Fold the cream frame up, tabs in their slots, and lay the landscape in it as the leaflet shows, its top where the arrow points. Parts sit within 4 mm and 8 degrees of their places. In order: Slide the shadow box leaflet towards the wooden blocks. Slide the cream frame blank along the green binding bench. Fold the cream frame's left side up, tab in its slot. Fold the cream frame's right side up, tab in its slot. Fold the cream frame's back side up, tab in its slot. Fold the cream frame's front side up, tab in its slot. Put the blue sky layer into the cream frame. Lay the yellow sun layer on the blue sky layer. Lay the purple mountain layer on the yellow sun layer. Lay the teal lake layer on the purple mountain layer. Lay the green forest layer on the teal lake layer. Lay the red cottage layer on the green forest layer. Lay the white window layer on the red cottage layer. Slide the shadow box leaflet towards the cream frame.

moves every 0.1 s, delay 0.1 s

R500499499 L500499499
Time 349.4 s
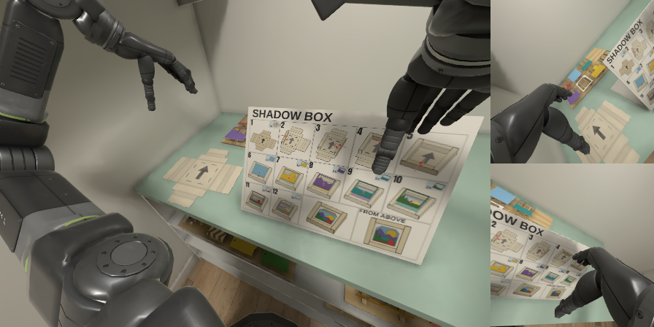C542 R547542301500600500568500573096t515488623i521606624m504606625r487607622l472604602e587506228 L448532356500600500432500427096t515512623i521394624m504394625r487393622l472396602e387535303 E544533

R501497502500499500500t500503501i500498501m500499500r500499500l500499501
R501494507499497501500t500508502i500496501m500498500r500496500l500497502
R502488515498495501500t500504501i500496501m500495500r500495500
R503483523498492502500t500513503i500493502m500494500r500493500l500495503 L501498499
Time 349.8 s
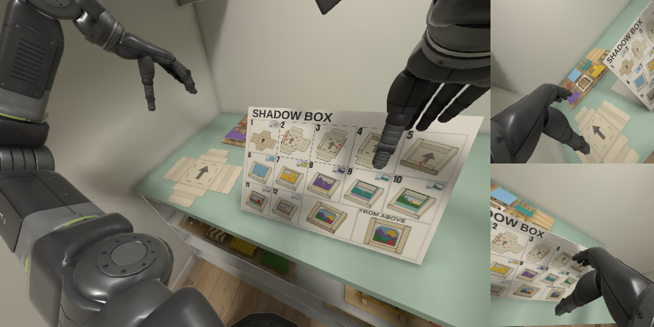C542 R547540303499600499566501575096t515493624i521602625m504605625r488604622l472602603e587506229 L448532356500600500432500427096t515512623i521394624m504394625r487393622l472396602e387535303 E544533

R505482529498490502500t500501500i500497500m500498500r500498500l500499501
R505485530497490502500t500502500i500496500m500495500r500496500l500497502
R505491529497490502500m500495500r500495500l501496502
R504497527498491502500t500501499i500497499m500495500
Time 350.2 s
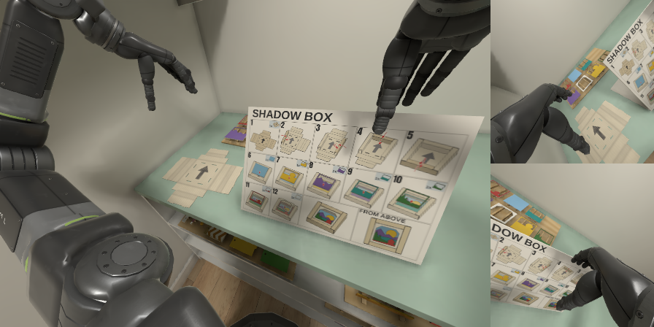C542 R549534314497600494557507582086t515497625i521597626m504599625r488599622l472599605e583507234 L448532356500600500432500427096t515512623i521394624m504394625r487393622l472396602e387535303 E544533

R504501525498491502500t500507499i500496500m500495500r500495500l500497501
R504502524498491502500t500503499i500496500m500494500r500495500l500496502
R503502523498492502500t500504500i500495500r500495500e484502514
R503502522498493501500t500505500m500495500r500495500l500493502e481498511
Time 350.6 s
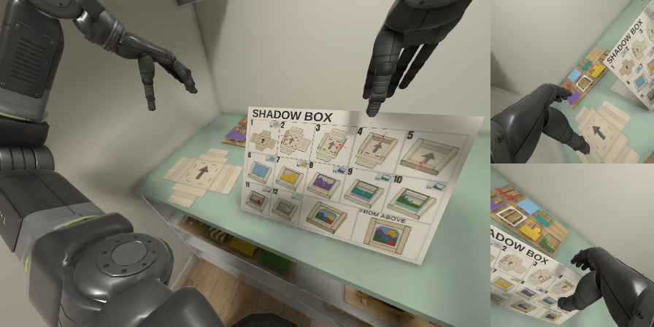C542 R550535324495599490546511588076t515502624i521593626m504592625r488592622l472594607e578510241 L448532356500600500432500427096t515512623i521394624m504394625r487393622l472396602e387535303 E544533

R502501518499494501500i500496500m500495500r500495500e482497510
R502501513499495501500i500495500m500495500r500495500
R501500507t500502500i500498500m500499500l500499500
Rt500512500i500494500m500497500
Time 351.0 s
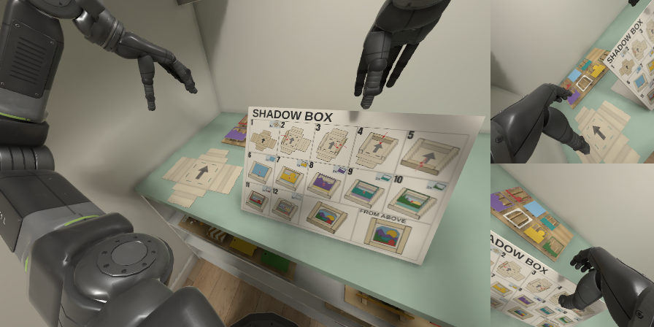C542 R551536331494599487538514591065t515507624i521587625m504586625r488586622l472587609e572510245 L448532356500600500432500427096t515512623i521394624m504394625r487393622l472396602e387535303 E544533

Rt500502500i500498500m500498500
Rt500507500i500495500m500497500
Rt500496500i500501500m500499500
Ri500501500
hold
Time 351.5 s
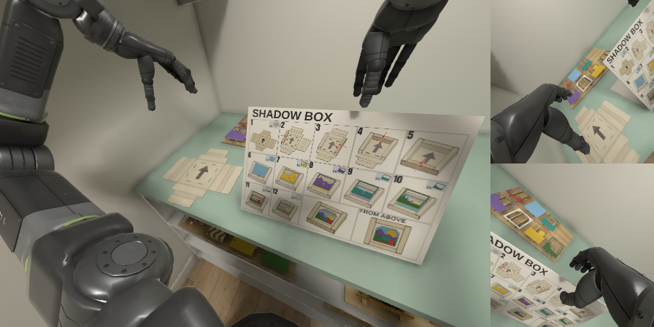C542 R551536332494599487538514591055t515513625i521582625m504584625r488585622l472587609e572510245 L448532356500600500432500427096t515512623i521394624m504394625r487393622l472396602e387535303 E544533

R501498497
hold
hold
hold
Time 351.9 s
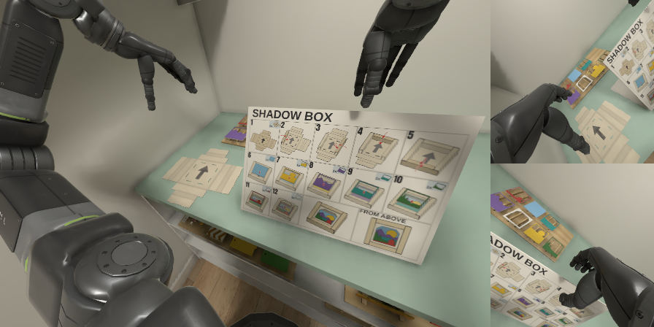C542 R551536331494599487538514591060t515510625i521584625m504584625r488585622l472587609e572510245 L448532356500600500432500427096t515512623i521394624m504394625r487393622l472396602e387535303 E544533

R500500498t500501500i500499500r500499500l500499500
R499502498t500502500i500497500m500497500r500497500l500497500
R500505498t500504500i500498500m500499500l500497500
R500508498t500512499i500494500m500496500r500495500l500495500
R500510498t500504500i500496500m500496500
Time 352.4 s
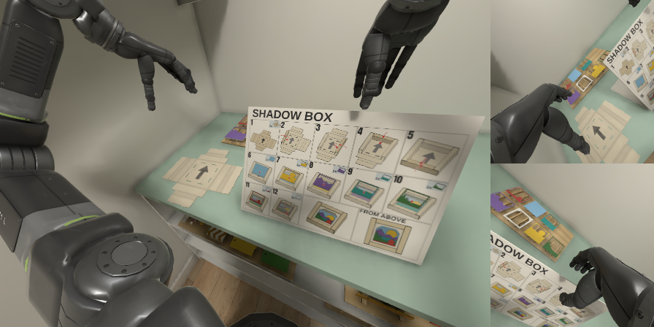C542 R551537331495599487538514591056t515511625i521582625m504582625r488583622l472584609e573511245 L448532356500600500432500427096t515512623i521394624m504394625r487393622l472396602e387535303 E544533

R499510498t500505500i500496500m500497500r500495500l500495500
R499510498t501513498i500491499m500494499r500496500
R500510498t500503500i500495500m500496500r500496500l500496500
R500510499m500495500r500496500l500497500
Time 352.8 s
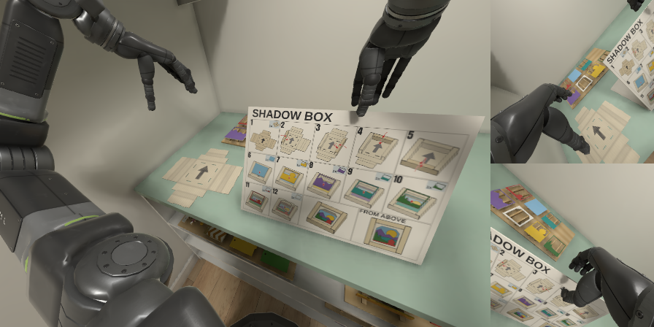C542 R550541331494599487538514591042t515520624i521576625m504578625r488577622l472579609e575512245 L448532356500600500432500427096t515512623i521394624m504394625r487393622l472396602e387535303 E544533

R500509499500499500500t499500500i500499500m500499500l500497500
R499507498t500499500i500499500m500498500
R500504498t500502500i500498500m500499500r500499500
R500502498t501507499i500495500m500497500
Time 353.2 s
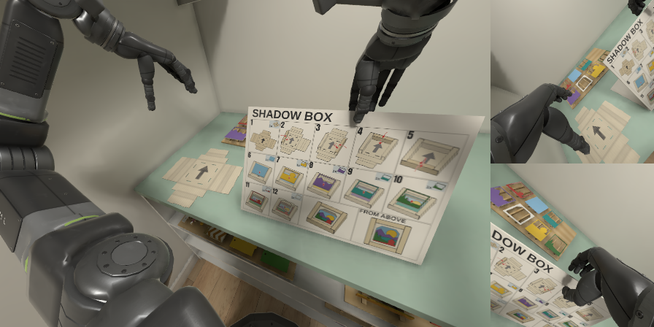C542 R550545331495599487538514592035t515523624i521572625m504574625r488574622l472575609e576514245 L448532356500600500432500427096t515512623i521394624m504394625r487393622l472396602e387535303 E544533

Rt500499500i500501500m500499500
Ri500502500
Rt499499501i500498500m500498500r500497500l500497500
Rt500502501m500495500r500495500l500495500
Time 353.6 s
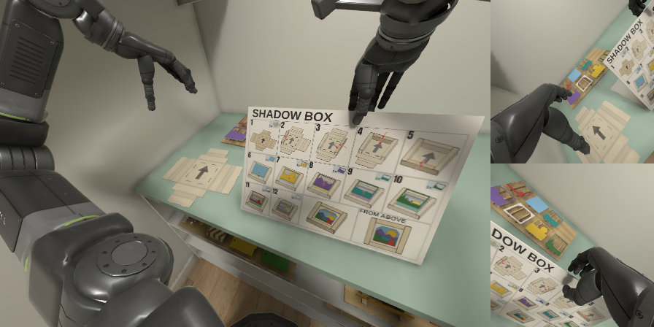C542 R550546331495599487538514592033t515524624i521571625m504572625r488573622l472575609e577514245 L448532356500600500432500427096t515512623i521394624m504394625r487393622l472396602e387535303 E544533

Ri500495500r500495500l500495500
Rt500505500i500495500m500495500r500495500l500495500
Rt500505500i500495500m500495500r500495500l500495500
Rt500505500i500495500r500495500l500495500
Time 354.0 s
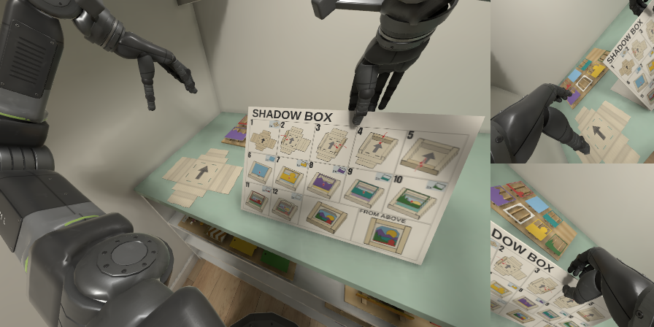C542 R550546331495599487538514592026t515526625i521566625m504567625r488568622l472570609e577514245 L448532356500600500432500427096t515512623i521394624m504394625r487393622l472396602e387535303 E544533

Rt500505500i500495500m500495500r500495500l500495500
Rt500505500i500495500m500495500r500495500l500495500
Rt500505500i500495500m500495500r500495500l500495500
Rt500505500i500495500m500495500r500495500l501495500
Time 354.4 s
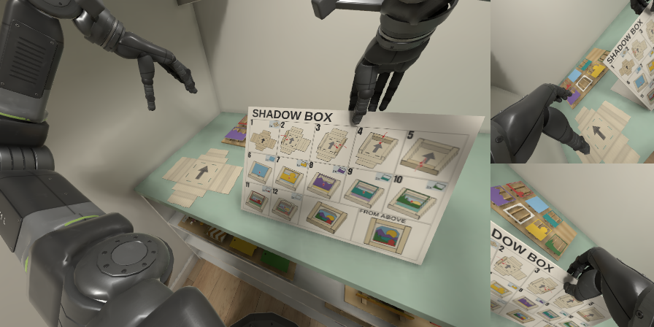C542 R550546331495599487538514592013t515532625i521560625m504561625r488561622l472563609e577514245 L448532356500600500432500427096t515512623i521394624m504394625r487393622l472396602e387535303 E544533

Rt500505500i500495500m500495500r500495500l501494500
Rt500505500i500495500m500495500r500495500l500495500
Rt500505500i500495500m500495500r500495500l500495500
Rt500502499i500498499m499500500r500499500l500495500
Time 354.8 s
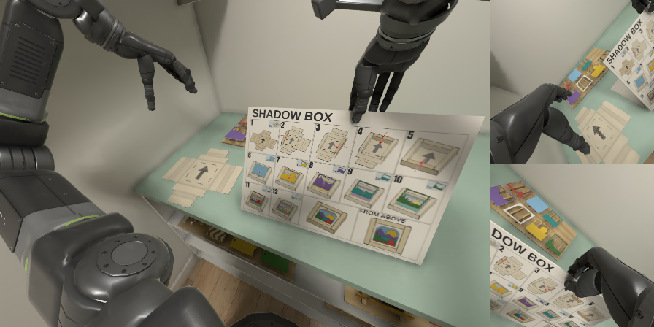C542 R550546331495599487538514592003t515537625i521555626m504555625r488556622l473556609e577514245 L448532356500600500432500427096t515512623i521394624m504394625r487393622l472396602e387535303 E544533

Rt501513495i500493497m500498498r500497499l500496500
Rt502525489i499488494m500495497r500496498
Rt504532485i499484493m501493496r501495498
Rt504530485r501494498
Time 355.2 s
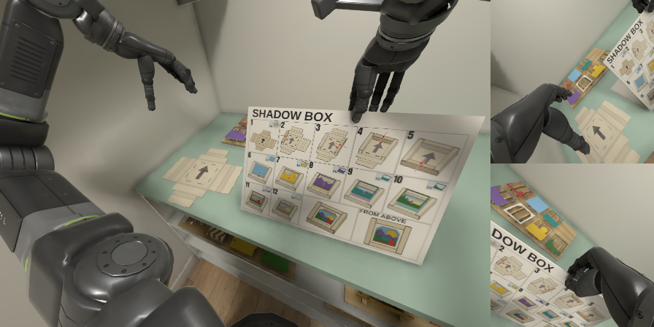C542 R550546331495599487537514592000t515539624i521553625m504554625r487554622l472552610e577514245 L448532356500600500432500427096t515512623i521394624m504394625r487393622l472396602e387535303 E544533

Rm501493496l501498500
Ri495484492
Ri494483492r501494497
Rm500493497
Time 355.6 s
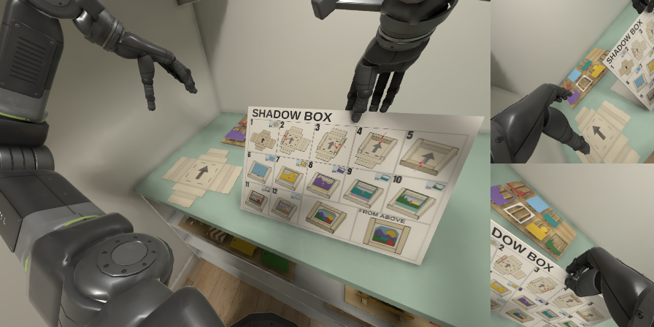C542 R550546331495599487537514592000t517540624i527552625m505553624r488554622l473552610e577514245 L448532356500600500432500427096t515512623i521394624m504394625r487393622l472396602e387535303 E544533

hold
R501498499501501500500
R501498498
R502498497t502527487r500497498
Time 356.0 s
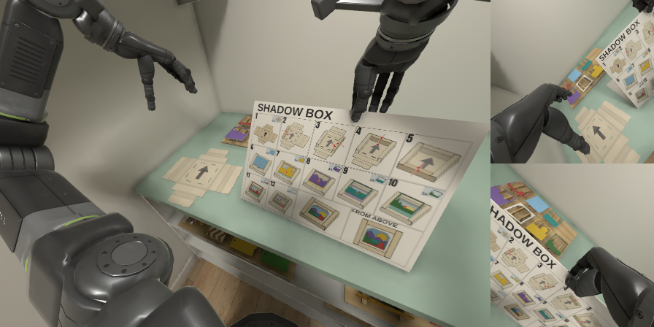C542 R550546331495599487537514592000t516541623i516554625m505553625r488552621l473550610e577514245 L448532356500600500432500427096t515512623i521394624m504394625r487393622l472396602e387535303 E544533

R505498496
R509498494
R514498492
R519497489
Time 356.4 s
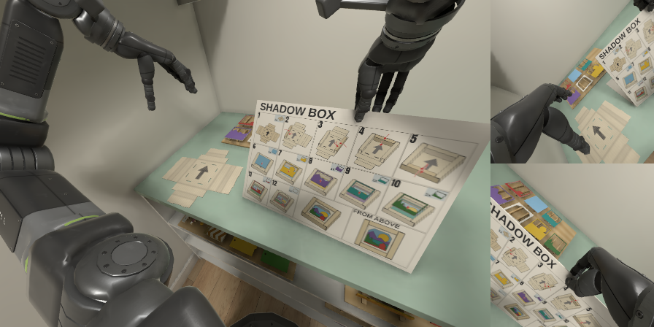C542 R552546330495599487538514591000t516542623i516554625m505553625r488552621l473550610e578514244 L448532356500600500432500427096t515512623i521394624m504394625r487393622l472396602e387535303 E544533

R525497487t501527487i503481491
R531497484500501500500
R536498482500502500500
R541498480500504500500t499526487r500499500
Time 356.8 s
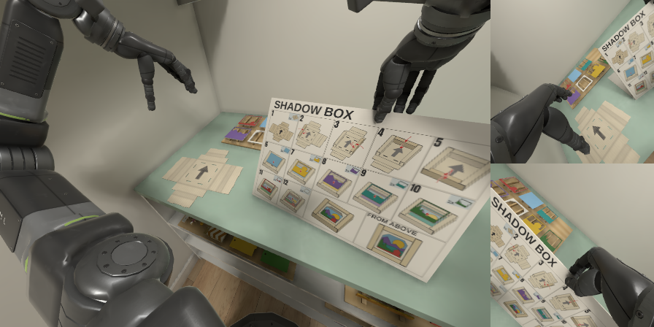C542 R561545326494599487538514591000t518542623i521555626m505553625r488551620l473550610e585515239 L448532356500600500432500427096t515512623i521394624m504394625r487393622l472396602e387535303 E544533

R544498478500504500500
R545498477500504500500
R545498477500503499500
R546498477500503499500t497526487r501498499
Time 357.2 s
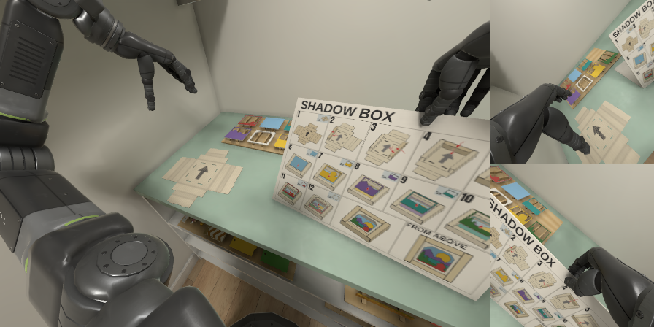C542 R577545319494599488543514589000t518542624i522554626m505553625r488552621l473550610e594516230 L448532356500600500432500427096t515512623i521394624m504394625r487393622l472396602e387535303 E544533

R546498477500502500500
R546498477500502500500
R546498476500502500500
R546498476500503500500
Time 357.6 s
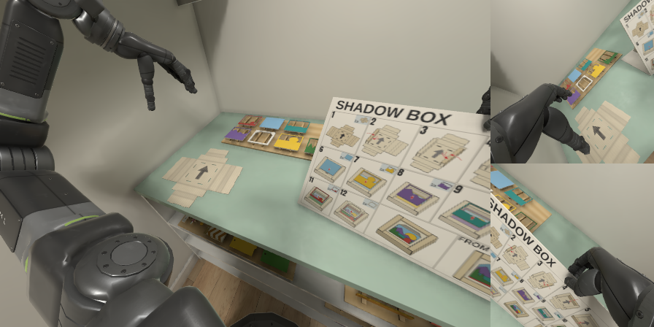C542 R595545311493599488546514588000t518542624i522554626m505553625r488552621l473550610e601519221 L448532356500600500432500427096t515512623i521394624m504394625r487393622l472396602e387535303 E544533

R547498477500503500500e511505479
R546498477500503499500t496526487e509503481
R545498477500503499500e508503483
R546498477e508506485
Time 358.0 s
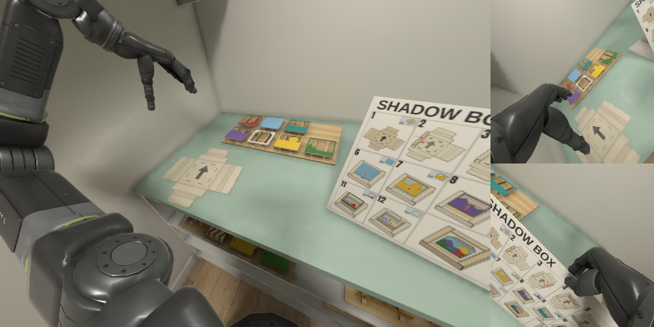C542 R613545303493599488549514586000t518542624i522554626m505553625r488552621l473550610e606521213 L448532356500600500432500427096t515512623i521394624m504394625r487393622l472396602e387535303 E544533

R546499477500503500500e507507487
R544499478500504500500e505505490 L500499498
R540499480500504500500t495525487e503503491
R535498482
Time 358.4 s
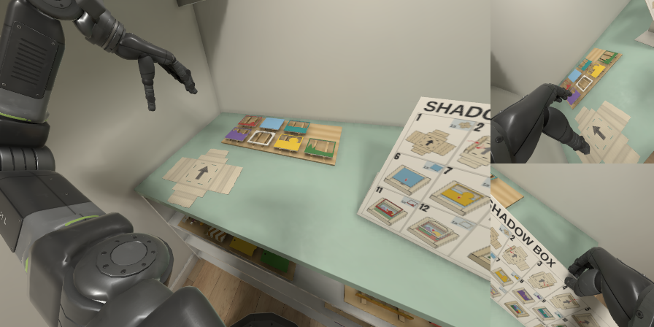C542 R631546294492599488553514584000t518542624i522554626m505553625r488552621l473550610e609523208 L448532357500600500432500427096t515512623i521394624m504394625r487393622l472396602e387535303 E544533

R530499484501501499500
R526500486
R520500489
R515499492
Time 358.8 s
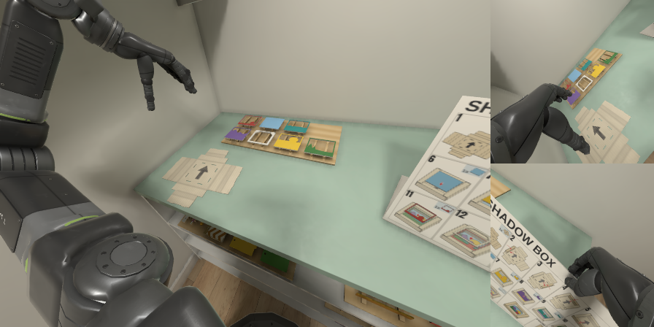C542 R643546289492599489555514582000t518542624i522554626m505553625r488552621l473550610e610524206 L448532356500600500432500427096t515512623i521394624m504394625r487393622l472396602e387535303 E544533

R510499494
hold
R503498497500501500500t494525488i497480490m500493496
R501498498
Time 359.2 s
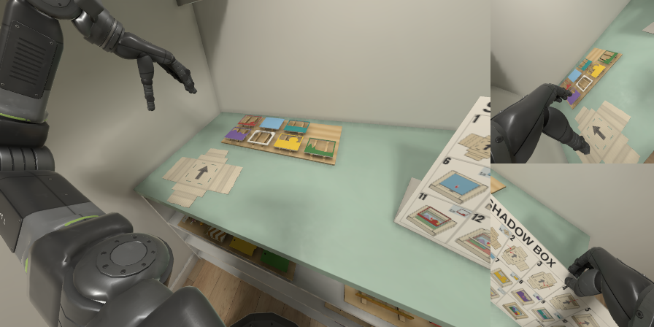C542 R647546287493599489555514582000t518542623i522554626m505553625r488552621l473550610e610525205 L448532356500600500432500427096t515512623i521394624m504394625r487393622l472396602e386535303 E544533

hold
hold
Rt496520492i496485494m500495498r500499500 L505502498
R500499499t498507497i498495498m500498499 L510506499
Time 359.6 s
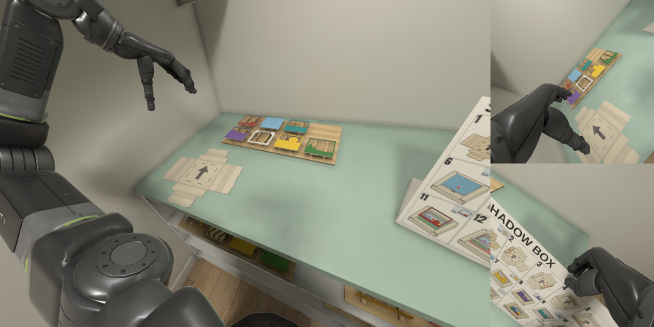C542 R648546287492599488556514582000t517541624i524554626m505553624r488552621l473550610e610525206 L448532356500600500432500427096t515512623i521394624m504394625r487393622l472396602e387535303 E544533

Rt500499500i501500500m500501500r500501500l500501500 L518511499500501500500
Rt500499500i501499500m500500499r500500499l500501500 L525515499500502500500
R500497499i501500500r500501500 L531519499
R500494499 L534522499500502500500
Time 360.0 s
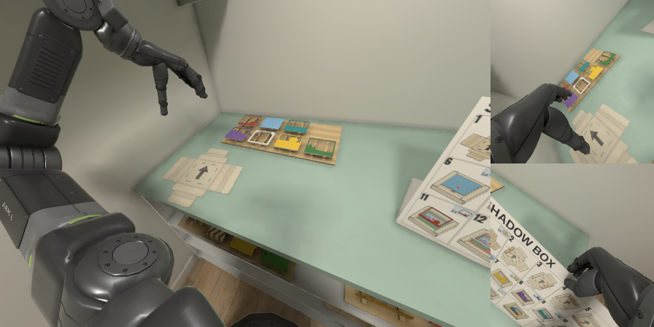C542 R648546287492599489556514582001t518539624i524556627m505554625r488553621l473551610e610525206 L456537357500600500431500428096t515512623i521394624m504394625r487393622l472396602e388536305 E544533

R500489499t500497500i500502499m500503500r500503500l500504500 L535523499500503500500
R500484500t499498499r500503500 L536523499
R500481500t498492499i499509498m500510500r500509500l500512500 L537524499501502499500
R499481500t498497500i498504499m500503501r500504500l500505500e494495514 L537523500501502499500
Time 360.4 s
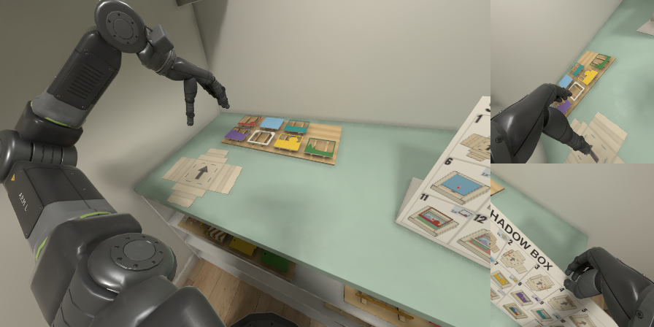C542 R648541287492599489556514582006t517537624i524559626m505557625r488556621l473555610e609523208 L469546357499600499429499430096t515512623i521394624m504394625r487393622l472396602e391537310 E544533

R495483498t499493501i498507500m500507501r500508500l500509500 L538522500501503499500
R487486496t499495501i498503501l500507500 L538520500
R473490490501499499500t499490500i499507500m500509500r500510500l500510500 L539518499500502499500
R460493485502499499500t499497500i499500500m500502500r500502500l500504499 L540515499500503499500
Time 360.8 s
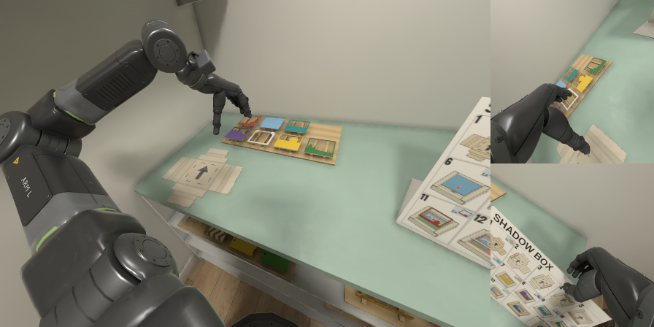C542 R645536287493599489556514582020t516530624i521566626m505564625r488564621l473566610e607521210 L484556358499600500426500432096t515512623i521394624m504394625r487393622l472396602e395531313 E544533

R450497480503499498500t500494500i500505500m500506500r499506500l499506499 L541515499500503499500
R445500480503499499500t500498500i500501500m500502500r499502500l499503500 L542514500501503499500
R443504480503498499500t500492500i500508500m500508500r500508500l500508500 L542515500
R446508482502499499500t500498500i500502500m500501500r500502500l500502500 L542514500501502499500
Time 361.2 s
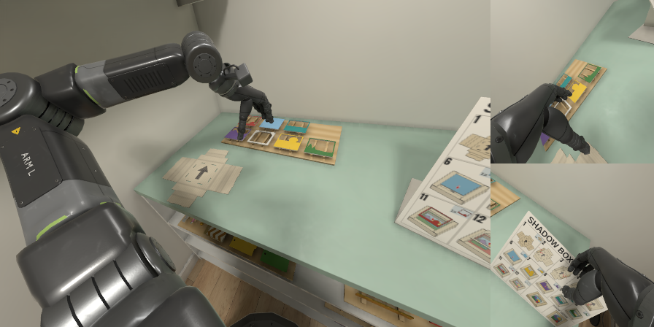C542 R626535280496600493555509583031t515524624i521569625m504570625r487570621l472572609e611522196 L500562358499600500424499435096t515512623i521394624m504394625r487393622l472396602e405518316 E544533

R450518484502500499500t500494500i500506500m500506500r500506500l500506500 L542514501500503499500
R454528487502502499500t500498500i500502500m500502500r500502500l500502500 L542514501500503499500
R458538489502503500500t500493500i500507500m500508500r500507500l500507500 L542515501500503499500
R460543491502503500500t500498500i500501500m500502500r500501500l500501500e504511489 L542514500
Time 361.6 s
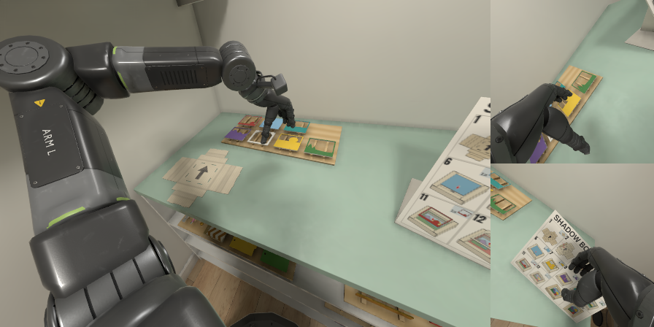C542 R607543275498600496556505583042t515519624i521575625m504575626r487576621l472578609e613525187 L516569359500600499421499438096t515512623i521394624m504394625r487393622l472396602e420509321 E544533

R461545491502503499500t500493500i500506500m500506500r500506500l500505500e503509492 L541514500501502499500
R462545491502503499500t500498500i500502500m500501500r500502500l500502500 L539513500501503499500e540498511
R463543492502503499500t500493500i500507500m500507500r500507500l500507500 L536513501e534510516
R466539493t500498500i500502500m500501500r500502500l500502500 L533511501501502500500e528515517
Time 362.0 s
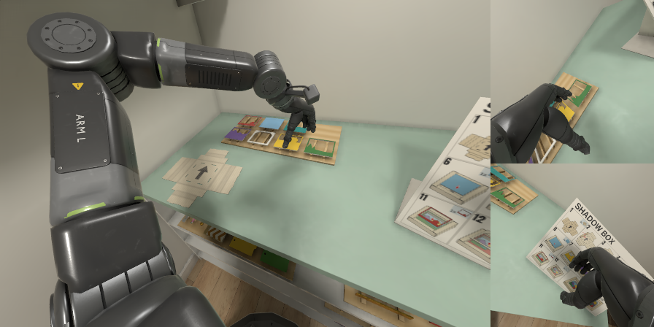C542 R592561272500600499559501581052t515513624i521580625m504581626r487581621l472582609e614529184 L532575359500600500419500441096t515512623i521394624m504394625r487393622l472396602e436506325 E544533

R473530495501502500500t500493500i500506500m500506500r500506500l500506500 L525508501e521514514
R481521496t500490500i500510500m500510500r500510500l500509498 L517505499500501499500e515510509
R490509497t500485500i500515500m500515500r500515500l500513496 L508502499e507505504
R496502498500500500500t500488500i500512500m500512500l500509496 Le503503502
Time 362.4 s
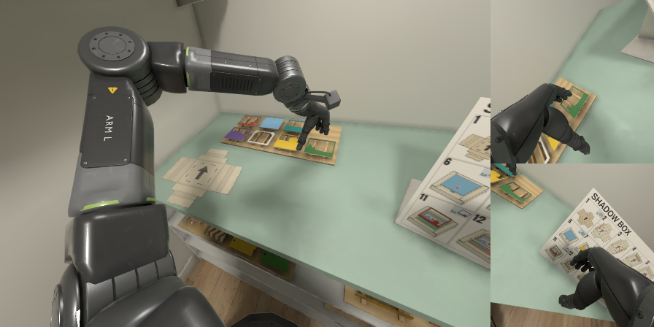C542 R583572270500600500561500579070t515504625i521589626m504590626r487590622l472592608e615531186 L541578359500600500418500442096t515512623i521394624m504394625r487393622l472396602e445511331 E544533

Rr500507500
Ri500502500
hold
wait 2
R499500500 L499497499
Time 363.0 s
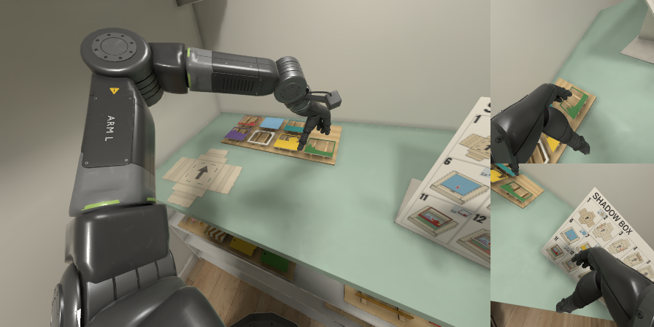C542 R582572270500600500561500579090t515494625i521599626m504599626r487600622l473597606e615531186 L541578359500600500418500442096t515512623i521394624m504394625r487393622l472396602e446511331 E544533

hold
hold
hold
L497499495
L494499489
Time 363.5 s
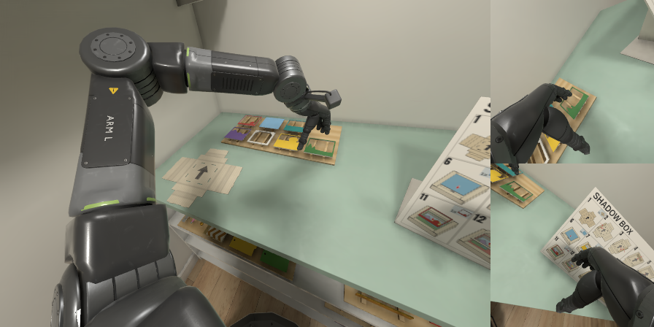C542 R582572270500600500561500579090t515494625i521599626m504599626r487600622l473597606e615531187 L541578359500600500418500442096t515512623i521394624m504394625r487393622l472396602e445511331 E544533

L489499479
L486498471
L483499464
L482499462
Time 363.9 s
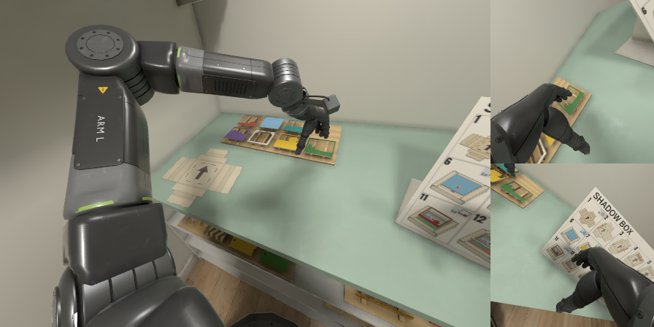C542 R582572270500600500561500579090t515495625i521599626m504599626r487600622l473597606e615531187 L538578353501600500418500442096t515512623i521394624m504394625r487393622l472396602e441509329 E544533

L482499462
L483499466
L488499474
L492499483
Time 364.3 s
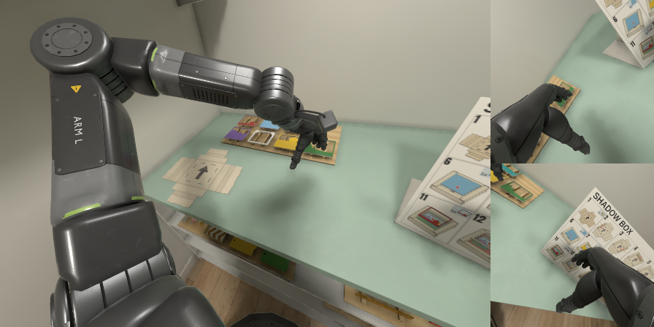C542 R582572270500600500561500579090t515495625i521599626m504599626r487600622l473597606e615531187 L531578339501600500418501442096t515512623i521394624m504394625r487393622l472396602e435507326 E544533

L496499490
L498499496
hold
hold
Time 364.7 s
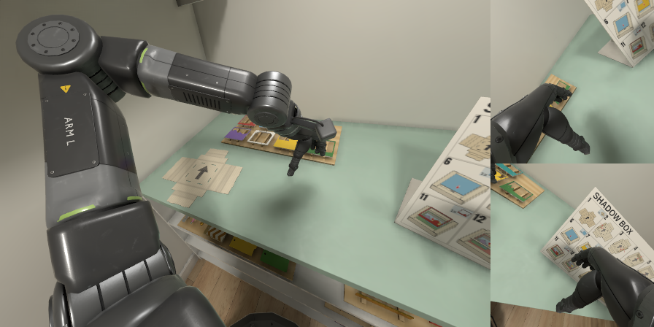C542 R582572270500600500561500579090t515495625i521599626m504599626r487600622l473597606e615531187 L529578334500600500418500442096t515512623i521394624m504394625r487393622l472396602e433506324 E544533

B499500503
B497501512
B494501526
B490501539
R498498499 B487502551
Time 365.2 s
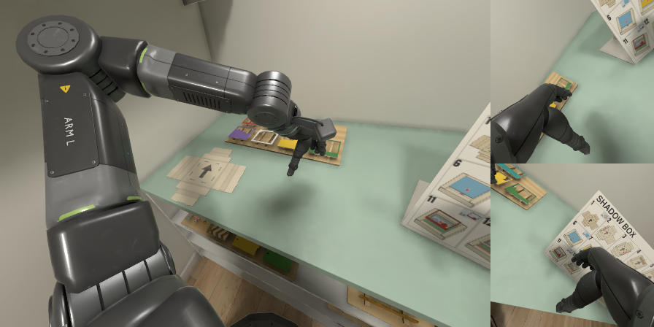C542 R582572270500600500561500579090t515495625i521599626m504599626r487600622l473597606e614531187 L529578334500600500418500442096t515512623i521394624m504394625r487393622l472396602e433506324 E544533

B484502562
B483502571
B481502576
B480503579
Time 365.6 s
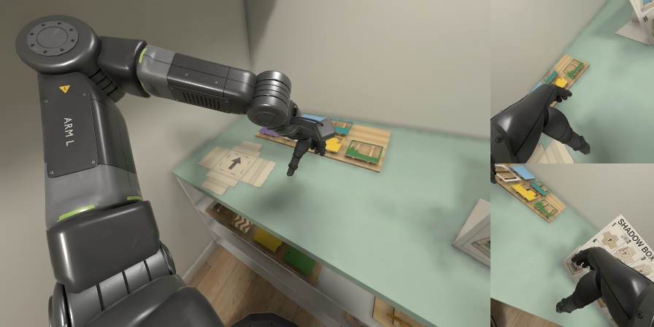C542 R582572270500600500561500579090t515495625i521599626m504599626r487600622l473597606e615531187 L529578334500600500418500442096t515512623i521394624m504394625r487393622l472396602e433506324 E544533

B480502579
B481502576
B482502572
B484502565
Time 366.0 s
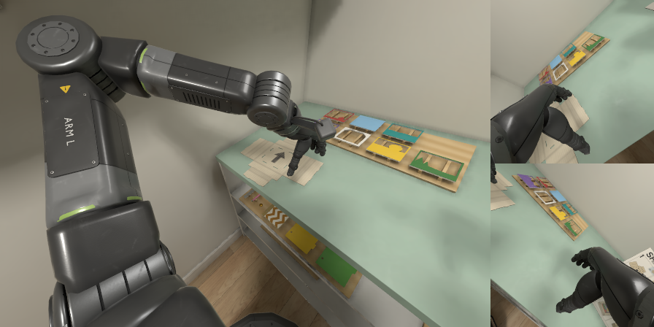C542 R582572270500600500561500579090t515495625i521599626m504599626r487600622l473597606e615531187 L529578334501600500418500442096t515512623i521394624m504394625r487393622l472396602e433506324 E544533

B487502556
B489502544
B492501530
B496500516
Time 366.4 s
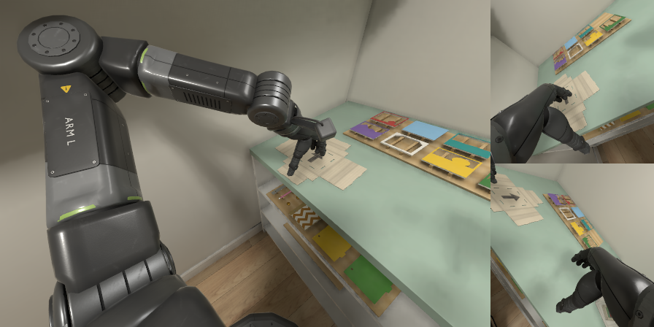C542 R583572270500600500561500579090t515495625i521599626m504599626r487600622l473597606e615531187 L530578334501600500418500442096t515512623i521394624m504394625r487393622l472396602e434506325 E544533

hold
hold
hold
hold
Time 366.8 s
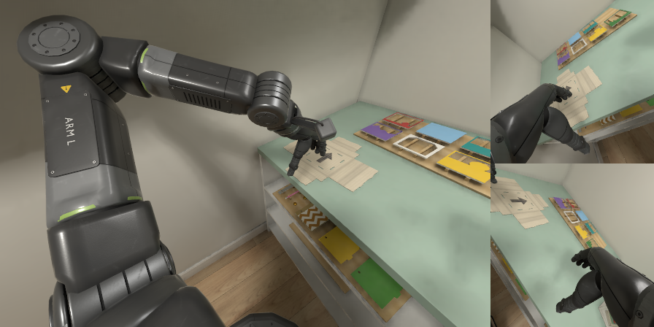C542 R582572270500600500561500579090t515495625i521599626m504599626r487600622l473597606e615531187 L529578334500600500418500442096t515512623i521394624m504394625r487393622l472396602e433506325 E544533

hold
hold
hold
hold
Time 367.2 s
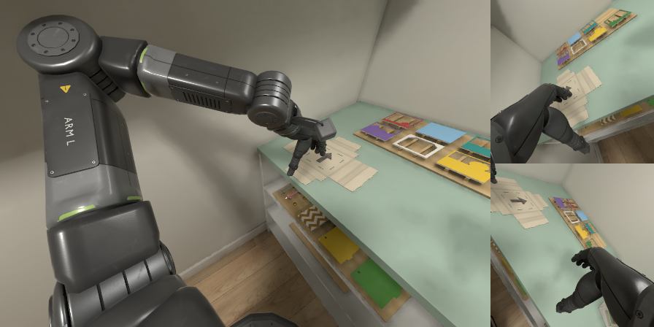C542 R582572270500600500561500579090t515495625i521599626m504599626r487600622l473597606e615531187 L529578334500600500418500442096t515512623i521394624m504394625r487393622l472396602e433506324 E544533

hold
R498500499500501501500
R497501498500502503500
R495503497500504505500
R494504496500505507500
R492506495500507509500e500500497
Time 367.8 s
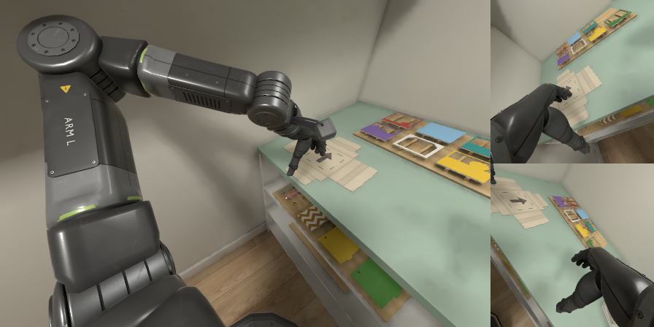C542 R581573270496600500563502578090t515495625i521599626m504599626r487600622l473597606e615532187 L529578334500600500418500442096t515512623i521394624m504394625r487393622l472396602e433506324 E544533

R490507494500509512500e499499497
R487509493500511514500e500501496
R485509493499513516500e500501498
R485511492498515518500e500502497
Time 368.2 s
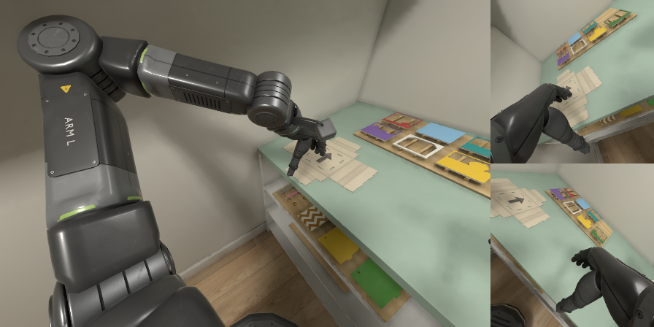C542 R577576268482598501570512570090t515495625i521599626m504599626r487600622l473597606e615532186 L529578334500600500418500442096t515512623i521394624m504394625r487393622l472396602e433506324 E544533

R484509491497518519500e500501496
R482510490497520521500e500502495
R480510489496522522500e500503495
R479508489494524523500e500501495
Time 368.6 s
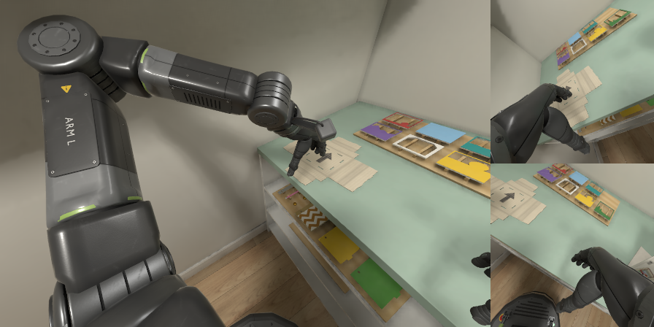C542 R570580265458591504579534552090t515495625i521599626m504599626r487600622l473597606e615532184 L529578334500600500418500442096t515512623i521394624m504394625r487393622l472396602e433506325 E544533

R478509487492527525500e501505494
R477506489491529526500e501504493
R476506488489532527500e500505494
R475503489487533527500e499502495
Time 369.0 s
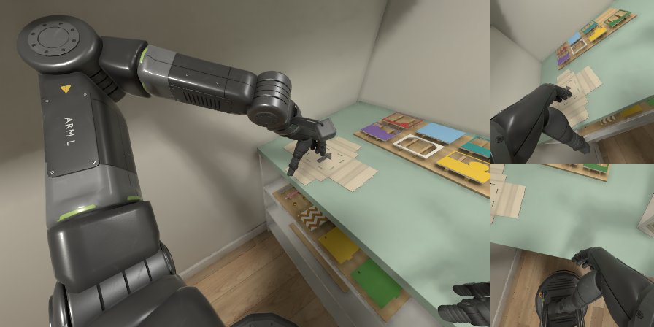C542 R561583261435574516576563519090t515495625i521599626m504599626r487600622l473597606e615534182 L529578334500600500418500442096t515512623i521394624m504394625r487393622l472396602e433506325 E544533

R473500491485535529500e499503496
R471497493483536531500e501503496
R470493496482538532500e501504496
R470488500480539534500e501503497
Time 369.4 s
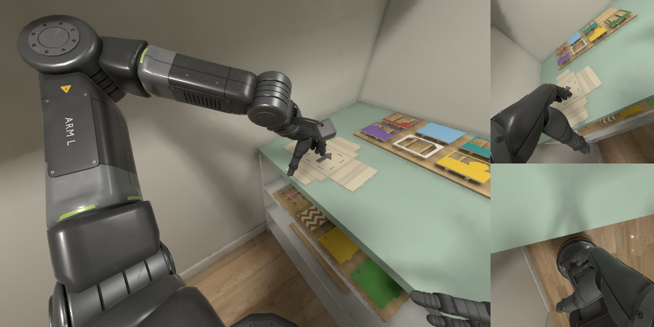C542 R550583259423551538545586475090t515495625i521599626m504599626r487600622l473597606e616535180 L529578334500600500418500442096t515512623i521394624m504394625r487393622l472396602e433506325 E544533

R469482506478541537500e501503499
R469474514477542540500e501502501
R470466521477543544500e501501502
R475460527477543547500e501502502
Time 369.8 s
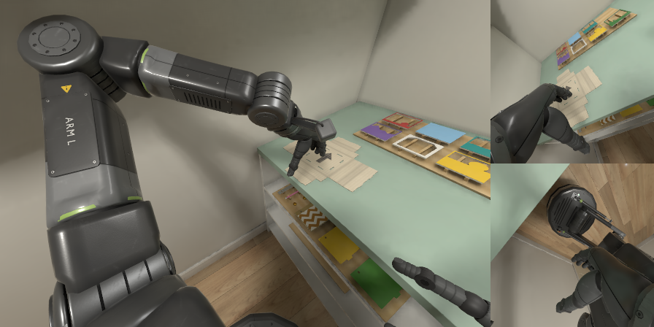C542 R539576262432531567480579443090t515495625i521599626m504599626r487600622l473597606e616536179 L529578334500600500418500442096t515512623i521394624m504394625r487393622l472396602e433506325 E544533

R483459531477541547500e501501504
R492459533477539547500
R500461534478537547500
R507465533478536547500
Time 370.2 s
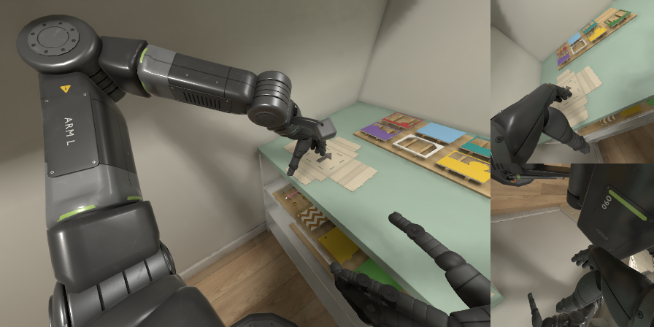C542 R532561274462524589414526456090t515495625i521599626m504599626r487600622l473597606e616535181 L529578334500600500418500442096t515512623i521394624m504394625r487393622l472396602e433506324 E544533

R514471532477535547500
R520476530477534548500
R525482527477533547500
R529489525478533547500e501502508
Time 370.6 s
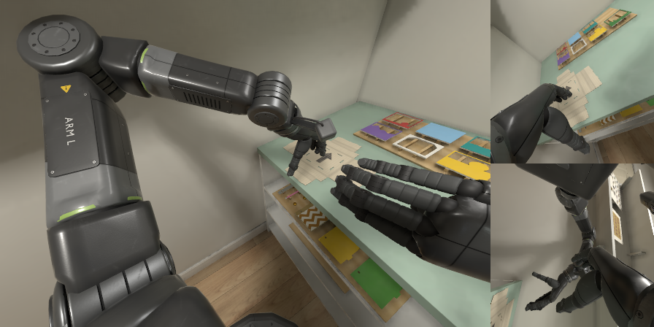C542 R538550287486538591408460503090t515495625i521599626m504599626r487600622l473597606e616535183 L529578334500600500418500442096t515512623i521394624m504394625r487393622l472396602e433506324 E544533

R532496522479532545500e500499508
R533502518480532543500
R534508514481532540500
R534515511481533536500e499496513
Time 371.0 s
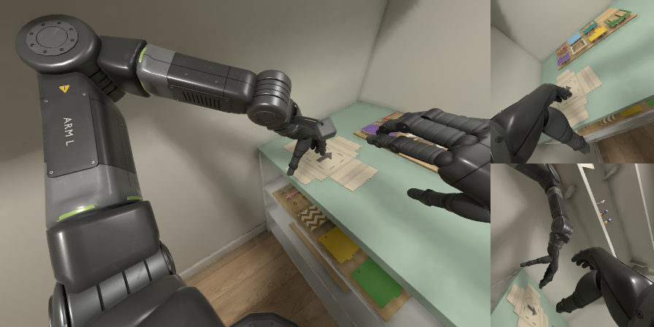C542 R550549296493559580457426551090t515495625i521599626m504599626r487600622l473597606e616535185 L529578334500600500418500442096t515512623i521394624m504394625r487393622l472396602e433506324 E544533

R533520507481532532500
R531524503480532527500
R527528498480531523500
R523530494479529518500
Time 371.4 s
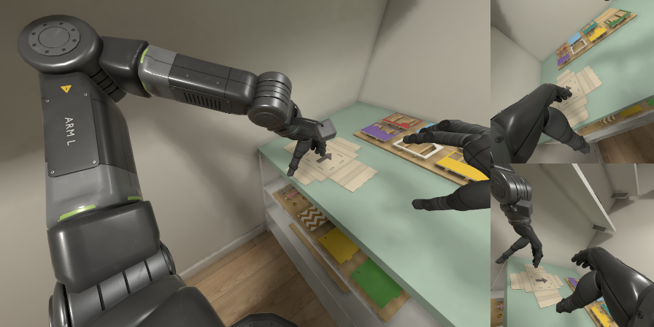C542 R563557299493576565518437576090t515495625i521599626m504599626r487600622l473597606e615534190 L529578334500600500418500442096t515512623i521394624m504394625r487393622l472396602e434506325 E544533

R519529489479527514500
R515526486479524509500
R511523483480521506500
R508520482481518504500
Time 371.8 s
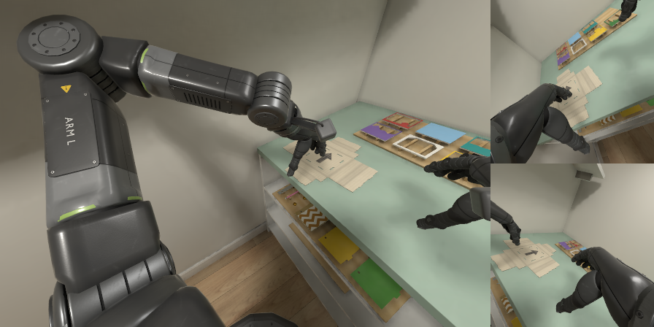C542 R571570294496590543557467575090t515495625i521599626m504599626r487600622l473597606e614530197 L529578334500600500418500442096t515512623i521394624m504394625r487393622l472396602e433506324 E544533

R506517480482516503500e492487515
R504514480484514502500
R503511481485512501500
R501508483487510500500
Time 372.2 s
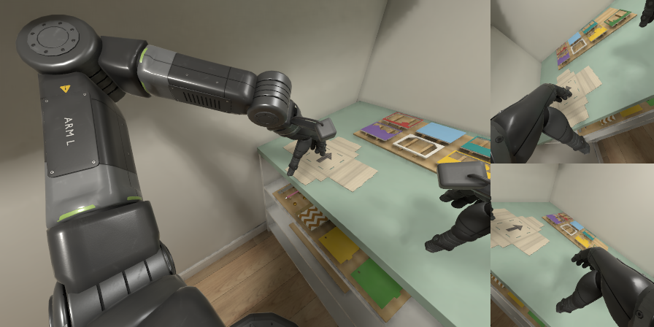C542 R574577286498598521574487566090t515495625i521599626m504599626r487600622l473597606e611525202 L529578334500600500418500442096t515512623i521394624m504394625r487393622l472396602e433506324 E544533

R501506484488508500500
R500504486490507500500
R500502489492505500500
R500501492494504499500
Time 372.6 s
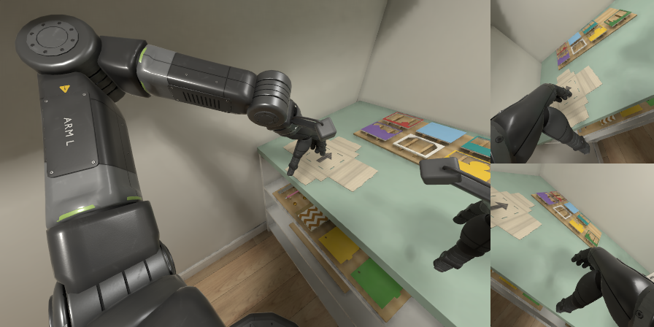C542 R574580280499600505581497558090t515495625i521599626m504599626r487600622l473597606e609523206 L529578334500600500418500442096t515512623i521394624m504394625r487393622l472396602e433506324 E544533

R500500495
hold
hold
hold
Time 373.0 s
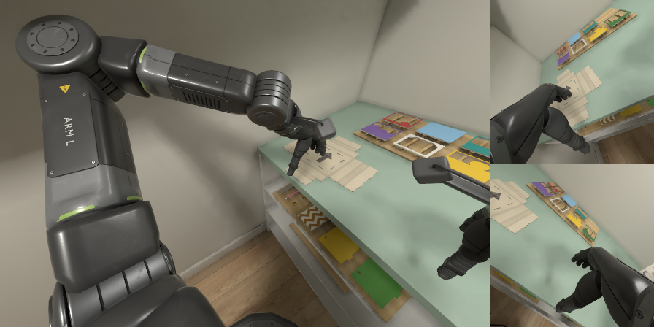C542 R574581278500600500583500555090t515495625i521599626m504599626r487600622l473597606e608522207 L529578334500600500418500442096t515512623i521394624m504394625r487393622l472396602e433506324 E544533

B502497503
B509487511
B518474522
B524466530
B525465530
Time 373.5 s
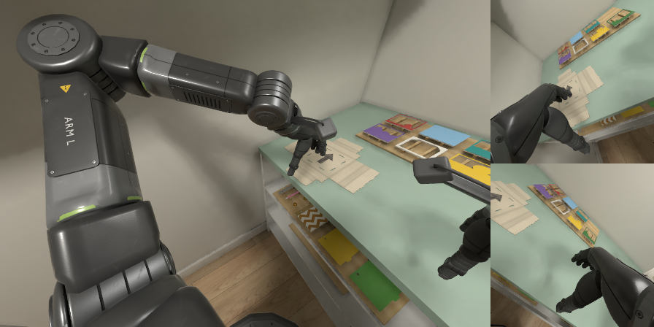C542 R575580277501600500583499555090t515495625i521599626m504599626r487600622l473597606e611522207 L530578334501600500418501442096t515512623i521394624m504394625r487393622l472396602e436506324 E544533

B519473523
B509487512
hold
hold
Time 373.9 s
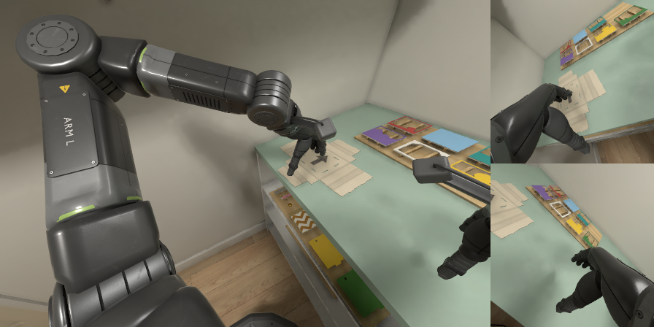C542 R574581278499600500583501555090t515495625i521599626m504599626r487600622l473597606e606522208 L528578334500600500418500442096t515512623i521394624m504394625r487393622l472396602e430506324 E544533

hold
hold
hold
hold
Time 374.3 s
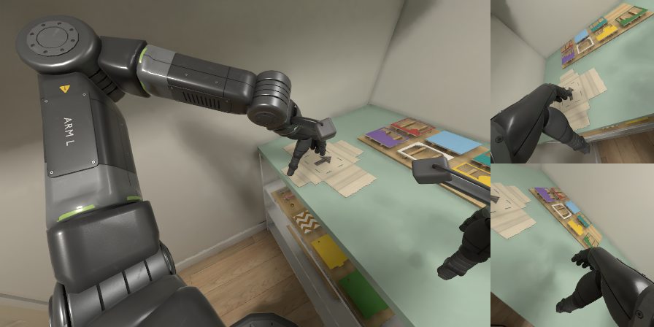C542 R575581278500600500583500555090t515495625i521599626m504599626r487600622l473597606e609522207 L529578334501600500418500442096t515512623i521394624m504394625r487393622l472396602e434506324 E544533

hold
R498498498500500500500
hold
hold
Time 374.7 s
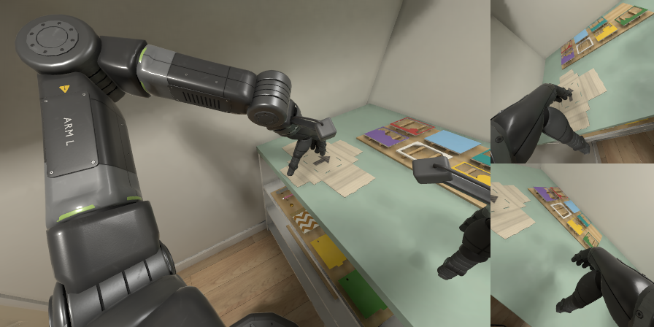C542 R574581278500600500583500555090t515495625i521599626m504599626r487600622l473597606e608522207 L529578334500600500418500442096t515512623i521394624m504394625r487393622l472396602e433506324 E544533

hold
L499498500
L497497502501499500500
L494496505501498500500
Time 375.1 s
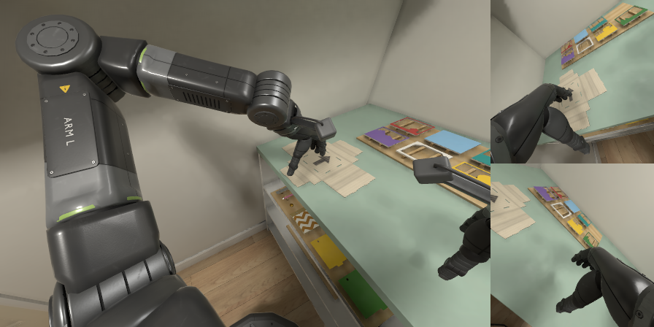C542 R574581277500600500583500555090t515495625i521599626m504599626r487600622l473597606e608522207 L529578334500600500418500442096t515512623i521394624m504394625r487393622l472396602e433506324 E544533

L490494509501497499500e491499496
L486493513502496499500e487500494
L483491516502494499500e483500493
L480491517502494499500e481503493
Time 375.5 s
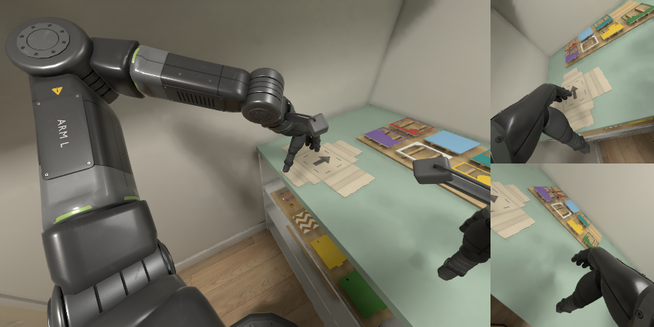C542 R575581277500600500583500555090t515495625i521599626m504599626r487600622l473597606e608522207 L526576338501600501420502439096t515512623i521394624m504394625r487393622l472396602e429506323 E544533

L477489519502493499500e478503492
L473489520503492499500e475504491
L471489521502491498500e473506490
L468490520502491498500e471509489
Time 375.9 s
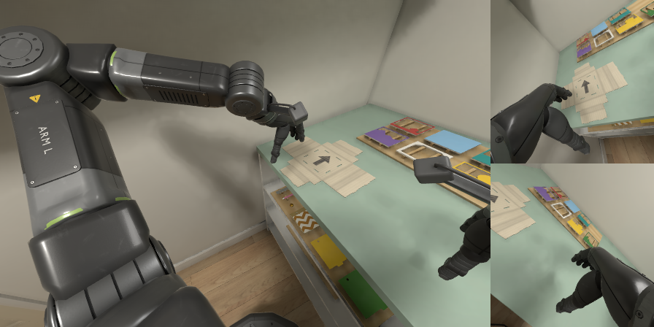C542 R574581277500600500583500555090t515495625i521599626m504599626r487600622l473597606e608522207 L517573345503600504427505432096t515512623i521394624m504394625r487393622l472396602e421507320 E544533

L467492520501491497500e470513489
L467494517500492497500e470516489
L467496516499492497500e471519490
L468499513498493496500e472522490
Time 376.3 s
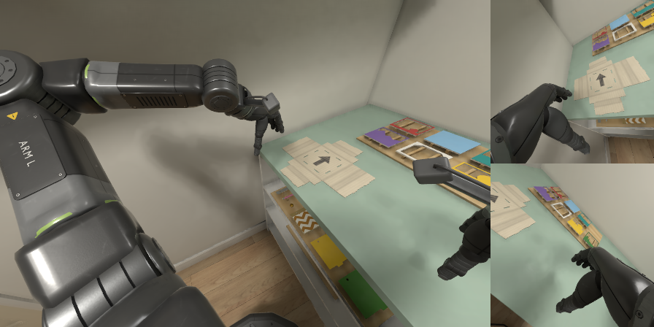C542 R575581278500600500583500555090t515495625i521599626m504599626r487600622l473597606e609522207 L505570354507600506435509424096t515512623i521394624m504394625r487393622l472396602e409513315 E544533

L471502510497493496500e474525492
L475505507497495496500
L480508504496496496500
L485511501496498495500e483534499
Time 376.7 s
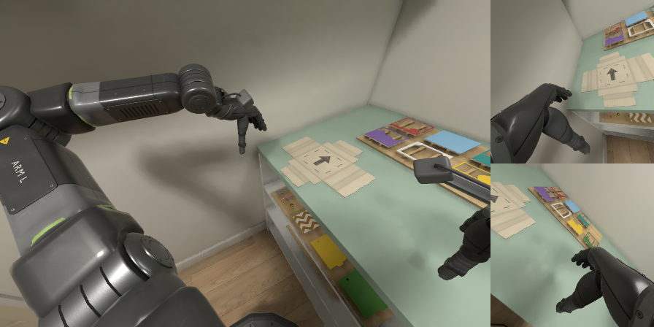C542 R575581278500600500583500555090t515495625i521599626m504599626r487600622l473597606e609522207 L494571358512599503443509418096t515512623i521394624m504394625r487393622l472396602e399522312 E544533

L491513498495500495500e486537502
L498513495495502496500e491538506
L504513493495504496500e496536508
L509513491495505497500e501534511
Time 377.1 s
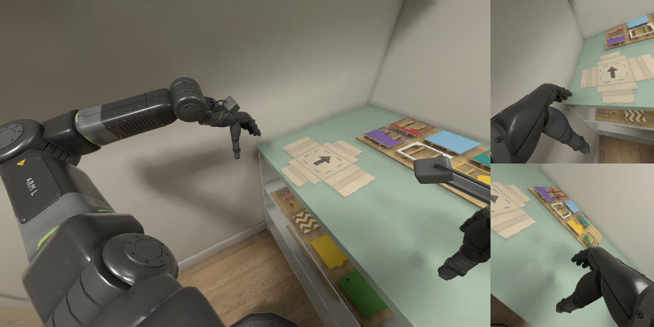C542 R575581278500600500583500555090t515495625i521599626m504599626r487600622l473597606e609522207 L490576358519598496444508418096t515512623i521394624m504394625r487393622l472396602e393536312 E544533

L515512488496507497500e505532513
L519510486497509498500e510530516
L523508484498510498500e513525517
L525506483499511500500
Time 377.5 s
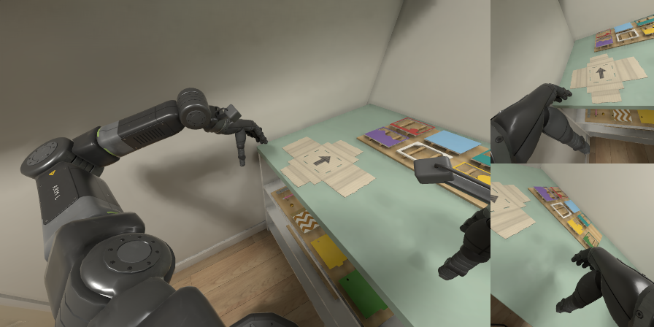C542 R575581277500600500583500555090t515495625i521599626m504599626r487600622l473597606e609522207 L495581354522597489437506422096t515512623i521394624m504394625r487393622l472396602e394548317 E544533

L526504482500512500500e519518520
L526502481501513501500e520513519
L526500481502512502500e523506519
L525498481503512503500e522502518
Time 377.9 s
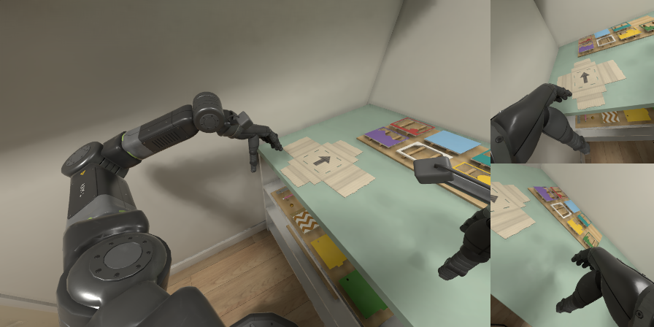C542 R575581278500600500583500555090t515495625i521599626m504599626r487600622l473597606e609522207 L505583347520597485426505433096t515512623i521394624m504394625r487393622l472396602e401556324 E544533

L523498482503512503500e522498516
L521497483504512503500e520496514
L518496484505511504500e520493513
L516496485506510504500e520493512
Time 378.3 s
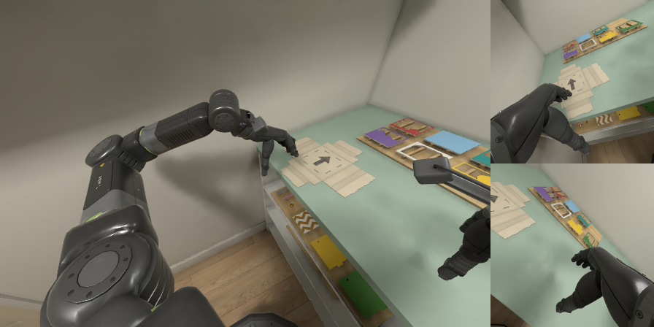C542 R575581278500600500583500555090t515495625i521599626m504599626r487600622l473597606e609522207 L514583341514598486416504446096t515512623i521394624m504394625r487393622l472396602e410556331 E544533

L514495487506509504500e518491510
L512496488505508504500e518492509
L509495490505507504500e516490507
L507496492505506504500e513491506
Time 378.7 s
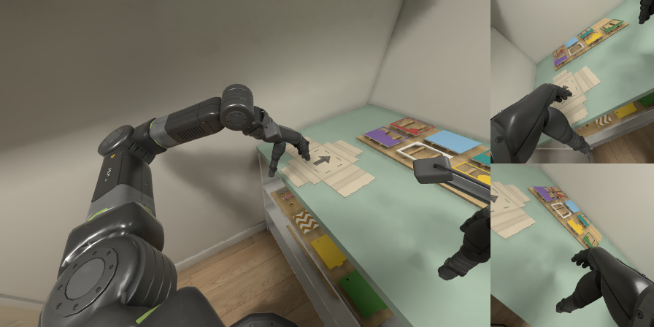C542 R574581277500600500583500555090t515495625i521599626m504599626r487600622l473597606e608522207 L519582336507599492409503458096t515512623i521394624m504394625r487393622l472396602e417553335 E544533

L506496493505505503500e511490504
L505497494504504503500e508490503
L503497495503503502500
L502498497
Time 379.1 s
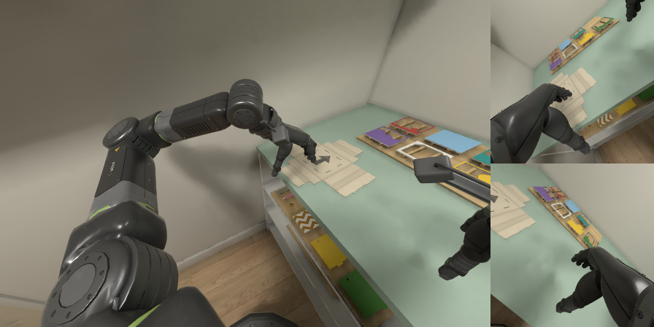C542 R574581277500600500583500555090t515495625i521599626m504599626r487600622l473597606e608522207 L521581334501600498407501464096t515512623i521394624m504394625r487393622l472396602e421549337 E544533

L501499498501501501500
hold
hold
hold
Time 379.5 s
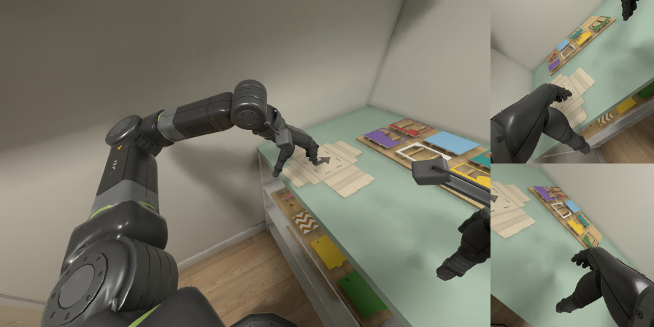C542 R575581278500600500583500555090t515495625i521599626m504599626r487600622l473597606e609522207 L522581334500600500406500466096t515512623i521394624m504394625r487393622l472396602e423548337 E544533

hold
hold
L501499498
hold
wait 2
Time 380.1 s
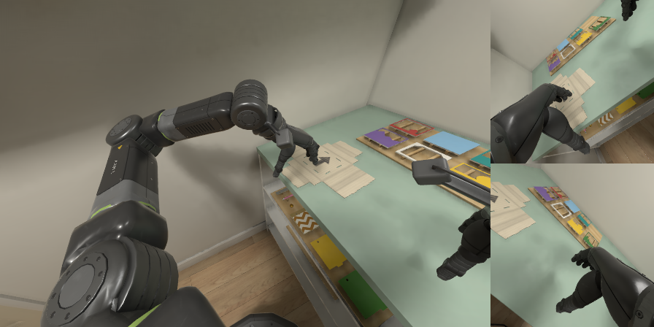C542 R575581278500600500583500555090t515495625i521599626m504599626r487600622l473597606e609522207 L522581334500600500406500466096t515512623i521394624m504394625r487393622l472396602e423548337 E544533

E496500
E477500
E446501
E411501
E385502
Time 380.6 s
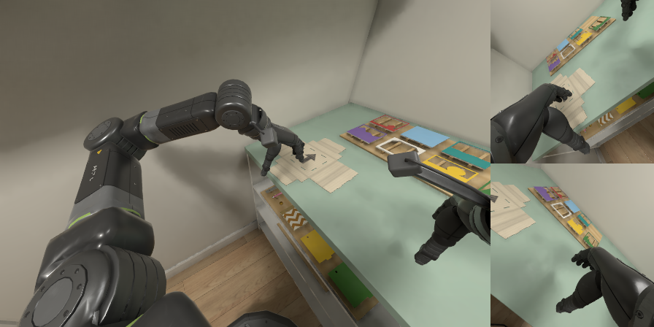C543 R569581286500600500577500564090t515495625i521599626m504599626r487600622l473597606e610522220 L510581336500600500410500456096t515512623i521394624m504394625r487393622l472396602e411548328 E537533

E375502
E385502
E413501
hold
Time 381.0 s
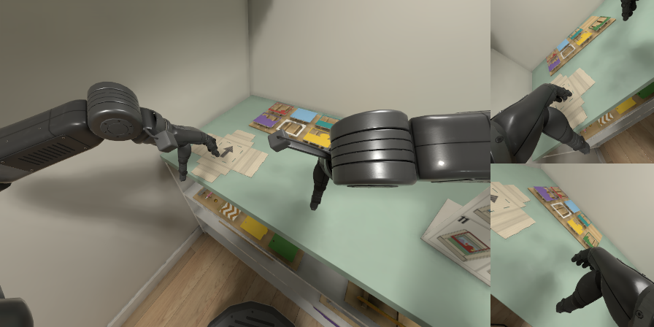C546 R534580312500600500538500593090t515495625i521599626m504599626r487600622l473597606e602521273 L460580328500600500441500419096t515512623i521394624m504394625r487393622l472396602e375547275 E509534

hold
hold
hold
hold
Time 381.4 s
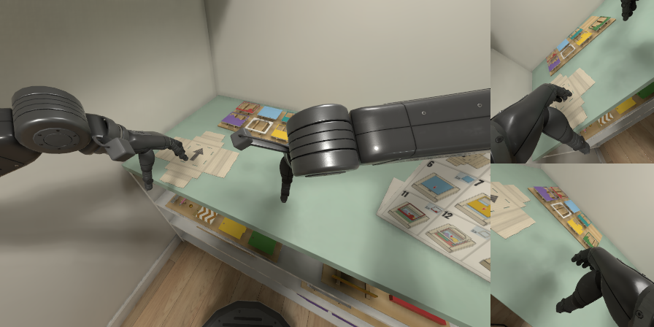C546 R524580315500600500526500597090t515495625i521599626m504599626r487600622l473597606e596521285 L448580323500600500452500412096t515512623i521394624m504394625r487393622l472396602e371547260 E502534

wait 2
R501500499500498500500 L499501505500499500500
R500501499500497500500 L497504513
R500501499500496500500 L494509525501498500500
R501501500500496500500 L491513535501497500500
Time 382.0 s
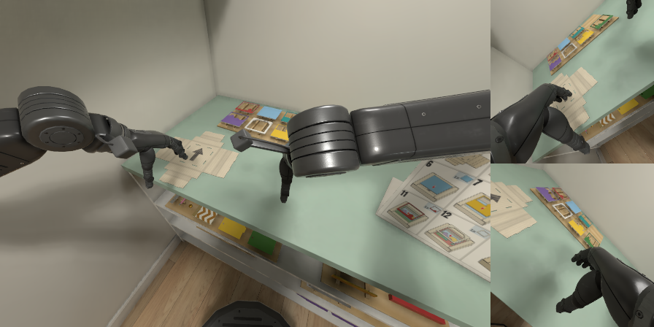C546 R524580315500600500524500597090t515495625i521599626m504599626r487600622l473597606e596521285 L447581326500600499453500412096t515512623i521394624m504394625r487393622l472396602e371547260 E502534

R501502500500495500500 L488517546501496500500
R501503499500494500500 L486519553501495500500e511504520
R500503499500493500500 L485521557501495500500e513504522
R500503499501493501500 L485521556502495500500e516505524
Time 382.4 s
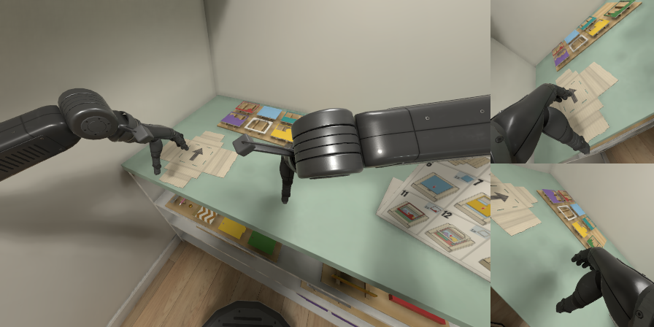C546 R524581315500600500517500599090t515495625i521599626m504599626r487600622l473597606e598522284 L442588344500600500458500409096t515512623i521394624m504394625r487393622l472396602e374549266 E502534

R500502499501493501500 L486521552502495500500
R501503499500494500500 L487521546502495500500
R501502499500495500500 L490521535502496500500
R500502500500495500500 L493518525
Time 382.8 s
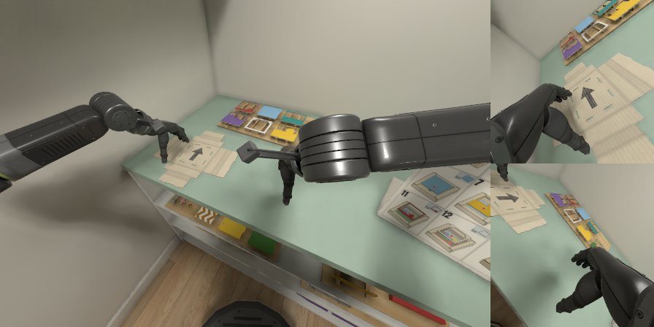C546 R524583315500600500508500600090t515495625i521599626m504599626r487600622l473597606e600524283 L436597364501600501463501407096t515512623i521394624m504394625r487393622l472396602e380552275 E502534

R500501499500495500500 L497514513
R500501499500496500500 L499508506
L500504501
R501500499
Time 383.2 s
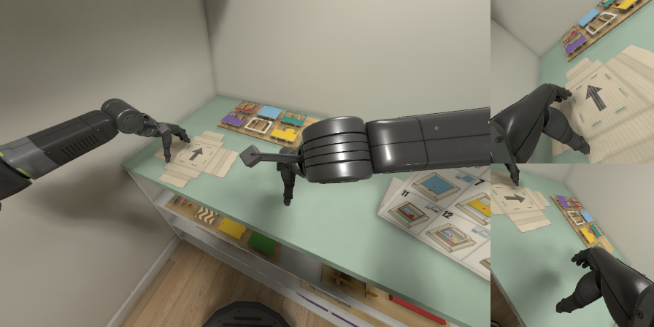C546 R523583315500600500502500600090t515495625i521599626m504599626r487600622l473597606e602525283 L434603369501600502464502407096t515512623i521394624m504394625r487393622l472396602e383555279 E502534

hold
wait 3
L501500499499500500500
L500502499
L501504499
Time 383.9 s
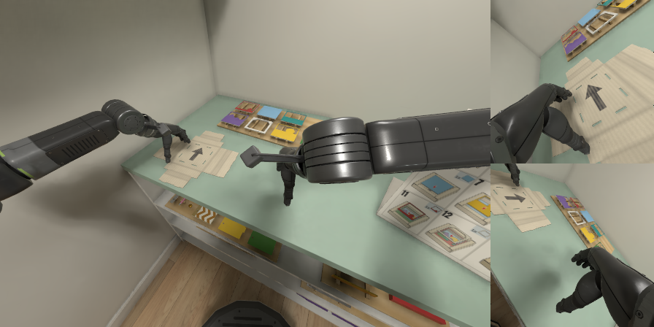C546 R523584315500600500502500600090t515495625i521599626m504599626r487600622l473597606e602526283 L434603369501600502464502407096t515512623i521394624m504394625r487393622l472396602e383555279 E502534

L501504499
L501505499
L500505499
L500505499
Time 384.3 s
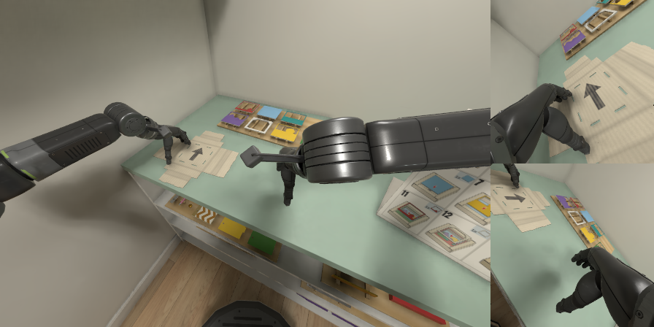C546 R523584315500600500502500600090t515495625i521599626m504599626r487600622l473597606e602526283 L434605369501600501464501407096t515512623i521394624m504394625r487393622l472396602e384556279 E502534

L501504499
L501499499
hold
hold
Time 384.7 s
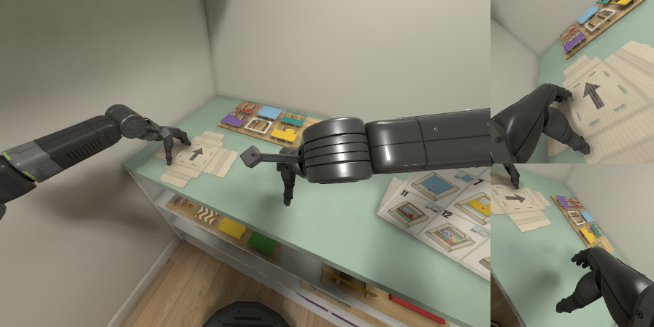C546 R523584315500600500502500600090t515495625i521599626m504599626r487600622l473597606e602526283 L434606369501600502464502407096t515512623i521394624m504394625r487393622l472396602e384556279 E502534

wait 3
L500501499
L501502498
L503502497
L508502495
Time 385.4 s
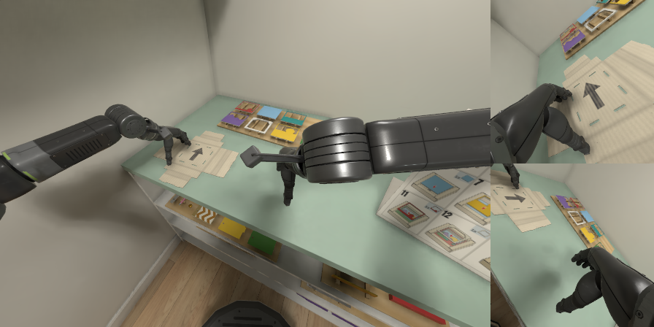C546 R523584315500600500502500600090t515495625i521599626m504599626r487600622l473597606e602526283 L434606369501600502464502407096t515512623i521394624m504393625r487393622l472396602e383556279 E502534

L514502492
L521502488
L527502484t501500500m501501501
L531502482
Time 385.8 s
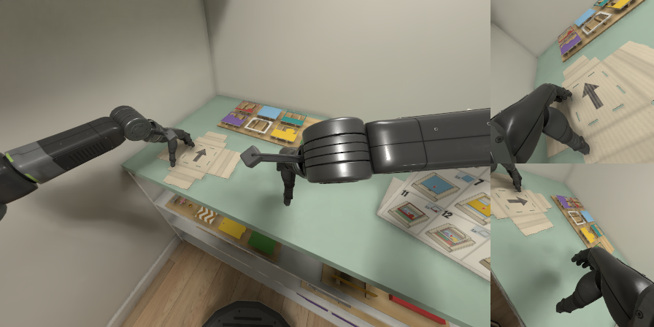C546 R523584315500600500502500600090t515495625i521599626m504599626r487600622l473597606e602526283 L440606366501600502465502407096t514512623i521394624m503393625r487393622l472396602e384556279 E502534

L533502481t502500500m502501501
L534502480
L535502480m502502501e509498509
L534502480
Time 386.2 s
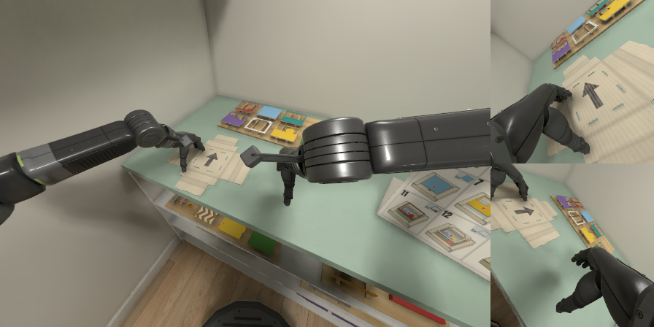C546 R523584315500600500502500600090t515495625i521599626m504599626r487600622l473597606e602526283 L452606360501600502465503407096t515512623i521394624m504392625r487393622l472396602e385557281 E502534

L535502480m501503501
L534502480
L534502480t501501500
L534502480
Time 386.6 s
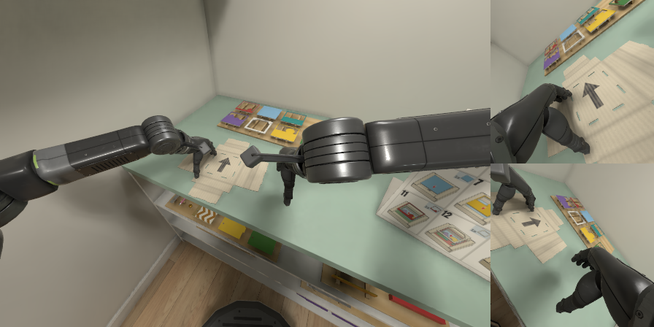C546 R523584315500600500502500600090t515495625i521599626m504599626r487600622l473597606e602526283 L464606353501600503465503406096t515512623i521394624m504393625r487393622l472396602e389556284 E502534

L534502480m501503500
L533502480e518499514
L529502482m501503500e517498513
L525502484t501499500
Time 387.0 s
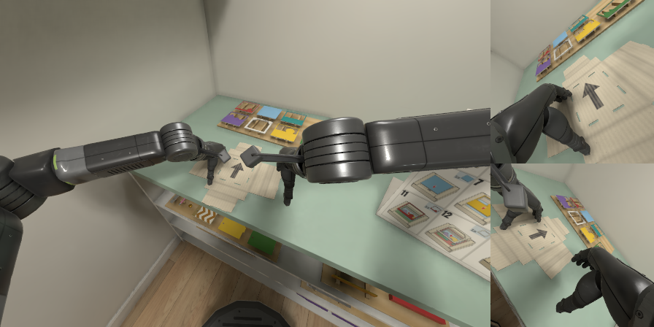C546 R523584315500600500502500600090t515495625i521599626m504599626r487600622l473597606e602526283 L476606347501600502465503406096t515513623i521394624m504393625r487393622l472396602e394557289 E502534

L519502488
L513501491
L508496495
L504491497t501498500m502503501
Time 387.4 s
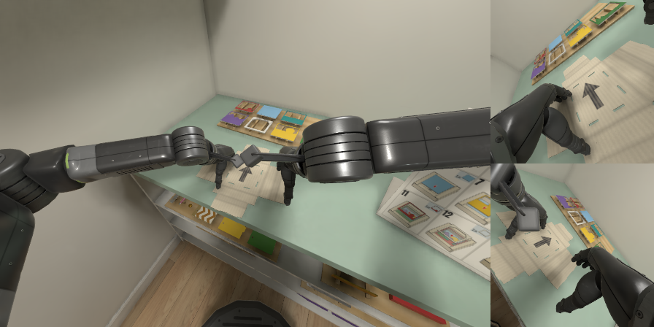C546 R523583315500600500502500600090t515495625i521599626m504599626r487600622l473597606e602526283 L483606343501600502465502407096t516513622i521394624m504393625r487393622l472396602e398556292 E502534

L501491499m501502501
L500494499t499500500m499499500
Lm499498500
L500498499t499500501
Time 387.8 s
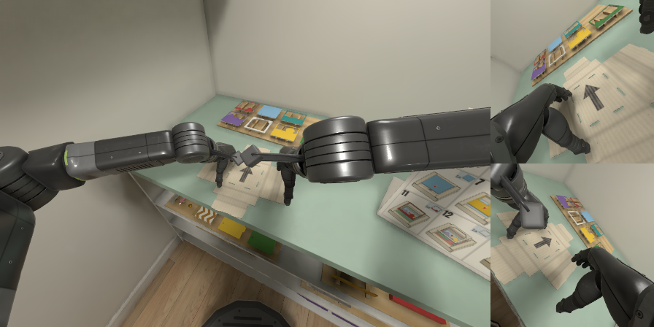C546 R523583315500600500502500600090t515495625i521599626m504599626r487600622l473597606e602526283 L483604342501600501464501407096t516512622i521394624m505395626r487393622l472396602e399555292 E502534

Lt500500501
hold
hold
L499499499
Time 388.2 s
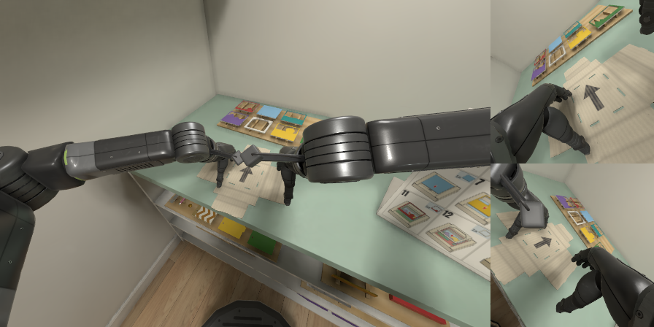C546 R523583315500600500502500600090t515495625i521599626m504599626r487600622l473597606e602526283 L483603342501600501464501407096t515512623i521394624m504394626r487393622l472396602e399555292 E502534

hold
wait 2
Lm500501500
Li498500500m499517499r500508501l500501501
Li496500500m500545486r500538496l502520507
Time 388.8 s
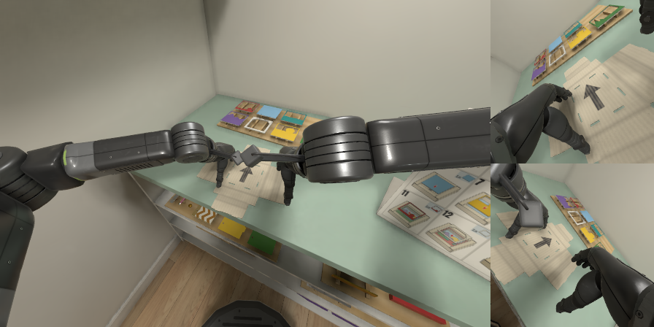C546 R523583315500600500502500600090t515495625i521599626m504599626r487600622l473597606e602526283 L483603342501600501464501407096t515512623i521394624m504395626r487393622l472396602e399555292 E502534

Li495500500m501557462r502563471l505552499
Lm502541455r502554450l507563471
Li498500500m502518468r502527451l505542452
Lm501504487r501505472
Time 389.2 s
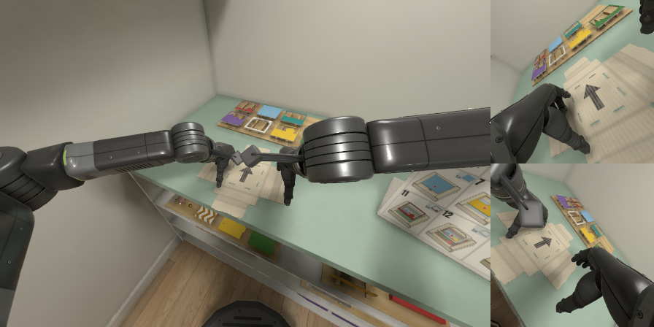C546 R523583315500600500502500600090t515495625i521599626m504599626r487600622l473597606e602526283 L483603342501600501464501407072t515512623i516396624m505454585r489459584l478457590e399555292 E502534

Lm500502493l500500484
Lm500500495l501500498
R498500500t500499500m500501500 L500496500m500500496r500500499l501500498
R494501501 L499492501501502500500r500500499
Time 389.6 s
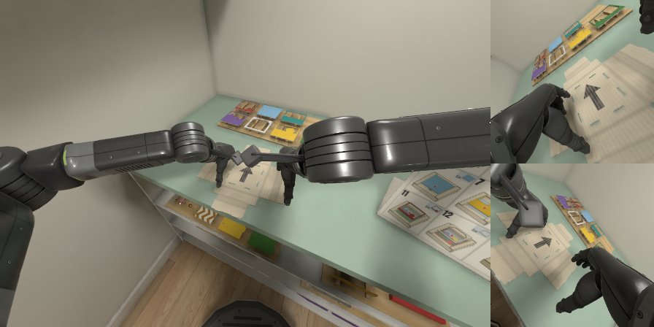C546 R523583315500600500502500600090t515494625i521599626m504599626r487600622l473597606e602526283 L483603342501600501464501407072t515512623i516395624m506456575r490460567l479462563e399555292 E502534

R491502502i500501500r500501500l499504498 L497487502501503500500t500498501i500502501
R490502503500500499500 L495485504501504500500l500500499
R486503505i500501500m500501500r500502500 L494486505502509500500t500496501i500504501l500500499
R480505507499500499500t500499500r500501500 L493490506503517499500t500489503i500506502r500500499
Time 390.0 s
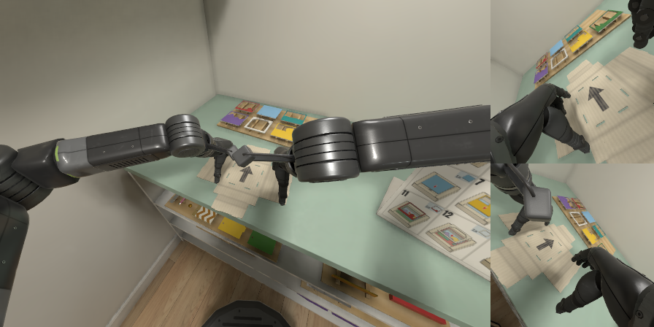C546 R520584316501600500502500600091t515493624i521600626m504600626r487600622l472598606e599526285 L482599344501600502460503408069t515510624i516396624m506456574r490460566l479461560e398553291 E502534

R475507508499500499500i500501500m500502500r500501500l500503498 L492495507504521499500t500497501i500504501r500499500
R473508509499500498500r500501500 L490497509504520498500t500494501i500508501e487501490
R472508509499499498500t501499500i500502500m500502500r500502500l500504498 L492499508503519499500t500486502i500518503m500500497r500500498l500500498
R470508510499499498500l499504498e467500514 L492499508503518499500t499500499i499498499m501500500r500501500l501500500
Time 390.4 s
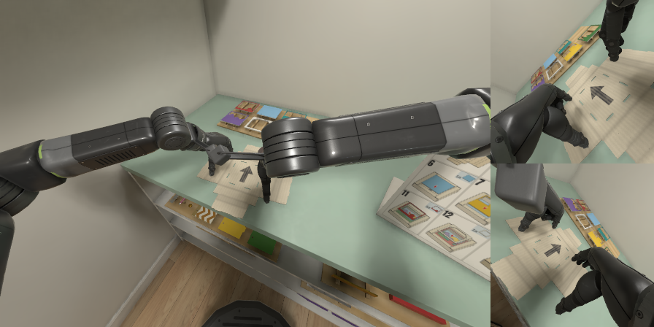C546 R511588320503600498502502600094t514492624i521601626m504601626r487602622l473598605e589526291 L479597347503600507438507422056t515503626i516407627m506456574r490459566l479461560e393554288 E502534

R468509511t500498500i500501500m500502500r500502500l499504498 L492499507503517499500t499502498m500500501l501500500
R468509511500500499500 L492498507503517499500t500506498r500500501l500500501
R468510511499500498500t500498499i500502499m500502499r500502500l500501499 L492499507503517499500t500500499i500498498
R470509511499500498500 L492499508504517499500t500496500i500502498
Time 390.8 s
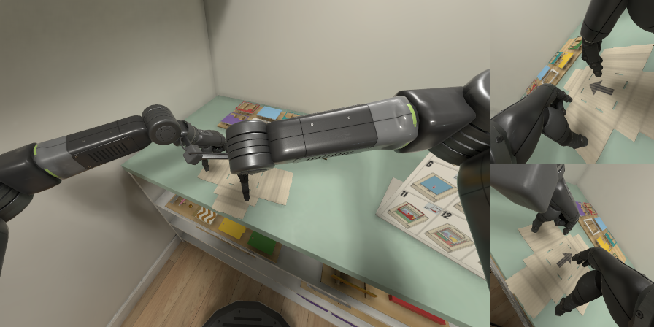C546 R498592325505600497501503600096t515490624i521603625m504603626r487604622l472602603e576528296 L476598351506599509422510439055t515502625i515407627m506456574r490460566l479461560e391555286 E502534

R470510511499500498500t500499499i500502499m500502499r500502500l500502499 L492499508504517499500
R471509510499499498500t500499500m500501500e465506506 L492499508504518499500t500496499i500503496
R474510509499499498500i500502500m500501500 L493499508503518499500t500496496i500504494
R479509507 L493500507503518499500t500495494i500504492
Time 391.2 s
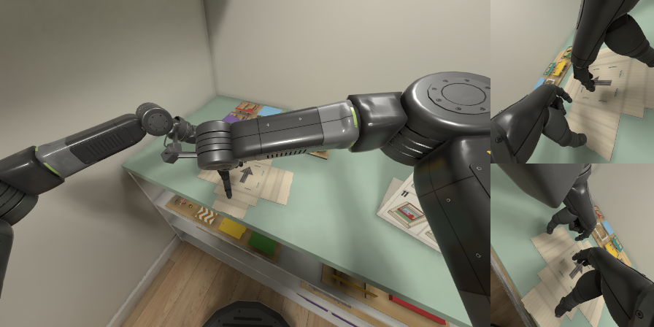C546 R487596329509599495501505600096t515489623i522604624m504605625r487606622l472604602e562531299 L473598354510599512410514459048t515497624i515412624m506456574r490460566l478461560e391558285 E502534

R484510505t500499500 L493500507503518499500t500496493i500504492
R486509505m500501500 L493504507504518499500t500496493i500503493
R489508503t500499500 L494509506503516500500t500493493i500504497
R493506502 L495514505502511500500t501489498i501509499m500500498r500500498l500499498e508507505
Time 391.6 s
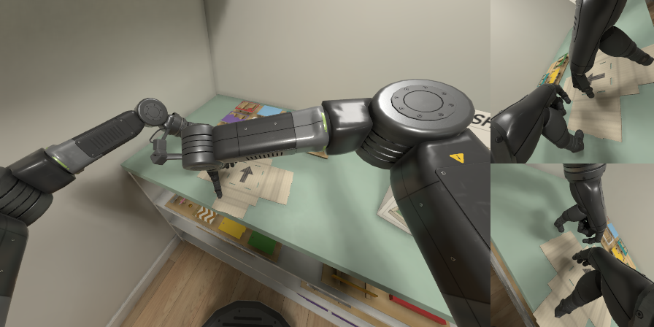C546 R480600331510599495501505600096t515488623i522606624m504606625r487606622l472604602e554533300 L470599357515598513403517482039t515491616i515418614m506456574r490460566l478461560e393562287 E502534

R497505500 L497514503501507500500t500498497i500502497m500500499r500499500l501500500
R499504500 L498512502501504500500t500499500i500501499r500499500
R500503499 L499508500t500495499i500505499m500500498r500500498l501500499
Lt500501499i500499500m500500501r500500501l500500501
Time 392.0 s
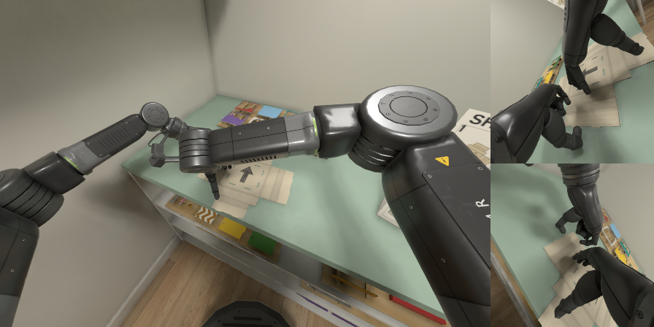C546 R478602332509599495501505600096t515488623i522606624m504606625r487606622l472604602e551535300 L468604359516598513402518491032t515485613i515422612m506456573r490459566l479461559e395565288 E502534

Lt500497499i500504498m500500499r500500499l500500499
Lt500505497i500495498m500500502r500500502l500500501
Lt500500499i500499500m500500501r500501500
Lt500504498i500495500r500500501
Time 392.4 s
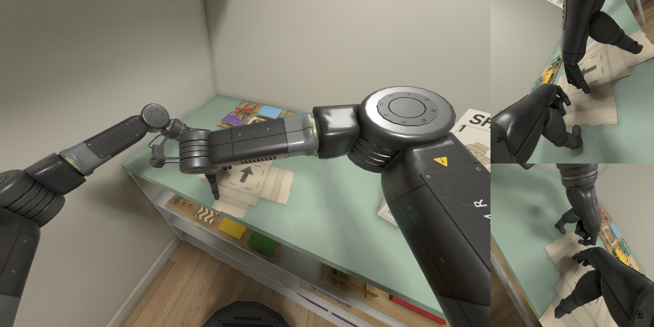C546 R478603331509599495501505600096t515488623i522606624m504606625r487606622l472604602e551536301 L468605359516598513402517491030t515484611i516423611m506456573r490460565l479461559e395565288 E502534

Lt500502499
L502498499i500498499
hold
hold
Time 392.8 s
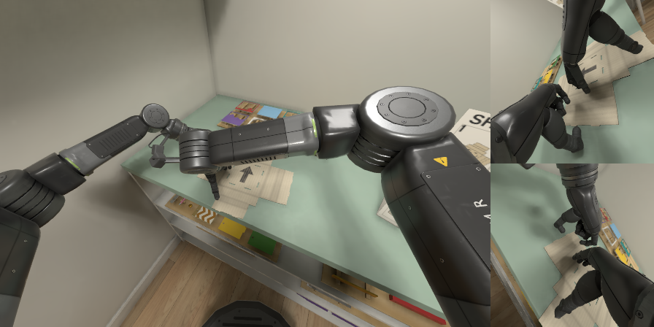C546 R478603331509599495501505600096t515488623i522606624m504606625r487606622l472604602e551536301 L468605359516598513402517491034t515487610i516420611m506457574r490460566l479461560e395565288 E502534

hold
R500503499 L502504499501501500500
R500508499e498511502 L503508498
R500511499e499516503 L503510498
R501510499e500516503 L502507498
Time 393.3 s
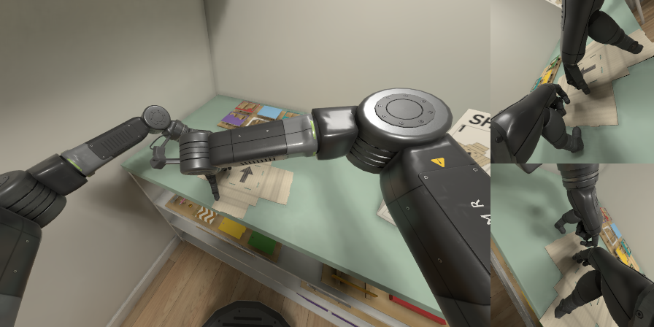C546 R478604332509599495501505600096t515488623i522606624m504606625r487606622l472604602e551537301 L469607359516598514402518492034t515487610i516420610m506457574r490460566l479461560e396566288 E502534

Re499511502 L503504498
R502506498499500499500m500501501 L504502498
L506501498
Ri499500500 L507500497
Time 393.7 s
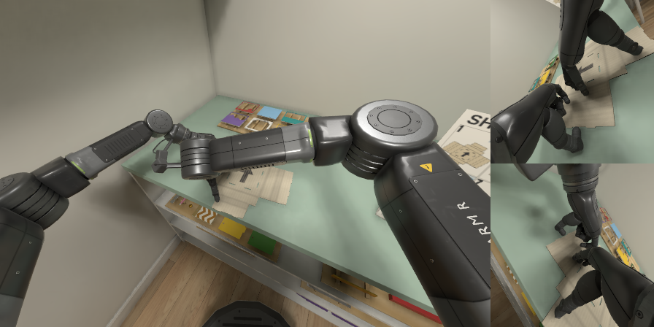C546 R478606332510599497501503600096t515488623i522606624m504606624r487606622l472604602e551541302 L470609359516598514402518492034t515487609i516420610m506457574r490460566l479461560e396567289 E502534

Rm500500502 L506497497
Rm500501502 L507493498
L507490498
L507487497t502498499
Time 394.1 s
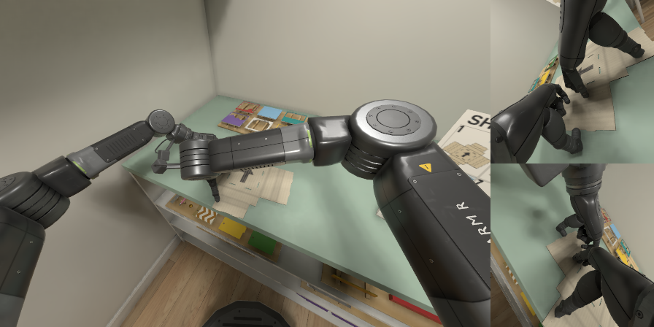C546 R478606332510599497501502600096t515488623i521606624m503605625r487606622l472604602e551540302 L471608358516598514402517492035t514488610i516420610m506457574r490460566l479461560e397567289 E502534

Rm502502501 L507486496
L508486496t504497498
L509487496
L511488495t505497498
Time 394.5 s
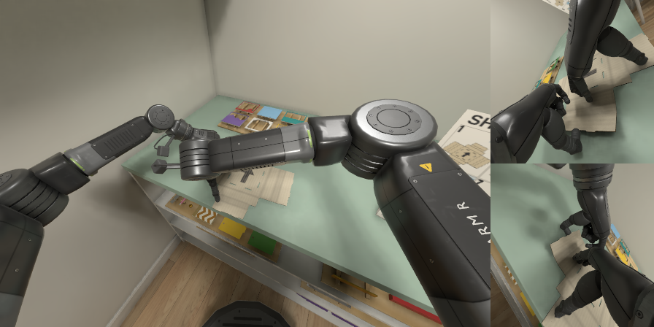C546 R478606332510599498501502600096t515488623i521606624m503605625r487606622l472604602e551540302 L472604358516598514402517493036t513488610i516420610m506457574r490460566l479461560e397565290 E502534

Rm503502501 L514491494t505497499
Rm503503501 L516494493t505497499
L515499494
L513504494t504498500
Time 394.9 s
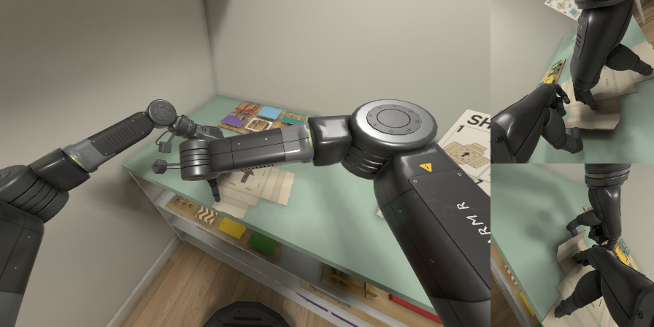C546 R478606332511599498501502600096t515488623i521606624m503606626r487606622l472604602e551540302 L476600357516598514402517493034t515487609i516420610m506457574r490460566l479461560e398564291 E502534

R500506499 L509505496
L504502498500500500500
Rm503503500 L493497502
L482494507e495495497
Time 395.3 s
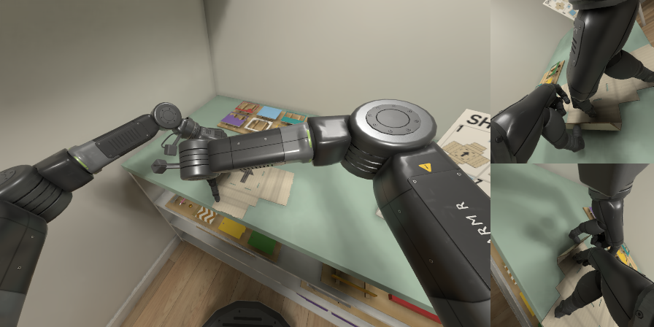C546 R478606332510599498501502600096t515488623i521606624m503605626r487606622l472604602e551540302 L479601355516598514402517493033t517486608i516420610m506457574r490460566l479461560e398565291 E502534

Rm503504500 L476496510t501500501
Rm503504500 L477502509t500500501
L483510506t498501501
L488513504t497501500
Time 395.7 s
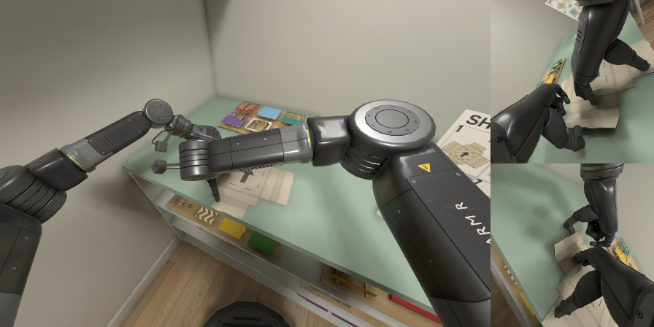C546 R478606333511599498502502600096t515488623i521606624m504606625r487606622l472604602e550541302 L471601358516598514402517493033t518486609i516420610m506457574r490460566l479461560e396564290 E502534

L495509502
hold
hold
Rm504504500
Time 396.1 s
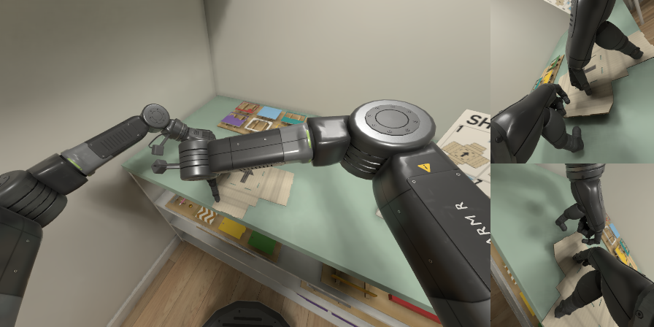C546 R478606332511599498502502600096t515488623i521606624m504606625r487606622l472604602e550541302 L468605359516598514402517493034t516486609i516420610m506457574r490460566l479461560e396566289 E502534

hold
Rm504504501 L502502500500501500500
R501505499497500501500 L504508500500502500500
Rm502501501 L505512500
R502505499497501501500 L506510499
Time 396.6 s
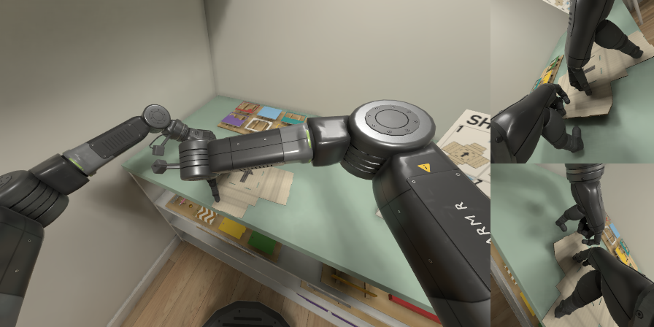C546 R478606333510599498502502600096t515488623i521606624m505608625r487606622l472604602e551541302 L469606360516598514402517494034t516486609i516420610m506457574r490460566l479461560e396567290 E502534

L508505497
Rm501501501 L511500495
Rm501500501 L513498494
Rm500500501 L514497494
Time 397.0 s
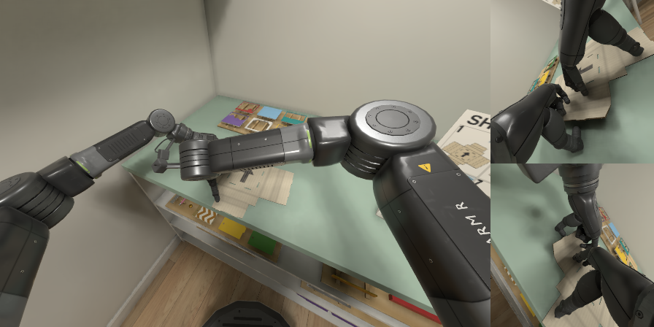C546 R478606333510600498503502600096t515488623i521606624m506608625r487606622l472604602e551541302 L471609359516598514402517494034t515486609i516420610m506457574r490460566l479461560e398568290 E502534

L514496494
Rm499499501 L513496495e502496503
L513495495
L512492495
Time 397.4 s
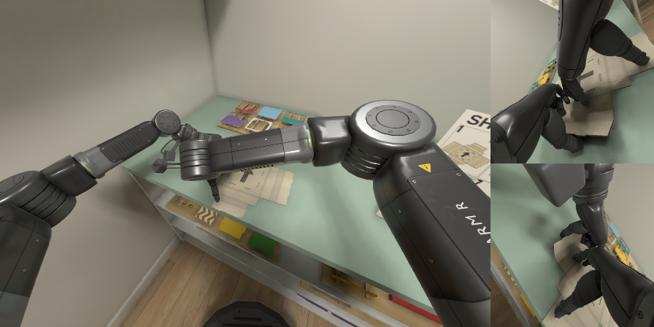C546 R478606332510600498503502600096t515488623i521606624m505608625r487606622l472604602e551541302 L476608357516598514402517494034t515487609i516420610m506457574r490460566l479461560e398567291 E502534

Rm499499501 L513489494
Rm499498501 L515489493
L511492495
L502497499
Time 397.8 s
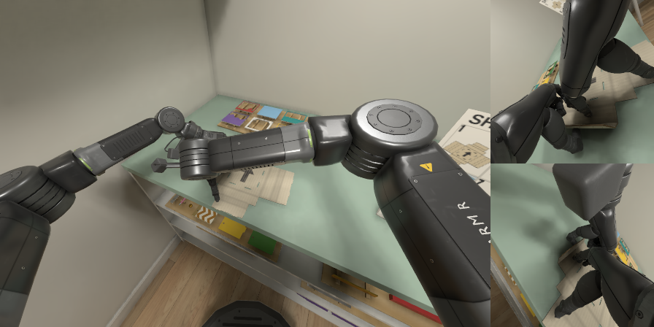C546 R478605332510600498503502600096t515488623i521606624m504608625r487606622l472604602e551540302 L481604355516598514402517494035t515487610i516420610m506457574r490460566l479461560e399565291 E502534

Rm500498501 L492503503
L487507505
R503502497m500497501 L485507506
R505495496 L484504506t501499500
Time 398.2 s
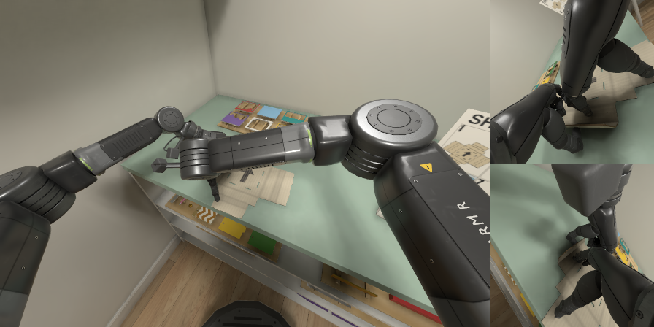C546 R478606332510600498502502600096t515488623i521606624m504607625r487606622l472604602e551540302 L479605355516598514402517495034t515487609i516420610m506457574r490460566l479461560e399566291 E502534

R514489492498504501500 L486500505
R527486486500510504500m499497501 L490498503
R541489482502515506500m500501500e537494498 L497497501499503500500t499503503i499498503
R550495484503517507500e543496496 L502498499497509501500e513497509
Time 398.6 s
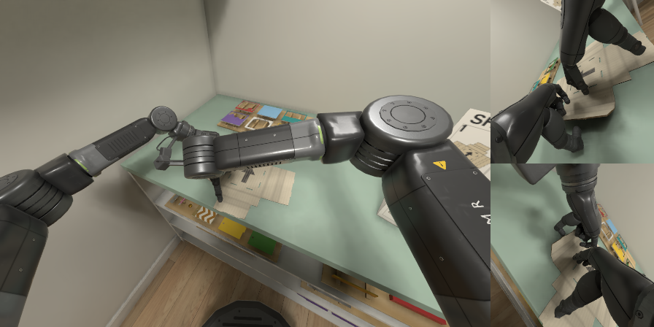C546 R483603329508600496508503600096t515488623i521606624m504605626r487606622l472604602e556539301 L474606357517598513402517494033t516486609i516420610m506457574r490460566l479461560e398567289 E502534

R553500494503518505500m500502499e542497494 L505498498495514501500t500504505i500496506
R555503509504518502500 L506497498494516501500t500502504
R547504516503514500500 L506497498494516501500t500503506i500496507
R532505514502508499500 L506497498494516501500t500502505
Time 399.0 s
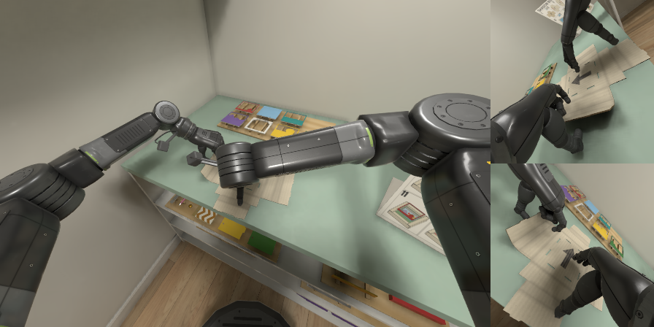C546 R502602328500600500530500595096t515488623i521606624m504606625r487606622l472604602e572538300 L474606357517598506402517508040t515490614i515415616m506457574r490460566l479461560e403566294 E502534

R516505508 L506497498495513501500
R506506503 L506498497
R502507500 L506500496499502500500t500501501
R500507498 L505500496
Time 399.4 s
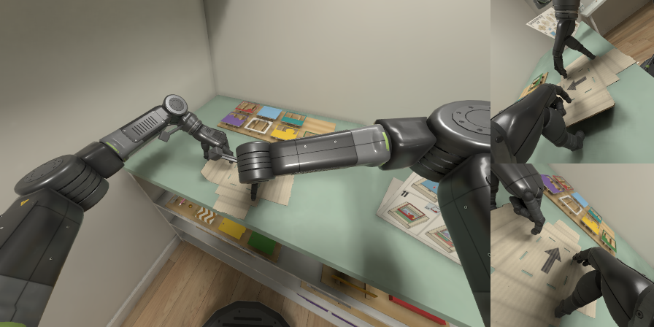C546 R510605332501600502537498593096t515488623i521606624m504607625r487606622l472604602e578539298 L476605356517599496404517524043t515492619i515413621m506457574r490460566l479461560e412565298 E502534

R500506499 L507500496
R500504499 L509500495
R501504499 L511498495
L511495496
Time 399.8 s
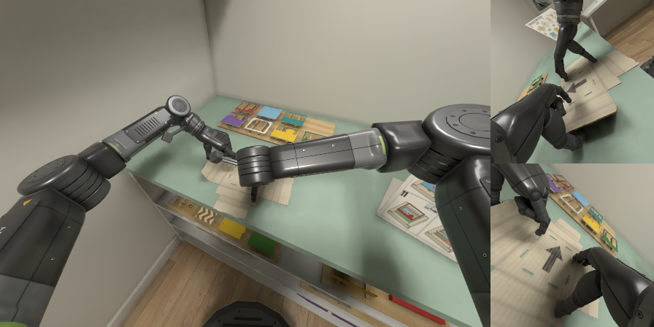C546 R510607332501600503537497593096t515487623i521606624m504606625r487606622l472604602e577541299 L479605355517598496404517524044t515494620i515413621m506457574r490460566l479461560e413566299 E502534

L510491496
Rm501500501 L509488496
Rt501501501 L510487495
Rm501500501 L512487495
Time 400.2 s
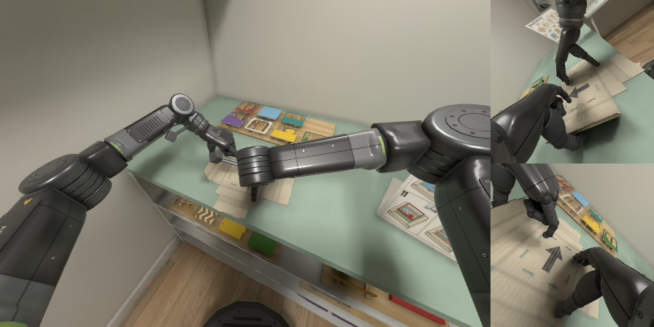C546 R511607332501600503537497593096t515487623i521606624m504606625r487606622l472604602e577541299 L482603354517598496404517524045t515494620i515413621m506457574r490460566l479461560e414565299 E502534

Rt501502501 L513488494t500499500
L514488494
L516490493e503493503
L517491493t499498500e504494503
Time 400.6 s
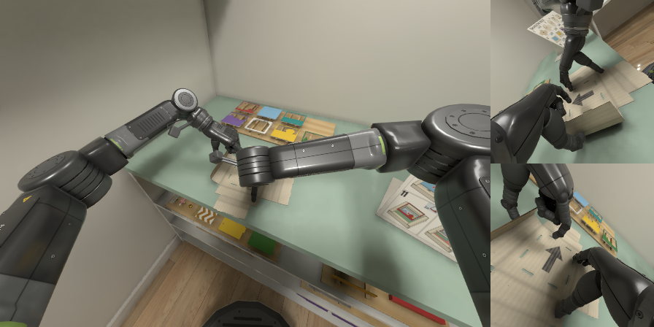C546 R511606332501600503537497593096t515487623i521606624m504606625r487606622l472604602e577541299 L487599352517598496404517524046t514495620i515413621m506457574r490460566l479461560e414563300 E502534

L517494493t499497500
Rt501502501 L518495493
L510492496
L496483501t499498499
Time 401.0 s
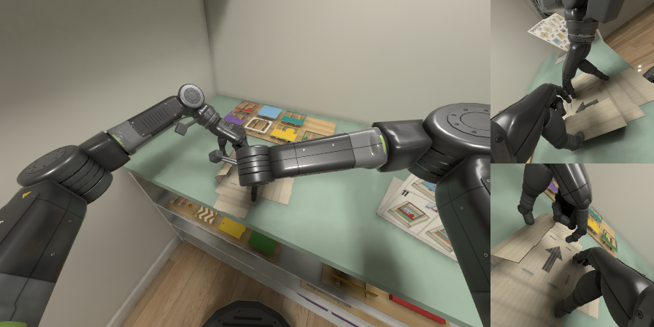C546 R511606332501600503537497593096t515487623i521606624m504606625r487606622l472604602e577540299 L493595350517599496404517524044t514493620i515413621m506457574r490460566l479461560e416561301 E502534

L480476507
L468474512
L470480511t502501500
L482489506t502502501
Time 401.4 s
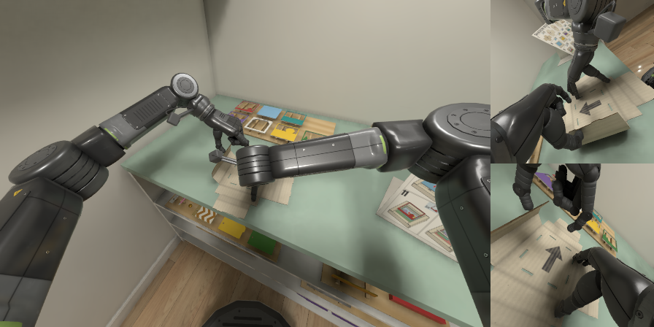C546 R510606332501600503537497593096t515487623i521606624m504606625r487606622l472604602e577540299 L487588352517598496404517524042t513492619i515413621m506457574r490460566l479461560e415558300 E502534

Rt501503501
hold
L501499500
hold
hold
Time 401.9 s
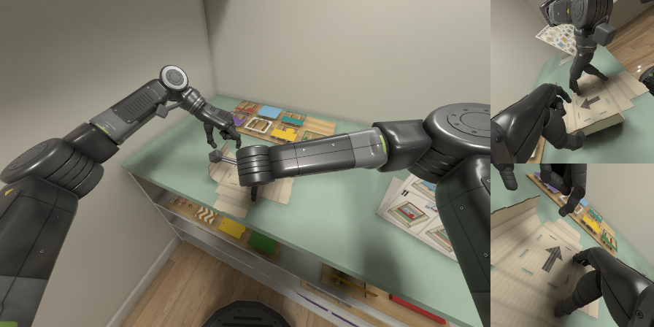C546 R511606332501600503537497593096t515488623i521606624m504606625r487606622l472604602e577540299 L483586353517598496404518524044t515494620i515413621m506457574r490460566l479461560e414557300 E502534

hold
Rt500503501 Lt500502501i501497502m500500505r500500501
Lt500508503i502492504m499497521r500502512l500501504
Lt502514503i505485503m498475542r498492537l501500525
Lt499515501i505487501m498451543r496456553l497477546
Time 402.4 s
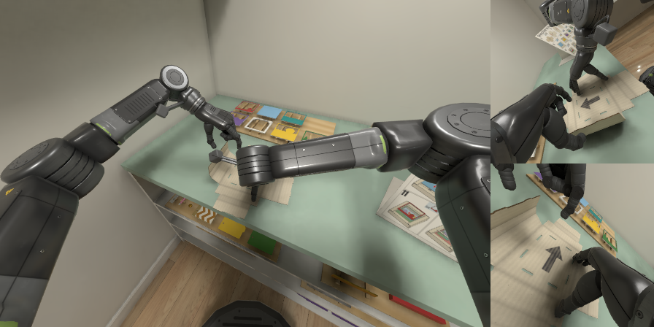C546 R511606332501600503537497593096t515488623i521606624m504606625r487606622l472604602e577540299 L483586354517598496404517524053t515499623i516406624m506456588r490462573l479462562e414557300 E502534

Lt501510500i504493500m499442528r496439543l491443540
Lt499505500i502496500m500466511r498448518l492437518
Lt500502500m500482501r501473501l494456497
Lm500493500r501487498l501485495
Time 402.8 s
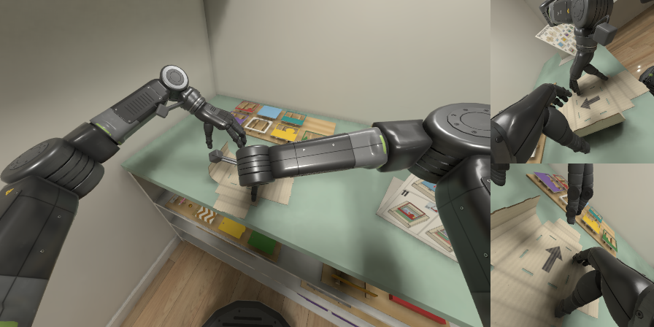C546 R511606332501600503537497593096t515488623i521606624m504606625r487606622l472604602e577540299 L483586354517598496404517524096t515512623i521395624m504400626r486403623l471406607e414557300 E502534

Lm500494499l501495497
hold
Li500499500m500500499r500500499l500498499
L499499499t500499500m500501500
Rm500499500 L497499499500500499500i500501500r500503500l500499500
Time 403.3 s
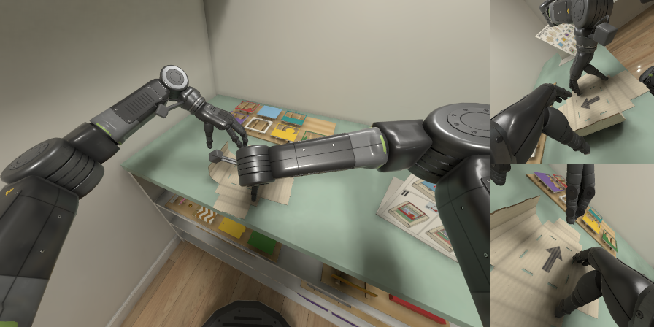C546 R511606332501600503537497593096t515488623i521606624m504606625r487606622l472604602e577540299 L483586354517598496404517524096t515512623i521396625m504394625r487394622l472399604e414557300 E502534

L495499499500501498500t500490503i500506502m500505501
L494499499499501498500t500495501i500504501m500503500r500503500e498499499
L493499499499502498500t500494501m500500499r500503500l500502501
L493499500499502498500t500488502i500506501m500501500r500505500l500504502
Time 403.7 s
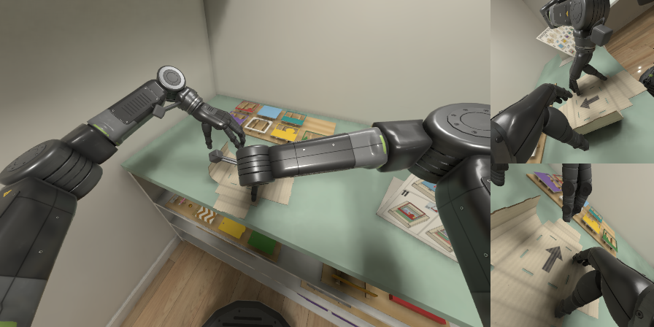C546 R511606332501600503537497593096t515488623i521606624m504606625r487606622l472604602e577540299 L481586353519598496405519524093t515506625i521399626m504398626r487397622l472398603e413557300 E502534

Rt501503501m501499501 L493500500499501497500t500498500i500498499m500505500l500501500
L493500499499501497500r500505500l500504502
L492499499499501498500m500505500r500504500l500501501
L492499499499502498500t500497499i500501498m500505500r500505500l500506503
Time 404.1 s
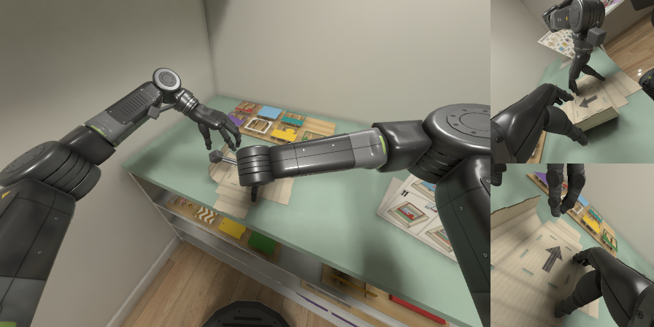C546 R511606332501600503537497593096t515488623i521606624m504606625r487606622l472604602e577541299 L478586354522597494406523526083t515501626i521406627m504401625r487402622l472401605e412558299 E502534

L493499500499502498500t500500499i500503498m500505500r500504500l500502501
L493500499499501497500t500498499m500505500r500505500l500503501
L493499499499501497500t500497500i500500499m500505500r500504500l500502501
Rt501504501 L492499499t500496500i500504500m500505500r500505500l500506502
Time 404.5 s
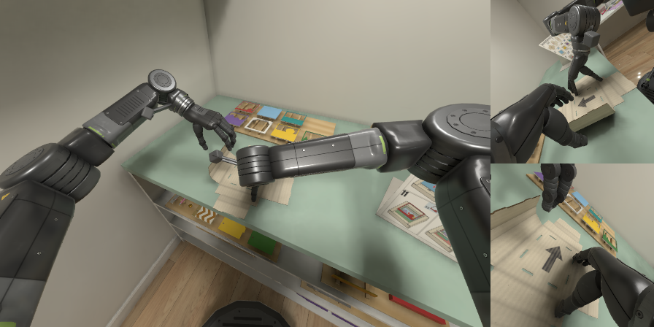C546 R511606332501600503537497593096t515488623i521606624m504606625r487606622l472604602e577541299 L476586353525596492408526528078t515501625i521408626m504407625r487408622l472405607e411559299 E502534

L493499500499502498500t500495500m500505500r500504500
L493499500499502498500i500504500m500505500r500505500l500507501
L494500499499502498500t500496500i500504500m500505500r500504500
L493500499500501498500t500496500i501504500m500505500r500505500l500505500
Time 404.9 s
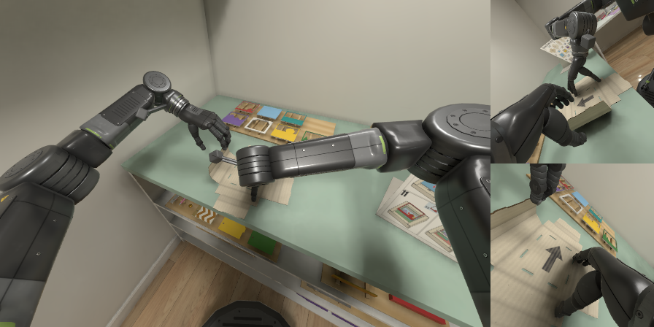C546 R511606332501600503537497593096t515488623i521606624m504607625r487606622l472604602e577541299 L472586353528595491409530529068t515495625i520412626m504413625r487413622l472412609e411560299 E502534

L493499499500501497500t500496500i501504500m500505500r500504500
L492499499499501497500t500491500i500504500m500505500r500505500l500505500
Rm501498501 L493499499499502498500t500496500i500505500m500504500r500504500
L493500500499502498500t500496500i500505500m500505500r500505500l500505500
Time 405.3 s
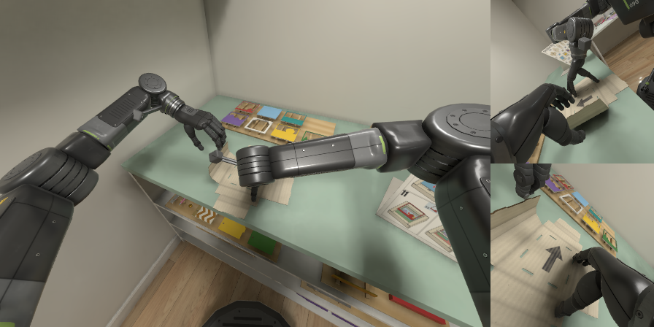C546 R511606332501600503537497593096t515488623i521606624m504607625r487606622l472604602e577541299 L469586353532594489411534530055t515488625i521417626m504420625r487420622l472418609e410561298 E502534

L493499500499502498500t500496500i500505500m500504500r500504500
L494501499499501498500i500505500m500505500r500505500l500505500
L495502499499501498500t500496500i500505500m500504500r500504500
Rm500498501 L496506499t500496500i500505500m500505500r500505500l500505500
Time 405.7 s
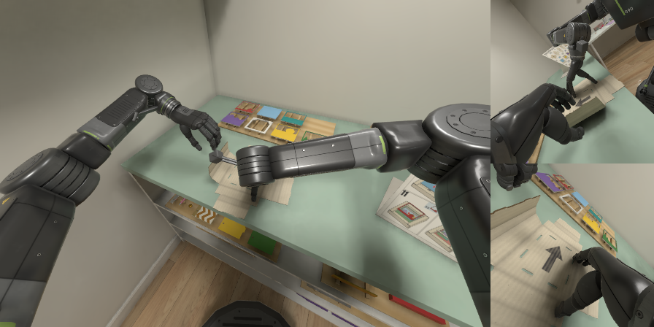C546 R511606332501600503537497593096t515488623i521606624m504606625r487606622l472604602e577541299 L467586353534593487412536532046t515485625i521423626m504425625r487424622l472423609e410561298 E502534

L497510500t500495500i500506500m500504500r500504500
Rt501505501 L499513500t500495500i500506500m500505500r500505500l500505500
L499514500t500495500i500506500m500504500r500504500
Rt501506501 L500513500t500495500i500506500m500505500r500505500l501505500e500503500
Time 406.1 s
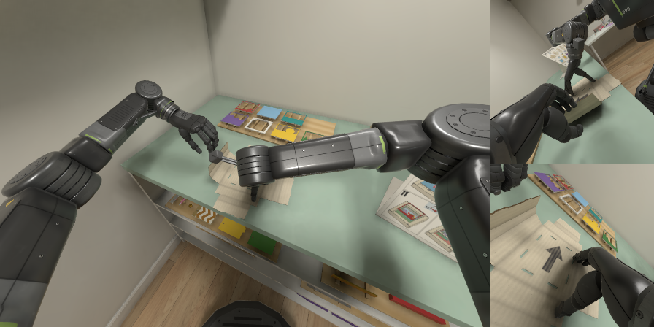C546 R511606332501600503537497593096t515488623i521606624m504607625r487606622l472604602e577541299 L465590353535593487413538532035t515480625i521430626m504430625r487430622l472428609e410563298 E502534

Rm501498501 L500513499t500495500e500503500
L500510500t500495500i500503500m500504500r500503500l500504500
Rt501504501 L500508499t499495500r500502500l500502500
Rt501502500m501497501 L501505499t500492498i500505499m500502499
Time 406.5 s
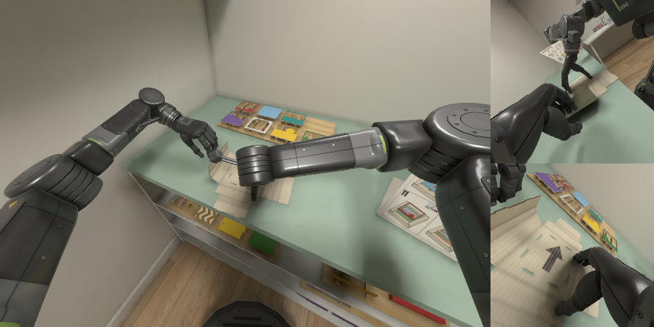C546 R510606332501600503537497593096t515490623i521606624m504607625r487606622l472604602e578540299 L465595353535593487413538532024t516474625i521436626m504435625r487435622l473433609e410564298 E502534

L503502498t501487496i500508498m500504499
L508500497500500498500t500499500i500499500m499500500
L515500494499500496500i500497501m500499501
L520501492498500493500
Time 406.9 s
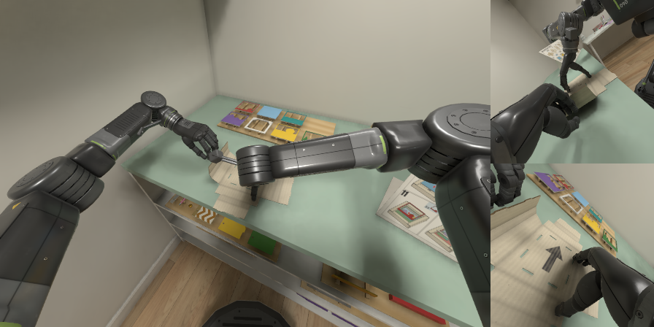C546 R511606332501600503537497593096t515490623i521606624m504607625r487606622l472604602e578541299 L466596353536592487413538532009t516464622i521441624m504439625r487436622l472434609e410566298 E502534

L522502491497500492500
Rt500503501 L522502491497500492500m500499500
L522502491497500492500
L518504493499500497500i500499500
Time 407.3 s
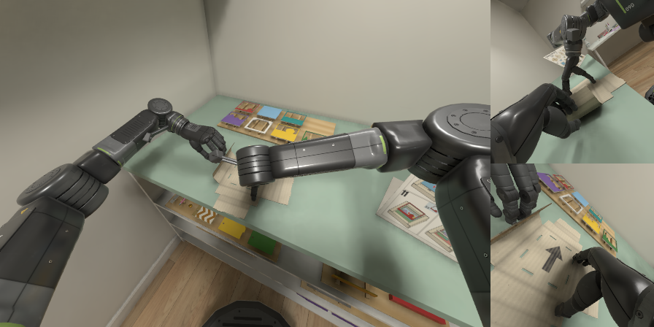C546 R511606332501600503537497593096t515489622i521606624m504606625r487606622l472604602e578541299 L474597350544588484417547531017t515469624i521438626m504437625r487436622l472434609e410570297 E502534

L509508496502500507500e500496501
L502511499506500515500
L498512500507500518500i500499500
L500511499506500516500i500499500
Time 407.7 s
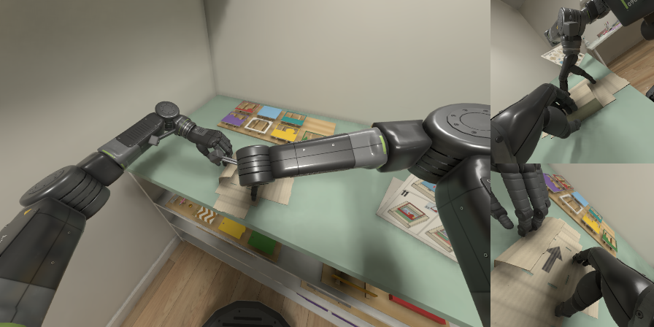C546 R511606332501600503537497593096t515489623i521606624m504606626r487606622l472604602e578541299 L478600349540591485415542532018t515469624i521437625m504436625r487436622l472434609e410570297 E502534

Rm501497500 L504512498504500512500i500504499
L507512496502500508500i500511498
L508509496502500505500i500516497
L507506496502500505500i499519496
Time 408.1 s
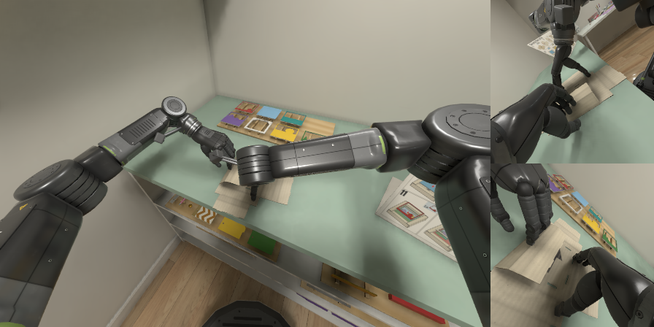C546 R510606333501600503537497593096t516489623i521606624m505606625r487606622l472604602e577541299 L479602349526596490410528534025t515469624i522423627m504436625r487436622l472434609e410568298 E502534

L509502496502500504500i499514497
Rm500498501 L507500496i500502500
L500500499500500500500i500496502
L492500502499500498500i500494502
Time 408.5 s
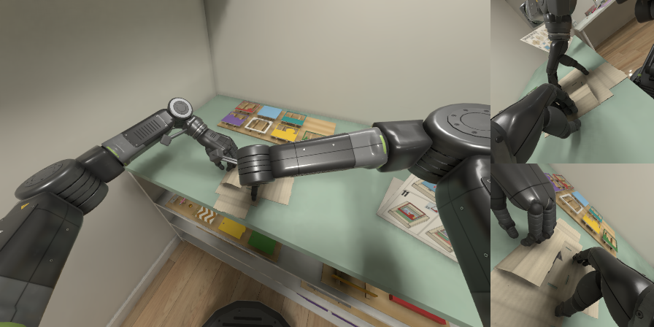C546 R511606332501600502537497593096t515489623i521606624m504606625r487606622l472604602e578541299 L482604347521598492409522534014t515469624i521443624m504439624r487436622l472434609e411567298 E502534

L488500504499500497500i500496501m500498501
L490500503i500498500m500498501
L495500502500500499500
Rm501497501
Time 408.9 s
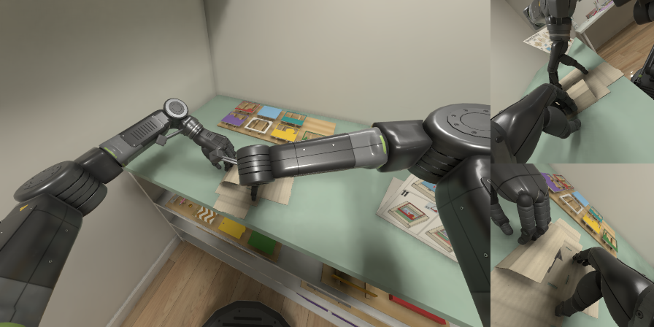C546 R511606332501600502537497593096t515490623i521606624m504606625r487606622l472604602e578541299 L478604348524597491409525534018t515469624i521437625m504436625r487436622l472434609e410568297 E502534

hold
L501499499m499500500
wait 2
Rm501497502
Rt500502500
hold
Lm501500500
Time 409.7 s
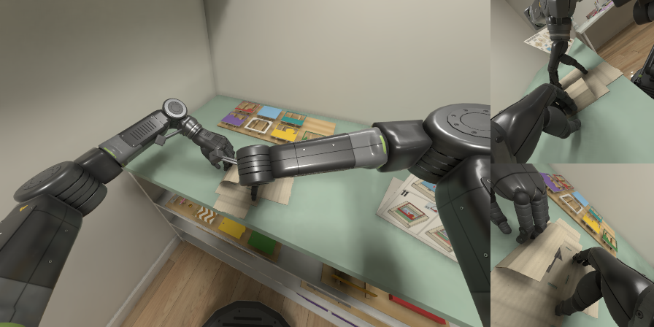C546 R511606332501600503537497593096t515490623i521606624m504606626r487606622l472604602e578541299 L478604349524597491409526534018t515469624i521437625m503437626r487436622l472434609e410568297 E502534

hold
Rm500497500
Rt500503501
hold
hold
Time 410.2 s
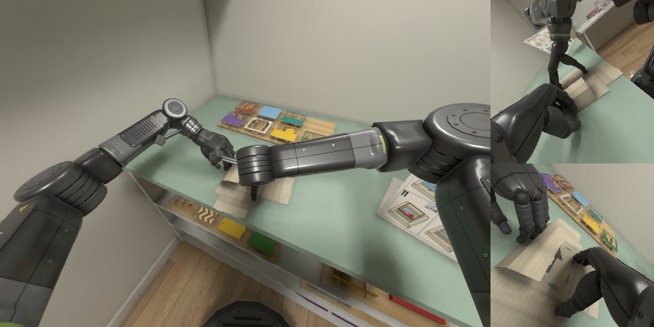C546 R511606332501600503537497593096t515489623i521606624m504606625r487606622l472604602e577540299 L478604349524597491409526534018t515469624i521437625m504437625r487436622l472434609e410568297 E502534

hold
Rt500503500
hold
hold
Rt500504501m501497501
Lm499499500
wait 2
Lm500499500
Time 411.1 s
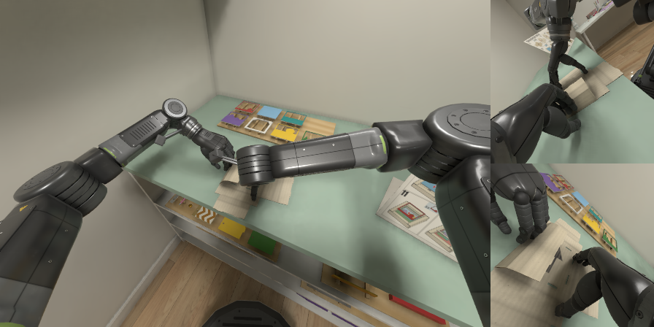C546 R511606332501600503537497593096t515490623i521606624m504606625r487606622l472604602e578541299 L478604348524597491409526534018t515469624i521437625m504437625r487436622l472434609e410568297 E502534

hold
hold
hold
hold
hold
L501499499
hold
Rt500503501 Lm501499501
hold
hold
Lm500499500
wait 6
Rm500498501
Lm499499500
hold
hold
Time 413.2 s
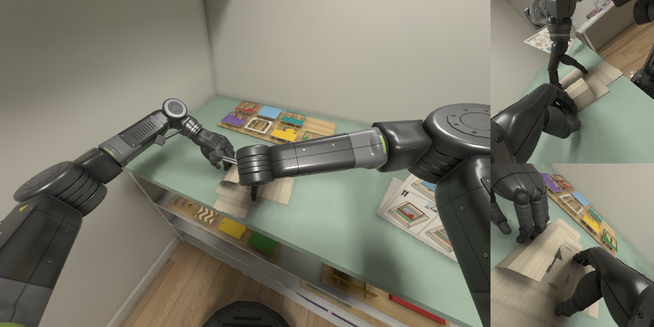C546 R511606332501600503537497593096t515490623i521606624m504606625r487606622l472604602e578541299 L478604348524597491409526534018t515469624i521437625m504437625r487436622l472434609e410568297 E502534

Rt501502500 Lm500499501
hold
Rm501498501
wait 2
L499498500t500501500m500499500
L496496501t500502500i500498500m500498500r500498500l500499500
L491491503m500497500
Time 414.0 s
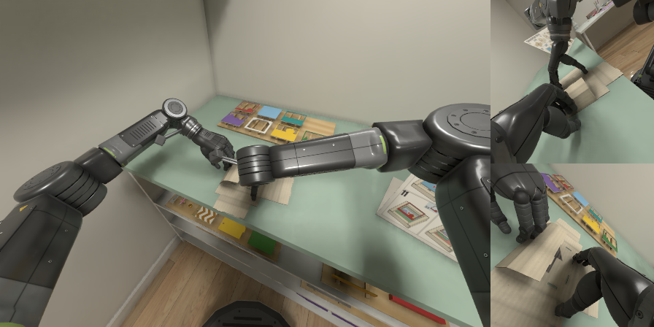C546 R511606332501600503537497593096t515490622i521606624m504606625r487606622l472604602e578541299 L478604349524597491409526534018t515470624i521437625m504436626r487436622l472434609e410568297 E502534

L488488504501500501500t500502500i500497500m500496500r500497500l500497500e498489501
L489484504501500503500t500502500m501496500
L492482503502500505500t500503500i500498500m500498500r500498500l500497500
Rm500498500 L496480501502500507500t500504500i500497500m500498500r500497500l500497500
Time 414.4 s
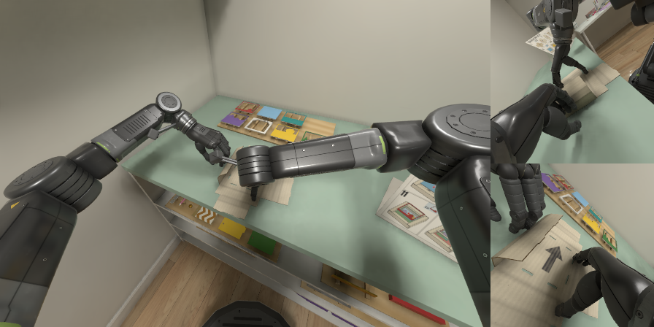C546 R511606332501600503537497593096t515490622i521606624m504606626r487606622l472604602e578541299 L473600350522597492409523534024t515472624i521434625m504432626r487433622l472431609e409565297 E502534

L499479500503500507500
L500478499503500508500t500504500i500495500m500497500r500496500l500496500
L502478499503500508500t500502500i500498500m500498500r500498500l500498500
R501504499499500500500 L506479497503500509500t500505500i500495500m500495500r500495500l500495500
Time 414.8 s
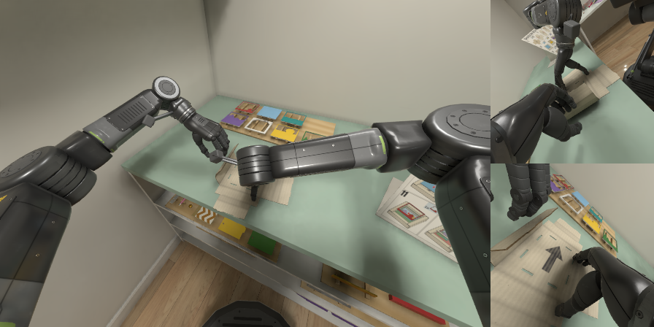C546 R511606332501600502537497593096t515490622i521606624m504606625r487606622l472604602e578541299 L472592351512599496407513535032t515476624i521430625m504430626r487429622l472428609e410559298 E502534

Rm501497501 L511481495504500510500t500502500i500498500m500498500r500498500l500498500
L516484493504500511500t500505500i500495500m500495500r500495500l500495500
Rt500503501 L519486492504500510500t501502500i500498500m500498500r500498500l500498500e511482505
L517490493503500508500t501504500i500497500m500497500r500496500l500496500
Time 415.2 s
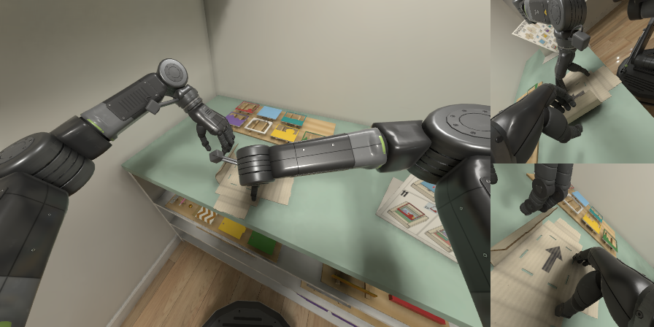C546 R511606332501600502537498593096t516490622i521606624m504606625r487606622l472604602e578541299 L476585349499600500406499535040t514480624i521426625m504425626r487425622l472423609e412553299 E502534

Rt500503501 L512493495503500506500i500498500
Rm500498501 Lt500502500
L502498499
hold
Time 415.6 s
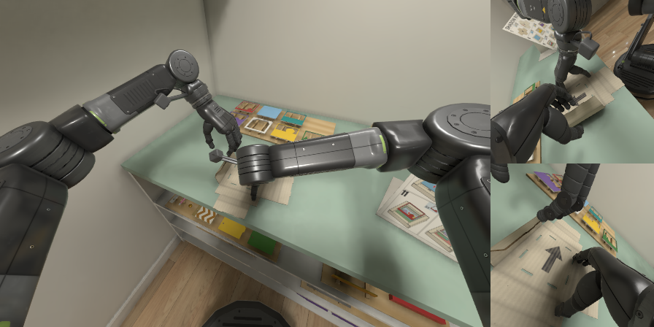C546 R511606332501600502537497593096t516490623i521606624m504606625r487606622l472604602e577541299 L480583348492600503407491535045t515483624i521423625m504423626r487422622l472421609e415548300 E502534

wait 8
Rt499503501m500499502
hold
hold
Rt500502500m500499501
hold
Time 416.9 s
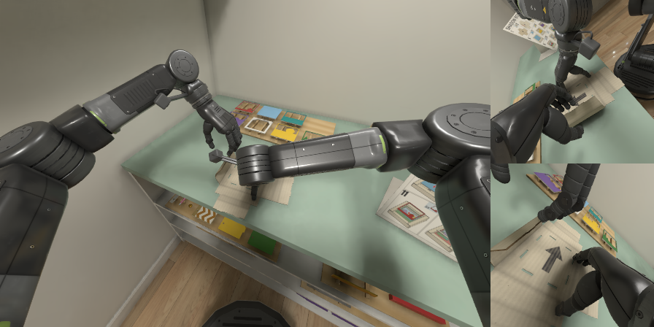C546 R511606332501600503537497593096t515490623i521606624m504606626r487606622l472604602e577540299 L480583348492600503407491535045t515483624i521423625m504423626r487422622l472421609e415548300 E502534

Rm500499500
hold
hold
hold
hold
Rm501499500
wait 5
Rm500499501 L498504500497500494500t500502500i500498500m500497500r500498500l500498500
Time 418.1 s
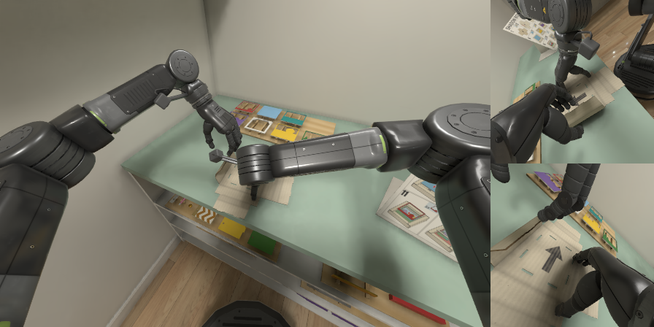C546 R511606332501600502537498593096t515490623i521606624m504606625r487606622l472604602e577541299 L480583348492600503407491535045t515483624i521423625m504423626r487422622l472421609e415548300 E502534

L496508501495500489500
L493512502494500485500t500504500i500496500m500496500r500497500l500496500
L494511502494500485500
L497508501496500490500i500498500r500498500
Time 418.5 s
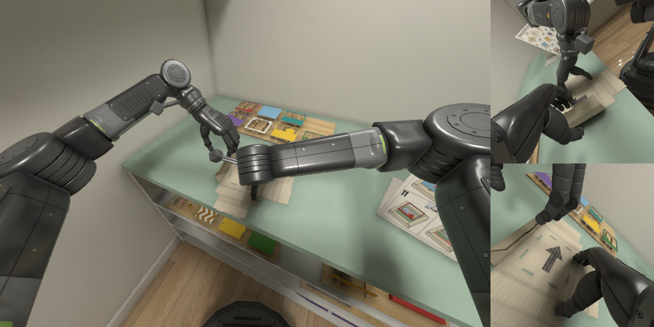C546 R511606332501600502537497593096t515490623i521606624m504606625r487606622l472604602e577541299 L479586348507600498407507535051t515486624i521420625m504420626r487420622l472417609e413553300 E502534

L499505500
L499503500500500499500
L497505501
L495506501
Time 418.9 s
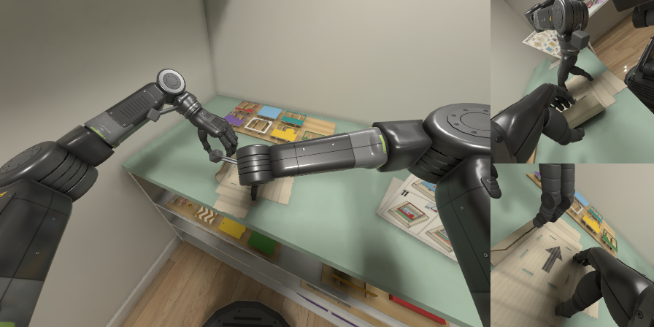C546 R511606332501600502537497593096t515490623i521606624m504606625r487606622l472604602e577541299 L478589349513599495407514535053t515487624i521419625m504419626r487419622l472416609e411557299 E502534

L495507501
L496507501
L498507501m500500499
L498508500
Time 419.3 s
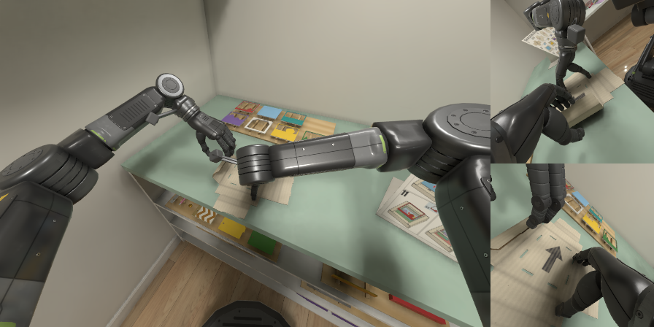C546 R511606332501600502537497593096t515490623i521606624m504606625r487606622l472604602e577541299 L476591349514599495407515534054t515487624i521419625m504419626r487419622l472416609e410559299 E502534

L499508500500500501500
L502508498501500502500
L506508497501500503500i500501500e502499501
L509508496501500503500m501501500e502498501
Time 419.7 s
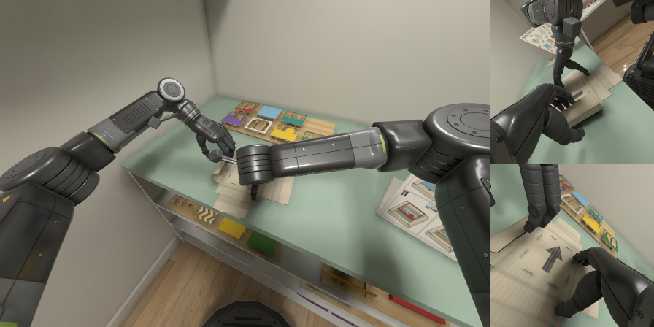C546 R511606332501600502537497593096t515490623i521606624m504606625r487606622l472604602e577541299 L476594349512599495407513534054t515487624i521419625m504418625r487419622l472416609e410560298 E502534

L509508496501500503500m501501501
L509508496501500503500
L508507497501500504500
L505505498m500501500
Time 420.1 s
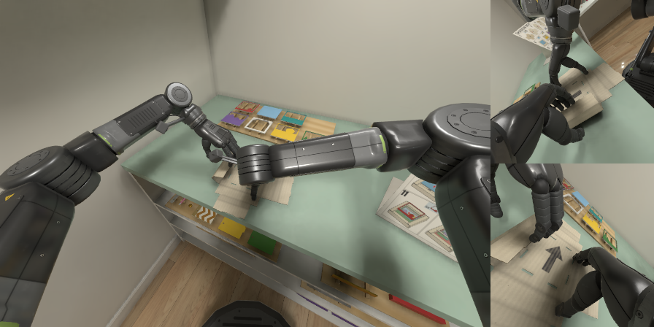C546 R511606332501600502537497593096t515490623i521606624m504606625r487606622l472604602e577541299 L479598348508600496407509534054t515487624i521419625m505418626r487419622l472416609e411560299 E502534

L503502498501500501500
Rm500499501 L500500499m499502500
hold
hold
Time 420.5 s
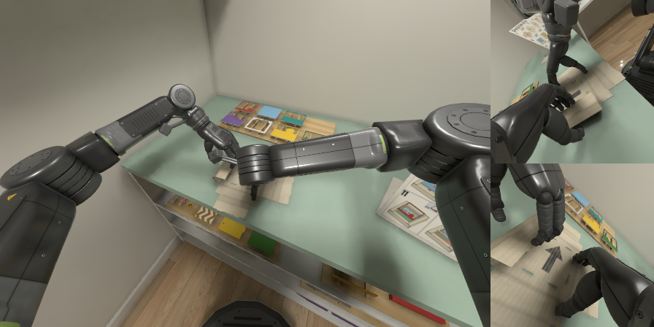C546 R511606332501600502537497593096t515490623i521606624m504606625r487606622l472604602e577541299 L480599348507600497406507535054t515487624i521419625m504418626r487419622l472416609e411560299 E502534

hold
Lm500502499
hold
hold
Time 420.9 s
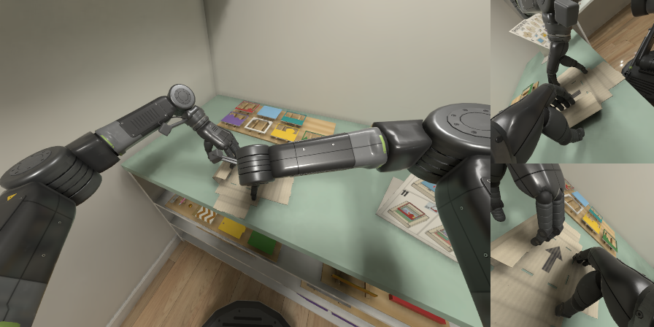C546 R510606332501600502537497593096t515490623i521606624m504606625r487606622l472604602e577541299 L480599348507600497406508535054t515487624i521419625m504419625r487419622l472416609e411560299 E502534

Lm500502500
hold
Lm500503500
hold
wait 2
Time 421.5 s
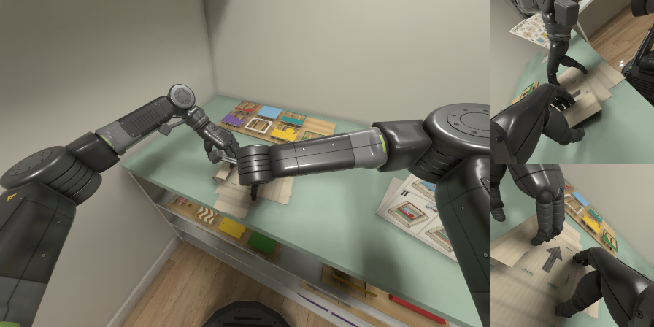C546 R510606332501600502537497593096t515490623i521606624m504606625r487606622l472604602e577541299 L480599348507600497406508535053t515487624i521419625m504419625r487419622l472416609e411560299 E502534

hold
Rt501502501
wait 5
Rt500502500
hold
Lm501502500
hold
hold
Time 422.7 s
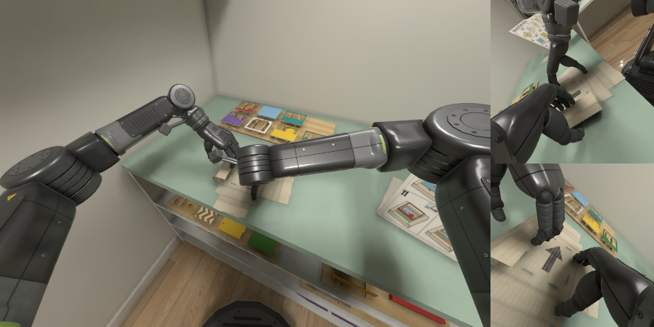C546 R511606332501600502537497593096t515490623i521606624m504606625r487606622l472604602e577540299 L480599348507600497406508535053t515487624i521419625m504419625r487419622l472416609e411560299 E502534

L501503499501500502500t500499500i500501500m500501500r500501500l500501500
L501507499501500504500t500498500i500502500r500502500l500502500
Rm501500500 L501510499502500505500t500495500r500506500l500506500
L501510499502500505500t500490499i500505500m500503499
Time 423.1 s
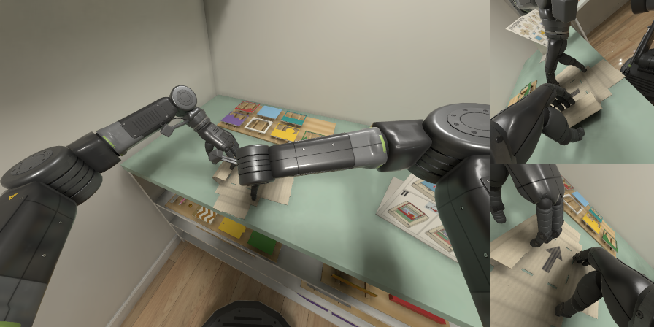C546 R510606332501600502537497593096t515490623i521606624m504606625r487606622l472604602e577540299 L480600348504600498406504535052t515486624i521420625m504419625r487420622l472418609e412560299 E502534

L500509499502500505500t501485498i500508499m500505499
L501508499502500504500t501491499i500506500m500504500
L501505499501500503500t500492499i500508500m500506500r500501500l500501500
L502503499i500507499m500506499r500505500l500505500
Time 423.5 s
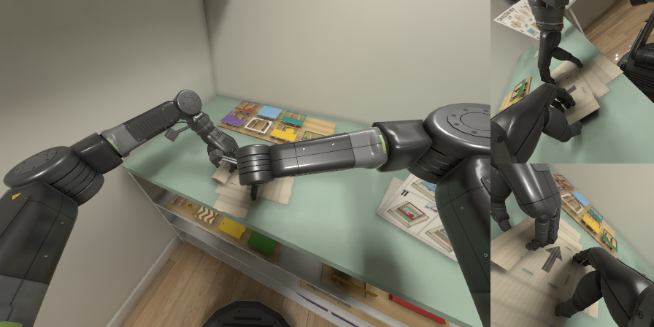C546 R510606332501600502537498593096t516490623i521606624m504606625r487606622l472604602e577541299 L480604348498600501406498535036t516474623i521424625m504422625r487424622l472422609e412560299 E502534

Rm500499501 L502500499500500501500i500507499m500506499r500507500l501507500
L502499499501500501500t500495499i500507499m500506499
L502499499t501494499i500507499m500506499r500502499l500504500
L502499499501500501500t500493498i500507499m500505499r500502499
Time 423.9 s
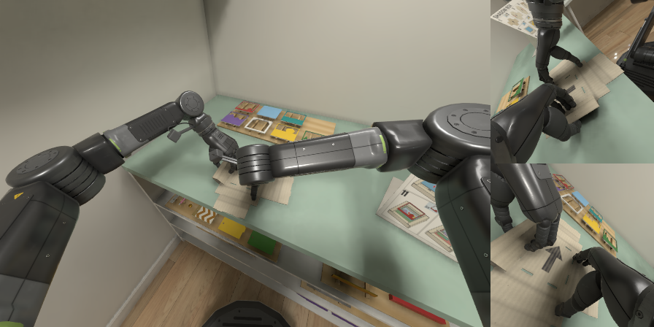C546 R510606332501600502537497593096t516490623i521606624m504606625r487606622l472604602e577541299 L481604348497600501406497535028t516471623i521429625m504427625r487430622l473429609e413561299 E502534

L502500498500500501500t500493498i500507499m500505499r500502500l500503500
L503500498500500502500t500492498i500507499m500505499r500501500
Rm499499501 L504500498502500505500t501492498i500508498m500505499r500501500
L504499498503500509500t501491498i500508498m500505499r500502500l500501500
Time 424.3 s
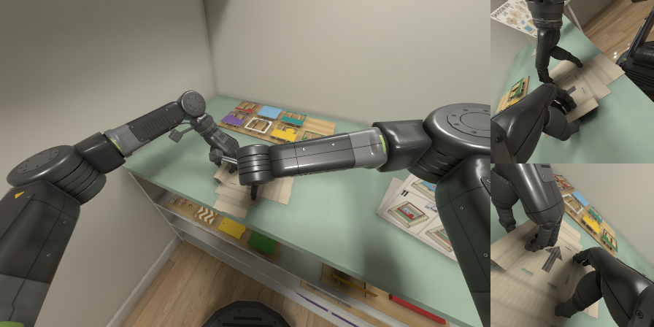C546 R510606332501600502537497593096t516490623i521606624m504606625r487606622l472604602e577541299 L481604347495600501406495534023t515468622i521431625m504430625r487432621l472432609e413560300 E502534

L505499498504500511500t501489497i500509498m500505499l500501500
L506499497504500512500t501486496
L506500497505500513500t501483495r500502500l500501500
L506500497505500512500t502481494m500504500
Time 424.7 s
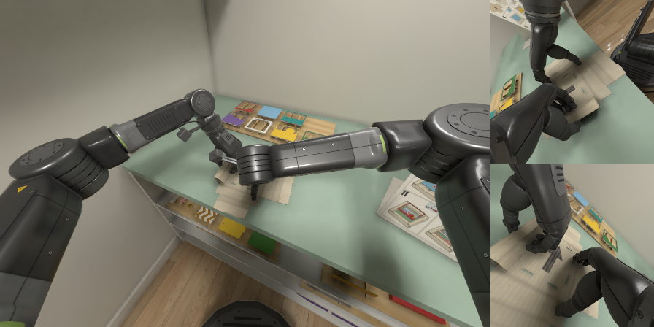C546 R511606332501600502537497593096t515490623i521606624m504606625r487606622l472604602e577541299 L483604347482598506408481534024t516471623i521434624m504431624r487434621l472433609e416557301 E502534

L504500498503500509500
L502500499501500504500t502479493i499508498r500502500e505493502
L501499499499500498500
Rm500499500 L500498499498500493500t502478492i499509498m500503500r500502499
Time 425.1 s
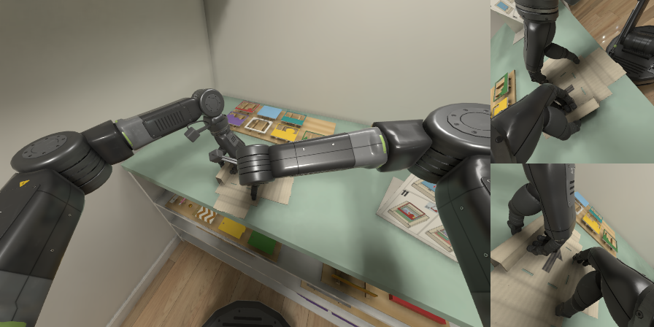C546 R510606332501600502537497593096t515490623i521606624m504606625r487606622l472604602e577540299 L483604347474596509410472533022t516470623i521434624m504432624r487435621l472433609e419554302 E502534

L500498500496500491500t502476491i500511498m500506499r501503499l500501500
L500497500496500491500t502476491i500512497l500502500
L501497499498500494500t503475490i500514496m500507498l500503500
Lt503474490i499515496m500507498r500503499
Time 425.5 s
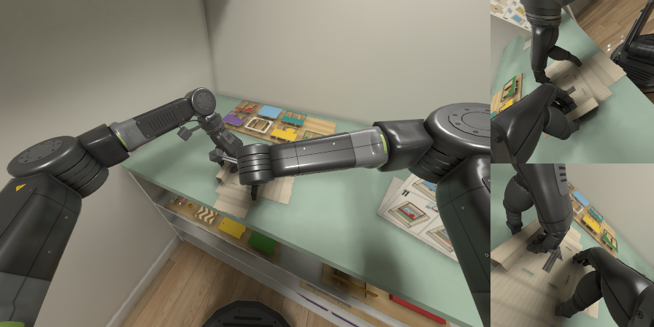C546 R511606332501600502537498593096t515490623i521606624m504606625r487606622l472604602e578540299 L483603346485599505407485534019t516467623i521434625m504433625r488435621l472435609e417556301 E502534

Rm501499501 L502498498500500499500t503474489i499516495m500508498r500504499l500502500
Rt501502501 Lt503473489i499516495
Lt503476490i500514495r500503499
Lt502479492i500513496m500506498
Rt501502500 Lt502480493i500512497
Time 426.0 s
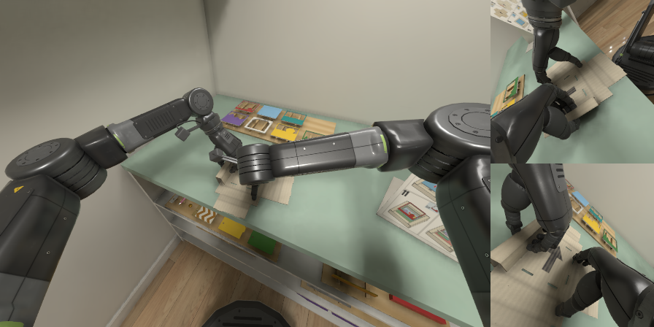C546 R511606332501600502537498593096t515490623i521606624m504606625r487606622l472604602e578540299 L483603346487599504407486534018t515467623i521435625m504434625r488436621l472437609e415557300 E502534

Lt502481494i500511497m500505499r500502500
Lt502482494i500510497r500501500
Rt501503501m500499501 Lt502484495i499509497m501504499
Lt501486496i499508498m501503499
Lt501487496i499507498
Lt501488496
Rt502503501 Li500506498m500502499
hold
Lt502486496
Rt502502500 Lt502484495i500507498m500503499
Lt502483495i500508498
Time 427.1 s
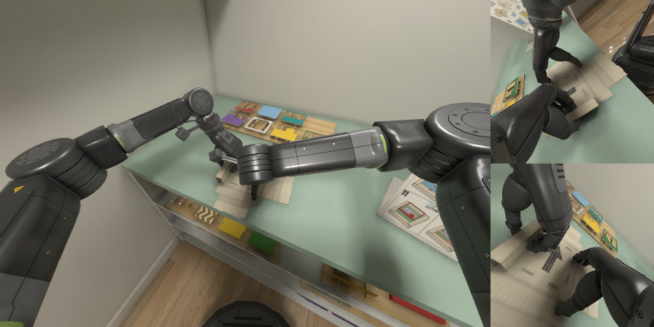C546 R511606332501600502537497593096t515490623i521606624m504606625r487606622l472604602e578540299 L483603346487599504407486534019t515468623i521435625m504434625r488436621l472437609e415557301 E502534

Lm500504499l500501500
hold
hold
Lt502485495
hold
Lt502486496m500503499
hold
Lt501487496i500507498
hold
Rm500498500
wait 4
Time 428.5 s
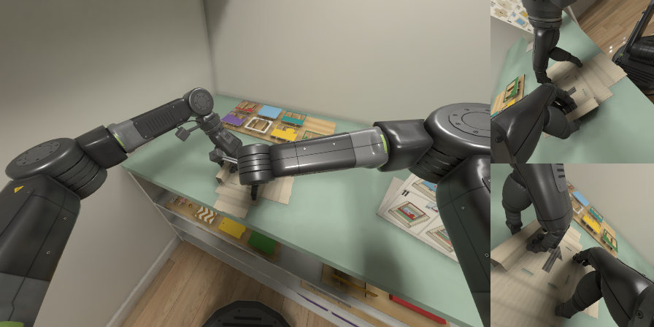C546 R511606332501600502537498593096t515490622i521606624m504606625r487606622l472604602e578540299 L483603346487599504407486534019t515468624i521435625m504434626r488436621l472438609e415557301 E502534

hold
hold
hold
Rm500498501
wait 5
Rm500498502
hold
hold
Rt501502500
hold
hold
hold
Rm500498500
hold
Lt502486496i499506499r500500501
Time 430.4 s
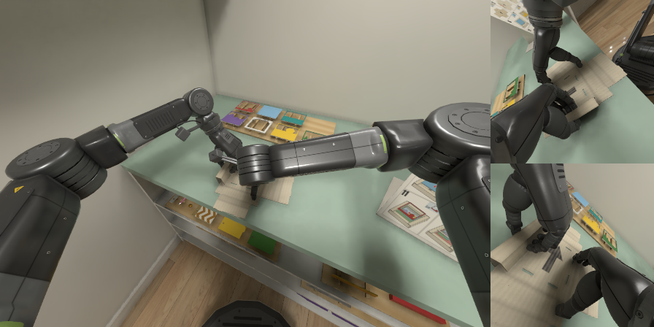C546 R511606332501600503537497593096t516490622i521606624m504606626r487606622l472604602e578540299 L483603346487599504407486534019t515468624i521435625m504434626r488436621l472438609e415557301 E502534

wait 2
Lt502488496r500502499
hold
Lt502490497i500505498m500502499
L501499499502500505500r500501500
L501499499505500512500t502489497
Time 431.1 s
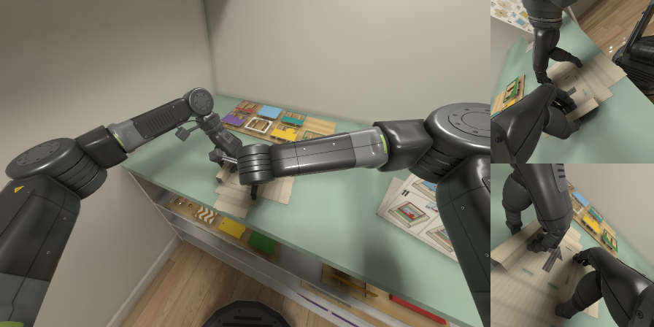C546 R511606332501600502537498593096t516490622i521606624m504607625r487606622l472604602e578540299 L483603346487599504407486534019t516469624i521435625m504434625r487436622l472438609e415557301 E502534

L501499499507500518500t502486496i500506499m500503499
L501499499507499519500t502483495i500508499m500504499
L499500500505499515500t502480493i500509498m500505499
Lt502481494
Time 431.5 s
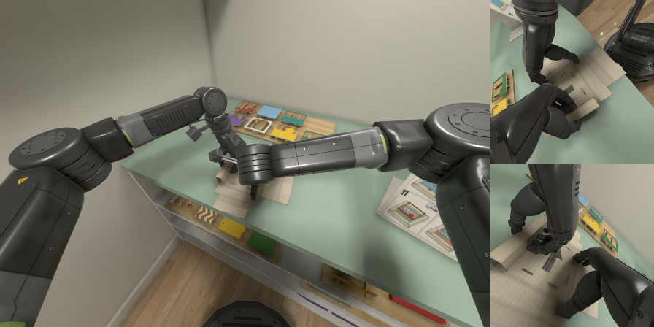C546 R510606332501600502537498593096t516490622i521606624m505607625r487606622l472604602e577540299 L483603346468594512412465533022t516470624i521435626m504433625r487436622l472438609e419552302 E502534

R500504499t499502500 Lt502483494
Lt502481493
Rm498497501 L497501501t503470488i499514496m500508498r500503499
Lt504462481i499519493m501511496r500504499
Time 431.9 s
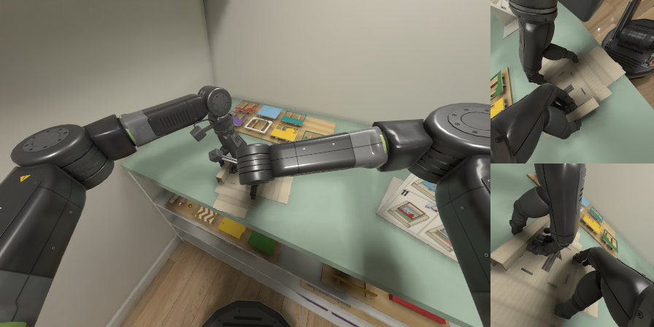C546 R510606332501600502537498593096t516491622i521606624m505607625r487606622l472604602e577540299 L483602346465593513413462532021t516469624i521435625m504433625r487436622l472438609e421551303 E502534

L498501500i499520493
Li499521493m501511496
L499501500r501505499
Rt499502501 Lt504467483i499520493m500511497
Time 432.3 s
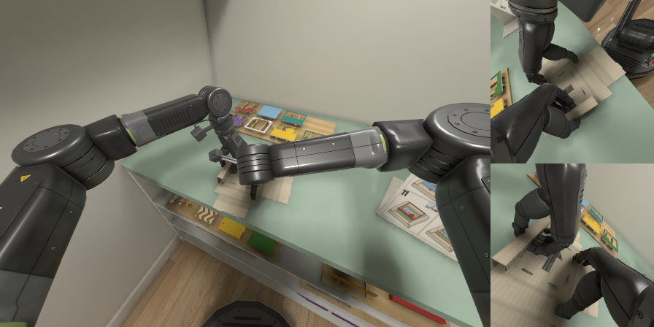C546 R510606332501600502537498593096t516491622i521606624m504607625r487606622l472604602e577540299 L483603346464593513413462532017t516466623i521435625m505434625r487436622l472438609e421551303 E502534

Lt503471486i500518494m500509497
L499500500t502476490i500515496m500508498r500504499
Rm498496501 L500500500t501488496i500507498m500503499r500502500
Lt500499500i499500500m501500500r500499500
L500500499t500501500i499499500m500499500l500499500
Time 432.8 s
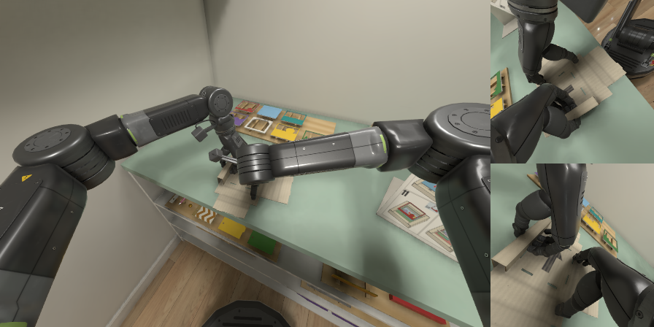C546 R510606332501600502537498593096t516491622i521606624m504606625r487606622l472604602e577540299 L484603346464592513413462532018t516467624i521435625m505434625r487436622l472438609e422551303 E502534

Lt500499500
L501499499t500499499m500499500r500499500l500498500
Rm499497501 L502499499t500500499i500499500m500499500r500498500l500498500
R501493498e500494499 L502491499t500509500i500493500m500492500r500493500l500490500
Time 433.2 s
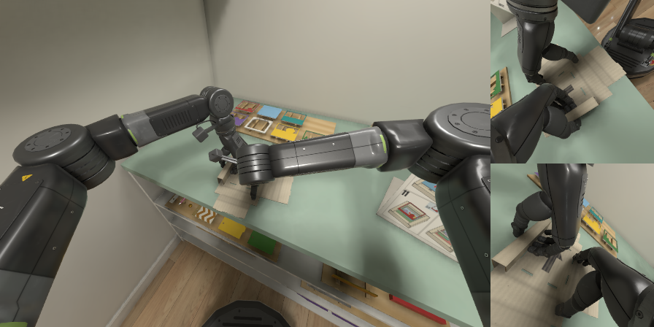C546 R510606332501600502537497593096t516491622i521606624m504606625r487606622l472604602e577540299 L484603346463592513414461532022t516469624i520433625m505433625r488434622l472437609e422551303 E502534

R501477498e502485496 L501479499t500506500i501496500m499497500r500498500l500494500e503487500
R501461499t499499501m500498501e503477494 L501469499t499509500i501493500m499494500r500494500l500490500
R500455498t500496500m501502499 L500467498t499507500i501495500m500495500r500494500l501492500
R500467498 L501477498i500497500m500496500
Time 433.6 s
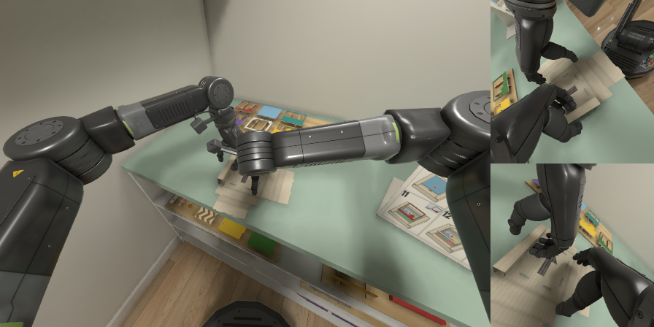C546 R510597332501600502537498593096t515491623i521606624m503604626r487606622l472604602e578536297 L484595346463592513414461531036t515477624i521427625m504427625r487429622l472427609e422547302 E502534

R500483499 L500488499m500499500
Ll500499500
hold
hold
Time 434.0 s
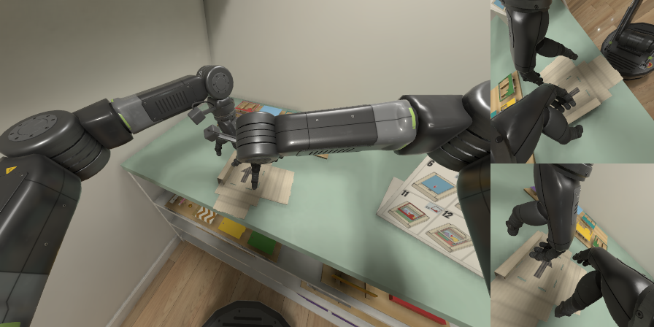C546 R510591332501600501537498593096t515488623i521606624m504606625r487606622l472604602e578532296 L484591346463592513414461532042t515481624i521425625m504424625r487424622l473422609e423545302 E502534

hold
hold
hold
L499500499
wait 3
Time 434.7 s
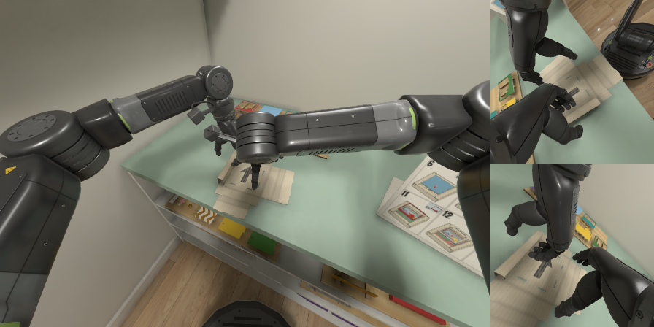C546 R510591332501600501537498593096t515488623i521606624m504606625r487606622l472604602e578531296 L484591346463592513414461531042t515482624i521425625m504424625r487424622l473422609e423545302 E502534

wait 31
Rm500494500r500499500
Ri498500500m500467495r500480501l500492504
Ri496500500m501445473r501448487l503463506
Ri495500499m502448457r503437457l507439486
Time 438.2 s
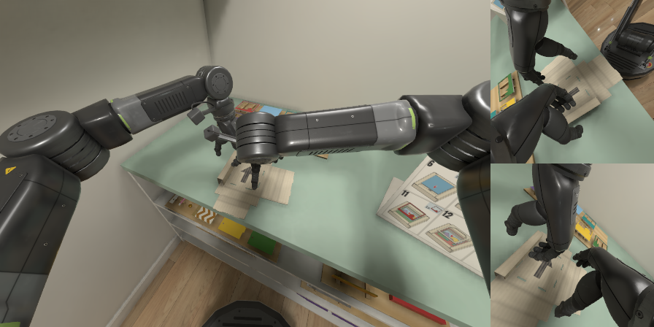C546 R510591332501600501537498593092t515488623i520606624m504585623r487594623l472599605e578532296 L484591346463592513414461532042t515482624i521425625m504424625r487424622l473422609e423545302 E502534

Rm502471460r503458447l507445458
Ri498500500r502485460l504473453
Rm501497491l501496471
Rm500500494r500500495l500501492
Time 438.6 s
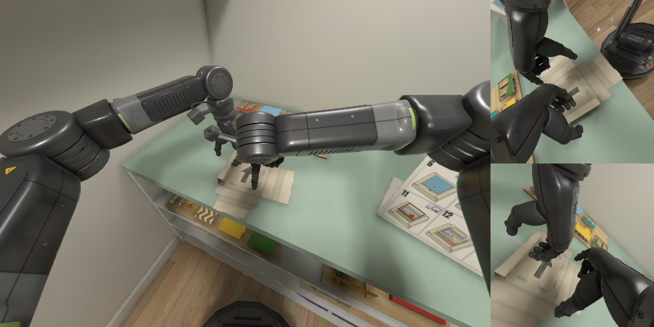C546 R510591332501600501537498593072t515488623i515606623m506543579r490540570l479538565e578532296 L484591346463592513414461532042t515482624i521425625m504424625r487424622l473422609e423545302 E502534

Rr500500498l501500498
Rl500500498
Rr500500499
R501499499500499500500 L501499498501499500500t500501501i500499500m500499500r500499500l500499500
R502499500501497500500 L502499497501498499500
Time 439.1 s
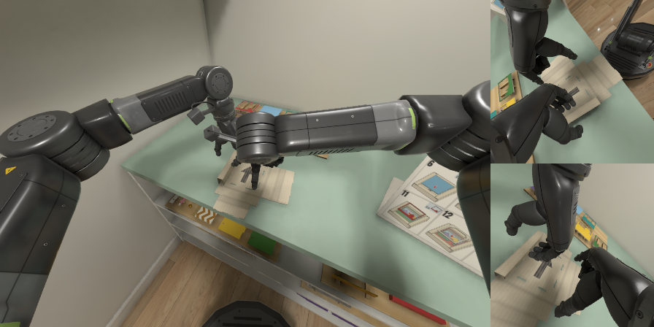C546 R510591332501600501537498593071t515488623i515605624m506544574r490540567l479539560e578532296 L484591346463592513414461532042t515482624i521425625m504424625r487424622l473422609e423545302 E502534

R504499500501494500500t500502501i500498501 L504498495501494498500t500503500i500497500m500497500r500497500l500497500
R506499500502491499500 L506498493501491497500
R508499499502489499500t500504501i500499500 L508499490502488497500t500505500i500495500m500496500r500496500l500495500
R509499500502487499500t500508502i500495501m500500499r500501499l500500499 L510499488502486496500m500497500
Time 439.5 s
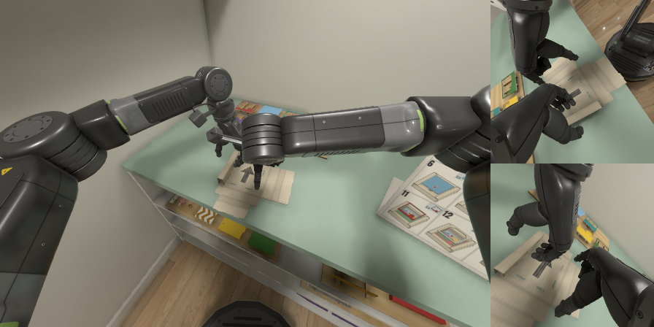C546 R512591332501600503530497595070t515489623i515604624m506544574r490540566l479539560e581532295 L485591344464593512411462525047t515484624i521423625m504422625r487422622l472420609e421545302 E502534

R510499500502485499500t500504501m501500500r500501500l501500500 L511499487503484496500t500504500i500496500m500496500r500496500l500496500
R511499500503484499500t500506501i500491502 L510498488503484495500t500504500i500496500m500496500r500496500l500497500e491497497
R511499500503484499500t500513502i500485503m500500498r500500498l500501498 L510498488503484495500t500504500i500496500m500496500r500495500l500496500e490496496
R511499500503484499500t500502499i500498500m499500500r500499500l500501500 L510498488502484495500t500505500i500496500m500496500r500496500
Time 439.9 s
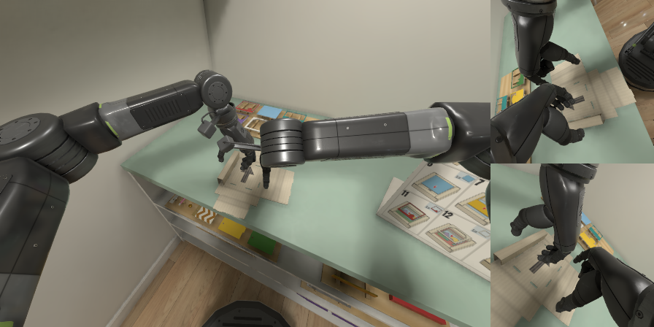C546 R515591332502600506511494599061t515495625i515598626m507544574r490541566l479539560e590533292 L489591340467594508406467505056t515489624i521418626m504418625r487417622l472415609e417545301 E502534

R511499500503484499500t500505501i500494501m500500499r500500499l500500499 L510499487502484495500i500496500m500496500r500496500l500497499
R511499500503484499500t500494498i500507498m500500502r500500501l500499501e524503486 L510499487502484496500t501505500i500495500m500495500r500496500l500497499
R511499501503484499500t500500499i500501499m500500501e521502486 L510499488503485496500t501504500i500496500m500495500r500496500l500496499
R511499501503484499500t500499499l500500501 L510498488503484495500t500505500i500495500m500495500r500495500l501497499
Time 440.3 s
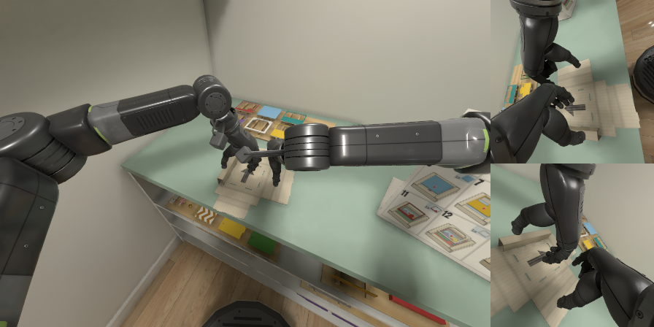C546 R520591333502599510490490599051t515501626i515591627m506544573r490540565l479539559e599534288 L493591335472596504405473484066t515494624i521412626m504413625r487412622l472411609e414544299 E502534

R511500500502484499500t500503499i500498499 L510499487503484495500t500505500i500496500m500496500r500495500l500496499
R511499500502484499500t500504498i500497499 L510498487502484495500t500505500i500495500m500496500r500495500l500496498
R511499500503484499500t500504497i500496497 L510499487502485496500t500505500i500496500m500496500r500496500l500495498
R511499501503484499500t500508497i500493498 L510499488502484495500t500505500i500495500m500495500r500496500l500496498e501493499
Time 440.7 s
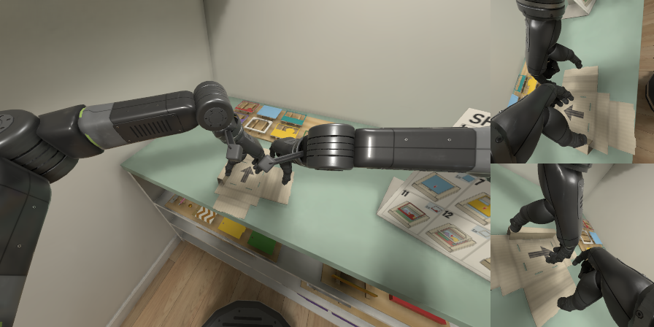C546 R524591334501599514469487594050t516503624i515591625m506544574r490540566l479539560e607536282 L498591331477597502409479463078t515500625i521407626m504407626r487406622l472406607e412542298 E502534

R511500501503484499500t500515500i500485501m500500498r500500498l500500498 L510499487503484495500t500505500i500495500m500495500r500495499l499494497
R510501501503484499500t500499500i500500498m500500501r500500501l501500500 L509498487503484495500t500504500i500496500m500495500r500495499l499495498
R509505500503485499500t500498495i500500492m500500501r500500501 L509500487503484495500t500504500i500496500m500495500r500495500l499494497
R508508500502486499500t500496493i500504492m500500501l500500501 L509501488503482495500t500503500i500497500m500496500r500496500
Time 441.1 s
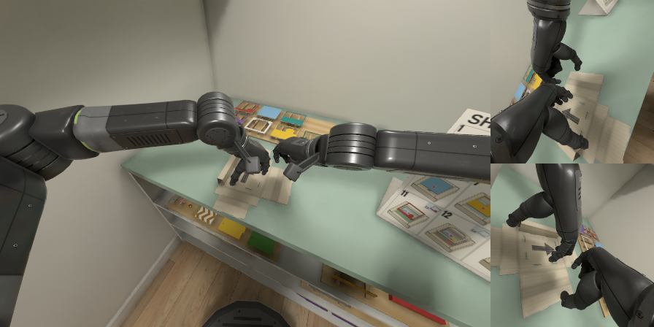C546 R528591335499598518449484584033t515514623i515580624m506544573r490540565l479539559e614538276 L502591327483598502418486444091t515506624i521400626m504401626r487400621l472403606e412540298 E502534

R508514500501488499500t499501493i500499492 L509506489502483496500t500504499i500496499m500496500r500496500l500495497
R506519500501491499500t500505497i500498500 L508512490502488497500l500496498
R505522499501494499500t500511498i501490498m500500497r500500497l500500498e503509498 L506518492501493498500t500503499i500497499m500497500r500497500l500496498
R503522500501495499500t500502496i500499498m500499500r499500500l501500500e503508499 L504523493501495498500
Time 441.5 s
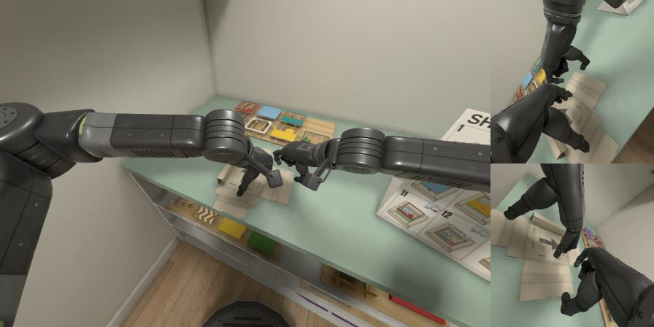C546 R531597335497598520435483575037t515511615i515582615m506544574r490540566l478539560e618542273 L505594323488599502431493428096t515510624i521396625m504396626r487395621l472399604e415540300 E502534

R503518500501496500500t500503499i500496498m500500499r500500499l501500499e502507499 L502521495500496499500
R501513499501497500500t500495497i499504497m500500502r500500501l500500501 L501517496500497499500
R501507499501498500500t501500500i500499499m500501500 L500508498
Rt500507499i501493498m500500498r500500498l500500498
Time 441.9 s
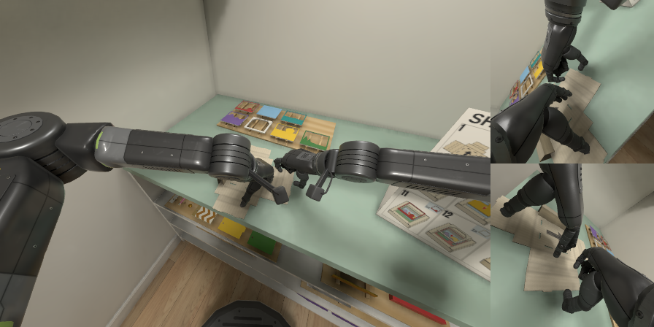C546 R532604335497598521431483571030t515515613i515578613m506543573r490540565l479539559e619544272 L507601321489599502435494424096t515512623i521394624m504394626r487393621l472396602e417544301 E502534

Rt500500499i500500499m501500500r500500501l501500500 L499500499
Rt500504499i501497499m500500499r500500499l501500499
Rt500496499i500505500m500500502r500500501l500500501
Rt500496498i500504499r500500501l500500501
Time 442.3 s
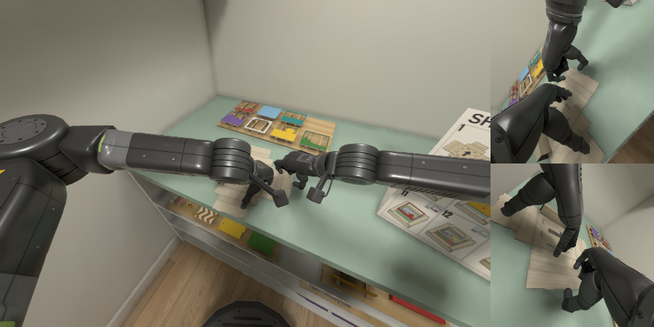C546 R533605335497598521430482570028t515517611i516576611m507544573r490540565l479539559e619545272 L507603320490599502436494424096t515512623i521394624m504394626r487393621l472396602e417545301 E502534

hold
R498498499i499502499
L499499500
R498498499
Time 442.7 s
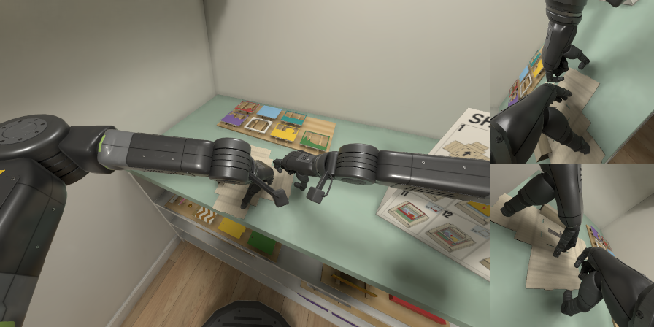C546 R532605335497598521431482570033t516514609i516580610m506544574r490540566l479539559e619545272 L507603321490599502436494424096t515512623i521394624m504394626r487393621l472396602e417545301 E502534

hold
L499499499
hold
R499500499
R498504499 L499503499501499500500
R497508499499499500500 L499507499
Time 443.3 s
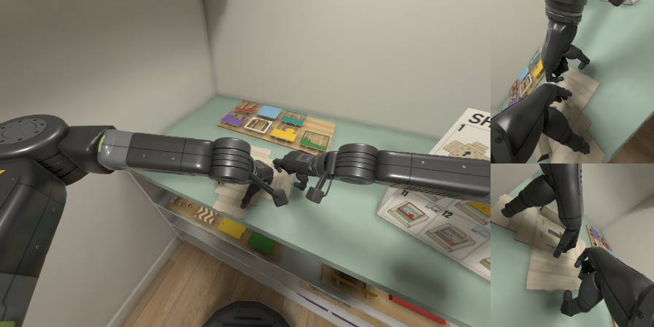C546 R532605335497598521431482570034t516513609i515580610m506544574r490540566l479539560e619545272 L507603321490599502436495424096t515512623i521394624m504394626r487393621l472396602e417545301 E502534

R497509499 L499511498
R498507499 L500509499
R498504500 L499507498
R497502501 Lm501498500
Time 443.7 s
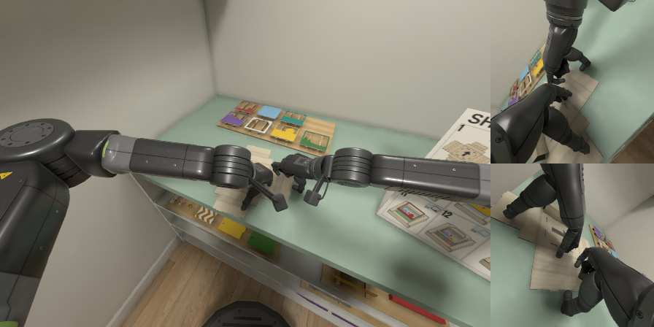C546 R531608335496598520430483569034t516513609i515580610m506544574r490540566l479539560e618547273 L507605321490599504436497423096t515512623i521394624m503395625r487393621l472396602e417547301 E502534

R495500502 L499506499
R493499502
R494496502
R494493502
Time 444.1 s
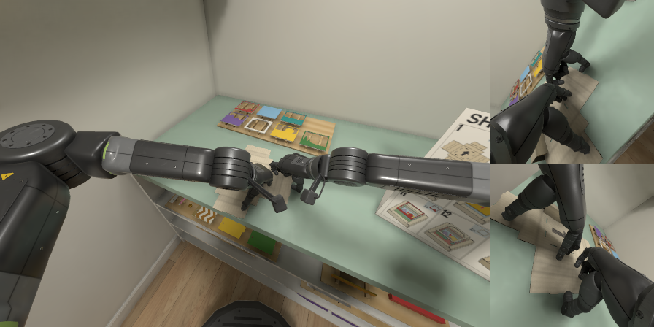C546 R530608336497598520430483569035t514512610i515580610m506544574r490540566l479539560e617547275 L507606321491599505436498423096t515512623i521394624m503395625r487393621l472396602e417548302 E502534

R494489502 Lm502497501
R494487501t502503499 Lm503496501
R493486501
R492487501t503504498 Lm503495501
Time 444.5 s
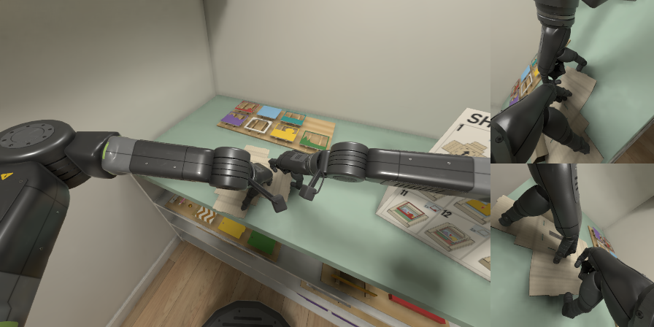C546 R529605337497598520430483569036t513511610i515580610m506544574r490540566l479539560e616546276 L507605322491599505437498423096t515512623i521394624m503396625r487393621l472396602e417548301 E502534

R490487502t504505498 Lm504495501
R489488502
R486490503t505505498 Lm505494500
R484495504
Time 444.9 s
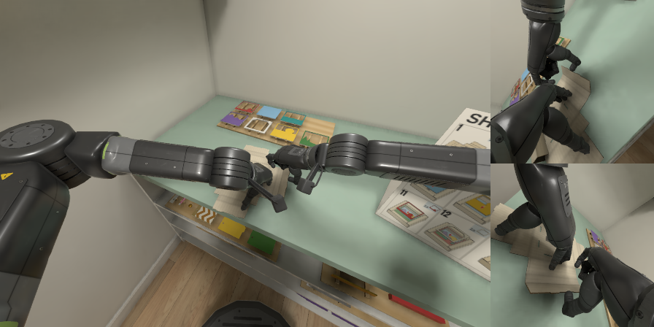C546 R526601338497598520430483569033t514514609i515580610m506544574r490540566l479539560e615543277 L507605322491599505437498423096t515512623i521394624m503394626r487393621l472396602e417548302 E502534

R486499504t504502499e489496510
R490502503e491498508
R494502501t503500500
R497502500t502500501
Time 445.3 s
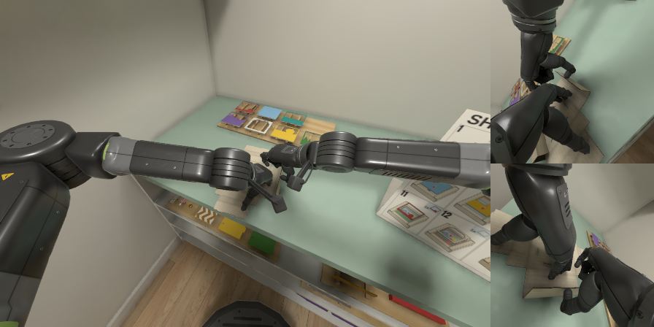C546 R522601339497598520430483569032t517515608i515580610m506544574r490540566l479539560e611542280 L507606322491599505437498423096t515512623i521394624m505393625r487393621l472396602e417548301 E502534

R508497496
R519493493t501500501
R525496490t500500501 Lm502497500
R524504491t499499501
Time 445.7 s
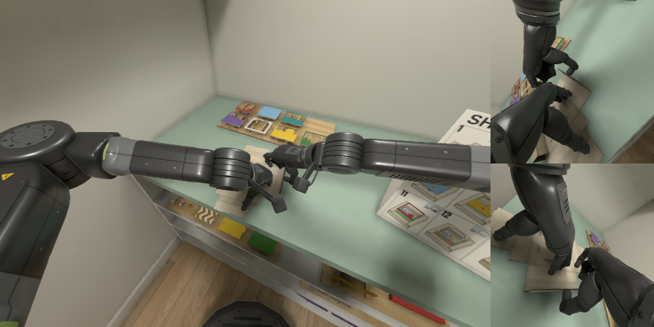C546 R526600338496598520430483569032t518515609i515580610m506544574r490540566l479539560e614543278 L507606322491599505437498423096t515512623i521394624m505393625r487393621l472396602e417548301 E502534

R518511493t497499500 Lm502498501
R512513496 Lm502499501
R505509497 Lm501500501
Lm501501501
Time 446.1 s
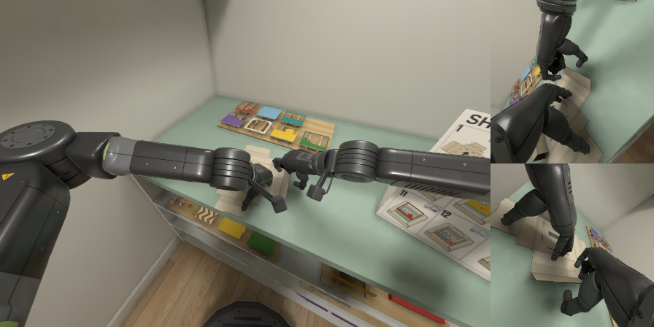C546 R532604336496598520430483569033t516514609i515580610m506544574r490540566l479539560e619545273 L507606322491599505437498423096t515512623i521394624m505391625r487393621l472396602e417548301 E502534

hold
Lm501502501
R500499500
R500502501 Lm501503501
R501508504501498500500 L500505499497499502500
R500512504 L501505499m501504501
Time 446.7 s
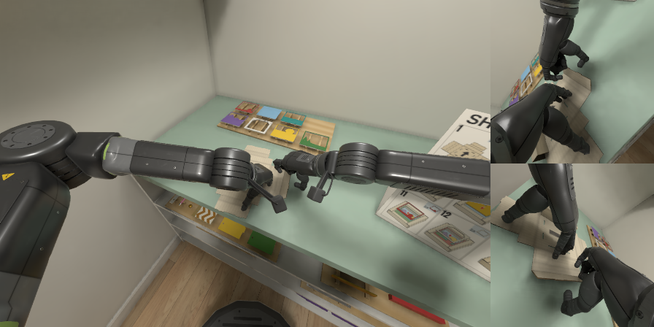C546 R533605336496598520430483569033t515514609i515580610m506544574r490540566l479539560e619546272 L507606322491599505436498423096t515512623i521394624m505391625r487393621l472396602e417548301 E502534

R498510504 L502505500497498502500m500504501
R493504503
R489500503 Lm500503502
R487498503e490496511
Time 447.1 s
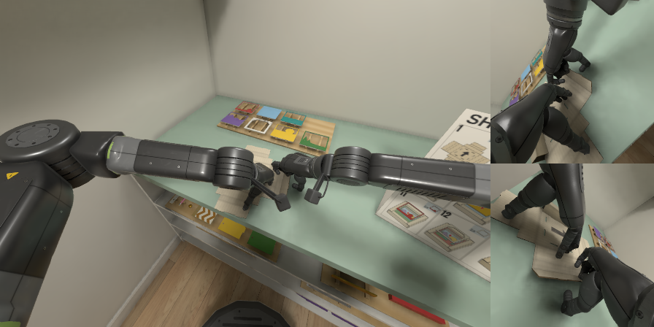C546 R531609337496598521429482568033t515514609i515580610m506544574r490540566l479539560e618548274 L508606322491599504438498422096t515512623i521394624m504394625r487393621l472396602e418548302 E502534

R486497504 Lm501501502
R486495504 L499506498
R487495504 Le503498501
R488494504
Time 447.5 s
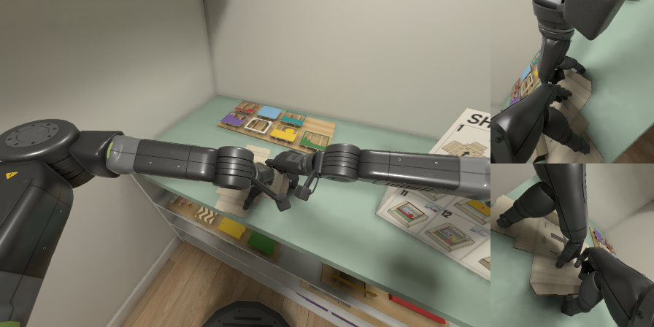C546 R526608339496598521429483568033t515514609i515580610m506544574r490540566l479539560e614546278 L508605322491599505438498422096t515512623i521394624m504395626r487393621l472396602e418548302 E502534

R488492504
R487490504 Lm501500501
R485489505 Lm501499501
R488492503
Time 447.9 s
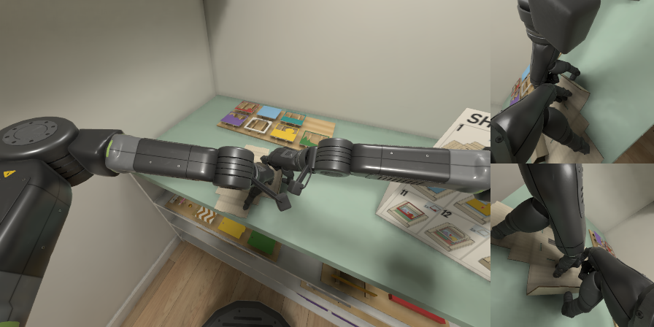C546 R522605340496598521429483568035t513512610i515580610m506544574r490540566l479539560e611545281 L508605322491599505438498421096t515512623i521394624m502395626r487393621l472396602e418547302 E502534

R496496500 Lm503498500
R507503496t504503499 Lm504498500
R513508494 Lm504497500
R516508493 L500500497m504497501
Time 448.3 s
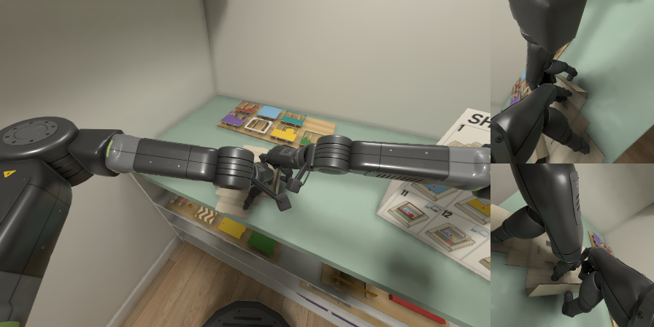C546 R522604340496598521429483568034t514513609i515580610m506544574r490540566l479539560e611545281 L508605322491599505438498421096t515512623i521394624m502395625r487393621l472396602e419547302 E502534

R516504493t502501500 L500491497
R515500494t501500500 L496479499498499501500m504498500
R511498495t499499500 L489467502499497499500m501501500
R505497497499497500500t498497503i500502503 L476469505499493497500m498501499
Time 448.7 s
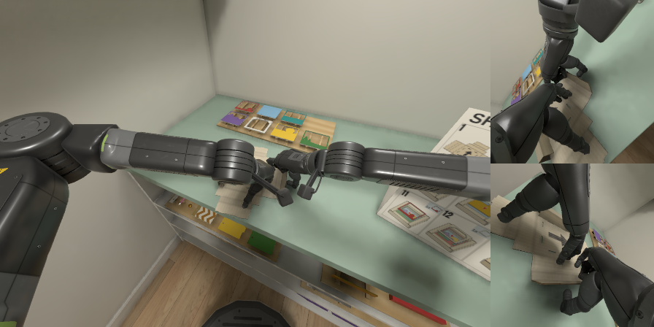C546 R528606338496598521429482568033t517514609i515580610m506544574r490540566l479539560e615546276 L507601321490599503439496421096t515512623i521394624m506392626r487393621l472396602e418545301 E502534

R499498499497493501500 L460481509498488494500e462496483
R496498501496490502500t499497504i500503505 L452493518498484493500m498501500e457503480
R495498502496488502500i500502503 L455498530499484493500e465506482
R496498502497488503500t500497505i500503504 L466500542501485496500e480507490
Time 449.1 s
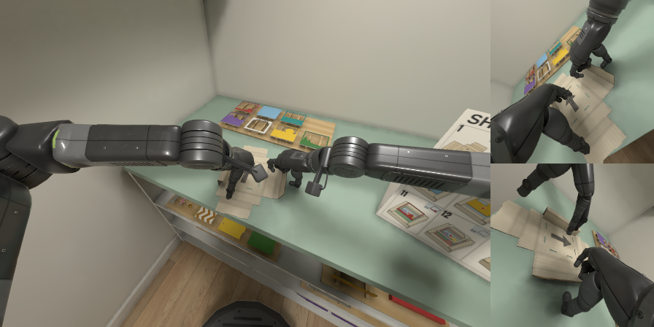C546 R528606338492598517423483561038t515511613i515583615m506544574r490540566l479539560e616545276 L493594327497600500453499412096t515512623i521394624m504393625r487393621l472396602e406543296 E502534

R497498502497489503500i500502503e496499504 L476500552502486498500e494506498
R497498501496489503500t500497505i500503505 L484501549502489499500e502505502
R496497501496488502500t500499503 L490503535
R495498500497490502500 L495504518501498500500
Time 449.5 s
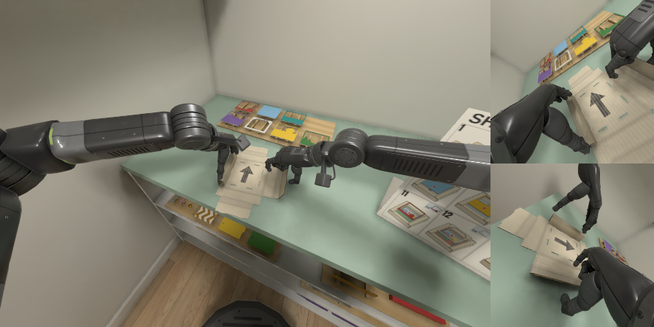C546 R527605338487599510415483550043t515507618i515587620m506544574r490540566l479539560e615543276 L484595345501600501468501405096t515512623i521394624m504394626r487393621l472396602e401544293 E502534

R495499500t500499501 L498505506
R495500500500498501500 L500506501
R494500501 L500507499
R492500501 L500506499
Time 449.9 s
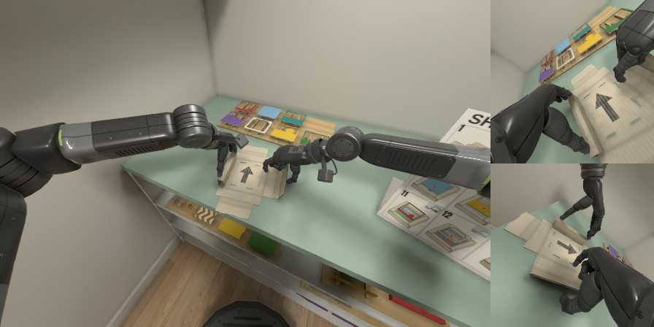C546 R525605339484598508412483544044t515506620i515587621m506544574r490540566l479539560e614547278 L483597348500600502469502405096t515512623i521394624m504394626r487393622l472396602e402546294 E502534

R490500502 L500504499
R489498503
R490495503 L499504499
R491491503
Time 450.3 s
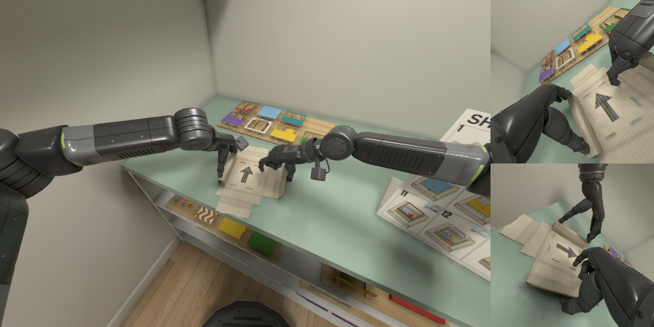C546 R521605340484598508412483544045t515506620i515587621m506544574r490540566l479539560e611547281 L484598349501600503469503405096t515512623i521394624m504394625r487393622l472396602e402547294 E502534

R491488503 Lt501500500m500499500
R489487503t500502500
R487486503t500503500
R486487504t499504500e489490508 Lm501499500
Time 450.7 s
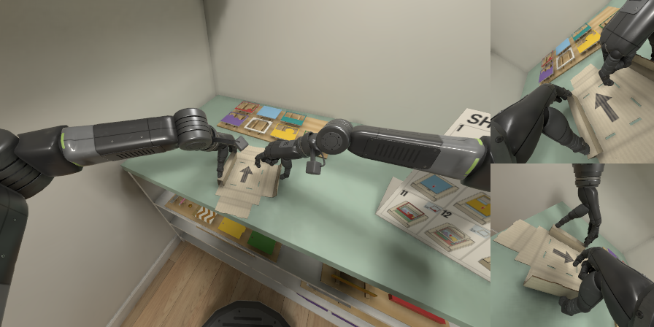C546 R518601341485599508412483544047t515504620i515587621m506544574r490540566l479539560e609545283 L483598349500600503469503405096t514513623i521394624m503394625r487393621l472396602e401547294 E502534

R485488505 Lt502499500
R484490505t499504500
R483491505t499504500
R482493505
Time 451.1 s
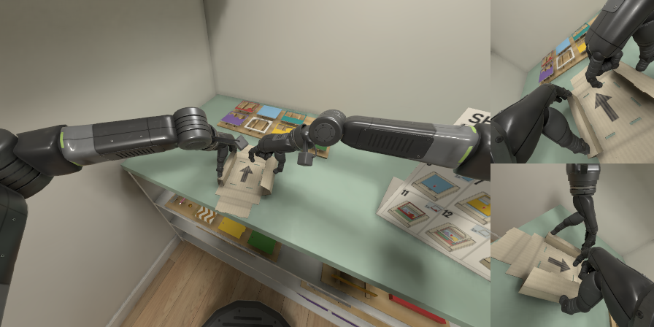C546 R513597343485599507412483544045t515506620i515587621m506544574r490540566l479539560e605541285 L483598348500600503469503405096t515512622i521394624m504393625r487393622l472396602e401547294 E502534

R482495506
R490491503t499502499 Lm501500501
R504483498t498502499 Lt502498500
R521475493t498501499
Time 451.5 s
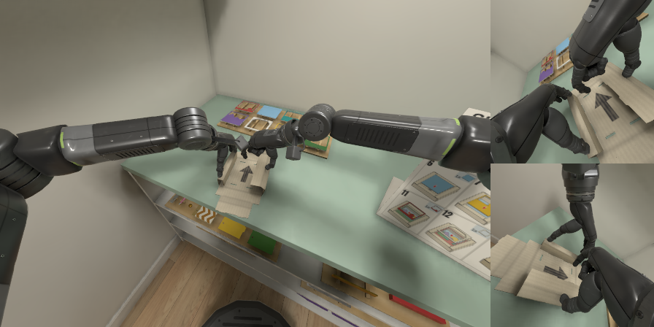C546 R508594345485599507412483544042t514508620i515587621m506544574r490540566l479539560e600540288 L483598348501600503469503405096t515512623i521394624m504393625r487393622l472396602e402547294 E502534

R533474488t498500500e526493478 Lt501497500
R531480489t501498501e522493480 Lt501496501
R519489493t502498501e513497488
Rt502498500
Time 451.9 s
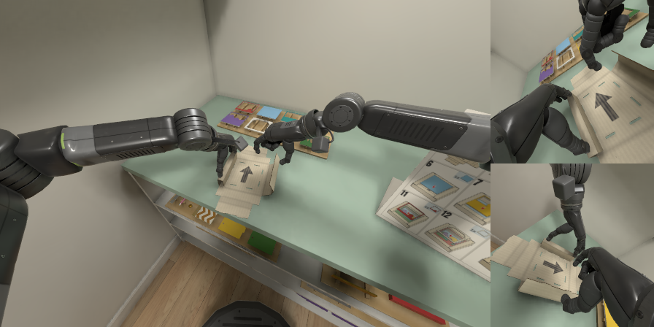C546 R518586342484598508412482544043t513508620i515587621m506544574r490540566l479539560e608538282 L483598349500600503469503405096t515511622i521394624m504393625r487393622l472396602e401547294 E502534

Lt501496501
hold
Lm501501501
hold
hold
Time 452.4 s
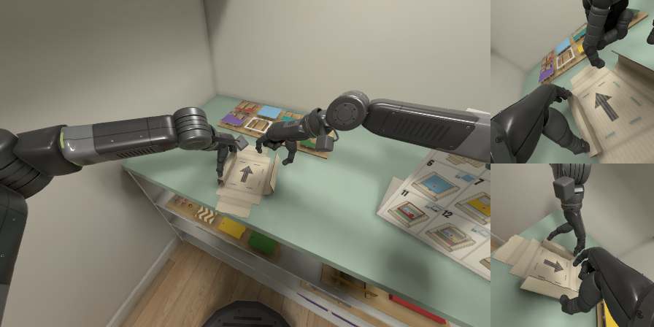C546 R519586341484598508412483544044t515506620i515587621m506544574r490540566l479539560e609538281 L483598349501600503469503405096t516510623i521394624m504393625r487393622l472396602e401547294 E502534

Lt501497501
hold
hold
hold
hold
hold
Lt500498500
hold
hold
hold
Lm501501500
hold
hold
hold
Lm501502501
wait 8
Lm500502501
hold
hold
Lt500498501
hold
hold
L500504498m501502500
Rt500499501i500502501m500500502 Lt500497500
Rt501494503i502507503m499501517r500499509l501499503 Lt500498500
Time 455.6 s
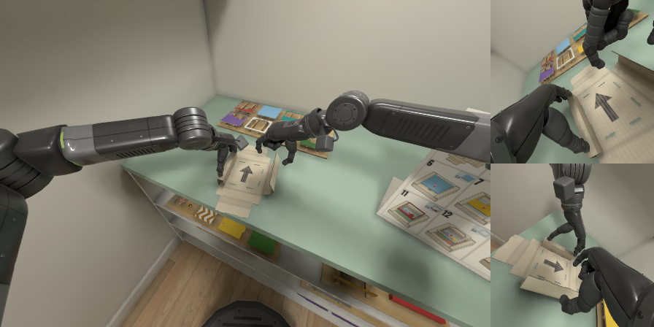C546 R519586341484598508412483544044t515506620i515587621m506544574r490540566l479539560e609537281 L483598348501600503469503405096t515510623i521394624m504394625r487393622l472396602e401547294 E502534

Rt501488504i504512504m498520540r498507535l501498520
Rt501485502i505514502m498545546r496537553l498518543 Lt500497501
Rt502489501i504508501m499555533r495562544l493553543
Rt500493499i503505499m500542512r498554521l490563523 Lm501503501
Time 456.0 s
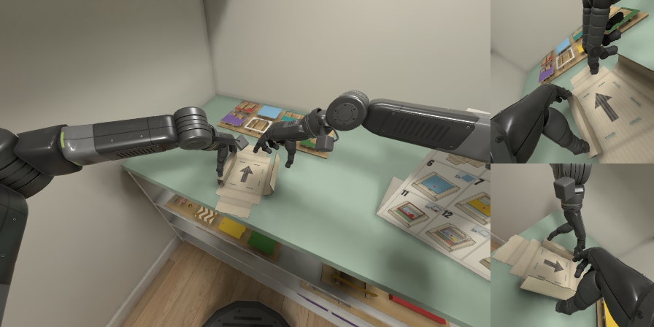C546 R519586341484598508412483544080t516493624i519602625m504572621r487558613l479544593e609537281 L483598348500600503469503405096t515510623i521394624m504393625r487393622l472396602e402547294 E502534

Rt499497500m500524501r502529503l495544502
Rr502513498l499520493
Rr501508499l501508496
Rr500506499
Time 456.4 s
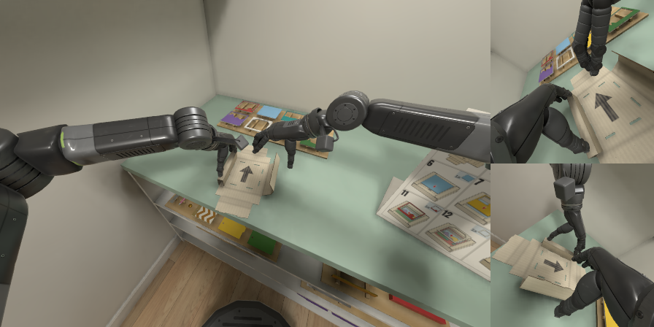C546 R519586341484598508412482544096t515488623i521601626m504606626r487603622l472601604e609537281 L483598348500600502469502405096t515510623i521394624m504393625r487393622l472396602e402547294 E502534

Lt500498500
Lm501503502
hold
hold
hold
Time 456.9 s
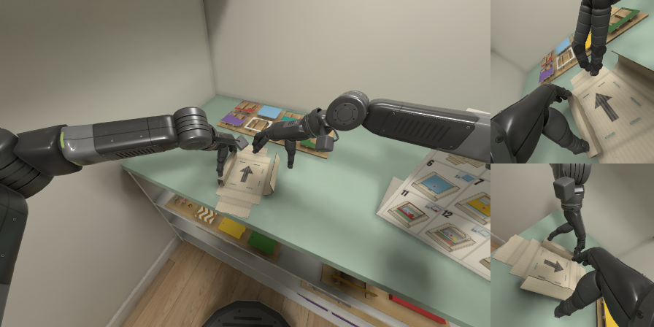C546 R519585341484598508412482544096t515488623i521601626m504606626r487607622l472604602e609537281 L483598348501600503469503405096t515510623i521394624m504393626r487393622l472396602e402547294 E502534

R500499499i500504499m500499500r500499500
R501499498t500503501i500502500m500497500r500497500l500498501
R503499497500499501500r500497500
R505500496501498502500t500505501i500498500 Lm502503500
R505500495501497502500t500504501m500501500r500497500l500498501
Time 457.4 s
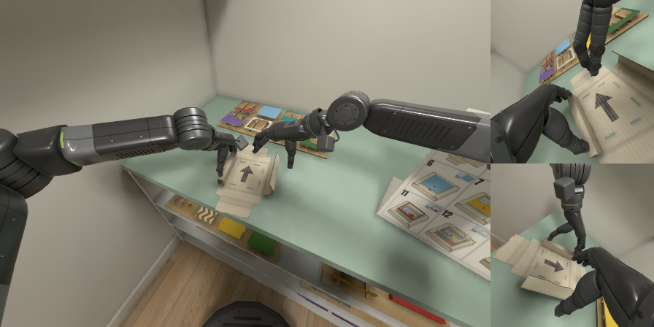C546 R519585341484598508412482543096t515490624i521603625m504604626r487604622l472602603e610538280 L483598348501600503469503405096t515510622i521394624m504394626r487393622l472396602e402547294 E502534

R506500495501497502500t500510502i500495501m500499500r500494500l500496502
R505499495501497502500t499503500i500497500r500499500l500501500
R506500495501497503500t499504500i500495500m500493500r500496500l500499501 Lm501503501
R505500495i500496500m500496500r500496500l501496502
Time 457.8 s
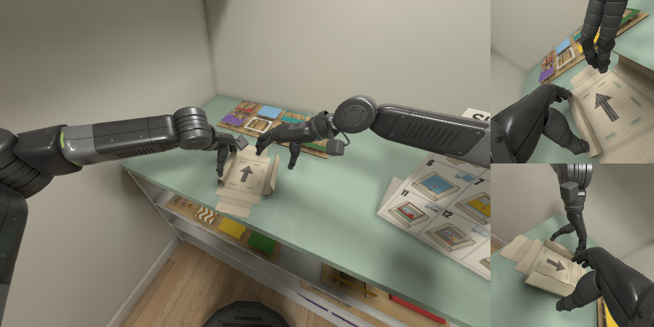C546 R521586339481598508411479540088t515498625i521598626m504603626r488600622l472600605e613540278 L483598348500600503469503405096t515510622i521394624m505394625r487393622l472396602e402547294 E502534

R506500495501497502500t500503500i500495500m500494500r500496500l501493503
R505499495501497502500t500503500i500496500m500496500r500496500l500497501
R506500495501497503500t500503500i500496500m500496500r500496500l500498501
R505499495t500503500i500496500m500496500r500496500l500496502
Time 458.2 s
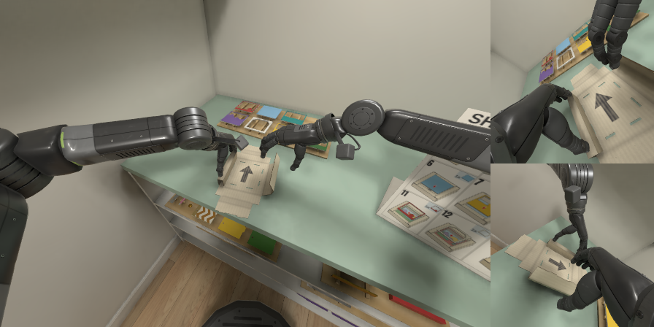C546 R523586337478597509410476536080t515500625i521593626m504596626r488596622l472595607e616543276 L483598348500600503469503405096t515510622i521394624m504394625r487393621l472396602e402547294 E502534

R506500495501498502500t500503500i500495500m500495500r500496500l500493503 Lm500503501
R505500495501497502500t500503500i500496500r500496500l500497501
R505500495500497503500t500503500i500496500m500495500r500496500l500495501
R505500495500497502500t500503500i500496500m500495500r500496500l500496500
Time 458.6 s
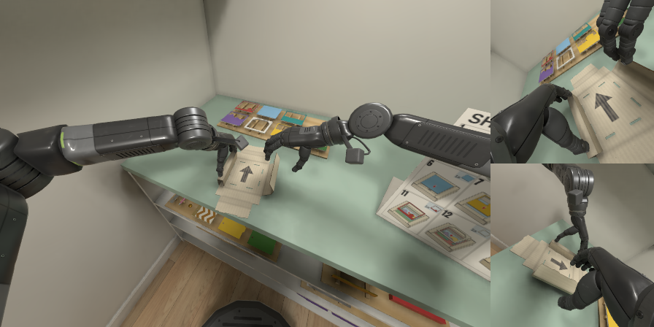C546 R525586336474596509410472533071t515503625i521587625m504591626r488591622l472590609e618546274 L483598348500600503469503405096t515510622i521394624m504394625r487393622l472396602e401547294 E502534

R505500495501497502500t500505500i500495500m500495500r500495500l500498500
R505500495501497502500t500503500i500495500m500495500r500495500
R506500495501497503500t500505500i500495500m500495500r500495500l499500498
R505501495501497503500i500496500m500495500r500495500l499498498
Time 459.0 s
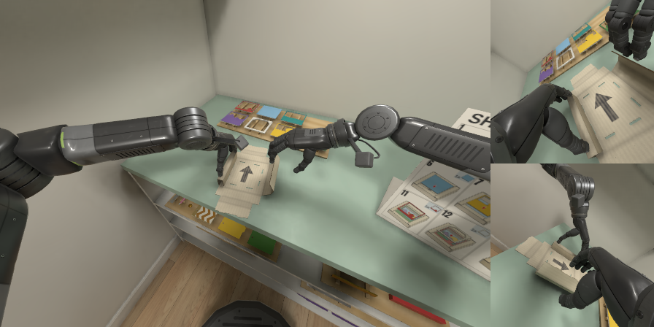C546 R527586334471595509409469529061t515508625i521582625m504585626r488585622l473583611e620548272 L483598348501600503469503405096t515510622i521394624m504394625r487393622l472396602e401547294 E502534

R505501496501497503500t500505500i500495500m500495500r500495500l499495498 Lt501498501
R503504496i500496500m500495500r500495500l500499499
R502507497t500506500i500495500m500494500r500495500l500495500
R499511498t500504500m500494500r500495500
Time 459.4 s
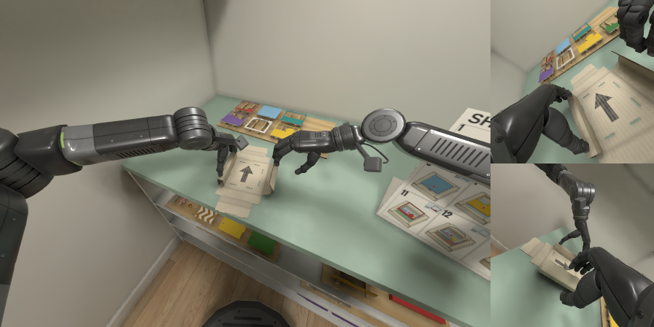C546 R529587333467594509410466525050t515513625i521576626m504579626r488579622l472579609e622551270 L483598349501600503469503405096t515510623i521394624m504394625r487393622l472396602e401547294 E502534

R498513499t500504500i500497500m500495500r500495500l500495500
R498511500t500505500i500498500l500498500
R498508500t500504499i500497499m500498499r500499500e498500502
R495506501t501510498i500495499m500497499 Lm501502501
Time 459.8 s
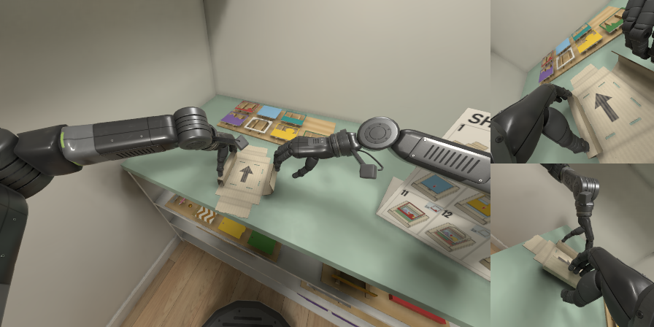C546 R529592332467594509409466525040t515518625i521572626m504573626r488573622l472575609e622553270 L483598349500600503469503405096t515510623i521394624m504394625r487393622l472396602e401547294 E502534

R491504501t500502500i500501500m500501500l500501500
R489505502m500501500
R490504503501500501500t500496501 Lm501502500
R490505503t500498500m500501500 Lt501499500
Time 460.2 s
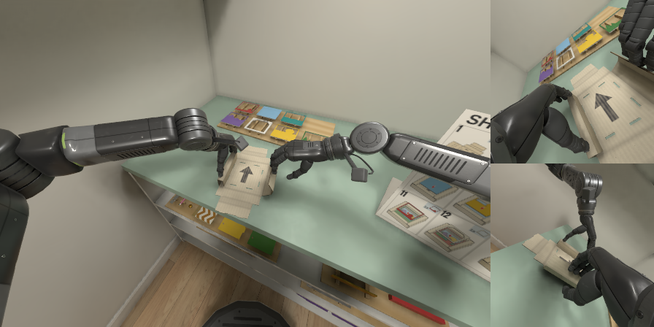C546 R526595333467594509410466525034t515523624i521571625m504572625r488573622l472575609e620554272 L483598349501600503469503405096t515509623i521394624m504394625r487393622l472396602e402547294 E502534

R490505503i500501500
R490507502i500501500
R491509501i500501500
R492511501499500499500
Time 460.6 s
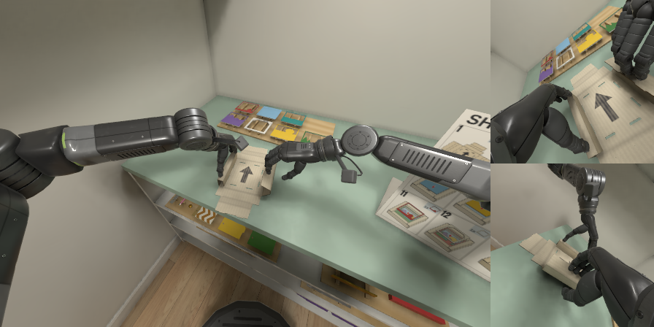C546 R523597335466594510410465525037t515521624i521573625m504573625r488573622l472575609e618555274 L483598349500600502469502405096t515510623i521394624m504394625r487393622l472396602e402547294 E502534

R492511501499500498500t500502500i500498500m500498500r500498500l500498500
R492509501498500494500t500506499m500499500 Lm501502501
R492507501498500490500t500507499i500497500r500495500l500495500
R493505502497500488500e484479516
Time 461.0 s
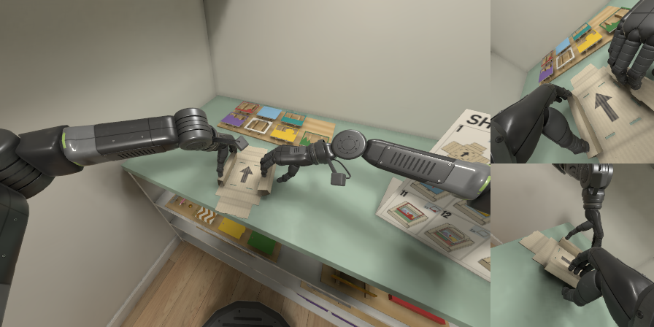C546 R520601335469595508409468525034t515522624i521572625m504572625r488572622l472574609e615556277 L483598349500600502469502405096t515510623i521394624m504394625r487393622l472396602e402547294 E502534

R494505502497500488500t500504500i500497500m500498500r500496500l500496500
R494503501497500488500t500503500r500497500l500497500
R494500501497500489500t500504500i500497500m500498500
R493499501497500490500t500505499i500497499m500497500r500498500l500497500
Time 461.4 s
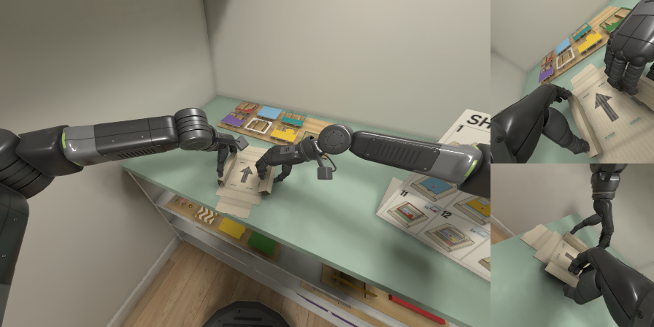C546 R518604336484599504405484526027t515528624i521569625m504570625r488567622l472569609e610548283 L483598349500600503469503405096t515510623i521394624m504394625r487393622l472396602e402547294 E502534

R494499501497500490500t501507498i500496499m500497500r500498500
R494499501498500490500t501508498i500495499m500497500r500498499l500497500
R494498501498500490500t501508498r500498499 Lm500502501
R493498501497500491500t500508498i500495499m500497499r500497499
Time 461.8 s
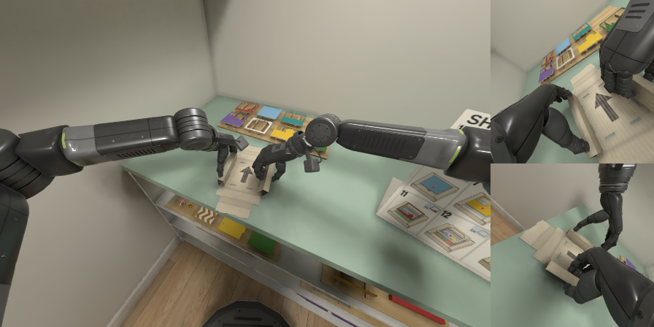C546 R516604336498600500404498527021t516531623i521567625m504567625r488565622l472566609e603543287 L483598349500600503469503405096t515510623i521394624m504394625r487393622l472396602e402547294 E502534

R493498501497500491500t500508498i500495499m500497499r500498500
R493498501497500491500t500510498i500494499m500497499l501499500
R494498501498500491500t501511497m500497500
R495498501499500494500t501512497i499494499r500498499l500498500
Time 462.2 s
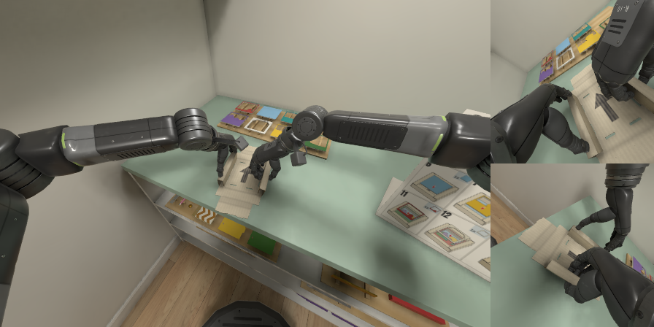C546 R514603337510599497404511526017t515533623i521564624m504565624r488564621l472565609e596539291 L483598349500600503469503405096t515510623i521394624m504394625r487393622l472396602e402547294 E502534

Rt501513496i499493498m500496499r500497499l500498500 Lt502498500
Rt501514496i500493498m500496499l500498500
Rt501514495i500493498m500496499
Rt501512496i500495499m500498500
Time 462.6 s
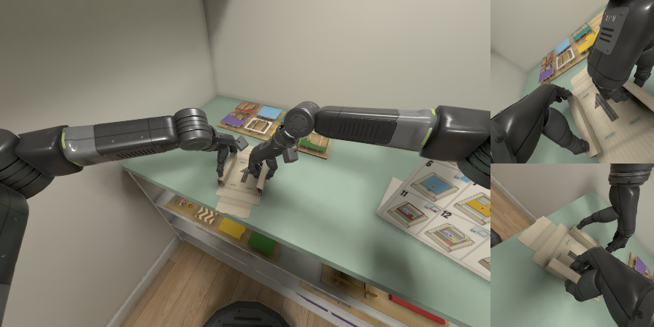C546 R514603337516599495405516526009t516537622i521560624m504561624r488562621l472563609e593537292 L483598349500600503469503405096t516509622i521394624m504393625r487393622l472396602e402547294 E502534

Rt500507498i500498500r500500501
Rt500504499i500500501m500501501r500501501
Rt500501500i500502501
Rt499500500m500502500 Lt501499501m501503501
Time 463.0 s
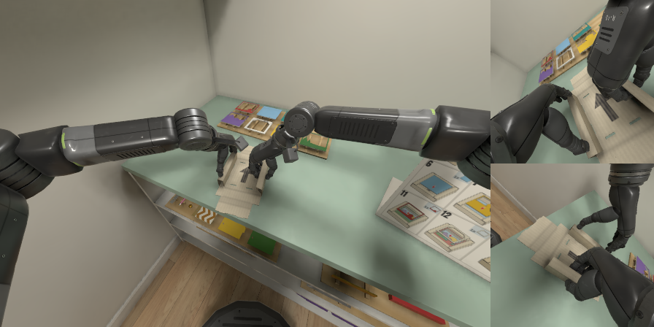C546 R514603337516599496405516526008t515537623i521559624m504560624r488561621l472563609e593537292 L483598349501600503469503405096t516509622i521394624m504393625r487393622l472396602e402547294 E502534

Rt499499500i500502500m500501500
hold
Rt499500500i500501500
hold
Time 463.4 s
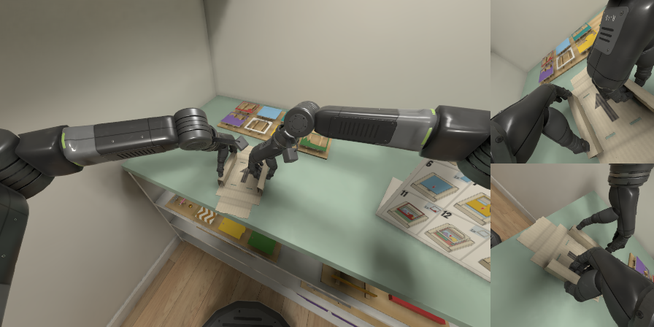C546 R513603337515599496405516526014t515533624i521562625m504562625r488562622l473562609e593537292 L483598349501600503469503405096t516510623i521394624m504394625r487393621l472396602e402547294 E502534

Rt500501500m500501500 Lm500502501
Rt500501500 Lt501498500
Rt500501500
Rt500501500
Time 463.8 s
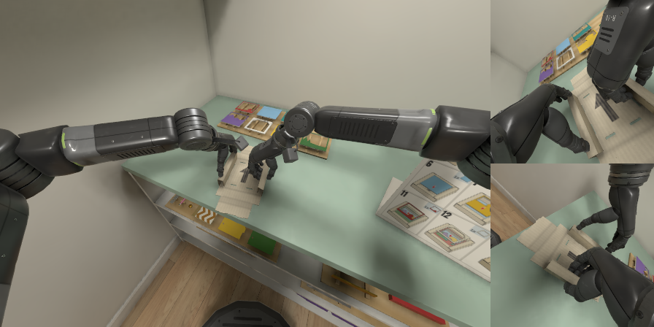C546 R513603337515599496405516526017t515531624i521563625m504563625r488562622l473562609e593537292 L483598349501600503469503405096t516509623i521394624m504394626r487393621l472396602e402547294 E502534

Lt500499500
hold
Lm500503500
hold
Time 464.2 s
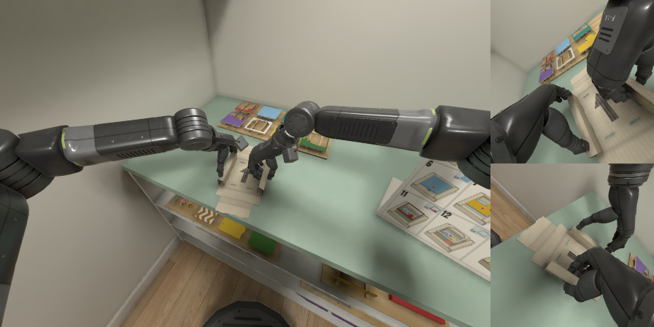C546 R514603337515599496405516526018t515530625i521563625m504563625r488562622l473562609e593537292 L483598349501600503469503405096t516509623i521394624m504394626r487393622l472396602e402547294 E502534

hold
hold
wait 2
Rt500501499
hold
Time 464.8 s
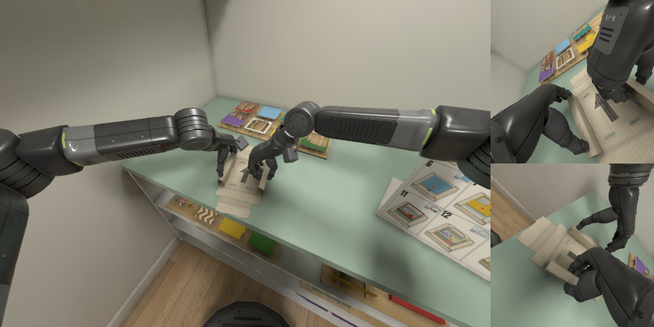C546 R514603337515599496405516526018t515530625i521563625m504563625r488562622l473562609e593537292 L483598349501600502469503405096t515510622i521394624m504394625r487393622l472396602e402547294 E502534

hold
Rt500501500
R501500499500500501500t500500501i500501500l500501500
Rt500499500m500501500r500501500 Lm501503501
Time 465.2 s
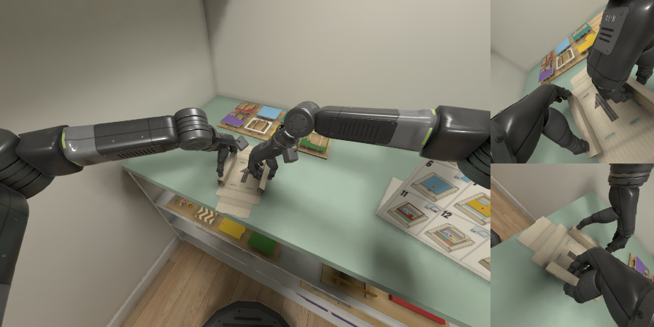C546 R514603337515599496405516526019t515529624i521563625m504563625r488562622l473562609e593537292 L483598349501600502469503405096t515510622i521394624m504394625r487393621l472396602e402547294 E502534

R501500499501500502500
R501500499501500503500i500501500m500502500r500502500l500501500
R502500499501500503500m500501500r500501500
R502500499501500503500t500497500i500504500m500504500r500504500l500504500
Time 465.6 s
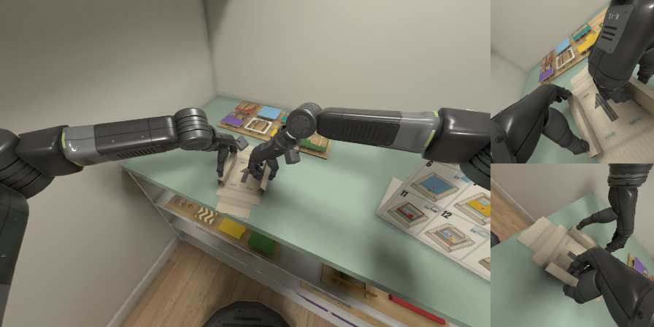C546 R514603337513599497404513526022t515527624i521564625m504565625r488563622l473563609e594538292 L483598349501600503469503405096t516510622i521394624m504394625r487393622l472396602e402547294 E502534

R502499499501500503500i500504500r500505500l500506500e504500498
Rt500491500i500510500m500508501r500510500l500511500 Lm500503502
R502499499501500502500t500496500i500505500m500503501r500504500l500506500
R501500499501500503500t500491500i500507500m500507501r500507500l500508500
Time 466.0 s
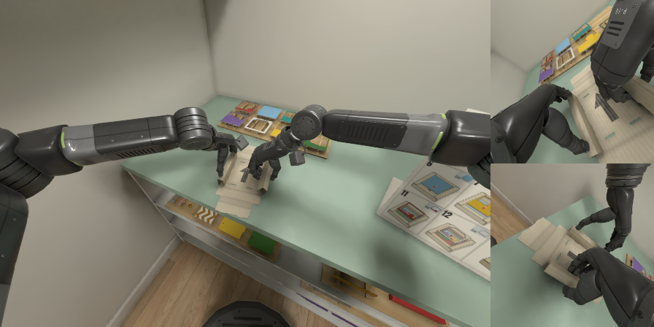C546 R514603336509600497404509527032t515523625i521570625m504569625r488569622l473570609e596538290 L483598348501600503469503405096t516510622i521394624m504394625r487393622l472396602e402547294 E502534

R502500499501500503500t500498500i500501500m500503500r500502500l500503500
R502500499501500503500t500495500i500506500m500508500r500508500l500508500
R502499499501500503500t501500500i500501500m500502500r500503500l500503500 Lm500503500
R502500499501500503500t500495500i500506500m500507500r500507500l500507500
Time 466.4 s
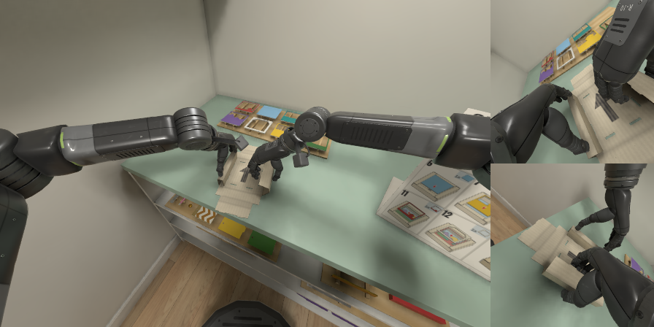C546 R515603336505600499404506527044t515517625i521576625m504576626r488575622l473577609e598539289 L483598348501600503469503405096t515510622i521394624m504394626r487393621l472396602e401547294 E502534

R501500498501500503500t500499500i500501500m500501500r500502500l500502500
R501500498t500493500i500507500m500507500r500507500l500506500
R501500499500500502500t500498500i500502500m500501500r500501500l500501500 Lm501502501
R501499500500500502500t500493500i500507500m500506500r500506500l500506500
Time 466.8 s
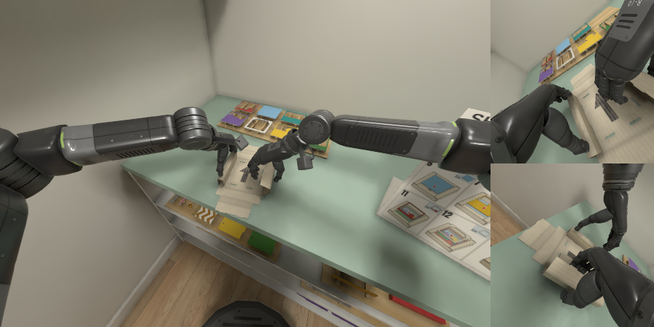C546 R515603336502600500404502527052t515513625i521580625m504581626r488581622l473583609e601541288 L483598348501600503469503405096t515510622i521394624m504394625r487393622l472396602e402547294 E502534

R501498499t500498500i500502500m500501500r500502500l500501500
R501491499501500503500t500496500i500504500m500504500r500504500l500503500
R502484499502500504500t500499500i500501500m500501500r500501500l500501500
R503480499502500505500l499504499
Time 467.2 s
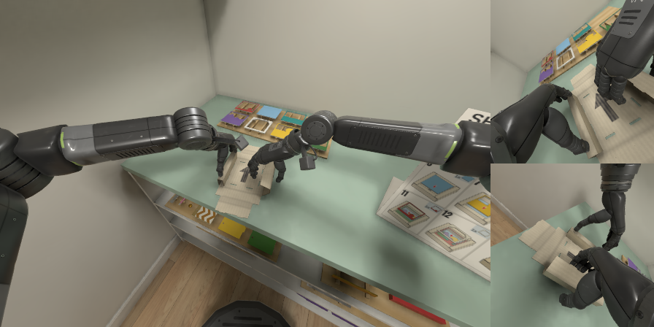C546 R515602336499600500404499527062t515508625i521585625m504585626r487586622l473586610e602541287 L483598348501600503469503405096t516510622i521394624m504394625r487393622l472396602e402547294 E502534

R503478498501500505500l499501499
R502479498501500505500t501505500i500498500m500498500
R503480499501500505500t500501500m500499500r500499500l500499500e506495494
R502486499501500504500t500504500i500497500m500498500l500499500e505497495
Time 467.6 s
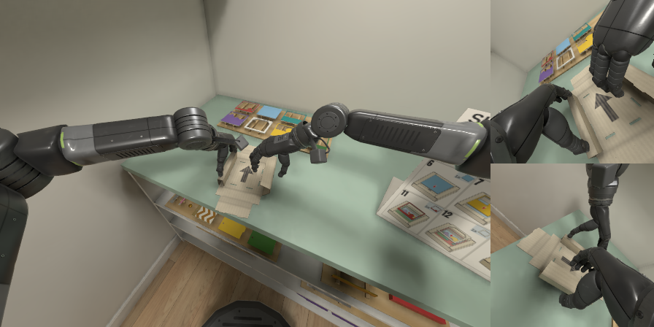C546 R516595336492600502404492527062t515508625i521586625m504586626r487586622l473588609e606541285 L483598348501600503469503405096t516510622i521394624m504394625r487393622l472396602e402547294 E502534

R503492499t500501500m500498500r500498500l500497500 Lm500502500
R504497498501500503500t500504500i500498500r500497500
R506497498501500504500t501511499i500494500m500496499r500495500l500496500
R507497497501500505500t500500499i500499500m500499500
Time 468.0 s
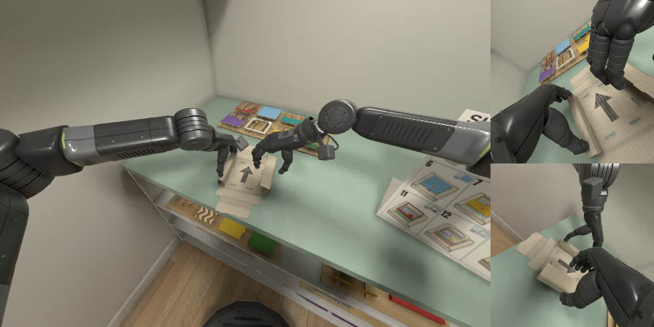C546 R517591336488599503404487527057t515512625i521583625m504583626r488585622l473585609e608541283 L483598349501600503469503405096t515509622i521394624m504393625r487393621l472396602e402547294 E502534

R507496497501500505500t500509499i500494499m500496499r500495500l500495500
R507496497502500505500t499499500i500498500m500498500r500498500l500498500
R508496497502500505500t500504500i500497500m500499500r500495500l500495500
R507497497502500505500t501514498i500492500m500496500 Lm501503501
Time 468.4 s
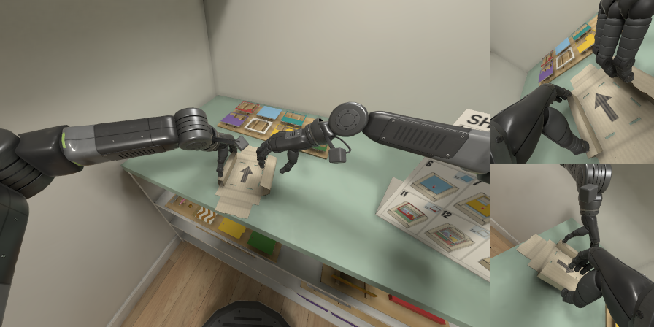C546 R520590335481598505406480526045t515519624i521578625m504580625r488579622l473581609e612544280 L483598349500600502469502405096t515510622i521394624m504393625r487393622l472396602e402547294 E502534

R507497497501500505500t500503500i500496500m500495500r500495500l500495500
R507499497501500505500i500497500r500496500
R507500497501500504500t499497501i500497500m500495500r500495500l500495500
R507500498501500504500i500497500m500495500
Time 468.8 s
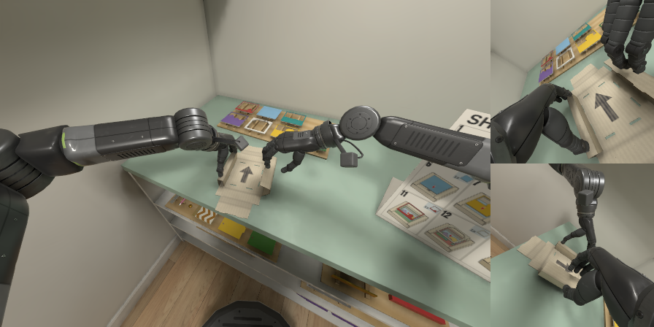C546 R522589334475596507407474526035t515524624i521573625m504575625r488574622l473576609e616547276 L483598349500600502469503405096t515510622i521394624m504394625r487393622l472396602e402547294 E502534

R507501497501500504500t500502500i500496500m500495500r500496500l500495500
R507501497501500504500t500503500i500497500m500496500
R506500497501500504500t501507499i500496500m500499500r500497500
R504500498t500500501i500499500m500499500
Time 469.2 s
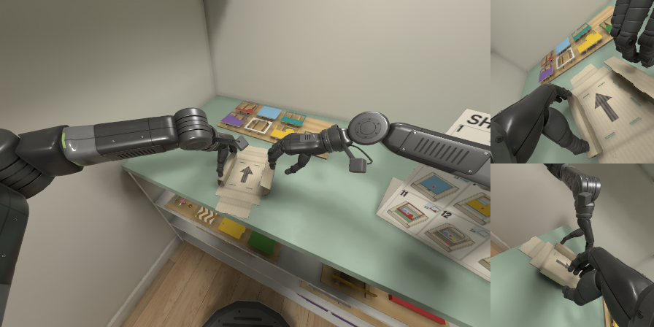C546 R525590334469595509409468525029t515525624i521568625m504569625r488569622l473570609e619551272 L483598349500600503469503405096t515510622i521394624m504394625r487393622l472396602e402547294 E502534

R502500499501500502500t500503500i500498500m500499500
Rt501513497i500492498m500495499 Lm500503502
Rt500502500i500499500m500499500
R500499500t500497500i500502500m500499500
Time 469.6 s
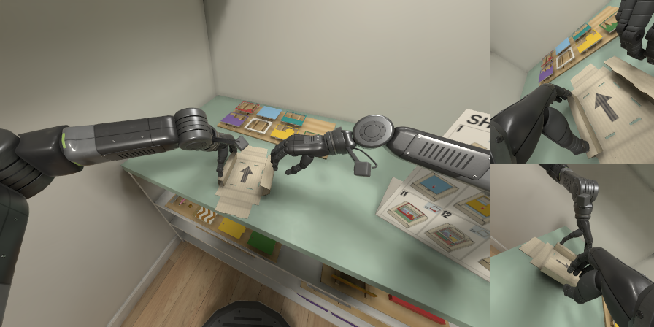C546 R526590333467594510410465525021t515530624i521565625m504568625r488567622l473570609e620552272 L483598349500600503469503405096t515510622i521394624m504394625r487393622l472396602e402547294 E502534

Rt499492502i500505501m500501501 Lm501503501
hold
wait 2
R500500499 Lm501502500
hold
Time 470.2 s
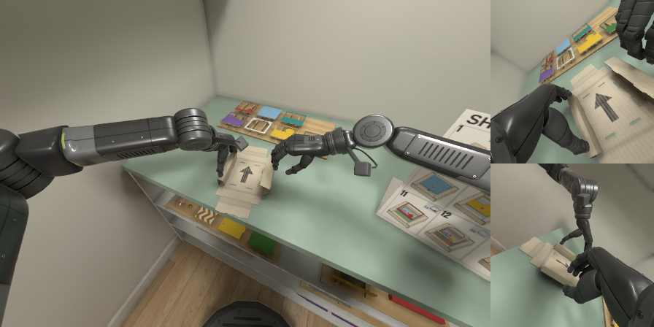C546 R526590334466594510410465525025t515527625i521567625m504567626r488567622l473570609e620552272 L483598349501600503469503405096t515510622i521394624m504394626r487393622l472396602e401547294 E502534

hold
Lt501499500
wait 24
Lm500503501
hold
hold
hold
hold
hold
hold
hold
Lt500498500
hold
hold
hold
hold
Lm501503501
hold
hold
hold
hold
hold
hold
hold
hold
hold
hold
hold
hold
Lt501499500m501504501
hold
R500501499501500503500 Lt501499501
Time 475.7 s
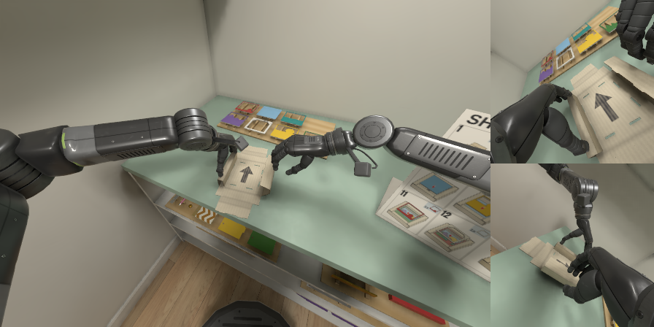C546 R526590333466594510410465525025t515527625i521567625m504567626r488567622l473570609e620552271 L483598349501600503469503405096t516509622i521394624m504393625r487393622l472396602e402547294 E502534

R502505499502500507500
R504509498503500511500
R504510498503500513500
R502509498503500510500 Lm500503501
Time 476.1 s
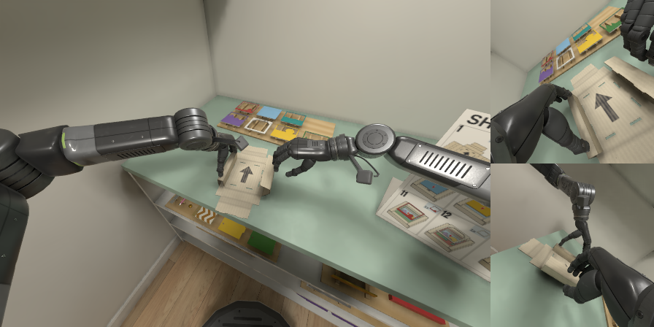C546 R527593333457590512414456524025t515527625i521567625m504567626r488567622l473570609e622557269 L483598349501600503469503405096t516510623i521394624m504394625r487393622l472396602e402547294 E502534

R499509499502500506500
R497507500
R496508500e498502503
R496507501 Lt501499500
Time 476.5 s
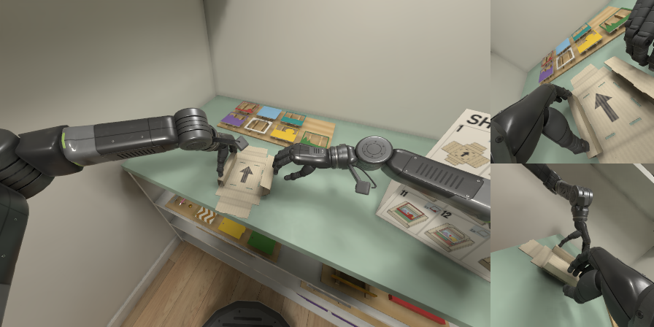C546 R527596333450586514417449523025t515527625i521567625m504567626r488567622l473570609e623563267 L483598349500600503469503405096t516509623i521394624m504394625r487393622l472396602e401547294 E502534

R496508501
R495507501
R495506500
R494506500500500499500
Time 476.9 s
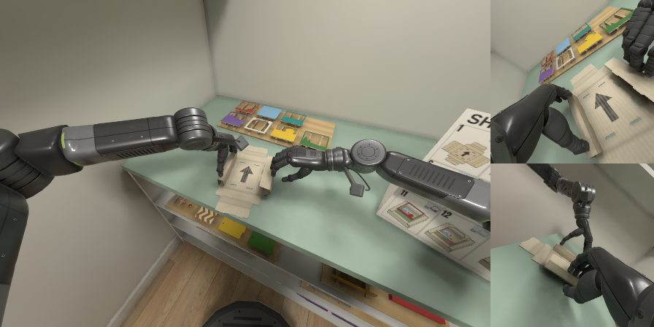C546 R525599334450586514417448523025t515527625i521567625m504567625r488567622l473570609e622564268 L483598349500600503469503405096t516509622i521394624m504394625r487393622l472396602e401547294 E502534

R494506501499500498500
R493506501 Lm501503501
R493505501499500498500
R493504501500500497500m499501500
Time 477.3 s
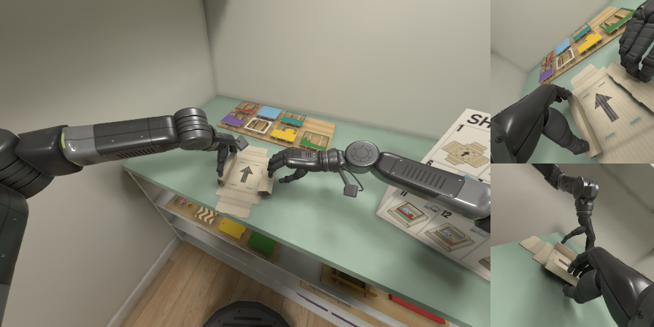C546 R523601334452587513417450523025t515527625i521567625m504567625r488567622l473570609e621564270 L483598349500600503469503405096t516509622i521394624m504394625r487393621l472396602e401547294 E502534

R493500501500500497500
R493498501499500497500
R492497501499500498500 Lm500502501
R492497502499500498500
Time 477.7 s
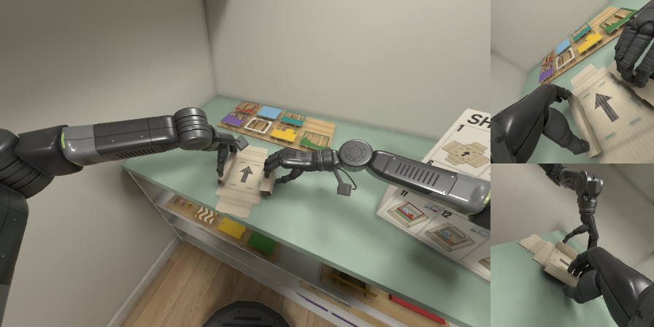C546 R521602335455588512415453524026t515527625i521567625m503567625r488567622l473570609e619563272 L483598349501600503469503405096t516509622i521394624m504394625r487393622l472396602e401547294 E502534

R492498502500500498500m501500500
R494498501500500498500
Lm500502500
hold
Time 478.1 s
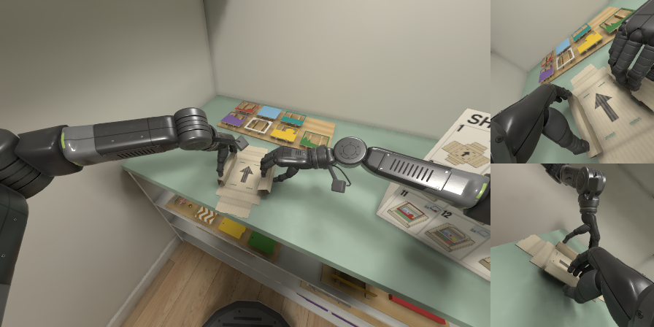C546 R518601335457590512414456524026t515526625i521567625m504567625r488567622l473570609e617561275 L483598349501600503469503405096t516509622i521394624m504394626r487393622l472396602e402547294 E502534

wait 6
Ri500500501
hold
hold
hold
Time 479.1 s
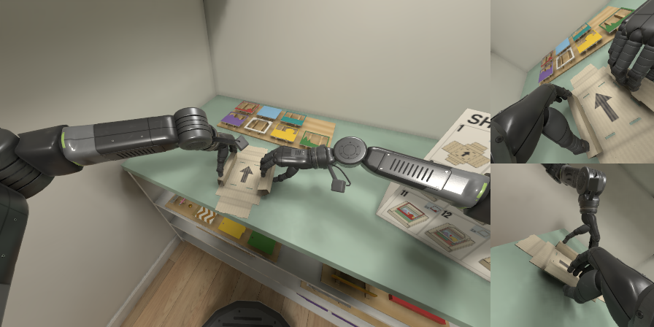C546 R518601335457590512414456524026t515526625i521568626m504568625r488567622l473570609e617560275 L483598349500600503469503405096t516509622i521394624m504394625r487393621l472396602e402547294 E502534

Lm500502501
Ri499499499
hold
Lt502499500
hold
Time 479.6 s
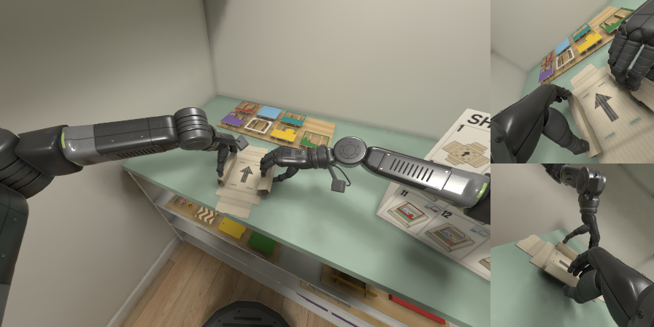C546 R518601335457590512414456524026t515526625i520567626m504568625r488567622l473570609e617560275 L483598349500600503469503405096t516509622i521394624m504394625r487393622l472396602e402547294 E502534

hold
Ri501499499
hold
Ri501499500 Lm501503501
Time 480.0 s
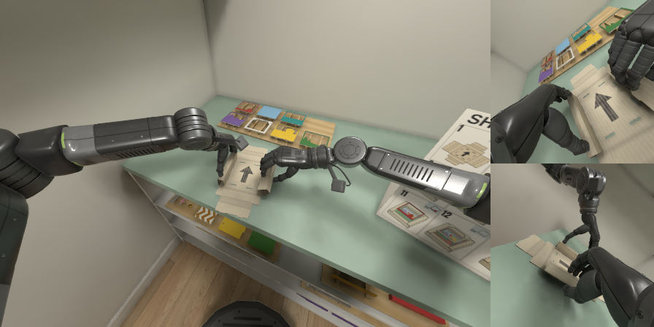C546 R518601335457590512414456524026t515526625i521567625m504568625r488567622l473570609e617560275 L483598349500600503469503405096t516509622i521394624m504393625r487393621l472396602e402547294 E502534

hold
Rm500499500
hold
Rt500501499 Lm500503501
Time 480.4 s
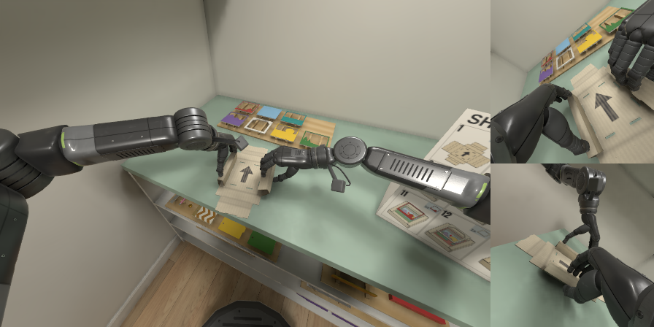C546 R518601335457590512414456524026t515526625i521567625m504567625r488567622l473570609e617560275 L483598349500600503469503405096t516509622i521394624m504393625r487393622l472396602e402547294 E502534

hold
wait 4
Ri499500500m499500500
Rt500501500
hold
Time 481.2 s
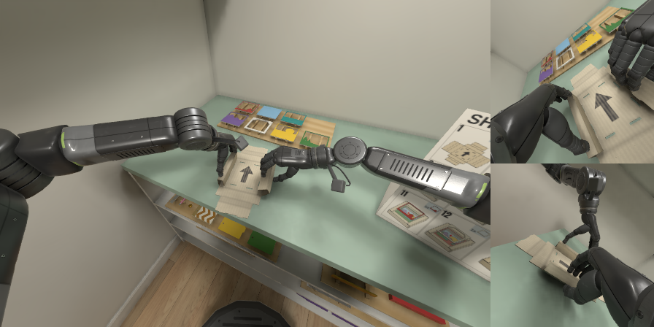C546 R518601335457590512414456524026t515526624i521567625m504567625r488567622l473570609e617561275 L483598349500600503469503405096t516509622i521394624m504394625r487393622l472396602e401547294 E502534

hold
R500499500
Rm501500500
Ri501500500
hold
Rt500501501
Ri500499500
Lm500503501
hold
Lt501499500
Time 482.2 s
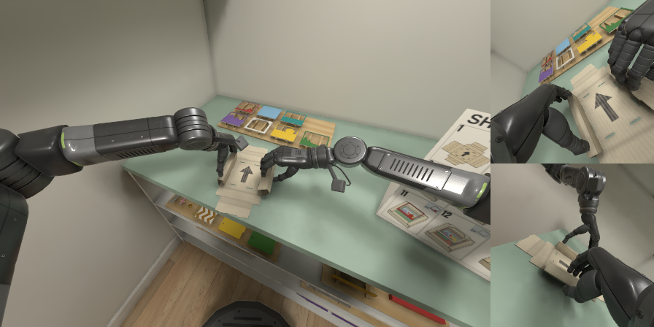C546 R518601336457590512414456524025t515527625i521567625m504567625r488567622l473570609e617561275 L483598349501600503469503405096t516509622i521394624m504394625r487393622l472396602e401547294 E502534

hold
Rt501501499
hold
hold
Rt500500499
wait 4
Rt500502500i500498500m500499500r500496500l500495500
Rt500506499i500496499m500498499r500494500l500493500
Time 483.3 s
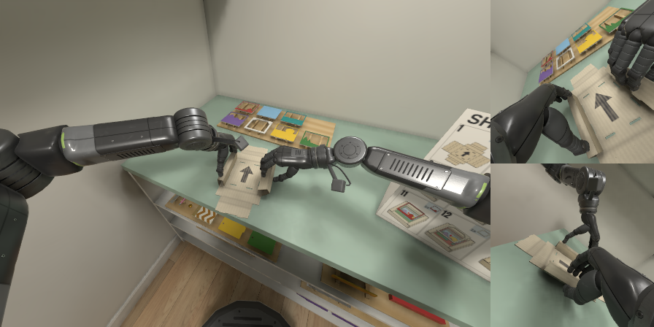C546 R518601336457590512414456524026t515526624i521567625m504567625r488567622l473570609e617561275 L483598349501600503469503405096t516509622i521394624m504394625r487393622l472396602e401547294 E502534

Rt500508498i500495498
R500495499499500498500t500506499i500496499
R501489499499500496500r500498499
R499482499498500494500t500502500r500498499e496477506
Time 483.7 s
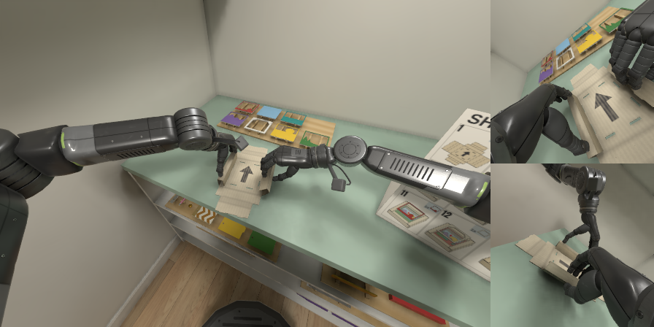C546 R518600335458590511413457524020t515530623i521564625m504565624r488563622l473563609e617560275 L483598349500600503469503405096t516509622i521394624m504394625r487393622l472396602e401547294 E502534

R495480500498500492500l499499500e493473509
R491484502498500494500t500499500i500502500r500506500l499506500e490478511
R491494502t500495501i500505501m500502501 Lm500503500
R492501502l500506500
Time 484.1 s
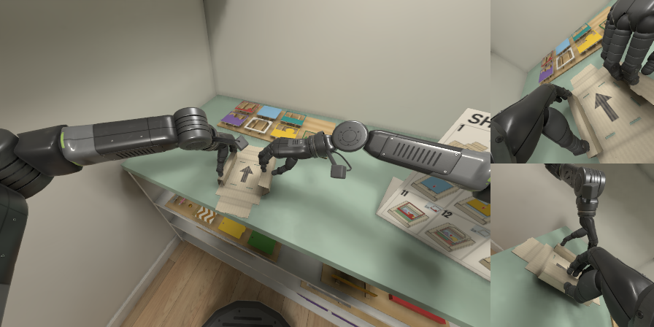C546 R517594336466594509410465525018t515531623i521563625m504565624r488564621l472566609e615551278 L483598349501600503469503405096t516509622i521394624m504394625r487393622l472396602e402547294 E502534

Rt500496501
Rt500497501
Lm500503501
R500499499 L500499499500500500500
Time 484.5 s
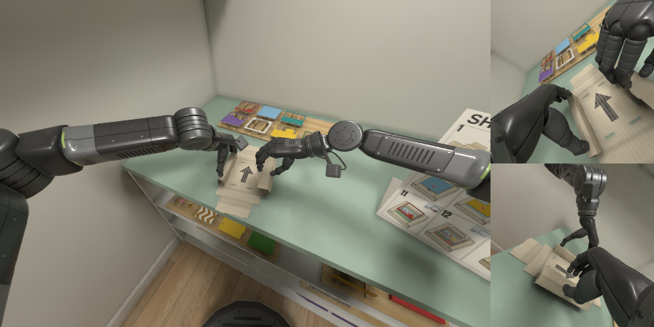C546 R515595336466594509410465525026t515527624i521567625m504567625r488567621l472570609e613551279 L483598349500600502469502405096t516509622i521394624m504393625r487393622l472396602e402547294 E502534

hold
hold
Lt499503501
R499499499t499500500
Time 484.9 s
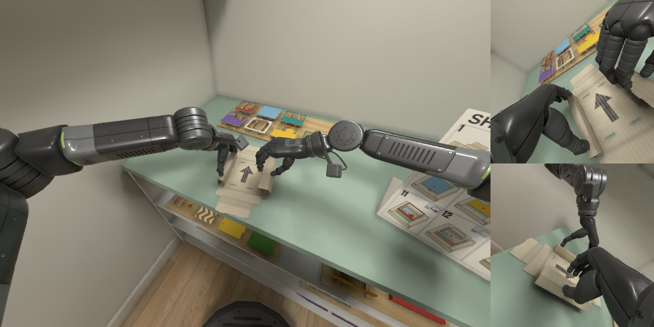C546 R516595336466594509410465525026t515526625i521567625m504567625r488567621l472570609e614551279 L483598348500600503469503405096t517509622i521394624m504394625r487393621l472396602e402547294 E502534

L499500499t498503500
R497501500 L499502499
R495502500501500501500 L499504498499500500500m501501501
R494504501 L499505498
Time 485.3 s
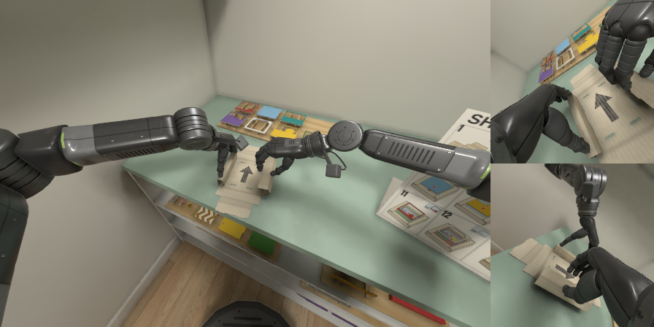C546 R515595336466594509410465525027t515526625i521567625m504567625r488567621l472570609e613551279 L483598349501600503469503405096t515512623i521394624m504395625r487393622l472396602e401547294 E502534

R493505501501500501500t500501500 Lm501500501
R492505502
R491505502500500501500 L500505499
R493504501500500501500 Lt500499500
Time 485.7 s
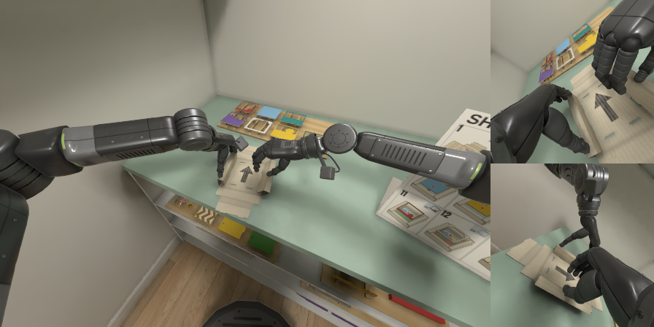C546 R513596337465593510410463525026t515527625i521567625m504567625r488567621l472570609e612552281 L483598349501600503469503405096t515512623i521394624m504394626r487393622l472396602e401547294 E502534

R496503500
hold
L500505499498501500500t500498500m501500500
Rt500499500 Lt500497500
Lt500496501m501499500
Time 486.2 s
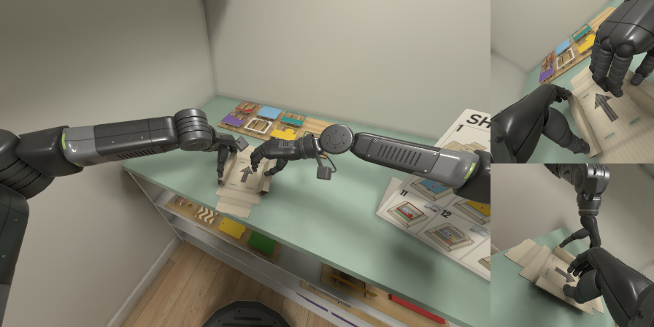C546 R511597338464593510411463525025t515527624i521567625m504567625r488567621l472570609e611553282 L483598349501600503469503405096t515511623i521394624m504394625r487393622l472396602e401547294 E502534

hold
hold
Rt500498500
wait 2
Rt500498501
hold
Rt500497501i500501500m500501500r500501500l500501500 Lm502499501
R501501500499500497500t500496501
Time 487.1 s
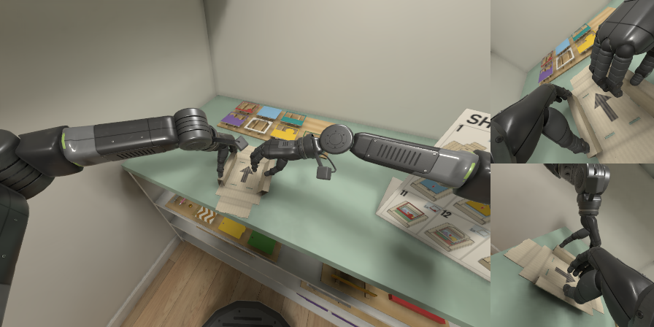C546 R511597338464593510411463525025t515527624i521567625m504567625r488567621l472570609e611553282 L484598349501600503469503405096t515511623i521394624m504394625r487393621l472396602e401547294 E502534

R502499499498500493500t500495501i500502500m500502500r500502500l500502500 Lt501497500
R503498499497500490500t500494501
R504496498497500489500t500493501
R504498498497500489500t500495500i500501500m500501500r500501500l500501500
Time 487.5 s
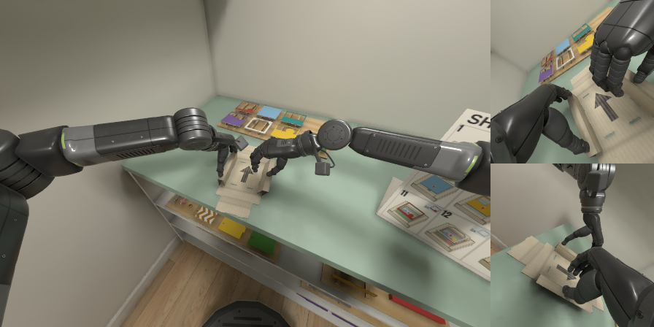C546 R513597337473596507407472526030t515524625i521569626m504569625r488569621l472571609e610549283 L484598349501600503469503405096t515510622i521394624m504394625r487393622l472396602e402547294 E502534

R505500498497500488500t500498500r500501500e490478505 Lt500498501
R506503498497500488500t500501499i500502500m500502500r500502500l500502500
R506503498497500489500 L500505498m501498500
R504507498497500489500
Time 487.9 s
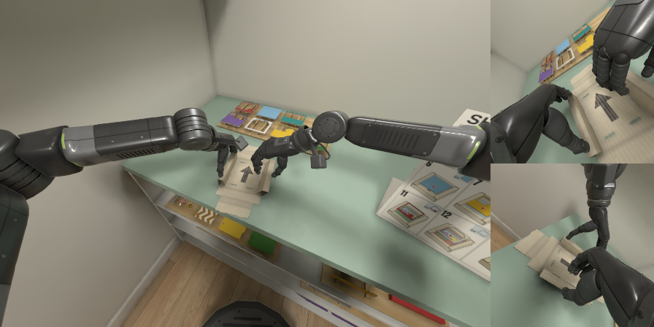C546 R515598336489599503404488527034t515522625i521570626m504571625r487571621l473573609e606541285 L484598349501600503469503405096t516510623i521394624m504394626r487393621l472396602e402547294 E502534

R500509499497500488500
R498512500497500488500
R497512500497500488500t500501500i500498500m500498500r500499500l500498500
R498509500498500492500t500503500m500499500r500498500 L500505499
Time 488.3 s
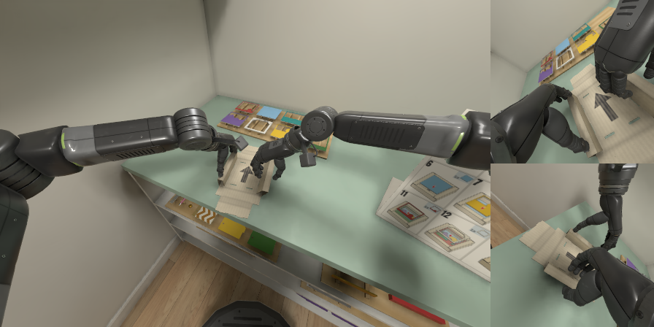C546 R516602336504600499404504527034t515522624i521571626m504571625r487571621l473574609e601537288 L484598349501600502469503405096t515509623i521394624m504393625r487393622l472396602e402547294 E502534

R498504500499500496500t501510498i500494499m500497499r500496500l500496500
R500502500t500503500i500497500m500497500 Lm500499500
Rt500506499i500496499m500498500r500495500l500495500
Rt501517496i499491498m500496499r500496500l500496500
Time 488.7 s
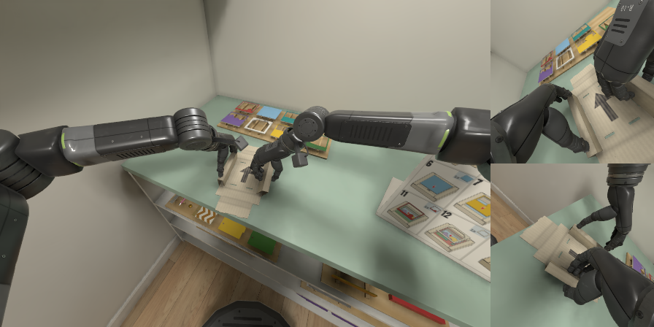C546 R516604336509600498404510527026t515527624i521567625m504568625r487568621l473570609e597536290 L484598349501600502468503405096t515509623i521394624m504393625r487393622l472396602e402547294 E502534

Rt503530489i499484495m500493497
Rt504533485i499482493m500491496 Lm500500501
Rt504534485i499480493m500488496r500495499l500499500 Lt501499500
Rt504531486r501494498l500497500
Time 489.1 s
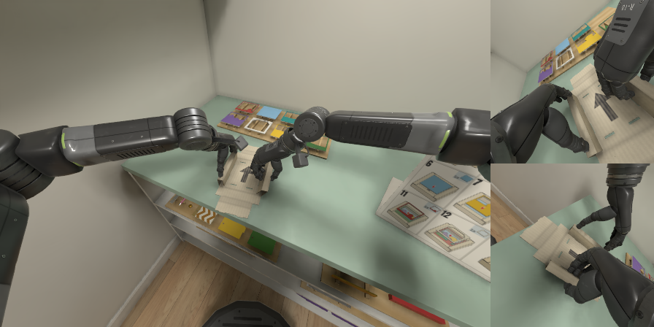C546 R516604336509600498404509527019t516533622i521566625m504567625r487565622l473566609e597536290 L484598349501600502468503405096t515509623i521394624m504393625r487393622l472396602e401547294 E502534

hold
Ri500480493
R499500500498500495500
R497500500497500490500e480487508 Lt501498501
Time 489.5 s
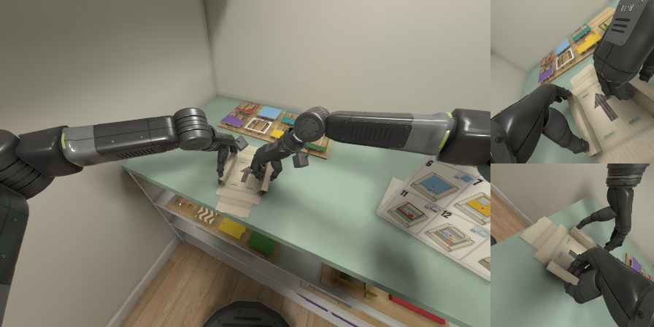C546 R516604336509600498404509526018t515533623i521565625m504567625r488564621l473563609e597536290 L484598349501600503468503405096t515509623i521394624m504393625r487393621l472396602e402547294 E502534

R495500501496501486500 Lt501499500
R495500501496501484500 Lt501498501
R496500501496501484500
R496501500496500485500 Lt501498501
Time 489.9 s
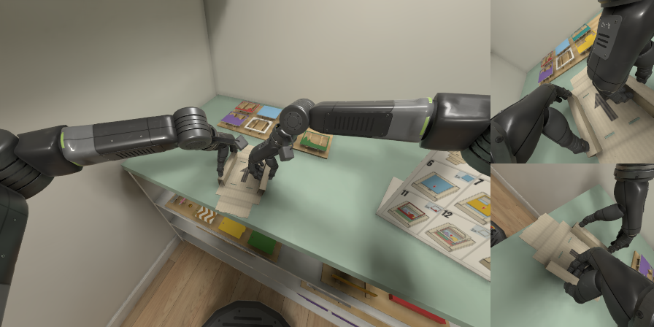C546 R514603337525597493407525526018t516532623i521564625m504565624r488563621l473563609e589531293 L484598348501600503468503405096t515509623i521394624m504393626r487393622l472396602e402547294 E502534

R496501500495500485500
R497501500495500485500 Lt501499500m499501500
R498500500497501488500t503532485i499483494m500493498r500498500
hold
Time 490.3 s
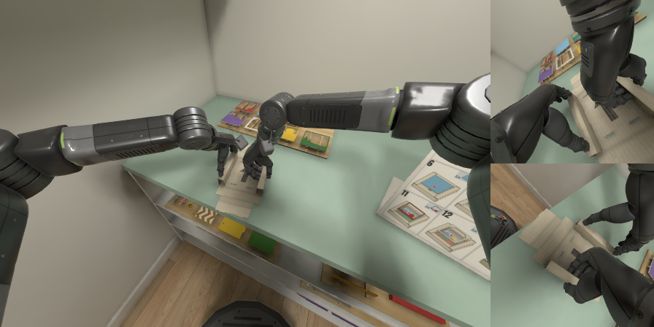C546 R513603337541590489413543524017t516531623i521563624m504564623r488562620l473563609e578529296 L484598348501600502468503405096t516509623i521394624m505393625r487393622l472396602e402547294 E502534

Rt503530486i499485495m500494499
R502501499t503528488i499486496m501495499
Rt502520493i499490498m501497500r500499500
R501501499t501513496i499494499m500499500
Rt500506498i500497499r500499500
Rt500501500i500500499m499500500r500501500 Lm499502501
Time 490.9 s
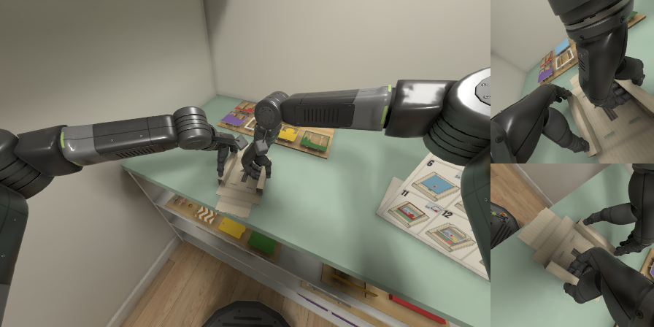C546 R513603337544589488414545524018t515531624i521563624m504564624r488562621l473563609e575528297 L484598348501600502468502405096t515509623i521394624m504393625r487393622l472396602e402547294 E502534

R501500500t500500499i501501500m500501500l500501500
hold
Rt500500499i500501500m500502500r500501500l500502500
R500499499t500498500i500503500m500504500r500504500l500504500
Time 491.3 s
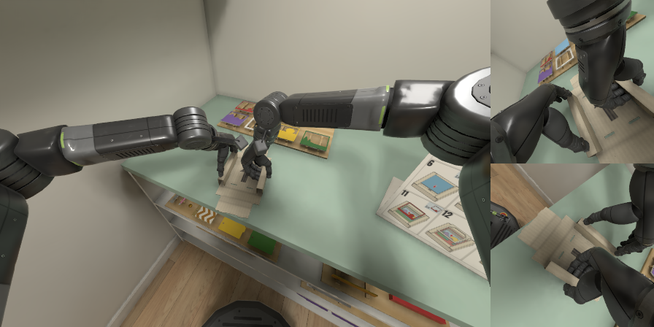C546 R513603337544589488415546524021t515529623i522565624m504565624r488563621l473564609e574528297 L484598348501600502468503405096t515509623i521394624m504393625r487393622l472396602e402547294 E502534

R499499499t500497500i500504500m500505500r500505500l500505500
Rt500497500i500504500l500503500
R500490500t500494501i500505501m500504501r500506500l500508500e498493498 L499498499
R500478500m500502501r500505501l500506500 L499490499
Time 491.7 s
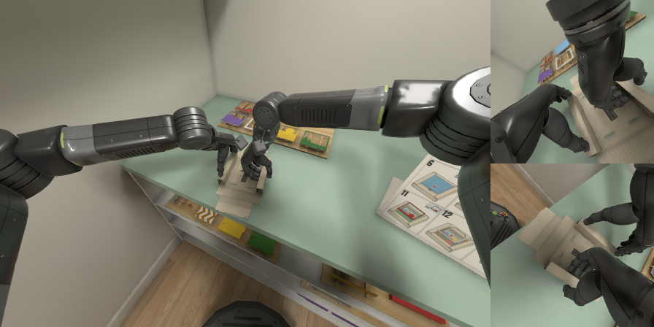C546 R512603337545589488415546524029t515526623i522569624m504570624r488568621l473569609e574528297 L484598348501600502468503405096t515509623i521394624m504393625r487393622l472396602e402547294 E502534

R500469499t500493501i500505501m500504501r500506501l500508500 L500482499m499503501
R500468498m500504500r500504501 L501477498t500502500m500501500
R501478498m500503500 L501483498t499504500m501499500
R501489499 Lm501498499
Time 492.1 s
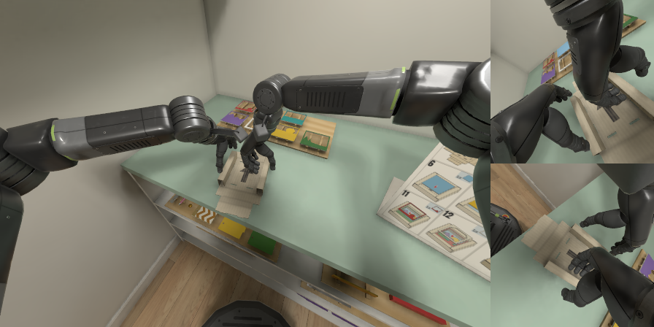C546 R513592337545589488415546524041t515519624i522574625m504574625r488575622l473577609e574523295 L484592348501600502468502405096t516509623i521394624m503395626r487393621l472396602e402545293 E502534

hold
hold
R500499499i499501500
hold
hold
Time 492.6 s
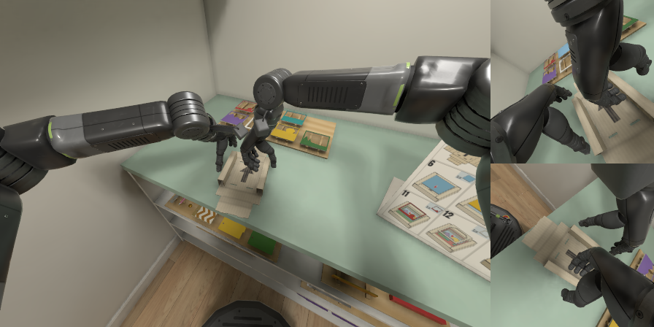C546 R513591337545589488415546524042t515518624i521575625m504575625r488575622l473578609e574522294 L484591348501600501468502405096t515512623i521394624m504393625r487393622l472396602e402544293 E502534

R501499499 L501499499
L502499499
hold
hold
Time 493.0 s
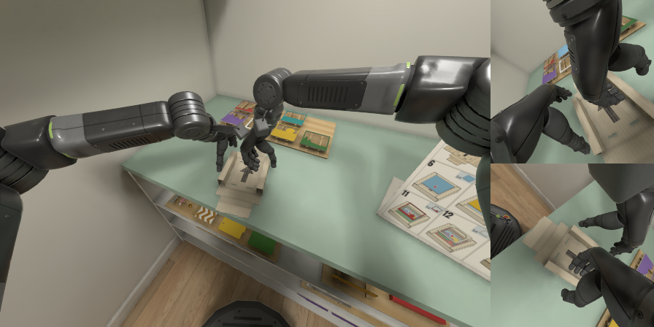C546 R513591337545589488415546524042t515518624i521575625m504575625r488575622l473578609e574522294 L484591348501600501468502405096t515512623i521394624m504393625r487393622l472396602e402544293 E502534

hold
Ri500501500
Rt500495501i500507501m500493497r500497499
Rt500484501i498518501m501476482r500482490l501488498
Rt500475500i495525499m502472466r501468470l505470486
Rt500475498i495521498m502479459r502469454l506462464
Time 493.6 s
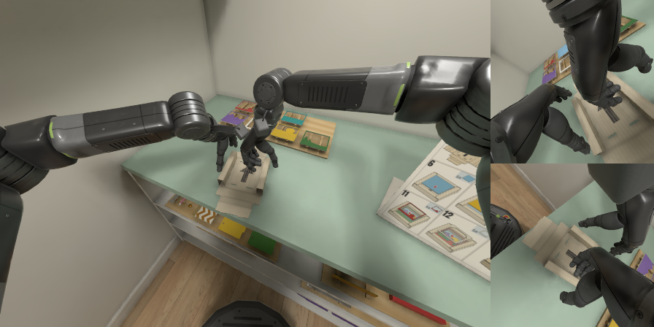C546 R513591337545589488415546524050t515509626i520588627m504558614r488563616l474571608e574522294 L484591348501600501468502405096t515512623i521394624m504393625r487393621l472396602e402544293 E502534

Ri496513497r502483460l504475458
Ri499505498m501497483r501496478l501491468
Rl500500484
Ri500501500r500500498
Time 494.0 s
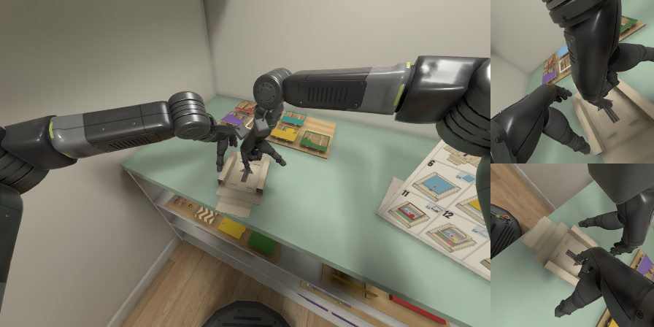C546 R513591337545589488415546524071t515488623i515605624m506544577r490539571l479538564e574522294 L484591348501600501468502405096t515512623i521394624m504393625r487393622l472396602e402544293 E502534

Rr500501495l500501497
hold
Rr500500498
R503499499t500501500i500499500r500500499
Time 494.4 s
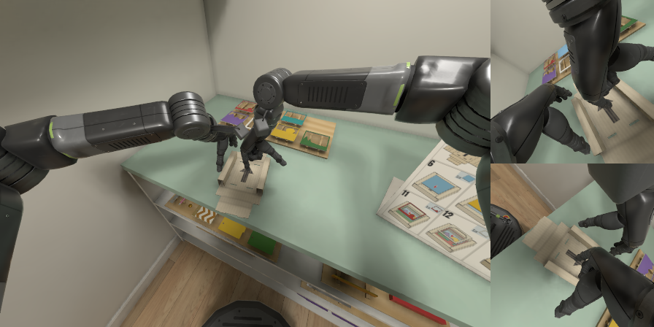C546 R513591337545589488415546524072t515488623i515606624m507543575r490540566l478539560e574522294 L484591348501600501468502405096t515512623i521394624m504393625r487393622l472396602e402544293 E502534

R508499501500502500500
R513499504501505501500t500502501i500498501
R515499509502509501500e509498496
R515499513503513502500t500504501i500496501e508497496 L502499499
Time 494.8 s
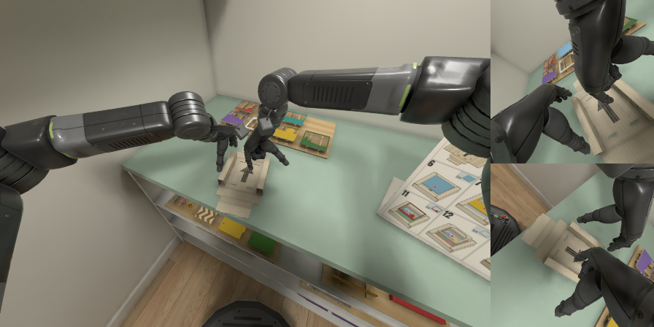C546 R516591338544589487416546528070t515489623i515604624m507543575r490540566l478539560e576522294 L484591348501600501468502405096t515512623i521394624m504393625r487393622l472396602e402544293 E502534

R513498516504515502500 L504499500500499501500
R513498517504516502500t500504501i500496501 L506499500501499502500
R512498518504517502500t500507502i500493502m500500499r500500499l501500499 L507500501501499502500
R511499518504517502500t500502500i500497500r500501500l501500500 L507500501501499502500
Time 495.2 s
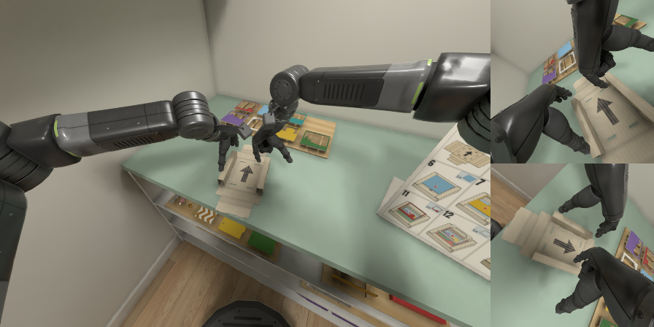C546 R520591344538591482422542546063t515494624i515600625m507543575r490540566l478539560e579521292 L485591348499600502469502405096t515512623i521394624m504393625r487393622l472396602e403543294 E502534

R509499518504517502500t500503500i500497500r500501500 L508501501501499502500
R508498517504517502500i500498499r500500501 L508502501501498503500e514496506
R507498517504517502500t500502500i500497500 L509503502501498503500e514496506
R506498517504517502500t500503500i500496500 L510503502501498503500
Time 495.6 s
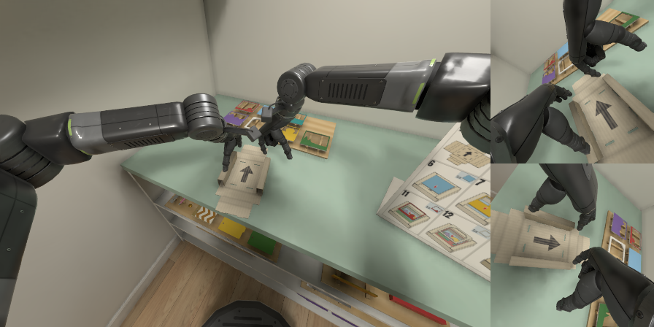C546 R524591351531593479434537565056t515497625i515594626m507543574r490540566l479539560e580522292 L488592349496600503471502404096t515512623i521394624m504393625r487393622l472396602e407543296 E502534

R504499517504517502500i500496499 L510505502501498503500
R502499518505517502500t500505499i500496498e491498502 L509505502
R501499517505517502500t500502499i500496495e488497503 L507507501501499501500
R499498518504517502500t500504498i499495492 L505508500
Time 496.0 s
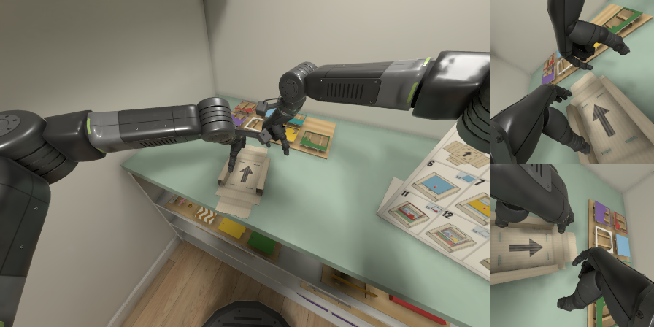C546 R524591358523595477450531581049t515502625i515589624m507543574r490540567l479539560e577521292 L491594350493600504473502404096t515512623i521394624m504393625r487393622l472396602e412542298 E502534

R497498517504517502500t500505494 L505509500500500501500
R496498518504517502500t500506493i500496492e487507507 L505509501
R495499517504517502500t499504493e489511508 L503509500
R493501516504517502500t500505491i501496493e489514509 L502508500
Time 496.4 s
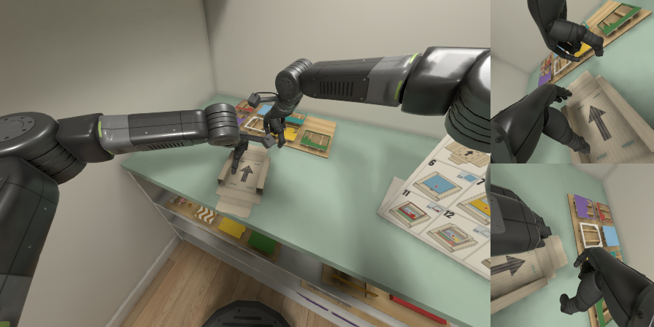C546 R523590366514596478472526592039t515509617i515582613m507543574r490540567l479539560e572522294 L493598351492600504473501404096t515512623i521394624m504393625r487393621l472396602e415545300 E502534

R491505515504516501500t500505492e488515509 L502508499e501505501
R490512512504513501500t501505493i501497496e487519510 L501509499e503504501
R489517511503510501500t500504500i500496499r500500499l500500499e488523510 L501506500
R489523507502507501500t500499500i500499499l500499500e489524509 L501505499
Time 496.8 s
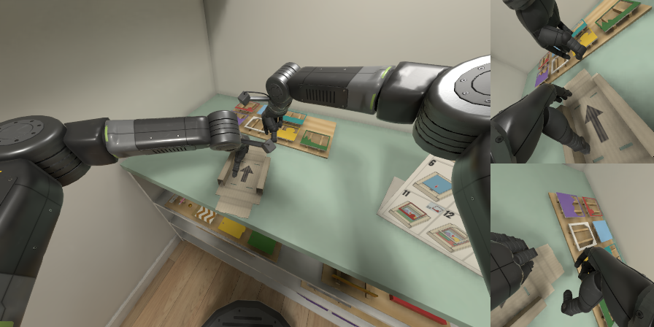C546 R520594372509598480487521597032t516514609i516579609m507543574r490540567l479539560e569526297 L494601351492600504473501404096t515512623i521394624m504393625r487393621l472396602e416546300 E502534

R488526505501505501500t500500501i500499500 L501505498500499501500
R487522505502504501500t500504499i500496499m500500498r500500498l500500499 L500503499
R486516503501503500500t501502496i500500499m500500501r500500501l500501500 L500502500
R488510501501502500500t500504497i500496498m500501500r500501500l500500499
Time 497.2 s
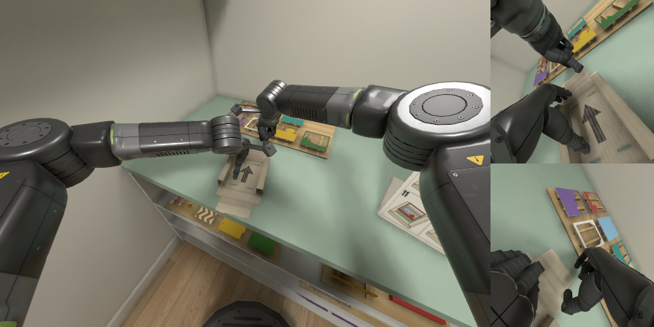C546 R514603374506598481494520598028t515516610i516575608m507543573r490540565l479539559e564534300 L494603351491600504474501403096t515512623i521394624m504393625r487393622l472396602e416547300 E502534

R492504499t500499498i500502500m500500501r500500501l500500501 L500500499
hold
hold
hold
R501503500 L500503499
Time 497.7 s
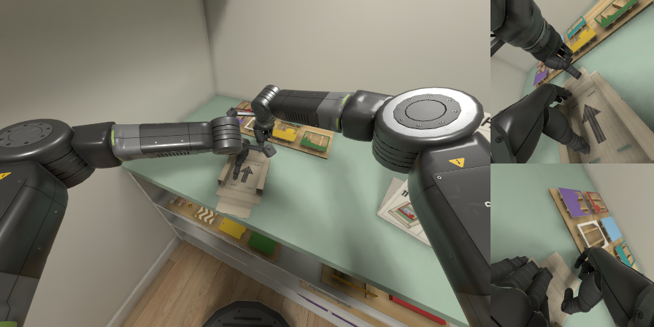C546 R512605375506598481495519598028t516517607i516577608m507543574r490540566l478539560e561536301 L494604351491600504474501403096t515512623i521394624m504393625r487393622l472396602e417547300 E502534

R501508500 L500508499501500500500
R501511498 L500511500
R500509497 L500510500
R500505496 L500508499
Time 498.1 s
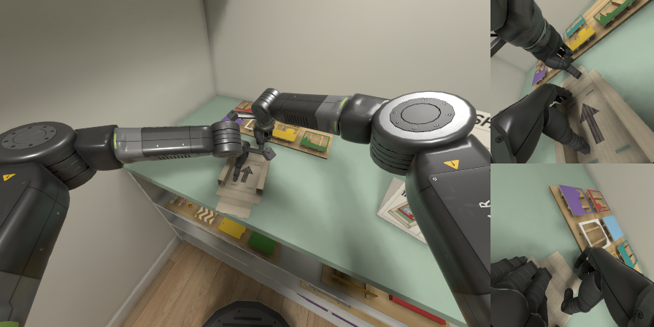C546 R512608375506598481495519598029t516516607i516577608m507543574r490540566l478539560e561538301 L494606351491599505474502404096t515513623i521394624m504394625r487393622l472396602e417549301 E502534

R499502495
R499501494 L500507499499501500500
R498500494 Lt501498501m501499501
R499499495e504503500 L499507499t501497501
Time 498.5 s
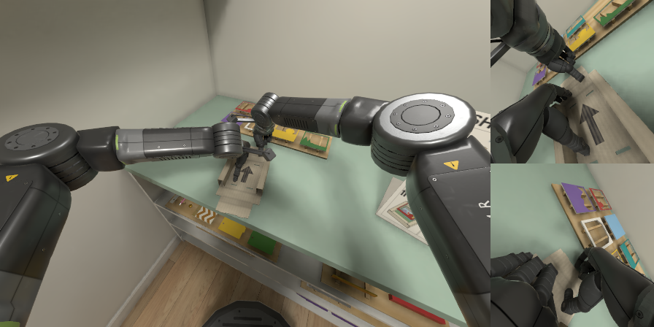C546 R512609374506598482495519598029t516516607i516577607m507543574r490540566l478539560e562538302 L494607352491599505474503404096t514514622i521394624m503395625r487393622l472396602e417549301 E502534

R499498495i500499500e504503500 L499507499499500500500m501498501
R499496496i500498500e503502500 Lt501496501
R499494497 Lm501497501
R499491498i500495500
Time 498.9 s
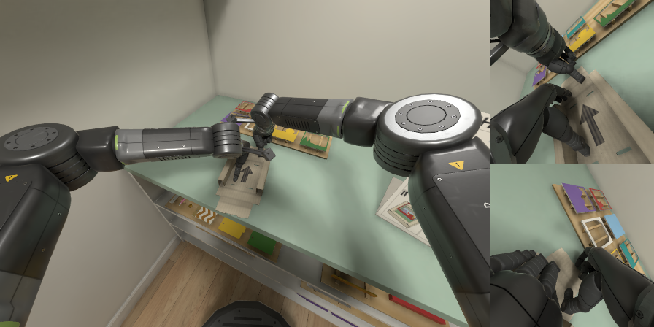C546 R511609373506598481496519598031t516516607i515581608m507543574r490540566l478539560e563538301 L494606352492599506474503404096t515514622i521394624m503395625r487393622l472396602e416549301 E502534

R499489497i501494499 Lt501495502m502496501
R499487495
R498487493i501493498 Lm502495500
R497488491i501492498 Lt501495502
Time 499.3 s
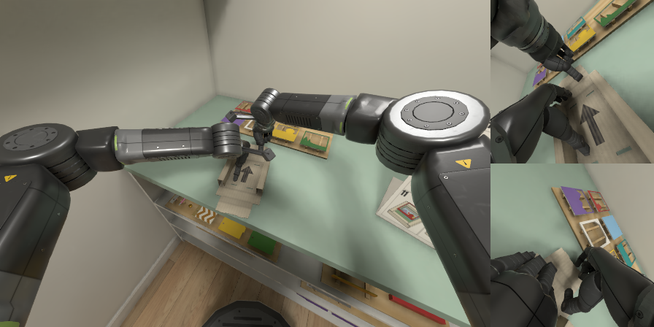C546 R511605372506598482496519598031t516516607i515581609m507543574r490540566l478539560e564536301 L494606352492599506474504404096t515513622i521394624m504395626r487393622l472396602e416549301 E502534

R497490489
R496493486i501491498 Lm501495500
R495498483 Lt501494502
R495502484i501492499 Lm501496500
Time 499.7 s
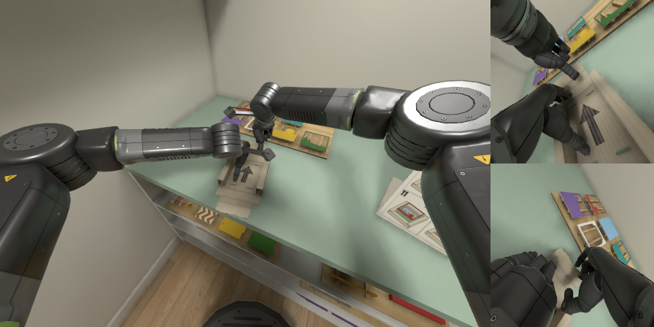C546 R511601369506598482496518598030t516516607i516579607m507543574r490540566l478539560e565533300 L494606352492599506474503404096t514514622i521394624m504393625r487393622l472396602e416549301 E502534

R496505486 Lt502493502
R498501496
R503487509
R503477510i500499501 Lt503493502m500498500
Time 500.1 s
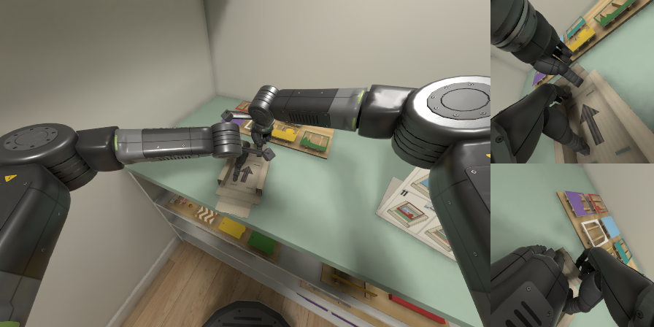C546 R509601366506598482495519598027t516516607i517573606m507543574r490540566l478539560e567532300 L494606352492599506474503404096t514513623i521394624m504393625r487393622l472396602e416549301 E502534

R502472504i500501501e497488497
R500478500i499503501 Lt503492502
Ri499505500
Lm500499500
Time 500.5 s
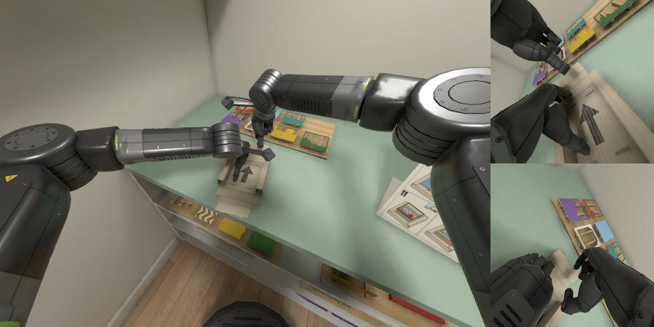C546 R510593368506598481495519598027t516516607i517573607m507543574r490540566l478539560e566529299 L494607352491599505473503404096t515513622i521394624m504392625r487393622l472396602e417549301 E502534

Lt503492503m501500500
Ri500501500 Lm500501500
Lt503491503
hold
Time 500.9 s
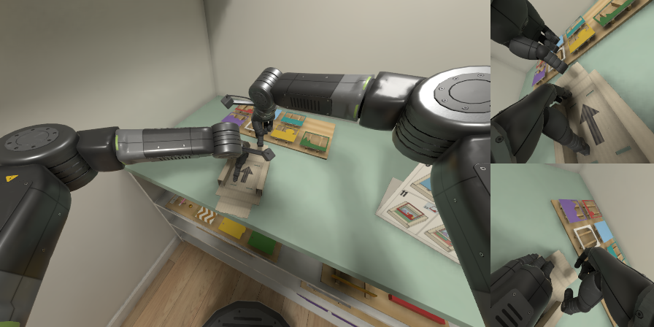C546 R510593368506598481495519598029t516516607i516577607m507543574r490540566l478539560e565529299 L494607352492600505473503404096t515513623i521394624m504392625r487393622l472396602e417549301 E502534

R501499500 Lm500501501
R501500501 Lm500502501
hold
hold
Lt504491503m500503502
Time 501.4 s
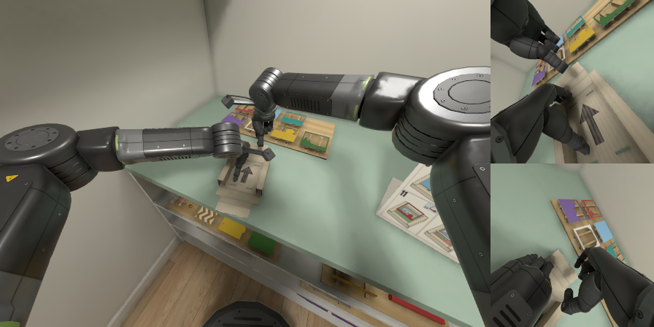C546 R510593369506598481495519598029t516516607i516577607m507543574r490540566l478539560e565530299 L494607352491600505473503404096t515513623i521394624m504392625r487393622l472396602e417549301 E502534

hold
Rt500500501i500501502m500500501
Rt502496508i500507510m499501512r500499505l501499501 Lm500504501
Rt502486514i501517516m498511532r499501524l502497513
Rt498477515i503522514m498540547r496526550l499509538
Rt498477508i504517507m498559538r496553550l493541547
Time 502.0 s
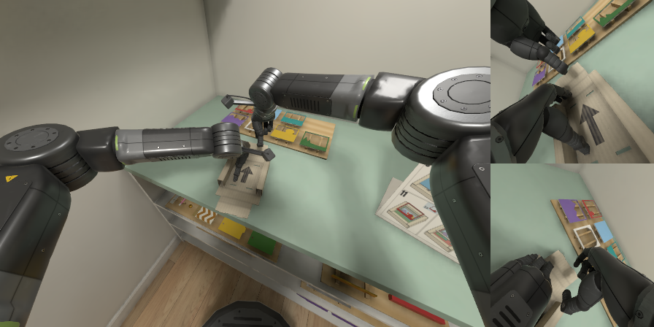C546 R510593369506598481495519598038t517512615i516586618m506544588r490538574l480537563e565530299 L494607352492599506473503404096t515513623i521394624m504392625r487393622l472396602e417549301 E502534

Rt499486502i504507502m499552518r498564529l491565528 Lm500504501
Rt500493499i503504499m500524502l493552507 Lm500505501
Rm500510499l499526495
Rr501507499l501508496 Lt504490503
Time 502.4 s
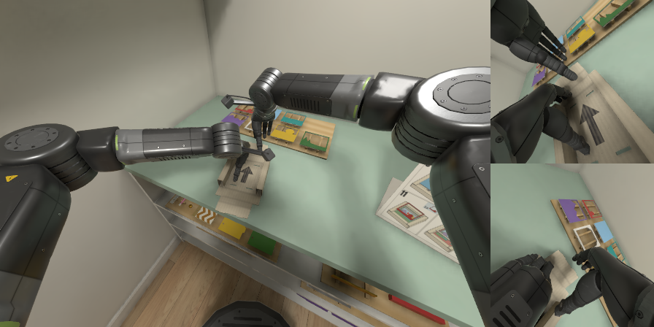C546 R510593369506598481495519598096t516489623i521603625m504603625r487600623l471594607e565530299 L494607352492599505473503404096t515513623i521394624m504392625r487393622l472396602e417549301 E502534

Rl501506497
Lm500506501
R501497502496505500500
R503495505490512499500
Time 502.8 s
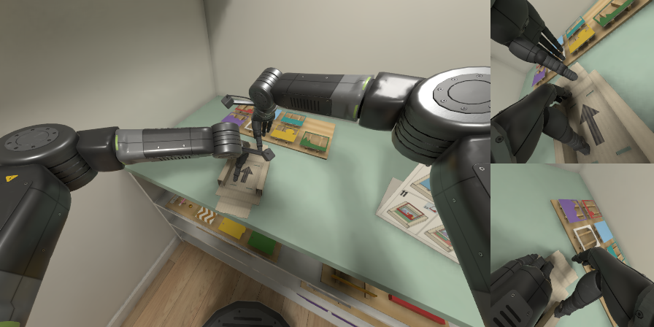C546 R510593369506598481495519598096t515488623i521601626m504606625r488607622l472602603e565530299 L494607352492599505473503404096t515513623i521394624m504392625r487393622l472396602e417549301 E502534

R503503506488512499500 L499503499
R501517505492507499500 L499495499499500500500
R501526502 L501490504m501507502
R501523499 L504488511t502493501
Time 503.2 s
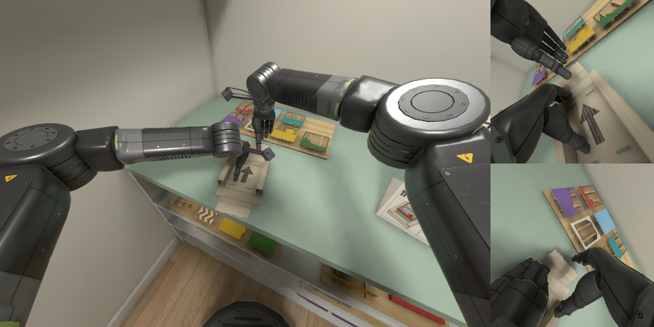C546 R511595370504595469508531595096t515488623i521601626m504606625r488607622l472603603e558534301 L494606352491600504473502404096t517510624i521394624m504395625r487393622l472396602e417549301 E502534

R500514493 L505492513t499503499m500497500
R498507488 L505499512501501500500t497508498m499495499
R497501486e504493499 L503507507t497508498
R497498489 L501511503t498505499
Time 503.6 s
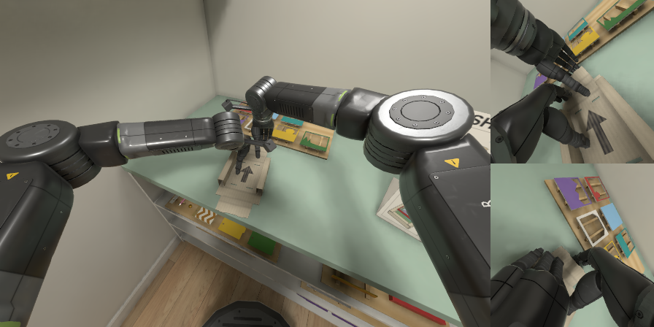C546 R510602368504595468508531595096t515488623i521601626m504606625r488607622l472603603e559536301 L495604356491600504473502404096t517507625i521394624m504396626r487393622l472396602e419548301 E502534

R498498492 L500511500e502504501
R498498495i500504499 L500512499m500498500
R499498494i500504499
R498498492 L499509499m501497500
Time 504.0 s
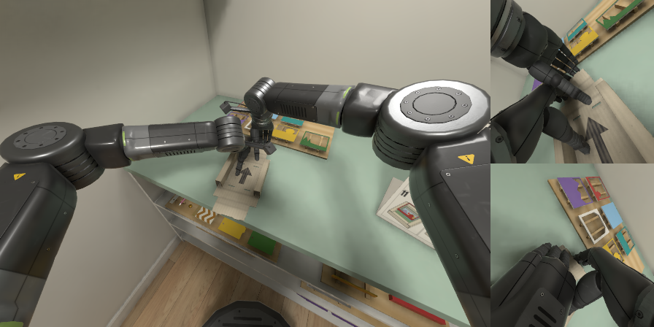C546 R510601365504595469508531595096t515488623i521605625m504606625r488607622l472603603e560534300 L496606358492599506472504404096t515513623i521394624m503395625r487393622l472396602e419549302 E502534

R497496489
R496494488
R496494490i501494502 Lm501496500
R497496493i501492503
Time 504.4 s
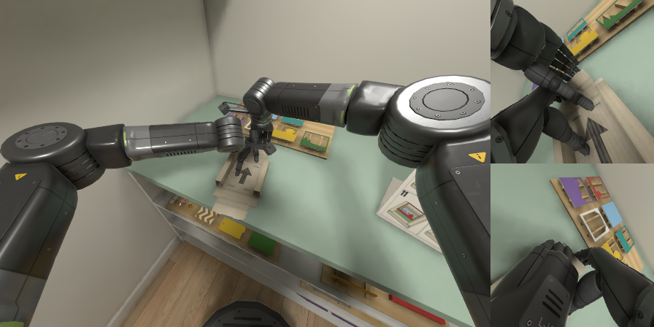C546 R509600362504595469508531595096t515488623i520612621m504606625r488607622l472603603e562532300 L496606358492599506472504404096t515513622i521394624m504395625r487393622l472396602e419549302 E502534

R500500500i501492503 Lt501498501m501496500
R502503507i501493503
R505504512500500500500i501493503
R507500513500501500500i501494502 Lt502497501i500499500
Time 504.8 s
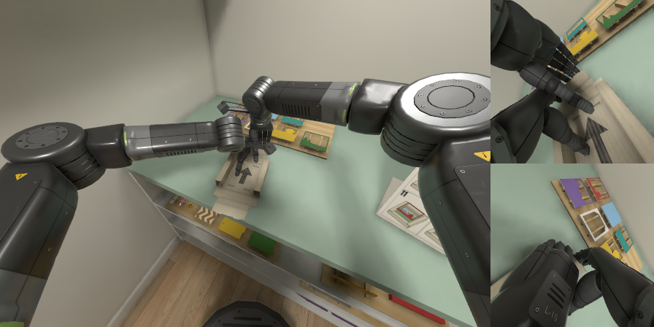C546 R509599362504595469508531595096t515487623i521607624m504606625r488607622l472603603e562532300 L496607358492600506472503404096t514513623i521395624m504393625r487393622l472396602e420549302 E502534

R507498511 L496501497
R505497507 L491490494t502496501m501498501
R503499503i500502499 L484477491t501497501
R502498500500501500500i499504499 L478464487t499497501i500501500m500502500r500501500
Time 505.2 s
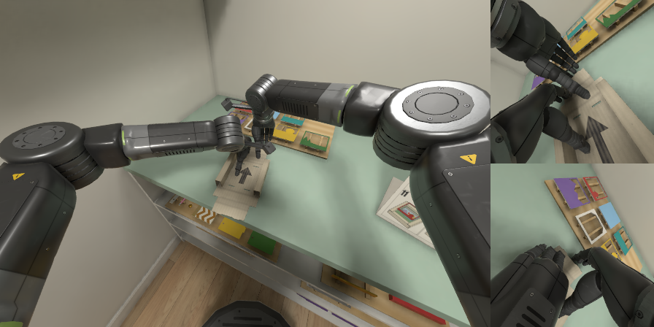C546 R511599366504595469509531595096t515488623i522601626m504606625r488607622l472603603e560534300 L495606357491600505472502404096t516511623i521395625m505391625r487393622l472396602e418549301 E502534

R503497499i499504499 L479467486499500497500t499497501m499503500r500503500l500502501
R503498500 L485480488498501491500t499499500r500501500l500501500
R501500501i500501500 L491494490497502488500t499499500i500501500m499506500r500505500l500503501e474505488
R498502501500499500500 L493498492497503487500t500499500l500501501
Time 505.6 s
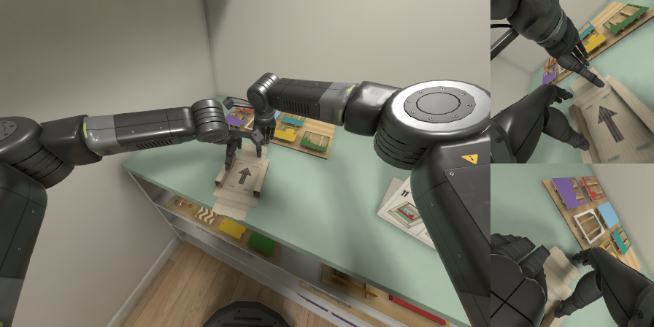C546 R512599367504595469510531595096t515488623i521605624m504606625r488607622l472603603e561534300 L488595352496600504472503404095t515507625i521400626m504394626r487396622l472398603e409545297 E502534

R496501499 L494499492497503488500t500497500i500499499r500505500l500502501
R495500499500498500500 L495499491497502488500t500496500m500504500r500504500l500504502
R495499498500498500500 L495498491497502488500t500496500m500505500r500505500l500505503
R495500499500498500500 L495499491497502488500t500496500i500494498r500505500l500504502
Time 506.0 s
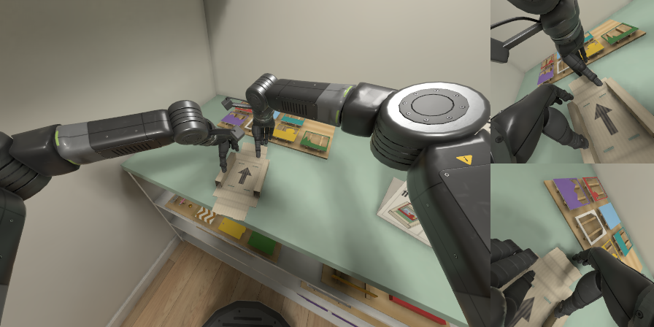C546 R511599367504595469509531595096t515488623i521605625m504606625r488607622l472603603e560534300 L486594349513599500469504405088t515504625i521405627m504399625r487401622l472400604e400548292 E502534

R496500499 L495499492498502487500t500495500i500492498m500505500r500505500l500504502
R495501499500498500500 L496500492498502487500m500505500r500504500l500501500
R496500499 L495499492498503488500t500496500m500505500r500505500l500504502
R495500499500498500500 L495499491497503488500t500496500m500505500l500504502
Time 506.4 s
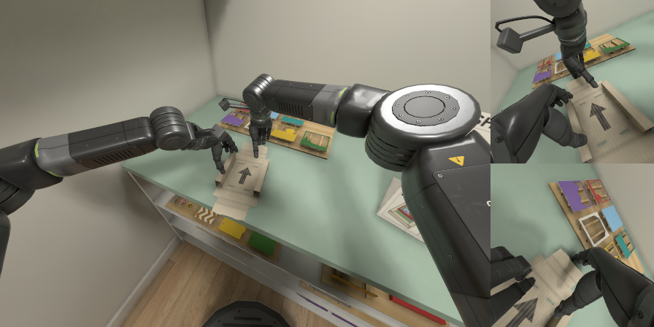C546 R509600367505595469507531595096t515488623i521605625m504606625r488607622l472603603e558535301 L485594346529595497467507406082t515499625i521399626m504406625r487407621l472405607e392553287 E502534

R496500499 L496500491497503487500t500496500m500505500r500505500l501506502
R496500498500498500500 L496501491497503486500t500496500i500499500m500505500r500504500l501503501
R496500499501498501500 L496502494497502489500t500499500i500501500m500500499r500498500l500498499
R496500499501498501500 L498502495t500489500i500507502m500502500r500497500l500497499
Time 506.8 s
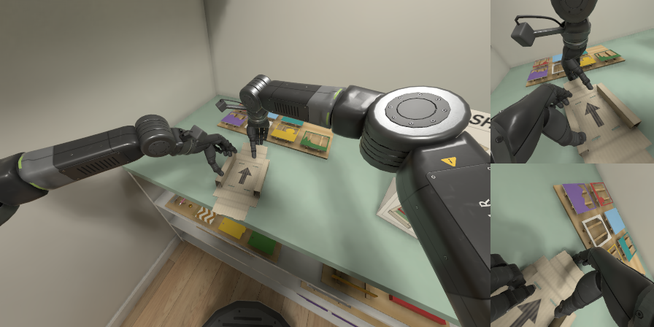C546 R507600367506595468505531595096t515488623i521605625m504606625r488607622l472603603e557536301 L483594343545589492465509407075t515494625i521397625m504412625r487412621l473411609e386557281 E502534

R496501499500498500500 L500504497t500499500i500501500m500502500r500501500l500502501e498500498
R496501499 L501506498t500499500i500503499
R495500499500498500500 L500507499t500503500i500505499
R495500498 L500507499
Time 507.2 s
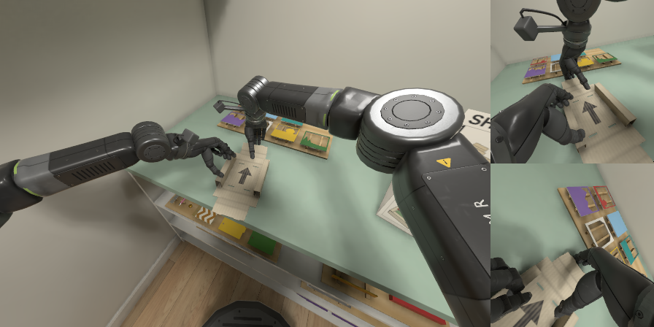C546 R505601367507595469502531595096t515488623i521605625m504606625r488607622l472603603e555537301 L483596342550586490465509407067t515490625i521403627m504414625r487412621l473410609e384558279 E502534

R496500496 L501507499500500500500i500508499
R497501492 L502508499t499492500i500501500m500502500
R498501489e503494499 L502509498t499479497i500506500m500506499
R498500487 Lt499471495i500510501m500508499
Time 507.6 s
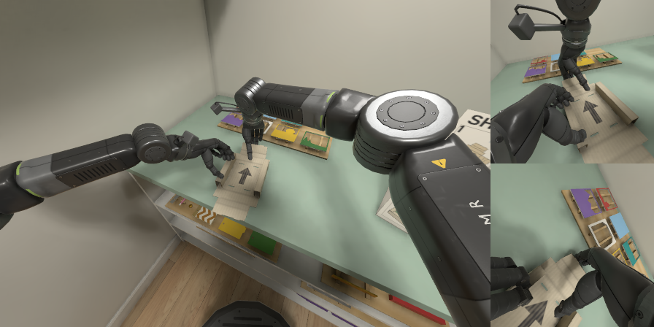C546 R503601366507595469501531595096t515488623i521605624m504606625r488607622l472603603e555537301 L482597342550586490465510407063t518491625i520411626m504415625r487413621l473412609e385559280 E502534

R498499487 Lt498482498i500507501m500504500
R497497487 Lt499506501i500502499m500500501
R498494488i500502499 Lt498524503i501496499m499496501r499500501
R498491490 Lt499521502m499495501
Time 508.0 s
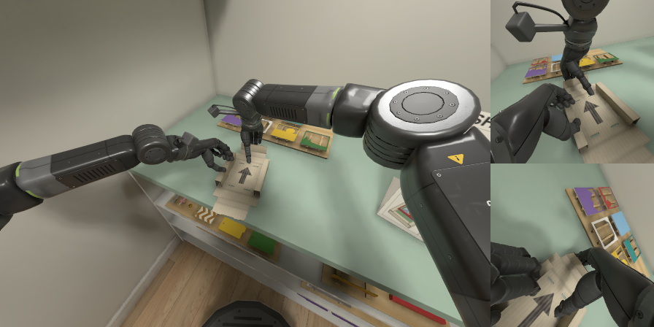C546 R502601362507595470501530595096t515488623i521605624m504606625r488607622l472603603e557533300 L482597342550586492465511407038t516471622i520418626m505419625r488414621l473412609e384559279 E502534

Lt498520501m499494501
Lt496518501i500499500m499495501
Ri501502499 Lt495518500
L501499499500500500500t494517499r499499501
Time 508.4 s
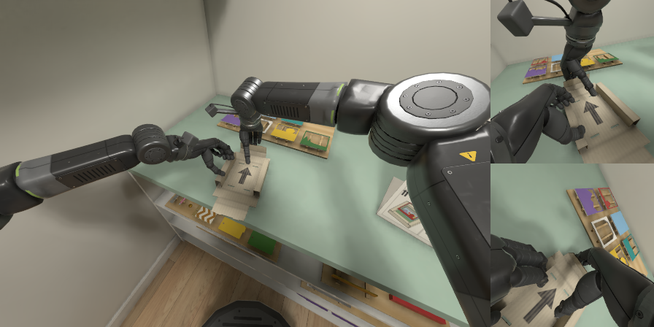C546 R501599359507595469501531595096t515488623i521605624m504606625r488607622l472603603e558532300 L482597342550586491465511407056t519485624i521415626m504414626r488415621l473412609e384559279 E502534

Lt494510499m500498500r500499501
Ri501504499 Lt494505499r500499501
Lt499496501m501502500
R502498499i500503499 Lt502492501r500500499
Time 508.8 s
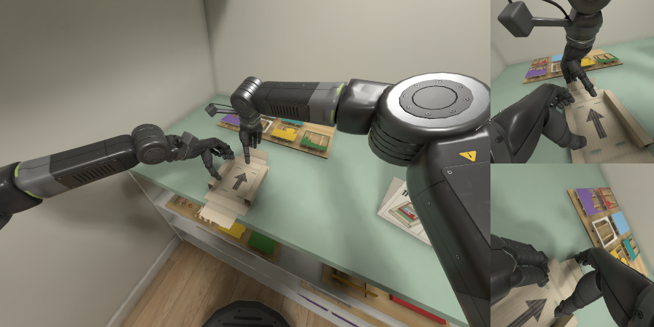C546 R501599359507595469501531595096t515488623i521604625m504606625r488607622l472603603e558531299 L482597342551586492465511407074t513501624i521415626m504412626r487414622l473412609e384559279 E502534

Ri500501500 Lt503492501m500502500
R501495496 L501501498t502494500
R499489490 L502505497499501501500
R498485486 L502507497498501502500
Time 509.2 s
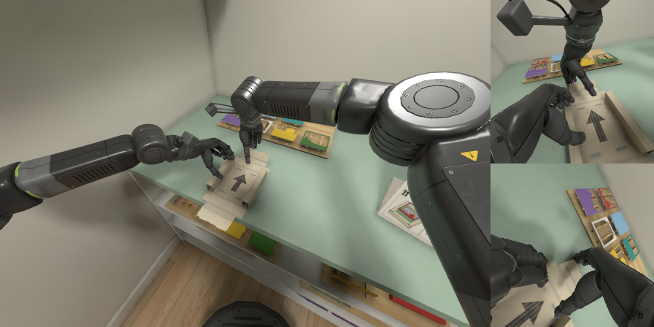C546 R501598359507595469501531595096t515488623i521606624m504606625r488607622l472603603e558531299 L482597342551586491465511407064t515493625i521415626m504414626r487414621l473412609e384559279 E502534

R497486485 Lm500501500
R497489485 L502506497498500501500
R497491484i500499500
R497492483 Lm499502501r500501501
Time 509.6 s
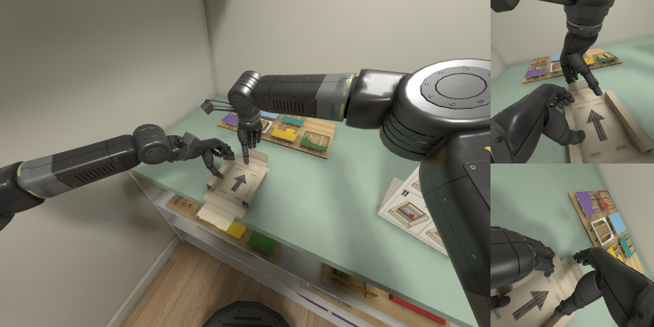C546 R500594354507595469501531595096t515488623i521607624m504606625r488607622l472603603e560527299 L483597342550586491465511407063t515492624i521415626m505413625r488413621l473412609e385559280 E502534

R497495484i499498501
R499490493 Lm499503501
R502480505i500496501e496493498
R506472519i500496501e492494498 Lm498503501
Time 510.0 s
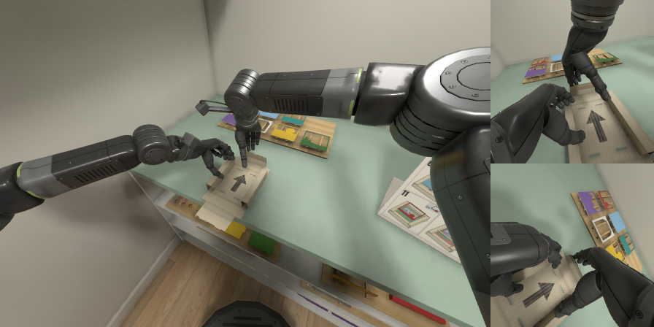C546 R498591349507595469501531595096t515488623i521608623m504606625r488607622l472603603e562525298 L483597342550586492465511407063t515492624i521415626m505413625r488414622l473412609e384559279 E502534

R510472530e486500501 L501506497
R510481528i500502500
R506491516 Lr500501500
hold
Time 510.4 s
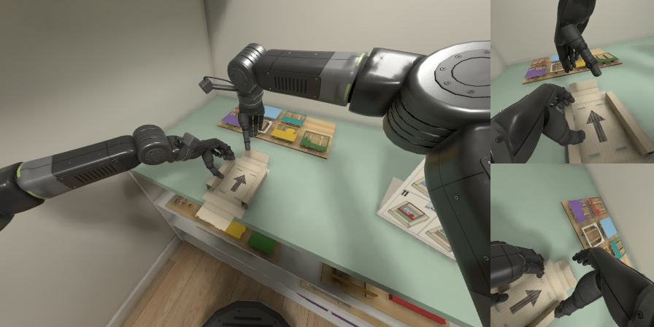C546 R501582358507595469501531595096t515488623i521605624m504606625r488607622l472603603e558524297 L483597342550586492465512407063t515492624i521415626m504413625r487414622l473412609e384559280 E502534

Lm498503501
hold
hold
hold
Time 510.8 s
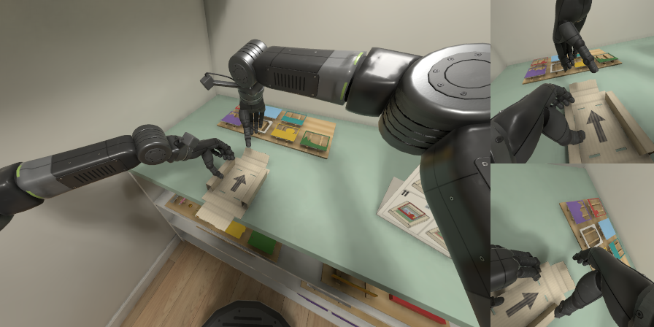C546 R501581359507595469501531595096t515488623i521606624m504606625r488607622l472603603e557524297 L483597342550586492465512407063t515492624i521415626m504414625r487414622l473412609e384559279 E502534

Lm498504500
hold
hold
hold
hold
hold
hold
Lm498505501
hold
Lr501500499
Lm498505500
hold
Lr499500501
Lr499500501
hold
hold
hold
hold
hold
Lm499506501
hold
hold
Lm499506500
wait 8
Lr501499500
hold
hold
hold
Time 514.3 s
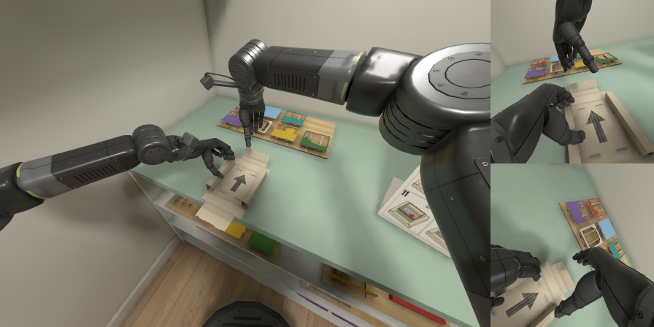C546 R501581359507595469501531595096t515488623i521606624m504606625r488607622l472603603e557524297 L483597342550586492465512407062t515492624i521415626m504414625r487413622l473412609e384559279 E502534

Lr499500500
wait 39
Lm498506500
hold
hold
hold
hold
hold
Lr501501500
hold
hold
Lm499506500
hold
hold
hold
hold
Lr499501500
hold
hold
hold
hold
hold
Lr500500499
hold
hold
Lr500500501
Lm498505501
hold
hold
hold
hold
hold
Lm499505500
hold
hold
hold
hold
Lr500499500
hold
hold
hold
hold
hold
Lr501500499
hold
hold
Lr500500501
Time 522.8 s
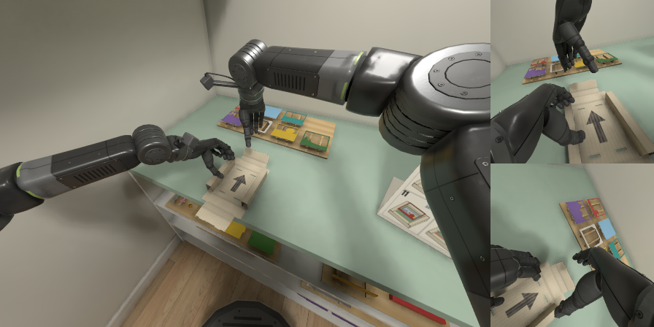C546 R501581359507595469501531595096t515488623i521606624m504606625r488607622l472603603e557524297 L483597342550586492465512407062t515492624i521415626m504414625r487414622l473412609e384559279 E502534

Lr499500501
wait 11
Lr500501499
hold
hold
Lr500499500
Lm498505501r500499501
hold
hold
hold
hold
hold
hold
hold
R502500501 L501501497m499504500
R503501503 L500497496497501501500
R504502504 L495495492498506501500
R504501504 L489494488499512501500
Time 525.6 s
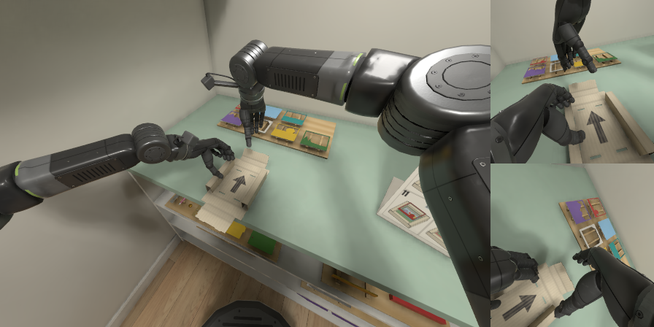C546 R502582360507595469501531595096t515488623i521606624m504606625r488607622l472603603e557524297 L482596341550586490464510407061t515492624i521415626m503417625r487414622l473412609e384559279 E502534

R504501504 L485494485500516500500m500499500
R504502504501501500500 L485496485500516500500m501497500
R504503504 L491501489499511500500
R504503504500501500500 L497503495m501497500
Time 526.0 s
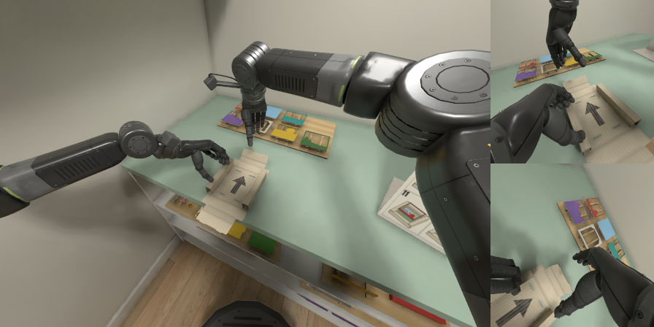C546 R503583362507595470501530595096t515488623i521606624m504606625r488607622l472603603e557526298 L477595336546586480447510416061t515492624i521415626m503416625r487414622l473412609e381559275 E502534

R505503504 L501507498
R504503504 L501507499m500499500
R504502504 L501506499
R503502504500501500500 L502507499500499500500
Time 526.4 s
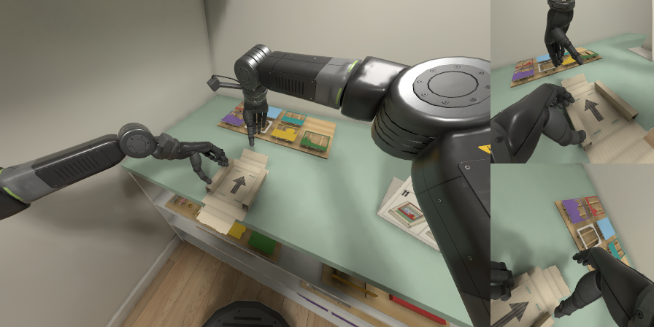C546 R504584364506595469502531595096t515488623i521606624m504606625r488607622l472603603e557527298 L476596336546586479445509417063t517492624i521415626m504414625r487414622l473412609e381560275 E502534

R504502504 L505507501500497500500
R504503504 L508506503501494500500t497500500
R504503505 L510506504501492500500e504496505
R504503505 L510506505501492500500t496497500
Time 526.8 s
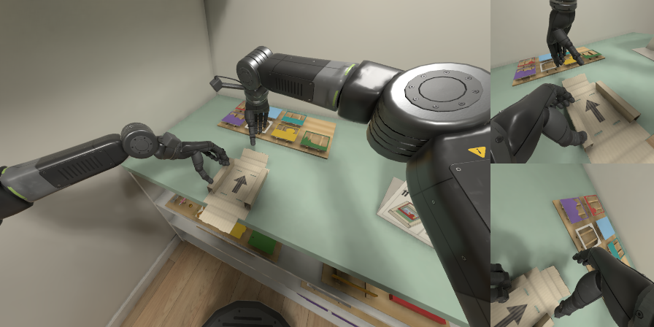C546 R505585366506595469503531595096t515488623i521606624m504606625r488607622l472603603e556529299 L478597337547586481449509415065t518495624i521415626m504415625r487414622l473412609e382560276 E502534

R504502505501501500500 L510506506501492500500t495496500
R504502504 L510506506501492500500t494495500
R504502504 L510506506501491500500t494494500m500498500
R504502505 L509506506501492500500t494493500
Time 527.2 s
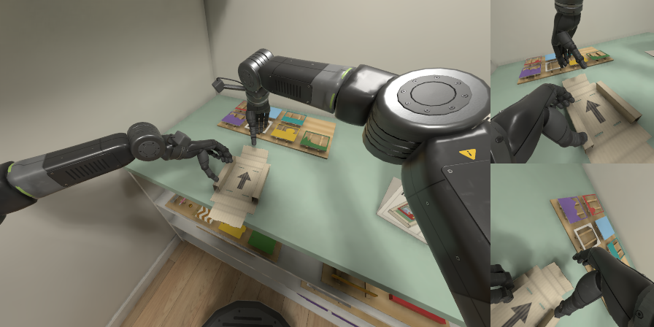C546 R506587368506595470504530595096t515488623i521606624m504606625r488607622l472603603e555530300 L481597340549586485458509410066t517496624i521415626m504416625r487414622l473412609e383558278 E502534

R504502505 L507506504501494500500t493492500
R503502504500501500500 Lt493491500
R503501502 Lt493490500
Lt493490500
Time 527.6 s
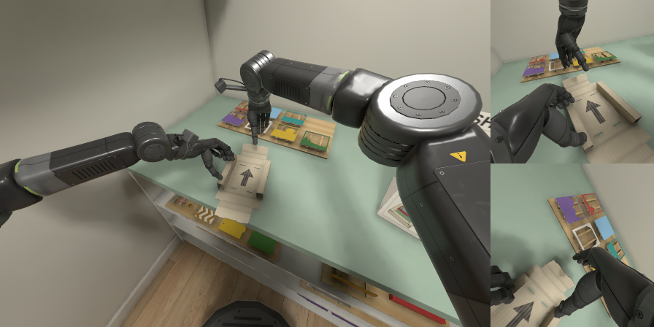C546 R507588370506595469504530595096t515488623i521606624m504606625r488607622l472603603e554532300 L482597341549586488464508407067t516496624i521415626m504414625r487414622l473412609e385558280 E502534

Lt493489500
Lt493489500
Lt493488500
Lt493487500m500501500
hold
Lt492489499
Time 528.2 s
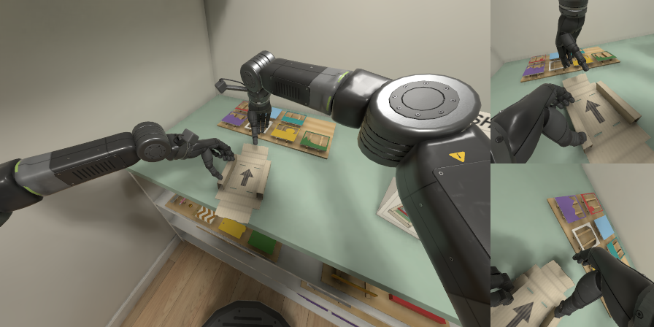C546 R508588371506595470505530595096t515488623i521606624m504606625r488607622l472603603e554532300 L483596341549586488464508407063t516492625i521415626m504414625r487414622l473412609e385558280 E502534

hold
Lt492491499
hold
Lt492492499
hold
Lt491492499
hold
hold
Lt491493499
hold
hold
hold
hold
Lt491494499
Lt490494499
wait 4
Lt490495500
hold
hold
R500510493500499501500 L500508500501500501500t490495499
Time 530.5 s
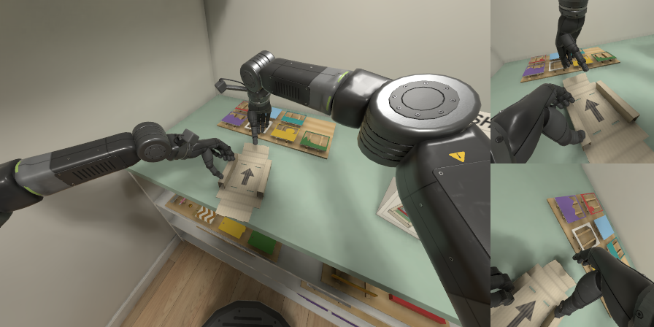C546 R507588371506595470504530595096t515488623i521606624m504606625r488607622l472603603e554532300 L483596341550586488464508407062t515491625i521415626m504414625r487414622l473412609e385558280 E502534

R499520487 L500509500500500501500
R499527486500499500500e511505502 L501509500499500501500
R499525490e505504501 L501509500499500501500t490496499
R498520490 L500509500
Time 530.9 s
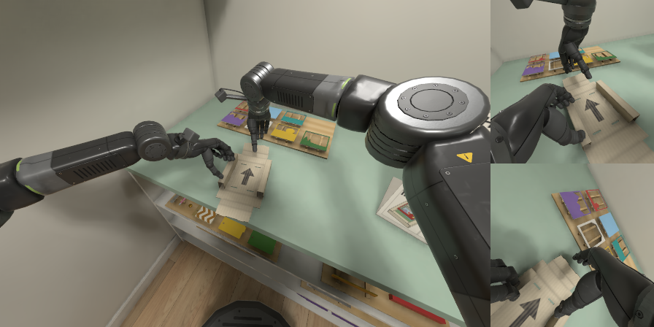C546 R507594367506595470503530595096t515488623i521606624m504606625r488607622l472603603e558533301 L483596342549586487464506407062t515491625i521415626m504415625r487414622l473412609e385558281 E502534

R498513489 L500509500500500501500
R498507488 L500509499m499499501
R498504489
R497501489 Lm499499502
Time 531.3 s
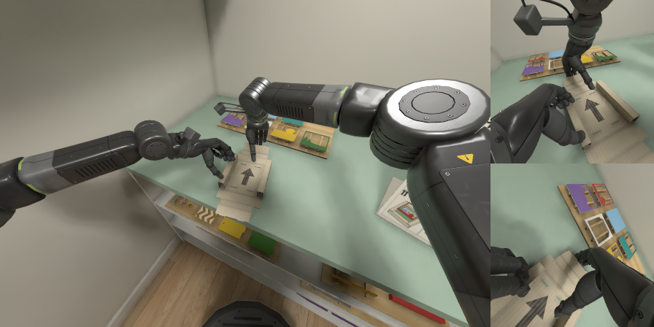C546 R506600363506595470503530595096t515488623i521607624m504606625r488607622l472603603e560533301 L483597342549586486464505407062t515492625i521415626m505415624r487414622l473412609e385558281 E502534

R497498489
R498493490
R498489491 Lm498498502
R498486491
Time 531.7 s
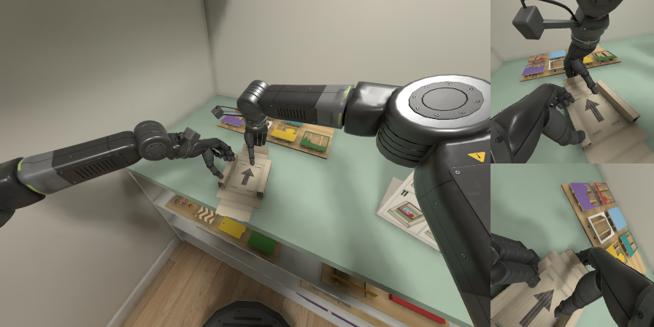C546 R505600359506595470503530595096t515488623i521607624m504606625r488607622l472603603e561532300 L483597342549586487464506407062t515492625i521415626m505415625r487414622l473412609e385558281 E502534

R498486491i501498501
R498485490 Lt491496498
R498486489e502488496 Lm499497501
R497487486e502488496 Lt492496499
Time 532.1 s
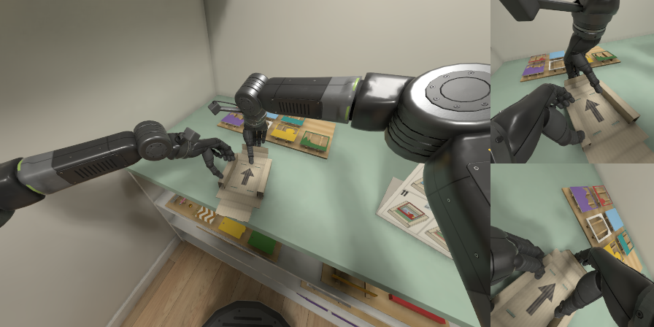C546 R504595356506595470503530595096t515488623i521607624m504606625r488607622l472603603e563528299 L483596342549586487464507407062t514491624i521415626m504416625r487414622l473412609e385558281 E502534

R496489486i500497501e502490496 Lt493497499
R497492489i500496501e502492497 Lm498496501
Rt500501500i500496501m500499500r500499500l500501500 Lt494497500
R502499501 Lt494498500
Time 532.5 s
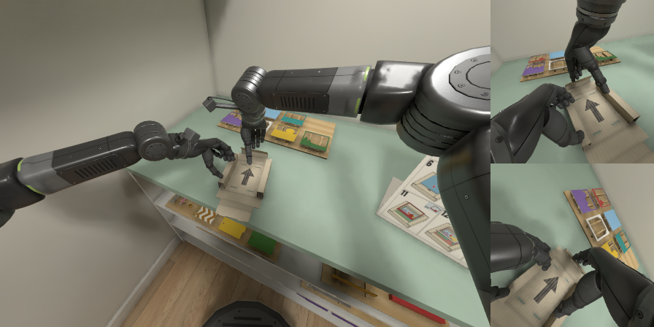C546 R502590351506595470503530595096t515488623i521603625m504606625r488607622l472603603e563524297 L483596342549586487464507407061t513491624i521415626m504415625r487414622l473412609e385558281 E502534

R503496506t500503501i500498501m500497500r500496500l500499501
R505493511 Lm498496501
R507491515t500505501m500499500r500499500 Lt495499500
R509491517500501501500t500506501i500503499m500499500r500497500l500497501
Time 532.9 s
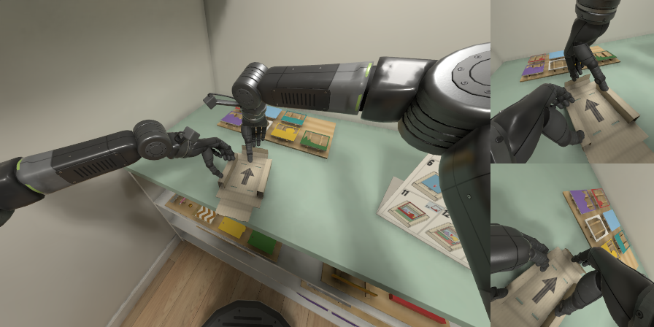C546 R503589353506595470503530595096t515490624i521600626m504605625r488604622l472603603e563524297 L483596342549586487464506407061t513491624i521415626m504415625r487414622l473412609e385558281 E502534

R509493518501502501500t500512502i500499500m500498500r500495500l500497502
R509496519502503501500t499502500i500500499m500497500r500499500 Lt496500500
R508498518502504501500t499503500i500496500m500494501r500496500l500498501 Lm498495501
R508499518503504502500i500497499m500494500r499496500
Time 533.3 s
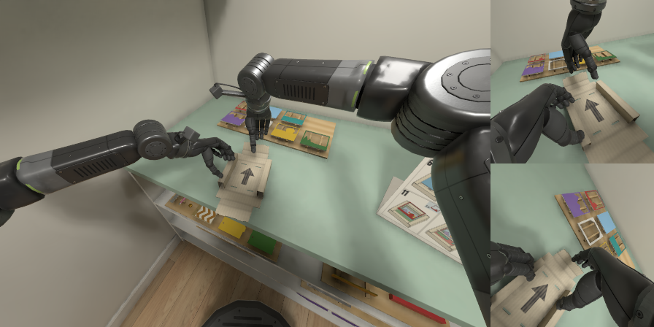C546 R506587360505595470505529595087t515499625i521599626m504603625r488600622l472598606e562526298 L483596342549586487464506407061t513490624i521415626m504415625r487414622l473412609e385558281 E502534

R507499517503503502500t500503500i500495500m500495500r500496500l500497501 Lt496501500
R508499518503503502500t500503500i500496500m500496500r500496500l500497501 Lt497501500
R508499518503503502500i500495500m500495500r500496500
R508500518503504502500t500503500i500495500m500495500r500496500l500497502 Lt497502500
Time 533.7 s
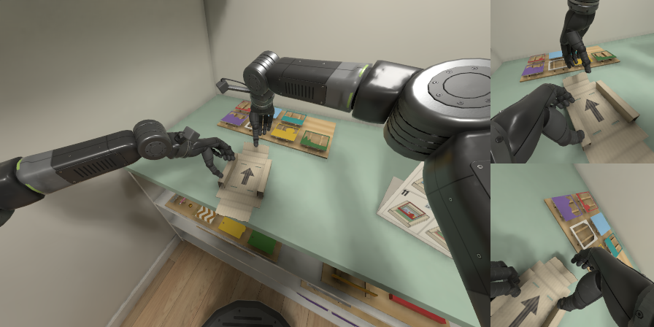C546 R508586367501596473509526596080t515501625i521594625m504596625r488596622l473595607e561528299 L483596342549586486463506407061t514490624i521415626m504415625r487414622l473412609e385558281 E502534

R507500517503504502500i500495500m500495500r500496500l500495502e493505503 Lm498494501
R507499517502504502500t500503500i500495500m500495500r500496500l500495502e492504501 Lt498502500
R507498517503503501500i500495500m500495500r500496500l500496501
R508499516503503501500t500502500i500496500m500495500r500496500l500498500 L500510499t498503500
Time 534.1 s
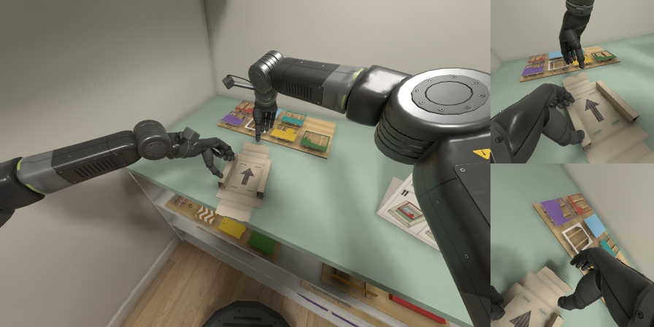C546 R511587374497597477513524596071t515503625i521588625m504590625r488591622l473588609e559530300 L483596342549586487463506407061t514491624i521415626m504415625r487414622l473412609e385558281 E502534

R507500515503503501500t500503500i500496500m500495500r500496500
R506500512r500496500l499501499 Lt498503500
R504500508501501501500t500503500r500496500
R502499504501501501500t500503500l499503498 Lt498504500
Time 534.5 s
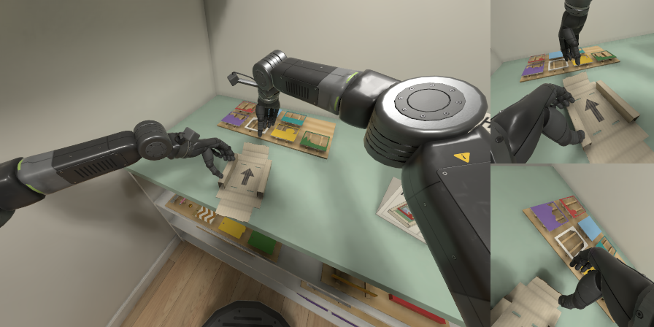C546 R513587380495598480516521596062t515506625i521583625m504584625r488586622l474583611e556533301 L483596342549586487463506407061t514491624i521415626m504415625r487414622l473412609e385558281 E502534

Rl499507498 Lm498493501
Ri500498500m500499500l499508498 Lt499504500
R501500499t500508500i500495500m500497500l499507498 Lm497493501
Rt500499500i500501500m500499500l500499499
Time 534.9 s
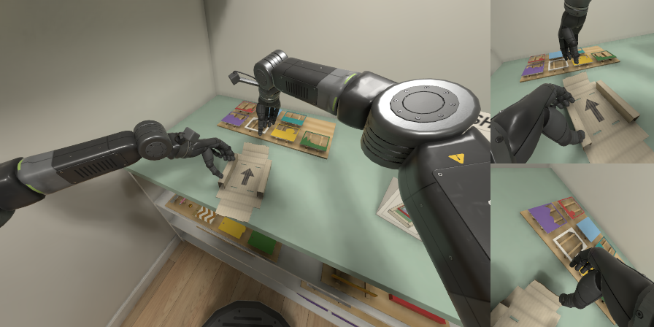C546 R513587382494598481517520596059t515509625i521582625m504583625r488583622l473586610e556533301 L483597342549586487463506407062t514491624i521415626m504415625r487414622l473412609e385558281 E502534

R500506494t500500499i500502500 Lt499505500
R496516483m500501500l500497500
R494526473m500501500
R493529469e519495498
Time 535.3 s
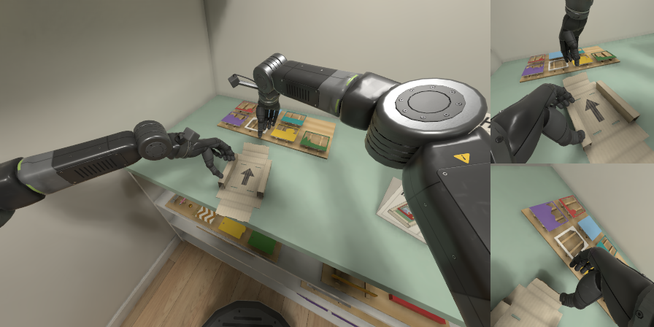C546 R513589379494598481517520596057t515510624i521583625m504582625r488583622l473585609e559533301 L483597342549586487463507407062t515491624i521415626m504415625r487414622l473412609e385558281 E502534

R494526473 Lt499505500
R495519480
R497514486
R498512489 Lt499505500
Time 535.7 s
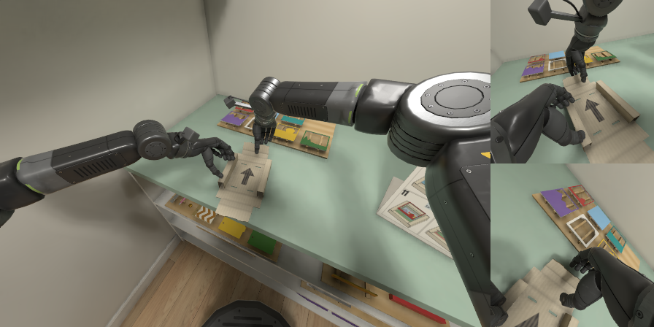C546 R510599369494598481517520597057t515510624i521583625m504583625r488583622l472586609e565531300 L483596342549586487463507407062t515491624i521415626m504415625r487414622l473412609e385558281 E502534

R498510489
R497505489
R498501489 Lt499505500m498493501
R498500490
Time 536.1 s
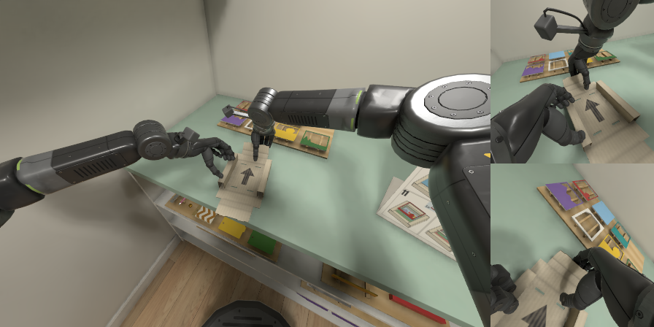C546 R509603365494598481517520596057t515510624i521583625m504583625r488583622l472586609e566532299 L483596342549586487463507407062t515492624i521415626m504415625r487414622l473412609e385558281 E502534

R498500490
R497499489
R498496490
R498492491 Lt498505500m497492502
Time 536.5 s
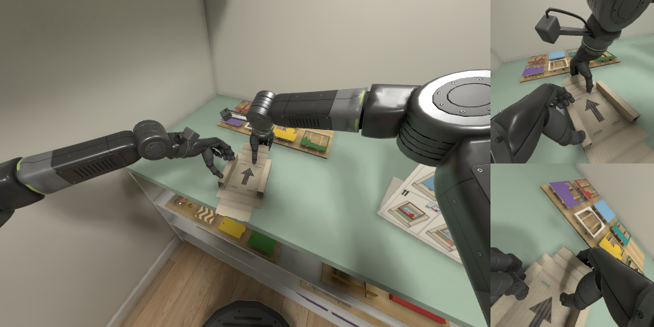C546 R508603361494598481517520596059t515510624i521584625m504583625r488583622l472586609e568530299 L483596342549586487463507407063t515492624i521415626m504415625r487414622l473412609e385558281 E502534

R499489493
R498489492i500497500
R498489491i500496500e500491497
R498489490i500495500m500498500e499490497
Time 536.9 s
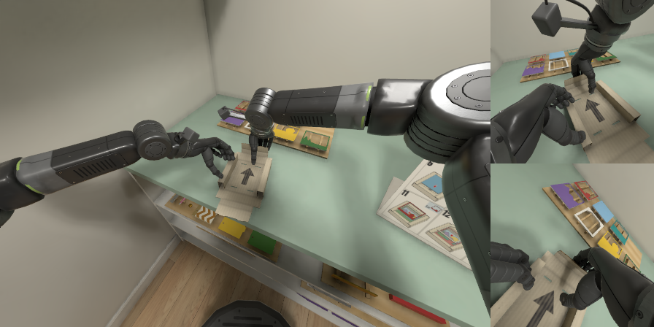C546 R507600358494598481517520596060t515510624i521586625m504584625r488583622l472586609e569528298 L483596342549586487463507407063t515492625i521415626m504415625r487414622l473412609e385558280 E502534

R497490489
R497492488i500494500
R498491493m500498500
R501488501
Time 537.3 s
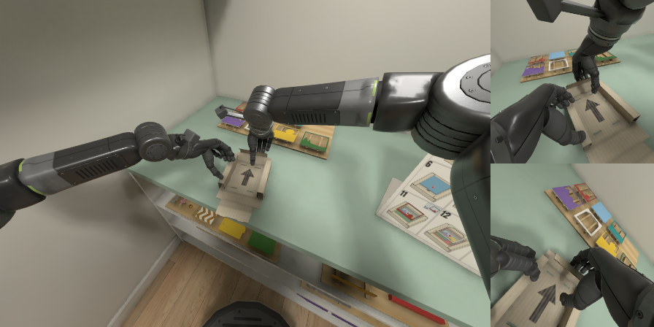C546 R506597355494598481517520597059t515510624i521585625m504584626r488583622l472586609e569525297 L483597342549586487463507407063t515492625i521415626m504415625r487414622l473412609e385558281 E502534

R503485508i500495500
R504484511
R505485515m500501500
R507487519i500499500 Lm498491501
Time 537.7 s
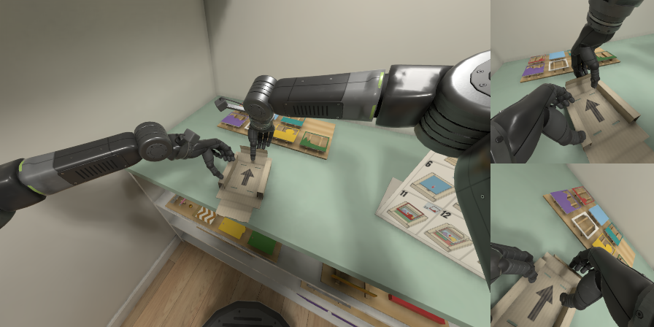C546 R506592357494598481517520596056t515510624i521580625m504582626r488583622l472586609e569524297 L483597342549586487463507407063t515492625i521415626m504415625r487414622l473412609e385558281 E502534

R508488523i500502500 Lt497504499
R508489525i500503500
R508491526i500503500
R510496529i500502500e485508505
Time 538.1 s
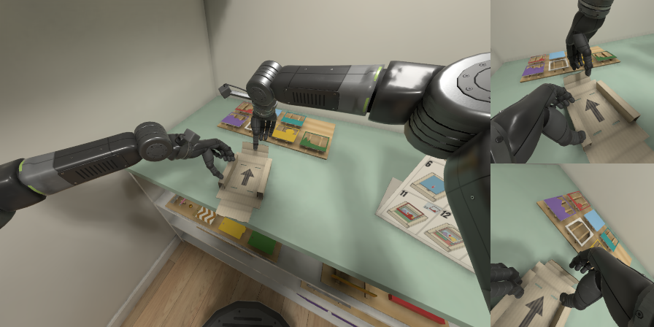C546 R509588365494598480517520596057t515510624i521581625m504583626r488583622l472586609e567526298 L483597342549586487463507407063t516492624i521415626m504414625r487414622l473412609e385558281 E502534

R511500531
R511501533 Lt497503500
R508501526
R505501513
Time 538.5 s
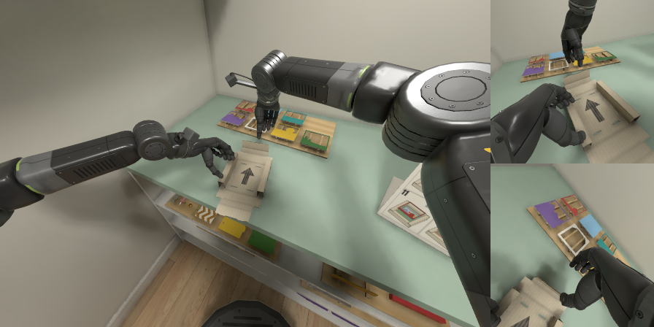C546 R512586377494598480517521596058t515510624i521583625m504583626r488583622l472586609e560530300 L483596342549586487464507407063t516493624i521415626m504414625r487414622l473412609e385558281 E502534

Lt496503500
Lm497491501
Lt496503500
R501500500t500503501i500497500m500497500r500498500l500497500 Lm497492501
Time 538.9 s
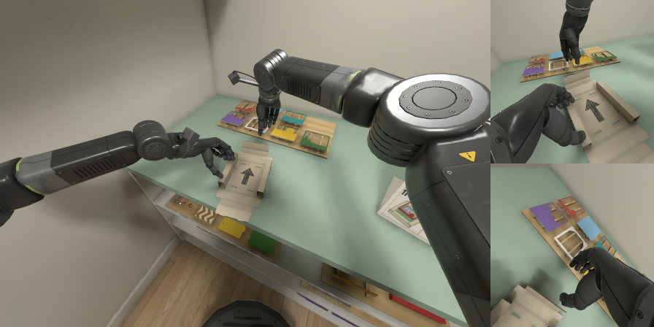C546 R513586380494598480517520596058t515510624i521583625m504583626r488583622l472586609e558532300 L483596342549586487464507407063t515492624i521415626m504414625r487414622l473412609e385558281 E502534

R501501499498500500500t500506501m500498500
R500503498497500501500t500503501i500498500m500498500l500498500
R500504497496500501500t500502500i500499500m500499500r500496500l500497500
R500504497497500501500t501511498i500493499m500495499r500494500l500495500 Lt496503500
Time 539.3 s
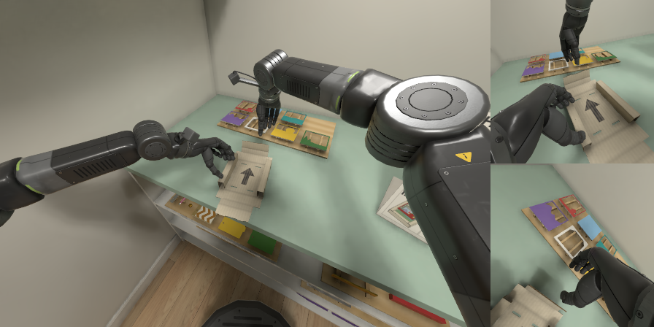C546 R513587380494597479517522596051t515515625i521580625m504581626r488582622l472583609e557533301 L483596342549586487464507407063t515492624i521415626m504414625r487414622l473412609e385558281 E502534

R500504497496500501500t500501500i500498500m500497500r500498500l500498500
R500505497496500502500t500504500i500495500m500495500r500495500l500495500
R500505497496500502500t499501500i500496500m500495500r500495500l500496500
R500504497497500501500t500504500i500495500m500495500l500495500 Lm498493502
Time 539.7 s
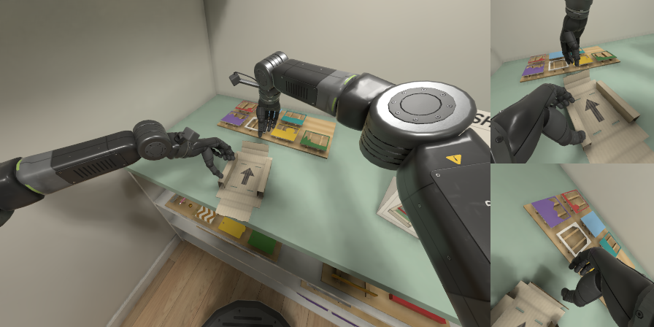C546 R513589378492596474517527595044t515519624i521577625m504577625r488577622l472579609e556535301 L483596342549586487463507407063t515492625i521415626m504414625r487414622l473412609e385558281 E502534

R500504497497500501500t500504500i500495500m500495500r500495500l500496500
R500505497497500501500t500504500i500498500m500499500l500496500
R499509495t501516497i500492499m500496499 Lt496502499
R499513494500500500500t500502500i500498500m500497500r500498500l500498500
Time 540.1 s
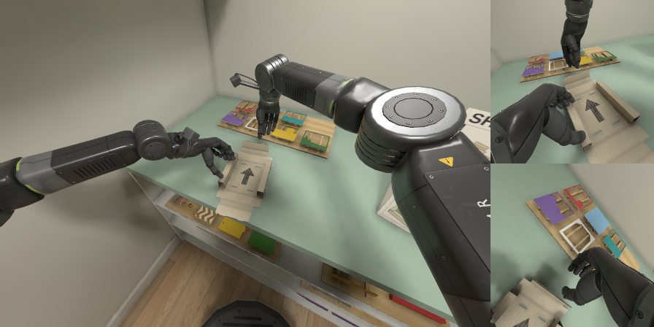C546 R512591377491595470516532593033t515523624i521570625m504571625r488570622l472573609e555536301 L483596342549586487464507407063t515492625i521415626m504414625r487414622l473412609e385558281 E502534

R499516492502500499500t500504499i500497500m500497500
R499515492t499494501i500502500
R499509491499500500500i500501500
R498504490496500502500
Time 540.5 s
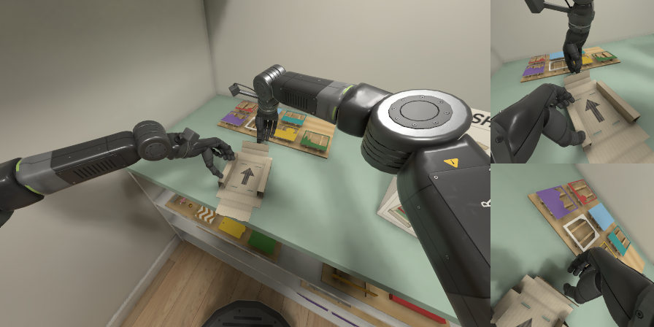C546 R512596375492595471516530594024t515529623i521567625m504568625r488569622l472571609e559537302 L483596342549586488464507407064t515493624i521415626m504414625r487414622l473412609e385558281 E502534

R497501489494500502500
R498500489494500502500
R498500490494500502500t500498501 Lt496501500
R498501489495500502500e499498501
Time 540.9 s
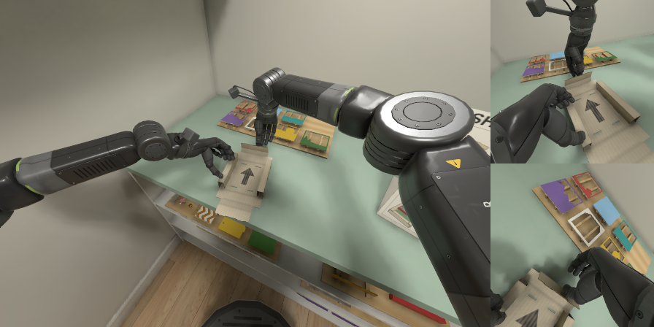C546 R511597371490593465516536592026t515527624i521568625m504568625r488569622l472571609e559538302 L483596342549586488464507407064t515493624i521415626m504414625r487414622l473412609e385558281 E502534

R498503490498500500500t500497501 Lm498493501
R498505490503500499500
R498507490506500498500t500497500 Lt496501500
R498507490506500498500
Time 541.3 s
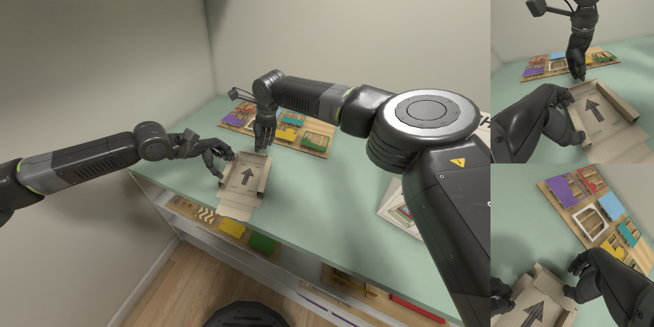C546 R510599367489592462516539591027t515526624i521568625m504568625r488569622l472571609e561536301 L483597342549586488464507407063t515492624i521415626m504414625r487414622l473412609e385558281 E502534

R498507490506500498500
R498507491506500499500
R498507491506500499500 Lm497494501
R498507491507500498500
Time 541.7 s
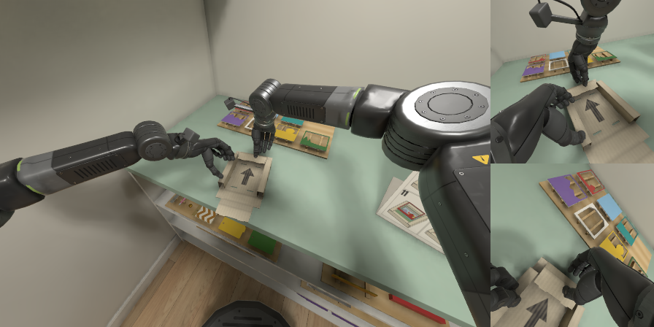C546 R509601364491595470516531594029t515524624i521568625m504568625r488569622l472571609e565534300 L483596342549586487464507407063t515492624i521415626m504414625r487414622l473412609e385558281 E502534

R498505490511500496500
R498504490515500495500
R498503490518500495500t500500501e505492497 Lt496501500m498495501
R498503491518500495500t500503500i500498500r500496500l500495500e506500499
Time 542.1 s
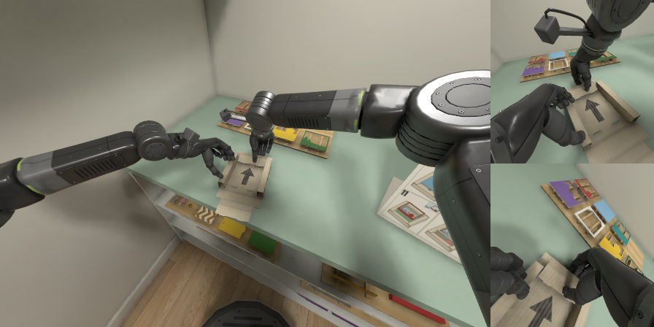C546 R508604361496599484518517597030t515524624i521569625m504568625r488569622l472571609e567530299 L483596342549586487464507407063t515492624i521415626m504414625r487414622l473412609e385558281 E502534

R499502494512500497500t501508498i500496499m500498499r500495500
Rt501509498i500495499 Lm498495502
R501500500501500500500t501505499m500498500r500498499l500497500
Rr500497499
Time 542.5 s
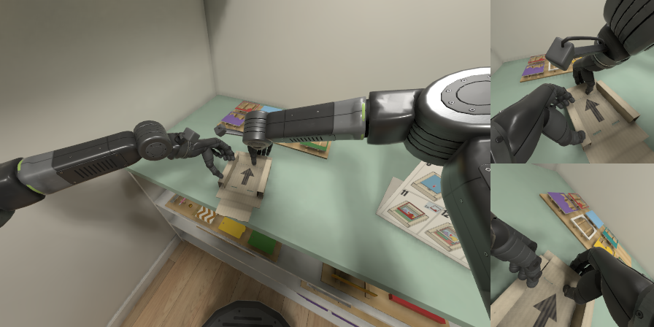C546 R507605359500600500518500598026t515527624i521568625m504567624r488566622l472566609e569530299 L483596342549586487463507407063t515492624i521415626m504414625r487414622l473412609e385558281 E502534

Rr500498499
R500500499502500499500t500503500i500499500r500499500 Lm498495501
R499499497506500498500t500502500m500501500e504506501
R499498494509500497500
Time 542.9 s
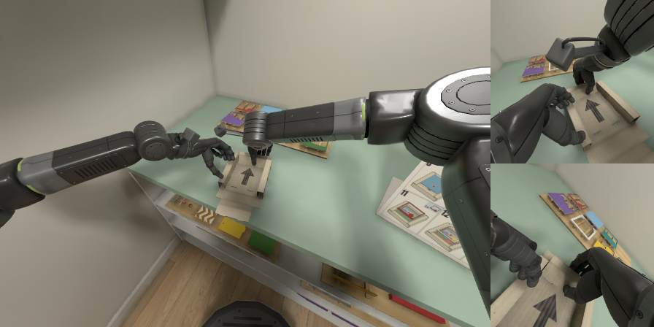C546 R507605359501600502518498598026t515526624i521568625m504566625r488566622l472564609e569530299 L483596342549586487464507407063t515492624i521415626m504414625r487414622l473412609e385558281 E502534

R499498493511500497500t501501500i500499500r500498499
R498498493511500497500
R498498493511500497500r500498499e497502501 Lt496500500
R498498493510500497500t500499500r500499499e499510503
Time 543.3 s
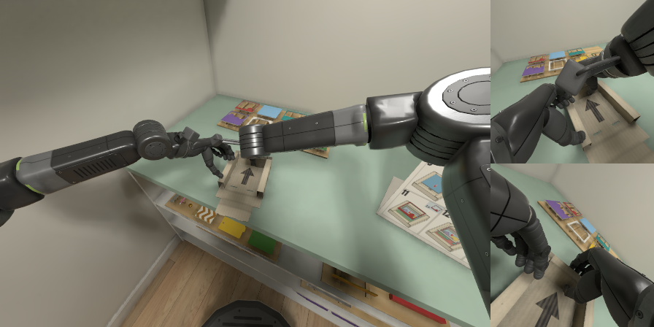C546 R507603357504599516518484597027t515527624i521569625m504567625r487566622l472564609e569530299 L483596342549586487464507407063t515492624i521415626m504414625r487414622l473412609e385558281 E502534

R498498493510500497500e500511503
R498498494508500498500i500498500
R498498496505500499500r500499499 Lt497500500
Rm500499500
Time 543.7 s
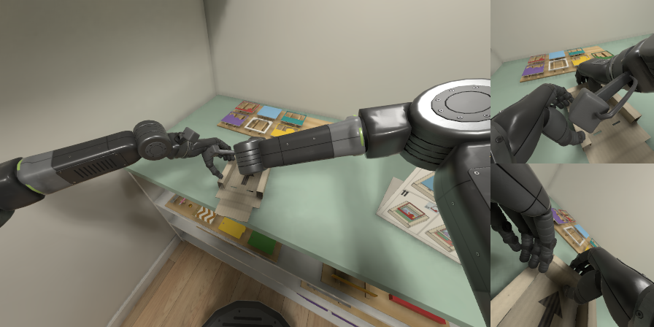C546 R507603356508596527517472594029t515526624i521571626m504569625r487568622l472564609e569533299 L483596342549586487463506407064t514493624i521415626m504414625r487414622l473412609e385558281 E502534

Rm500499500
Rr500499499
R499499498t501501500i500494498 Lt498499500
R500499500498499500500t501505499i499491498m500497499r501498499 L500512498m498496502
R500499502496499501500t501507499i499489498m500496499r501497499 L500514498
R501499504495500502500t501513497i499486497m500494498r501496499 Lm498496501
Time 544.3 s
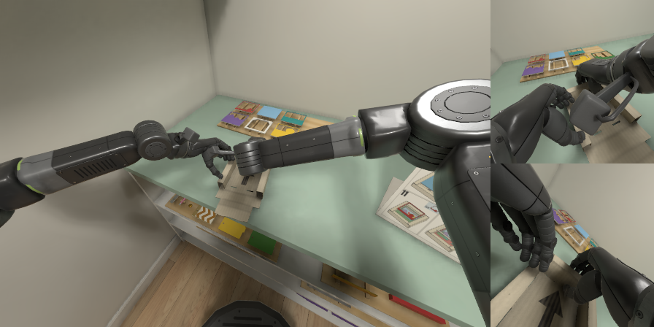C546 R507603356508596526517473595027t515527624i521571626m504568626r487569622l472564609e569533300 L483596342549586487463507407063t515492625i521415626m504414625r487414622l473412609e385558281 E502534

R501500504495500502500t502516495i500486496m500494498 Lt498499500
R501500503t501515496i500488497m500496498
Rt501513497i500491498m500497499
R501498501500500500500t501512497
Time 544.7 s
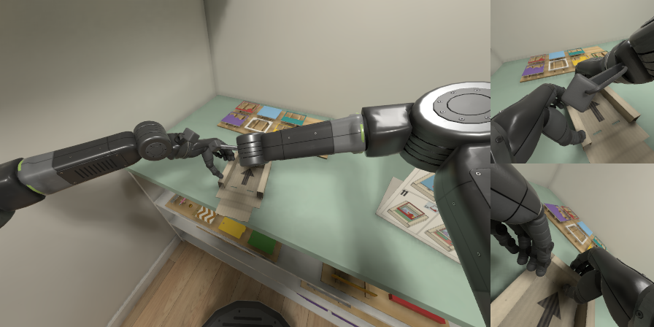C546 R507604358506598520517479596023t515528624i521567625m504565625r488567621l472564609e570534300 L483597342549586487463507407063t516492624i521415626m504414625r487414622l473412609e385558281 E502534

Rt501515496i500490497m500497499r500498500
Rt502527491i500484495m501493498r500496499
Rt504536485i500479493m501491497r500495499
Ri499479493r500495499 Lm497497502
Rt504536484i499478492m500490496l500498500 Lt496500500
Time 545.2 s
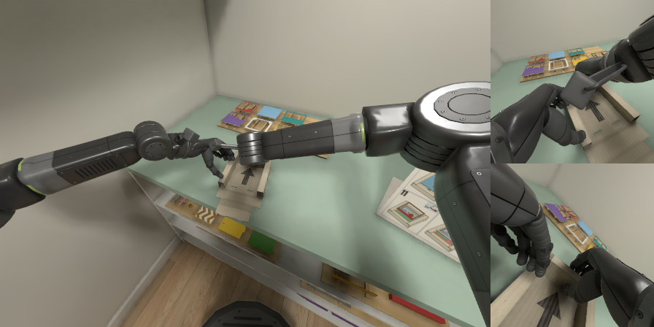C546 R507604358506598520517480596022t515529624i521566625m504565625r488566621l472564609e571534300 L483597342549586487463507407063t516492624i521415626m504414625r487414622l473412609e385558281 E502534

Rr500495499 Lm497498502
R500499500r500494498 Lm497498501
R500499498506500498500
R499499495510500497500
R499499493512500497500
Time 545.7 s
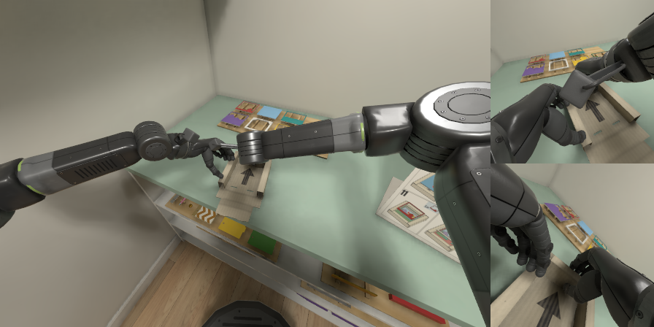C546 R507604357506598520517479596021t515530624i522566625m504564625r487566621l472562609e570534300 L483597342549586487463507407063t516492625i521415626m504414625r487414622l473412609e385558281 E502534

R498499492512500497500e495505502
R498499492513500496500e497510503
R498499491513500496500e494513504
R497500491512500496500t503532486i498477492m501489496r501494498e495515504
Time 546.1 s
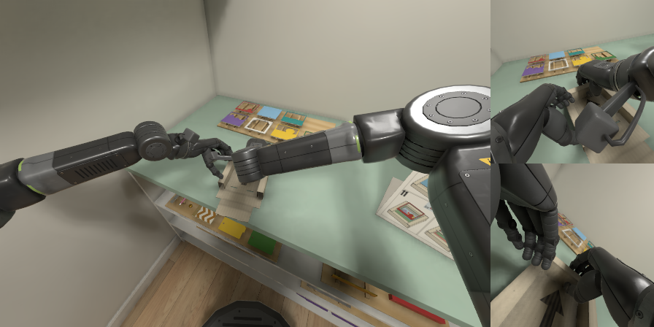C546 R506604356510593535516464592018t515532623i522566625m504565625r487565621l472562609e569536300 L483597342549586487463507407063t516493624i521415626m504414625r487414622l473412609e385558281 E502534

R497500491512500497500e495517504
R497499491512500497500e494513503
R497500491511500497500 Lt496498500m496498502
R497499493508499498500t504529487i501476491m500488495
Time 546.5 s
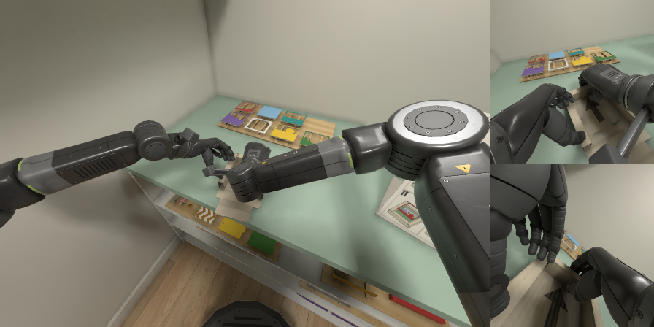C546 R506603354514586548514450585016t514534623i519566625m505565625r488565621l472562609e567541302 L483597342549586487463507407064t515493624i521415626m504414625r487414622l473412609e385558281 E502534

Rt504526489i501480493l501498500 Lm496497501
R498499497t503522491i500482493m500489495r500494499
R498500498t501515495i499487496m500492497r500496499l500499500
R498499498t500505499i500495499m500497499r500499500 Lt498497500
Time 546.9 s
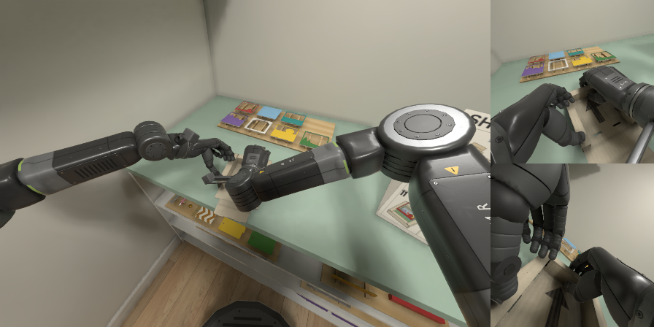C546 R506603353515583554513445582017t515534623i521567626m504565626r488566622l472562609e566542302 L483597342549586487463507407064t514493624i521415626m504415625r487414622l473412609e385558281 E502534

R498499499t500499500i501500500m500501500r500501500l500502500
Rt500499500i500501500m500502500r500502500l500503500 L500512499
Rm501500500r500500499l500501500 L500510499t498497500m497497501
R499500500m501500500r500501499l500501500
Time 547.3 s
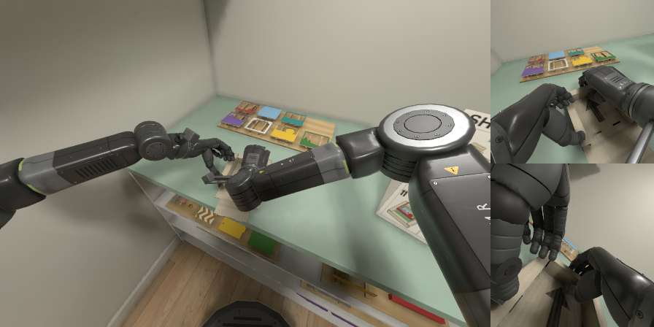C546 R505603353515583554513444582021t514532623i521570626m504568626r487568622l472564610e566542302 L483597342549586487463507407063t514492624i521415626m504414625r487414622l473412609e385558281 E502534

R500500500t500496500i500503500m500503500r501504499l500504500
Rt501491501i500504499m500505499r501506500l500510500
Rt501490501m500504499r500504500l500508500 Lt499497500
Ri500500499m500501499r499500500
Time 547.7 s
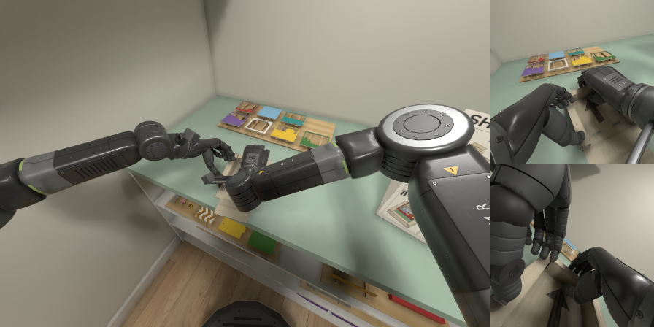C546 R505603353515583554513444582029t515528623i521573626m504571626r488572621l472570610e566542302 L483597342549586487463507407063t514492624i521415626m504414625r487414622l473412609e385558281 E502534

R501498500t500492501i500499500m500501500r499501500l500504500 L499509499m498498501
R501489500t500491501 L499502500
R501478500t500489501i500502500m500503500r500503500l500504500 L499493500
R501470499t500492500i500503500m500503500r500503500l500503500e504481496 L499485500
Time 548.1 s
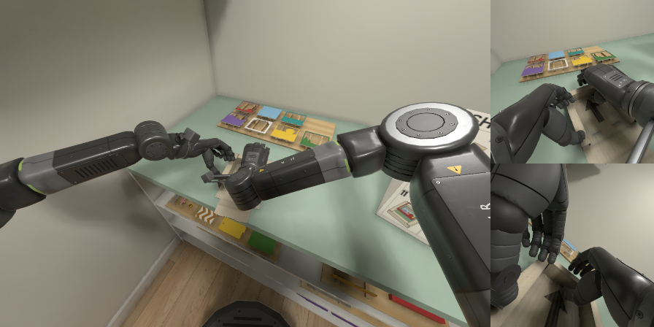C546 R505601353515583554513444582038t515519624i521572625m504572625r487573621l472575610e566541302 L483596342549586486463506407062t514491624i521415626m504414625r487414622l473412609e385558281 E502534

R501469498500501500500t500499500 L501480498t501501500
R501478498t500503500 L501484497m502501499
Lt502502500m502502499
hold
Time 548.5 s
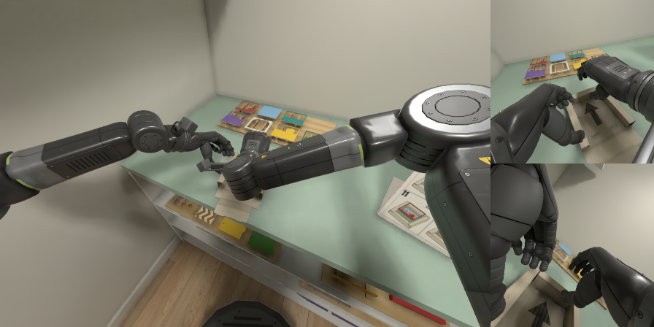C546 R505591353516583554513444582043t515517624i521575625m504575625r487576621l472578610e568535300 L483590341548586486464506407062t514491624i521415626m503413626r487414622l473412609e385555281 E502534

hold
hold
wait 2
R501500498
hold
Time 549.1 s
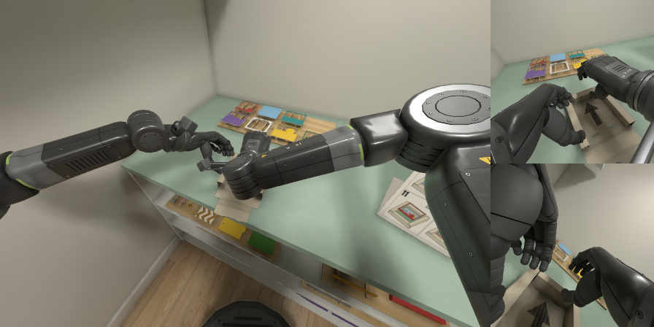C546 R505591353516583554513444582042t515518624i521575625m504575625r487576621l472578610e568535300 L483591341548586486464505407063t515492624i521415626m504414625r487414622l473412609e385555280 E502534

hold
hold
R509497498497499501500 L501497501501502502500
R518494498493498501500 L501494503503504506500
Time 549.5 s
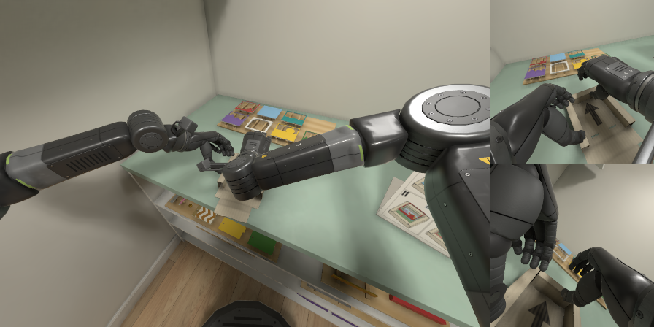C546 R506591352516583554513444582042t515518624i521575625m504575625r487576621l472578610e568535300 L483591341548586486464505407063t515492624i521415626m504414625r487414622l473412609e385555280 E502534

R534488498487497503500e544485485 L501489506505507511500
R546485497482495504500 L502485508507510515500
R559480496477494505500 L502481510509513519500
R563480494474493506500 L502479511511515521500e522475517
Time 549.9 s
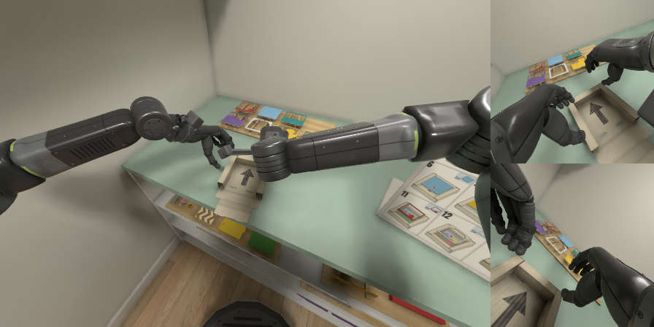C546 R519588352510592538511461591042t515518624i521575625m504575625r487576621l472578610e583531295 L482587344533594488453505412063t515492624i521415626m504414625r487414622l473412609e389552284 E502534

R560479495475494506500 L501480511511514521500
R553481496478494505500e543497466 L500483509509513519500
R539485497484495504500e527498476 L499487507507509514500
R527490497489497502500 L499491504504506509500
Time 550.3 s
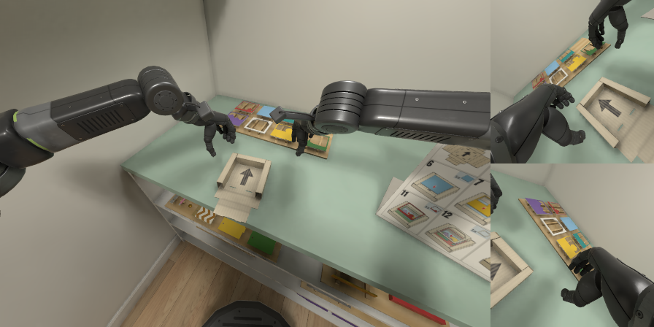C546 R540581349501600508504492600042t515518624i521575625m504575625r487576621l472578610e605528281 L481581349505600497437501423063t515492624i521415626m504414625r487414622l473412609e395543289 E502534

R513497498494499501500 L499497502502503504500
R505497499
R500499499
hold
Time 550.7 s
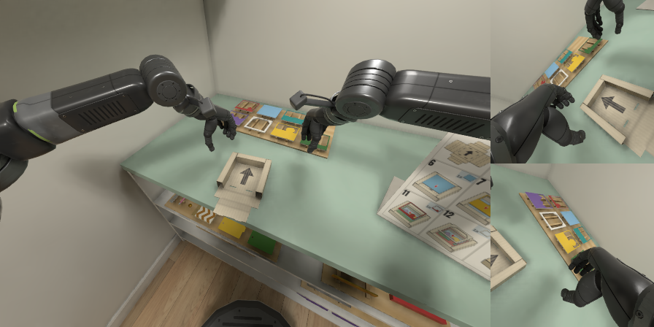C546 R546578348499600501503499600042t515518624i521575625m504575625r487576621l472578610e610527276 L480578350500600500434500425063t515492624i521415626m504414625r487414622l473412609e398540290 E502534

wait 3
L499500499
hold
R499499499
hold
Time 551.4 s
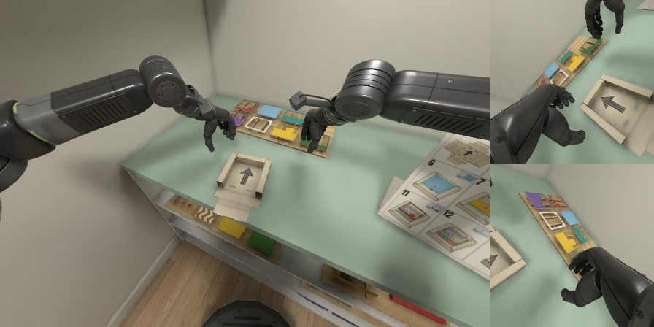C546 R545578348500600501503499600042t515518624i521575625m504575625r487576621l472578610e610527276 L480578350500600500434500425063t515492624i521415626m504414625r487414622l473412609e398540290 E502534

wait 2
B501504496
B502517487
B504533474
B505543466
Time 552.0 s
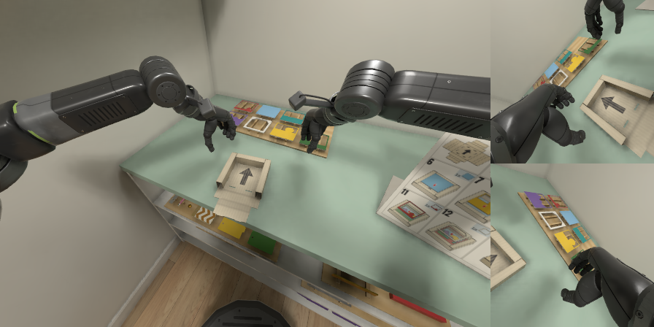C546 R545579348499600501503499600042t515518624i521575625m504575625r487576621l472578610e608527277 L480578350500600500434500425063t515492624i521415626m504414625r487414622l473412609e396540290 E502534

B506543467
B505534474
R504500500500500500500 B502518486
R506500499
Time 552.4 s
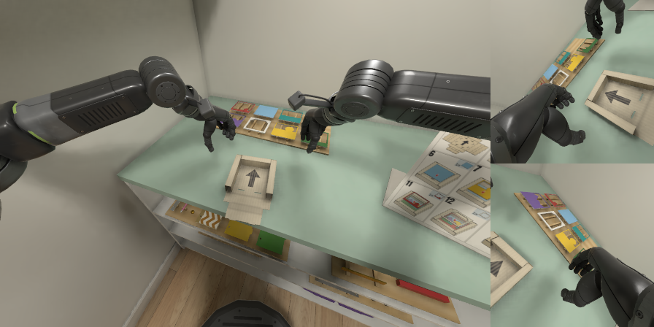C546 R546578348500600501503499600042t515518624i521575625m504575625r487576621l472578610e612527276 L481579350501600500434500425063t515492624i521415626m504414625r487414622l473412609e400540290 E502534

hold
hold
hold
L495500501500500500500
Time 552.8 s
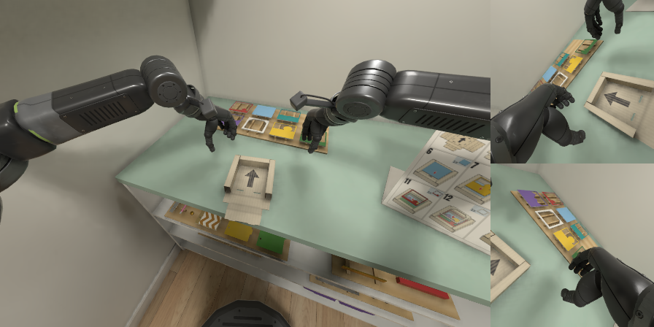C546 R545578348500600501503499600042t515518624i521575625m504575625r487576621l472578610e609527276 L480578350500600500434500425063t515492624i521415626m504414625r487414622l473412609e397540290 E502534

L498499500
hold
hold
Rt500499500i500501500 L500499499
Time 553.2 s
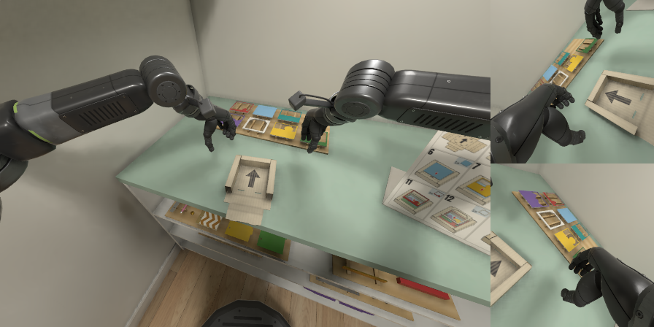C546 R545578348500600501503499600042t515518624i521575625m504575625r487576621l472578610e610527276 L480578350500600500434500425063t515492624i521415626m504414625r487414622l473412609e398540290 E502534

Rt500494501i499508502m500493497r500495499l501499500
Rt500483501i497519501m501475479r501482489l503486497
Rt500475500i495522500m501471463r502465467l506469484
Rt500476498i495522497m501479458r503469456l506463462
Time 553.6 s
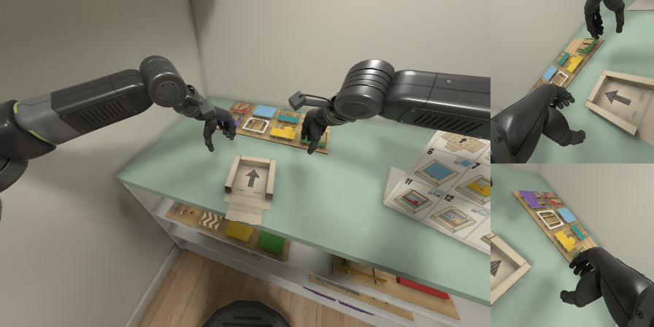C546 R545578348500600501503499600048t515512625i520584627m505565620r487569619l473574609e610527276 L480579350500600500434500425063t515492624i521415626m504414625r487414622l473412609e398540290 E502534

Ri498513497m500492471r502484459l503476458
Ri499506498m501498489r501497480l501493468
Rm501499494r500500493l501500488
Rr500501496l501500495
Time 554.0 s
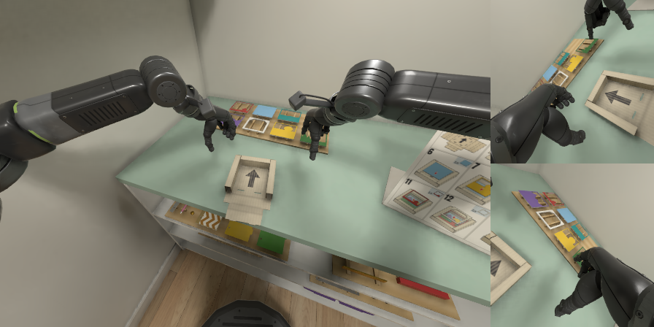C546 R545578348500600501503499600071t515489623i516605624m506544578r490539570l478538565e610527276 L480579350500600500434500425063t515492624i521415626m504414625r487414622l473412609e398540290 E502534

R498499498i499499500m500500497r500500498l500500498 L500499498500501500500t500501500i500499500l500499500
R496500495500502500500r500500498l500501498 L500500497500503500500
R491501490501503499500t500502501i500498501r500500499 L500501495501507500500t500502500i500498500m500498500r500498500l500498499
R486503485501505498500 L501502493501511500500t500502500
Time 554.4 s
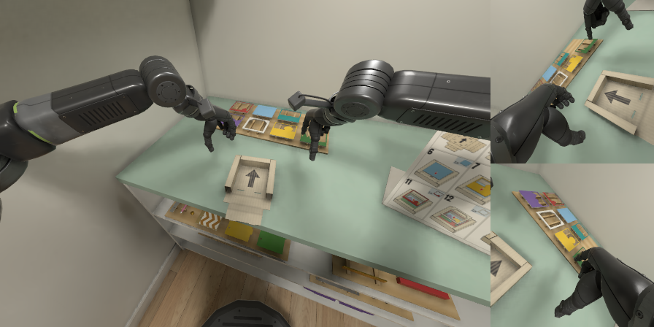C546 R545579348500600501503499600071t515488623i515604624m506543574r490539568l479539560e609527276 L480579349500600500432500426063t515492624i521414626m504414625r487414622l473412609e398540290 E502534

R480504480502507498500t500505501i500496501r500501499 L501503490501515501500t500504500i500497500m500496500r500496500l500496499
R478505477502509497500 L501505488501517501500
R476506475502509497500t500505501i500495501 L501506487501519501500t500504500i500496500m500496500r500496500l499494498
R475506475502510497500t500504501i500495501l500500499e475488514 L502506486501521501500t500503500
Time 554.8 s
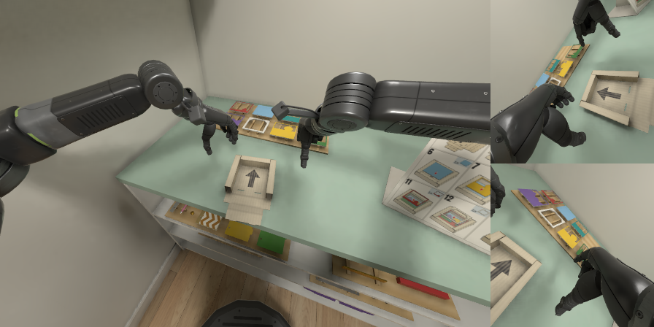C546 R539580341503600503512497599065t515492624i515601625m506543574r490540566l479539560e605525279 L481580347499600501420500439070t515495624i521411626m504411625r487410622l473410609e397543290 E502534

R475506475502510497500t500512503i500486503m500500498r500500498l500500498 L502506486501522501500t500504500i500496500m500496500r500496500l499495498
R475505475501510497500t500501500i500497500m500501500r500500499l500499500 L502506486502522501500i500497500
R475506475501509497500t500504499i500499499m500500501 L501506486502522501500t500505500i500496500m500496500r500496500l500495498e499507500
R476506475501509497500m500500501r500500501l500500501 L502506486502522501500i500497500
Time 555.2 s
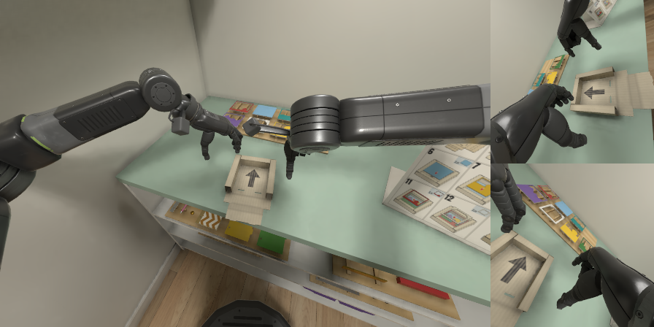C546 R528583330508600505527493596053t515500626i515591627m506544574r490540565l479539559e592520286 L482583341498600504405500468079t515500624i521406626m504406625r487406622l472406608e396547290 E502534

R476506474502510497500t500504498i500499499 L502507486501522501500t500504500i500496500m500496500r500496500l500495498
R476506475502510498500t500503500i500496499 L502507485501522501500
R475506475502510497500t500504498i500495497 L502506485501522501500t500504500i500496500m500496500r500496500l500497498
R475506475501509497500t500505497i500495498e456497511 L502506485501522501500
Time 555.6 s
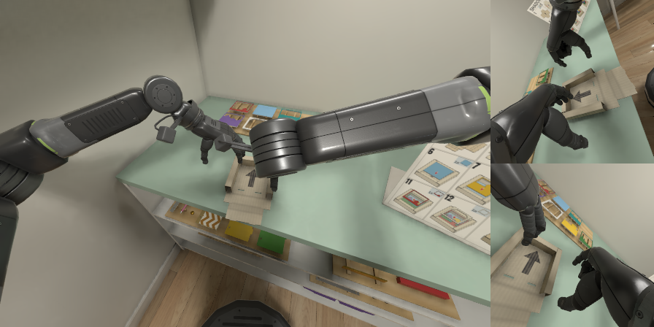C546 R520585322511599506537490592050t515503624i515591625m506544574r490540566l479539560e581519290 L482586336498600507400499494087t515504624i521402626m504402625r487402622l472402606e397550290 E502534

R475506475501509497500t500513499i500489501m500500498r500500498l500500498e456497509 L503506486501522501500t500504500i500496500m500496500r500496500l500496498
R476506475502509498500t500500498i500498495m501500500r499500500l501500500e454491503 L502507487502523501500
R478507476502509498500t500500494i500499492m500500501r500500501e453489499 L502510488502522501500t500503499i500497499m500496500r500496500l499495497
R480510478502509497500t500497493i500502492m500500501r500500501l500500501e455494499 L502513488501519501500
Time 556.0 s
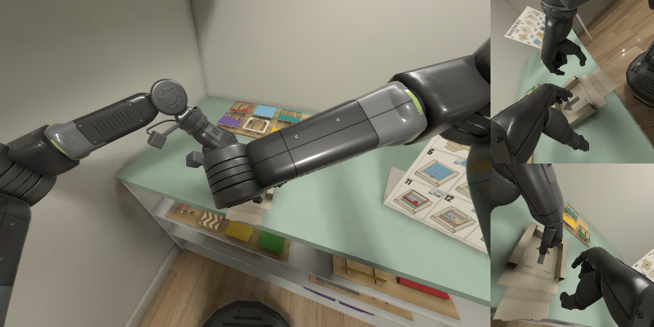C546 R511588313516599507548486587036t515512623i515581624m506544573r490540565l479539559e564517294 L483589331499600509403497524096t515509624i521398625m504398625r487398622l473399604e399553292 E502534

R483515482501508498500t500502491i500499492e464508504 L503515489501515501500t500502500i500496499m500497500r500497500l500498499
R487521486500506499500t500505496i500497499e475525511 L502517491501511501500
R492524490500503499500t500510498i501490498m500500497r500500497l500500498e486533514 L502518493501508501500t500501500l499496498e502504501
R495526493t500502497i500499499m500500499r500501500l501500500e491537514 L502518494500506501500e502508501
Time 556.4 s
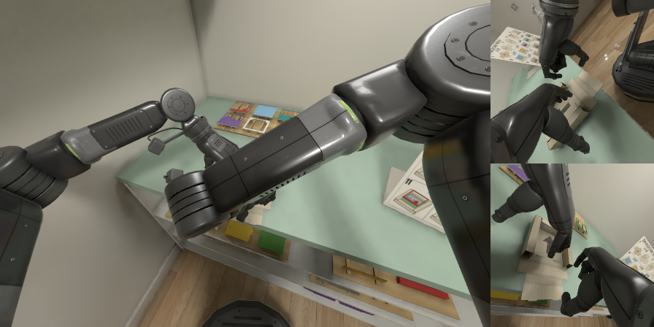C546 R504594306519598507556483581036t516511613i515582613m506544574r490540566l478539560e550519295 L484595328501599511410496544096t515511623i521396625m503395625r487394622l472398603e401556293 E502534

R497523495501501500500t500505498i500496498m500500499r500500499l501500499e495535512 L502515495500505501500t500501500m501499500
R498516497t500508497i500493497m500500497r500501498l501501498e497527508 L501511497500504500500
R499510497t500497501i500502500m500500501r500500501l500500501e499518505 L500506498
R500504498500500500500t500500499i500500499m500500501r499500500l500500499 L500502498500501500500
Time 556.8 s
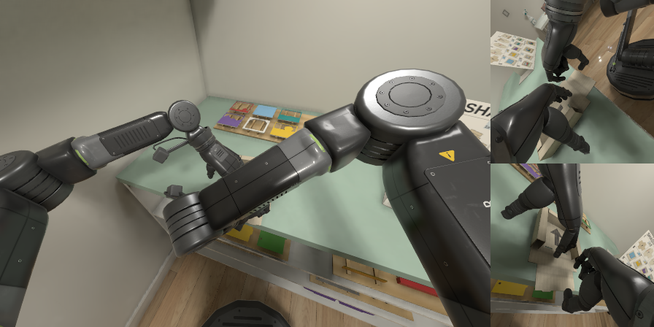C546 R502603304520598507558482580026t515519611i516575612m506544572r490540564l479539558e547531299 L484601326501599511414495551096t515512623i521395624m504394625r487394622l472395602e402559293 E502534

Rt500493499i499507499m500500503r500500502l500500502
Rr500500501l500500501 L501499499
hold
hold
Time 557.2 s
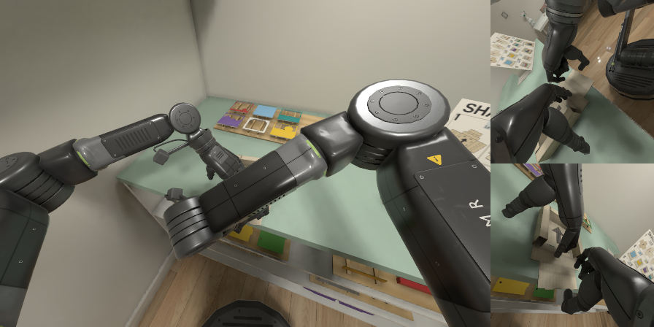C546 R502604304520598507558482580031t515515610i515579611m506544574r490541566l479539559e547533300 L484602326501599511414495551096t515512623i521395624m504394625r487394622l472395602e402559293 E502534

Ri500501500 L501499499
hold
R502498499 L502499499
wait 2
L501498499
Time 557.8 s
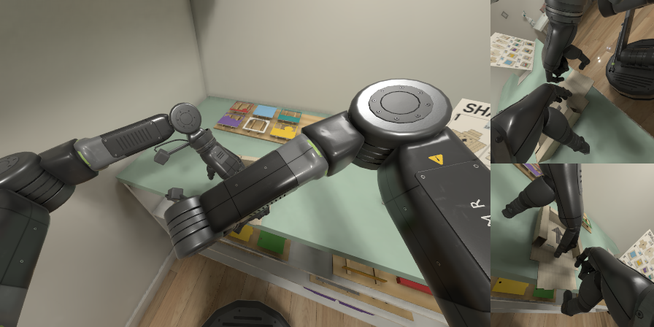C546 R502604304520598507558482580034t515514610i515580611m506544574r490540566l479539560e547533300 L484602326501599511414495551096t515512623i521395624m504394625r487394622l472395602e402559293 E502534

hold
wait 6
R500504500500501500500e500508502 L500504499
R500509501e499514503 L500508500501501500500
R500511502e501518504 L500511500
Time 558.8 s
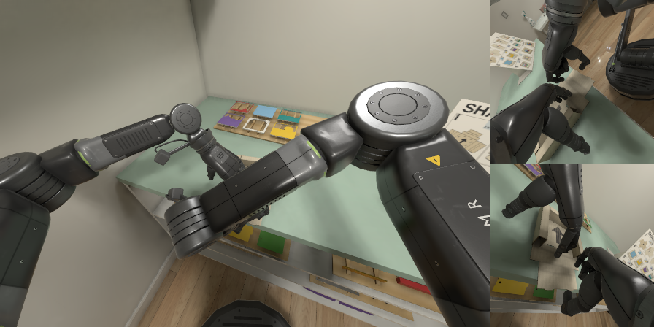C546 R502605304520598507558483579034t515514610i515581611m506544574r490540566l479539560e547534300 L484603326501599511414495551096t515512623i521395624m504394625r487394622l472395602e402559294 E502534

R501508502e502516503 L501510500
R501504501e502511502 L501507499
R502502502e503508502
R502500505e503504501 Lm499499501
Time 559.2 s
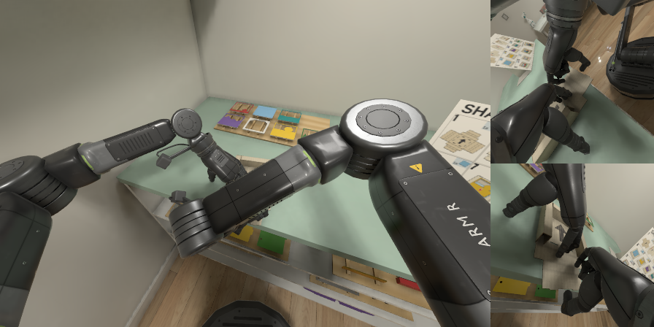C546 R502609305520598507558482579034t515514610i515581611m506544574r490540566l479539560e548540302 L484605327503599511415496552096t515512623i521395624m505395625r487394622l472395602e402561294 E502534

R502498507e505503501 Li500499500
R502494505e504498500
R502492503e504496500
R502490503e503493499 Lm499498501
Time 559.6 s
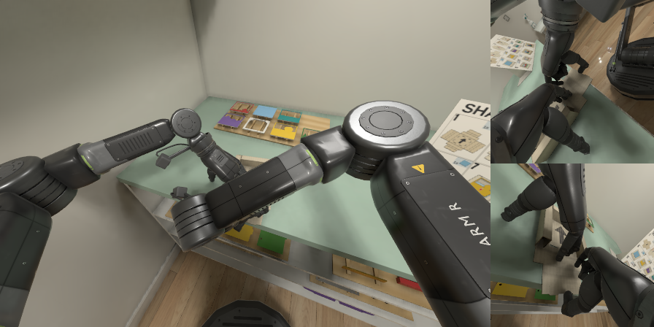C546 R502608307520598507558483579035t514512610i515581611m506544574r490540566l479539560e549541302 L484605327503599511415497552096t515512623i521395624m504395625r487394622l472395602e402561293 E502534

R502488504t501501499e504492499
R502487505e504492499
R502488506t502502499e504492499
R503488507e504488498 L500505499m500497501
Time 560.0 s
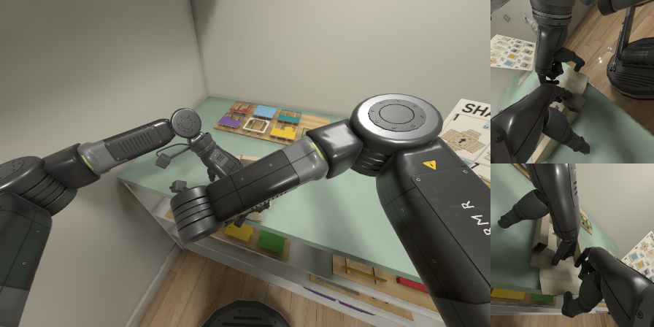C546 R503604308520598506558483580035t514512610i515581611m506544574r490540566l479539560e551538302 L484605327504599511415497552096t515512623i521395625m503394625r487394622l472395602e402561294 E502534

R503488508t503502499e502483496
R504490511t503502499e503483496
R504494514t504502499e503484496 Lm501497501
R504499513t504502499e501489497
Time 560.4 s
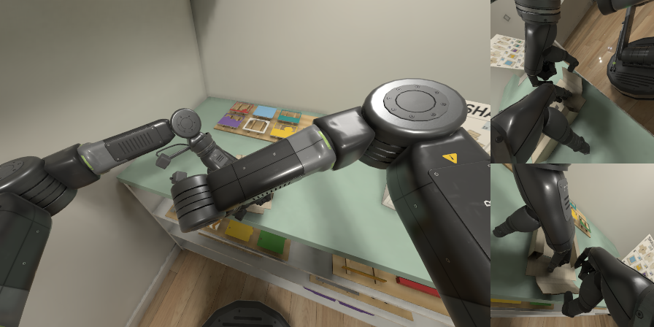C546 R503600311520598506558483580035t513513609i515581611m506544574r490540566l479539560e552533301 L484605327503599511415497552096t515512623i521395625m502394625r487394622l472395602e402562294 E502534

R504503512e500493498 Lm503497501
R504506509t505502500e499493498
R503507506e496494498 Lm504498500
R499499492t503501501e494497499 Lm504498500
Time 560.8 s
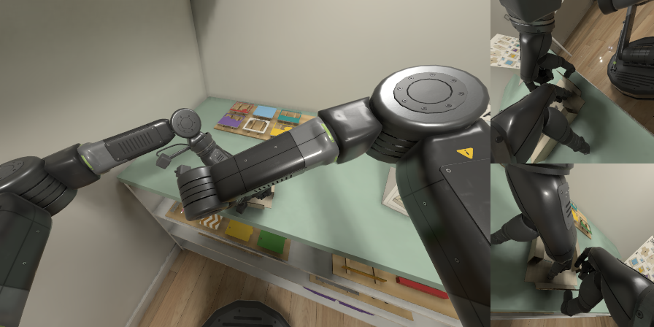C546 R504601315520598506558483580033t517514609i515581611m506544574r490540566l479539560e552529300 L484605327504599511414497551096t515512623i521395625m502393626r487394622l472395602e401562294 E502534

R496492478e497509503 Lm504499500
R495495472e495518505
R496503475t500500501e494519505
R497511481t498499500 Lm504500500
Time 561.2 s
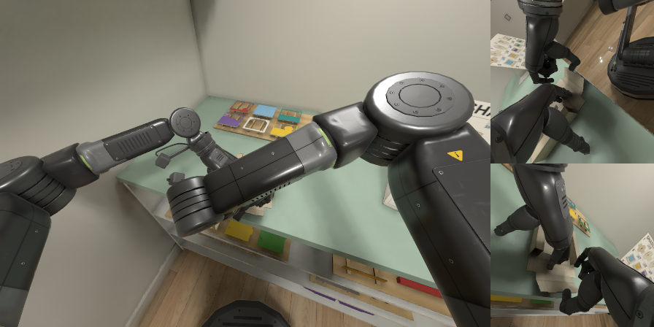C546 R503600308520598507558482579033t518515609i515581611m506544574r490540566l479539560e551531300 L484605327504599511414497551096t515512623i521395625m503393625r487394622l472395602e401561293 E502534

R498513487t497499500
R500509493t497499500 Lm505500501
hold
Lm505501501
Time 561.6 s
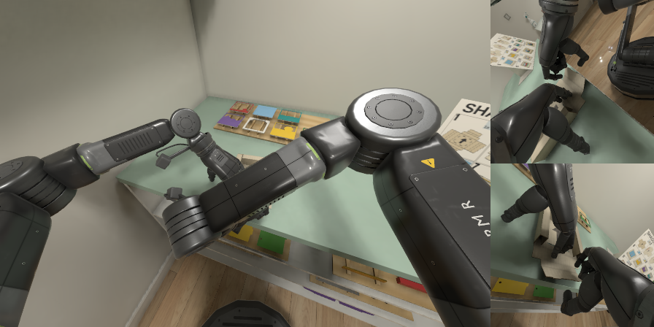C546 R502604303520598507558482579033t516514610i515581611m506544574r490540566l479539560e548536301 L484605327503599511414497551096t515512623i521395625m503392625r487394622l472395602e401561293 E502534

Li499498499
hold
R501503501500501500500 L501501499500502504500m504502501
R502509503500502500500 L502493501500503503500
R503511504500502500500 L501488498500503503500
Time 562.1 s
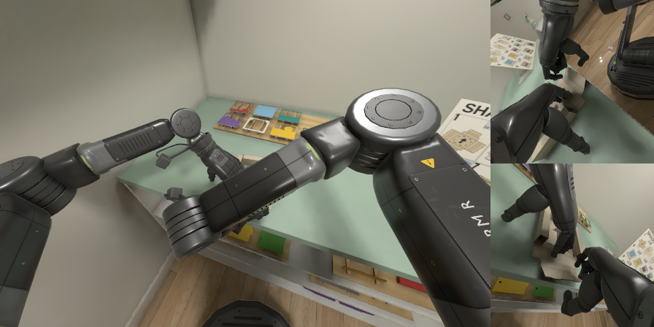C546 R502604304520598507559482579034t515514610i515581611m506544574r490540566l479539560e548537301 L484605327503599511414497552096t515512623i521396625m505392625r487394622l472395602e402561293 E502534

R503508505e503511502 L497486490501502502500i501497499m500502501
R503504506e505509502 L494491483i501497499m498500500
R503501509e507508502 L494499484m497500499
R503499510 L497507489m497500499
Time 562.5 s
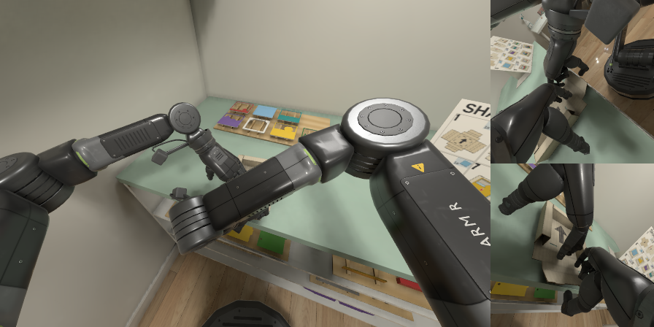C546 R502608306521598506560482578034t515514610i515581611m506544574r490540566l479539560e548540301 L483601324501599511416494554096t515512623i521396625m507394626r487394622l472395602e401559293 E502534

R503497510 L499512495
R503497506 L501512498
R503497505 L501509500
R503497506t502503498 L501507500
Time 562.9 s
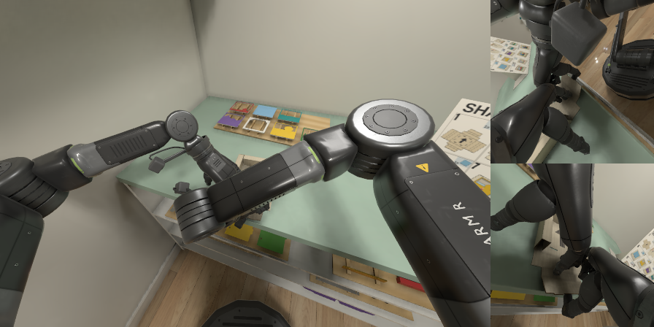C546 R503607309520598506560483578037t513510611i515581611m506544574r490540566l479539560e551540302 L482604322501599511416494554096t515512623i521395625m504394625r487394622l472395602e399561292 E502534

R504496510t503504498e503493499 Lm500499501
R505495513t504505497e503488498
R504494512t502503498e502485497
R503493509e501485497
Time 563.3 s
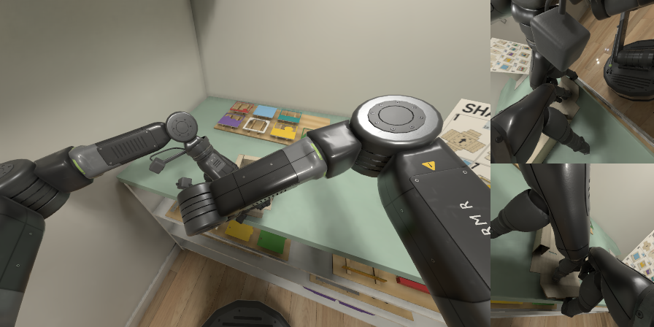C546 R504607312521598506560483578034t515513610i515581611m506544574r490540566l479539560e552538302 L482605322503599511416496554096t515512623i521394624m504394625r487394622l472395602e399562292 E502534

R502494506t502503499e500486497
R501498500e498491498
R499501493e496502500
R498502486t502502500e497513503 L501500499i502499500
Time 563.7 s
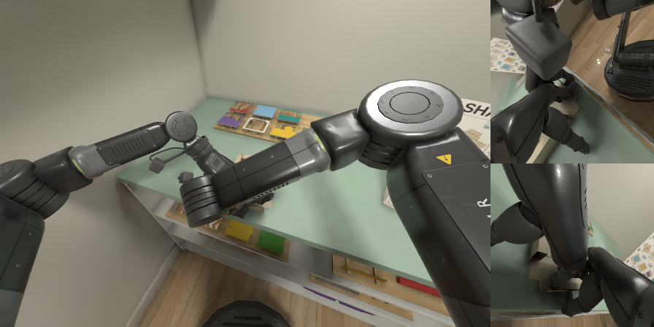C546 R504605314521598506560482578033t515514609i515581611m506544574r490540566l479539560e551533300 L482605322503599510416497554096t515512623i520394624m504394625r487394622l472395602e399562291 E502534

R497500483e497519504 L503490502
R497498484t501500500e498514503 L508477509500500503500
R498497488t499499501e497507501 L516464518499498502500i501500500
R499498492500499501500t498497502i500501501e497499499 L526467528494494502500i500501500m500501500
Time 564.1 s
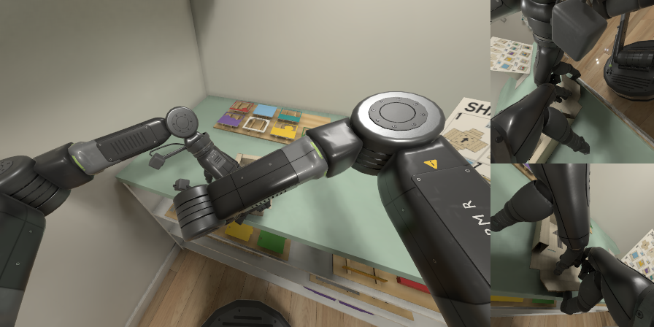C546 R503606308520598506560482578032t517515609i515581611m506544574r490540566l479539560e550538301 L483601323501599510416496554096t515512623i522393624m504393626r487394622l472395602e401560292 E502534

R501498496501496502500e502497499 L538480541488488503500i499501500
R501498499501494502500t499497503i500502503e505494499 L544493546484484504500
R502498500501494502500 L541500543484483504500
R501498499501494502500e504490498 L535501537485484503500
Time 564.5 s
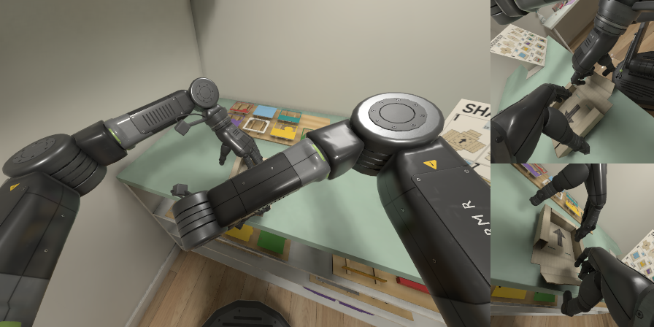C546 R503605307518598508557483580036t515512611i515582612m506544574r490540566l479539560e551538301 L495593337498600496410499543096t515512623i521395624m504394626r487394622l472395602e420555302 E502534

R501497499501494502500t500498502i500501502 L528501530489488502500
R501496499501494502500t500499502i500501502e506487497 L522502521494493502500
R501497500501493503500t500499503i500502504e508488497 L514505513
R501497500502492503500t500499502i500501502 L506507506
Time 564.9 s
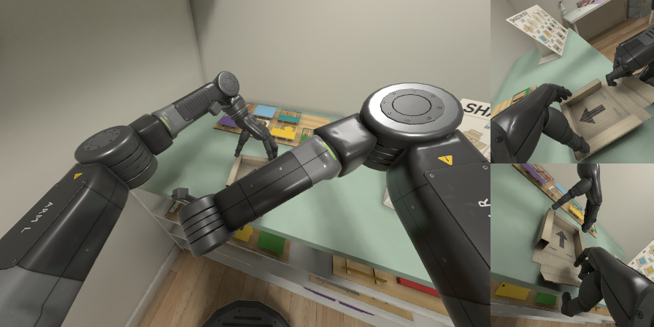C546 R503605307515598510551483584039t515510614i515584615m506544574r490540566l479539560e552534300 L507593349496598479404502527096t515512623i521395624m504394626r487394622l472395602e443554305 E502534

R501497500502492503500t500497503i500502503 L501508502
R500497500502492502500t500498503 L500508500
R500497500501492502500t500498503i500502503 L500507499
R501497500501492503500 L500506498
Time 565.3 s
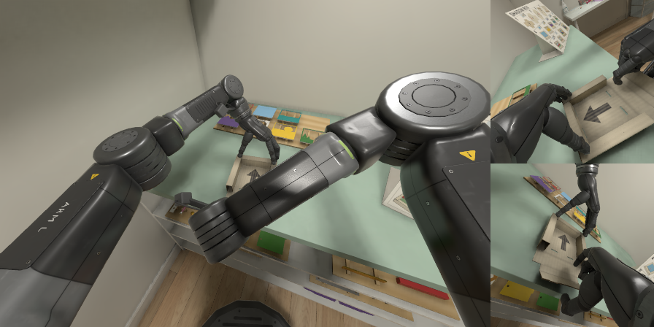C546 R503604308510598514542483589042t515508617i515586619m506544574r490540566l479539560e556531300 L508597351496598479404502527096t515512623i521395624m504394625r487394622l472395602e448555306 E502534

R501497500501494503500t500499502 L500507498m499500500
L500506498
R501499499500499500500
R501499500
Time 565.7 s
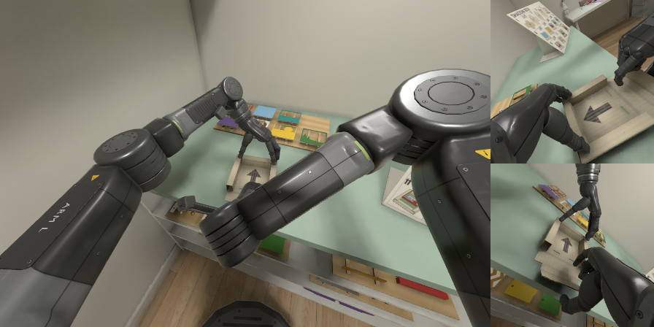C546 R503604308506599516535483592044t515507620i515587621m506544574r490540566l479539560e559530300 L508597351498598480404503526096t515512623i521395624m505394624r487394622l472395602e447555306 E502534

Lt500499500
hold
Lm498500501
Lm498501502
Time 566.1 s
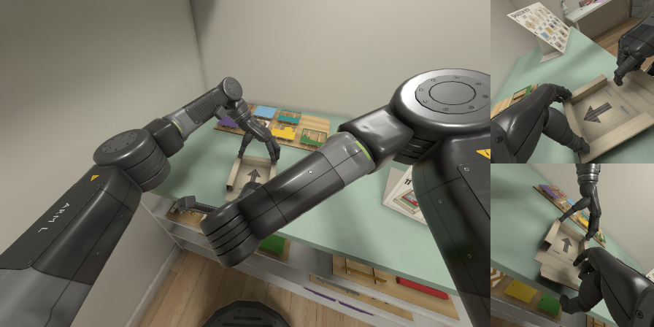C546 R503603308506599516535483592044t515506620i515587621m506544574r490540566l479539560e560530300 L508597351498598480404503526096t515512623i521395624m505394624r487394622l472395602e447556306 E502534

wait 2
Lt501498501
hold
Lt501498500
hold
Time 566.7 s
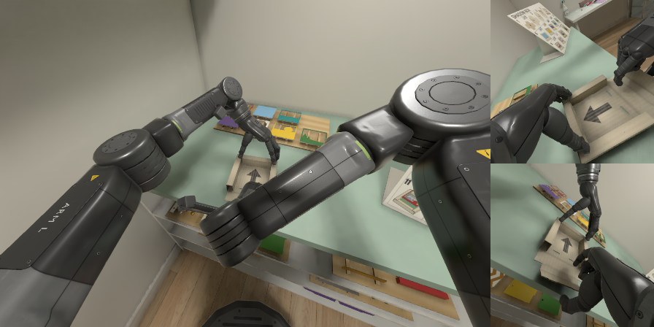C546 R503603308506599516535483592044t515506620i515587621m506544574r490540566l479539560e560530300 L508597351498598480404504527096t515512623i521395624m504394625r487394622l472395602e447556306 E502534

hold
hold
Lt500498500m498500501
hold
Lt499497501
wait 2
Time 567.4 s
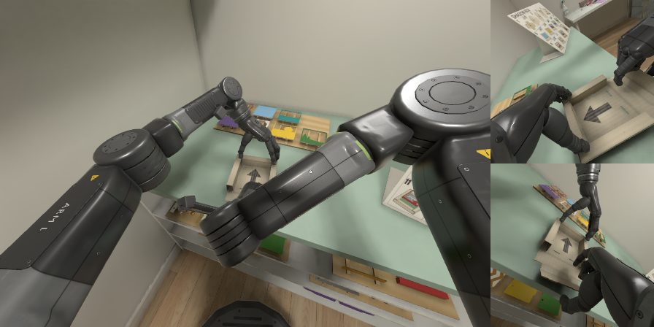C546 R503603308506599516535483592044t515506620i515587621m506544574r490540566l479539560e560530300 L508597351498598480404504527096t516510623i521395624m504394625r487394622l472395602e447555306 E502534

Lt499497500
Lt499498500
Lm497501501
Lt500499500
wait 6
L500506499
Lm498501502
hold
hold
Lm498501501
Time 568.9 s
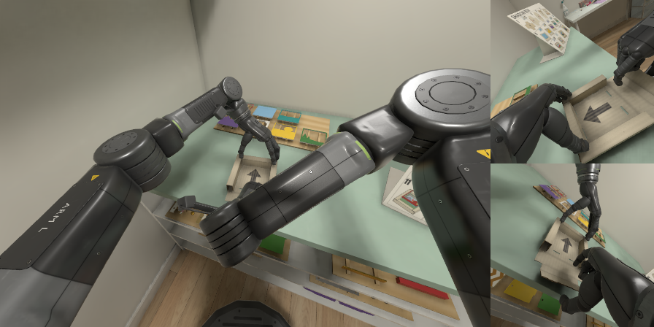C546 R503603309506599516535483592044t515506620i515587621m506544574r490540566l479539560e560530300 L508597351498598480404504527096t515508623i521395624m504394626r487394622l472395602e448555306 E502534

hold
hold
Lm498501500
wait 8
Lt500499500
hold
hold
hold
hold
R501501505500499500500 L500507499
R503503510 L500508499
R504504514500499500500 Lm498502502
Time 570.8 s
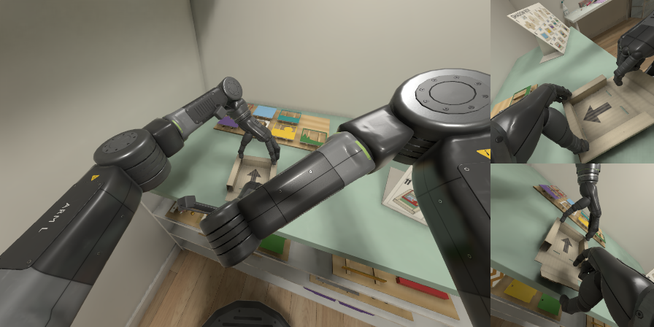C546 R503604309506599516535483592044t515506620i515587621m506544574r490540566l479539560e560530300 L508597351498598480404504527096t515508623i521395624m504394625r487394622l472395602e448556306 E502534

R504504514 L500509499
R504502516 Lt500499501
R504501516 L500510498500500503500
R504500515t500501500
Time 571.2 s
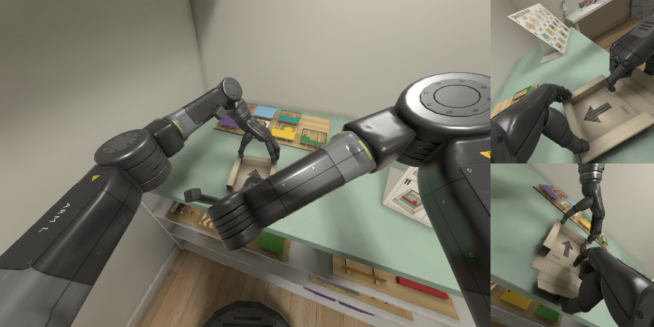C546 R504605315506599516534483593045t515506620i515587621m506544574r490540566l479539560e563531300 L508597352499598480404504527096t516508623i521395624m504394625r487394622l472395602e448556306 E502534

R504499514
R503495511t500502500e505494498 Lm498501501
R503491509
R502488507t500503500
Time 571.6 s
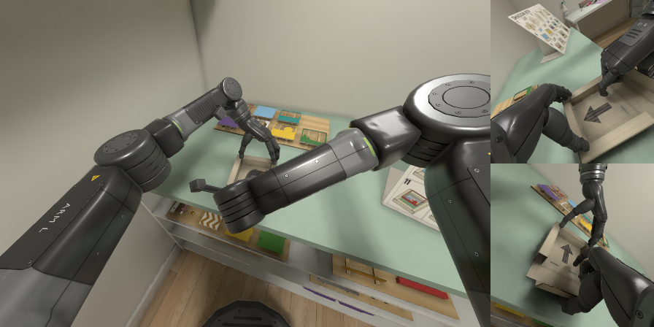C546 R505605320506599515534483593046t515505620i515587621m506544574r490540566l479539560e566531300 L509597352499598480404504527096t516509623i521395624m504395626r487394622l472395602e448556306 E502534

R502488507
R502488509
R503489510t499504499
R503490512 Lm498500501
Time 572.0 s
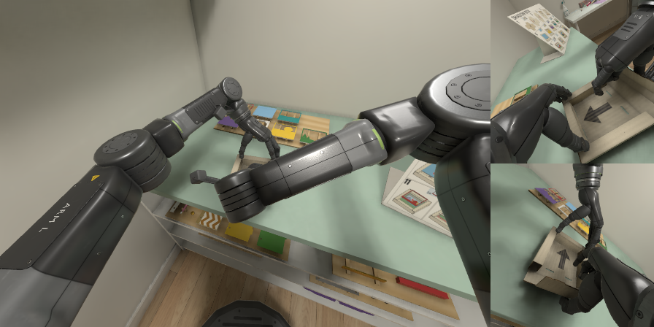C546 R506601323506599516534483593045t514505621i515587621m506544574r490540566l479539560e567529299 L509597352499598480404504527096t516509623i521395624m504395625r487394622l472395602e448556306 E502534

R504491512
R503494508
R502496503
R500495497
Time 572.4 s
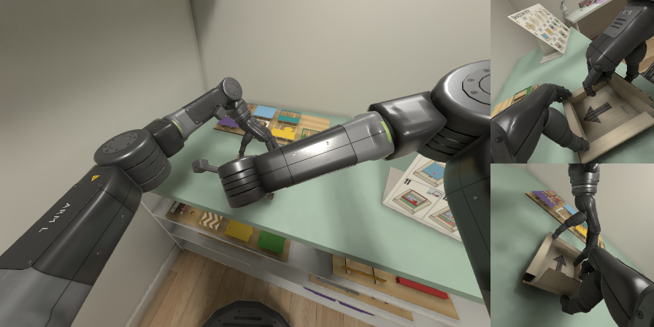C546 R507598327506599516534483593044t514507620i515587621m506544574r490540566l479539560e569527298 L509597352499598480404504527096t516508623i521395624m504394625r487394622l472395602e448556306 E502534

R499490492
R495484483
R491481473501499500500e490484495
R485482463501496500500t501501500
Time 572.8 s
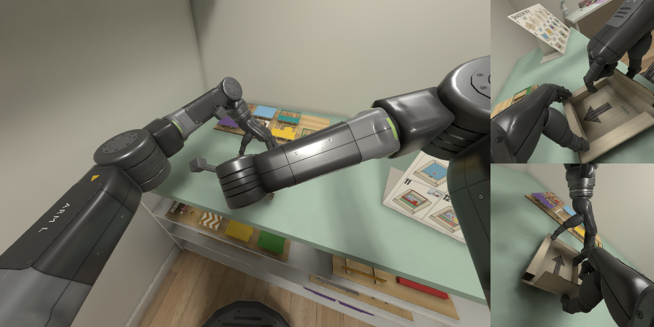C546 R506595324506598516534483592043t513508620i515587621m506544574r490540566l479539560e569526297 L509597352499598480404504527096t516508623i521395624m504395625r487394622l472395602e447556306 E502534

R481485457502493500500t501499500
R479489455501491499500t501498500 Lt499499500m497500501
R479490458501492499500e471483494
R483493466501494499500e473476490
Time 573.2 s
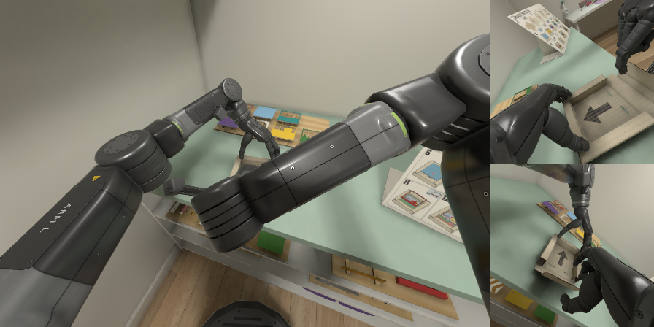C546 R499589309505598519527480594043t514508620i515587621m506544574r490540566l479539560e561521296 L509598352499598480404504527096t516508623i521395624m504394625r487394622l472395602e448556306 E502534

R489495477501496500500e480481490
R495497489e491491495
Lm498500501
hold
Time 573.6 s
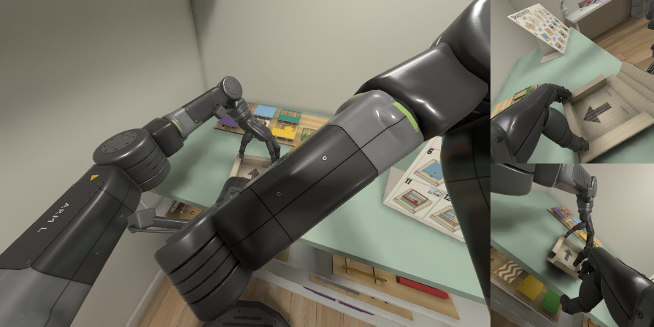C546 R494586298504598521521479596044t515507620i515587621m506544574r490540566l479539560e553513293 L509597351499598480404504527096t515508623i521395624m504394625r487394622l472395602e448556306 E502534

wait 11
Lt500499500m498500501
hold
hold
hold
hold
hold
Lt500498501m499501502
hold
hold
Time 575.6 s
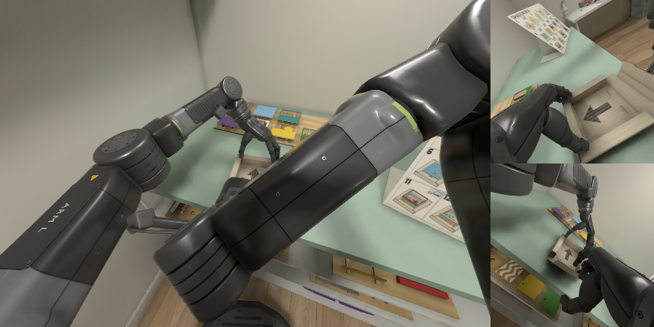C546 R494586298504598520521479596044t515507620i515587621m506544574r490540566l479539560e553513293 L509597351499598480404504527096t516508623i521395624m504394625r487394622l472395602e447556306 E502534

Lt500499500
hold
hold
Lm498501501
hold
Lt499499500
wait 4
Rt501498501i500502501m500500502 Lt499498501
Rt501493504i502504504m499501517r500498510l501499503
Rt501488504i504513504m498519539r499507535l502497519
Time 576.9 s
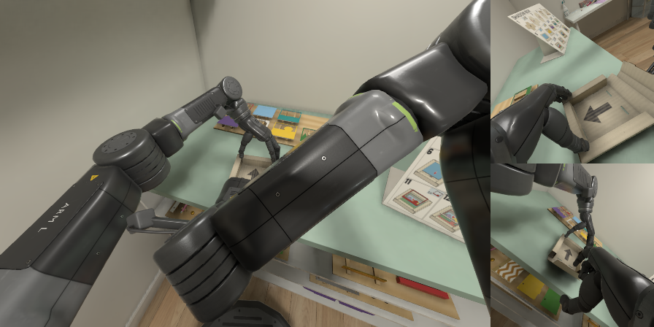C546 R494586298504598520521479596045t515506620i515588621m506544575r490540566l479539560e553513293 L509597351499598480404504527096t516508623i521395624m504394625r487394622l472395602e447556306 E502534

Rt500485502i506515502m498552546r496537553l498517543 Lt499499500m498500501
Rt502489500m499555533r498563544l493552543
Rt500493499i502505499m500543512r499552522l491561525
Rm500520501r500533502l495548500
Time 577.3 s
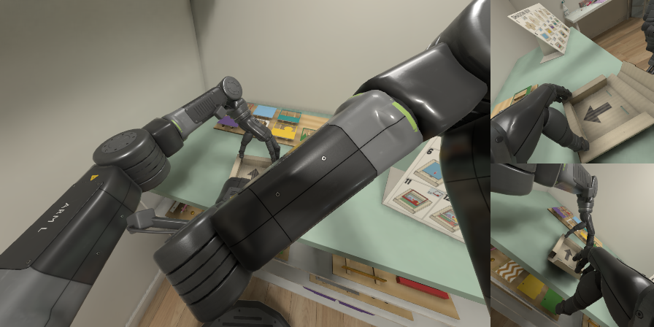C546 R494586298504598520521479596089t516491623i521604624m504586625r488572620l477554603e553513293 L509597351499598480404504527096t516508623i521395624m504394625r487394622l472395602e447556306 E502534

Ri500501500m500509499r500514498l499520494
Rl501508496
Rt499504502i500497502m500497500r500501499l500501500
R501500499t499502501i500498501m500498500l500501500 Lm497501501
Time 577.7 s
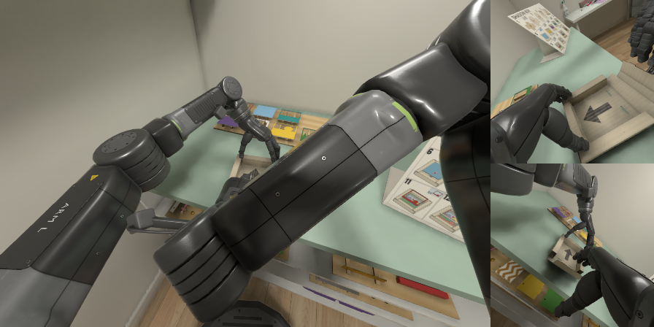C546 R494586298504598520521479596096t516488623i521606624m504606625r487606622l472601604e553513293 L509597351499598480404504527096t515508623i521395624m504394625r487394622l472395602e447556306 E502534

R501501499t499504501i500497501m500499500r500500499l500502499
R501502499t500502500m500499500r500497500l500499501
R500502499499500500500t500506502i500497501m500498500r500495500l500497502
R500502499t500503500i500497500m500497500r500497500l500498501 Lt500499500
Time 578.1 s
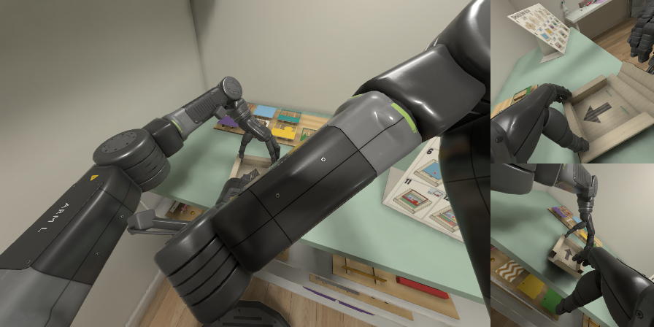C546 R494587298504598520521479596096t515492624i521603625m504604625r488605621l472603603e553514293 L509597351499598480404504527096t515508623i521395624m504394625r487394622l472395602e447556306 E502534

R500502499t500505501i500498501m500499500r500495500l500496502
R501502499t500514502i500494502m500497501l500498501
R501502499499499500500t500501500i500499500m500497500r500498500l500498501 Lm498501501
Rt500501499i500498499m500495500r500496500l500498501 Lt500498501
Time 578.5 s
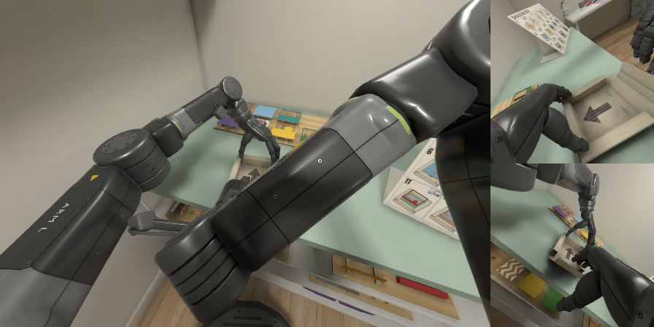C546 R494588298504598519521480596087t515499625i521599626m504601625r488598622l472597606e552514293 L509597351499598480404504527096t515508623i521395624m504394625r487394622l472395602e447556306 E502534

R501501499i500500498r500496500
R501502499t500501499i500498499m500495500r500495500l500497501
Rt500503500i500495500m500495500r500496500l500497501 Lt500499500
R501502499t500505500i500494500m500495500r500495500l500497501
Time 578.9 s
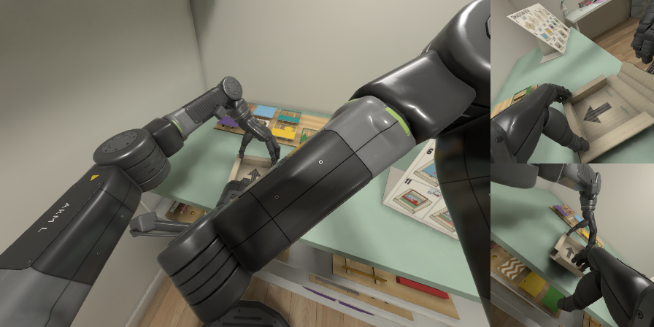C546 R494589298504598519520481596081t515500624i521596625m504596625r488594622l472594607e553515293 L509597351498598480404504527096t515508623i521395624m504394625r487394622l472395602e447556306 E502534

R500502499499500501500i500494500m500495500r500496500l500497501
R500502499t500504500i500495500m500495500r500495500l500496501
R501502500t500504500i500495500m500495500
R501502499t500504500i500495500m500495500r500495500l500496501
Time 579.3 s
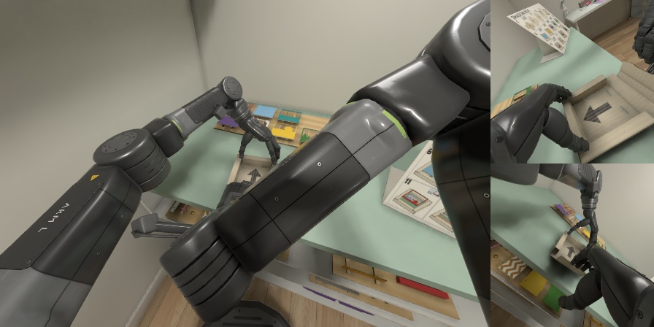C546 R494590297504598518520482596070t515505624i521589625m504590625r488589622l472590609e553515294 L509597351499598480404504527096t516508623i521395624m504394625r487394622l472395602e447556306 E502534

R501502499t500504500i500496500m500495500l500497500
R501502499499500500500t500504500i500495500m500495500r500495500l500495500
R501502499t500504500m500495500
R501503501499500500500t500504500i500495500m500495500r500496500l500496500
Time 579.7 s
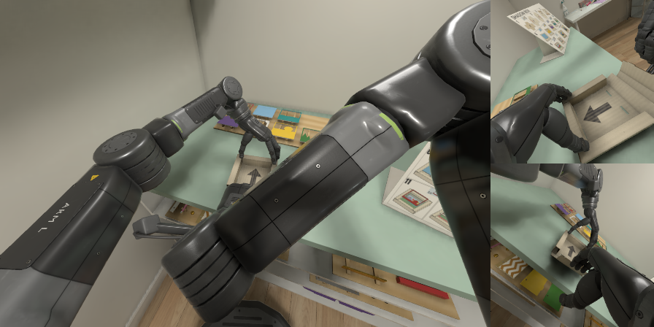C546 R494591297504598518520482596059t515510624i521583625m504584625r488583622l472585609e553516294 L509597351499598480404504527096t516508623i521395624m504394625r487394622l472395602e447556306 E502534

R501505504499500500500t500504500r500497500l500497500 Lm499501502
R502507507498500501500t500504500i500496500m500496500r500496500l500496500
R503508508497500501500t500504500i500497500m500497500r500496500l500497500
R503508508t500504500i500496500m500496500r500495500l500496500
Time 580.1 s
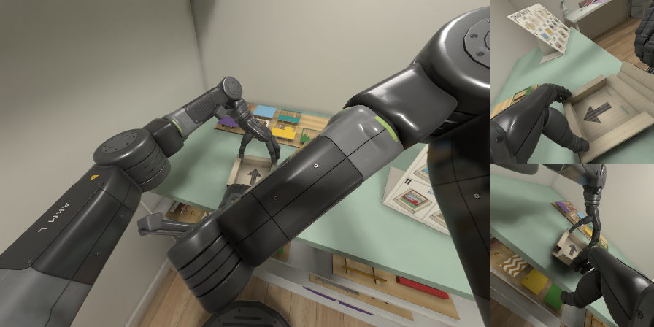C546 R494593298503599516520484597049t515514624i521578625m504578625r488579622l472580609e554518295 L509597351499598480404504527096t516508623i521395624m504394625r487394622l472395602e448556306 E502534

R503508507498500500500t500504500i500496500m500496500 Lt499498500
R502506508500500500500t500504500r500497500l500497500
R503503510503500500500t501509499i500496500m500498500r500497500l500497500 Lt499499500
R503501512506500499500t501518497i500491499m500496499 Lm498501501
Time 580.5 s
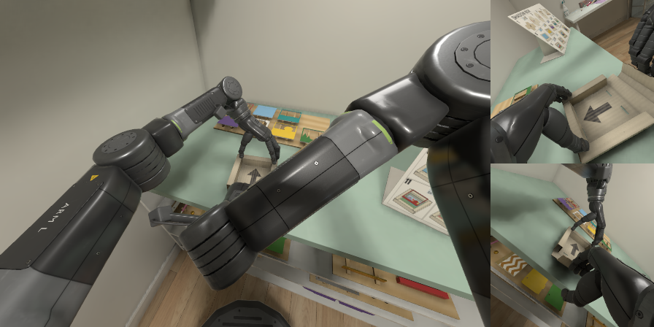C546 R495596301503599513520486597039t515519624i521574625m504573625r488574622l472576609e556520296 L509597352499598480404504527096t516508623i521395624m504394625r487394622l472395602e447556306 E502534

R504501513508500498500t502525493i500486497m500493498r500497500l500497500
R503501513508500498500t501513497i500491498m500495499
R504501512508500499500t499490502i500504501m499502501r500498500l500498500
R503500512508500499500t498484505m499505503e495497499
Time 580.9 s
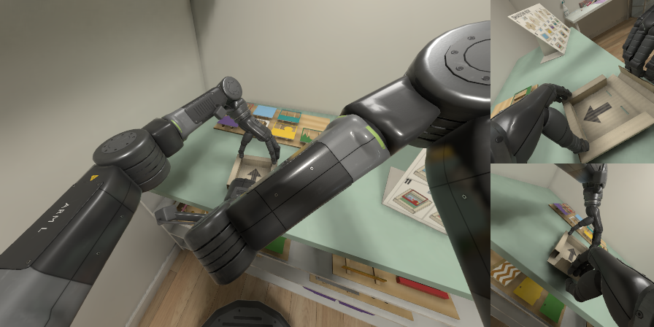C546 R496596307505597522520477595008t517541620i521561623m504565623r488571622l472573609e555520296 L509597352499598480404504527096t515509623i521395624m504394625r487394622l472395602e447556306 E502534

R504500512508500499500e493498498
R503502511506500499500m500503502e496500500
R503506509502500499500i501500500r500499500l501499500e501503502
R503508508499500500500e503504502
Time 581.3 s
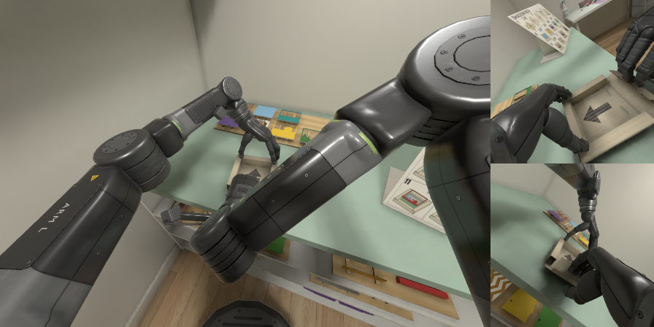C546 R497596312506594532519467593028t515525625i521568625m504569626r488570622l472572609e553519296 L509597352499598480404504527096t515509623i521395624m504394625r487394622l472395602e447556306 E502534

R503509508497500501500
R502509507497500501500
R502509507m500501500
R502508507498500500500
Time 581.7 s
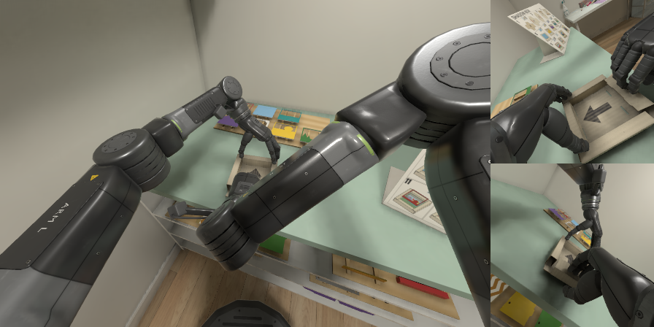C546 R498599315506595530519469593030t515525625i522568625m504570626r488569622l473571609e554521296 L509597351499598480404504527096t515509623i521395624m504394625r487394622l472395602e447556306 E502534

R503507507498500501500m500499500
R503507508494500502500m500499500
R502506507489500503500
R502503507485500504500m500499500
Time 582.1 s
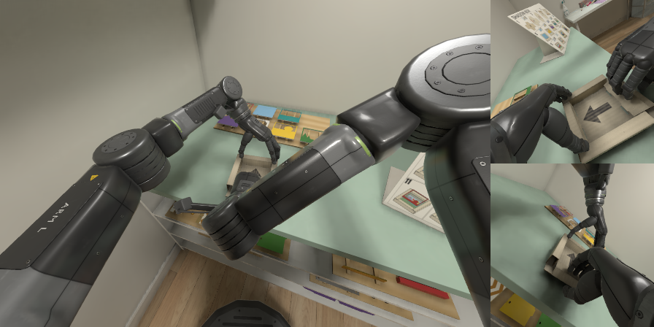C546 R499602317506596526519473594029t515525625i522568625m504569626r488569622l473571609e557523297 L509597351499598480404504527096t515509623i521395624m504394625r487394622l472395602e447556306 E502534

R502503507483500504500
R502502505487500503500m500499500e516502499
R501501503493500502500m500499500
Rt501502499
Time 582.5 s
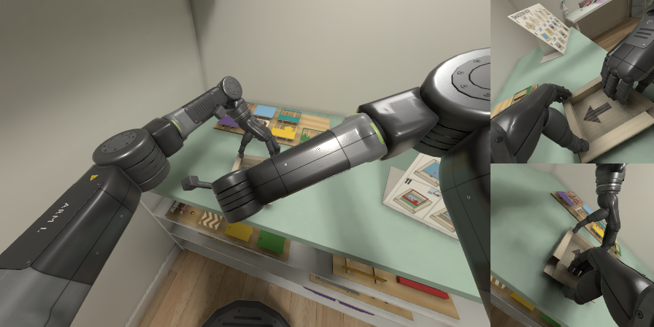C546 R499604319501600507520493598030t514524625i522568625m504569625r488569622l473571609e565525298 L509597351499598480404504527096t515509623i521395624m504394625r487394622l472395602e447556306 E502534

hold
Rt501503499
Rt500502500i499501500
Rt500505499i499499500m500499500r500495500l500495500 Lm498502501
Rt501508499i500497500m500498500 Lt500499500
hold
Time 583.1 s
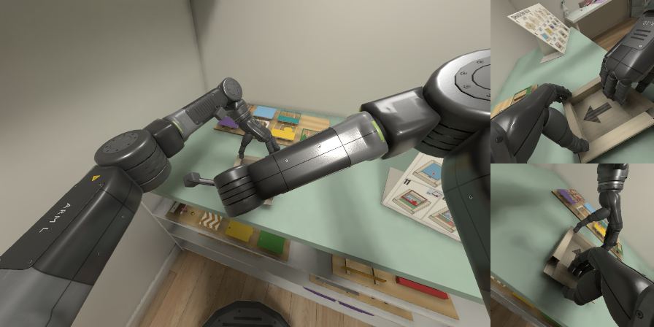C546 R499604320501600505520495598030t515524624i521569625m504569625r488568622l473570609e565525298 L509597352499598480404504527096t515508623i521395624m504394625r487394622l472395602e448556306 E502534

Rl500498500
hold
Lt501499501m498502502
hold
Rt500505499i499500500
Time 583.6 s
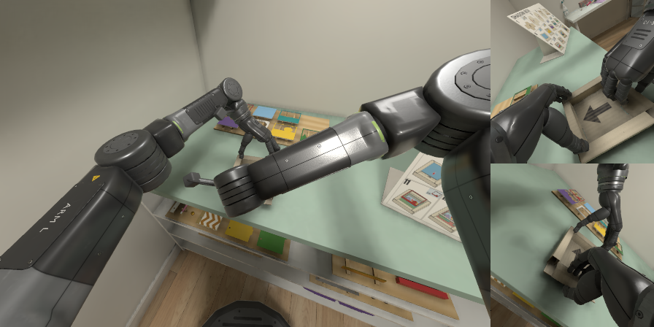C546 R499604320501600505520494598028t515525624i521567625m504569625r488564621l473566609e565525298 L509597352499598480404504527096t515508623i521395624m504394625r487394622l472395602e448556306 E502534

Rt500504499
R500502499501500500500m500499499
R500502495508500498500t500502500i500501500m500499500r500502500l500502500
R499502493513500497500t500501500i501502500m500501500r500505500l500505500
R499501496508500498500t500499500i501503500r500506500l500506500
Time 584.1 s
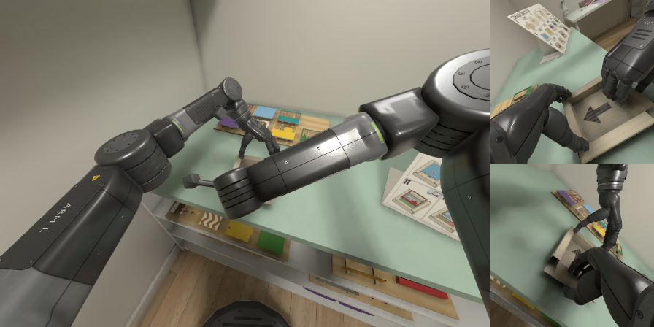C546 R499604320501600509520491598029t515525624i520567625m504569625r488564622l473566609e564525298 L509597352499598480404504527096t515508623i521395624m504394625r487394622l472395602e448556306 E502534

R500501502499500500500t500498500l500505500
R502501505493500502500i500501500
R502501506492500502500 Lm498503501
R502501506492500502500
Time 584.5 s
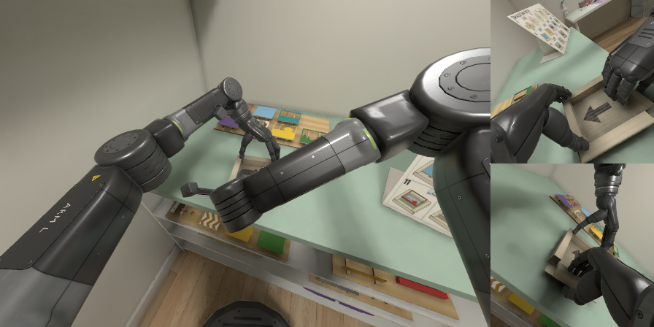C546 R499605320502599512520488597032t515524624i521570625m504570625r488570622l473572609e563525298 L509597352499598480404504527096t516508624i521395624m504394625r487394622l472395602e448556306 E502534

R501501506492500502500
R502501505491500502500
R502499505489500502500t500502500m501500501
R502499505489500502500
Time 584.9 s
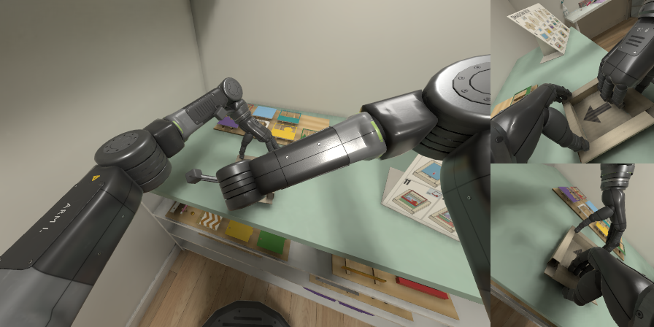C546 R499605321500600501520499598033t515522625i521570625m504570625r488570622l473572609e567527298 L509597352499598480404504527096t516508623i521395624m504394625r487394622l472395602e448556306 E502534

R502498506489500503500t501503500e509502499
R502498506489500503500t501504499
R502497507489500503500t501505499
R501497506489500502500
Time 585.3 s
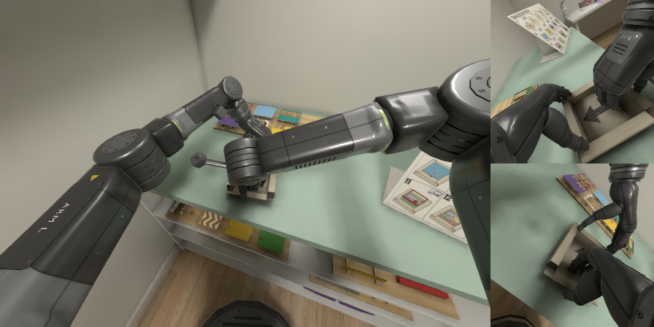C546 R499604322497599486520514597034t515521625i521570625m505570626r488570622l473572609e571527297 L509597351499598480404504527096t516508623i521395624m504394625r487394622l472395602e447555306 E502534

R501497505490500502500m499500499 Lm499503502
R501497504t500506499
R501498502497500501500
Rt500506499
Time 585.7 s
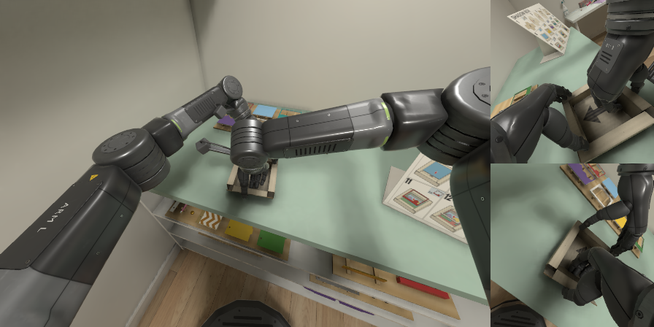C546 R500603323495596473519527594033t515522624i521570625m504570625r488570622l473572609e573529297 L509597351499598480404504527096t515508623i521395624m504394625r487394622l472395602e447555306 E502534

hold
Ri500499500m500499500
Rt500506499
hold
Ri500498500
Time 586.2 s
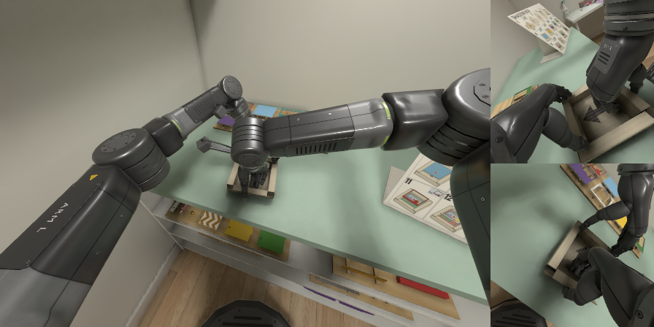C546 R500603324494596473519528594033t515523624i521571626m504571625r488570622l473572609e573529297 L509597351499598480404504527096t515508623i521395624m504394625r487394622l472395602e447555306 E502534

Lt502500500m499504502
hold
Rm501498500
Ri499498499
hold
Ri499498499m500498500
Rt499505500i500498500
hold
R500499500
Rt500506499 Lm500504501
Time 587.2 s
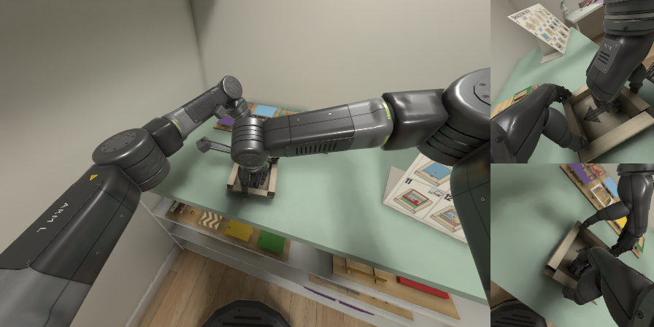C546 R500603324494596473519528594032t515523625i521570625m504570626r488570622l473572609e573529297 L509597351499598480404504527096t516508623i521395624m504394625r487394622l472395602e447555306 E502534

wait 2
Ri501498500m500497499
Rt500506498 Lm499504502
hold
Ri500499500
hold
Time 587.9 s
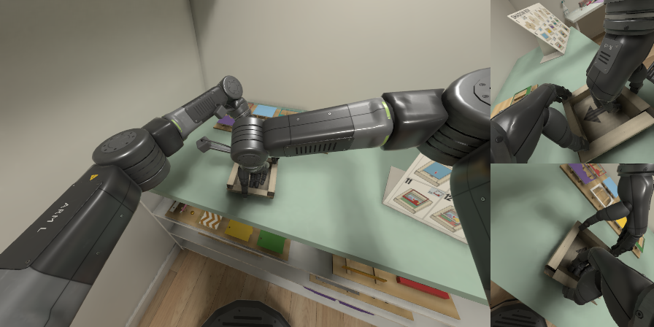C546 R500603324494596473519528594031t515524624i521569626m504570626r488570622l473572609e573529297 L509597351498598480404504527096t516508623i521395624m504394625r487394622l472395602e447555306 E502534

Rm499497499
Rt500505499 Lm499505502
hold
Ri500499499
hold
Rm500497498 Lm498505502
hold
Rm501497498
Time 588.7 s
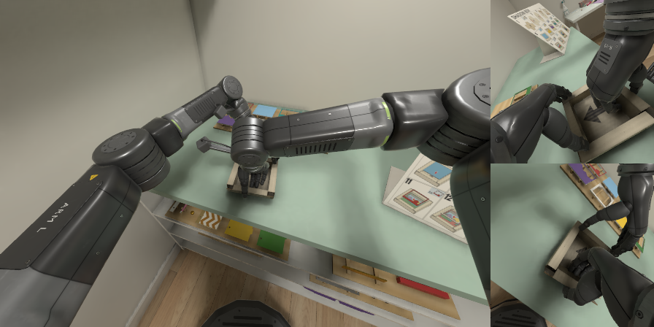C546 R500603324494596473519528594031t515524624i521570625m503570625r488570622l473572609e573529297 L509597351499598480404504527096t516508623i521395624m504394625r487394622l472395602e447555306 E502534

Rm501497499
Ri500499500 Lt501499500
hold
Rt500505500
Ri499499501m500496499
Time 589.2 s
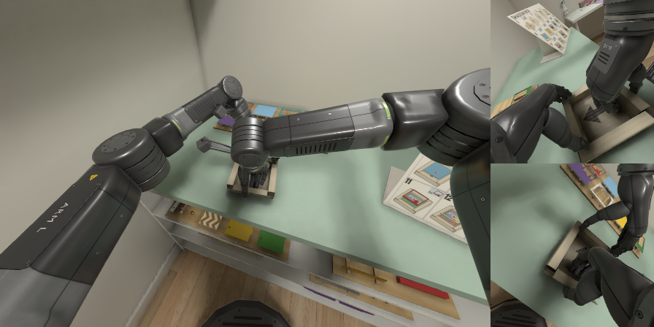C546 R500603324494596473519528594031t515524624i521570625m504571625r488570622l473572609e573529297 L509597351499598480404504527096t516508623i521395624m504394625r487394622l472395602e447555306 E502534

Rt500504500
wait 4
Rt501505499i501500500
hold
Ri501500499 Lm499506502
R500500499501500500500m500495499
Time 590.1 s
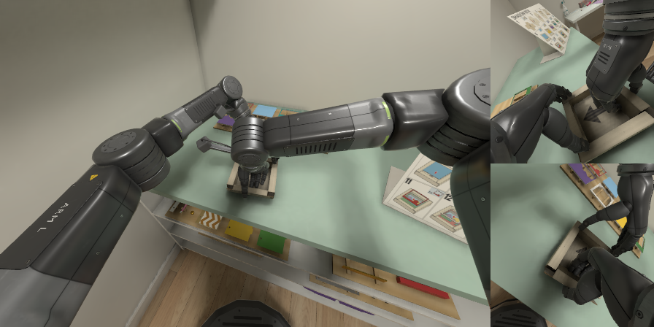C546 R500603324494596473519528594032t515524625i521570626m504571625r488570622l473572609e573529297 L509597351499598480404504527096t516508623i521395624m504394625r487394622l472395602e447555306 E502534

R500500497503500499500
R499500495505500499500t500504499
R499500494505500499500 Lt500498501
R499501494505500499500
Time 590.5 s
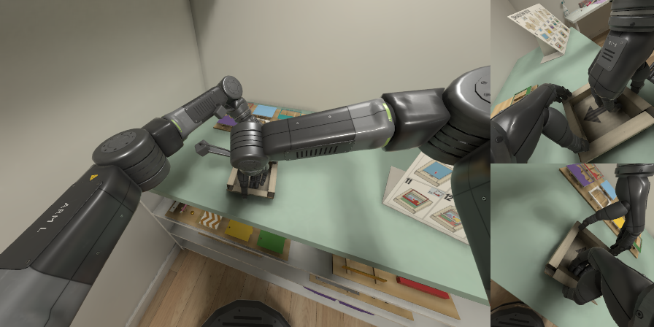C546 R499603323495597478519523595031t515524624i521570625m504570626r488570622l473572609e573529297 L509597351499598480404504527096t516509623i521395624m504394625r487394622l472395602e447555306 E502534

R499501494505500499500t500504499i499499500m500495498
R499500496501500499500 Lt500499500
R499499499496500500500t500503499
R500498502493500502500t500502499
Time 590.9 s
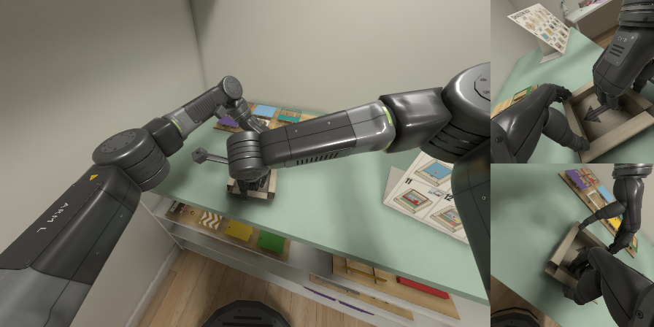C546 R499603321496598481519519596031t515525624i521571625m504571626r488570622l473572609e572528297 L509597351499598480404504527096t516508623i521395624m504394625r487394622l472395602e447555306 E502534

R500498502492500502500
R501498503491500502500 Lt499499500m498506502
R501498503491500502500t501502500
R501498503490500502500e502505501
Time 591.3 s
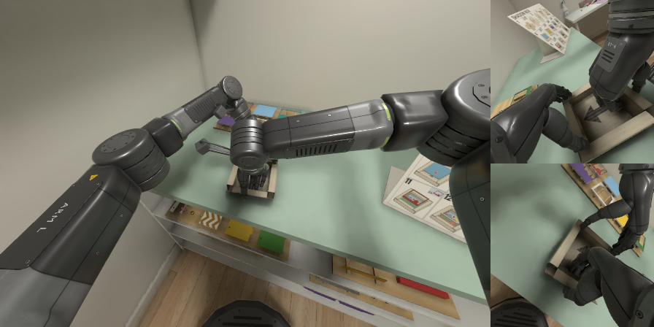C546 R499603322494595471519530594031t515524624i521570625m504570625r488570622l473572609e573529297 L509597351499598480404504527096t516508623i521395624m505394625r487394622l472395602e447555306 E502534

R501497503489500502500m501495498 Lt498499500m497506502
R500498503490500502500i501499501 Lm497506501
Ri501500501
R500499500
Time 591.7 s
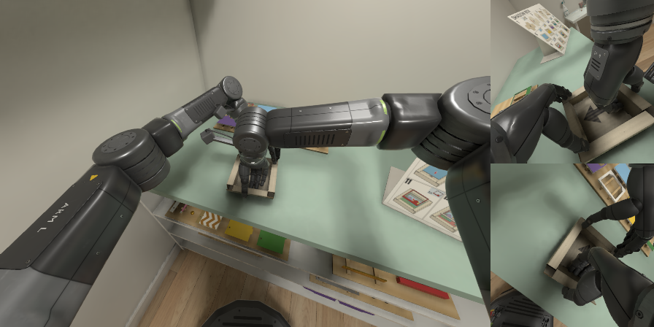C546 R499602323492591459518542589033t516522624i521569625m504570625r488570622l473572609e574532298 L509597351499598480404504527096t516509623i521395624m504394625r487394622l472395602e447555306 E502534

Rt500505500
Lt498498500
Rt499505499m500494498 Lm498505502
hold
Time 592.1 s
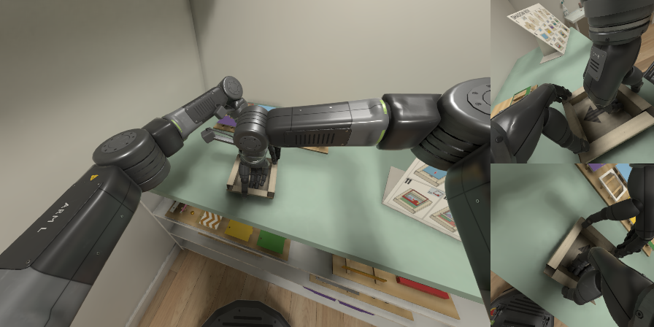C546 R499602323491591459518542589032t516523625i521569626m505570625r488570622l473572609e574532298 L509597351498598480404504527096t516509623i521395624m504394625r487394622l472395602e447555306 E502534

Rt499506499
hold
Rt499506499i500501500
Ri500501499
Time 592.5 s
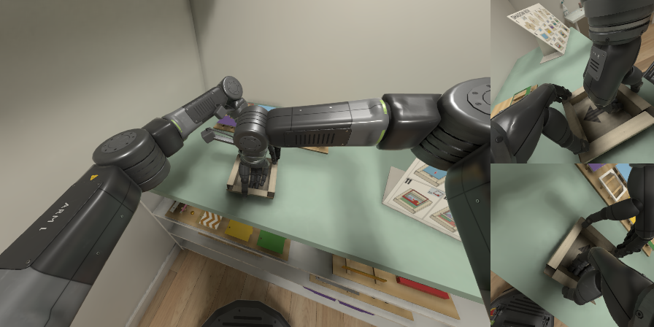C546 R499602323491591459518542589032t515523625i521569626m504570625r488570622l473572609e574532298 L509597351499598480404504527096t516509623i521395624m504394625r487394622l472395602e447555306 E502534

Rm499494497 Lm498506502
Lm498506503
hold
Rt500506498m500494498
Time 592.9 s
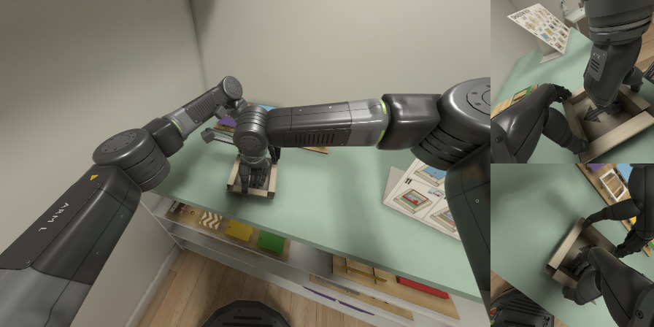C546 R499602323491591459518542589032t515523625i521570625m503570625r488570622l473572609e574532298 L509597351499598480404504527096t516509623i521395624m504394625r487394622l472395602e447555306 E502534

hold
hold
Rt500504499i500501500m501497499r500499500l500498500
Rt501506499i500499500m501499500r500496500l500496500
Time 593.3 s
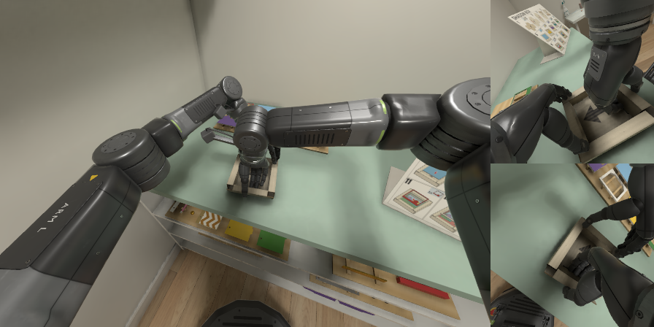C546 R499602323491591459518542589032t515524624i521570625m503570625r488570622l473572609e574532298 L509597351499598480404505527096t516509623i521395624m504394626r487394622l472395602e447556306 E502534

Rt501510499i500497500m501498500
Rt501514497i499494499m500497499
Rm500496499
Rt500510498r500498499l500499500 Lm498506501
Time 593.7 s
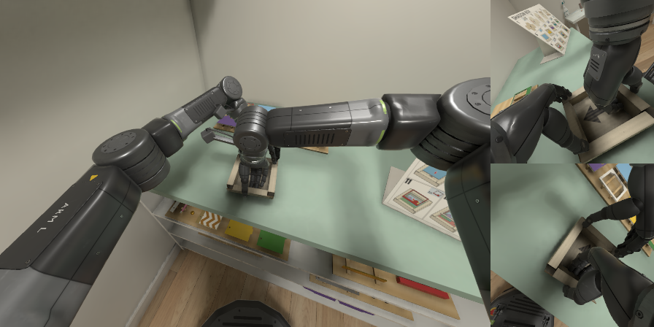C546 R499602323491591459518542589029t515526624i521570625m504571625r488567622l472569609e574532298 L509597351499598480404505527096t515509623i521395624m504394626r487394622l472395602e447556306 E502534

Rt500505499i500497500m500497499
Rt500503500i500498500r500499500
Rt500501500i501500500
Rt500501500m500498499r500501500
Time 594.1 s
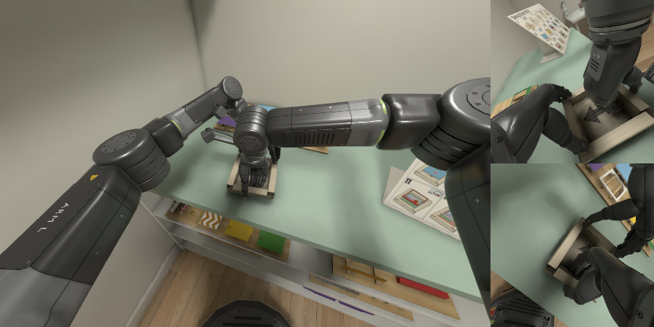C546 R499602323491591459518542589029t515526624i521569625m504570625r488566621l472568609e574532298 L509597351499598480404504527096t515509622i521395624m504394625r487394622l472395602e447556306 E502534

Rt500501500i500501500m500499500r499500500
Rt499501500
hold
hold
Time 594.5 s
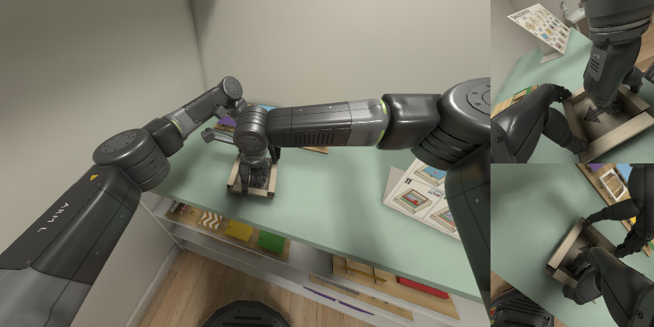C546 R499602323491591459518542589031t515524625i521570625m504571626r487567621l472568609e574532298 L509597351499598480404504527096t515509622i521395624m504394625r487394622l472395602e447556306 E502534

Rt500501499r501500500
Ri500501500
hold
hold
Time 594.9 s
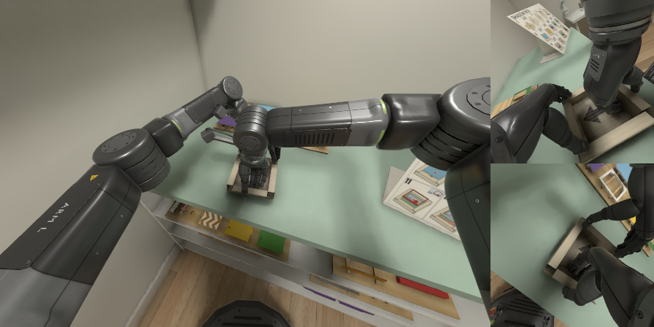C546 R499602323491591459518542589033t515523624i521571625m504571626r488567621l472568609e574532298 L509597351499598480404504527096t515509622i521395624m504394625r487394622l472395602e447556306 E502534

Rt500507499i500498500m500497499 Lm498506502
Rt500510499i500496500
Rm500496499r500499500
hold
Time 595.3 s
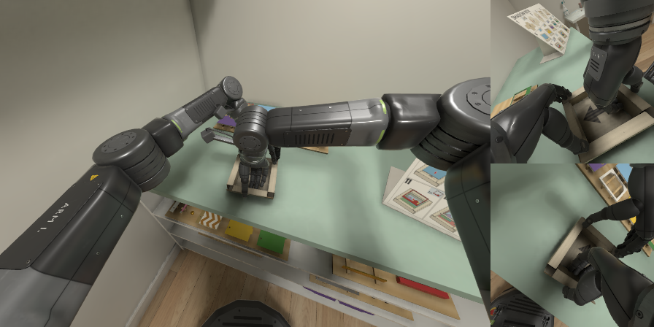C546 R499602323491591459518542589032t515524624i521570625m504571626r488567621l472568609e574532298 L509597351499598480404504527096t515509622i521395624m504394625r487394622l472395602e447556306 E502534

Rt500506499i500498500m500497499
Rt500504499i500499500
Rt500503499m500498499
Ri500500499
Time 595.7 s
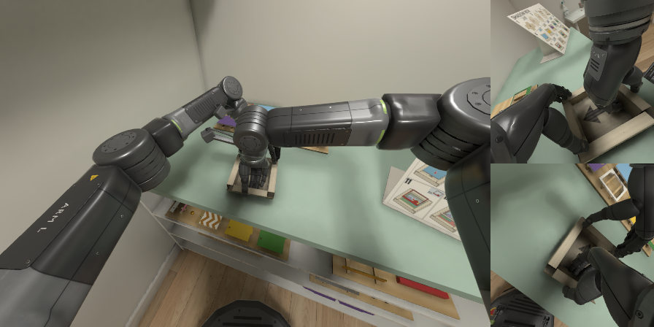C546 R499602323491591459518542589031t515524625i521570625m504571626r488566621l472568609e574532298 L509597351499598480404504527096t515509622i521395624m504394625r487394622l472395602e447556306 E502534

Rt500503499
Rt500503500i500501500 Lm498507502
Rr500501500 Lt500499500
Rt500505499i500499500m500497499
R500500500501500500500t500505499m500498499
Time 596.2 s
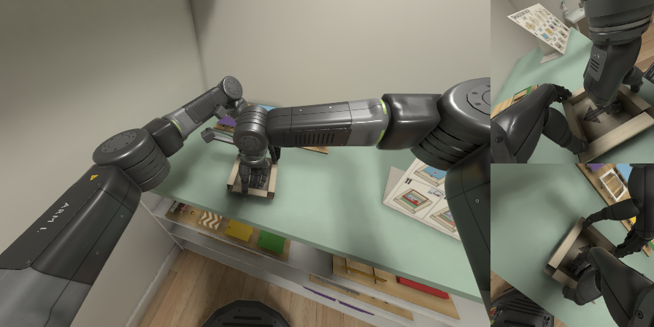C546 R499602323491591459518542589033t515523625i521571625m504571626r488566621l472568609e574532298 L509597351499598480404504527096t515509622i521395624m504394625r487394622l472395602e447556306 E502534

Rt501504499i500499500
R500500500501501499500t501503499 Lm499507503
R500499501501501499500i500500501
Rt500504499
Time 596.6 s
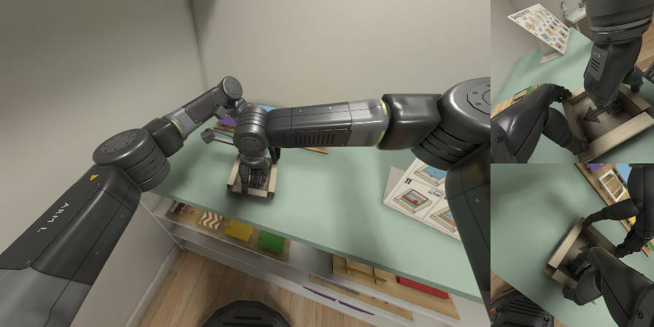C546 R499602323492591460518541589033t515523624i521570625m504571625r488567621l472568609e574532298 L509597351499598480404504527096t515509622i521395624m503394625r487394622l472395602e447556306 E502534

R501499500502500500500t500507499i500499499 Lt501499501m499507502
R501500500i500499499
Rt501506499
Rt501508499i500498500m500497499
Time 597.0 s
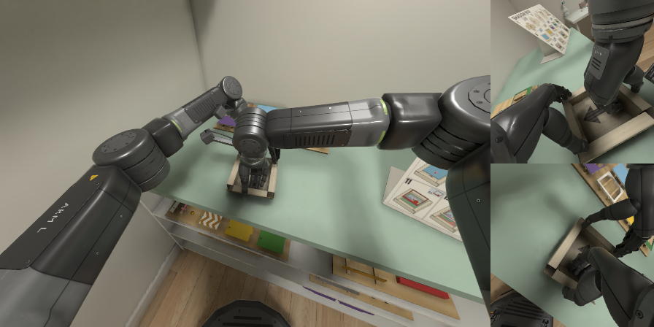C546 R499602323492592462519539590033t515523624i521570625m504571625r488567621l472568609e574532298 L509597351499598480404505527096t515509623i521395624m504394626r487394622l472395602e447556306 E502534

Rt501510499r500499500
Ri500497500m500496499
Rt500509498 Lm499506501
Rt500507499i500499500m500497500 Lt502499500
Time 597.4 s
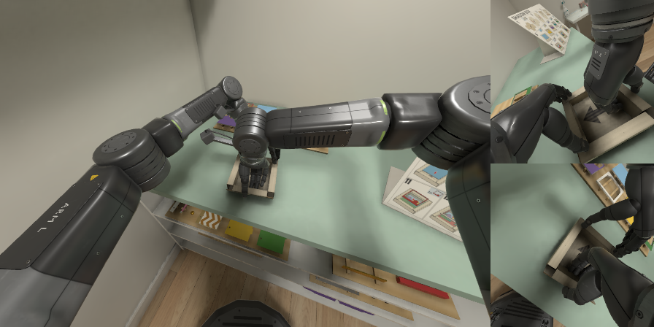C546 R500602323492592462519539590032t515523625i521569625m504570625r488566621l472568609e574532298 L509597351499598480404505527096t515509623i521395624m504394626r487394622l472395602e447556306 E502534

Rt500506499
Rt500505499i500501500m500499499
Rt500505499m500499499
Rt500504499i500501500
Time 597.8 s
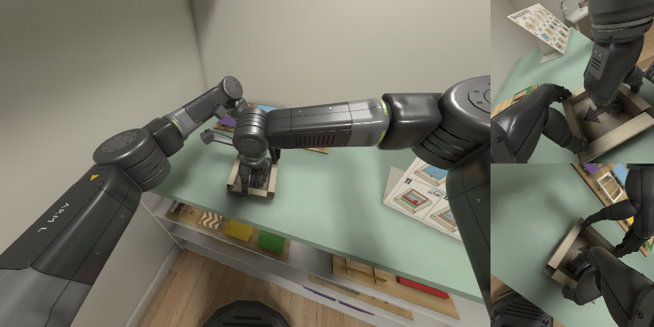C546 R500602323492592462519539590032t515523625i521570625m504570625r488566621l472568609e574532298 L509597351499598480404504527096t515509623i521395624m504394625r487394622l472395602e447555306 E502534

Rm500499500
Rt500504500 Lm500506502
hold
Rt500506499
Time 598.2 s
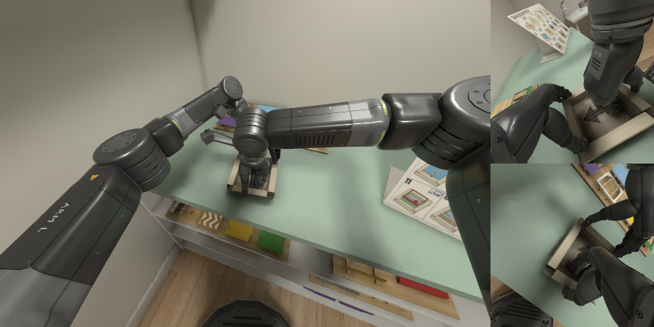C546 R500602323492592462519539590034t515522625i521570625m504571625r488566622l472568609e574532298 L509597351499598480404504527096t515509623i521395624m504394625r487394622l472395602e447555306 E502534

Rt500505499
hold
Rt500504499
Rt500505499 Lt502499500
R500500500503500499500t500510498i500498499m500497499
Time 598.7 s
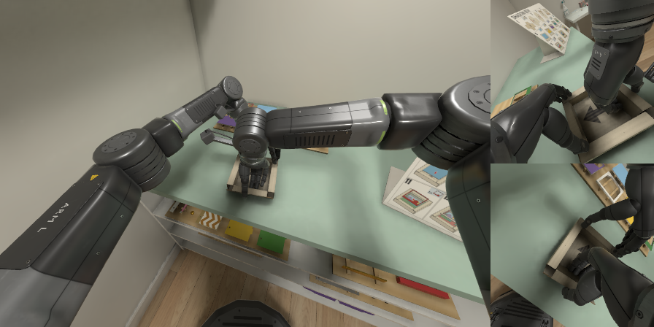C546 R500602323492592462519539590034t515522625i521570625m504571626r488566622l472568609e574532298 L509597351499598480404504527096t515509623i521395624m504394625r487394622l472395602e447555306 E502534

R500500499506500499500t501513498i500496500r500499500 Lm499507502
R500500499507499499500m500496499
R500501499508500499500i500497500
R500501500508500498500t500510498i500496499m500496499l500498500
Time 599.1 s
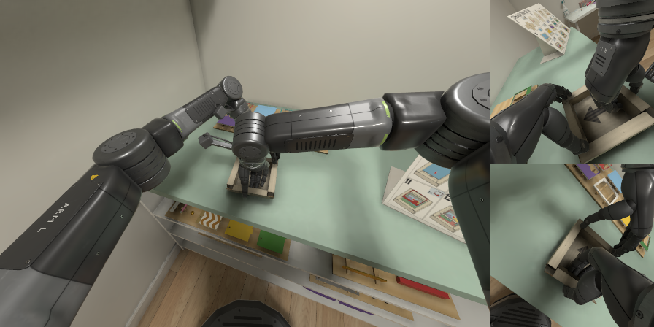C546 R500603323493595468518533593027t515526624i521569625m504569625r488566622l472568609e574531298 L509597351499598480404504527096t515509622i521395624m504394625r487394622l472395602e447555306 E502534

R500501500508500498500t500510498i500496499r500499500
R500501500508500498500e494493499
R500501500508500498500
R500501500508500498500r500499500 Lt503499501
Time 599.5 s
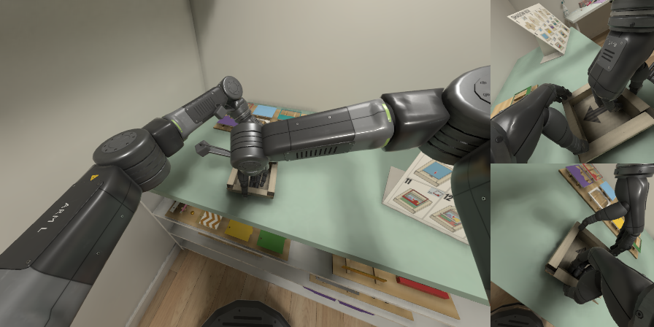C546 R499603324495598479519522596024t515528624i521566625m504567625r488565621l472566609e572529297 L509597351499598480404504527096t515509622i521395624m504394625r487394622l472395602e447555306 E502534

R500501500508500498500m500498500l500499500
R500501500506500499500i500498499
Rt500508498r500499500
Ri500498500l500499500
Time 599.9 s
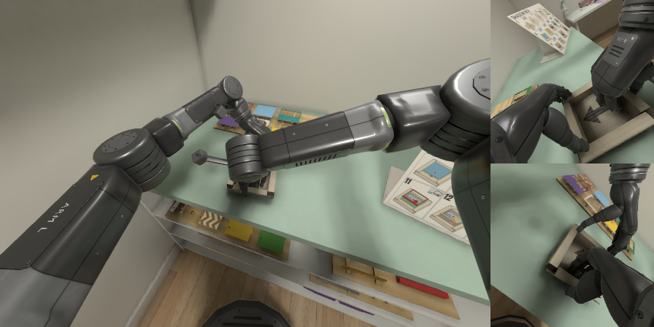C546 R499604324497599488519513597021t515529624i521565624m504565625r488564621l472565609e571527297 L509597351499598480404504527096t515509623i521395624m504394625r487394622l472395602e447555306 E502534

Rm500499500
Rr500499500
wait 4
Lm499506503
Lt502498500
hold
Rr500499500 Lt501499500
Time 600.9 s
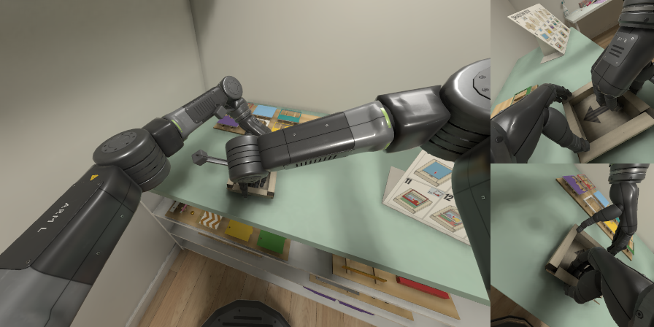C546 R499604324497599488519512597021t515529624i521565625m504565625r488563622l472564609e571527297 L509597351499598480404504527096t516509623i521395624m504394626r487394622l472395602e447556306 E502534

Lm499507502
hold
Rr500498499
Lm499507501
Lt500499500
Rr500499500
hold
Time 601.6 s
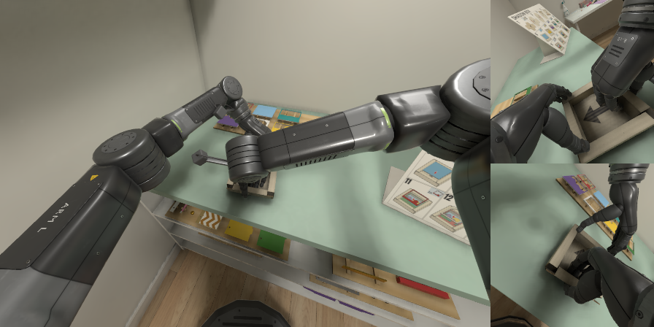C546 R499604324497599488519512597021t515529624i521565625m504565625r488563621l472564609e571527297 L509597351499598480404504527096t516509622i521395624m504394625r487394622l472395602e447556306 E502534

Rt500509498m500498499
R501500501495501501500t501516495i499494498m500496498r500498499
R501499502489501502500t502524492i499490497m500494498r500497499 L498511499
R501498503484500503500 Lt500498500
R501497503482500504500t502527490i500489497m500493498l500499500
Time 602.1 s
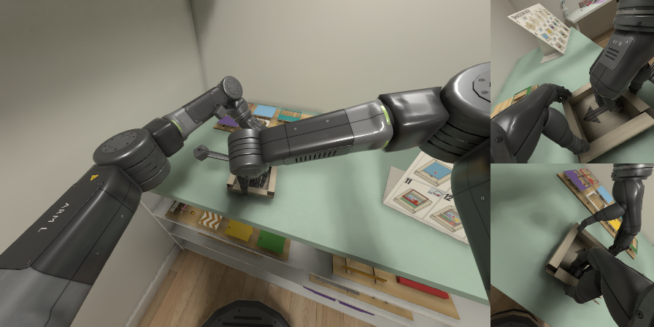C546 R500604324496598480520520596020t515530624i521564624m504565624r488562621l472564609e571528297 L509597351499598480404504527096t516509622i521395624m504394625r487394622l472395602e447556306 E502534

R501498503482500504500 Lt499498500
R501499502482500504500r500497499
R501499501486500503500t504533485i499485495m501491497r500496499e501508502
R500500500t504534484
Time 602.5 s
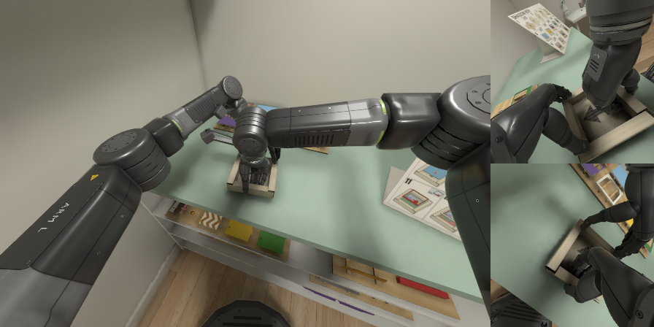C546 R500602325492591460518541590018t515531624i521563624m504564624r487562621l472563609e574532298 L509597351499598480404504527096t516509622i521395624m504394625r487394622l472395602e447555306 E502534

R500500500
R500500500i500485495m500491497r501496499 Lt498498501m499508503
R500500501
R501500502 Lm500508503
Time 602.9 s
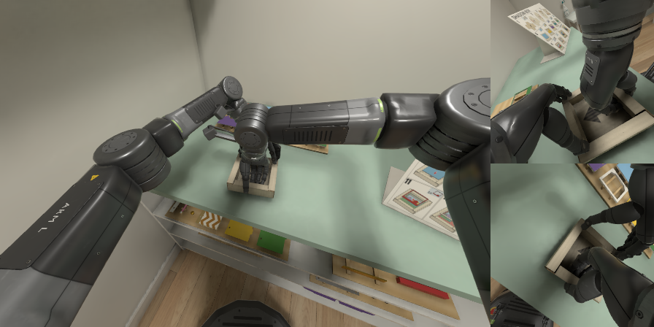C546 R500603325491590457517544588017t515532624i521563624m504564623r488562621l472563609e574532298 L509597352499598480404504527096t516509622i521395624m504394625r487394622l472395602e447555306 E502534

Rt503530487i499487496m500492498
Rt502527489i499489496m500494498r500497499 Lt499498500
R500499501498501500500t501513496i499495499m500497499r500499500
Rt500501500i501500500m500501500r500501500
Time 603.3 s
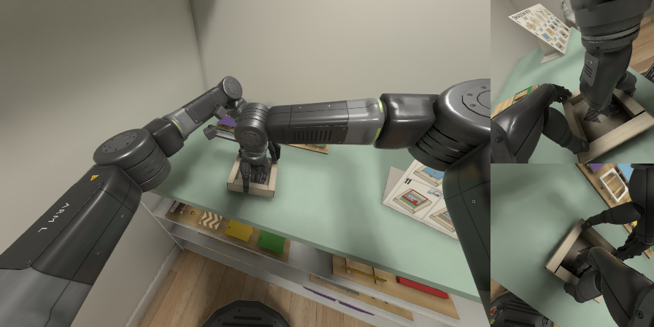C546 R500603326491590457517544588016t515531624i521562624m504563623r488561621l472563609e574533299 L509597352499598480404505526096t515509622i521395624m504394626r487394622l472395602e447556306 E502534

R500499500t500500499i501501500l500501500
Rt500502499l500501500 L498510497
Rt500502499 L498509497
Rt500500499i500501500m500502500r500502500l500503500 L498507498m500508501
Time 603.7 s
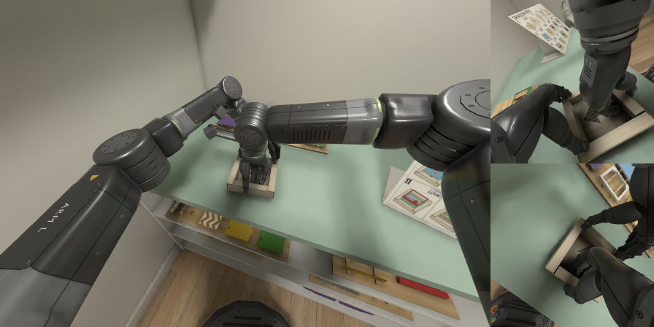C546 R500603325491589456518545587021t515529624i522564624m504565624r488563621l472564609e573533298 L509597351499598480404505526096t516509622i521395624m504394626r487394622l472395602e447556306 E502534

R500490499t500491500i499509501m500509501r500507500l500510500
R501479499t500495500i499506501m500505501r500506500l500506500 L498506498
R500470499t500491501i499510501m500508501r500509500l500509500
R500469499m500505500r500508500l501506500 Lm499508502
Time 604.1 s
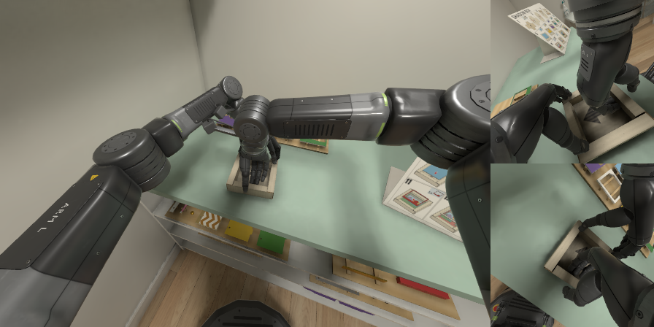C546 R500598325491589456518545587033t515523624i521571625m504571625r488569621l472572609e574531298 L509597351499598480404504527096t515509622i521395624m505394625r487394622l472395602e447555306 E502534

R500477499i500503500m500504500
Lm499507502
R500498500l500501500
hold
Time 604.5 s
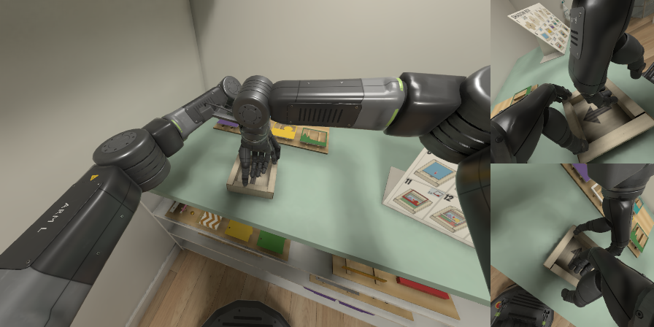C546 R500590325491589456518545587042t515518624i521575625m504575625r488576621l473577609e574528296 L509597351498598480404504527096t515508622i521395624m504394625r487394622l472395602e447555306 E502534

hold
hold
Rm500500501 Lm499508501
R499500499 Lt501500500
hold
Lm498508502
R499500500
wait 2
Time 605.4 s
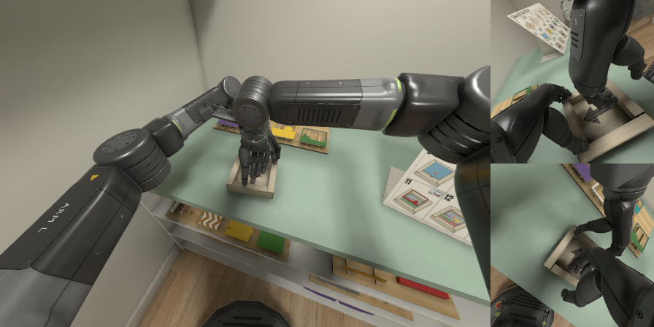C546 R500591325491589455518545587042t515518624i521575625m504575626r488576621l473578609e574528297 L509597351498598480404504527096t515508622i521395624m504394625r487394622l472395602e447555306 E502534

hold
hold
hold
hold
Lt501499500
Lm499507502
hold
hold
hold
hold
hold
hold
hold
Lm500508502
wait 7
Lt499500500
Lm499508502
hold
hold
Lm499507502
hold
hold
hold
hold
hold
hold
Lm499507501
hold
hold
hold
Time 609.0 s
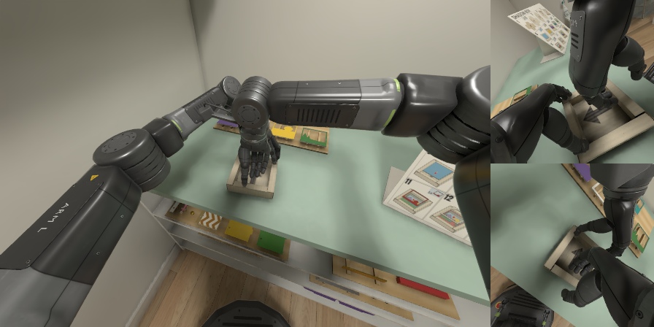C546 R500591325491589455518545587042t515518624i521575625m504575626r488576621l473578609e573528297 L509597351499598480404504527096t516508622i521395624m504394625r487394622l472395602e447556306 E502534

hold
hold
hold
hold
hold
hold
hold
Lm498507502
hold
hold
hold
Lm499507502
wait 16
Lm500507501
hold
hold
hold
Lm499507502
R502498498
R509495496e509495496
R519491492502499500500e520491491
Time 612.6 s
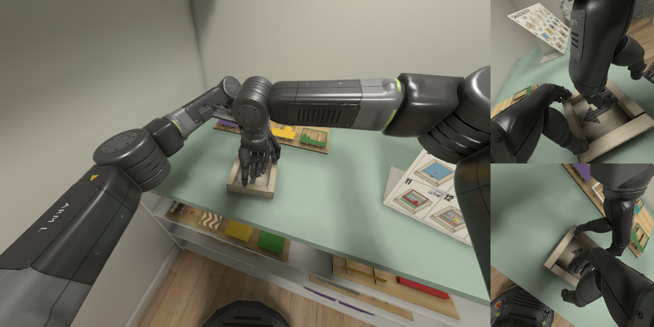C546 R500591325491589455518545587042t515518624i521575625m504575626r488576621l473578609e574528297 L509597351498598480404504527096t516508622i521395624m504394625r487394622l472395602e447555306 E502534

R534487485507497499500 L498505498
R546483479511496499500 L497505498
R557481474513495499500 L495505499501500502500t500502501
R562480472513495498500e562491458 L491505501502501502500t500503501
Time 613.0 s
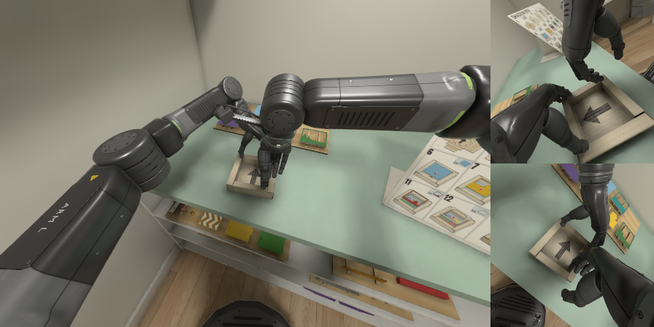C546 R514586320493593464515536592042t515518624i521575625m504575626r488576621l473578609e586524291 L509597351498598480404504527096t515508622i521395624m504394625r487394622l472395602e447556306 E502534

R565479471513494498500e565496449 L485505503503502502500t500503501
R563480471513495498500e562504444 L480505505504502502500t500502500
R564480471513495498500e563514436 L475505506505502501500m499509502
R561481472512495497500 L474505506506502501500t500501499
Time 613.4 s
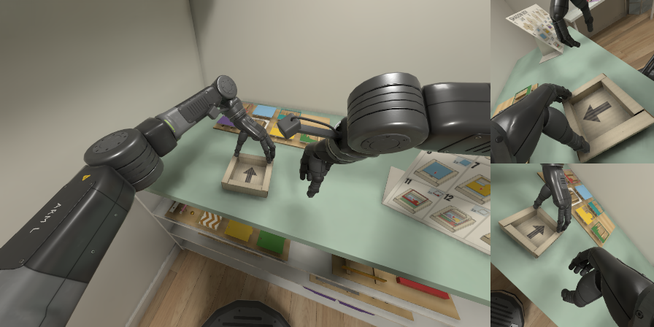C546 R539578310496598482509518598042t515518624i521575625m504575626r488576621l473578609e611522272 L503597353499599484404503529096t516511623i521395624m504393625r487394622l472395602e443556306 E502534

R558482474511495497500 L473505507506503501500t499501499m499510502e481497498
R549485478510496498500 L474504507506503501500
R537489484508497499500 L473504508506503501500
R523493490 L474505507506502501500t500500501m500510502
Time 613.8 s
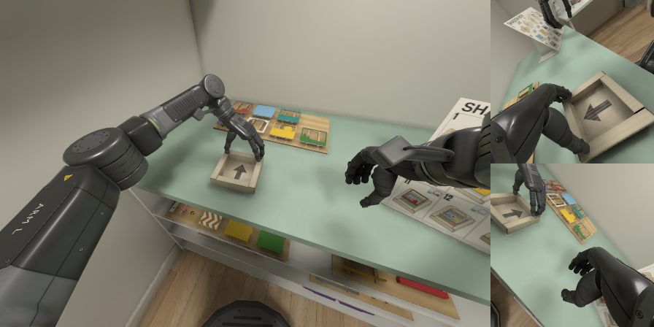C546 R560572301499600497503503600042t515518624i521575625m504575626r488576621l473578609e630532247 L495597356500600492406503533096t515512622i521395624m503393625r487394622l472395602e435555306 E502534

R509496496501499499500 L475505507505502501500
L479505506505502501500m501510501
R499499500500500499500 L483505504
R499499499 L489504502503501502500
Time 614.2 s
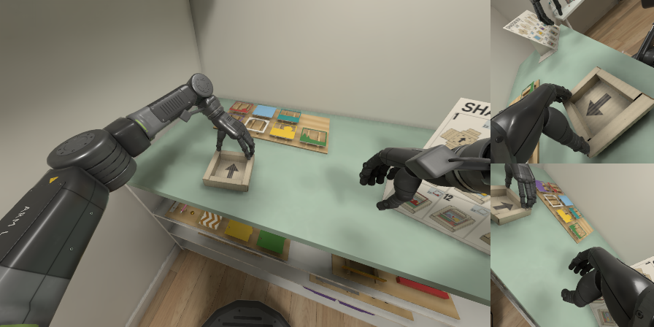C546 R565571300500600500502500600042t515518624i521575625m504575626r488576621l473578609e634538239 L487597359502600499407502536096t515512623i521395624m503394625r487394622l472395602e429555305 E502534

L493504501
L495502500
L496497499
L496489497m501507501
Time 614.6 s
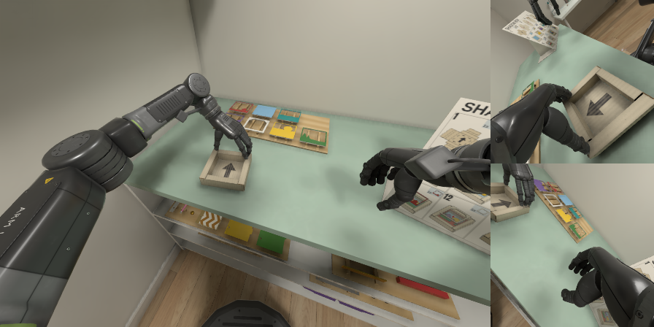C546 R565571300500600500502500600042t515518624i521575625m504575626r488576621l473578609e633538239 L485597359502600500407502537096t515512623i521395624m504397625r487394622l472395602e427555304 E502534

L497478494500500502500m501504501
L497471493m500496500
L497475493m500493499
L498483496m500493499
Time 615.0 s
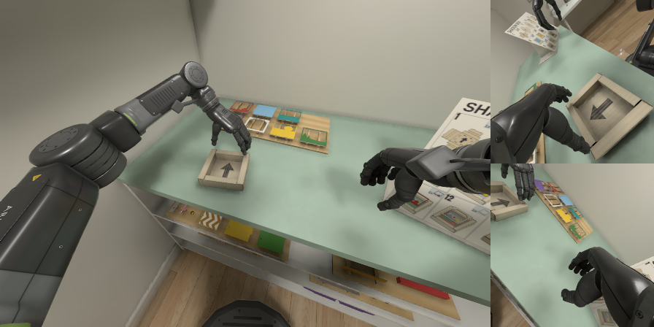C546 R565571299500600500502500600042t515518624i521575625m504575626r488576621l473578609e634538239 L485589357500600500407500537096t515512623i521395624m504400626r487394622l472395602e426552304 E502534

Lm500495499
hold
L499499499
hold
hold
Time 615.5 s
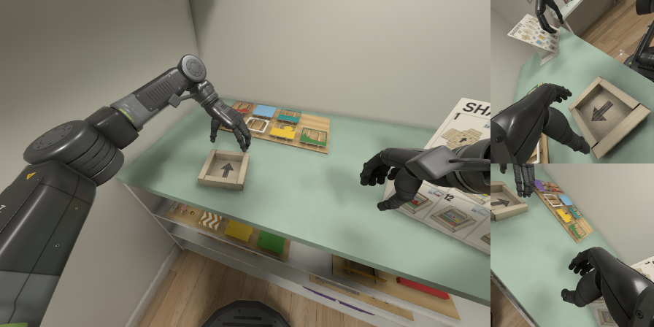C546 R565571299500600500502500600042t515518624i521575625m504575626r488576621l473578609e634538239 L484586357500600500407500537096t515512623i521395624m504394625r487394622l472395602e426550304 E502534

hold
hold
R499498499 L497500499
hold
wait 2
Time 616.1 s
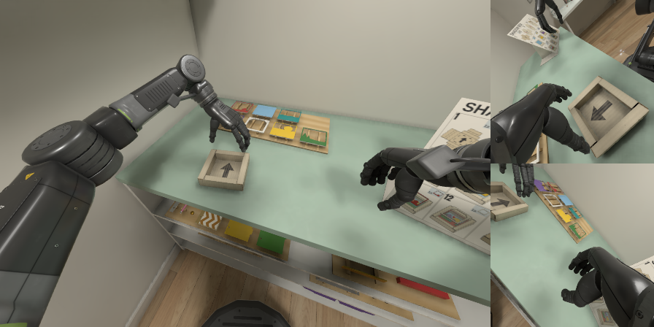C546 R565571299500600500502500600042t515518624i521575625m504575626r488576621l473578609e634538239 L484586357500600500407500537096t515512623i521395624m504394625r487394622l472395602e425550303 E502534

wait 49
L499492499
L499484499e503489500
L500472499e506482500
L499467499
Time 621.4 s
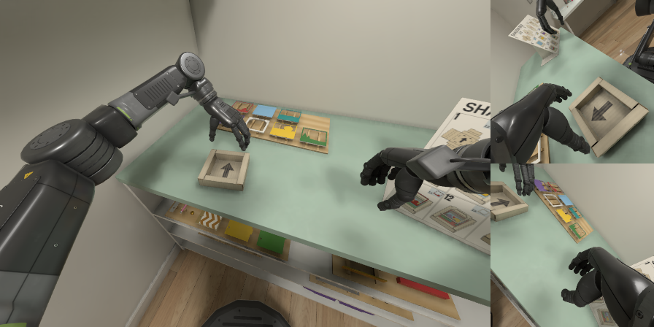C546 R565571299500600500502500600042t515518624i521575625m504575626r488576621l473578609e634538239 L484584357500600500407500537096t515512623i521395624m504394625r487394622l472395602e425549303 E502534

L499469499
L499477499
L499487498
hold
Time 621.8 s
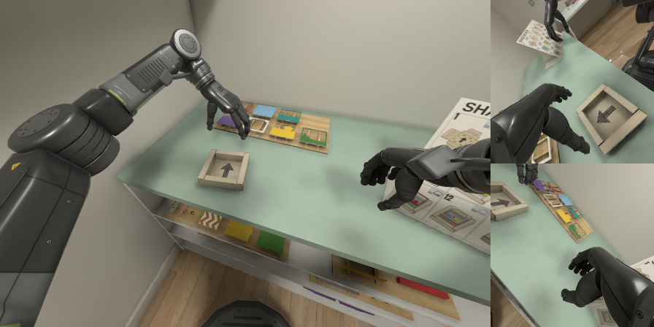C546 R565571299500600500502500600042t515518624i521575625m504575626r488576621l473578609e634538239 L484573357500600500407500537096t515512623i521395624m504394625r487394622l472395602e428542303 E502534

hold
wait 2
L499499499
B500500499
B502497491
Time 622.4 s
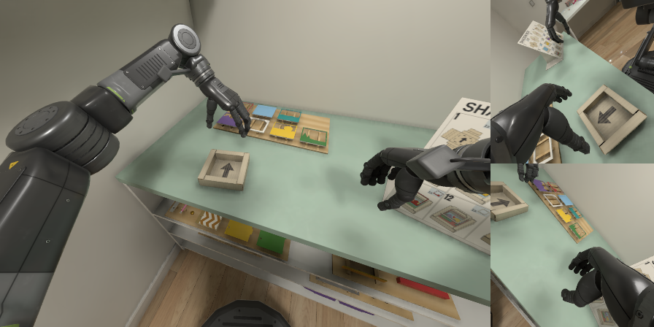C546 R565571299500600500502500600042t515518624i521575625m504575626r488576621l473578609e634538239 L484572357500600500407500537096t515512623i521395624m504394625r487394622l472395602e428542303 E502534

B506493477
R500499500 B510488462
B513484449
B515480438
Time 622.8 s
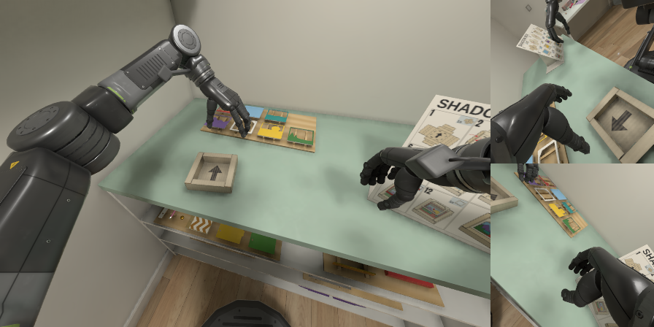C546 R565571300500600500502500600042t515518624i521575625m504575626r488576621l473578609e633537241 L484572357500600500407500537096t515512623i521395624m504394625r487394622l472395602e426542302 E502534

B517478430
B518476425
B518475422
B518475422
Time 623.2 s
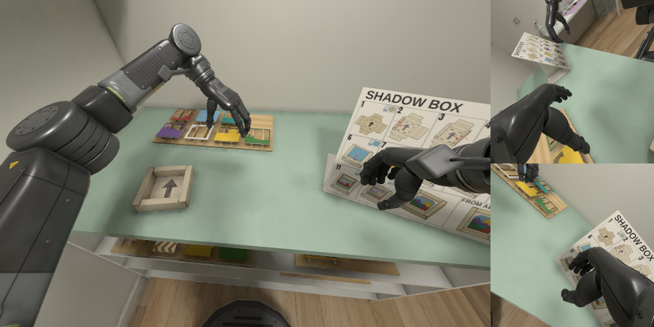C546 R565571299500600500502500600042t515518624i521575625m504575626r488576621l473578609e632537242 L484572357500600500407500537096t515512623i521395624m504394625r487394622l472395602e424542300 E502534

B517477426
B516479433
B513482444
B511486456
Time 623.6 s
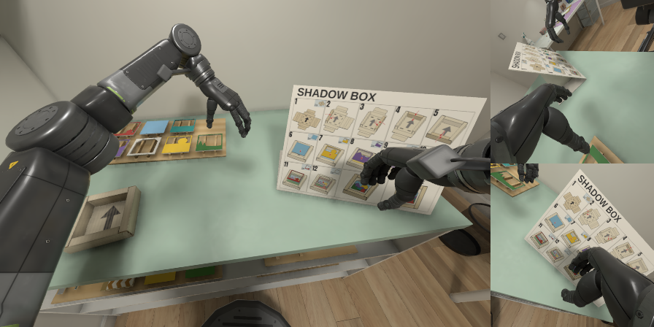C546 R565571299500600500502500600042t515518624i521575625m504575626r488576621l473578609e633537239 L484572356499600500407500537096t515512623i521395624m504394625r487394622l472395602e427542303 E502534

B507491470
B504496484
hold
hold
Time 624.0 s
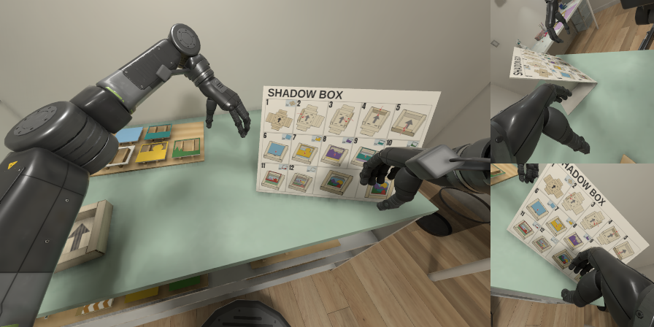C546 R564571299500600500502500600042t515518624i521575625m504575626r488576621l473578609e633537239 L483572356499600500407500537096t515512623i521395624m504394625r487394622l472395602e427542303 E502534

hold
hold
L500499499
L499500499
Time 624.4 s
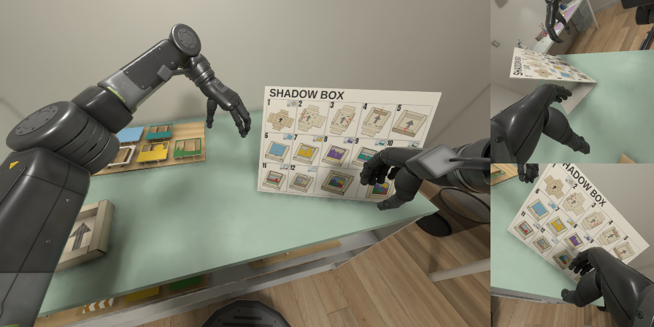C546 R565571299500600500502500600042t515518624i521575625m504575626r488576621l473578609e634537239 L484572357500600500407500537096t515512623i521395624m504394625r487394622l472395602e428542303 E502534

R498504500e500514508 L498506500e503519504
R498514500499500500500e501533517 L499516500499500500500e506543510
R499525501e501549522 L500527501e507561514
R500529502e501553522 L499530502e507564515
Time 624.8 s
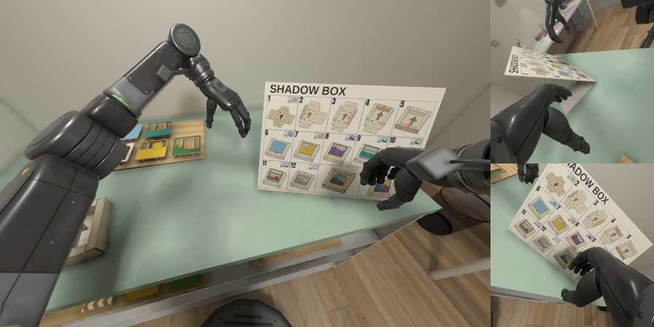C547 R565571298500600499502501600042t515518624i521575625m504575626r488576621l473578609e634539240 L484573355500600499407500537096t515512623i521395624m504394625r487394622l472395602e429545303 E502534

R499525500e500551522 L499525500e507559513
R498518497e499546522 L499517497e507550512
R498510496501499499500e495545530 L499507495501500500500e509538510
R499500497e492540532 L499498496501500500500e509520506
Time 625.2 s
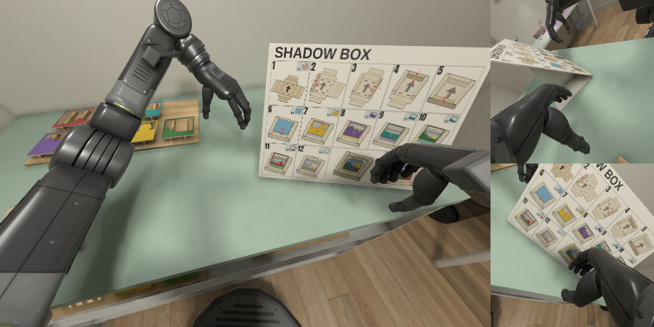C551 R564567289500600499502501600042t515518624i521575625m504575626r488576621l473578609e633545239 L483569346500600499407500536096t515512623i521395624m504394625r487394622l472395602e431555299 E502534

R499496498501500500500e493525522 Le507505502
Re496510509
hold
hold
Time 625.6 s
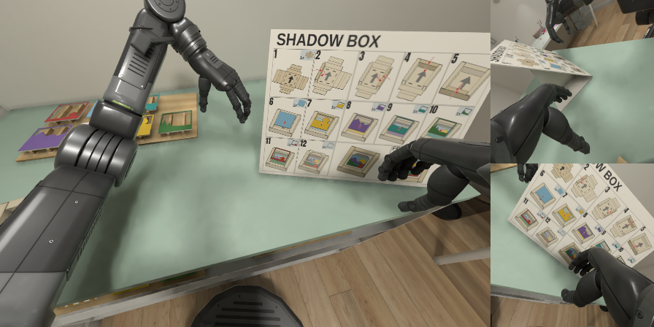C552 R564564287500600500502500600042t515518624i521575625m504575626r488576621l473578609e631553246 L483565344500600500407500536096t515512623i521395624m504394625r487394622l472395602e433558299 E502534

L499501500
Lt500501500i500499500
Lt500506498i500493497m500496498r500499499
Lt500514493i500484491m500488493r500492495l500497498
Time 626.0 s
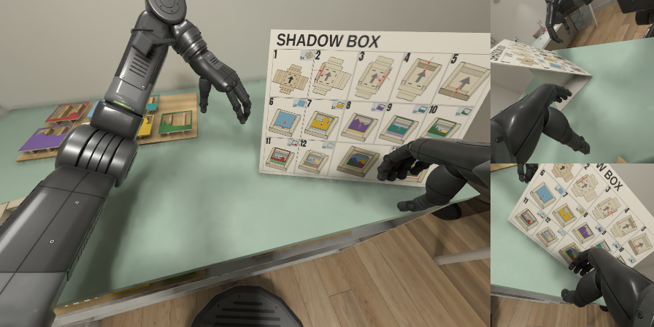C552 R564565287500600500502500600042t515518624i521575625m504575626r488576621l473578609e631553246 L483566344500600500407500536096t515512623i521393624m504394625r487394622l472395602e433558299 E502534

Lt500520487i500481486m500481487r500484490l499491493
Lt502519486i500482487m500481486r501481487l498483485
Lt502511490i500489489m500487490r501487491l499485487
Lt500505495r500492493l498486486
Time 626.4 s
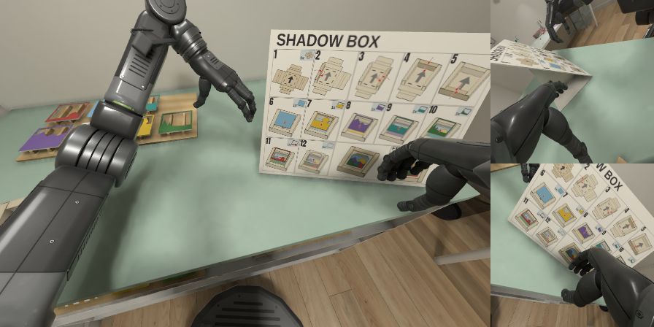C552 R564565287500600500502500600042t515518624i521575625m504575626r488576621l473578609e631553246 L483566344500600500407500536096t516534610i521374611m504374612r488377611l471385595e433558299 E502534

Lt497502498m500497498r500494495
Lt498501499
R499498499 L495499499500499500500t499500500m500500499r500498498l500499499
R499497500 L487499500500496500500m500501500e487500498
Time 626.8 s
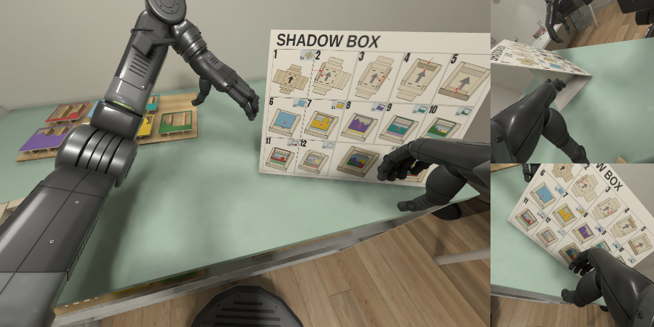C552 R564565287500600500502500600042t515518624i521575625m504575626r488576621l473578609e631553246 L483566344500600500407500536096t515536607i521370607m504370608r488369605l469375583e433558299 E502534

R499495500e500495500 L474500502500491500500t500499501i500501501r500502501l500501501e471499495
R498494500e501493498 L458501505501485500500t500496502i500503502m500502501e453496490
R498494500e501492498 L444501507500480499500t500498501i500501501m500500501r500503503l501502502e445497484
R498494500e500494499 L434501507500476499500t500495503i500503502m500501501e445501480
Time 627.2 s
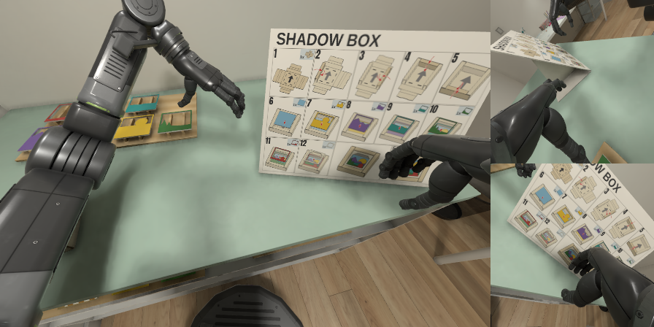C552 R564563287500600500502500600042t515518624i521575625m504575626r488576621l473578609e631551246 L472566346499600500403499523096t515534608i521372609m504371609r488371605l470376585e423557297 E502534

R499495500e500496500 L429503508500475499500t500501500i500501501m500500501r500500501l500499500e450505478
R500495500 L428503508500474500500t500499501i500502501r500502502l501502502
R500495500 L428503509500474500500t500493505i500505503m500503502r500503503l501503504
R499493500e499496503 L429501508500474500500t500497503i500503503m500504504l501503503
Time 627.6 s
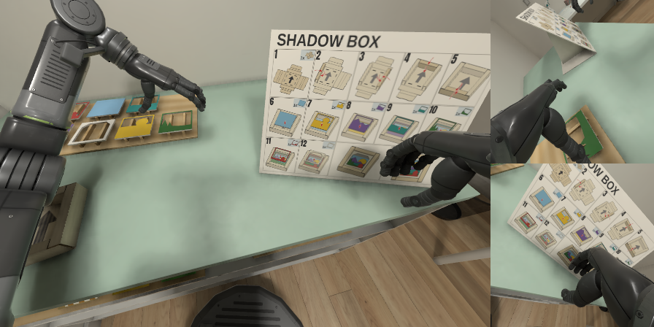C552 R564562288500600499502501600042t515518624i521575625m504575626r488576621l473578609e632549246 L445568349500600500401500489096t515533609i521374610m504371610r488373608l471379588e403558289 E502534

R499493500e499494502 L428502508500474500500t500497503i500503503m500505504r500504503l500501502
R499492501e499492501 L428502508500474500500t500499501i500499499m500501500l500501501
R500492501e499493501 L430502509501474500500t500493504i500504502m500503501r500503502l501503503
R500492501e499494501 L432501511501473500500t500503498i500501501m500501501
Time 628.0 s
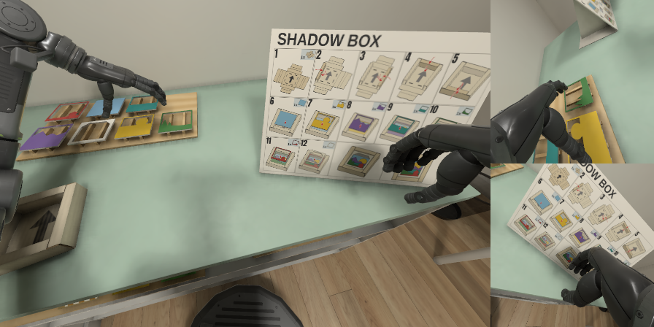C552 R564559288500600500502500600042t515518624i521575625m504575626r488576621l473578609e631547246 L418569352501600500410501456096t515528614i521377612m504376613r488377611l471382591e390559280 E502534

R500492500e498495503 L438503513500471500500t500499501i500502503m500503504r500504503l500502502
R500492501e498496504 L444502517500469500500i500502502m500503503
R500492501e498497505 L450503520501467501500i500505504m500505504r500504503l500502502
R500492501e498495503 L455502523501465501500t500498501i500505503m500505503
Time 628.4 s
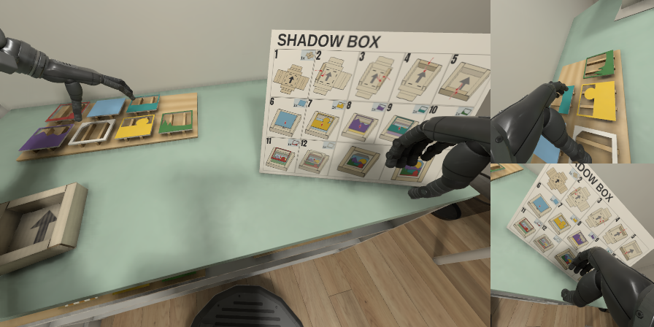C552 R564556289500600499502501600042t515518624i521575625m504575626r488576621l473578609e631545247 L394570358502600500435501424096t515526615i521380615m504379616r488381614l472385594e384557274 E502534

R500493500e498493501 L459502524501464501500t500497502i500505504m500505504r500504503l500504503
R500494500e500493499 L460503525501464501500t500497502i500504503m500504503
R500495500 L461503526501462501500t500497502i500505503m500505503r500504502l500503503
R500495500500501500500 L463505525501457501500t500497502
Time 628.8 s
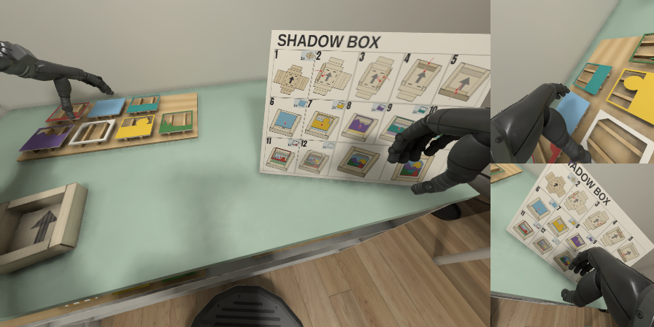C552 R564554290500600500502500600042t515518624i521575625m504575626r488576621l473578609e631543247 L377572367501600501477501403096t515523617i521386620m504385621r488385617l472389597e384554274 E502534

R500495500 L467505522501460501500t500496502i500503502m500503502r500503502l500503502
R500495499 L474508517501476501500m500502501
R500495499 L482510512501491501500t501497502
R500495500e500495499 L491509507t501493502i500504501m500502500
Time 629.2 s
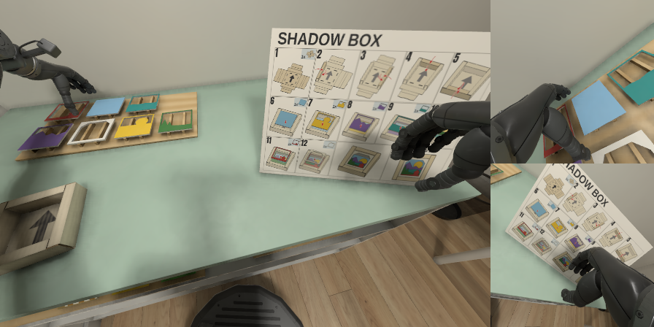C552 R564552290500600500503500600042t515518624i521575625m504575626r488576621l473578609e630541248 L364575375500600501520501402096t515519619i521389622m504389623r488388619l472394601e389550279 E502534

R500495500 L498507503t500498501i501500500m499500500l500498499
Lm500499500
Lm500499500
Ll499497498
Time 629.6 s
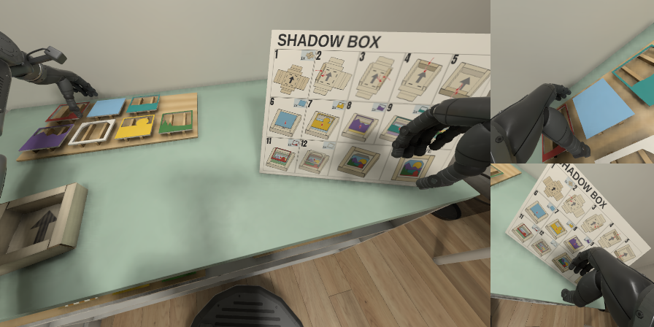C552 R564551290500600500503500600042t515518624i521575625m504575626r488576621l473578609e630540248 L363578377500600502520502402096t515516621i521389622m504389623r488388619l472393600e391550281 E502534

Lt500501500
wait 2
R501500499 L501498498
R502500499 L502498498
hold
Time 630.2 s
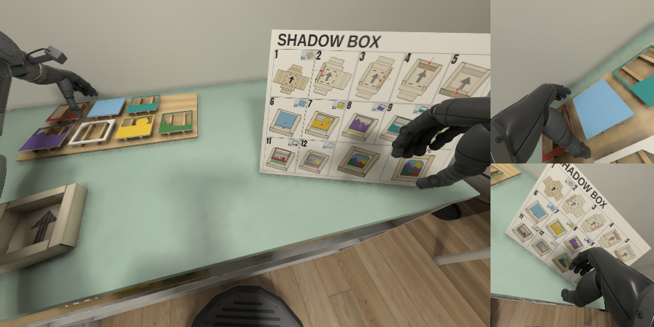C552 R564551290500600500503500600042t515518624i521575625m504575626r488576621l473578609e630540248 L363578377499600502520502402096t515517621i521389622m504389623r488388619l472391599e391550281 E502534

hold
hold
L505501501
L509504504
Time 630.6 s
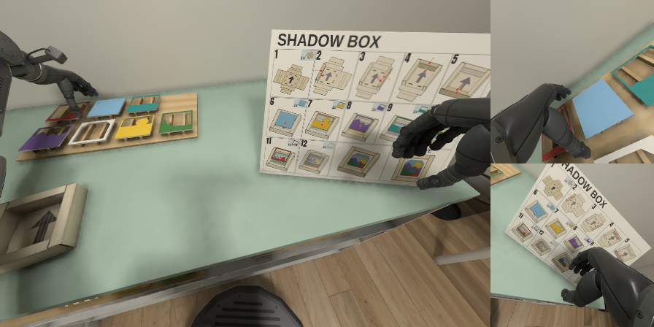C552 R564551290500600500503500600042t515518624i521575625m504575626r488576621l473578609e630540248 L363578377499600502520502402096t515517621i521389622m504389623r488388619l472391599e391550281 E502534

L509508504500501500500
R501499499 L505509501
L501508499
L500505498
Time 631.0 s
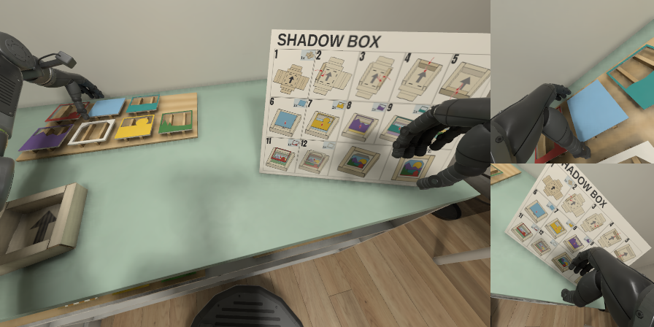C552 R564551290500600499503501600042t515518624i521575625m504575626r488576621l473578609e630540248 L366581378499600502519502402096t515517621i521389622m504389623r488388619l472391599e392552281 E502534

L500503498
L501503499t500496502i500505503m500503502r500504502l500506504
Lt500494503i500507503m500505503r500506502l501508505
Lr500506502
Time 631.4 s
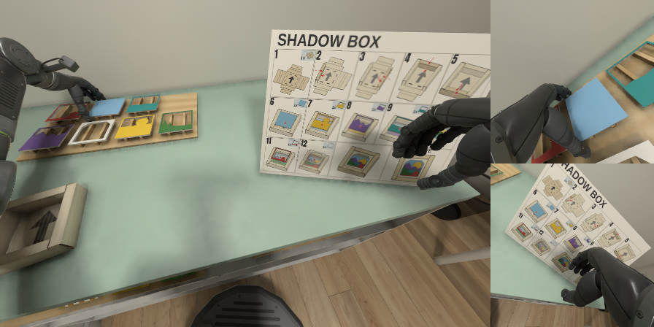C552 R564551290500600500503500600042t515518624i521575625m504575626r488576621l473578609e630540248 L365583378500600502519502402096t515516621i521391623m504390624r488390620l471394601e391554281 E502534

Lt500494502i500504502m500506501r500505501
Lm500506500r499504500
Lt500499500i500499500m500500499r499504500
Lt500496501i499501500m500499500
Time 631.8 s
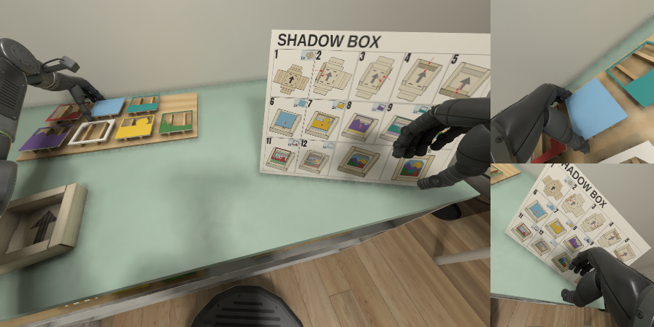C552 R564551290500600500503500600042t515518624i521575625m504575626r488576621l473578609e630540248 L366583378499600502519502402096t515511623i521396625m504397625r488397622l472399604e391554281 E502534

L500499498t500491503i499503501m500500501r500501500
Lt500490503i500505502m500502501
Li500506502
L501498499t500489503i500510503m500505500r500503500l500503502
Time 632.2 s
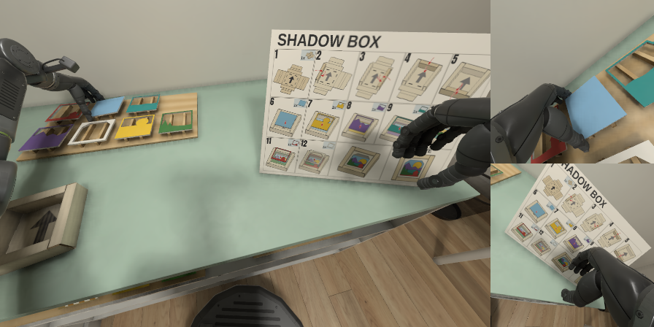C552 R564551290500600500503500600042t515518624i521575625m504575626r488576621l473578609e630540248 L365583378500600502519502402096t515509624i521394624m504395626r487399622l472399604e391554281 E502534

L501495499
L501491499m500505500
L500488498i500508502
L500484497
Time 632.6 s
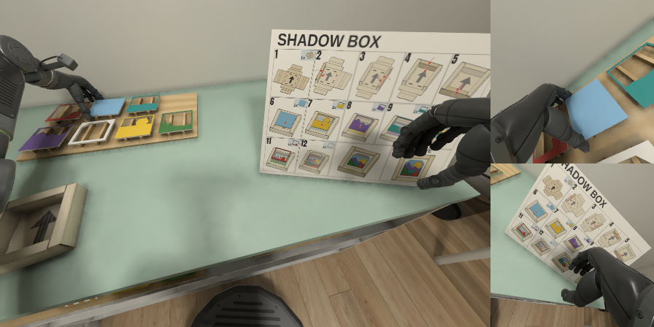C552 R564551290500600499503501600042t515518624i521575625m504575626r488576621l473578609e630540248 L366581378500600502519502402096t515510624i521397625m504397625r487402622l472402605e392553281 E502534

L500477496
L500469494
L500466485500499501500
L499468475500498502500e479497482
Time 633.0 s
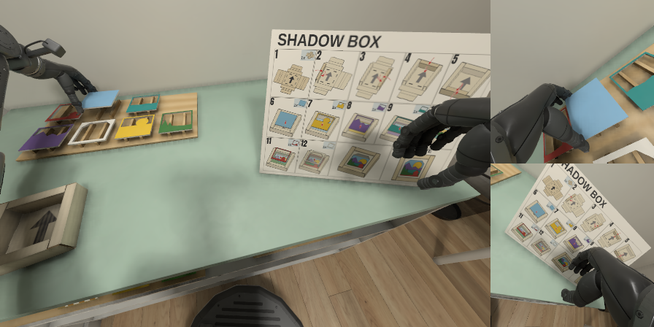C552 R564551290500600499503500600042t515518624i521575625m504575626r488576621l473578609e630540248 L365573377500600502519502402096t515509624i521397625m504397625r487402622l472402605e392549281 E502534

L496477461499496505500t500490503i500506502
L495485451498495507500m500503501
L495492442497494508500
L495494436497494508500t500489503
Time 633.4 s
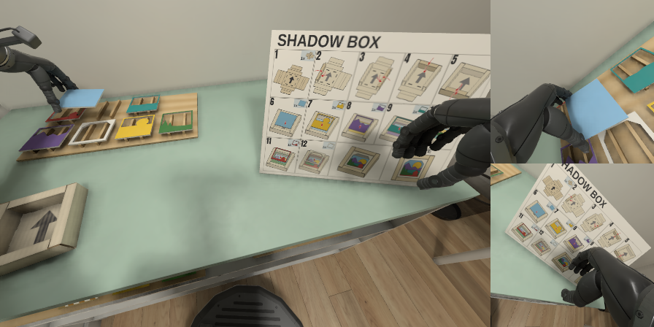C552 R564551290500600499503500600042t515518624i521575625m504575626r488576621l473578609e630540248 L364565362492600501525503403096t515510623i521396625m504397626r487402622l472402605e381551270 E502534

L495495433497494508500
L495496433497494508500i499507502m500504500
L495496433496494508500
L494496433496494508500
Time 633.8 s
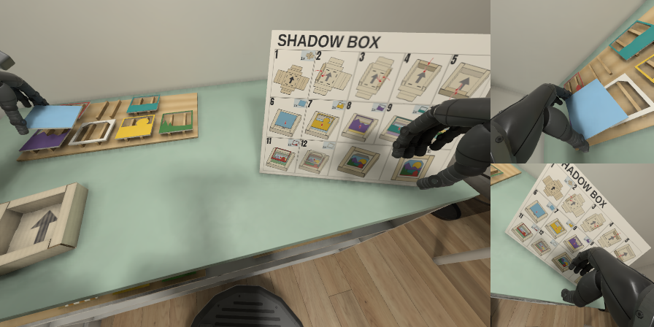C552 R564551290500600499503501600042t515518624i521575625m504575626r488576621l473578609e631541248 L361563337480598497532503405096t515510624i521396625m504397626r487402622l472402605e368554250 E502534

L494496433495494508500
L494496433495494508500
L494496434495494508500
L494496435496494507500e499483442
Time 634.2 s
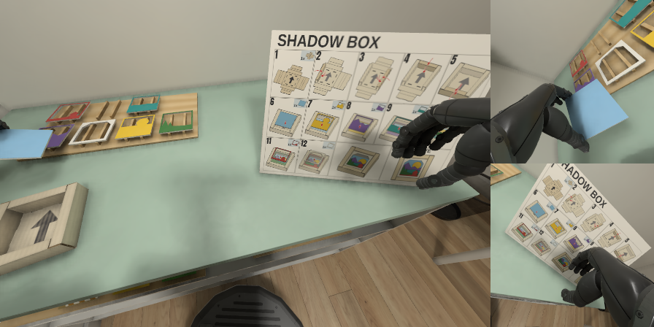C552 R564551290500600499503501600042t515518624i521575625m504575626r488576621l473578609e630541248 L359562311470595489539502408096t515510624i521396625m504397625r487402622l472402605e363549228 E502534

L494496438496494507500e503485446
L495496446497494506500e505490453
L497497459497496505500
L498498471497497503500
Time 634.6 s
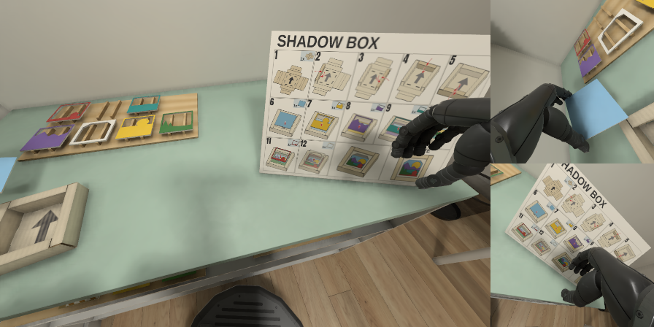C552 R564552291500600499503501600042t515518624i521575625m504575626r488576621l473578609e630541248 L356561289462591483546503411096t515510624i521396625m504397625r487402622l472402605e363544207 E502534

L499499485
hold
hold
hold
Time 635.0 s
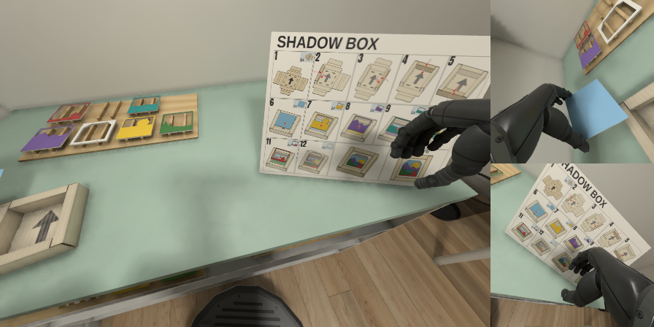C552 R564552291500600499503501600042t515518624i521575625m504575626r488576621l473578609e630541248 L356561284461590480548502412096t515510624i521396625m504397625r487402622l472402605e365542200 E502534

hold
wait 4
B498498498
B489490493
L501498499 B478479485
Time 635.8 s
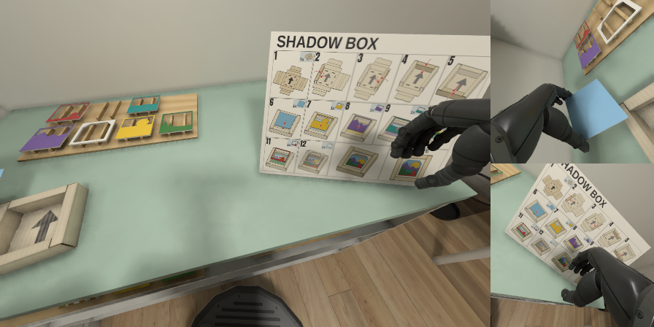C552 R564552291501600499503501600042t515518624i521575625m504575626r488576621l473578609e631541248 L356561284461590480548501412096t515510624i521396625m504397625r487402622l472402605e365542200 E502534

B467469478
L504494495501500501500 B461463473
L502498498 B460462473
B466468476
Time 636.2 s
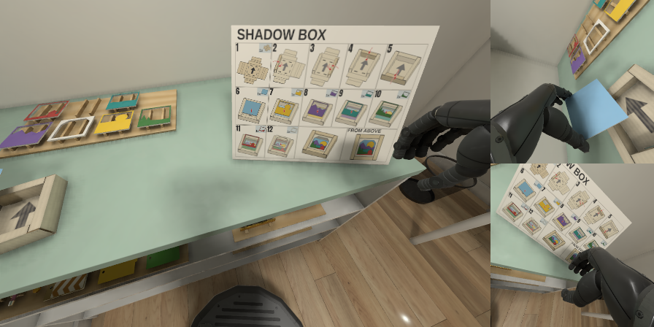C552 R565552290500600500503500600042t515518624i521575625m504575626r488576621l473578609e628541251 L356560283461590481548502412096t515510624i521396625m504397625r487402622l472402605e363542201 E502534

B476477483
B488489492
hold
hold
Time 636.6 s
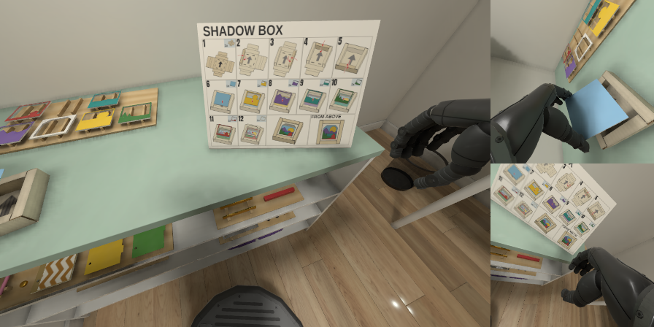C551 R564552291500600500503500600042t515518624i521575625m504575626r488576621l473578609e629541250 L355560284460590481548502412096t515510624i521397625m504397625r487402622l472402605e364542201 E502534

hold
hold
hold
hold
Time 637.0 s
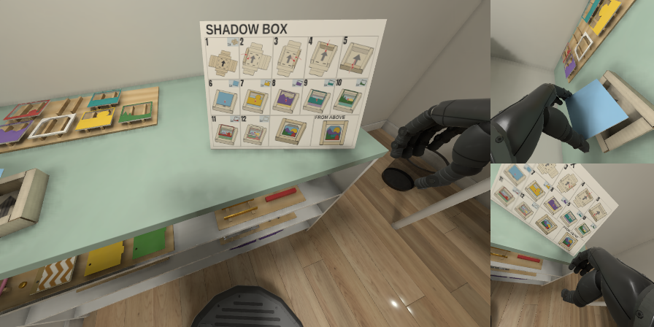C552 R564552291500600499503500600042t515518624i521575625m504575626r488576621l473578609e630541248 L356561284461590480548502412096t515510624i521397625m504397625r487402622l472402605e365542200 E502534

hold
hold
L500505499i501507502m499503501
L500511499
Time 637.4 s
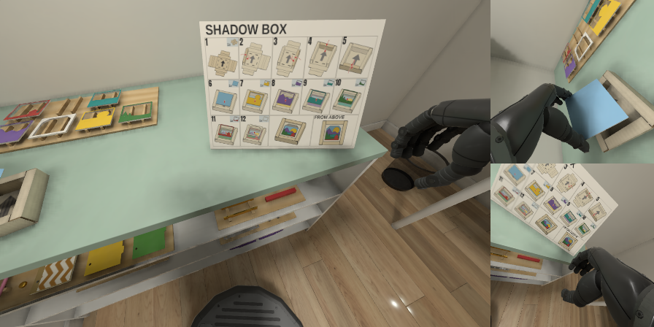C552 R564552291500600499503500600042t515518624i521575625m504575626r488576621l473578609e631541248 L356561284461590481548502412096t515510624i521397625m504397625r487402622l472402605e365542200 E502534

L501518499500500501500
L501522500
L502523500
L502520500
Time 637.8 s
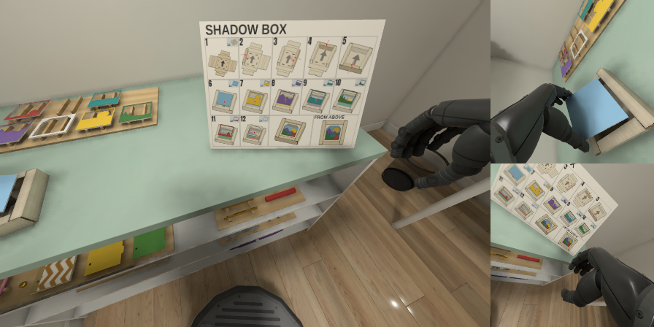C552 R564552291500600500503500600042t515518624i521575625m504575626r488576621l473578609e630541248 L355569284460589480548502412096t515509624i522396625m503397626r487402622l472402605e365541198 E502534

L503516500
L502513500
L502510500
L502506500
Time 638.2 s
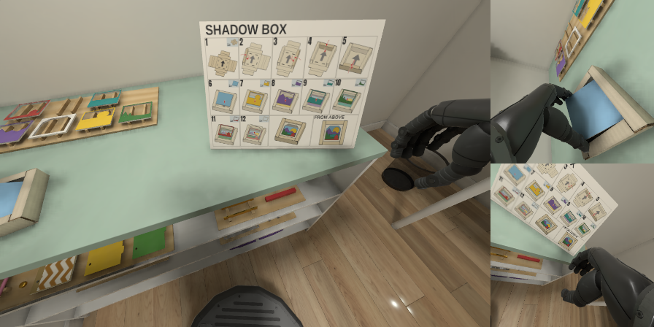C552 R564552291500600500503500600042t515518624i521575625m504575626r488576621l473578609e630541248 L356576284460589480548502412096t515509624i522396625m503397626r487402622l472402605e366540196 E502534

L502503500
L501500500
hold
hold
Lt500495501i500504501m500502500
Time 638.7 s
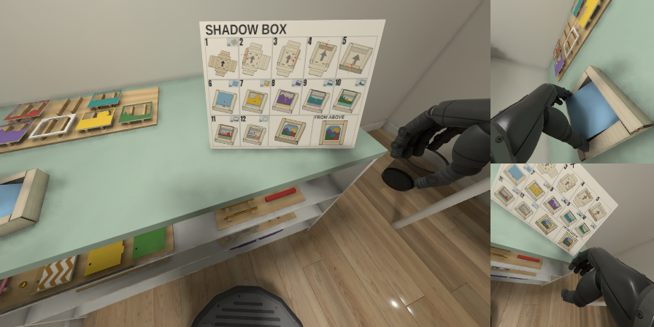C552 R564552291500600500503500600042t515518624i521575625m504575626r488576621l473578609e630541248 L356577285460589480548502412096t515509624i522396625m503397626r487402622l472402605e366540197 E502534

Lt500501500i500501500m500501500
Li500499500m500499500r500499500l500499500
Lt500501500i500498500m500498500r500498500l500498499
Lt500501500i500497499m500497499r500497500l500498499
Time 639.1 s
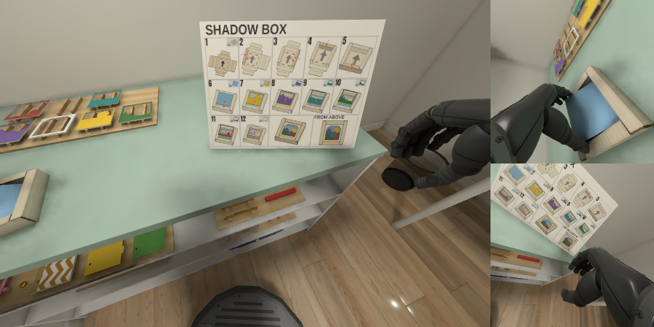C552 R564552291500600500503500600042t515518624i521575625m504575626r488576621l473578609e630541248 L356577285460590480548502412096t515511623i522395625m503396626r487401622l472401605e366540197 E502534

Lt500502500i500497499m500496499r500496500l500497499
Lt500504498i500496498m500497498r500493500l500494497
Lm500498499r500492499l500494496
Lt500501499i499498499
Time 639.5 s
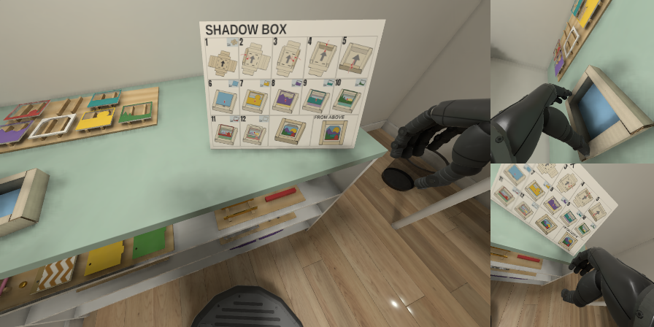C552 R564552291500600500503500600042t515518624i521575625m504575626r488576621l473578609e630541248 L356577285460590480548502412096t515515622i522394624m503392624r487395622l472397603e366540197 E502534

Ll499496498
Lm501499500l499498498
hold
Ll499497498
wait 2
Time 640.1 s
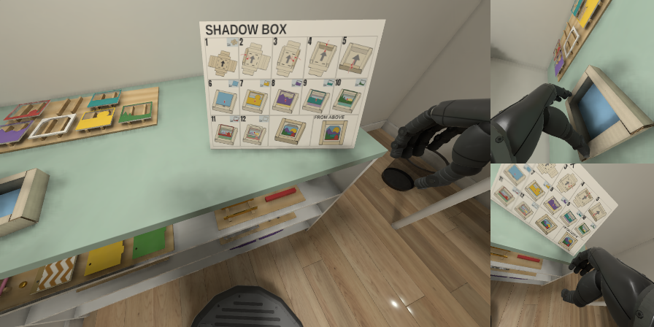C552 R564552291500600500503500600042t515518624i521575625m504575626r488576621l473578609e630541248 L356577285460590480548502412096t515515621i521394624m504391624r487391621l473397603e366540197 E502534

hold
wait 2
L500495499
L500489499
L501486502
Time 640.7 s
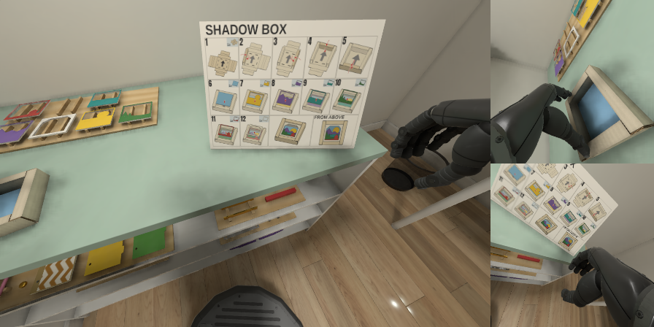C552 R564552291500600500503500600042t515518624i521575625m504575626r488576621l473578609e630541248 L356577284460590480548502412096t515515621i521394624m504391624r487391621l472395601e366540197 E502534

L502488507
L503492517500500499500
L503494529501501496500
L504496542503503493500t500501500r500499499l500498499
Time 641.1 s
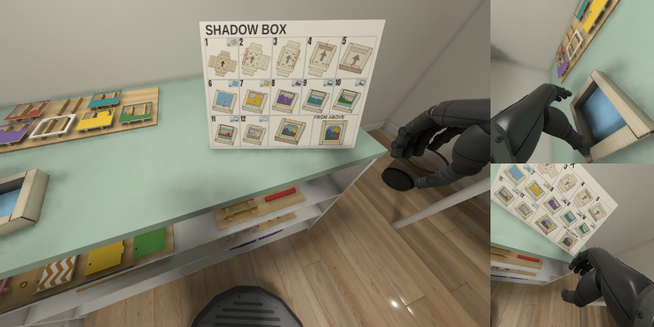C552 R564552291500600500503500600042t515518624i521575625m504575626r488576621l473578609e630541248 L357572288460590481548502412096t515515621i521394624m504391624r487391621l472394601e365541201 E502534

L504497553505505491500
L505498561506506490500t500502499i500497498m500499499
L505500564506506490500t501500500l500499499
L506500564506505490500
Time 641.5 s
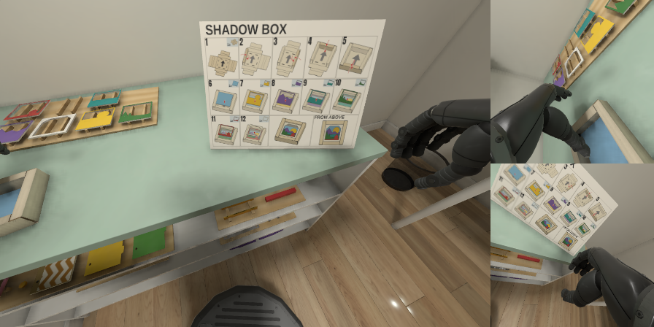C552 R564552291500600500503500600042t515518624i521575625m504575626r488576621l473578609e630541248 L358572307470595487543501410096t515516621i521394624m504391624r487390620l472393600e362546218 E502534

L506500564505505490500
L506499564505505490500t500501500i500495498m500499500r500499500e512511555
L505499565505505490500
L505499563506505490500
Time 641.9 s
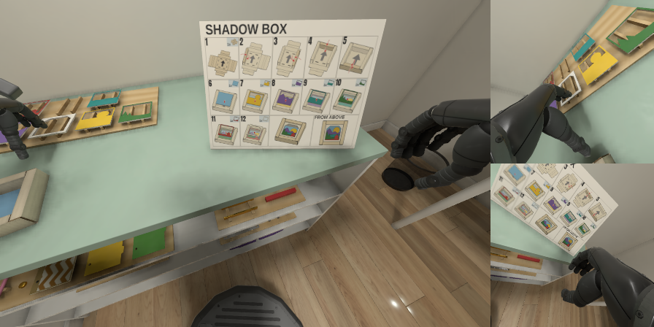C552 R564552291500600500503500600042t515518624i521575625m504575626r488576621l473578609e631541248 L361573332483598494537501407096t516515622i521395624m504390623r487390620l472392600e365553240 E502534

L505502559506505489500
L504505549505504491500i501497498r501500499l500499500
L503507538503503495500
L502508524
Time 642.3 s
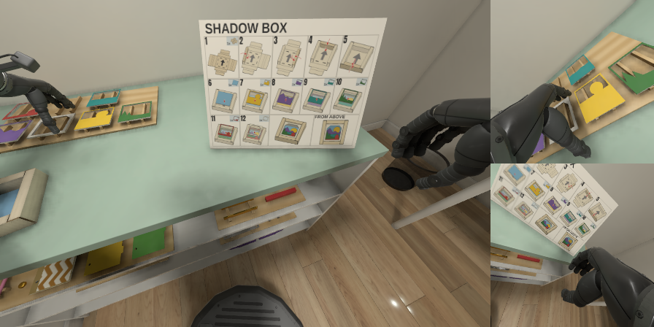C552 R564552290500600500503500600042t515518624i521575625m504575626r488576621l473578609e630541248 L363574355498600501531501405096t515517621i521392623m504390623r487389620l472392599e373554259 E502534

L501508512i500496498
L500505504
L500502500501499500500
hold
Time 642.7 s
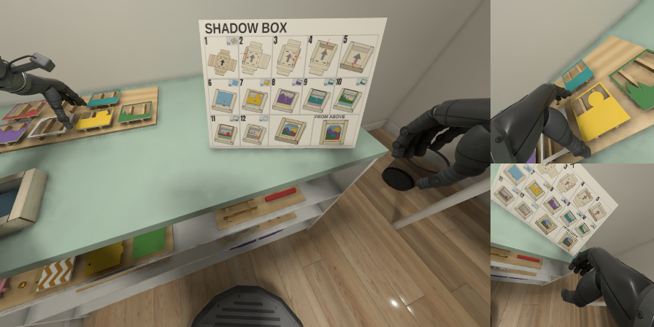C552 R564552290500600500503500600042t515518624i521575625m504575626r488576621l473578609e630541248 L363577362499600502530502405096t515517621i521393624m504390623r488389619l471391599e376555264 E502534

hold
L500498499
L500500499
L501506499500501500500
L502512499
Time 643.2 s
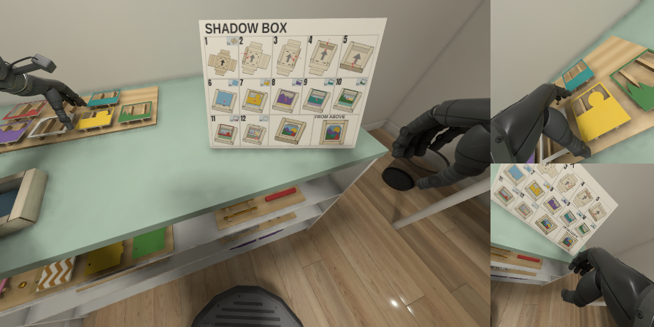C552 R564552290500600500503500600042t515518624i521575625m504575626r488576621l473578609e630541248 L363578362499600502530502405096t515517621i521393624m504390623r488389619l472391599e376556264 E502534

L502512499
L501508499
L500504499
L500502499t500496502i500504502m500503502r500501501l500505503
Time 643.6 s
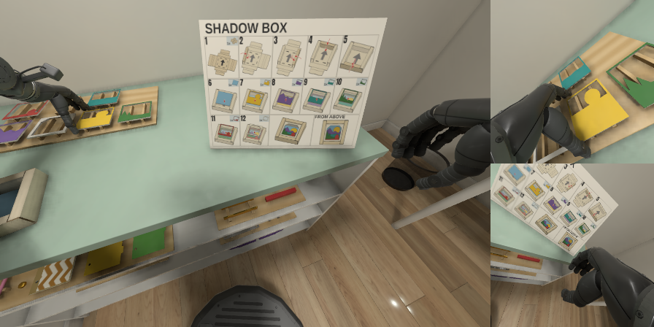C552 R564552290500600499503501600042t515518624i521575625m504575626r488576621l473578609e630541248 L364582362499600502530502404096t515517621i521393624m504390623r488389619l472391599e376557263 E502534

L501501499t500493503i500505502m500505502r500507503l501506504
Lm500506502r500509503
Lt500494502m500506501r500504502
Lt500499500i501500500m499500500r500504500l500503501
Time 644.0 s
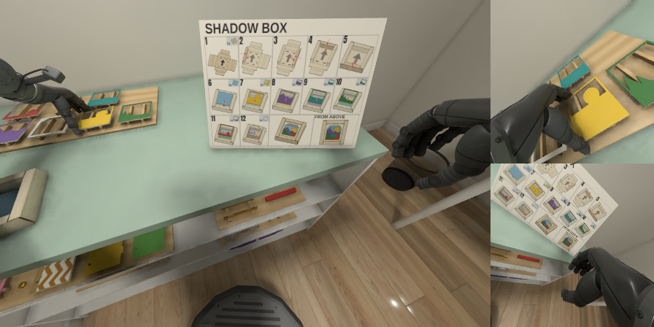C552 R564552290500600500503500600042t515518624i521575625m504575626r488576621l473578609e630541248 L364583362499600502530502404096t515513623i521396625m504394625r488395621l472396603e376558263 E502534

Lt500496501i500502501m500499500r500504500l500503502
Lt500491502i500505501m500501500
Lt500488503i499506502
hold
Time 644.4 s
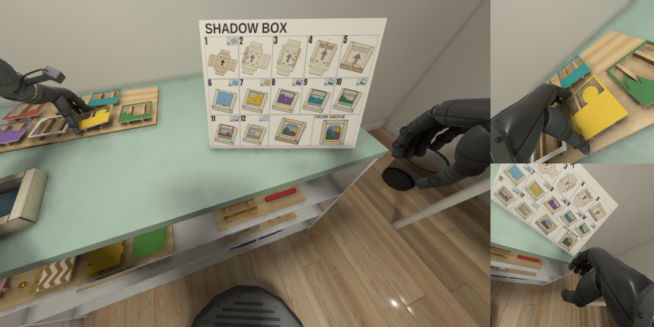C552 R564552290500600500503500600042t515518624i521575625m504575626r488576621l473578609e630541248 L364583362499600502530502404096t515511623i521397625m504395626r488400622l472400604e376558263 E502534

Lt501488504i499510502m500505500r499504500l500503502
L500498500i500512502
L500495500i500511502
L501491499i500508502m500503500
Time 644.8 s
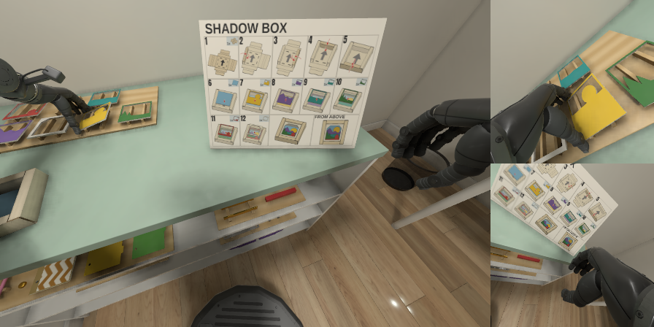C552 R564552290500600500503500600042t515518624i521575625m504575626r488576621l473578609e630541248 L364583362499600502530502404096t515510623i521398625m504398625r487403622l472403606e376558263 E502534

L501486498t501490503i499506502
L500482497t500492502m500501500
L500474495t500493502i499506502
L500467491500500501500i500507502
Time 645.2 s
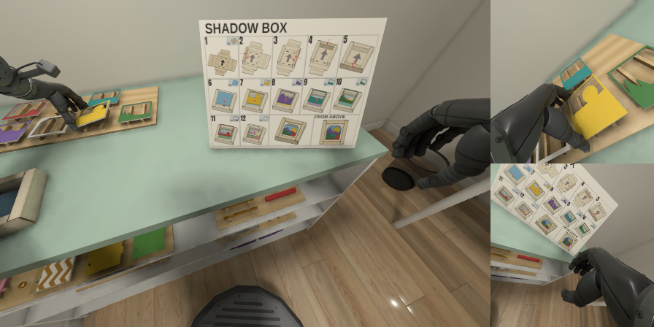C552 R564552290500600499503500600042t515518624i521575625m504575626r488576621l473578609e630541248 L364579362499600502529502404096t516510624i521397625m504398625r487404622l473405607e376556264 E502534

L499464480500499503500t500489503i500509502m500503501
L497469467499497504500t500488503e487489480
L495478451498496506500t500487503e479493463
L494487439496495508500e477496454
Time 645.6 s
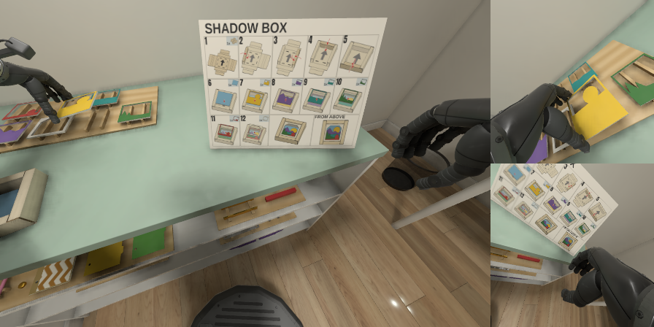C552 R564552290500600499503501600042t515518624i521575625m504575626r488576621l473578609e630541248 L363567355496600502531503405096t515510624i521398625m504398626r487404622l473405607e374553260 E502534

L493494432496495510500t500489503e477497445
L493495430496495509500
L492496428495495509500
L493496427495495509500
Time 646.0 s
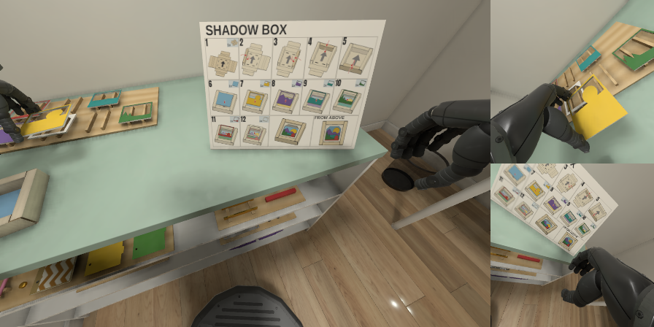C552 R564552291500600499503501600042t515518624i521575625m504575626r488576621l473578609e631541248 L360564331484599497537503407096t515510624i521398625m504398626r487404622l473405607e365551240 E502534

L493496429495495509500
L493496430495495508500t500490503e499489440
L493497433495495507500e503492442
L494497439495495507500e506493448
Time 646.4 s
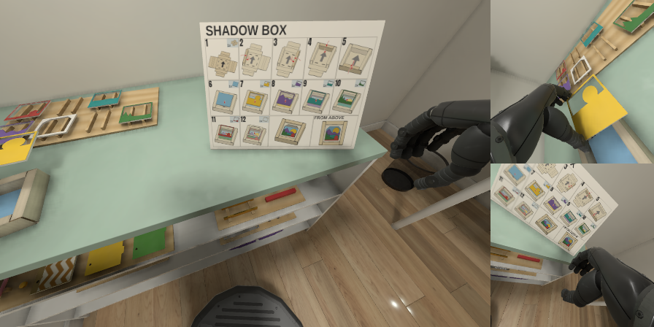C552 R564552291500600499503501600042t515518624i521575625m504575626r488576621l473578609e631541248 L357563304473596490543503410096t515510624i521398625m504398626r487404622l473405607e362546216 E502534

L496497454496497505500t500489503
L497498468497498504500
L499498485t500490503
L500498494t500489503
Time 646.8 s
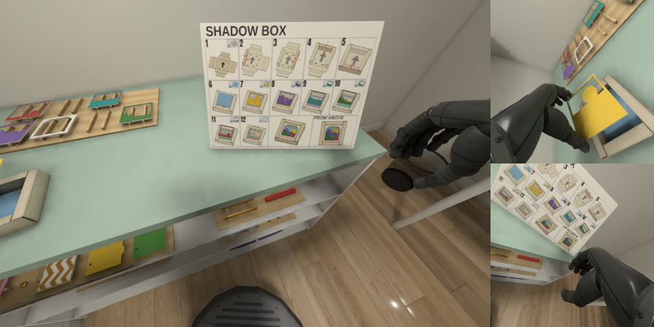C552 R564552291500600499503501600042t515518624i521575625m504575626r488576621l473578609e630541249 L354562284465592484547502412096t515510624i521398625m504398626r487404622l473405607e365544198 E502534

Lt500490503
Lt500489503
hold
L501501500499500502500
L501503500497500504500t500490503
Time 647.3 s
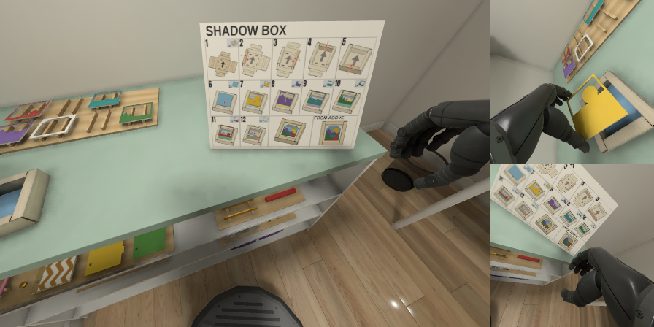C552 R564552291500600500503500600042t515518624i521575625m504575626r488576621l473578609e631541248 L354562283465592484547502412096t515510624i521398625m504398626r487404622l473405607e365544198 E502534

L502508501494500509500
L503512501491500514500t501491503
L504516502491500515500t501490503
L504517501492500512500t501488503i499509502
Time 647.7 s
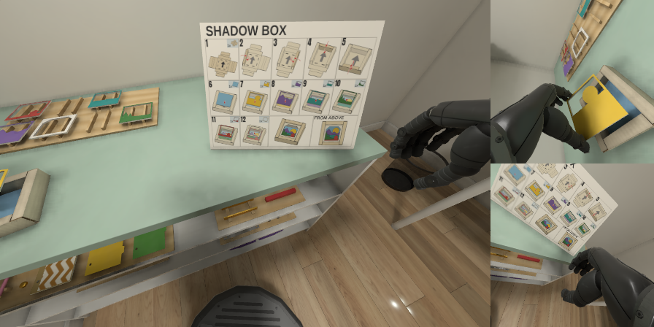C552 R564552291500600500503500600042t515518624i521575625m504575626r488576621l473578609e631541248 L355566284453585476547500412096t515511623i521398625m504398626r487404622l473405607e365543200 E502534

L503517501495500507500t500489503i499508502m501502500
L502516500
L502514500500500501500
L502512500t500491502m500502500
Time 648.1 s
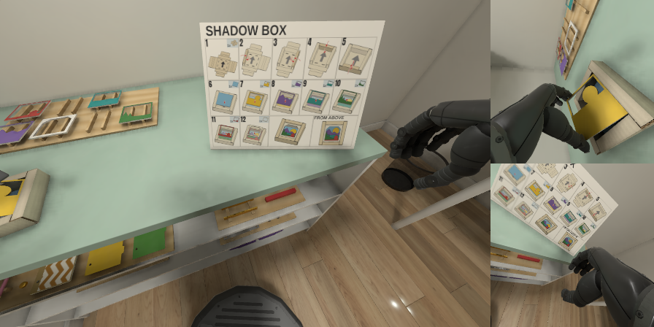C552 R564552291500600499503500600042t515518624i521575625m504575626r488576621l473578609e630541248 L355573284446579471547499412096t515510624i521398625m504398626r487404622l473405607e364542204 E502534

L503509500
L503507500
L502504500t500489503
Lt500491502i500507501
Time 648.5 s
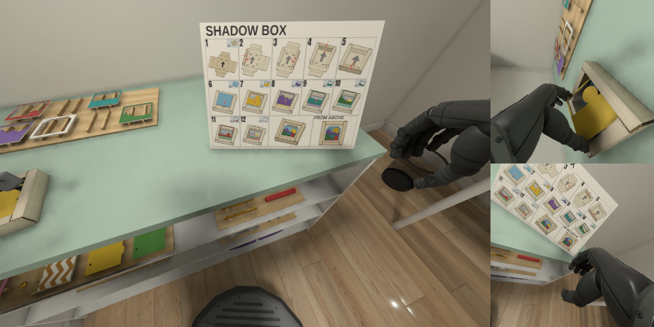C552 R564552291500600500503500600042t515518624i521575625m504575626r488576621l473578609e630541248 L356576284446579471547500412096t515510624i521398625m504398626r487404622l473405607e364542204 E502534

Lt500493502i500506501m500501500
Lt500489503i500507502m500502501
Lt501491503m500502500
Lt500494502i500505501m500501500
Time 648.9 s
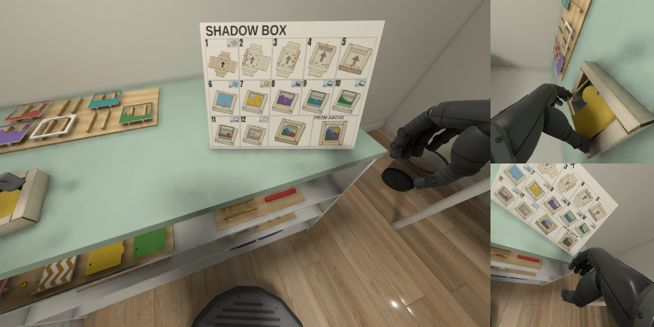C552 R564552291500600500503500600042t515518624i521575625m504575626r488576621l473578609e630541248 L356577285446579471547500412096t515510624i521397625m504398626r487404622l473405607e364542204 E502534

Lt500499500i500503500l500499500
Lt500501500i500500499m500499500r500499500
Lt500501499i500499500r500498500
Lt500501499m500497500r500497500l500498499
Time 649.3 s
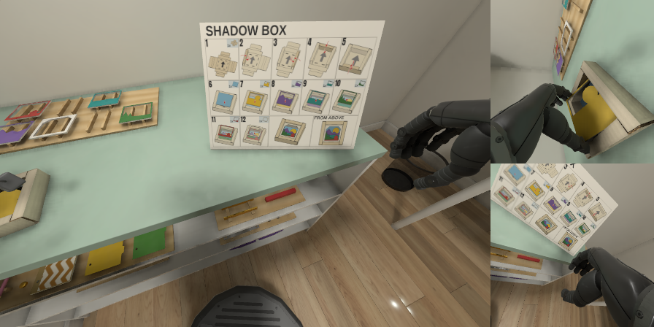C552 R564552291500600499503500600042t515518624i521575625m504575626r488576621l473578609e631541248 L356577284446579471547500412096t515512623i521398624m504398626r487403622l472404607e364542204 E502534

Lt500502499i500498500m500497500r500497500l500498499
Lt500505499i500494498m500494499r500493500l500495497
Lt500503499i500495498r500490499l500492495
L500497499m500497499l500492495
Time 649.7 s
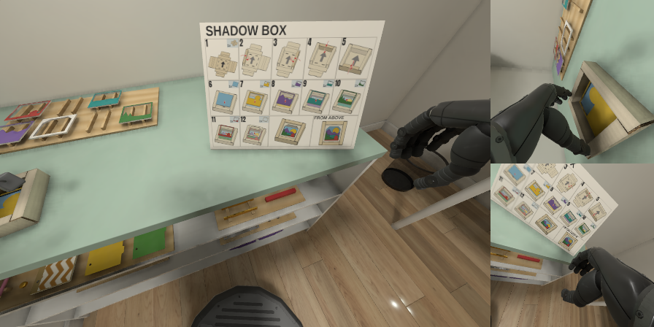C552 R564552291500600500503500600042t515518624i521575625m504575626r488576621l473578609e631541248 L356577284446579471547500412096t515515622i521393624m504393625r487397622l472401605e364542204 E502534

L500492499t500499500
L500486499
L501486499
L501489499
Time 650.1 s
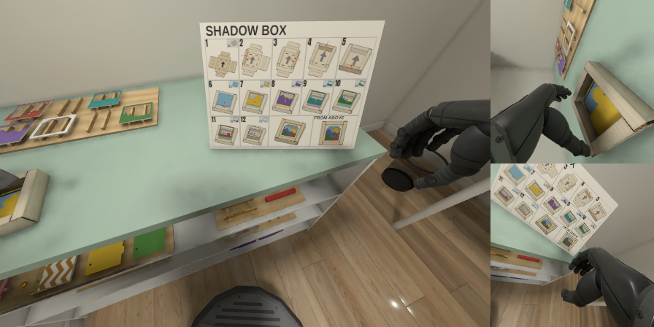C552 R564552291500600499503500600042t515518624i521575625m504575626r488576621l473578609e631541248 L356574284446579471547500412096t515515622i521391623m504391625r487391621l472394600e364542204 E502534

L501492499
L500493500
hold
hold
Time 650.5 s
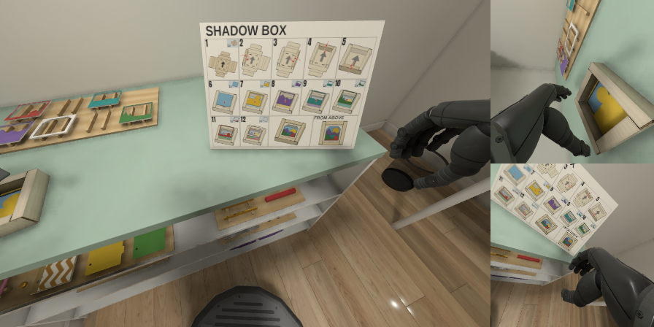C552 R564552291500600500503500600042t515518624i521575625m504575626r488576621l473578609e631541248 L356571285446579471547500412096t515515622i521391623m504391625r487391621l472394600e364542205 E502534

hold
B501500501
B509503507
L501499499 B523508519
B537514531
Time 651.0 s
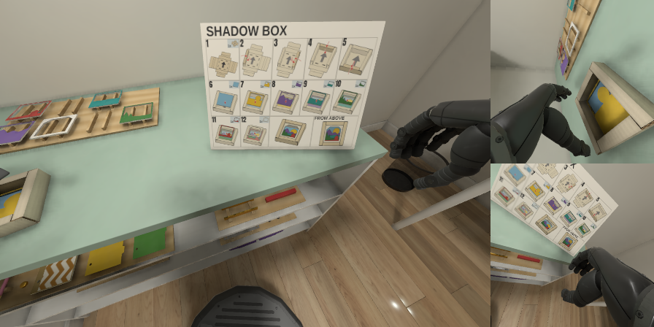C551 R564552291500600500503500600042t515518624i521575625m504575626r488576621l473578609e630541249 L356571285446579471547500412096t515515622i521391623m504391625r487391621l472394600e363542206 E502534

B544516537
B543516535
B533511526
B516506513
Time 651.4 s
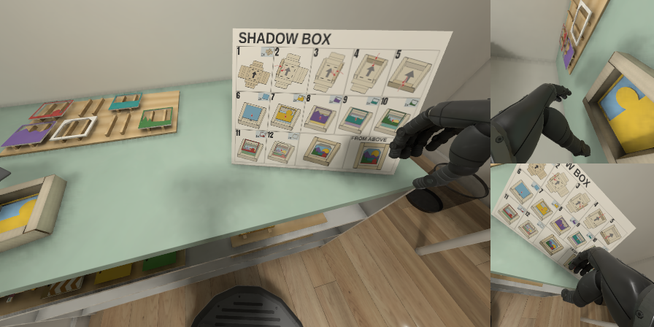C552 R564552291500600499503501600042t515518624i521575625m504575626r488576621l473578609e631541247 L356571284446579471547499412096t515515622i521391623m504391625r487391621l472394600e364542204 E502534

hold
hold
hold
hold
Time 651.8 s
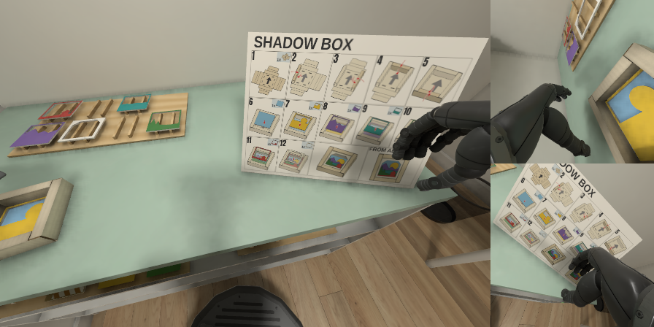C551 R564552290500600500503500600042t515518624i521575625m504575626r488576621l473578609e631541248 L356570284446579471547500412096t515515622i521391623m504391625r487391621l472394600e364542204 E502534

hold
hold
hold
hold
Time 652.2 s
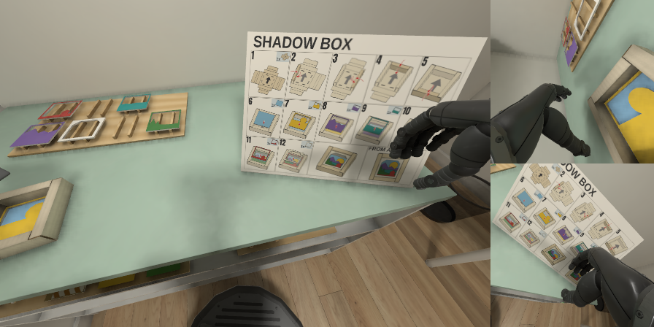C552 R564552291500600499503501600042t515518624i521575625m504575626r488576621l473578609e631541248 L356571284446579471547499412096t515515622i521391623m504391625r487391621l472394600e364542204 E502534

hold
hold
L498499505501501498500
L494499513502502496500m500500499r501499499l500499500
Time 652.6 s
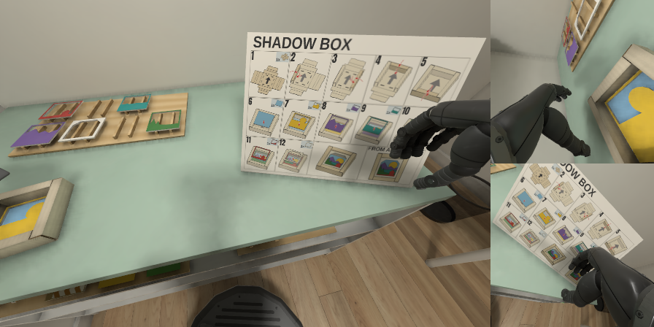C552 R564552291500600500503500600042t515518624i521575625m504575626r488576621l473578609e630541248 L356571284446579471547500412096t515515622i521391623m504391625r487391621l472394600e364542205 E502534

L488499525504504493500
R500499500 L484499536505506490500t500501500m500499500
L479499547507507487500m500499500r500499500
L476499554508508484500l500499499
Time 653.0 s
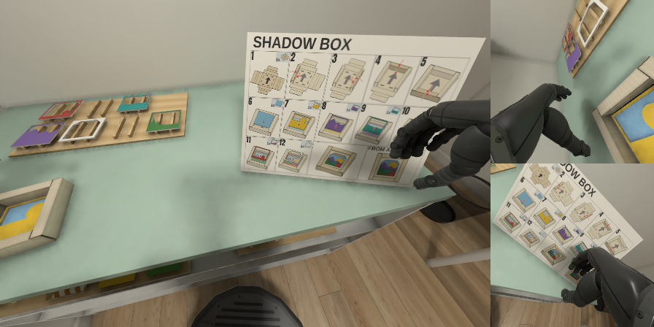C552 R564552291500600500503500600042t515518624i521575625m504575626r488576621l473578609e630541248 L352571293452585476543499410096t515515622i521391623m504391624r488390620l472393600e363544209 E502534

L474500557508509483500i500499499
R500499500 L473500558508510483500t500500499m500499499r500499499l499498499
L473500558508509484500l499498499
L473500557507509483500
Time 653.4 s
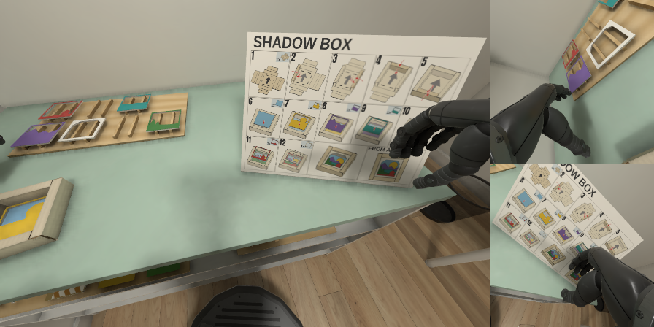C552 R564552291500600500503500600042t515518624i521575625m504575626r488576621l473578609e630541248 L343572315470595489532499405096t515516621i521391622m504390624r488390620l473394601e362548222 E502534

L477501550507509484500t500501500l500499499
L480502543506509484500
R501499499 L483504535505507487500t500501500e518500549
L487506530504504492500l500499499e517494543
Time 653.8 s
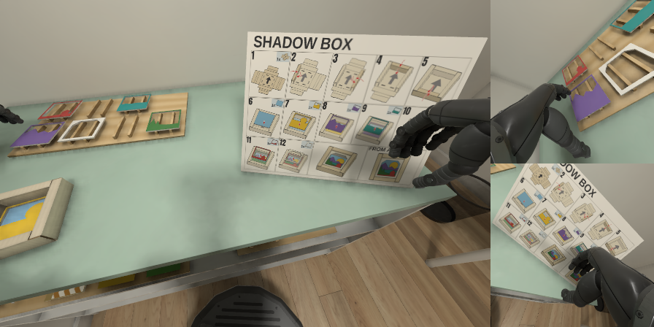C552 R564552291500600499503501600042t515518624i521575625m504575626r488576621l473578609e630541248 L334574335492600499521501402096t515516621i521390622m504389623r488389619l472394601e366553243 E502534

R501499500500499501500 L492508522l500499499e513496530
L496507512
L499505504500500501500l500498499
L500502499
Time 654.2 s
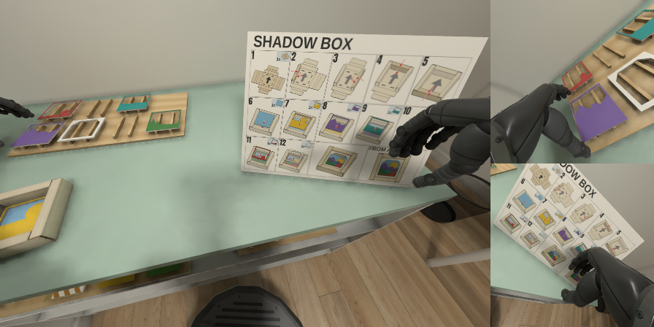C552 R564552291500600499502501600042t515518624i521575625m504575626r488576621l473578609e631541248 L330577345500600502518502402096t515517621i521390622m504389623r488389619l473396602e371551256 E502534

L501500499
R501500499 Ll499497498
Ll499497498
Ll499497498
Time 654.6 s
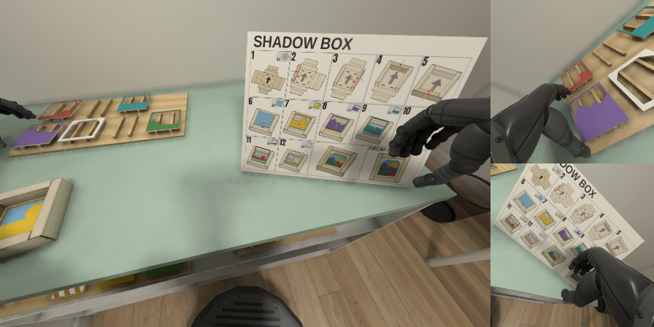C552 R564552291500600499502501600042t515518624i521575625m504575626r488576621l473578609e631541248 L330578345499600502518502402096t515517621i521390622m504389623r488389619l473393601e372552257 E502534

Ll499497498
hold
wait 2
L501505499
L500512498
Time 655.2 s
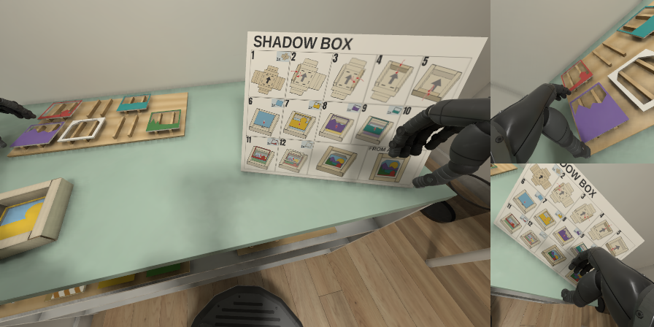C552 R564552291500600499502501600042t515518624i521575625m504575626r488576621l473578609e631541248 L330578345499600502518502402096t515517621i521390622m504389623r488389619l472390599e372552257 E502534

L500513498
L500508499
L501503500501500500500
L501502499t500497502i500502502m500503502r500502501l500506504
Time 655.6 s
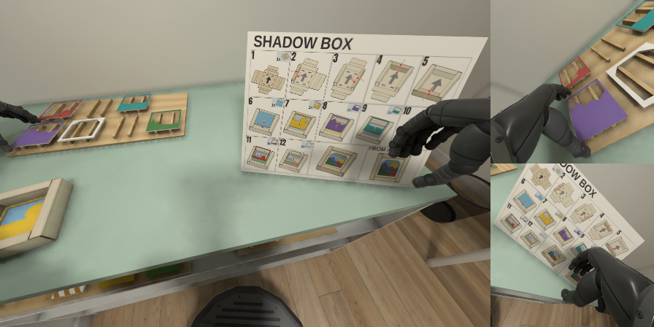C552 R564552291500600499502501600042t515518624i521575625m504575626r488576621l473578609e631541248 L330583345499600502518502402096t515517621i521390622m504389623r488389619l471390599e371554255 E502534

Lt500495502i500504502m500505502r500505503l501508505
Lt500494503i500505503m500505502
L501499499t500494502i500505502m500505501r500505501
Lm500504500r500506500
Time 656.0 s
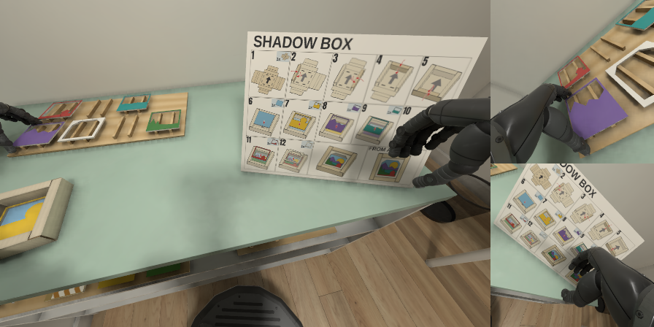C552 R564552291500600499502501600042t515518624i521575625m504575626r488576621l473578609e631541248 L330583345499600503518503402096t515513623i521394624m504394625r488392621l472397603e371554255 E502534

Lt500502499i500503501m500504500
Lt500498500i499500500m500501500r500503500l500502501
Lt500493502i500501501
Lt500490503i500502501
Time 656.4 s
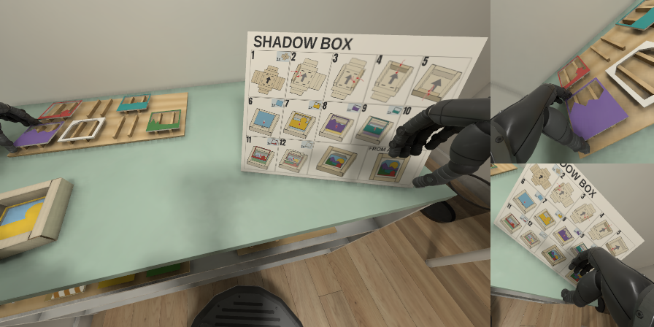C552 R564552291500600499502501600042t515518624i521575625m504575626r488576621l473578609e631541248 L330584345499600503518503402096t515512623i521396625m504397625r488398621l472399604e371554255 E502534

Lt500493502m500501501
L501497499t500488502i500508502m500507500r500505500l500503502
L501494499t500488503
L501491499
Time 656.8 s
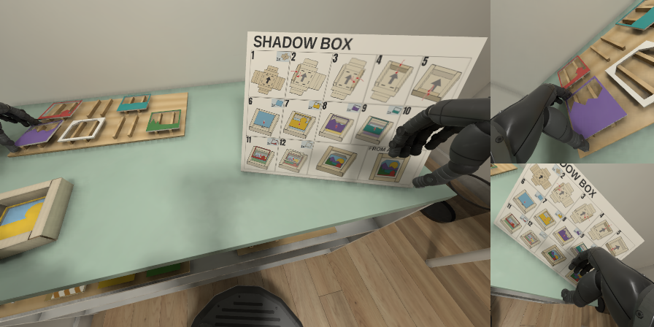C552 R564552291500600499502501600042t515518624i521575625m504575626r488576621l473578609e631541248 L330584345499600503518503402096t515508624i521395625m504396625r488400621l472401605e371554255 E502534

L501486499t500490503i500505502m500505501
L502482498t500491502i500503501m500504501
L503474496t500492502
L505467492500499501500t500491502i500505501
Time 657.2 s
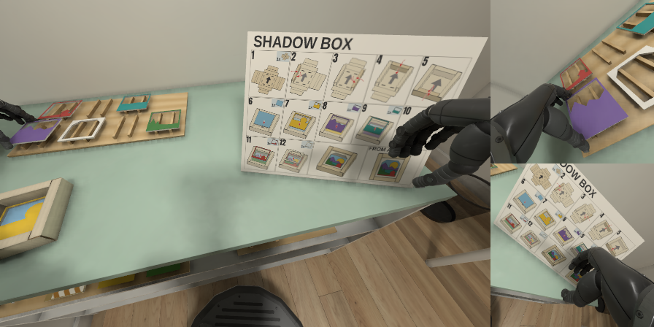C552 R564552291500600499502501600042t515518624i521575625m504575626r488576621l473578609e631541248 L330580345499600503518503402096t515509624i521396625m504397625r488404621l472403606e371553255 E502534

L511465484500499502500t500489503i500506502
L517469473499498503500
L524479461499497505500t500490502m500505500
L529488454498496506500t500489503
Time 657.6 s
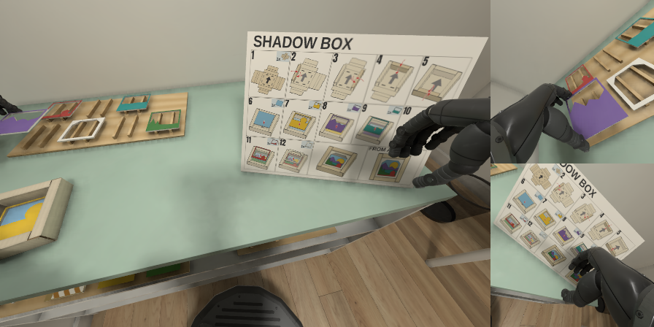C552 R564552291500600499502501600042t515518624i521575625m504575626r488576621l473578609e631541248 L333568339497600502519503402096t515509624i521396625m504397625r488404621l472403606e368550250 E502534

L534494447498495507500t500487503i500506502m500506501
L538496443497495507500
L540497439497495507500
L541498438497495507500m500506500e500488441
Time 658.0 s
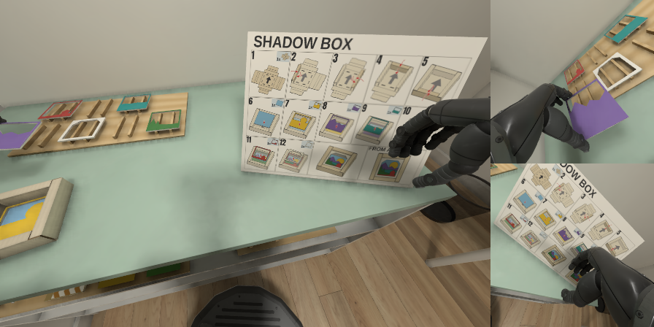C552 R564552291500600499502501600042t515518624i521575625m504575626r488576621l473578609e631541248 L345564320486599500525503403096t515509624i521397625m504397625r488404621l472403606e363549226 E502534

L540498438497495507500e504490445
L539497439497495507500e507493451
L537498441496495507500
L535497446497495506500
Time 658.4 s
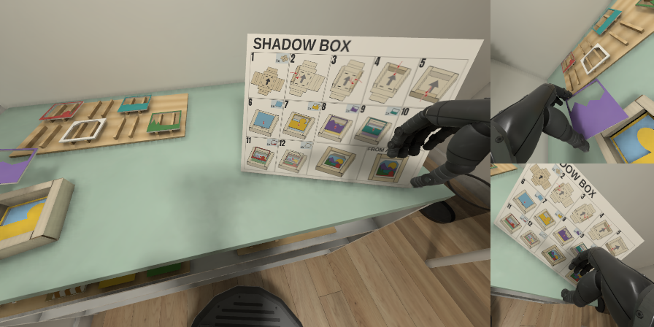C551 R564553292500600499502501600042t515518624i521575625m504575626r488576621l473578609e631541249 L360564297476597495531503405096t515509624i521397625m504397625r488404621l472403606e364544204 E502534

L528498458497496504500
L520498469498497503500
L511499483
hold
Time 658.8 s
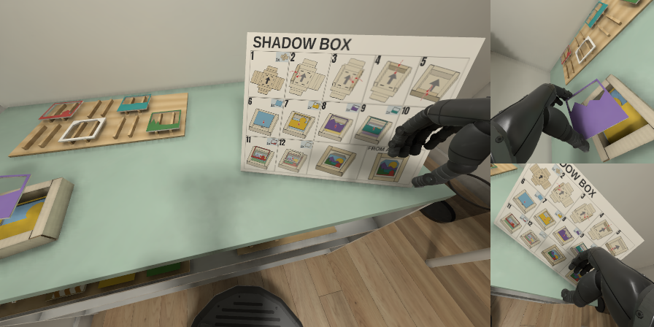C552 R564552292500600499502501600042t515518624i521575625m504575626r488576621l473578609e630541249 L370563280469595491536503407096t515509624i521397625m504397625r488404621l472403606e367542192 E502534

L501499498499500500500
hold
hold
hold
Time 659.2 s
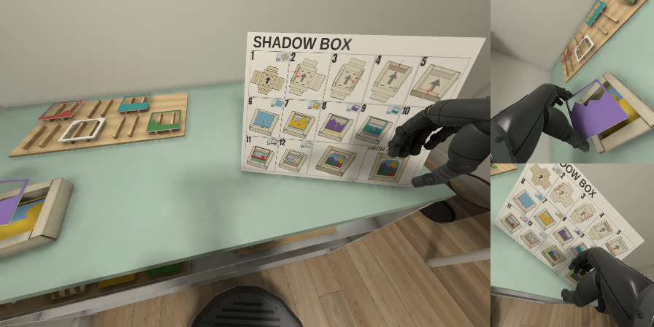C552 R564552292500600499502501600042t515518624i521575625m504575626r488576621l473578609e630541249 L371563278469594490537502407096t515509624i521397625m504397625r488404621l472403606e368542190 E502534

hold
L500500500
hold
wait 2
L500503500
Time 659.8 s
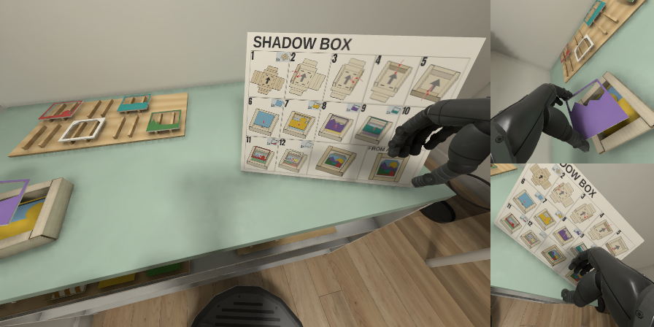C552 R564552292500600499502501600042t515518624i521575625m504575626r488576621l473578609e630541249 L371564278469595490537502407096t515509624i521397625m504397625r488404621l472403606e368542191 E502534

L501508500
L501515500499500500500
L502519500
L502520500e501502496
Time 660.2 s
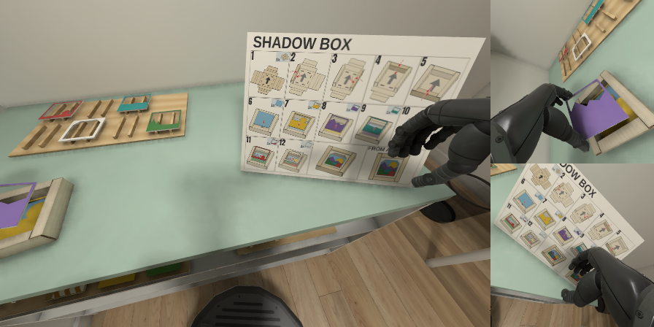C552 R564552292500600499502501600042t515518624i521575625m504575626r488576621l473578609e630541249 L371568279469594489537502407096t515509624i521397625m504397625r488404621l472403606e368542190 E502534

L503519500
L503515500
L503512500
L502508500
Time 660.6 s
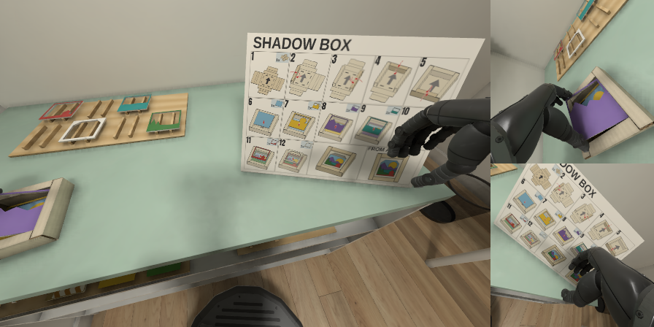C552 R564552292500600500502500600042t515518624i521575625m504575626r488576621l473578609e630541249 L372575279469594489537501407096t515509624i521397625m504397625r488404621l472403606e369542189 E502534

L502505500
L501502500
hold
hold
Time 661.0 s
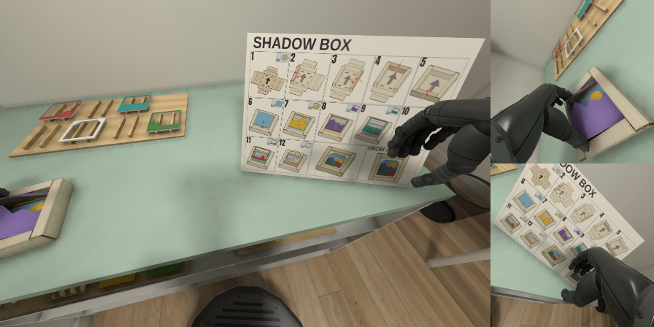C552 R564552292500600499502501600042t515518624i521575625m504575626r488576621l473578609e630541249 L373577279469594489537501407096t515509624i521397625m504397625r488404621l472403606e369542188 E502534

hold
Lt500494502i500502501m500503501
Lt500501500i500499500m500501500
Lm500499500r500499500l500499500
Lt500501500i500498500m500498500r500498500l500498499
Lt500501500i500498499m500497500r500497500l500498499
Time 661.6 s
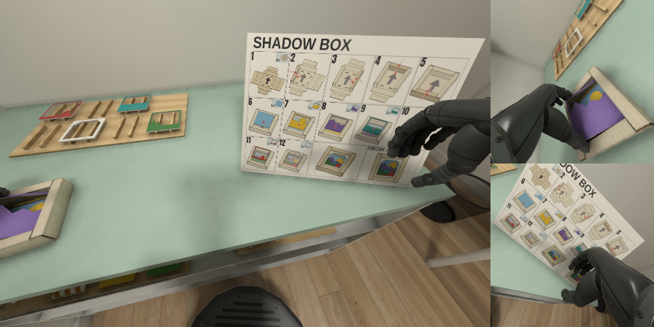C552 R564552292500600499502501600042t515518624i521575625m504575626r488576621l473578609e630541249 L373577279469594489537501407096t515511623i521396625m504397625r488404621l472403606e369542188 E502534

Lt500502499i500497499m500497500r500496500l500497498
Lt500504498i500496498m500496498r500491500l500493496
Li500496498r500490499l500494497
Lm500498499
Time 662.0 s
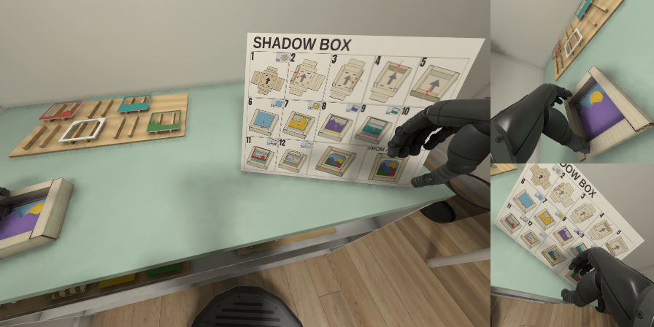C552 R564552292500600499502501600042t515518624i521575625m504575626r488576621l473578609e630541249 L373577279469594489537501407096t515513623i521394624m504393625r488398622l473402605e369542188 E502534

Lt500501500
L501495499l499496498
L501489499
L501486502
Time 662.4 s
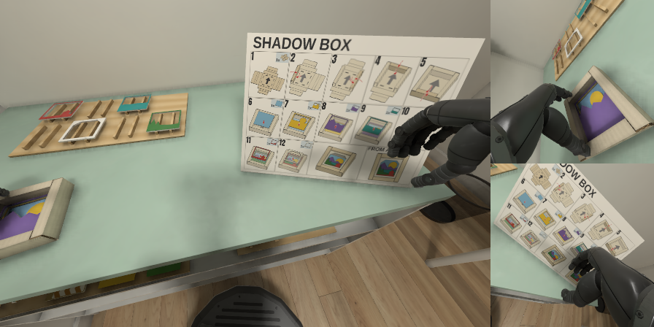C552 R564552292500600499502501600042t515518624i521575625m504575626r488576621l473578609e630541249 L373577279469594489537501407096t515515622i521396625m504391624r488391621l472396602e369542188 E502534

L501489508l500498498
L502492519
L504494532501502498500
L506496546502503496500i500495498l499496498
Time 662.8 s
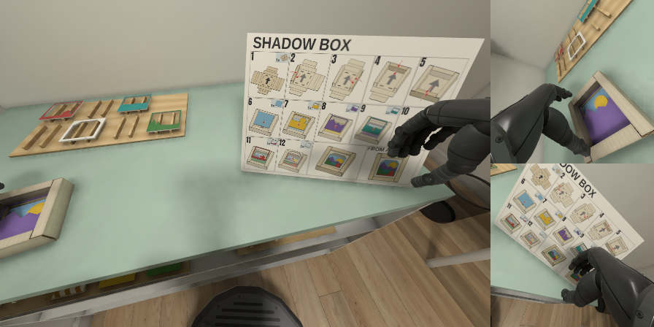C552 R564552292500600500502500600042t515518624i521575625m504575626r488576621l473578609e630541249 L373573282469594489537501407096t515515622i521396625m504391624r488391621l473396602e367542193 E502534

L507498558502504494500
L507499566502504494500
L508499568502504494500l500500499
L508500568503503495500t500501499i500496498m500499500r500499499
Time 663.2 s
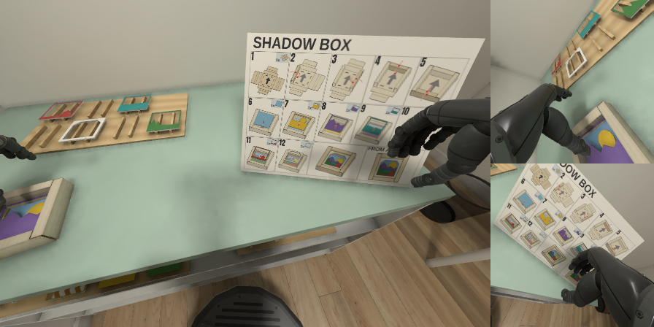C552 R564552292500600500502500600042t515518624i521575625m504575626r488576621l473578609e630541248 L375572303475597492532501405096t515515622i521394624m504391624r488391621l472392600e362546215 E502534

L508500567503503495500
L508500566503504495500l500499500e513513559
L508499567503504495500l500500501e517510556
L507498567503504495500i500495498r500499500l500499500e522507557
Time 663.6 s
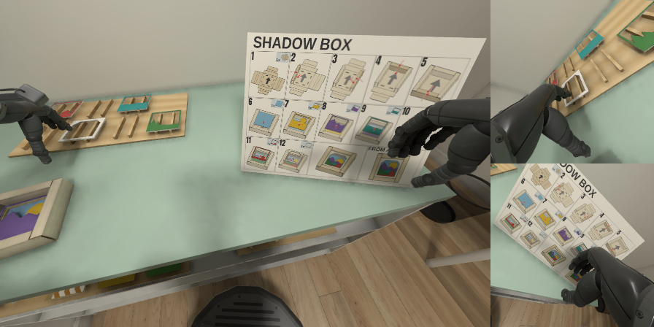C552 R564552292500600499502501600042t515518624i521575625m504575626r488576621l473578609e631541248 L379573330483598495528500404096t515516621i521395624m504390624r488390620l472393600e365553240 E502534

L507499568503503495500e527506557
L507498569503503495500e532502556
L508498568503503495500i500498498e537497555
L507499565503504495500i500498498m500499499e541494552
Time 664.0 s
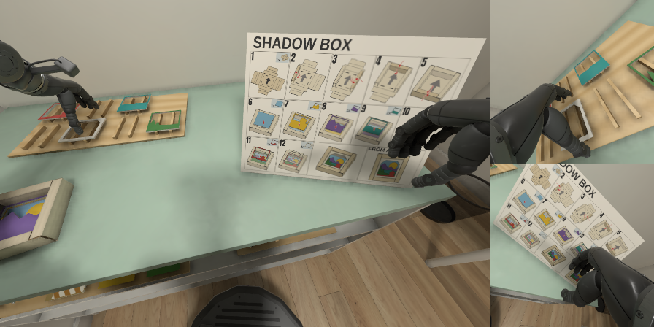C552 R564552292500600500502500600042t515518624i521575625m504575626r488576621l473578609e630541248 L381573356491600498524501403096t515516621i521392623m504390624r488389620l472392600e375555262 E502534

L506501559503504494500t500501500e543490547
L504502551503504495500i500495498
L503505541503502497500
L503507531i500496498
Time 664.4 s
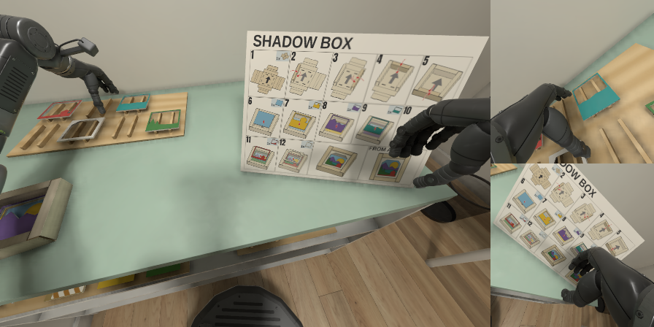C552 R564552291500600499502501600042t515518624i521575625m504575626r488576621l473578609e630541248 L384574379499600500518500402096t515517621i521393624m504389623r488389620l472392600e391551281 E502534

L501508517i500499499
L499506507
Li501497498
L499500499
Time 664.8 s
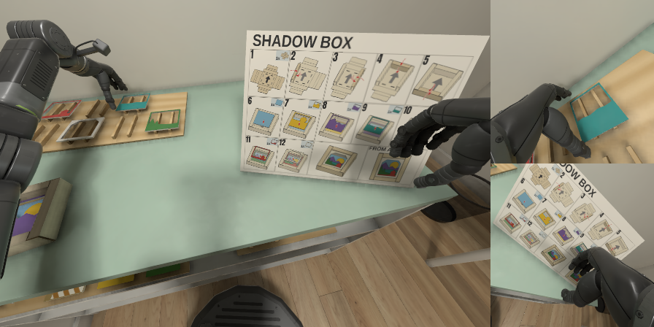C552 R564552291500600499502501600042t515518624i521575625m504575626r488576621l473578609e630541248 L385577388500600502518502402096t515517621i520394624m504389623r488389620l472392600e401547288 E502534

hold
hold
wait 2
L500498498
L500498497
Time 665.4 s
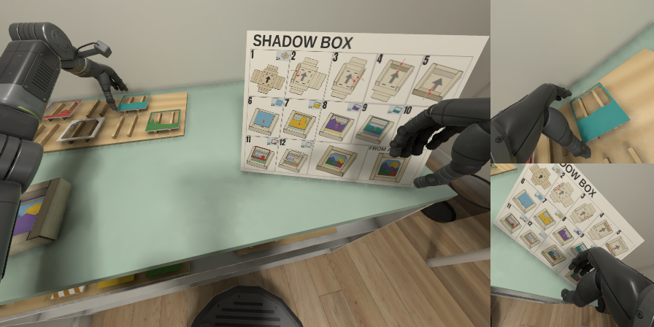C552 R564552291500600499502501600042t515518624i521575625m504575626r488576621l473578609e630541248 L385578388500600502518502402096t515517621i521393624m504389623r488389620l472392600e401548288 E502534

hold
L500499498
hold
hold
L501506499
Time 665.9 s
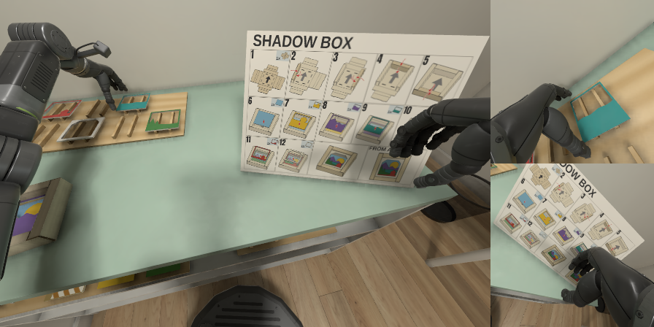C552 R564552291500600499502501600042t515518624i521575625m504575626r488576621l473578609e630541248 L385578388500600502518502402096t515517621i521393624m504389623r488389620l472392600e401548288 E502534

L501513500500500501500
L501514499
L501508499
L500504498
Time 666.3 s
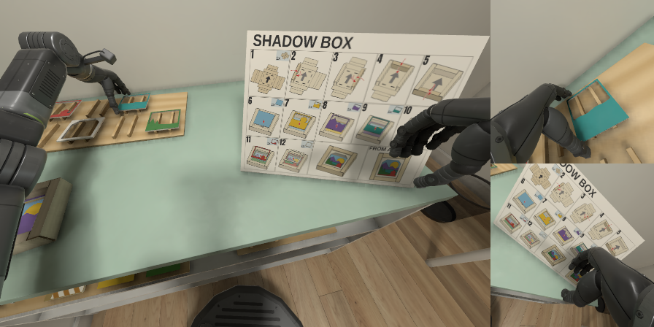C552 R564552291500600499502501600042t515518624i521575625m504575626r488576621l473578609e630541248 L385582388499600502518502402096t515517621i521393624m504389623r488389620l472392600e400550288 E502534

L500503498t500496502i500504502m500503502r500504502l500505503
Lt500493503i500505502m500505503r500506502l500507504
Lm500505502r500506502
L500499499t500494502m500506501r500505500
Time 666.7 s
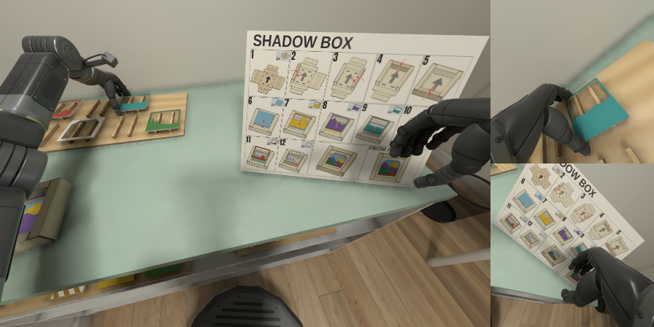C552 R564552291500600499502501600042t515518624i521575625m504575626r488576621l473578609e630541248 L385584388499600502518502402096t515513623i521397625m504393625r488393621l472400604e400552287 E502534

Lt500499500i500501500m500501500r500506500l500499500
Lt500495501i500503501m500501500
Lt500490503i500505502m500501501
Lt500486504
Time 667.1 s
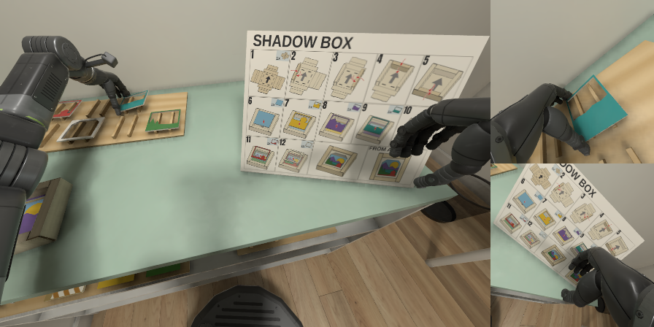C552 R564552291500600499502501600042t515518624i521575625m504575626r488576621l473578609e630541248 L385584388499600502518502402096t515513622i521398625m504395625r488400622l472400605e400552287 E502534

Lt500488503i499506501
Lt501489503i499511503m500504500r500503500l500502501
L501498499m500505500
L501494499l500502501
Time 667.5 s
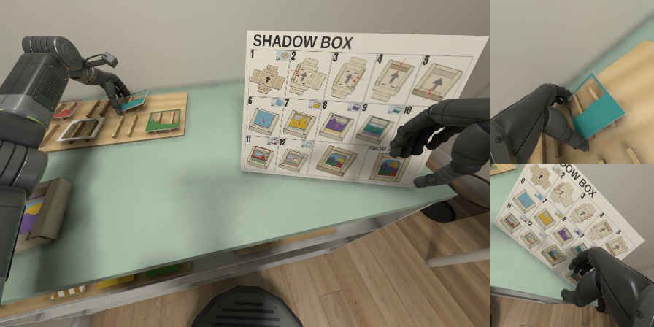C552 R564552291500600499502501600042t515518624i521575625m504575626r488576621l473578609e630541248 L385584388499600502518502402096t515509624i521396625m504397626r488402622l472401605e400552287 E502534

L501491498
L500487498
L500484497
L500476496
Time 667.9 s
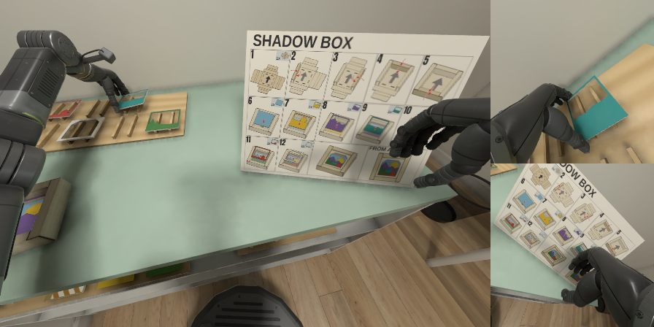C552 R564552291500600499502501600042t515518624i521575625m504575626r488576621l473578609e630541248 L385580388499600502518502402096t515511623i521398625m504398626r488403622l472402606e400550288 E502534

L500469492
L498467484
L497470473500499501500
L494479459499498502500e461507470
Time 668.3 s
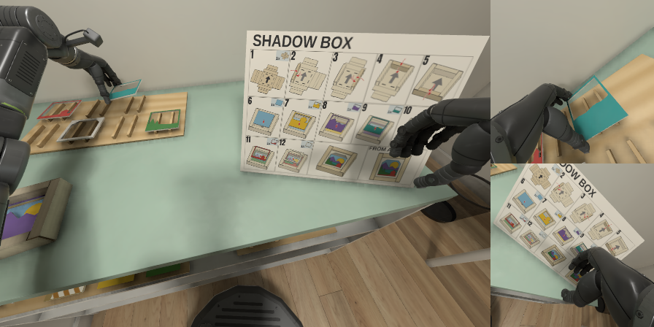C552 R564552291500600499502501600042t515518624i521575625m504575626r488576621l473578609e630541248 L384570384499600502518503402096t515511623i521398625m504398626r488403622l472402606e399546287 E502534

L493487448499497504500
L492494439498496505500
L493498434498496505500
L492498432498497504500
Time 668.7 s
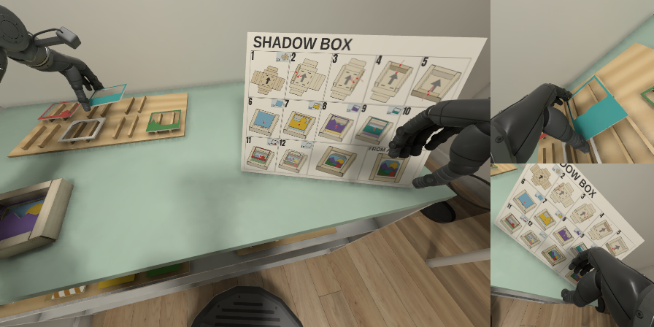C552 R564552291500600499502501600042t515518624i521575625m504575626r488576621l473578609e631541248 L382566365493600501522503403096t515511624i521398625m504398626r488403622l472402606e382551273 E502534

L492498432498497504500
L492498431498497504500
L492499431498496504500
L491498431497496504500
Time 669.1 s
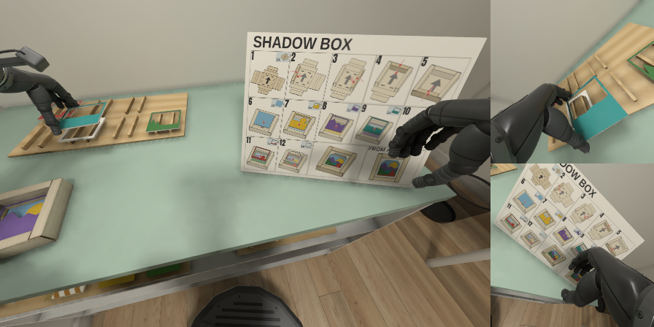C552 R564552291500600499502501600042t515518624i521575625m504575626r488576621l473578609e631541248 L379565339486599500526504404096t515511624i521398625m504398626r488403622l472402606e369553252 E502534

L492498432497496504500
L492498432497497504500
L492499432498497504500
L491498431498496504500e499487433
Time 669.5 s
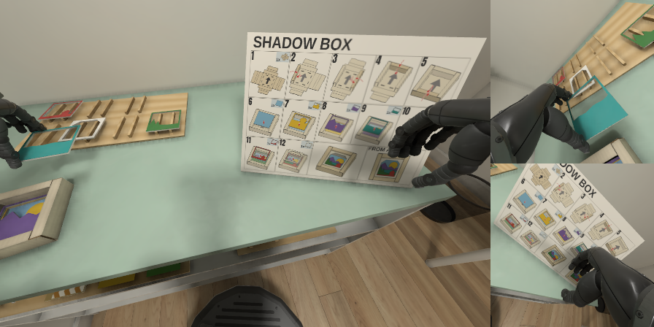C552 R564552292500600499502501600042t515518624i521575625m504575626r488576621l473578609e631541248 L375565313480598497531503405096t515511624i521398625m504398626r488403622l472402606e363549229 E502534

L492498432498496504500e504492433
L493498438497497503500
L493499444497497503500
L495499457498498502500
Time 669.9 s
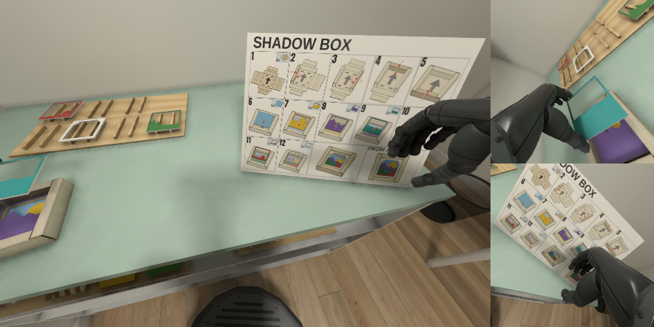C552 R564552292500600500502501600042t515518624i521575625m504575626r488576621l473578609e630541249 L372565289475597493535503406096t515511624i521398625m504398626r488403622l472402606e364545203 E502534

L497499470499498501500
L499499485
hold
L500499499
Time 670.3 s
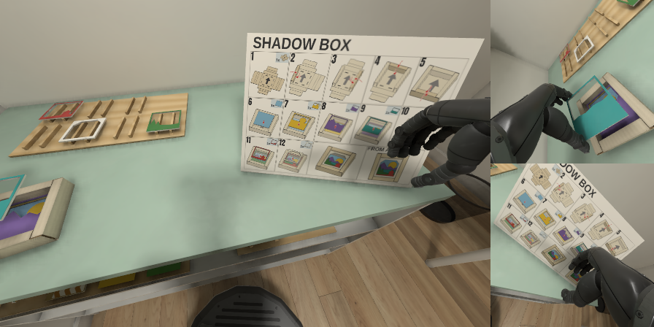C552 R564552292500600499502501600042t515518624i521575625m504575626r488576621l473578609e630541249 L371565278474596492537502407096t515511624i521398625m504398626r488403622l472402606e368544189 E502534

hold
hold
L501502500499500503500
L502506501497501507500
L503513501495501513500
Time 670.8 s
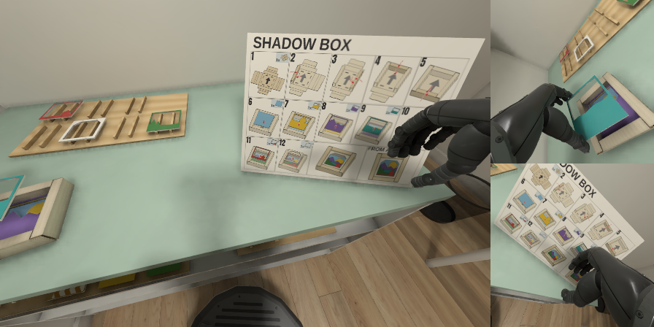C552 R564552292500600500502500600042t515518624i521575625m504575626r488576621l473578609e630541249 L371565278473596491537502407096t515511624i521398625m504398626r488403622l472402606e368544189 E502534

L503517502494501516500
L504519501496500512500
L503518501
L503515500
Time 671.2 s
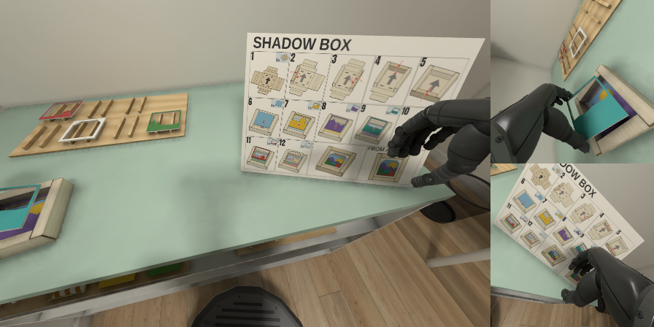C552 R564552292500600499502501600042t515518624i521575625m504575626r488576621l473578609e630541249 L371571279457589485536502407096t515511624i521398625m504398626r488403622l472402606e367542193 E502534

L503512500
L503508500
L502506500
hold
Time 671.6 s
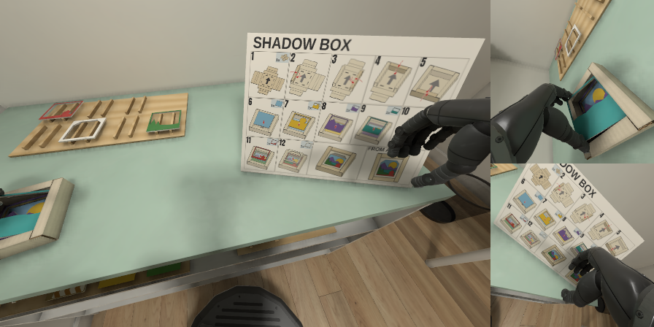C552 R564552292500600500502501600042t515518624i521575625m504575626r488576621l473578609e630541249 L372576279456589485536502407096t515511624i521398625m504398626r488403622l472402606e367541193 E502534

hold
hold
Li500508502m500502500
hold
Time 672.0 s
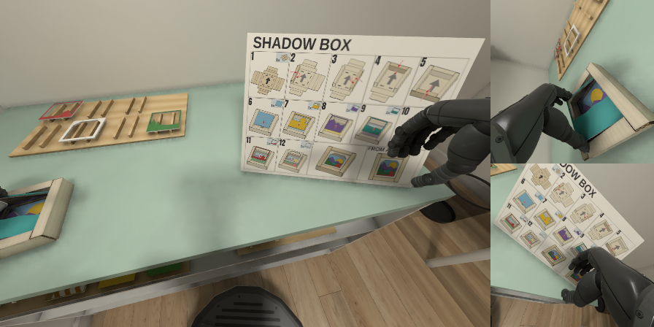C552 R564552292500600499502501600042t515518624i521575625m504575626r488576621l473578609e630541249 L372577279456589485536502407096t515511624i521398625m504398626r488403622l472402606e367541193 E502534

L500499500
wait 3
Lt500494502i500503501m500501500
Lt500499500i500499500m500500501
Lt500501500m500499500r500499500l500499500
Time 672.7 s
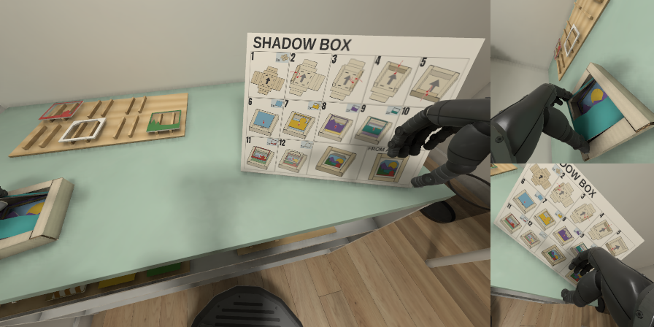C552 R564552292500600499502501600042t515518624i521575625m504575626r488576621l473578609e630541249 L372577279456589485536502407096t515511623i521399626m504399626r488403622l472402606e367541193 E502534

Lt500501500i500498500m500498500r500498500l500498499
Lt500502499i500498499m500497499r500497500l500498499
Lt500502499i500497499m500497499r500496500l500497499
Lt500503499i500496499m500496499r500496500l500496498
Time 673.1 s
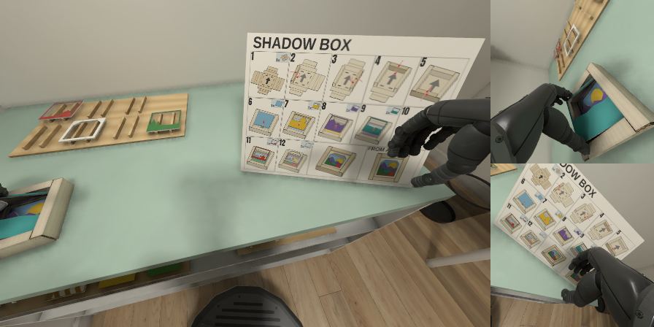C552 R564552292500600499502501600042t515518624i521575625m504575626r488576621l473578609e630541249 L372577279456589485536502407096t515514622i522397625m504397626r488401622l472402606e367541193 E502534

Lt500501500m500496499r500491499l500496498
Ll500495497
Li500499499l500496497
Ll500496497
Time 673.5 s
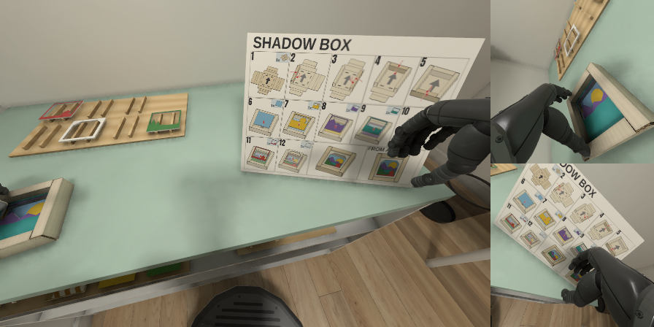C552 R564552292500600499502501600042t515518624i521575625m504575626r488576621l473578609e630541249 L372577279456589485536502407096t515515622i522394624m504392625r488392621l472397603e367541193 E502534

hold
Ll499496498
hold
Lt500499500i500495498
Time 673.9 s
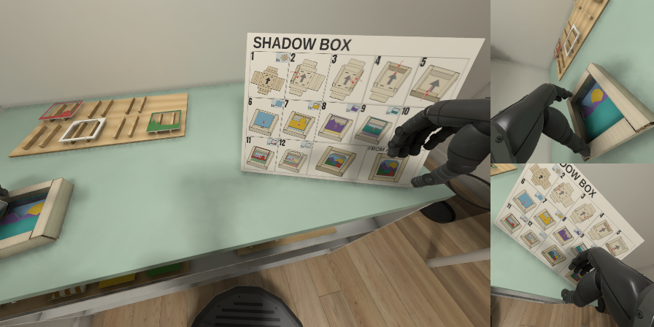C552 R564552292500600499502501600042t515518624i521575625m504575626r488576621l473578609e630541249 L372577279456589485536502407096t515515622i521396625m504392624r488391621l473396602e367541193 E502534

hold
hold
hold
L501495500
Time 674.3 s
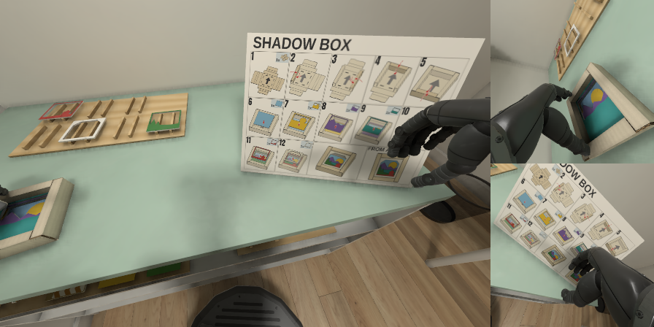C552 R564552292500600499502501600042t515518624i521575625m504575626r488576621l473578609e630541249 L372577279456589485536502407096t515514622i521395624m504392624r488391621l472393600e367541193 E502534

L501489500
L502486502e497505508
L504489506
L510492515500501499500
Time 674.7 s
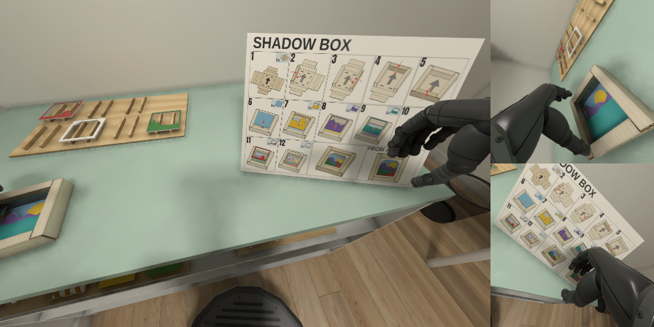C552 R564552292500600500502500600042t515518624i521575625m504575626r488576621l473578609e630541249 L373574280456589485536502407096t515514622i521395624m504392624r488391621l472393600e366542194 E502534

L517494527501502496500
L524495540502503493500t500501499m500499499r500499499
L530498550503504491500
L534499555503504491500
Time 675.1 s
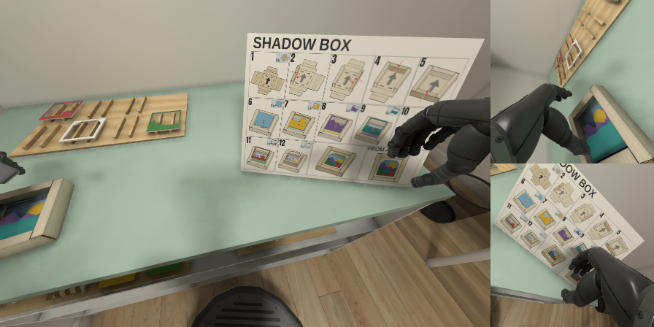C552 R564552292500600500502500600042t515518624i521575625m504575626r488576621l473578609e630541249 L379572292461591488533502406096t515514622i521395624m504391624r488391620l472393600e363545208 E502534

L535500557503504491500
L534499557504504491500t500501500i500496498m500499500l500499499
L535500558504505491500
L535500557504504491500e518511558
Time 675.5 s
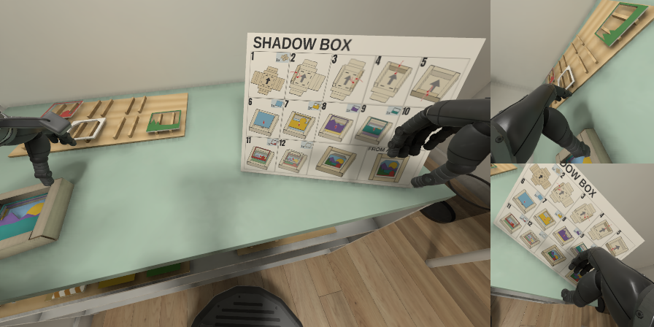C552 R564552292500600499502501600042t515518624i521575625m504575626r488576621l473578609e630541248 L393572314473596493528501404096t515515621i521395624m504390624r488390620l472393600e364551234 E502534

L535500557503504491500
L535499557503504491500i500495497r500499500
L535499557503504490500
L534500557504504490500
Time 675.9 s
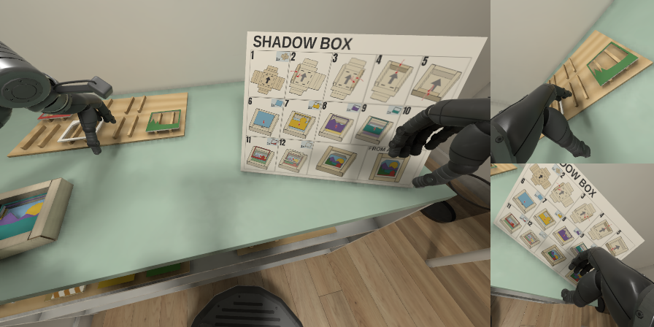C552 R564552291500600499502501600042t515518624i521575625m504575626r488576621l473578609e630541248 L407573337485599497523501403096t515516621i521394624m504390624r488389620l472392599e371555256 E502534

L531502554504505489500t500501500
L527504546504505491500e523504529
L521508536503503494500
L513509523
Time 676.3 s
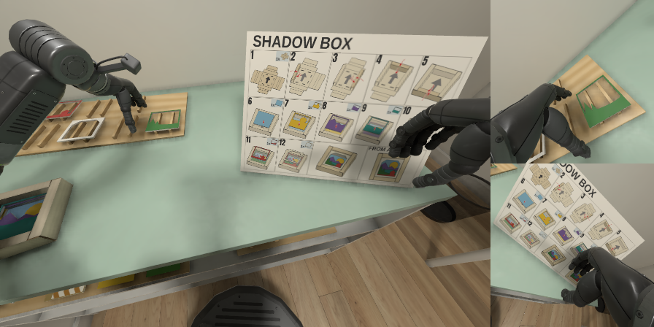C552 R564552291500600499502501600042t515518624i521575625m504575626r488576621l473578609e630541248 L419574357498600501518501402096t515517621i521394624m504390624r488389620l472392599e382558271 E502534

L506508511
L501505503
L500502500
hold
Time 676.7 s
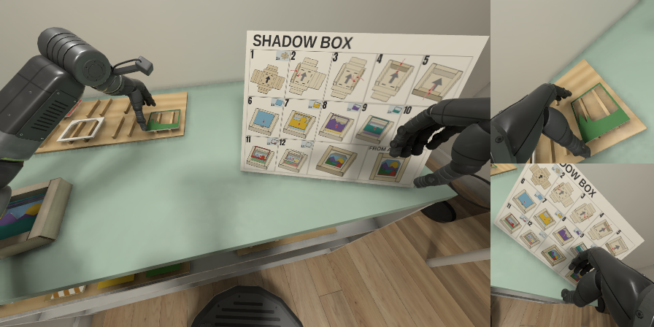C552 R564552291500600500502501600042t515518624i521575625m504575626r488576621l473578609e630541248 L421577362499600502517503402096t515517621i521394624m504390624r488389620l472392599e385559275 E502534

hold
hold
L500508498500499500500
L499515498
L499515498
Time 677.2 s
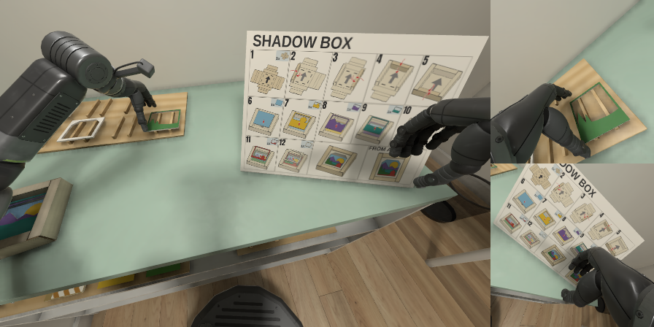C552 R564552291500600499502501600042t515518624i521575625m504575626r488576621l473578609e630541248 L421579361499600502518503402096t515517621i521394624m504390624r488389620l472392599e385559275 E502534

L499507499500500499500
L500504499
L500503499t500496502i500504502m500503502r500504502l500503502
Lt500493503i500505502m500506502r500506502l500504503
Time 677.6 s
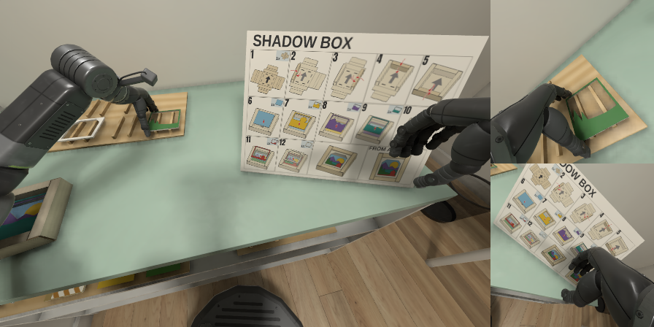C552 R564552291500600499502501600042t515518624i521575625m504575626r488576621l473578609e630541248 L421583361499600502518502402096t515517621i521394624m504390624r488389620l472392599e384562274 E502534

Ll500504503
L500499499t500498500i500501500m500506500r500505500l500503502
Lt500497501i500503501m500499500r500507500l500505503
Lt500493502i500505501m500500501l500505503
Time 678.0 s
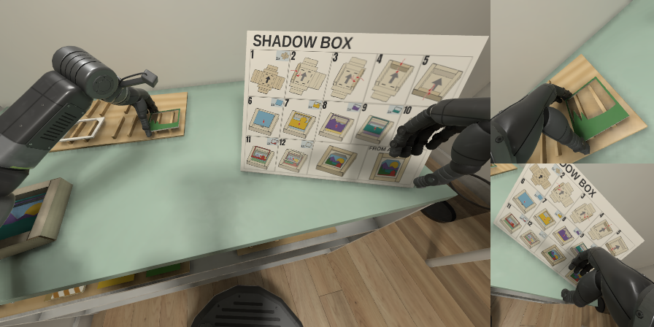C552 R564552291500600499502501600042t515518624i521575625m504575626r488576621l473578609e630541248 L421584361499600502518502402096t515512623i521397625m504397625r488396621l472397603e384562274 E502534

Lt500488503i500507502m500500501
Li500507502m500502500
Lt500487503i500509502m500505500r500501500l501501501
Li499513502r500503500l501502501
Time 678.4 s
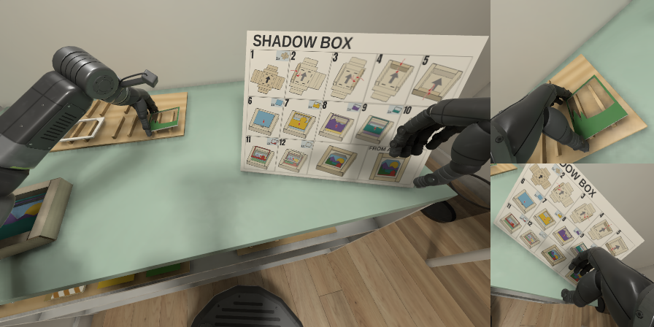C552 R564552291500600499502501600042t515518624i521575625m504575626r488576621l473578609e630541248 L421584361499600502518502402096t515509624i521396625m504396626r488401621l472401605e384562274 E502534

L500498499t501489503
L500495499t501489503i499509502m500502500
L500491499t501490503i500507502m500501500
L500487499t501487503i500508502
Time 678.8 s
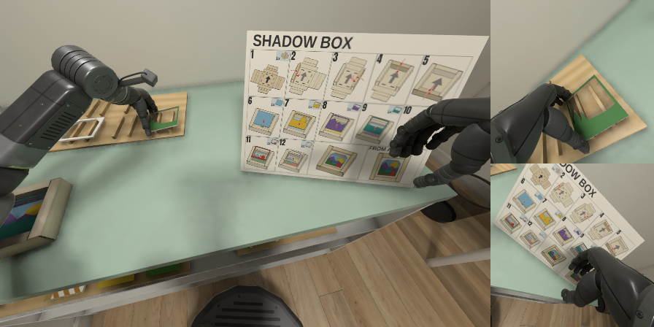C552 R564552291500600499502501600042t515518624i521575625m504575626r488576621l473578609e630541248 L421583361499600502518502402096t515511623i521398625m504398626r488404621l473403606e384562274 E502534

L500484498t501489503m500502500
L499477497i499510502
L497470494i499509502
L492467487500499501500
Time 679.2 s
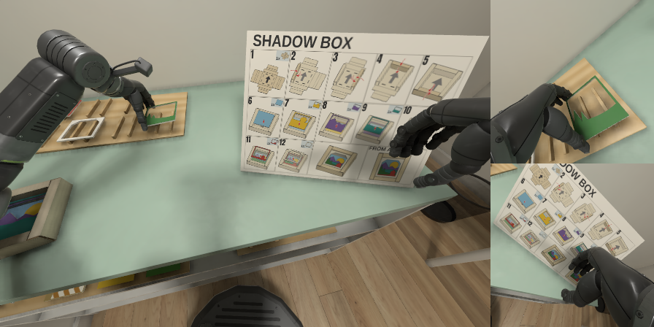C552 R564552291500600499502501600042t515518624i521575625m504575626r488576621l473578609e630541248 L421576361499600502518502402096t515511623i521398625m504398626r488404621l473403606e385560274 E502534

L486471477
L479478464499498503500e480489478
L473487454499497504500
L467494446499495505500
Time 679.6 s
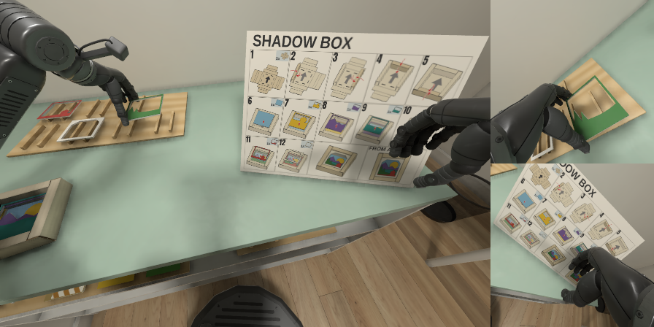C552 R564552291500600499502501600042t515518624i521575625m504575626r488576621l473578609e630541248 L415566351497600502520503402096t515511623i521398625m504398626r488404621l473403606e381555271 E502534

L465498443498495504500
L465499442498496504500t500490503
L465499442498496504500
L465499442498496504500
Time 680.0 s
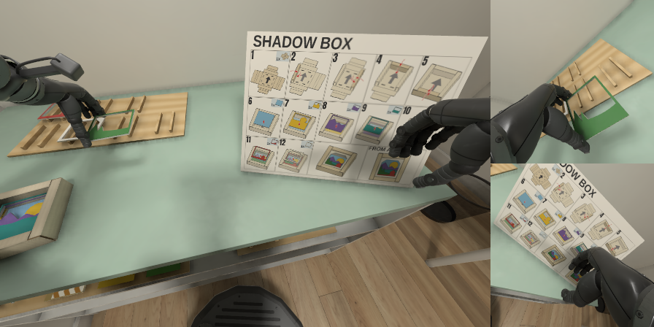C552 R564552291500600499502501600042t515518624i521575625m504575626r488576621l473578609e630541248 L402566329491600500526503403096t515511623i521398625m504398626r488404621l473403606e370554253 E502534

L464499442498496504500t499489503i500509502
L464499441498496504500t500488503i500510502
L464499441498496504500t500488503
L465498441498496504500t501489503i499508502e501483424
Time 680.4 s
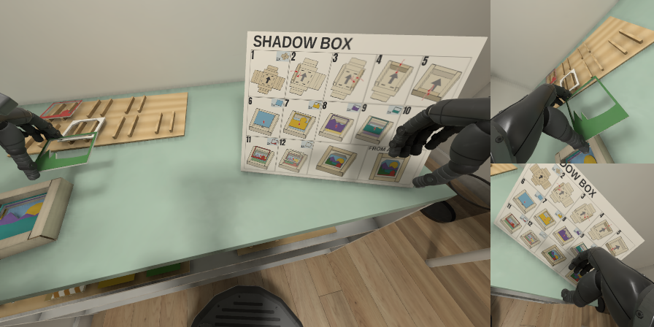C552 R564552291500600499502501600042t515518624i521575625m504575626r488576621l473578609e630541248 L388566307485599498531503405096t514511623i521399625m504398626r488404621l473403606e363549227 E502534

L466499443498496504500t501490502
L469499448498496504500t501491502
L472499454498497503500t500492502
L479499465498498502500t500491502i500508501
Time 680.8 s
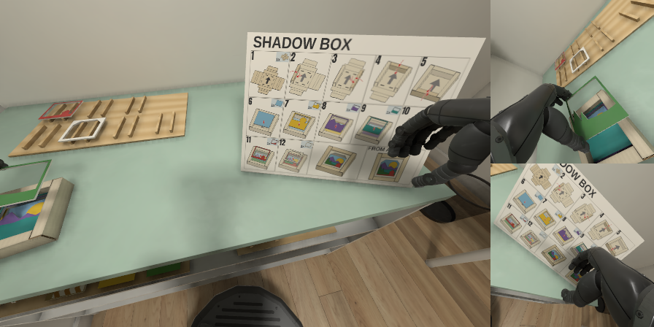C552 R564552292500600499502501600042t515518624i521575625m504575626r488576621l473578609e630541249 L375566286480598495535502407096t515511623i521398625m504398626r488404621l473403606e365543199 E502534

L486499476499498501500t500493502i500506501m501501500
L494499488t500494502i500505501m501500500
Lt500495501i500504501
Lt501494502i499505501
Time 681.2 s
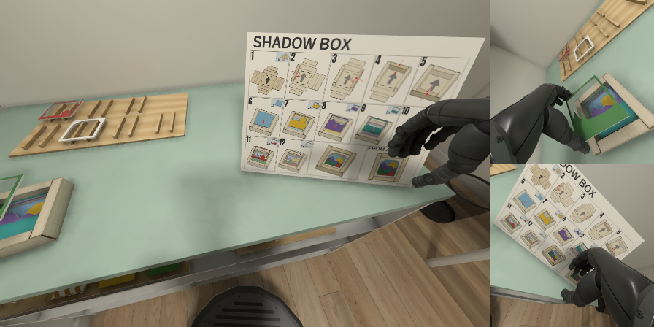C552 R564552292500600499502501600042t515518624i521575625m504575626r488576621l473578609e630541249 L370566278479598493537502407096t514511623i521398625m504398625r488404621l473403606e370542186 E502534

Lt501489503i499508502m500502500
Lt501487503i499509502
L501501500499500503500
L501505500497500507500i500510502e497500506
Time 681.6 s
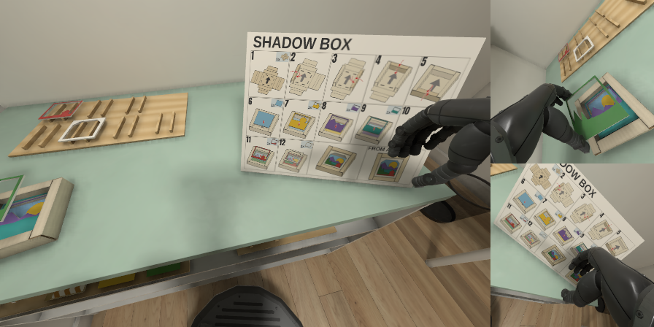C552 R564552292500600499502501600042t515518624i521575625m504575626r488576621l473578609e630541249 L370566278479597493538502407096t515510624i521398625m504398625r488404621l473403606e370542186 E502534

L503511501495500511500t500490503i500508502
L504517502493500515500t500493502i500507502
L505520502494500514500t500495501i500506501m499501500
L505519502t500495501i500505501m499500500
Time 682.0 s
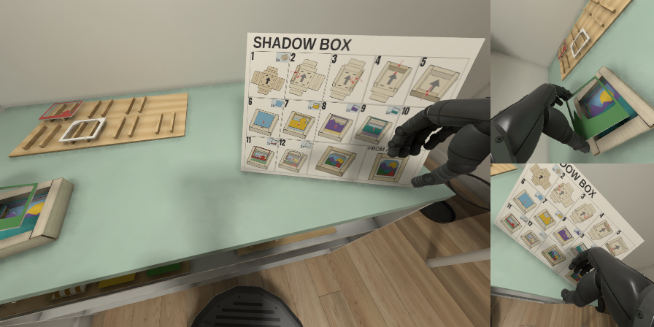C552 R564552292500600500502500600042t515518624i521575625m504575626r488576621l473578609e630541249 L371571278464592486537501407096t515511623i521398625m504398625r488404621l473403606e368541189 E502534

L503514501499500503500t500491502i500508501m500501500
L503510500t500487504i499509502m500502501
L502506500t500491503i499507502
Lt500493502i499505501m500501500
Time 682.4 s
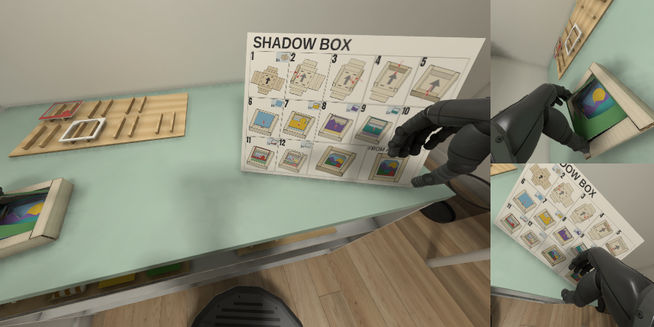C552 R564552292500600499502501600042t515518624i521575625m504575626r488576621l473578609e630541249 L372577279459590485537501407096t515511623i521399625m504398626r488404621l473403606e368540192 E502534

Lt500490503i500509502m500502500
Lt500488503
hold
Lt500491502i500507501
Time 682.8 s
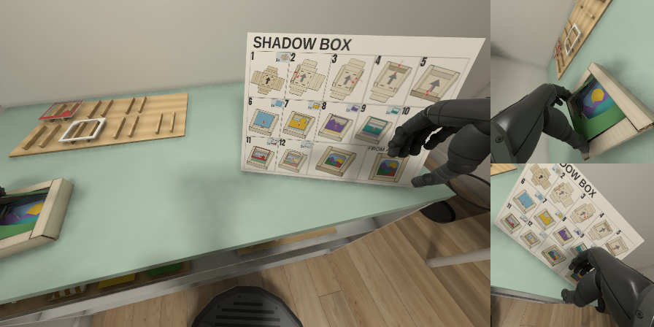C552 R564552292500600499502501600042t515518624i521575625m504575626r488576621l473578609e630541249 L372577279460590485537501407096t515511623i521399625m504398626r488404621l473403606e367539192 E502534

Lt500498501i500503501m500501500
Lt500501500i499500500m500499500r500499500
Lt500502499i500499500r500498500l500499499
Li500498500m500497500r500497500l500498499
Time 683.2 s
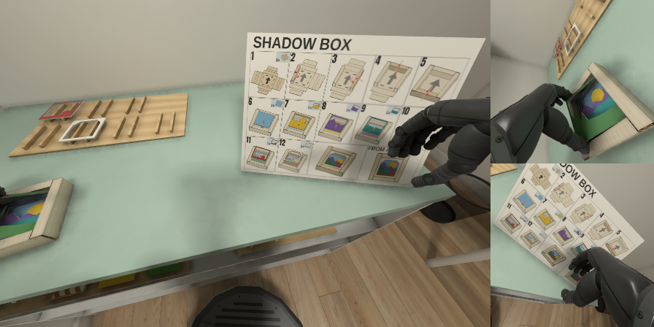C552 R564552292500600499502501600042t515518624i521575625m504575626r488576621l473578609e630541249 L372577279460590485537501407096t514513623i521398625m504398626r488403621l473403606e368539192 E502534

Lt500502500i500497500m500497500r500497500l500497498
Lt500504499i500494498m500494499r500493500l499493497
Lt500502499i500496498r500490499l500493496
Ll500495497
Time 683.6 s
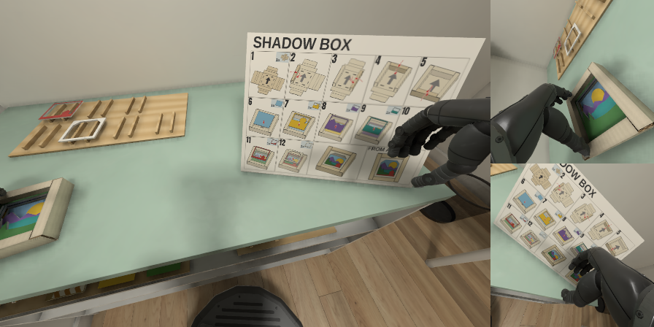C552 R564552292500600499502501600042t515518624i521575625m504575626r488576621l473578609e630541249 L372577279460590485537501407096t514515622i521394624m504393625r488397622l473401605e368539192 E502534

Lt501499500m500499499r500495499l500496498
Ll499496498
hold
Ll499496498
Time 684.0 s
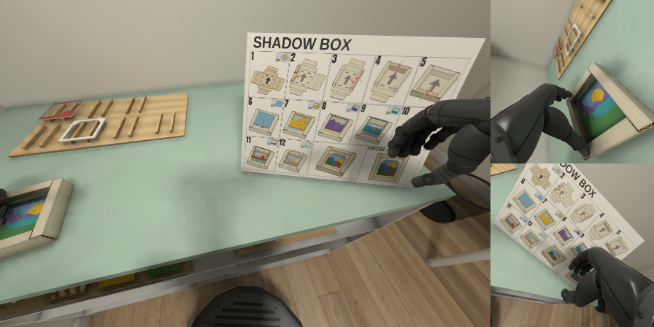C552 R564552292500600499502501600042t515518624i521575625m504575626r488576621l473578609e630541249 L372577279460590485537501407096t515515621i521395624m504391624r488391621l473397603e368539192 E502534

Ll499497498
hold
Ll500498498
hold
hold
hold
Ll499498498
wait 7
Ll499497498
hold
hold
hold
hold
L501498499
L501492499
L501486501
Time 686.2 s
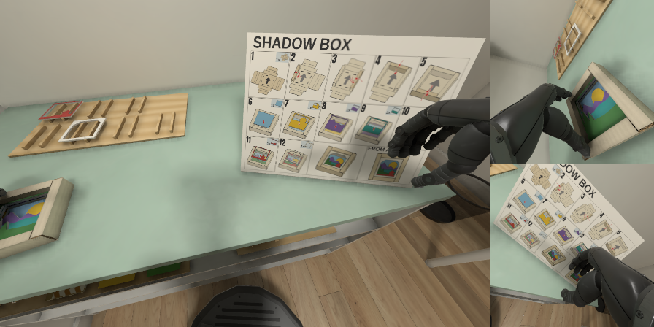C552 R564552292500600499502501600042t515518624i521575625m504575626r488576621l473578609e630541249 L372577279460590485537501407096t515515621i521395625m504391624r488391621l473397603e368539192 E502534

L500486506
L500491513500500499500
L500494528501501497500
L501494543502503494500t500498501i500497499m500501501r500501500
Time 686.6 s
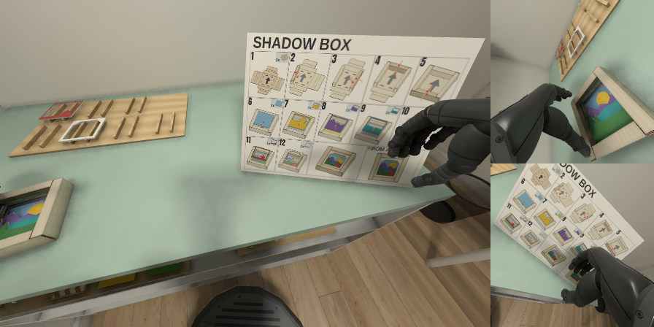C552 R564552292500600500502500600042t515518624i521575625m504575626r488576621l473578609e630541249 L372573281460590485537501407096t515515621i521395624m504391624r488391621l473397603e366540196 E502534

L501495558503504492500t499500500i500496498m500499500r500500499l500498499
L501497567504504492500t500501500
L501498571504504492500t500501499m500499499l500498498
L501498572504505492500t500499500i500498499m500502500r500501501l499498499
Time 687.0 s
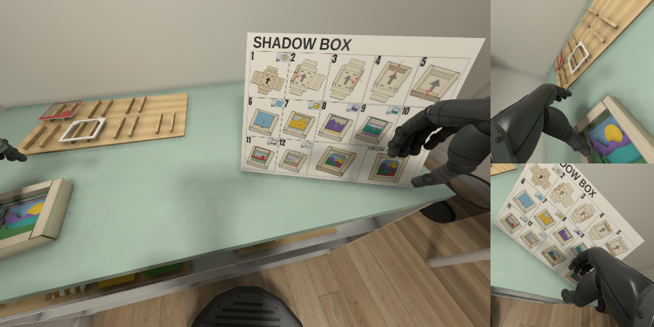C552 R564552292500600500502500600042t515518624i521575625m504575626r488576621l473578609e630541249 L372571302468594489533500406096t515515622i521395624m504391624r488391620l473396602e362545215 E502534

L501498571504505492500t500501499i500495497m500500499r500499500l499496497
L501498570504504492500t502501500l499496498e513515560
L501497570504504492500
L501496571504504492500t500501500m500499500r500499499l500497498
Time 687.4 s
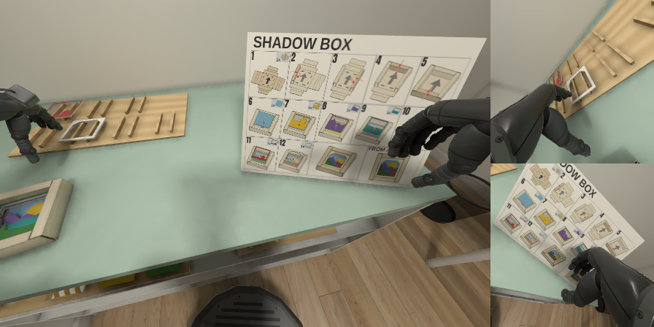C552 R564552292500600499502501600042t515518624i521575625m504575626r488576621l473578609e631541248 L373572329479598494528500404096t516515621i520395624m504391623r488390620l472394601e365553240 E502534

L501498571504504492500t498501499l500499499
L501498570504504492500r500499500
L500497565504504493500i501495498
L500497559504503494500
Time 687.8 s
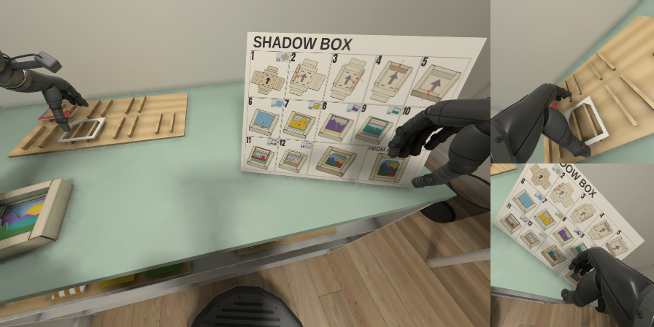C552 R564552292500600499502501600042t515518624i521575625m504575626r488576621l473578609e630541248 L373572357491600498523500403096t515516621i520394624m504390623r488389619l472392600e375556263 E502534

L500497544503502496500
L500497530502502498500i500497498
L499496515502501499500
hold
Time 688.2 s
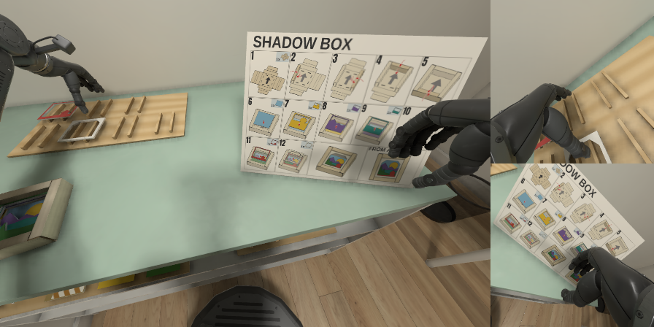C552 R564552291500600499502501600042t515518624i521575625m504575626r488576621l473578609e630541248 L374572376499600501519501402096t515516621i521392623m504390623r488389620l472392600e389551279 E502534

hold
hold
hold
B500503500
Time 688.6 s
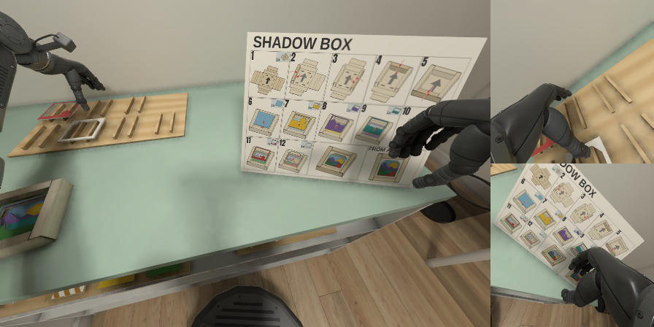C552 R564552291500600500502500600042t515518624i521575625m504575626r488576621l473578609e630541248 L373571377499600502518502402096t515516621i521394624m504390623r488389620l472392600e390550280 E502534

B498513500
B496528499
R496497498501500499500 B495543499
B494553499
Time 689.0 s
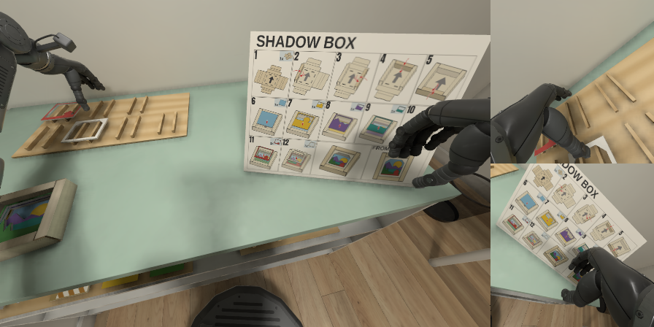C552 R563553291499600499502501600042t515518624i521575625m504575626r488576621l473578609e628541248 L373570377498600502518502402096t515516621i521394624m504390623r488389620l472392600e388550280 E502534

B492561499
B492562499
B492560499
B493553499
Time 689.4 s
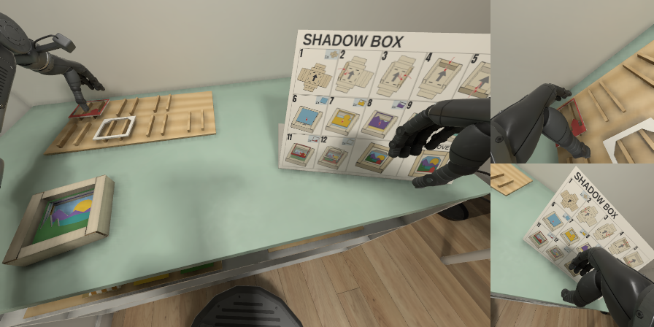C552 R564552291500600500502500600042t515518624i521575625m504575626r488576621l473578609e631541248 L373571377499600502519502402096t515516621i521394624m504390623r488389620l472392600e391550280 E502534

B495544499
B497530499
R504501500 B498516500
hold
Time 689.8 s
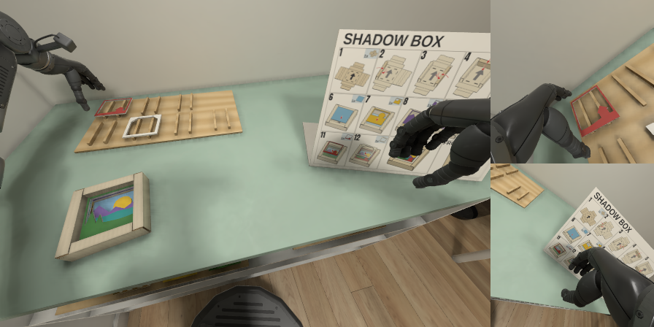C552 R564552291501600500502500600042t515518624i521575625m504575626r488576621l473578609e632541248 L374572378499600502519502402096t515516621i521394624m504390623r488389620l472392600e392550281 E502534

hold
hold
hold
hold
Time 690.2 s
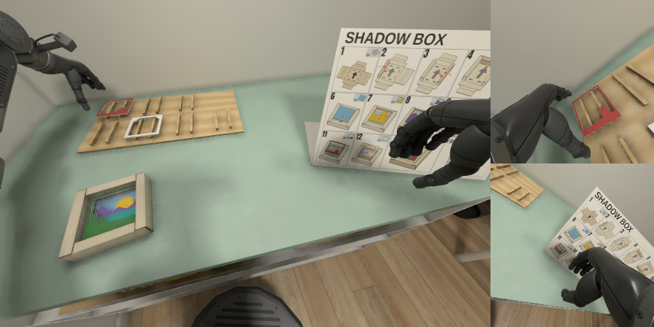C552 R564552291500600500502500600042t515518624i521575625m504575626r488576621l473578609e630541248 L374571377498600502518502402096t515516621i521394624m504390623r488389620l472392600e390550280 E502534

hold
hold
hold
hold
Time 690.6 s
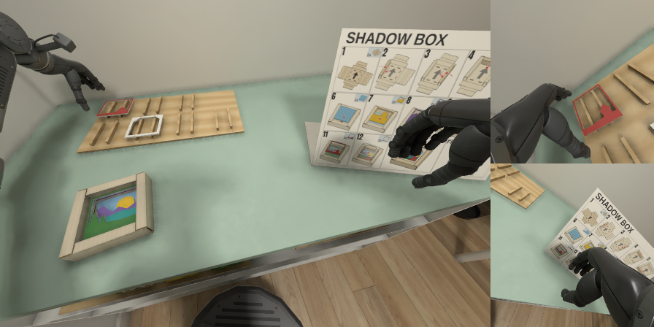C552 R564552291500600500502500600042t515518624i521575625m504575626r488576621l473578609e630541248 L373571377499600502519502402096t515516621i521394624m504390623r488389620l472392600e390550280 E502534

hold
L500503501
L499507504
L499511506
L498512507
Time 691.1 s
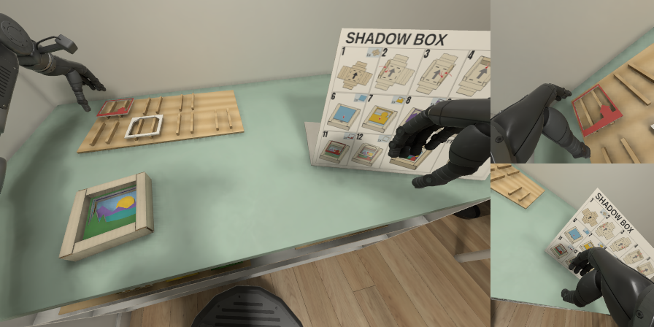C552 R564552291500600500502500600042t515518624i521575625m504575626r488576621l473578609e630541248 L373572378499600502519502402096t515516621i521394624m504390623r488389620l472392600e391550281 E502534

L499512506
L499510505
L499505503
hold
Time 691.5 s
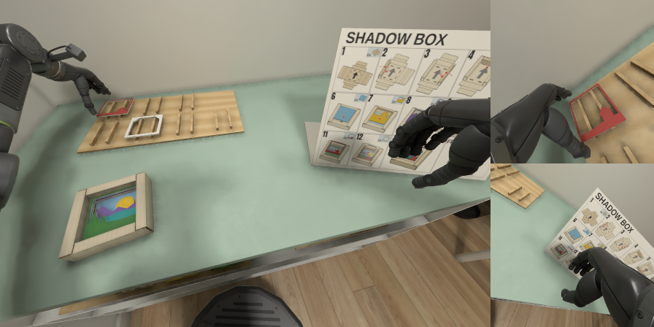C552 R564552291500600500502500600042t515518624i521575625m504575626r488576621l473578609e630541248 L373577381499600502518502402096t515516621i521393624m504390623r488389620l472392600e394551283 E502534

hold
hold
hold
L499502498
L497506497
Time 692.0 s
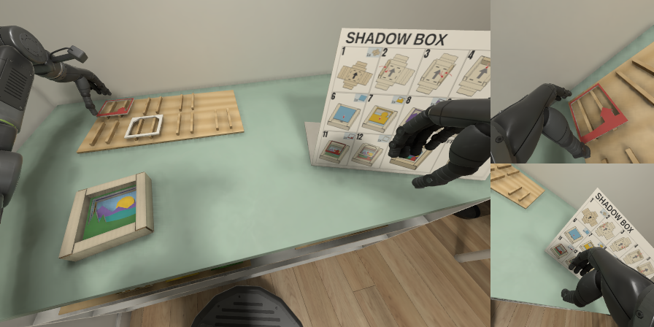C552 R564552291500600500502500600042t515518624i521575625m504575626r488576621l473578609e630541248 L372578382499600502519502402096t515516621i521393624m504390623r488389620l472392600e394551284 E502534

L497509497
L499510498
L501508499
L501506499
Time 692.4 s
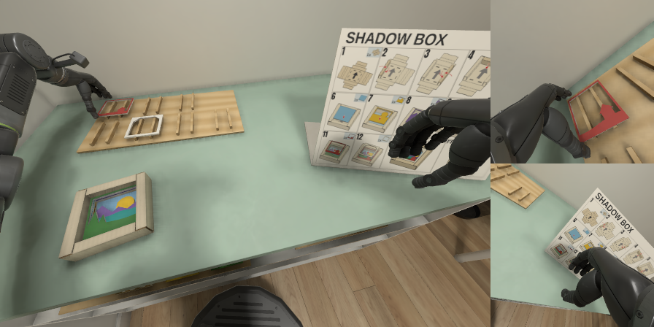C552 R564552291500600500502500600042t515518624i521575625m504575626r488576621l473578609e630541248 L371581381499600502519502402096t515516621i521393624m504390623r488389620l472392600e393553283 E502534

L500503499
L500502499t500498501i500504501m500503501r500504502l500503502
L500501498t500495503i500505502m500505502r500506502l500504503
Li500504501r500506502l500504503
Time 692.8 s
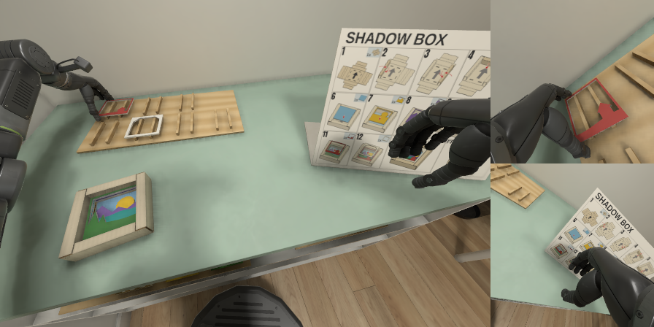C552 R564552291500600500502500600042t515518624i521575625m504575626r488576621l473578609e630541248 L371584381499600502519502402096t515516621i521395624m504390623r488389620l472393600e393554283 E502534

Lt500498501i500498499m500504501r500505501l500503502
L501499499t500500499m500505500r500504500l500503502
Lt501494502i500499500m500501500r500505500l500505502
Lt501489503i500501500m500501500
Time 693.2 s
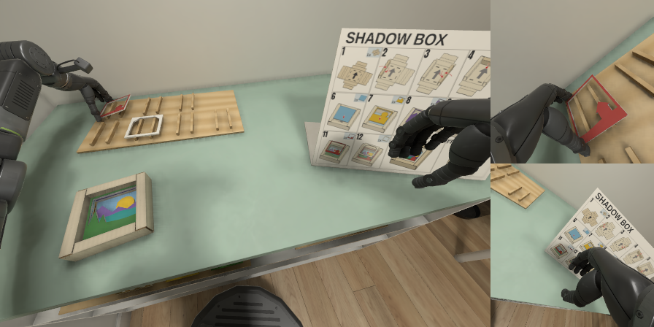C552 R564552291500600500502500600042t515518624i521575625m504575626r488576621l473578609e630541248 L371584381499600502519502402096t515515622i521399626m504396625r488397622l472397603e393554282 E502534

Lt500485504i500503501m500501501
Lt500489503i500506502r500501500
Lt500488503i500513502m500506500r500503500l500501501
L500498499t500491502i500513502r500505500l501503502
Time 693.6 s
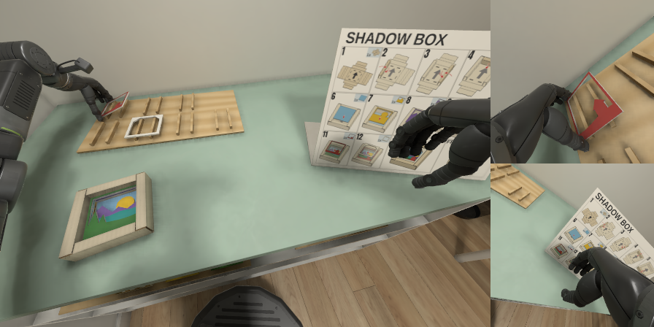C552 R564552291500600500502500600042t515518624i521575625m504575626r488576621l473578609e630541248 L371584381499600502519502402096t515509624i521396625m504397626r488400622l472401605e393554282 E502534

L500494499t501489503i500512502
L501490499t501490502i500506501m500501500
L501487498t501487503i500508501m500501500
L502485498
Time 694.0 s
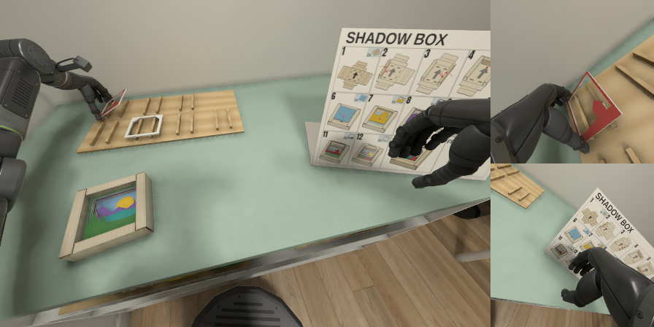C552 R564552291500600500502500600042t515518624i521575625m504575626r488576621l473578609e630541248 L371583381499600502519502402096t515511623i521400625m504400625r488405622l473404607e393553283 E502534

L503477497t500489503i499507502
L505470495t500492502i499506502
L511467490t500495502i499505502m500501501
L518471483500501501500i500505501
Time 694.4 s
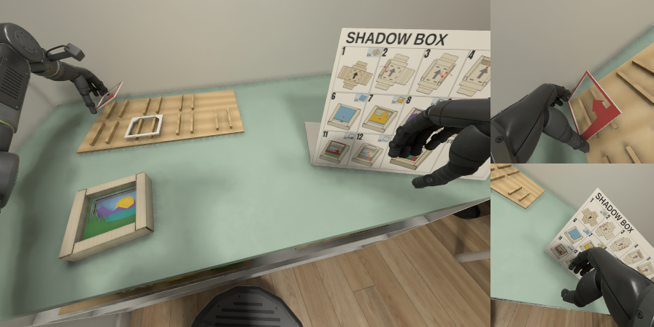C552 R564552291500600500502500600042t515518624i521575625m504575626r488576621l473578609e630541248 L372575381499600502519502402096t515510624i521398625m504399625r488405622l473404607e394550283 E502534

L529479475499501503500t500494502i500508502
L538488467499501504500t500491503i500509502e476513478
L547495461499502505500t500489503i500509502m500502500e476513476
L550499457499502505500t500487503i499510502
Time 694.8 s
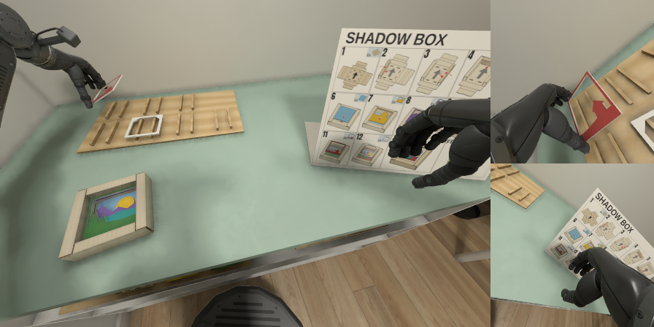C552 R564552291500600500502500600042t515518624i521575625m504575626r488576621l473578609e630541248 L382567372495600502518503402096t515511623i521399625m504400626r488405622l473404607e387553277 E502534

L552501456498502505500m500503500
L551501457498501505500
L547501460498501504500t501489503i500509502
L542500464498501503500i500510502m501502500
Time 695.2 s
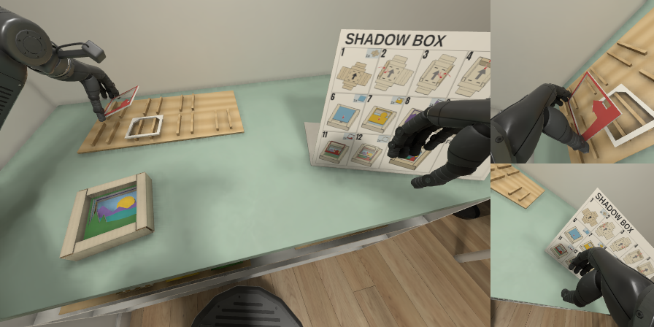C552 R564553292500600500502500600042t515518624i521575625m504575626r488576621l473578609e630541248 L401567357488599501515503401096t514510624i521399625m504400626r488405622l473404607e380557269 E502534

L530500474498501502500t501488503
L521500482t501489503i499508501m500501500
L511500491499501501500t501491502i499507501
Lt501492502i499506501
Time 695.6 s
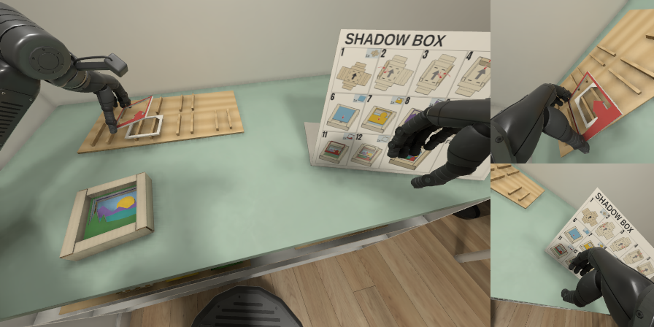C552 R564553292500600500502500600042t515518624i521575625m504575626r488576621l473578609e630541248 L413567346484599500514503401096t515511623i521400625m504400626r488405622l473404607e379558269 E502534

L501499499t500493502i500505501m500501500
Lt500492502i500508502
Lt500488503i500510502m500502500
Lt500487503 B498497504
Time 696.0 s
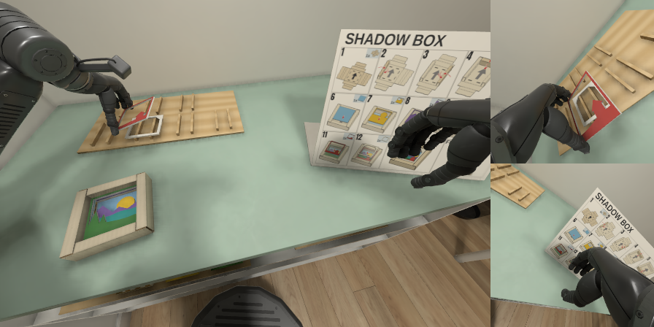C552 R564553292500600500502500600042t515518624i521575625m504575626r488576621l473578609e630541248 L414567345483599500514502401096t515511623i521399625m504400625r488405622l473404607e380558269 E502534

B493487515
B486472531
B479459545
B475451553
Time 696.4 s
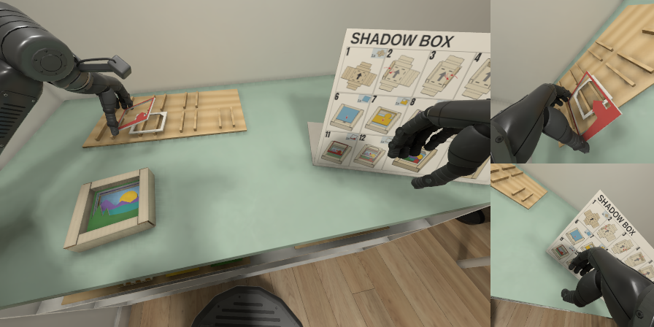C552 R564552291501600500502500600042t515518624i521575625m504575626r488576621l473578609e632541247 L415568345484599499514502401096t515511623i521400625m504400625r488405622l473404607e381557268 E502534

B474448556
B477452552
B481462542
B488476527
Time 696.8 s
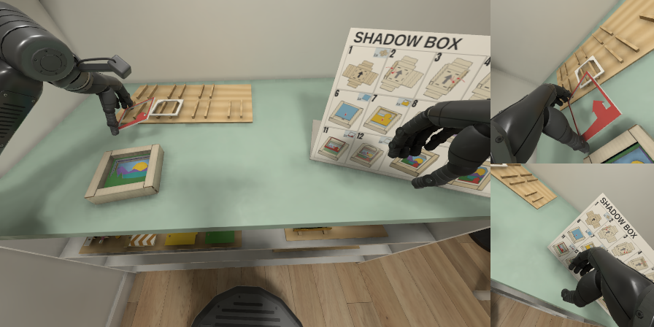C551 R564553292500600500502500600042t515518624i521575625m504575626r488576621l473578609e630541249 L414567345483599500514502401096t515511623i521400625m504400625r488405622l473404607e379558270 E502534

B495490512
hold
hold
hold
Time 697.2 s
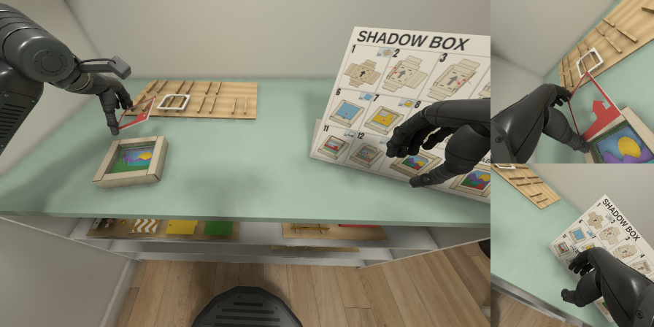C552 R563553292500600500502500600042t515518624i521575625m504575626r488576621l473578609e630541249 L414568346483599500514502401096t515511623i521400625m504400625r488405622l473404607e379558269 E502534

hold
hold
hold
hold
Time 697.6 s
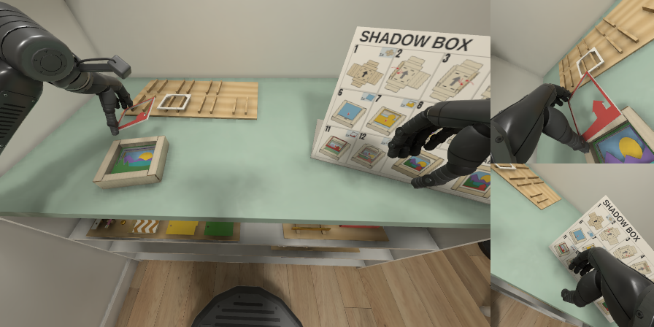C552 R564553292500600500502500600042t515518624i521575625m504575626r488576621l473578609e630541248 L414567345483599500514502401096t515511623i521400625m504400625r488405622l473404607e380558269 E502534

L500499492
L500499483
L499498470
L499499462
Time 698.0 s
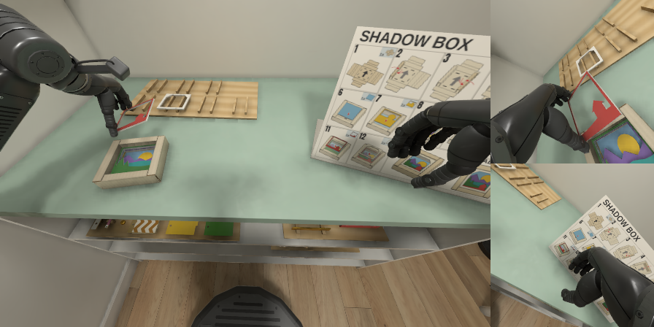C552 R564553292500600500502500600042t515518624i521575625m504575626r488576621l473578609e630541248 L415567343483599500514502401096t515511623i521400625m504400625r488405622l473404607e379558268 E502534

L499499458
L499499459
L499499466
L500499474
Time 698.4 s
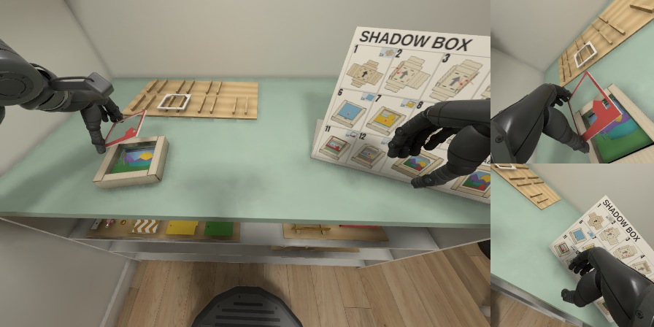C552 R564553292500600500502500600042t515518624i521575625m504575626r488576621l473578609e630541248 L414567328483599501514503401096t515511623i521400625m504400625r488405622l473404607e373558259 E502534

L500499486
hold
L500499499
hold
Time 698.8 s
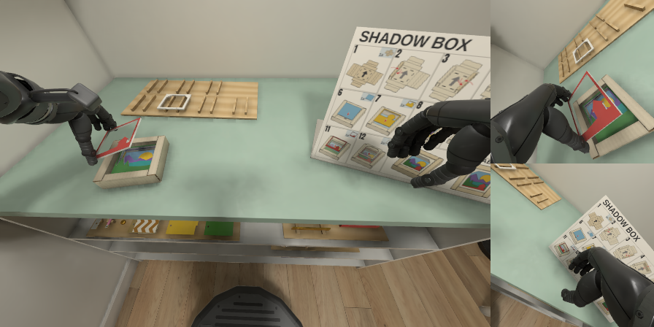C552 R564553292500600500502500600042t515518624i521575625m504575626r488576621l473578609e630541248 L414567321483599500514502401096t515511623i521400625m504400625r488405622l473404607e370557254 E502534

hold
L501500499499500504500
L501502499498500508500
L503504499497500515500e509496517
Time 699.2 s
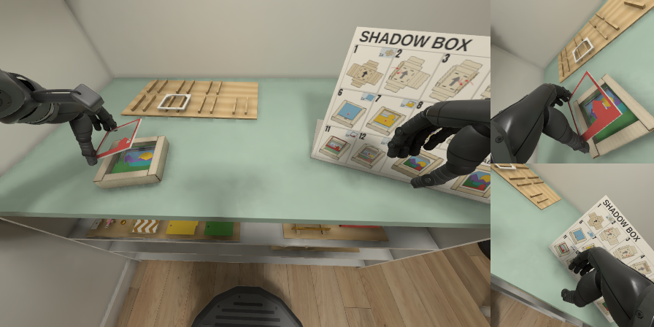C552 R564553292500600500502500600042t515518624i521575625m504575626r488576621l473578609e630541248 L414568321480598499514502401096t515511623i521400625m504400625r488405622l473404607e371557255 E502534

L504506499497500520500e510490519
L505507499497500523500e511486520
L504509499496500523500e511481519
L504510500496500523500e511471517
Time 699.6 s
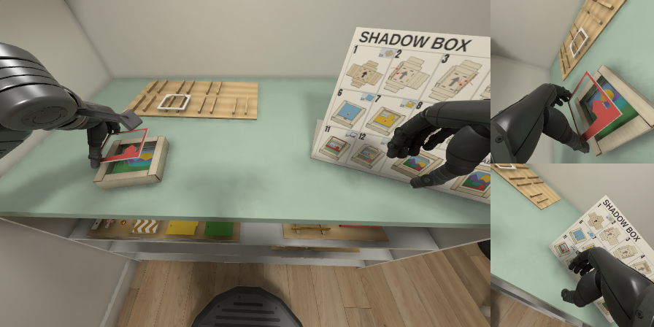C551 R564553292500600500502500600042t515518624i521575625m504575626r488576621l473578609e630541248 L415570321456590495513501401096t515511623i521400625m504400625r488405622l473404607e374554262 E502534

L503511499496500521500e512464514
L503511499498500514500e509473509
L503512499e506485505
L503511499e502496502
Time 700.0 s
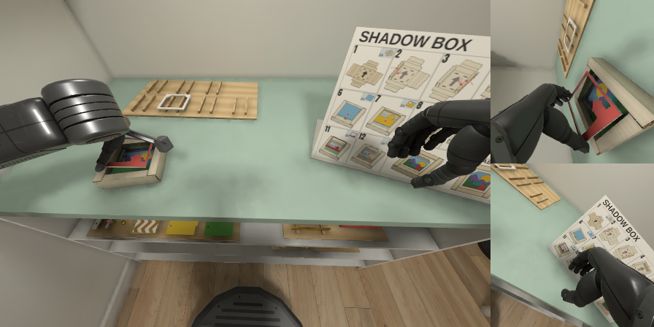C552 R564553292500600500502500600042t515518624i521575625m504575626r488576621l473578609e630541248 L415574321436576491514500401096t515511623i521400625m504400625r488405622l473404607e378543267 E502534

L502507499e503497502
L502503499
hold
hold
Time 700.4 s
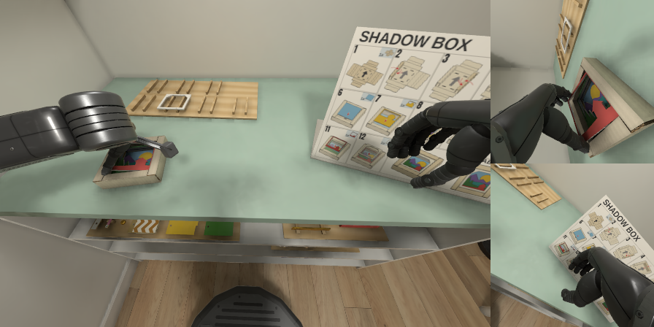C552 R564553292500600500502500600042t515518624i521575625m504575626r488576621l473578609e630541248 L416577321436576491514500401096t515511623i521400625m504400625r488405622l473404607e379541268 E502534

hold
Lt501491502i499508501
Lt500497501i500503501m500501500
Lt500501500i500499500m500499500r500499500
Lt500501499i500498500m500498500r500498500l500499499
Lt500501499i500498500m500497500r500497500l500498499
Lt500502499i500498500m500497500r500497500l500497499
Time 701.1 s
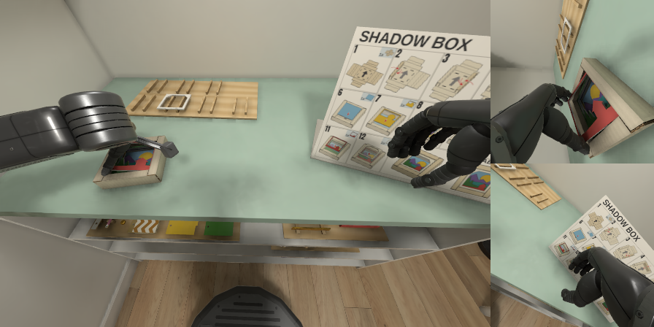C552 R564553292500600500502500600042t515518624i521575625m504575626r488576621l473578609e630541248 L416577321436576491513500401096t514512623i521398625m504399625r488404622l473404607e379541268 E502534

Lt500504498i500498499m500496500r500496500l500497499
Li500496498m500494499r500494500l500496498
Lt500501500i500495498r500490499l500495497
Lt500499501l500495497
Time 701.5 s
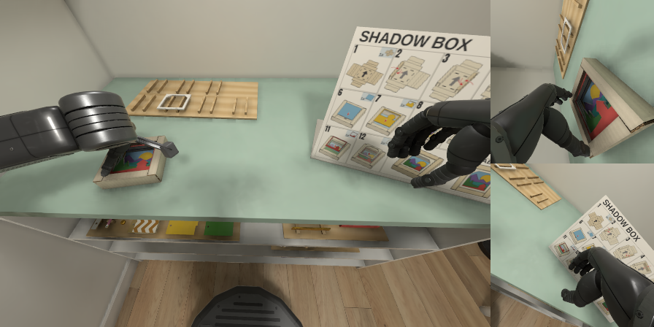C552 R564553292500600500502500600042t515518624i521575625m504575626r488576621l473578609e630541248 L416577321436576491513500401096t515516621i521397625m504395625r488399622l473400605e379541268 E502534

L500498499i500495498
L500492499r500498499e502492500
L500486500e502486499
L500486505e504482500
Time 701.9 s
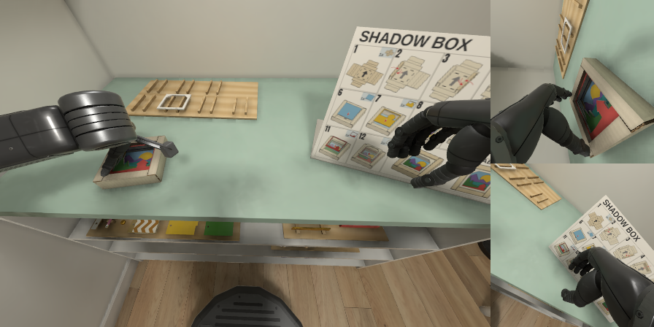C552 R564553292500600500502500600042t515518624i521575625m504575626r488576621l473578609e630541248 L416576321436576491513500401096t515515622i521395624m504392624r488391621l473398603e379540267 E502534

L501492513500500499500m500499499l499496498e504485502
L501495527500502493500e504490502
L502495542501504487500t501501499i500496498r500499500l499496498
L502495555502505482500l499497498
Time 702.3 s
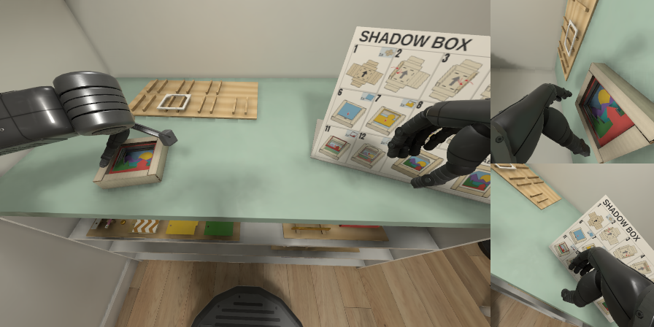C552 R564553292500600500502500600042t515518624i521575625m504575626r488576621l473578609e630541248 L416573326438578491513499401096t515515622i521395624m504391624r488391620l472395602e380534268 E502534

L503497563503506481500m500499500
L503499568503506480500e512507516
L503500569503506480500t500501500i501495498r500499499l500499499e516505519
L503499570503505479500e522506524
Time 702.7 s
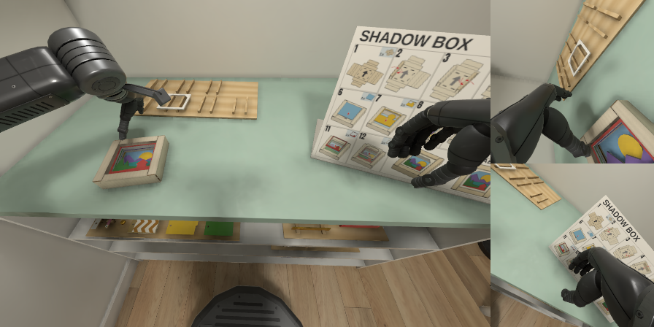C552 R564552292500600500502500600042t515518624i521575625m504575626r488576621l473578609e630541248 L418572349458591496506499400096t515515621i521395624m504390624r487390620l471393600e383536272 E502534

L503500568503505480500e527508527
L502501563502506479500i500496498
L501502557502506479500t500499500i500498499m500501500r500502501l500501501
L501505549502504483500t500500499i500496498m500499500r501500500l500499500
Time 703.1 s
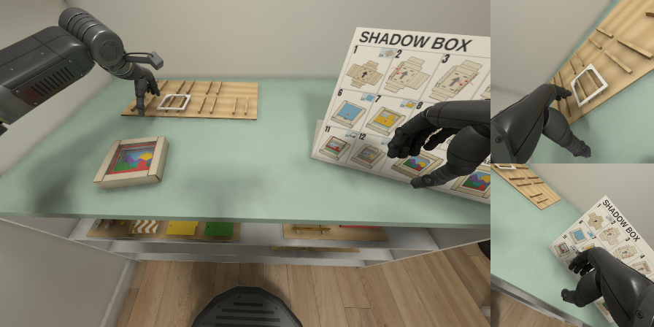C552 R564553292500600500502500600042t515518624i521575625m504575626r488576621l473578609e630541248 L420573376484599500499500400096t515516621i521393624m504390624r487389619l472392599e393539282 E502534

L502509540502502490500m500499499r500499500
L502511527r500499499
L501510514501501499500t500501500
L501507504
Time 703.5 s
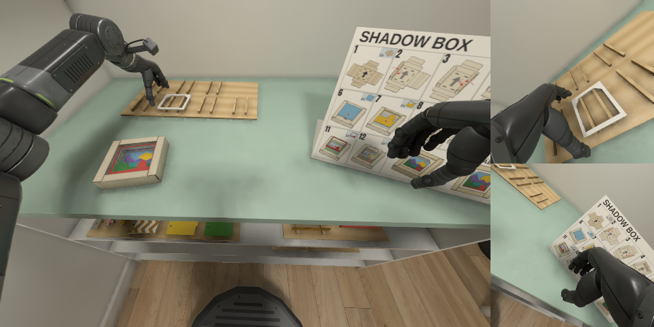C552 R564553292500600500502500600042t515518624i521575625m504575626r488576621l473578609e630541248 L421576392500600501495501400096t515516620i521394624m504389623r488389619l471391599e407542291 E502534

hold
hold
hold
L500500499
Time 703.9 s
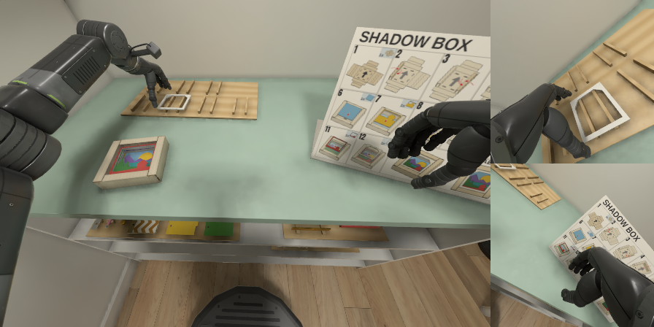C552 R564553292500600500502500600042t515518624i521575625m504575626r488576621l473578609e630541248 L421578394500600502494502400096t515517621i521393624m504389623r488389619l471391599e408543292 E502534

L500507499501500500500
L500514499
L500515498
L500508499
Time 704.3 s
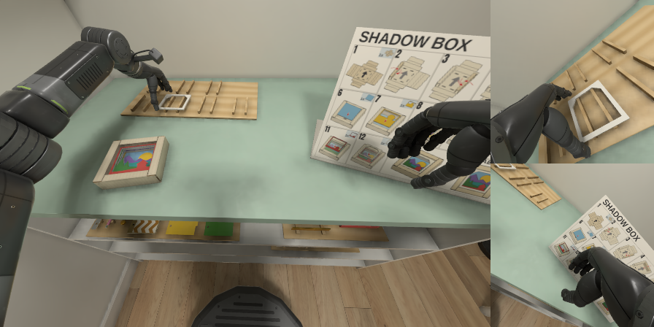C552 R564553292500600500502500600042t515518624i521575625m504575626r488576621l473578609e630541248 L422582394500600502494502400096t515517621i521393624m504389623r488389619l471391599e407545292 E502534

L500503499
L500503498t500498501i500504501m500502501r500501501l501506504
Lt500495503i500505502m500508503r500507503l501507504
Li500504501m500505502r500509503
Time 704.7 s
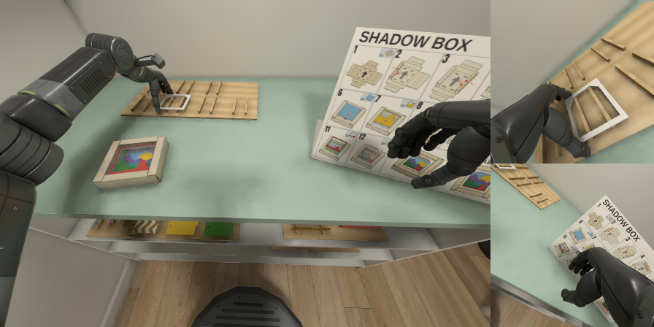C552 R564553292500600500502500600042t515518624i521575625m504575626r488576621l473578609e630541248 L422584394500600502494502400096t515516621i521397625m504390623r488389619l472394601e407546291 E502534

Lt500497501i500498499m500504501r500504502
Lt500501499m500504500r500504500l500499500
L500499499t500495502i500499500m500502501r500505500l500503502
Lt500490503i500501501m500502501
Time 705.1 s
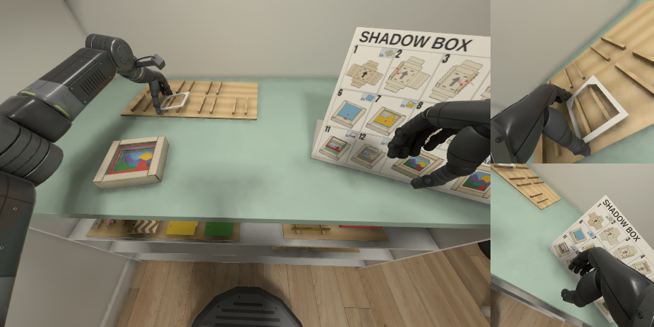C552 R564553292500600500502500600042t515518624i521575625m504575626r488576621l473578609e630541248 L421585394500600502494502400096t515515622i521399626m504397625r488397622l472398603e406546291 E502534

Lt500485504i500503501m500502501
Lt500489503i500505501
Lt501488503i500510502m500505500r500504500l500503501
L500498499t501490503
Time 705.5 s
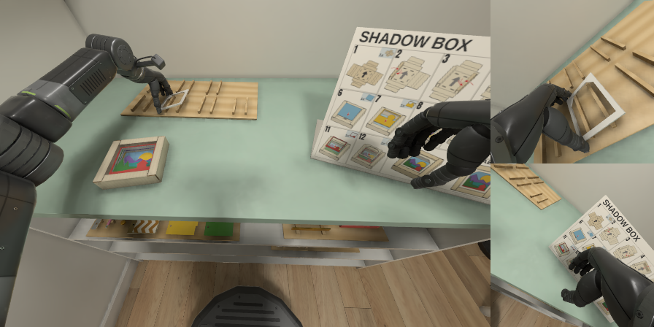C552 R564553292500600500502500600042t515518624i521575625m504575626r488576621l473578609e630541248 L421585394500600502494502400096t515510624i521397625m504398626r488401622l472402605e407546291 E502534

L500495499t501492502i500507501
L500491498t501493502i500505501m500502500
L500487498t500488503i500507501m500503500
L499483497t500487503i500508502
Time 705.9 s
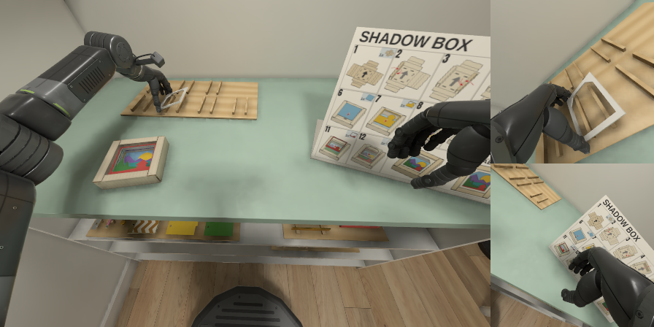C552 R564553292500600500502500600042t515518624i521575625m504575626r488576621l473578609e630541248 L422583393500600502494502400096t515511623i521399625m504400625r488405622l472404606e407546291 E502534

L499476496
L499469492500499500500e498483497
L498467483i499509502m500504500
L497470472500498501500t500489503
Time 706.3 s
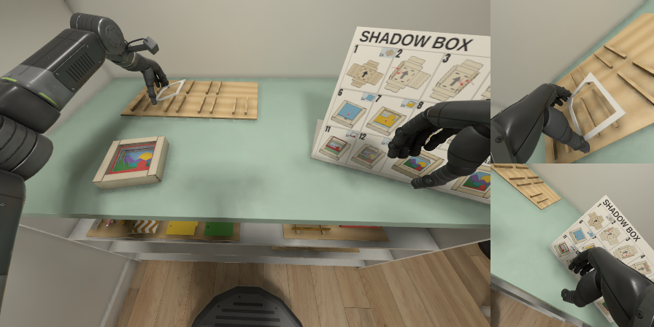C552 R564553291500600500502500600042t515518624i521575625m504575626r488576621l473578609e630541248 L421573392500600502495502400096t515511624i521399625m504399625r488405622l472404606e407542291 E502534

L495480457500497502500
L494489445500495503500
L492497435500494503500e451501459
L492500432499495502500t500491502i500506501m500502500e456502457
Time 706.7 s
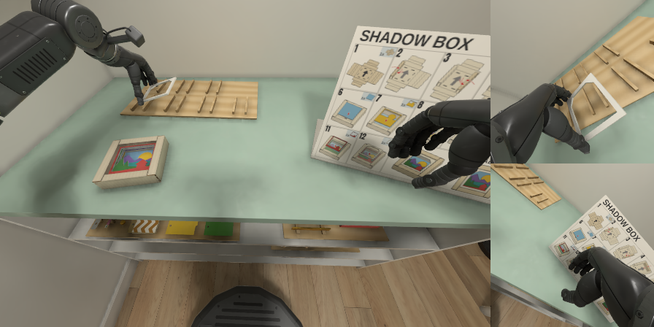C552 R564552291500600500502500600042t515518624i521575625m504575626r488576621l473578609e630541248 L420567375497600503500503400096t515511623i521400626m504400625r488405622l472404606e392538281 E502534

L492502430499495502500t500492502i500505501e461502456
L493502431499495503500t500493502e467503457
L493502431499494503500t500490503i500507502m500503501
L493501431498494503500t500488503i500508502
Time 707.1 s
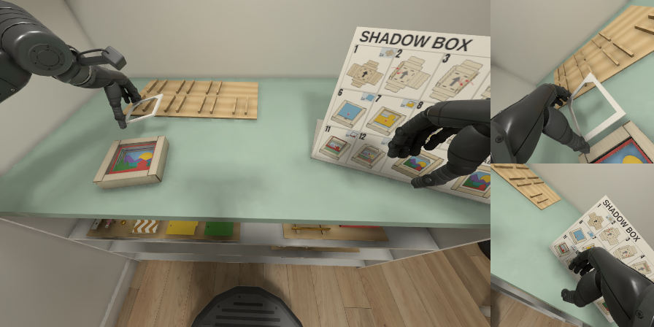C551 R564553292500600500502500600042t515518624i521575625m504575626r488576621l473578609e630541248 L416568346492600503508504400096t515512623i521399625m504400625r488405622l472404606e374540260 E502534

L493501437498495502500
L494501444498496502500
L496501458499497502500i499509502m500504500
L497500471499498501500
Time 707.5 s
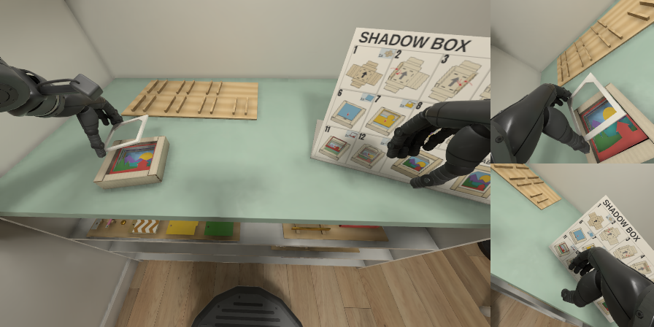C551 R564553292500600500502500600042t515518624i521575625m504575626r488576621l473578609e630541248 L414569326489599502513503401096t515511623i521399626m504400626r488405622l472404606e368542249 E502534

L499499485
hold
hold
hold
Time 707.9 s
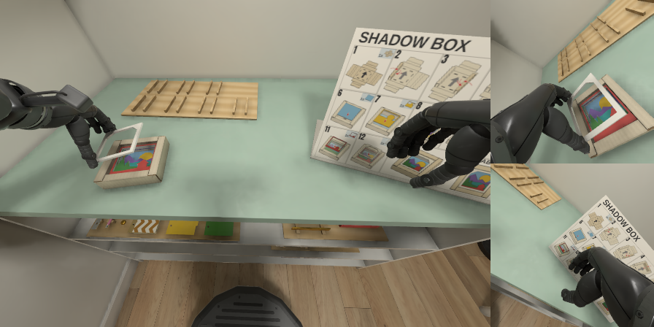C551 R564553292500600500502500600042t515518624i521575625m504575626r488576621l473578609e630541248 L414569321489599501514503401096t515511623i521400626m504400625r488405622l472404606e366543244 E502534

L501500500499500504500
L501502500498500508500
L503506501497501514500
L504509501496501518500e511491524
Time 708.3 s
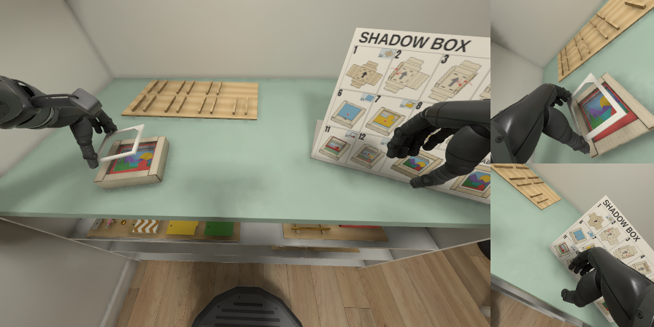C551 R564553292500600500502500600042t515518624i521575625m504575626r488576621l473578609e630541248 L414570321482598499514502401096t515511623i521400626m504400625r488405622l472404606e367543246 E502534

L505510501495501522500
L505510501495500523500
L505512500496500516500
L505513500
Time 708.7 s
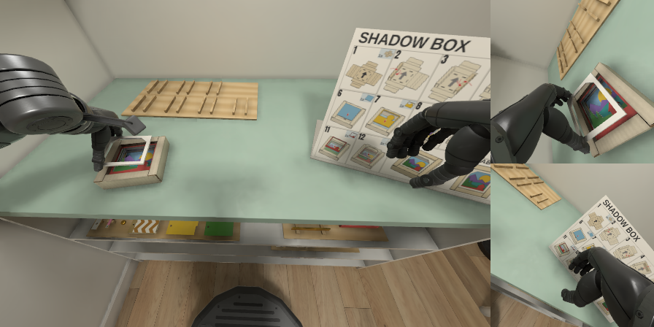C551 R564553292500600500502500600042t515518624i521575625m504575626r488576621l473578609e630541248 L414574321456589493513499401096t515511623i521400626m504400625r488405622l472404606e372540256 E502534

L503509500
L502506499500501500500
hold
hold
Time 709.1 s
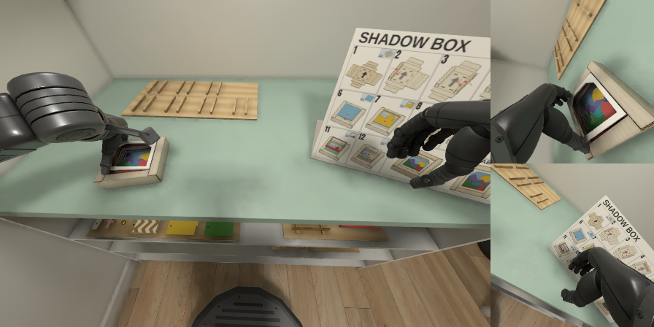C551 R564553292500600500502500600042t515518624i521575625m504575626r488576621l473578609e630541248 L415577321453588493513498401096t515511623i521400626m504400625r488405622l472404606e374540260 E502534

hold
Lt500492502i500506501m500502500l500501501
Lt500497501i500502501m500501500l500500501
Lt500501500i500499500m500499500r500499500l500499500
Li500499500m500499500r500498500
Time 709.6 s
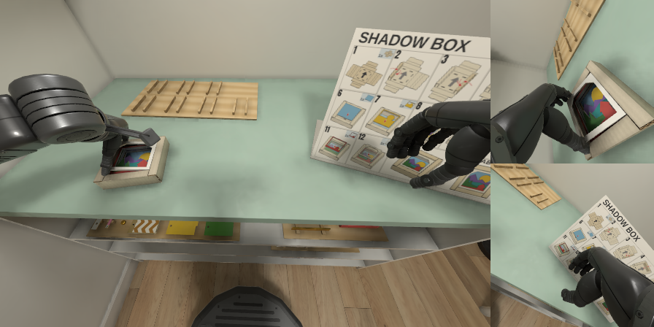C551 R564553292500600500502500600042t515518624i521575625m504575626r488576621l473578609e630541248 L415577321453588493512498401096t515512623i521399626m504400625r488405622l472405607e374541260 E502534

Li500501500r500499500l500497499
L500498499i499500500m500499500r500499500
R501498500i500501500m500501500l500501500 L500496499t500504498i500497499m500496500r500496500l500496498
R504492506500501500500 L500493499t500505497i500496499
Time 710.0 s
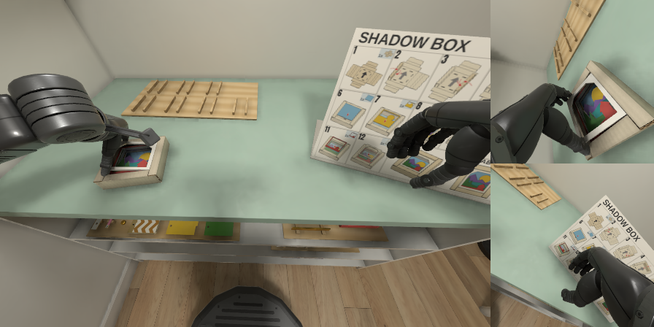C551 R564553292500600500502500600042t515518624i521575625m504575626r488576621l473578609e630541248 L415577321453588493512498401096t515513623i520397625m503399625r488403622l473403606e374541260 E502534

R508485514499503500500t500498500i500502500m500502500r500502501l500502500 L500490499t500503498m500497500
R512475525498505500500l500502500e494486510 L500490500t500500499i500497499m500495499r500493500l500498499
R516467533497506501500t500498500i500502500m500502500r500502500l500502500e493479510 L500490500t501497502i500497499r500491499l500496498
R519462538497507501500t500498500i500502500m500502500r500502500l500502500e490473509 L500491500501499499500t502498502l500494497e502499502
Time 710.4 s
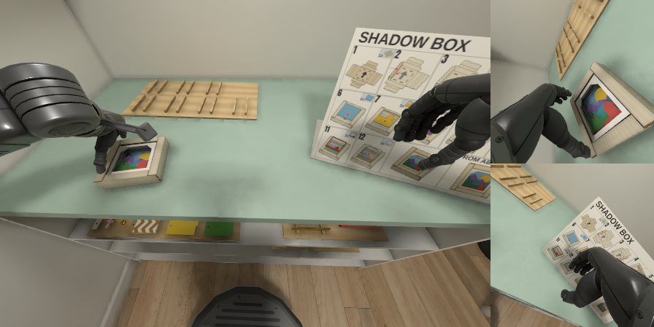C551 R567546299500600498507502600046t515516624i521577625m504577626r488578622l472580609e629539250 L415574322453588493512498401096t515516620i521393624m503393625r488396622l473400605e374540260 E502534

R520462538498507500500i500502500l500502500e488473511 L500491499501500498500t502499501e500494498
R520462538498507500500t500497500i500503500m500503500r500503500l500503500e486470510 L499489499500500498500t499499500r500499499l500496497
R521463538498507500500i500502500l500502500e483471513 L498486500500500497500l499496498
R522465538498507500500t501497500i500503500m500503500r500503500l500503500e483471510 L497482501501500496500
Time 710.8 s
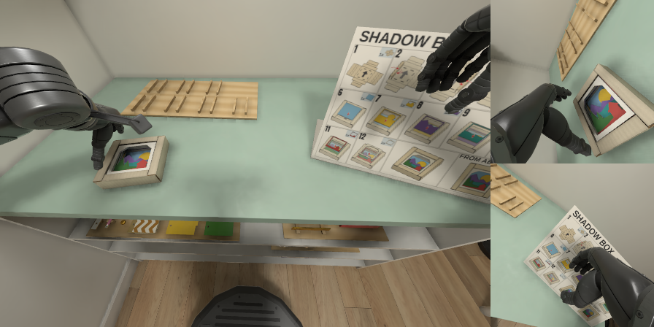C552 R575532314498600493516507599051t514514625i521580625m504580626r488580622l472583609e625529254 L415570321455589493513499401096t516515622i521392623m503391625r488391621l473396602e374538259 E502534

R524469537498507500500e482473510 L497481501501500494500
R528473535498507500500t500497500i500503500m500502500r500502500l500502500e482477511 L496477500502500489500
R530478532499506500500r500502500 L495475501502501484500
R532481532499506500500t500498500i500502500m500502500r500502500l500502500 L495474501503501481500l500501500
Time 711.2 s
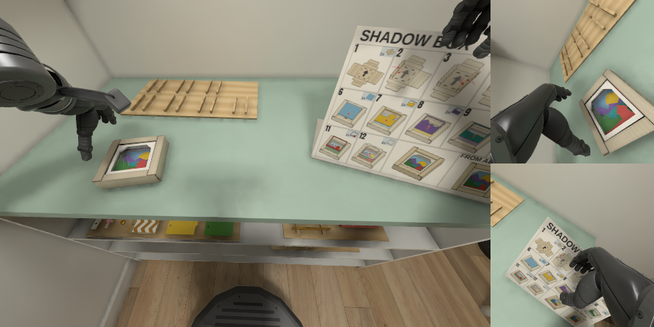C552 R584520328497599490524511596056t515511625i521583625m504582626r488583622l472585609e618518258 L415563322465593495512499401096t515515622i521392623m503391625r488391620l472393600e373536256 E502534

R530485531499506500500 L495477501502500482500
R526491530499505500500t500499500 L495479501502500484500
R521496528499503500500 L496481502502500487500
R518501526499502500500 L496484501502500489500
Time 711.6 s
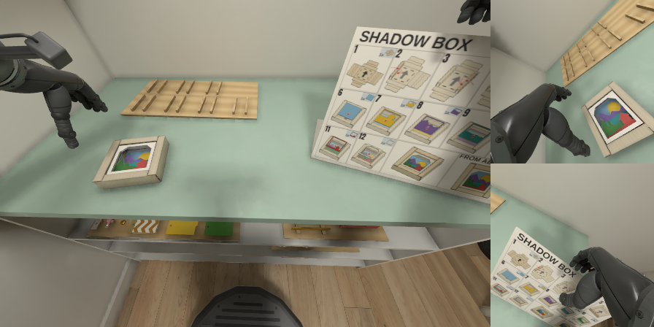C552 R595516340495599488531513594059t515510625i521584625m504584626r488584622l472587609e611513264 L413555323487599497512499401096t515515622i521392623m503391625r488391620l472394600e370537250 E502534

R515503524500502500500 L498487500501500492500
R512503520 L498490500501500494500
R509502514500501499500 L499492500501501495500
R506500507 L499494499
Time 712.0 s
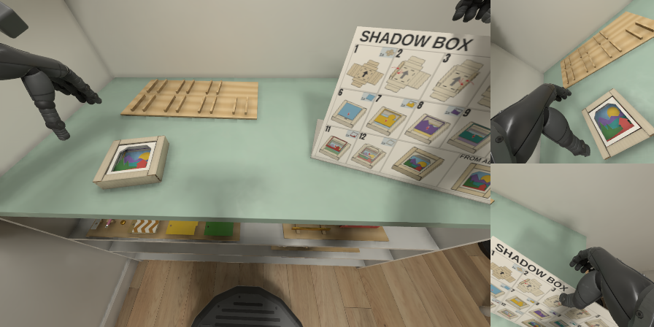C552 R601517349495599487533514593059t515510625i521584625m504584626r488584622l472587609e604512270 L413551324498600499511499401096t515515622i521392623m503391625r488391620l472394600e369538248 E502534

R502500502
hold
hold
hold
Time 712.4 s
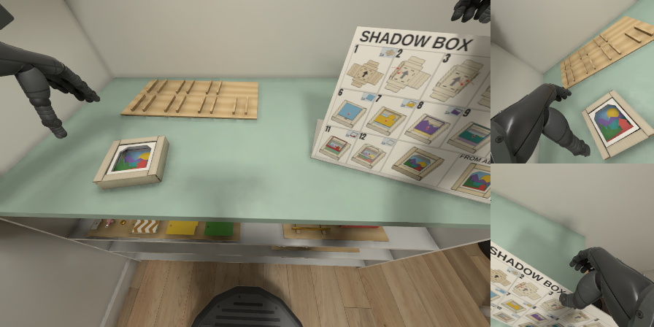C552 R602517350496599486533514593059t515510625i521584625m504584626r488584622l472587609e602512271 L413550324500600500511500401096t515515622i521392623m503391625r488391620l472394600e368538247 E502534

R498510492t500505500i500495500m500495500r500495500l500495500
R496521486501501501500t500508500i500492500m500492500r500492500l500493500
R497525484t500512500i500488500m500488500r500488500l500489500e529518484
R498519488t500504499i500498500m500499499r500494500l500494500
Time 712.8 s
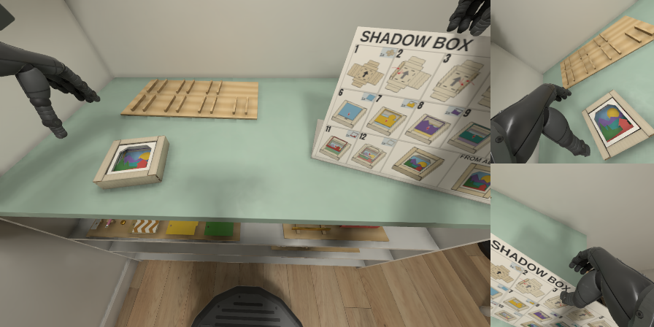C552 R601522347495599487534514593048t515515625i521578625m504578626r488579622l472581609e607515269 L413550324500600499511500401096t515515622i521392623m503391625r488391620l472394600e368538247 E502534

R498509493t501514498i499493499m500496499r500495500l500494500
Rt500501500i500497500m500497500l500498500
Rt500504500m500497500l500498500
Rt501512497i500492499m500494499r500495500l500494500
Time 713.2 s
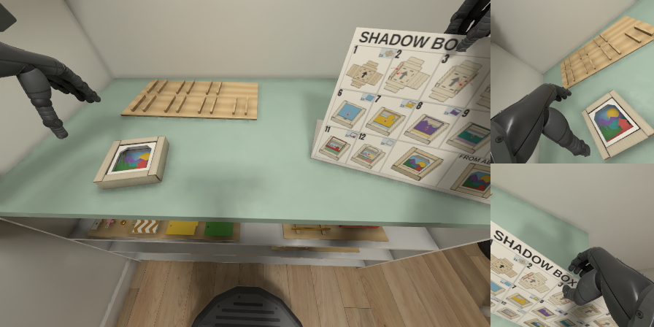C552 R600526345495599487534514593033t515524624i521571625m504573625r488572622l472575609e612518266 L413550324500600500511500401096t515515622i521392623m503391625r488391620l472394600e368538248 E502534

Rt500503500i500497500m500496500l500496500
Rt500501501i500496500m500496500r500495500l501495500
Rt499498502i500498501m500496501r500495500l501494500
Ri500497500m500496500r500495500
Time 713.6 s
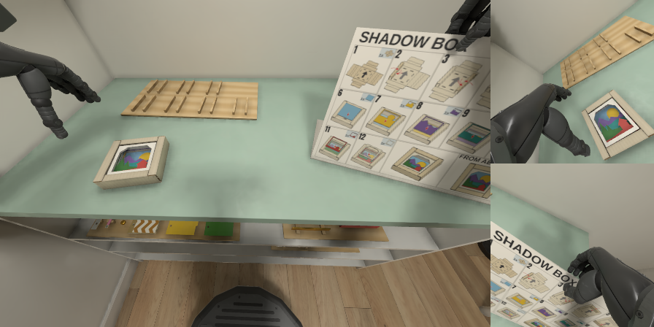C552 R600526345495599487534514593025t515528624i521567625m504568625r488567622l472569610e612518266 L413550324500600500511500401096t515515622i521392623m503391625r488391620l472394600e368538247 E502534

Rt500504500i500496500m500495500r500495500l500495500
Rt500504500i500495500m500495500r500495500l500494500
Rt500504500m500495500r500495500l500494500
Rt500504500i500495500m500495500r500495500l500494500
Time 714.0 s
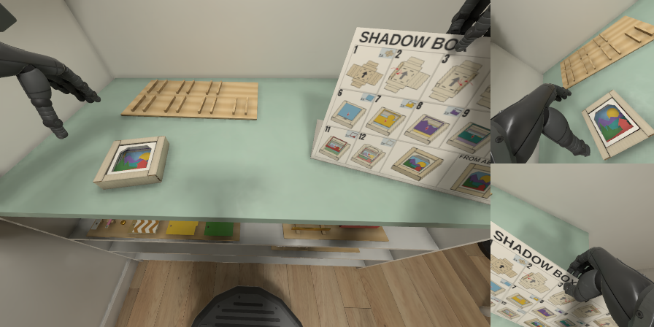C552 R600526345495599487534514593016t515531624i521562625m504562625r488560622l473562610e612518266 L413550324500600500511500401096t515515622i521392623m503391625r488391620l472394600e368538247 E502534

Rt500504500i500495500m500495500r500495500l500494500
Rt500504500i500495500m500495500r500495500l500494500
Rt500505500i500495500m500495500r500494500
Rt500503500i500495500m500495500l500500499
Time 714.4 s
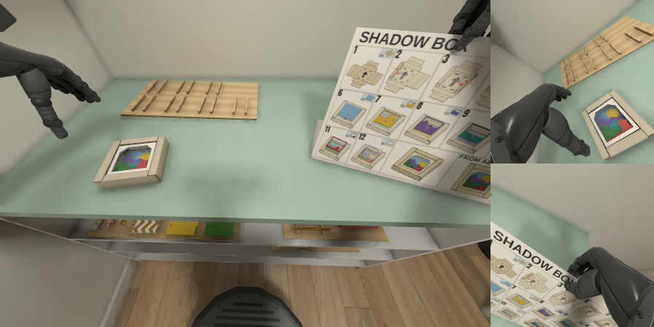C552 R600526346495599487534514593006t515535625i521556625m504556625r488554622l472555610e612518266 L413550324500600500511500401096t515515622i521392623m503391625r488391620l472394600e368538247 E502534

Rt500503499m500499500r500496500l501498499
Rt501514495i499494497m500498498r500497498
Rt502525489i499490494m501496496r500495497
Rt504531485i499487493m501494496r501494497
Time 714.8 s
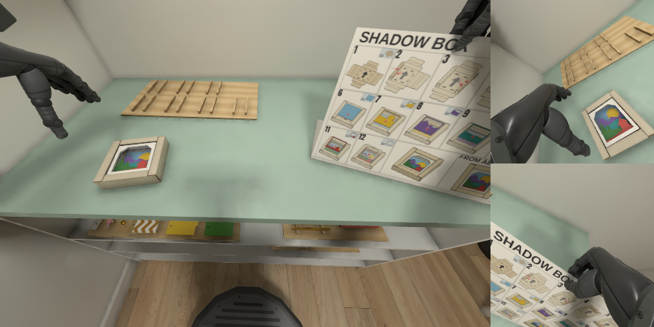C552 R600526345495599487534514593000t515537624i521552625m504553625r487552622l472555609e612518266 L413550324500600500511500401096t515515622i521392623m503391625r488391620l472394600e368538247 E502534

Rt504529486r501495498l501497499
Rt503527487i499485493m500493497r501495498
Rr501495498
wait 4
R500498499
hold
hold
R493497499500499500500
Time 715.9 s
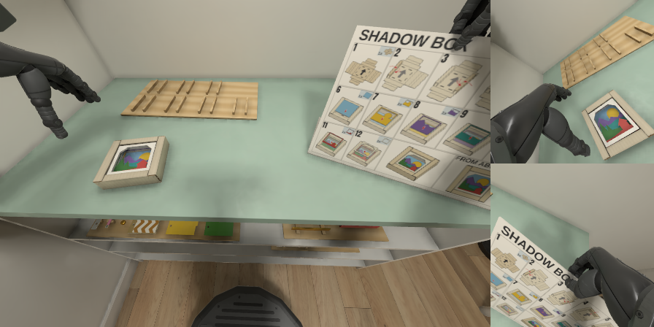C552 R600526345495599487534514593000t516540623i521553625m504552624r488552622l473553609e612518266 L413550324500600500511500401096t515515622i521392623m503391625r488391620l472394600e368538247 E502534

R486496498500497500500
R479497498500496499500
R474498497501495499500
R469499497500495500500
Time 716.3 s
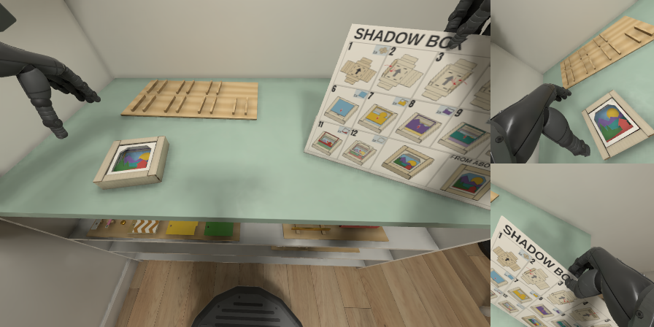C552 R596526345495599487531514594000t516540623i521553625m504552624r488551622l473553609e611518266 L413550324499600500511500401096t515515622i521392623m503391625r488391620l472394600e368538247 E502534

R466499497500494500500
R462499497500493500500
R460499497500492500500e490496507
R457499497500493500500
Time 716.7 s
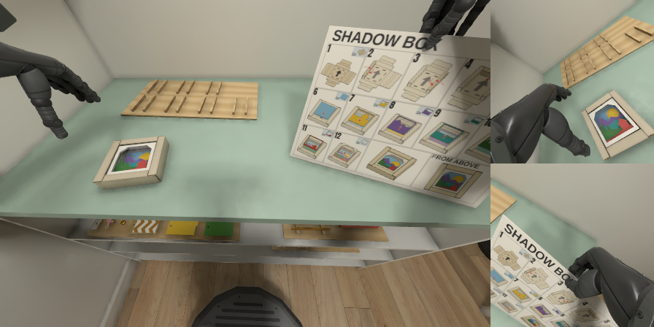C552 R583526344497599487523514596000t516540623i521553625m504552624r488551622l473552609e609518269 L413550324500600500511500401096t515515622i521392623m503391625r488391620l472394600e368538247 E502534

R455498497500493500500t502526488r501495498l500499500
R452498496501492500500
R453499496500492500500
R452499496500492500500e481494511
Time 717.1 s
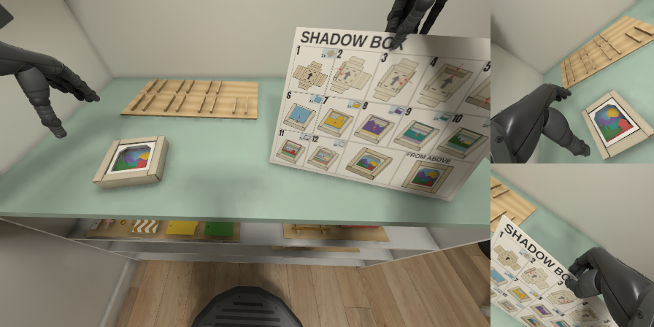C552 R566525343498599486513514598000t516540623i521553625m504552624r488551622l473552609e604516272 L413550323500600499511500401096t515515622i521392623m503391625r488391620l472394600e368538247 E502534

R451498497500493501500
R449498496501493501500
R450498496501493500500
R451499496500493500500
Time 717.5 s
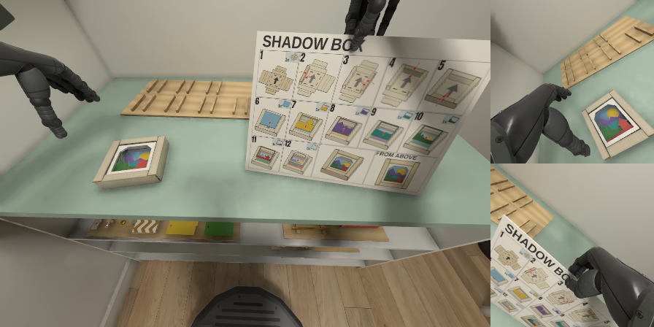C552 R547525342499599486503514599000t516540623i521553625m504552624r488551622l473552609e596513277 L413550324500600500511500401096t515515622i521392623m503391625r488391620l472394600e368538247 E502534

R452499496500494500500e471494512
R453499496500495500500e470493510
R455498496501495500500e470493509
R457498497501496500500e468493509
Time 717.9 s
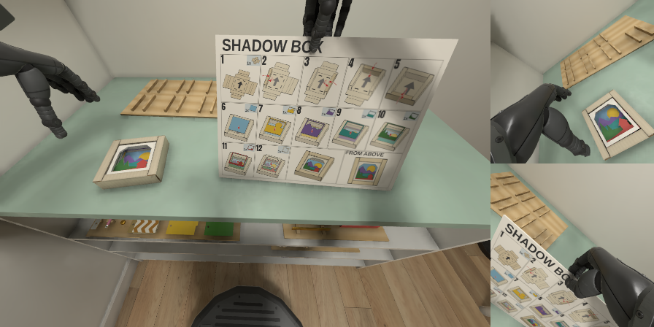C552 R528525341501599486495514599000t516540623i521553625m504552624r488551622l473552609e585511281 L413550323500600499511500401096t515515622i521392623m503391625r488391620l472394600e369538247 E502534

R459498497
R462499497500499500500t501525488l500499500
R465499497
R469499497
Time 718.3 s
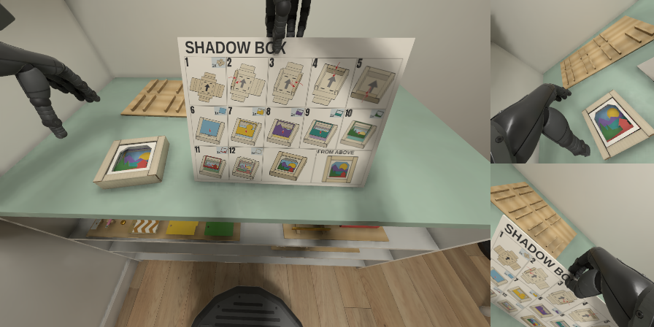C552 R511525340501599486491514599000t516540623i521553625m504552624r488551622l473552609e573509284 L413550324500600500511500401096t515515622i521392623m503391625r488391620l472394600e369538247 E502534

R473499497
R478499497l501498499
R483500498
R491500498
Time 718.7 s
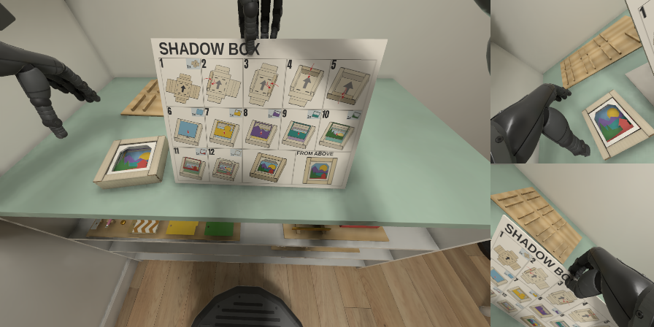C552 R500526339501599486491514599000t516540623i521553625m504552624r488551622l472551609e564508285 L413550324500600499511500401096t515515622i521392623m503391625r488391620l472394600e369538247 E502534

hold
R501499499
hold
hold
Rt500513495i499492497m500497498r500498499l501500500
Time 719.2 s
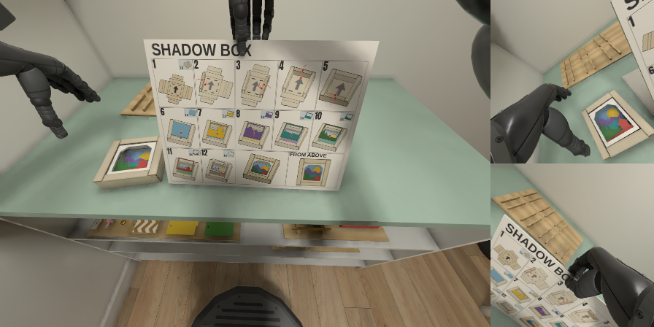C552 R497526339501599486491514599000t516540623i521553625m504552624r488551622l473551609e562508285 L413550324500600500511500401096t515515622i521392623m503391625r488391620l472394600e369538247 E502534

Rt501500500i500499500m500499500r500499500l501500500
Rt500499500i500501500m500501500r500501500l500501500
Rt500499500i500501500m500502500r500502500l499502500
Rt500499500i500502500m500503500r500503500l500502500
Rt500498500i500502500m500503500r500503500l500503500
Rt499491500i500509499m500509500r501508499l500509500
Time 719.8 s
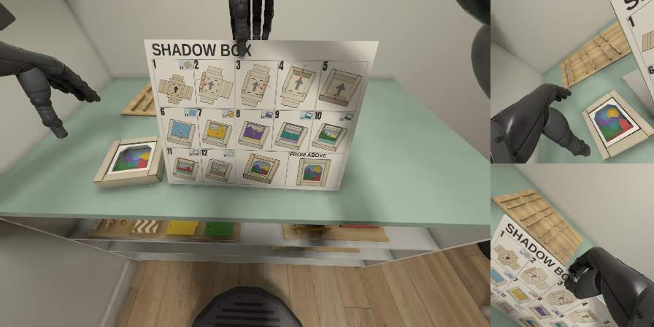C552 R497526339501599486491514599003t516537624i521556625m504555624r488553622l472553609e562508285 L413550324500600500511500401096t515515622i521392623m503391625r488391620l472394600e369538247 E502534

Rt499486501i500515500m500515501r500518499l499517501
Rl498516501
Rm500508501l500512500
Rt500497500m500503500l501506500
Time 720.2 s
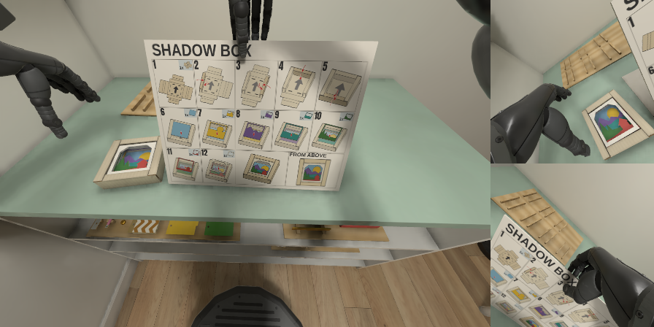C552 R497526339501599486491514599028t515526625i521569625m504568625r488568621l472568610e562508285 L413550324500600500511500401096t515515622i521392623m503391625r488391620l472394600e369538247 E502534

hold
Rm500501500
hold
R501497500t500498500i500501500m500502500r500502500l500502500
R501494501
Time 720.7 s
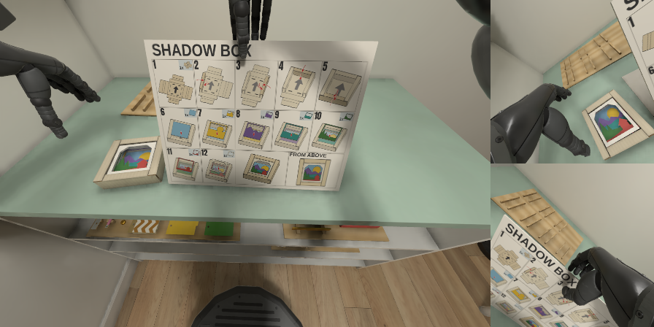C552 R497526339501599486491514599034t515523625i521571625m504571625r488572621l473574610e562508285 L413550324500600500511500401096t515515622i521392623m503391625r488391620l472394600e369538247 E502534

R501489504t500496500i500504500m500504500r500504500l500504500
R501485506
R501480506t500495500i500505500m500504500r500504500l500504500
R502476504t500496500i500504500m500504500r500503500l500504500
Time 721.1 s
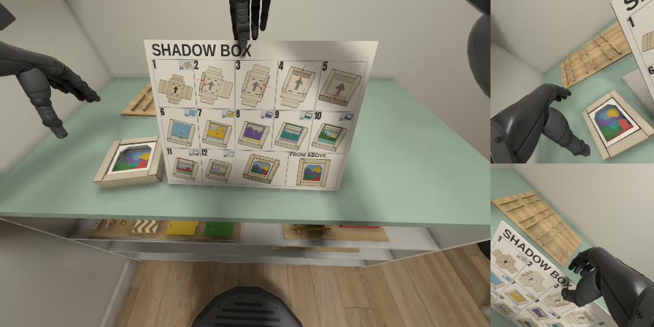C552 R497522342501599486491514599041t515519625i521575625m504575625r488576621l473578610e559507285 L413550324500600500511500401096t515515622i521392623m503391625r488391620l472394600e369538247 E502534

R503473498t500496500i500504500m500504500r500504500l500504500e485486490
R505472491t500496500i500503500m500504500r500504500l500504500
R510477479t500496500i500503500m500503500r500504500l500503500
R516485467
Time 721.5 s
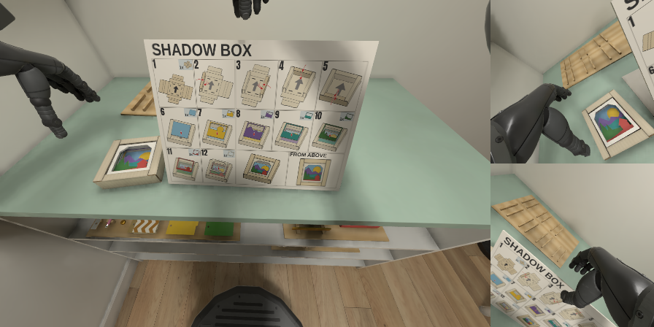C552 R498512340501599486491514599051t515514625i521580625m504580625r488580621l472583610e554502281 L413550323500600499511500401096t515515622i521392623m503391625r488391620l472394600e369538247 E502534

R521493458t500497500i500503500m500502500r500502500l500502500e540494493
R522496454e543491486
R522496451t500498500i500502500m500502500r500502500l500502500e540489483
R522496451m500502500e536493484 L500499499
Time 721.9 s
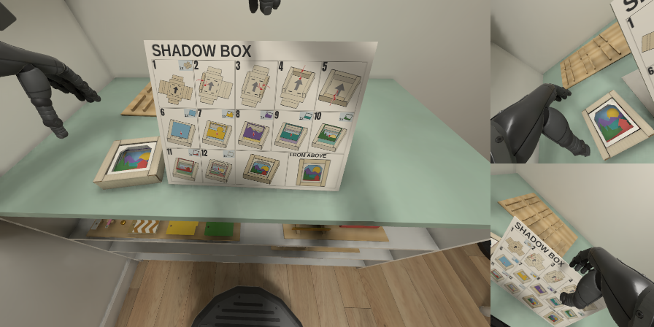C552 R506509325501599487491513599056t515511625i521583625m504582625r488583621l472585610e567499278 L413550324500600500511500401096t515515622i521392623m503391625r488391620l472394600e369538248 E502534

R520497457t500498500i500502500m500502500r500502500l500501500e529497487
R516498466e522499490
R511498478
R505498488
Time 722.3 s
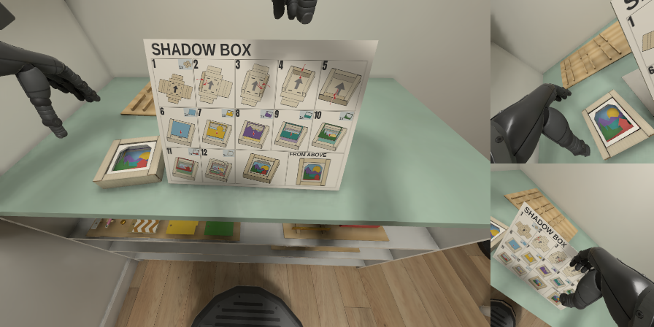C552 R512509310501599487491513599060t515509625i521584625m504584625r488585621l472587610e580496272 L413550324500600499511499401096t515515622i521392623m503391625r488391620l472394600e369538248 E502534

R502499495
hold
hold
R501499499
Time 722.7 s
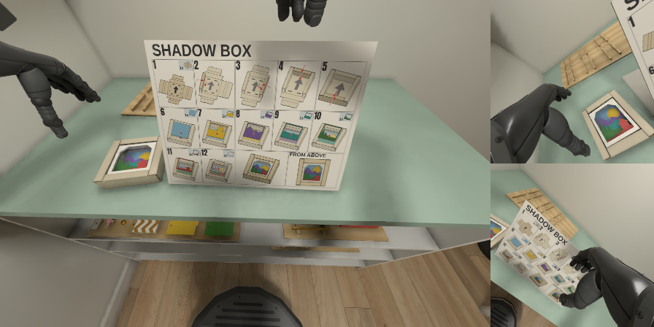C552 R513509308501599486491514599060t515509625i521584625m504584625r488585621l472587610e581496272 L413550324500600499511500401096t515515622i521392623m503391625r488391620l472394600e369538248 E502534

hold
hold
hold
R502499499
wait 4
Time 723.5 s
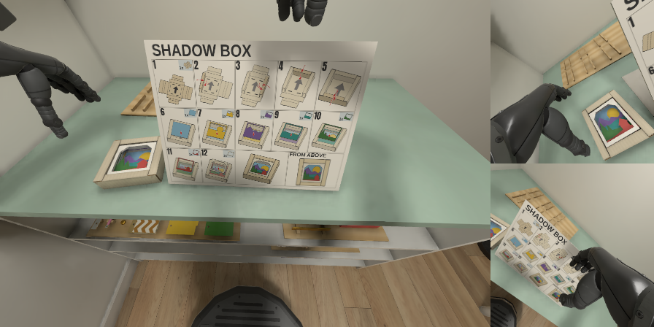C552 R513509309501599486491514599060t515509625i521584625m504584625r488585621l472587610e581496272 L413550324500600500511500401096t515515622i521392623m503391625r488391620l472394600e369538248 E502534

hold
hold
hold
hold
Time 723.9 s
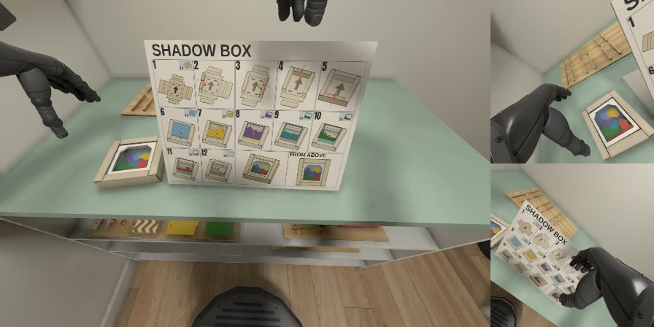C552 R513509309501599486491514599060t515509625i521584625m504584625r488585621l472587610e581496272 L413550324500600500511500401096t515515622i521392623m503391625r488391620l472394600e369538248 E502534

hold
hold
hold
hold
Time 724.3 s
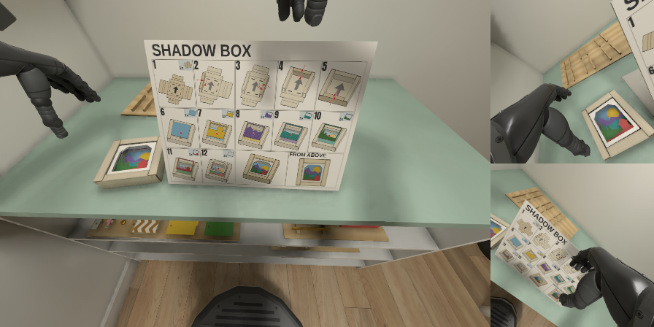C552 R513509309501599486491514599060t515509625i521584625m504584625r488585621l472587610e581496272 L413550324500600500511500401096t515515622i521392623m503391625r488391620l472394600e369538248 E502534

done
